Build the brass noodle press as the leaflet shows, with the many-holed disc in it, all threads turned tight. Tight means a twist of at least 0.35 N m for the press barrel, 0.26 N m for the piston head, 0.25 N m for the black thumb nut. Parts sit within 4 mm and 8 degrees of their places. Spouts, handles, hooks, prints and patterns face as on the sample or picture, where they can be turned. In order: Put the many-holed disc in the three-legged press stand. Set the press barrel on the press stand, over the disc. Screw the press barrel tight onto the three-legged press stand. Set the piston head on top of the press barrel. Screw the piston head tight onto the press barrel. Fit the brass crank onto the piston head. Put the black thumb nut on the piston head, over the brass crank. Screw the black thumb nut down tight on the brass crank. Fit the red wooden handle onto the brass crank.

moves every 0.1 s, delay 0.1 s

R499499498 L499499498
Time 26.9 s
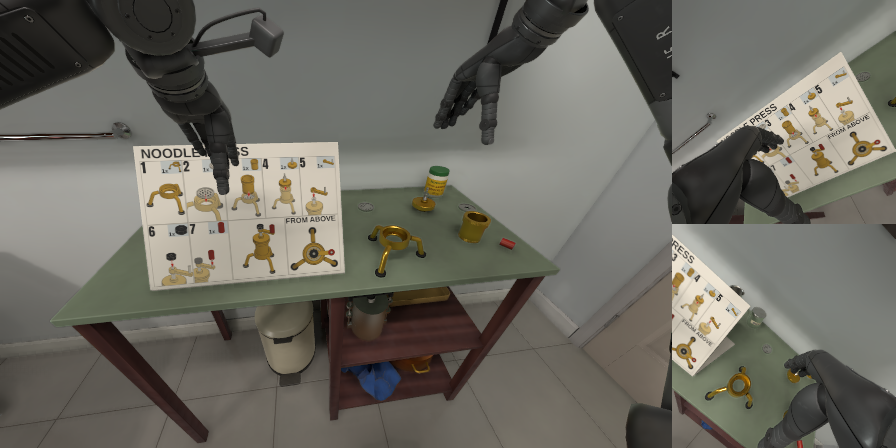C534 R555522357500600500475500597096t515488623i521606624m504606625r487607622l472604602e605528299 L457536342500600500525500403096t515512623i521394624m504394625r487393622l472396602e404517273 E485530

R499496498 L499496498
R500489497e498496502 L499490498e502503506
R500481497501500500500e497489503 L500482497501500500500e504502510
R499474497e496483503 L500475497e505497510
R499471498e494478502 L499471498e507491508
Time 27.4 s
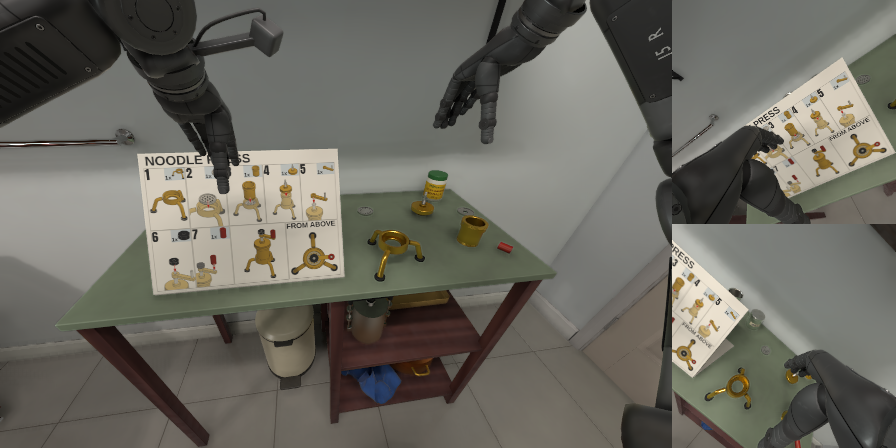C533 R555521359500600500475499597096t515488623i521606624m504606625r487607622l472604602e604530301 L456536343500600501525501403096t515512623i521394624m504394625r487393622l472396602e404522276 E485530

R499472498e494477501 L499472499e508488506
R499478499e497480500 L499478499e506489504
R499480499e498482500 L499481499e505489503
R498481500e498483501 L499481499e504489503
R498480499e498482501 L499481499e504488503
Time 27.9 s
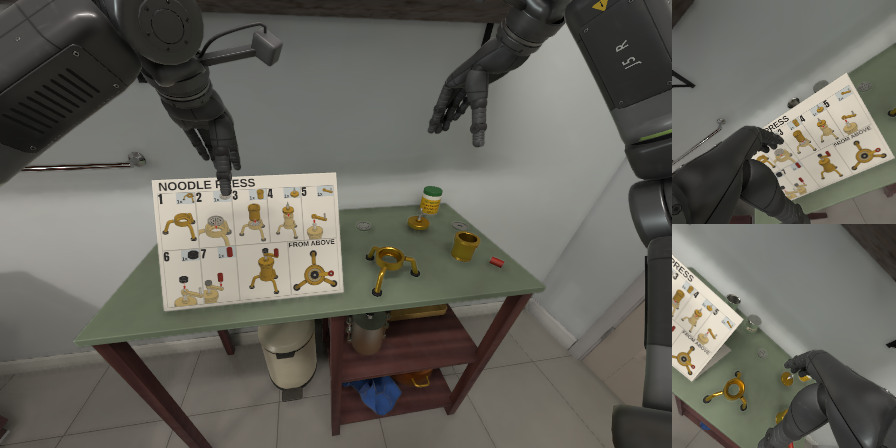C532 R554521362500600500475500597096t515488623i521606624m504606625r487607622l472604602e601531305 L455535347500600501525501403096t515512623i521394624m504394625r487393622l472396602e406528283 E485530

R499480499e499481500 L499480499e504488504
R499478499e499480500 L499479499e505488505
R499478499e498480501 L499479499e506489506
R499480499e499482501 L499481499e506492507
R499487499e501487501 L499487499499500500500e505497507
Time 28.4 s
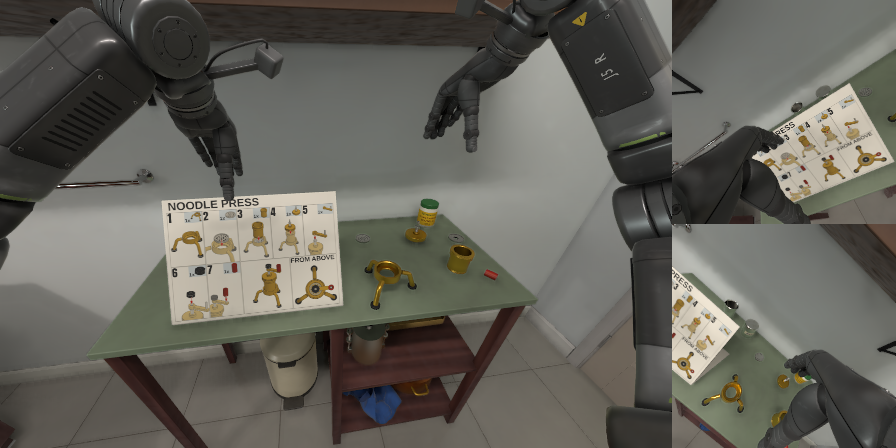C531 R553522365500600500474500597096t515488623i521606624m504606625r487607622l472604602e599532308 L455537349500600501525501403096t515512623i521394624m504394625r487393622l472396602e408534287 E485530

L499494499e506502507
hold
hold
R499497497500500500500
hold
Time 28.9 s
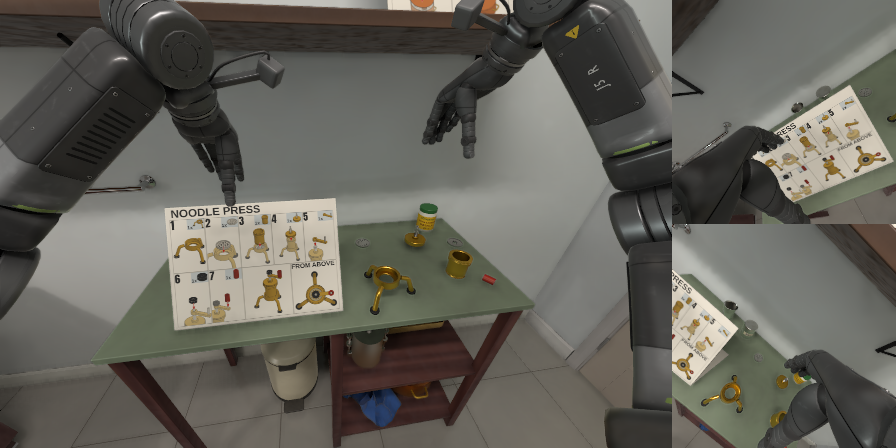C531 R553524365500600500475500597096t515488623i521606624m504606625r487607622l472604602e600533308 L455539349500600500525500403096t515512623i521394624m504394625r487393622l472396602e409538289 E485530

hold
E495489
E484468
E474447
E472442
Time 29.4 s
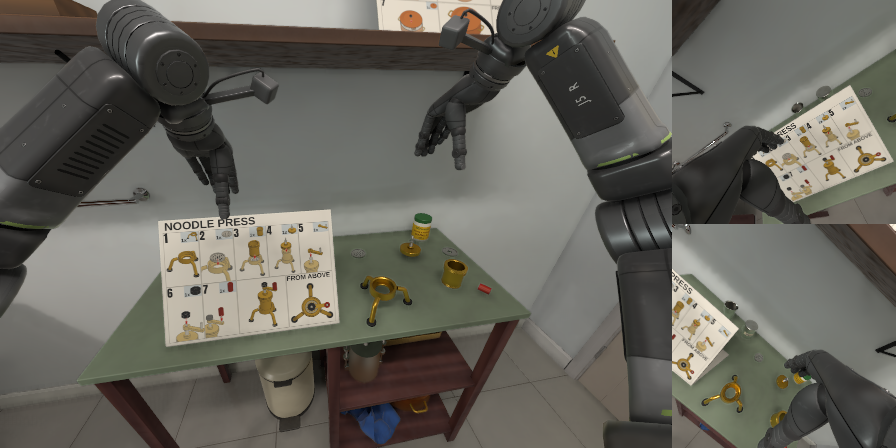C527 R548525367500600500471500596096t515488623i521606624m504606625r487607622l472604602e597535311 L450540348500600500529500404096t515512623i521394624m504394625r487393622l472396602e407539286 E483526

E479458
hold
hold
hold
hold
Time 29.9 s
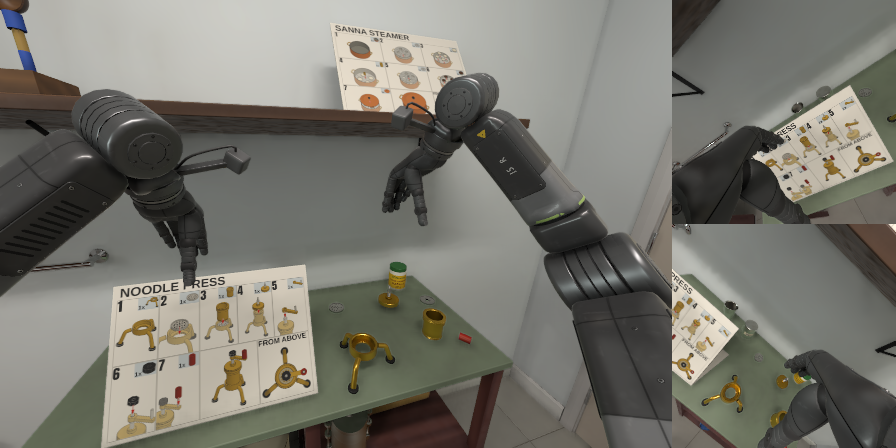C516 R536529370500600500463500593096t515488623i521606624m504606625r487607622l472604602e589539319 L440544342500600500537500407096t515512623i521394624m504394625r487393622l472396602e403543277 E478516

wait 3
Ri499500500m500493500r500499500
Ri497500500m500467494r500480501l501492504
Ri495500500m501444473r501448487l503463506
Ri495500500m502448456r502437457l507439486
Rm501471460r502457447l507445457
Rm501491478r502484459l504472452
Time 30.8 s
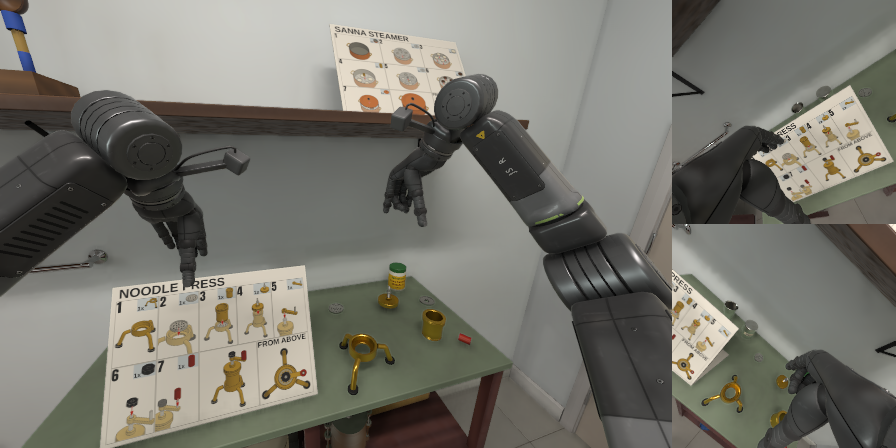C516 R536529370500600500463500593076t515488623i517605624m505552601r488556608l474567608e589538319 L440544342500600500537500407096t515512623i521394624m504394625r487393622l472396602e403543277 E478516

Rm501498493r501498486l501496471
Rm501499494r500500498l500501493
Rm500500495r500500497l501500497
Rl500500498
Rr500500498
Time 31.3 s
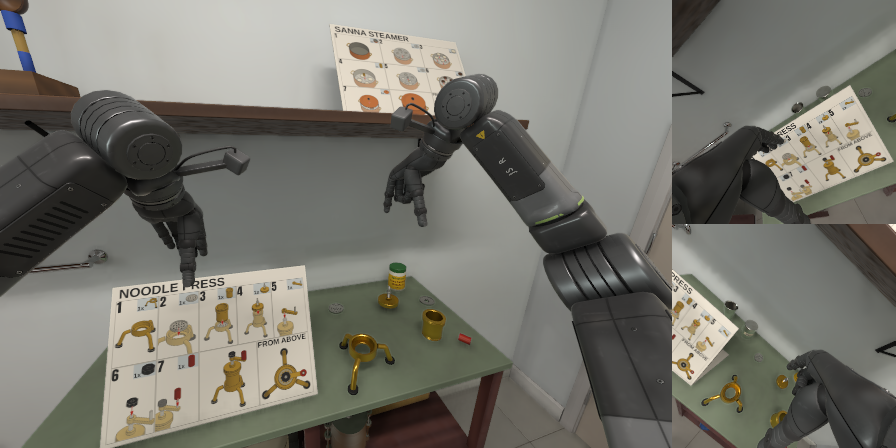C516 R536529370500600500463500593072t515488623i515605624m506543575r490540569l479539562e589538319 L440544342500600500537500407096t515512623i521394624m504394625r487393622l472396602e403543277 E478516

Rr500500499 Li501500500r500507501l500501500
Li502500500m501500500r500533498l502518507
Lm502500500r502562474l505549500
Li502500500r502556453l507563475
Lr503532451l505546453
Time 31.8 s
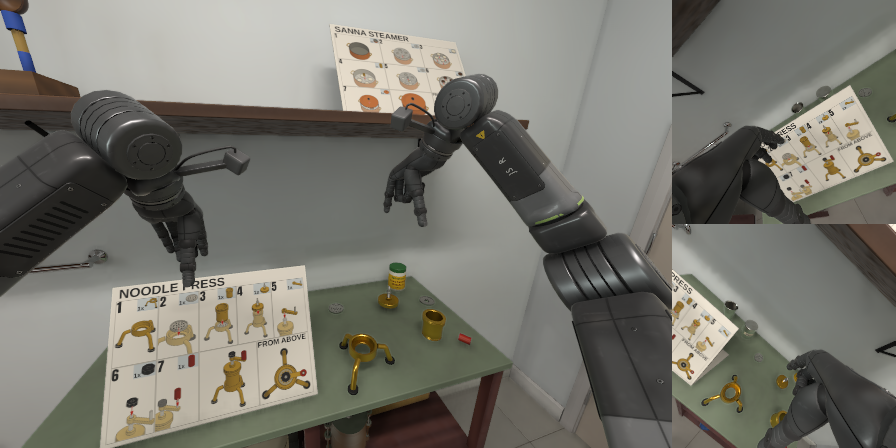C516 R536529370500600500463500593072t515488623i515605624m506544574r490540566l479539560e589538319 L440544342500600500537500407096t515512623i523395624m505394625r487428618l474416609e403543277 E478516

Lr502508471l503518460
Lr500501490l500501479
Ll501499496
Lr500499496l501499497
Lr500500498
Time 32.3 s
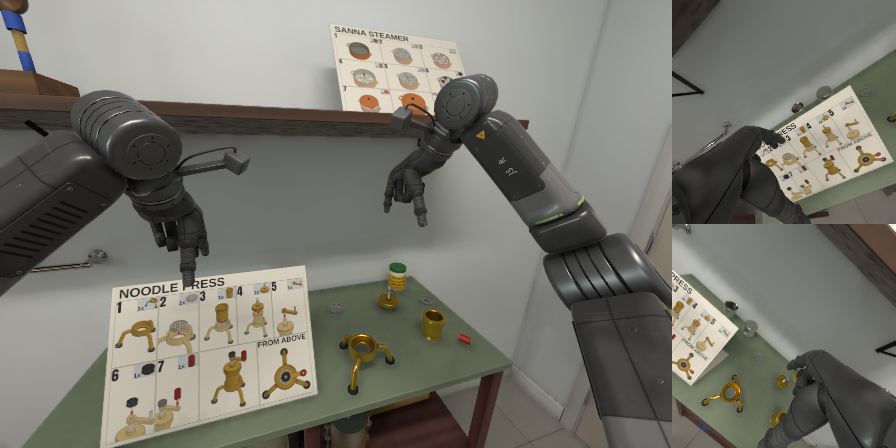C516 R536529370500600500463500593072t515488623i515605624m506544574r490540566l479539560e589538319 L440544342500600500537500407096t515512623i524395624m506394625r490461570l478462562e403543277 E478516

Lr500500498
R499500499499501501500t500505502i500490502 L497497494501499500500t500495501i500508501m500505500r500500499l500500499
R497503502497502504500t500510502e502499498 L493493484501496500500t500490501m500511500e490491491
R495507506494505509500t500511501i500491501 L483492477500492500500t500492501i500507501m500511500e483484482
R492513510491509515500t500511500i500495500 L469496476500488500500t500494500i500504500m500505500e475482473
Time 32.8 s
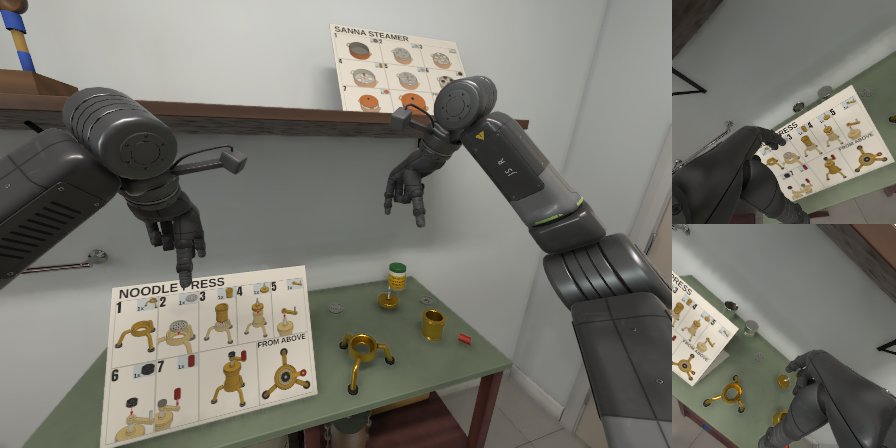C516 R535530371498600498464501593063t515492624i515598625m506544574r490540566l479539560e589538319 L439543340500600500539500408093t515507624i524401625m506399625r490460567l479461560e401542275 E478516

R489519514487512521500t500503500i500496500 L458505486500486500500t500497500i500502500r500500499e473484469
R487524517482515526500t500504500i500496500 L454516503500485499500t500492501i500505500m500503500r500500498l500500499e479487474
R486526519479518529500t500504500i500495500 L455525518499484499500t500498500i500499500m500501500r500500499l500499500e488490482
R487526518477519529500t500501500i500499500 L459530528500484500500t500501500i500501500l500500501e496495493
R488524515476519529500t500502500i500497500 L464527528500486500500t500503500i500499500r500500501l500500501e501502502
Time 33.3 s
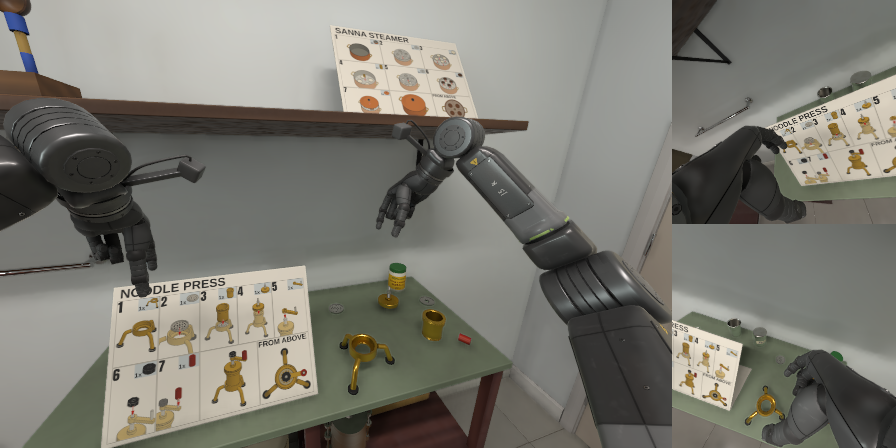C516 R529540378459589479483515597049t515503625i515590625m506544574r490540566l479539560e591547321 L420548338501600500560499420077t515498625i524407626m506406625r490460565l479461559e390535263 E478516

R490520511475519528500t500499500i500501500 L474521523501489500500e503507507
R490517508474518528500 L483514514501493500500
R490513506474517527500 L492506505501497501500
R489512504473517527500
R489509501472516526500
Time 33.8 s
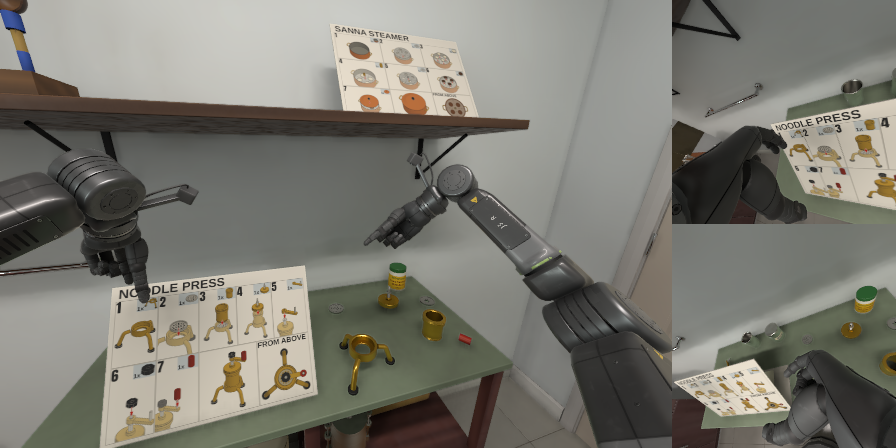C516 R521549384415543469496553585049t515503625i515590625m506544574r490540566l479539560e596559320 L408558348501600500573500431081t515501625i524406626m506405625r490460566l478461560e391537264 E478516

R490506499470514526500 L500499498500500500500
R490503497469513525500
R490500495469512525500
R490499493468511525500
R490497492467509524500
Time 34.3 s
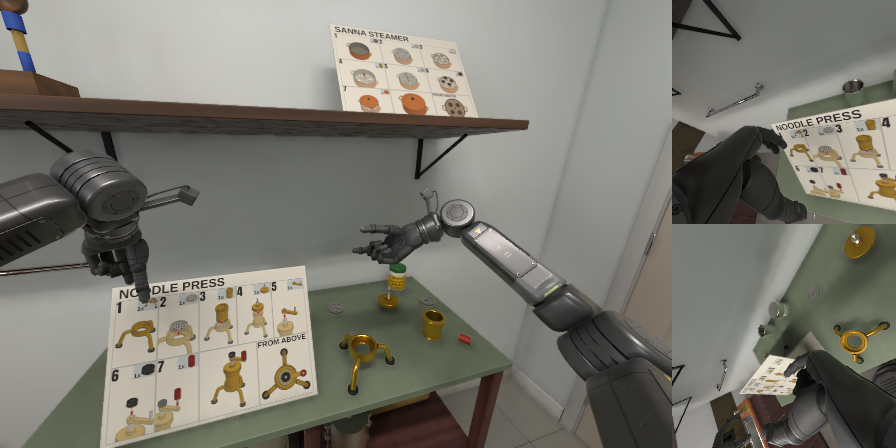C516 R516550385402488485482585550049t515503625i515590625m506544574r490540566l479539560e601569316 L408558348500600500573500431081t515501625i524406626m506405625r490460566l478461560e391537264 E478516

R491496491467507524500
R491495491466507523500
R491496492466506522500
R491496492465506522500
R492498493465506522500
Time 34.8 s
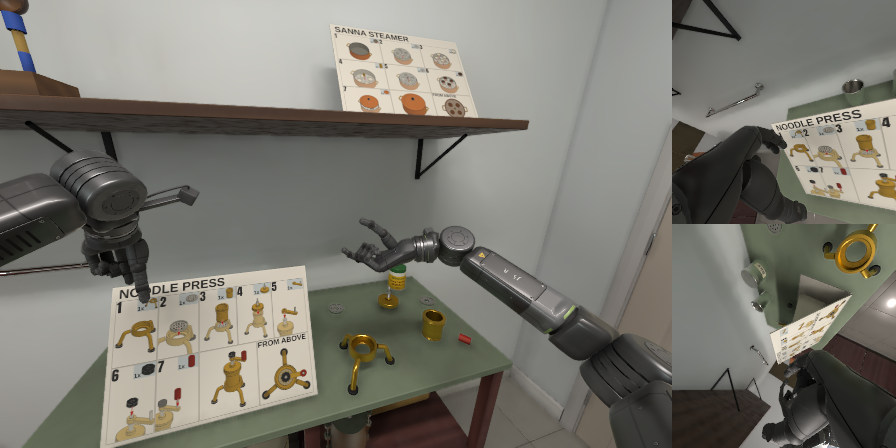C516 R512547383416449518449586502049t515503625i515590625m506544574r490540566l479539560e606575311 L408558348500600500573500431081t515501625i524406626m506405625r490460566l478461560e391537265 E478516

R493499494465505521500e508500492
R493501496464505520500e506499494
R494502498463505519500
R494506499464506518500
R495509500463506518500
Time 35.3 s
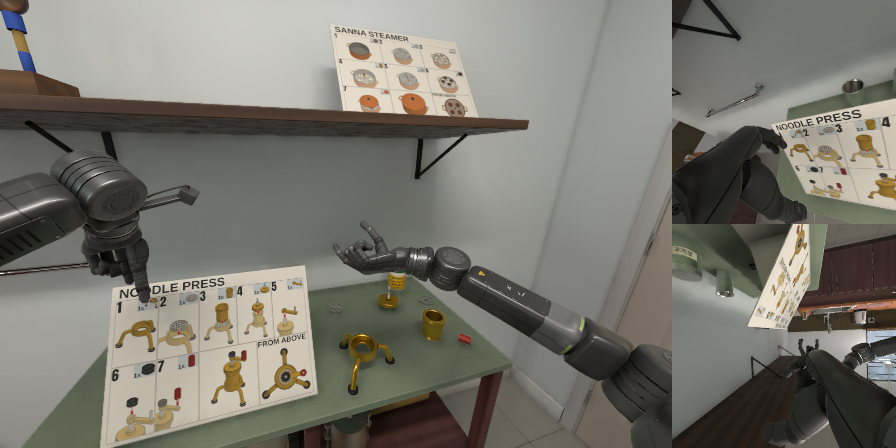C516 R509547383440448561421549464049t515503625i515590625m506544574r490540566l479539560e610575307 L408558348500600500573500431081t515501625i524406626m506405625r490460566l478461560e391537265 E478516

R495511501463507517500
R495513502463508517500
R495516503463509516500
R496519503462509515500
R497520503463510514500
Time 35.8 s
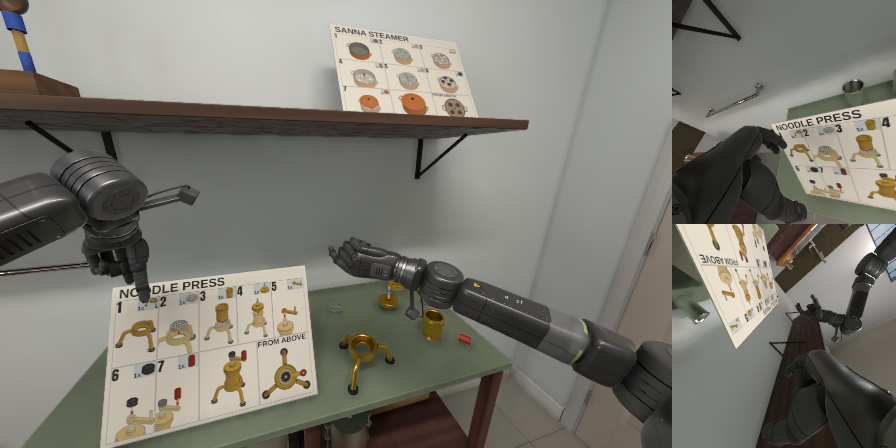C516 R508556386462484591408495461049t515503625i515590625m506544574r490540566l479539560e611572306 L408558348500600500573500431081t515501625i524406626m506405625r490460566l478461560e391537265 E478516

R498522503463512513500e497484505
R498524502462513512500
R499524502462515511500
R499523501462516511500
R499521500463518510500
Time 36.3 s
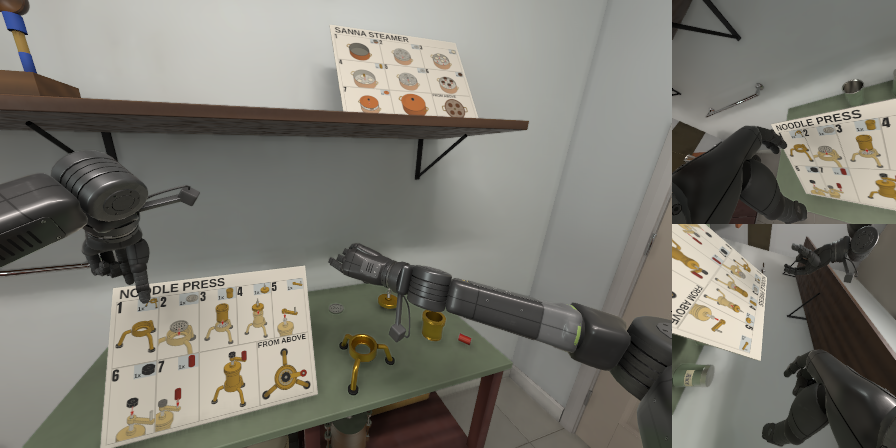C516 R508570388480539590409458498049t515503625i515590625m506544574r490540566l479539560e609565309 L408558348500600500573500431081t515501625i524406626m506405625r490460566l478461560e391537265 E478516

R500519500464519508500
R501515498465521508500
R501510497465522507500e479487516
R501506496466524506500e478485516
R501500494467525505500e475482516
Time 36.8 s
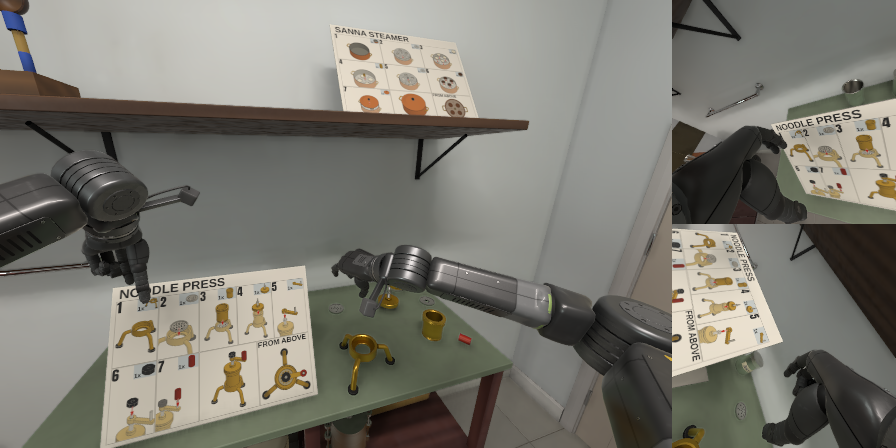C516 R509581387495585553426461555049t515503625i515590625m506544574r490540566l479539560e601560316 L408558348500600500573500431081t515501625i524406626m506405625r490460566l478461560e391537265 E478516

R501495492470524504500e475485515
R501491491475521502500
R500490491480518501500
R500493493487512500500
R500494495492507500500
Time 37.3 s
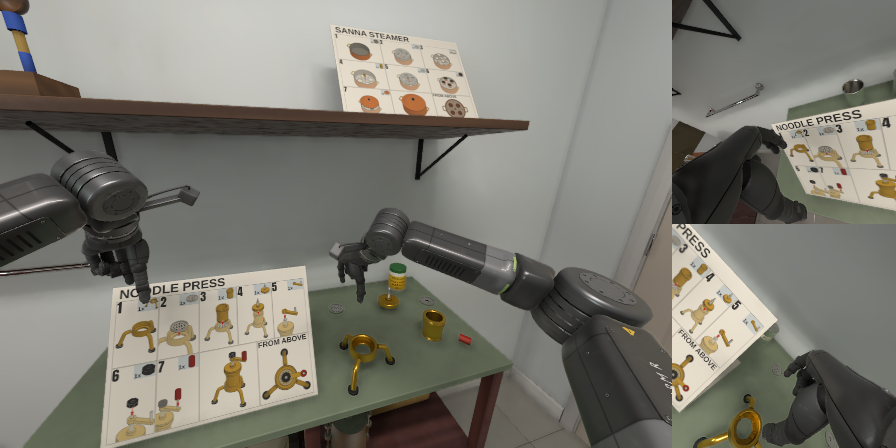C516 R510581382500600507457494590049t515503625i515590625m506544574r490540566l479539560e590553323 L408558348500600500573500431081t515501625i524406626m506405625r490460566l478461560e391537265 E478516

hold
R500498498499501500500
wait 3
R499498499
R499498498 L499498497
R499497498
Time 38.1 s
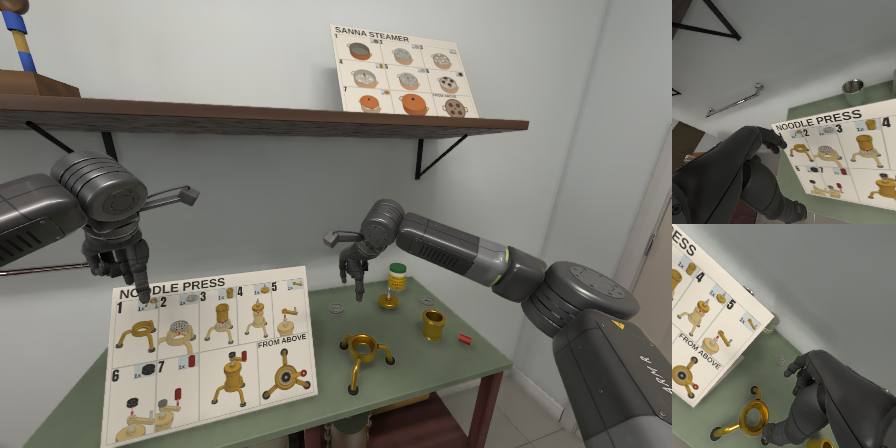C516 R510579381500600500463500593049t515503625i515590625m506544574r490540566l479539560e587552324 L408558348500600500573500431081t515501625i524406626m506405625r490460566l478461560e391537265 E478516

R499498498
hold
hold
B502499499
B510494496
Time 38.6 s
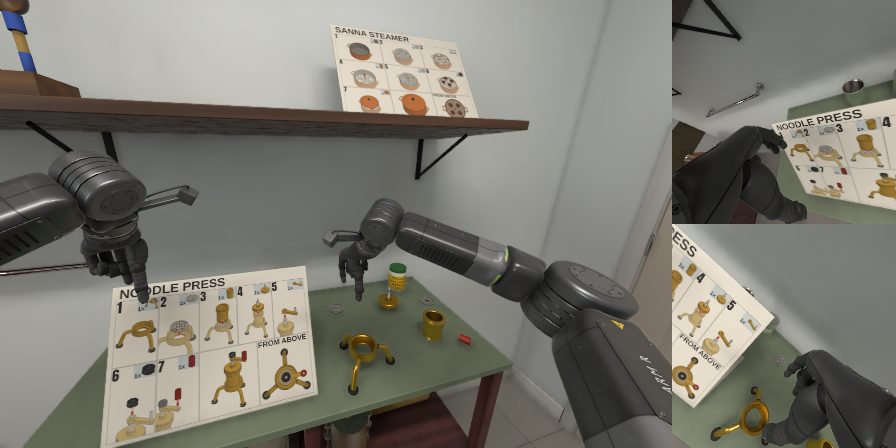C516 R510579381500600500463500593049t515503625i515590625m506544574r490540566l479539560e587552324 L408558348500600500573500431081t515501625i524406626m506405625r490460566l478461560e391537264 E478516

B522486490
B534479485
B543474481
B548471479
B550469478
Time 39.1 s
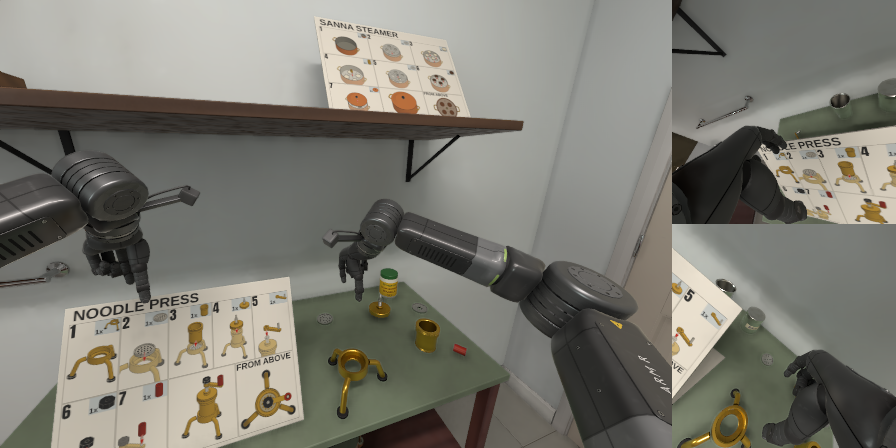C516 R510579382501600500463500593049t515503625i515590625m506544574r490540566l479539560e586552323 L408558349500600500573500431081t515501625i524406626m506405625r490460566l478461560e391537262 E478516

B547471480
L500496493 B542474482
B533479486
B523485490
B510494495
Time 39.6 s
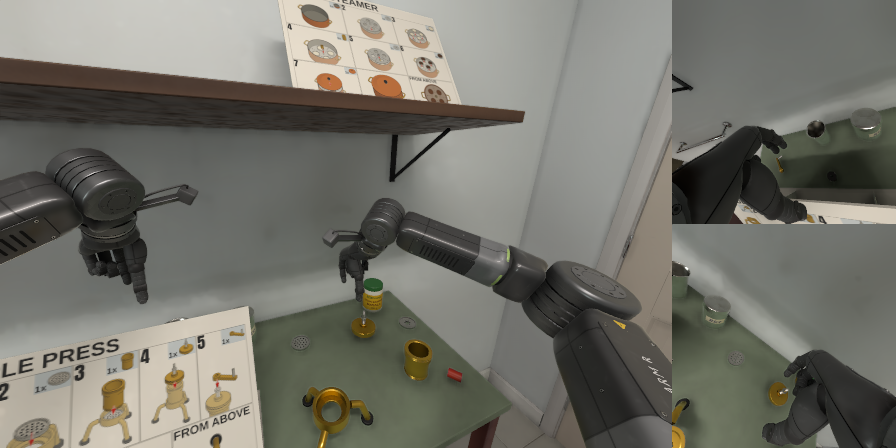C517 R510579380500600499463501593049t515503625i515590625m506544574r490540566l479539560e587551321 L408558347500600500573500431081t515501625i524406626m506405625r490460566l478461560e390537260 E478516

hold
hold
hold
hold
hold
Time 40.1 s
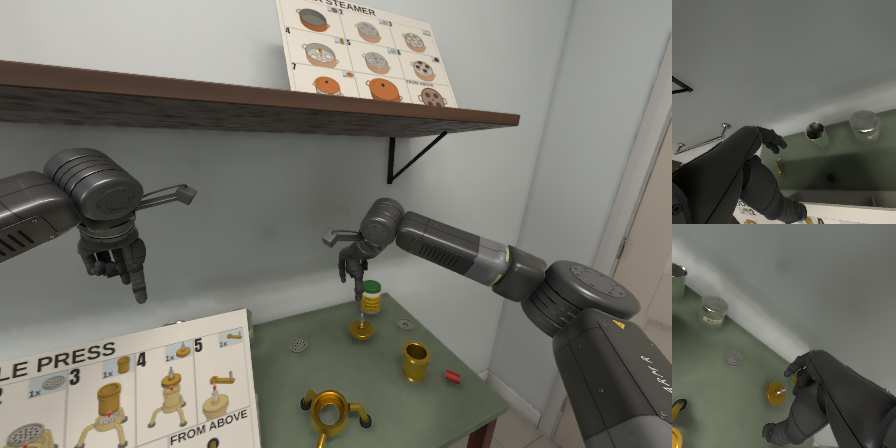C516 R510578381500600500463500593049t515503625i515590625m506544574r490540566l479539560e588551325 L408557348500600501573500431081t515501625i524406626m506405625r490460566l478461560e391537265 E478516

hold
hold
hold
hold
hold
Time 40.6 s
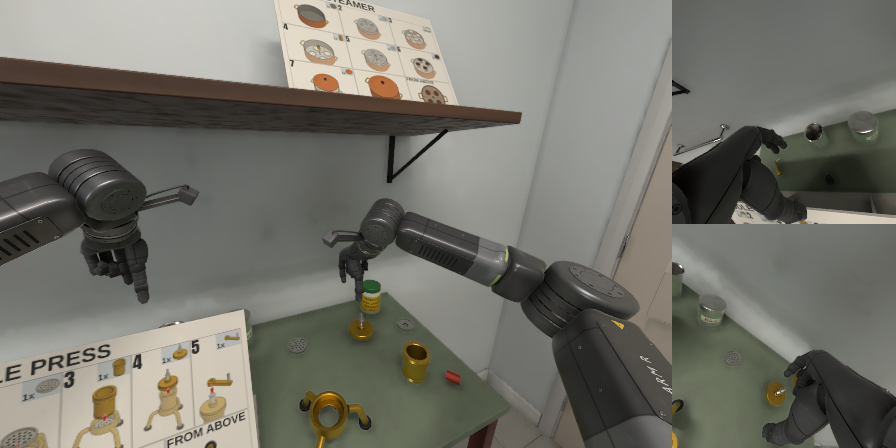C516 R510579381500600500463500593049t515503625i515590625m506544574r490540566l479539560e587552324 L408558348500600500573500431081t515501625i524406626m506405625r490460566l478461560e391537264 E478516

E500505
E499526
E497557
E494587
E493600
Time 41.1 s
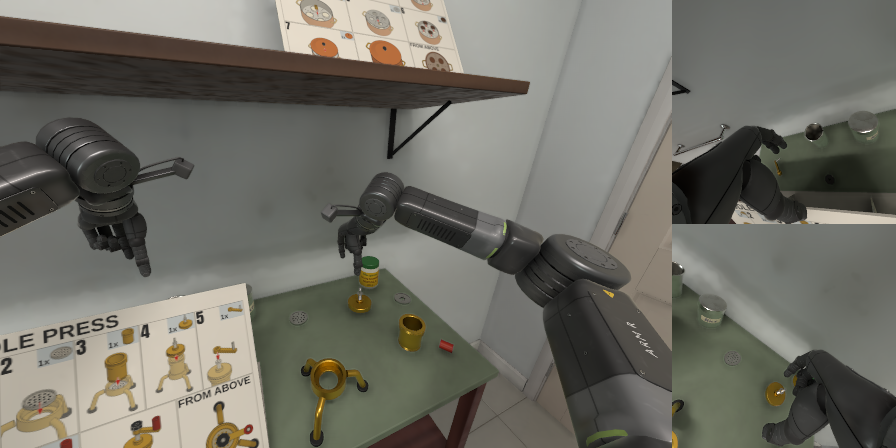C524 R509576381500600500462500593049t515503625i515590625m506544574r490540566l479539560e587549325 L407555348500600500573500432081t515501625i524406626m506405625r490460566l478461560e391534264 E478524

E494592
E496563
hold
hold
hold
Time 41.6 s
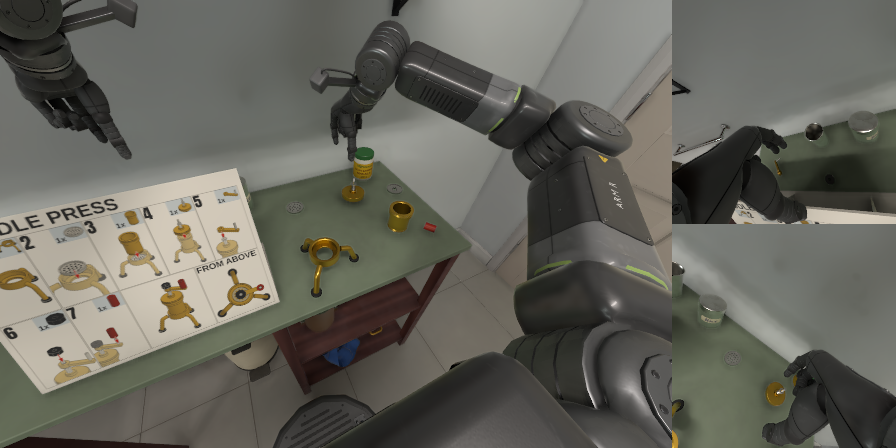C546 R505568384500600500460500592049t515503625i515590625m506544574r490540566l479539560e584541330 L404547348500600500575500434081t515501625i524406626m506405625r490460566l478461560e390526264 E476545

hold
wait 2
R496504500
R492510503
R484520508500501500500
R478529511
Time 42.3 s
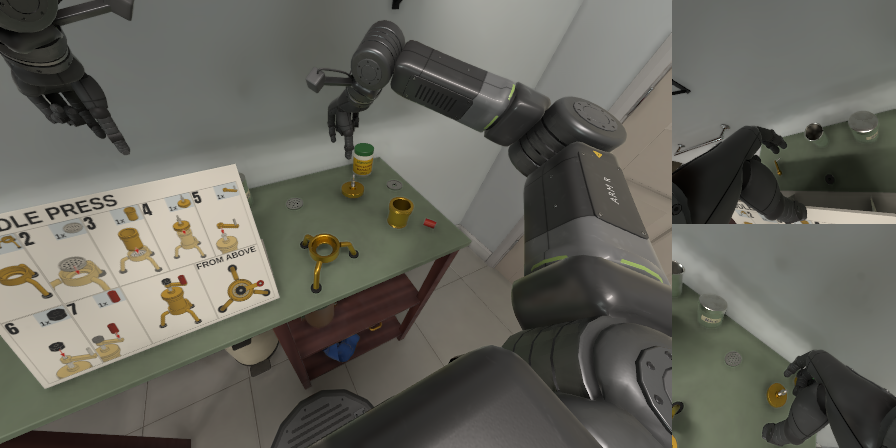C546 R503571386500600500460500592049t515503625i515590625m506544574r490540566l479539560e583541331 L404547348500600500575500434081t515501625i524406626m506405625r490460566l478461560e390526264 E476546

R471536514500501500500
R468541516500501500500
R467543517501502500500e467515511
R467544517e466517510
R467544517e463519508
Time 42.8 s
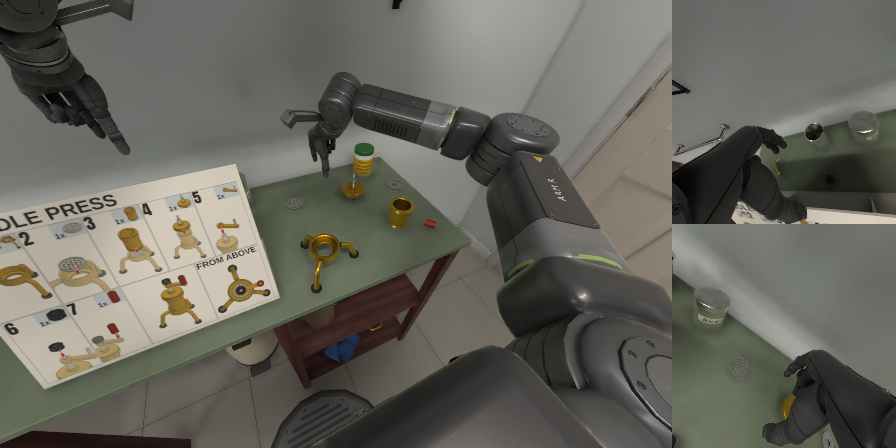C546 R488591394501600499462501593049t515503625i515590625m506544574r490540566l479539560e570548336 L404547348500600500575500434081t515501625i524406626m506405625r490460566l478461560e390526264 E476546

R467543517501501501500e460520507
R467543518501502501500e458520504
R468543518
R471538516501502500500
R475534513
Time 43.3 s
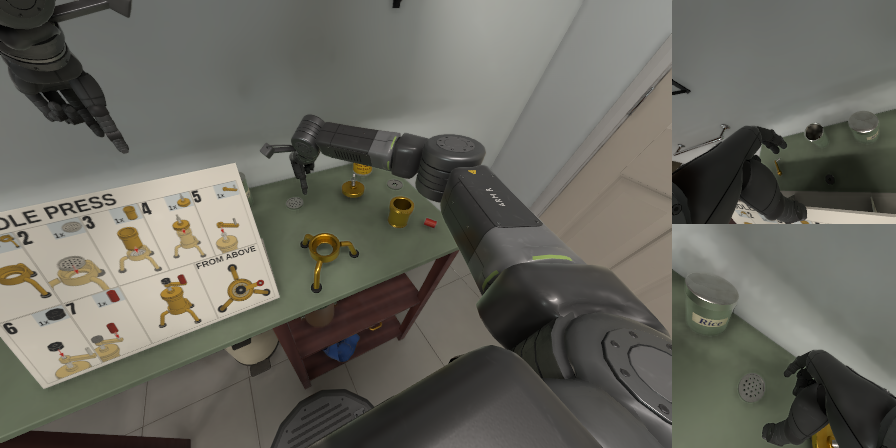C546 R471613403500600499464501593049t515503625i515590625m506544574r490540566l479539560e550557339 L404546348500600500575500434081t515501625i524406626m506405625r490460566l478461560e390525264 E476546

R481524509
R488515506
R495506503
hold
R501498499
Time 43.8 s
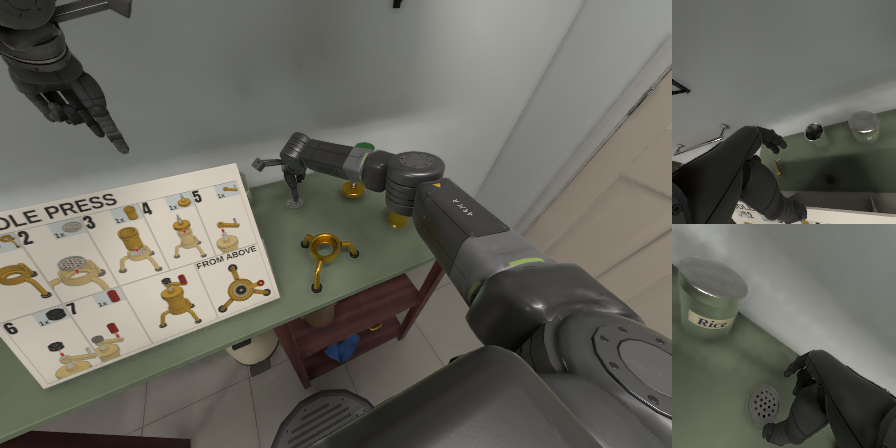C546 R464623407500600500465500594049t515503625i515590625m506544574r490540566l479539560e536564337 L404546348500600500575500434081t515501625i524406626m506405625r490460566l478461560e390525264 E476546

hold
hold
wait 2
R502498499
L501499499
hold
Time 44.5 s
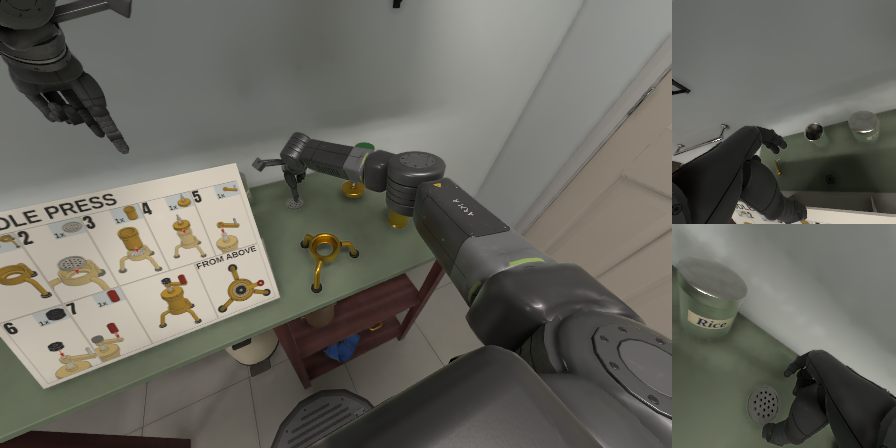C546 R465623407500600500465500594049t515503625i515590625m506544574r490540566l479539560e536564337 L404546348500600500575500434081t515501625i524406626m506405625r490460566l478461560e390525264 E476546

hold
hold
R500504498
R500511497
R501519496
R501522497
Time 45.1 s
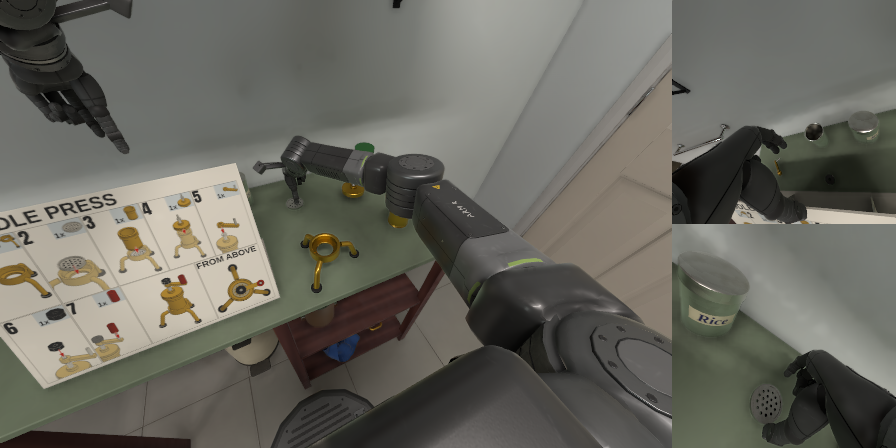C546 R464626407500600500465500594049t515503625i515590625m506544574r490540566l479539560e536565337 L404546348500600500575500434081t515501625i524406626m506405625r490460566l478461560e390525264 E476546

R501520498
R500514498
R501509499
R500505499
hold
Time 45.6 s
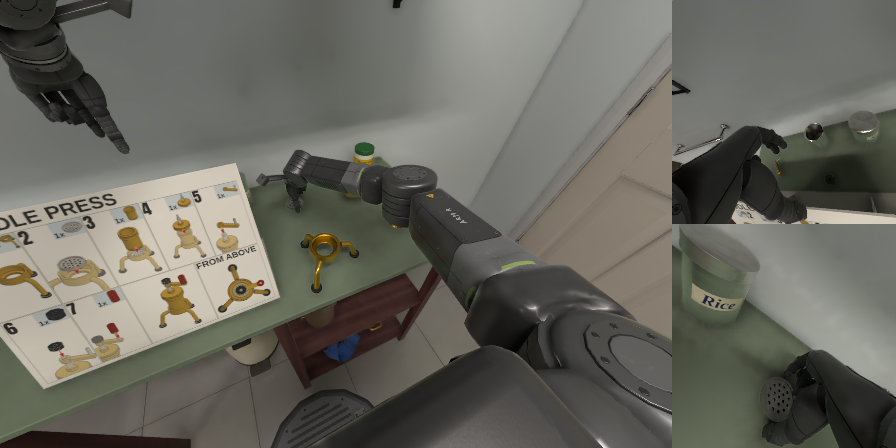C546 R464634407500600500465500594049t515503625i515590625m506544574r490540566l479539560e535570336 L404546348500600500575500434081t515501625i524406626m506405625r490460566l478461560e390525264 E476546

R501502498499500500500
hold
Rt500501500
hold
Rt500503497i500495493
Rt500506492
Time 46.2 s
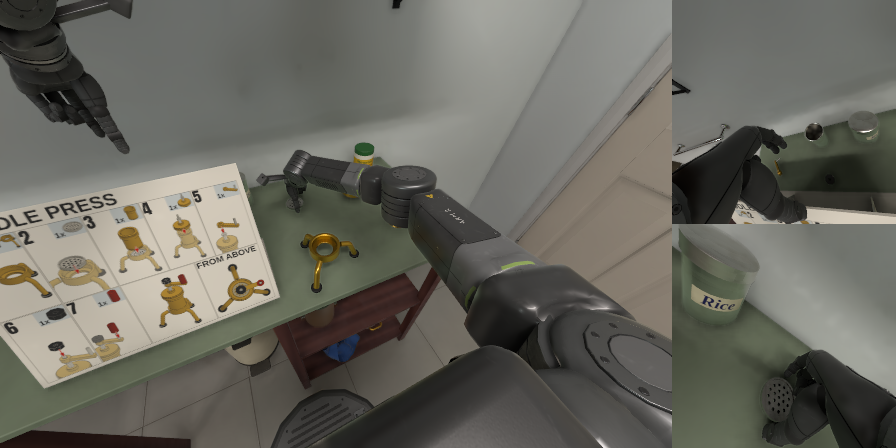C546 R464634407500600500465500594049t515503624i515590625m506544574r490540566l479539560e534570336 L404546348500600500575500434081t515501625i524406626m506405625r490460566l478461560e390526264 E476546

R501504499i500496492
R501506499t500504494i500497493
R501505498t500505491i500496493
Rt501506491i501495492
Rt500504496i500498499
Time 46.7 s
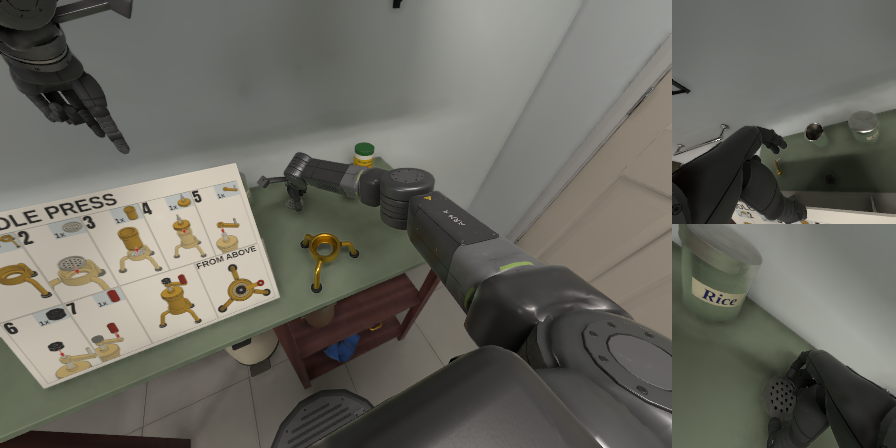C546 R464637407500600499465501594037t515511613i515582613m506544574r490540566l479539560e534571335 L404546348500600500575500434081t515501625i524406626m506405625r490460566l478461560e390525264 E476546

Rt499502503i500496502m500500499r500501499l500500499
Rt499503505i500494503m500500497r500500497l501500497
hold
R501498499t500506498i501494498m500500497r500500497
R501497499m500500497r500500497l500500497e498497499
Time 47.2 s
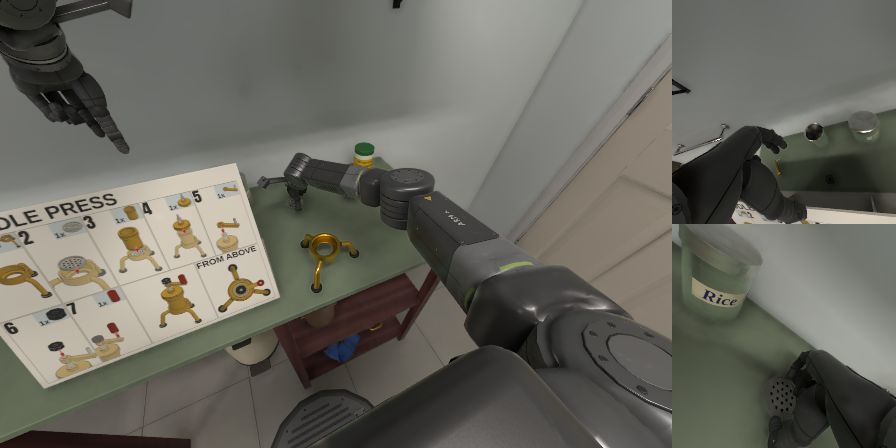C546 R464637407500600500465500594036t515511614i515581614m506544572r490540564l479539557e534572335 L404546348500600500575500434081t515501625i524406626m506405625r490460566l478461560e390525264 E476546

R501492499m500500497r500500497e499493501
R502486497m500500497r500500497
R504478488500496500500m500500497r500501497l500501498
R508472477500491500500
R514471464500486500500m500500497
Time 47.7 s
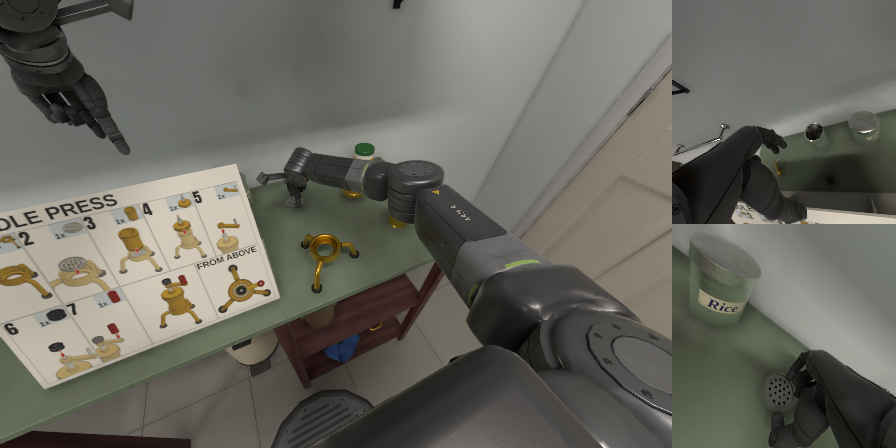C546 R465631404500600500462500592029t515516612i516576611m506544567r490540559l479540554e538568336 L404547348500600500575500434081t515501625i524406626m506405625r490460566l478461560e390526264 E476546

R519473454500483500500t501498497i500503497m500500508r500500507l500499506
R522476449499481500500t501500495i500500496e553486499
R523477449499480500500t501501496e549487496
R524478449499479500500t501503497i501497499e547487493
R525480449499479500500t501503499i501495500
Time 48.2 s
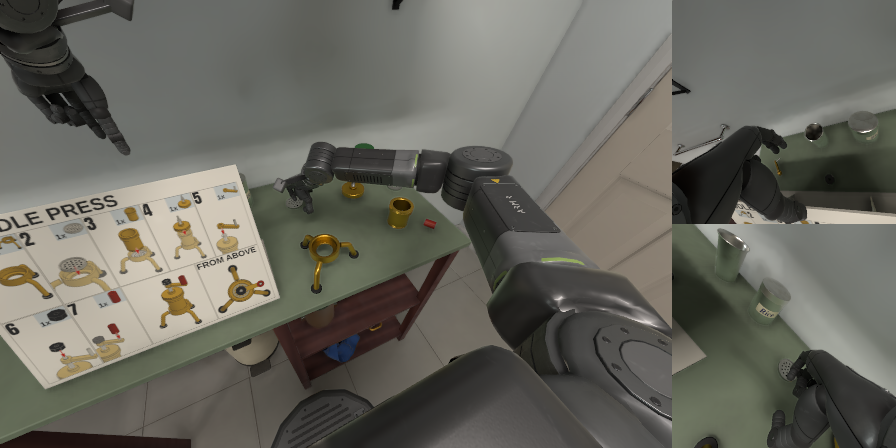C546 R475619381500600500435500576028t516517607i516576607m506544574r490540566l478539559e563562337 L404547348500600500575500434081t515501625i524406626m506405625r490460566l478461560e390526264 E476546

R519484461499484500500t501505499
R509492481t500504500i500495500
Ri500495500
Rt500502500i500495500
R499499499500500500500i500495500
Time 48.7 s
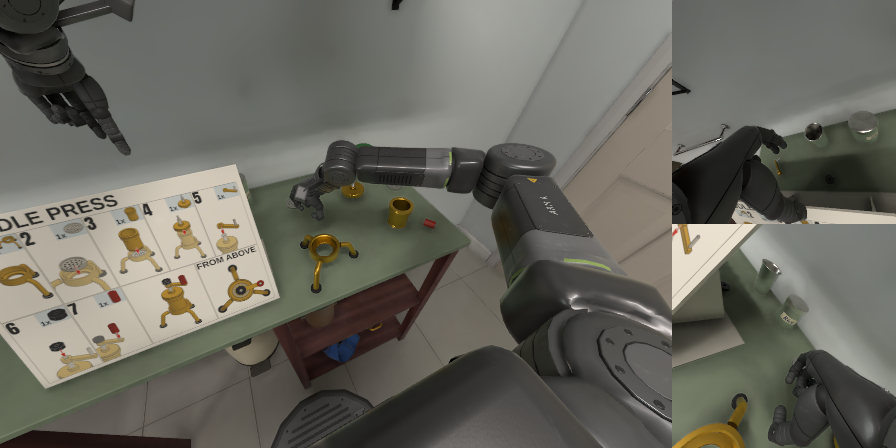C546 R481614369500600500423500564019t516522606i517569608m506544575r490540566l478539559e576559334 L404547348500600500575500434081t515501625i524406626m506405625r490460566l478461560e390526264 E476546

Rt501503500i501495500
Rt501504500i501495500
Rt501504500i501495500
Rt500504500i500495500
Rt500504500i500495500
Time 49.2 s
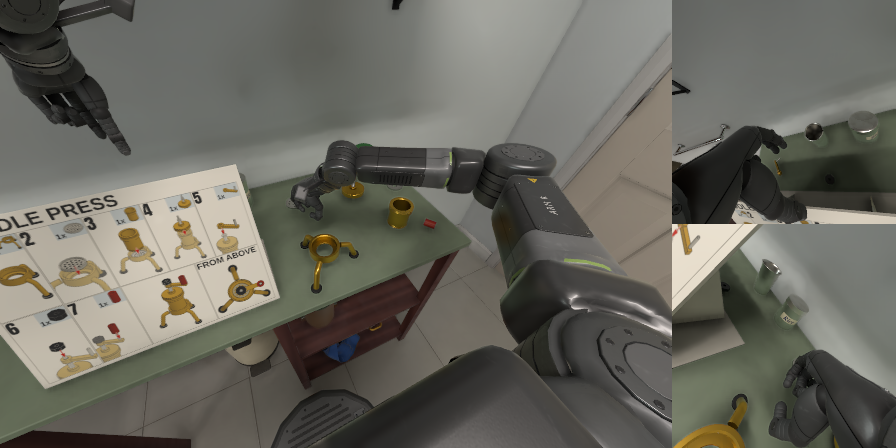C546 R481614369500600500423500564011t518527606i518562608m506544574r490540566l478539559e576559334 L404547348500600500575500434081t515501625i524406626m506405625r490460566l478461560e390526264 E476546

R500499499t500504500i500495500
Rt500504500i501495500
Rt500504500i501495500
Rt500504500i501495500
Rt500504500i500495500
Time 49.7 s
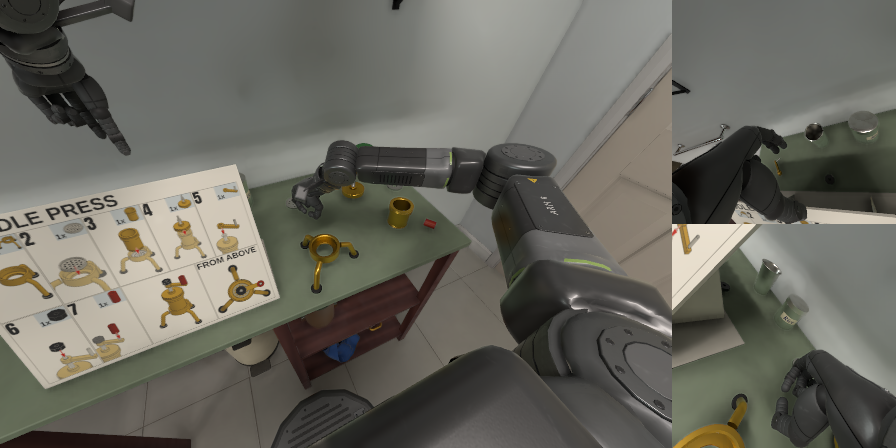C546 R481614369500600500423500564001t517533607i519555608m506544574r490540566l478539559e576559334 L404547348500600500575500434081t515501625i524406626m506405625r490460566l478461560e390526264 E476546

Rt500504500
Rt500502500i500500501
Rt500495507i498510510m500500509
Rt500477517i499529518m499508529
Rt498461517i502543515m498536546
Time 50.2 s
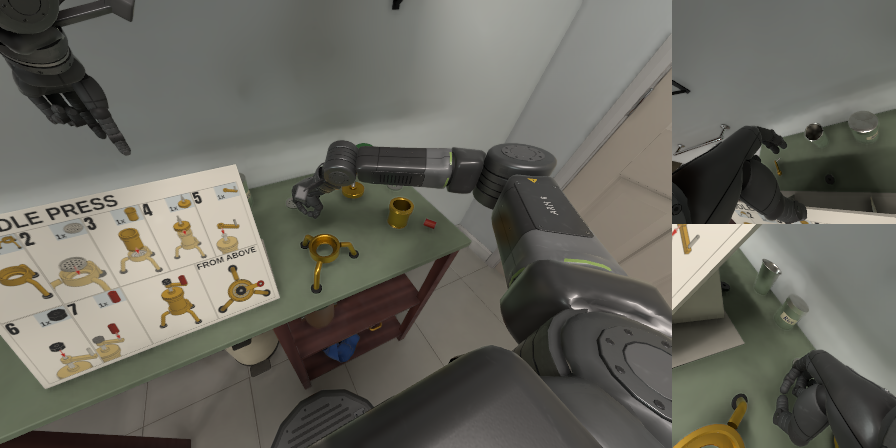C546 R481614369500600500423500564001t518534610i518557615m506543579r490540566l478539559e576559334 L404547348500600500575500434081t515501625i524406626m506405625r490460566l478461560e390526264 E476546

Rt499461509i503538506m498558540
Ri503524499m501553521
Rt499487499i504513498
Rm502512499
Rt499496499m501505500
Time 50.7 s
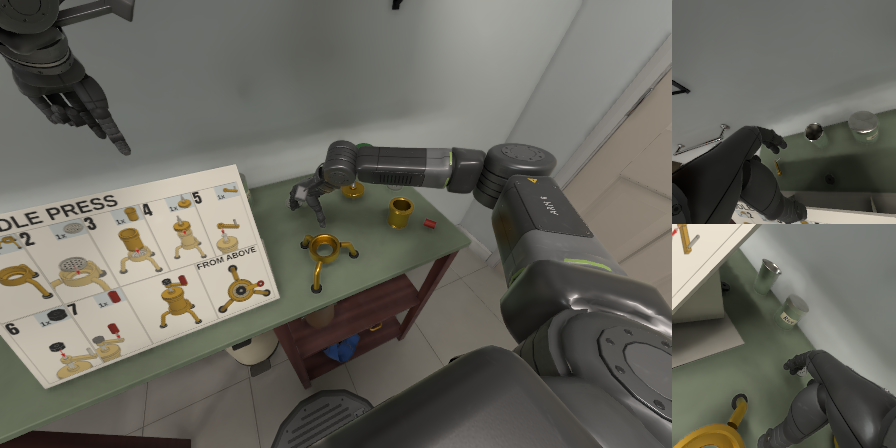C546 R481614369500600500423500564096t516490624i522604625m506603625r490540566l478539559e576559334 L404547348500600500575500434081t515501625i524406626m506405625r490460566l478461560e390526264 E476546

hold
hold
hold
R494499507500502500500t500509501i500494501m500496500
R487500518500504500500t500510502i500492501m500490500
R478503532500506500500t500509501m500489500
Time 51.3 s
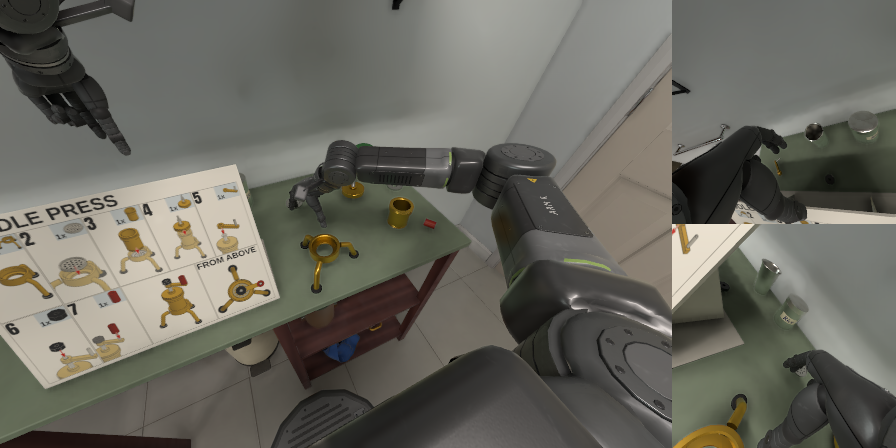C546 R480614370500600500424500565096t515489623i523604625m506606625r490540566l478539559e575559335 L404547348500600500575500434081t515501625i524406626m506405625r490460566l478461560e390526264 E476546

R473505541501508500500i500495500m500495500
R472509547501509500500t500503500i500499500
R475512549501509500500t500508501i500496501m500497500r500500499l501500499e451505505
R483518550501509500500t499500500i500499500m500498500r499500500l501500500
R490520548501509500500t500498500
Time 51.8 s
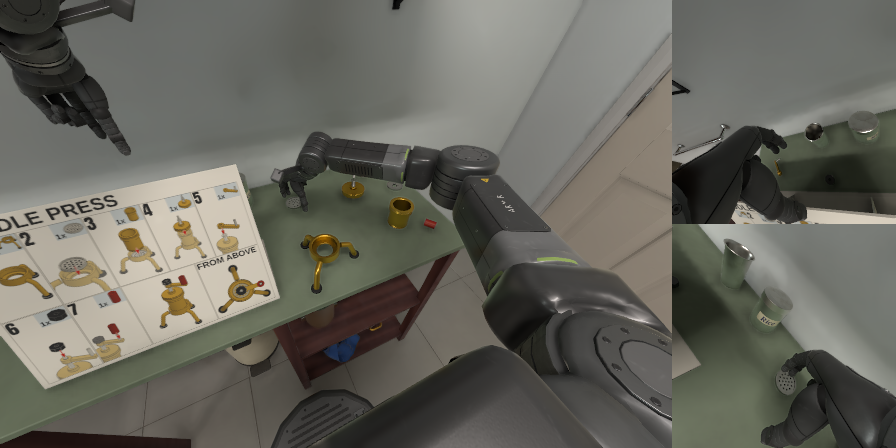C546 R468618391500600499433501574081t515500625i523596626m506597625r490540566l479539559e555562338 L404547348500600500575500434081t515501625i524406626m506405625r490460566l478461560e390526264 E476546

R494515539501508500500r500500501l500500501
R495506528501506500500
R497500514i500501500
R499499504
hold
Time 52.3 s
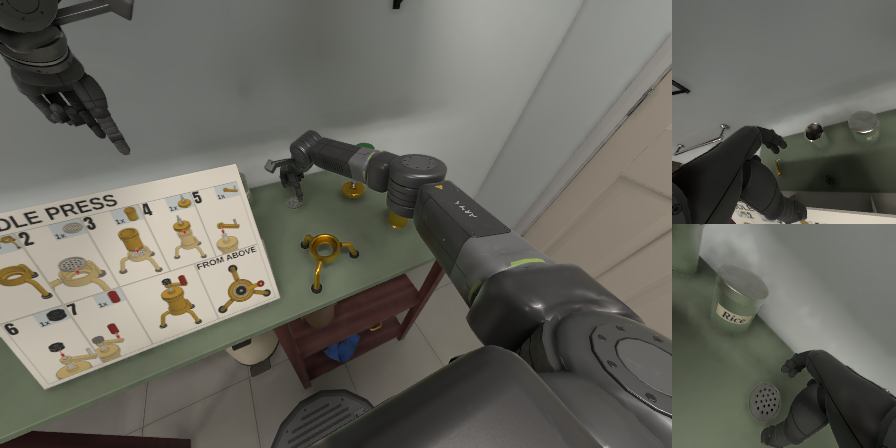C546 R464624408500600499442501581081t515498625i523595625m506595625r490540566l479539560e537566337 L404547348500600500575500434081t515501625i524406626m506405625r490460566l478461560e390526264 E476546

hold
hold
R501504499
R500510499
R500517498501500501500
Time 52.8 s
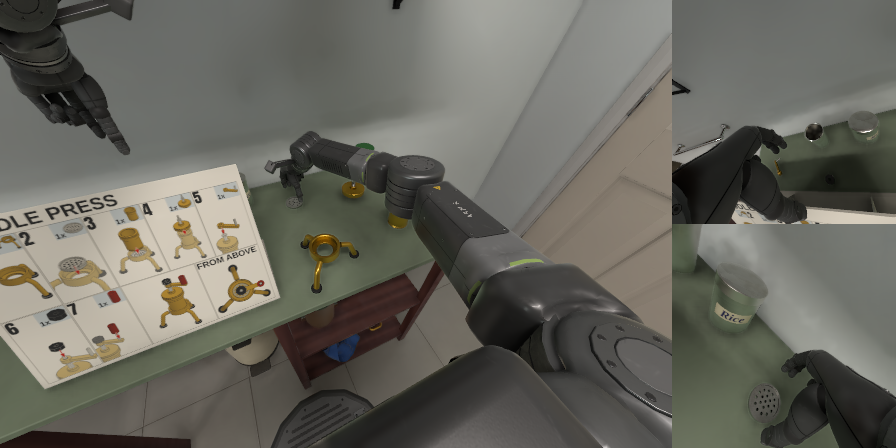C546 R464625409500600500442501581082t515498625i523596626m506595625r490540566l479539560e536566337 L404547348500600500575500434081t515501625i524406626m506405625r490460566l478461560e390526264 E476546

R500520498
R501520498
R500515499
R500510499
R500505498
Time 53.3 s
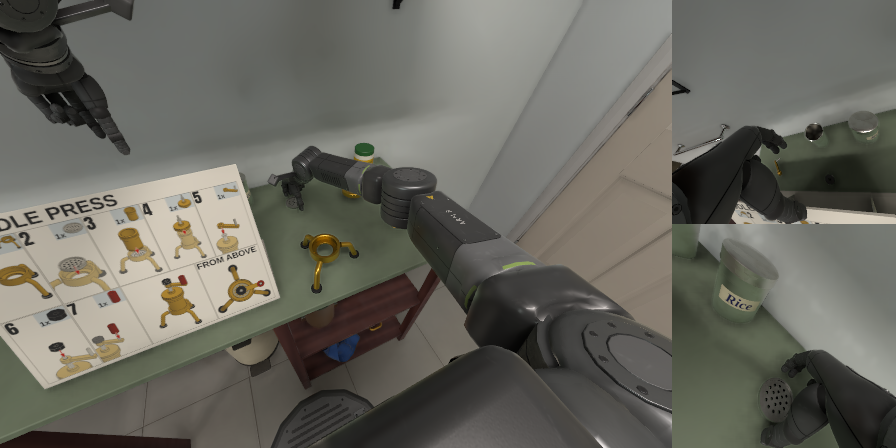C546 R464635409500600501442499581082t515498625i523596626m506595625r490540566l479539560e534571335 L404547348500600500575500434081t515501625i524406626m506405625r490460566l478461560e390526264 E476546

R501503498
R501504498
Rm501501501
hold
Rm501502501
R501503498t500506500i500495500m500494500
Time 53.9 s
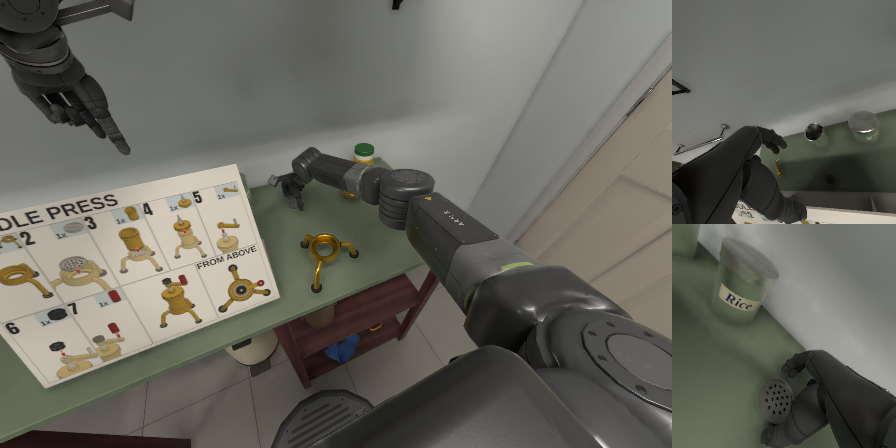C546 R463635410499600501442499581082t515498624i523596626m506594625r490540566l479539560e533572336 L404547348500600500575500434081t515501625i524406626m506405625r490460566l478461560e390526264 E476546

R501502498t500511500i500489500m500489500
R501501498499499500500t500512500i500489500m500488500
Rt500513500i500489500m500488500
Rt500512500i500496500m500495500
Rt500505500i500495500m500495500
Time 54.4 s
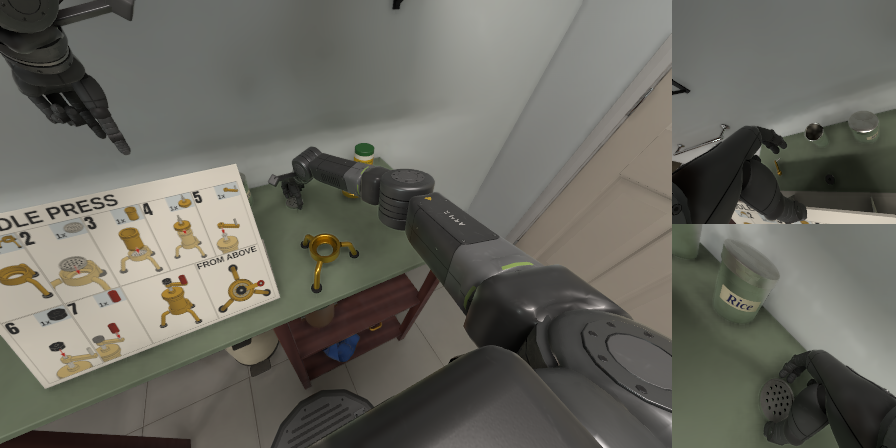C546 R463635409499600500441499581061t515507624i523582626m506582625r490540566l479539560e534572335 L404547348500600500575500434081t515501625i524406626m506405625r490460566l478461560e390526264 E476546

Rt500505500i500496500m500496500
Rt500503500i500498500m500498500
Rt501509500i500497500m500497500r500500498l500501498
Rt501515499i500495499m500495499r500500497l501500497
R502500498t501516499i500494499
R502499498t501517499i499492499m500493499r500500497l501501497
R501495499m500492499r500500497l501500497
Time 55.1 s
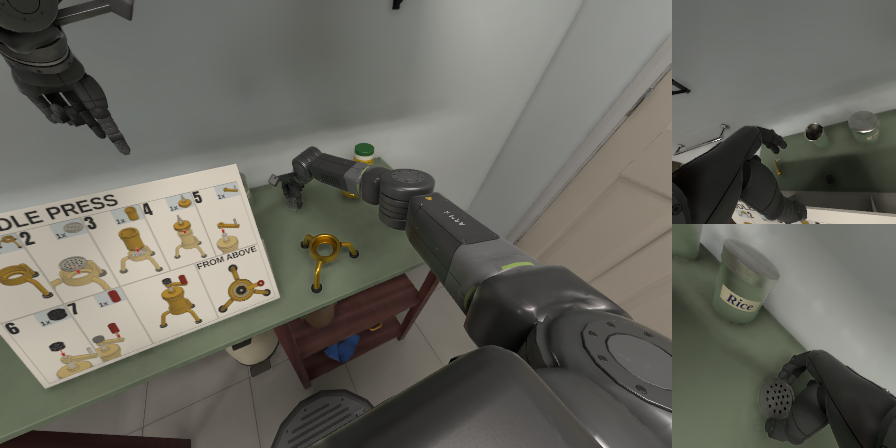C546 R463635409499600500441499581055t515510624i524580625m506580625r490540564l479539557e534572335 L404547348500600500575500434081t515501625i524406626m506405625r490460566l478461560e390526264 E476546

R501490498
R501480495501499500500r500500497l500500498e509488504
R503472488501496500500e518482507
R506466475500490500500r500501497l500500498e532482507
R509466461500485500500e544484505
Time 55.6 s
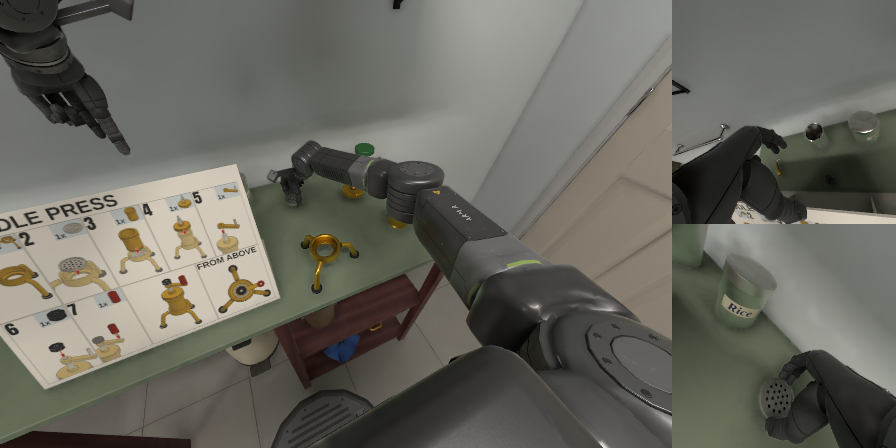C546 R464628407499600501440499580054t515511625i523580625m506579625r490540560l479540554e539567337 L404547348500600500575500434081t515501625i524406626m506405625r490460566l478461560e390526263 E476546

R512468452500482500500r500501498l500501498
R514473448499481500500
R516478446499480500500r499501498
R518483446499480500500
R522487446499480500500t500516498r499501499l500501499e540495492
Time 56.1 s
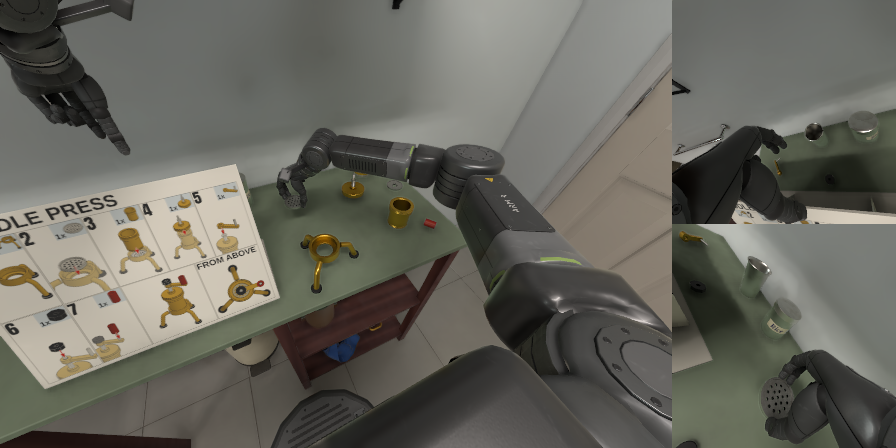C546 R470614384499600501419499558054t515511625i523580625m506579625r490541557l479541551e561561338 L404547348500600500575500434081t515501625i524406626m506405625r490460566l478461560e390526264 E476546

R525490446499481500500e539496490
R528491447499481500500e538496488
R530491449499481500500
R533489452499480500500
R532490457499481500500t500496501i501502501m500503501r500498510l501498509
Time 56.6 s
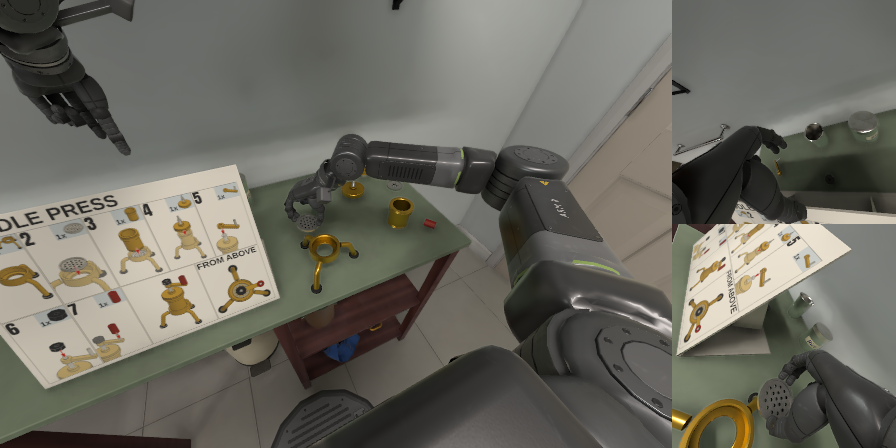C546 R482609358499600501404499528041t515520624i523575625m506575625r490542556l478542551e582559332 L404547348500600500575500434081t515501625i524406626m506405625r490460566l478461560e390526264 E476546

R524501470499483500500i501505501m500505501
R512509484500488500500
R503509495499494500500r500500502l500500502
Rr500500501
hold
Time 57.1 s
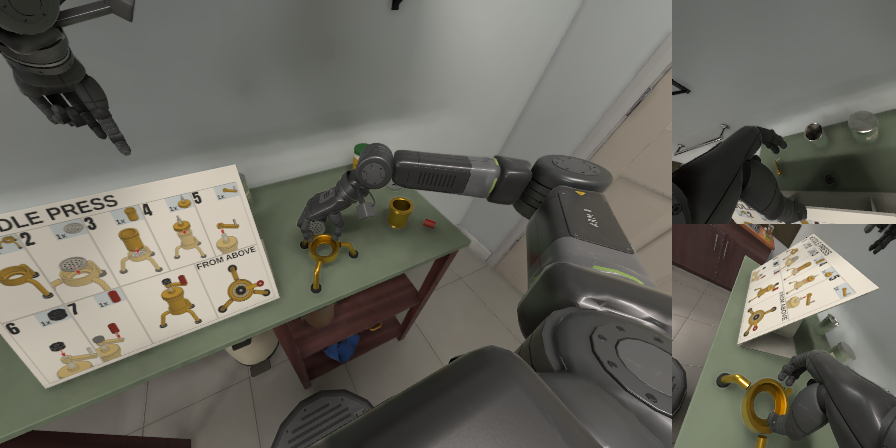C546 R492610346498600500400498505047t515516625i524578626m506578625r490540566l479539559e592560327 L404547348500600500575500434081t515501625i524406626m506405625r490460566l478461560e390526264 E476546

hold
R497502508m500501500
R494506520500499500500t500494500i500506500m500506500
R489513535500498499500t500488500i500512500m500512500
R485518546501497499500t500484500i500516500m500516500
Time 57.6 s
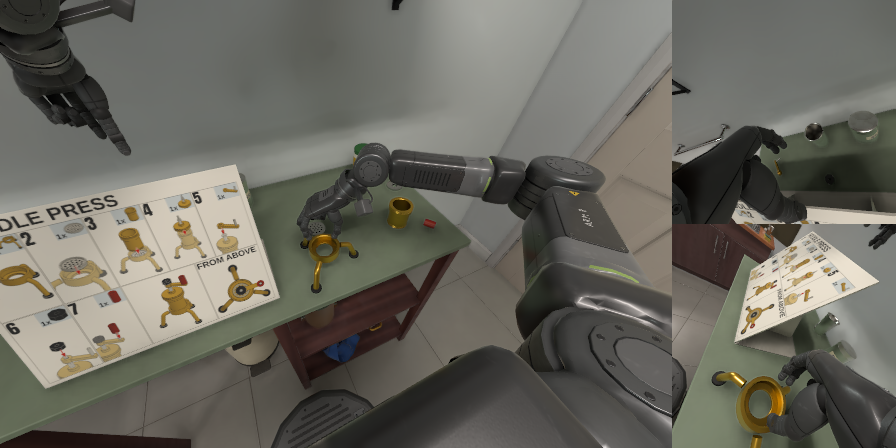C546 R491612350499600499400499504049t515515625i524579626m506579625r490540566l479539559e590561328 L404547348500600500575500434081t515501625i524406626m506405625r490460566l478461560e390526264 E476546

R484522550501497499500
R486522547
R490519539501498500500e468509510
R495513527
R499506514
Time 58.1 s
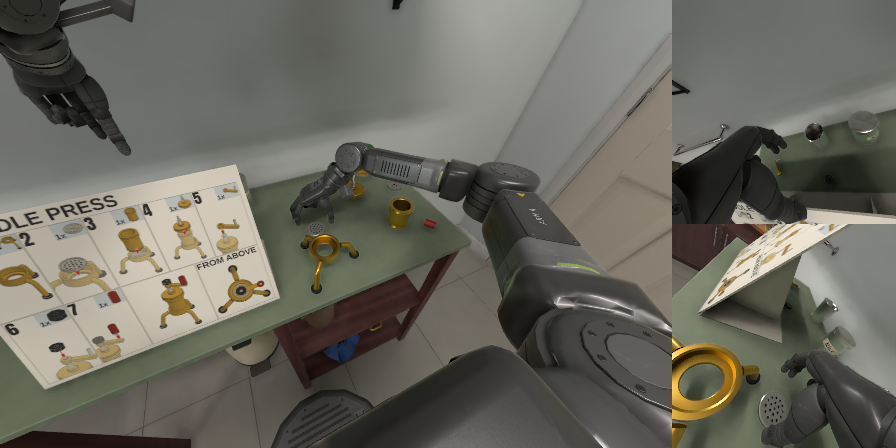C546 R485622373500600499400500500081t515499625i524595626m506595625r490540566l479539559e574568334 L404547348500600500575500434081t515501625i524406626m506405625r490460566l478461560e390526264 E476546

hold
hold
hold
hold
R500503499t500503500i500496500m500495500
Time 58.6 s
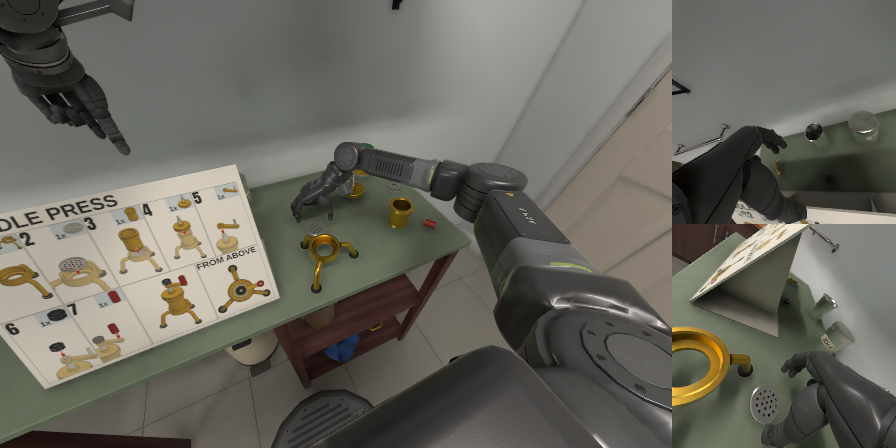C546 R484624377500600500400500499081t515499625i524595626m506595625r490540566l479539559e571568335 L404547348500600500575500434081t515501625i524406626m506405625r490460566l478461560e390526264 E476546

R499508500
R499516500t500503500m500495500
R499520499t500503500i500497500
R499519499t500503500
R500514499i500499500m500498500r500500499
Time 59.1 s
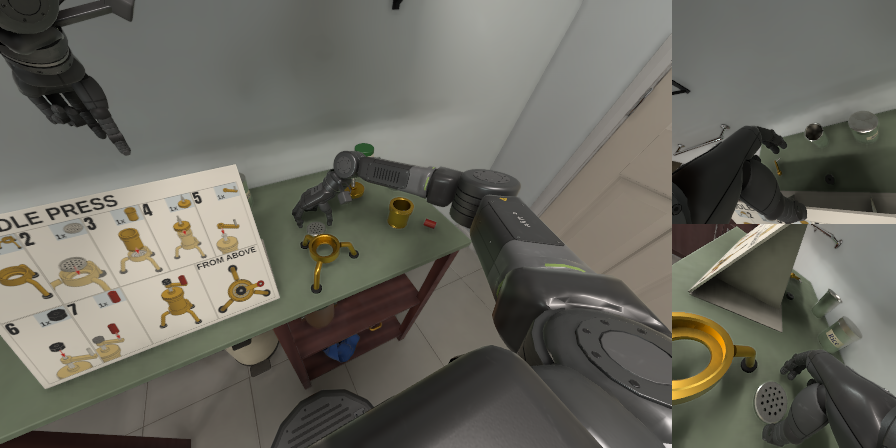C546 R484631377500600500400500499072t515503625i524590626m506590625r490540566l479539559e570571334 L404547348500600500575500434081t515501625i524406626m506405625r490460566l478461560e390526264 E476546

R500508499t500500499i500499500m500498500r501500500
R500504499t500505500i500494500m500495500
Rt500510500i500490500m500495500
R500499499500500499500t500505500i500496500m500495500
Rt500504500i500496500m500495500r499500500
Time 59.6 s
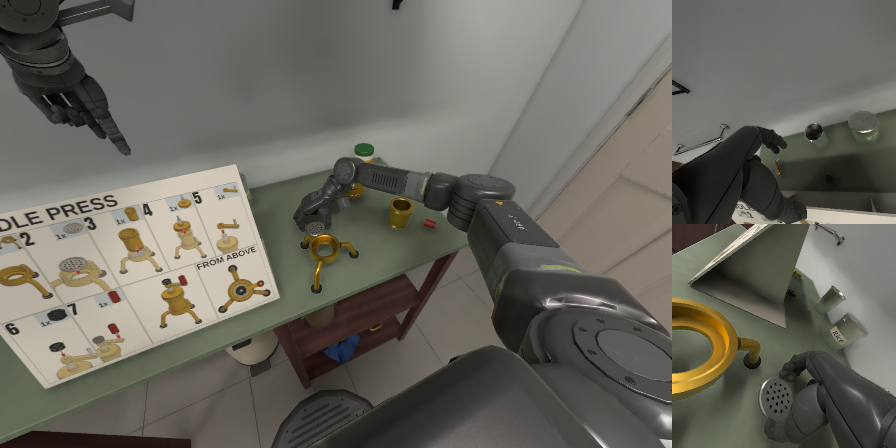C546 R484635377500600500400500499059t515509625i524582626m506585625r491540566l479539559e569574334 L404547348500600500575500434081t515501625i524406626m506405625r490460566l478461560e390526264 E476546

Rt500499500i500500499m500499500
Rt500504500i500497500m500499500r499500499l500500499
Ri500498500r500500497l500500497
Rt500505500i500497500m500498500
Ri500496500m500497500r500500497
Rt501504500r500500497l500501498
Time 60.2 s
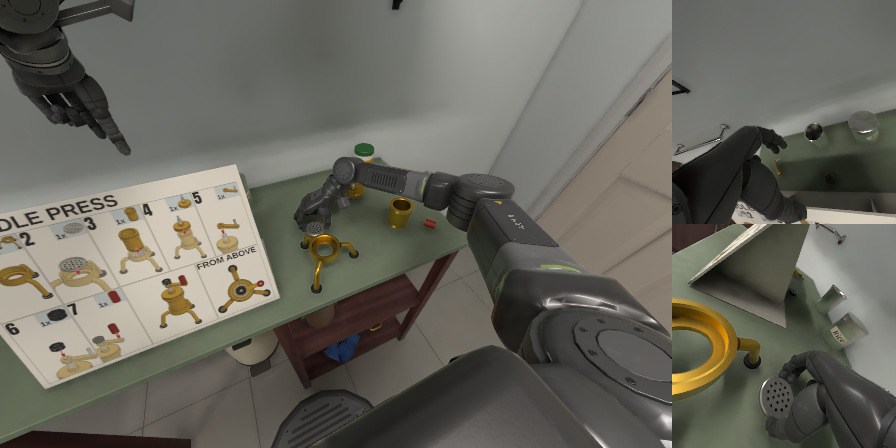C546 R484635377500600500400500499056t515511625i524582626m506582625r490540564l478540557e568573334 L404547348500600500575500434081t515501625i524406626m506405625r490460566l478461560e390526264 E476546

Rt501505500
R501500499r500501498
R506500499500499500500l501500499
R514500501500498500500
R525499503500497500500
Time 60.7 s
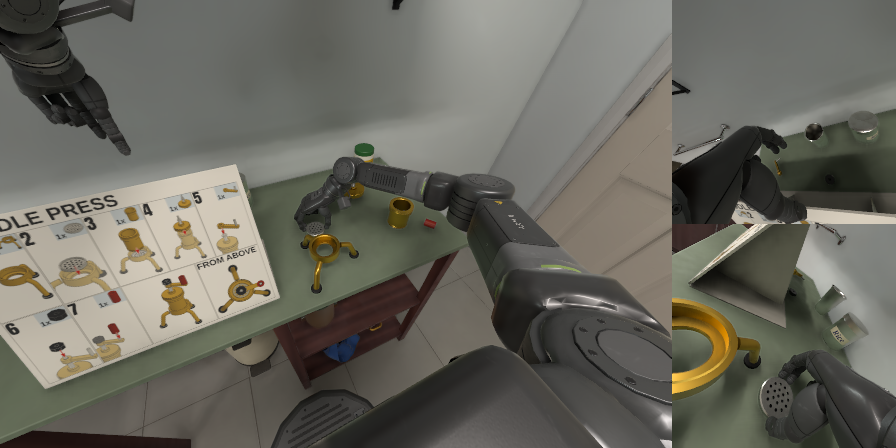C546 R484635377500600500400500499055t515511625i524581626m506581625r490541561l478541555e569574334 L404547348500600500575500434081t515501625i524406626m506405625r490460566l478461560e390526264 E476546

R534499505500495500500
R540499506500494500500e520496494
R541499506500494500500
R540499504500495500500
R538500501500495500500
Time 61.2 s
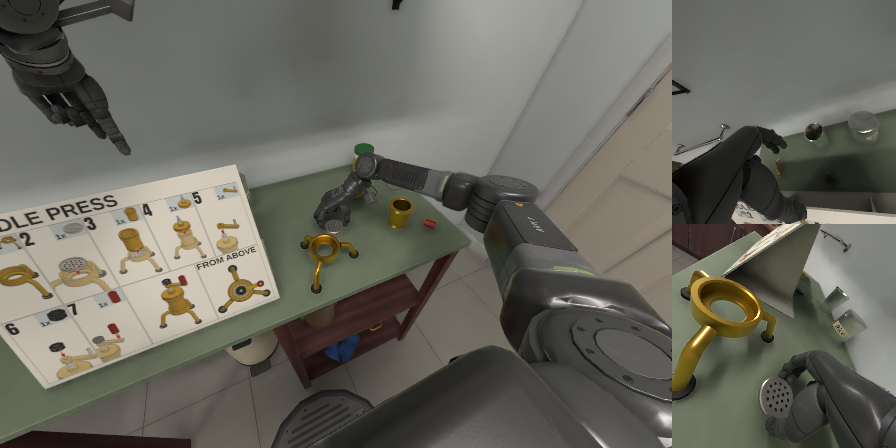C546 R501635380500600500400500490055t515511625i524581626m506581625r490541560l479540554e578573331 L404547348500600500575500434081t515501625i524406626m506405625r490460566l478461560e390526264 E476546

R536499497500494500500
R534499492500494500500
R530499485500494500500
R527499480500494499500
R524499474500493499500
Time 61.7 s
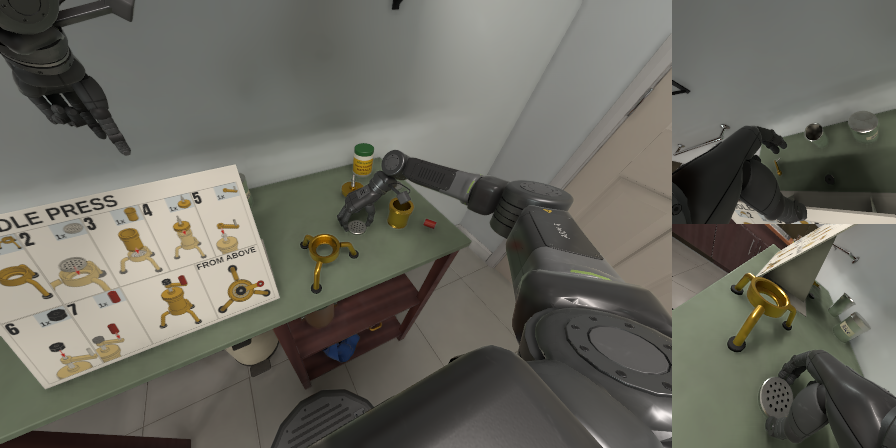C546 R519635378500600500402500481055t515511625i524581626m506581625r490541560l479540554e589572326 L404547348500600500575500434081t515501625i524406626m506405625r490460566l478461560e390526264 E476546

R522499470500493500500e525493485
R520499465500494500500e526492483
R518499463500494500500e526492481
R517500461499494500500e524492481
R517499462499494500500
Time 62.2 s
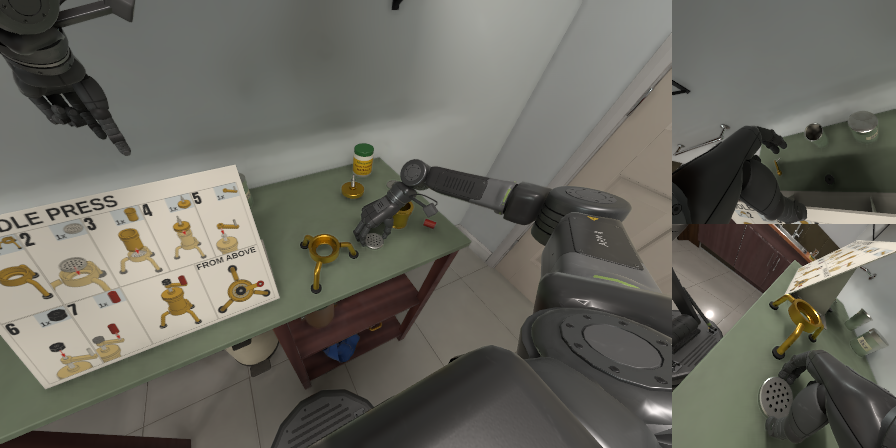C546 R530635363500600501405500470055t515511625i524581626m506581625r490541560l479540554e602569317 L404547348500600500575500434081t515501625i524406626m506405625r490460566l478461560e390526264 E476546

R516499464499493500500
R514499468500494500500
R512499472500496500500
R510500476
R508499480
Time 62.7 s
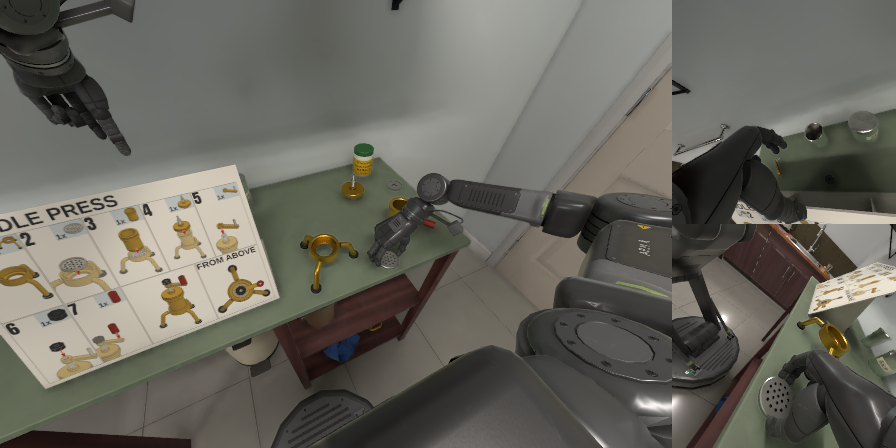C546 R538635346500600501408500460055t515511625i524581626m506581625r490541560l479540554e612565308 L404547348500600500575500434081t515501625i524406626m506405625r490460566l478461560e389526264 E476546

R506499484
R504499489
R502500493
hold
R500499498
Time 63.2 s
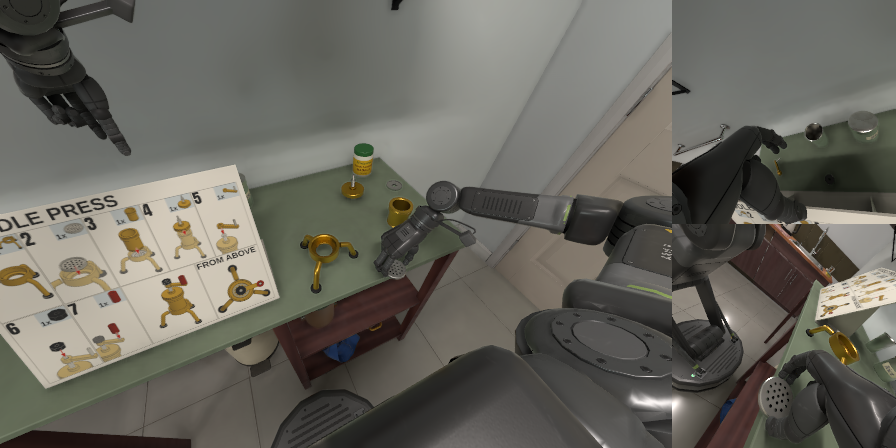C546 R541635339500600500408500460055t515511625i524581626m506581625r490541560l479540554e616562304 L404547348500600500575500434081t515501625i524406626m506405625r490460566l478461560e389526264 E476546

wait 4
R499500499
hold
R499500498
hold
hold
R499500499500499500500t501504500i499497500m500499500
R499499499t500501500i500499500m500499500
Rt500499500i500501500m500501500
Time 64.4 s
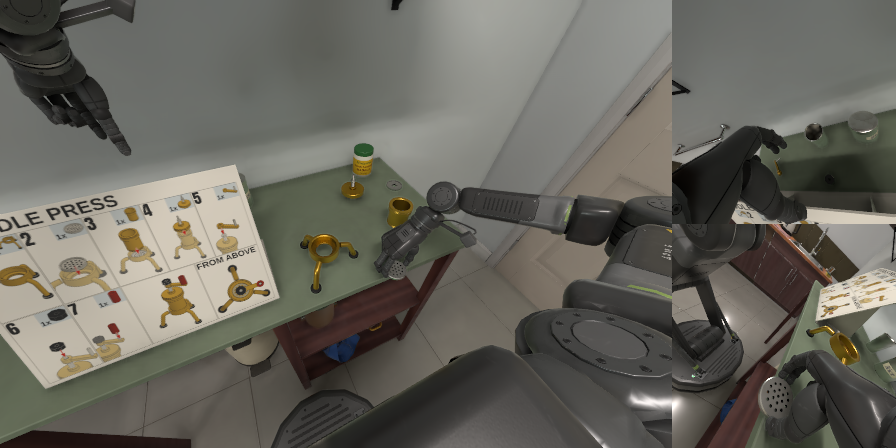C546 R541635339500600500408500460055t515511625i524581626m506581625r490541560l479540554e616562304 L404547348500600500575500434081t515501625i524406626m506405625r490460566l478461560e389526264 E476546

R499498499t500499500i500502500m500502500
R499495499t500498500i500502500m500503500
R499490499t500497500i500503500m500503500
R500481499t500494500i500506500m500507500r500500501l500500501
R500476498i500507500m500507500r500500502l500500502
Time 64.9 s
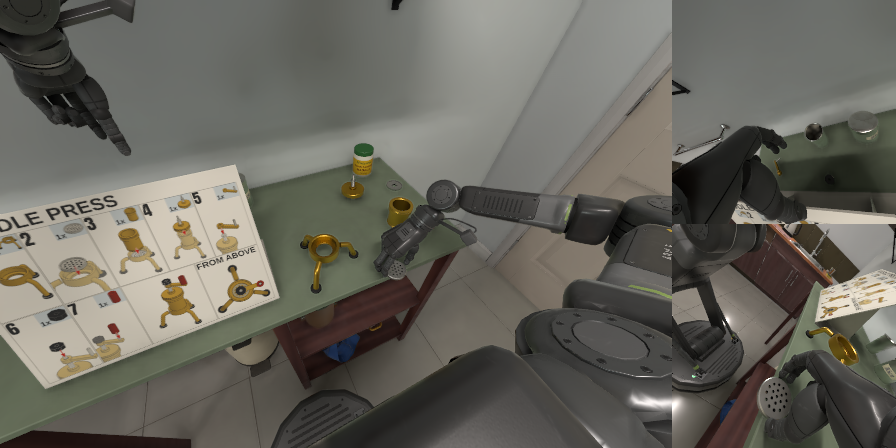C546 R540633339500600500409500459060t515509625i524584626m506583625r490541560l479540554e616562303 L404547348500600500575500434081t515501625i524406626m506405625r490460566l478461560e389526264 E476546

R500478499r500499503l500500503
R500485498r500499503l500500502
R499492499r500500502l500500502
Rr500500502
hold
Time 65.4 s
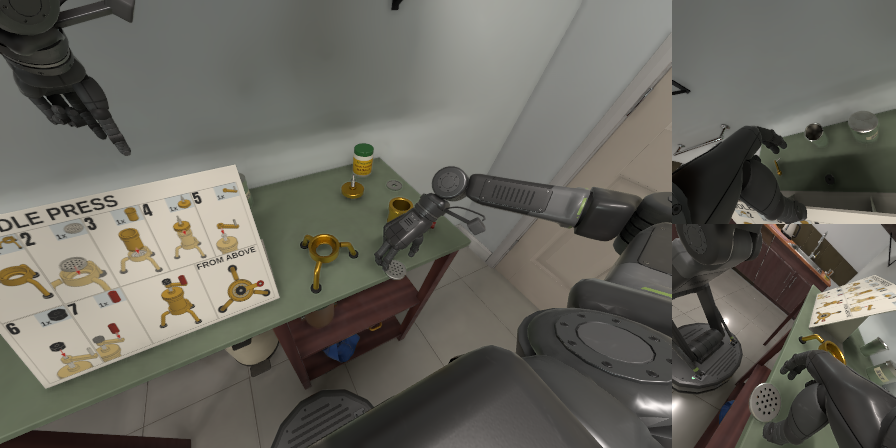C546 R541625339500600500409500459071t515504625i524590626m506590625r490540564l478540557e617560302 L404547348500600500575500434081t515501625i524406626m506405625r490460566l478461560e389526264 E476546

Rr500500502l500499501
hold
B496500500
Rl501499501 B485500500
B470500500
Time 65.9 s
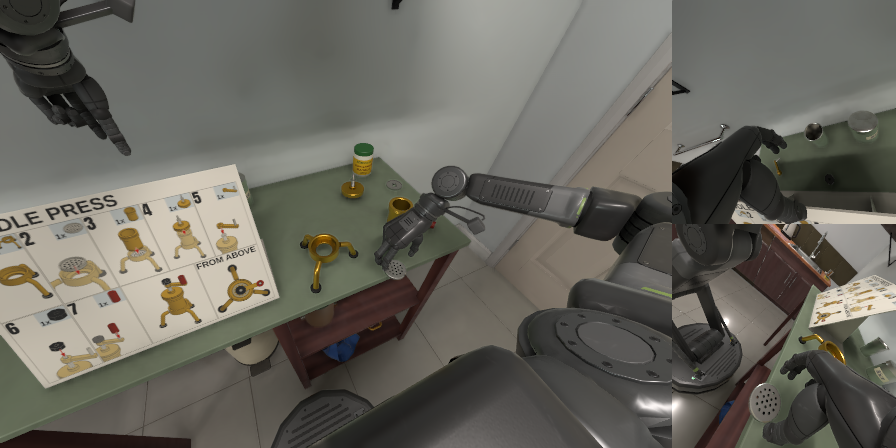C546 R541625339500600500409500459072t515504625i524590626m506590625r490540566l478539559e617560302 L404548348500600500575500434081t515501625i524406626m506405625r490460566l478461560e390526264 E476546

R502497494 B457500500
B449500500
B448500499
B454500499
B465500500
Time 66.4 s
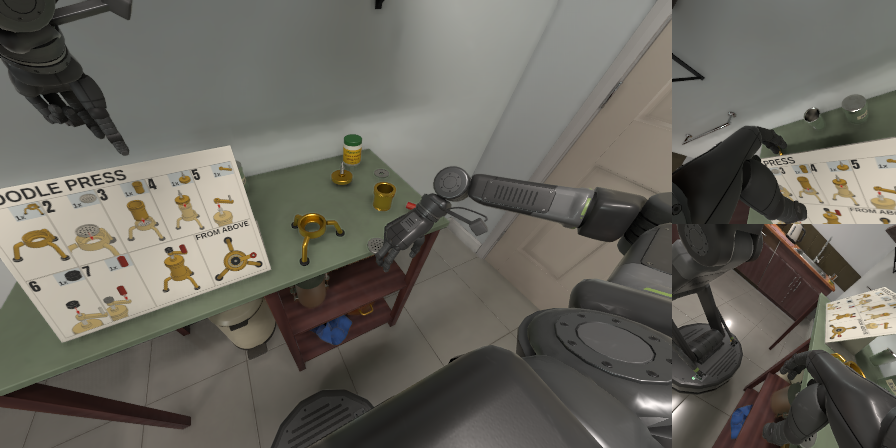C546 R541624339500600501409500459072t515504625i524590626m506590625r490540566l479539560e616559306 L404546348500600501575501434080t515501625i524406626m506405625r490460566l478461560e387526267 E476546

B480500500
hold
hold
hold
hold
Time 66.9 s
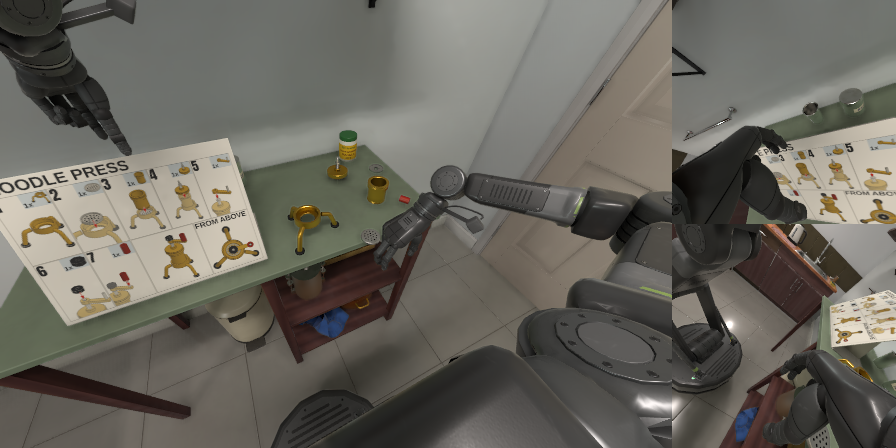C546 R540625339500600500409500459072t515504625i524590626m506590625r490540566l479539560e617560302 L404548349500600500575500434081t515501625i524406626m506405625r490460566l478461560e390526264 E476546

hold
hold
hold
hold
hold
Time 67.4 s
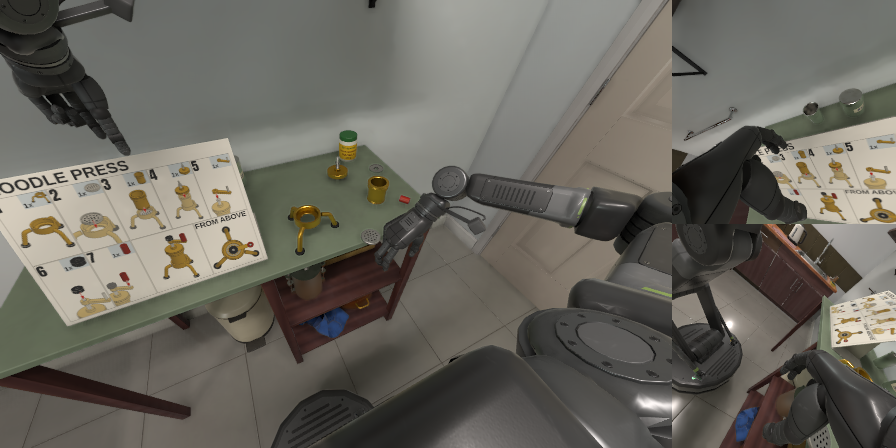C546 R541625339500600500409500459072t515504625i524590626m506590625r490540566l479539560e617560303 L404547348500600500575500434081t515501625i524406626m506405625r490460566l478461560e389526265 E476546

hold
R498500500502500497500t500501500i500499500m500498500
R496501502504499493500t500507500i500493500m500492500
R492504506507498486500t500511500i500489500m500488500
R489506510510496481500t500510500i500489500m500488500
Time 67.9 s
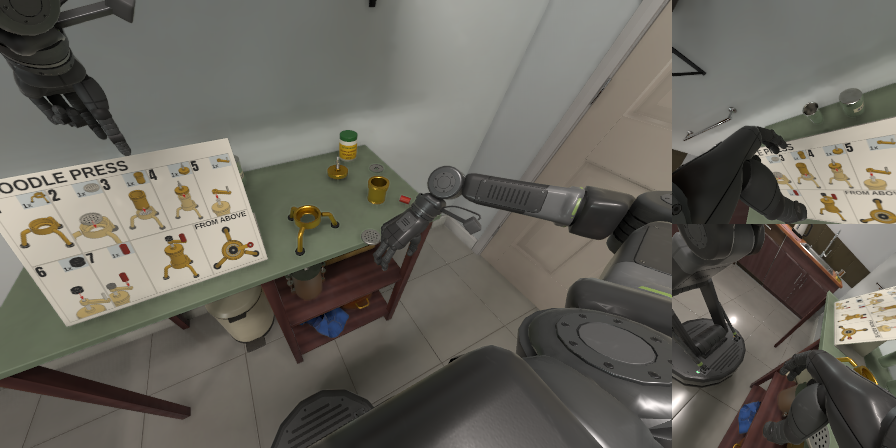C546 R540626340506600504409507459064t515507625i524587626m506586625r490540566l479539560e616560303 L404547348500600500575500434081t515501625i524406626m506405625r490460566l478461560e389526264 E476546

R487508513513492479500t500510500i500489500m500488500
R488509512514488479500t500509500i500488500m500489500
R490508510515483481500t500509500i500494500m500495500
R492508507516480483500t500501500i499497500
R495507505516478486500t500505499i499496499m500496499r500500499l500500499
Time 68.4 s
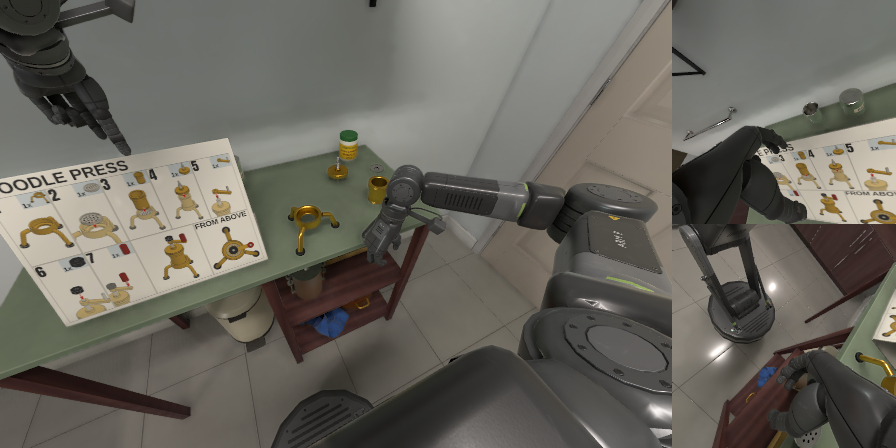C546 R536630347536588531428547449034t515522625i524571626m506570625r490540566l479539560e605566316 L404547348500600500575500434081t515501625i524406626m506405625r490460566l478461560e390526264 E476546

R496507503516477487500t500502500i500497500m500498500l500501500
R497506503516476489500t500504499i500497499
R498506503516476491500t501511498i500494499m500496499r500501498l500500499
R499507502517475493500t500501500i500501500m500501500r500500501l500499500e503501498
R500506501517475494500i500502500m500501500r500500501e506501495
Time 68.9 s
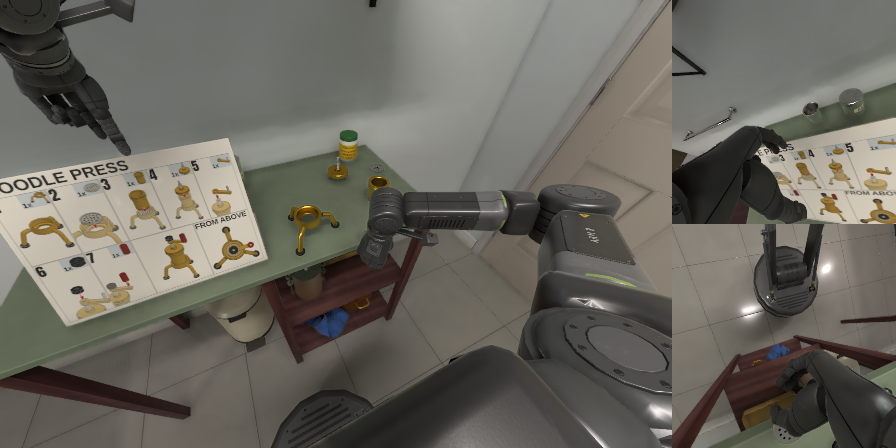C546 R534633352531567568463574444022t516529623i524565625m506566625r490540565l479539559e599569320 L404547348500600500575500434081t515501625i524406626m506405625r490460566l478461560e390526264 E476546

R501505500518476495500i500503501l500500501e509502492
R502506500518476496500e512502489
R502506500519476497500
R503505501519476497500
R503505500519476498500
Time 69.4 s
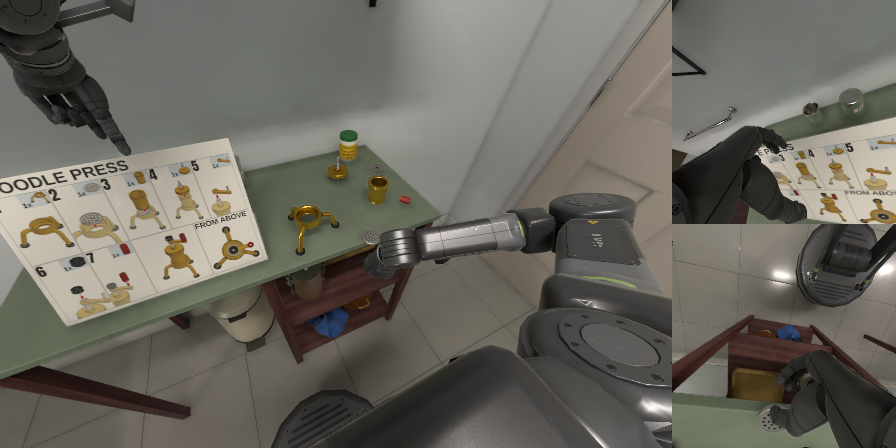C546 R534636353500539592491592461028t515525624i524568626m506568625r490540566l479539560e604570316 L404547348500600500575500434081t515501625i524406626m506405625r490460566l478461560e390526264 E476546

R503505501520477499500
R503504501519478500500
R503503501517481500500
R502502500512485500500
R501501499508490500500
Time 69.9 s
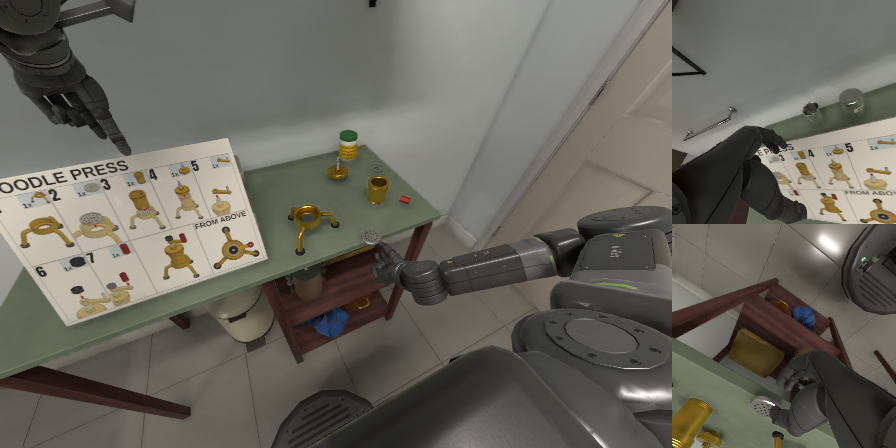C546 R534638354466510593501599490028t515525624i524568626m506568625r490540566l479539560e612570307 L404547348500600500575500434081t515501625i524406626m506405625r490460566l478461560e390526264 E476546

hold
hold
hold
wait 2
R498499502t500502500i500499500m500499500
R496499506t500506499i500496499m500498499r500500499l500500499
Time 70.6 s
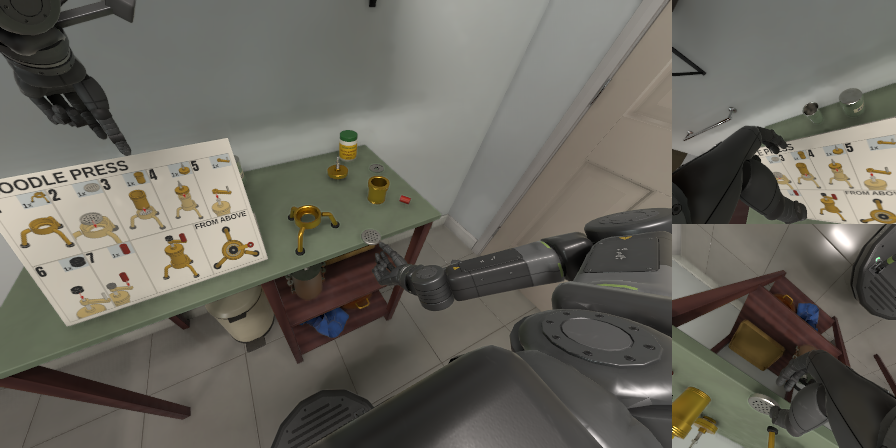C546 R534638354460505591502600495028t515525624i524568626m506568625r490540566l479539560e614569305 L404547348500600500575500434081t515501625i524406626m506405625r490460566l478461560e390526264 E476546

R494498511501499499500t500503500i500497500m500498500r499500500l501500500
R493498514t500503500i500498500
R493499514t501509498i499496499m500496499r500500498l500500498
R494499511t500503500i500496500m500497500r501500500l500500501
R496498507t500503500i500495500m500496500l500500501
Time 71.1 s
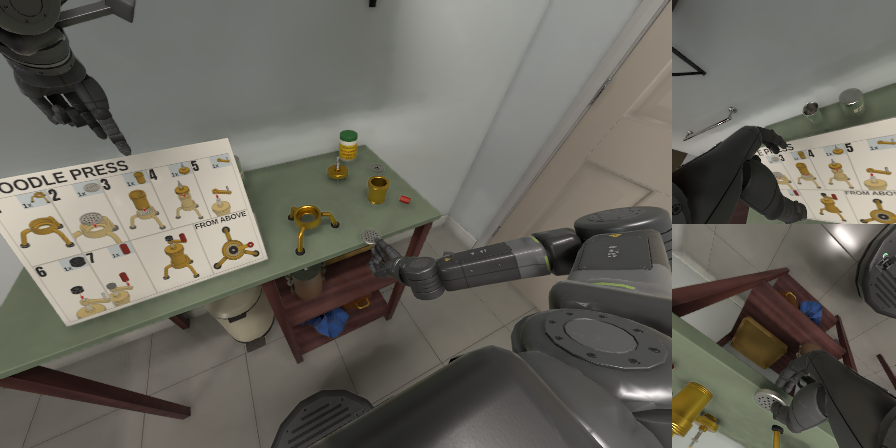C546 R531638361459505591503600496016t516533623i523563625m506565624r490540565l479539559e612570307 L404547348500600500575500434081t515501625i524406626m506405625r490460566l478461560e390526264 E476546

R497498504t499500501m500497501r500500501l500500501
Rt499502501i500495500m500496501
Rt500503500i500495500m500496500
Rt500504500i500495500m500495500
Rt500505500i500495500m500495500
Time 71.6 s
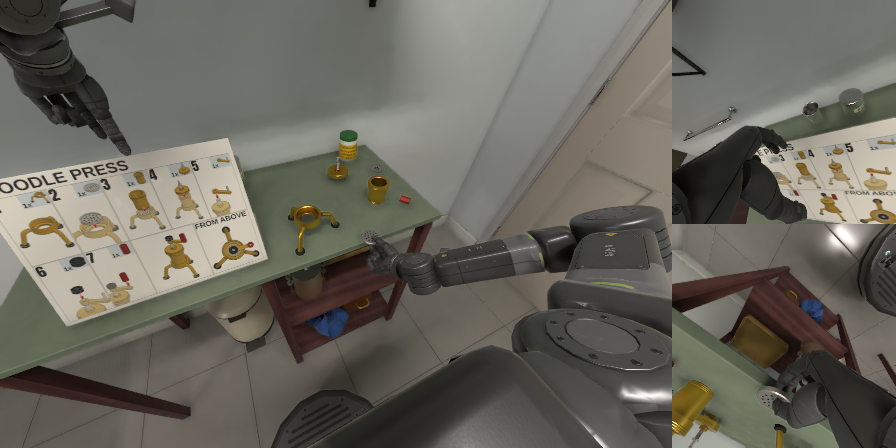C546 R530638363459505591503600496008t515535624i524557626m506559625r490540566l478539560e611571308 L404547348500600500575500434081t515501625i524406626m506405625r490460566l478461560e390526264 E476546

Rt500499500i500499500m500495500
Rt500499500m500495500
Rt500507498i499495499m500498499
Rt501516495i499492497m500496497r500501498l501500498
Rt502523492i498489496m499494496r500500497
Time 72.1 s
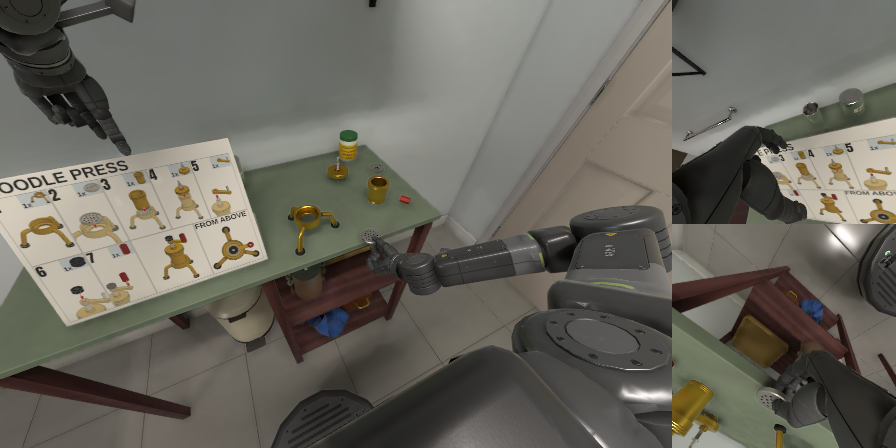C546 R530638363459505591503600496004t515535625i524555626m506555626r490540566l478539560e611571308 L404547348500600500575500434081t515501625i524406626m506405625r490460566l478461560e390526264 E476546

R500497499i498489495m499491495l501501497
R500494498r500500497
R499489498r500500497l501500497
R499484498t503521492r500500497l500500498
R500483499r500500497l500500498
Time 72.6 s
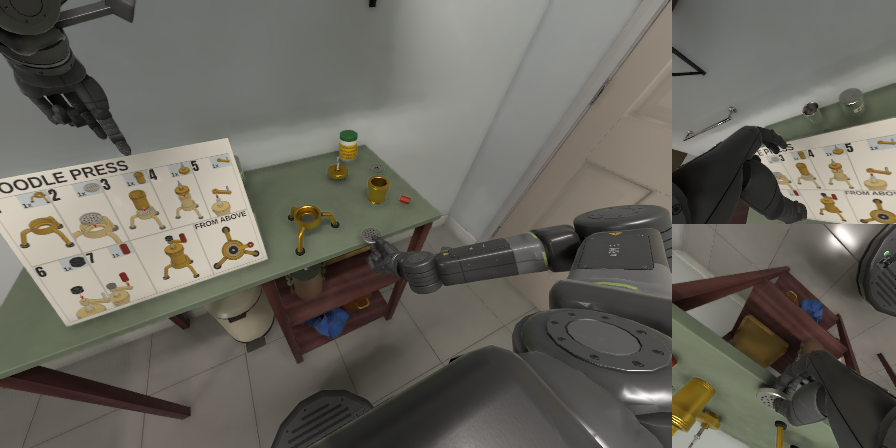C546 R530635362459505591503600495002t515537624i525554625m506555625r490540561l479540556e611570308 L404547348500600500575500434081t515501625i524406626m506405625r490460566l478461560e390526264 E476546

R500486499r500500497l500500498
R499491498
R499495498r500501498l500501498
hold
hold
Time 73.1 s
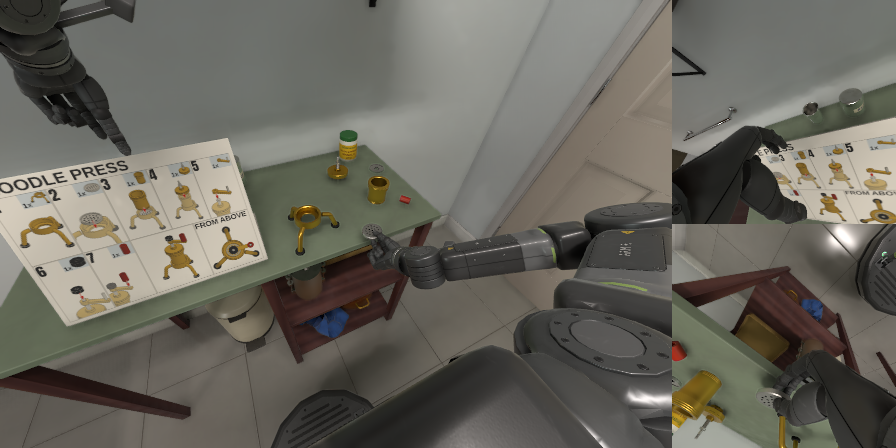C546 R530631362459505591503600496002t515537624i525554625m506555625r491541557l479541552e613567307 L404547348500600500575500434081t515501625i524406626m506405625r490460566l478461560e390526264 E476546

Rr499501499l500501499
R500498499
R500496499
R499491499t504521492i496489496r500502499
R495484500499502501500
R488478501498505503500
R474472505495511506500
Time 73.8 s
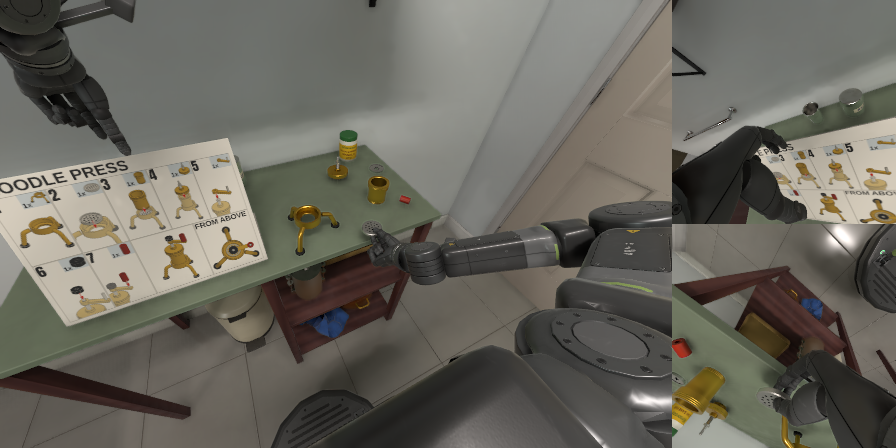C546 R529627363461506592502600494002t515537624i523554626m506555625r490543556l478542551e613566307 L404547348500600500575500434081t515501625i524406626m506405625r490460566l478461560e389526264 E476546

R462469509492516510500e466506534
R456470509491518516500
R459474508492518520500
R465479506492517523500
R470481505493515525500
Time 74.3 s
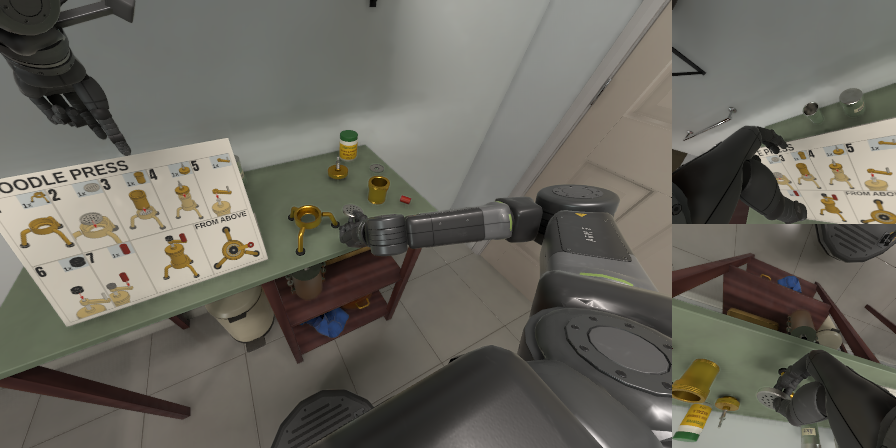C546 R512614367485512598474595484002t515537624i523554626m506555625r490543556l478542551e599569320 L404547348500600500575500434081t515501625i524406626m506405625r490460566l478461560e390526264 E476546

R474484504494514527500
R477487504494513527500
R479490503494512527500
R481491503494511527500
R483492502494510528500
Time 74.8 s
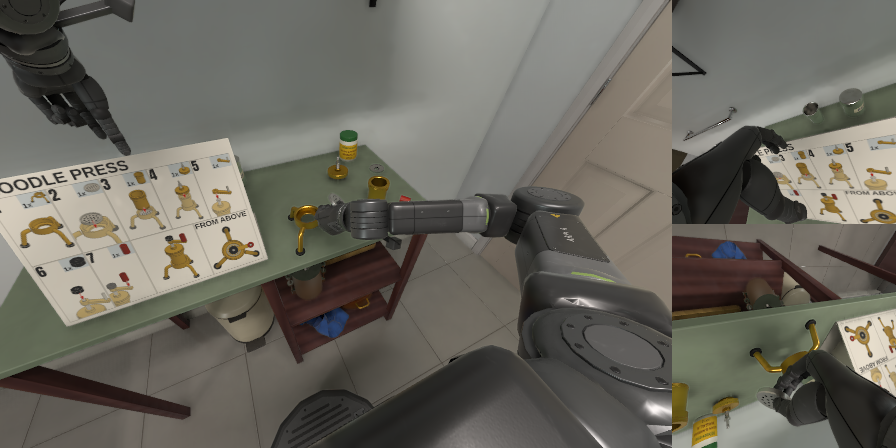C546 R500607370501521598430570486002t515537624i523554626m506555625r490543556l478542551e591574324 L404547348500600500575500434081t515501625i524406626m506405625r490460566l478461560e390526264 E476546

R485492502494510528500
R486494502494510528500
R487495501493509528500e500512495
R488496501493509528500e501513494
R489495501493509529500
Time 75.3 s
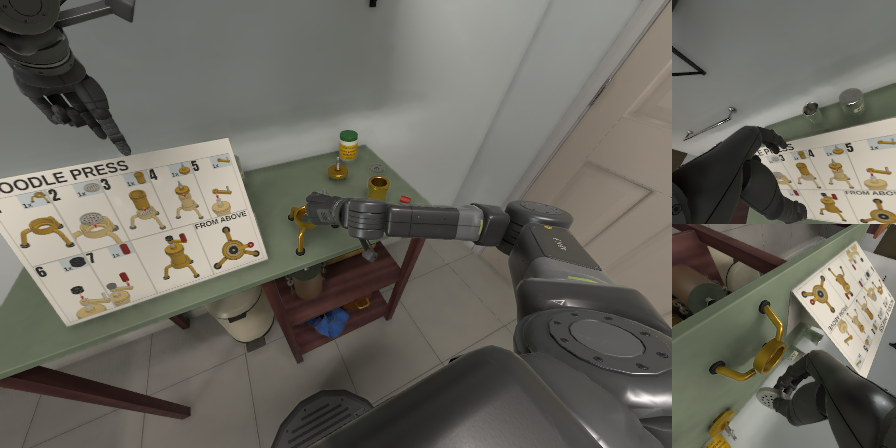C546 R493605371504535594404527495002t515537624i523554626m506555625r490543556l478542551e590580323 L404547348500600500575500434081t515501625i524406626m506405625r490460566l478461560e390526264 E476546

R490497500493508528500
R491497500492508528500
R492498500492508528500
R493498500492508529500
R493499500492508528500
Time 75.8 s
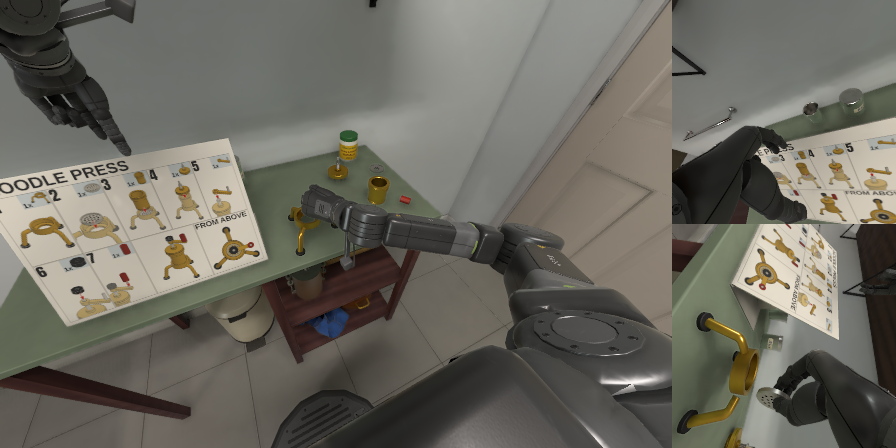C546 R488605372497548587403478509002t515537624i523554626m506555625r490543556l478542551e590590318 L404547348500600500575500434081t515501625i524406626m506405625r490460566l478461560e390526264 E476546

R493500499492508528500
R494500499491507528500i498488495m500492496
R495501500491507528500e491529480
R495500500491506528500
R495501499490506528500
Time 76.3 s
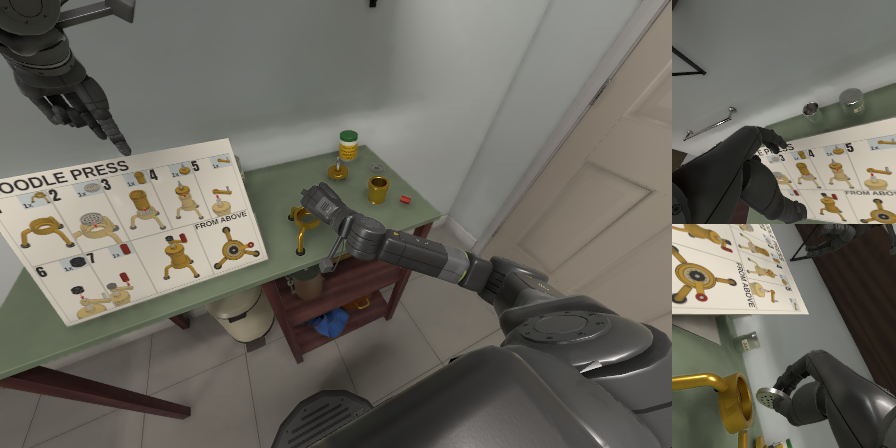C546 R485606372482557580427438528002t515537624i524554626m507555625r490543556l478542551e587605308 L404547348500600500575500434081t515501625i524406626m506405625r490460566l478461560e390526264 E476546

R496502499490507528500
R496502499490507528500
R496502499491506525500
R497502499492505522500
R498501499495504516500
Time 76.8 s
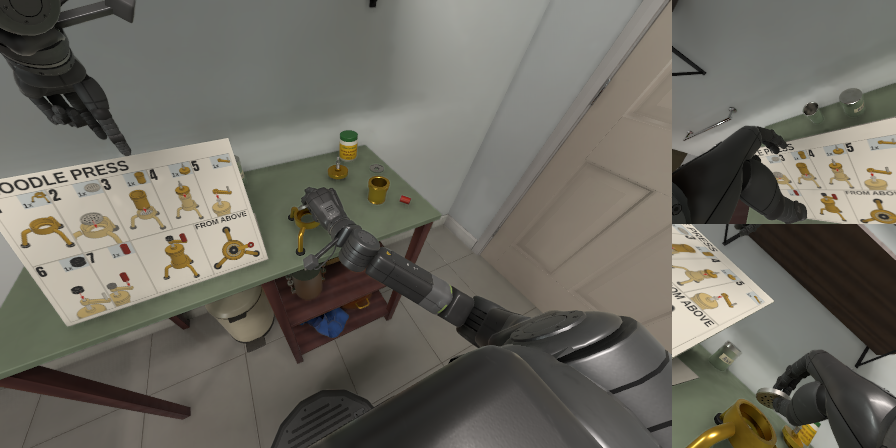C546 R482607372462557573466418546002t515537625i524554626m507555625r490543556l478542551e578621294 L404547348500600500575500434081t515501625i524406626m506405625r490460566l478461560e390526264 E476546

R499500499497503510500e489509489
hold
hold
R500499499500500500500
hold
hold
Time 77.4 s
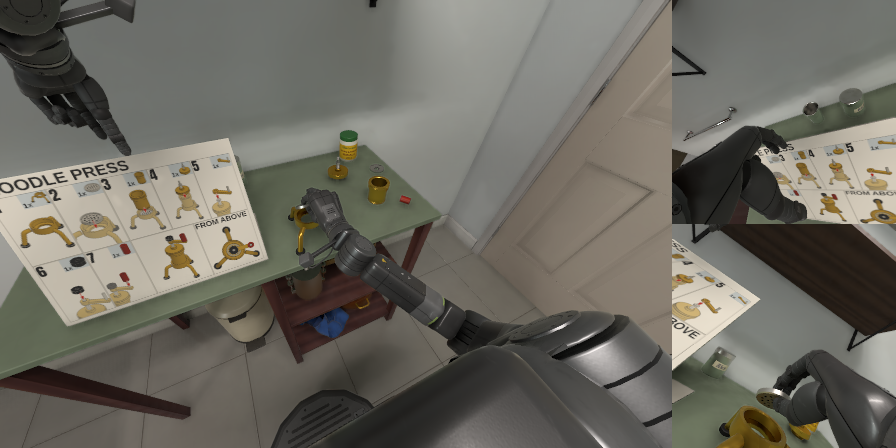C546 R481608372458555572478417551002t515537625i524554626m507555625r490543556l478542551e573626288 L404547348500600500575500434081t515501625i524406626m506405625r490460566l478461560e390526264 E476546

R500500499
R500502499
R500506499499500499500
R501508498498499499500
R501509499
R500509499
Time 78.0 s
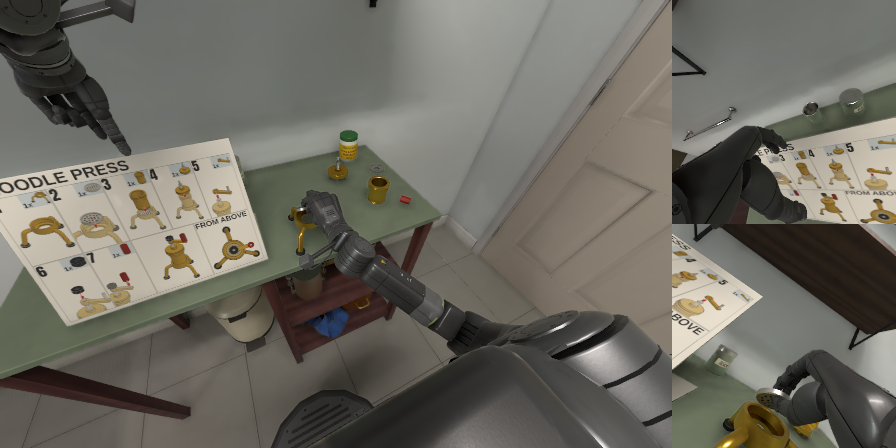C546 R481610372458556571478418552002t515537625i524554626m507555625r490543556l478542551e573626288 L404547348500600500575500434081t515501625i524406626m506405625r490460566l478461560e390526264 E476546

R500508500
R500506500
R500504500
R500503499
hold
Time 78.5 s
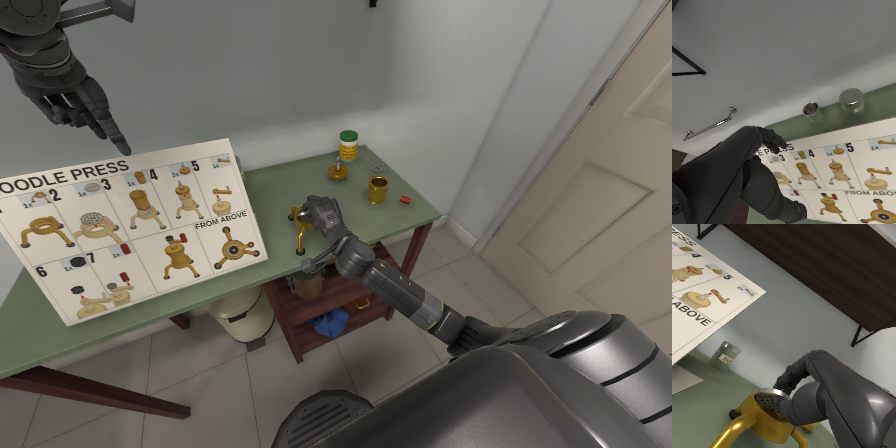C546 R481614373458557571477418552002t515537625i524554626m507555625r490543556l478542551e572627286 L404547348500600500575500434081t515501625i524406626m506405625r490460566l478461560e390526264 E476546

hold
hold
R499498500t502511497i498494498m499496499
Rt501500500i500499500m500499500
R499497500t500499500i500501500m500501500
Rt500499500i500502500m500502500
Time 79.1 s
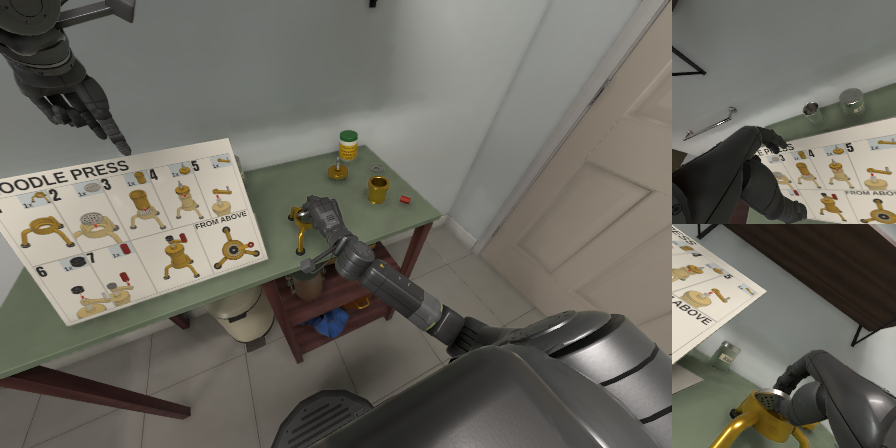C546 R481615373458557571477418552004t515536625i524554626m507556626r490543556l478542551e572627286 L404547348500600500575500434081t515501625i524406626m506405625r490460566l478461560e390526265 E476546

R500498499t500499499i500503499m500502499
R502498497t501498500i500503500m500503500
R504497493t501496500i500506500m500504500r500498503l500499501
R506496490t500497500m500503500r500497504l501497503
R507496488t500499500i500503500r500498506l501498505
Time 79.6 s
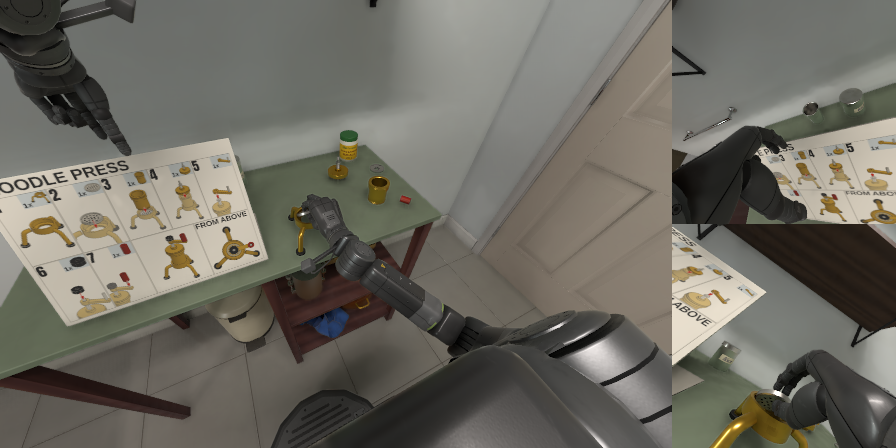C546 R481614372458557571477418552011t515533625i524558626m507559625r490543556l478541552e573627285 L404547348500600500575500434081t515501625i524406626m506405625r490460566l478461560e390526264 E476546

R508494487l500499503
R508487487497501498500m499500500r500500503l500500502
R508480487493501496500t500501500r500500502l500500502
R507473489489500493500r500500502
R505471489487499492500r500500502
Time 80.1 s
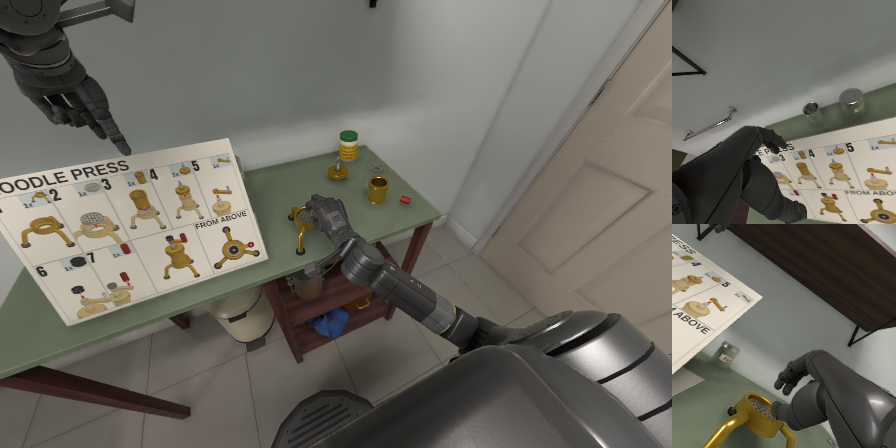C546 R485609366460561568476421556014t515532625i524561626m506561625r490540563l478539556e578625286 L404547348500600500575500434081t515501625i524406626m506405625r490460566l478461560e390526265 E476546

R504474492488500493500r500500502l501500502e502479536
R502482493492500495500r500500502e499485525
R502491496496500497500e499493513
R501496497l500500501
hold
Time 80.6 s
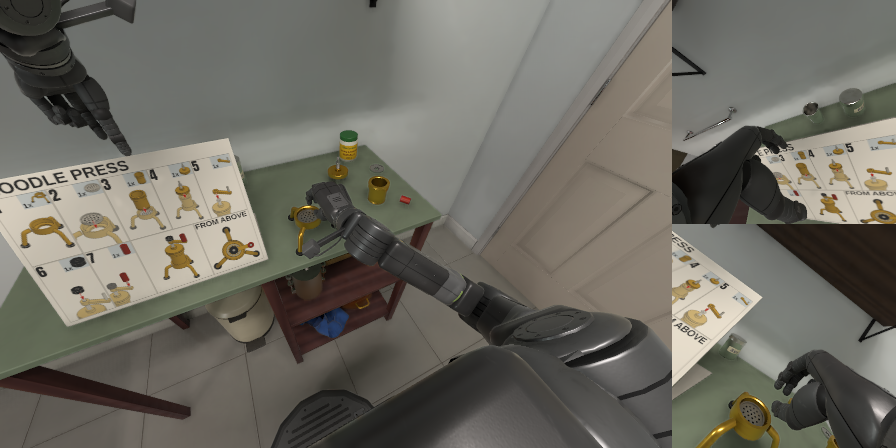C546 R487600362466575557468434568014t515532625i524561626m506561625r490540566l479539559e580617300 L404547348500600500575500434081t515501625i524406626m506405625r490460566l478461560e390526264 E476546

hold
hold
B503502498
B512507491
B524514482
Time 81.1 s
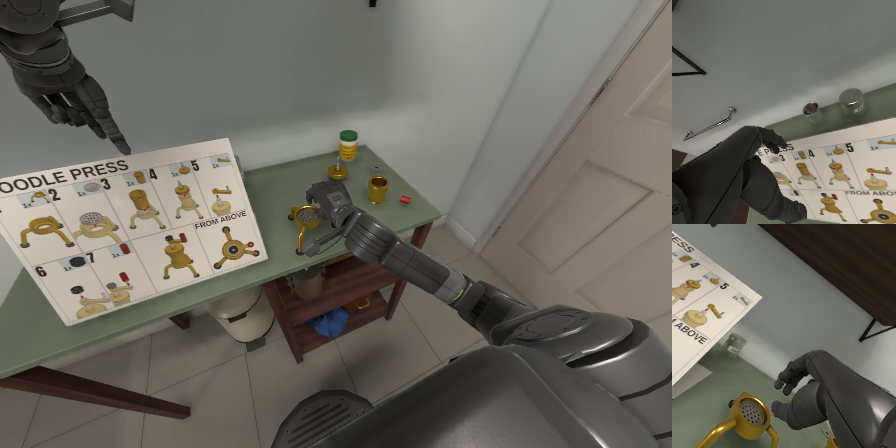C546 R487599362466575557468434568014t515532625i524561626m506561625r490540566l479539560e579616301 L404547348500600500575500434081t515501625i524406626m506405625r490460566l478461560e389526265 E476546

B536521473
B545527467
B550529464
B552530462
B549528464
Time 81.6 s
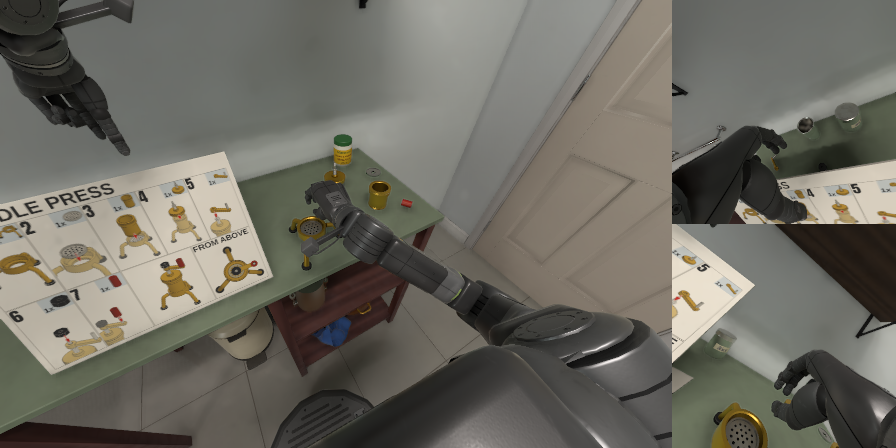C546 R487599362466575557468434568014t515532625i524561626m506561625r490540566l479539560e579617301 L403547349500600500575500434081t515501625i524406626m506405625r490460566l478461560e390526265 E476546

B542524469
B532518476
B519511485
B508505494
hold
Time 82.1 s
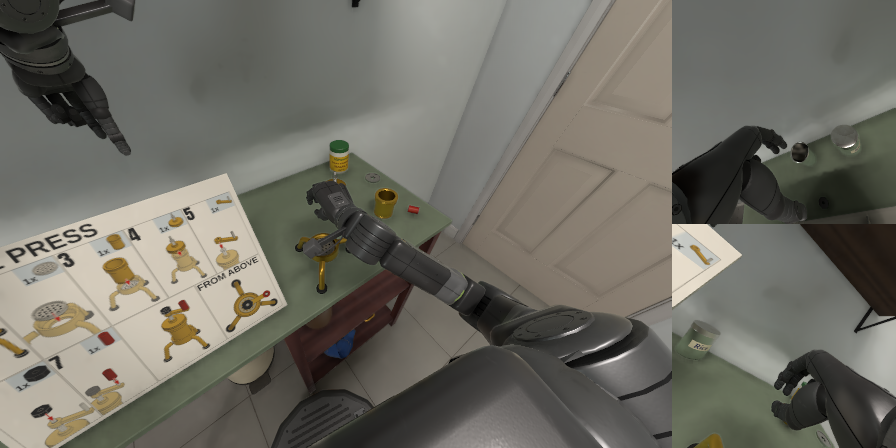C546 R488600361467575557468434568014t515532625i524561626m506561625r490540566l479539560e582616298 L405548347501600500575499434081t515501625i524406626m506405625r490460566l478461560e392526262 E476546

hold
hold
hold
hold
hold
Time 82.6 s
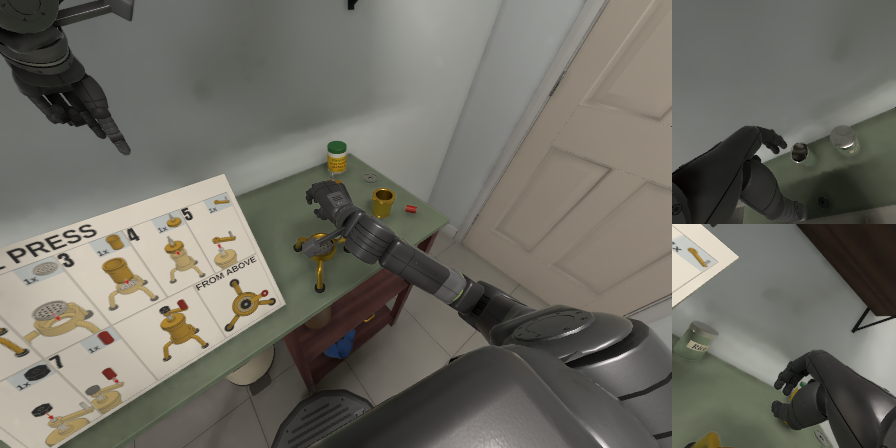C546 R487599362466575557468434568014t515532625i524561626m506561625r490540566l479539560e579616301 L404547348500600500575500434081t515501625i524406626m506405625r490460566l478461560e389526265 E476546

hold
hold
hold
R501499500
R506500504498499498500t500495500i500505500m500506500
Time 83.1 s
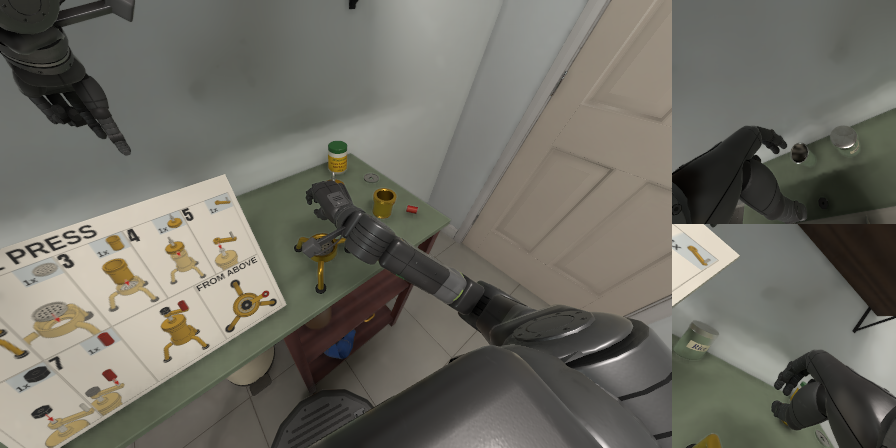C546 R487599362466575557468434568014t515532625i524561626m506561625r490540566l479539560e579616300 L404547348500600500575500434081t515501625i524406626m506405625r490460566l478461560e390526264 E476546

R513501509496497496500t500489500i500511500m500511500
R526503518492495493500t500484500i500516500m500516500
R537505525489494491500t500482500i500518500m500517501
R545505531487492489500t500482499i500518499m500518500
R546505532486491489500t500482500i499518500m500518500
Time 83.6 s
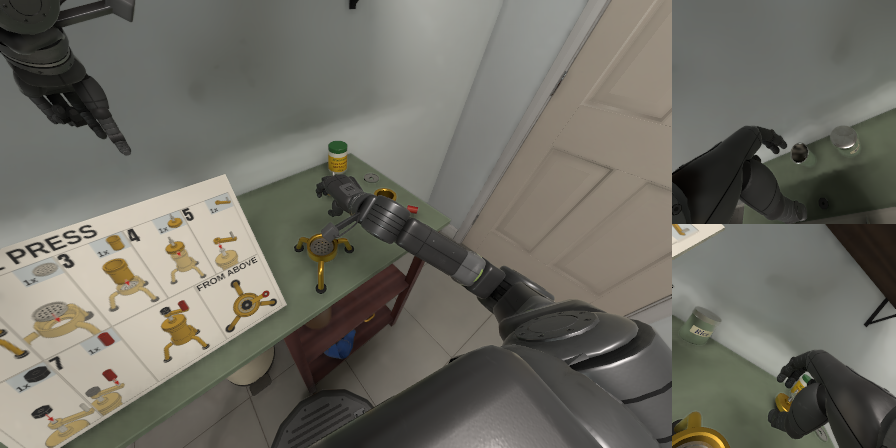C546 R497602369471583547458445572044t515517625i524577626m506577625r490540566l479539560e591606305 L404547348500600500575500434081t515501625i524406626m506405625r490460566l478461560e390526264 E476546

R546505532486492488500t500481500i499518500m500518500
R545506532486492488500t500486500i500513500m500514500
R546507532485492488500
R545506532485491488500
R544506530486491488500t500499500
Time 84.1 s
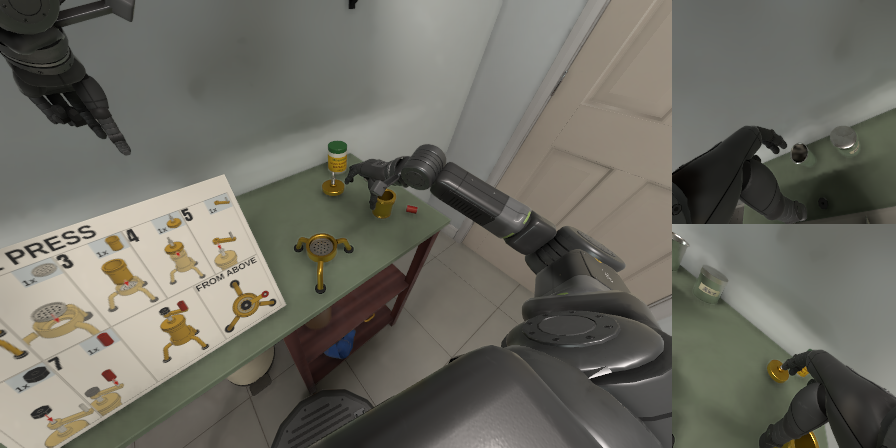C546 R521606385485597521439474575093t515493625i524601625m506601626r490540566l479539560e604584310 L404547348500600500575500434081t515501625i524406626m506405625r490460566l478461560e390526264 E476546

R539506527488492490500
R529504520491494492500
R519503513494496494500
R508500505497498497500
R503499500
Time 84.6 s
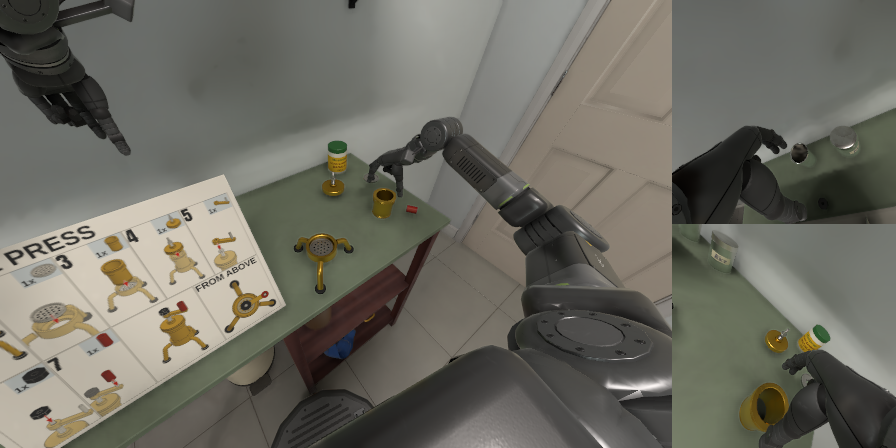C546 R539609396499600501428499569094t515492624i524601625m506602626r490540566l479539560e598580317 L404547348500600500575500434081t515501625i524406626m506405625r490460566l478461560e389526264 E476546

hold
hold
hold
hold
hold
hold
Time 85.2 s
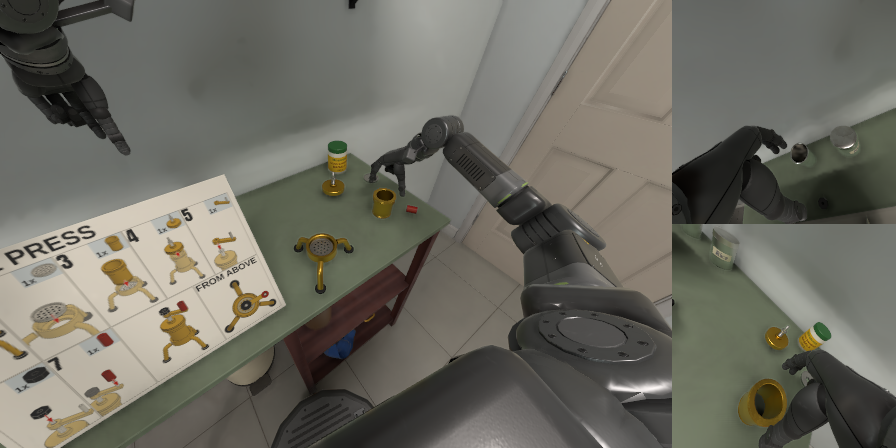C546 R540609397500600500428500569094t515492624i524601625m506602626r490540566l479539560e598580317 L404547348500600500575500434081t515501625i524406626m506405625r490460566l478461560e390526264 E476546

hold
R499501499
R499505499
R499511499500501499500
R499516500
R499518500
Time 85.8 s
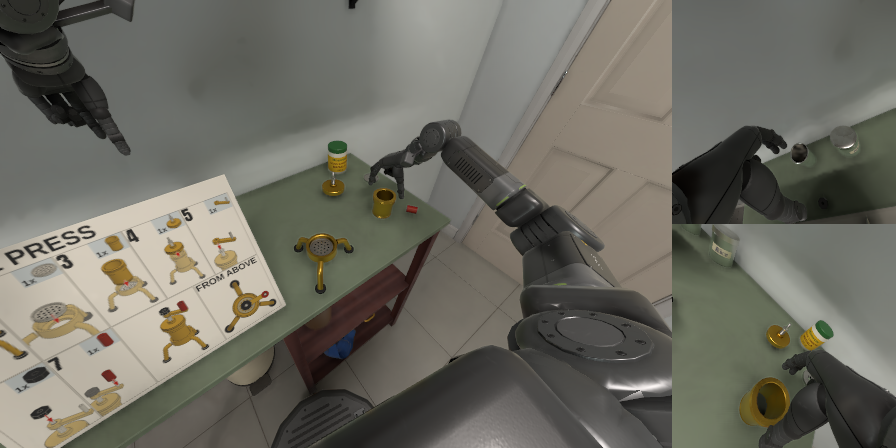C546 R540613397500600500428500570094t515492624i524601625m506602626r490540566l479539560e598580317 L404547348500600500575500434081t515501625i524406626m506405625r490460566l478461560e389526264 E476546

R499518499500501500500t500503500i500497500m500498500
R500513499t500508500i500492500m500492500
R500508499t500512500i500488500m500489500
R499503499t500511500i500489500m500489500
R499500498i500495500
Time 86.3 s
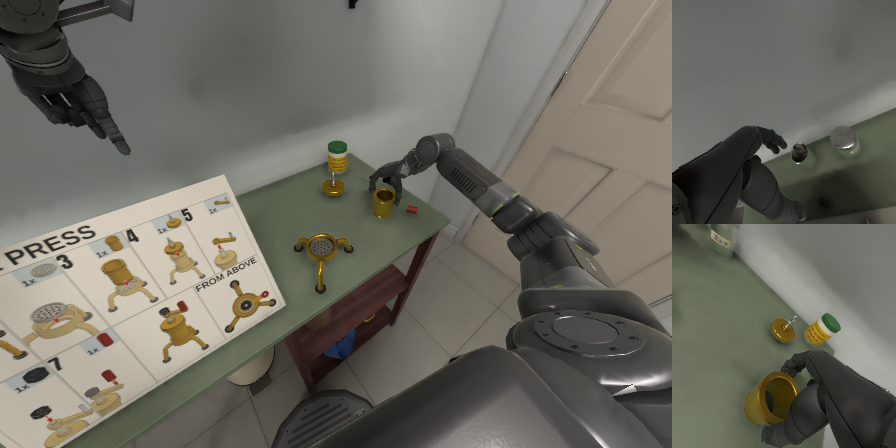C546 R540620397500600499429501570075t515502625i524591626m506593626r490540566l479539560e597583316 L404547348500600500575500434081t515501625i524406626m506405625r490460566l478461560e389526264 E476546

Rt500504500m500498500l500500499
Rt501511500i499497500m500497499r500500497l500500498
Rt501519500i499492500m500493499l501500497
Ri499491500r500500497
Rt501521499i499488500m500490499r500500497l501501497
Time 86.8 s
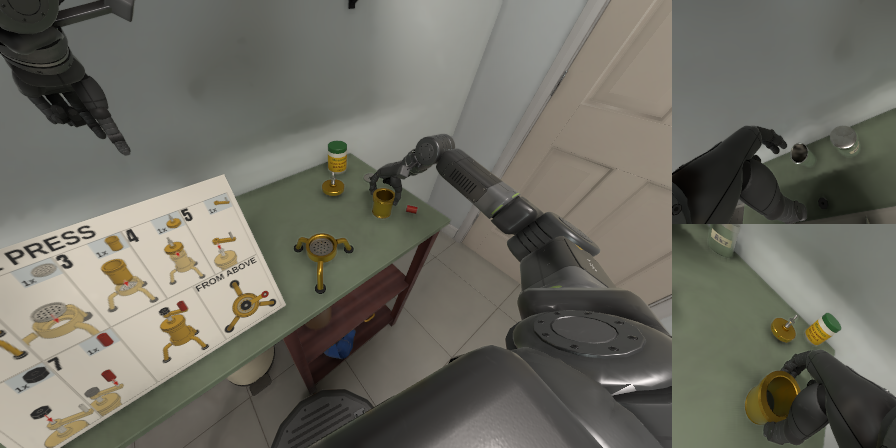C546 R540621397500600500429501570067t515506625i524588625m506588625r490540563l479539557e597583316 L404547348500600500575500434081t515501625i524406626m506405625r490460566l478461560e389526264 E476546

Rr500500497
Rt501520498l500500498
Rr500500497l500500498
Rl500500498
hold
Rr500501498l500501498
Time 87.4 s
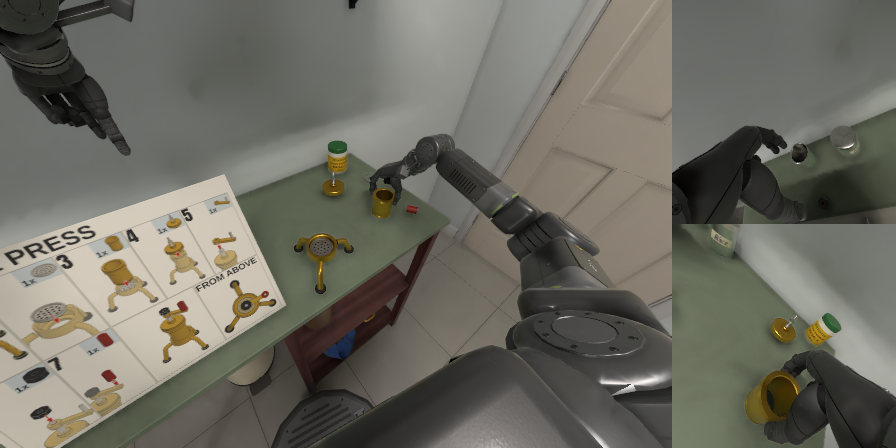C546 R540621397500600500429501570066t515506625i523588626m506587625r490540559l479540553e597583316 L404547348500600500575500434081t515501625i524406626m506405625r490460566l478461560e390526264 E476546

hold
hold
R500493499r499501499l500501499 L503499496501500498500t500496500i500505500m500506500
R499487498 L509499493502501495500t500490500i500510500m500511500
R497478494501499500500 L517500488504502491500t500490500i500511500m500512500
R494472487501496500500r500501499 L524500483506502487500t500490500i500511500m500512500
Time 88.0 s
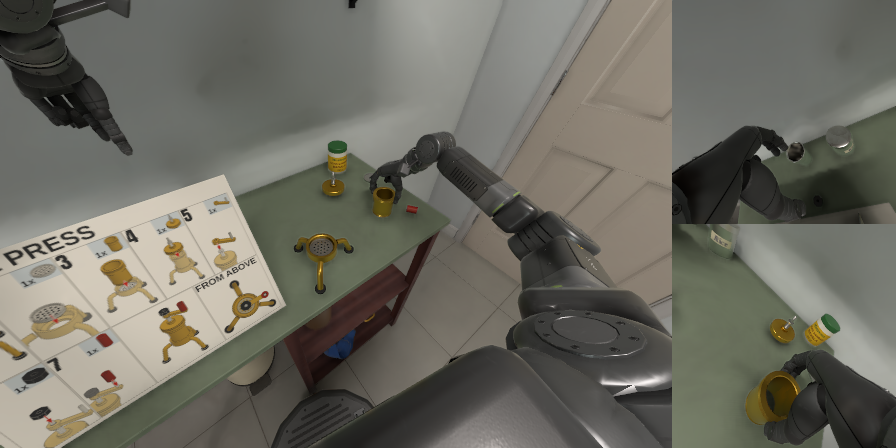C546 R540618397500600499429501570066t515506624i523588626m506587625r490542557l478541551e597583316 L407547347505600502574498433067t515495625i524413626m506413625r490460566l478461560e389526263 E476546

R486470473500490500500 L531500478507502484500t500491500i500511500m500511500
R477472460500484500500 L535500476507503482500t500491500i500505500m500505500
R470476455500481500500 L537501477508503481500t500493500i500505500m500504500
R465478457500480500500 L538502478508503481500t500497499i500503499m500503499r500500499l501500499e487515488
R460478461499480500500 L538503479508503481500t500500499i500502500m501502500r500499500e488515488
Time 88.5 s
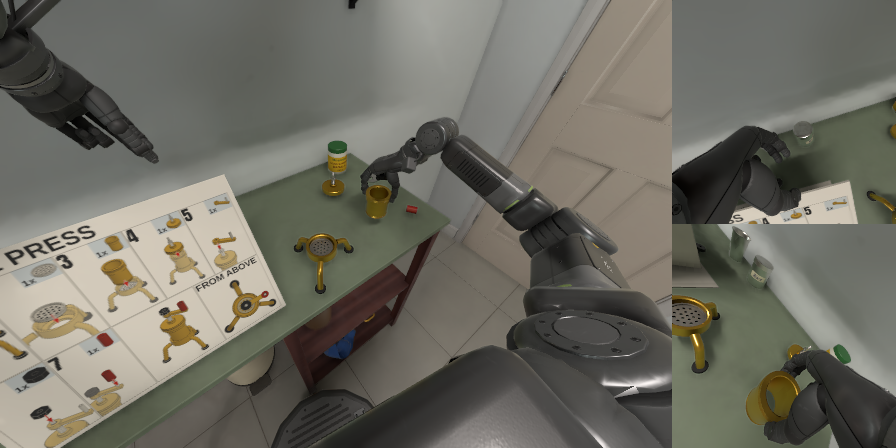C546 R530606382501600500415500552066t515506624i523588626m506587625r490543556l478541551e601580315 L425548337533593514569486429043t515482625i524424626m506425625r490460566l478461560e381533257 E476546

R456478463499480500500 L538504479507504480500t500498500i500502500e489517489
R454479464500479500500 L537505478508504480500t500490499i500505500m500504500r500499498l500500499
R455480464500480500500 L537506479508503481500t500498500i500501500m500501500r499500500l500500501
R456480463499480500500 L538508480508503481500t500501500i500499500m500499500r500501500l500500501
R457481461500480500500 L539509480508503481500i500497500l500500501
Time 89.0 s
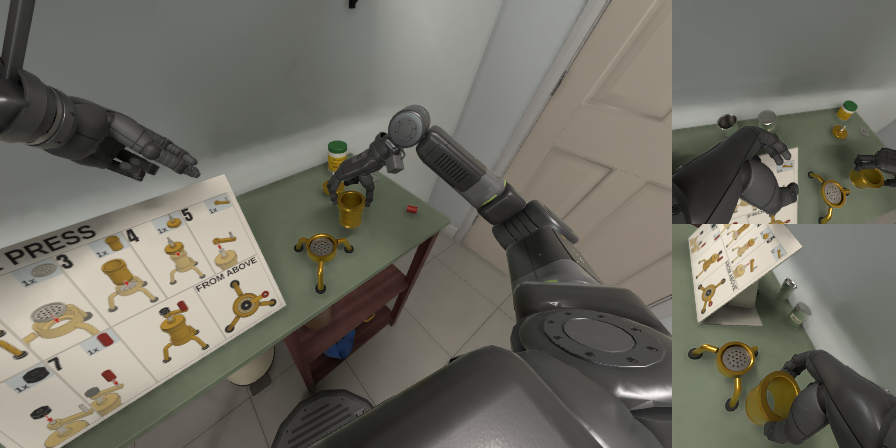C546 R508597363501600500402501519066t515506624i523588626m506587625r490543556l478541551e591581322 L446550327563575523558475423034t515477624i524428625m506428625r490460565l479461559e376542251 E476546

R460484460500480500500e471499515 L537511482508503481500
R464488461500481500500 L537514483508504481500
R475500472499483501500 L537518485508504481500
R487512484499486501500 L535522487508503481500
R496515494 L532528491508503480500
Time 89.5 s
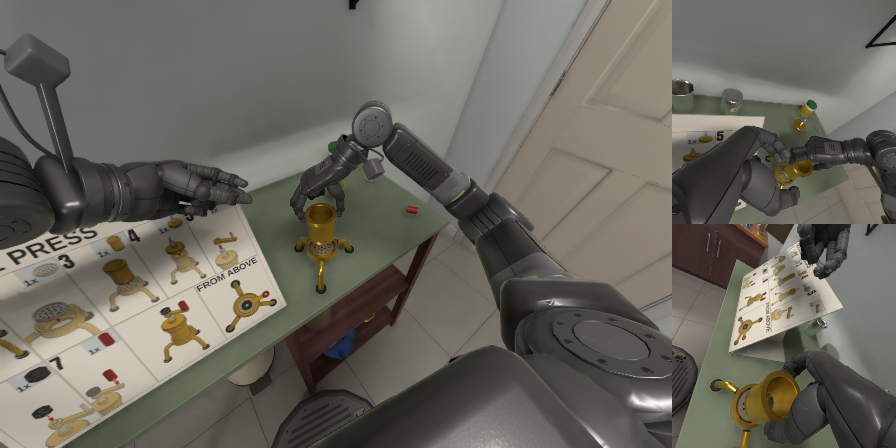C546 R491594347501600500401501486066t515506624i523588626m506587625r490543556l478541551e578582329 L466557320584546527544469416040t515481624i524426625m507426625r490460566l479461560e374556249 E476546

R500510498500497500500 L529534494507502482500
R501504499 L523539496504495491500
L518540498502487501500e519536516
L512540500500481506500
L509542502499480507500
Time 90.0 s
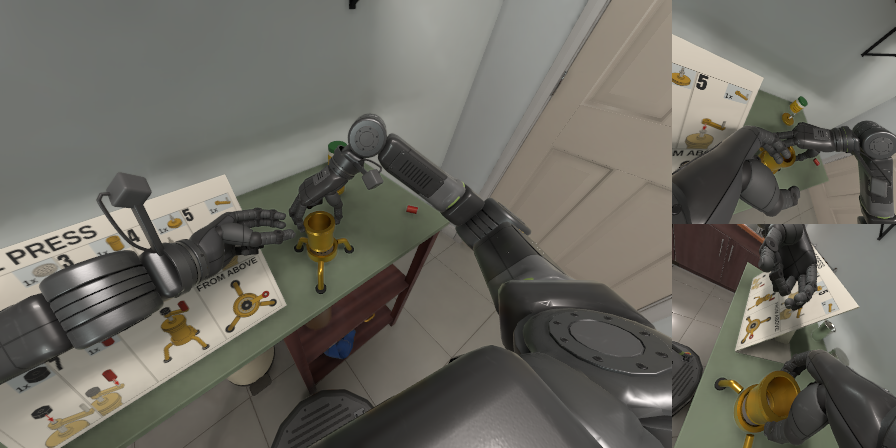C546 R491598346501600500402501481066t515506624i523588626m506587625r490543556l478541551e577585328 L478574318588530538546469417040t515481624i524426625m507426625r490460566l479461560e379578250 E476546

L507543502499480507500
L507543502499480507500e541548513
R499497499 L507544500499479507500e549557504
L508544499499480507500e553558496
L510544497499480507500e556555487
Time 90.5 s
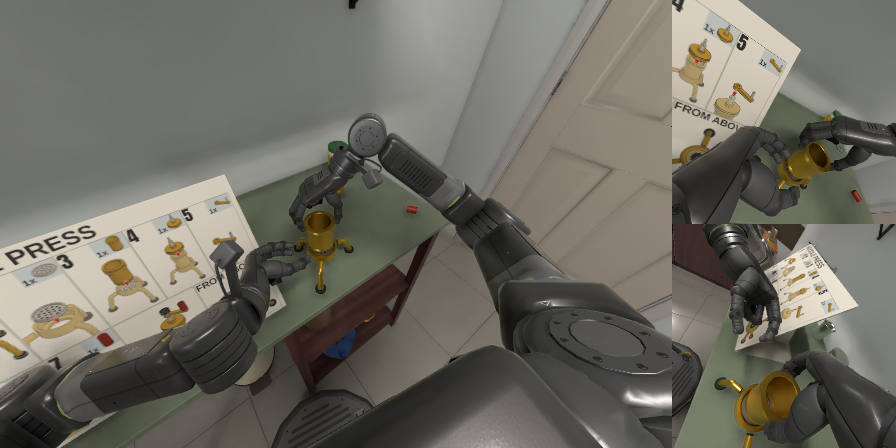C546 R491598346501600500402501481066t515506624i523588626m506587625r490543556l478541551e577585328 L481597320566540564575474439040t515481624i524426625m507426625r490460566l479461560e397601258 E476546

L511543496499480507500e555548483
L511538494499482507500e552539480
L511534494499484506500e546531479
L508525495500488504500e536522481
L505515496500492503500e524513487
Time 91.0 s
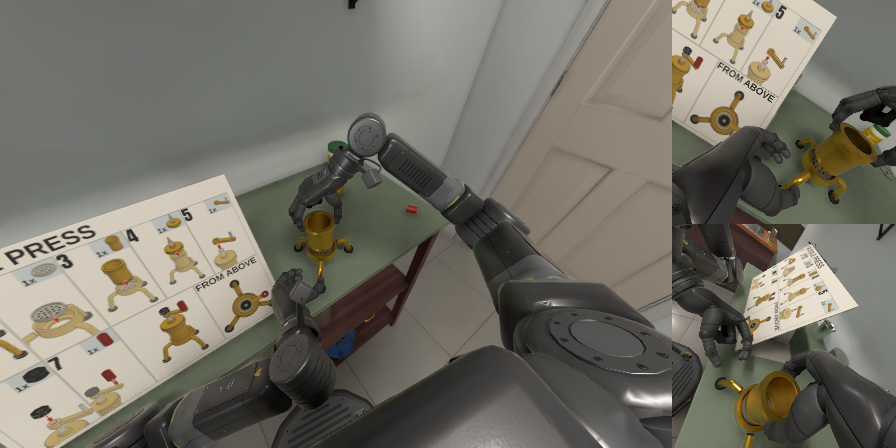C546 R490598346501600500402501481066t515506624i523588626m506587625r490543556l478541551e576585328 L486618319538547580592483466040t515481624i524426625m507426625r490460566l479461560e423623249 E476546

L502507498
hold
L499499499
hold
hold
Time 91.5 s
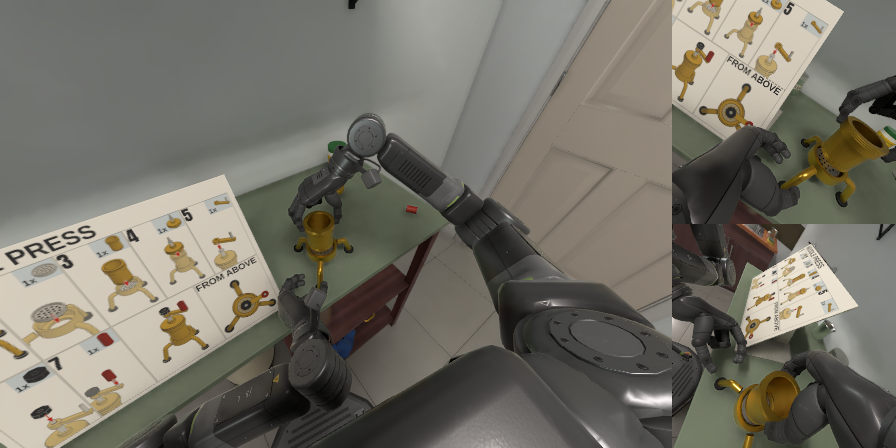C546 R490598346501600500402501481066t515506624i523588626m506587625r490543556l478541551e576585328 L486621319533548581594485470040t515481624i524426625m507426625r490460566l479461560e429627246 E476546

R500499498
R501501499499500500500
R501503499498500500500
R501505499498500500500
R500505499
R500503499
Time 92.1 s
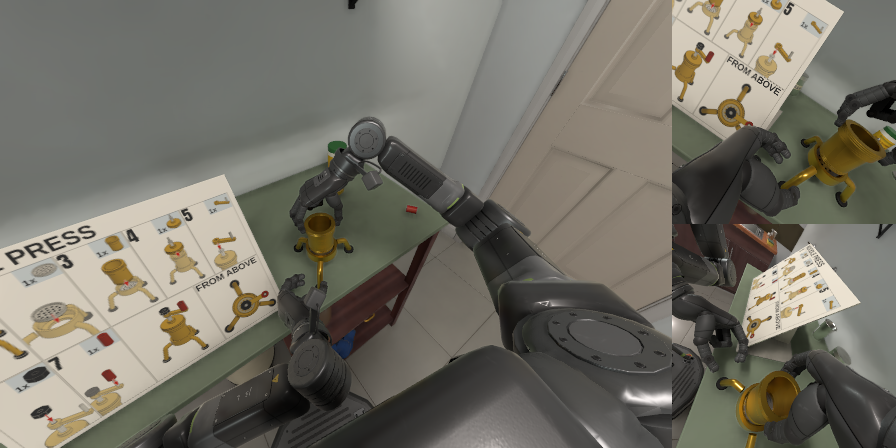C546 R491600346501600498402500481066t515506624i523588626m506587625r490543556l478541551e577586327 L486621319533548581594485470040t515481624i524426625m507426625r490460566l479461560e429626246 E476546

R499501499
R499500498
R499499498
hold
hold
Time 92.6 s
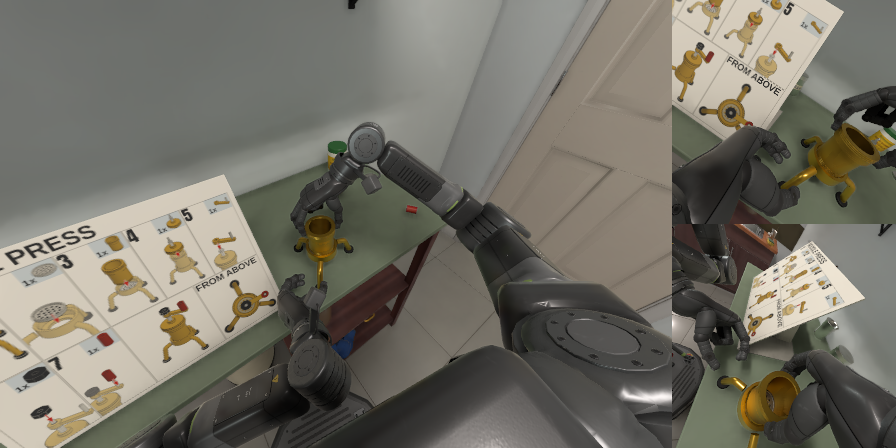C546 R491603346501600498402500481066t515506624i523588626m506587625r490543556l478541551e577586327 L486621319533548581594485470040t515481624i524426625m507426625r490460566l479461560e429626246 E476546

hold
hold
R499498498
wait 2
L501500501e504502498
L502502504e508504495
L504505509e511505494
Ri500489499 L505507513e511504497
L506508515e509501503
L506508514t500497500i500503500m500503500e507499506
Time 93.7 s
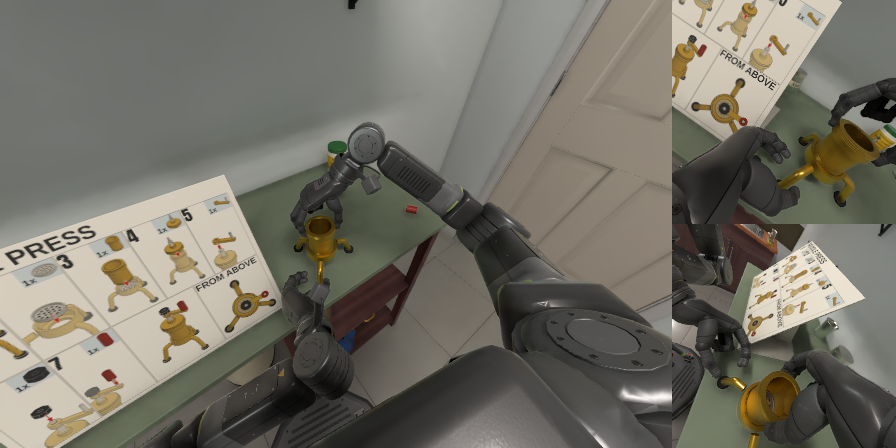C546 R491603346501600498402500481066t514506624i524587626m506587625r490543556l478541551e577587327 L488623323533548581594485470040t515481624i524426625m507426625r490460566l479461560e433628244 E476546

L504506510501500499500t500495500i500505500m500505500
L503503506t500495500i500505500m500505500
L501501502t500495500i500505500m500505500
Lt500496500i500505500m500505500
Lt500496500i500505500m500505500
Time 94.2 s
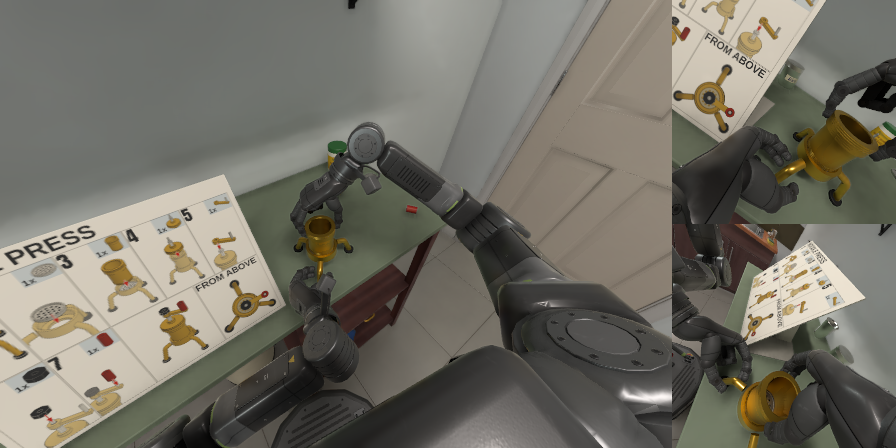C546 R491603346501600498402500482066t514506624i524587625m506587625r490543556l478541551e577586327 L490626328534547581594484470029t515475624i524431625m507431625r490460566l479461560e435628245 E476546

Lt500496500i500505500m500505500
Lt500496500i500505500m500505500
Lt500496500i500505500m500505500
Lt500496500i500505500m500505500
Lt500496500i500501500m500501500
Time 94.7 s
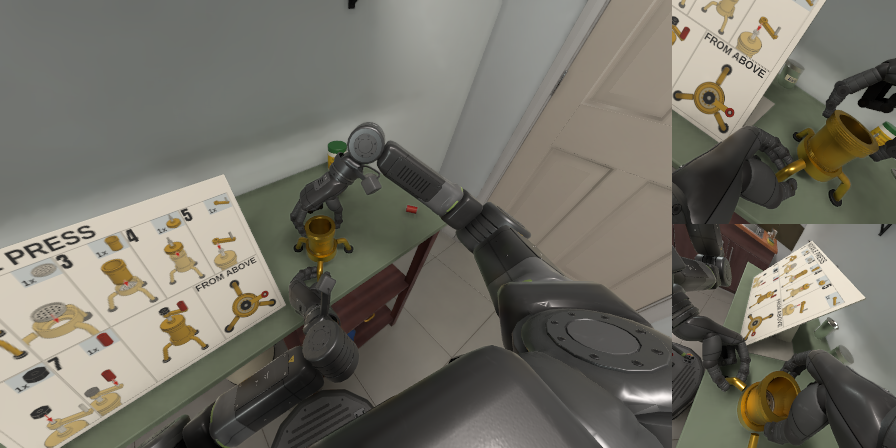C546 R491603346501600498402500482066t515506624i524587625m506587625r490543556l478541551e577586327 L490626328534547581594484470016t515470624i524439626m507438626r490460566l479461560e435628245 E476546

Lt500496500
R500498498500506500500t502520499i499490500m500492499 Lt500493498i499505498m499505498r500499500l500500499
R500498499500517500500t502519499i499491500m500493499 Lt502478491i498514495m499514494r500499498l500500498
R500498499500530500500 L500499499t504465482i496521491m499521489r500500497l501500497
R500498499500541500500t502518499 Lt505461479i496522490m499521488r500500497
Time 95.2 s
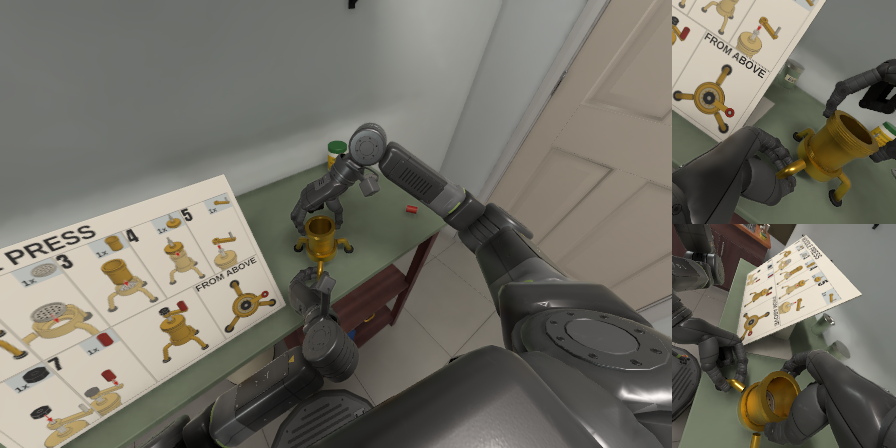C546 R491603346501600498400501491066t514506624i524587625m506587625r490543556l478541551e578587326 L490626328534547581594484470011t515466624i524440625m506440626r490460565l478461559e435628245 E476546

R500498499500548500500 Lm500521488r500500497l501499497
R499498500500551500500 Lr500500497
R499498500500552500500t501517499 Li499521491r500500497l500500498
R499498501500551500500m499494500 Lm498521489r500500497l500500498
R499499501500552500500i500492500 L498498500500500500500t504464480m497520489l500500498
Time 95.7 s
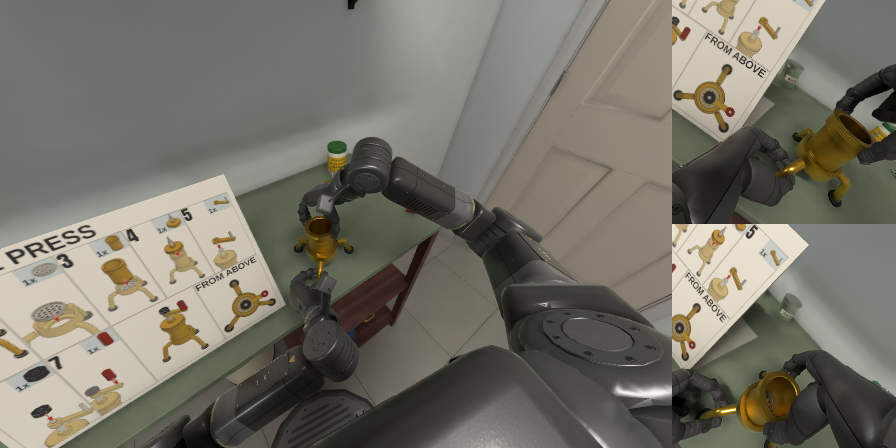C546 R491603347499600497425501566066t515505624i524587625m506586625r490543556l478541551e580588325 L490626328534547582594484470008t515465624i521442625m507441625r490460561l479460555e434628246 E476546

R499499501500552500500e465495515 L499498500t503465482i497519492m497519490r500499497l500499498
R499500500500547500500t501509500i500496500m500497500e469481518 Lt502467483i496518492l500499498
R499500500501538499500t501500500i499500500m501500500e478467520 Lt502469485i496517493m496517491
R500500500500525499500t501499500i500501500m501501500e487467515 Lt501470486i495516493m495516492r499499499l500499499
R500500501500513499500t502499500i500502500m500502500 Lt501472487i497515494l500499499
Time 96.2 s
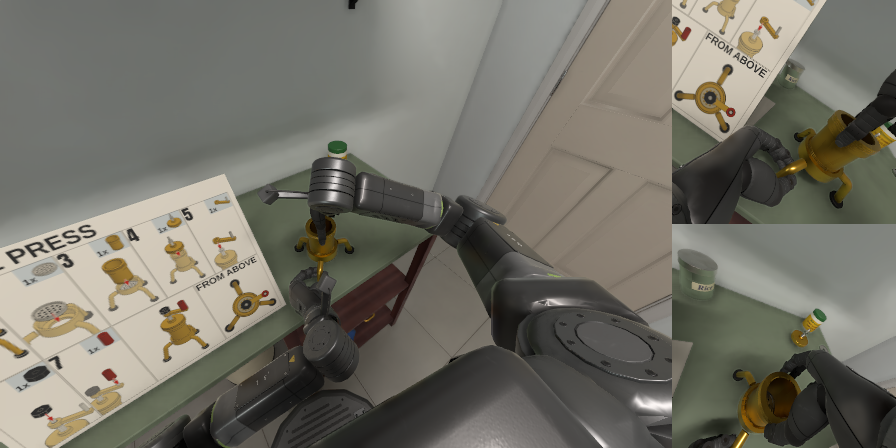C546 R491603347496600500497500600068t513504624i524587625m506586625r490543556l478541551e566583332 L490626328534547581594484470008t517465624i524442625m510441625r490459557l478459552e435628246 E476546

R500500500t502499500i500503500m500503500e498491503 Lr499499499
Rt502499501i500504500m500504500 Lr500499499
Rt502494501i500509500m500509500r500500503l500500502 Lt503470486i498516493r500498499
Rt502489500i500512500m500512500r500499504l500499503 Lt503468485i498517493m499518491
R499499499500494500500t501491499i500508500r500498507l501498506e507494500
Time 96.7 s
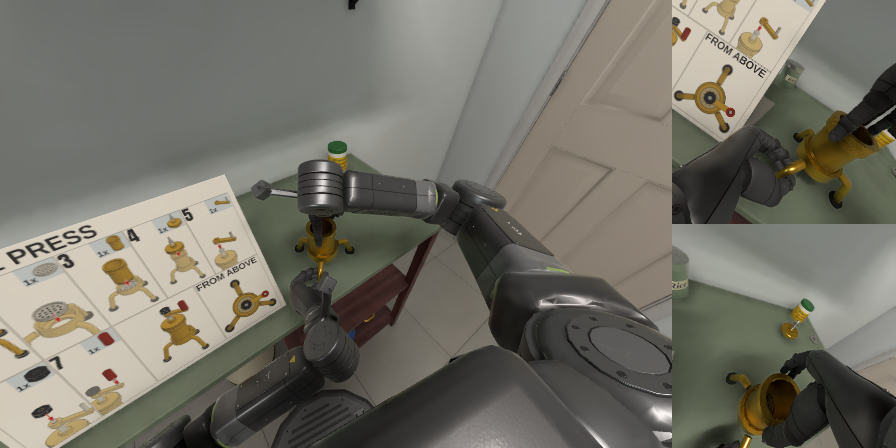C546 R491603347497600500508500600078t515499625i524592626m506592625r490542556l478541551e565577334 L490626328534547581594484470009t515465624i523442625m506441625r490458556l478458551e435628246 E476546

R499499499500483500500t500497500i499504500e521482500 Lt503467484
R499499499500469500500r500500504l500500503e535478496 Lt502468484
R499499499499457500500r500500502l500500502 Lt502469485i497515493
R499499498499449500500r500500502l500500502 Lt502470486i497515494m495517491
R499499498500447501500l501499502
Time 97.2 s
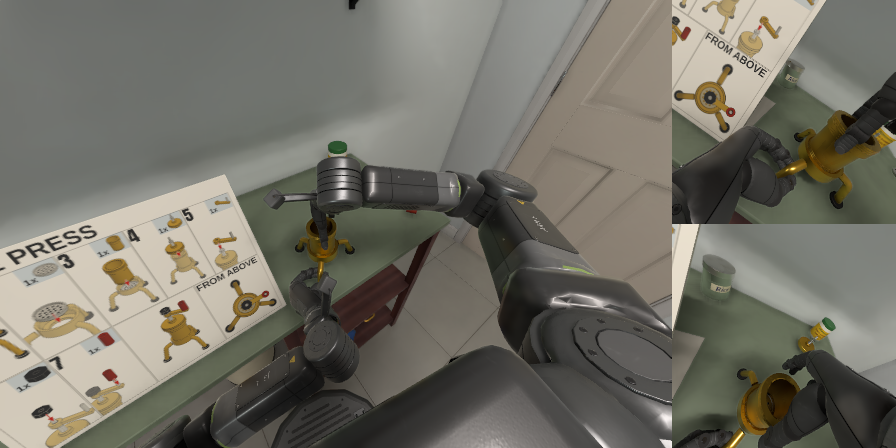C546 R491603347498600498470501596095t515492624i523602626m506601625r490541564l478540557e577571332 L490626328534547581594484470009t517465624i524442625m510442625r490457556l478458551e435628246 E476546

R499498498500446502500r500500502 Lt502471487i497514495m495516492
R498498499500448502500
R498499499500449501500
R498499499501449501500
R498498499501449502500
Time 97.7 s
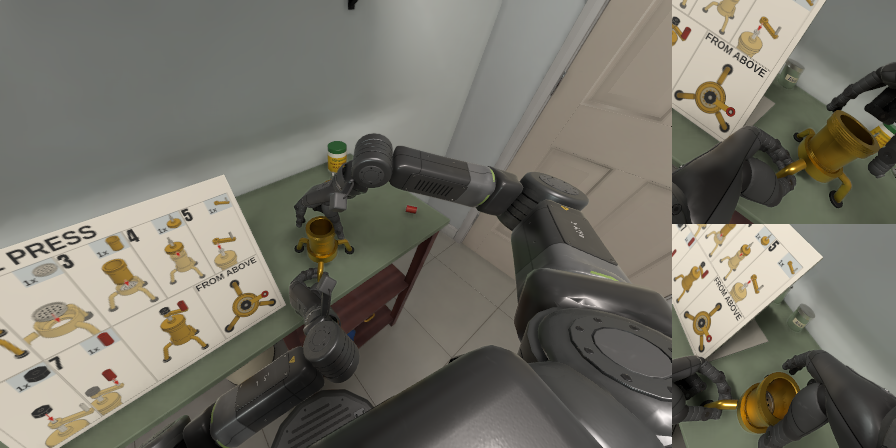C546 R491603346500600497406501535095t515492624i523601626m506601625r490541566l479539559e589569327 L490626328534547581594484470009t516465624i523442625m509441625r490457556l478458551e435628246 E476546

R499499499500448501500 Lt502472488i498514494
R499499499500447501500
R499499498501446501500
R499499498501446501500e459498515
R499499498501446501500
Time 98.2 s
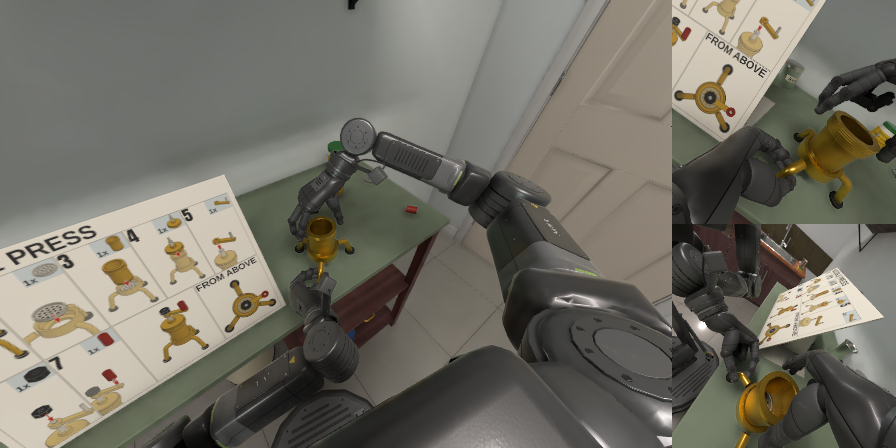C546 R491603346500600497415499447095t515492624i523601626m506601625r490541566l479539559e577571332 L490626328534547581594484470009t516466624i523443625m508442625r490457556l478458551e435628245 E476546

R500499498501447500500 Lt502470487
R500499498502446500500e458484510
R500499498502450500500t499505500i500497500m500496500e466469509
R500498499501459500500t500511500i500491500m500490500e474467506
R501499499500471500500t500512500i500489500m500488500e482476503
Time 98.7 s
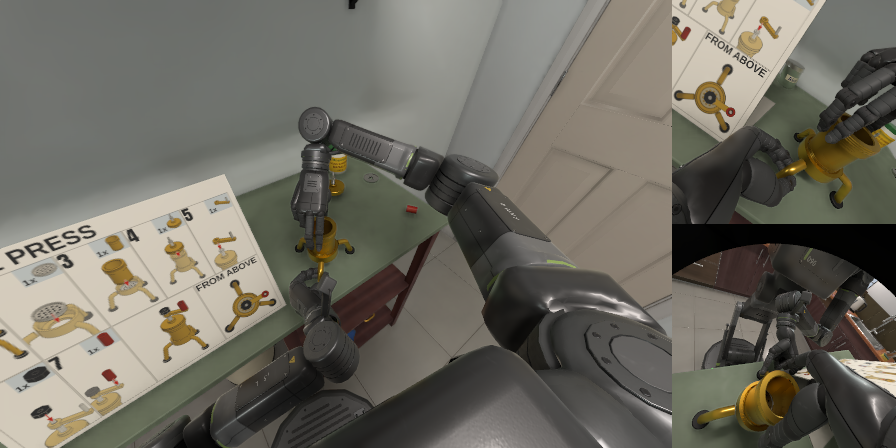C546 R491603346500600500492500400093t515493624i523601626m506601625r490541566l479539559e556564338 L490626328534547581594484470009t516466624i523443625m508442625r490457556l478458551e435628245 E476546

R500499499500485500500t500511500i501490500m500488500
Rt500505500i501491500m500495500
Rt499501500i500497500m500495500
Rt500504500i500502500m500499500
Rt500511500i499499500m500496499r500500498l500500499
Rt501517500i499495500m500494499r500500497l500500497
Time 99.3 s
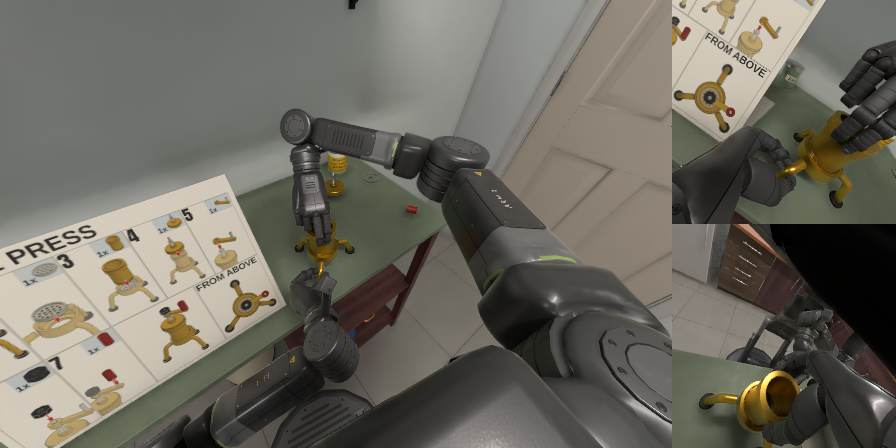C546 R491603346500600499519499402069t515504624i524589626m506587626r490541566l479539559e551558339 L490626328534547581594484470009t516466624i523443625m508442625r490457556l478458551e435628246 E476546

R500499499501501500500t501518499i499493500m500492499l501500497
R500499498501510500500i500493500m500491499r500500497e509493500
R500499498500522500500r500500497l501501497e519491499 Li498513495
R499499499500537501500
R499499499500549501500r500500497
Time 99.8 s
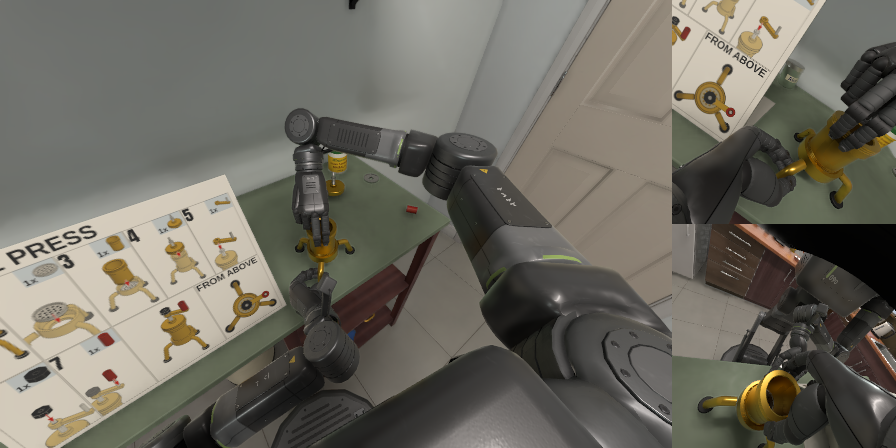C546 R491603346501600500504500400066t515506624i524588626m506587625r490541562l479539556e555556339 L490626328534547581594484470009t516466624i523443625m508442625r490457556l478458551e435628245 E476546

R499499499500555500500r500500497l500500498
R499499499500557500500
R498499499501556500500r500501497l500500498
R497499499501557501500e546494483
R497499499500554501500
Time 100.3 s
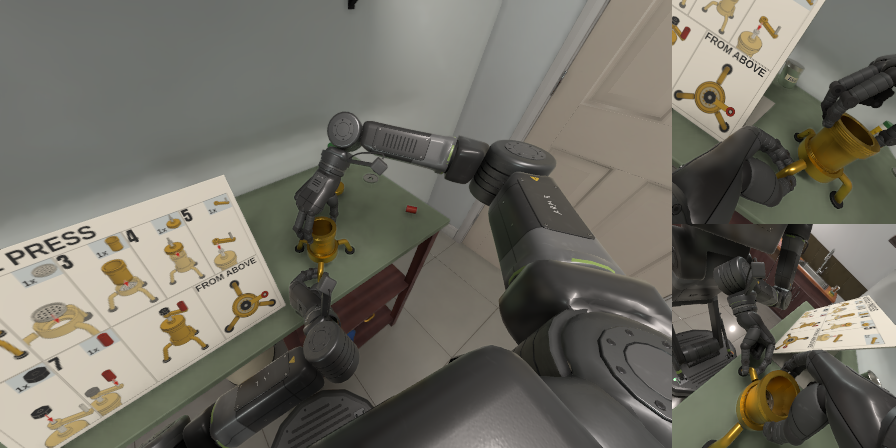C546 R491603346501600500423501436066t516506624i524588626m506587625r490541558l479540553e577558334 L490626328534547581594484470009t516466624i523442625m508442625r490457556l478458551e435628245 E476546

R497499499500551501500i499495500m500493499r499501499l500501499
R497499499500547500500 Lt502471487i498512495m497517491
R497499500500545500500e514489493
R497499500500543500500
R498499500501543500500e498489501 Lm495518490
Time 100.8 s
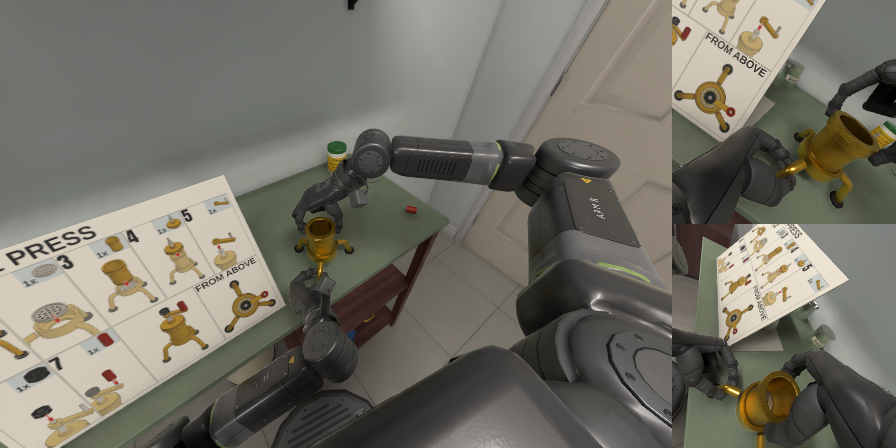C546 R491603346501600500402501518066t515505624i524587626m506586625r490542557l478541551e590553328 L490627328534547581594484470009t516466624i523442625m510442625r490457556l478458551e434628245 E476546

R498499500501544500500
R498499501501546500500 Lt502470486m497517491
R498499501500551499500t503519499i500496500r500501499l500501500e469498516 Lt505467484i498515494m503515493
R498499502500555499500 Lt506463481i498517493m503516492e501500502
R498499502501558499500e447495519 Lt505464481m499519489
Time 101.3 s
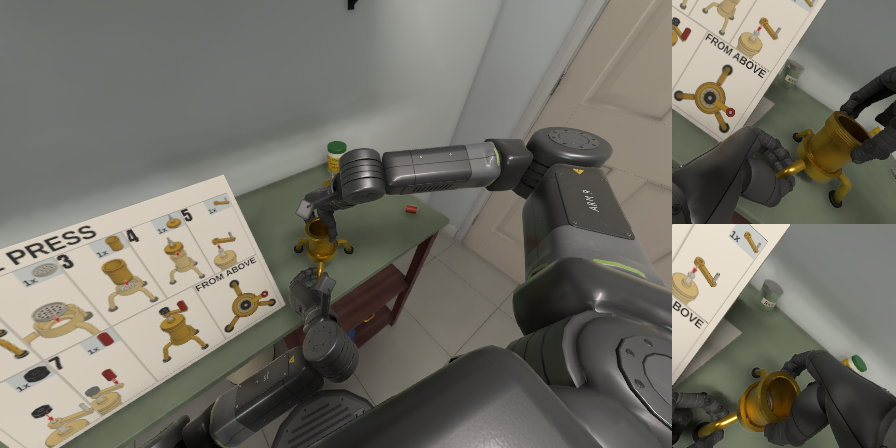C546 R491604346500600499444501583066t514505624i524587626m506586625r490542556l478541551e583551331 L490627328534547581594485470009t515466624i523442625m506441625r490457556l478458551e434628246 E476546

R498500501501558499500t505518499 Lt504466482i497516493e501503503
R499499501501558498500e443489513 Lt503467484i496514494m499519490
R499499501500557498500e445476507 Lm502516492
R499500501500557498500e446462500 Lt505465483i497516494m504515493
R499499501501554498500t503512500i500497500m500495500e452459495
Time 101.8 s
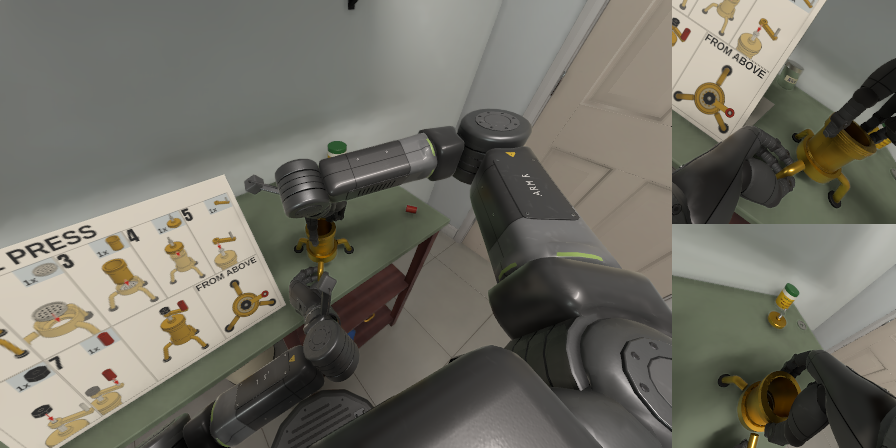C546 R491604346499600499539501592066t514505624i524587625m506586625r490543556l478542551e558545339 L490626328534547582594485470009t514466624i523442625m501442625r490457556l478458551e435628246 E476546

R499498501501546499500t500503500i500499500m500499500e465475495 Lt504466483m500518490
R500498502500533499500t499499500i500501500m500501500 Lt502469485i497516494
R500499501500518499500t500498500i500501500m500501500 Lt501471487i497514494
R500499500500507499500t501498500i500502500m500502500 Lt500473488i497512495
Rt501498500i500503500m500502500 Lt500475489i498510496m495516491
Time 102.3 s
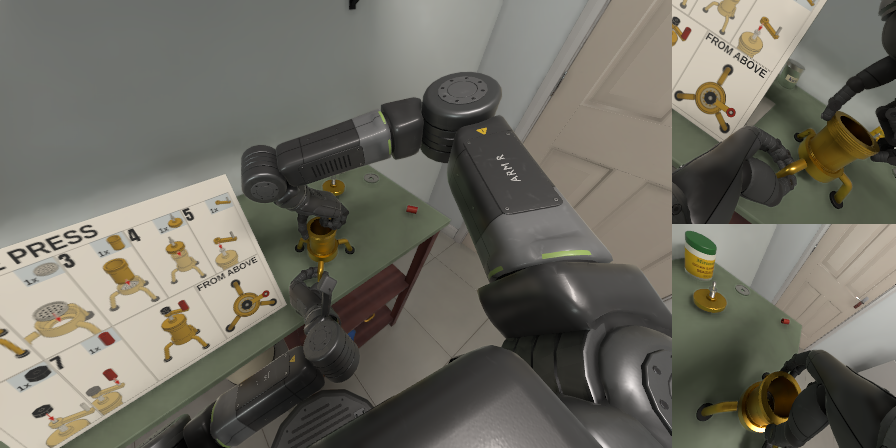C546 R492604346500600500588500547070t513503624i524589625m506588625r490543556l478542551e544535337 L490626328534547581594484470009t517465624i525442626m510442625r490457556l478458551e435628246 E476546

Rt501493500i500507500m500507500r500499502l500499501 Lt500475490
Rt501489500i500511500m500511500r500497503l500500503 Lt501474489i498511496m496516492
R500499499500496500500i500508500m500511500r500498506l500499503 Lt502470486i497513495
R500499500500485500500t501495500i500505500r500499504l501498506e506494499 Lt503468485
R500499500500472500500r500500503 Lt504466483i497515494m500517491
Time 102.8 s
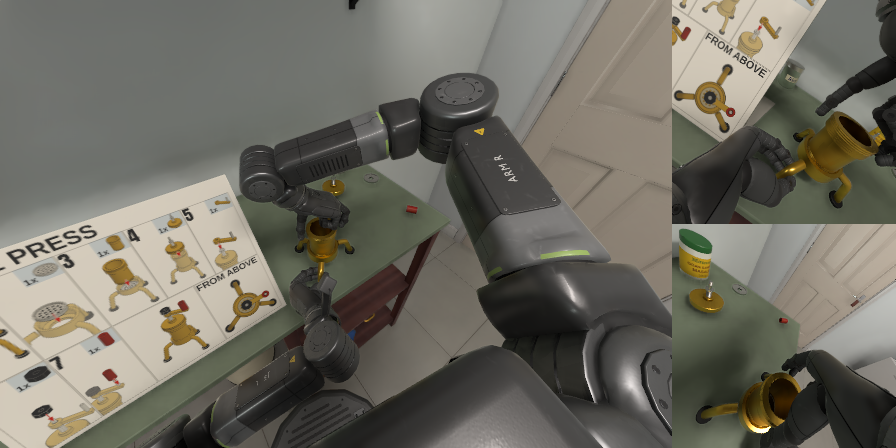C546 R492604346500600500588500548092t514493624i524600625m506599625r490540559l478541553e543536337 L491626328534547581594484470009t515466624i524442625m505442625r490457556l478458551e435628246 E476546

R500498500500457500500r500500502l500500503 Lt504465483i497516494
R500499499500447500500t500501500r500500502l500500502e535491497 Li497516493
R499499499500443500500r500500502 Lt505464482i497516493m503516492
R499498499500442500500r500500502 Lm504515492
R499498499500442500500r500500502l501500501e555503490 Lt505465482
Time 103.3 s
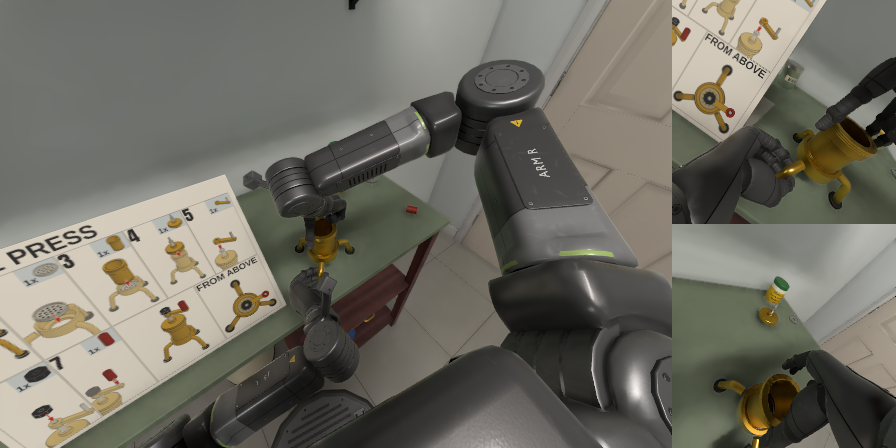C546 R491604347500600500532500595094t515492624i524601626m506602625r490540564l478539559e557532336 L490626328534547582594484470009t514466624i523442625m501442625r490457556l478458551e435628246 E476546

R499499499501443500500r500500502
R499499499500445500500e552508485 Lt504467483m500518490
R499499499500447501500
R499499499500453501500e533504486
R499499499500459501500 Lt504466483i497517493m502517491
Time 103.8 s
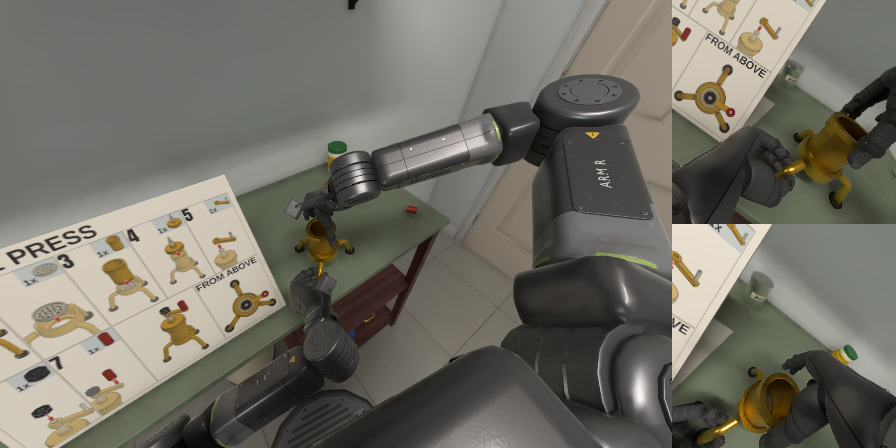C546 R491604346501600500438501579094t515492624i524601626m506602625r490540566l479539559e582535330 L490626328534547581594484470009t514465623i523442625m503441625r490457556l478458551e435628246 E476546

R499499500500462500500 Lt505463481i497518492m503518490
R499499500500464500500
R499499500500465500500 Li498519492
R499499500500464500500e502523504 Lt506462480
R499499499500461500500e496533508
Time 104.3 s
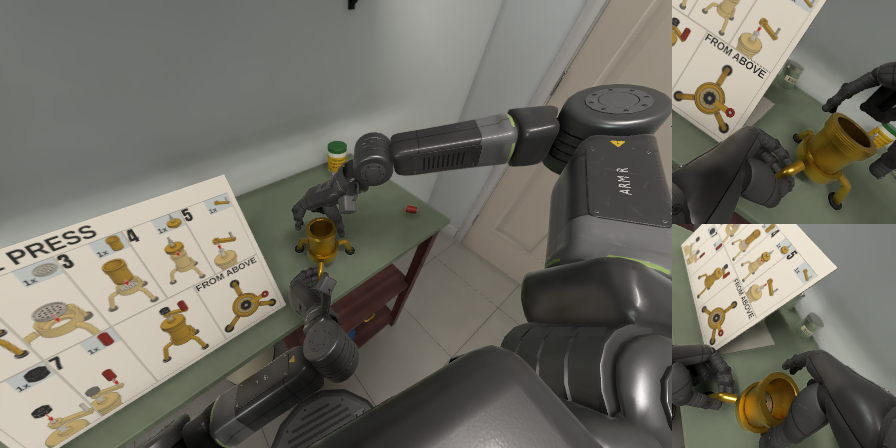C546 R491604346501600500403500523094t515492624i524601626m506602625r490540566l479539559e588536327 L490626328534547582594485470009t513466623i523442625m500442625r490457556l478458551e434628246 E476546

R500500498500456500500 Li496517493
R500499498500451500500 Lt504463481i496516493m504516491
R499499498500447500500 Lt504464482
R499499498500443500500e458509517
R499500498500441500500
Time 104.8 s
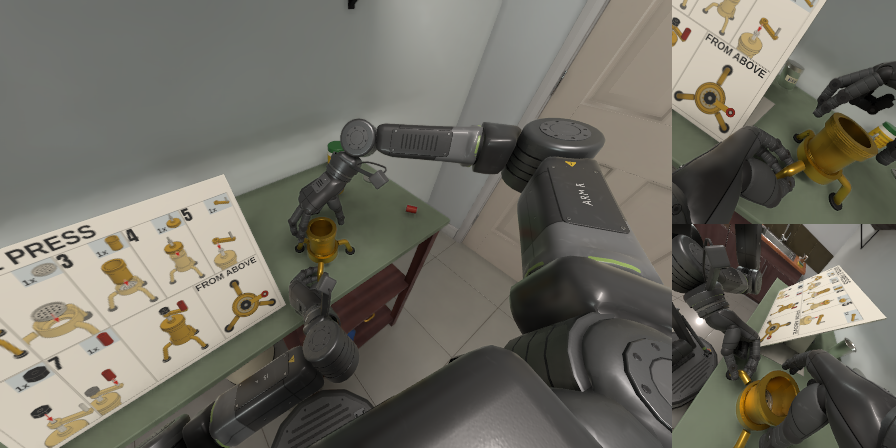C546 R491603346500600500415501448094t515492624i524601626m506602625r490540566l479539559e580549333 L490626328534547582594484470009t514466624i524443625m500442625r490457556l478458551e434628246 E476546

R500499499500441500500e450502513 Lt504465483
R500499498500442499500
R501499499501442499500e450498507
R501500499501441499500e453490503
R501499499501445499500t500506500i500496500m500495500e460476499
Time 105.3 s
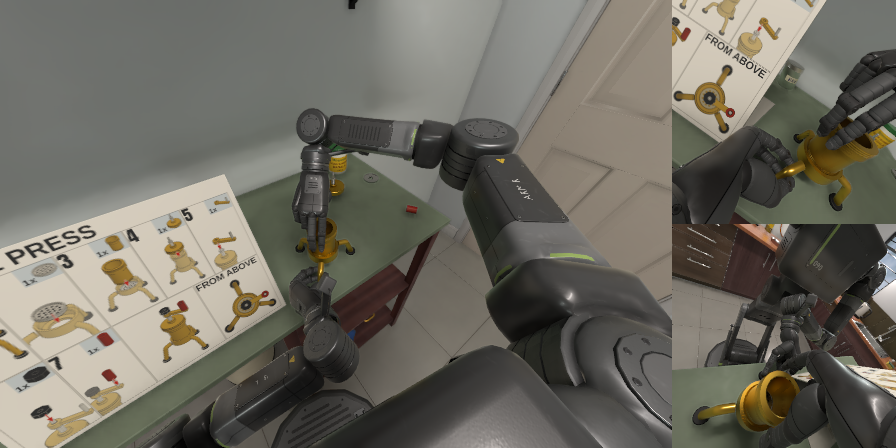C546 R491603345499600499500499400094t515492624i524601626m506602625r490540566l479539559e556551339 L490626328534547582594484470009t513466624i525443625m500442625r490457556l478458551e435628246 E476546

R501499499501454499500t500511500i500491500m500490500e468472497
R501498500501467499500t500513500i500489499m500487500
R500499500501482499500t500512500i500490499m500487500 Li496517493m505517491
Rt500507500i500496500m500495500
R500499499t500503500i500498500m501500500 Lt503466484
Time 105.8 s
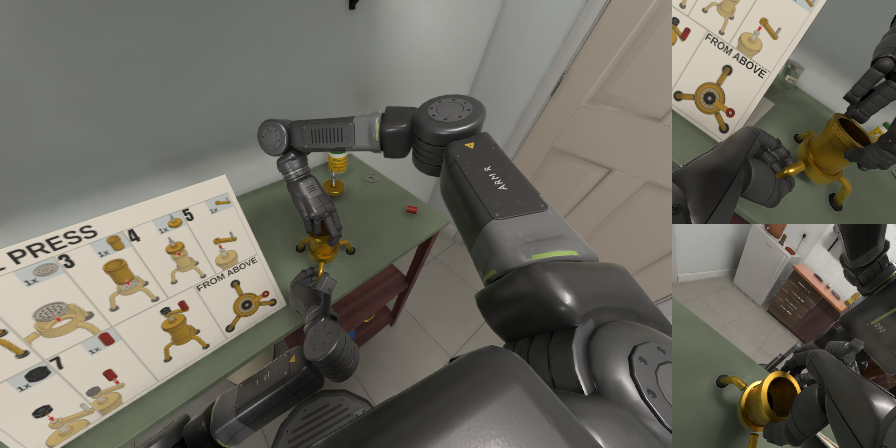C546 R492604346500600500564500423070t515505624i524589625m506589625r490540566l479539559e543542338 L490626328534547582594484470009t514466624i525443625m503442625r490457556l478458551e435628246 E476546

Rt499509500i500496500m500497500r500500499l500500499 Lt501467485m496515493
Rt500516500i499493500m500494500r500500497l500500497 Lt500469486i496515493m495513493
Rt500520499i499492500m500492499 Lt500471487i496515494m496513494
Rt501520499r500500497 Li496515494m499514493
R501499498500508500500m500492499r500500497l501501498 Lt502470486i496516493m500515492
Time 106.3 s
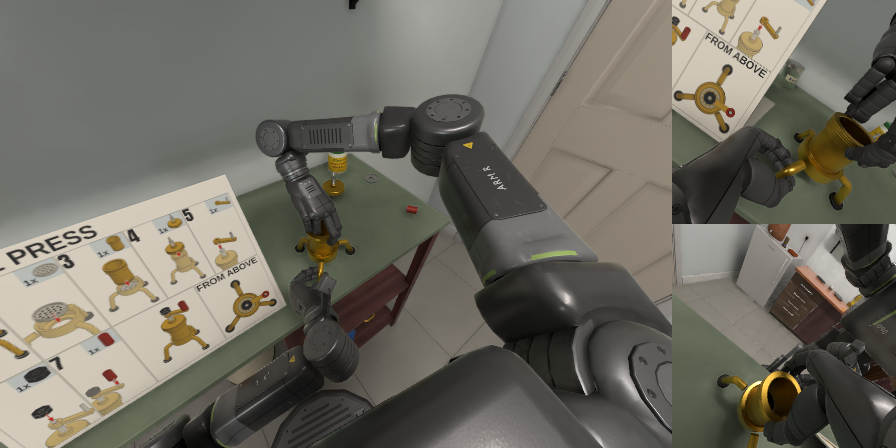C546 R492604346501600500565500424067t515506624i524587625m506588625r490540564l479540557e543542338 L490626328534547581594484470009t514466624i524442625m505442625r490457556l478458551e435628246 E476546

R501499498500520500500l501501498e509501501 Lt503469486m500516492
R500499498500534501500r500500497l501501498
R500499497500546501500r500501497l500500498e528501501 Lt503467484i498518492m499517491
R500499498500553500500
R500499498500554500500r500501497l500500498e541498497
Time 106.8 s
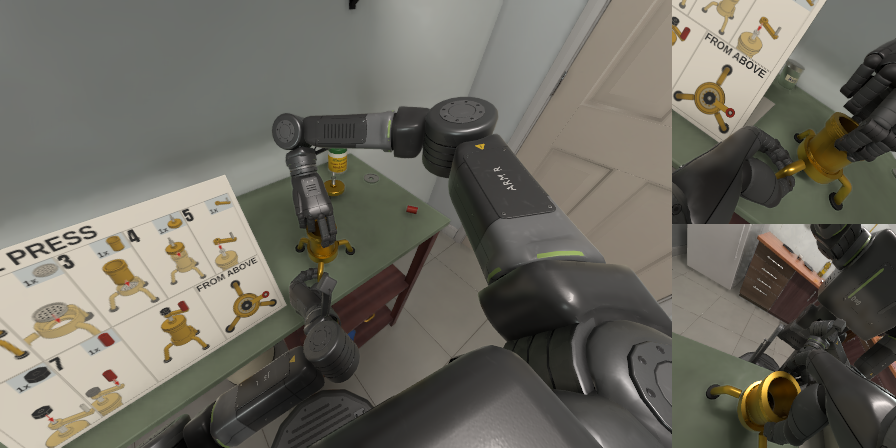C546 R492604345500600500527500404066t515506624i524587625m506587625r490540560l479541554e550543338 L490626328534547581594484470009t514465623i523442625m509442625r490457556l478458551e435628246 E476546

R499499498500554500500 Lt502468485i497517493m495515492
R499499498500555501500 Lt502469486i496516493
R499499499500555501500r500501499l500501499e548496488 Lt502470487i496515494
R499499499500555501500 Lm497515492
R498499499501554500500e540486483 Li497516493
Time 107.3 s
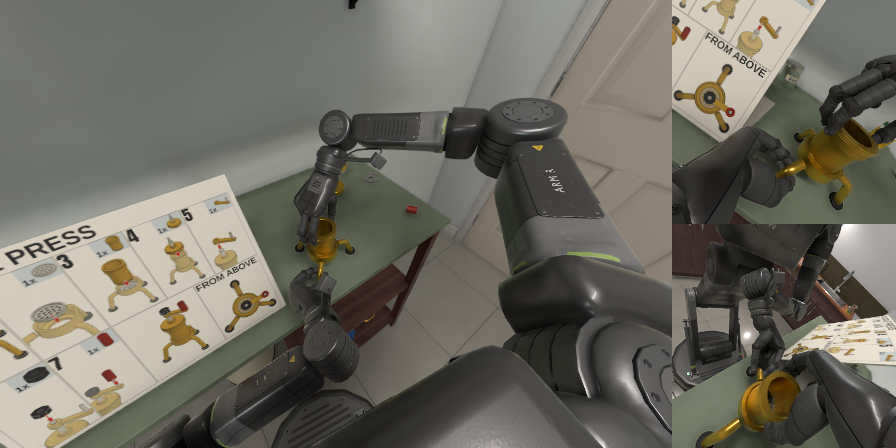C546 R492604345500600500438500422066t515506624i524587625m506587625r490541557l479541552e572542335 L490626328534547581594484470009t515465623i523442625m508442625r490457556l478458551e435628246 E476546

R498499500501552500500t501518499m500493499 Lt503470486
R498499500500547501500t501509500i500496500m500497500e521478485
R497499500500538501500t499500500i500501500m500501500e514483489
R497499500500525501500t499499500 Lt504469485i498517493m497516491
R497499501500512500500t499499500i500502500m500502500
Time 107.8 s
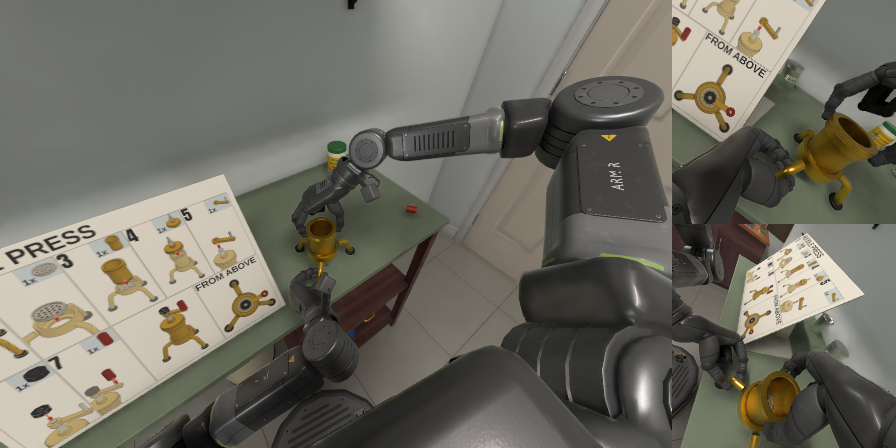C546 R491604346500600500400500494068t516505624i524587625m506588625r490542557l478542552e585534328 L490626328534547581594484470009t514465623i522442625m508442625r490457556l478458551e434628246 E476546

Rt500499500i500503500m500503500 Lt505468485m498517491
Rt500499500i500504500m500504500 Lt505466483i498518492m501518490
R499499499t500493500i500509500m500509500r500499504l500499501 Lt506464482i498519492
Rt500488500i499508501m500511500l501497503
R499499499500493500500i499507500l501498505 Lm503518490
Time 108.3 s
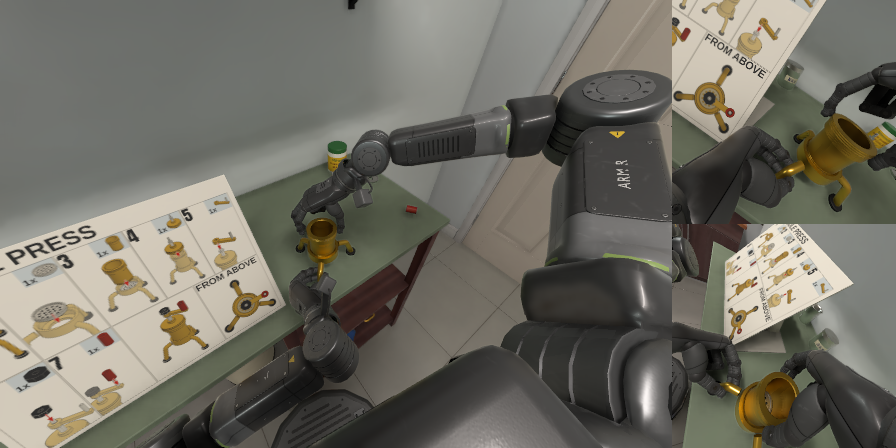C546 R491604346500600500400500505078t515500624i524593625m506593625r490542557l478541552e586532327 L490626328534547582594484470009t513466624i523442625m502442625r490457556l478458551e434628246 E476546

R500500499500482500500t500496500i500504500r500499505l500499503 Lt506464482i495518492
R500500499500469500500t500501501l500500502 Lt505466483i495517492m502517490
R500500499500458500500r500500504l500500502 Lt504468485m500516492
R499499498500451500500r500500502l501499502e471517516 Lt504469486i498517493
R499499498500448500500r500500502l500500502
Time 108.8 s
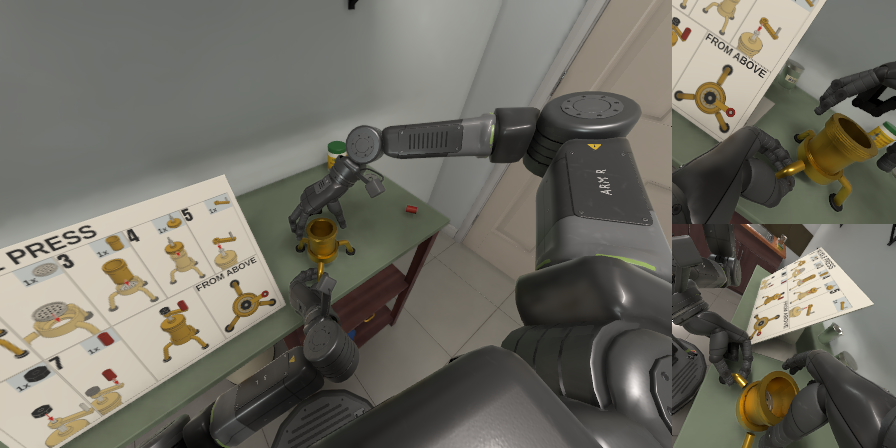C546 R491604346500600500406500467095t515492624i524601625m506601625r490540564l479539557e583540330 L490626328534547581594484470008t514466623i523442625m506442625r490457556l478458551e434628246 E476546

R499499498500448500500l500500502 Lm500516491
R500499498500448500500e457507513
R500499499500447499500
R500499499500448499500e452500508 Lt504470487i498516493m498515492
R500500499501449499500e455493504
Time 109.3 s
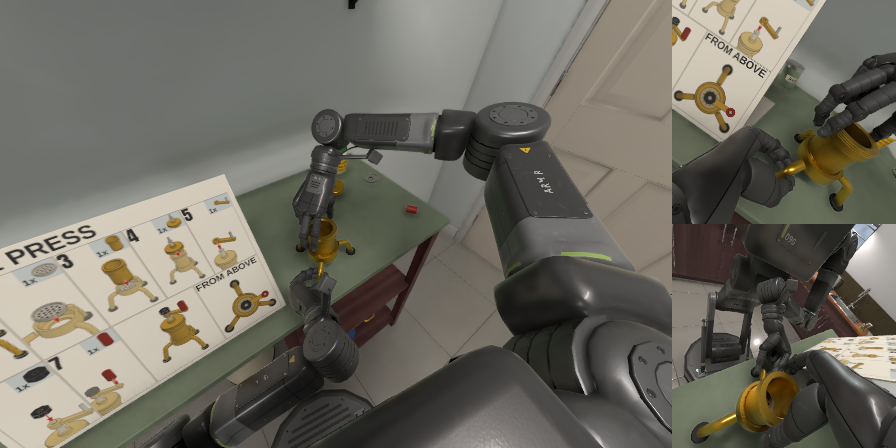C546 R491603345499600500469500405094t515492624i524601625m506602625r490540566l478539559e563545337 L490626328534547581594484470008t514466624i523442625m508442625r490457556l478458551e435628246 E476546

R501499499501448500500 Lt504471487
R501499499501448499500e466494499 Li497515494
R501500499501448499500t500501500m500499500 Lt503472488i496514494m497514493
R501499500501454499500t500507500i500494500m500493500e476489497
R501499499500462499500t500513500i500488500m500488500e482485496
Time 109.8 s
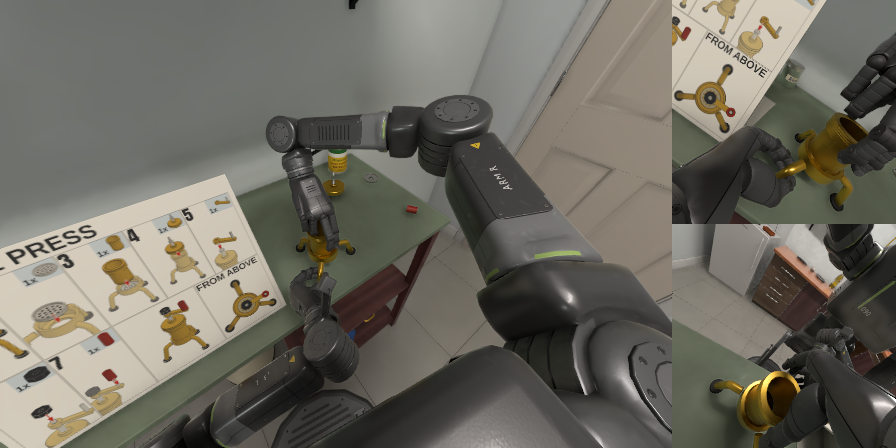C546 R492604345500600500556500417094t515492624i524601625m506601625r490540566l478539559e545543338 L490626328534547581594484470009t515466624i525442625m508442625r490457556l478458551e435628246 E476546

R500498499500476500500t500513500i500489500m500487500
R500499499500489500500t500511500i500489500m500489500 Lt504470486i498516493m498515491
Rt500504500i500499500m500498500
Rt500509500i499498500m500498500r500500498l500501498
Rt501516500i499496500m500495499r500500497l501500497 Lt505468485m497516491
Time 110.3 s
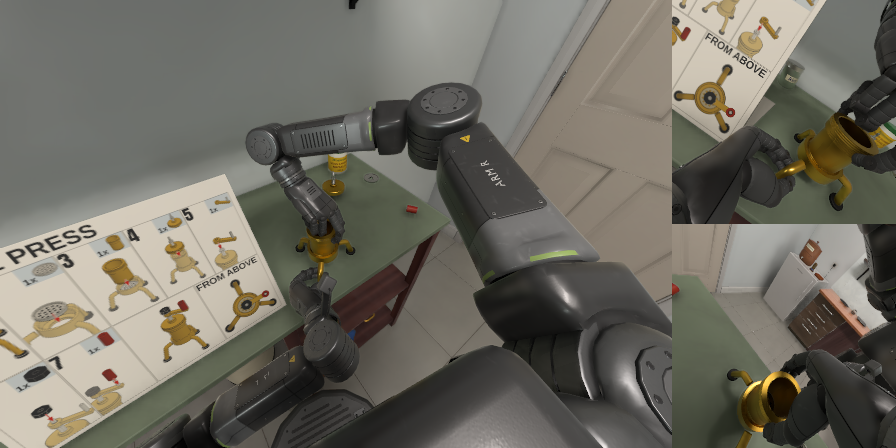C546 R492604346500600500583500444069t515504624i524588626m506588625r490540566l478539559e540539337 L490626328534547581594484470009t515466624i523442625m508442625r490457556l478458551e435628246 E476546

Rt501517500i499494500m500494499l501501497 Li497517493
Rt501518499i500492500m500491499r500500497l501501498 Lm497517491
R501499498500503500500t501518499r500500497l501501498 Lt505467484
R501499498500513500500l500500498e503498500
R501499499500527500500r500500497l500500498 Lt506466483i496518492
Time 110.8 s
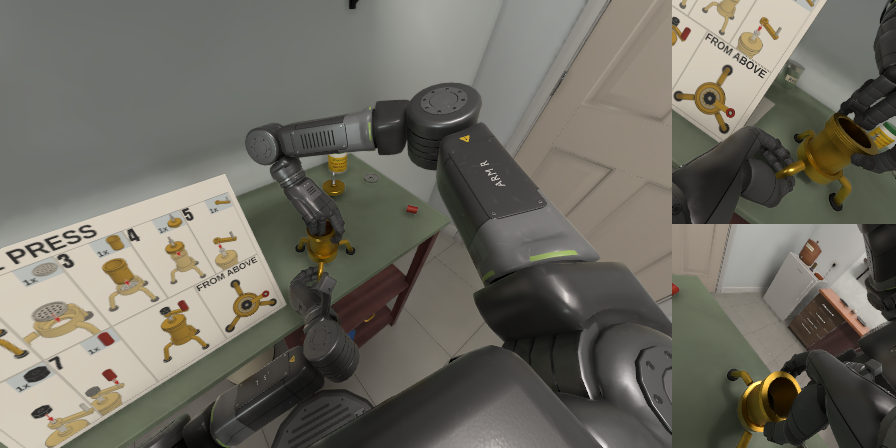C546 R492604345500600500582500443066t515506624i524587626m506587625r491540562l479540556e540539337 L490626328534547582594484470009t514466624i524442625m502442625r490457556l478458551e435628246 E476546

R500499499501541500500l500500498 Lt507465483
R500499499500550500500r499500497l500500498e525505502 Lt507464482
R499499499500555501500 Lt508463481i498519491m504518490
R499499499500556501500e539501500
R498499499500556500500t502517499r500501499l500501499 Lt507463481i498520491
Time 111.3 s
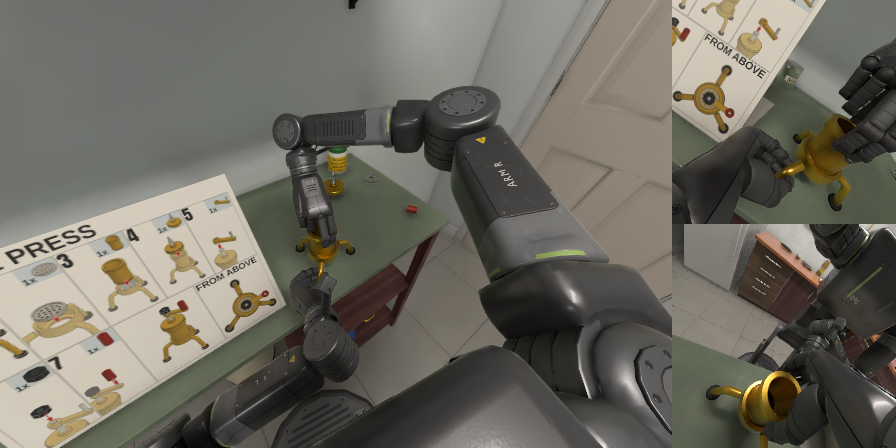C546 R492604345500600500525500403066t515506624i524587625m506588625r490540558l479540553e549540338 L490625328534547582594485470008t513466623i522443625m502442625r490457556l478458551e435628246 E476546

R498499499500555500500e545496494 Lt505464482i498519491
R498499499500556500500 Lt504466483i499518492
R498499499501553501500t500512500i499494500m500494500e547492487
R498499499501545501500t500504500i500498500m500498500 Lt504467484i498517493m496517491
R498499499500533501500t499500500i500501500m500501500 Lt503468485i496516493
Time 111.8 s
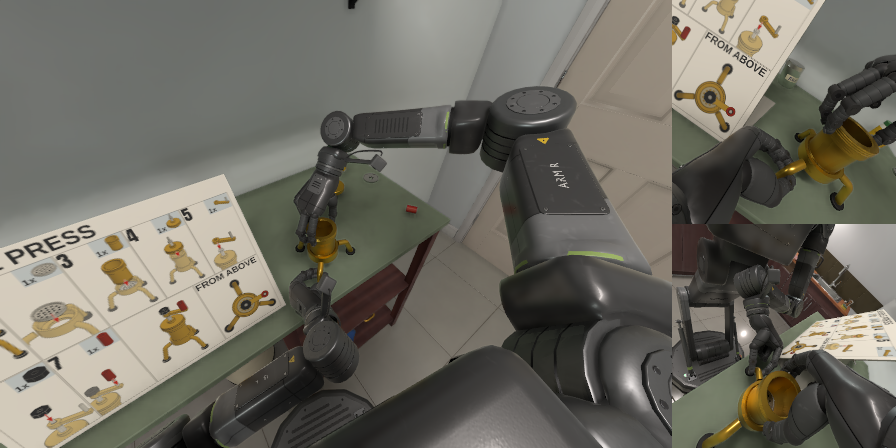C546 R491604345501600500434501425067t516506624i524587625m506587625r490541557l478541552e572538334 L490626328534548581594484470008t516465623i524443625m509442625r490457556l478458551e434628246 E476546

R498499499500519500500t500499500i500502500m500502500 Lt502469485i496515493m496516491
R498499499500507500500t500499500i500503500m500503500 Lt503470486
Rt500499500i500503500m500503500
Rt500495500i500506500m500506500r500500502l500499502
Rt500489500i499511500m500511500l501498503
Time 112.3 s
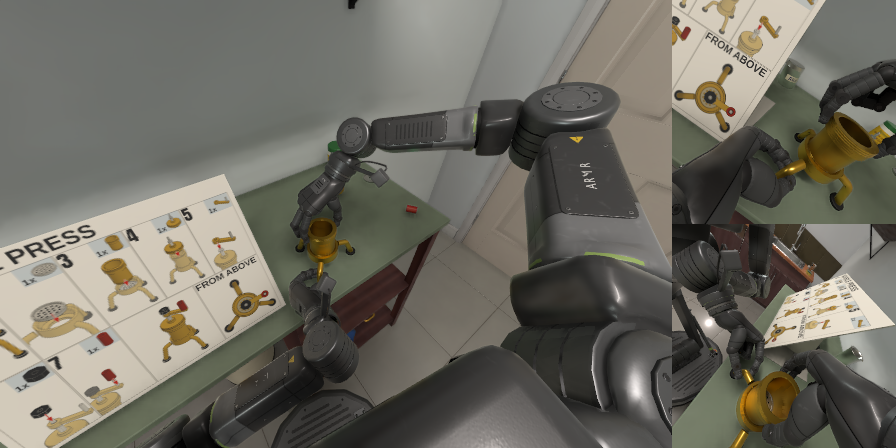C546 R491604345500600500414500449073t516502624i525590625m506590625r490541557l478541552e578537332 L490626328534548581594484470008t516465623i522443625m509442625r490457556l478458551e435628246 E476546

R500499500500497500500t500489499i499508500m500510500r500501505l500498505e499498500 Lt503469485m496517491
R500499500500487500500t500494500i499506500r500500504e490501504
R499499499500474500500l500500503
R499499498500459500500r500500502l500500503e468509512
R499499498500449499500t500501500r500500502l501500502
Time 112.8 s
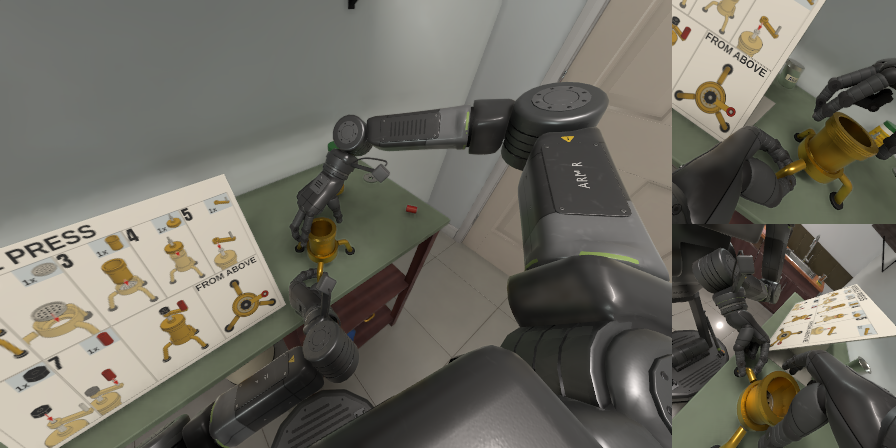C546 R491604346500600500425500434096t515491624i524602626m506601625r490541563l478539557e575538333 L490626328534548581594484470008t516465623i522443625m510442625r490457556l478458551e434628246 E476546

R499499499500445499500r500500502e451505511
R500500498500444500500r500500502l501500501
R501499498500445500500l500500501e456501504
R501499498501445499500 Lm495518490
R501499499501444499500e462495499
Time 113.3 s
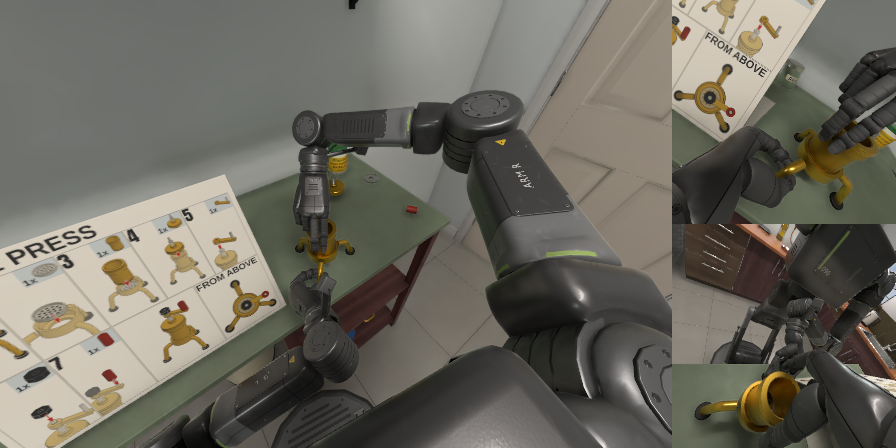C546 R492604345499600500508500400094t515492624i523602626m506601625r490541565l479539559e553541338 L490626328534548581594484470008t516465623i522443625m510442625r490457556l478458551e435628246 E476546

R500499499501447499500t500505500i500498499m500496500
R500499499500455499500t500510500i500493499m500491500
R500499499500466500500t500513500i500489499m500488500e487495498
R500499499500482500500t499512500i500488500m500488500
R500498499501493500500t499504500i500497500m500498500
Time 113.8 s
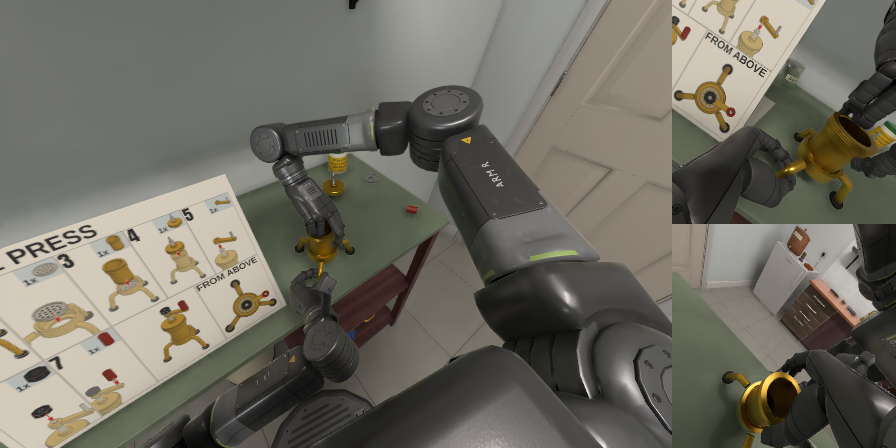C546 R492604345500600499579500439078t516501624i523594625m506593625r490541566l478539560e541539338 L490626328534548581594484470008t516465623i522443625m510442625r490457556l478458551e435628246 E476546

Rt499507501i500498501m500499500r500500499l500500499
Rt500513501i500497501m500498500r500500497l501500497
Rt500517500i500494501m500495500
Rr500500497l501501497 Li499514494m495519489
R501499498t500517499i500495500m500494500r500500497l501501497
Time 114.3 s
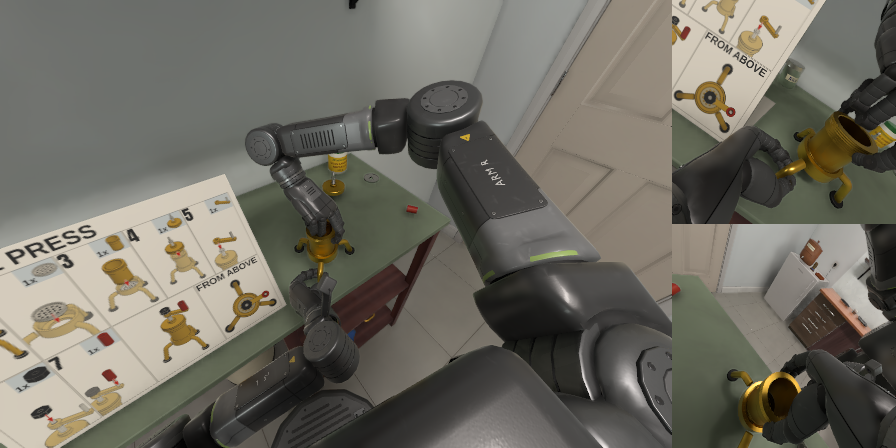C546 R492604345500600500583500444068t516505625i523587626m506588625r490541563l479539557e540538337 L491626328534548581594484470008t516465623i522443625m510442625r490457556l478458551e435628246 E476546

R501499498500507500500m500494499
R501499498500517500500r500500497l500500498
R501499498500530500500l500500498
R501499497500541500500t500517499r500501497l500500498e518504502 Lt503468485m497518490
R501499497500548500500l500501498
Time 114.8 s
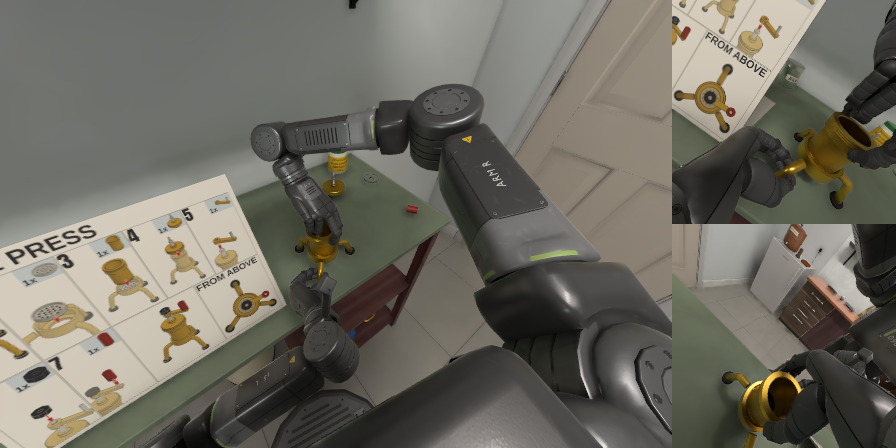C546 R492604345500600500569500428067t516505625i524587626m506587625r490541559l479540554e542540337 L490626328534548581594484470008t516465623i524443625m508442625r490457556l478458551e435628246 E476546

R500499497500550500500e530502501 Li497514494m496519489
R500499498500551501500r499501498l500501499 Lm495520488
R499499498500550501500e538499498 Lt503469486i498513495
R499499498500550501500 Lm496519490
R499499498500550500500e541496493 Lt504468485i498515494m500517491
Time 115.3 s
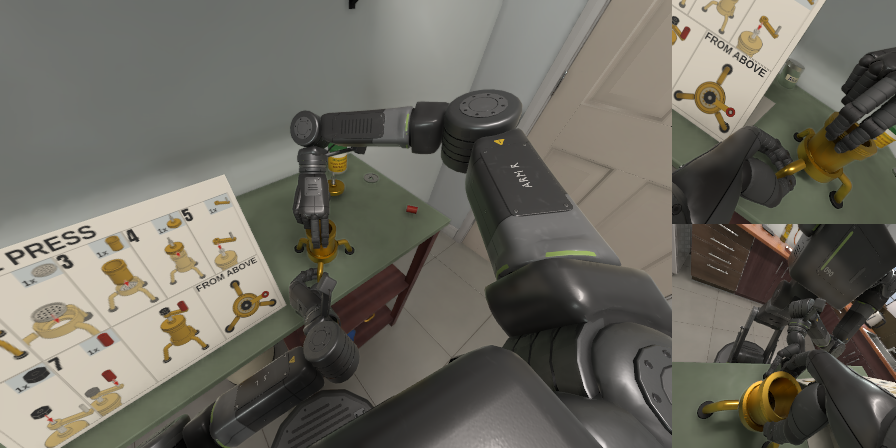C546 R492604345500600501492501400067t515506625i524587626m506588625r490542556l478541552e557541338 L490626328534548581594484470008t515465623i523443625m505442625r490457556l478458551e435628245 E476546

R498499498500550501500 Lt504467484
R498499499500549501500t502515500i499495500r500501500l500501499e542492487 Li497514494m496520488
R498499499500543501500t500507500i499498500m500497500 Lt502469486i497513495
R498499499500535500500t499500500i500501500m500501500r500499500l500500501
R498499499500523500500t499499500r500499500l500499501 Li497513495m499517491
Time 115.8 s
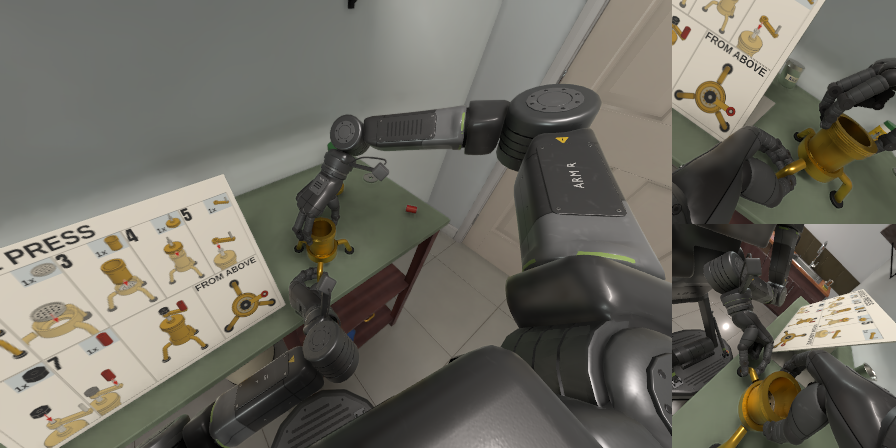C546 R491604345500600500420500439067t516505625i524587626m506588625r490543556l478542551e576537333 L490626328534548581594484470008t516466623i524443625m506442625r490457556l478458551e434628246 E476546

Rt499499500i500502500m500502500e507495496
R498499500t500499500i500503500m500503500 Lt504468485i498514494m498518490
R499499499500500500500t501498500i500504500m500504500 Lt503469486m495520488
Rt501491500i500509500m500509500r500499502l501499502 Lt502470487i498512495m495520489
Rt500487499i500511500m500510500r500499506l501499504 Lm499516491
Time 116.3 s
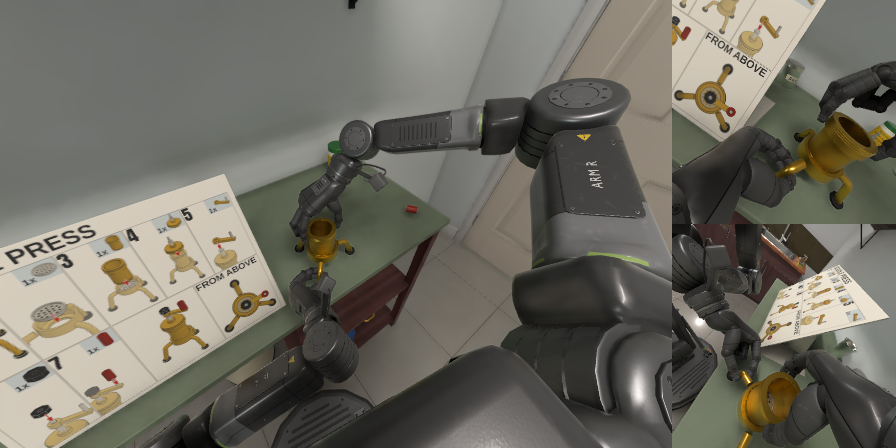C546 R491604345500600500410500457074t515502624i524591626m506591625r490542556l478541552e580535331 L490626328534548581594484470008t516465623i525443625m506442625r490457556l478458551e435628246 E476546

R499499500500493500500t500491499l501499503 Lt504468485m500515492
R499499499500483500500t500497500l501498503 Lm499516491
R499499499500471500500r500500502l501499503e481508509
R500499499500460500500r500500502
R499499499500453500500r500500502e460507513 Lt503468485i497514495m498518490
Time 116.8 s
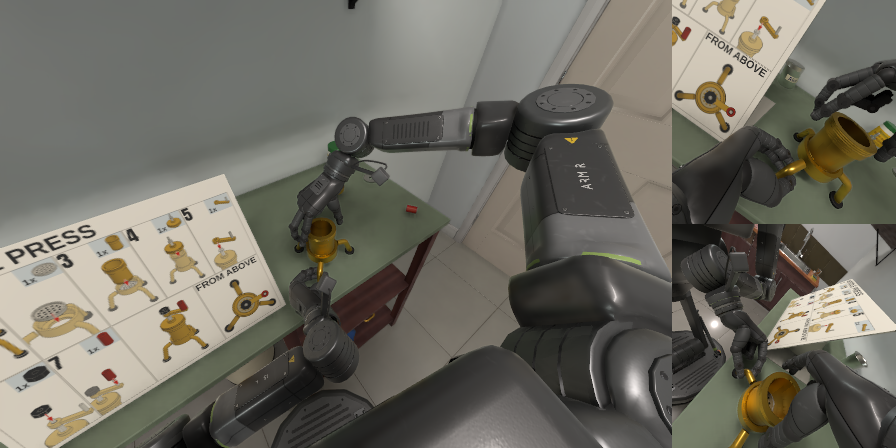C546 R491604345500600500421500439095t515491624i524602626m506601625r490541562l479539557e576538333 L490626328534548581594484470008t516465624i525442625m507442625r490457556l478458551e435628246 E476546

R499500498500451499500t500501500r500500502l500500502
R499499498501451500500r500500502e458503508
R500499498500451500500 Lm501515492
R500499499500452499500e460501503
R500499499501452499500
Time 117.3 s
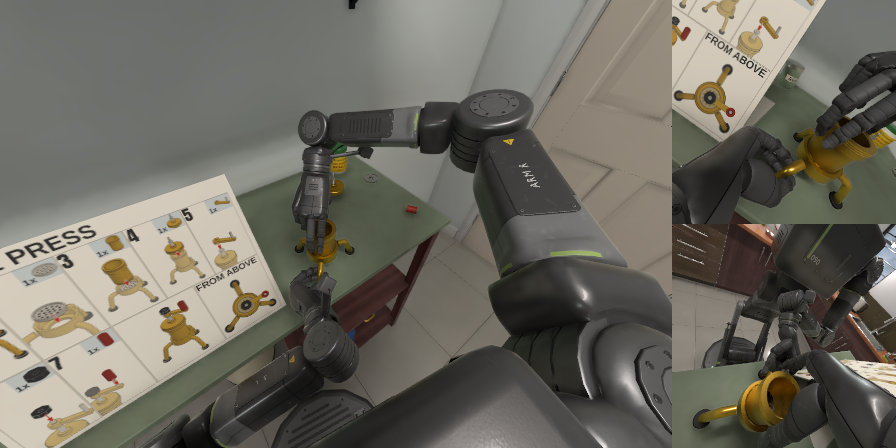C546 R491604345499600500494500400094t515492624i524602626m506601625r490541565l479539559e556541338 L490626328534547581594484470008t515466624i524442626m504442625r490457556l478458551e435628246 E476546

R500499499501451499500e467496499 Lt504469486i497514494m500517491
R501499499500451500500t500501500i500501499m500499500
R500499499500457500500t500507500i500497499m500493500e480493497 Lt503471486i497513494m497517490
R500499499500465499500t500513500i500491499m500487500 Lt502471487i497512495m495519489
R500499499501478499500t500513500i500492499m500487500 Lt502472488m496517490
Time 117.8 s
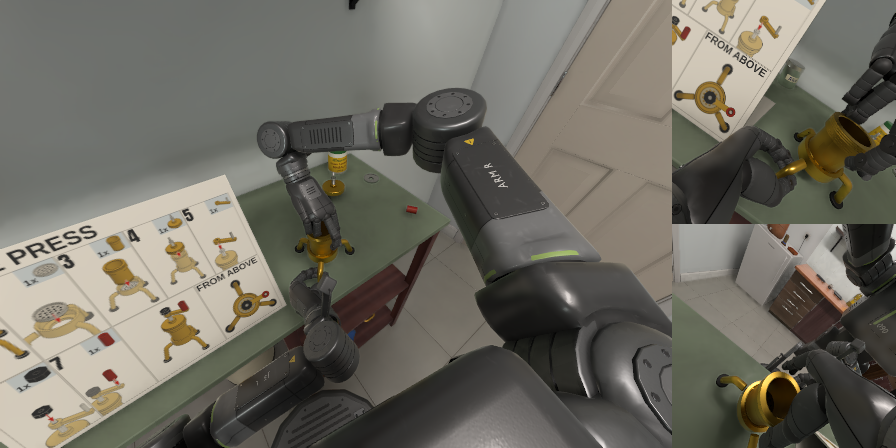C546 R492604345499600500569500428091t515494624i524600626m506599625r490541566l479539559e542540338 L490627328534548581594484470008t517465624i525443625m509442625r490457556l478458551e435628246 E476546

R500498499500490500500t499511500i500490500m500494501 Lt505468485i497515494m503513493
R500499498500497500500t499500500i500494500m500495500 Lt506464482i497517493m504515493
Ri500494500m500499500 Lt507462480i497518492
Rt499500500i500495500m500500499 Lt506463481m501518490
Rt499508500i500499500m500499500 Lt504466483i496518492m498520488
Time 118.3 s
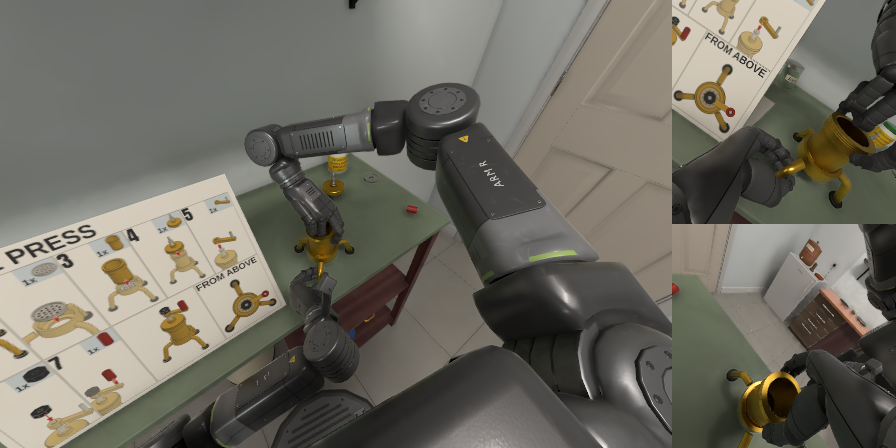C546 R492604345500600500583500444070t516502624i524587625m506587625r490541566l479539559e539539337 L490626328534547581594484470008t515465623i524442625m507442626r490457556l478458551e435628246 E476546

Rt500515500i500498500m500495500r500500498l500501498 Lt504467484i496516493m499519489
R500499499500503500500t501521499i499494500m500492499r500500497l501500497 Lt504468485i496515494m503515492
R500499498500514500500t501519499m500493499l501501497
R500499498500527500500t501519499i499492500m500492499r500500497l501501497e510502501 Lt503470486m499517491
R500499498500541501500r500500497 Lt503471487
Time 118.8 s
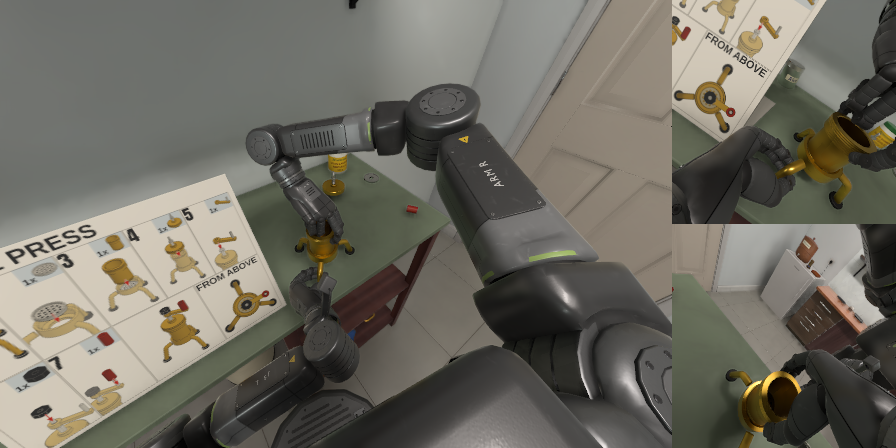C546 R492604345500600500578500438067t515505624i524587625m506587625r490541563l479539557e540539337 L491626328534547581594484470008t515465623i524442625m507442625r490457556l478458551e435628246 E476546

R500499498500552500500l500500498e526503502
R500499498500557500500r500500497l500500498 Lm495518489
R500499498500557500500e541500499
R499499498500557501500r500501497l500501498 Lt503472488i497514494
R499499499500557501500e549496493
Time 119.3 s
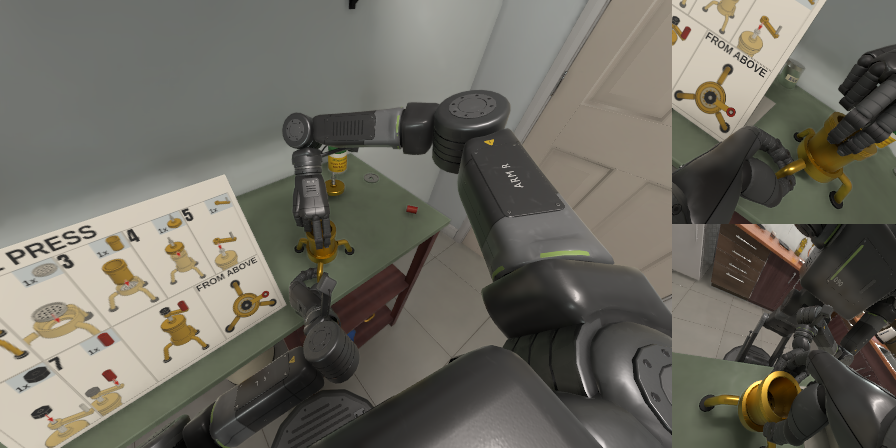C546 R491604345501600500504500400067t515505624i524587625m506587625r490541559l479540553e553541338 L490626328534548581594484470008t516465623i524442625m510442625r490457556l478458551e435628245 E476546

R499499499501557501500
R499499499501555500500t501513500i499495500m500494500l500500499e547493487
R498498499500547500500t504503500i499499500m499498500l500500501 Lt503471487m495519489
R498498498500535501500t506499500i499501500m499500500r500500501l500500501e526490489
R498498498500519501500t505499500i500502500m500501500 Lt504470486i497515494
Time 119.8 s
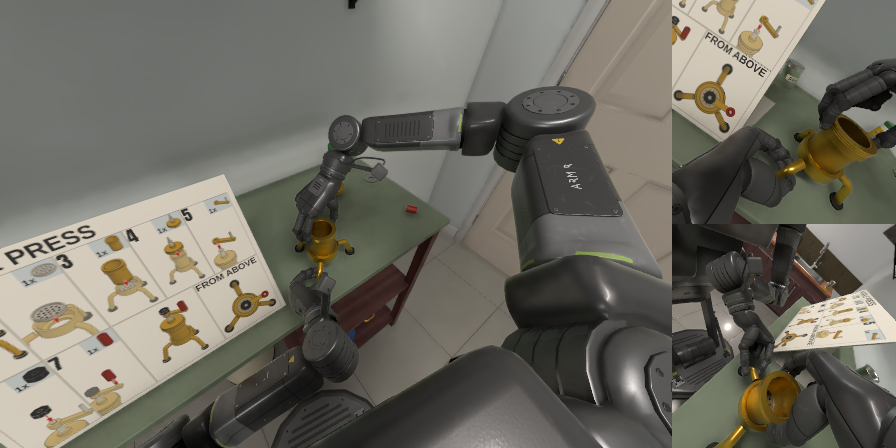C546 R491605345501600500421501438067t511505624i524587625m507587625r490541557l478541552e575538333 L490626328534548581594484470008t516465623i524442625m509442625r490457556l478458551e434628245 E476546

Rt504499501i500503500m500503500 Lt505468485i497516493m498518490
R499499498t503499501i500503500m500504500 Lt506467484i497517493
Rt502495501i500506500m500507500r500499501l500499501 Lt506466483m498519489
Rt502490500i500511500m500511500r500498503l501499504 Lt505467484m495521487
R500499499500498500500t501490499i500510500m500510500r500498503 Lt505468485i497516493m495520488
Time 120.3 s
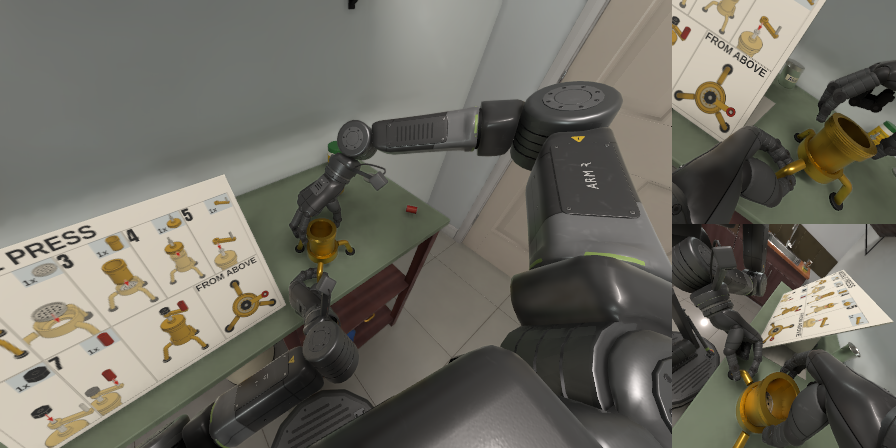C546 R491604345500600500412500452076t515500624i524591625m507591625r490541558l478541553e579536332 L490626328534547581594484470008t516465623i524442625m509442625r490457556l478458551e435628246 E476546

R500499499500487500500t500495499m500507500r500500505l501499504 Lm499518490
R500500499500473500500
R499500499500459499500t499501500r500501503l500500502e468509512
R499500499500449499500r500500502l500500502e456506513 Lt507467484i497517493m503514493
R499499499500444500500 Lt508464482i497518492
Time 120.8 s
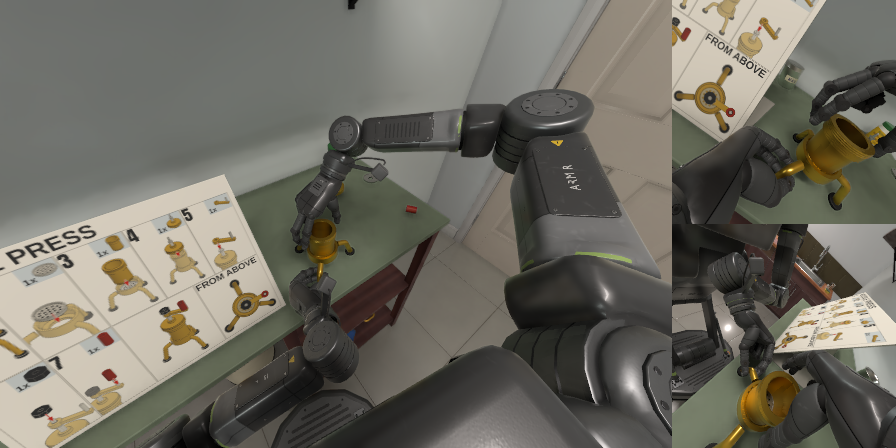C546 R491605345500600500433500426095t515492624i524601625m507601625r490540564l479539558e572540335 L490626328534547582594484470008t514466623i523442625m501443625r490457556l478458551e434628246 E476546

R500499499500443500500e451503508
R501499499500443499500 Lm502517491
R501499499501443499500e457497501 Lt506466483i497518492m501518490
R500499499501443499500 Lt505467484i497517492m499519489
R500499499501445499500t500505501i500496500m500497500e468496498 Lt504469485i496516493m496520488
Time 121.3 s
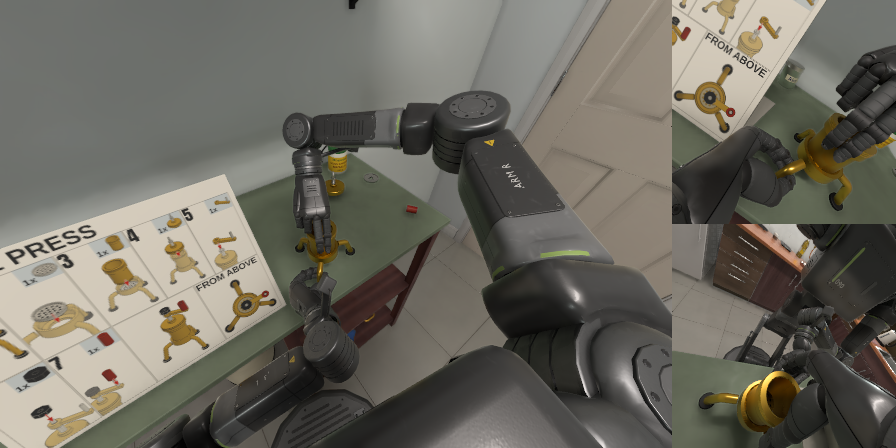C546 R492605345499600500525500403094t515492624i524601625m507601625r491540565l479539560e549541338 L490626328534547581594484470008t516465623i525442625m509442625r490457556l478458551e435628246 E476546

R500499499500454499500t500511501i500491500m500491500 Lt504470486i496515494m499517490
R501498499500466499500t500513500i500488500m500488500 Lm500516491
R500498499500482500500t500511500i500489500m500488500e495494498 Li497516493m499517490
R500499499501493500500t500503500i499500500m500499500 Li496515494m495520489
Rt500502500i500501500m499500500l500500499 Lt504471487m495519489
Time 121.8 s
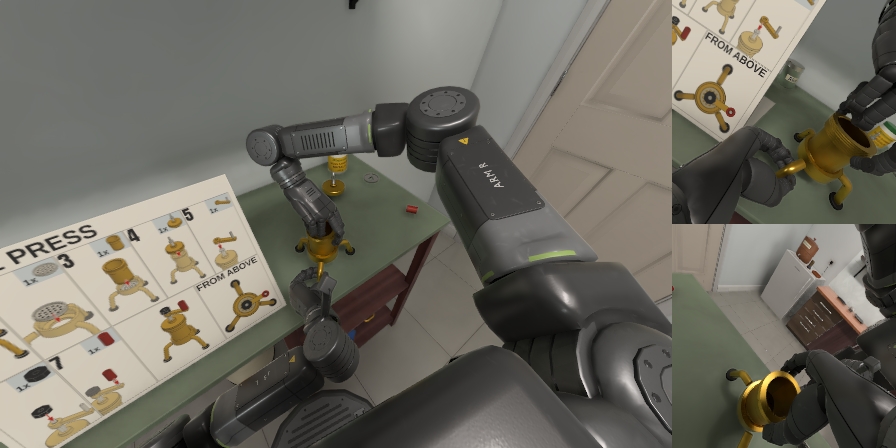C546 R492604345500600499582500443071t515504624i524589626m507590625r491540565l479539560e540539337 L490626328534547581594484470008t516465623i525442625m510442625r490457556l478458551e435628246 E476546

Rt500508501i500498501m500498500r500501498l500500497
Rt501514500i500493500m500494499r500500497l501500497 Lt504472488m497517490
hold
Rt501515499i499493499m500493499r500500497l501501497 Lt505471487
R501499499500507500500t501516499i499492499m500492499r499500497
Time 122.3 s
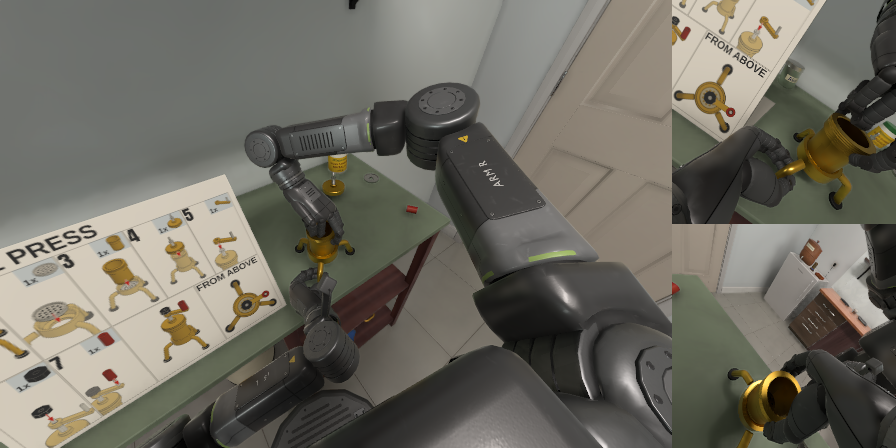C546 R492605345500600500583500444067t515506625i524588626m506588625r491540563l479539557e539539337 L491626328534547581594484470008t515465623i524442625m508442625r490457556l478458551e435628246 E476546

R500499498500518500500i499492500
R500499498500531500500r500500497l500500498
R499498498500541501500t505516499l500500498e517503502 Lt505470486i497516493m497519489
R499499498500548501500
R500499499500551500500t510515500i498491500r500501498l500501498
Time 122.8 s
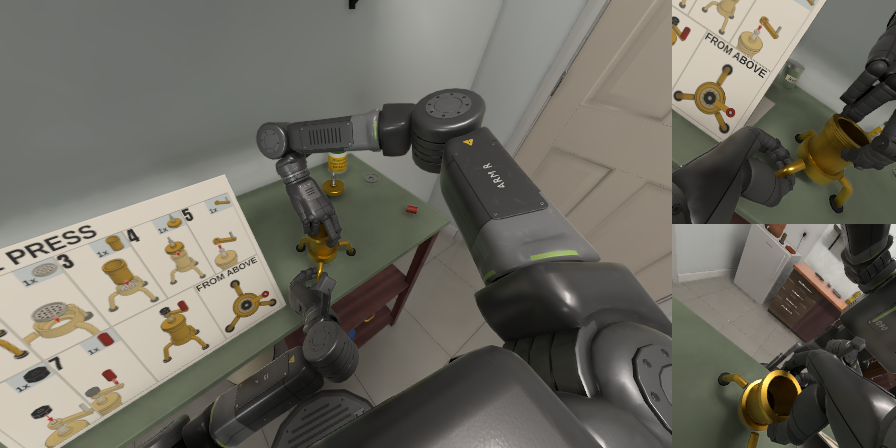C546 R491605345500600500557500418066t509507624i525588625m507587625r490540559l479540553e543540338 L490626328534547581594484470008t515465623i523442625m508442625r490457556l478458551e435628246 E476546

R501498499500546500500t512514500i498490500e533502500 Lt505470486i498517493m496521488
R502498499500537500500t514513500m499497500
R502498499500524500500t514510500m500499500r499501499l500501499 Li497515494
R502499498500512500500t510504500i499495500m500502501 Li496512495m498519488
Rt507500500i499497500m500503501r499501499 Lt507471487i496511495m499518489
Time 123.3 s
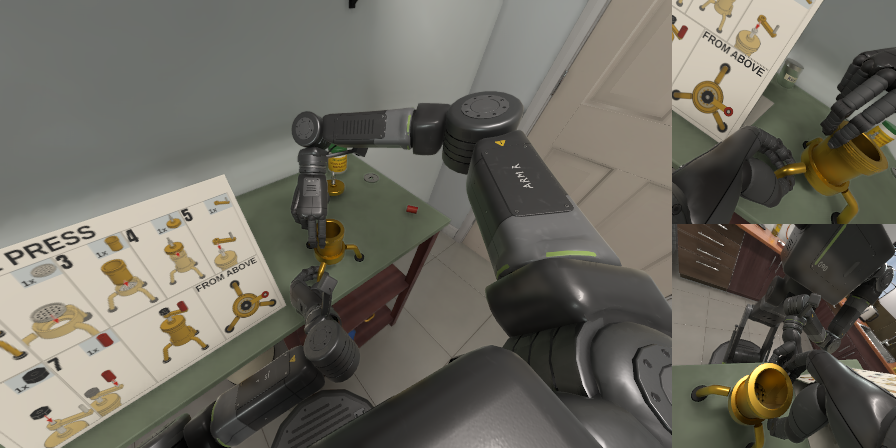C546 R491605345500600500492500400055t513513624i524586626m506581624r490541557l478541551e556541338 L491626328534547581594484470007t514464623i526444625m506442626r490457556l478458551e435628246 E476546

Rt505497500i499498500m500504501r500501500 Lt507472488m499518490
R501499499500500500500t504496500i499499500m500504500r500501501l501499501 Lt508473488i497512495m500516491
Rt501496500i499499500r500500503l501499503 Lt510470486i497512495m504513493
Rt498500500i500497500m500501500 Lt511469486i497513495
R499499500500502500500t498507500i501494500m500497500 Lm502516491
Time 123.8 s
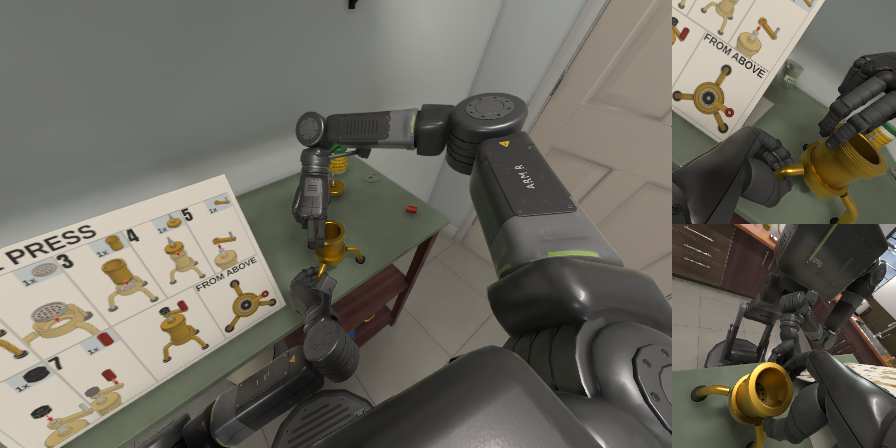C546 R491605345500600500488500401063t518509624i523588625m506586625r490542558l479541552e557542338 L490626328534547582594485470006t513464623i524444625m503442625r490457556l478458551e435628246 E476546

R499499500500510500500t499517499i500489500m500493499e509496498 Li497514494m501518490
R499499499501521500500t501525497i500485499m500489498r500500499l500500499 Lt509472487
R500499499501532500500t501518498i499487500m500493499r500501498l500501498 Lt509474488i496514494
R500499498500538500500t504515498i499485499m500494500r500501497e533496493 Li496513495m501517491
R500498497499536500500t507509499i499490500m500499501l500501498
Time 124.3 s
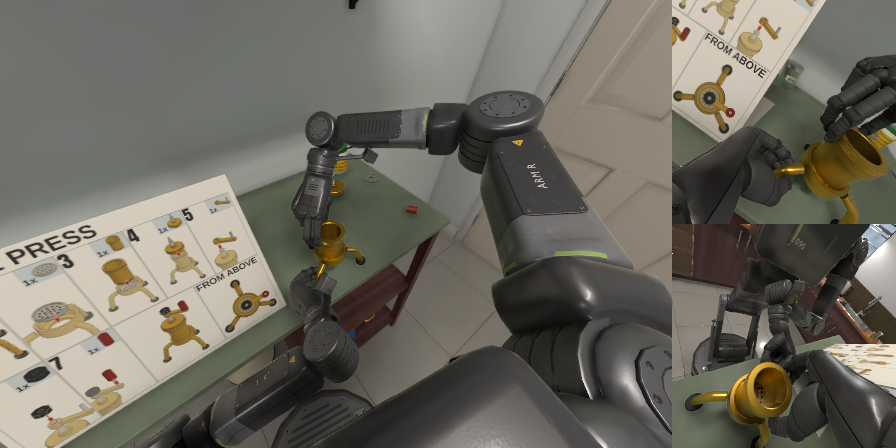C546 R491605345500600501463501407050t511516624i524585625m506576624r490542559l478541553e564541337 L490626328534547581594484470006t513463623i525444625m504442626r490457556l478458551e435628246 E476546

R500498496499527500500t510505500i500494500m500502501
R500499495500515500500t510502500i500499500m500504501 Lt508475489i498513494m497519489
Rt506500500i501502499r500500501l501499501 Lt508476490i498512495
Rt505498501i501504500m500503501r500498509l501497509 Lt508477490i498511495
Rt506494500i500507500m500506500 Lt508477491i498509496m497517490
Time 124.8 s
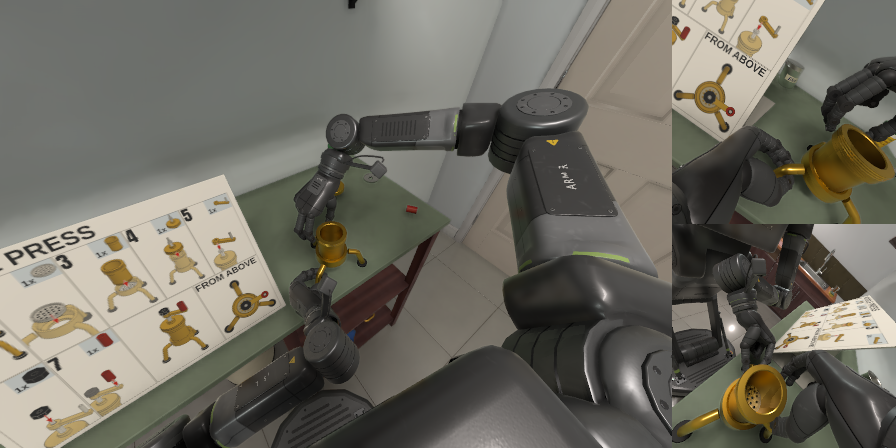C546 R490605345500600501430500429048t510515624i523577625m506578625r490543557l478542551e573539334 L490626328534548581594484470004t515463623i524446624m508443625r490457556l478458551e435628245 E476546

Rt508494500r500498507 Lt508478491m497516490
Rt509495500i500504500r500500502l500500502 Lm498515491
R501499497500500500500r500500501 Lt509475489i498509496m501513493
Rt506499500 Lt509471486i497511495
R500499499 L500499499500500500500t509471486m503513493
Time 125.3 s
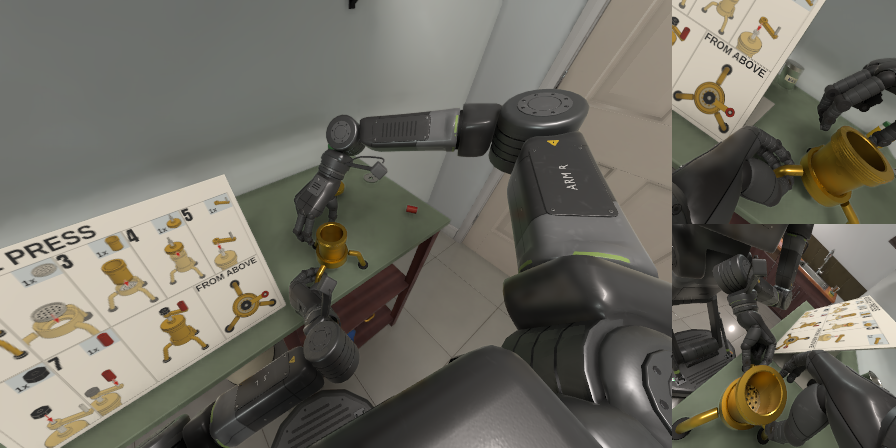C546 R491605345500600500430500429062t514507624i524584625m506584625r490540566l479539560e573539334 L490626328534547582594485470002t514463623i524446624m502444624r490457556l478458551e435628246 E476546

Rt505501501 Lt509471486i497513494m502515492
R499499498t504502501 Lt508473487i497515494m501517491
Rt502503501 Lt507476489i496516493m499519489
Rt501503500 Lm500517491
Rt500501500i500503500m500504500 Lt506480491i496513495m500513493
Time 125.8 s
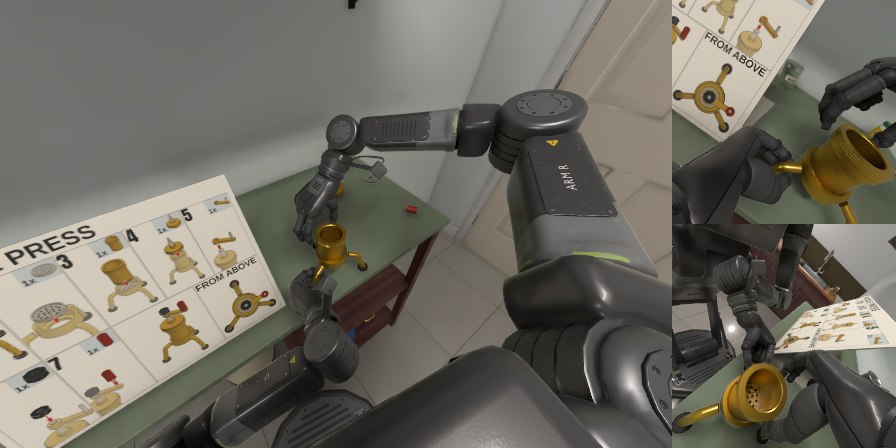C546 R491605345500600500430500429062t518507625i524584625m506584625r490541566l479539560e573539334 L490627328533547582594485470000t516457621i525446624m505447623r490457556l478458551e435628245 E476546

R500499499t499493500i500509500m500509500 L499499498t503492497i500505498m500504498
Rt499485499i500514500m500514500 L499500498500500500500t500502500i502499500m500497501
R501499500t497485499m500514500 Lt501503500i502497500m501496501
R502499501i500508500 Lt501504500i501497500m500495501
R502499501i500504500 Lt501503500i501497500
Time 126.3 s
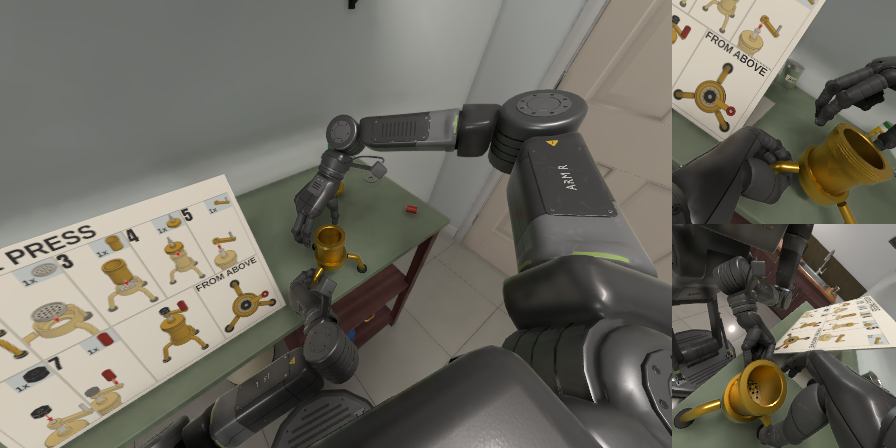C546 R491605345500600500430500429086t517496624i524597625m506597625r490541566l479539560e573540334 L490627328533547582594485470000t515458621i525446624m505447623r490457556l478458551e435628245 E476546

R501498501t499500500 Lt501505500i501495500m500494500
R500498500i500501500 Lt500514502i500487501m500488501r500501502l500500503
R500499499 Lt500519503i500484501m501483502r500502506l500501504
R502499496 Li499487501r500502504l501502506
R504499494 Li499493500r500502506l501501503
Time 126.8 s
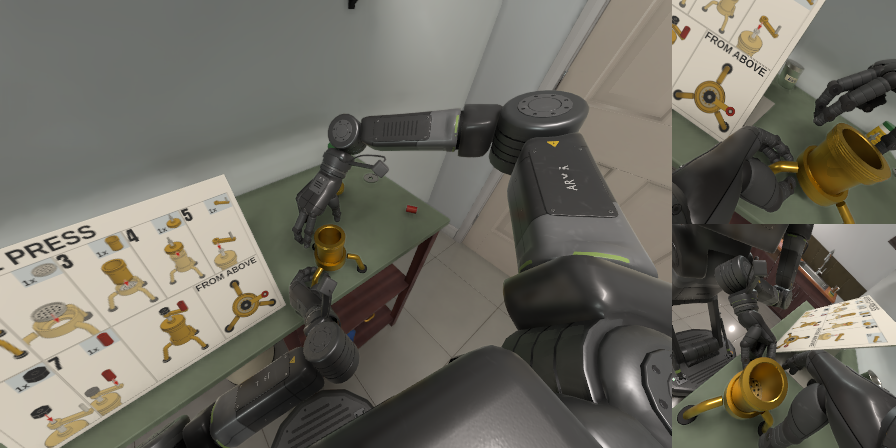C546 R492605346500600500430500429094t515493624i524601625m506601625r490541566l479539560e573540334 L490627328533547582594485470023t515471623i525433625m505434625r490458558l478459553e435628245 E476546

R508498491 Li499497500m501497500r500501505
R511499487 Lt500502500i499499500r500501505l500500502
R511499487 Lr500500502
R508498490 Lr500500501
R504498494500507500500e510496495 Ll500500501
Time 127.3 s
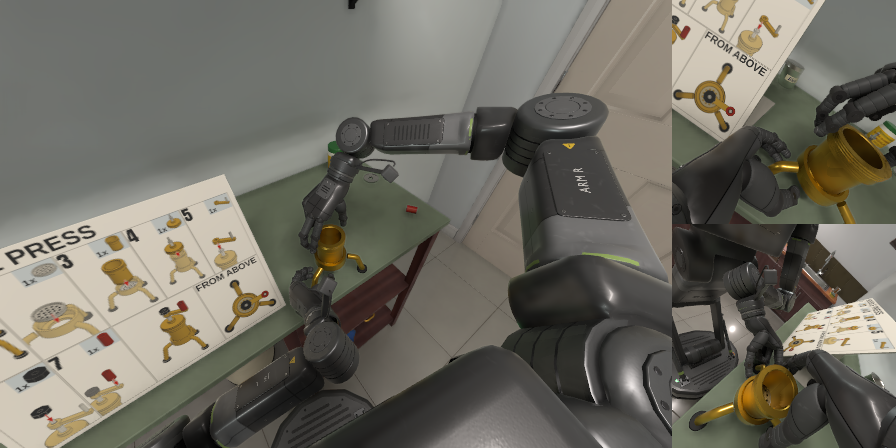C546 R496605342500600500430500429094t515493624i524601625m506601625r490541566l479539560e579540332 L490627328533547582594485470040t515480624i524426625m506426625r490460566l478460558e434628245 E476546

R501499497500517500500e515493492
R500499499500530500500
R499499500500539500500 Ll501501501
R500498499500542500500e523486484
R499498499500542500500t500501500i500499500m500499500
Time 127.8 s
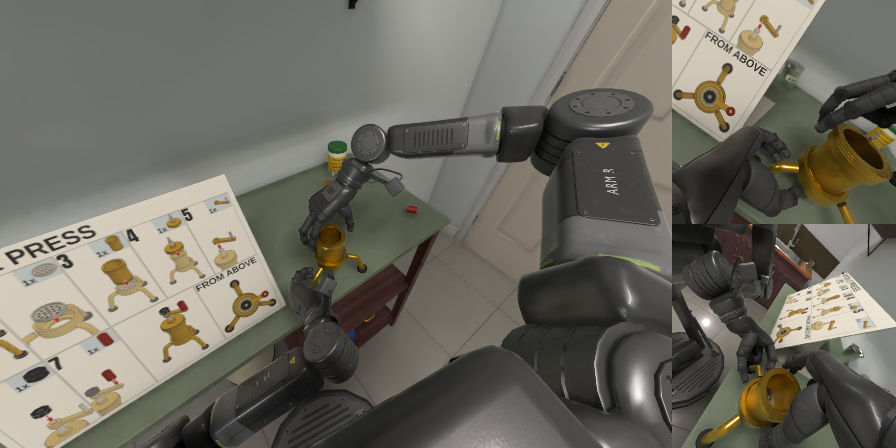C546 R497605341500600500409500459094t515493624i524601625m506601625r490541566l479539560e587537328 L490627328533547581594485470040t515481624i524426625m506426625r490460566l478460559e435628245 E476546

R499498499500537501500t500508500i500494500m500494500
R498499499500531501500t500513500i500488500m500488500e507489492
R498499499500520500500t499513500i500489500m500488500
R499499500500510500500t499506500i500489500m500488500
Ri500496500m500495500
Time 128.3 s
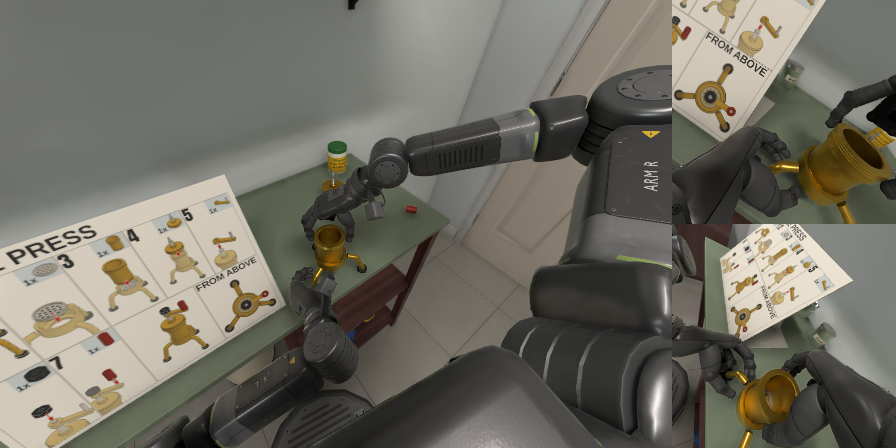C546 R497605341500600500401500515072t515504624i524591626m506591625r490541566l479539560e592530323 L490627328533547582594485470040t515481624i524426625m506426625r490460566l479461559e434628246 E476546

Rt500504500i499500500m501500500
Rt501520499i499494500m500495499r500500499l500500499
Rt502534496i499486500m500488498r500500497l501500497
Rt503541492i499480499m499482497
Rr500500497
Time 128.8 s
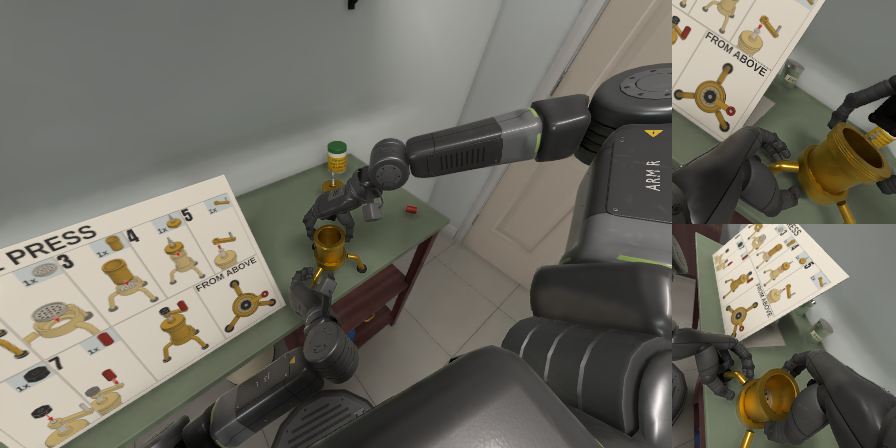C546 R497605341500600500402500518065t515508624i524589625m506587625r490540564l479539558e592530323 L490627328533547582594485470040t515481624i524426625m506426625r490460566l479461559e434628245 E476546

Rt503539492i498479499m499481497r500500497l501500497
R497499500t503537493m500483497 L498500500
Rt503533494i498483499m500485497r500500497
Rt503528496i499487499m500489498r500500497l500500498
Rt502523498i499490500m500492499l500500498 L498499500
Rt502519498i499492500m500494499r500501497l500501498
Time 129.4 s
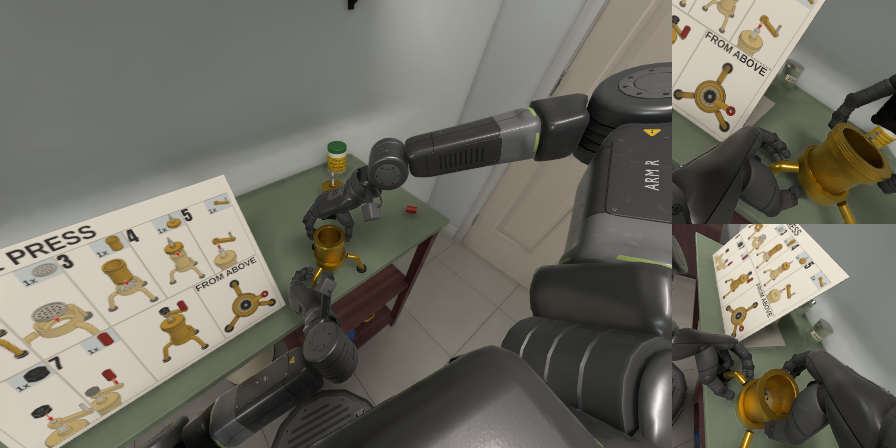C546 R497605341500600500402500518065t515507624i524588625m506586625r490540560l479539554e592530323 L490627328533547582594485470040t515481624i524426625m506426625r490460566l479461559e434628245 E476546

Rt502517499i499493500m500495499
Rt501511500i499495500m500497500
Rt500504500i500498500m500499500r500499501l500499501
Rt499500500i500501500m500501500 L499499499
Rt500499500i500502500m500501500 L499499499500501501500
Rt500499500i500502500m500502500 L498499498499502501500
Rt500499500i500503500m500503500e502506500 L498499498499503501500
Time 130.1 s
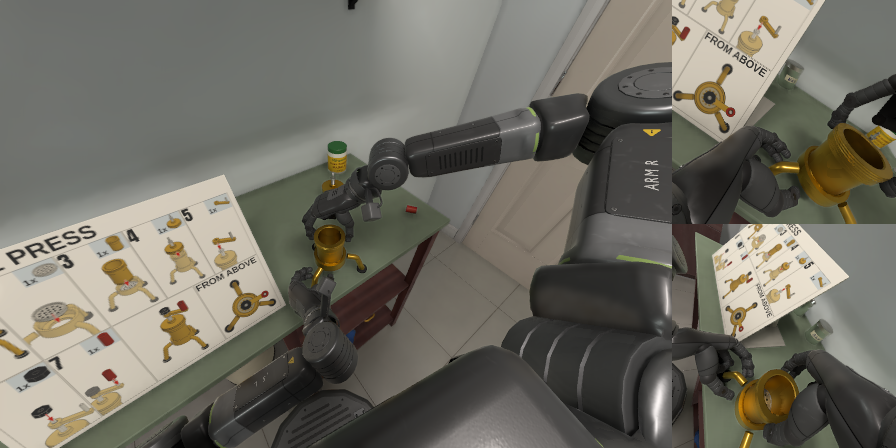C546 R497605342500600500402500518070t515503624i524590625m506587625r491540558l479539553e592530323 L490627328534548581594486469040t515481624i524426625m506426625r490460566l479461559e434628245 E476546

R498499498t500494500i500506500m500506500r500500502l500500501 L498498498499503502500
R498499497t500492500i500507500m500507500l500500503e502508501 L498498498498503502500
R498499496t500494500i500504500r499501504e502507501 L497498497498504502500
R498500496t500499500i499500500r500500504e503508501 L497499497498504502500
Rt500505500i500497500m500496500r500500505l500500504e501507501 L497499496498504502500
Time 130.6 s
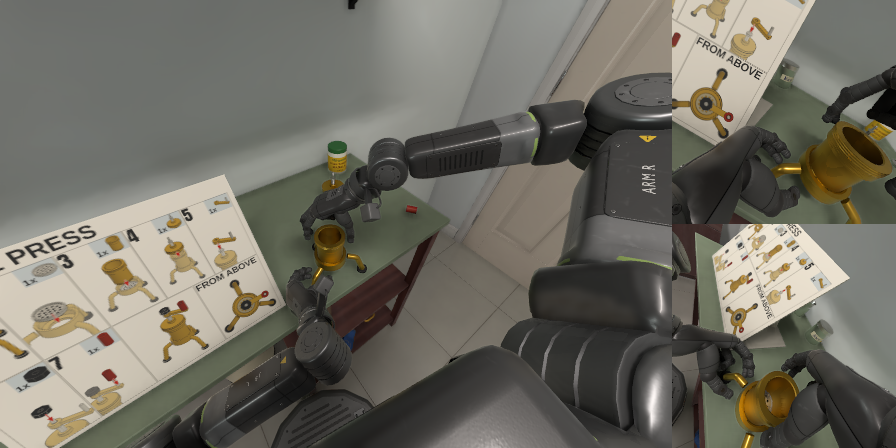C546 R496604341500600500402500518085t515496624i524597625m506595625r490540561l478539556e592532323 L489627327537551578593488464040t515481624i524426625m506426625r490460566l479461559e431627246 E476546

R499499498t500511500i500491500m500490500r500500504 L497498497498504502500
Rt500512500i500488500m500490500 L496498497497505502500
Rt500509501i500496501m500496500r500501500l501501500 L497498497497505503500
Rt501520500i499494500m500494499r500500497l501501498 L497498496498505503500
Rt502533497i499489500m500488498 L497498496498505503500
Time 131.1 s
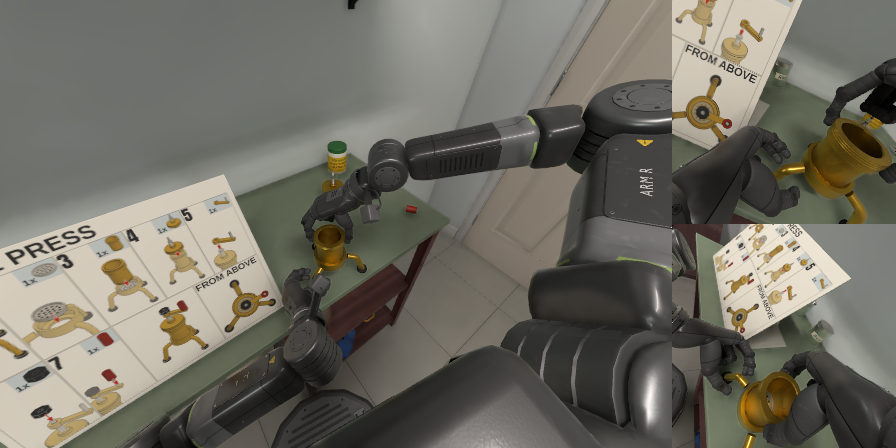C546 R496605340500600500402500518069t515503624i524588626m506587625r490540566l479539559e593534323 L488626326540556572590490457040t515481624i524426625m506426625r490460566l479461559e427626246 E476546

Rt502534496i499487500m500486498r500500497l501500497 L497498497497505502500
Rt502536494i499484499m500483497r500500497 L497498498497505502500
Rt502536494m500482497r500500497l500500498 L498498499498505502500
R497498499r500500497l500500498 L498497500498505502500
R497496499r500500497l500500498e502505500 L499497501498504502500e495495508
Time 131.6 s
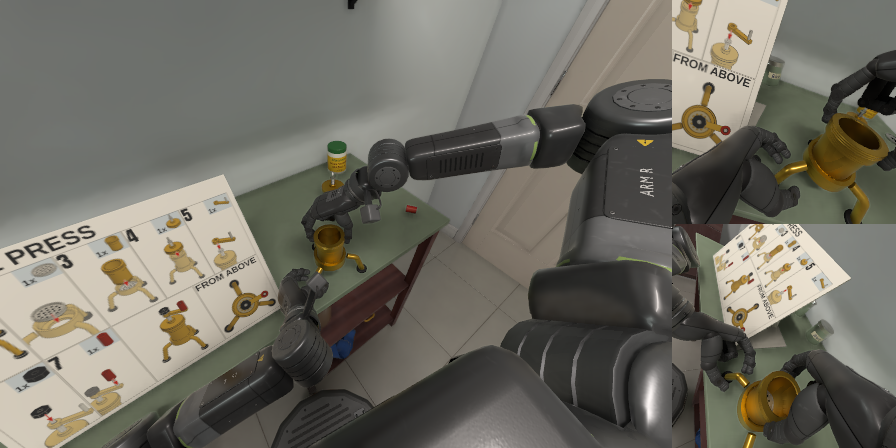C546 R496605340500600500402500518065t515505625i524586626m506586625r490540561l479539555e593534323 L487626324544561566586492450040t515481624i524426625m506426625r490460566l479461559e423625246 E476546

R497494501500499500500l500501498e503506500 L499495501498503502500
R497493504500497500500r500501497l500501498e502507501 L500494503498501502500
R496493511501492500500 L502495508498495502500
R495493518501488500500 L504497513498490502500
R494493522500486500500r499501499l500501499 L505499515499488501500
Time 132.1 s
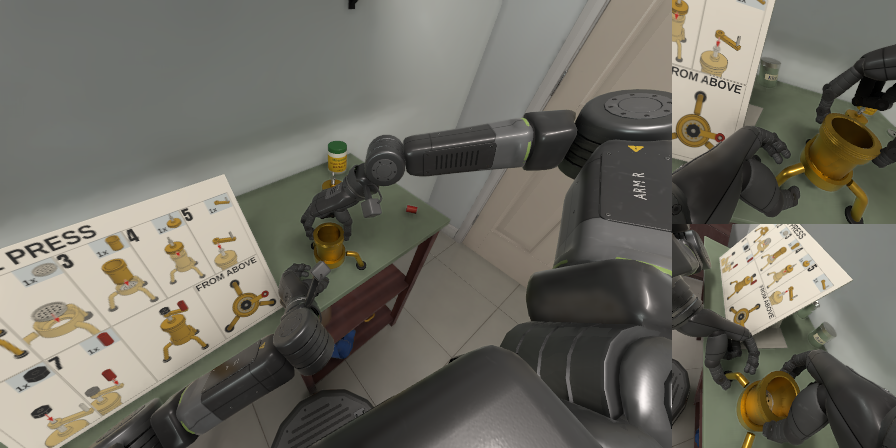C546 R496604343501600500401501511065t516506625i524586626m507586625r491541557l479540552e593537324 L488624327541565564587493451040t515481624i524426625m506426625r490460566l479461559e424623250 E476546

R494493521500485501500 L505499516499488501500
R493494518500486501500 L505500515499488500500e522492520
R494495514501488501500r500502499 L504499512500489500500e515488522
R496496507501493500500 L502501506500493500500e506490516
R498498502 L500503501e500493509
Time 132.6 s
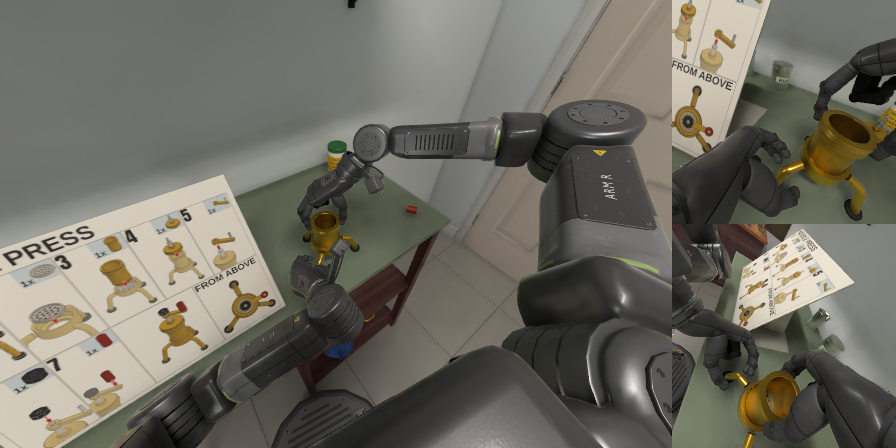C546 R493604352500600500401500487065t516506625i524586626m507586626r490543556l478541551e587541328 L490625335527566570595493469040t515481624i524426625m506426625r490460566l479461559e436620258 E476546

R499499499 L499503499e496495506
L499501499e496495506
R499499499 L499500499e498497504
hold
hold
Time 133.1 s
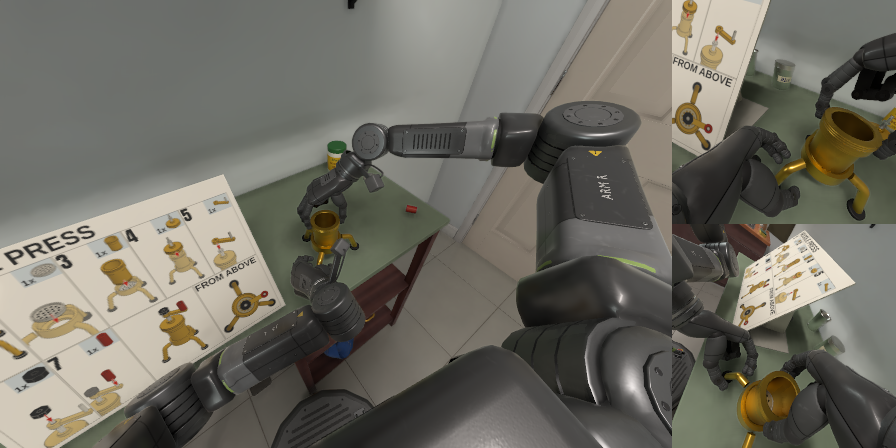C546 R493604353500600500401500487065t516506625i524586626m507586626r490543556l478541551e586541329 L490626335526567570595493471040t515481624i524426625m506426625r490460566l479461559e434618262 E476546

hold
hold
hold
L500499498
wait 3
Rt500537493i498483498 L499498499t500497500i500503500m500503500e499497503
Rt500538493m499482496 Lt500496500i500505500m500505500e497494506
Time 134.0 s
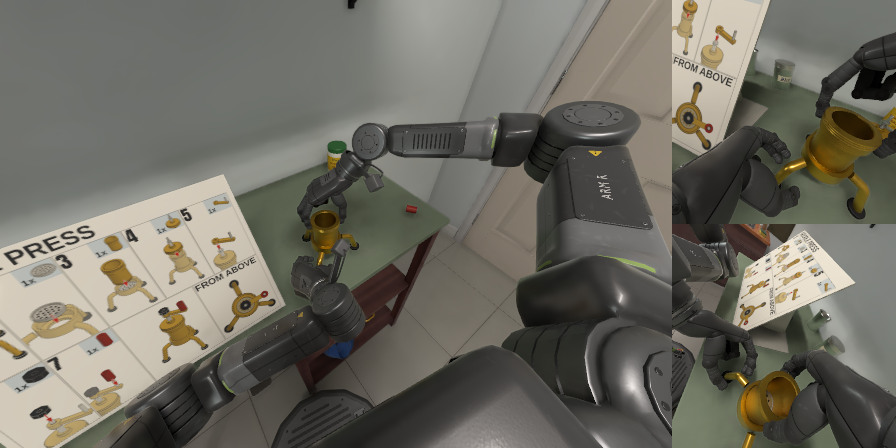C546 R493604353500600500401500487065t516506625i524586626m507586626r490543556l478541551e586541329 L490626335527567570595493470040t515481624i524426625m506426625r490460566l479461559e434618262 E476546

L498498499
L498499499t500497500i500505500m500505500e496494506
Rt501535495i498485499m500484497 L498498499501500500500t500497500i500505500m500505500e496495505
Rt500533495i498486499m500485497 Li500505500m500505500
Rt500532495i498487499 Lt499497500i500505500m500505500
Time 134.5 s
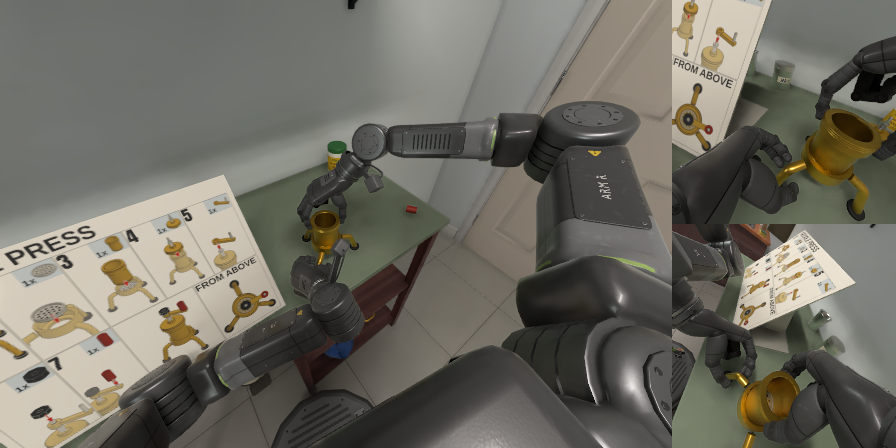C546 R493605353500600500401500487065t515505625i524586626m506585625r490543556l478541551e586541329 L490626335526566570595493470027t516476624i524434625m506434625r490460566l479461559e432615265 E476546

Rm500486497 Lt499497500i500505500m500505500
Lt500497500i500505500m500505500
R499499499500501500500t500532496 Lt500496500i500505500m500505500
R499499499500508500500 Lt500496500i500505500m500503500
R499499499500515500500t500530497i499488500m500487498 Lt500496501i500504500m500500499
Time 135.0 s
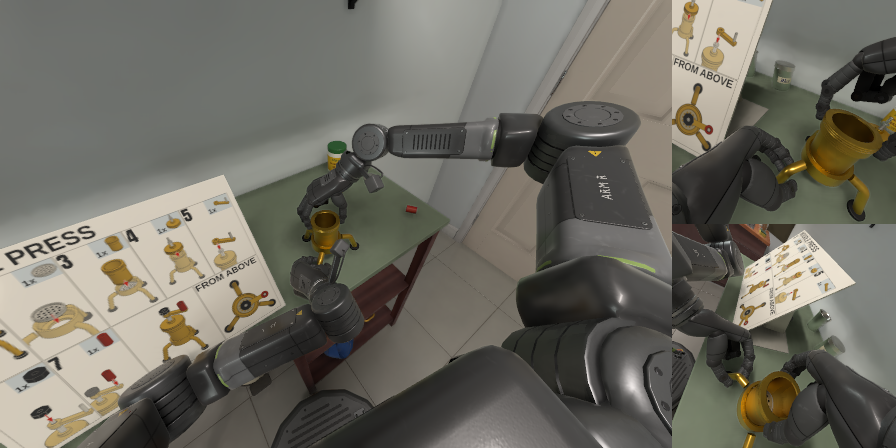C546 R493605353500600500401500488065t515505624i524586626m506585625r490543556l478541551e586541329 L489626335526566570595493470016t515471624i524441626m506440626r490460566l479461559e432615265 E476546

R499499500500519500500i499489500 L500499499t500496500i500500499m500499499
R499499500500520500500t505530497e504487495 Lt500496500i499500499
R500499501500514500500t509534496i497488499m499485497 Lt500494500
Rt512536495i496487499m498484497 Lt500499500
Rt513536495 Lt501491497i499508498m500507498r500500499l500500499
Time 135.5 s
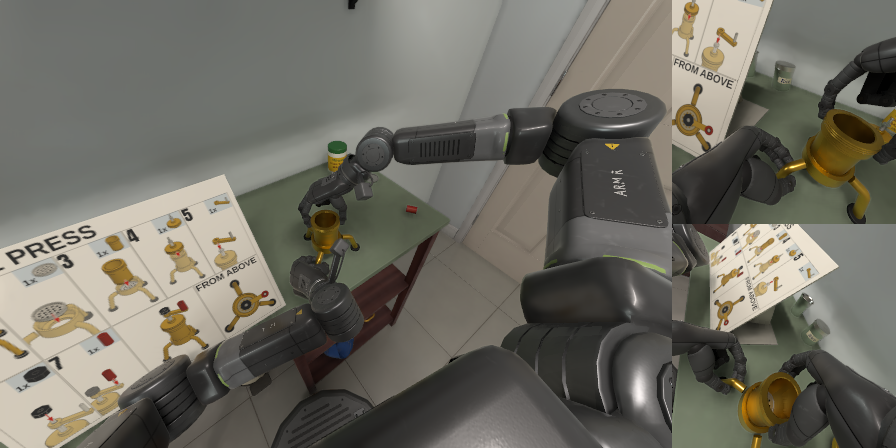C546 R493605353499600500401499512065t508505624i526584626m508585625r490543556l478541551e588537327 L489626336526566570595494471013t515465625i524438626m506436626r490460566l479461559e432615265 E476546

Rt513536495 Lt502478490i498515495m499514494r500500497l500500498
R499499500 Lt504467482i496521491m499520490l501500497
Rt506518500i498494500m499492499 L501499498t502484494i498510497m499510496r500500499l500500499
R498499500500501500500t498500500i501500500m500501500 L500499499t500502501i500499500m500499500r500500502l500500502e499496504
R497499500500500500500t498500500i500501500 L500498499501500500500t501504501i501498500l500500502e498495505
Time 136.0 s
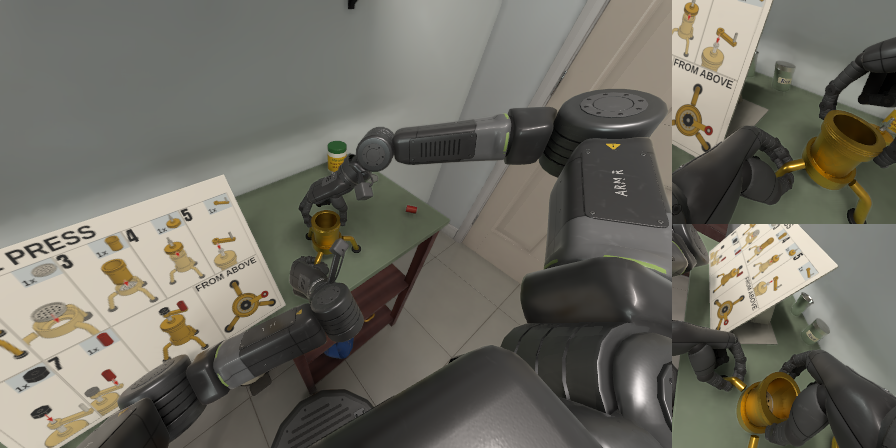C546 R493604353500600500401500512066t512503624i525585626m507584625r490543556l478541551e588537327 L489626336526566570595494471009t515462623i524439626m506436626r490460563l479461557e432615265 E476546

Rt497500500i500502500m501503500 Lt500504501i500497500m500498500
Rt498501500i500503500m501504500 L499499499t501503500i500497500m500498500
Rt498502500i500504500m500504500 Lt500503500i500497500m500497500
Rt500497500i500510500m500510500r500498504l500499502 Lt500509500i500493500m500492500
Rt502493500i499511500m499513500r500499503l501498505 Lt500513500i500490499m500490499
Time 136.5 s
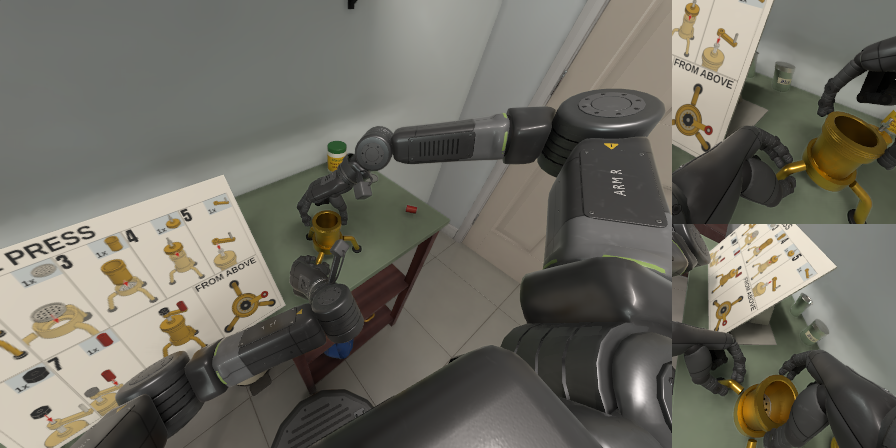C546 R493604353499600500401499512077t511497624i526588626m507589625r490543556l478541551e588537327 L489626336526566571595494471019t515468624i524435626m506433626r490460565l479461559e431614266 E476546

Rt504493500i499511500m499511500r500498507l500499504 L499499499m500494499l500500501
Rt504496500r500500504 Lt500507500
Rt502501501r500500504l500500502 Li500499500
R502501497i499501500r500500502
R503501497r500500502
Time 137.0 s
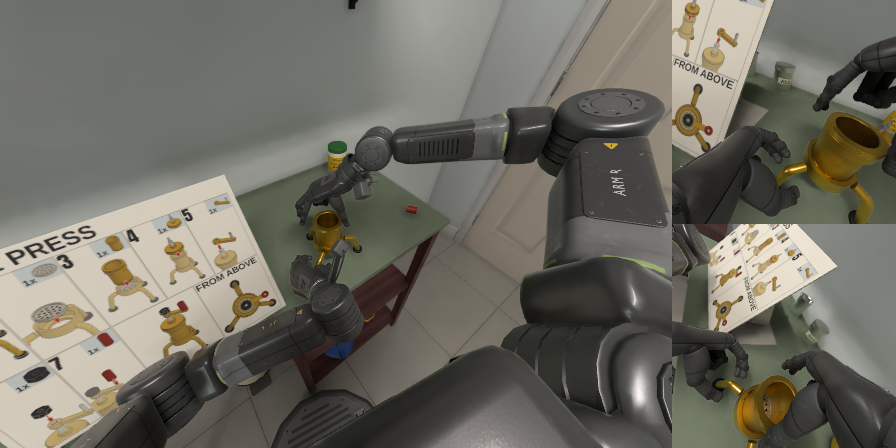C546 R493604353499600500401499512096t515490624i525601626m506601625r490542563l478540556e588537327 L489626336526566571595494471040t515480624i524425625m506425625r490460566l478461560e432614266 E476546

R502500497l500500502
Rt500501500r500500502
Rr500499501
Rr500499501l501500501
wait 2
Rl500499501e504511500
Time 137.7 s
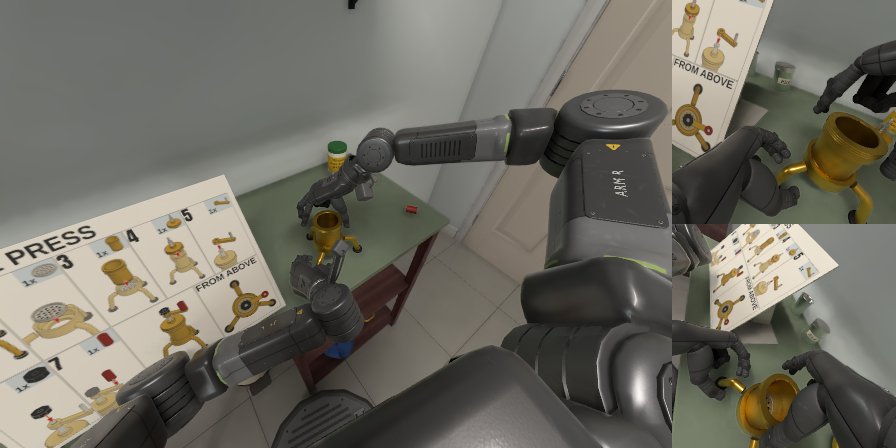C546 R494605353500600500401500512094t515492624i524601626m506601625r490540566l479540559e589537327 L489626336526566571595494471040t515480624i524426625m506425625r490460566l478461560e432614266 E476546

Re505521501
Re508526500
R500499499e506526500
Re505526500
Re503524500 Le501500500
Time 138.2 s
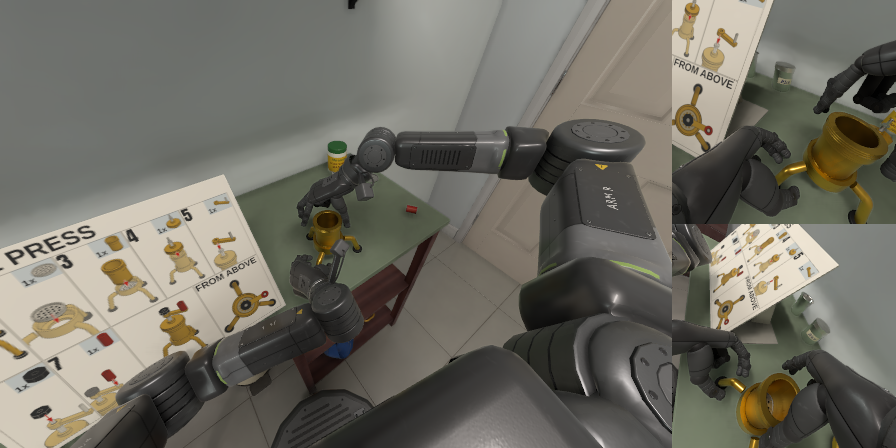C546 R494605353500600500401500512094t515492624i524601626m506601625r490540566l478539560e591547327 L489626336526566571595494471040t515480624i524426625m506425625r490460566l478461560e432614266 E476546

Re502524499
Re501524499
Re500523499
Re498524499
Re499524498
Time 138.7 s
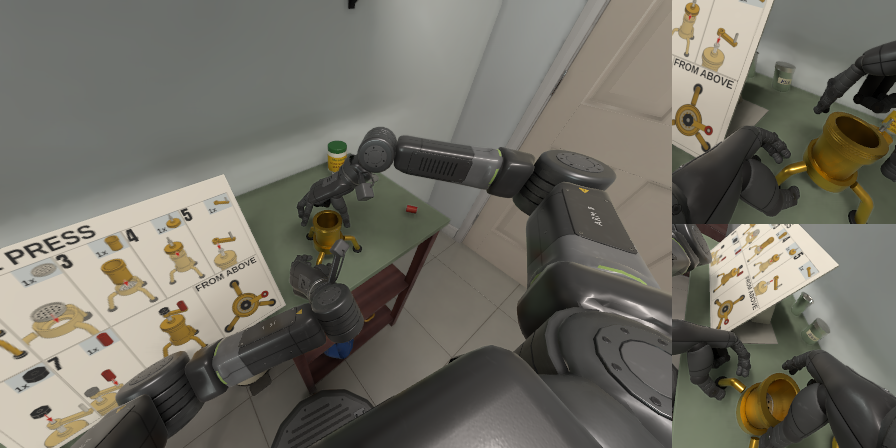C546 R494605353500600500401500512094t515492624i524601626m506601625r490540566l478539560e591558327 L489625336526566571595494471040t515480624i524426625m506425625r490460566l478461560e432614266 E476546

Re497524498
Re497521498
hold
hold
hold
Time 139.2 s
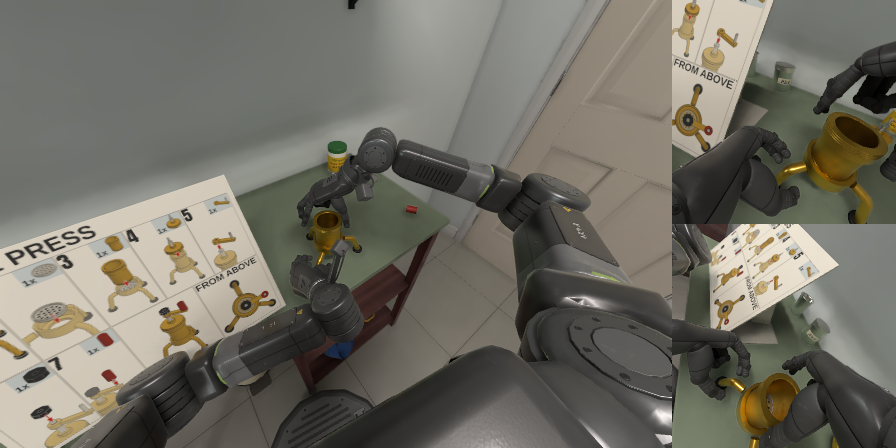C546 R494605353499600500401499512094t515492624i524601626m506601625r490540566l478539560e590569326 L489626336526566571595494471040t515480624i524426625m506425625r490460566l478461560e432614266 E476546

R499492498 L497494493
R500485499t500497499i500503499m500503500 L495488488t500503500i500497500m500497500
R502483503500504501500t500495499i500505499m500505500 L493484488503502499500t500509500i500491500m500492500
R504487507500510503500 L493483492506504498500t500514500i500486500m500486500e490503494
R506494511500515504500 L494482501511506497500t500517500i500483500m500483500e486505490
R507500513499518505500 L495482509515508496500t500517500i500484500m500484500e482502490
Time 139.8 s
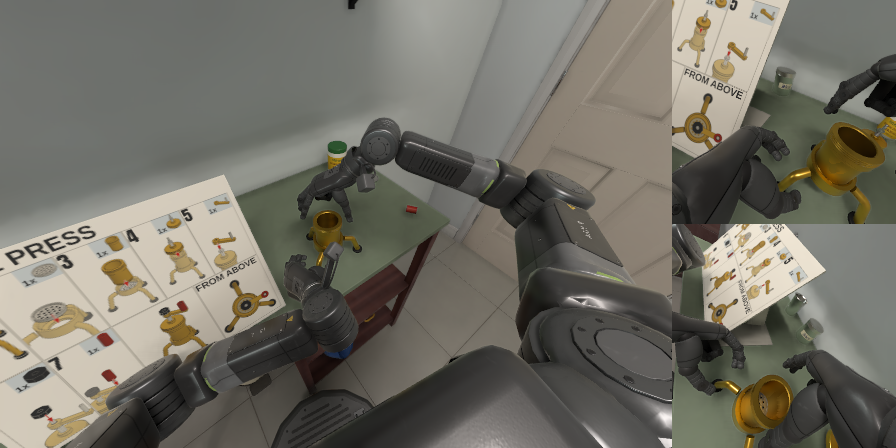C546 R495600354498600500402498518096t515488623i524605625m506605625r490540566l478539560e591567326 L487620332529563573595494468055t515488624i524418625m506418625r490460566l478461560e428614264 E476546

R508504515499520506500 L497481514518509496500
R508506516499520506500 L499481513518510496500
R507506516499520505500 L501484510515508496500
R506505516499520505500 L501488507510506497500
R505505516499520506500 L501493503506503498500
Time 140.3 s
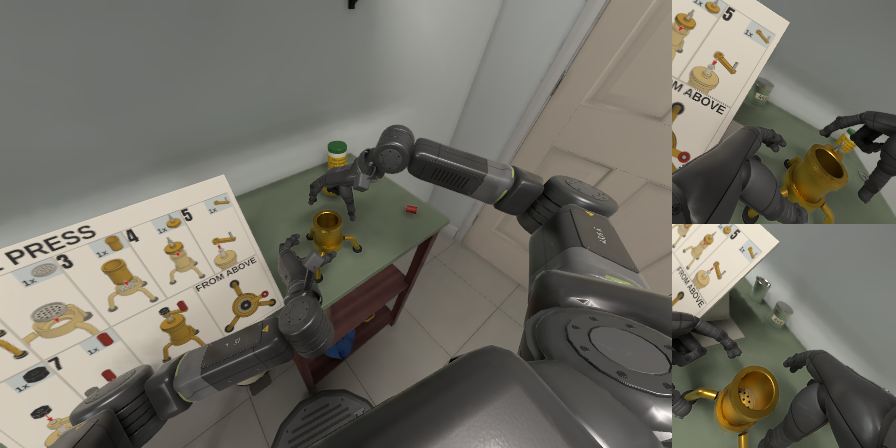C546 R498602363488599500414490550096t515488623i524606624m506606625r490540566l478539560e596568322 L487611338543539581588499453088t515505624i524402625m506402625r490460566l478461560e419614261 E476546

R505505516499520506500
R505506516499519505500
R504505515499519505500
R503505516499520505500
R502505516499520506500
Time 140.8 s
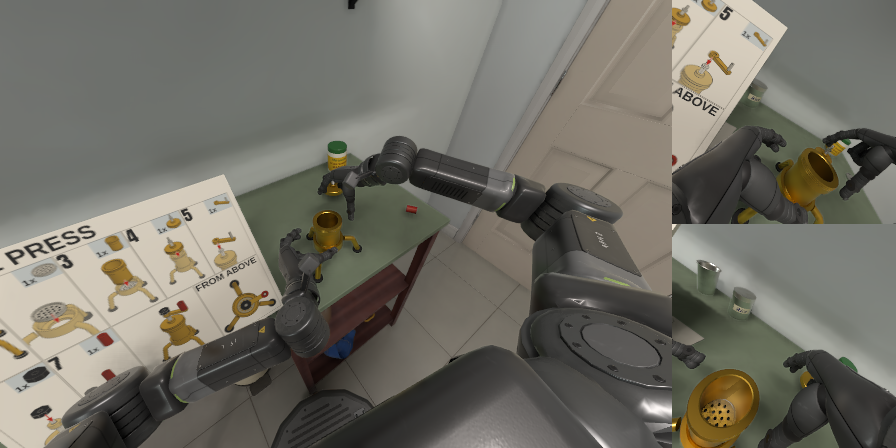C546 R501605372479598504438484576096t515488623i524606624m506606625r490540566l478539560e598570320 L487609339546534582587500451088t515505624i524402625m506402625r490460566l478461560e417614260 E476546

R502504516500520506500
R502504516499520505500
R500504517499520505500
R499505517499520505500
R499504517499520505500
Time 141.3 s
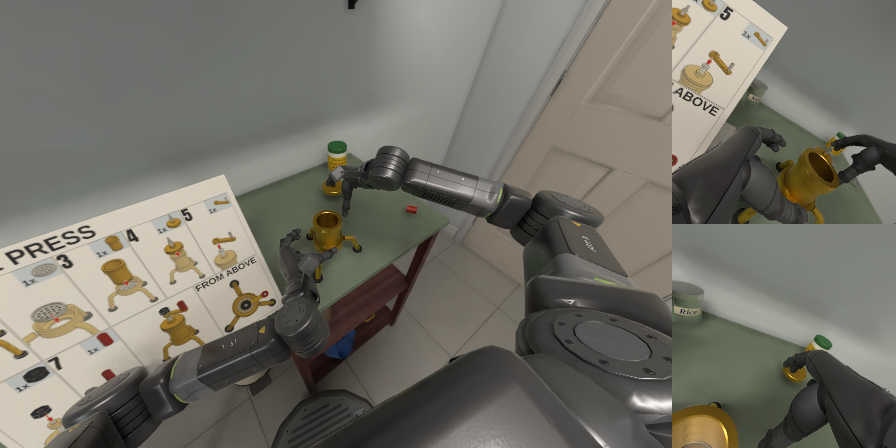C546 R502608381472595510470481593096t515488623i524606624m506606625r490540566l478539560e595575321 L487609339546534582587500451088t515505624i524402625m506402625r490460566l478461560e418614260 E476546

R499504516499520505500
R499504516499520505500
R499504517499520506500e483508507
R498502517500520506500e483506507
R498502517500520505500
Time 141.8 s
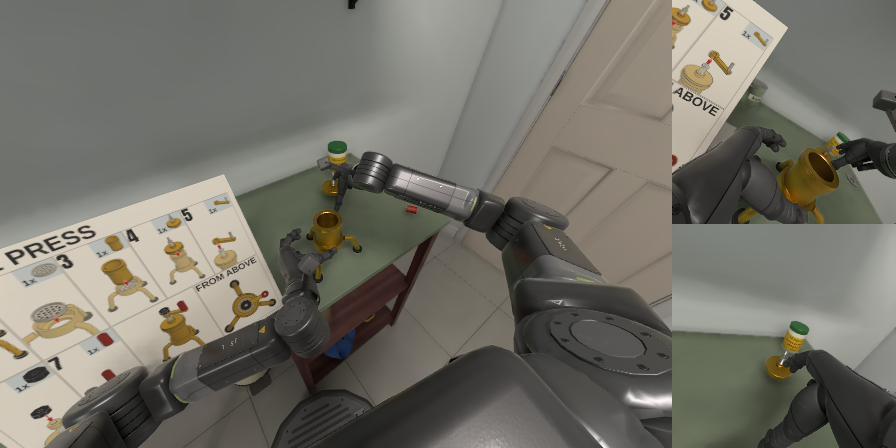C546 R501610391468593519506482598096t515488623i524606624m506606625r490540566l478539560e587580324 L487609339546534582587499451088t515505624i524402625m506402625r490460566l478461560e418614260 E476546

R498502516499520505500
R499503516499519505500
R500502516499519505500
R500502517499520505500
R500501517499520506500
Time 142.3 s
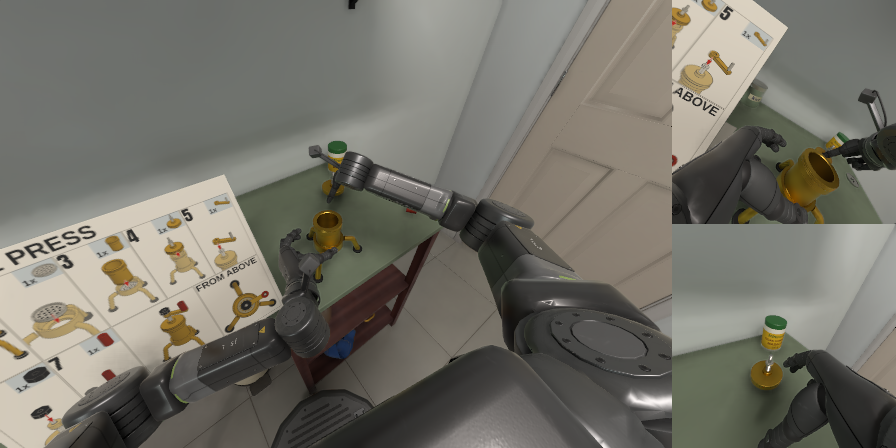C546 R501612400467590528541486590096t515488623i524606624m506606625r490540566l478539560e577584328 L487609339546534582587499451088t515505624i524402625m506402625r490460566l478461560e418614260 E476546

R501502517499520505500
R502501516499520505500
R502501516499520505500
R504501516500520505500e476498506
R504501516500519505500
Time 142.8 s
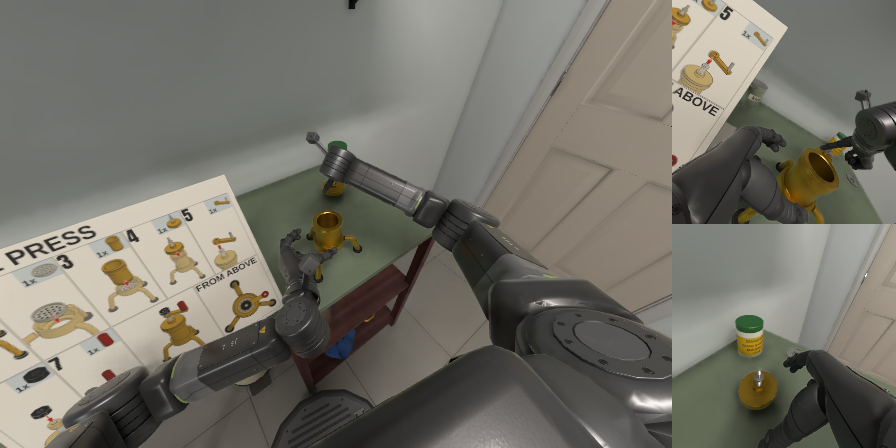C546 R502614410470588538571494570096t515488623i524606624m506606625r490540566l478539560e564587331 L488609339546534582587499451088t515505624i524402625m506402625r490460566l478461560e418614260 E476546

R504500513499515504500
R502499508499511503500
R501499503500506502500
hold
hold
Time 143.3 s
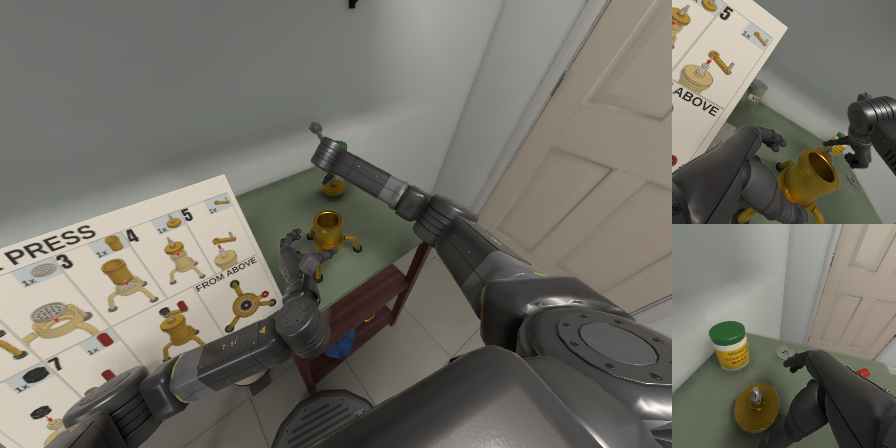C546 R504614416474586543586500552096t515488623i524606624m506606625r490540566l478539560e555585332 L488609339546534582587499451088t515505624i524402625m506402625r490460566l478461560e418614260 E476546

hold
R500499499
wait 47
R498502500 L501500503
R497506502 L504502507
R495513506500501500500 L507505513e508497508
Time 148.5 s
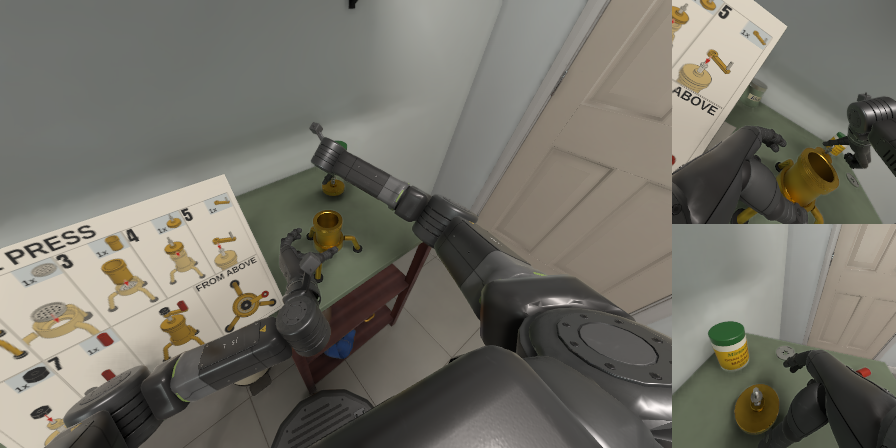C546 R504615417474586543586500551096t515488623i524606624m506606625r490540566l478539560e555585332 L488609340546534582587500451088t515505624i524402625m506402625r490460566l478461560e418614260 E476546

R494518509 L510507517500500501500e511496511
R493521510 L511507520e514496511
R493521510 L511507519t500497500i500503500m500503500e514498509
R493520510 L509505515t500491500i500509500m500509500e511498507
R493519509t500507502i500493502m500498500 L506504510t500488500i500512500m500512500
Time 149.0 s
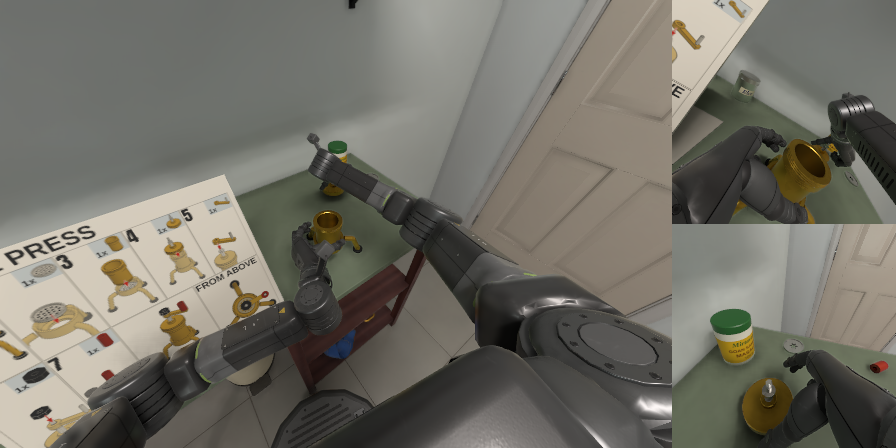C546 R501626422474586543586500551096t515488623i524606624m506606625r490540566l478539560e548587332 L493613350546535582587500451085t515503624i524404625m506403625r490460566l478461560e424612265 E476546

R494514506t500513502i500487502m500492500 L502501504t500488500i500512500m500512500
R496510504t500515501i500484501m500488500 Lt500488500i500511500m500511500
Rt500511500m500488500 Lt501491500i499504500m500504500l500500499
Rt500496500i500498500m500495500 Lt502476498i499509500m500508499r500500498l501500497
Ri500503500m500495500 Lt503461492i498516498m499515496r500500497
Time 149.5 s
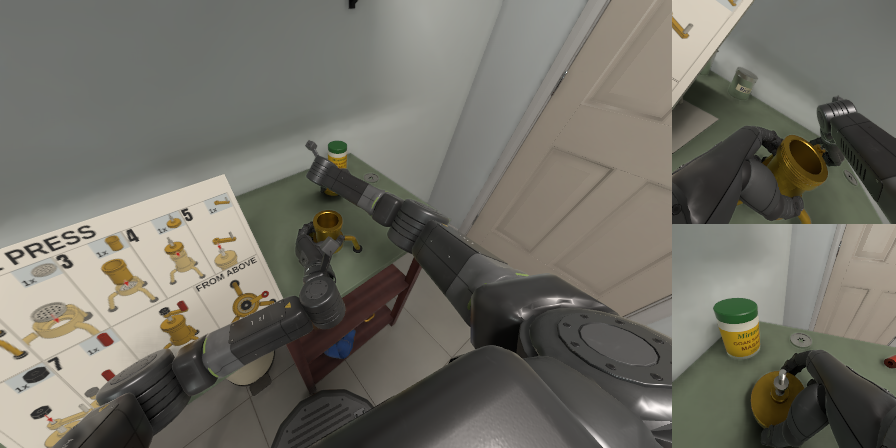C546 R499632425474586543586500551079t515499624i524593625m506594625r490540566l478539560e542587331 L495614352546535582587500451060t515492624i524417625m506417625r490460566l478461559e426612266 E476546

Rt500512501i499495501m500497500l500500499 Lt503458490i498519497m499518495
Rt501532499i499486500m500489499r500500498l501501498 Lt504456488i498523496m499522494r500500497l501500497
Rt502547494i499478499m500481497r500500497l501500497 Lr500500497
Rt503547492i498475498m500477496l501501497
R500499499r500500497 Lt503460490i499520497m500520496r500500497l500500498
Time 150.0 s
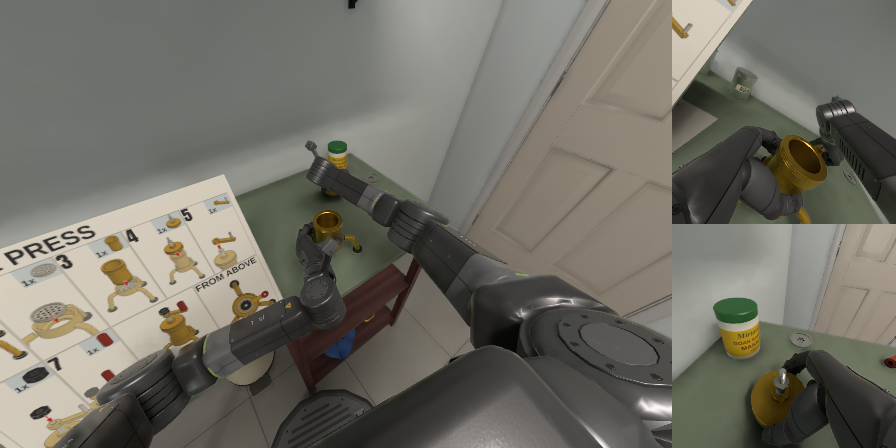C546 R499632425475586543586500551076t514501625i524592625m506592625r490540564l479539558e541587331 L495614352546535582587500451057t515490625i523418625m506418625r490460561l479461555e426612266 E476546

R500498499t504544493r500500497l501500498 Lt502466493i499516498m500516497l500500498
R500493499t504543494i498477499m499479497l500500498 Lt501473496i499513499m500513498r500499497l500500498
R499487498t504542494i498478499r500500497l500500498 Lt501477497i499511499m500510498l500499498
R498479495500498500500t504541495m500480497l500500498 Lt500480497i499509499m500509498
R496474490500494500500t504540495i498479499r500501497l500501498 Lt500481497r499499499
R496474483500488500500l500501498 Lt501472496i499513499m500512498l500499499
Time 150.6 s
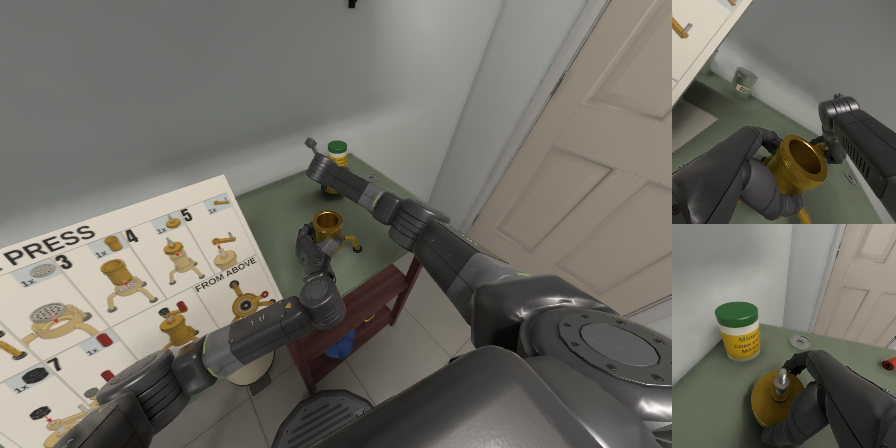C546 R499628424474587543586500551076t514501625i524591625m505592625r490540559l479540554e543587331 L495614352546535582587500451058t515491625i524418625m506418625r490459557l479460552e426612266 E476546

R495478476500483500500t504539495l500501498e536502499 Lt502460491i499518497m500518496r499498499
R496479472500480500500m500481498r499501498e540501498 L499499498t503455488i499520496m500520495
R497478471500479500500e539499496 Lt503454487i498522496m500521494l500499500
R498477473500479500500e537496496 Lt503455488i498521496m499521495
R499476474500479500500 Lt502458490i498520497m499520496
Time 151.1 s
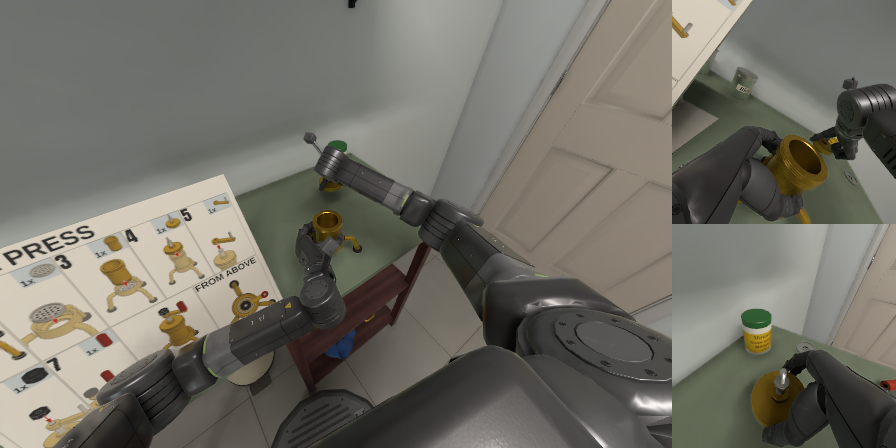C546 R497618413464587534568500573076t514501624i523591625m506592625r490542556l478541551e560587331 L494614352546535582587500451057t515491624i524419625m507418625r490458556l478459551e426612266 E476546

R500476474500479500500t504538496i499480500r500502499l500501499 Lt502463492i499517498m499517497r500499499
R500474474500479501500m500482498 Lt501470495i499514499m500513498
R501475474500479501500t504537497i499481500 Lt500476497i499511499m500510498
R501476474500479500500 Lt500480498i499509499m500509499
R500477474500479500500t503538496i498480499 Lt500483498i499507499m500507499
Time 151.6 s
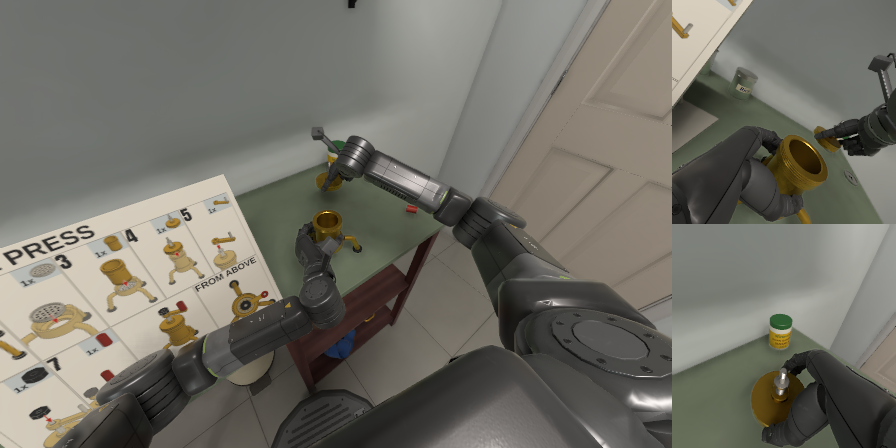C546 R496607400453586519537500593076t515501624i524592626m505592625r490543555l478542550e576584328 L494614352546535582587500451058t515491624i524419626m506418625r490457556l478458551e426612266 E476546

R500477474500479500500 Lt500478497i499509499m500509498
R500478473500479500500e522486494 Lt501468495i499514498m500514497
R500479473500479500500e521485494 Lt502457490i498520497m499520495
R500479472499479500500 Lt503455488i498521496m499521494
R500480471499480500500
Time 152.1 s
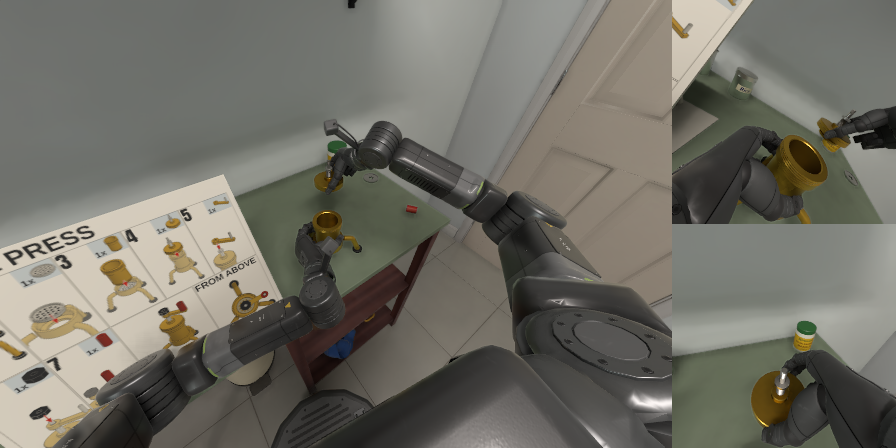C546 R496597386450587501501499600076t515501624i523592625m505591625r490543555l478542550e587578325 L494614352546535582587500451058t515491624i524419625m506418625r490457556l478458551e426612266 E476546

R499482470500480501500 Lt502457489m500520495
R498484470500479501500t502537496 Lt502460490i498519497m500518496
R498485469500479500500 Lt501464493i499516498m500516497
R498486469500479500500 Lt500471495i499513499m500513498
R497488468500479500500 Lt500475496i499511499m500511498
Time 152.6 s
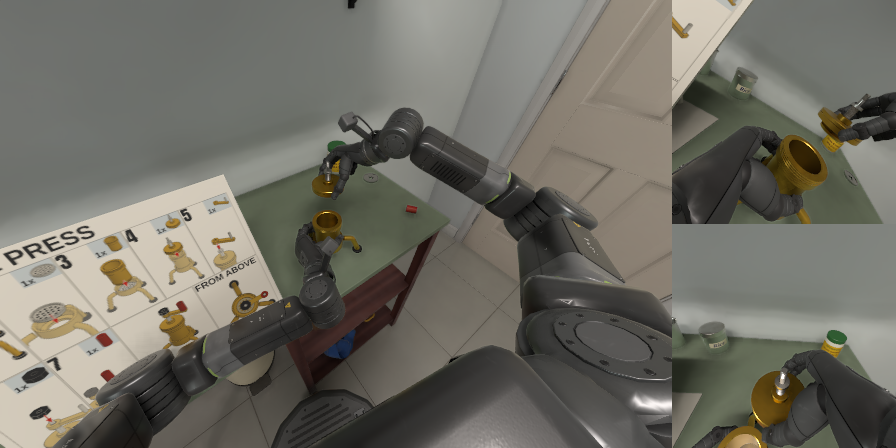C546 R496589371453587483465500594076t515501624i523591625m505591625r490543555l478542550e594574322 L494614352546535582587500451057t515491624i524419625m506418625r490457556l478458551e426612266 E476546

R496491469499480500500 Lt500479497i499509499m500509498
R496494470499480500500 Lt499481498i499509499
R496499474500480500500t502536497i499481500m501483498 Lt500477497i499510499m499510498
R497507483500481500500 Lt500469495i499514498m499514497
R498514492500484500500 Lt501461491i499518497m499517496
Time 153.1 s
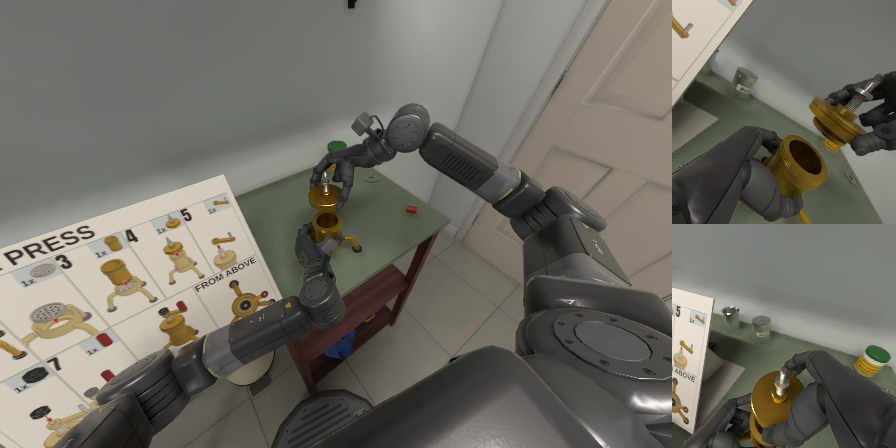C546 R495587356462587467434500575076t514501624i523591625m505591625r490543555l478542550e595573321 L494614352545535582587500451058t515492624i524419625m507418625r490457556l478458551e426612266 E476546

R499514497500491500500t502537496 Lt502458490i498519497m500519496
R499510498t502538496i499480499m501482497
Lt502460491m500518496
R500500499500500500500 Lt501462491i499517497m499517496
R500498499 Lt501466493i499515498m499515497
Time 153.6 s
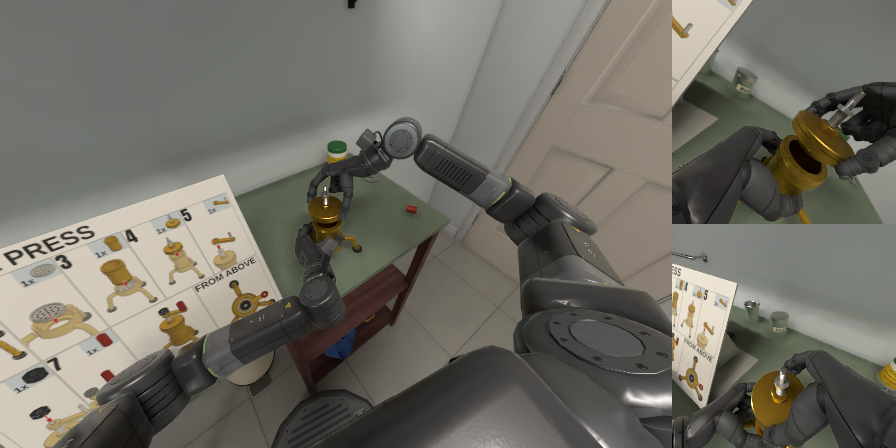C546 R495593354467586462424500565076t513501624i524591625m506592625r490543555l478542550e594576321 L494614352546535582587500451057t515491624i524419625m506418625r490457556l478458551e426612266 E476546

Rt505537496 Lt500470495i499513499m500513498
Lt500473496i499512499m500512498
Lt500475497i499511499m500511498
R499497499t504536497i498482500m500483498 Lt500476497
R498496499 Lt500475497
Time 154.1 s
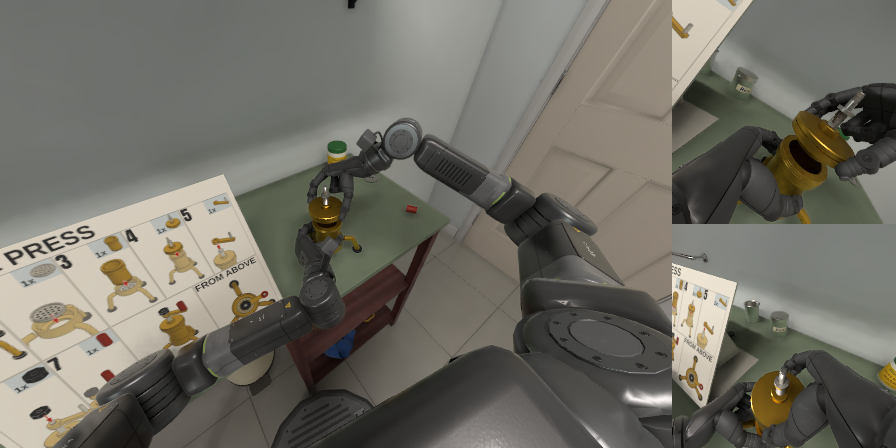C546 R495593354467586462424500565076t514500624i524591625m506591625r490543555l478542550e594576321 L494614352545535582587500451058t515491624i524419626m506418625r490457556l478458551e426612266 E476546

R498496499t504535497m500484498 Lt500470495i499513498m500513497
Lt501463492i498516497m500516496
Rt504536497m500483498 Lt501460491i498518497m500518496
R499497498
Lt501461491m499517496
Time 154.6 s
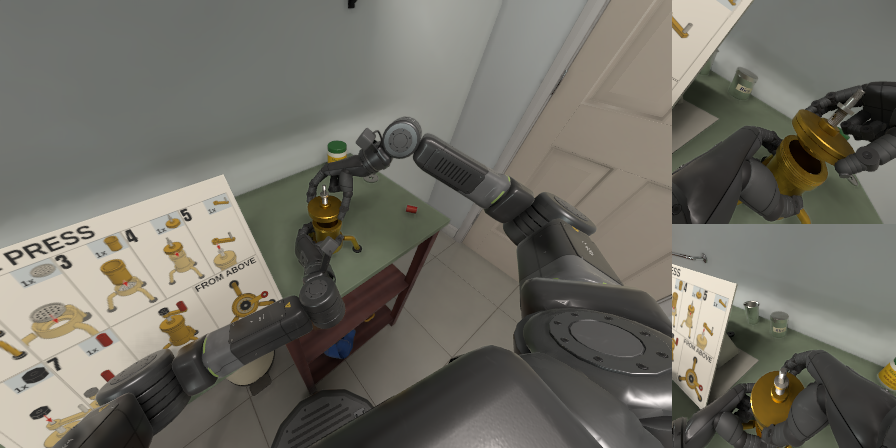C546 R494593354467586462424500565076t515500624i524591625m506591625r490543555l478542550e594576321 L494614352546535582587500451057t515491624i524419625m507418625r490457556l478458551e426612266 E476546

Lt501463493i499516498m499516497
R500499498 Lt501465493i499515498m499515497
R500501498 Lt501468494i499514498m500514497
R502504497501500501500 Lt500471495i499513498m500513497
R502506497502500501500 Lt500473496i499512499m500512498
R502506497t502537497i498481500 Li499511499m500511498
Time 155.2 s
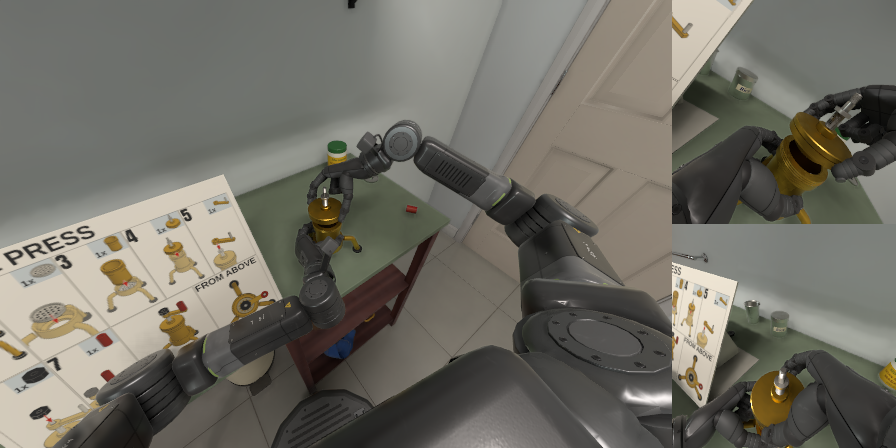C546 R495594353467586462424499565076t515500624i524591625m506591625r490543555l478542550e594577321 L494614352546535582587500451058t515491624i524419625m506418625r490457556l478458551e426612266 E476546

R500505498
R499505498 Li499512499m500512498
R499506498t503539496i498480499m500482497 Lt500469494i499514498m499514497
R499506498 Lt501466493i498516498m499515497
R500505499 Lt501464493m499516497
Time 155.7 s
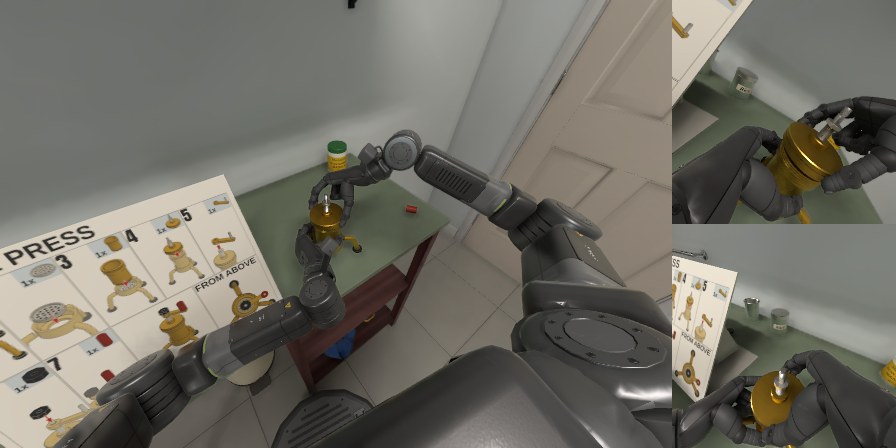C546 R495599353467587463424498565076t515500624i523591626m506591625r490543555l478542550e596578319 L494614352546535582587500451058t515491624i524419625m506418625r490457556l478458551e426612266 E476546

R500503499
R499501499 Lt501465493
Lt501466493
hold
Lt501467494i499515498m500515497
R500498499
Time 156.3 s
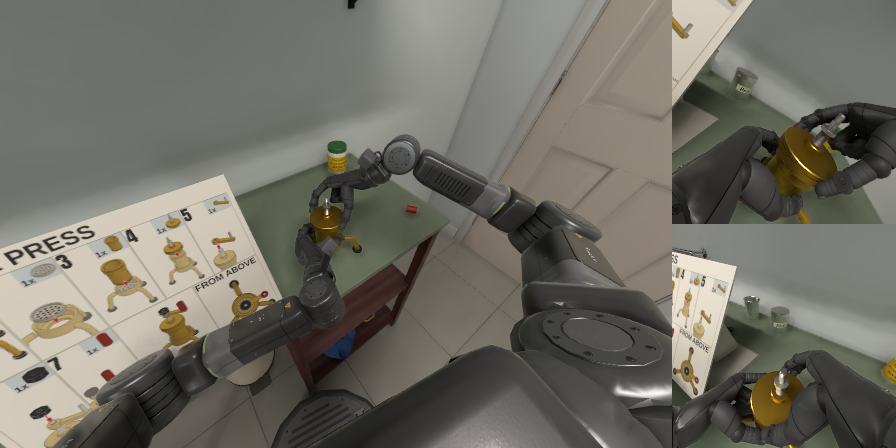C546 R495601353466587463424498565076t515500624i523591625m506591625r490543555l478542550e596579319 L494614352546535582587500451058t515491624i524419625m506418625r490457556l478458551e426612266 E476546

Lt500470495i499514498m500514497
R500498499500503500500 Li499513498m500513497
R500498498500507500500 Lt500471495
R501498498500512500500 Lt500470495
R501500497500516500500t501536497i499482500m501484498
R501500497500516500500t500516501i499492501m500493500 Lt501469494i499514498m500514497
R501499497500513500500t500499500i499500500m499500500
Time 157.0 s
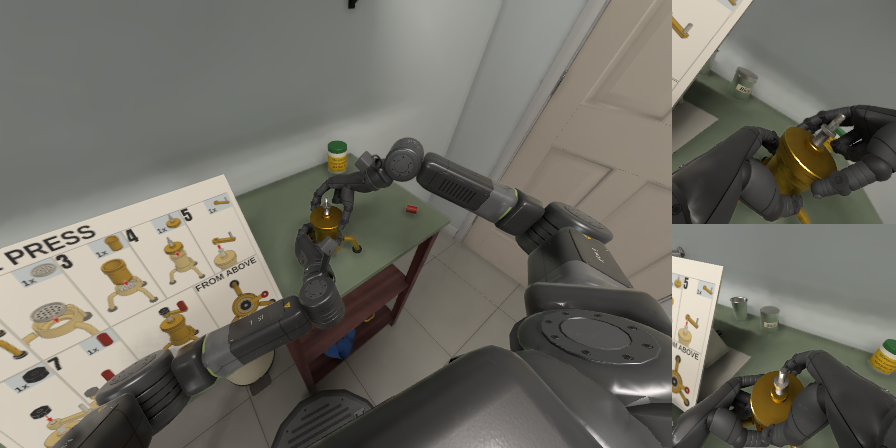C546 R495601353461587469434498575076t515500624i524591625m506591625r490543555l478542550e599578317 L494614352546535582587500451058t514491624i524419625m506418625r490457556l478458551e426612266 E476546

R501499498500508500500i499501500m500501500
Rt500498500i500501500m500501500 Lt501468494i498516498m499516497
Rt500498500i500501500m500501500
R500499498t500496500i500503500m500503500
Rt500492499i500506500m500510499r500498504l500498504e502496500 Lt501470495i498515498m500516497
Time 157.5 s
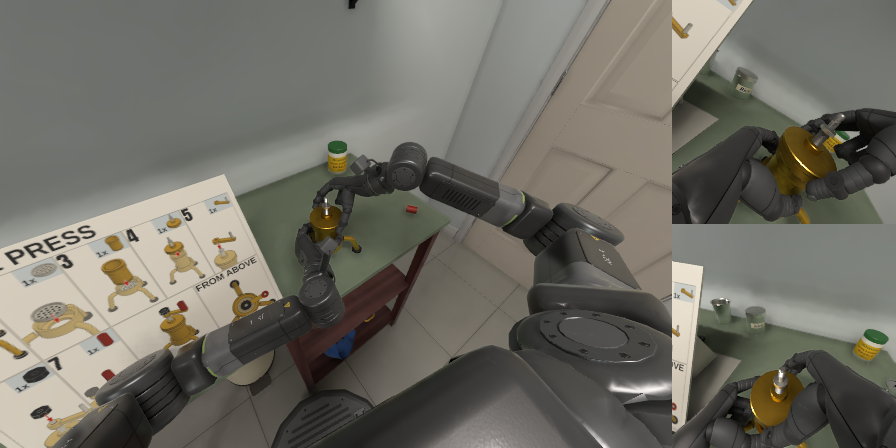C546 R496601353457586474444498583082t515497624i524595625m506594625r490543555l478542550e601577316 L494614352546535582587500451057t514490624i524418625m506417625r490457556l478458551e426612266 E476546

Rt500491499i500511499m500512500l500499503
Ri500508499r500498507l501498506
Rl501499502
Rr500500503l501498503
R499499498501500499500r500500502l501499503
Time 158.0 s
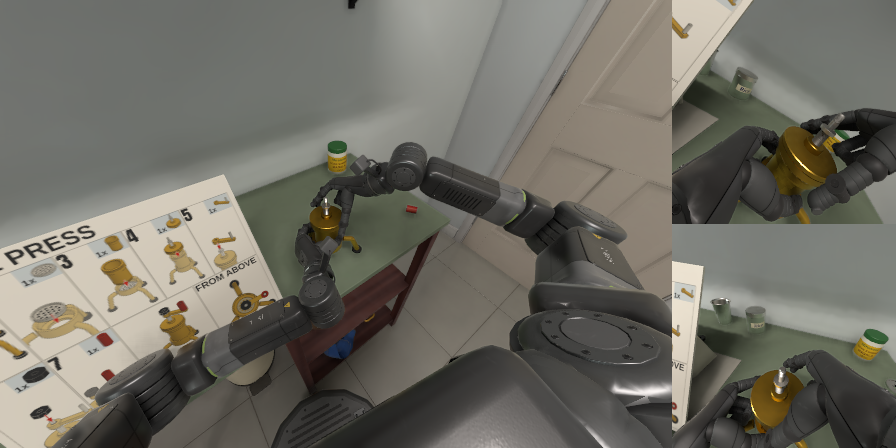C546 R496601353457586474444498583096t515488623i524605624m506607625r490541562l478539556e601576316 L494614352546535582587500451058t514490624i524418625m507417625r490457556l478458551e426612266 E476546

R499498498502499497500m501500500r500500502
R498497498504498494500r500500502
R497495498507497490500r500500502
R496493497510496487500l500501501
R496493497511495485500r500499501
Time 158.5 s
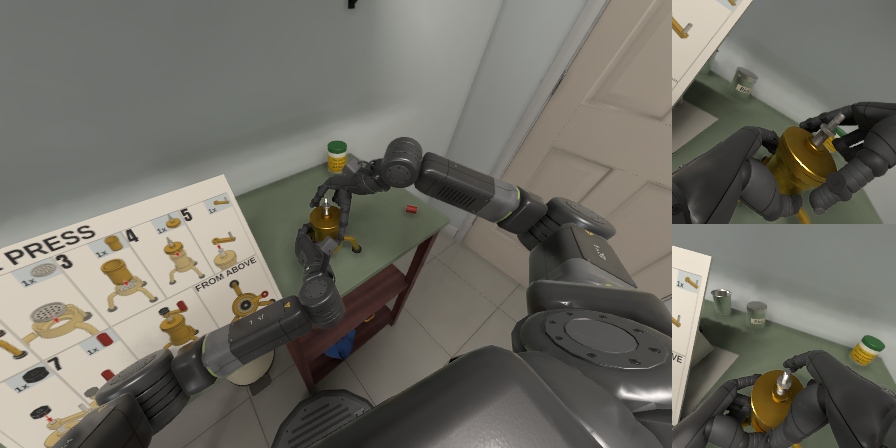C546 R495600353467592479442498581096t515488623i524605625m507607625r490541565l479538559e599576318 L494614352546535582587500451058t514490624i524418625m507417625r490457556l478458551e426612266 E476546

R496493497511494484500
R496493497512494483500
R497495496511495484500 Lt502469494i499516498m499516496
R497499497509496488500
R498502497506497492500
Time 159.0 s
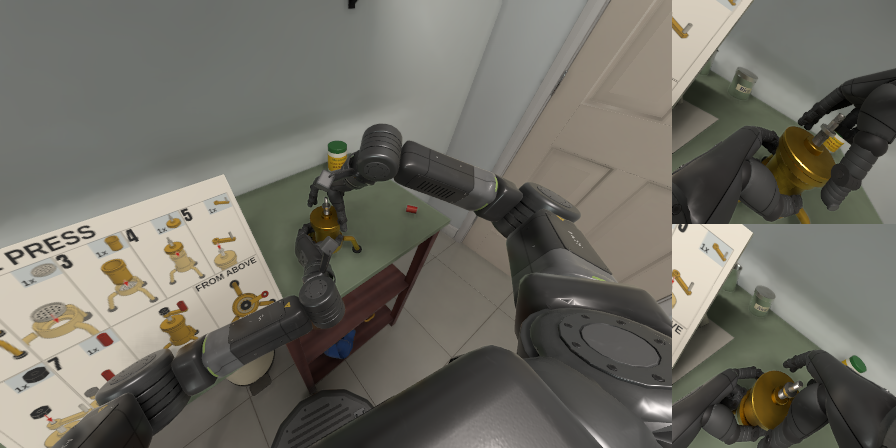C546 R495598353495600496434500575096t515488623i524605625m507607625r490540566l479539560e589574326 L494614352546535582587500451058t514490624i524418625m506417625r490457556l478458551e426612266 E476546

R499504498503499496500
R499505498501497498500
R499503498500488500500
R499500498500476500500
R500499499500464500500
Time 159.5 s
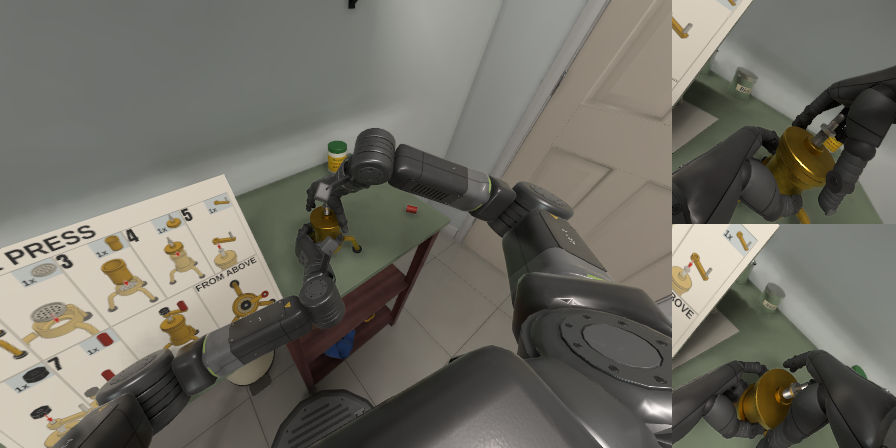C546 R495600353501600500425501566096t515488623i524605625m507607625r490540566l479539560e587574327 L494614352546535582587500451057t514490624i524418625m506417625r490457556l478458551e426612266 E476546

R499499498500456500500
R499498498500453501500
R499498498500454501500t500509502i500496501m500496500
R499498498500462500500t500514502i500490501m500490500
R499498498500472500500t500515501i500488500m500488500
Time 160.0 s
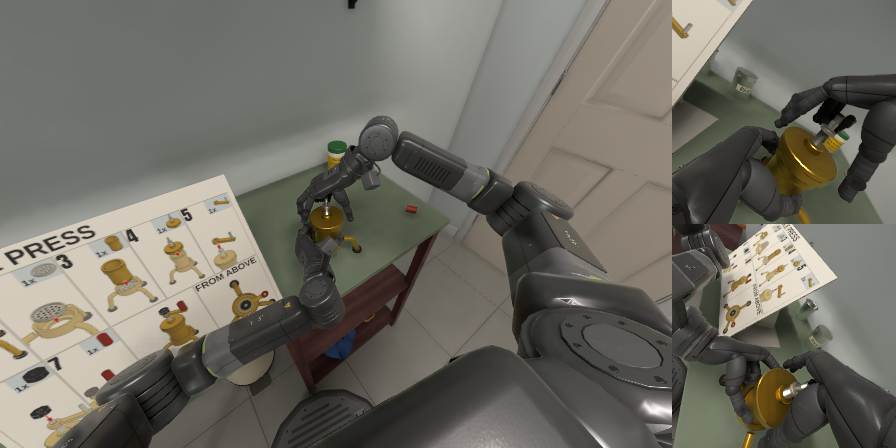C546 R495600353501600500400501497096t515492624i523602626m507605625r490540566l479539560e587574327 L494614352546535582587500451057t514490624i524418625m506417625r490457556l478458551e426612266 E476546

R499498498500485500500m500488500
Rt499499500i500501500m499500500
Rt499505501i500502501m499500500r500500499l500500499 Lt501470495m500515497
Rt499513501i500499501m500498500r500500497l500500497
Rt499516501i500496501m500494500l501500497
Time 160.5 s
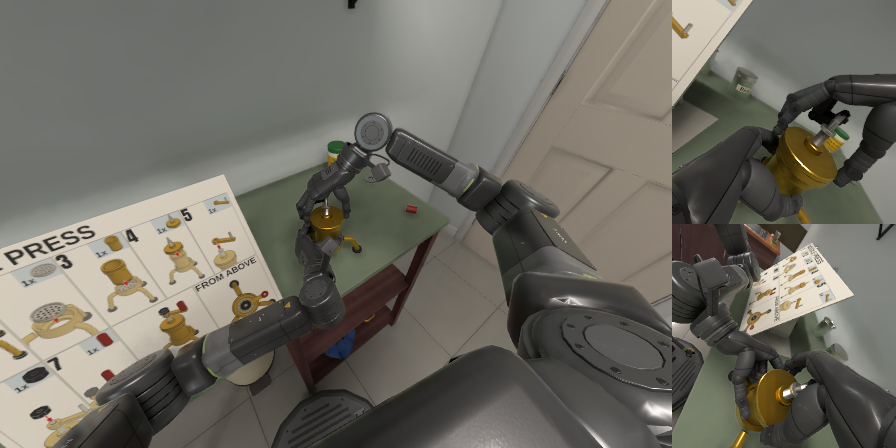C546 R495600352501600500402501478082t516499625i524596626m506596625r490540566l479539559e583574328 L494614352546535582587500451058t514490624i524418625m506417625r490457556l478458551e426612266 E476546

Rr500500497
Rt500517500i500494500m500492500r500500497l501501498 Lt501471495i499514498m500514497
R498499498501507500500t500521500i499492501m500491500l500500498 Lt501473496
R498499499501518500500r500500497l500500498 L499499498501500500500t501474496i499513498m500513497
R498499499500531500500t500522500i499493501r500500497l500500498 L499499498502500499500t501475497i498512499
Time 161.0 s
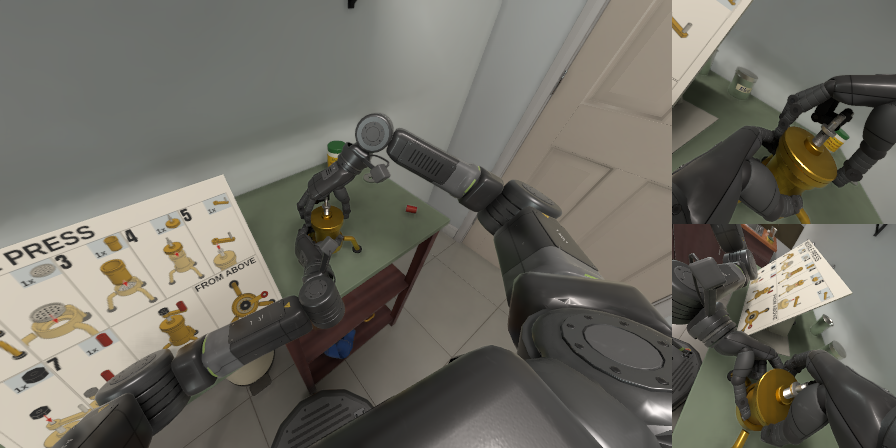C546 R495600352501600500401501485078t516501625i524593626m506593625r490540561l479540555e583574328 L494614352546535582587500451058t514491624i524418625m507418625r490457556l478458551e426612266 E476546

R498500499500542500500l500501498 Lm499512498
R498500500501548500500r500501497l500501498 L499499498502500499500t501476497
R498500500501550500500l500501498 L498499498502500499500
R498500501501550500500 L498500499503500499500
R498500501501549500500e485500508 L498500499503500499500
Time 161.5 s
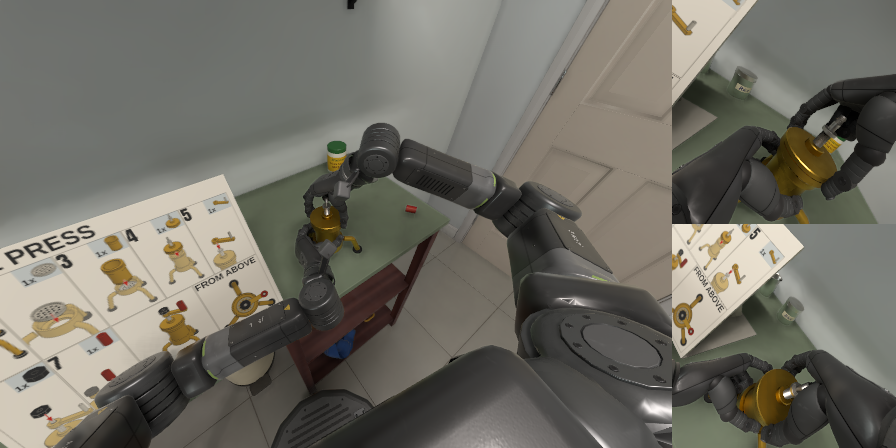C546 R495600353501600500417501556077t516501625i524593627m506593625r490541557l478541552e588573326 L494614352547531583587500451058t514491624i524418625m506418625r490457556l478458551e425613266 E476546

R498500502501549500500r499501499l500501499 L498500499502500498500
R499500502501550500500 L497500500502500498500
R499500502501551500500
R499500502500550499500r500502499e458494516
R499500502500543499500e465480515 L498499500501499500500i500510499m500510498
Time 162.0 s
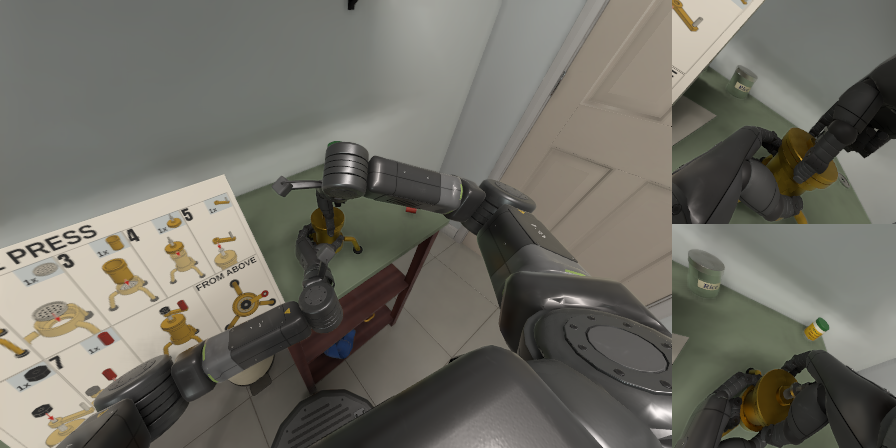C546 R495601353500600500488500599077t516500625i524593627m506593626r490541556l478542551e575576332 L494614352548528583587500450058t514492624i524419626m506418625r490457556l478458551e425613265 E476546

R500499502501535499500e478463514
R501499502501522500500e489467509
R501499503501511500500
hold
hold
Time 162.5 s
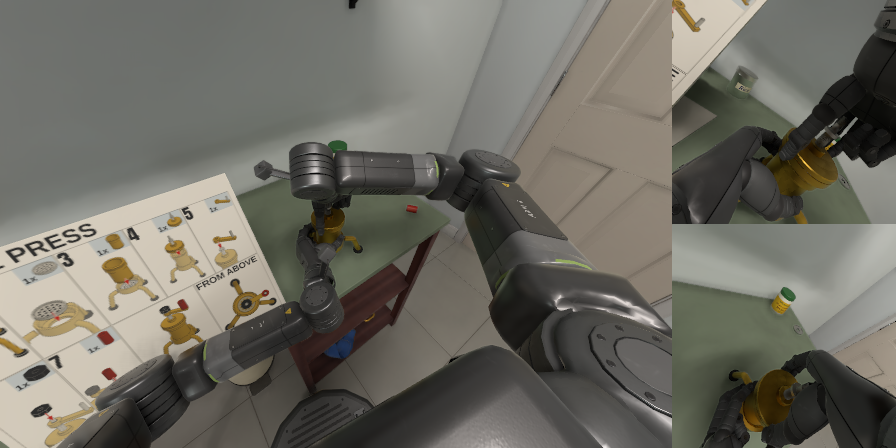C546 R495600353500600500529500596077t515500625i524592627m506593626r490543555l478542551e565563337 L495614352547527584587500451058t514491624i524419626m506418625r490457556l478458551e426613265 E476546

hold
L499499500
hold
Rt502522500
L500499501
hold
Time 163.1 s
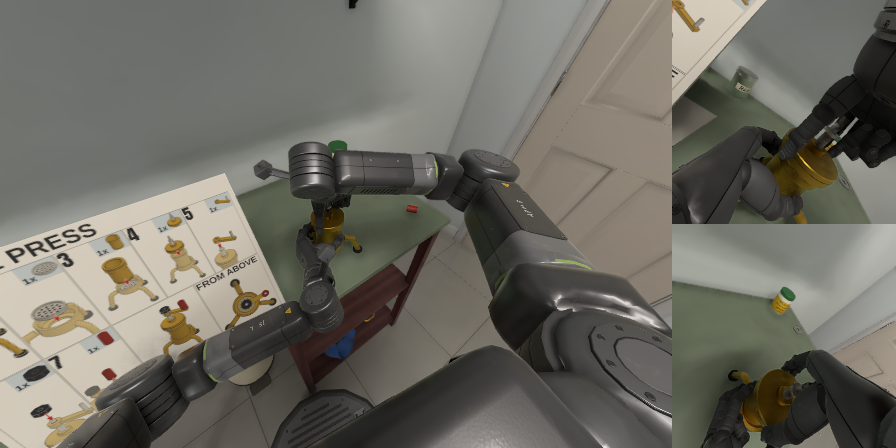C546 R495600353500600500529500596077t517500625i524592627m506593626r490543555l478542551e565563337 L495614352547527584587500451058t514491624i524419626m506418625r490457556l478458551e426613265 E476546

hold
hold
R501499499t499515500i499496500m500495499
R500500499t500503500i500499500m500499500e498494500
R500500499500500499500t500499500i500501500m500501500e500492501
R500499499t500498500e499497500
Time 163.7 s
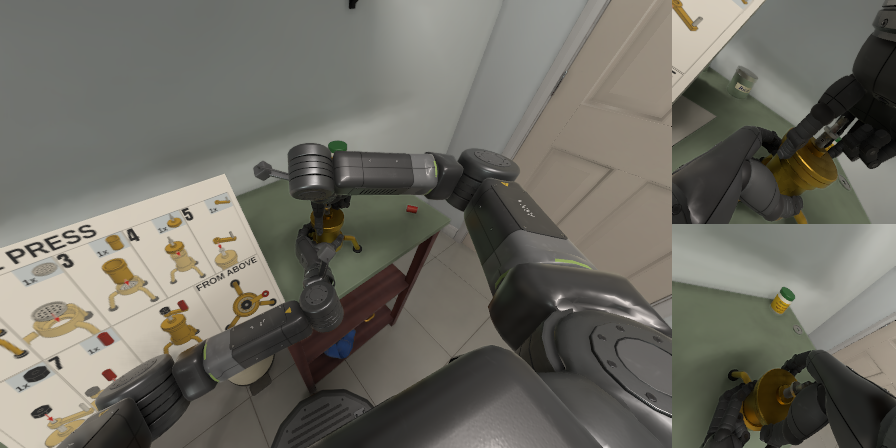C546 R495601353501600500530500595079t518500624i524594626m506594625r490543555l478542551e565563337 L494614353547527584587500451058t514491624i524419626m506418625r490457556l478458551e426614265 E476546

Rt500498500i500502500m500502500e500501500
Rt500498500m500502500
Rt499493500i500506500m500509500r500499502l500499501
R499498498500498500500t498493500i500507499m500508500r500498506l501497503 L500499498
R499498498500489500500i500506499r500499504l500499504e513488499
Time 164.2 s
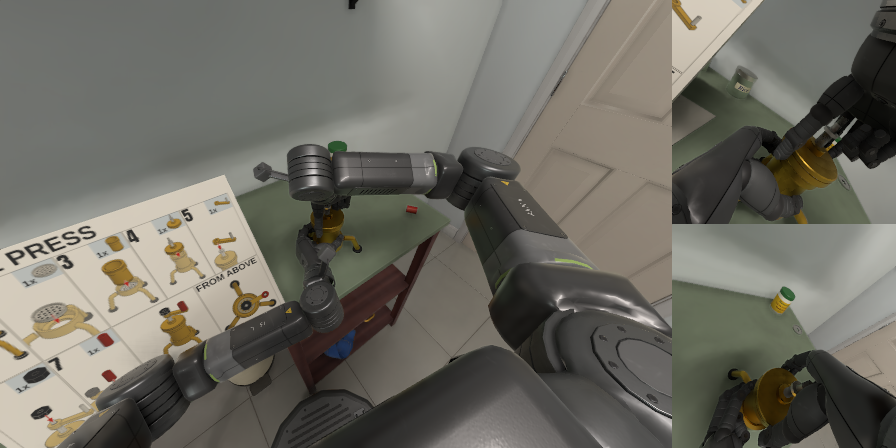C546 R495601353501600500529500596091t517494625i524599626m506600626r490542556l478541551e565562337 L494614352547527584587500451058t514491624i524418626m506417625r490457556l478458551e426613264 E476546

R499498498500477500500r500498504l500499503e523481496
R500498497500463500500t499499500r500499505l501499506
R500499497500453501500
R501500497500448501500r500500504
R500498497500447500500
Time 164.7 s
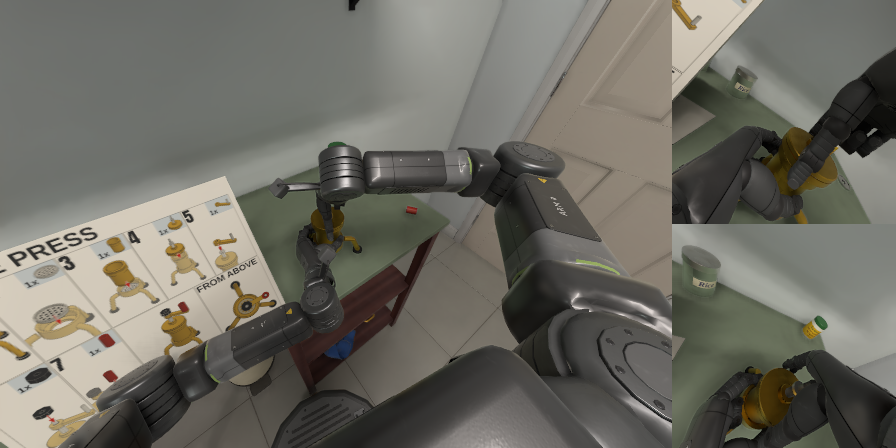C546 R495602352501600500474501596096t515490624i524603625m506604625r490540565l479539559e578558334 L495615352547527584587501451058t515491624i524418626m506417625r490457556l478458551e426614264 E476546

R500498498500448500500
R499498498499451501500
R499498499499452501500
R499498499500452501500
R500498499500453501500 Lt501477497i498512498m500511498
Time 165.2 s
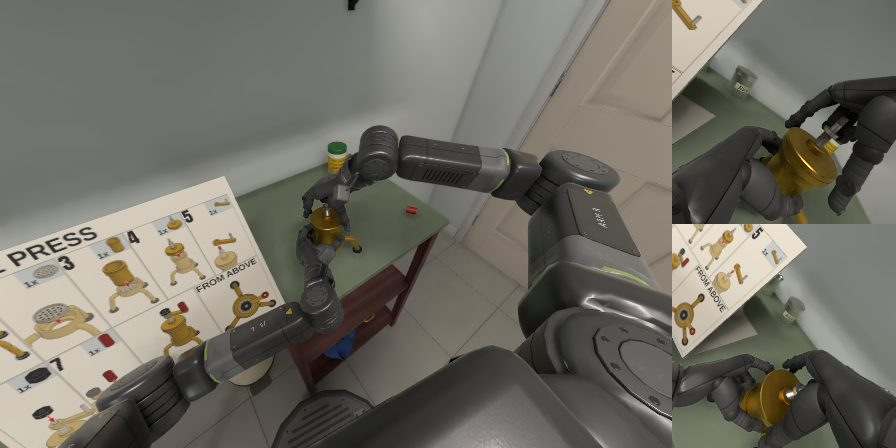C546 R495601352502600500409502541096t515490624i524603625m506604625r490540566l479539559e592558326 L494615353547527584587501451058t515491624i524418626m506417625r490457556l478458551e426614264 E476546

R500499499500453501500
R500498499500451500500e481502511
R500499498500449500500
R499498498500447500500
R499498498499447500500e458503517
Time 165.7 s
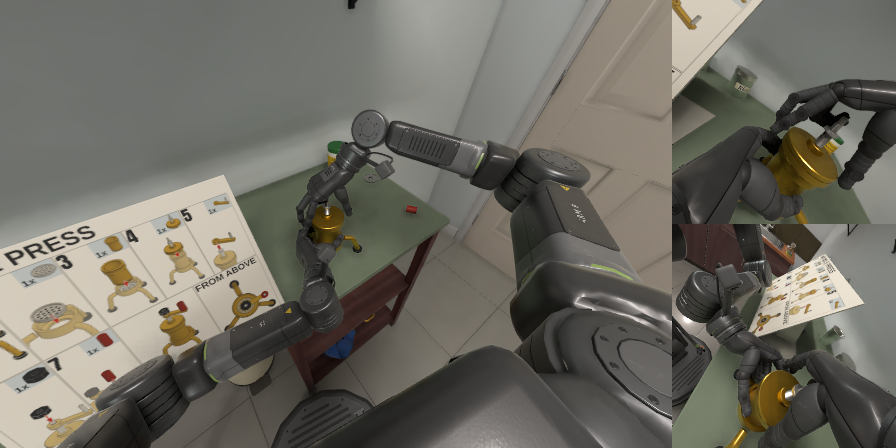C546 R495600352501600500409501458096t515490624i524603625m506604625r490540566l479539559e585559330 L494614352547527584587501451058t515491624i524418625m506418625r490457556l478458551e426613264 E476546

R499498499499446500500
R499498499500447500500
R499499498500450500500t500506501i500496500m500496500e456495510
R499499498501459499500t500512501i500491500m500490500
R499499499501471499500t500513500i500489500m500488500e474492504
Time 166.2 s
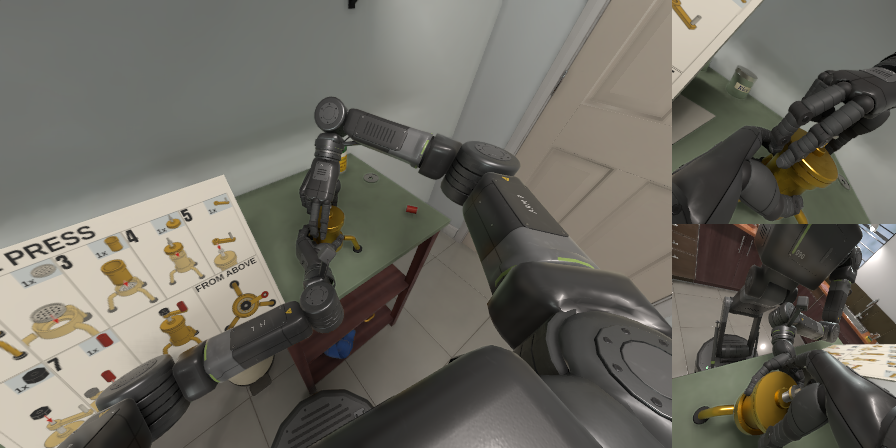C546 R495600352500600499477499403093t516493624i524600626m506602625r490540566l479539559e563560337 L495614352547527584587501451058t515491624i524418625m506418625r490457556l478458551e426613264 E476546

R499498499500484499500t499500500m500494500
R499498498t499503501i500502500m500503500
Rt499509502i499502501m500502500r500500498l500501498
Rt499517502i499498501m500498500r500500497l500500497 Lt500476497i499511499
Rm500495500l501500497
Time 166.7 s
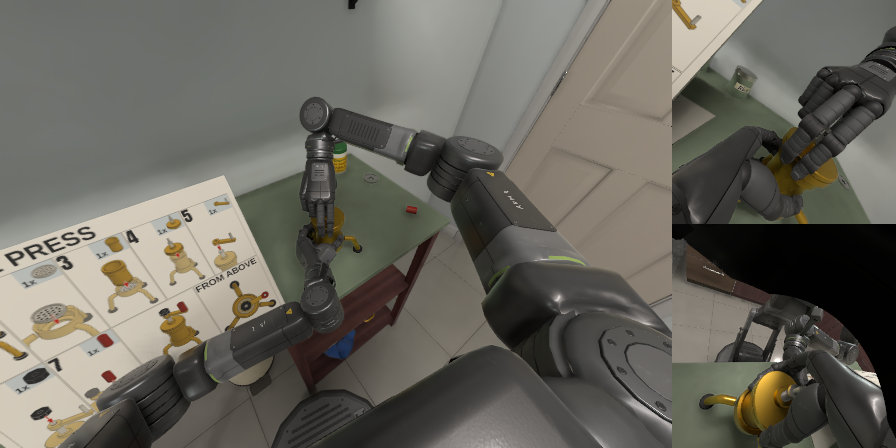C546 R495600352501600499497499400084t516496625i523595626m506596625r490540565l479539558e556558338 L495615352547527584587501451058t515491624i524418625m506418625r490457556l478458551e426614264 E476546

Rt500517501i500494500m500494500r500500497l501500497
Rt500517501r500500497
Rl500500498
Rr500500497l500500498
Rl500500498
Rr500501497l500501498
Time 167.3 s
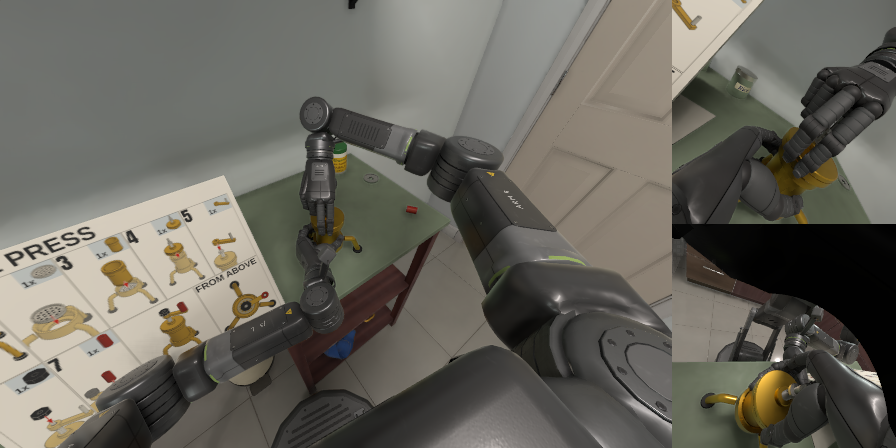C546 R495600352501600500496500400078t515499625i523592626m506592626r490540560l479539554e556558338 L494615352547527584587501451058t515491624i524418625m506418625r490457556l478458551e426614264 E476546

hold
Rl500501499
R499499496501502500500r500501499l500501499
R499499496501511500500
R499499497500522500500r499501499l500501499
R499500497500536500500t501517501r499501499e531503495 Lt499476497
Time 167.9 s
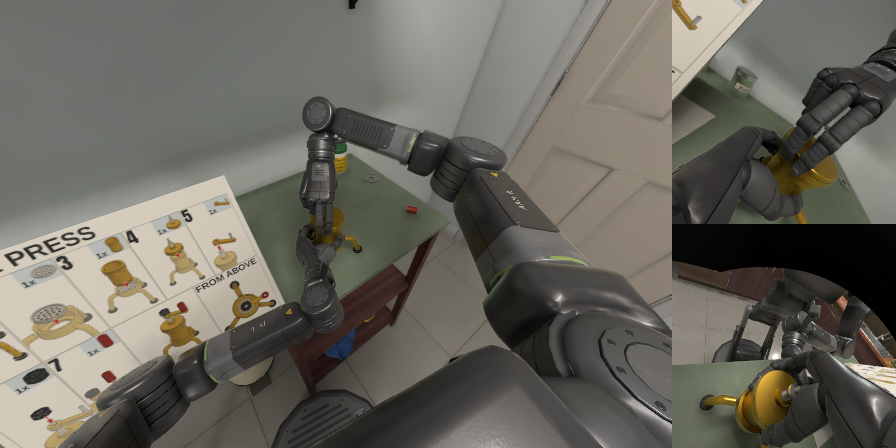C546 R495600352501600500487500401078t515499625i524592626m506592625r490541557l478541551e558558338 L494615352547527584587501451058t515491624i524418625m506418625r490457556l478458551e426614264 E476546

R499500497501548500500i499496501
R499499497501554500500r500501499
R498499497500555500500e548500485
R498499497500555501500t503516501m500496500 L499499497
R498499497501554501500i500495500
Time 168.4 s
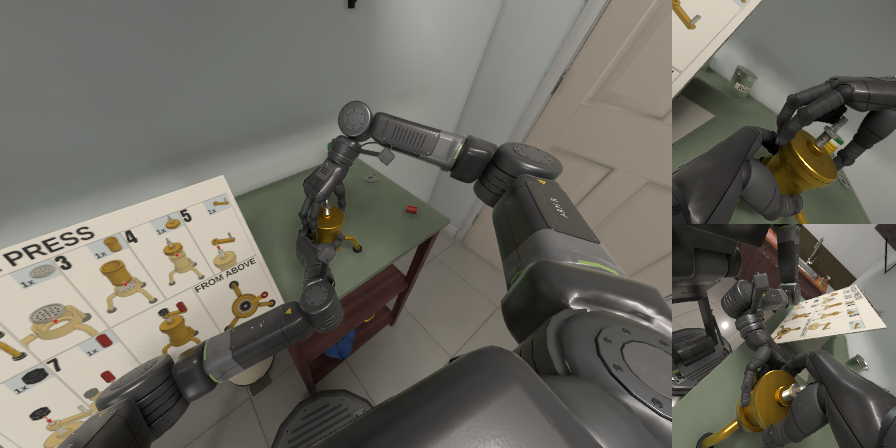C546 R495600352501600500417501444078t514499625i523592626m506592625r490543556l478542551e577559333 L494614352547527584587501451058t515491624i524418625m506417625r490457556l478458551e426613264 E476546

R498500497501552500500e533490484
R498499498501551500500
R498499498500548501500
R498499498501547501500
R498500498501546500500
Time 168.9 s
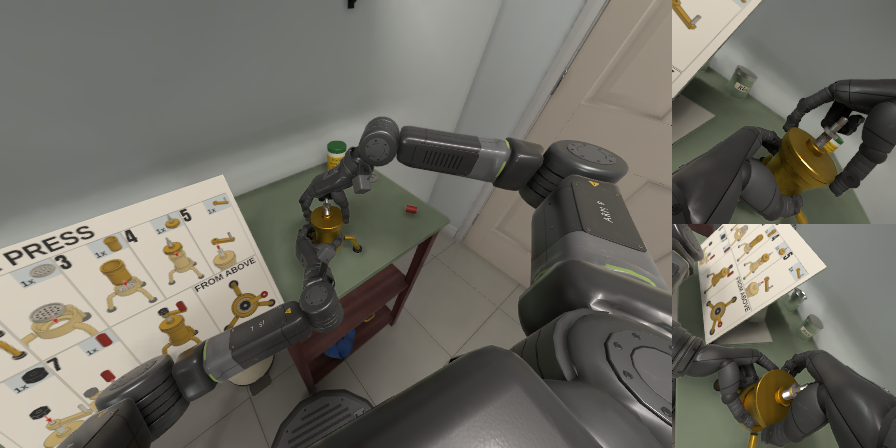C546 R495600353501600500404501528078t515500625i524593626m506593625r490543556l478541551e591554327 L494614352547527584587500451058t515491624i524418625m506418625r490457556l478458551e425613264 E476546

R498500498501547500500
R498499498501549501500
R498499499501552501500
R498500499500554500500
R498499499501555500500
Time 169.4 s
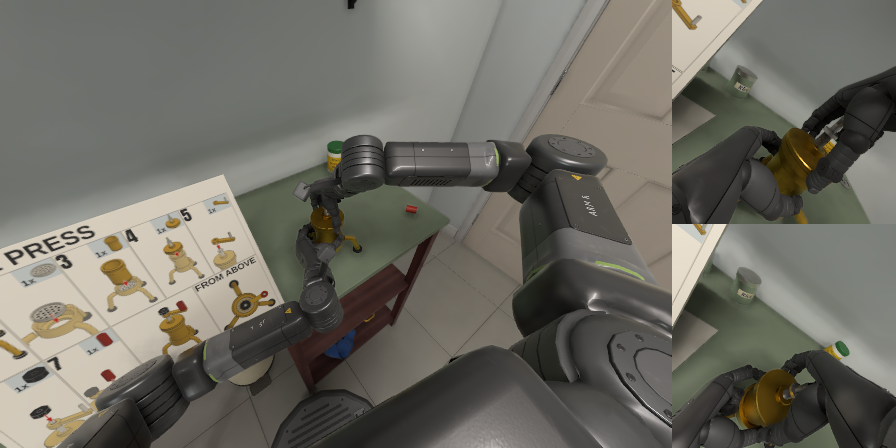C546 R495600353501600500457501590078t515500625i524593626m506593625r490543556l478541551e586554330 L494614352547527584587500451058t515491624i524418625m506418625r490457556l478458551e425613264 E476546

R499499499501555500500t502514501i499493501m500494500e450499517
R499500499501555500500e450483514 Le501499499
R499500499501555500500e450465509
R500500498501555499500e453459504
R500499498501554499500t502510501i499495501m500496500e455460499
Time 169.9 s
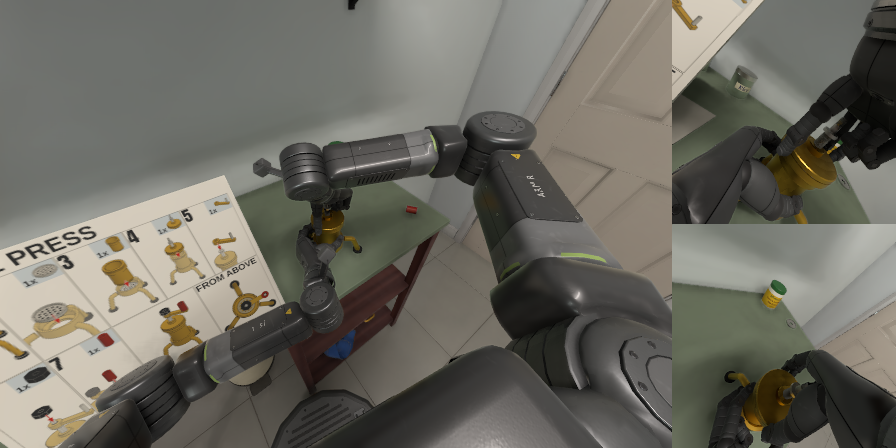C546 R495601353500600500549500587078t516500625i523593626m506593625r490543556l478541551e562547338 L494614352547527584587500451058t514491624i524418625m506418625r490457556l478458551e426613264 E476546

R500499498500546499500t500503500i500498500m500498500e464468496
R500499499501534500500t499499500i499500500m500501500e475476495
R501499498500519500500t499498500i500501500m500501500
Rt499498500i500502500m500502500
R500499498500501500500t499498500i500503500m500503500
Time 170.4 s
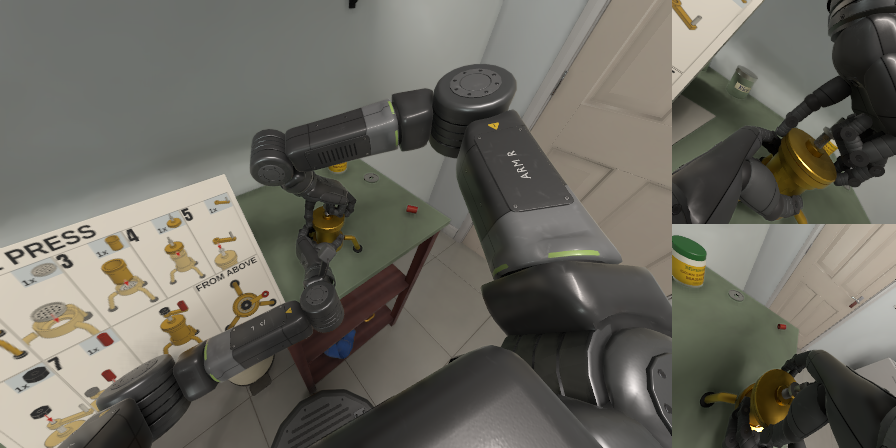C546 R496600353501600500590500544082t516498625i523595626m506594625r490543556l478541551e547533336 L495614352547527584587500451058t514491624i524418625m506417625r490457556l478458551e427614264 E476546

Rt499495499i500505500m500508500r500499501l500499501
Rt499494499i500506500r500497503
R499499499500498500500r500498506l501498505
R499499499500488500500i500502500m500502500l501499504
R499499499500475500500r500500503l501498504
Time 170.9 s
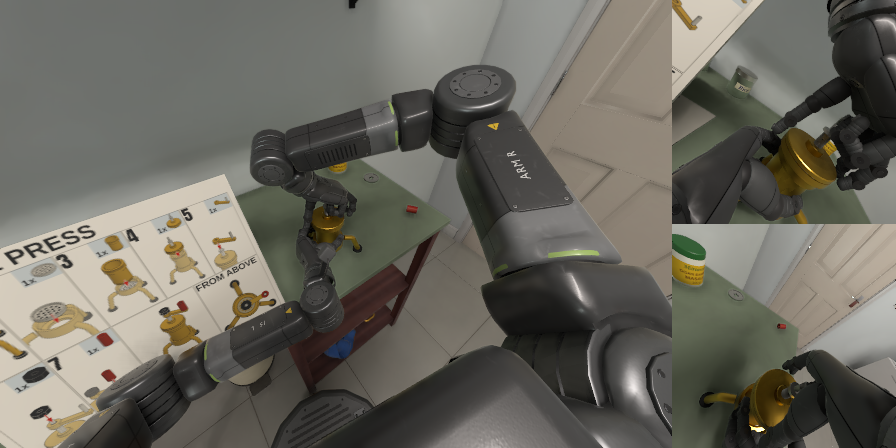C546 R496601353500600500589500546096t515491624i523601626m506602625r490540560l478540554e547533336 L495614352547527584587500451058t514491624i524418625m506417625r490457556l478458551e426614264 E476546

R500498499500461500500i500502499r500500502l500500504e523491497
R500498499500451500500r500500502l500500504
R499498499500445500500r500500502
R499499499500445500500r500500502e547499492
R499499499500445500500r500500502
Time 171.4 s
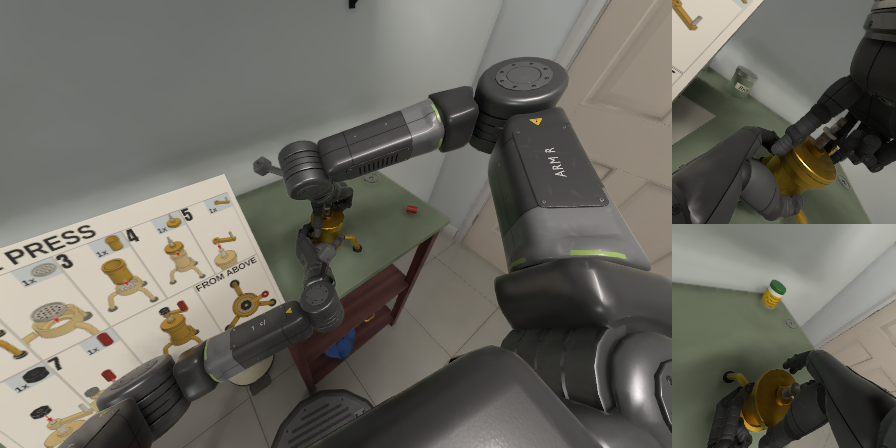C546 R495601353501600500531500595096t515491624i523603625m506603626r490540564l478539559e560531335 L495614352547527584587500451058t514491624i524418625m506417625r490457556l478458551e426614264 E476546

R498498498500444500500r500500502
R498499498500444500500e552509484
R499498499500446501500
R499498499500451501500
R499499499499457501500
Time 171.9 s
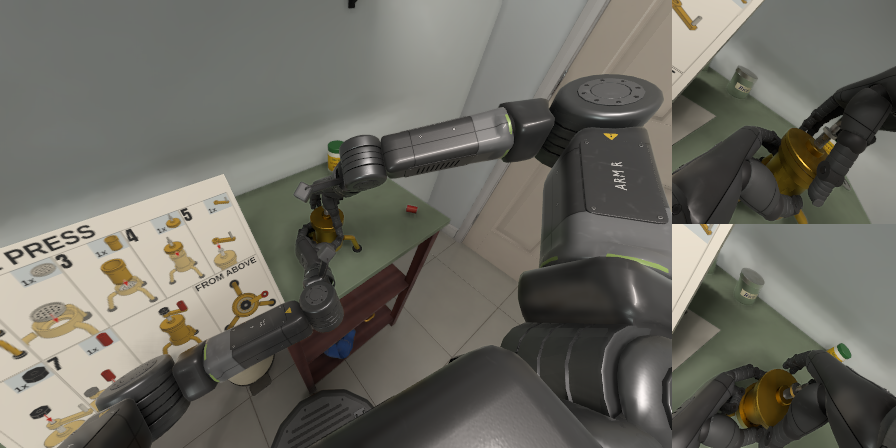C546 R495600353501600500440501580096t515491624i523603625m506603626r490540566l478539560e584534328 L494614352547527584587500451058t514491624i524418625m506417625r490457556l478458551e426614264 E476546

R499499499499460500500
R499499500500462501500e507505497
R499498499500462501500
R499498499500462500500e497508504
R500499498500460500500
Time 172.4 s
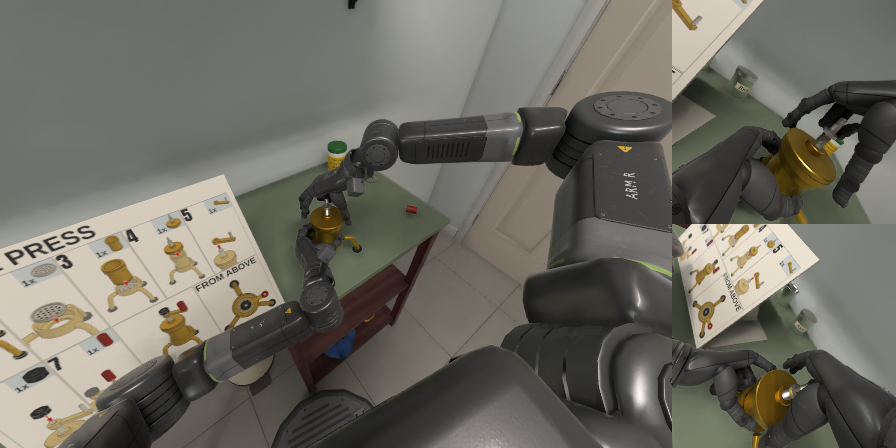C546 R494601353501600500403501523096t515491624i523603625m506603626r490540566l478539560e591538325 L494614352547527584587500451058t514491624i524418625m506417625r490457556l478458551e426614264 E476546

R499499498500458500500
R499499497500454500500e477513514
R499499497500448500500
R499499498500444501500
R500499498500443500500e454508517
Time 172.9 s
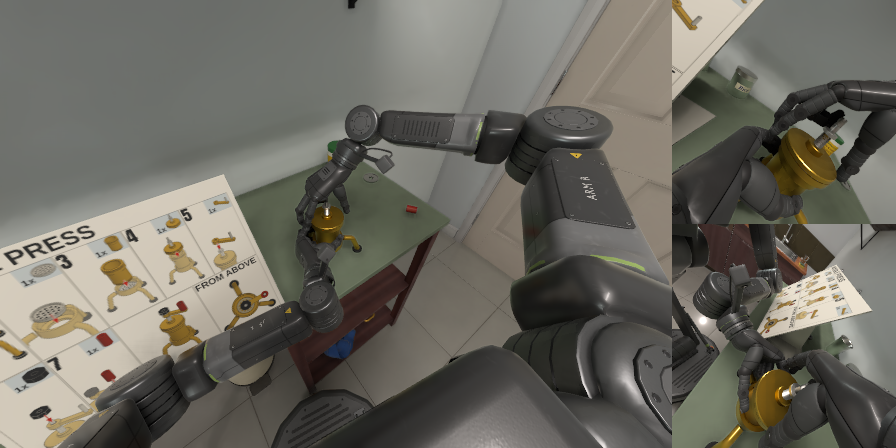C546 R495601353501600500416501446096t515491624i523603625m506603626r490540566l478539560e581544331 L494614352547527584587500451058t514491624i524418625m506417625r490457556l478458551e426614264 E476546

R500499498500444500500
R500498498500444500500e450500511
R500499498500444499500
R501499499501445499500t500501501i500499501
R501499499501451499500t500507501i500492501m500494500e464494501
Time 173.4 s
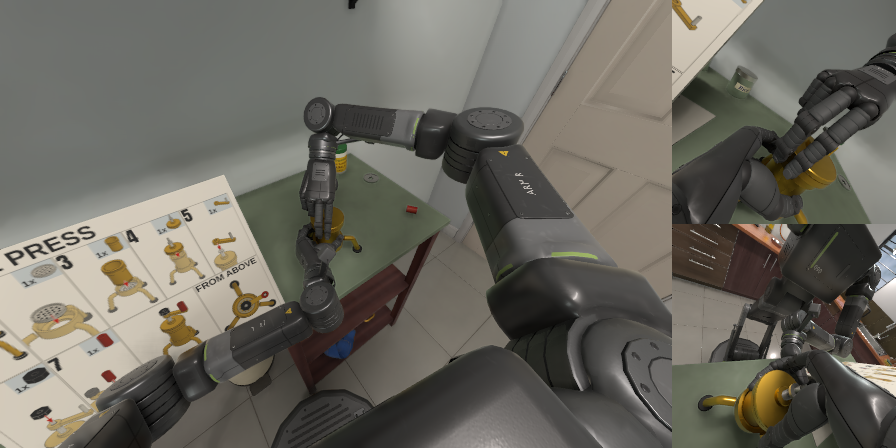C546 R495601352500600499499499400096t515491624i523603625m506603626r490540566l478539560e558547338 L494614352547527584587500451058t514491624i524418625m506417625r490457556l478458551e426614264 E476546

R501499499501460499500t500512501i500487501m500489500e472486499
R501498499501474499500i500489500m500489500
Rt500500501i500504500m500502500
R500500498500497499500t499504501i500504500m500503500r500500499l501500499
Rt499505501i500502500m500502500r500500497l501500497
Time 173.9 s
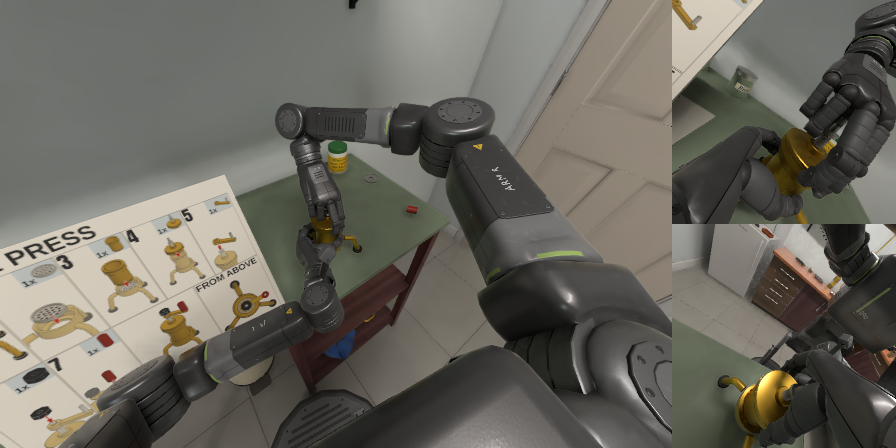C546 R496601352500600499546499411085t516495625i524596626m506596626r490540566l478539560e547543338 L495614352547527584587500451058t514491624i524418625m506417625r490457556l478458551e427614264 E476546

Rt499509501i500496500m500497500
Rt500510501i500496500m500496500r500500497
Rt500511501i500496500m500496500r500500497l500500498
Rt500512501i500496501m500495500l500500498
Rt500514501i500495501m500495500r500500497l500500498
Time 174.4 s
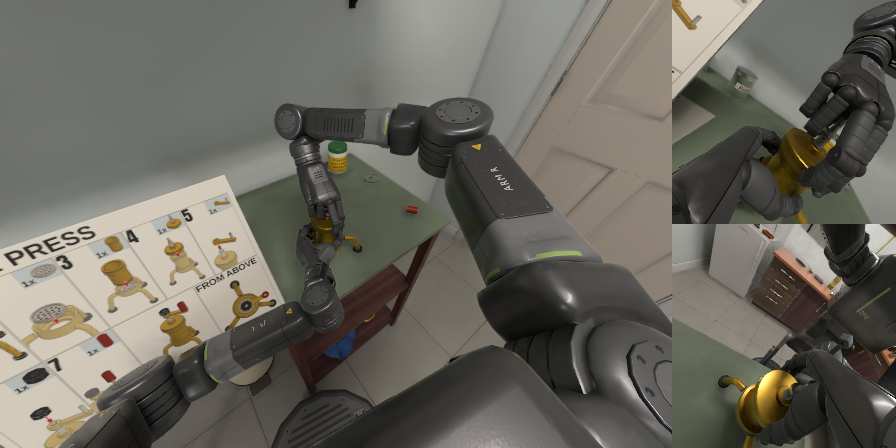C546 R496601353501600499547499412080t516498625i523593626m506593626r490540562l479539556e546543338 L495614352547527584587500451058t514491624i524418625m506417625r490457556l478458551e427614264 E476546

Rt500516501i500494501m500495500r500500497l500501498
Ri500495500l501501498
Rr500501498l500501498
Rr500501498l500501498
hold
R500498497501501500500i499495500r500501499
R500498497501511500500
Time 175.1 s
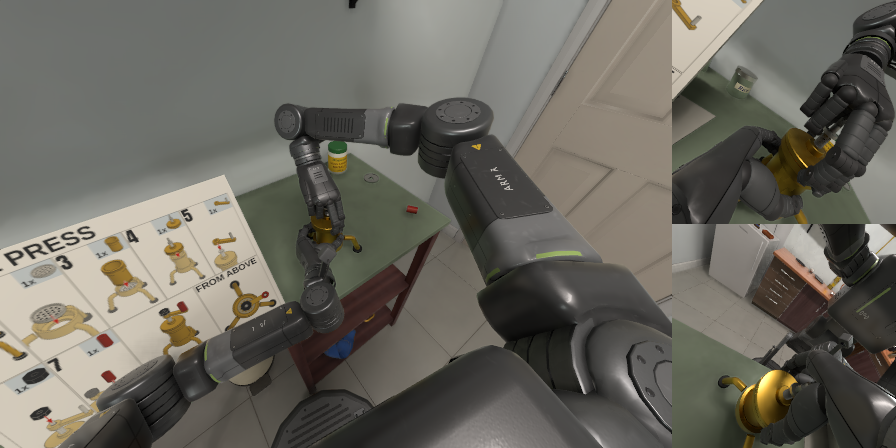C546 R496601353501600499547499412078t516499625i524592626m506592626r490541557l478541552e546543338 L495614352547527584587501451058t514491624i524418625m506417625r490457556l478458551e427614264 E476546

R500498497501523500500e513500500
R499499497501537500500r499501499l500501499
R499498498501548500500e532501499
R499498498500554501500
R499498498501556501500e548498493
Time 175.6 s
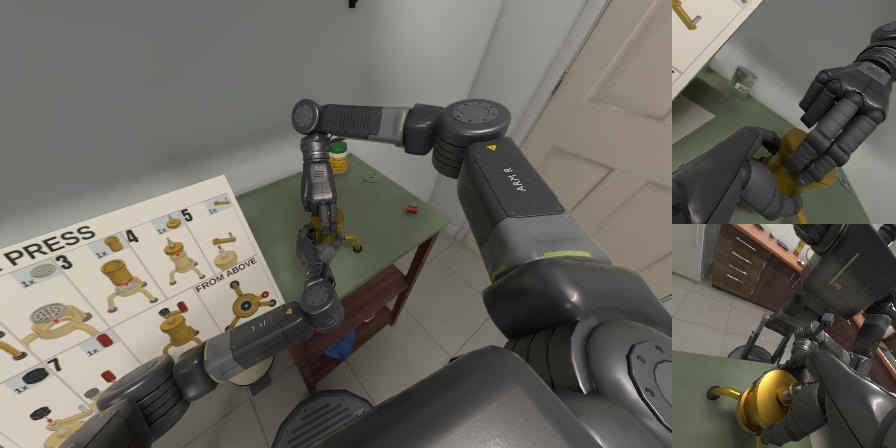C546 R495601352501600500503500400078t515499625i523592626m506592626r490542556l478542551e555544338 L495614352547527584587501451058t514491624i524418625m506417625r490457556l478458551e426614264 E476546

R499498497501556501500
R498498497501556500500e549493486
R498498498500556500500
R498498499501556501500e542490482
R498498499501552501500
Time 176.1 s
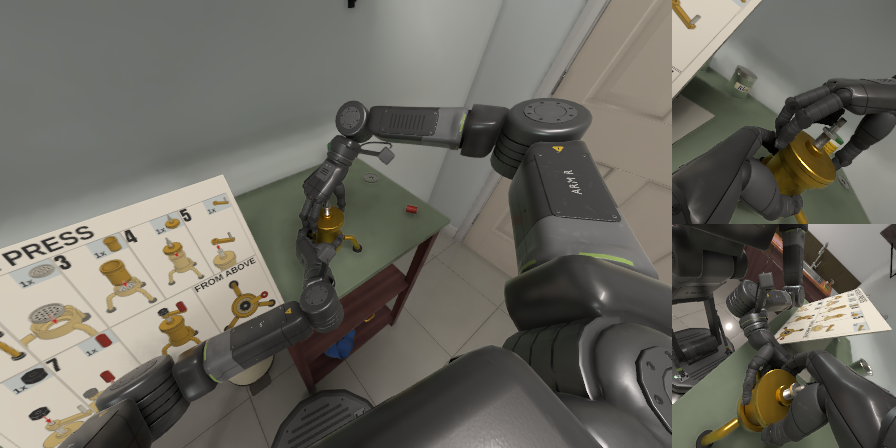C546 R495601352502600500420501440078t515499625i523592626m506593626r490542556l478542551e577542332 L494614352547527584587501451058t514491624i524418625m506417625r490457556l478458551e426614264 E476546

R497498499501548501500e524481484
R497498499501543500500
R497498499501538500500
R498498500500535500500
R498498500500534500500e501488496
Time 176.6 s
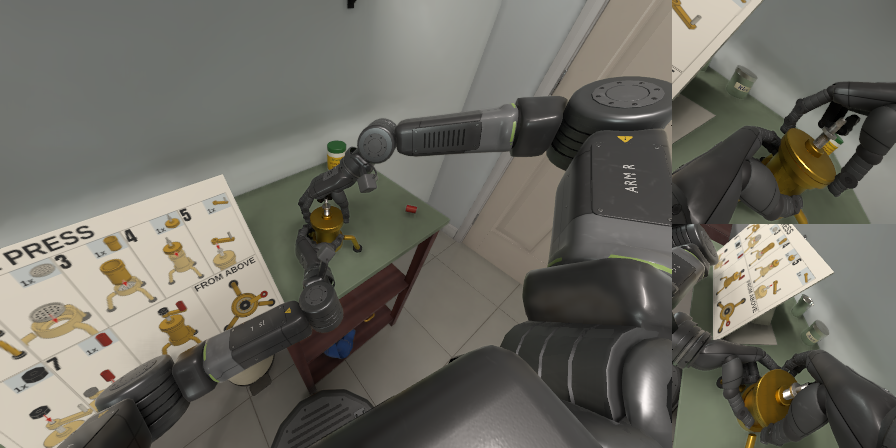C546 R494601353501600500401501516078t516499625i524592626m506592626r490542556l478542551e588533325 L494614352547527584587500451058t514491624i524418625m506417625r490457556l478458551e425614264 E476546

R498499500501534499500e500502501
R498499500501536499500
R499498501501539499500
R499498501501544499500
R498499502501549499500
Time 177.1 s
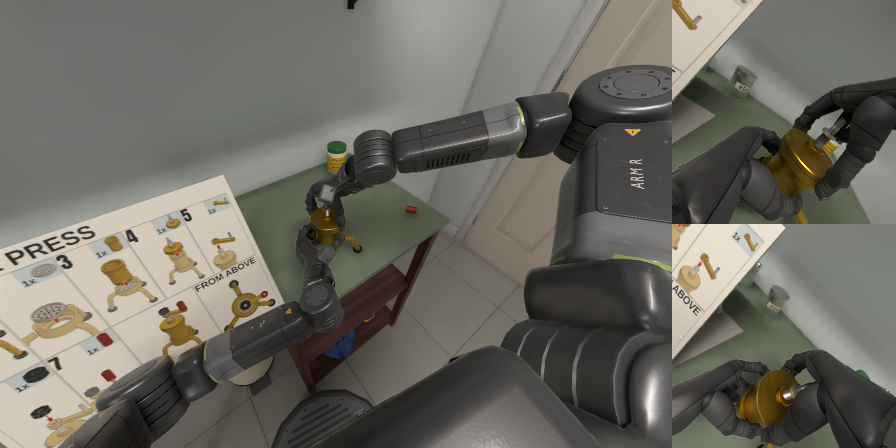C546 R494601353500600499429501570078t515499625i523592626m506593626r490542556l478542551e586530326 L494614352547527584587500451058t514491624i524418625m506417625r490457556l478458551e425614264 E476546

R498499502501554500500
R499498502501555499500e451490514
R500498502500556499500
R500498502500556499500e447494509
R500499502500555499500
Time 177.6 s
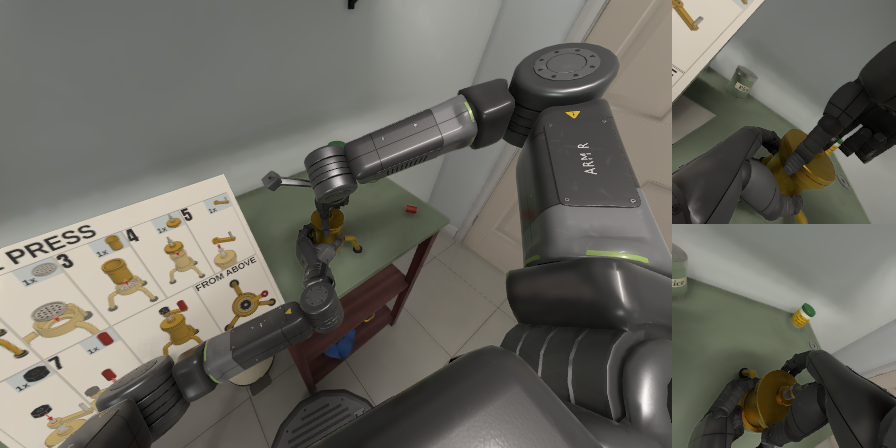C546 R495601353500600500512500599078t514499625i523592626m506592626r490542556l478542551e566527333 L495614352547527584587500451058t514491624i524418625m506417625r490457556l478458551e426614265 E476546

R500498502500554498500t502511501i500496501m500496500r500501500
R501498501500546498500t501504500i500499500m500499500e467506504
R501498501500535499500t501500500i500501500m500501500r500499500
R501498500500520499500t500499500i500502500m500502500r500499500
Rt501499501i500503500m500503500
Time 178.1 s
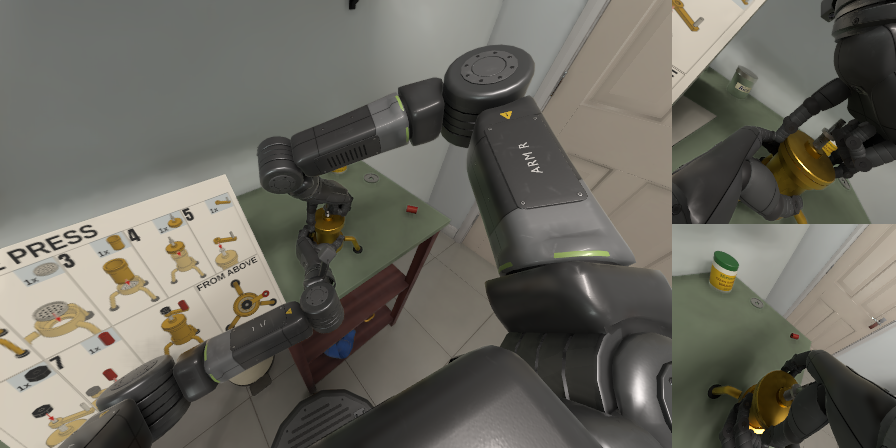C546 R496602354500600501581500559080t514497625i523592626m506593626r490542556l478542551e549528335 L495614352547527584587500451058t514491624i524418625m506418625r490457556l478458551e427614265 E476546

Rt501499501i500503500m500503500
R501499499499501500500t501496499i500507500m500507500r500500501l500499501
Rt501494499m500508500r500499504
R500499499500498500500t501493498i500506499l501498505
R499499499500487500500t501496499r500499507l501499503
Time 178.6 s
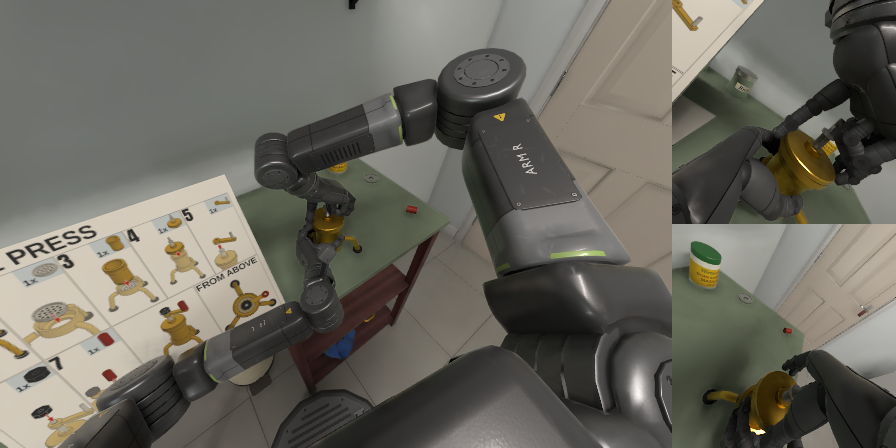C546 R496601354500600500585500553093t514492624i523601626m506600626r490541557l478541551e547529335 L495614352547527584587500451058t514491624i524418625m506417625r490457556l478458551e426614264 E476546

R499499498500475500500t500501500l501498506e514494498
R499499499500460500500m501501500r500500504
R499498499500449500500r500500502l500499504e537494495
R499498499500443500500r500500502
R499499498500443500500e552502491
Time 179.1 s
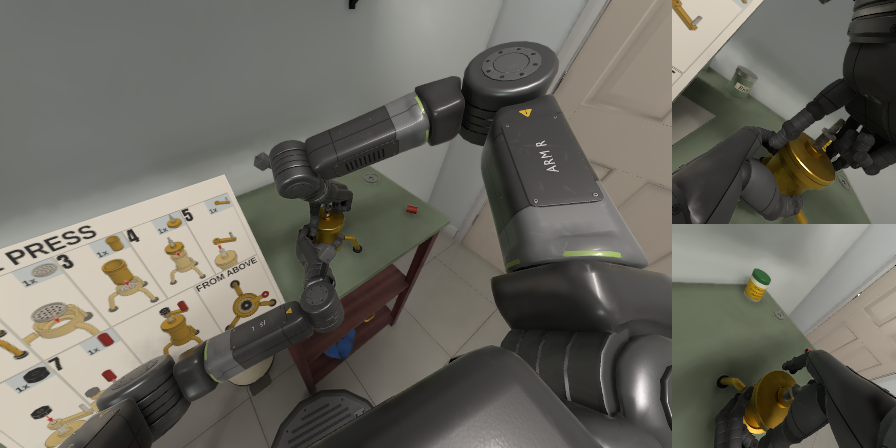C546 R495601354501600500548500588096t515490624i523601626m506603626r490540565l479539558e557527334 L495614352547527584587500451058t514491624i524418625m506417625r490457556l478458551e427614264 E476546

R499499498500443500500
R498499498500443500500e553510486
R499498499500448501500
R499498499500453501500e534506486
R499499498500457500500
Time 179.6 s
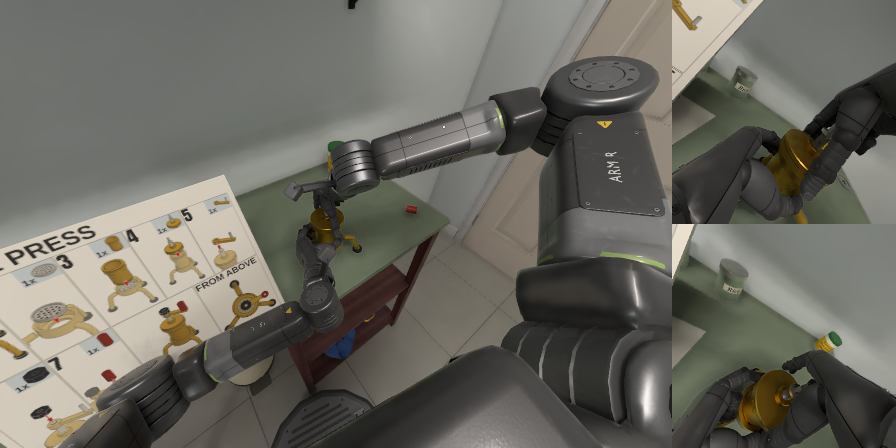C546 R495601353501600500453501588096t515490623i523601626m507604626r490540566l478539559e582530328 L494614352547527584587500451058t514491624i524418625m506417625r490457556l478458551e426614264 E476546

R498498498500461500500
R499499499499463500500
R499499500500465501500e509518500
R499498499500465501500e506530504
R500499498500463500500e501535507
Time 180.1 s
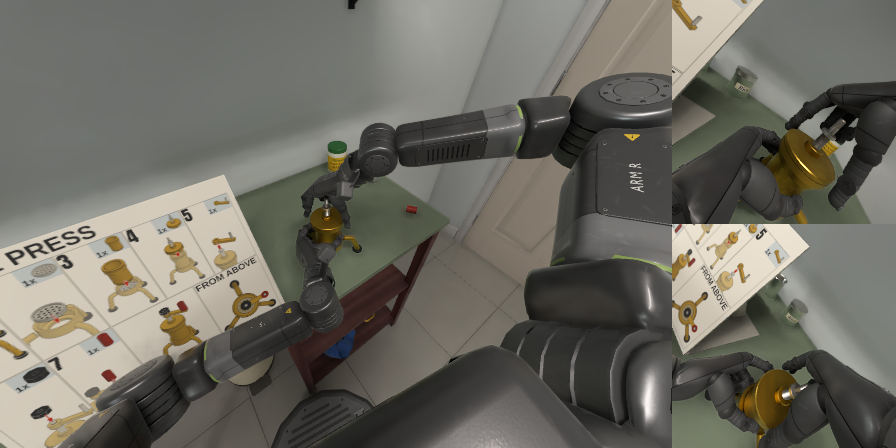C546 R494601353501600500408501538096t515490623i523601626m507604626r490540566l478539559e590534325 L494614352547527584587500451058t514491624i524418625m506417625r490457556l478458551e426614264 E476546

R500499498500461500500e495536509
R500499498500456500500
R500499497500449500500
R499499497500445500500
R499499497500443500500
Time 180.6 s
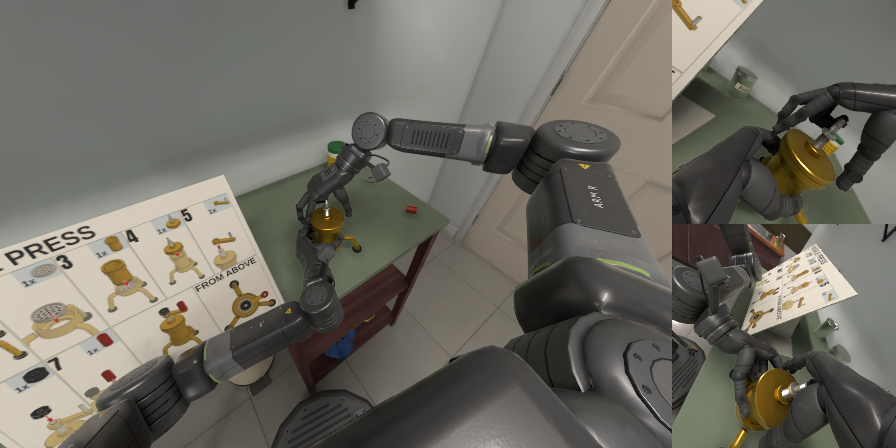C546 R495601353501600500406501466096t515490623i523601626m507604626r490540566l478539559e584549330 L494614352547527584587500451058t514491624i524418625m506417625r490457556l478458551e426614264 E476546

R499499498500442500500
R500499498500441500500e447498514 Le501500501
R500499498500442499500 Lt499477497i500511499m500510500
R501498498501443499500e452493506
R501499498501442499500e456484502
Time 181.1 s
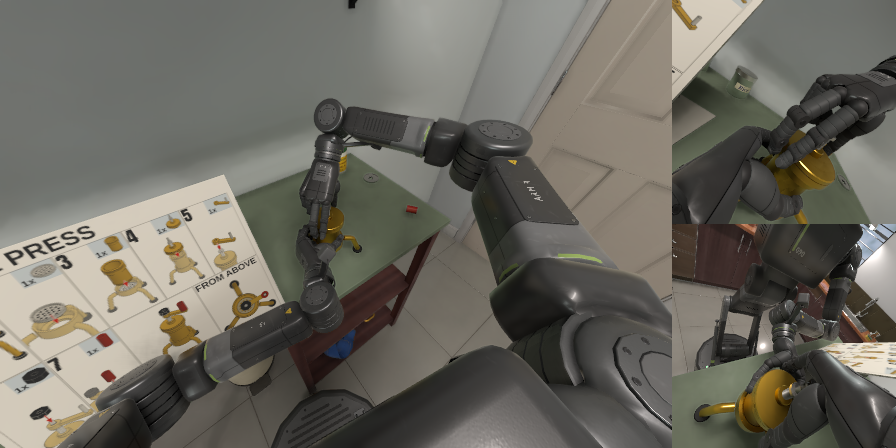C546 R495601352500600499479499402096t515490623i523601626m507604626r490540566l478539559e561551338 L494614352547527584587500451058t514491624i524418625m506417625r490457556l478458551e426613264 E476546

R501499499501442499500t500505501i500501500m500499500e458472499
R500498500501451499500t500511501i500495500m500493500e466467496 Lm499511498
R501498500501463499500t500514501i500491500m500489500e477476496
R501498500501478499500t500505500i500490499m500489499
R500499498500491500500t500501501i500502500m500501500
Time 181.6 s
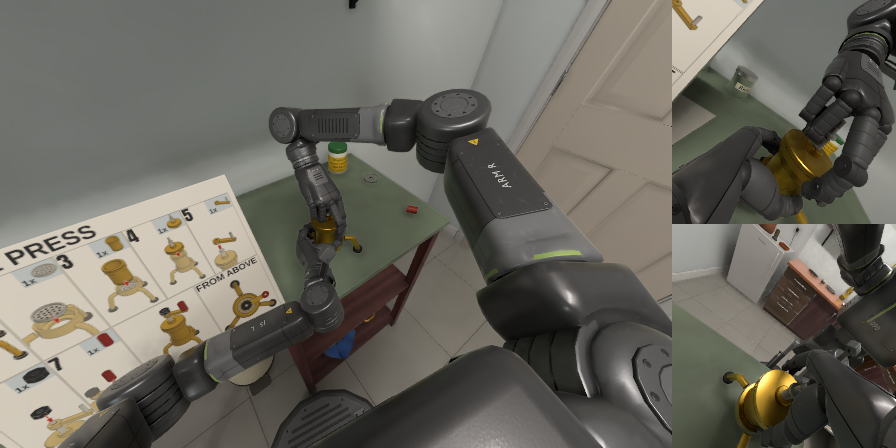C546 R496601353500600500562500421084t515498624i523596626m507597626r490540566l478539559e544540337 L495614352547527584587500451058t514491624i525418626m506417626r490457556l478458551e427614264 E476546

Rt499506501i500504500m500503500r500500499l501500499
Rt500513501i500500501m500499500r500500497l501500497
Rt500518501i500495501m500494500
R500499498i500495501r500500497
Rt499517500i500494500m500494500r500500497l501501497
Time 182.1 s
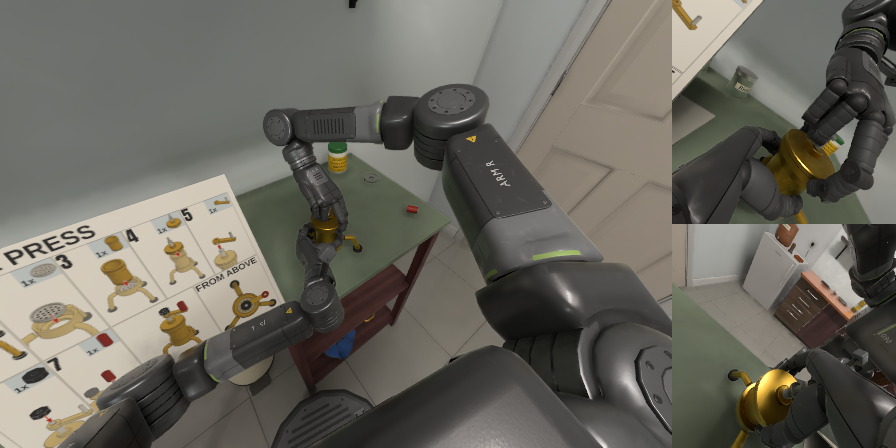C546 R495601353500600500568500427079t516500625i523595626m507594625r490540564l479539557e543539337 L495614352547527584587500451058t514491624i525418626m506417626r490457556l478458551e427613264 E476546

hold
Ri500495500r500500497
Rt500517500r500501497l500500498
Rl500500498
Rr500501497
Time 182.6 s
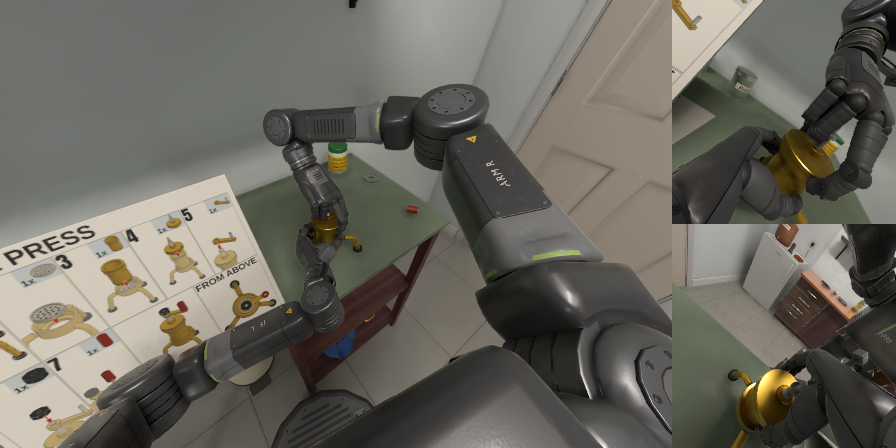C546 R495601353500600500568500427078t516500625i524593626m507594625r490540559l479540553e543539337 L495614352547527584587500451058t514491624i525418626m506417626r490457556l478458551e427613264 E476546

hold
Ri499496501r500501498l500501499
R501499497500507499500
R501499497500518499500
R500499497501533500500r499501499l500501499e512503502 Lt500477497i498512498m500511498
R500499498501547500500
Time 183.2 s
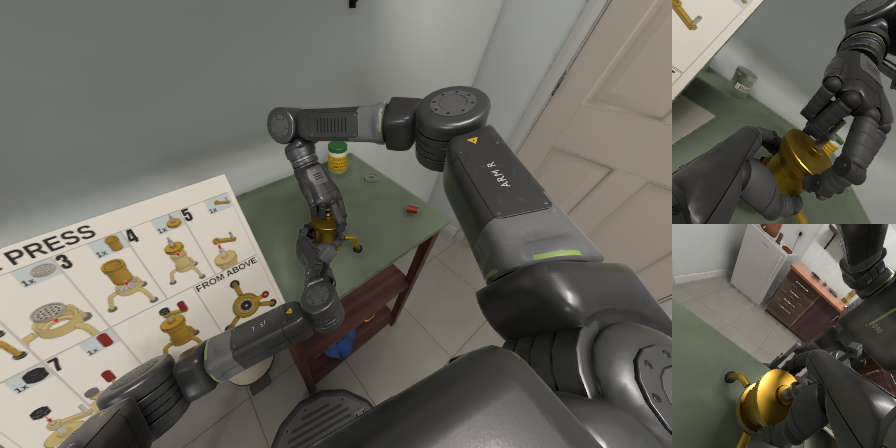C546 R496601353501600500555499417078t516500624i523594626m507594625r490542556l479541551e544540337 L495614352547527584587500451058t514491624i525418626m506417626r490457556l478458551e427613264 E476546

R500499497500556500500e532502501
R499499497500558500500
R499499497500559500500e547498495
R498499497501560501500
R498499497501554501500t501509501i500498500m500497500e547494489
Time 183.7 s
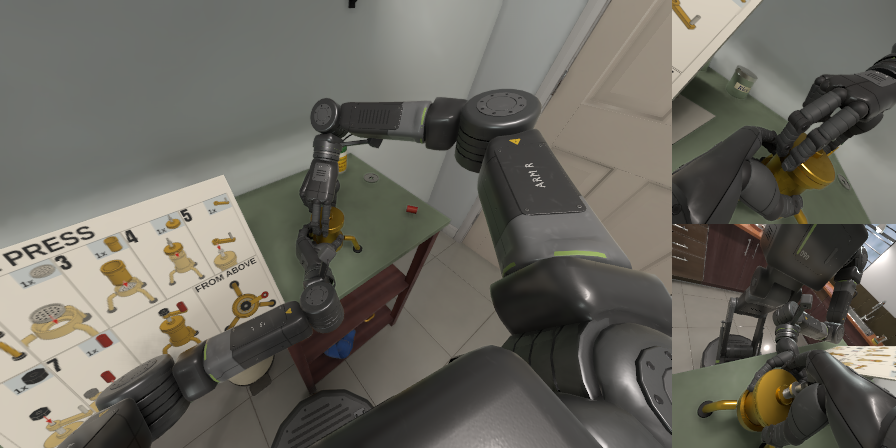C546 R495602353501600500464500407078t515501624i523594626m507594625r490542556l478542551e560540336 L495614352547527584587500451058t514490624i524418625m506417626r490457556l478458551e426614264 E476546

R498498497500544501500t501500500i500499500m500500501
R497498498500529500500t500499500i500501500m500501500
R497498498500515500500t500499500i500502500m500502500
Rt500499500i500503500m500503499
Rt500499500i500503500m500504500
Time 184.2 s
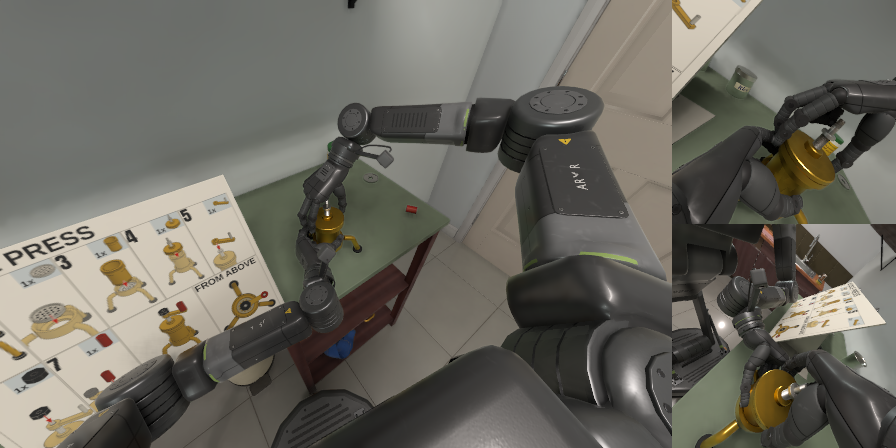C546 R494601353501600500421500439083t515497624i524595626m507595625r490542556l478542551e575538332 L494614352547527584587500451058t515491624i524418625m506417626r490457556l478458551e426613264 E476546

Rt501493500i500507499m500508500r500500503l500499503
Rt501493499i500506499r500499503
R500499498501494500500r500498507l501498506
R500499499500482500500t500499500l500499504
R500500499500467500500l500500503e471506510
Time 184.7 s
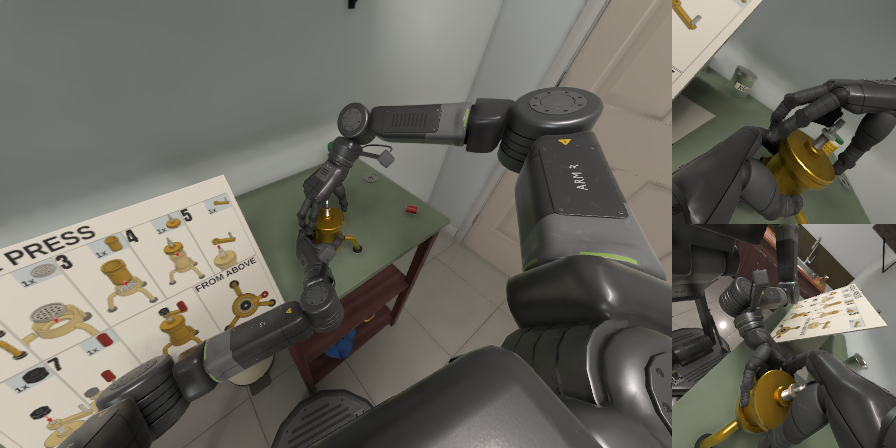C546 R495601353501600500424501435096t516489623i524603625m507603625r490541561l478540555e576538333 L494614352547527584587500451058t515491624i524418625m506417626r490457556l478458551e426613264 E476546

R499499498500453500500r500500502l500500502
R499499498500445500500r500500502e451503510
R500499498500442499500t500501500r500500502
R500499498500442499500r500500502l501500501e454500503
R501499498500442499500l501500501
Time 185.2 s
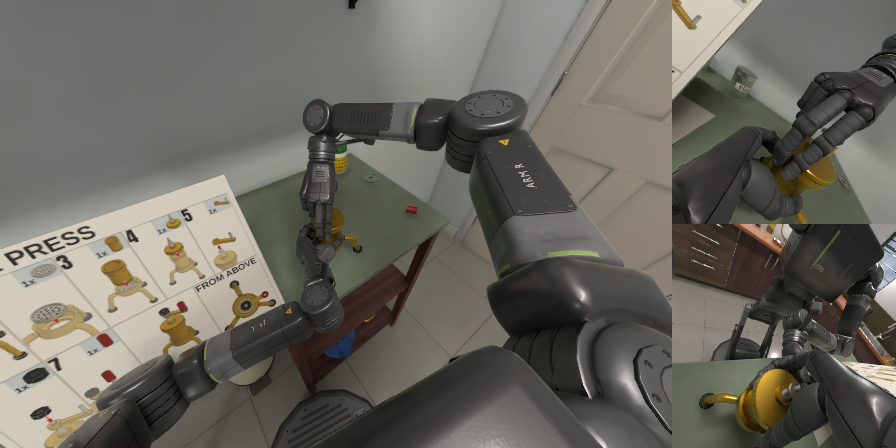C546 R495602353500600500500500400096t515490624i524603625m507603625r490540565l478540558e556541337 L495614352547527584587500451058t515491624i524418625m506417625r490457556l478458551e426613264 E476546

R501498499500447499500t500507501i500494500m500495500e467496499
R500498499500457499500t500513501i500489500m500489500
R500498499500472499500t500513501i500488500m500488500
R500499498500487500500t499501500i500501500m499500500
Rt499505501i500501501m500502500r500500499
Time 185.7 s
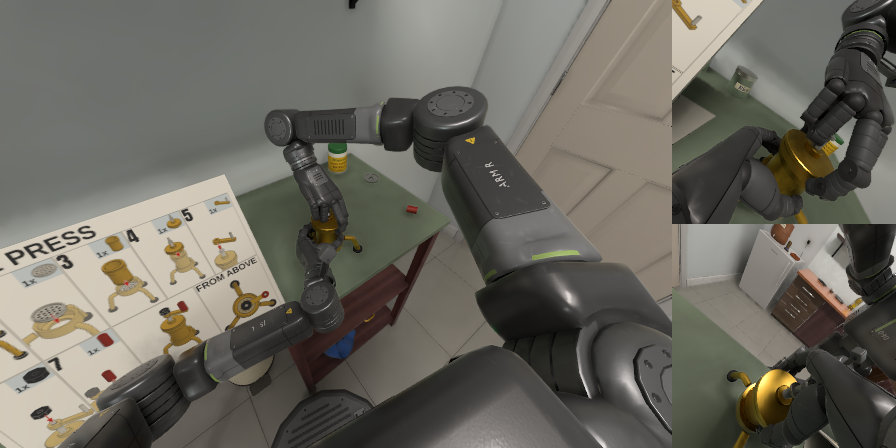C546 R496601353501600499567499426080t516499624i524593625m507594625r490540566l479539559e543540337 L495614352547527584587500451058t515491624i524418625m506417625r490457556l478458551e427614264 E476546

R500499498501500500500t499512501i500497501m500499500r500500497l500500497
Rt500516501i500493501m500494500
Rt500515501r500500497l501500497
R500498497500502500500t500516500i499493500m500494500r500500497l501501498
R500499497500512500500l501501498
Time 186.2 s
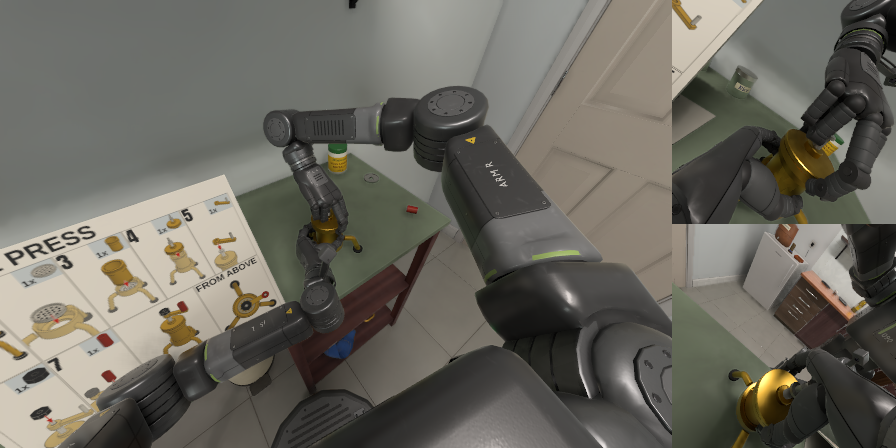C546 R495602353500600500568500426078t516500625i524594626m506594625r490540562l479540556e543540337 L495614352547527584587500451058t515491624i524418625m506417625r490457556l478458551e427614264 E476546

R500499497500526500500t500517500r500500497l500500498e509503501
R500499497500541500500l500500498
R499498497500552500500r500501497l500500498e527502501
R499499497500557500500l500501498
R498498497500559500500e543499497
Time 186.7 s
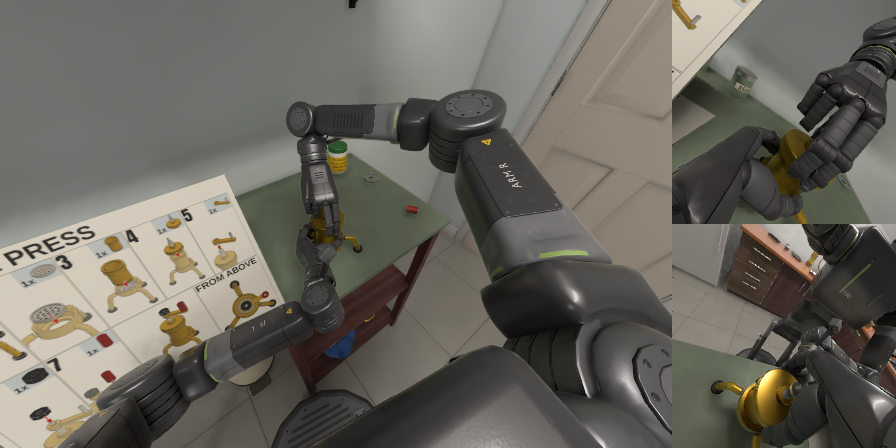C546 R495602353501600500514500401078t515500625i524593626m507593625r490541559l479540553e550541337 L495614352547527584587501451058t515491624i524418625m506417625r490457556l478458551e426613264 E476546

R498498498500559500500t501517501r500501498l500501499
R498498498501557500500t501513501i500495501m500496500r500501499e549495490
R497498498501550501500t502504500i499498500m500499500r499500500
R497498497500538501500t504499500i499501500m499500500r500499501l500499501
R498498497500522501500t505498500i499502500m499501500e519496493
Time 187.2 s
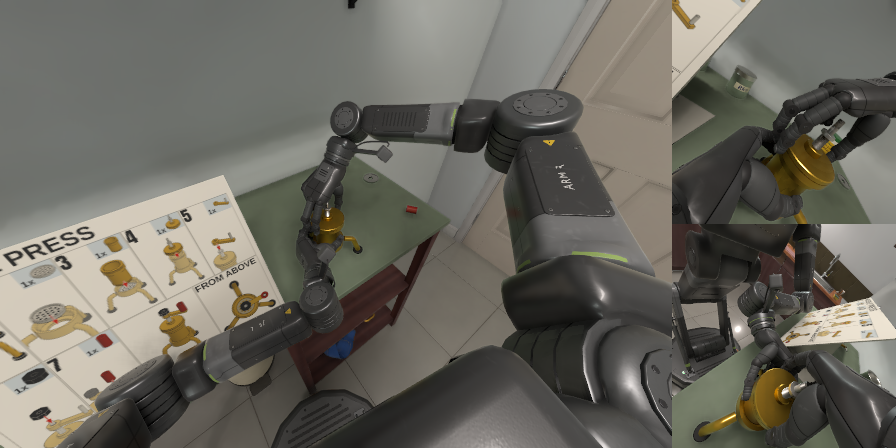C546 R494602353501600500430501429079t509499624i525593626m507593625r490541557l478541552e571540334 L494614352547527584587500451058t514491624i524418625m506417626r490457556l478458551e426613264 E476546

Rt504499501i500503500m500503500
Rt503499501i500503500m500504500
Rt502496501i500505500m500507500r500500501l501500501
Rt502494499i500507500m500508500r500500504l500500503
R500499499500498500500t501494499m500506500r500499504
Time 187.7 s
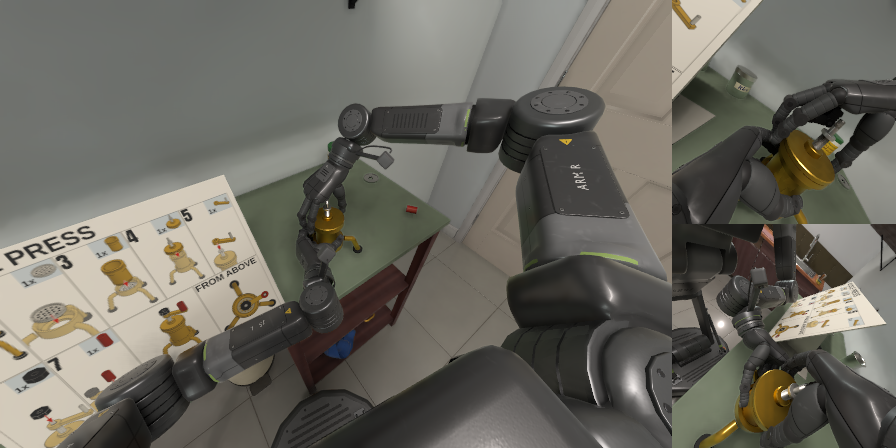C546 R494602353501600500421501439090t515494624i524599626m506599626r490541558l478540553e576538333 L494614352547527584587500451058t514491624i524418625m506417626r490457556l478458551e426613264 E476546

R500499499500488500500t500497500r500498503l500499502
R500499498500475500500r500499503l500500502
R499499498500460500500e464505511
R500499498500449499500l500500503
R500498498500443499500r500501503l501499503e449503509
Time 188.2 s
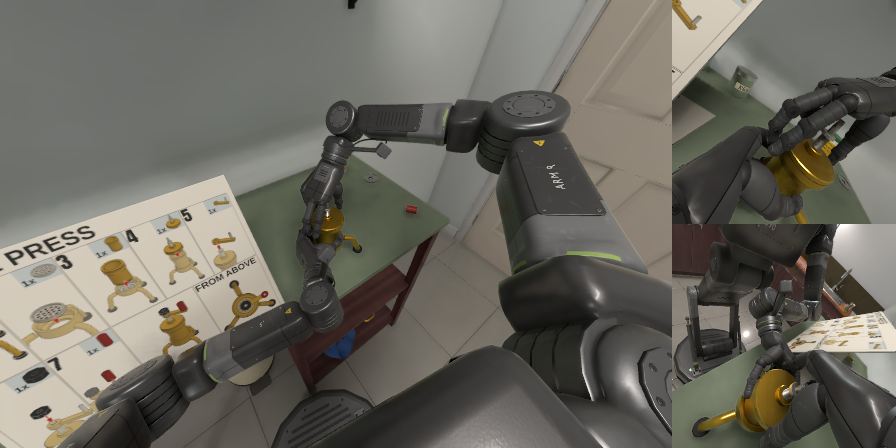C546 R495602353500600500452500412096t515490624i524603625m506603626r490539564l478540557e568540335 L494614352547527584587500451058t515491624i524418625m506417625r490457556l478458551e426613264 E476546

R500499498500442499500
R500499498500442500500r500501501e457499502
R500499499500444500500t500505501i500497500m500498500
R501498499500452499500t500510501i500491500m500492500e474494498
R500498499500464499500t500513501i500488500m500489500
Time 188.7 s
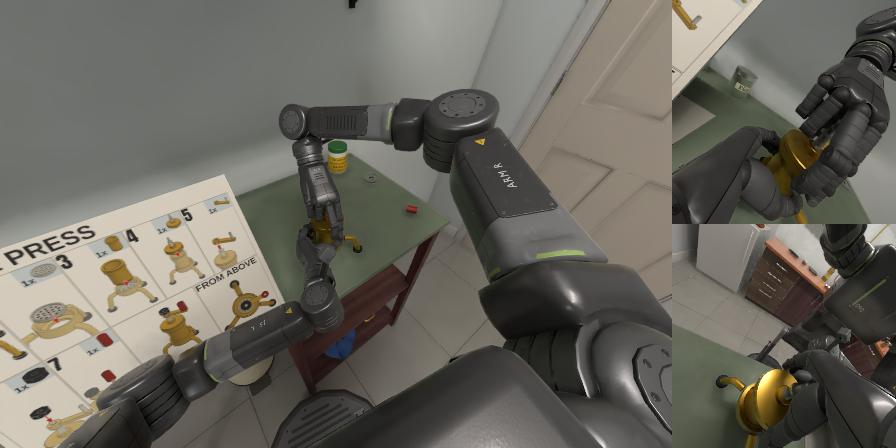C546 R495602353500600500547500412094t515493624i524601626m506602626r490540566l479539559e547541338 L495614352547527584587500451058t515491624i524418625m506417625r490457556l478458551e426613264 E476546

R500498499500479499500t500510500i500490500m500489500r500500501
Rt499497500i500496500m500495500
Rt498501500i500499500m500500499
Rt498508501i500496501m500498500r500500499l500500499
Rt500516501i500493501m500495500r500500497l500500497
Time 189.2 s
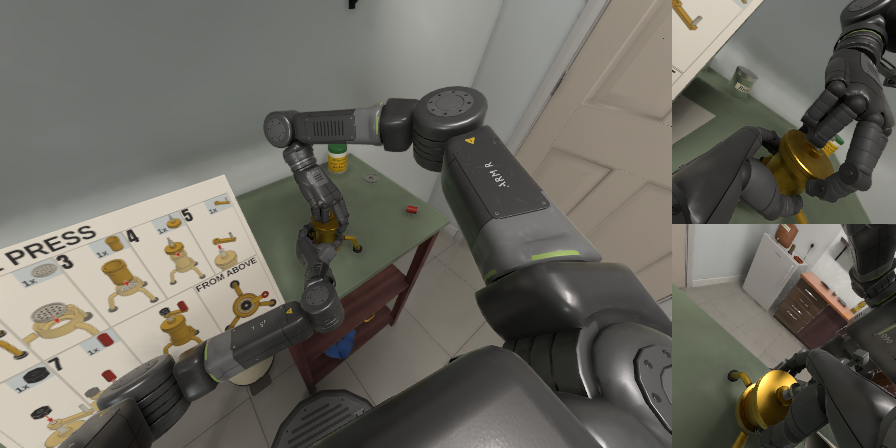C546 R496602353501600499568499427081t515497625i524593625m506593625r490540566l479539559e542540338 L495614352547527584587501451058t515491624i524418625m506417625r490457556l478458551e426614264 E476546

Rt501518501i500491501m500492500l501500497
R500499498501502500500r500500497
R500499498501509500500i499491500r500500497l501501498
R500499498500519500500r500500497l500500498
R500499498500531500500r500500497l500500498e512503501
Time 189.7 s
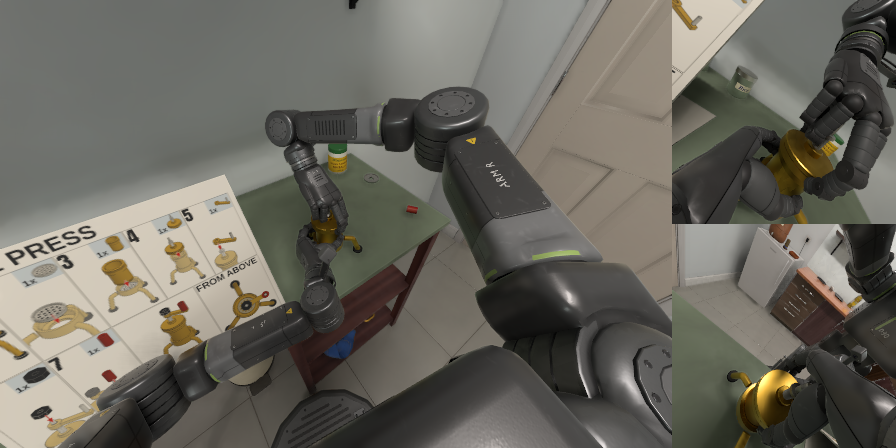C546 R496602353501600500562500421078t513499625i524591626m507592625r490540562l479540556e543540337 L495614352547527584587500451058t515491624i524418625m506417625r490457556l478458551e427614264 E476546

R499499497501539500500t506517501r500500497l500500498
R499498498501537500500t510516501l500501498
R499498498500529501500t514516501r500501497l500501498e518500500
R499498498500517501500t515516501m499493499l500501498
R500498499500508500500
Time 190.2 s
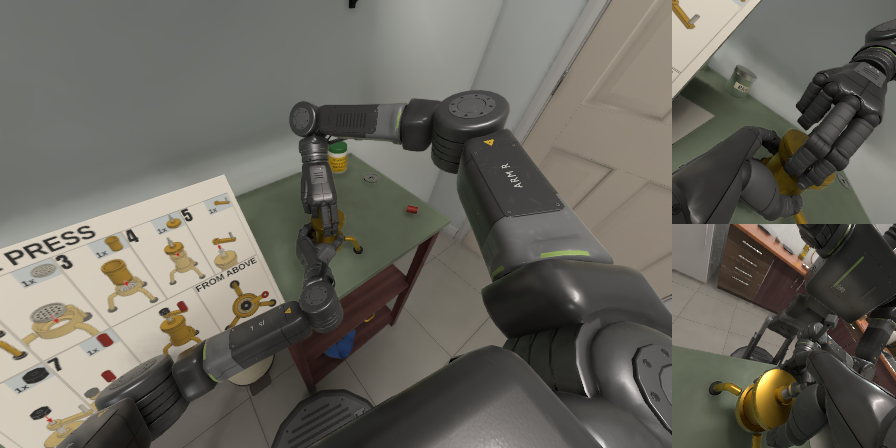C546 R495602352501600500514500401077t508500624i525591625m507592625r491540558l479540552e551541338 L495614352548527583587500450058t514490624i524418625m506417626r490457556l478458551e426613264 E476546

Rt517516502i496492501m498493500r499501499l500501499 Lt502477497i499512499m500512497
hold
hold
R502499498t515517501i497491500r500502499
Rt507508501i499495500m500497500r500501500 L499499498500499500500t501489500i499507500m499507499
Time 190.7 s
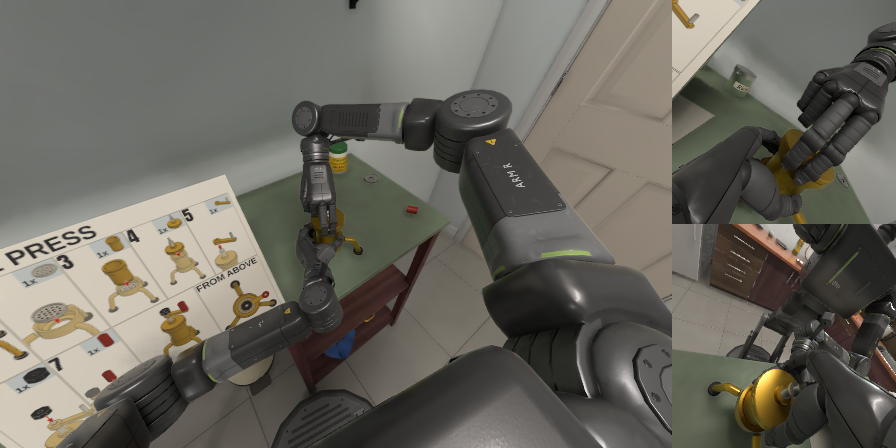C546 R495602352501600500511500401077t510499624i524592626m505591626r490541557l478542551e552541338 L495614352548527583586500450058t514489624i525417626m507417626r490457556l478458551e426613264 E476546

R500500499500501499500t499500500i501500500m501500500r500499500 L500499499t500501500i499500500m500501500
R499500499500500499500t500499500i500502500m500501500 L500499500500499500500i500499500m500499500
R500500499i500502500m500502500r500499500 Lt500501500i500498500m500499500
R500500499t501499500i500503500m500503500 Lt500502500i500498500m500498500
Rt501498500i500503500m500504500 Lt500503500i500498500m500497500
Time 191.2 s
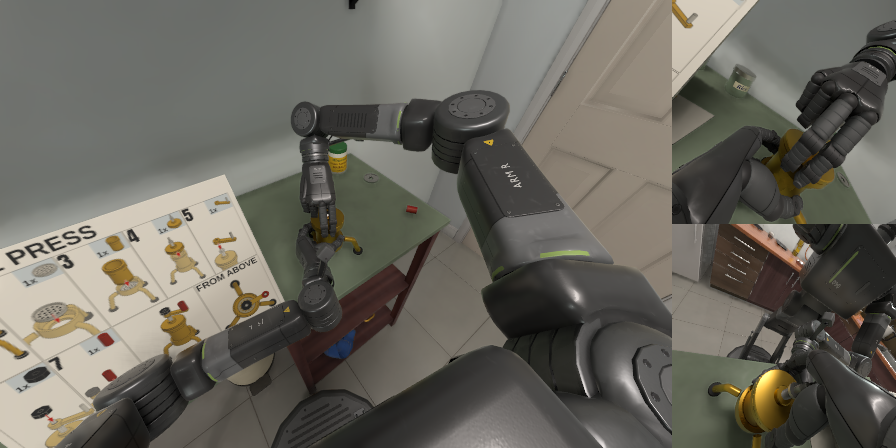C546 R495602353501600500511499401081t509497624i524593626m506593626r490541557l478542551e551541338 L495614353548528583586500450062t514492624i525415626m507415626r490457556l478458551e426613264 E476546

Rt503492499i500509500m500511500r500500502l501498502 Lt500508500i500492500m500492500r500502504l501502502
Rt504492499i499510499m500512500r500499506l501497503 Lt500512500i499488499m499488499l500501502
Rt504494499i499508498r500500505l500498505 Lt501510500r500502507l501502506
Rt503498500r500500503 Lr500501505l500500504
Rr500500502l500500502 Li500499500r500500505l500501503
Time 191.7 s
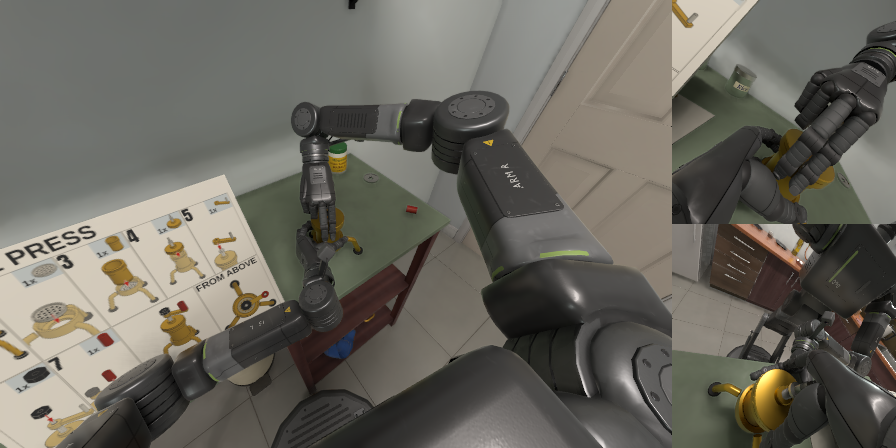C546 R495602353501600500511499401096t513488623i524604625m506606626r490540562l478539555e551541338 L495615353548528583587500450087t515504624i524403625m506402625r490459561l478460555e426613264 E476546

Rr500500502l501500502 Ll500500502
Rt501500500r500500502 Lr500500502l500500502
Rm501500500r500500502 Ll501500503
Rr500500502l500500502 L499499498r500501501
Rr500500502 Ll501501503
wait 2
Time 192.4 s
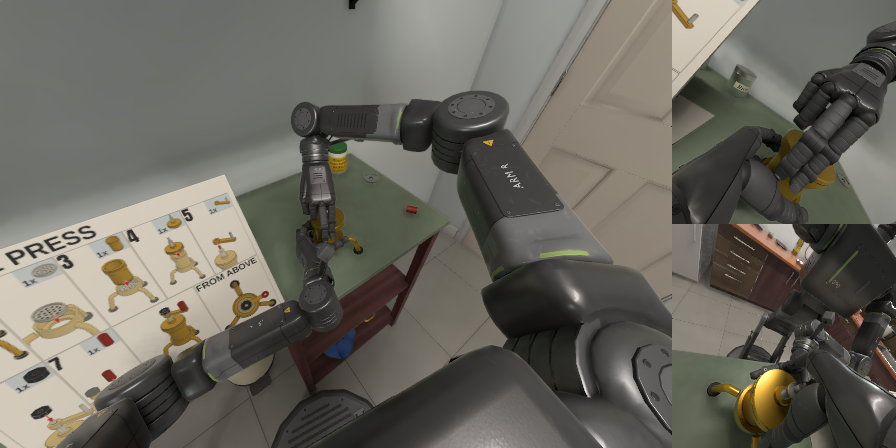C546 R495602353501600500511499401096t515488623i523601626m507606626r490540566l479539559e551541338 L495614353548528583587500450088t515505624i524402625m506402625r490460566l479461560e426613264 E476546

L500499499
hold
hold
hold
Ll500500499
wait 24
R500494499 L497497494
R500488499 L494495488
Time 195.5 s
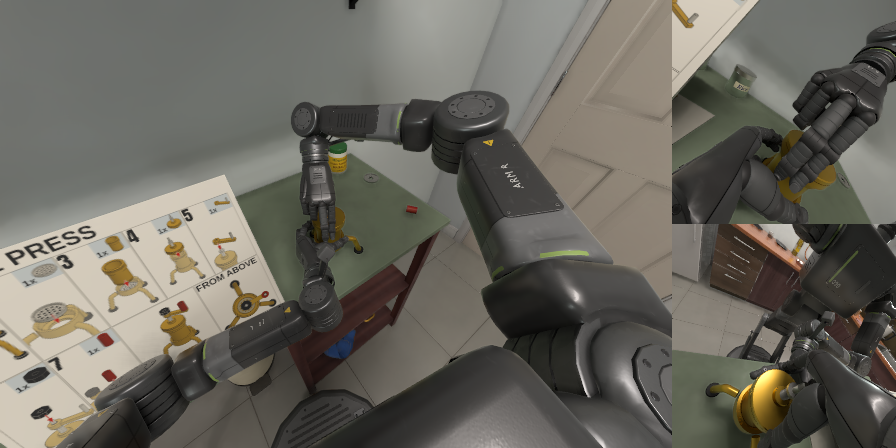C546 R495602353501600500511499401096t515488623i523602626m507606626r490540566l479539559e551541338 L495614353548528583587500450088t515505624i524402625m506402625r490460566l479461560e426613264 E476546

R499477498 L489491481e485500494
R499469498 L486489476e482500492
R500465500 L488490478
R504468503500501500500t500503501i500501500m500497500 L492492484501500501500t500497500i500504500m500503500
R515480511502504500500e511491497 L495489491503500504500t500491500i500509500m500509500
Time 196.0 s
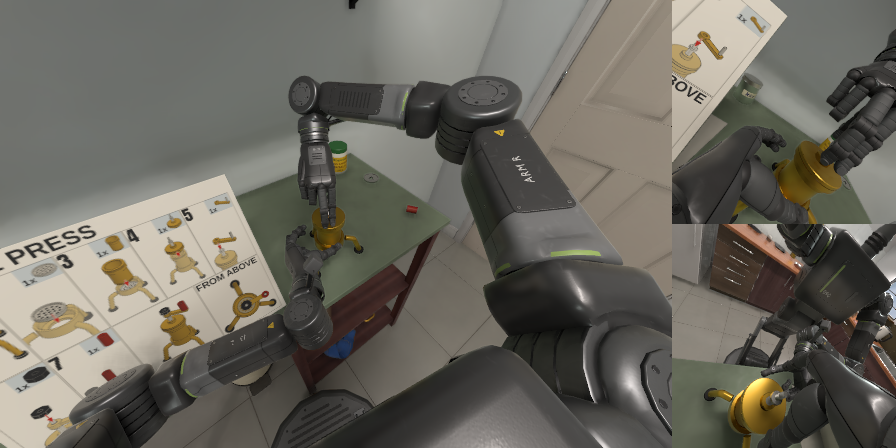C546 R495589353501600500511500401096t515488623i523602626m507606626r490540566l479539559e551536337 L490610343548528583587500450088t515505624i524403625m506402625r490460566l479461560e420614261 E476546

R526493521503508501500e518495498 L497481494506500507500t500487500i500513500m500512500
R536506529504511501500i500501500e525502498 L495466494510499514500t500488500i500513500m500512500
R541513532505513501500e527507499 L493452492514497520500t500488500i500513500m500512500
R543518533506513501500e528510498 L488442488517495526500t500489500i500512500m500512500
R542520533506513501500e524511498 L484436483519492531500t500489500i500512500m500512500
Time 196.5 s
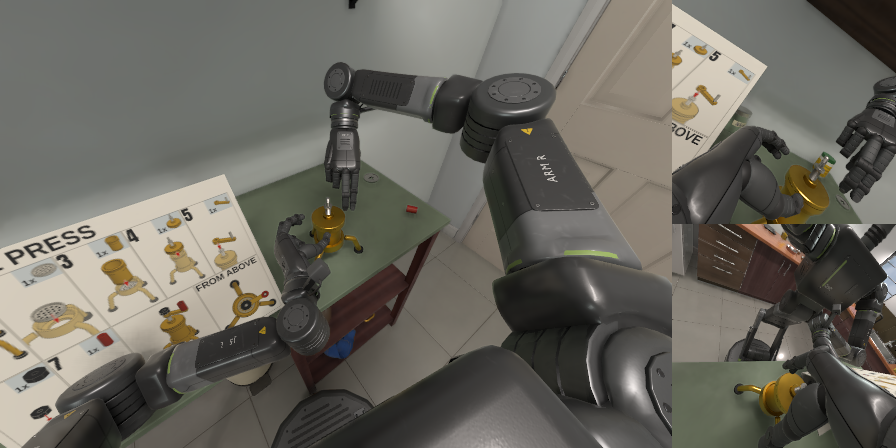C546 R511590366500600506494506400096t515491624i523602626m507604626r490540566l479539559e561535336 L486595340540524589585528454054t515488624i524421625m506418625r490460566l479461560e416610264 E476546

R540522531505512501500e518513499 L480437480517488533500t500490500i500505500m500511500
R538523531505512500500e514513499 L478440478515484534500t500492500i500505500m500505500e492481512
R534526530505512500500e509514500 L478446477511482535500t500497500m500504500e497498500
R530526528505511501500 L477451477509479536500t500497500e499504496
R520520521504508501500 L476457479506477535500t500497499i499502499m500503499l500500499e498502497
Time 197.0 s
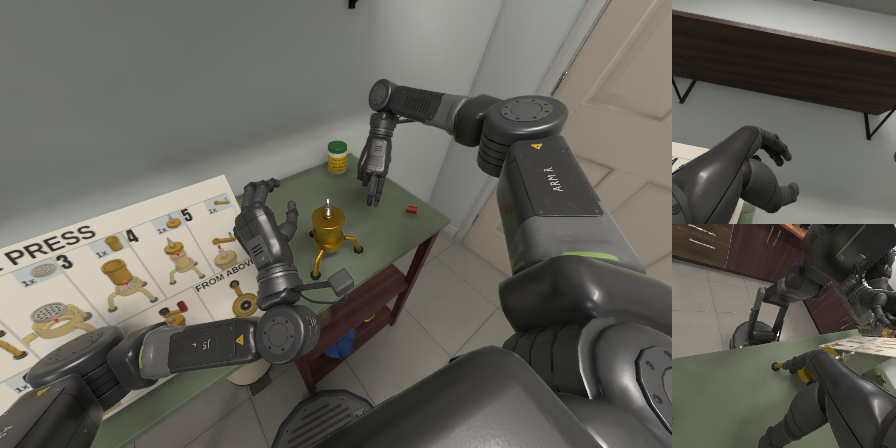C546 R530602383501599514472514405096t515491624i523602626m507604626r490540566l479539559e569542335 L475565330505514599558580485031t515477624i524431625m506431625r490460566l479461560e411599271 E476546

R512513514503505500500 L476463481503475534500t500499500i500501500m500501500e497500499
R504505506 L477468483499474533500t500496499i500502500m500502500e496495501
R501501500501501500500 L479473484497474533500t500491498i500504499m500504499r500499498l500499498
L481476486495474532500t500501500i500499500m500499500r500499500l500500501e493489503
L482479489493473532500t500503501r500500501l500500501e493490503
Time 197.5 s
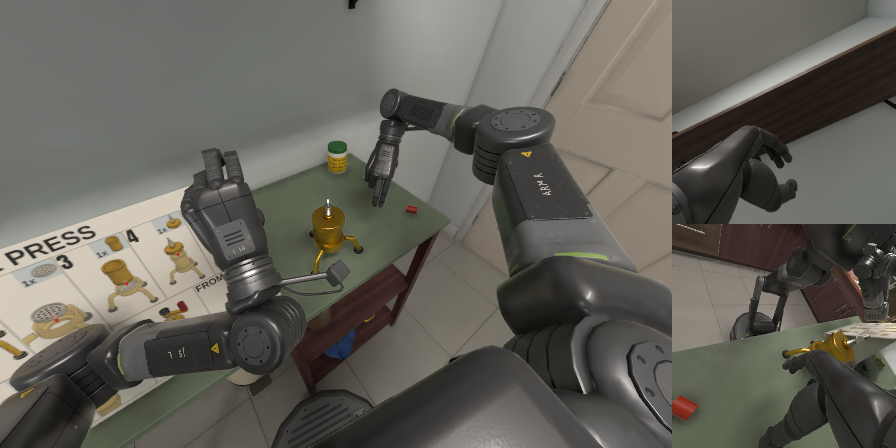C546 R535608389501599517466516407096t515491624i523602626m507604626r490540566l479539559e569546336 L462547322458502591504600500020t515470623i524435624m506435624r490460565l479461558e409597271 E476546

L484481492491473531500i500497501e493488504
L485482494489474531500e494492501
L486484496488474531500e494492500
R499499499 L487486498488474531500e491486502
L488486500487474531500e489478505
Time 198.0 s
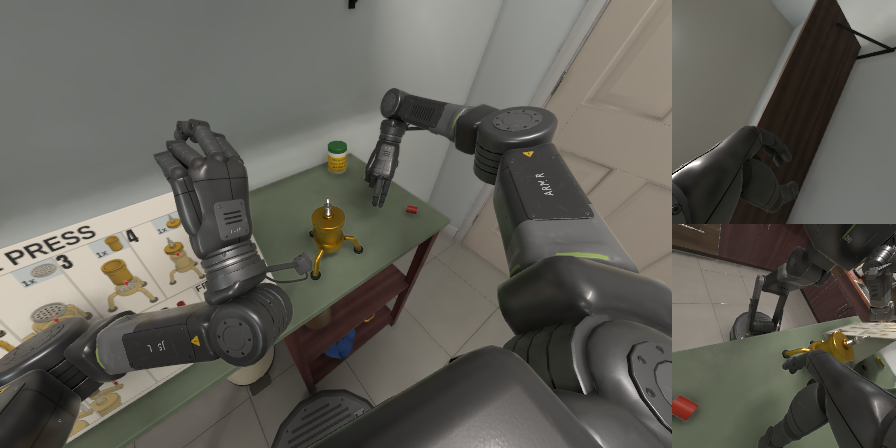C546 R535607389501598517466516407096t515491624i523602626m507604626r490540566l479539559e569546336 L453538318425482564457586473028t515475624i524432625m506432625r490460566l479461560e405592271 E476546

L489487502486474530500e489475505
L490488504485474529500e488476504
L491488506485474529500e490475504
L490488507484475529500e489475502
L490488509483475529500e488474501
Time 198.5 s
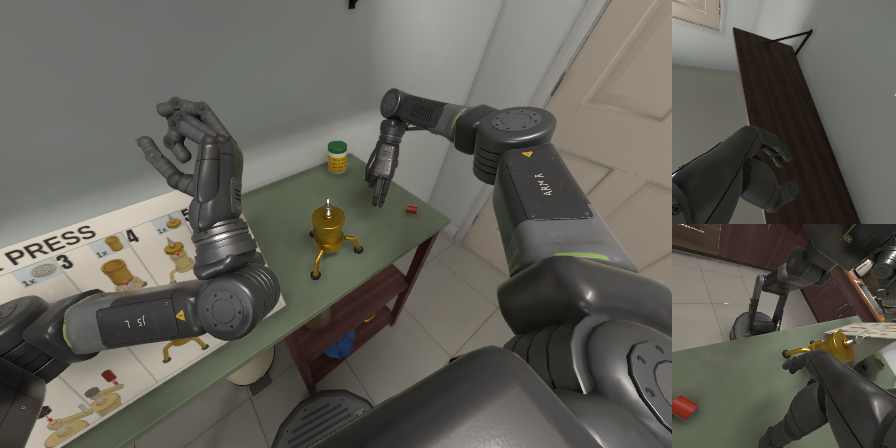C546 R535608389501599517466516407096t515491624i523602626m507604626r490540566l479539559e569546336 L448531320419452535443546432028t515475624i524432625m506432625r490460566l479461560e399580274 E476546

L490490511482475529500e488473500
L489490513482476529500
L488490515481476529500
L487491516480476528500
L485492518479477527500e490472496
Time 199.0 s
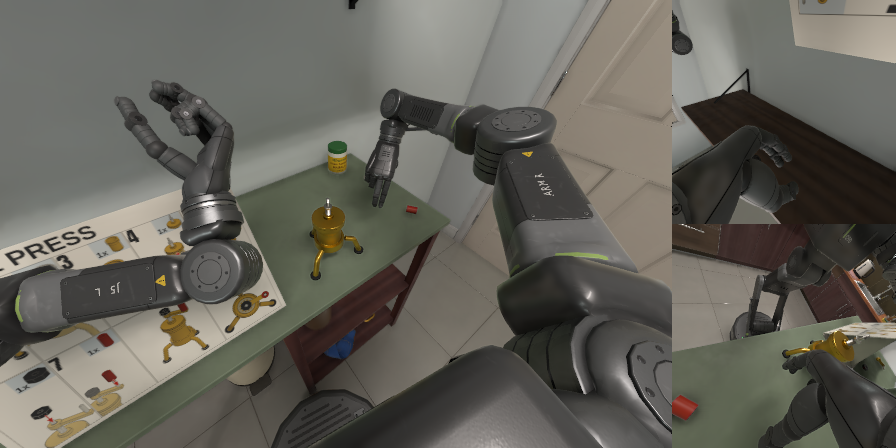C546 R535608389501599517466516407096t515491624i523602626m507604626r490540566l479539559e569546336 L443525327440423523469495405028t515475624i524432625m506431625r490460566l479461560e394567273 E476546

L482493519478477526500e491472495
L478494521477477526500e490470493
R499498498 L476495522476478525500
L472497523473478524500
L468498523472479523500
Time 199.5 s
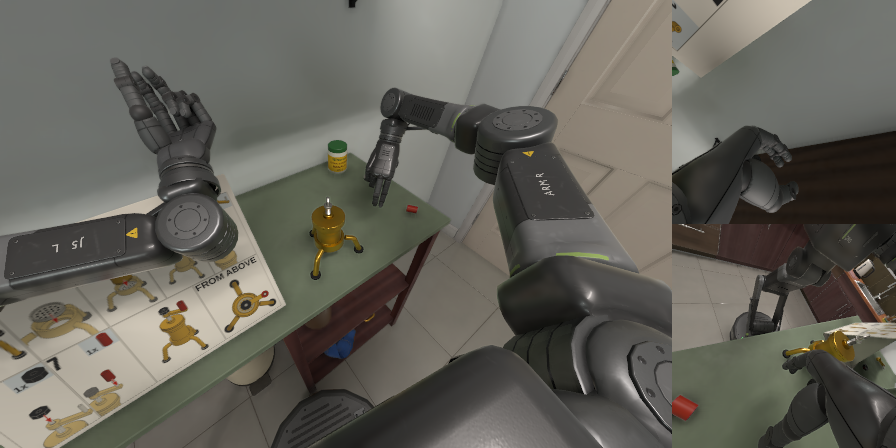C546 R535607389501599517466516407096t515491624i523602626m507604626r490540566l479539559e570546336 L435522339467413538520454413028t515475624i524432625m506431625r490460566l479461560e389552270 E476546

L461501523470479521500
L456503522468480518500
L450505519466481514500
L444509517464483511500
L440513512463486505500
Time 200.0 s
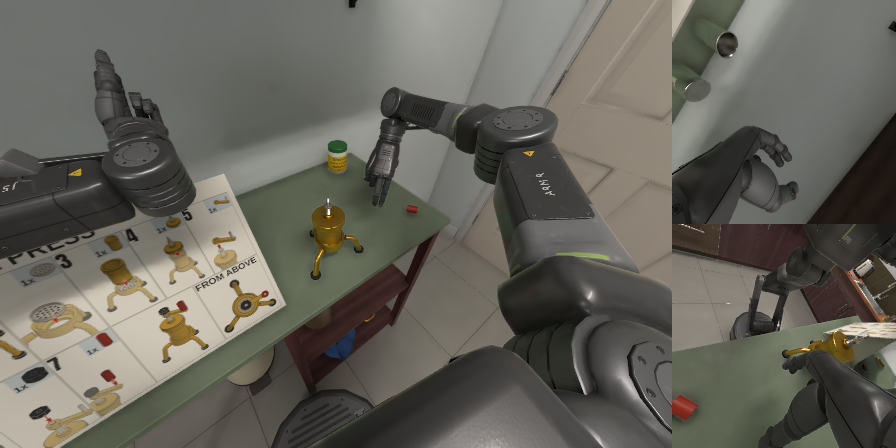C546 R535607389501599517466516407096t515491624i523602626m507604626r490540566l479539559e570546336 L413524352474435571563432461028t515475624i524432625m506431625r490460566l479461560e385541264 E476546

L437516507464487500500
L437519500466490493500
L437523495468492487500
L440527489473493478500e490496483
L443530484478494471500
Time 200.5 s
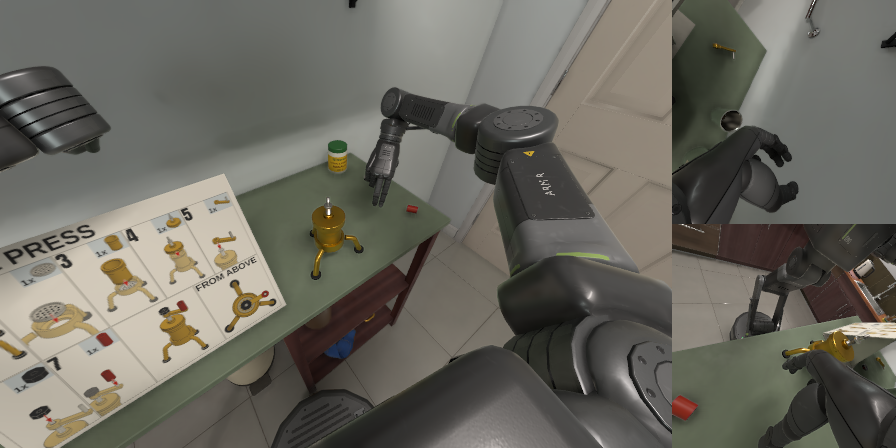C546 R535607389501599517466516407096t515491624i523602626m507604626r490540566l479539559e570546336 L381537355457488589558421518028t515475624i524432625m506431625r490460566l479461560e379535255 E476546

L450532481485494465500
L456534480491492462500
L464532481498489460500
L470530482502487461500
L474529483505483462500
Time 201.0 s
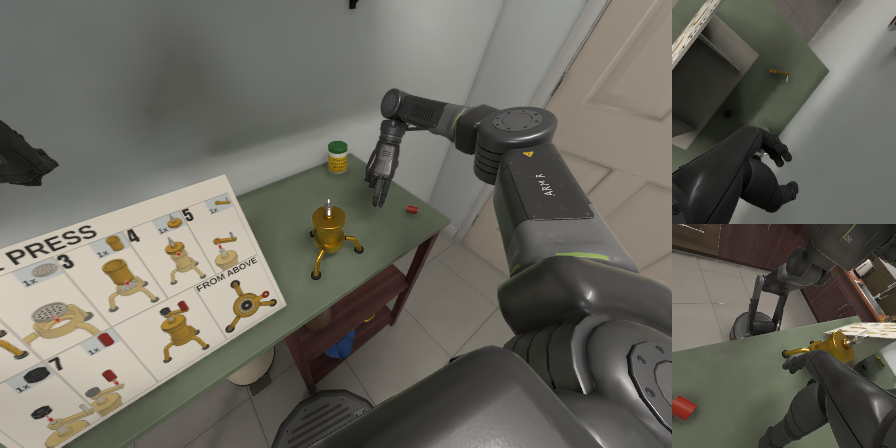C546 R535608389501599517466516407096t515491624i523602626m507604626r490540566l479539559e570546336 L358555346453534582497407537028t515475624i524432625m506431625r490460566l479461560e374540247 E476546

L477528485506480464500
L479527486507477466500
L479528486506475468500
L479530484505473469500e496515490
L480531484504472470500e496513490
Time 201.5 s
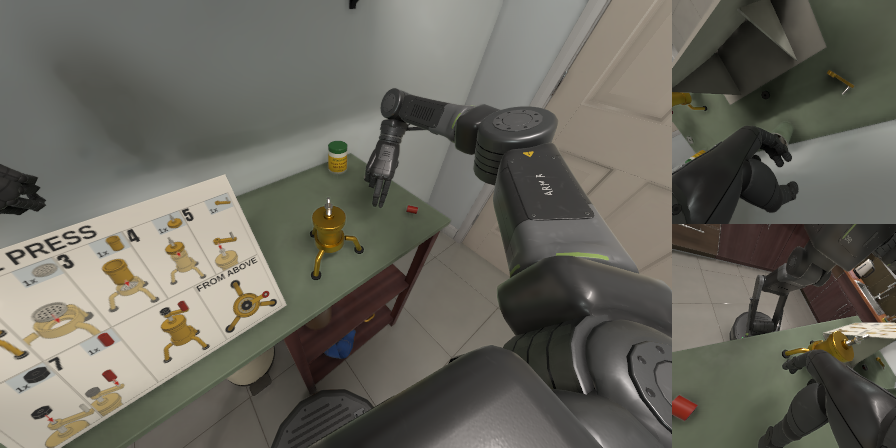C546 R535607389501598517466517407096t515491624i523602626m507604626r490540566l479539559e570546336 L346571339452556567433427513028t515475624i524432625m506431625r490460566l479461560e371548243 E476546

L481532483503471471500
L482533483501470472500
L482537481499469473500
L483538480498468474500
L485539478496468474500
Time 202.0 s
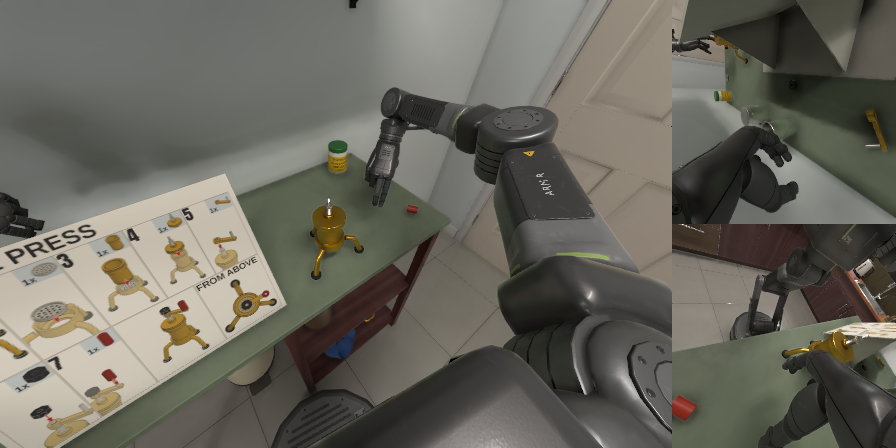C546 R536607389501598517466517407096t515491624i523602626m507604626r490540566l479539559e570546336 L336590329456579543411468468028t515475624i524432625m506431625r490460566l479461560e369556238 E476546

L487539477495467475500
L488541476494467476500
L489540475493468477500
L490538475493469479500
L493534477493472482500e499511492
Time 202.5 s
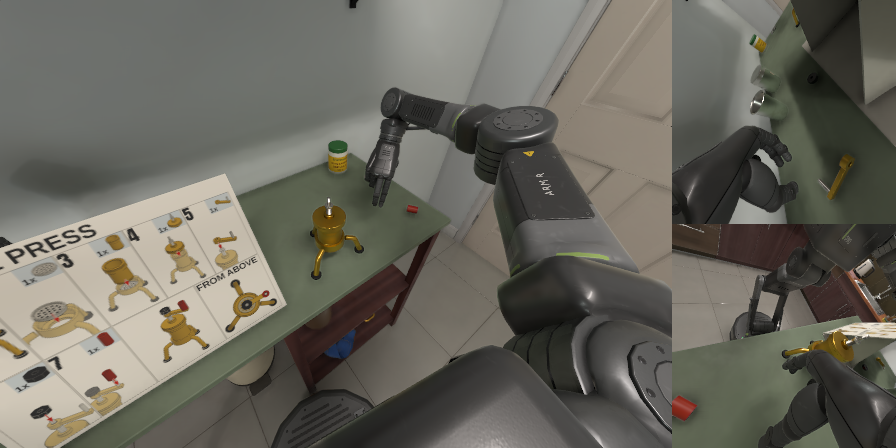C546 R536607389501598517466517407096t515491624i523602626m507604626r490540566l479539559e570546336 L330611317479597514436497423028t515475624i524432625m506431625r490460566l479461560e369565233 E476546

L496525482495480487500e499506494
L498515488496487491500
L500506494
L501502498499498499500
hold
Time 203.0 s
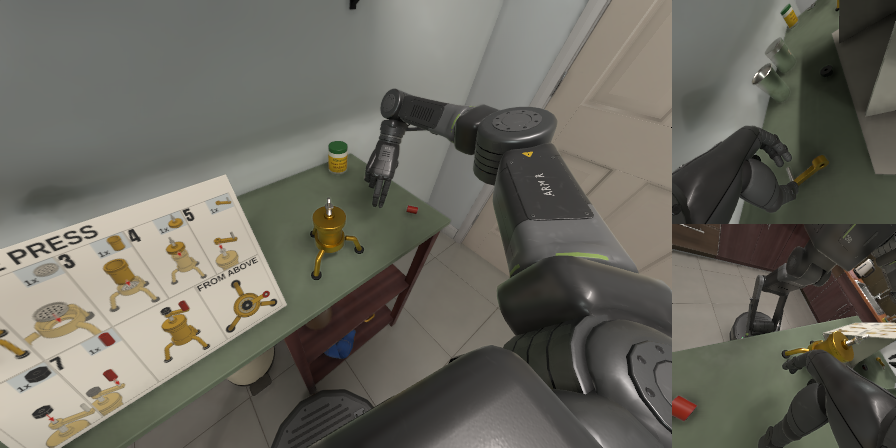C546 R536608389501598517466517407096t515491624i523602626m507604626r490540566l479539559e570546336 L328622310494600503458500409028t515475624i524432625m506431625r490460566l479461560e369569230 E476546

hold
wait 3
R502499500 L503498499
R503499500
L502499499
hold
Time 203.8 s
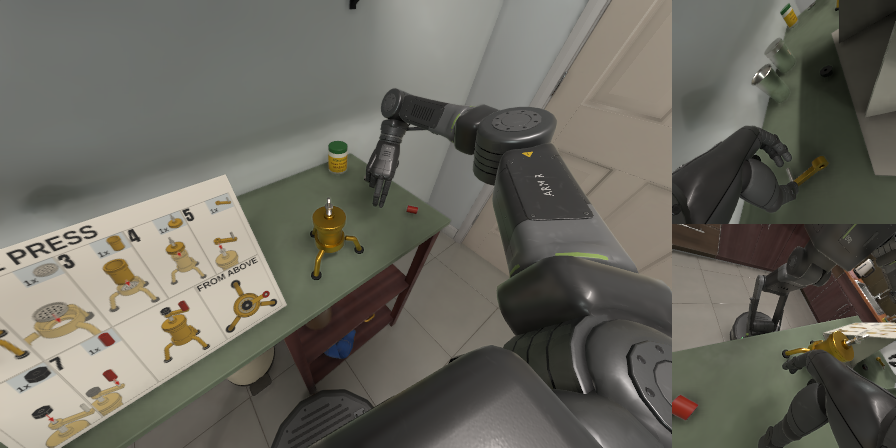C546 R536608389501598517466517407096t515491624i523602626m507604626r490540566l479539559e570546336 L329622310494600503458500409028t515475624i524432625m506431625r490460566l479461560e369569230 E476546

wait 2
L501502499
L501506499
L501513499501499499500
L501518499501498499500
L501522499
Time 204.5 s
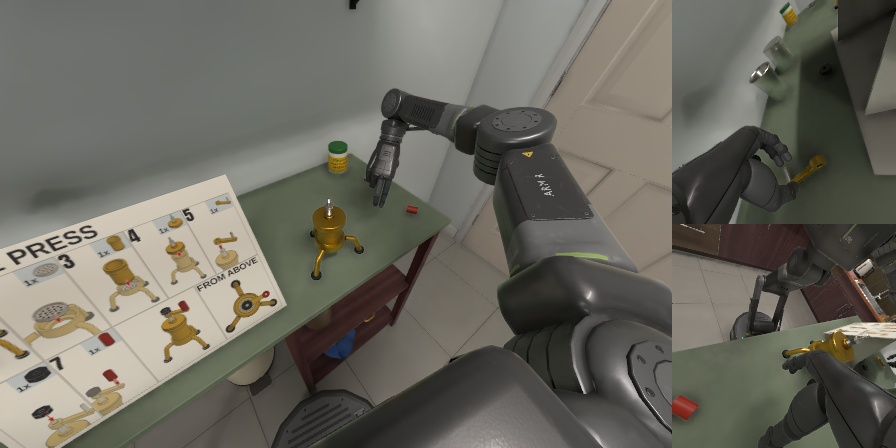C546 R536608389501598517466517407096t515491624i523602626m507604626r490540566l479539559e570546336 L329625310494600503459500409028t515475624i524432625m506431625r490460566l479461560e369570230 E476546

L502520499500499500500t500496500i500503500m500502500
L502516499500499500500t500494500i500505500m500504500
L502510499t500494500m500504500
L501504499t500495500i500505500m500504500
Lt500496500i500505500m500504500
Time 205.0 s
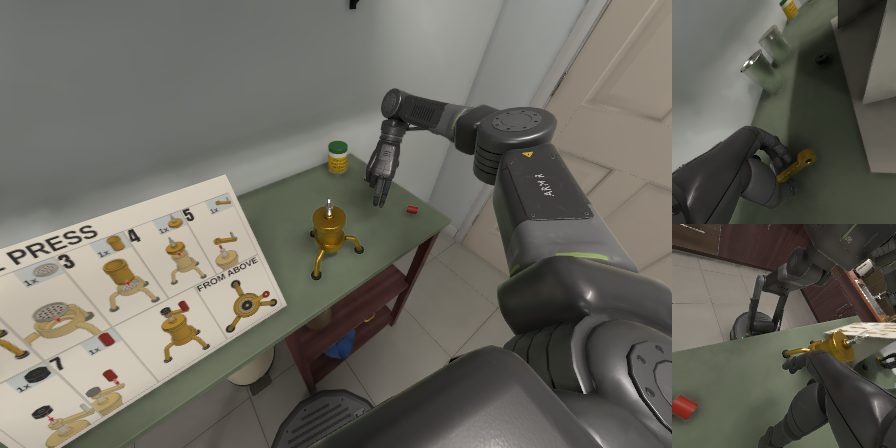C546 R536608389501598517466517407096t515491624i523602626m507604626r490540566l479539559e570546336 L329635310495600503461501408020t515470624i524436625m506435625r490460566l479461560e370574231 E476546

Lt500495500i500505500m500504500
Lt500495500i500505500m500504500
Lt500495500i500505500m500504500
Lt500494500i500505500m500504500
Lt500494499i500501499m500504500
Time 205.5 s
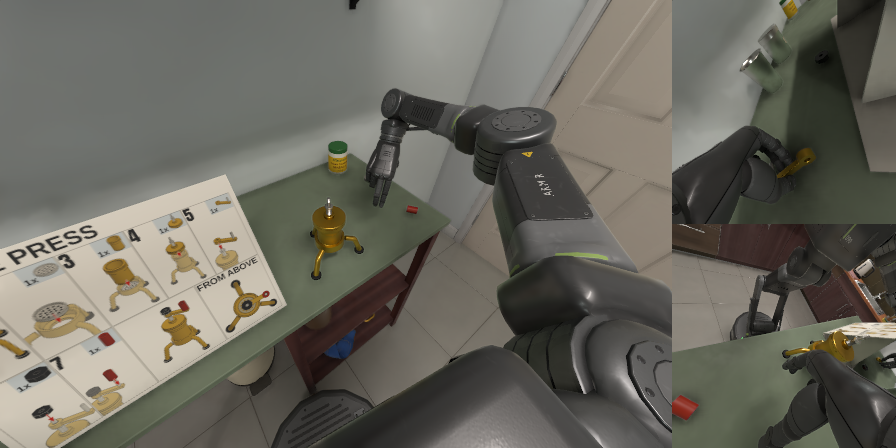C546 R536608389501598517466517407096t515491624i523602626m507604626r490540566l479539559e570546336 L329635310495600503461501408008t515465625i524442626m506441625r490460566l479461560e370574232 E476546

Lt500499499i500500499m500504500
Lt500497499i500502499m501500500
Lt501486496i498508498m500504498r500500499l500500499
Lt502475491i497513496m499508495r500500497l501500497
Lt503468486i497515494m499513493
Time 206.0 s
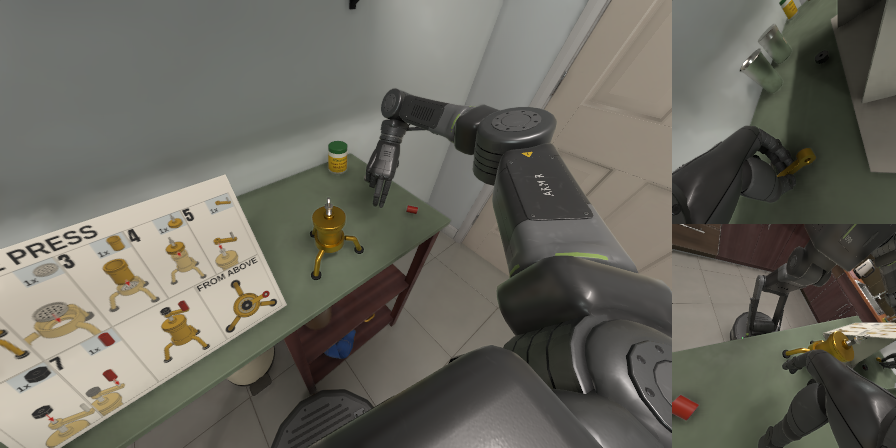C546 R536608389501598517466517407096t515491624i523602626m507604626r490540566l479539559e570546336 L329635310495600503461501408005t515464625i524444625m507443625r490460566l478461560e370574232 E476546

Li497515494m499513493r500500497
Lr500500497l501500497
L501498499t504470486
L501492499r500500497
L500483500501499500500r500500497l500500498
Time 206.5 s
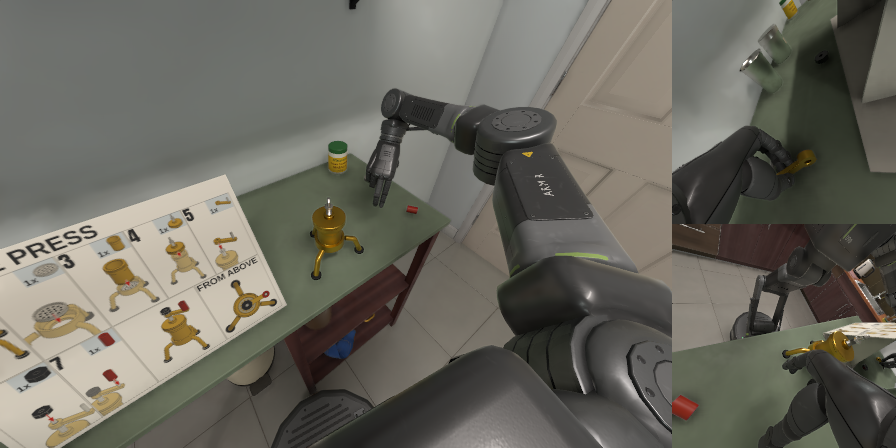C546 R536608389501598517466517407096t515491624i523602626m507604626r490540566l479539559e570546336 L329635310495600503461501408003t514462625i524445626m507443625r490460561l479461555e370574232 E476546

L499468504503499500500
L497456508504499500500
L494448514506499501500r500499498l500499498
L492445517508499502500e498479510
L493445519509499502500
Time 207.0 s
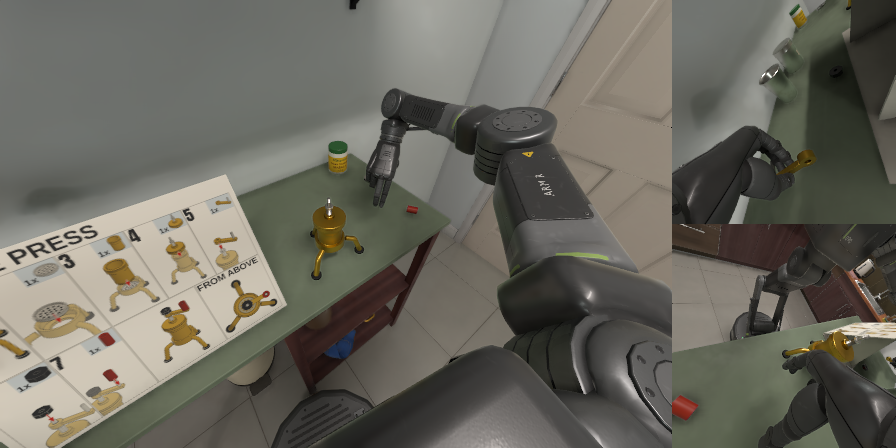C546 R536607389501598517466517407096t515491624i523602626m507604626r490540566l479539559e570546336 L327619313494600508462505408003t515462625i524444626m507443625r490460559l479461553e369569231 E476546

L494445518509498501500
L498445518509498501500t505471487r500499499l500499499
L502445516508498502500
L507445514508499502500
L512445512509499502500r499498499l500499500
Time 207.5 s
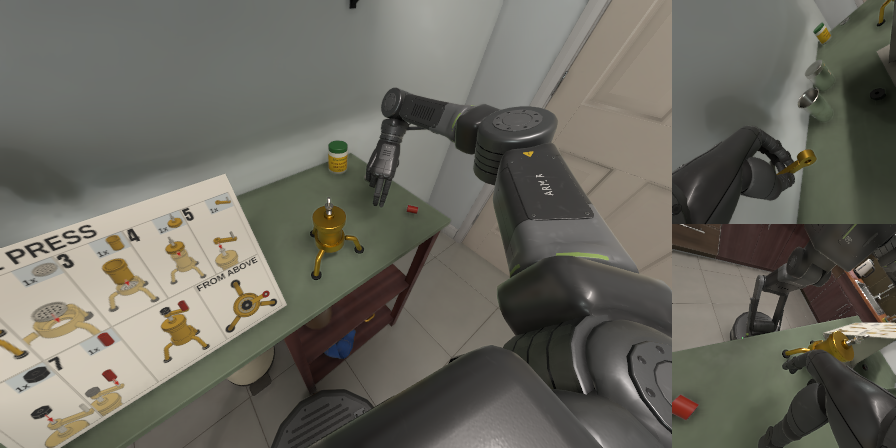C546 R536607389501598517466517407096t515491624i523602626m507604626r490540566l479539559e570546336 L325591323491597523465519408003t515462625i524444626m507443625r490459557l478459551e369559235 E476546

L517446510509498502500e497487488
L522447508509498502500e496488486
L529453506509499501500e496491483
L535458504509499501500
L541465501509498501500
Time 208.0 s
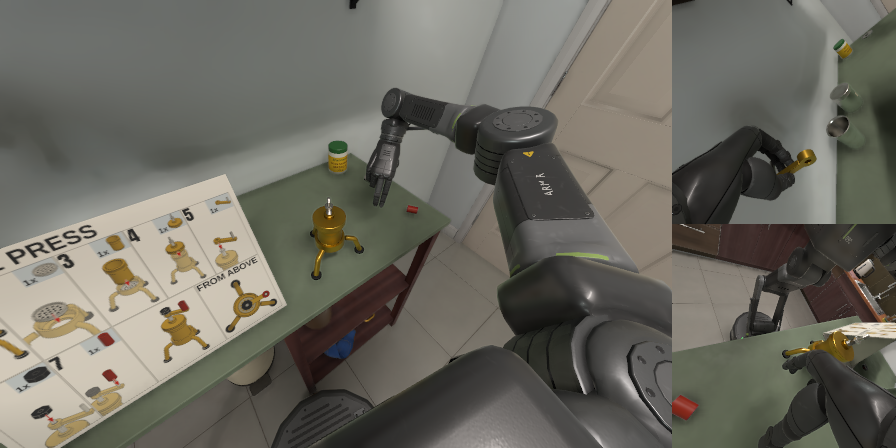C546 R536607389501598517466517407096t515491624i523602626m507604626r490540566l479539559e570546336 L333565329488592537466531411003t515462625i524444626m507443625r490457556l478458551e367553230 E476546

L545470498509498501500
L550476496509499501500
L555480494509499502500
L558487494509499502500
L559491494509499501500
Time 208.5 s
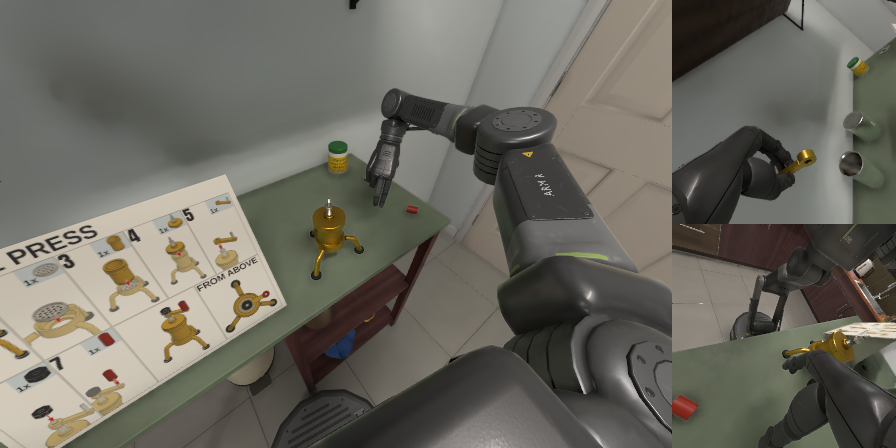C546 R536607389501598517466516407096t515491624i523602626m507604626r490540566l479539559e570546336 L356551329484585551468544416003t515462625i524444626m507443625r490457556l478458551e365553217 E476546

L558495495510498499500
L558497495512497498500
L558502495513496497500
L559504495513496496500e500504496
L559506496513497496500e500509506
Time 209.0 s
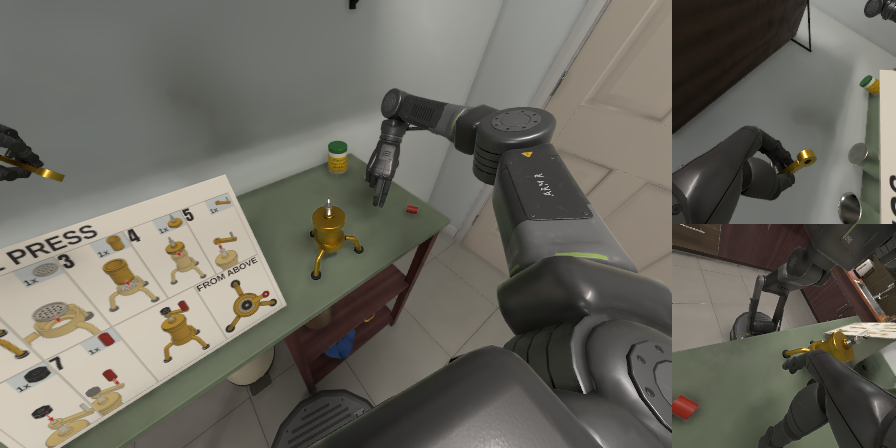C546 R536608389501599517466516407096t515491624i523602626m507604626r490540566l479539559e570546336 L385548327481574565472559425003t515462625i524444626m507443625r490457556l478458551e365555208 E476546

L560507497513497497500
L558509499513496497500t506471487m498514493
L558509500514496497500
L557511502514496497500
L556512504514496497500m500512493
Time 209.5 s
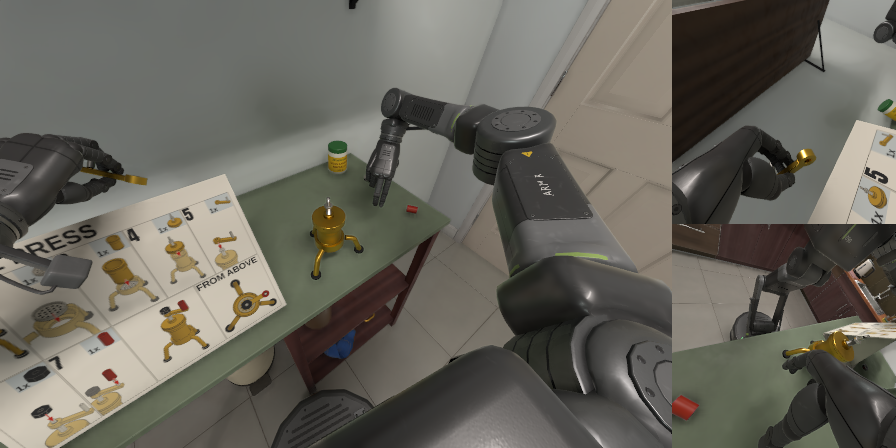C546 R536607389501598517466517407096t515491624i523602626m507604626r490540566l479539559e570546336 L415552327481558579480576439003t515462625i524444626m505444625r490457556l478458551e366564220 E476546

L557513506514496497500e529547562
L555513508514496498500e537547558
L556515509514496498500e546548554
L555516511513496498500e551545546
L555517513514496497500e555541540
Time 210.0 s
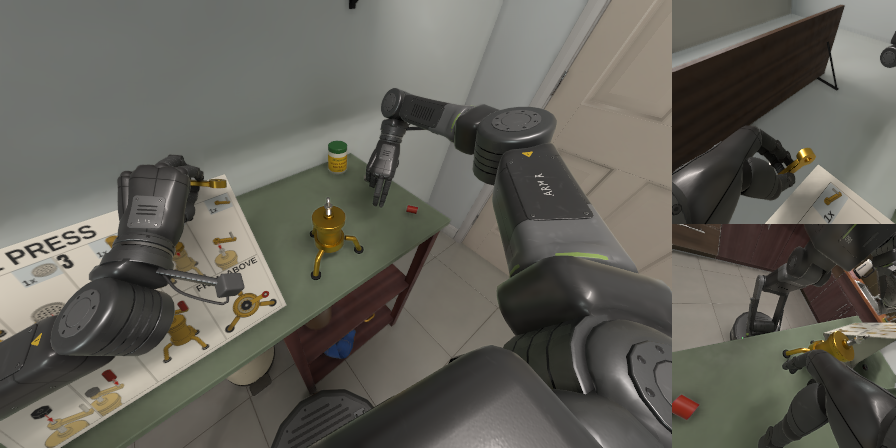C546 R536607389501599517466516407096t515491624i523602626m507604626r490540566l479539559e570546336 L443559331478539589488590457003t515462625i524444626m505444624r490457556l478458551e382588248 E476546

L553516516514496497500e555534533
L551517519514496498500e555528528
L550516522514496498500e554521525
R499499498 L548517525513496497500t504470486m501511494e553514523
L545518526513497497500e554509520
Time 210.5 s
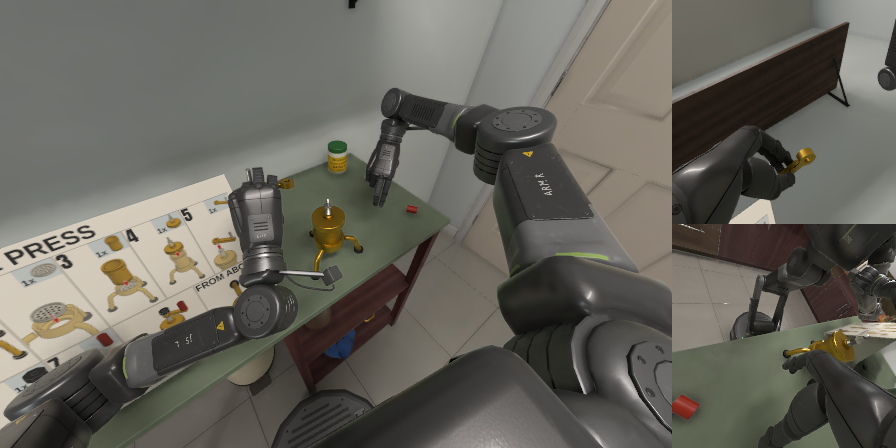C546 R536607389501598517466516407096t515491624i523602626m507604626r490540566l479539559e569546336 L470568340472519594495598479003t516462625i524444626m505444624r490457556l478458551e409604265 E476546

L537522523513497498500e547507514
L526526516512497498500e538507508
L513524508508498498500e524506503
L504517501
L499508498
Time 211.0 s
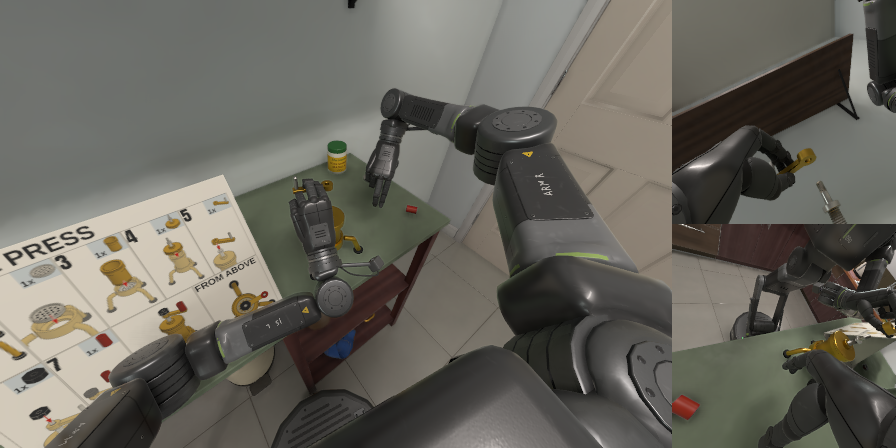C546 R535608389501599517466516407096t515491624i523602626m507604626r490540566l479539559e569546336 L487579351467501595500600499003t515462625i524444626m507444624r490457556l478458551e430609270 E476546

hold
L499499499
hold
hold
hold
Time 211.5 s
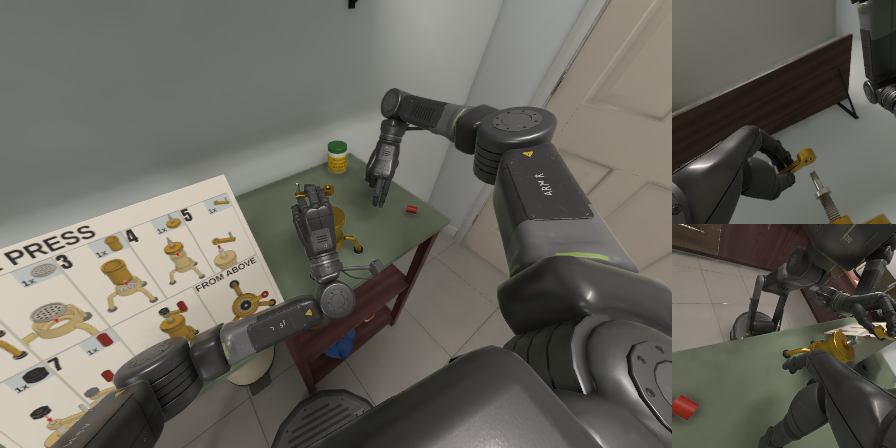C546 R535608389501599517466516407096t515491624i523602626m507604626r490540566l479539559e569546336 L487581351467501595500600499003t515462625i524444626m507444624r490457556l478458551e431609270 E476546

hold
L497498498
hold
hold
L499499498
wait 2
L500501498501500500500
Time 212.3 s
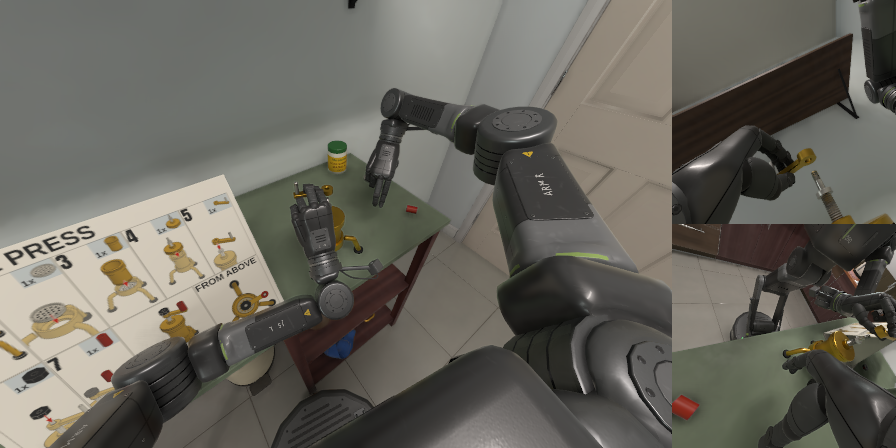C546 R535608389501599517466516407096t515491624i523602626m507604626r490540566l479539559e569546336 L487581351467501595500600499003t515462625i524444626m507444624r490457556l478458551e430609270 E476546

L500504498
L500507498502500500500
L499508498
L499507498
L499506498
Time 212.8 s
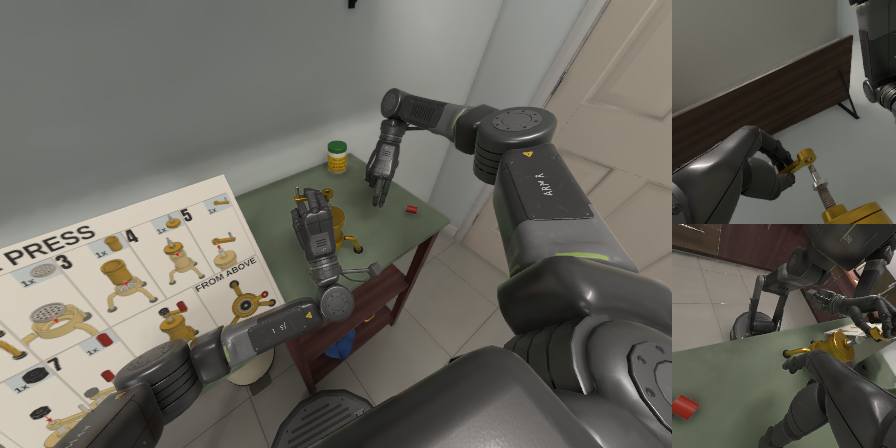C546 R535608389501599517466516407096t515491624i523602626m507604626r490540566l479539559e569546336 L487584350467499595500600501003t515462625i524444626m507444624r490457556l478458551e431610269 E476546

L500507499
L499508499
L499508498
L499508498
L500506499
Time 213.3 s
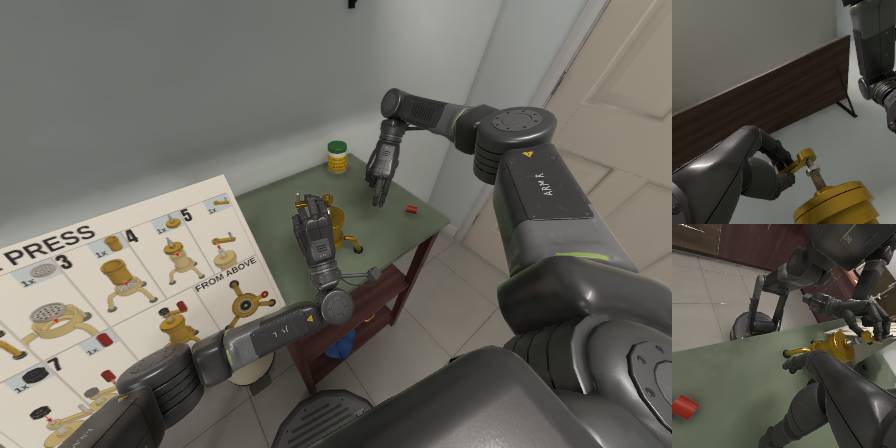C546 R535608389501599517466516407096t515491624i523602626m507604626r490540566l479539559e569546336 L486588350467499595500600501003t515462625i524444626m507444624r490457556l478458551e431612268 E476546

L500504499
hold
hold
hold
L499499498t502485495i498508497m499507497
L499499498501499500500t500501500i500501500m500501500
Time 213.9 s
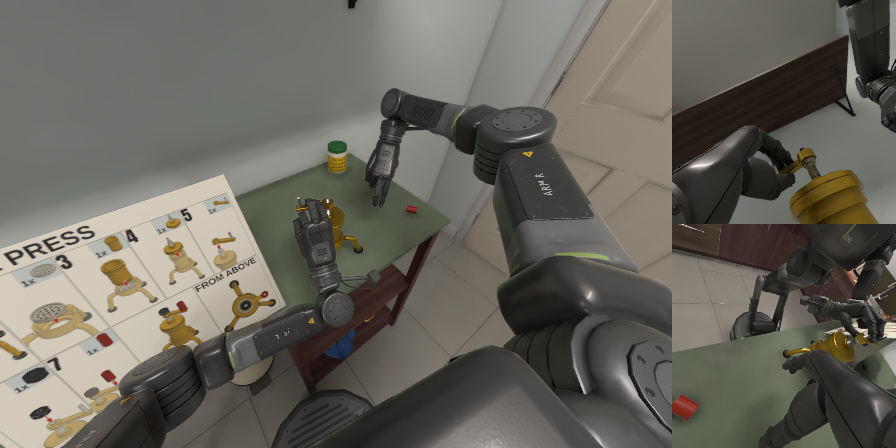C546 R535608389501599517466516407096t515491624i523602626m507604626r490540566l479539559e569546336 L487591350467499595500600501003t515462625i524444626m507444624r490457556l478458551e432612267 E476546

Li500499500m500499500
L500499499500500500500t500501500i500498500m500498500
Lt500500499i500497500m500497500
Lt500501500i500497500m500497500
Lt500508499i500492500m500492500r500500503l501502502
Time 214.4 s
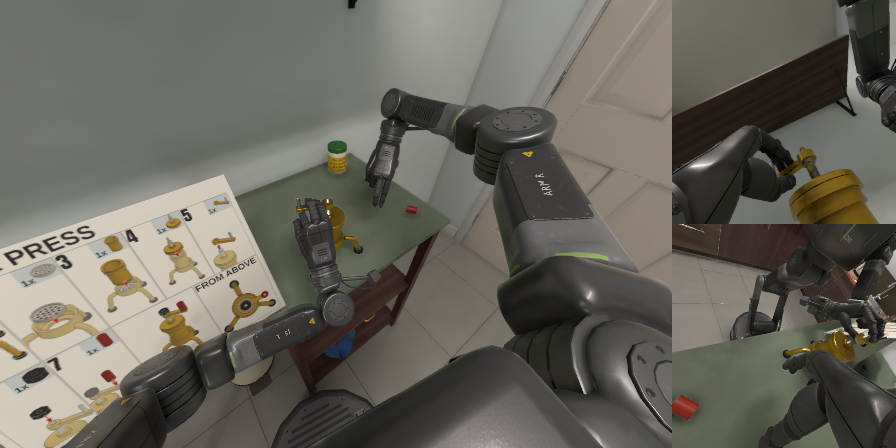C546 R535608389501599517466516407096t515491624i523602626m507604626r490540566l479539559e569546336 L487591350467499594500600501008t515465625i524442626m507442625r490457556l478458551e432612267 E476546

Lt500515499i500488499m500487500r500501504l500501503
Lt500516498r500502507l501502506
Lt500510499i500493500m499494500l500500504
Lt500504500r500499503l500500502
Lt500504501r500500502l500500502
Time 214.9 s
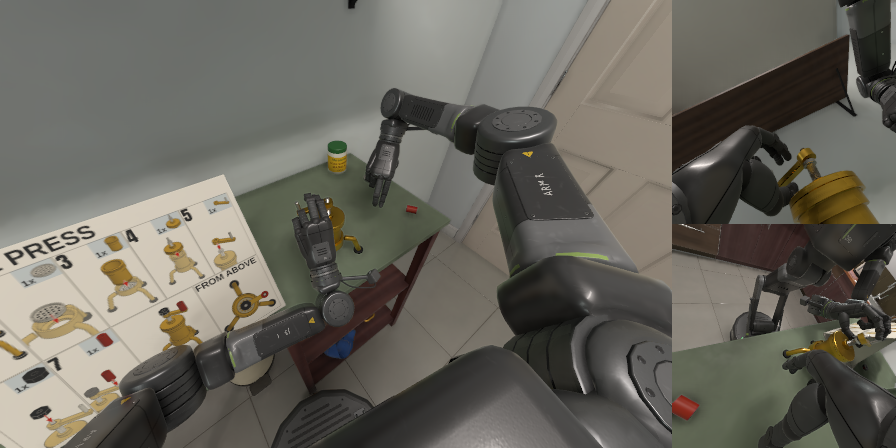C546 R535608389501598517466516407096t515491624i523602626m507604626r490540566l479539559e569546336 L487590351467498594500600502033t515477623i524430625m507428625r490459562l478460556e432612268 E476546

Lr500500502
hold
Ll501500501
Lt499505501r500501501
hold
Ll500501501
L500501496
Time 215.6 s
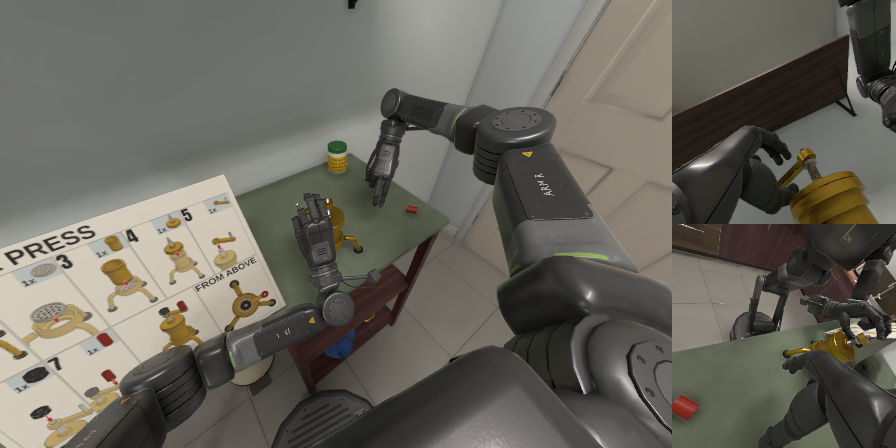C546 R535608389501599517466516407096t515491624i523602626m507604626r490540566l479539559e569546336 L487590351467499594500600502034t515477624i524428626m506428625r490460566l479460559e432612268 E476546

L502501490
L504499482
L506497474e498504495
L500486473497502501500t501505500i500495500m500495501
L487472479491505503500t501508500i500490500m500490501
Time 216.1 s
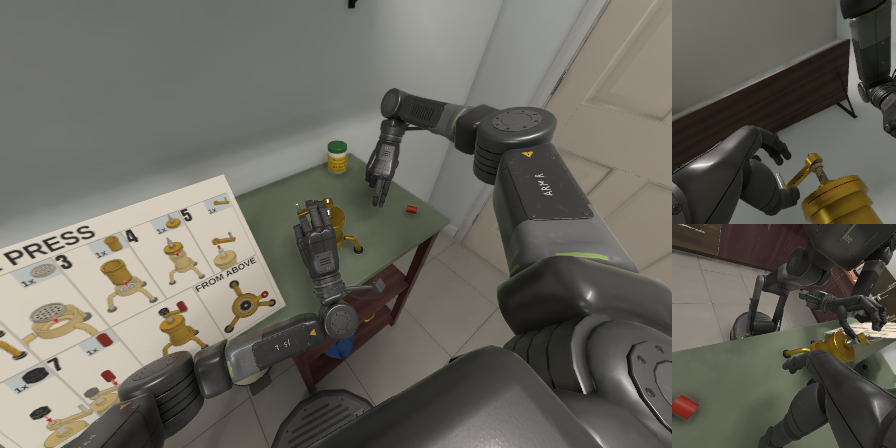C546 R535608389501599517466516407096t515491624i523602626m507604626r490540566l479539559e569546336 L489590343467499594500600501038t514481625i524428626m506428625r490460566l478461559e431614266 E476546

L474459488486508505500t501506500
L467453492485510505500m500494500e449476499
L465450494485511505500e448468501
L464449494485511505500e449461501
L463450493484511505500e449455498
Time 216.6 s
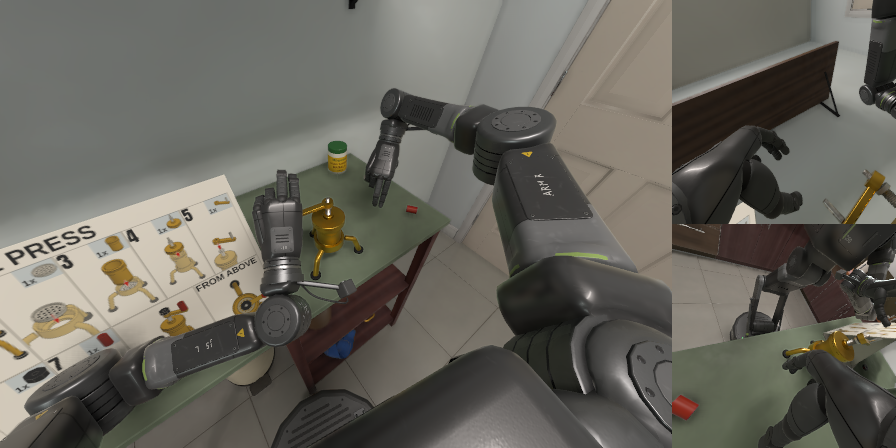C546 R535608389501599517466516407096t515491624i523602626m507604626r490540566l479539559e569546336 L475570339481521596490597477054t515488625i524419626m506418626r490460566l478461559e410605264 E476546

L462452492484510505500e449447494
L459454491483510506500e447439486
L458458491483511506500e448435474
L456462490483511505500e450435461
L453464488483510505500
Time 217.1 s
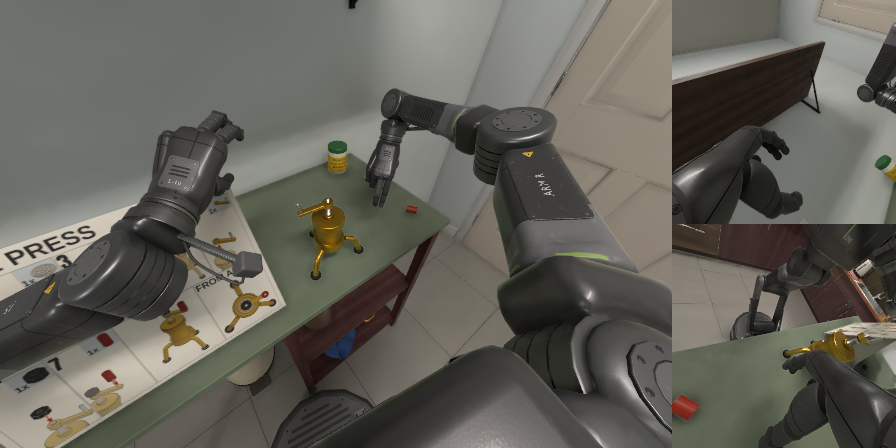C546 R536608389501599517466516407096t515491624i523602626m507604626r490540566l479539559e570546336 L455548335495546589473585454055t515488625i524418626m506418626r490460566l478461559e384578259 E476546

L451471485483510504500
L452478482484510504500
L452486479484510504500
L452494477484510504500
L456499477485509503500
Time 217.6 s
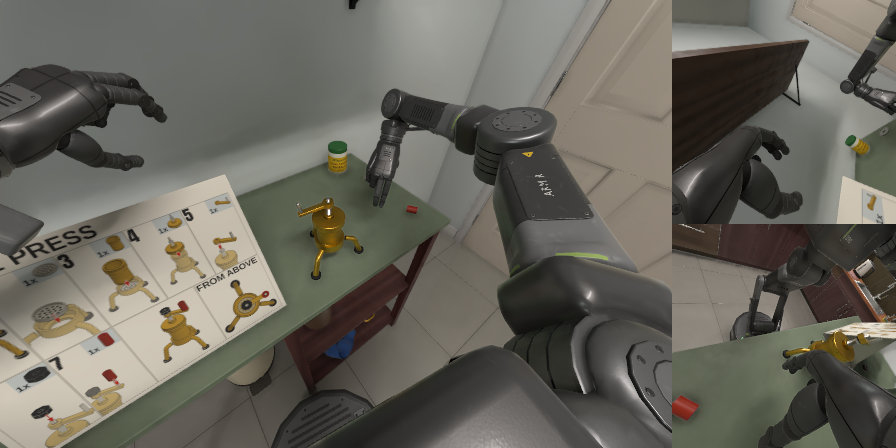C546 R536608389501598517466516407096t515491624i523602626m507604626r490540566l479539559e570546336 L431537327503569573457567439055t515488625i524418626m506418626r490460566l478461559e367552231 E476546

L467503480489508502500
L481503486493505502500
L492503493496503501500
L499501497498501501500
L501500499
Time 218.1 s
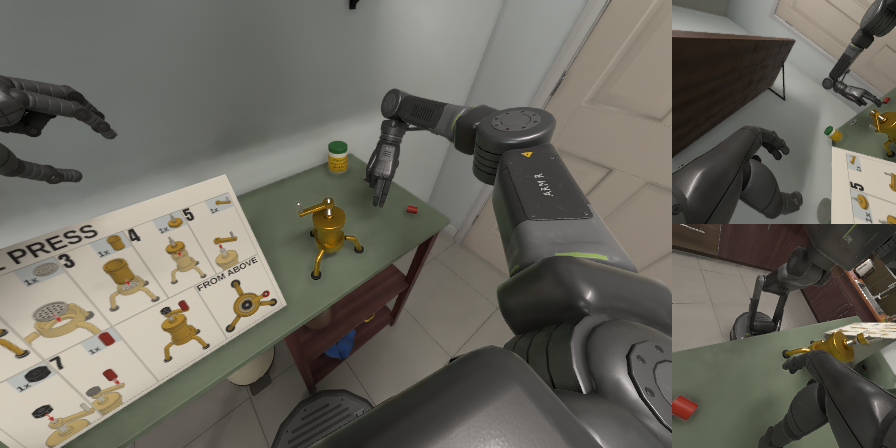C546 R536608389501598517466516407096t515491624i523602626m507604626r490540566l479539559e570546336 L419538320507578562449556435055t515488625i524418626m506418626r490460566l478461559e365550217 E476546

hold
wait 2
L501500499
L502500499
hold
hold
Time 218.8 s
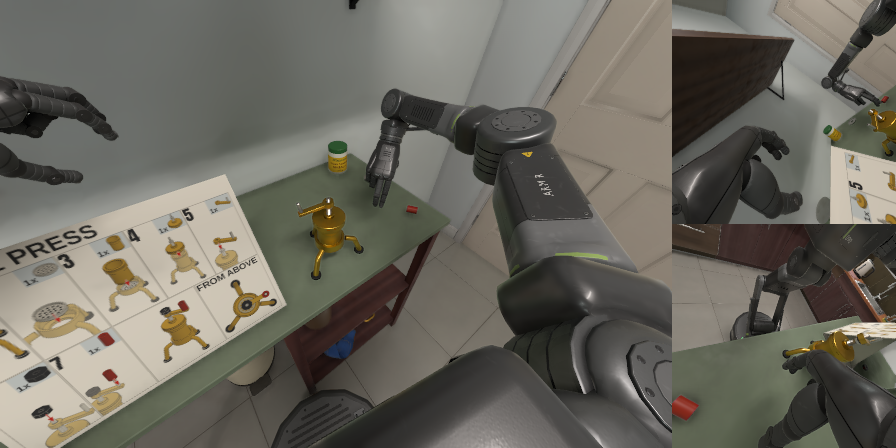C546 R536608389501598517466517407096t515491624i523602626m507604626r490540566l479539559e570546336 L419538320506578562449556434055t515488625i524418626m506418626r490460566l478461559e365550217 E476546

hold
B500502498
B500509490
B500520476
B499532462
B499542451
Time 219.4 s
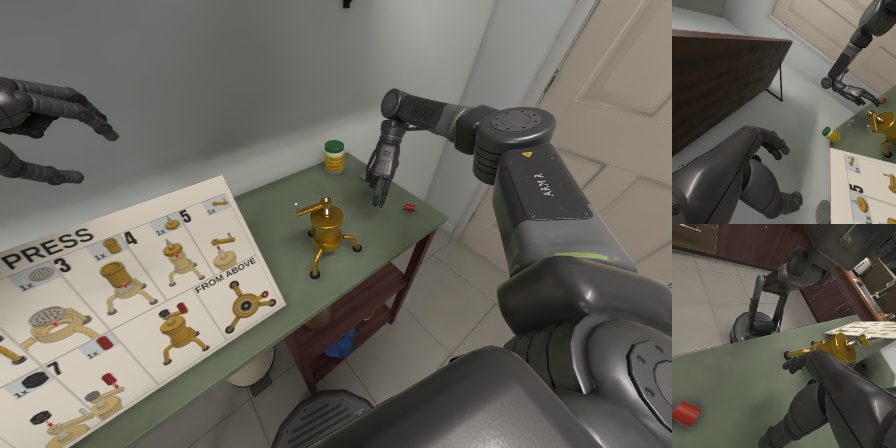C546 R535608389500599517466516407096t515491624i523602626m507604626r490540566l479539559e568546335 L419538320506579561449555434055t515488625i524418626m506418626r490460566l478461559e363550216 E476546

B500551442
B501557435
B501559432
B502559432
B502557434
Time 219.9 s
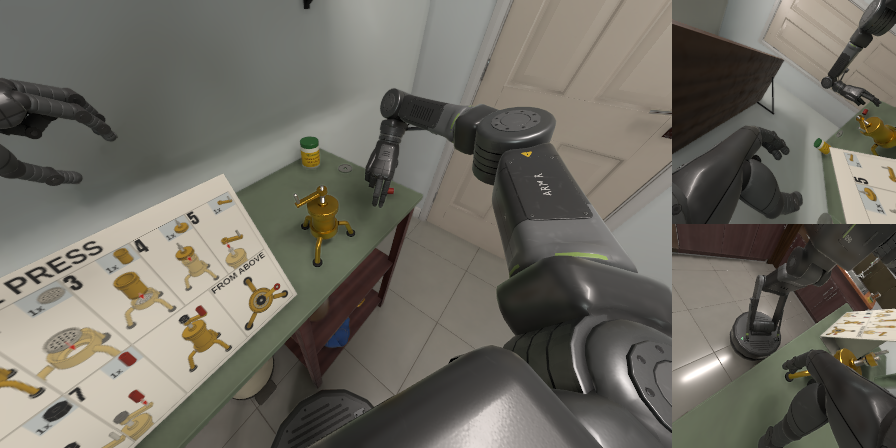C546 R535607389501598517466517407096t515491624i523602626m507604626r490540566l479539559e569546337 L419538320506578562449556434055t515488625i524418626m506418626r490460566l478461559e365550218 E476546

B501551439
B500543448
B500534460
R504500501500500500500 B500523473
L505499501 B500512486
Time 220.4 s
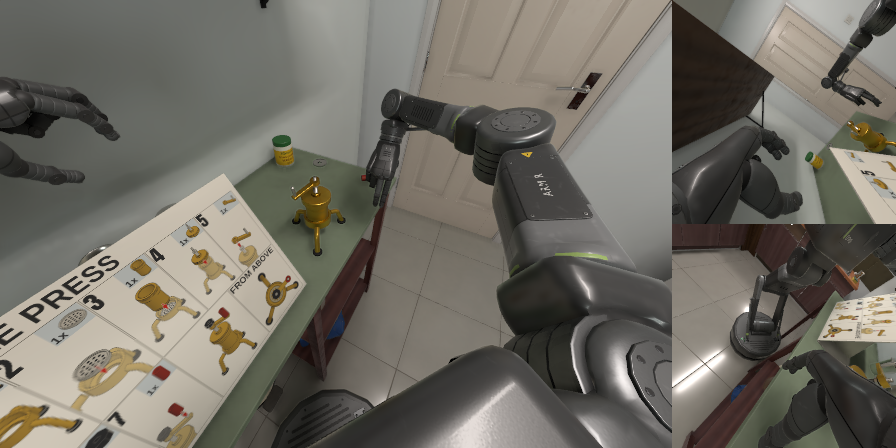C546 R536607390501598518466517407096t515491624i523602626m507604626r490540566l479539559e571546337 L420539320507578562450556434055t515488625i524418626m506418626r490460566l478461559e367550218 E476546

hold
hold
hold
hold
hold
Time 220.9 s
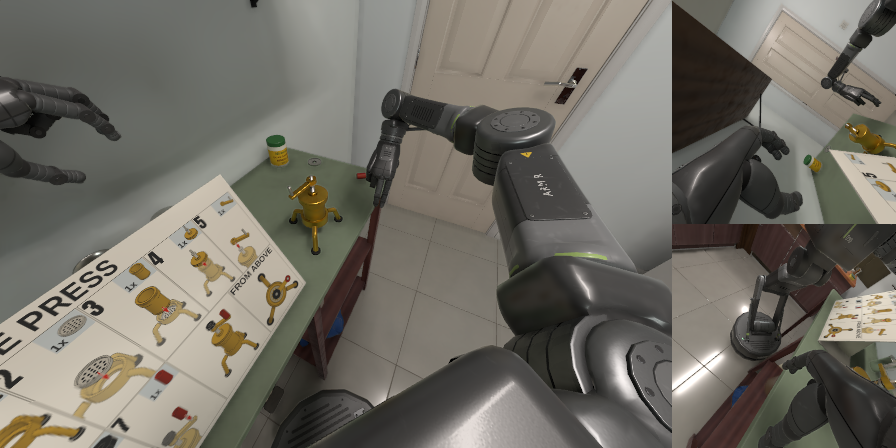C546 R536608389501599517466516407096t515491624i523602626m507604626r490540566l479539559e569546336 L420539320506579562449556434055t515488625i524418626m506418626r490460566l478461559e365550217 E476546

R498498498
hold
hold
hold
L496507499498501501500
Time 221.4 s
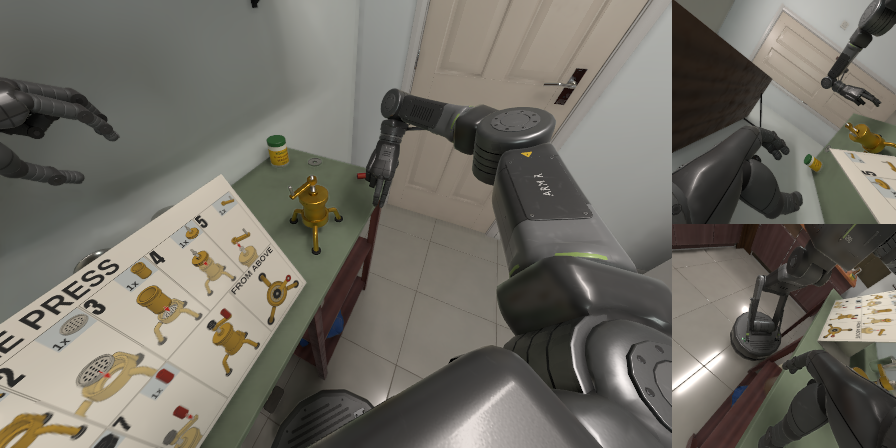C546 R536608389501598517466517407096t515491624i523602626m507604626r490540566l479539559e570546336 L419539320506579562449556434055t515488625i524418626m506418626r490460566l478461559e365550217 E476546

L489516499496503501500
L479530500493505502500
L473540501490506503500
L471548501489507504500
L473549502489507504500
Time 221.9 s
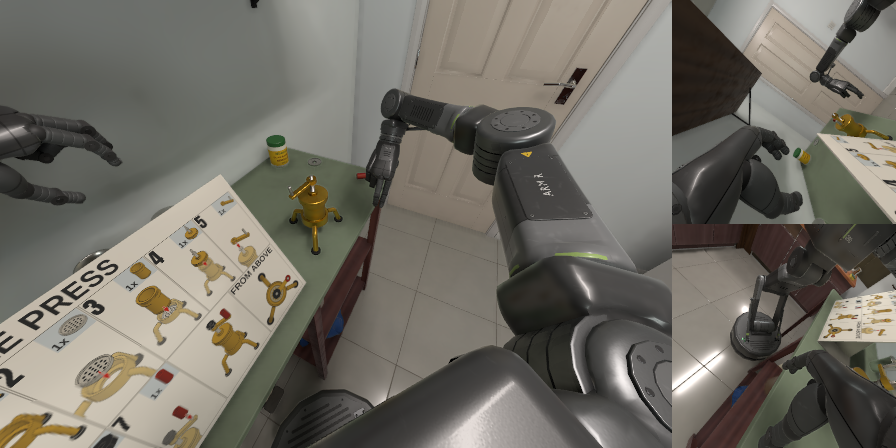C546 R536608389501598517466517407096t515491624i523602626m507604626r490540566l479539559e569546336 L412550320507584553444548433055t515488625i524418626m506418626r490460566l478461559e365553215 E476546

L476550502488507504500
L479552502488508504500
L482553502488508504500e501510510
L485554501489507504500e501508510
L490554499489507504500
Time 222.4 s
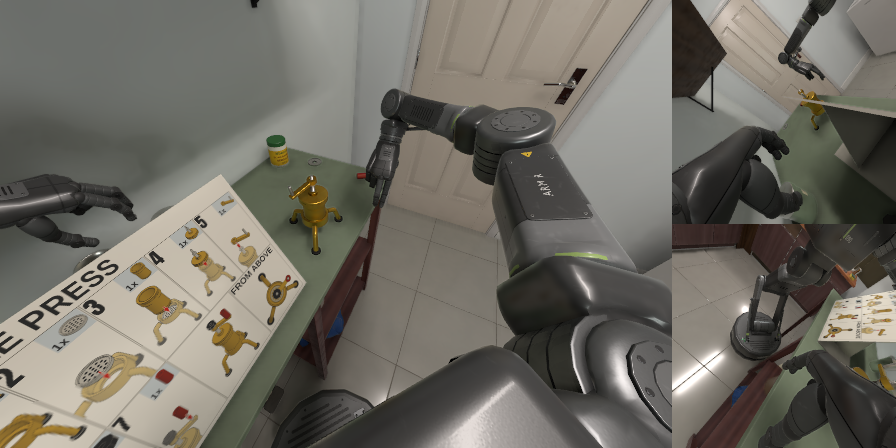C546 R536608389501598517466517407096t515491624i523602626m507604626r490540566l479539559e570546336 L400578321508594534432530433055t515488625i524418626m506418626r490460566l478461559e365560217 E476546

L495556497488507504500
L500555494488507504500
L504555489488507504500
L509552484489507504500
L512548480490507504500
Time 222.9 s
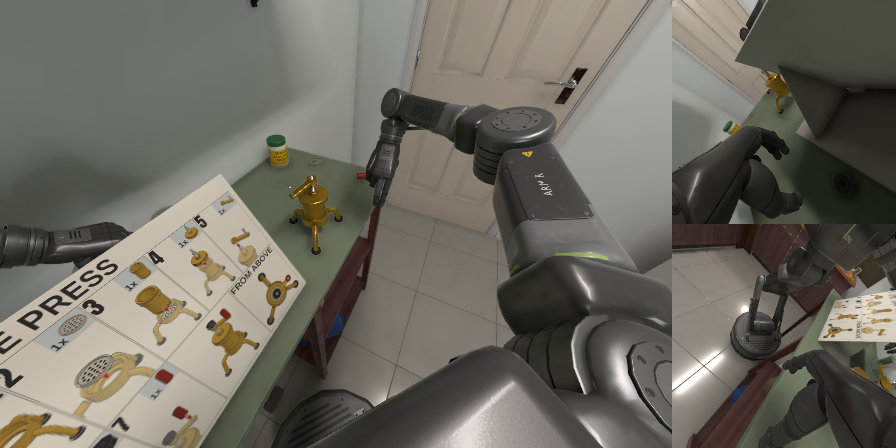C546 R536607389501598517466517407096t515491624i523602626m507604626r490540566l479539559e570546336 L397606318504599513423512438055t515488625i524418626m506418626r490460566l478461559e367566223 E476546

L511537481492506503500e502507503
L508524485494504502500e501502502
L504511492
hold
hold
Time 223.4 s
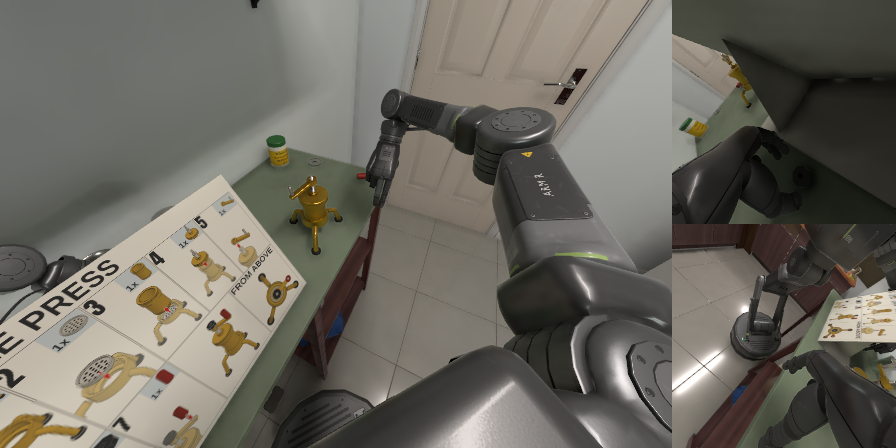C546 R536608389501598517466517407096t515491624i523602626m507604626r490540566l479539559e570546336 L402624310500600500417500444055t515488625i524418626m506418626r490460566l478461559e367570223 E476546

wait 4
L500498499
hold
hold
hold
L501502500499501501500
L501506500
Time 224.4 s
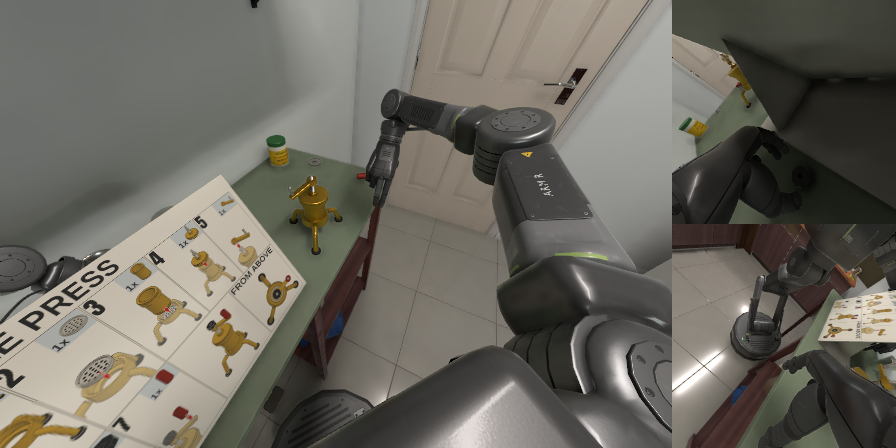C546 R536608389501598517466517407096t515491624i523602626m507604626r490540566l479539559e570546336 L401624310500600500417500444055t515488625i524418626m506418626r490460566l478461559e367570223 E476546

L501512499500502500500
L501517499500502500500
L501519499500502500500
L501519500500502500500t500496500i500503500m500503500
L501515499500502500500t500490500i500508500m500509500
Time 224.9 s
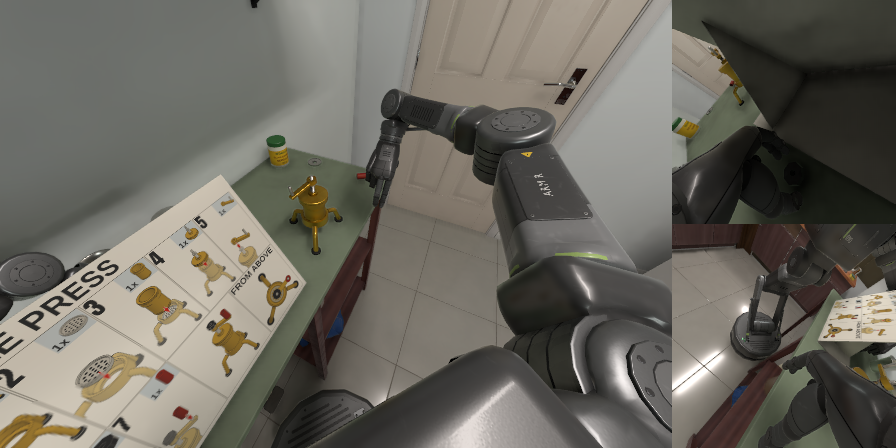C546 R536608389501598517466517407096t515491624i523602626m507604626r490540566l479539559e570546336 L402631311500600499416499447054t515488625i524418626m506418626r490460566l478461559e368572225 E476546

L501509499t500487500i500512500m500513500
Lt500488500i500513500m500513500
Lt500498499i500503499m500502499
Lt500492498i499505499m500504498r500500499l501500499
L500500499t501486496i499506498m500506497r500500497l501500497
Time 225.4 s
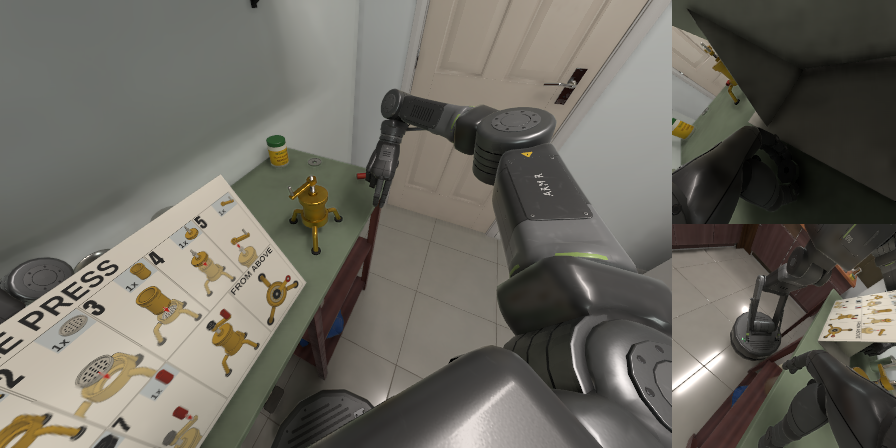C546 R536608389501598517466517407096t515491624i523602626m507604626r490540566l479539559e570546336 L402635311500600499415499448031t515476625i524430625m506430625r490460566l478461559e369574226 E476546

Lt501483495i499509498m500508497
Lt501485496m500507498r500500497
Lt501488497r500500497l501499497
Lt501491498i499507499m500505499
Lr500500497
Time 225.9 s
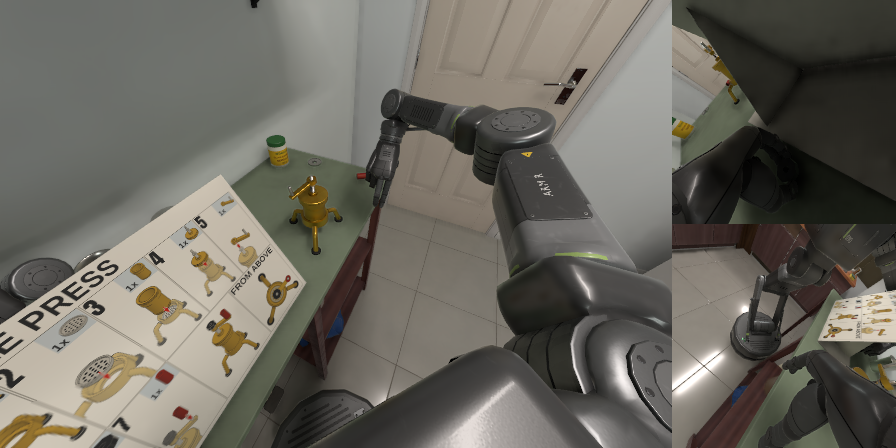C546 R536608389501598517466517407096t515491624i523602626m507604626r490540566l479539559e570546336 L402635311500600499415499448027t515473624i524431625m506432624r490460561l479461555e369574226 E476546

Li499506499r500499497l500500498
L500500498l500500498
hold
Lr500499498l500499499
L500500499t500488497i499507498l500499499
Lt501487497i499508498m500506498
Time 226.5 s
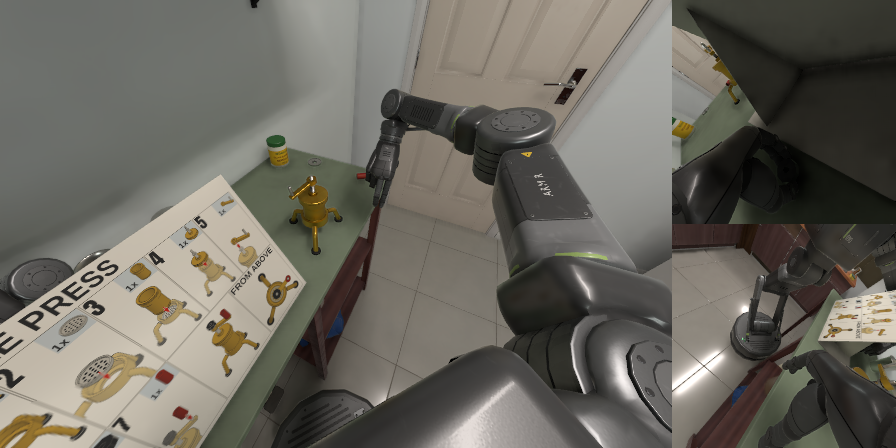C546 R536608389501598517466517407096t515491624i523602626m507604626r490540566l479539559e570546336 L402635310500600499415499448027t516474624i524431625m506432625r490459558l479460552e369574225 E476546

L500497499t501485496i499509498m499507498r499499499l500499499
L500492499t501484496
L497482501t501487497i499508498m500506498r500499499
L491474503501499500500t500490498i499506499m500505499r500499499
L485464505503496500500
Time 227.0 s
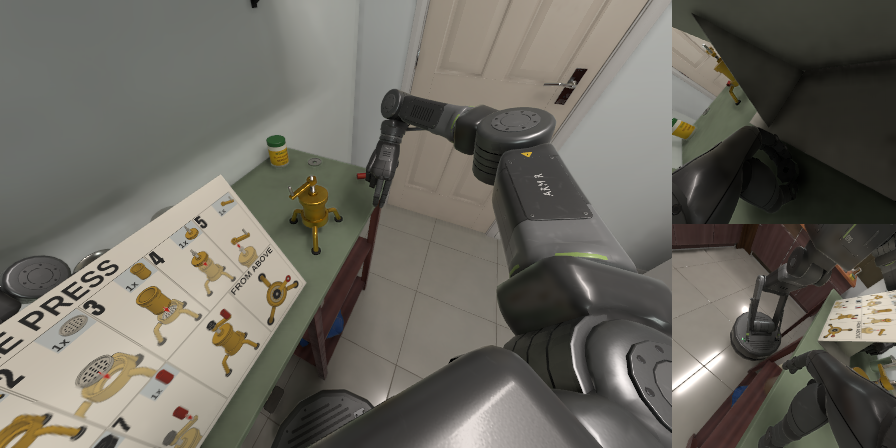C546 R536608389501598517466517407096t515491624i523602626m507604626r490540566l479539559e570546336 L401632311500600499415499448027t515474624i524431625m506433625r490458556l478458551e369573225 E476546

L482456505504493500500
L484447504505491500500e495481491
L489444501505490500500e495478489
L494442498505490500500
L498441497505491499500
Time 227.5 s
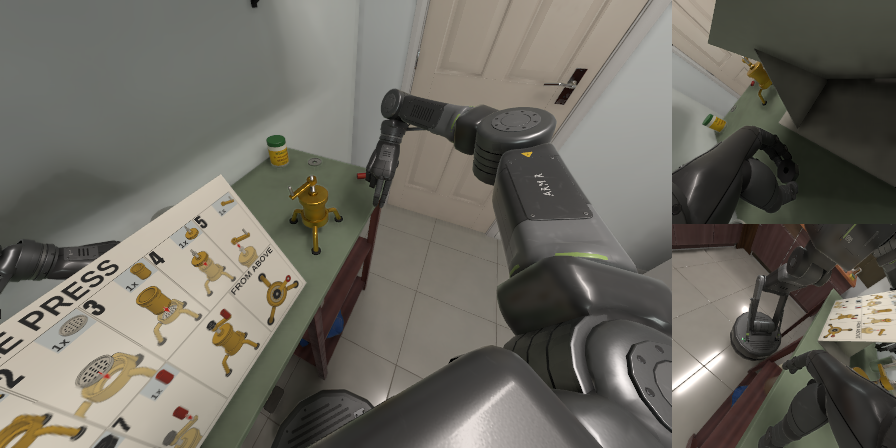C546 R536608389501598517466517407096t515491624i523602626m507604626r490540566l479539559e570546336 L394609313499600506422503438027t515474624i524431625m506433625r490457556l478458551e366565221 E476546

L501441496505491499500
L502440496505490500500
L503440495504490500500
L504440495505490500500e499481497
L506441495505491499500e499482499
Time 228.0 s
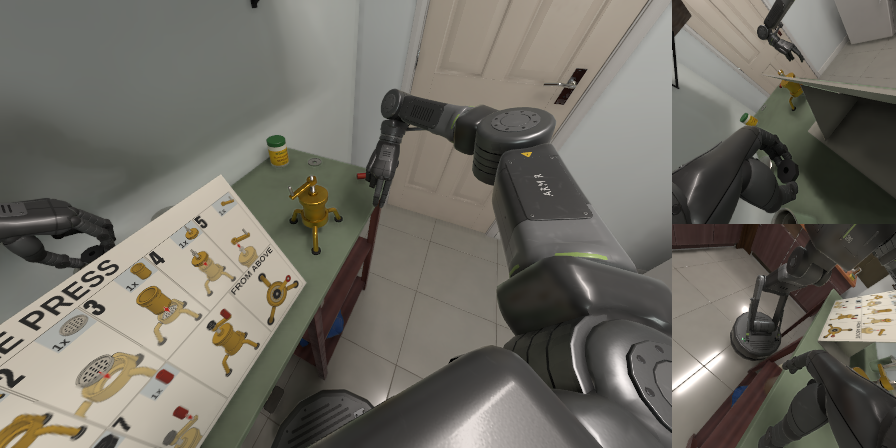C546 R536608389501598517466517407096t515491624i523602626m507604626r490540566l479539559e570546336 L394580312498599514433510426027t515474624i524431625m506433625r490457556l478458551e365557216 E476546

L507441495505491499500e501480503
L508442496505491500500
L509445497504491500500
L509455499504492500500
L507473502503494500500
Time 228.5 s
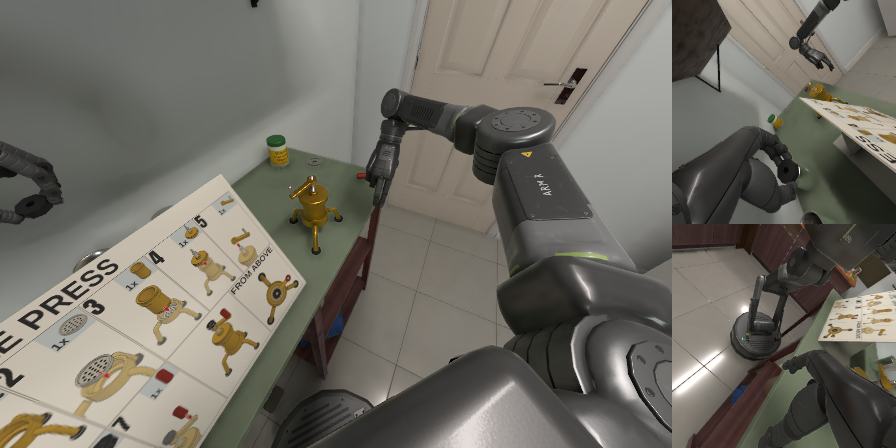C546 R536607389501598517466517407096t515491624i523602626m507604626r490540566l479539559e570546336 L397550311496597522446517417027t515474624i524431625m506433625r490457556l478458551e366547218 E476546

L505489502502497500500
L502496501
hold
hold
hold
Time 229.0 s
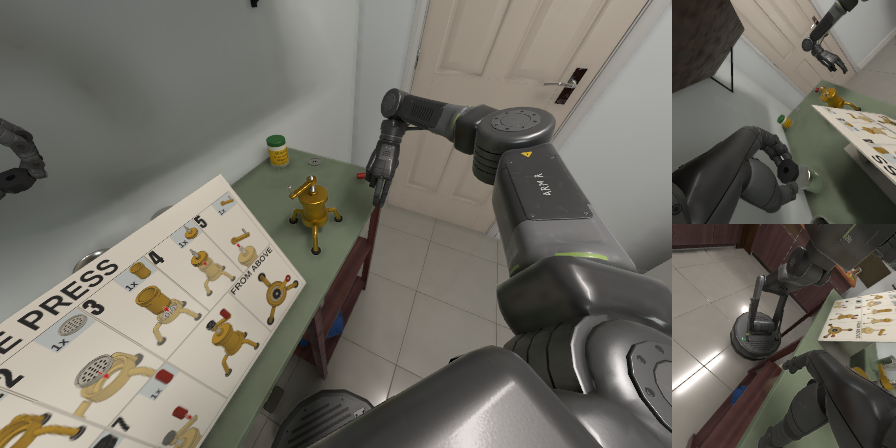C546 R536608389501598517466517407096t515491624i523602626m507604626r490540566l479539559e570546336 L399543312495597525451519415027t515474624i524431625m506433625r490457556l478458551e366544220 E476546

hold
B500493502
B501481506
B502468511
B502458515
B502450517
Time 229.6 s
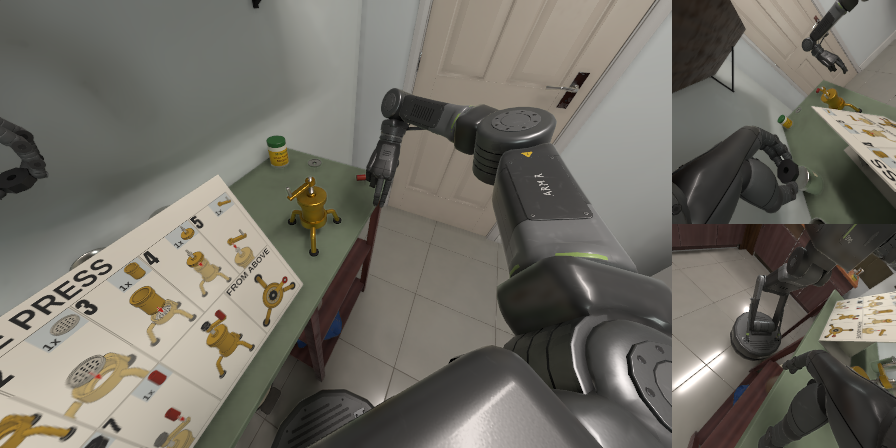C546 R537607390502598518466517407096t515491624i523602626m507604626r490540566l479539559e572546338 L399543312496597525451520415027t515474624i524431625m506433625r490457556l478458551e369544222 E476546

B503445518
B503444518
B503448518
Lm500505498 B503454516
L497500497 B502463513
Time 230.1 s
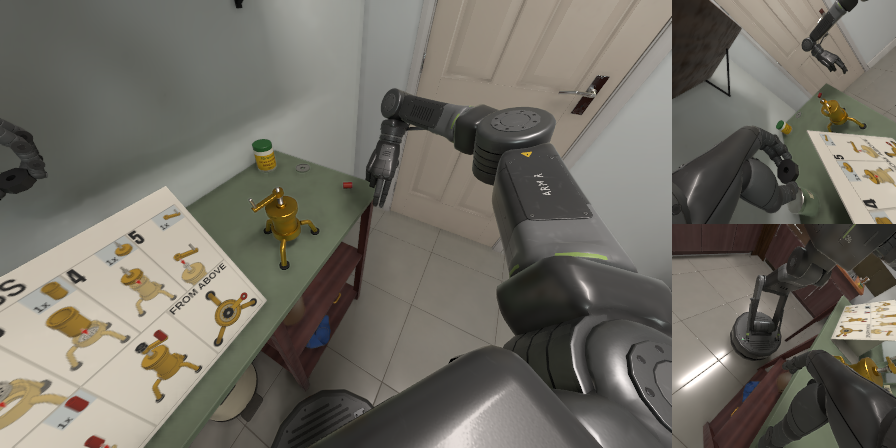C546 R535608389501599517466516407096t515491624i523602626m507604626r490540566l479539559e568546336 L398543312495597525451519415027t515474624i524431625m506433625r490457556l478458551e365544220 E476546

B501474509
B500488505
B503493503
B510486507
B520474513
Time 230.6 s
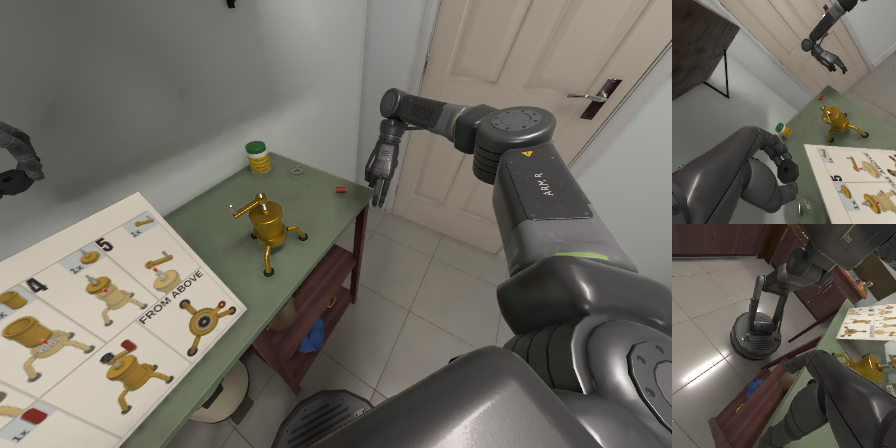C546 R535607389501598517466517407096t515491624i523602626m507604626r490540566l479539559e568546336 L398543311495597525451519415027t515475624i524432625m506433625r490457556l478458551e365545219 E476546

B527463519
B532455522
B534452523
B532456521
B526463519
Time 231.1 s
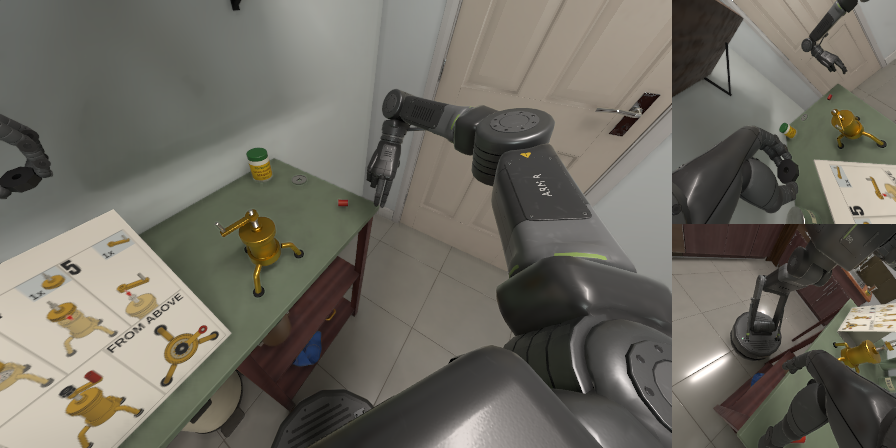C546 R536608389501599517466516407096t515491624i523602626m507604626r490540566l479539559e569546336 L400543312494597525451519415027t515475624i524432625m506433625r490457556l478458551e365544221 E476546

B518475514
B510487508
hold
hold
hold
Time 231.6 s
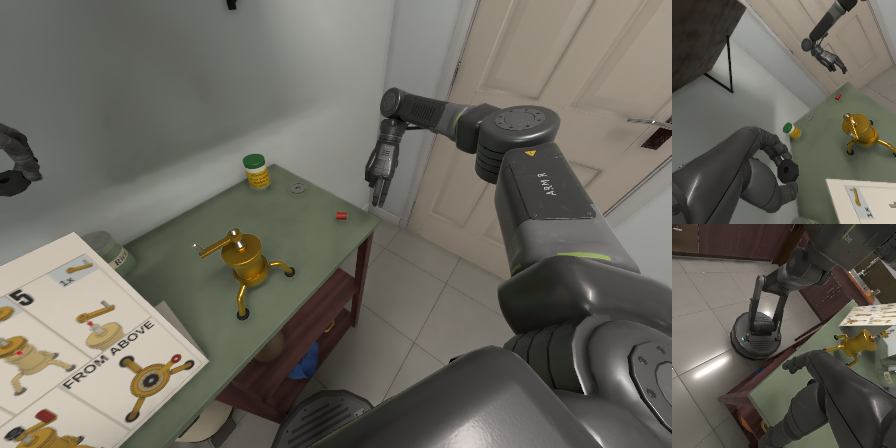C546 R535607388501599517466517407096t515491624i523602626m507604626r490540566l479539559e570545335 L398543310495597525451519415027t515475624i524432625m506433625r490457556l478458551e365545218 E476546

hold
hold
hold
hold
hold
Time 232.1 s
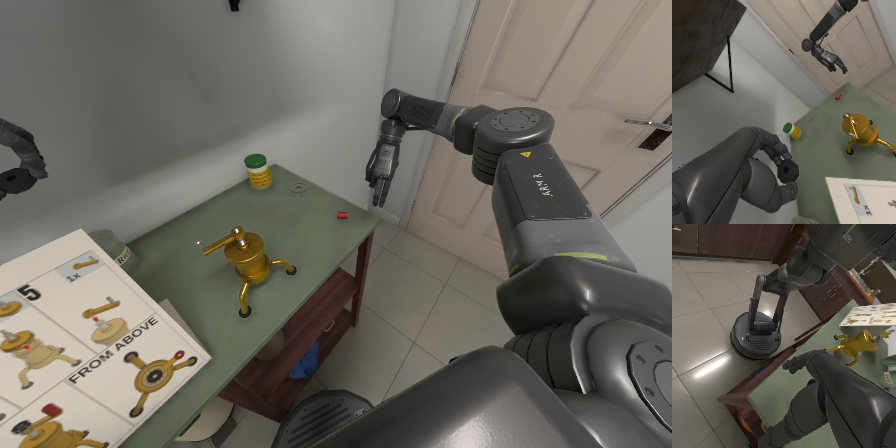C546 R536608389501599517466516407096t515491624i523602626m507604626r490540566l479539559e569546336 L399543312495597525451519415027t515475624i524432625m506433625r490457556l478458551e366544220 E476546

hold
hold
hold
Re501507500 Lt500490498m500506497
Re502513501
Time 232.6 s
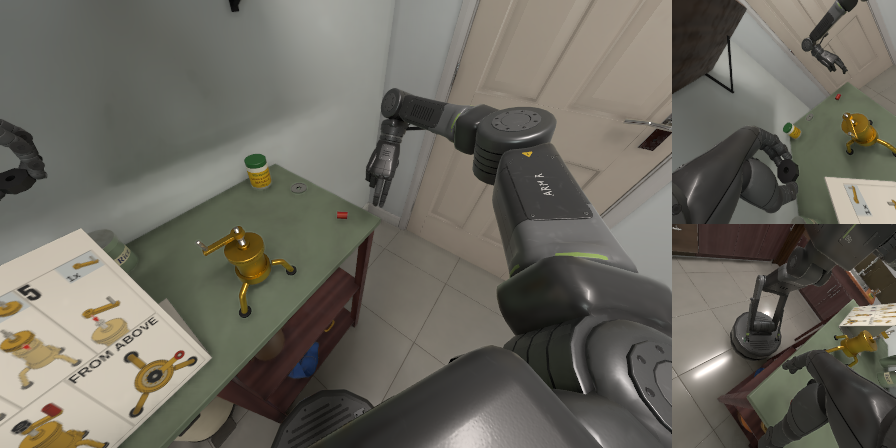C546 R536607389501598517466517407096t515491624i523602626m507604626r490540566l479539559e570546336 L399543312495597525451519415027t515475624i524432625m506433625r490457556l478458551e366544220 E476546

Re503515501
Re501514500 Le500500500
Re501514500 Le500499500
Re499515501
Re499514500
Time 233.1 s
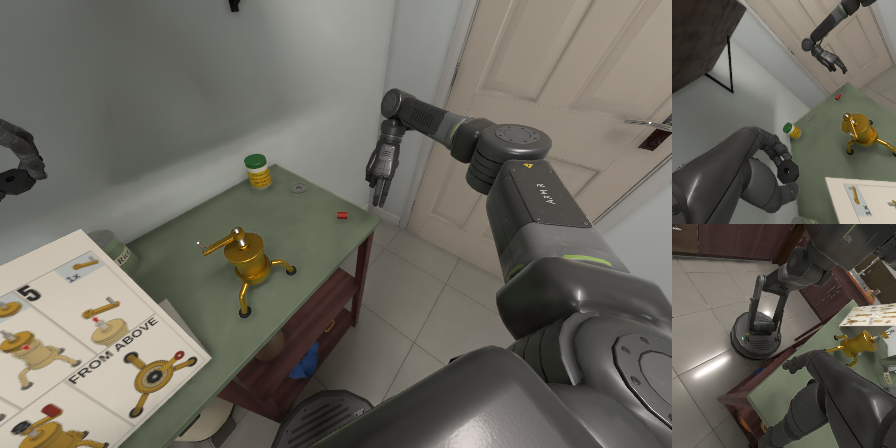C546 R536608389501598517466517407096t515491624i523602626m507604626r490540566l479539559e571553336 L399543312495597525451519415027t515475624i523432625m506434624r490457556l478458551e366544220 E476546

Re498514500
Re497514500
Re496513501
hold
Re498506500
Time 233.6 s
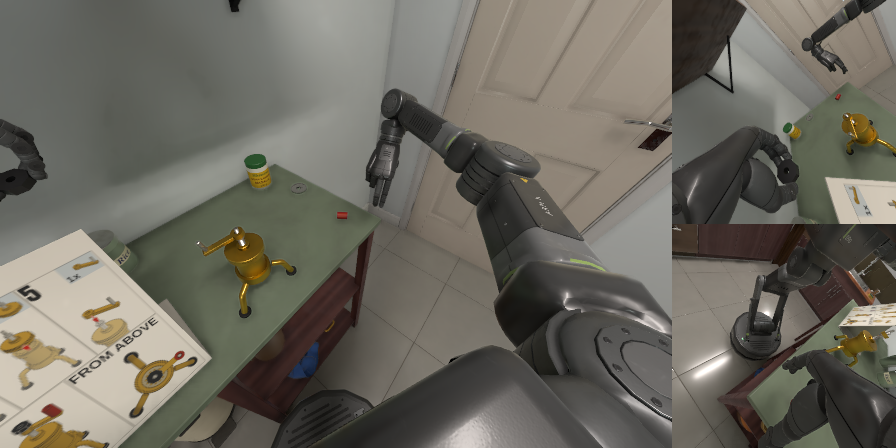C546 R536608389501598517466517407096t515491624i523602626m507604626r490540566l479539559e570560336 L399543312495597525451519415027t515475624i523432625m506434624r490457556l478458551e366544220 E476546

hold
hold
hold
hold
R496499493502501501500t500505501i500499500m500498500
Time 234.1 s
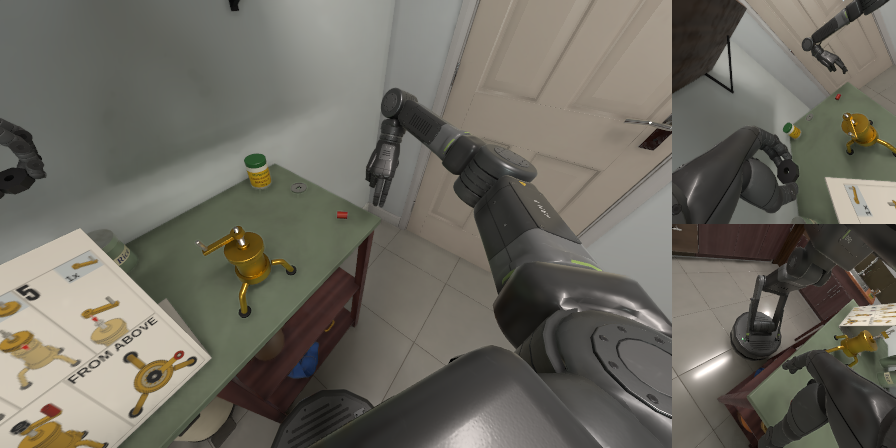C546 R536607389501598517466517407096t515491624i523602626m507604626r490540566l479539559e570561336 L399543312495597525451519415027t515475624i523432625m506434624r490457556l478458551e366544220 E476546

R490499485504503503500t500510501i500494500m500492500 Lt500489498m500504499
R482499474507505506500t500513500i500491499m500489499
R475499465510507508500t500510500m500489500
R470498457512508509500t500509499i501493499m500488500
R466496454513509510500t500511500i500489500m500488500
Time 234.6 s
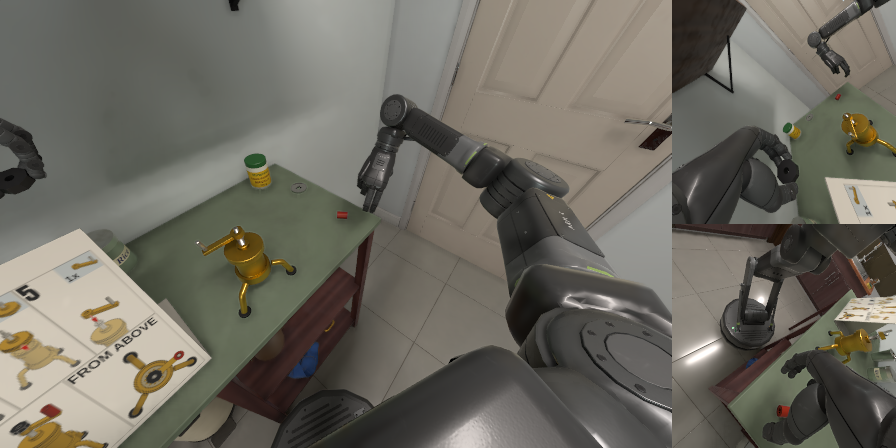C546 R527607379495596529458524413072t515504625i523592625m507592625r490540566l479539559e582565331 L399543312495597525451519415027t515475624i523432625m506433624r490457556l478458551e366544220 E476546

R463494452513509511500t500512500i500487500m500488500
R462492453513509511500t500511500i500488500m500488500e524499485
R461490454514509512500t500509500i500488500m500488500e516499489
R461488455514509512500t500509500i500489500m500493500e508499494
R461487456513509511500t500502500i500495500m500495500e500502500
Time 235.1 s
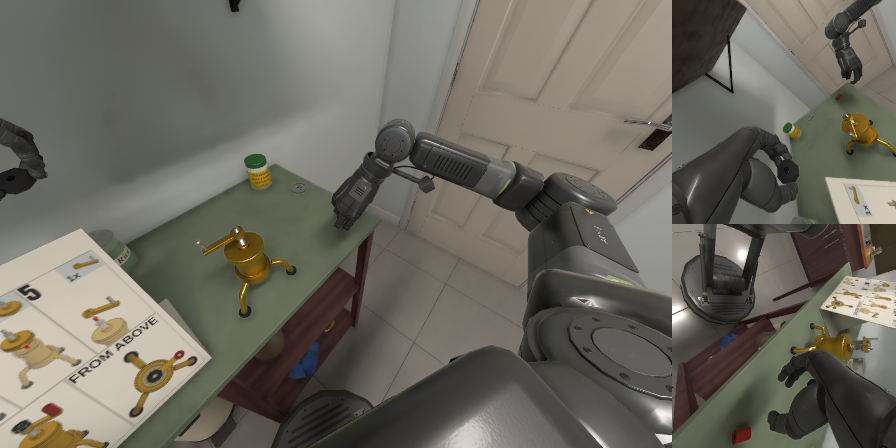C546 R508604357486584553439535429039t515520625i524574625m507573625r490540566l479539559e596567323 L399543312495597525451519415027t515475624i523432625m506433624r490457556l478458551e366544221 E476546

R461486456513509511500t500503500i500496500m500497500e489504506
R460485457514509511500i500499500
R460483458514509511500t500508498i500496499m500496499r500500499l500500499
R458482460514509511500t500501500i501500500m500499500r500499500l500500501
R458481463514509511500t500501500i500500501r500500501
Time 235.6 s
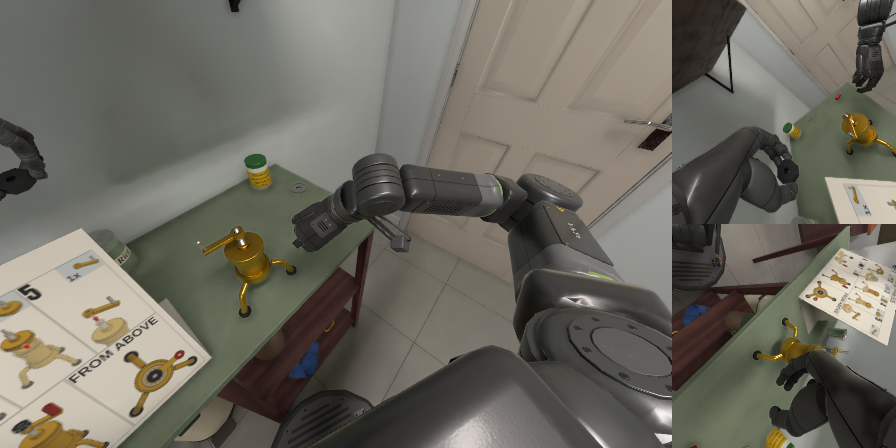C546 R487596336482565574423537448026t515526624i524567625m506568625r490540565l478539559e589570328 L399543312495597525451519415027t515475624i523432625m506433624r490457556l478458551e366544221 E476546

R457480464514510511500i500501501r500500501
R456479465514510511500l501500500
R455480467514510511500
R454482469514509511500
R452486472514509511500
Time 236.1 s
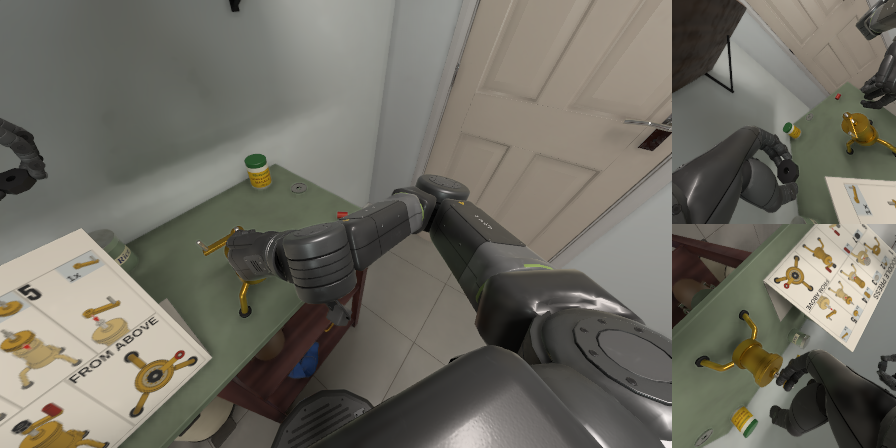C546 R465585320486542590410531471028t515525624i524568626m507568625r490540566l479539560e550575336 L399543312495597525451519415027t515475624i523432625m506433624r490457556l478458551e366544221 E476546

R449491474514509511500
R450500480514509510500
R453509487513508510500
R464513494511506508500
R478512499507504505500e483515485
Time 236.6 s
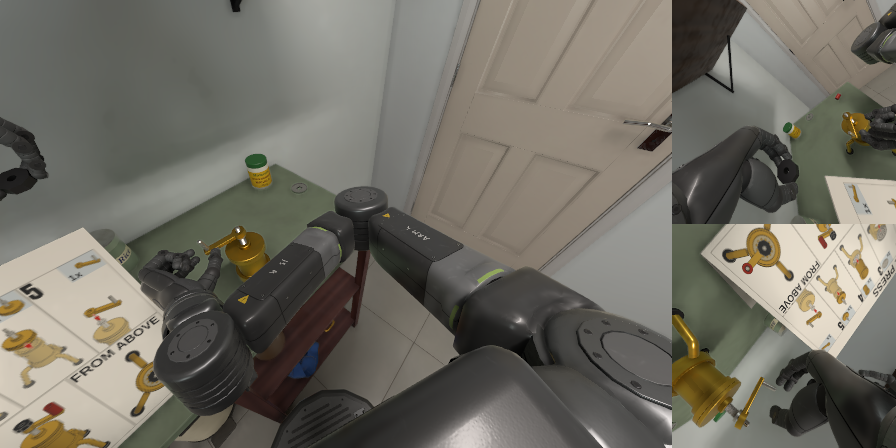C546 R440584311496518598402519492028t515525624i524568626m507568625r490540566l479539560e513576328 L399543312495597525451519415027t515475624i523432625m506433624r490457556l478458551e367544221 E476546

R490508501504502503500e494515491
Re499509496
R501500500
hold
hold
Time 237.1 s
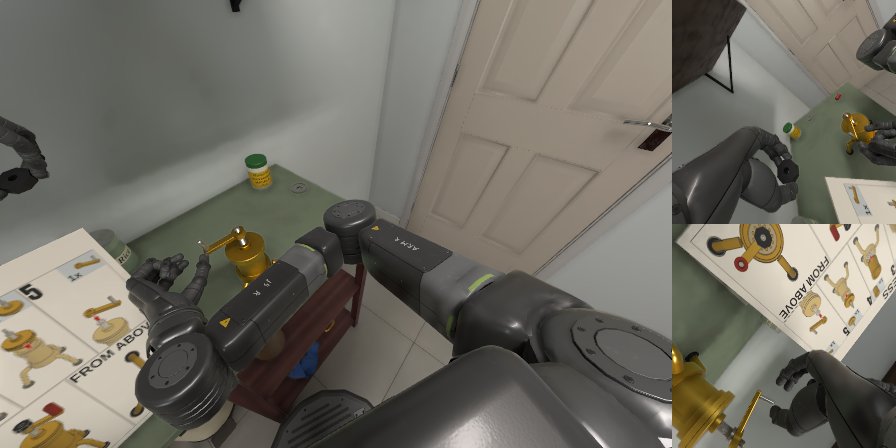C546 R436587311498513599401515496028t515525624i524568626m507568625r490540566l479539560e509580323 L399543312495597525451519415027t515475624i523432625m506433624r490457556l478458551e367544221 E476546

hold
hold
R502499500
hold
R502499500
hold
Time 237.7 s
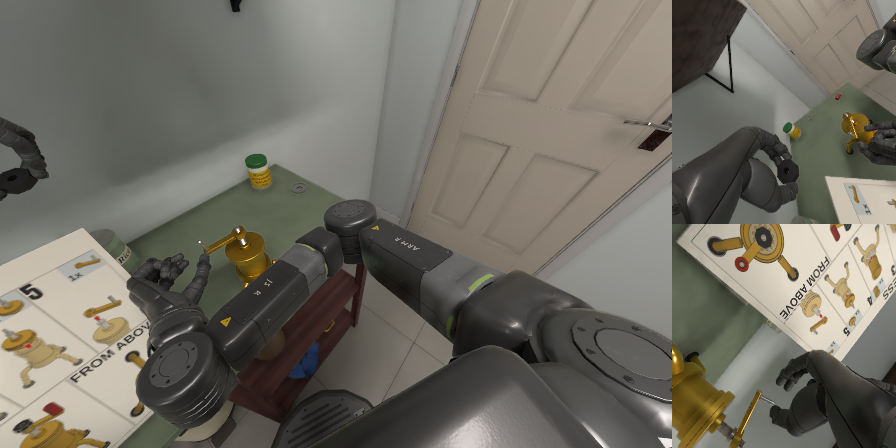C546 R436587311498513599401516496028t515525624i524568626m507568625r490540566l479539560e509580324 L399543312495597525451519415027t515475624i523432625m506433624r490457556l478458551e367544221 E476546

hold
R501499504
R501500510499500499500e508507502 Lt501487497i500507498m500506498
R501501517498500498500e513512503 Lt501486497
R502502521497500498500t500503500i500496500m500497500e516510505 Lt501485496i499508498m500507497
R502501520t500508500i500493500m500495500
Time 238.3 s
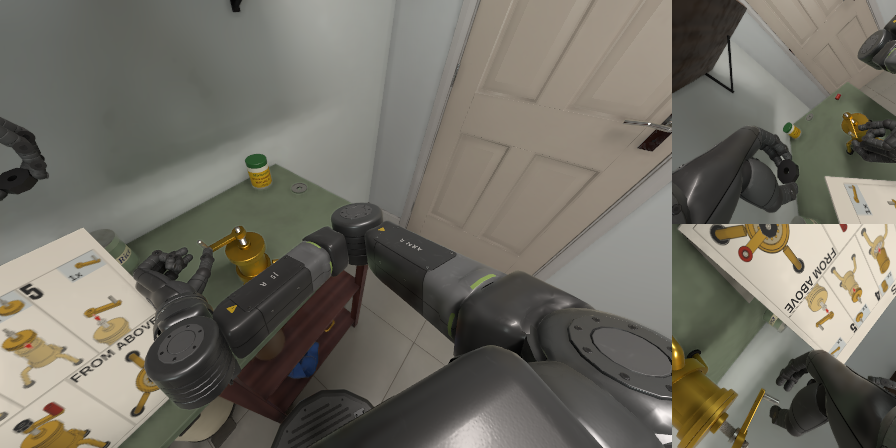C546 R436588316498515599402517496028t515525624i524568626m507568625r490540566l479539560e512583324 L399543312495597525451519415027t515475624i524432625m506433624r490457556l478458551e367544221 E476546

R501500515499500499500m500495500
R501500508t500504500i500493499m500495500 Lm500507498
R501500505t500504500m500495500
Rt500501500i500498500m500499500
R501499500500499500500t501508498i499496499m500497499r500500498l500500499
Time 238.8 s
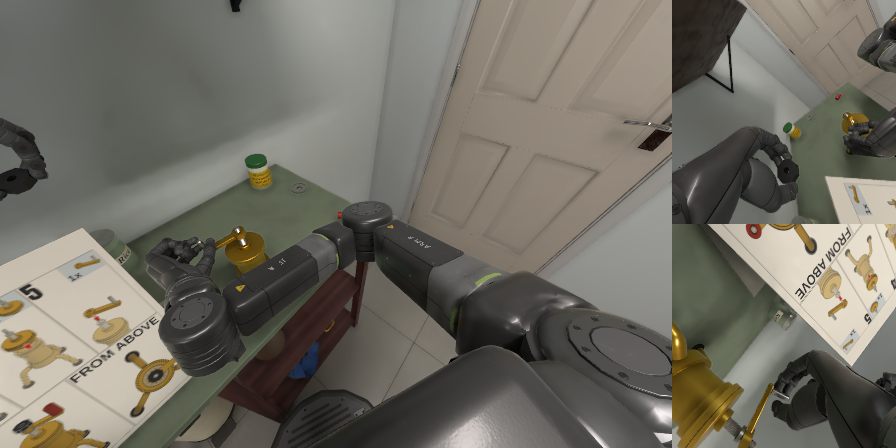C546 R436589322499517599402519495011t515533624i524559625m507560625r490540566l479539560e517583326 L399543312495597525451519415027t515475624i524432625m506434624r490457556l478458551e367544221 E476546

R502499499t500501500i499500500m500499500r500500499l500501500
R504499498500498500500t500508498i499496499m500495499r500500499l500500499
R505499495500496501500t501514495i499494498m499493497r500500497l500500497
R507499493501493501500t502518493i499491497m499491496
R511499491502489501500t501513495i499493498m499495498r500500497l501500497
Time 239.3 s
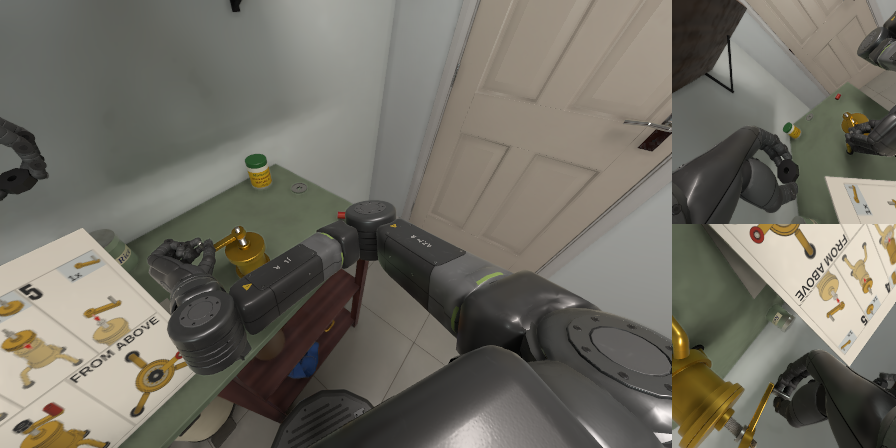C546 R437589321494516598402518491002t515539623i523556625m506555623r490540564l479539558e518583327 L399543312495597525451519415027t515475624i524432625m506434624r490457556l478458551e367544221 E476546

R515499488502485502500t501510497i499494498m500498500r500500497l501501498
R518500487502483502500t501507498i499496498m500500501l501501498
R520500488502482502500t500504499i500497499m501501501r500500497l500500498
R521499491502482502500t500502499i500498499m500502500r500500497l500500498
R522499493501482503500t501500500i500499500m500502500r500501498
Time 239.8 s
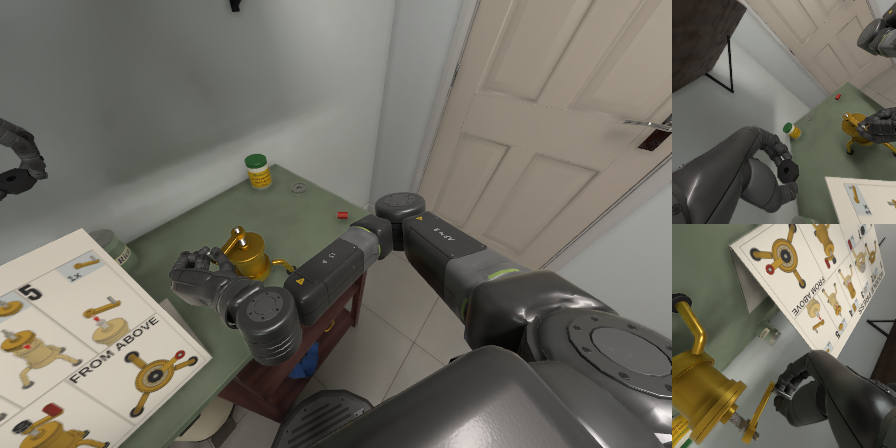C546 R443589316467512594407516466000t515540623i523556625m506554624r490540560l479540554e533583332 L399543312495597525451519415027t515475624i524432625m506434624r490457556l478458551e366544221 E476546

R523500495501482503500t500499500i500499500m500502501l500501499e555488508
R523500498501482503500m500502501r499501501l500501501
R523499501500482503500t501500500i500501500r499501502l500500502
R523499503500482503500r500500503l500500503
R522499506500482503500m500501500r500500503
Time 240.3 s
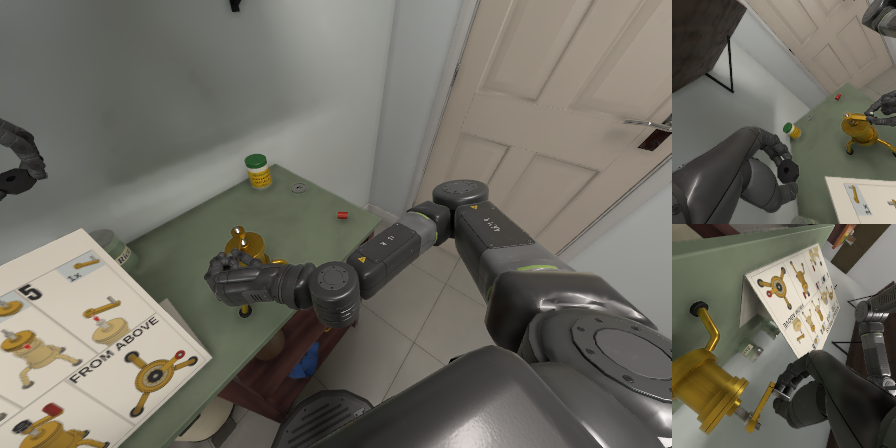C546 R453588314439509579422512439005t515537624i523557625m506557625r490541560l478540554e562577335 L399543312495597525451519415027t515475624i524432625m506434624r490457556l478458551e366544221 E476546

R521499507499482503500t500501500i500499500l501499502
R521499510499482503500t500503500i500498500m500499500
R519499512499482503500t500505498i500497499m500498499r500500499l500500499 L503500500
R517499514499482503500t500504498r500500498 L508503503499498500500
R516500515498481502500t500503499m500499500 L516508508498495499500
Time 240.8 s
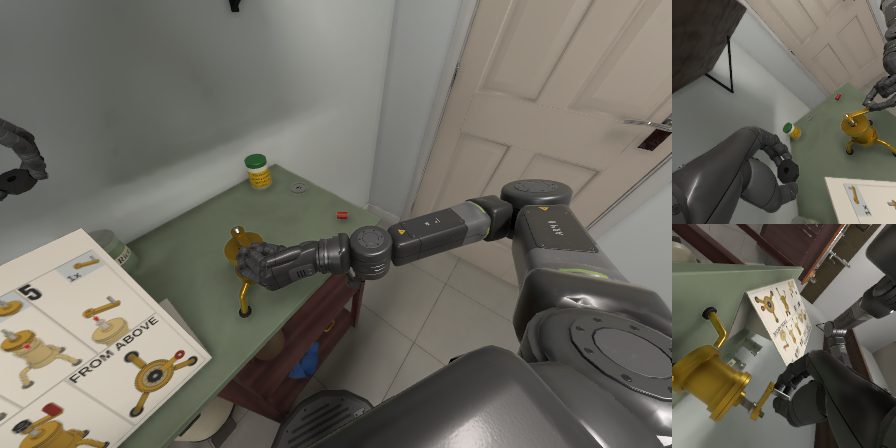C546 R462588318418506557444508418004t515538624i524557625m506556624r490541562l479540556e588571327 L399543312495597525451519415027t515475624i524432625m506434624r490457556l478458551e366544221 E476546

R514500516498481502500t500502500i500499500 L528515515496490498500
R513500518498482502500t500506499i499497500m500498500 L539522519495486497500
R511499519498482502500t500505499m500499500r500501499l501500499 L546526520494484497500
R509499520497482501500t500504499 L548528519494484497500
R505499520497482501500t501502499i500497499 L549528517494484497500
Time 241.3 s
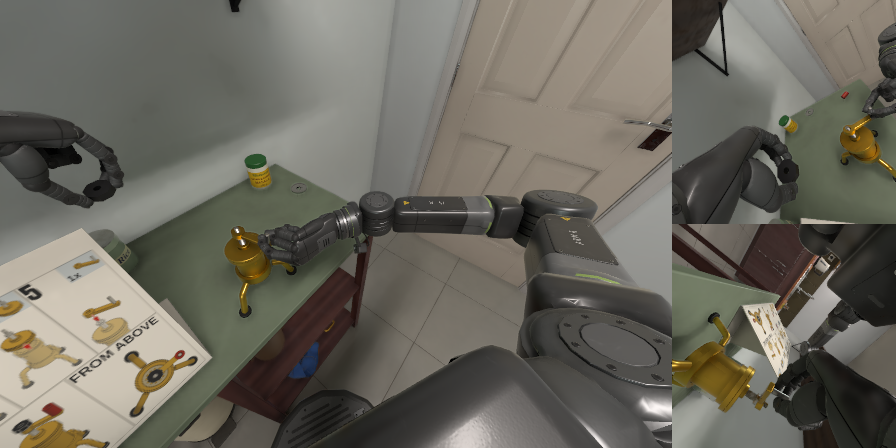C546 R467589327404505528472503404004t515537624i523557626m506556625r490541560l479540555e595574322 L416554320495599516471513405027t515475624i524432625m506434624r490457556l478458551e368543231 E476546

R503499521497482501500i500498499r500500501l500500501 L550528516494484496500t502485496e517492543
R501499521497482501500t501502500m500500499r500499502 L550526515494484496500t502484496i499509498m500508497
R499499520497482500500t500502500l500500502 L549524515494484496500t502482496i499510498m500509497
R497499520498482499500r500499502 L547523515494484497500t501484496i499509498m500508497
R495499520498482499500t500501499m500499500r500500502l501499502 L540522514495486497500t501482495i499510497
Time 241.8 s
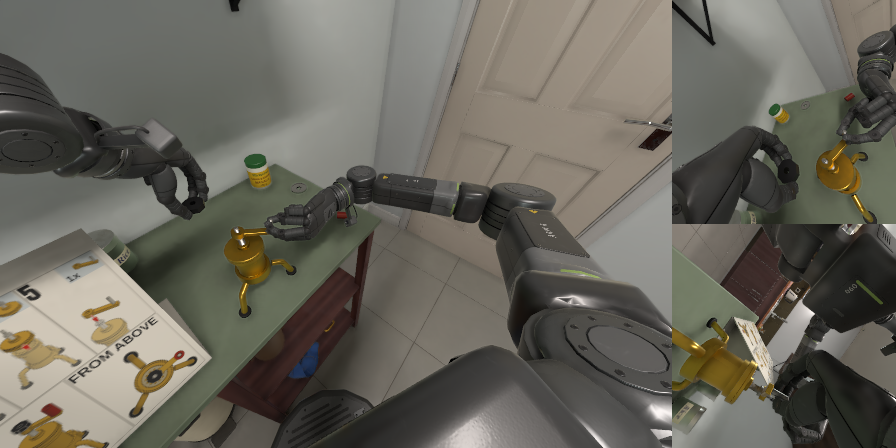C546 R467588336400504496504497400006t515536625i524558626m506557625r490541562l478540556e583575329 L441568328499600503498503400026t515475624i524433625m506434624r490457556l478458551e377540254 E476546

R492499520498483499500m500499500 L526522508497492498500t501484496i499508498
R491499518497484499500t501503499m500498500r500500502 L511521502499497499500m500507498
R491498513498486499500t501509497i499495498m500495498r499500500 L502516498t501485496
R492498507499489499500t501515495i499493498m500493497r500500498l500501498 L499510498
R495498502t501518493i498492497m499492496r500500497 L499504498
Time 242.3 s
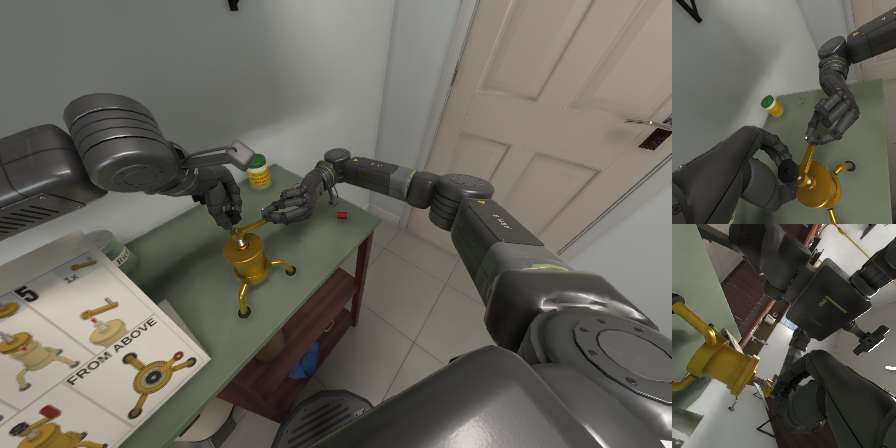C546 R464588344405505468532493405000t516540623i523554624m506554624r490541564l479539558e560574335 L450578330500600499509499400027t515475624i524433625m506434625r490457556l478458551e385543265 E476546

R498499499500498499500t501509497i499497499m500497499l500500498
R500499498i499497498m500497498r500500497l500500498
Rt501510496m500496498l500501498
Rt501511496r500501497l501501498 L499499499
Rt501504498i500499500m500499499l501501498
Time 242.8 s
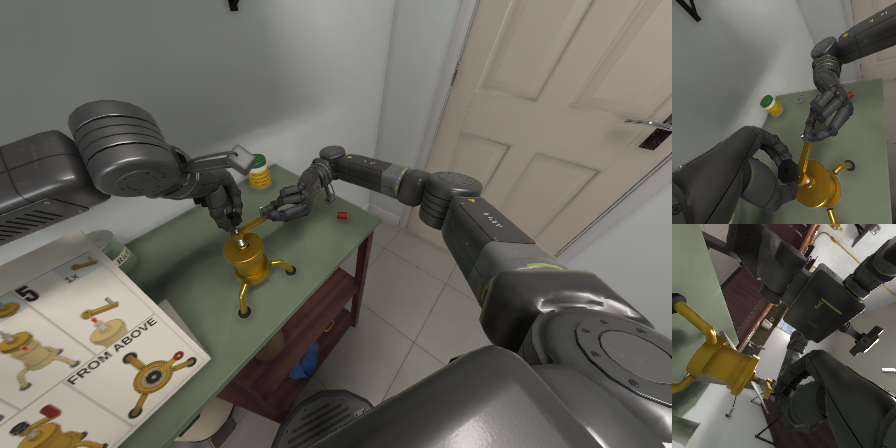C546 R463588345407506464535493407000t515543622i523552624m506553624r490541559l478540554e555574336 L450579330500600499509499400027t515475624i524433625m506434625r490457556l478458551e385544265 E476546

Rr500501498l500501498
Rt501506498i500498500m500497499 L498499499
Rt501504499m500498500r499501498l500501499
Rt500503499i500499499m500499500
Rt501505498i500499499m500499499r499501499l500500499
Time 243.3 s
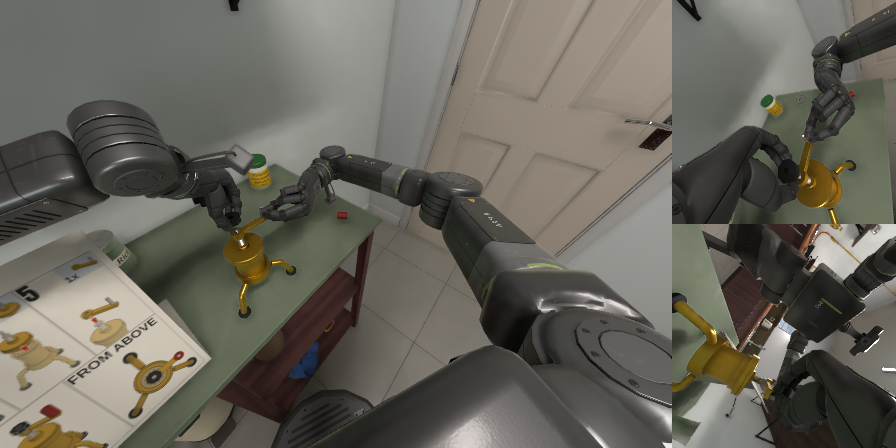C546 R463588345407506465535493407000t515543623i523553624m506553624r490542557l478542552e555574336 L449579331500600499509499400027t515475624i524433625m506434625r490457556l478458551e385544264 E476546

Rt501507498i499498499m500498499
Rt501505499i500498500m500499500
Rt500503499i500499500m499500500
Rt500496500i500504500m500504500r500500502l501498502
Rt500488501i501510501m500510501r501498507l500499505
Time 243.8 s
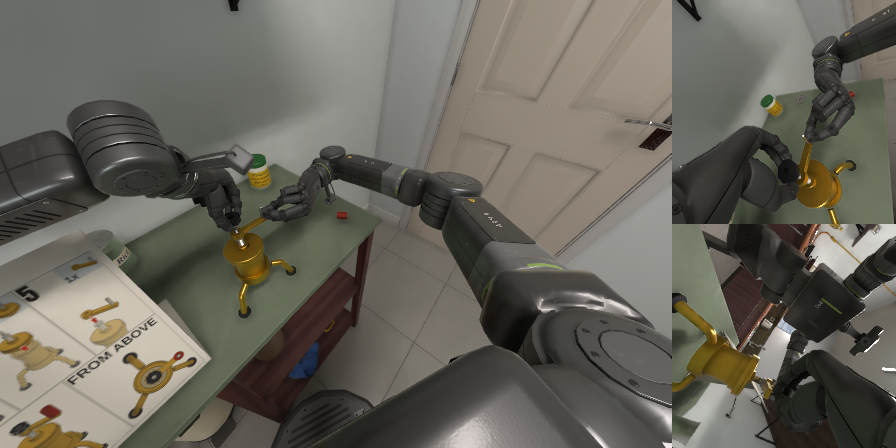C546 R463588345407506465535493407000t515543623i523553624m506553624r489543556l478542551e555574336 L449579331500600499509499400027t515475624i524433625m506434625r490457556l478458551e385544264 E476546

Rt500486502i501511501m500511502r501498509l501498505
Rt500488502m500508501
Rt500494501i500504500r500500504l500500502
Rt500498500l500500502
hold
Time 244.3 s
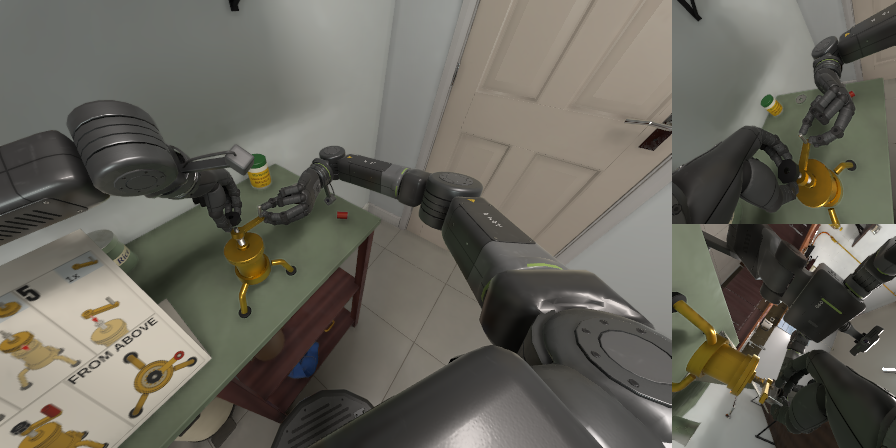C546 R463588345407506465535493407022t515528624i524565625m506565625r490541566l478540557e555574336 L449579331500600499509499400027t515475624i524433625m506434625r490457556l478458551e385544265 E476546

Rl500500502
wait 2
Rl501500501
R499499499500500499500
R498498499500500497500
R496496498500499494500
R495495498499499492500
R494496499499498491500t500504500i500496500m500496500
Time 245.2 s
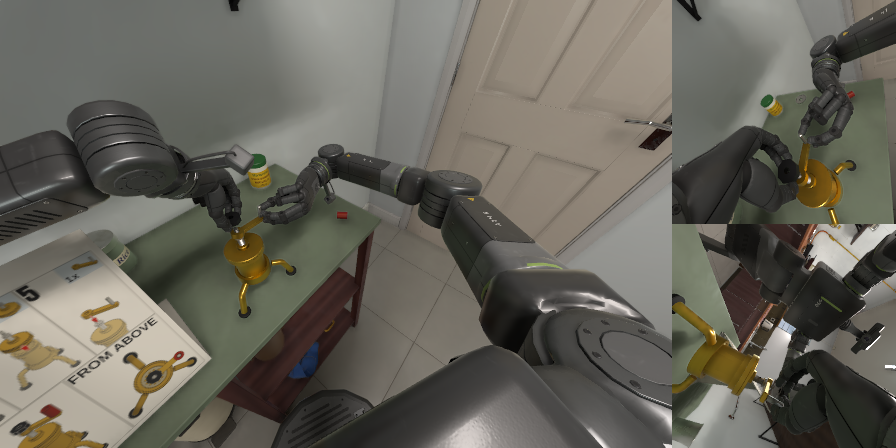C546 R462588345407510464535491407021t515529624i524565625m506565625r490541566l479540559e554573336 L449579331500600499509499400027t515475624i524433625m506434625r490457556l478458551e385544264 E476546

R495497499499499493500 Lt502485497m499507497
R497497499500499495500t500504500i500496500m500496500
Rt500504500i500496500m500495500
R500498499t500504500i500496500
Rt499504500i500495500m500495500
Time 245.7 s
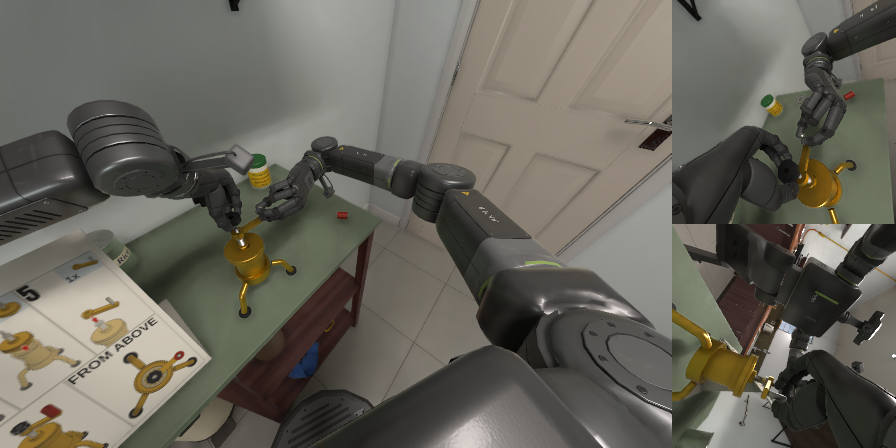C546 R460587345409519462536486408013t516533624i524561625m506560625r490541566l479540559e551570337 L449579331500600499509499400027t516475625i524433625m506434624r490457556l478458551e385544264 E476546

Rt499504500i500495500m500495500
Rt500504500i500495500m500495500
Rt500499500i499500500m500495500
Rt501506498i499498499m500498499
Rt502515495i498494498m500495497r500500498l500500498
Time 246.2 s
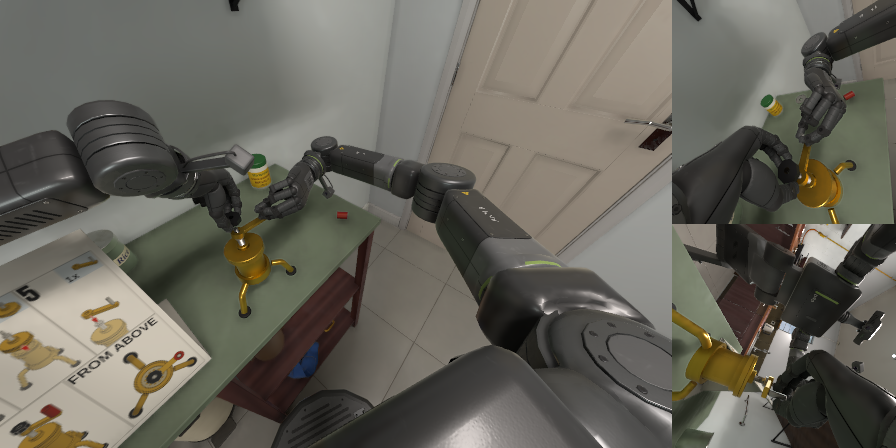C546 R460587345409519462536486408005t515535625i524555626m506554626r490541566l479540559e551570337 L449579331500600499509499400027t516475625i524433625m506434624r490457556l478458551e385544265 E476546

R500499498t502523491i498490496m499492495r500500497
Rt502523490i498488495m499491494l500500497
R500499498t502521491i498488495m499490494r500500497 Lt500484496
Rt503520492i497487495r500500497l501500498
Rl501501498
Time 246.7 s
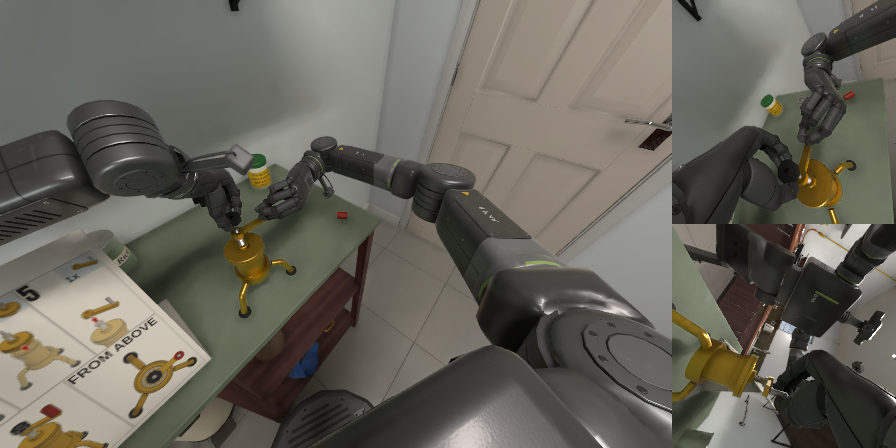C546 R460587345409519462536486408000t515540623i524555625m506553624r490541563l479540557e551570337 L449579331500600499509499400026t516475625i524433625m506434624r490457556l478458551e385544265 E476546

Rm499491496r500500497l501501498
Rt502515495i498491497m499493497
Rt501505499i500497499m500498499r499500500l500499500 L500501498
Rt500499500i501500500m500501500r500500502l500499501 L500504498500500499500
Ri500501500 L500507498
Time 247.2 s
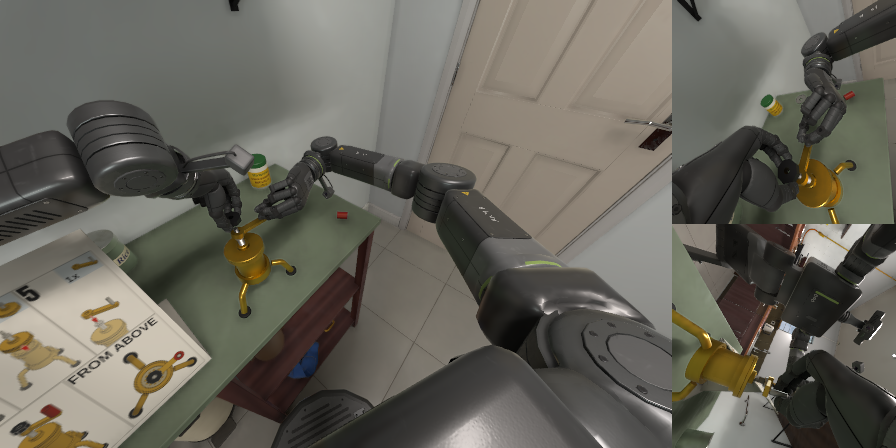C546 R460587345409519462536486408001t514539624i523556626m506553625r490541560l479540554e551570337 L449579331500600499509499400026t516475625i524433625m506434624r490457556l478458551e385544264 E476546

R500499498500500501500t500499499i500502499m500502499l500500501 L500508498
R500500499500500504500t500498499i500503499m500502499 L500507498
R501501499501501507500t500495500i500506500m500507500l500500501 L500506499
R502502499503502512500m500508500r500500502l500500502 L500505499
R503503498504502515500t501501501i500498500m500499501r499500504l500499504 L501504499e499499499
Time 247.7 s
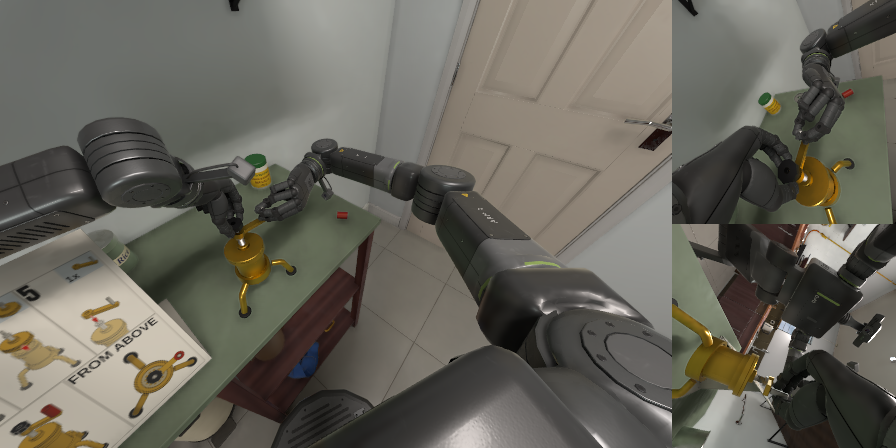C546 R460588345408515463536488407008t514535623i524559625m506557624r491540562l479540556e551571337 L449583330501600499509499400026t516475625i524433625m506434624r490457556l478458551e384546264 E476546

R503503498503501514500i500495500m500497501
R502502498502501510500t501504501
R501500499501500505500t500505500i500495500m500495500r500500501 L500499498m501506498
Rt500500499i500494500m500495500
Ri500499500m500494500 Lt500485496
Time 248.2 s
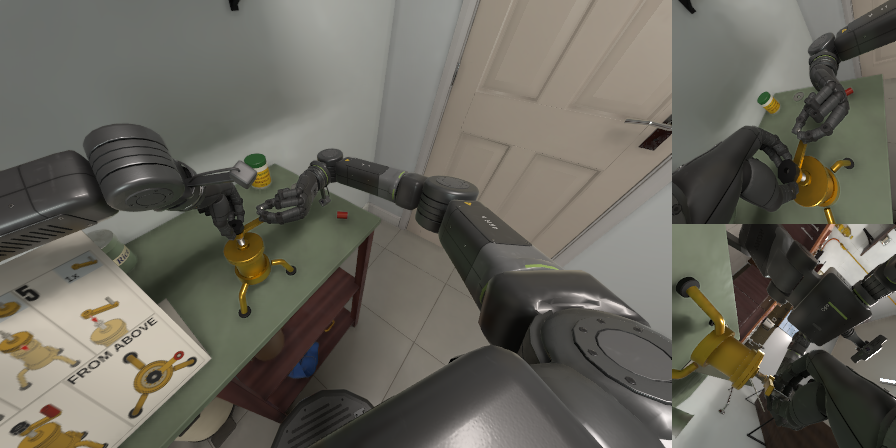C546 R461588345406498465535499406006t515536625i524558626m506557626r490540566l478539560e554576336 L449584330501600499509499400027t515475625i524432625m506434624r490457556l478458551e384546264 E476546

Rt501510497i499496498m500497498l500500499
Rt502520494i498494497m500495496r500500497l501500498
Rt502526491i498490496m499493495l501501497
Rt502520493i498491496r500500497
Rt501514495i498491497m499493496r500500497l501501497
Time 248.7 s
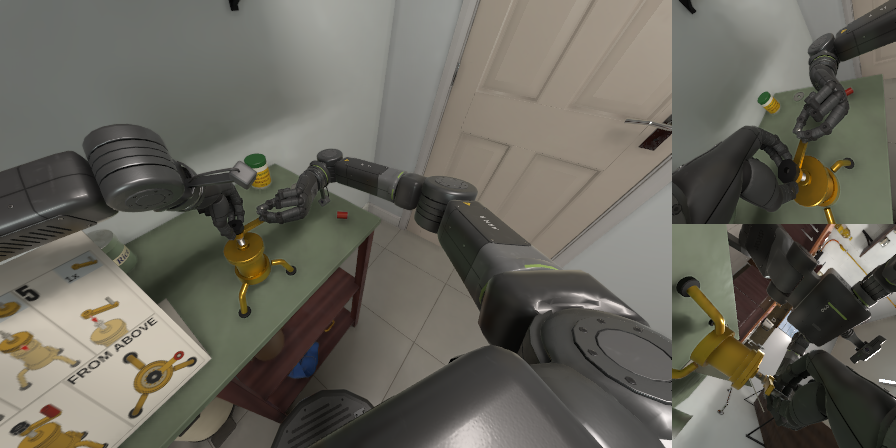C546 R461588345406498465535499406003t515538624i524557626m507555626r490540564l479539558e554576336 L449584330501600499509499400027t515474625i524432626m507433625r490457556l478458551e384546264 E476546

Rr500500497
R501499498501501499500l500500498
R501497498501501498500r500500497l500500498
R501495497502502496500
R501493497503503494500t502515495r500501497l500501498
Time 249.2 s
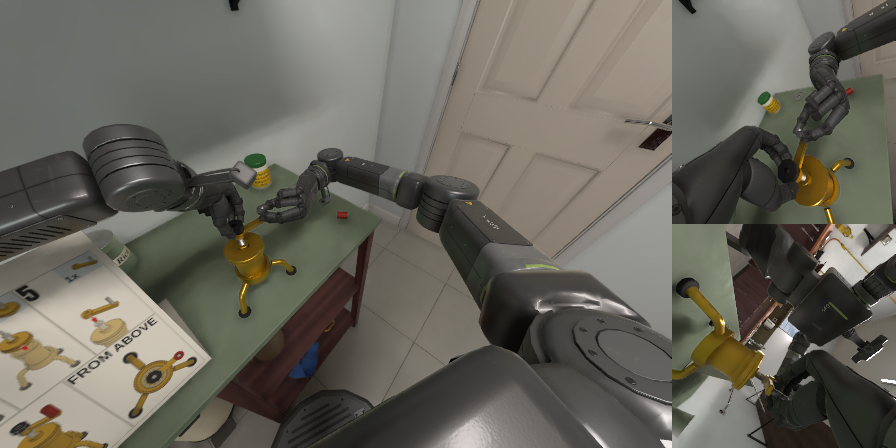C546 R461588344406500465535500406003t515538624i524556626m506555625r490540560l479540554e555575336 L449584330501600499509499400027t515474625i524432626m507433625r490457556l478458551e384546264 E476546

R502492496504503492500 Lt501485496
R502492496504503492500
R501494497503503494500i498492497r500501499l500501499
R501496498502502496500 Lm499507497
hold
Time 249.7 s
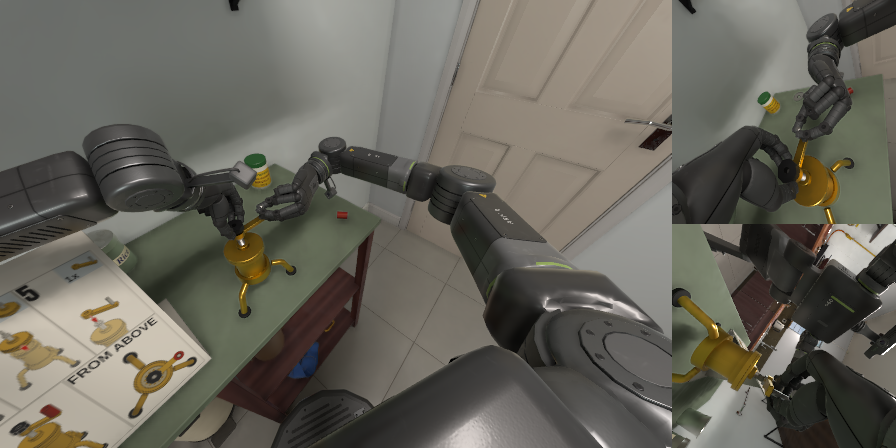C546 R461586344405513471530501405003t515538624i524556626m506555625r490541557l478541552e560570336 L449584330501600499509499400027t515474625i524432626m507433625r490457556l478458551e384546264 E476546

Rr499501499
hold
hold
L500499499500512500500
L500499499500526500500
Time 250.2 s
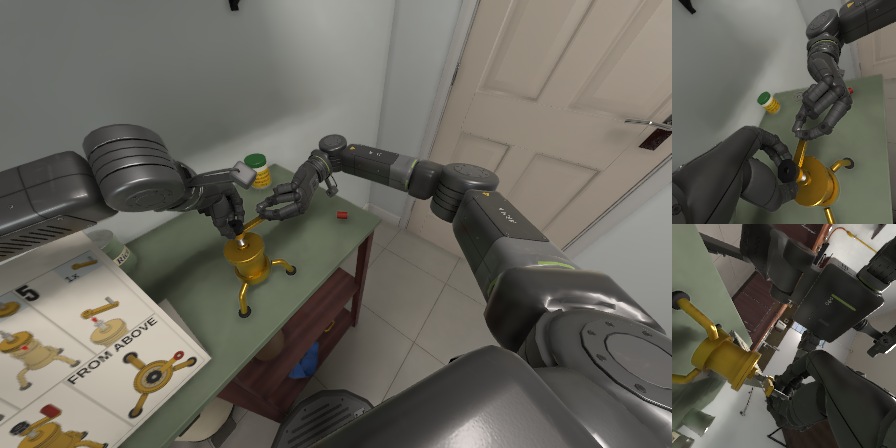C546 R461586343405515471529501404003t515538624i524556626m506555625r490542556l478542551e560570337 L449584330501600499509499400026t515474625i524432626m506433624r490457556l478458551e384546264 E476546

L500499499500539499500t501486497e488506484
Re498497501 L500499498500546499500
L500499498500549500500t501485496i498509497
L501499498501550500500t501483495i498511497m500509497
L501499498501552500500t501481494i498512496m500510496
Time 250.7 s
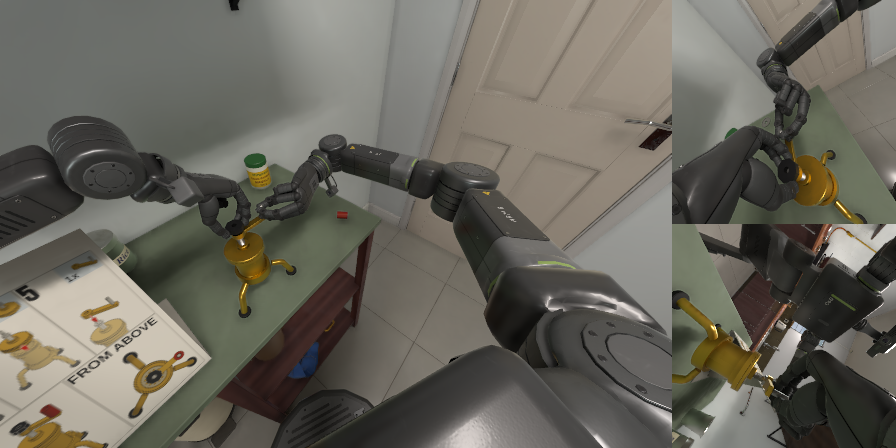C546 R461586343405515471529501404003t515538624i524556626m506556625r489542556l478542551e560569337 L449585331500600498447498415026t516474625i524431626m506433624r490457556l478458551e380549258 E476546

L501499498500554500500
L501499498500556500500
L501499497500557500500t501482495i499512497
L500499497500558500500e534496534
L500499497500559500500
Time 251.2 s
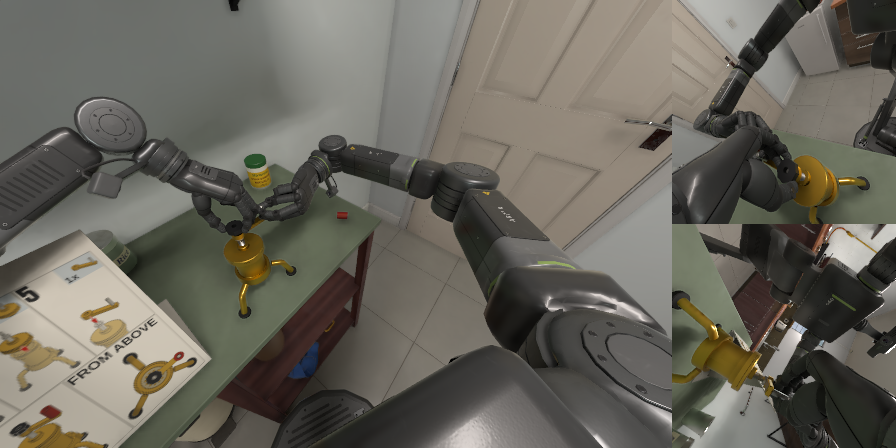C546 R461586343405515471529501404003t515538624i524556626m506556625r489542556l478542551e560569336 L449585331499600499400499493026t515473624i523432625m506433624r490457556l478458551e388556269 E476546

Re498501500 L500499497500554501500t501489497i499507498m500506498e540486532
Re498500500 L500499497500545501500t500498500i500501500m500501500e534479524
Rt503516494i498490496m499491496r500501499l500500499 L499498497500532501500t501500500i500499500m500499500e524476514
Rt503518493m499490495 L498498497500516501500t501500500i500497500m500498500
Rt503520492i498488495m499489494 L498499498t500500499i500497500m500497500
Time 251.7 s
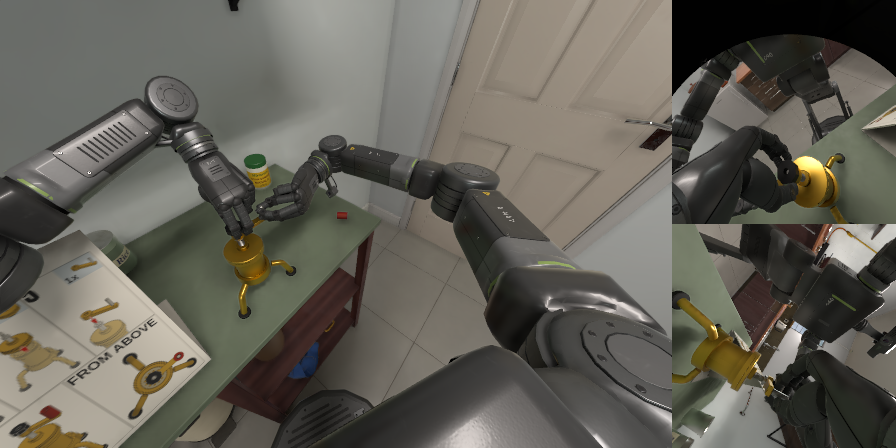C546 R461586343405515471529501404003t515538624i524556626m506556625r490543556l478542551e560569336 L450585330499600500428499569029t515476625i524432625m505433625r490457556l478458551e404549282 E476546

Lt500501500i500496500m500497500
Rt503515495i498491497m500492496 L499499499500500500500t500507499i500493500m500491500r500501502l500501502
Rt503514496i498492497m500493497 Lt501510500i500492500m501489500r500501504l500501503
L500499498500496500500t500507500i500495500m501493501r500503505l501503504
Rt502514495 L500499498500485500500r500501506l501501505
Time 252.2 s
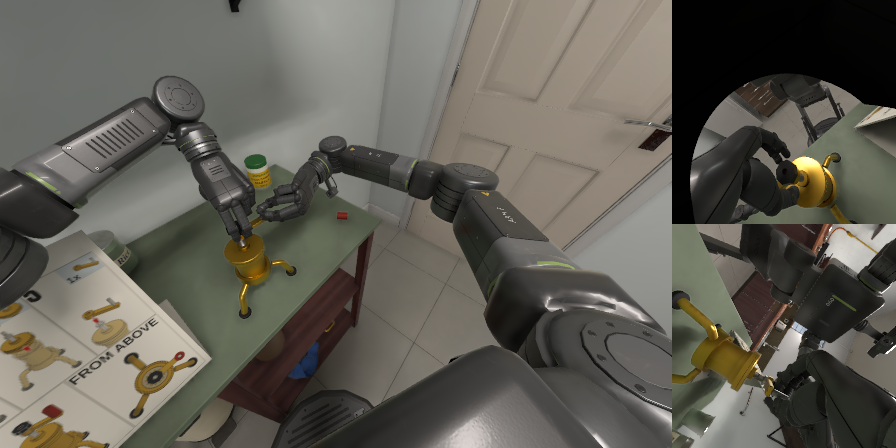C546 R461586343405515471529501404003t515538624i524556626m506555625r490543556l478542551e560569336 L449585331498600500432499573043t515482624i524424625m506424625r490458558l478459552e406548283 E476546

L499499498500472500500
Rt502516494i498490496m500491495 L499499499501459500500r500500504l500500503
Rt502514495i498491496m500492496 L499500499500451500500
L500499498500447500500r500500502l500500502e463498467
Ri498492497 L500499498500447500500
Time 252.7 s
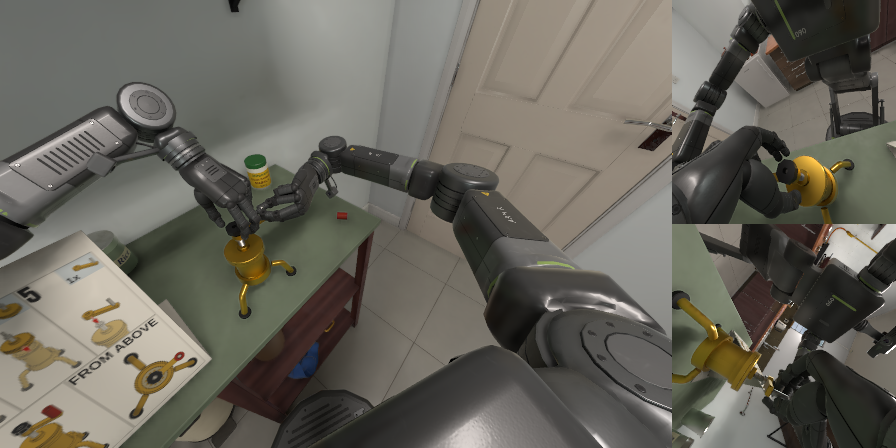C546 R461586343405515471529501404003t515538624i524556625m506555625r490543556l478542551e560569336 L449585331498600499404498528049t515485624i524422625m506421626r490460565l478461558e394550274 E476546

L500498498501446500500r500500501
L501498498501447500500
L501499498501450500500e485479476
L501499499500453500500
L501499500500454500500
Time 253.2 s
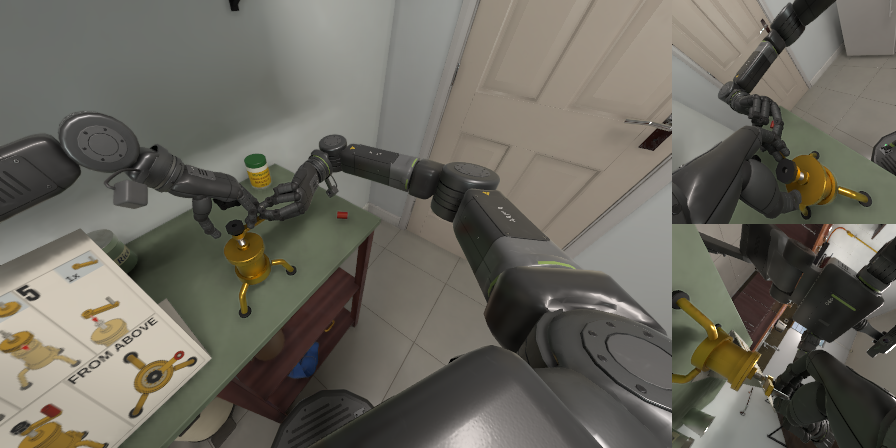C546 R461586344405515471529501404003t515538624i524556625m506555625r490543556l478542551e561569337 L449585330499600498420498440049t515485624i524422625m507422625r490460566l478461559e381543259 E476546

L501499499500453500500
L501499499501453500500e511469503
L501498499501453500500
L501498499501452500500
L501499499500449500500e529479524
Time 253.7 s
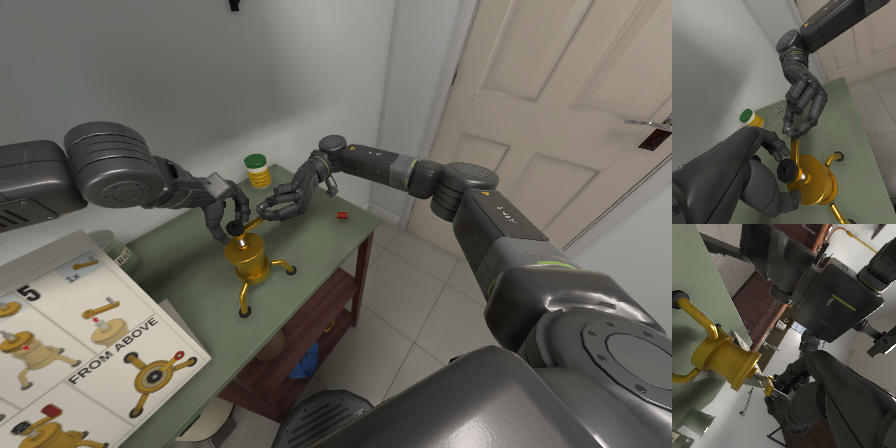C546 R461586344405515471529501404003t515538624i524556625m506555625r490543556l478542551e560569337 L449585330500600498487498401049t515485624i524422625m506422625r490460566l478461559e384529258 E476546

L501499500500447501500
L500499500500446501500
R500498499 L501499499500446501500e542489531
L501499498500446501500
L501499498500450501500t500495500i500505500m500505500
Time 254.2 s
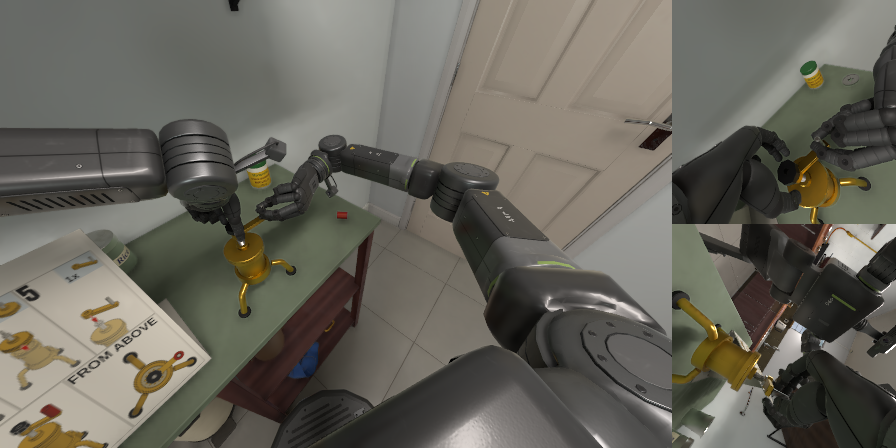C546 R461586343405515471529501404003t515538624i524556625m506555625r490543556l478542551e560569337 L449585331501600500570499429049t515485624i524422625m506422625r490460566l478461559e400521271 E476546

L501500498500459501500t500489500i500510500m500511500e531501519
Rt503515495i498491497m499491496 L500499498500472500500t500488500i500511500m500512500e523496510
Rt503517494i498490496m499490495 L500498498500486500500t500498500i500501500m500501500
Rt503514495i498491497m499492496 Lt501494499i499502500m500503499r500500499l501500499
L500499498t502487496i499505498m499506497r500500497l501500497
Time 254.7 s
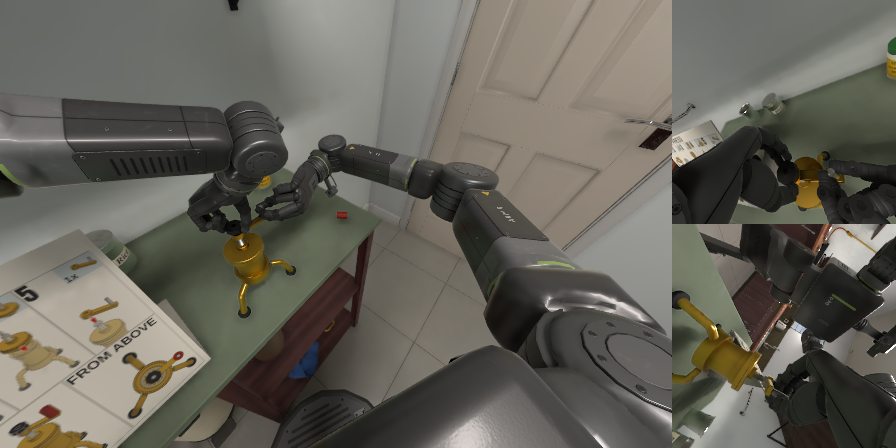C546 R461586343405515471529501404003t515538624i524556626m506555625r490543556l478542551e560569336 L449584330500600501598500483031t515476625i524431625m507431626r490460566l478461559e414519279 E476546

Lt502479494i499511497m499511496
Li499510498r500500497
Lr500500497l500500498
L499499499500506500500m500508498l500500498
L500499499500517500500r500500497l500499498
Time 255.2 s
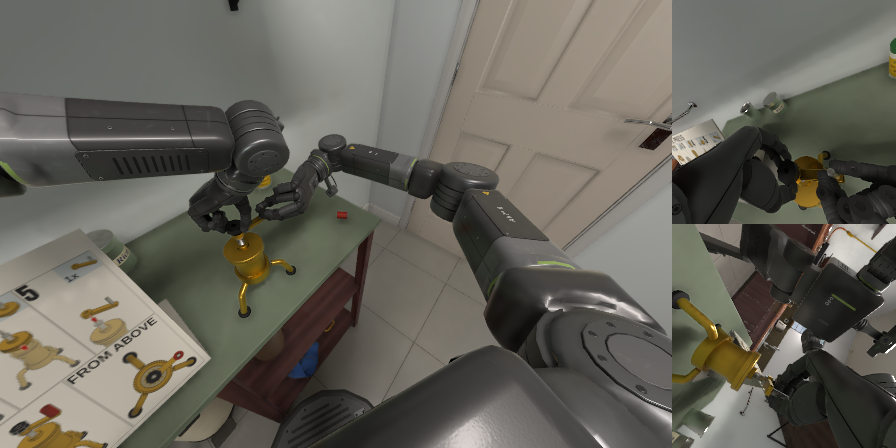C546 R461585344405515471529501404003t515538624i524556626m506555625r490543556l478542551e560569337 L450584330500600500598500482026t515474624i523432625m506433624r490460562l479460556e414519279 E476546

L500499498500531500500r500500497l501499498
L500500498500544500500e469497480
L499500498500553499500t501483495r500499497l500499498
L499500498500557499500e456506469
L500500498500557500500
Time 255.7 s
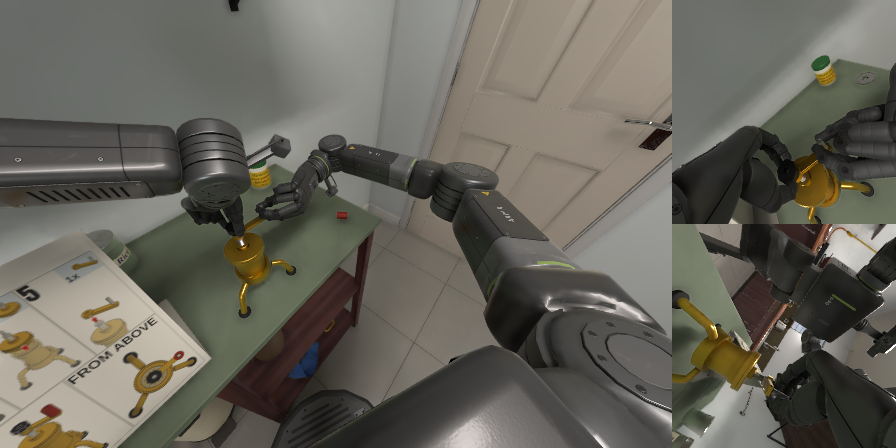C546 R461586344405515471529501404003t515538624i524556626m506555625r490543556l478542551e560569337 L450585330500600500565500424026t515473624i523431625m506433625r490460558l479459553e402519272 E476546

L500500498500558500500r499499499l500499499
L500500498500555500500e465519470
Rt502513495 L500500498500550500500e474514475
L500500498500546500500i499510497r500498499l500500499
L500500498499543499500
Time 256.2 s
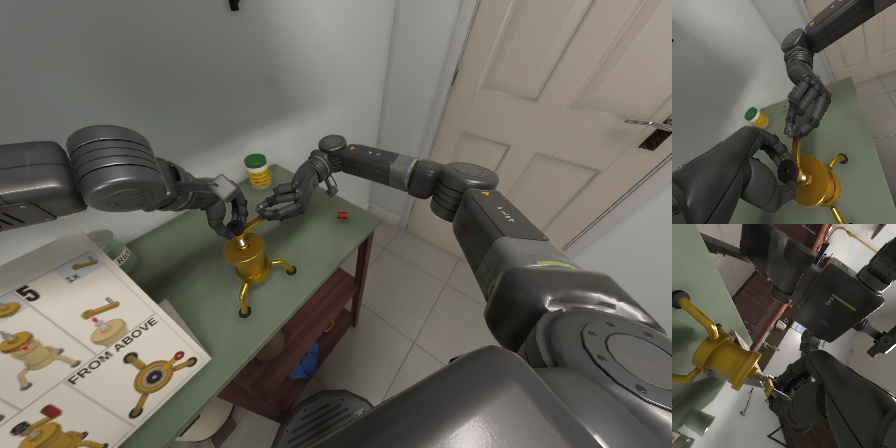C546 R461586343405515471529501404003t515538624i524556626m506555625r490543556l478542551e560569337 L450585330499600501477500403026t515473624i523431625m506433625r490458557l478458551e384526257 E476546

L500500498499542499500
L500500498499543500500e494537507
L500500498499547500500e500552517
L499500498499551500500
L499500498499554500500
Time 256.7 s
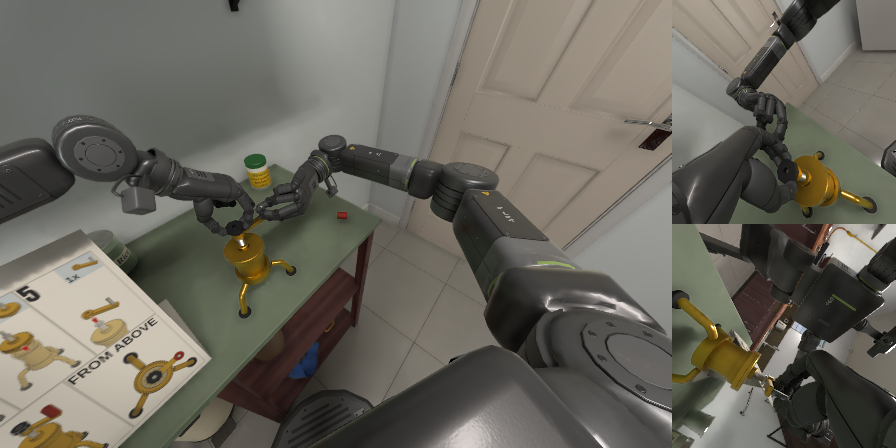C546 R461586343405515471529501404003t515538624i524556626m506555625r490543556l478542551e560569337 L449585331500600501415500447026t514473624i523431625m506432625r490457556l478458551e380543258 E476546

L500500498499556500500
L500500498499557500500
Re499501500 L500500498500557500500e541497538
Rt502516495i498490496m500492496 L500500498500558501500
Rt502514495i498491496 L500499498500557501500t502487497i499508498m500507497e548484534
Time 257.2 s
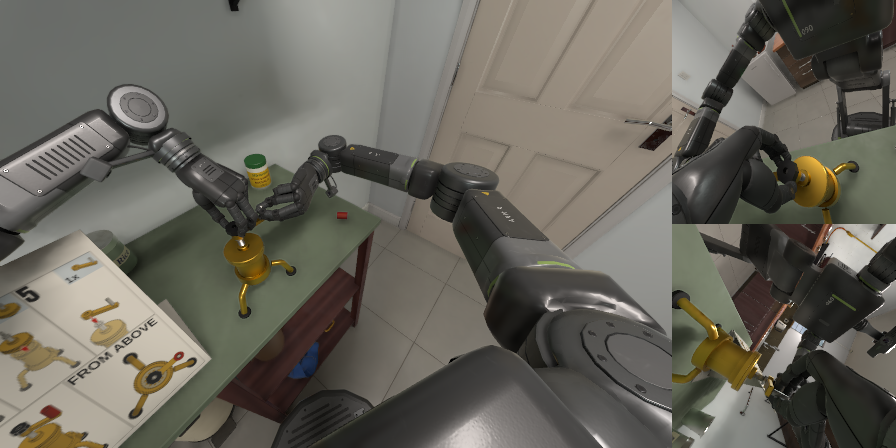C546 R461586343405515471529501404003t515538624i524556626m506555625r490543556l478542551e560569336 L449585331501600501409500541026t514473623i523431625m506432625r490457556l478458551e394551274 E476546

Rm500493496 L500499498500548501500t501495499i500503499m500503499e541481525
Rt502516495m500492496 L499499498500537501500t500499500i500499500m500499500e531480515
Rt502518494i498489496m499490495 L499499498500522501500t500500499i500498500m500498500
Rt502519492i498488495 Lt500501499i500498500m500498500
Rm499489494 L499499498500502500500t500501499i500497500m500497500
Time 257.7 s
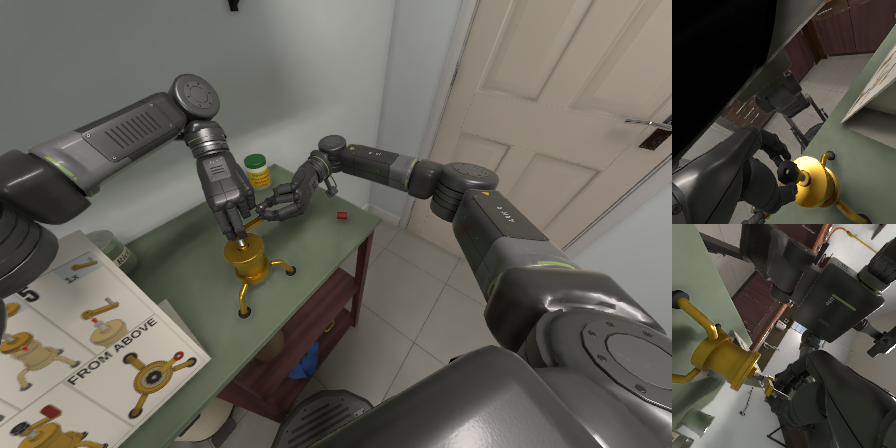C546 R461586343405515471529501404002t515538624i524556625m506555625r490543556l478542551e560569336 L449585331500600500452500588030t514475624i523430625m505431625r490457556l478458551e411543285 E476546

Lt500505500i500495500m500493500r500501501l500500501
Rt503519493 Lt500509501i500493500m501490500r500502504l500502504
Rt502516494i497490496m499491495 L500499499501498500500m501492500r500501503l500501503
Rt502513496i497492497m499493496 L500499499501489500500t501505501m501497500r500501506l501501504
Rt502515495i497491497m499492496 L500499499500478500500
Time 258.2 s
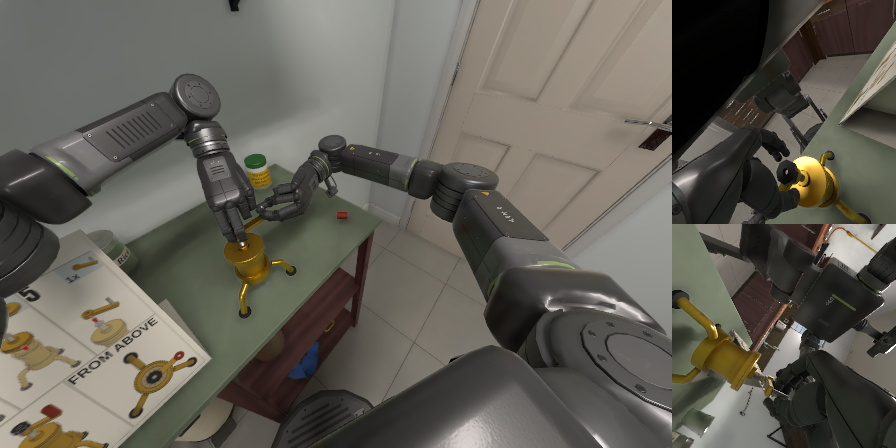C546 R461586343405515471529501404002t515538624i524555625m507555625r490543556l478542551e560569337 L449585331500600501451500587047t514484624i523422625m506421625r490458559l478459554e411543285 E476546

Rt503517494i498490496m499490495 L499500498500464500500r500500503l501502504e471501483
Rt503519493i498488496 L499500498500453500500r500500502
Ri498488495 L498499497500447500500r500500502l501501503
L499498497500446499500r500500502l500500502
Rt502513495i498491496m499492496 L500498498501446499500r500500502
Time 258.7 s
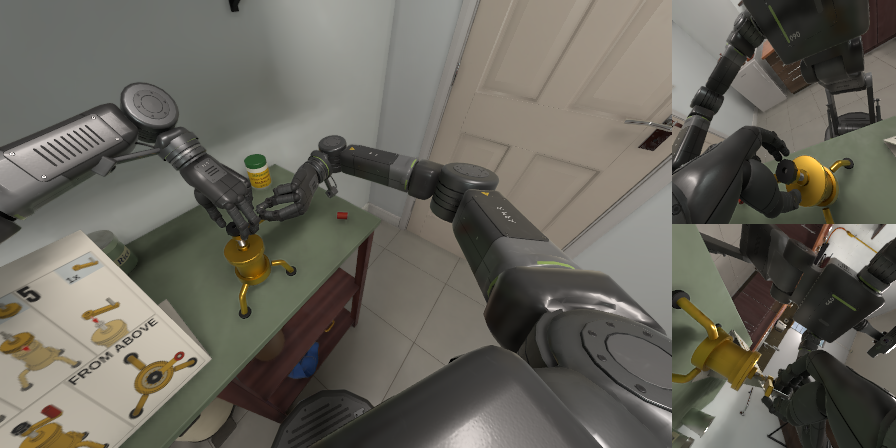C546 R461586343405515471529501404002t515538624i524555625m507555625r490543556l478542551e560569336 L449586331499600500405499533048t515485624i523422625m507421625r490459564l479461558e396544276 E476546

Rt502513496i498492497 L500498498501446499500r500501501l500500501e467488462
L500499498501446500500r500501501
L501499498501447500500
L502498498501452499500e491470476
L501498498501457499500
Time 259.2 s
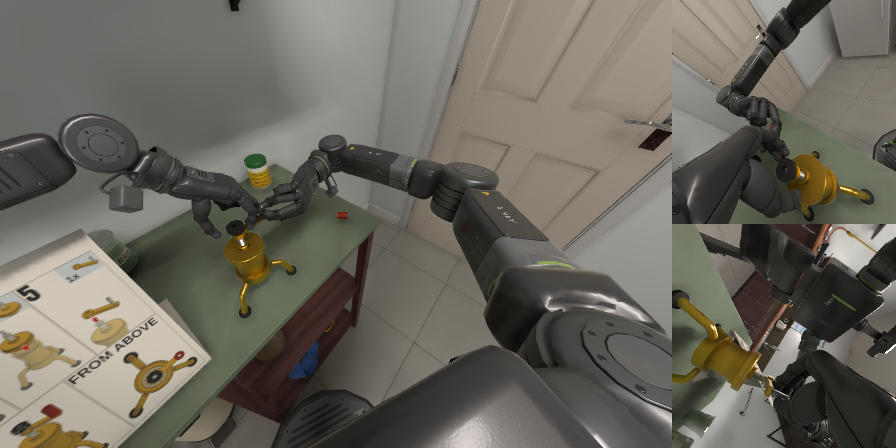C546 R461586344405515471529501404003t515538624i524555625m506555625r490543556l478542551e560569337 L449585330499600500417499444048t515485624i523422625m507422625r490460566l479461560e382537259 E476546

L501499499500460499500
L501499499500460499500
L501499499500460500500
L501499499500457500500e513489511
L502499499500452500500
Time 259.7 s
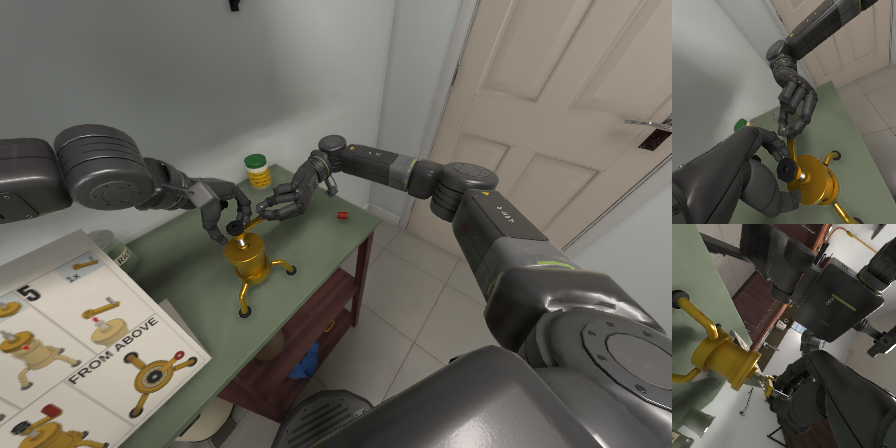C546 R461586344405515471529501404003t515538624i524555625m506555625r490543556l478542551e560569337 L449585330500600500473500404048t515485624i523422625m507422625r490460566l479461560e384522254 E476546

L502499499500447500500
L501497500501446500500
L501498500500445500500
L501499499500446500500e544489531
L501499499500446500500
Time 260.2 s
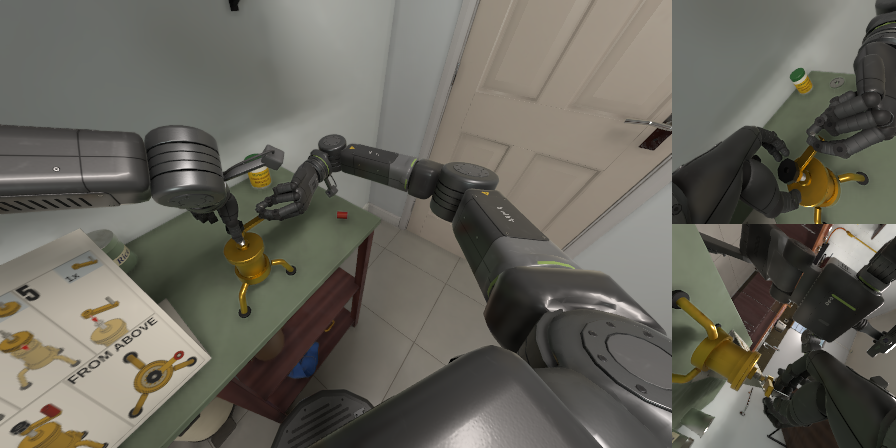C546 R461586344405515471529501404003t515538624i524555625m506555625r490543556l478542551e560569337 L450585330501600501560500420048t515485624i523422625m507422625r490460566l479461560e398516266 E476546

Rt503515495 L501499499499446500500e545495526
L501499499499446500500e543498523
Rt503517494i498490496m499491496 L501499499499445500500
Rt503514495i498491496m499492496 L501499499500450500500t500495500i500504500m500505500
Rt503516494i498490496m499491496 L500500498500460500500t500489500i500510500m500510500
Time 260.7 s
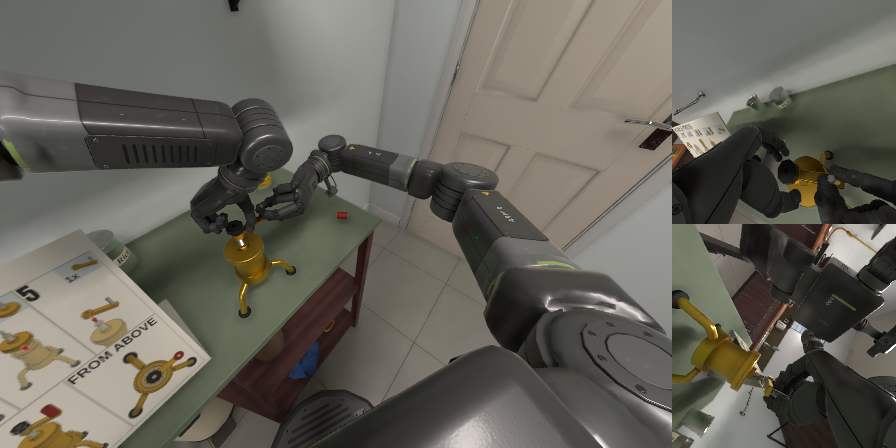C546 R461586343405515471529501404002t515538624i524556625m506555625r490543556l478542551e560569337 L450585330500600500600500502048t515485624i523422625m507422625r490460566l479461560e419514278 E476546

Rt503518493i497489496m500490495 L499499498500473500500t500488500i500511500m500511500
Rt503519492i497488495 L499499498500487500500t500499500i500501501m500501500
Rt503519493 Lt500495499i500501500m500501499r500500499l500500499
Lt501488497i499504499m499504498r500500497l501500497
Lt502479494i499511497m499511497
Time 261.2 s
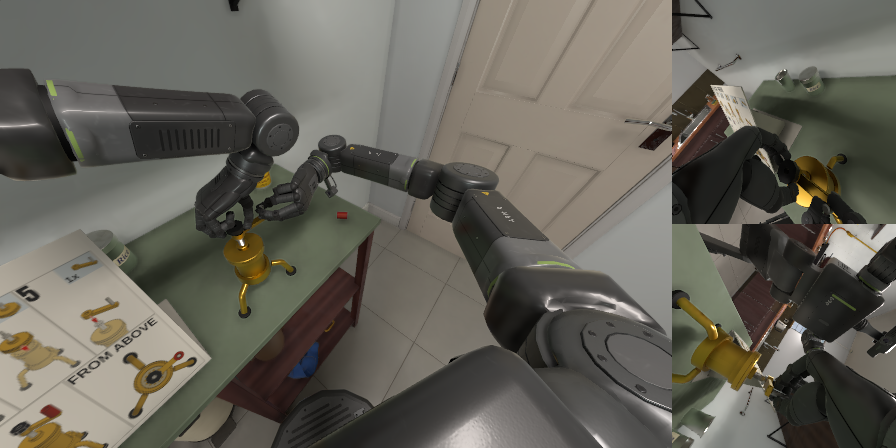C546 R461586343405515471529501404002t515538624i524556625m507555625r490543556l478542551e560569337 L450585330500600500594500535031t515476624i524429625m507430625r490460565l478461559e424518282 E476546

Li499510498r500500497
Lt501485496i499509498m500507498r500500497l501500497
Lt501488497i499507499m500505499
Lr500500497
Rm498489494 Lt500488497r500500497l500500498
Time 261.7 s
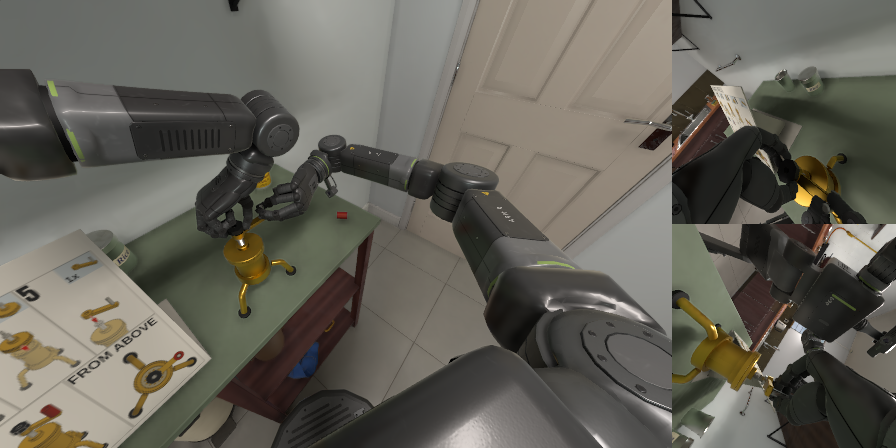C546 R461586343405515471529501404002t515538624i524556625m507555625r490543556l478542551e560569337 L450585330500600500594500534028t515474624i523430625m506432625r490460561l479461555e424518283 E476546

Ll500500498
hold
Lr500499498l500499499
L500499498500501500500
L500499498500511500500e500491495
L500499498500523500500r499499499l500499499
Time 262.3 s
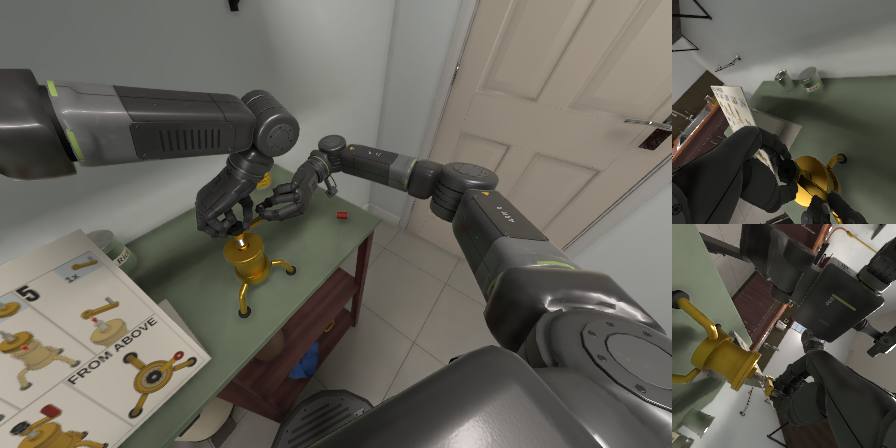C546 R461586343405515471529501404002t515538624i524555625m506555625r490543556l478542551e560569337 L450585330500600500594500533028t515474624i523430625m506432625r490459557l479460552e424518282 E476546

L499499498500538500500e486484486
L499499498500549499500
L500499499500555499500r500498499l500499499
L500499499500557500500
L500499499500557500500
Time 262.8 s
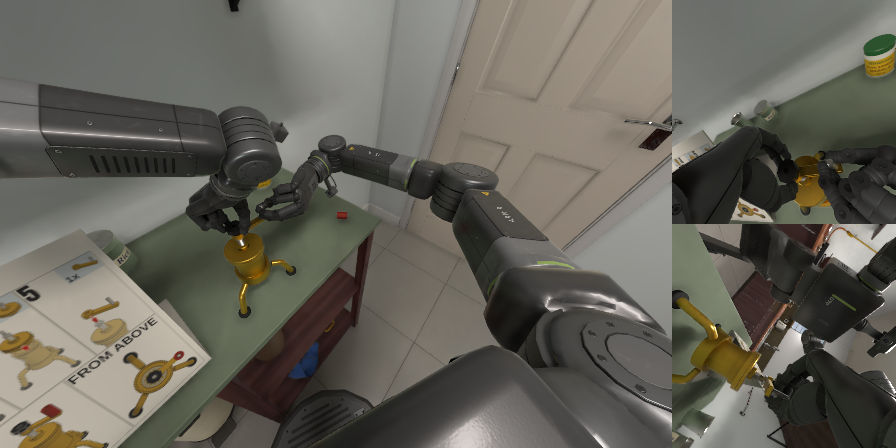C546 R461586343405515471529501404002t515538624i524555625m506554625r490543556l478542551e560569337 L450585330500600500591500458028t515474624i523430625m506432625r490458556l478459551e415512275 E476546

L500499498500556500500t500488497
L501499498500556500500
L501499498500556500500t500487497m501506498e457518470
L501499498500553499500t500485496i499508498m500507497
Rt502517494i498490496m499492496 L501499498500550499500t501483496i499509498m500508497e470520477
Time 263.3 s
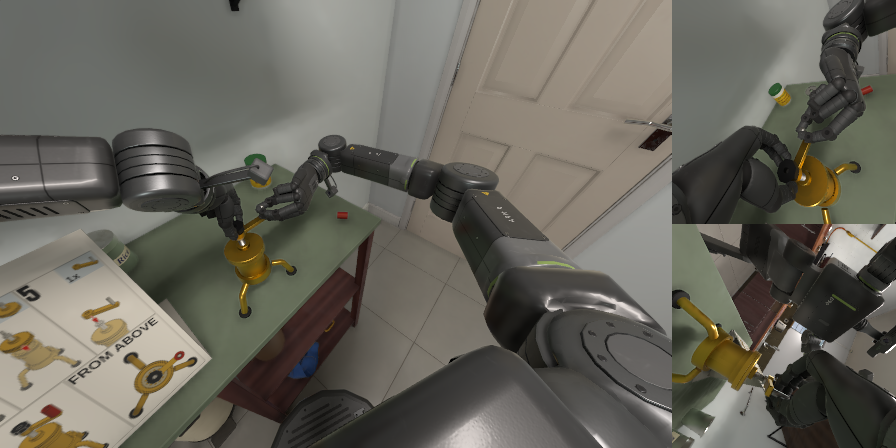C546 R461586343405515471529501404002t515538624i523555625m506554625r490543556l478542551e560569337 L450585330499600500516500401028t515473624i523430625m506431625r490457556l478458551e393517262 E476546

Rt502513496i499492497m499493497 L502499498500546499500t501483495i499510497m500509496
Rt502515495m499492496 L501499498500543500500m500510497
Rt502513495m500493496 L501500498500541499500e489522497
Rt502514495 L501500498499540499500
Rt502516494m500492496 L502499498499541500500
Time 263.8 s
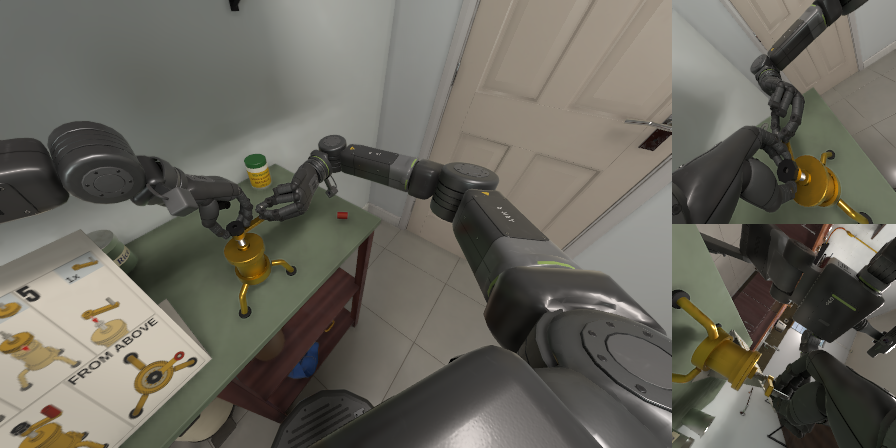C546 R461586343405515471529501404002t515538624i524555625m506554625r490543556l478542551e560569336 L450585330500600501442501419027t514473624i523430625m506431625r490457556l478458551e382528254 E476546

Rt502519493i497490496m499491495 L502499498499543500500
Rm499490495 L502499498498548500500e510527524
L502499497498553500500
Rt503519493i498489496 L502499497499557500500
L502499497499558499500e535514540
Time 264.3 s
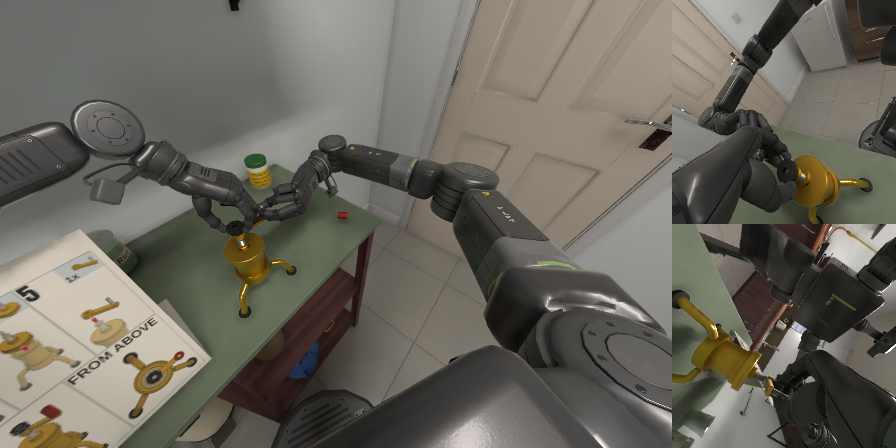C546 R461586343405515471529501404002t515538624i524556625m506555625r490543556l478542551e560569336 L450585330499600501401499487027t513473624i523431625m506431625r490457556l478458551e384541263 E476546

L501499497499558500500
L501499497499555501500t503487497i499507499m500507498
L501499497499547501500t501495499i500502499m500502499e541498530
L501499497498536501500t499500500i500499500m500499500
L500499497499521501500t499500500i500498500m500498500
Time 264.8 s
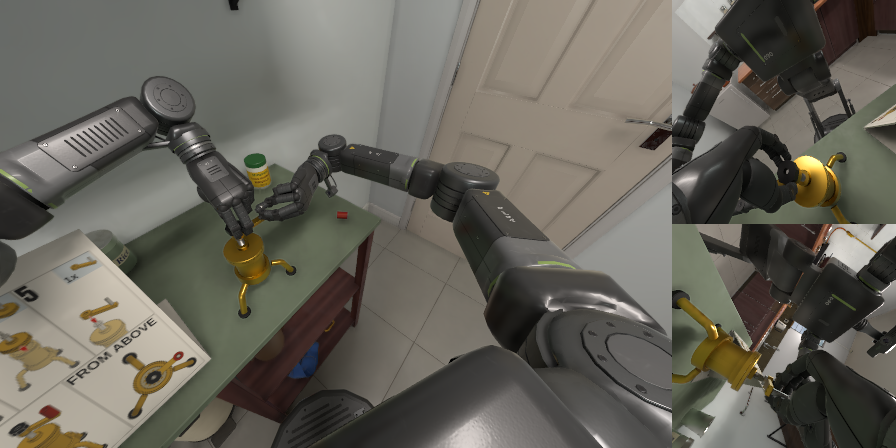C546 R461586343405515471529501404002t515539624i525556626m506555625r490543556l478542551e560569336 L450585330501600501429499570029t514475624i523431625m506432625r490457556l478458551e402545280 E476546

L500499497t499501499i500497500m500497500
Li500497500m500497500
Lt500505499i500494500m500494500r500501501l500501501
Rt502515494i497490496m499492496 Lt501509500i500493500m500493500r500501502
Rt502518493m499491495 L500498499499498500500t502509501i500495501r500502506l501502505
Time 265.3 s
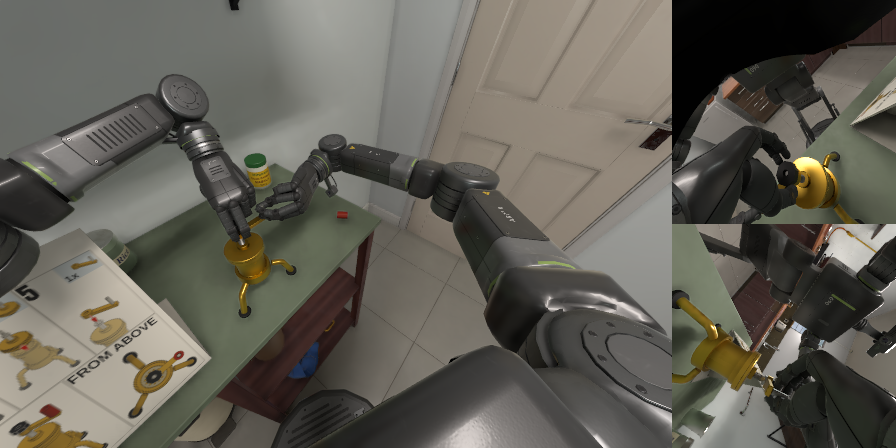C546 R461585343405515471529501404002t515538624i525555625m506555625r490543556l478542551e560569337 L450585330500600501438499579038t513479623i523426625m506427625r490458556l478459551e407544283 E476546

Ri497489495m499490495 L500499499500488500500t502504501m501496501r500501504l501501504
L500499498500476500500r500503504
L499499498500462500500r500502503l500501505e469500479
L499499498500451500500r500501503
L499499498500446500500r500500502
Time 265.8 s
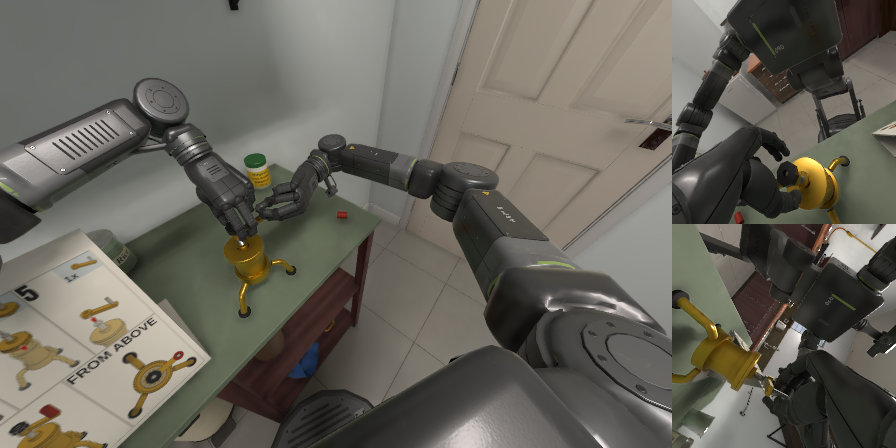C546 R461585343405515471529501404001t515538624i524555625m505554625r490543556l478542551e560569337 L450585330499600500413499548049t515485624i523422626m507421626r490461563l478461557e400545278 E476546

L500498498501445499500r500500502e463493464
L500498499501444499500r500499502
L501499499501446499500e475478464
L501499499501449499500
L501498499501453500500e495462477
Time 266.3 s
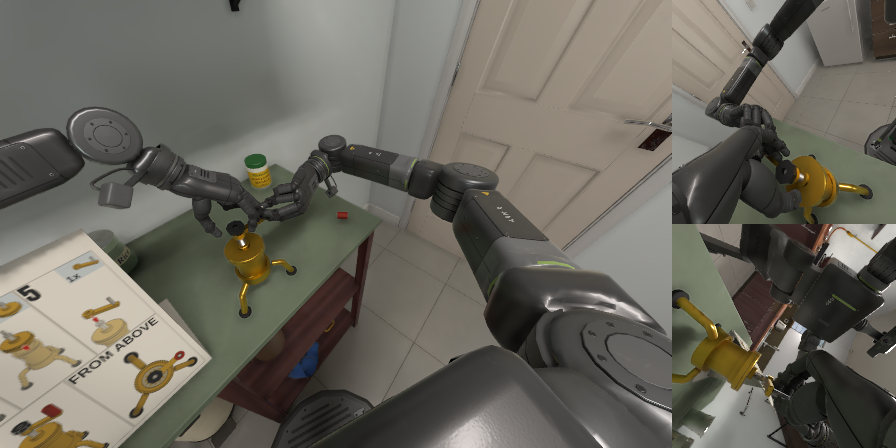C546 R461586343405515471529501404001t515538624i524555625m505554625r490543556l478542551e560569337 L450585330500600500410500457049t515485624i523422626m507421626r490460566l478461560e383540261 E476546

Rt502512496i498492497m501494497 L501498499500456500500
Rt502515495i498491497 L501499500500459499500m499499500
Rt502513496i498492497 L502499499500460499500e515463497
Rt502514495i498491496m500493496 L501499499500460500500e517471503
Rt502516494i497490496m499491495 L501499499500458500500e514488511
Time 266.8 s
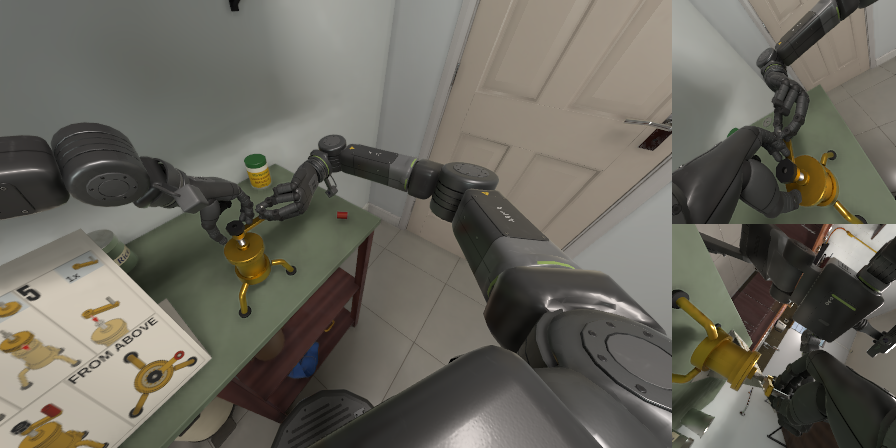C546 R461586344405515471529501404002t515538624i524556625m506555625r490543556l478542551e560569337 L450585330500600500462500407049t515485624i523422626m506421626r490460566l478461560e384521254 E476546

Rt502519493i497489496m499490495 L501500499500456500500
L501498500500452500500
Rt502515494i498490496m499492496 L501498500500448500500
Rt502512496i498491497m499493497 L501498500501445500500
Rt502513495i498491496m499493496 L501498499500444500500e546488530
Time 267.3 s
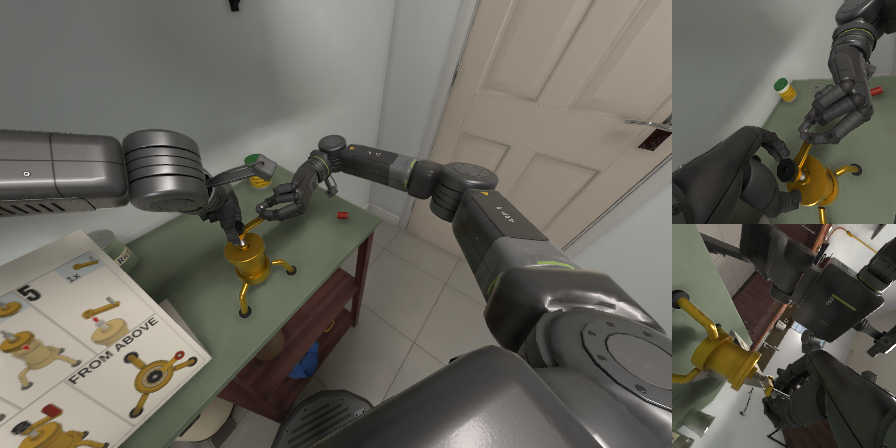C546 R461586344405515471529501404002t515538624i524555625m506554625r490543556l478542551e560569337 L450585330501600500542500409049t515485624i523422626m506421626r490460566l478461560e396514262 E476546

Rt502516494i498490496m500492496 L501499499500444500500
Rt502518493i497489495m500491495 L501500499499445500500
Rt502519493 L500500499499445500500e540505525
Rm499490495 L500499499499445500500
L501498499500445500500
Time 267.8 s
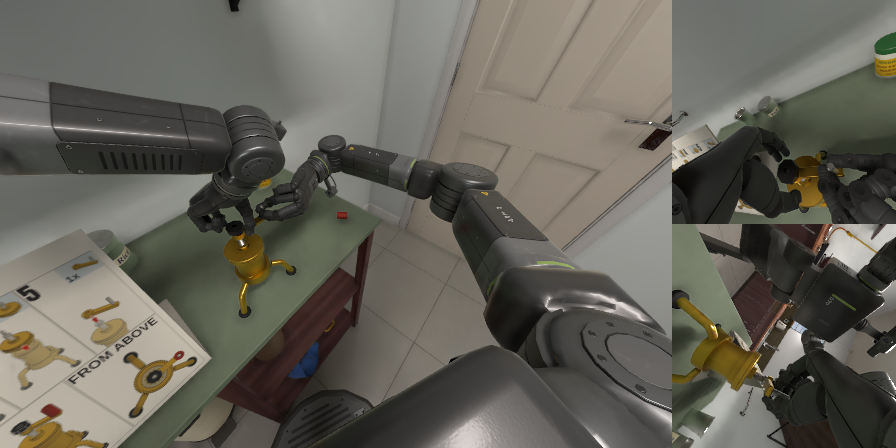C546 R461586343405515471529501404001t515539624i523555625m507554625r490543556l478542551e560569337 L450585330500600500599500484049t515485624i523422626m506421626r490460566l478461560e417512276 E476546

L501499498500448500500t500496500i500504500m500504500e513532522
L500500498500456500500t500491500i500510500m500509500e502537519
L498501498500467500500t500488500i500513500m500512500
L499499499500482500500t500489500i500506500m500506500
Lt500496500i500502500m500506500
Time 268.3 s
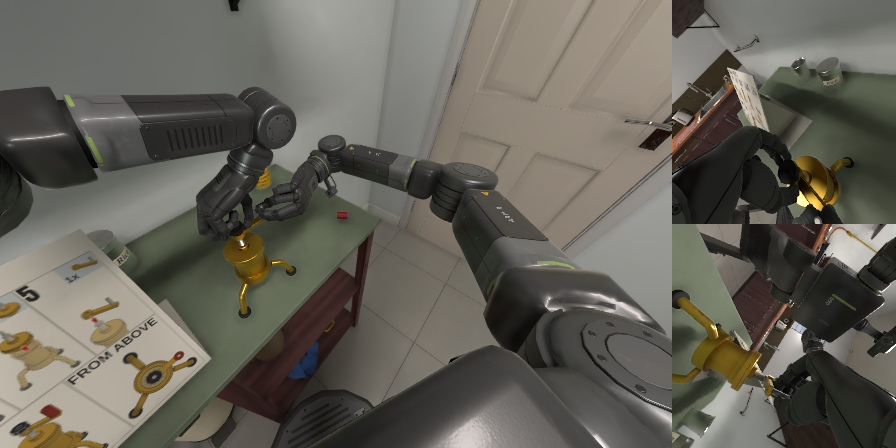C546 R461586343405515471529501404001t515539624i523556625m506554625r490543556l478542551e560569336 L450585330500600500583500556031t515477625i524431626m506431626r490460566l478461560e424524285 E476546

Lt501496499i500504499m500502499
Lt502489496i499510497m500506497r500500497l501499498
Lt502482494i498513496m500509496
L500499498500508500500t502482495r500500497l501499497
L500498498500519500500t501488497i499508498m500505498r500500497l501500497
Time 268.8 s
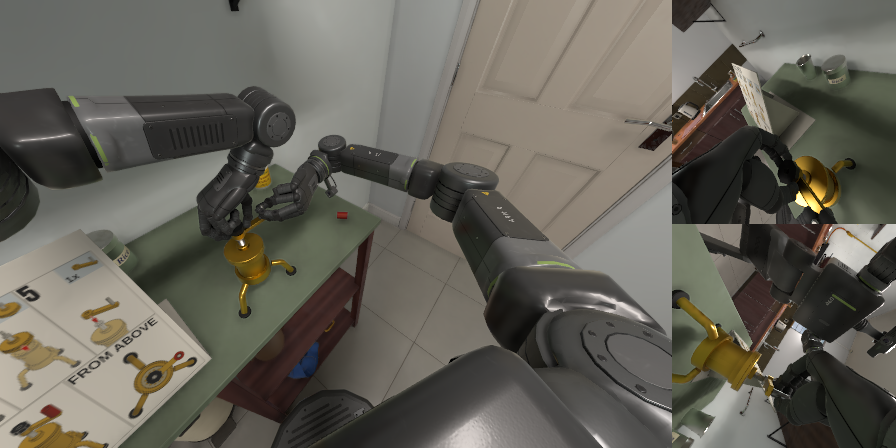C546 R461586343405515471529501404001t515539624i523556625m506554625r490543556l478542551e560569337 L450585330500600500582500557027t515475624i524433625m506433625r490460563l479461558e424524285 E476546

L500498498500533500500i499508498r500500497e494483490
L500499499501545500500r500500497l500500498
L500499499501552500500r500500497l500500498e480481483
L500498499500554500500
L500499499500554500500t500487497i499510498m500506498r500499497l500499498
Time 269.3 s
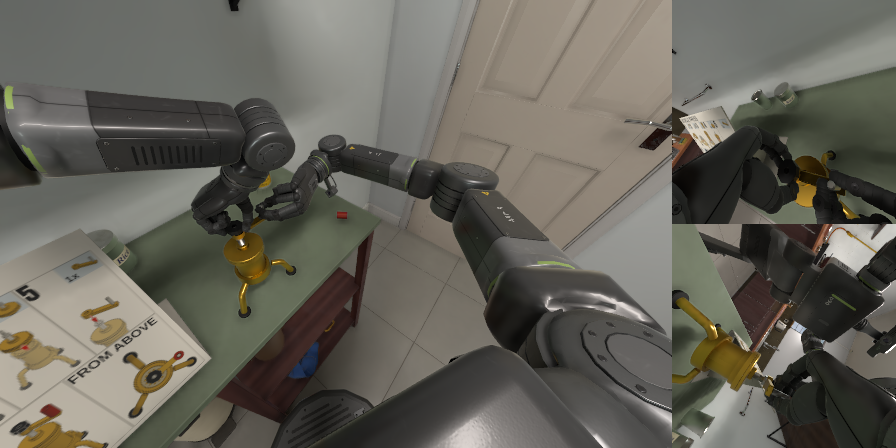C546 R461586343405515471529501404001t515539624i523556625m506554625r490543556l478542551e560569337 L450585330500600501600500491028t516475624i524432626m506433625r490460559l479460554e418518280 E476546

L501499499500554500500t500485496i498511497l500499498e464495476
L501499498500554500500t500487497i499510498
L501499498500554500500t500488497m500505498r499499499l500499499
L501499498500555500500t500486497i499510497m500506498l500499499e456513470
L501499498500554500500t501484496i498511497m500508498r499499499
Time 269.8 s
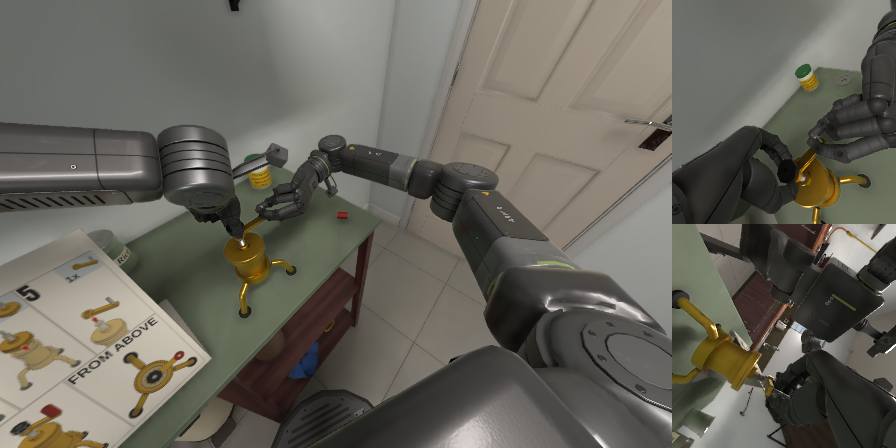C546 R461586343405515471529501404001t515539624i523556625m506554625r490543556l478542551e560569337 L450585330500600500551500414027t515475624i524432626m506432625r490459557l478459552e400516268 E476546

L501499498500553500500i498512496m500508497r500498499
L501499498500550499500t501484496i498512497m500509497e471521477
L501499498499547499500
L501499498499543500500
L501500498500542500500e489523497
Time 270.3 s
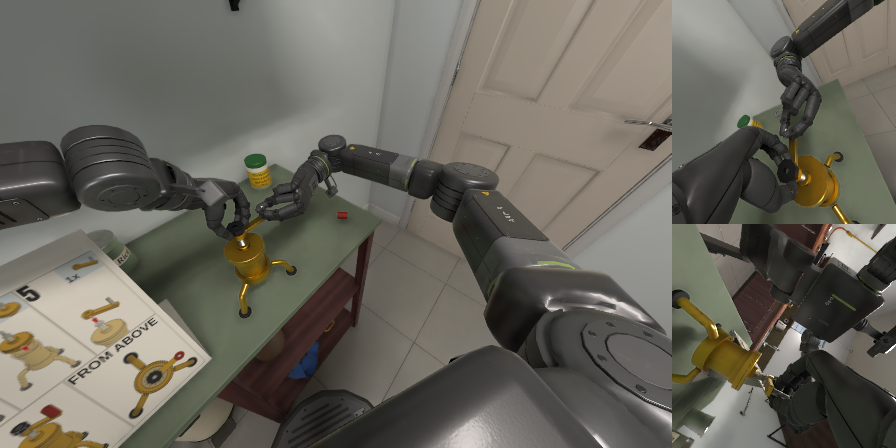C546 R461586343405515471529501404001t515539624i523556625m506554625r490543556l478542551e560569337 L450585330499600500465500406027t515474624i524432626m506432625r490457556l478458551e384525255 E476546

L501500498499541499500e494522503
L501499498499542499500
L501499497499544499500
L501499497499549500500
L501499497498553500500t503484496e520524532
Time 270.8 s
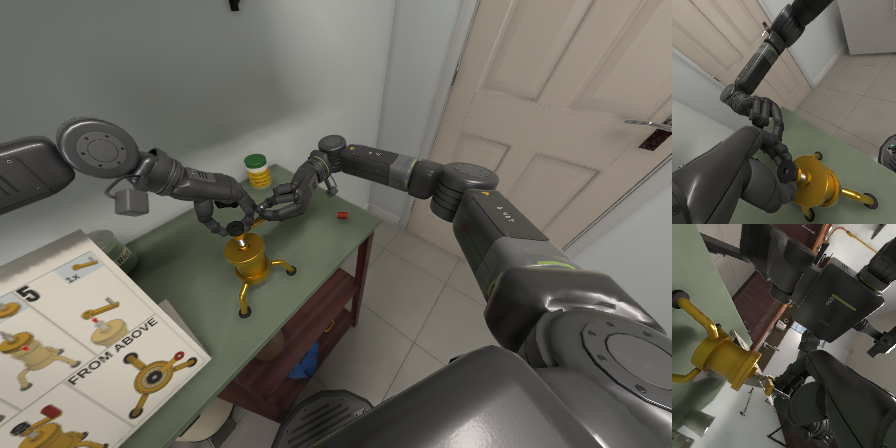C546 R461586343405515471529501404001t515539624i523556625m506554625r490543556l478542551e560569336 L450585330499600502411500455027t514474624i524432626m506432625r490457556l478458551e381538257 E476546

L501499497498555500500
L501499497498555500500e535509538
L501499496498555500500
L501499496498553500500t502488497i499508498m500506498
L500499497499545500500t501496499i500502499m500501499e538500528
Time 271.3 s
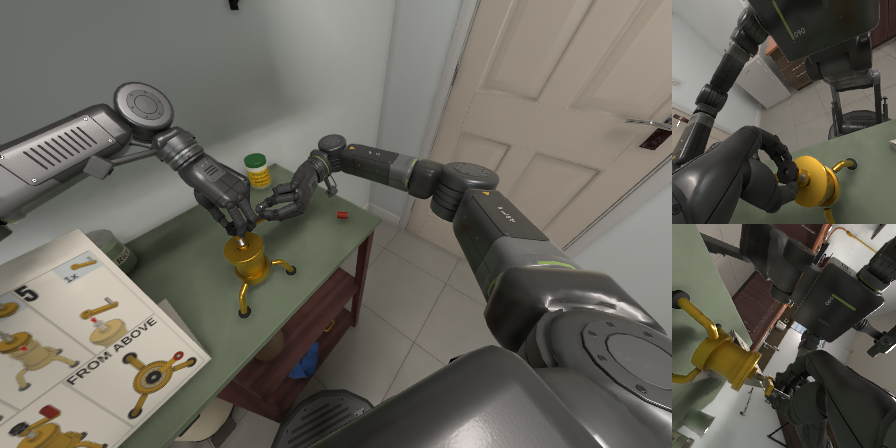C546 R461586343405515471529501404001t515539624i523556625m506554625r490543556l478542551e560569336 L450585330500600502411499546027t515475624i524433626m506433625r490457556l478458551e395545274 E476546

Rt502518493i499489496m499489494 L500499497499533500500t500500499i500499500m500499500
L500499497499518501500t500501500i500498500m500498500
L500499497i500497500m500497500
Lt500501500i500496500m500496500
Lt499504500i500493500m500493500r500501502l500501501
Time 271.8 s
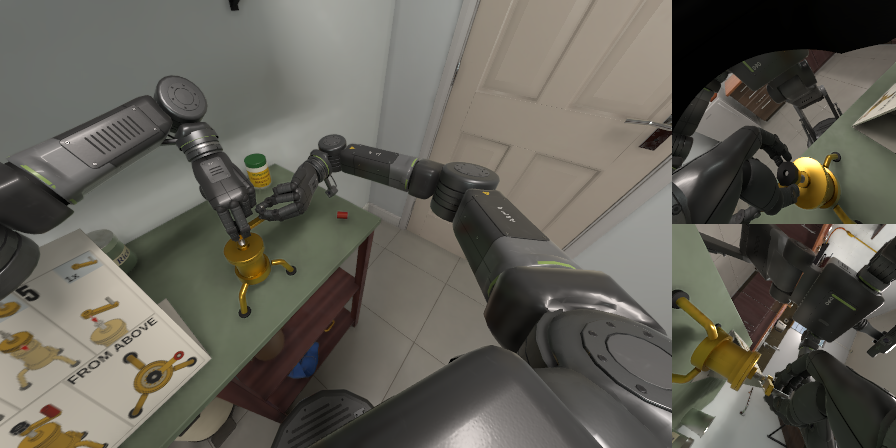C546 R461586343405515471529501404001t515539624i525556625m507554625r490543556l478542551e560569337 L450585330500600501436500577033t515478624i524431625m506431625r490457556l478458551e406545283 E476546

Lt500508500i500491500m500492500r500502504
L500499499500498500500i500493500r500503505l501502505
L500499499500488500500t500503500r500501506l501501504
L500499499500475500500
L499500498500460500500r500500504l500500502e468499478
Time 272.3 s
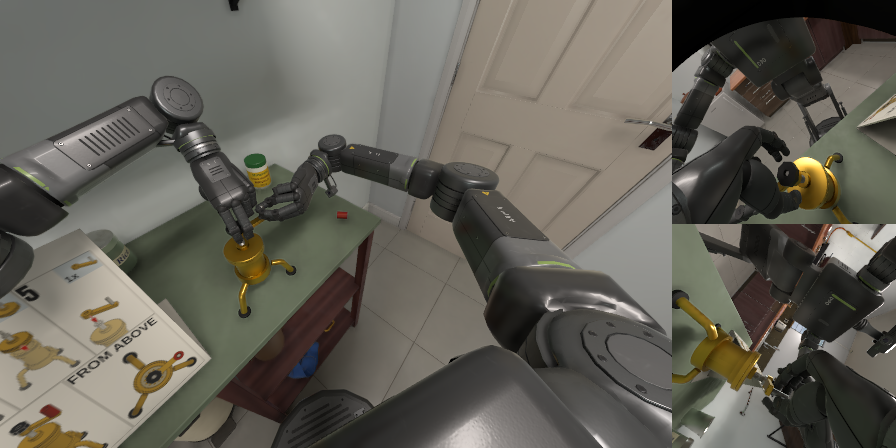C546 R461586343405515471529501404001t515539624i525556625m507554625r490543556l478542551e560569337 L450585330500600500428500569049t515485624i524421625m506422625r490460562l479460555e405545282 E476546

L499499498500451500500r500500502
L499498498501446499500r500500502l500500502
L500498499501445499500e463493462
L501499499501445499500r500500501l500500502
L501498499500447500500e478477467
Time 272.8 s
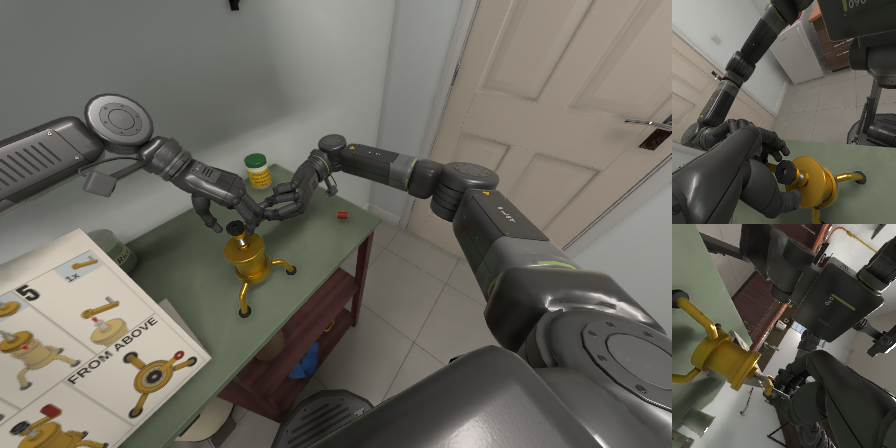C546 R461586343405515471529501404001t515539624i525556625m507554625r490543556l478542551e560569337 L450585330499600500401499488048t515485624i524421625m506422625r490459565l478460558e387544267 E476546

L501499499501451499500e487470473
L501498499501454499500
L501499499501456499500m500499501e504461486
L502499499500459500500
Rt501512496i498493498m499493496 L502498499500460500500
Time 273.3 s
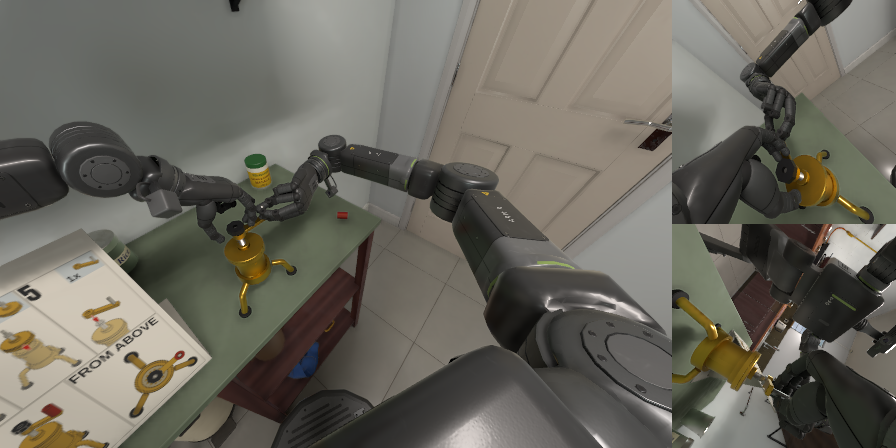C546 R461586344405515471529501404001t515539624i525555625m507554625r490543556l478542551e560569337 L450586330500600501441500419049t515485624i524421625m506422625r490459566l478461559e382529255 E476546

Rt501514495i497492497m499492495 L501499499500458500500e512486508
Rt501516494i497491497m499491495 L501499500500455500500e513495515
Rt502518493i497490496m499489494 L501499500500452499500
Ri498489496 L501498500500448500500
Rt501511496i499492497m499493496 L501498499500446500500e540481529
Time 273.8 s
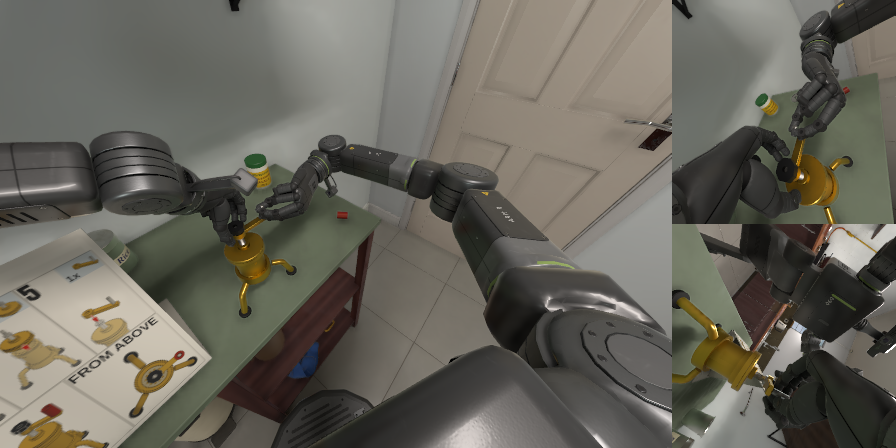C546 R461586344405515471529501404001t515539624i524556625m506554625r490543556l478542551e560569337 L450586330500600500514500401049t515485624i524421625m506421626r490459566l478461559e389520259 E476546

Rt501513495m500492495 L501498499500444500500
Rt501516494i498491496m500491495 L501498499500444500500
Rt502519493i497490496m500490495 L501499499500444501500e545496529
Rt502518493m499490494 L501500499499445500500e545497525
L501500499499445500500e542500522
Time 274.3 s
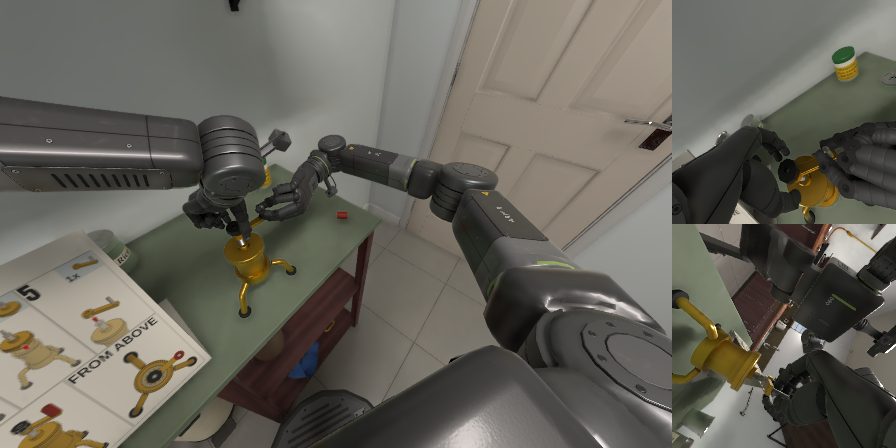C546 R461586343405515471529501404001t515539624i524556625m507554625r490543556l478542551e560569337 L450585330500600501589500455049t515485624i524421625m506421626r490459566l478461559e409513273 E476546

Rm498489494 L501499499499445500500
L501499499500445500500e524519521
L500499499500451500500t500494500i500506500m500506500e510532520
L500500498500461500500t500489500i500511500m500512500
Rm500490495 L499500498500474500500t500488500i500512500m500512500
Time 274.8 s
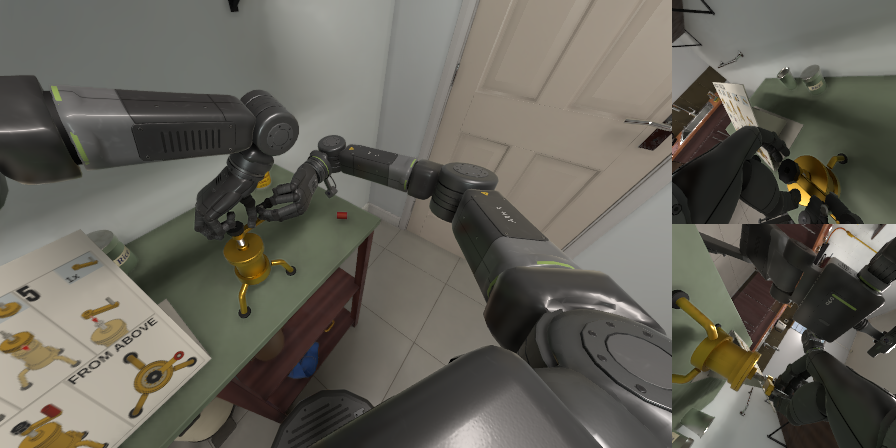C546 R461586343405515471529501404001t515539624i524556625m505554625r490543556l478542551e560569337 L450585330500600500590500543043t515482624i524424625m506424626r490459566l478461559e423520283 E476546

Lt500498500i500501500m500502499
L500498498500497500500t501493498i499502499m500503498r500500499l501500499
Lt502485496i499506498m500505497r500500497l501500497
L499499499t502481495i499509498m499509497
L499499499500502500500m499507498r500500497
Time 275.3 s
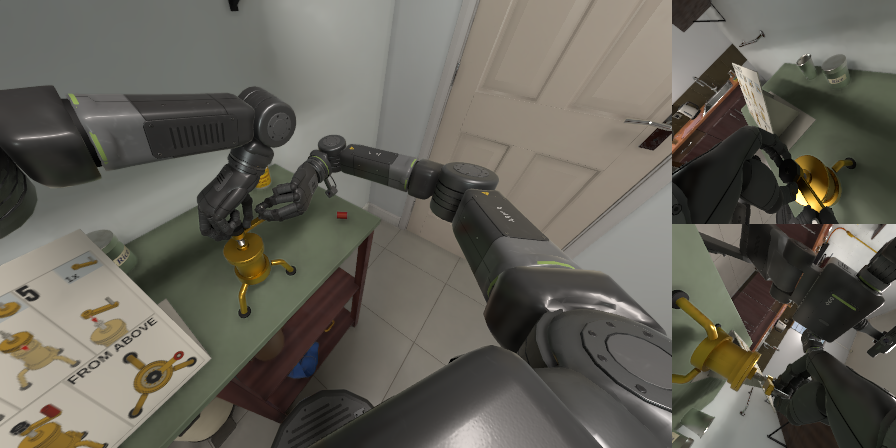C546 R461586343405515471529501404001t515539624i524556625m506554625r490543556l478542551e560569337 L450585330500600500582500558027t515475624i524431625m506433624r490459564l479460557e424524285 E476546

R500499500500499500500 L499499499500512500500t502482495i499510498m500507498r500500497l501500498
R500499501500498500500t501516494 L500499498501524500500m500507498l501499498
R500498501500498500500 L499499498501538500500t502482495r500500497l500499498e490482489
R500498500 L499499498500548500500r500500497l500500498
L499499498500553500500e477483482
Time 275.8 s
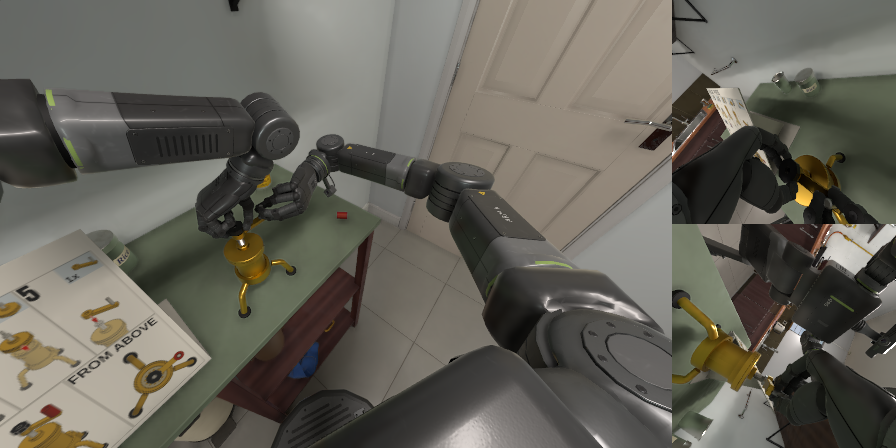C546 R461586344406515469531501405001t515539624i524556625m506554625r490543556l478542551e558569337 L450586330500600501598500522026t516474624i524432625m506435624r490460560l479460554e422521283 E476546

L500499498500554500500t501482495r500499497l500499498
L500499498500554500500
L500500499500554500500e462498475
L500500499500554500500
L501500499500554500500t500482495i499511497r499499499l500499499e456508470
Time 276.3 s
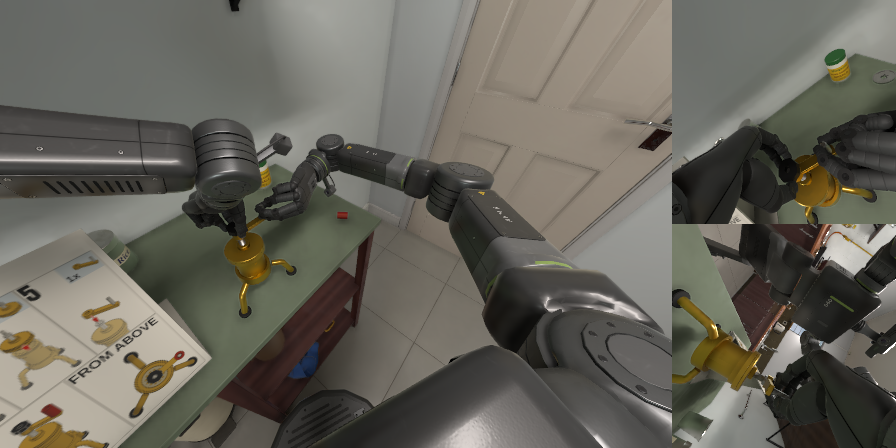C546 R461586344406515469531501405001t515539624i524556625m506554625r490543556l478542551e558569337 L450585330500600501575501433026t516473624i524431625m506434624r490459557l479459552e407515273 E476546

L501500499499555500500
L501500499499555500500e460518470
L501500498500551499500
L502500498500549499500
L502500498499546499500
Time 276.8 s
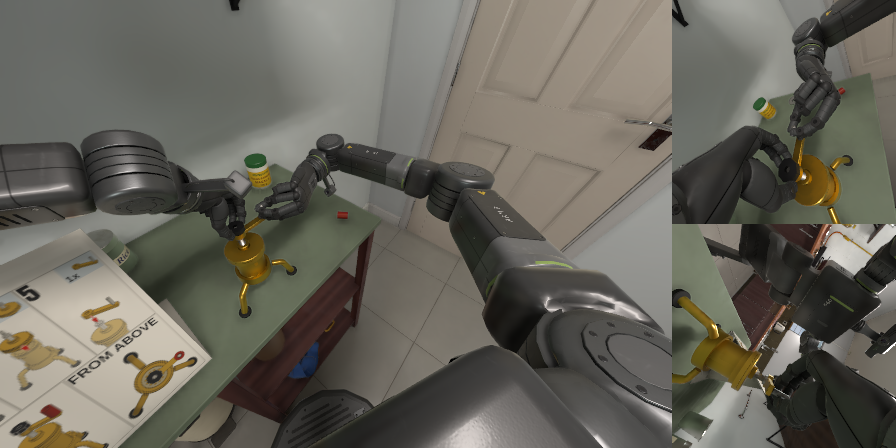C546 R461586344406515469531501405001t515539624i524556625m506554625r490543556l478542551e559569337 L450585330500600501491501400026t515473624i524431625m506433625r490458556l478458551e387522258 E476546

L501500499499543500500
L502500499499542500500t501484496m500509497r500499500e490532502
L502500498499544499500e493547510
L502500498499545499500e500559519
L501500498498548500500
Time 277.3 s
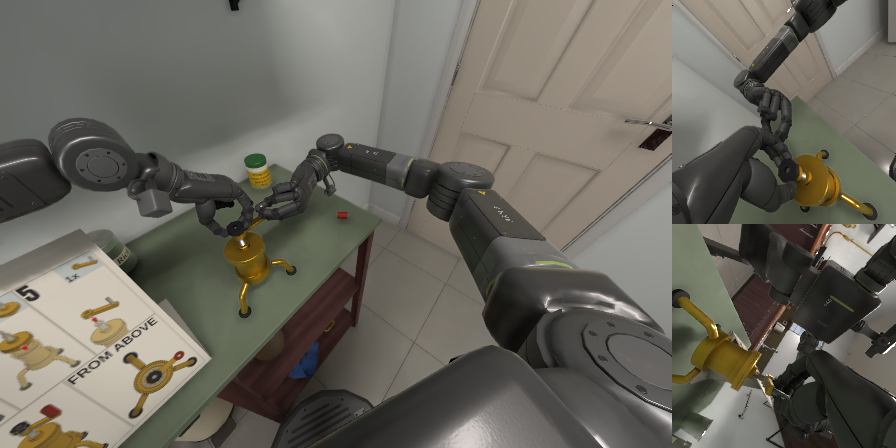C546 R461586343406515469531501405001t515539624i524556625m506554625r490543556l478542551e559569337 L449585331499600502424501435026t514473624i524431625m506433625r490457556l478458551e380537256 E476546

L502500497498551500500
L503500497498548500500
L502500496498539499500
L501500496498525499500t503483495
hold
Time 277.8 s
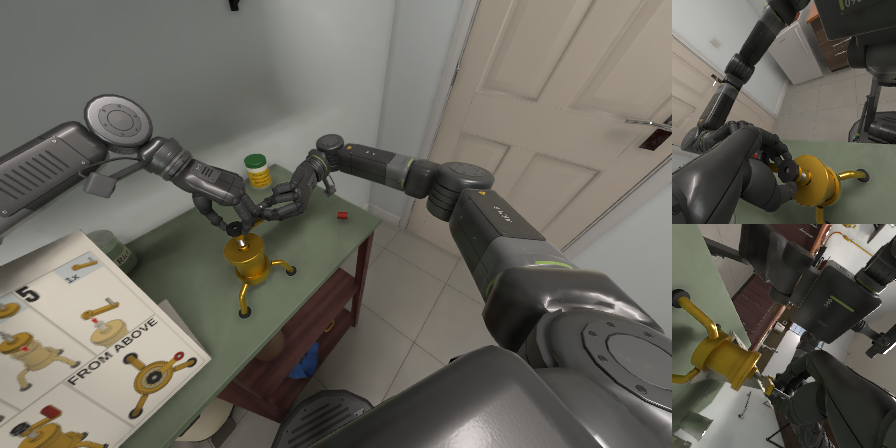C546 R461586343406515469531501405001t515539624i524556625m506554625r490543556l478542551e558569337 L450585331500600502400500504026t513473624i524432625m506434625r490457556l478458551e388552268 E476546

hold
L501500496498501500500
hold
hold
L501500496499510501500
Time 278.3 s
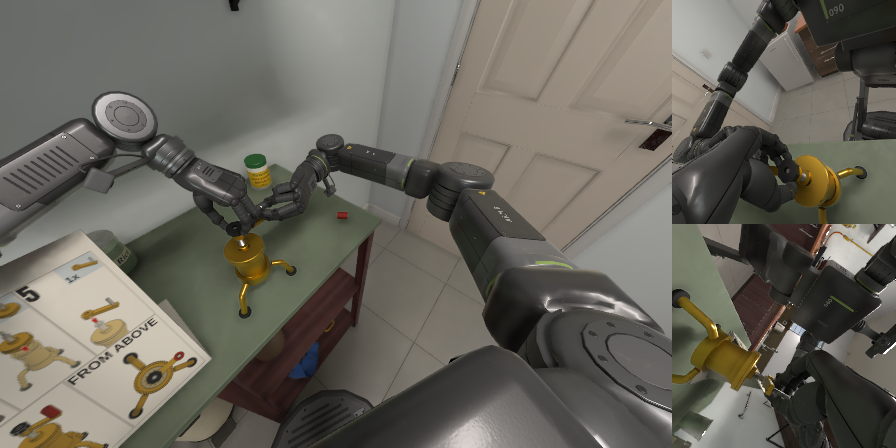C546 R461586343406515469531501405001t515539624i524556625m506554625r490543556l478542551e559569337 L450586331501600502401500510026t514474624i524432625m506434625r490457556l478458551e390552270 E476546

L501500497499522501500
L502500497498534501500
L502500498498541500500e535495528
L502500497498539500500
L502499497498531500500e528487518
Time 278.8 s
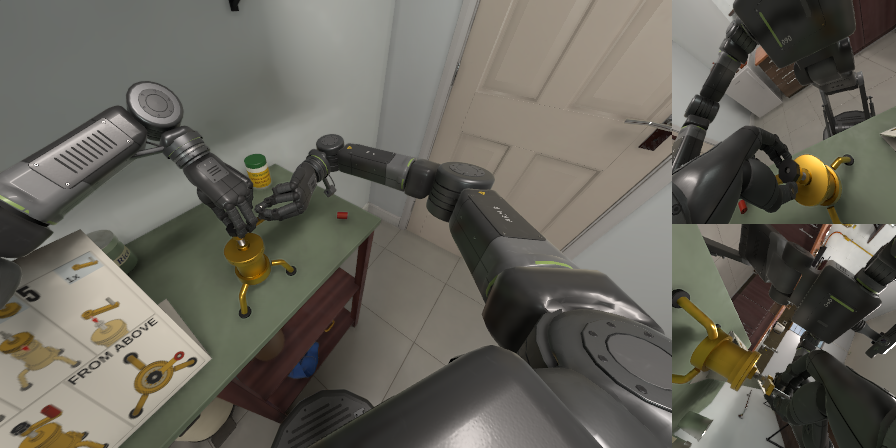C546 R461586343406515469531501405001t515539624i524556625m506554625r490543556l478542551e558569337 L450586331501600502417499555026t515474624i524432625m506435624r490457556l478458551e399552278 E476546

L501499497499517501500
L500499497499507501500t502481495i498509498m500506498
Rt500515494i498489495
hold
hold
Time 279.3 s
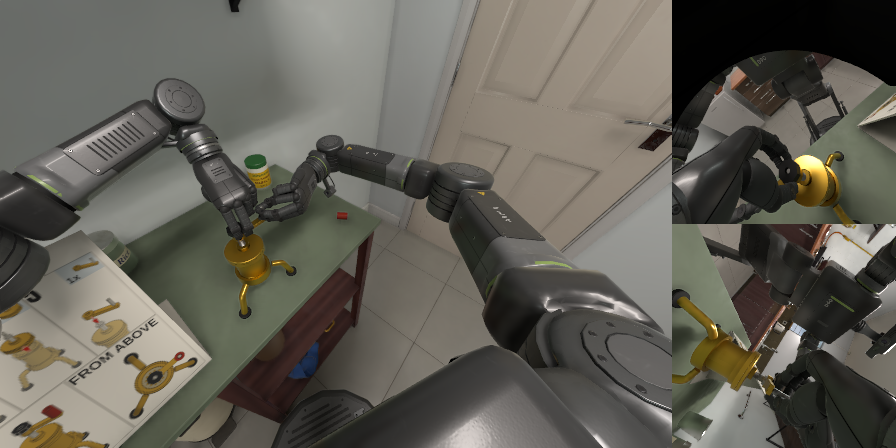C546 R461586343406515469531501405001t515539624i525556625m506554625r490543556l478542551e558569337 L450586331500600501431499572026t515474624i523432625m506435624r490457556l478458551e406549282 E476546

L501499498500500500500t501490498i500505499m500503499
Lt501500500i501500500m500501500
Lt500501500i500499500m500499500
L500499498500499500500t500501500i500498500m500498500
Lt500501500i499497500m500497500
Lt500502500i500497500m500497500
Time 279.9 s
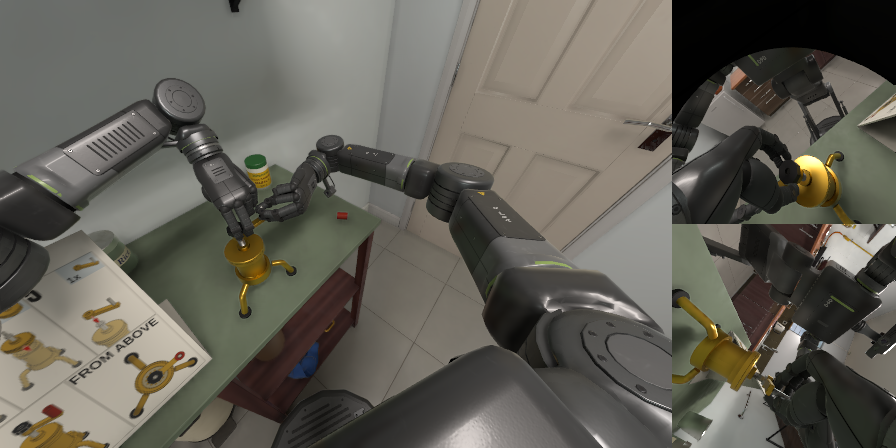C546 R461586343406515469531501405001t515538624i525555625m506554625r490543556l478542551e558569337 L450586331500600501430499572030t515477625i523431625m506434624r490457556l478458551e406549283 E476546

Lt500508499i500492500m500490500r500501502l501502502
L501499499500498500500t500509500m500490501r500502506l500501503
L500499499500489500500t500506500r500501505l501502506
L499499500500477500500t500502500r500501503l500501503
L498500499500463500500i500499500r500500502e470501479
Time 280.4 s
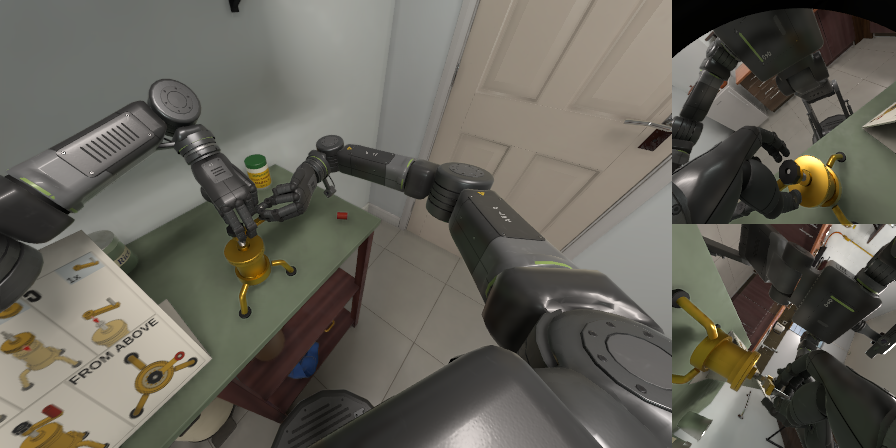C546 R461586343406515469531501405001t515538624i525555625m506554625r490543556l478542551e558569337 L450586331500600501423499564048t515485624i523422625m506423625r490459561l479460555e404549282 E476546

L498500499500452500500r500500502l500501503
L498499499501447500500r500500502l501501503
L498498499501446500500m501499500r500500502e464495464
L498498498501446500500r500500502l500500502
R502499500 L499498498501447499500r500500502l500500501e475480466
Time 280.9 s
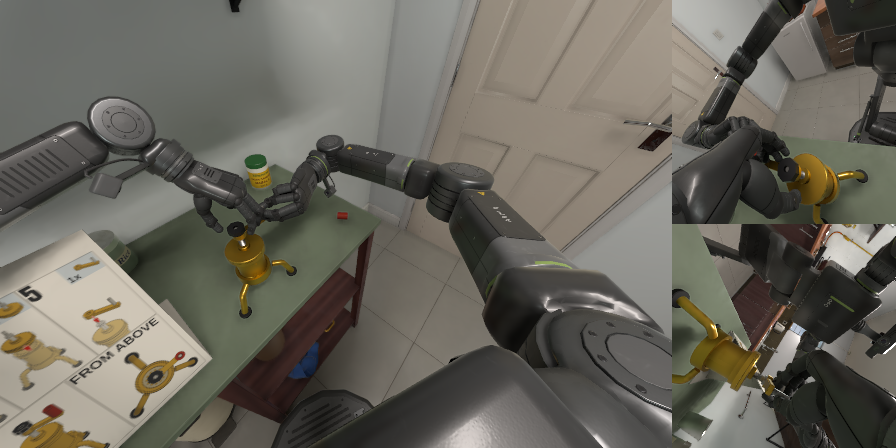C546 R461586344406515469531501405001t515538624i525555625m506554625r490543556l478542551e559569337 L449586331498600500401498485048t515485624i523422625m506422625r490459564l479461559e387549268 E476546

L500499498501450499500e485473474
L500499498500453499500r500501501
L500498499500454499500m499499500e499468487
L501499499500456500500
L501499498500457500500e512468501
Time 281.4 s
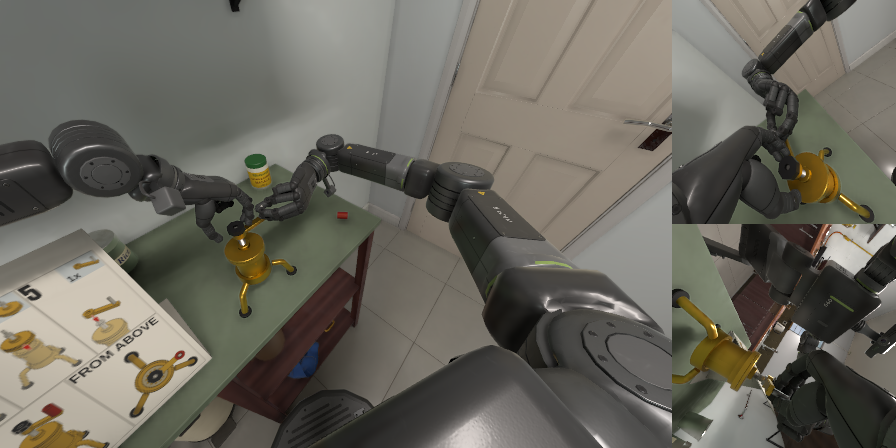C546 R461586344406515469531501405001t515538624i525555625m506553625r490543556l478542551e558569337 L448586331499600500445499416048t515485624i523422625m507422625r490460566l479461560e380535256 E476546

L502499498500454500500
L501498498501451500500
L502498498501449500500e529478523
L502499499500447500500
L502499499500446500500e541482531
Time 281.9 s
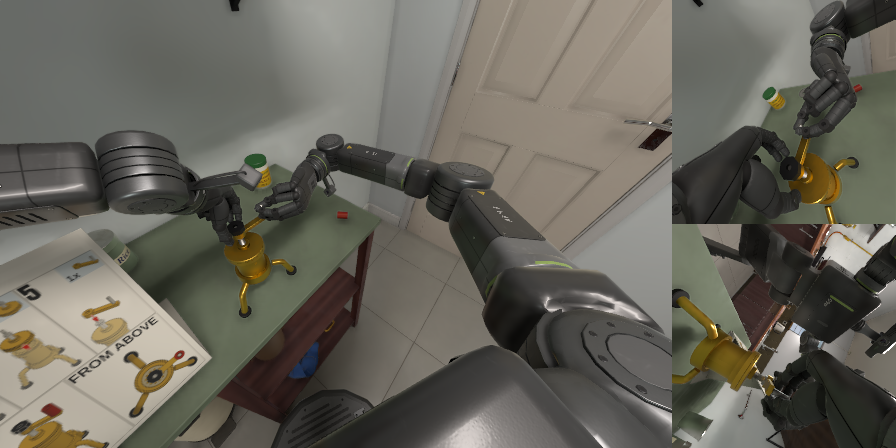C546 R461586344406515469531501405001t515538624i525555625m506553625r490543556l478542551e558569337 L449586330500600500525500403048t515485624i523422625m506422625r490460566l479461560e389522260 E476546

L503499498500446500500
L503499498500445501500
L503499498500445500500e543499529
L503499499500446500500
L503499499499446500500e539502521
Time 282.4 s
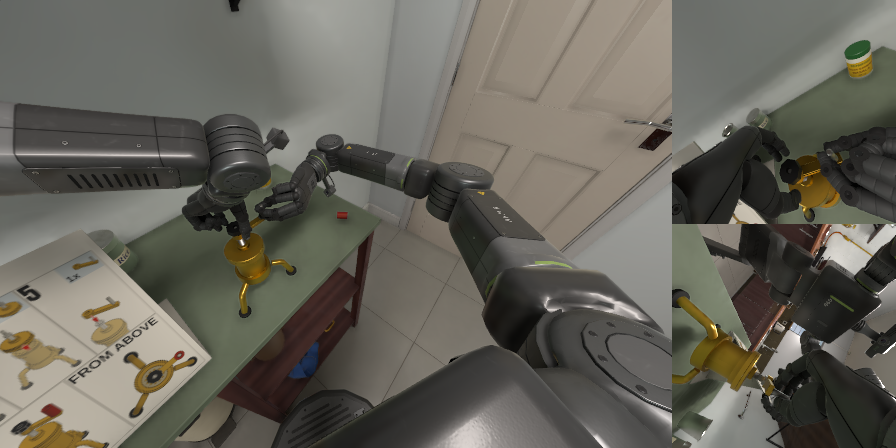C546 R461586344406515469531501405001t515538624i525555625m506553625r490543556l478542551e558569337 L449586330500600501593500464048t515485624i523422625m506422625r490460566l479461560e409517275 E476546

L503500499499447500500e539498516
L503499500500448500500t500498500i500502500m500502500e528510516
L502498500501456500500t500492500i500508500m500508500e512524516
L500500500500465500500t500488500i500512500m500512500
Rt501517494i497489496m500492495 L499500499500480500500t500489500i500511500m500511500
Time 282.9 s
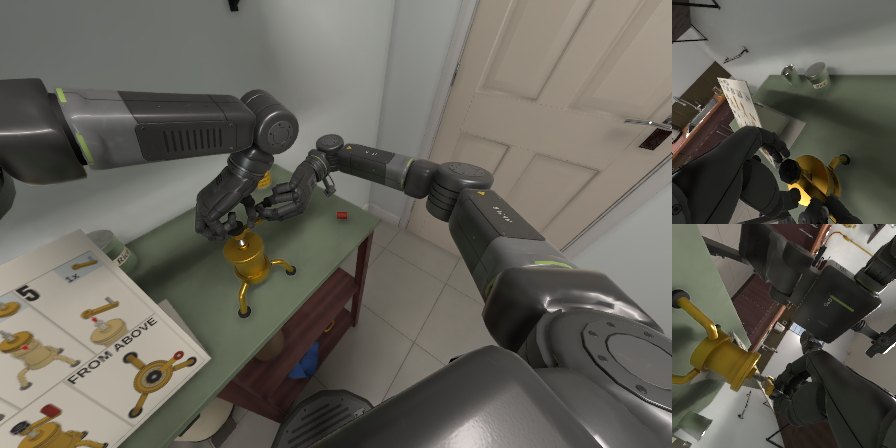C546 R460586344406515469531501405001t515538624i525555625m506553625r490543556l478542551e558569337 L450585330500600500588500547040t515481624i523426625m506426625r490460566l479461560e423521284 E476546

Lt500497500i500501500m500502500
Lt501491498i500503499m500502498r500499498l500499498
Lt502484496i499506498m500505497r500500497l501500497
L500499499t502482495i499508498m500507497
L500499499500505500500t502481495i499510498m500508498r500500497l501499497
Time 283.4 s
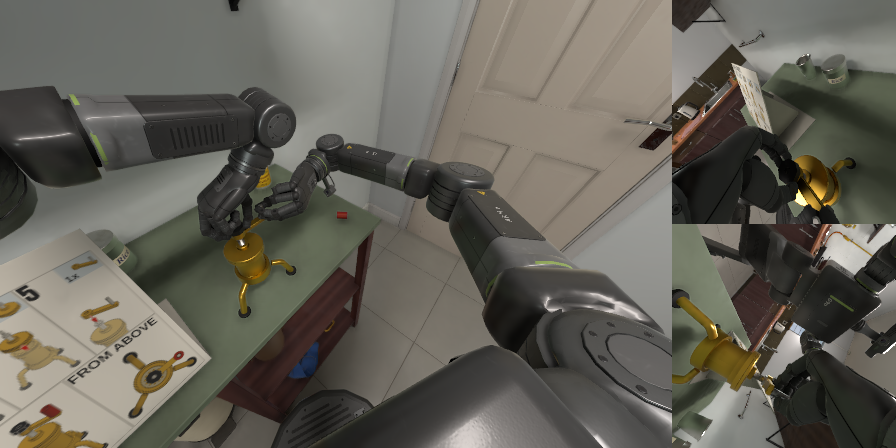C546 R461586343406515469531501405001t515539624i525556625m506554625r490543556l478542551e558569337 L450586330500600500582500557026t515474624i524432625m506434624r490460564l479461557e424524285 E476546

L500499498500516500500t501484496m500507498r500500497l501499498
L500498498501531500500t501488497i499508498m500505499l500500498e494483491
L499499498501544500500t500488497r500500497l500500498e495468483
L499499498500552500500l500500498e489467478
L499499498499554500500r500499497l500499498
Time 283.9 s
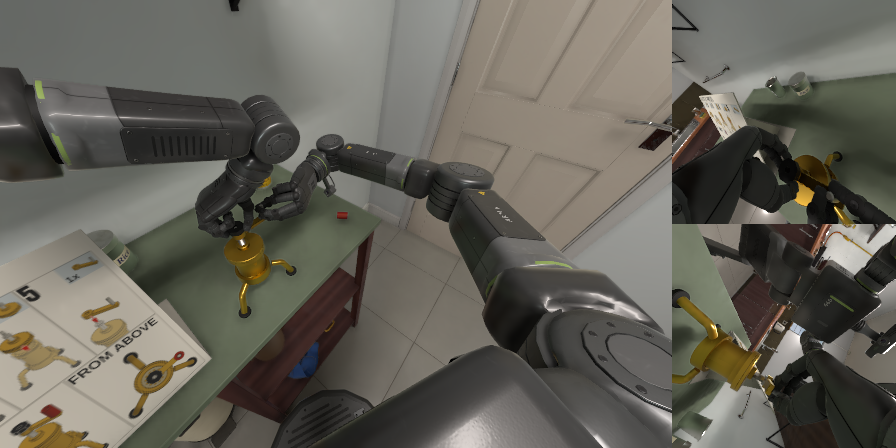C546 R461586344406515469531501405001t515539624i525555625m506554625r490543556l478542551e558569337 L450586330500600501599500513026t517474624i524432625m506435624r490460560l479460554e423517281 E476546

L500499499500555500500t498487497i499509498l500499498
L500499499500555500500t496485496i499511498r500499498
L501499499500552500500t495483495i499512497m500506498r500499498
L501499499500543500500t493483495i499514496l500499499
Rt501513495i497488495 L502499498500529500500t491484495r499499499
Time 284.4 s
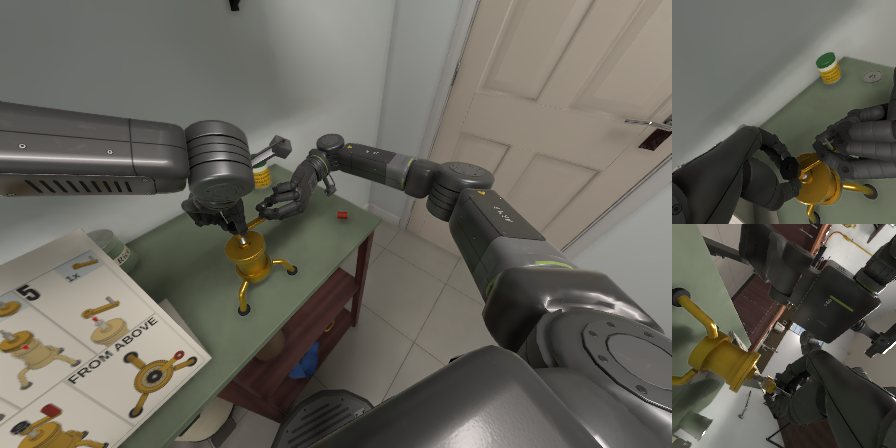C546 R461586344406515469531501405000t515542623i524554625m506551623r490543556l478542551e559569337 L450585330500600500570500429025t522472624i523429626m506436624r490459557l478459552e407512270 E476546

L502499498500515500500t489484495i500515496m500504498r499498499
Lt487484495i500515497
hold
L502499498500501499500t486485495i500514497
Rt501510496m500495498 Lt486485495i500516496
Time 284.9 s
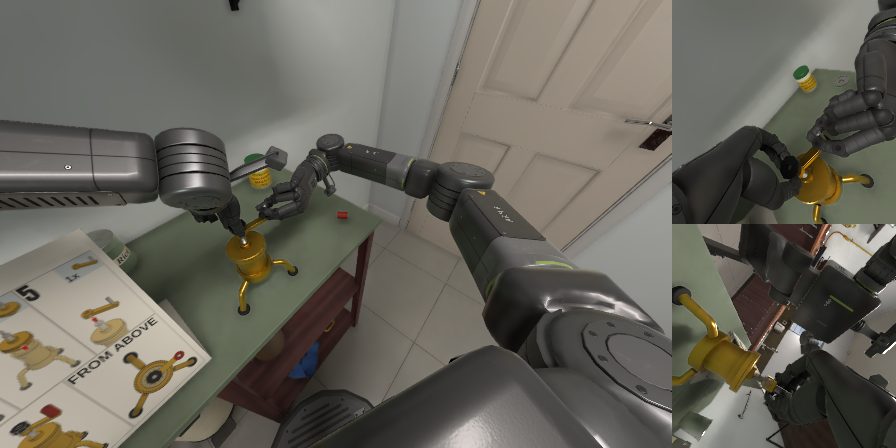C546 R461585343406515469531501405000t515543623i524554625m506551623r490543556l478542551e559569337 L450585330499600501556501417025t522471624i523428626m506436624r490457556l478458551e401513266 E476546

hold
Rt501508497i497491496m499496498 Lt492489497i500513497m500504499
R500499498t500503499i499496499m499499499 Lt496496499i500505499m500502499
R499499497t500499500i500501500m500501500 L501499498500500500500t500501500i500499500m500499500
Rt500499500 Li500499500
Rt500498500i500502500m500502500 Lt499502500i500498500m500498500
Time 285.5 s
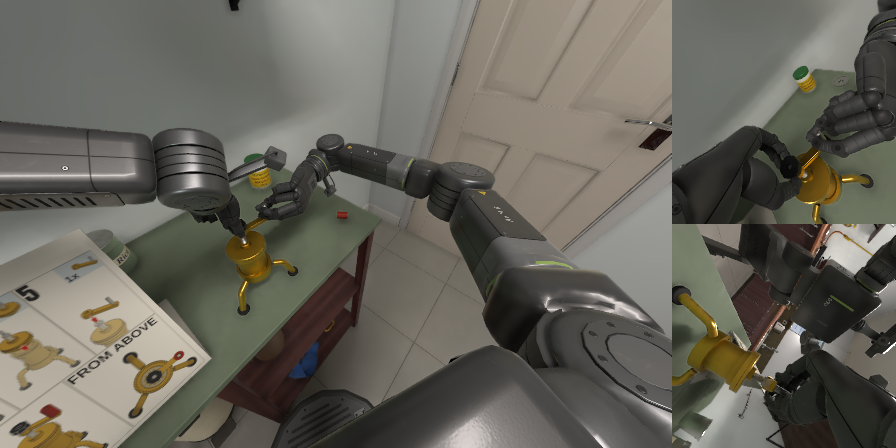C546 R461585343406515469531501405000t515542623i524554625m506551623r490543556l478542551e559569337 L449585330500600501555501417026t523472624i522427626m506435624r490457556l478458551e400514266 E476546

Rt500498500i500503500m500503500 Lt499502500i500498500m500498500
Rt500494500i500506500m500507500r500499501l500500501 Lt499506500i500496500m500493500r500501501l500500501
Rt500490500i500509500m500510501r500498504l501499504 Lt496510500i501493499m501487500r500502504l501502503
Rt500490501m500510502l501497504 Lt495510500m501486500r500501503l501503504
Ri500505501r500499506l501499504 Lt495507500i501499499m501492500r500501506l500501503
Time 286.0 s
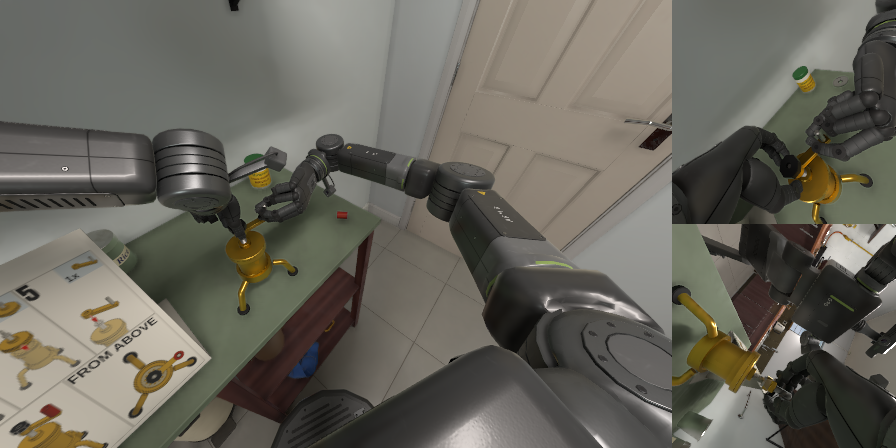C546 R460585343406515469531501405008t515536623i524560625m506558623r490542557l478541552e558569337 L450585330500600501555501417039t521478624i523421626m506427625r490458557l478459552e400514266 E476546

Lt496503500i501503500m500499500l500501502
Rl500500502 L499499499r500500504l500500502
R500499499500498500500t500499500m500501500r500500502l500500502 L500499501r500500502
R502499500501496501500r500500502 L500499503r500500502l501500502
R503499501501493501500r500500502l501500502 L501499504499500500500m500501501r500500502
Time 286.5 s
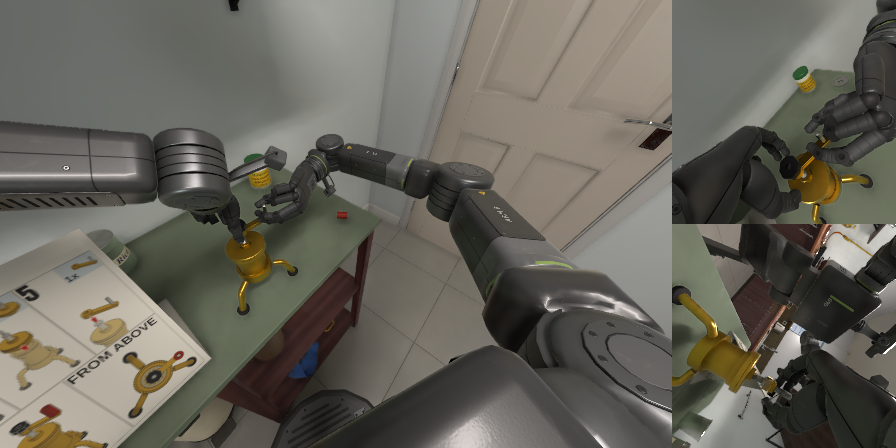C546 R461586343406515468532501405021t515529624i524565626m506565625r490541563l478540557e558569337 L450585330500600501556501417049t515485624i524421625m506421625r490459563l478461556e400514267 E476546

R504499501501491501500r500500502 L500500503499495500500l501500502
R504499501501490501500 L500499501500486500500r500501501
R504500501501491501500t500504500i499494500m500495500r500499501l500499501 L500499499500474500500r500501501l500500502e522495514
R503499500501494501500 L501499499500463500500
R502499499500496501500i500494499m500495500 L501499499500460500500t500495500i500505500m500505500
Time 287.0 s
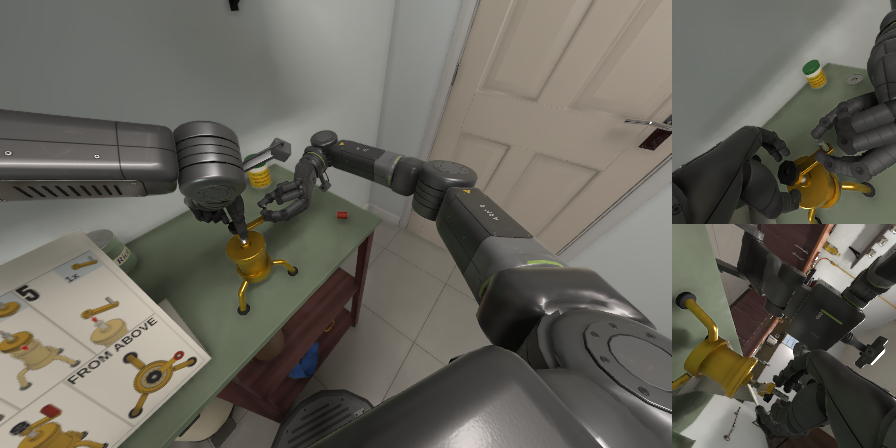C546 R463586344412513455546503411020t515529624i524564626m506565625r490541565l479539559e550569338 L450586332500600500570500429048t515485624i524422625m506422625r490460566l479461559e406513270 E476546

R501499499500498500500t500503500i500494499m500495500 L501500498500465500500t500490500i500511500m500511500
Rt500503500i500495500m500495500 L500499498500476500500t500489500i500512500m500512500e518501510
Rt500503500m500495500 L499499498500488501500t500499500i500501500m500501499
R499499498t500503500i500501500m500495500 Lt500492498i499503499m500503498r500500499l501500499
Rt500504501m500500499 Lt502481495i498507498m500507497r500500497l501500497
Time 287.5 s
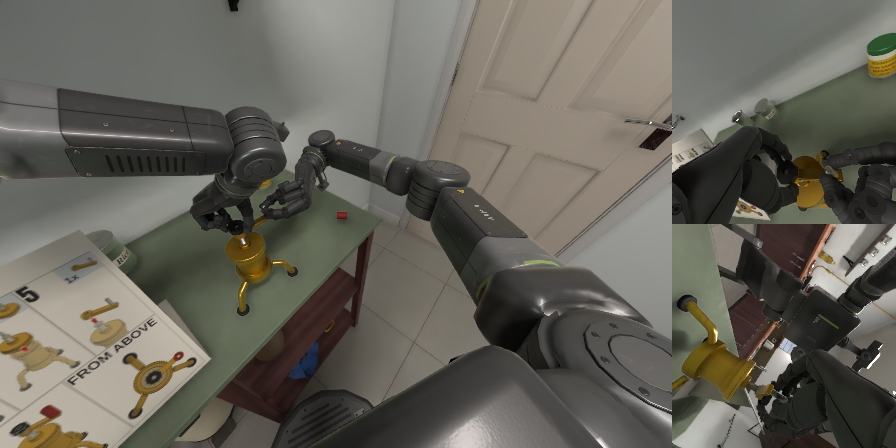C546 R463586344413513452549503413007t515535624i524557626m506557625r490540566l478539559e547569337 L450586332500600500596500472031t515477624i524432625m506431626r490460566l478461560e416514277 E476546

Rt500507498i499494498m500496498 Lt502473492i498513497m499513496
Rt501518493i498488496m499491495r500500497l501501498 Li499511497m499510496r500500497
Rt503526487i497484494m499486493 Lt502473491i499513496m500512496r500500497l501500498
R499499498r500500497l501501497 Li499512497l501499498
R498499498t503526488i496485494m499486493r500500497 Lr500500497l500500498
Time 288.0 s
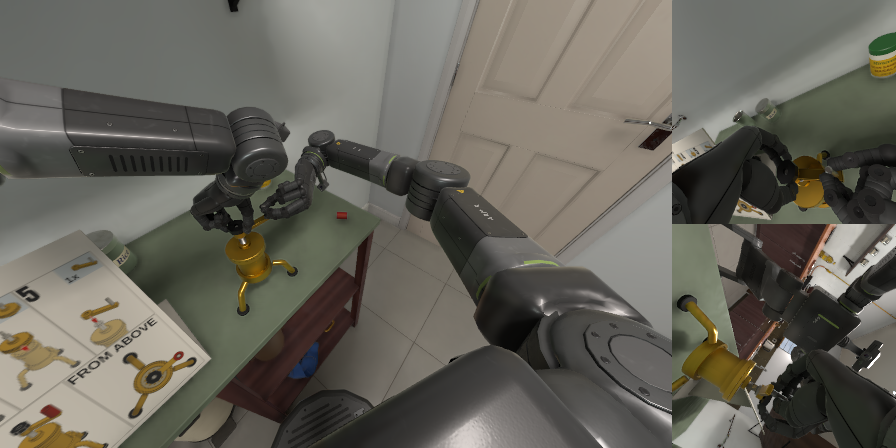C546 R463586344413513452549504413003t515537624i524555625m506555625r490540564l479539558e547569337 L450586332499600500596500472027t515475624i524433625m506433624r490460562l479461556e416514277 E476546

Rl501500498 Lr500500497l500500498
Rr500500497l500500498
Lr500499497l500499498
Rm501487493r500501497l500500498
Lt503469489i498514496m499513495l500499498
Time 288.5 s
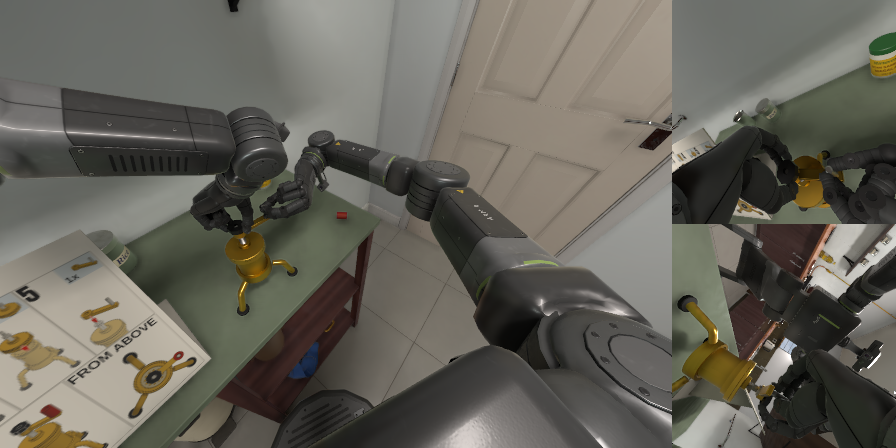C546 R463586344413513452549504413003t515537624i522555625m504554625r490540560l479540554e547569338 L450586332499600500596501472027t515475624i524433625m507433624r490460558l479460553e416514277 E476546

Rr500501498l500501498 L499499499501506499500t504461483i497518493m499518492r500499499
L499499499501514499500t504460482i497519493l500499499
Rr500501498l500501498 L499499499500523500500t504458481i497521493m499520492r500499499
L499499499500529500500r499499499
L500499499500528500500
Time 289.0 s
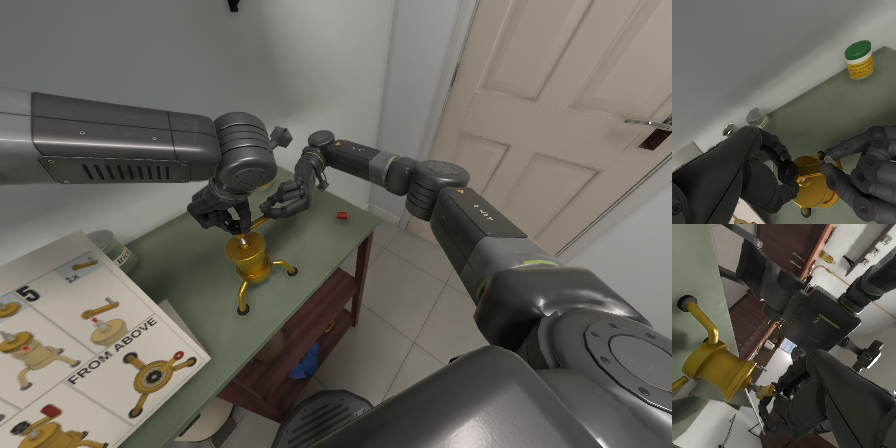C546 R463586344413513452549504413003t515537624i522555625m505554625r490541557l478541552e547569338 L450586332499600500588500452025t518474624i522433625m505436624r490458556l478459551e413513275 E476546

Rr499502499l500501499 L500499500500523500500
L501499500501514500500t496461482i499522492m501514493r500499500
L501499501501507499500t493463484m501512494
Lt490465485i500521493m501511495
Lt489466486i500520493m500510495
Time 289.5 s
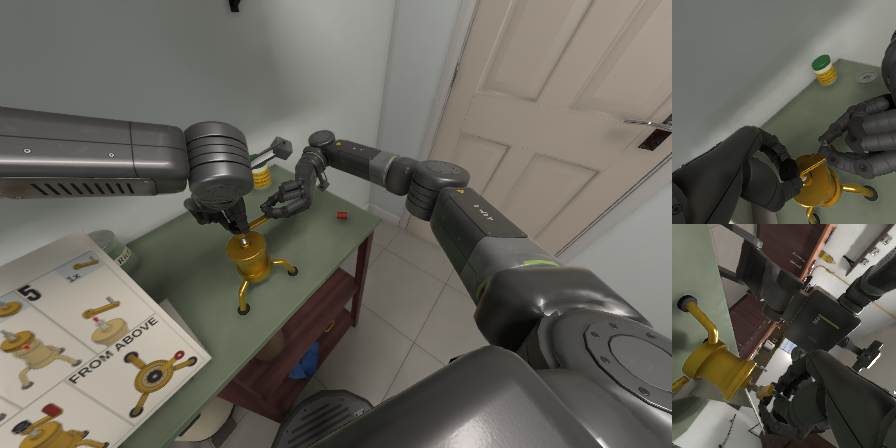C546 R463586344413513452549504413003t515537624i522555625m505554625r489543556l478542550e547569338 L450586332500600500573500431023t524473624i522432625m505438624r490457556l478458551e406514271 E476546

Lt488467487i499519494m500510496
Rt502525489m500488494 Lt495481495i499511497m500506498
Lt500498500i499501500m500501500
Lt501500500i500499500m500499500
L502499500t500501500i500498500m500498500
L502499500500501500500t500501500i500498500m501497500
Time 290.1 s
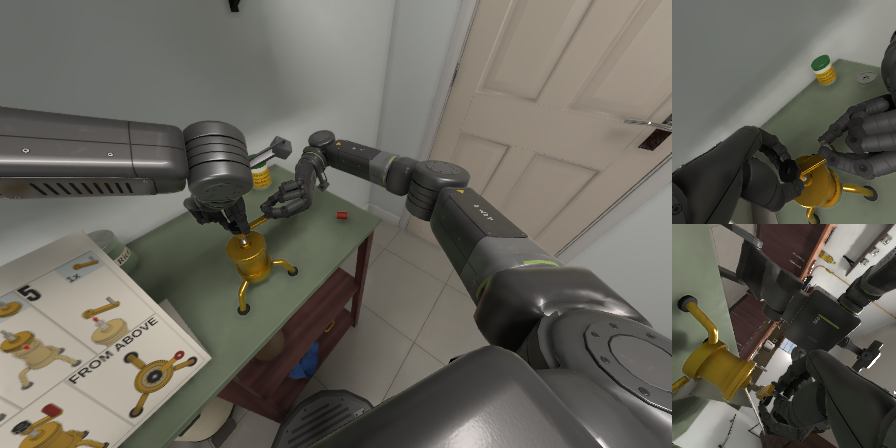C546 R463586344413513452549504413003t514537624i522555625m504555625r489543556l478542550e548569338 L450586332500600500572500431026t524476624i522431626m505438624r490457556l478458551e406514271 E476546

Lt500502499i500498500m501497500
Lt497507499i500493500m501490500r500502502l500501502
Lt493510500i501490500m501484500r500501504l500501503
Lt493508500i501493500m502484500l501503504
Lt494503501i501498500m501493501r500501506l501501505
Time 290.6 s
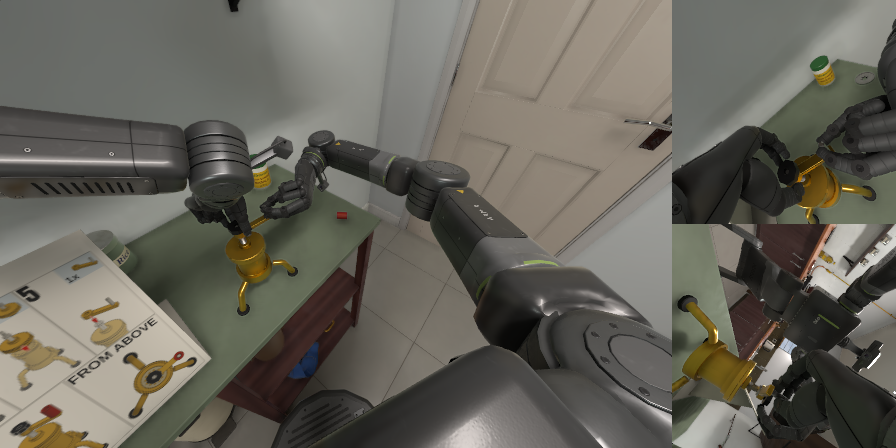C546 R463586344413513452549503413003t514537624i522555625m504555625r489543556l478542550e547569337 L450586332500600500572500431042t522482624i522424626m505427624r490459558l478459553e406514271 E476546

Lm500500501r500501505
Lr500501505l500500503
Lm500502500r500500502
Lt499500500r500500502l500500502
hold
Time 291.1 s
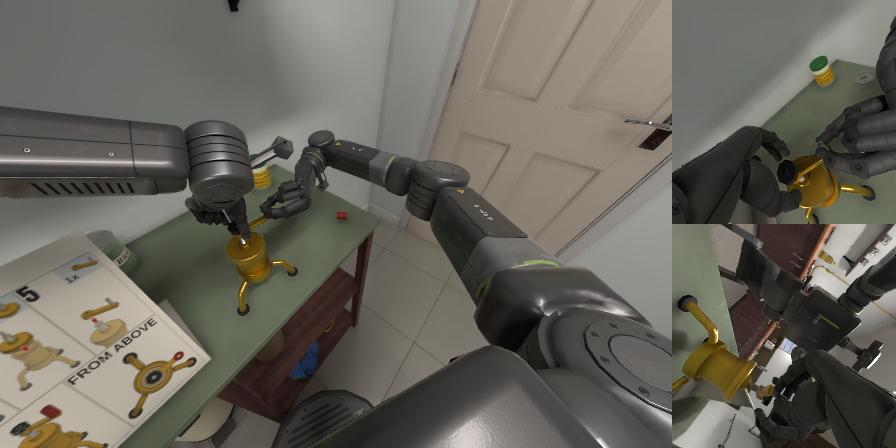C546 R463586344413513452549503413003t514537624i522555625m504555625r489543556l478542550e547569337 L450586332500600500572500430049t515485625i523422626m506421625r490460566l478461559e406514271 E476546

Ll501500501
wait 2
L499499499500490500500e510497504
L499499499500481500500t500497500i500503500m500503500
L501499499500476500500t500492500i500509500m500508500
L500499499501477500500t500488500i500512500m500512500
L499499498501485500500t500488500i500511500m500512500
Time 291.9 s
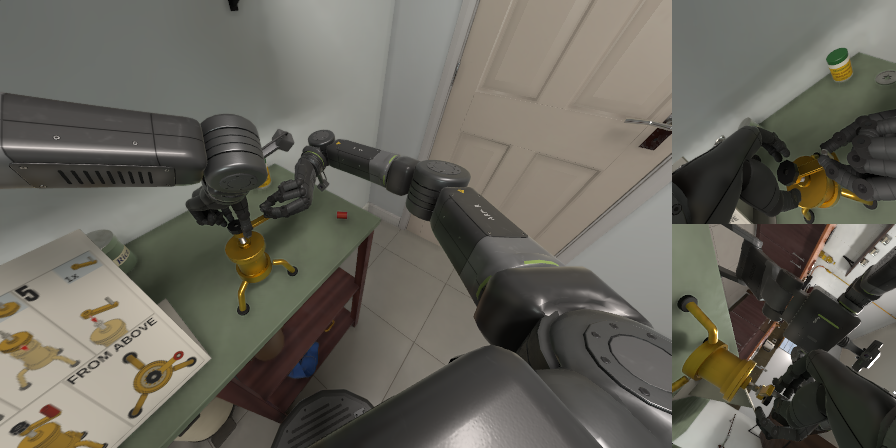C546 R463586344413513452549503413003t514537624i522555625m504555625r489543556l478542550e547568337 L450585332500600500585500447043t515482625i523425626m506424625r490460566l479461560e411513274 E476546

L499499498500494500500t501490498i500506499m500505499r500500499l500500499
L499499498t502476492i499511496m499509496r500500497l500500498
Lt504462483i498518493m499516492l500500497
Lt505461482i497520493m499518492r500500497
Lt506460481i497522492m499520491r500500497l501499497
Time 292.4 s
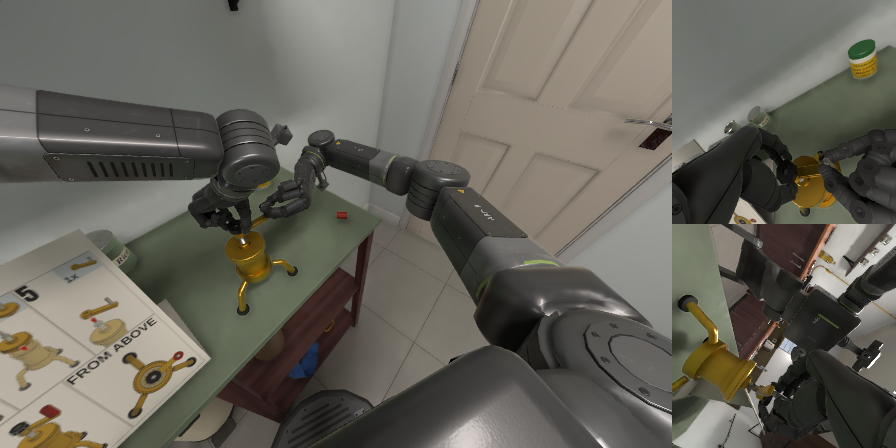C546 R463586344413513452549503413003t514537624i522555625m504555625r489543556l478542550e547568337 L450586332500600500591500459026t514474624i524433625m506432625r490460564l479461558e413514275 E476546

Rt501525489 Lt506460482r500500497
L499498499500501500500t506461482r500500497l501499498
L498498498500507500500t506463484i496521493m500518493r500500497l500500498
L498499497500515500500t506466486i496519494m501516494l500500498
L498499497500525500500t505468487i497518494m501514494r500499497l500500498e481497487
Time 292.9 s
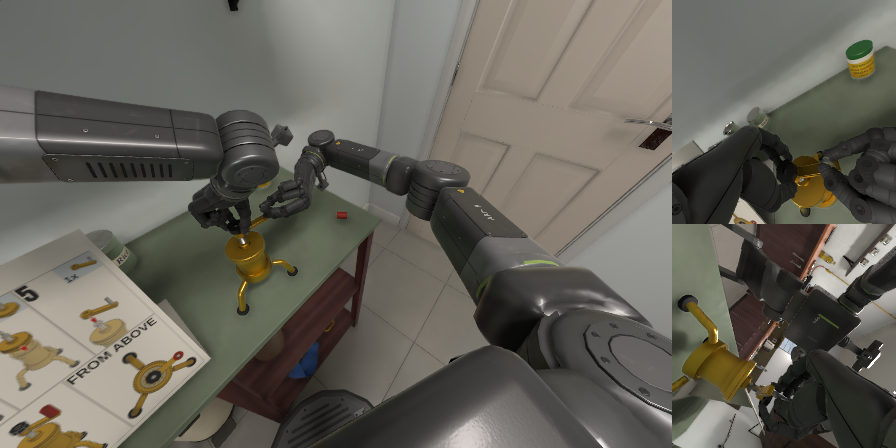C546 R463586344413513452549503413003t514537624i522555625m504555625r489543556l478542550e547568337 L450586332500600500590500456025t514473624i524433625m505433625r490460560l479460554e413513275 E476546

L498499497500531500500t502470489i498517495m500513495l500499498
L498499497500529500500t498471490m500511496
L498499497501522499500t494473491i498516495m500508497r500499499
L499499498501513499500t490475491i499515495m501506497l500499499
L500499498500506500500t487478492i500514496r499499499
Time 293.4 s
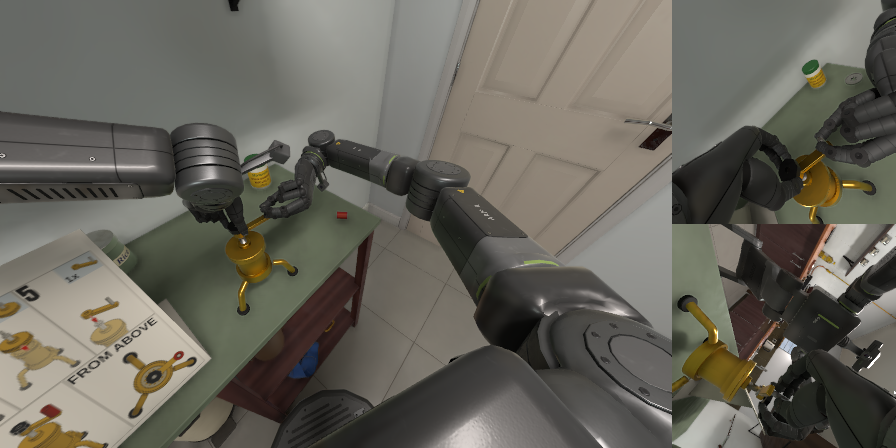C546 R463586344413513452549503413003t514537624i522555625m504555625r489543556l478542550e548569338 L449586331500600500563500422024t525473624i522431626m505436624r490459557l478459552e402514268 E476546

Lt486478493i500517496m501505498r499499499
Lt486473490i499520494m500508496r499499499
Lt486470488i498522493m500510496
Rt500513495i499492497m501493497 Lt495484496i499511497m500505498
R498499498t500499500i500499500m500499500 L499499499500500500500t501500500i500499500m501500500
Ri500501500m500501500 Lt501501500m501499500
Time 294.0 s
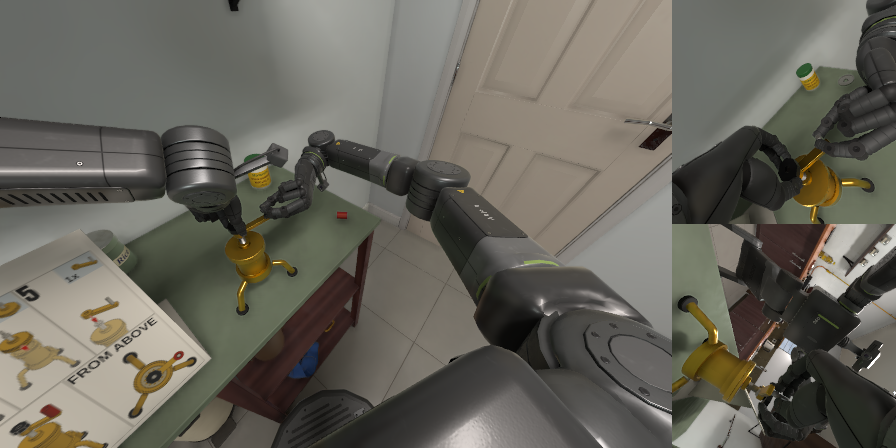C546 R463586344413513452549503413003t514537624i522555626m504555625r489543556l478542550e548569338 L449586331499600500560500420024t524472624i522431626m505436624r489458556l478458551e401514268 E476546

Rt500499500i500502500m499502500 Lt500501500i501498500m500498500
Rt500499500i500502500m499502500 Lt499502500i500498500m500497500
Rt500498500i499502500m499503500 L500499499t499502500i500497500m500496500
Rt500491500i500510499m500509499r500498504l501499503 Lt495509500i500493500m501489501r500500503l500502503
Rt501490501i501511500m502511500r500499503l500499503 Lt492510500i501493500m501488501r500501504l500501503
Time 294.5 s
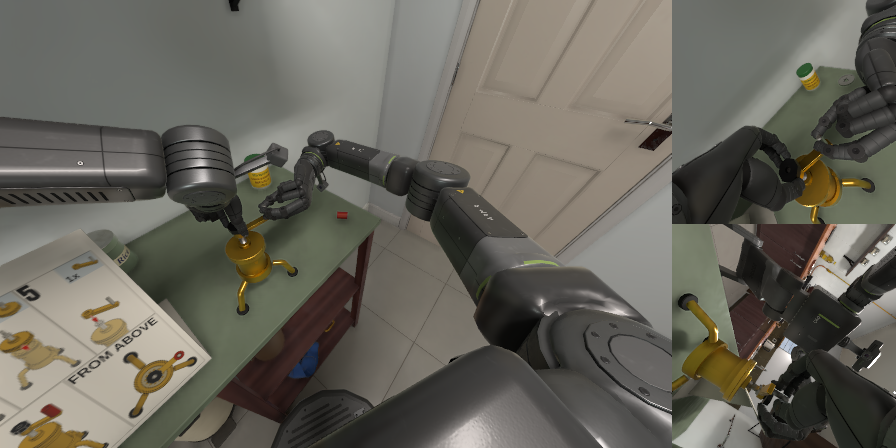C546 R463586344413513452549504413009t514535624i522559626m504558626r489543556l478542550e548569338 L449586331500600500560500420031t526476624i523427626m505433625r489458556l478458551e402514268 E476546

Rr500498507l501498506 Lt492508500i501496499m501491500r500502507l501502506
Rr500500504l500499503 Lt494503500l501500504
Ri501501500m501502500r500500504 Lr500500504l500500503
R501499499r500500502l501499503 Lt498500500r500500502l500500502
Rr500500502 Lr500500502
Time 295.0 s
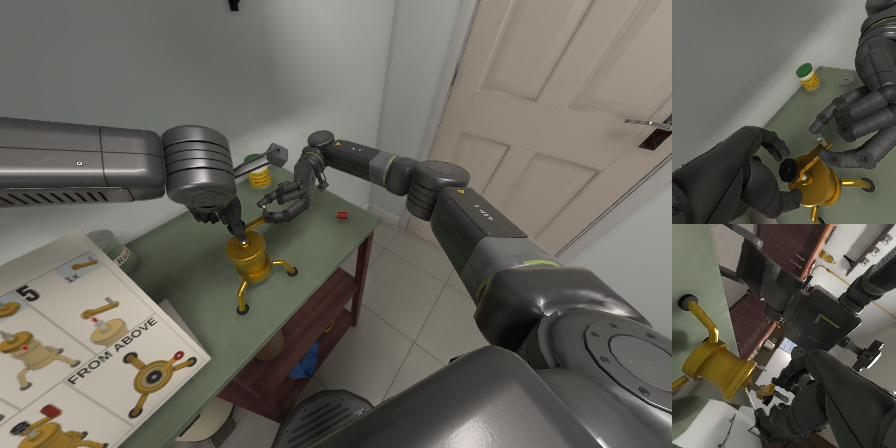C546 R463586344413513452549504413029t515525625i523569626m506569626r490541562l478540556e548569338 L449586331499600500559500420049t516485624i524422625m507421625r490459563l478460557e402514268 E476546

Rr500500502 Lt499500500
Rl500500502 Lr500500502l501500501
Rr500499501
R500499498
Rr500499501 Ll500501501
Le494513504
Le488527507
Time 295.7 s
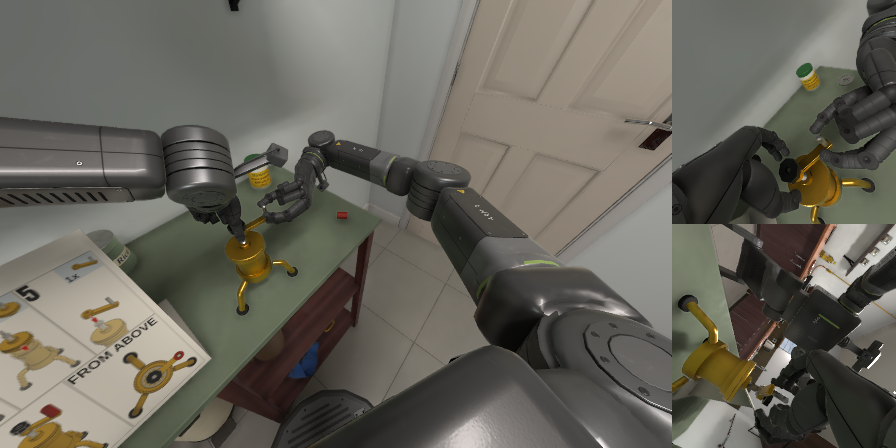C546 R463586344413513452549504413030t515525625i524569626m506569625r490540566l478539560e548569337 L449586331499600500559500420049t515485624i524422625m507421625r490459566l479460559e402514268 E476546

Le486536509
Le487539509
Le490540509
Le492540508
Le496539508
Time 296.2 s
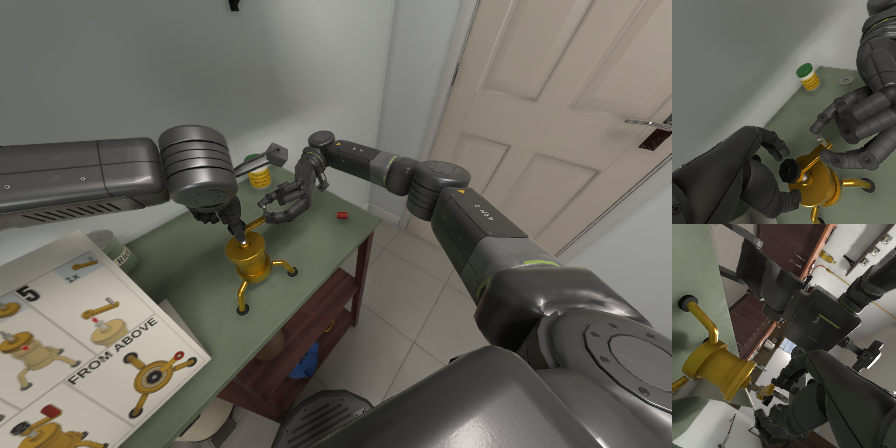C546 R463586344413513452549504413030t515525625i524569626m506569625r490540566l478539560e548569337 L449586331500600500560500420049t515485624i524422625m507421625r490459566l478461560e396531272 E476546

Le498532506
hold
hold
hold
hold
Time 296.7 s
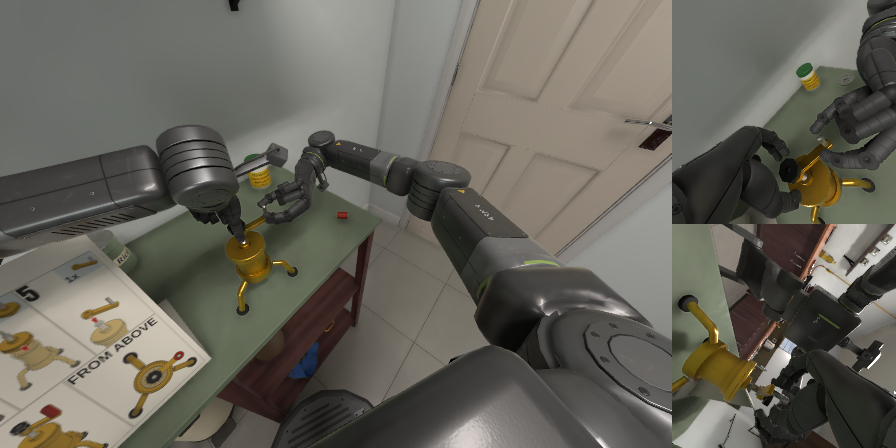C546 R463586344413513452549504413030t515525625i524569626m506569625r490540566l478539560e548569337 L449586331499600500559500420049t515485624i524422625m507421625r490459566l478461560e394543274 E476546

R507498502 L500494499
R513497506 L500489499e501491499
R516496508 L499488498501499500500e500490498
R516496507t500498500i500502500m500502500 L497492494502499499500e496494495
R514499505497503500500t500492500i500507500m500507500 L486500478504497498500
R513502503493507499500i500507500m500507500 L475507462505496497500
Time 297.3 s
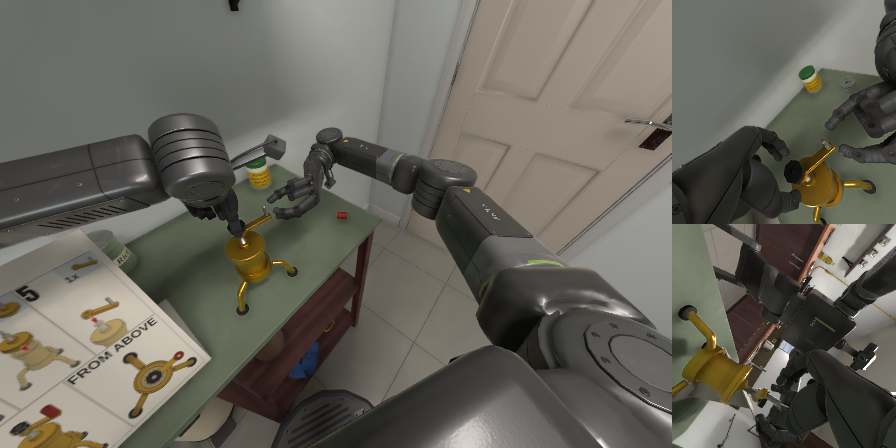C546 R469585347413513452549504413030t515524625i524570626m506570625r490540566l478539560e551568337 L449582330500600501560501420049t515485624i524422625m507421625r490459566l478461560e394540273 E476546

R517505503486513498500 L468509452506496497500
R523505506480519498500 L469506454506497497500
R528507510474525496500e555516485 L477502464504497498500
R528507512471527494500 L486501477502498499500
R526507514469527491500 L494500489
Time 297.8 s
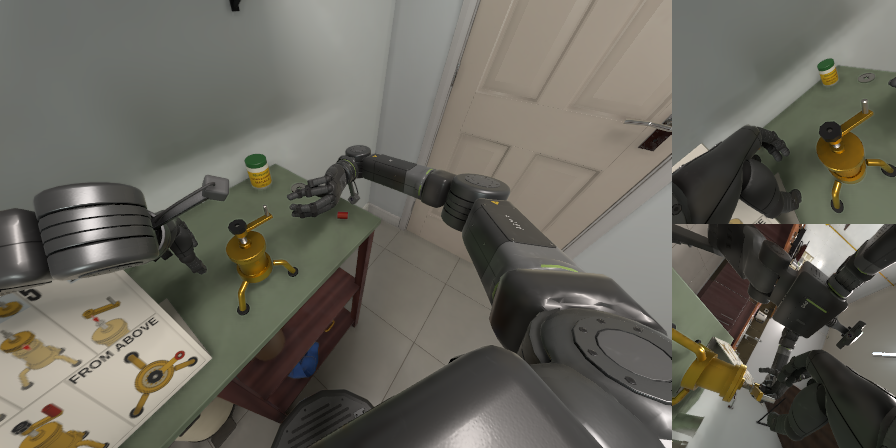C546 R479588351404506474524477406045t515517625i524577626m506577625r490540566l478539560e570574334 L436585312504599511565506424049t515485624i524422625m507421625r490459566l478461560e378545256 E476546

R522507515469525490500
R517508515468524488500
R513509515468524487500
R509510514468523487500
R506511514468523486500
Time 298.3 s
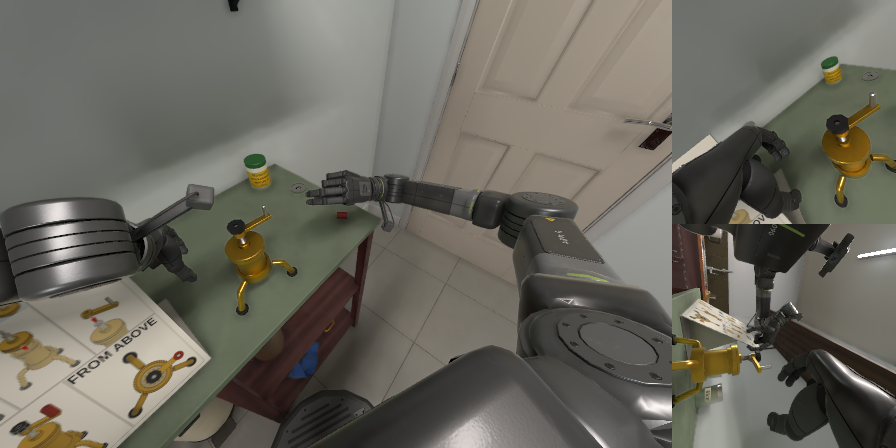C546 R488593361403522512476430433045t515517625i524577626m506577625r490540566l478539560e592576323 L434586309504599512566506425049t515485624i524422625m507421625r490459566l478461560e376545252 E476546

R502512514468523486500
R500512515468522486500e515486492
R497513516468523486500
R496512518469524486500
R495511519470526487500
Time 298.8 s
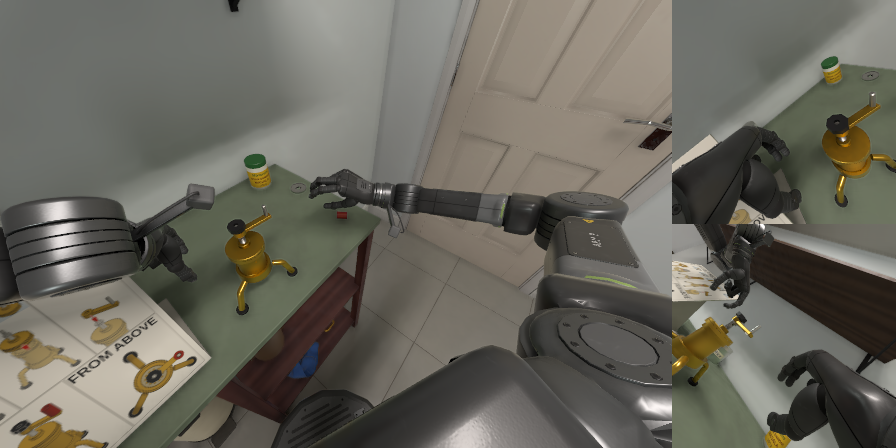C546 R490601370421555525442419495045t515517625i524577626m506577625r490540566l478539560e602570318 L434586309504599511566506425049t515485624i524422625m507421625r490459566l478461560e376545253 E476546

R496509522471528488500
R498507524473530489500
R502506526475532490500
R507507526476534491500
R513508526478535492500
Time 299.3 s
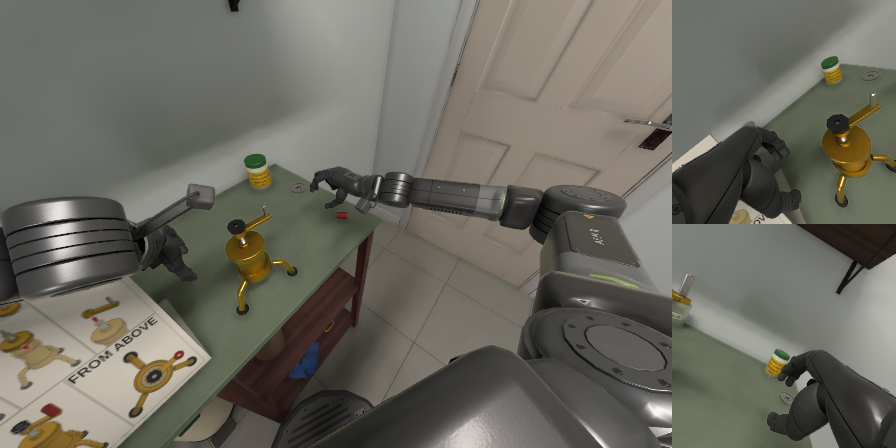C546 R491607381446581522443445561045t515517625i524577626m506577625r490540566l478539560e599570320 L434586309504599511566506425049t515485624i524422625m507421625r490459566l478461560e376545253 E476546

R519511522478536493500e483504511
R524515517478535493500
R526519510479531493500
R526521504481526493500
R521518499485519494500
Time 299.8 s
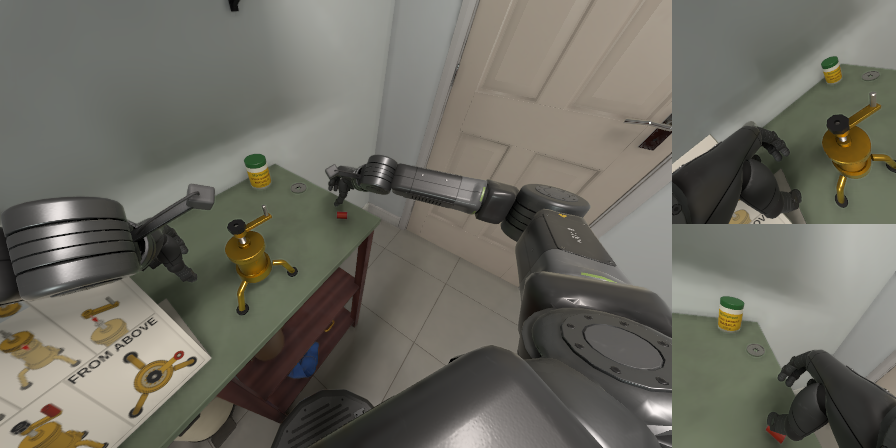C546 R501615391468594512488483598045t515517625i524577626m506577625r490540566l478539560e591573325 L434586309504599511566506425049t515485624i524422625m507421625r490459566l478461560e376545253 E476546

R514512497490512496500
R507506497495506498500
hold
hold
hold
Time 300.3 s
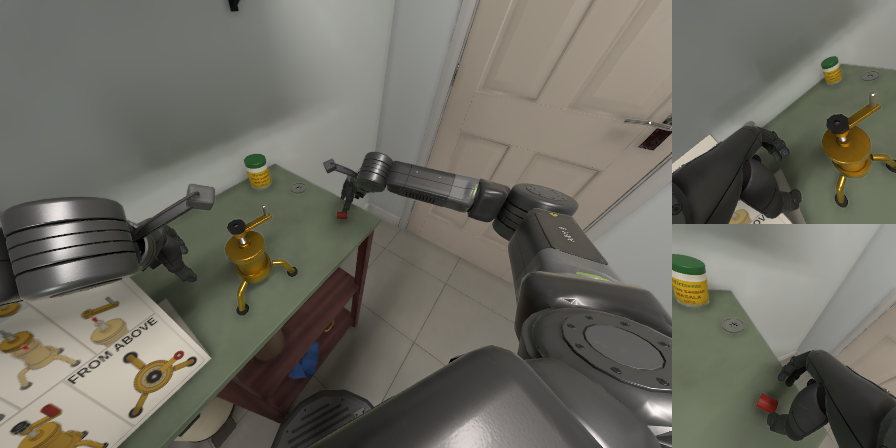C546 R508621390474597502507500600045t515517625i524577626m506577625r490540566l478539560e589574326 L434586309504599511566506425049t515485624i524422625m507421625r490459566l478461560e376545253 E476546

hold
hold
R500498500
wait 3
R499502499
R498506499
R497513499
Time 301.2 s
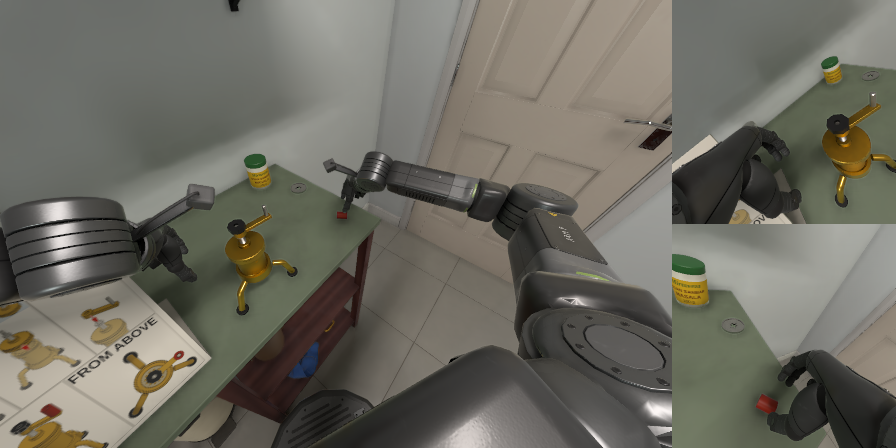C546 R508621390474597502507500600045t515517625i524577626m506577625r490540566l478539560e589574326 L434586309504599511566506425049t515485624i524422625m507421625r490459566l478461560e376545253 E476546

R497518498500501500500
R496521498
R496521498t500505500i500496500m500497500
R497516499t500511500i500491500m500491500
R498510499500501500500t500514500i500487500m500488500e497501501
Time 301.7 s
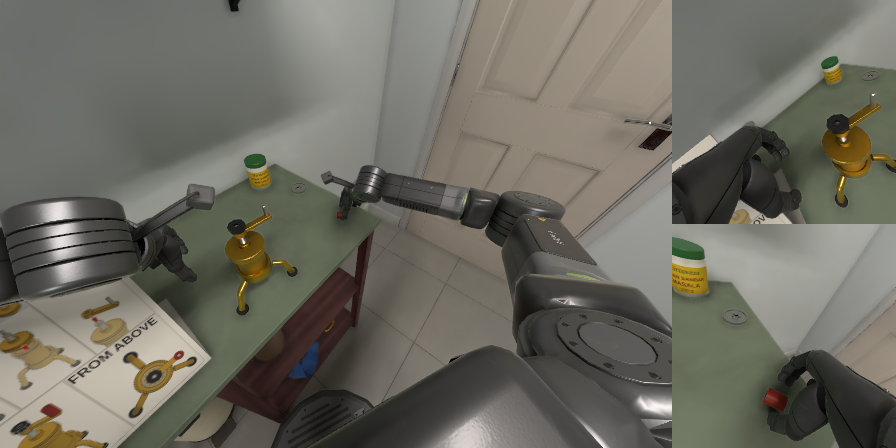C546 R507631390475597502508500600044t515517625i524576626m506576625r490540566l478539560e587578326 L434586309504599511566506425049t515485624i524422625m507421625r490459566l478461560e376545253 E476546

R499504499t500512500i500488500m500488500
Rt500504499i500497499m500498499l501500499
Rt501508497i499496498m500497498r500500498l501500498
Rt502514495i499494497m500496497r500500497l501500497
Ri499493498m500494498
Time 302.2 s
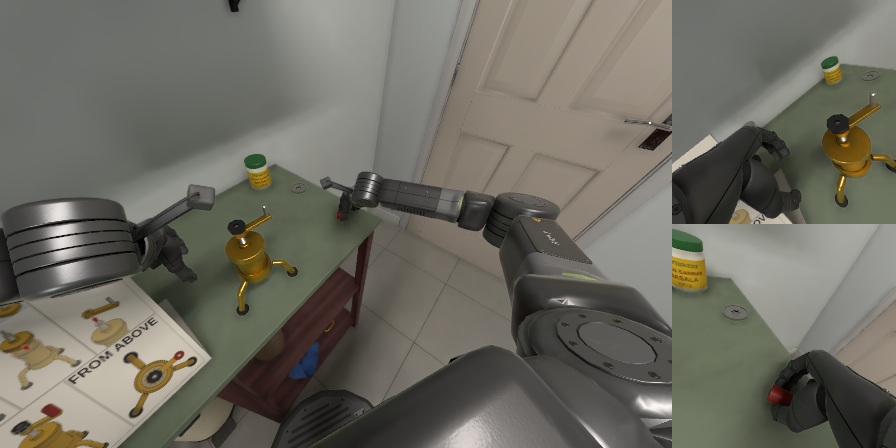C546 R506634390475597502509500600021t515529624i524565625m506566625r490540566l479539559e586578326 L434586309504599511566506425049t515485624i524422625m507421625r490459566l478461560e376545253 E476546

Rr500500497l501500497
Rr500500497
R500495499t501512497l501501498
R500488499r500500497l500500498
R499479497502498499500
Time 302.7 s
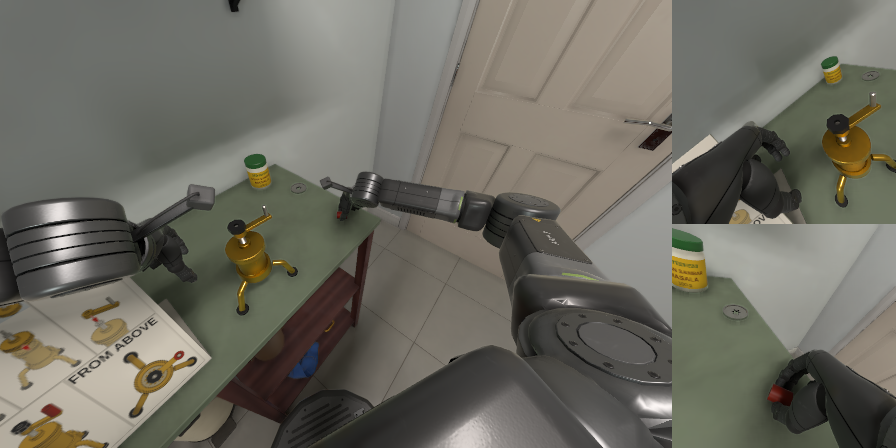C546 R506633390475597502509500600019t515531624i524565625m506565625r490540561l479539555e586578326 L434586309504599511566506425049t515485624i524422625m507421625r490459566l478461560e376545253 E476546

R497474493504495497500r500501497l500500498
R494473488508492496500
R492475484511489494500
R490478482513486493500r500501498l500501499
R489480482513486493500
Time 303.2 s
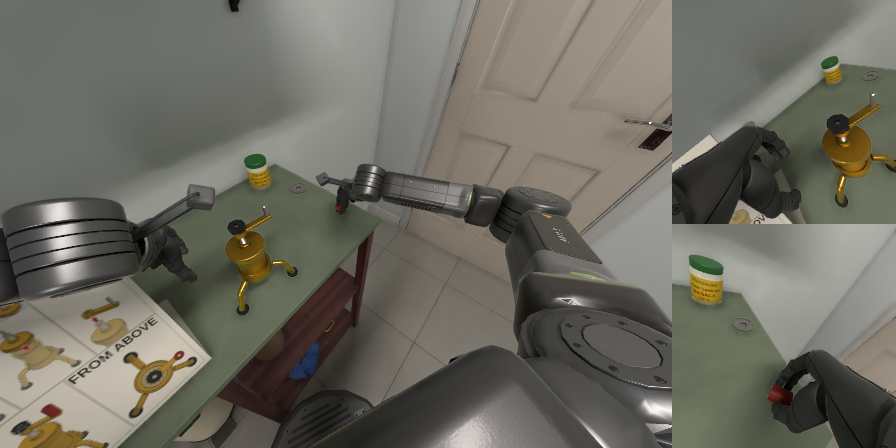C546 R504622387479597509498490599019t515531624i524564625m506565625r490541558l479540553e588575326 L434586309504599511566506425049t515485624i524422625m507421625r490459566l478461560e376545253 E476546

R490481482513486493500
R490481482513486493500r500501499l500501499
R489480482513486493500
R488480482513486493500
R488480482514486493500
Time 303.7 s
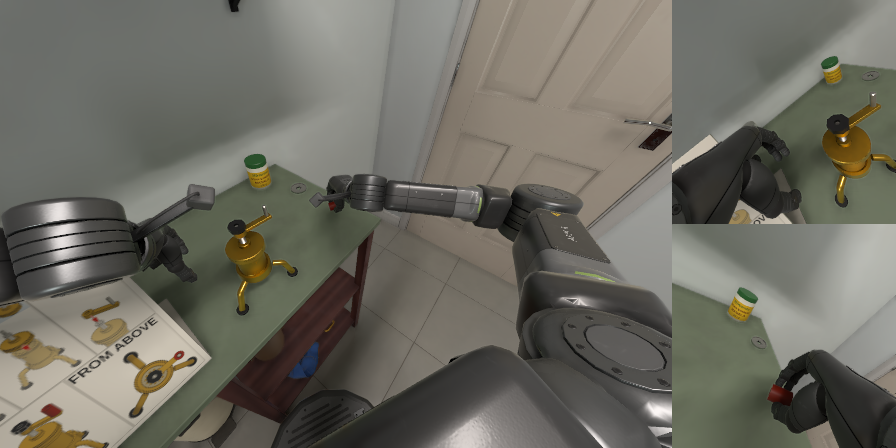C546 R499613379487595528472470591019t515531624i524564625m506565625r490542556l478541551e590573325 L434586309504599511566506425049t515485624i524422625m507421625r490459566l478461560e376545253 E476546

R488481483514485493500e501492501
R488481483513486493500
R488481484513486493500
R488482484513486493500
R487482484514486493500
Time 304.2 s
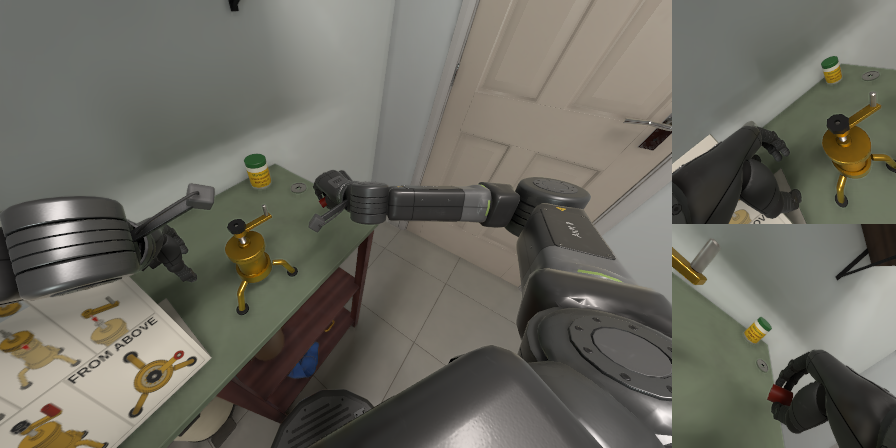C546 R493603371489588547446455572019t515531624i524564625m506565625r490542556l478541551e591570326 L434586309504599511566506425049t515485624i524422625m507421625r490459566l478461560e376545253 E476546

R487482484513486493500
R486482485513486493500
R486481485513486493500
R486482485514486493500
R486483485513486493500
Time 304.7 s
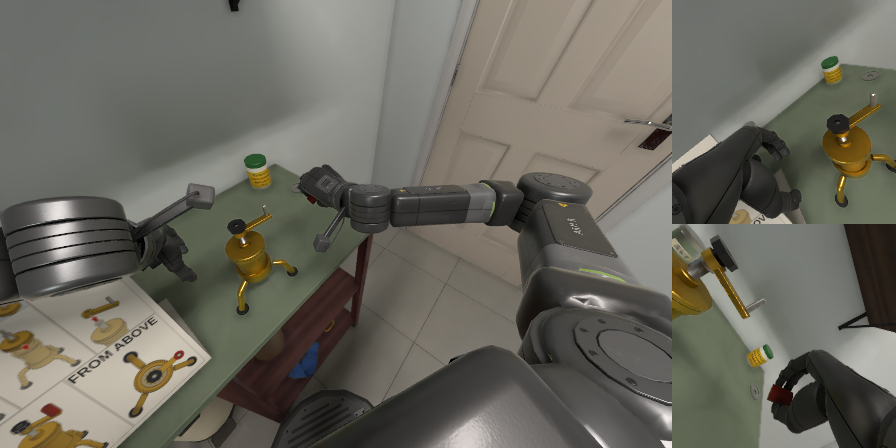C546 R486593365486576564426450544019t515531624i524564625m506565625r490542556l478541551e591567326 L434586309504599511566506425049t515485624i524422625m507421625r490459566l478461560e376545253 E476546

R486482485513486493500
R486482485513486493500
R486483486513485493500e499489502
R486483486513485493500e498488502
R486483486514486493500e498488503
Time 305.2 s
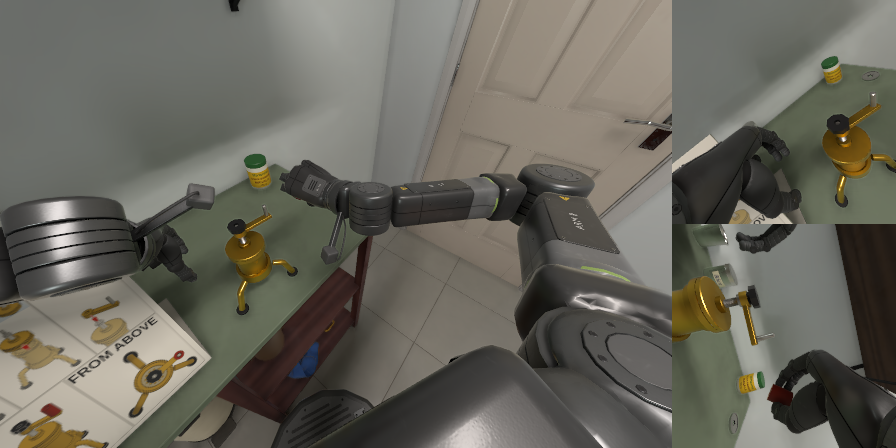C546 R479585358477562575412454512019t515531624i524564625m506565625r490542556l478541551e590564328 L434586309504599511566506425049t515485624i524422625m507421625r490459566l478461560e376545253 E476546

R486484485514486493500e497489503
R486485484513486493500e496489503
R486483484513486493500e495487503
R486484484513486493500e495485503
R487484484513486493500e497483503
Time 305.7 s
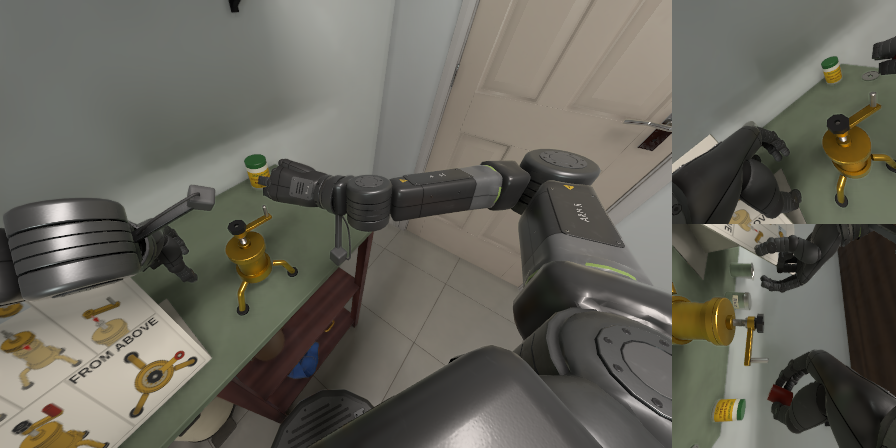C546 R471577351465547581408466480019t515531624i524564625m506565625r490542556l478541551e588558329 L434586309504599511566506425049t515485624i524422625m507421625r490459566l478461560e376546253 E476546

R488484483513485493500e496482503
R489487484513485493500e497482501 Le500503500
R490488485513486494500e497480500 Le499496499
R493498488513486493500e498484499
R497508493513486493500
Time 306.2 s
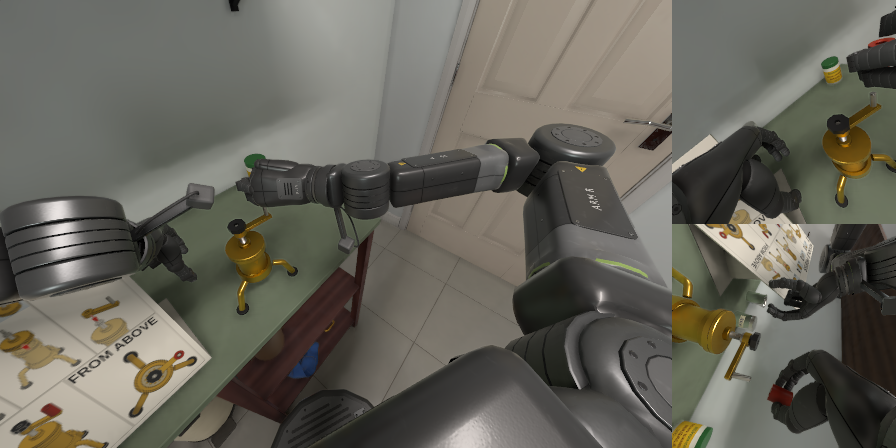C546 R464569344449533580414486451019t515531624i524564625m506565625r490542556l478541551e586548330 L434586309504599512566506425049t515485624i524422625m507421625r490459566l478461560e376545253 E476546

R500514497510489495500
R501514499505494497500
R501510499
R500504499500500500500 L500499499
hold
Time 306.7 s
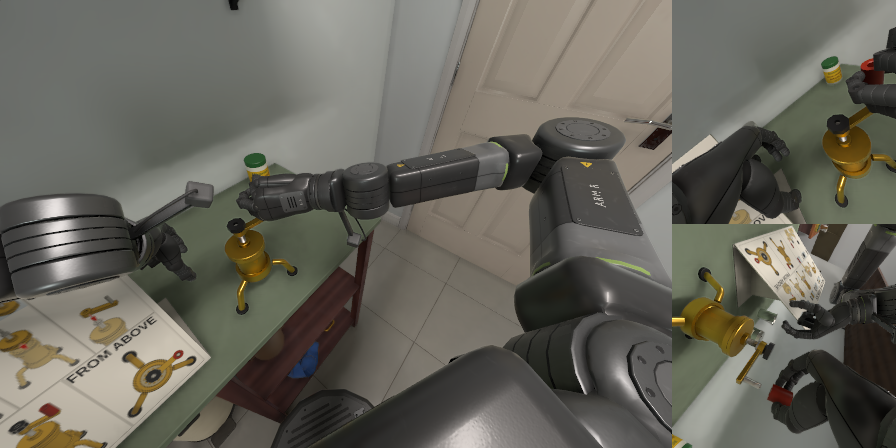C546 R463574342440527575422500437019t515531624i524564625m506565625r490542556l478541551e587547330 L434585309504599511566506425049t515485624i524422625m507421625r490459566l478461560e376544253 E476546

R500499499
hold
hold
R500501499
R500503500500500501500
R500506500499500502500
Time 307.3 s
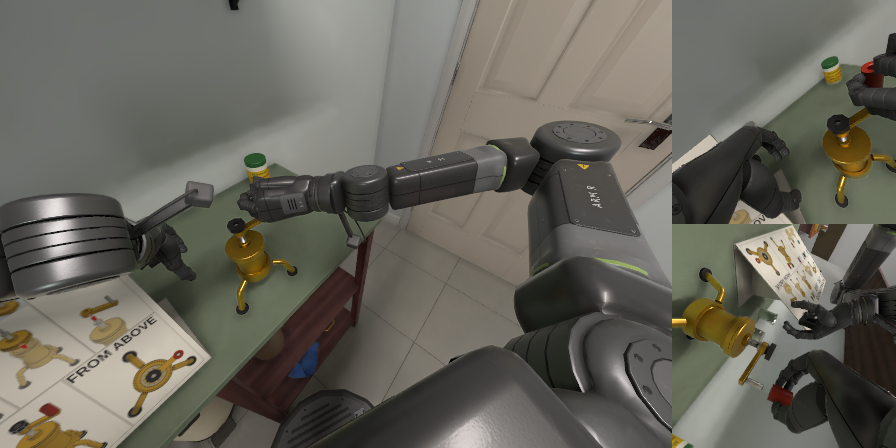C546 R463574342440526575422499438019t515531624i524564625m506565625r490542556l478541551e587548330 L434585309504599511566506425049t515485624i524422625m507421625r490459566l478461560e376544253 E476546

R500508500499500502500
R500508499
R500507499500500501500
R500507499
R500507499
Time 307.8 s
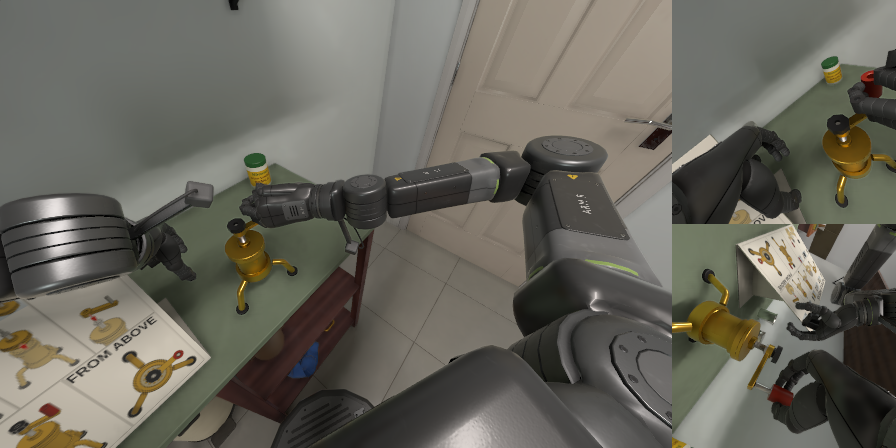C546 R463578343439526575422497438019t515531624i524564625m506565625r490542556l478541551e587554330 L434585309504599511566506425049t515485624i524422625m507421625r490459566l478461560e376544253 E476546

R500508499
R500508499
R500509499
R500508499
R500506499
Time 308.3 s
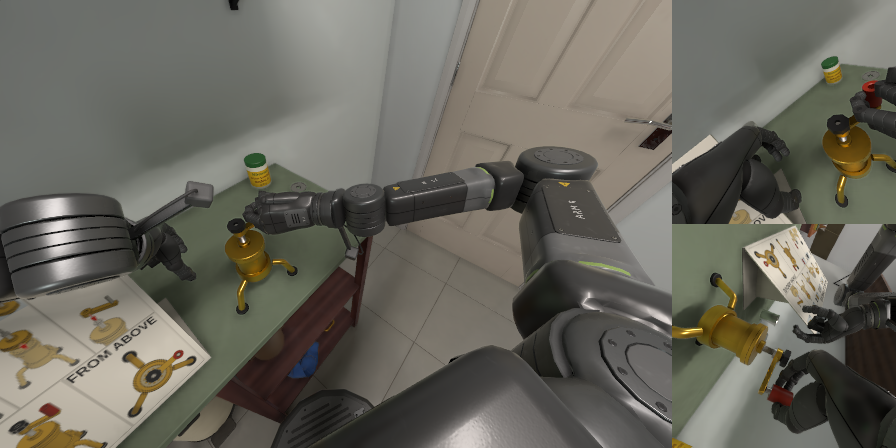C546 R463583343439526575422497438019t515531624i524564625m506565625r490542556l478541551e587558330 L434585309504599511566506425049t515485624i524422625m507421625r490459566l478461560e376544253 E476546

R500503499
R500501499
R500500499
hold
hold
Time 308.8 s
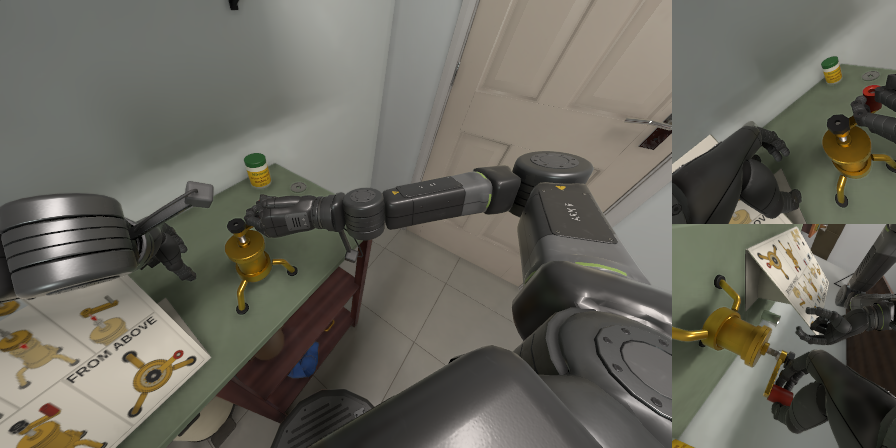C546 R463585343439526575422497438019t515531624i524564625m506565625r490542556l478541551e587560329 L434585309504599511566506425049t515485624i524422625m507421625r490459566l478461560e376544253 E476546

Rt501506498i500497499m500497499
Rt501500500i500499500m500499500
Rt500499500i500501500m500501500
Rt500499500i500502500m500502500
Rt500498500i500503500m500503500
Rt500498500i500503500m500503500
Rt500493500i500506500m500505500r500500503l500500502
Rr500499504l500499503
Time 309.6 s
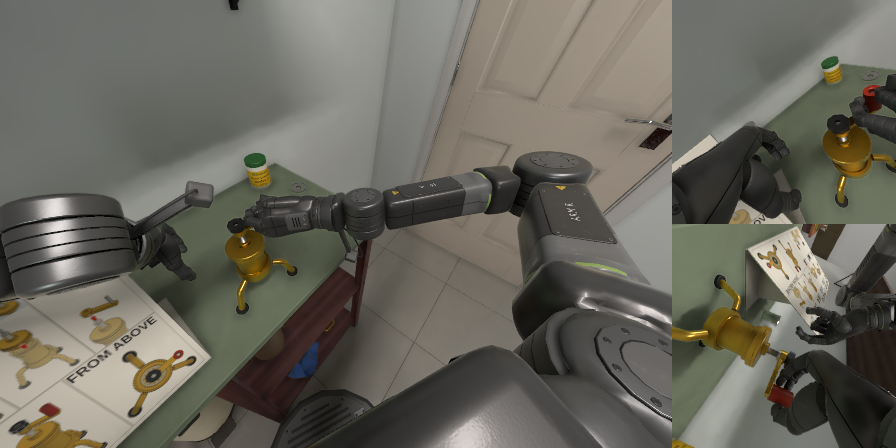C546 R463585343439526575422497438026t515527624i524568625m506568625r490542556l478541551e587560329 L434585309504599511566506425049t515485624i524422625m507421625r490459566l478461560e376544253 E476546

Rr500497505l501498506
Rr500499506
Rm500501500l500500503
Rr500501503l500500502
Rr500500502l500500502
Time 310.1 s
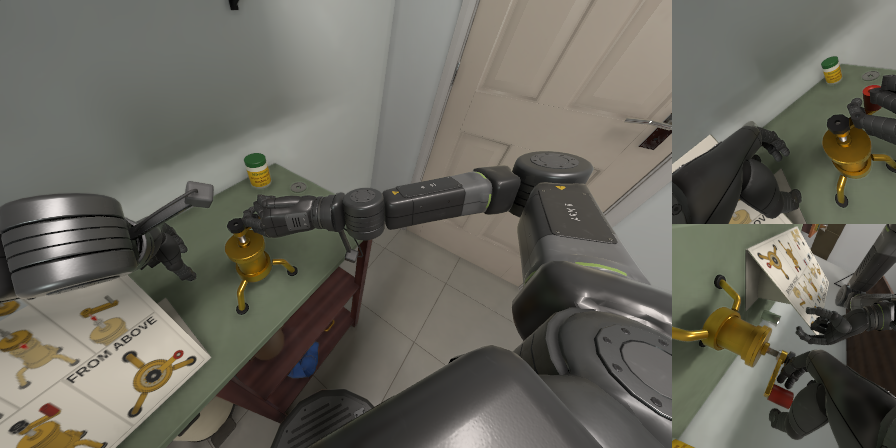C546 R463585343439526575422497438036t514521624i524572625m506572625r490540563l479539557e587560329 L434585309504599511566506425049t515485624i524422625m507421625r490459566l478461560e376544253 E476546

hold
Rr500500501
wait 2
R504497494
R508494490
R510489487
R509483487
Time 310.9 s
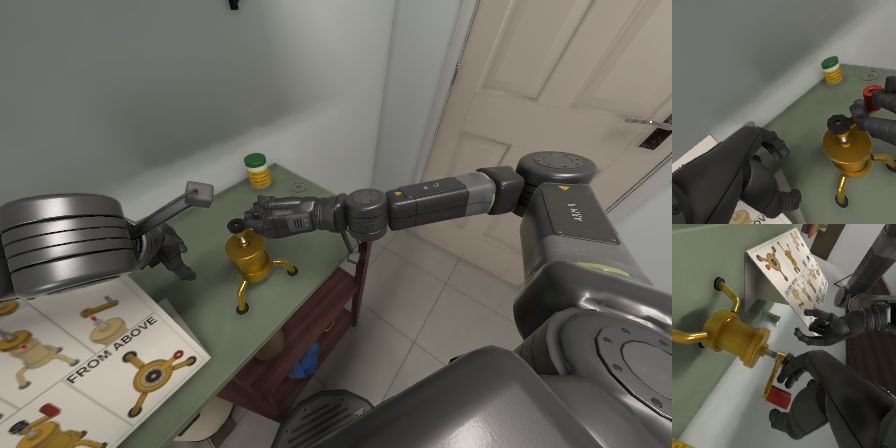C546 R464584341439526575422497438036t514521624i524572625m506573625r490541566l478539559e589559329 L434585309504599511566506425049t515485624i524422625m507421625r490459566l478461560e376544253 E476546

R507478489
R506474492
R505474495
R503477496
R501485497
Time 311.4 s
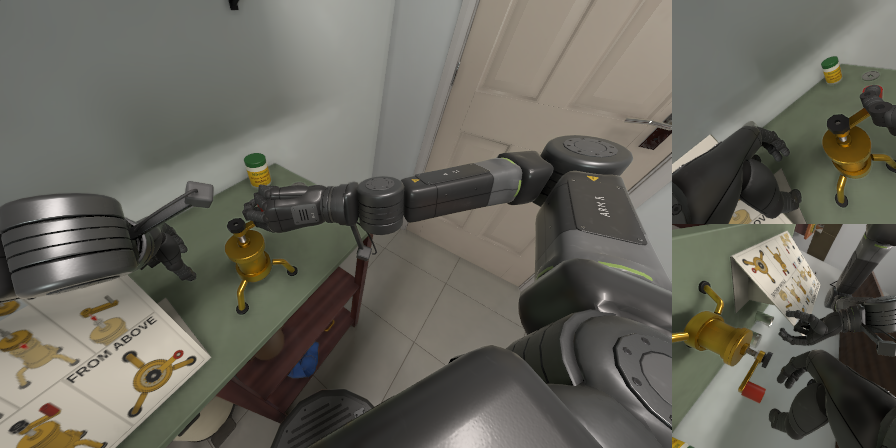C546 R468574337439526575422497438036t514521624i524572625m506573625r490541566l478539559e592551327 L434585309504599511566506425049t515485624i524422625m507421625r490459566l478461560e376544253 E476546

hold
hold
hold
hold
R504498502t501496500i500503500m500503500
R509497506t501491500i500509500m500509500
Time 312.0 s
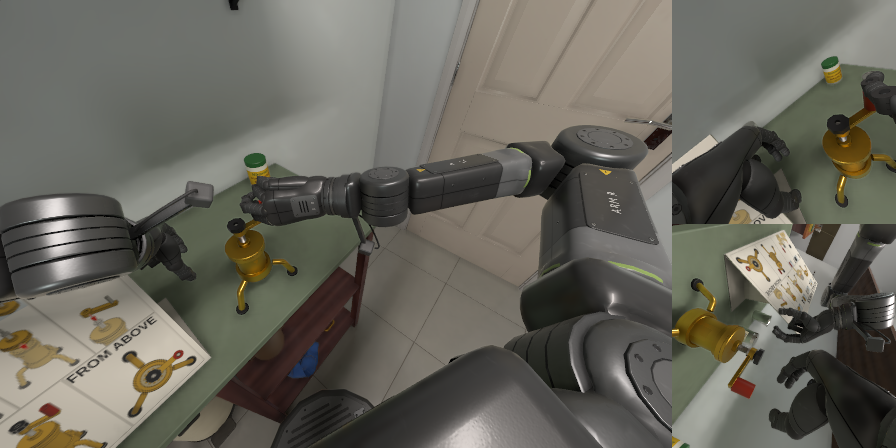C546 R468570336439526575422497438036t514521624i524572625m506573625r490541566l478539559e593548326 L434585309504599511566506425049t515485624i524422625m507421625r490459566l478461560e376544253 E476546

R518496513t500488500i500511500m500511500
R525495518t500491500
R529495521
R528494520
R521495515
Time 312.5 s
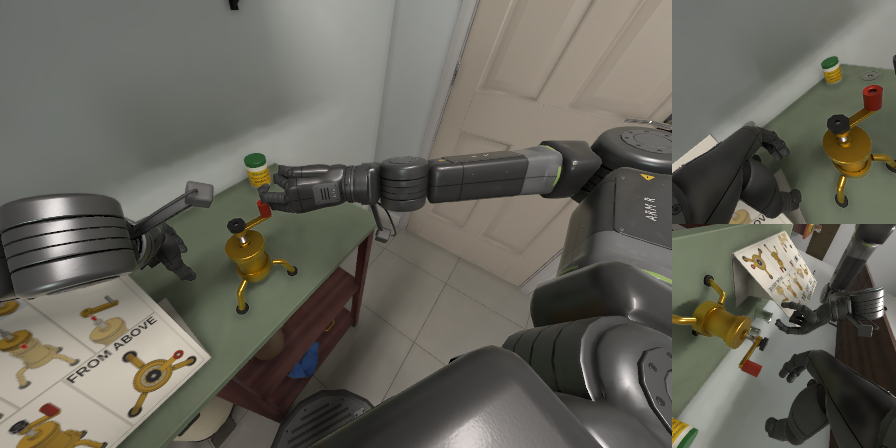C546 R478569343439526575422497438059t515510624i524584625m507584625r490541566l478539559e603546319 L434585309504599511566506425049t515485624i524422625m507421625r490459566l478461560e376544253 E476546

R513497510
R505499505
hold
hold
hold
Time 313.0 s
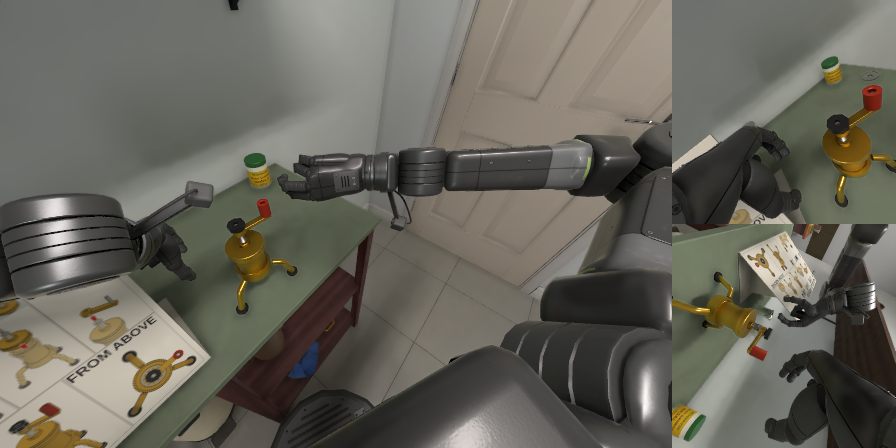C546 R484568349439526575422497438060t515509624i524584625m507584625r490541566l478539559e607542314 L434585309504599511566506425049t515485624i524422625m507421625r490459566l478461560e376544253 E476546

hold
hold
hold
hold
hold
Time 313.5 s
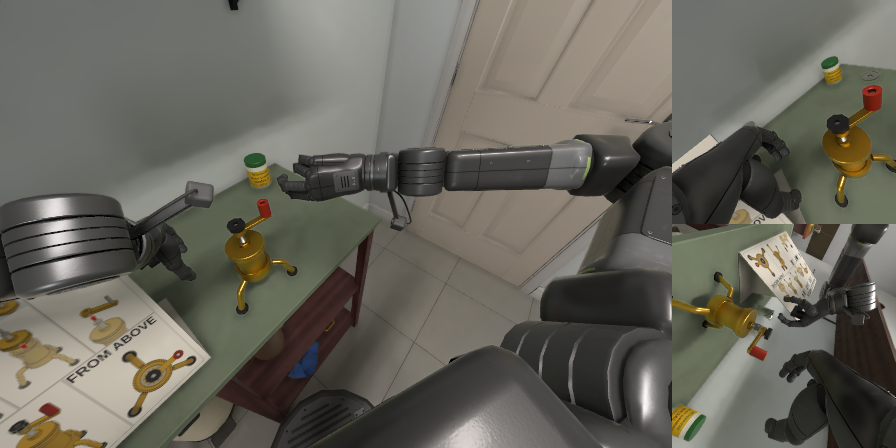C546 R484568349439526575422497438060t515509624i524584625m507584625r490541566l478539559e607542314 L434585309504599511566506425049t515485624i524422625m507421625r490459566l478461560e376544253 E476546

hold
hold
hold
hold
hold
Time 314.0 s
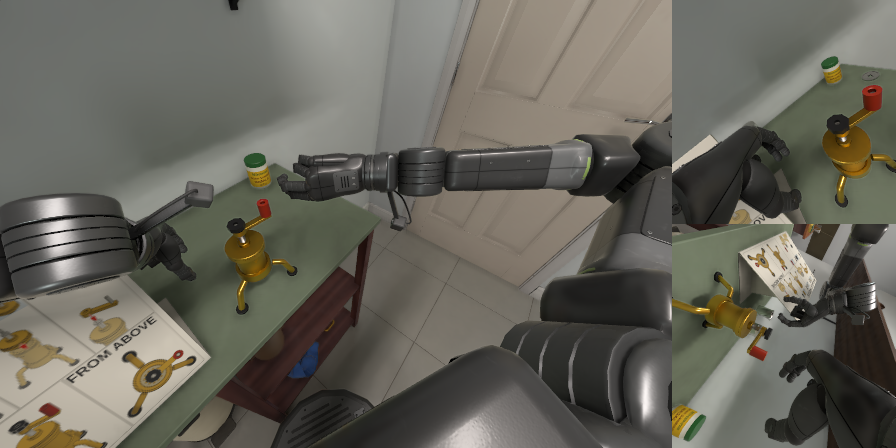C546 R484568348439526575422497438060t515509624i524584625m507584625r490541566l478539559e607542314 L434585309504599511566506425049t515485624i524422625m507421625r490459566l478461560e376544253 E476546

done
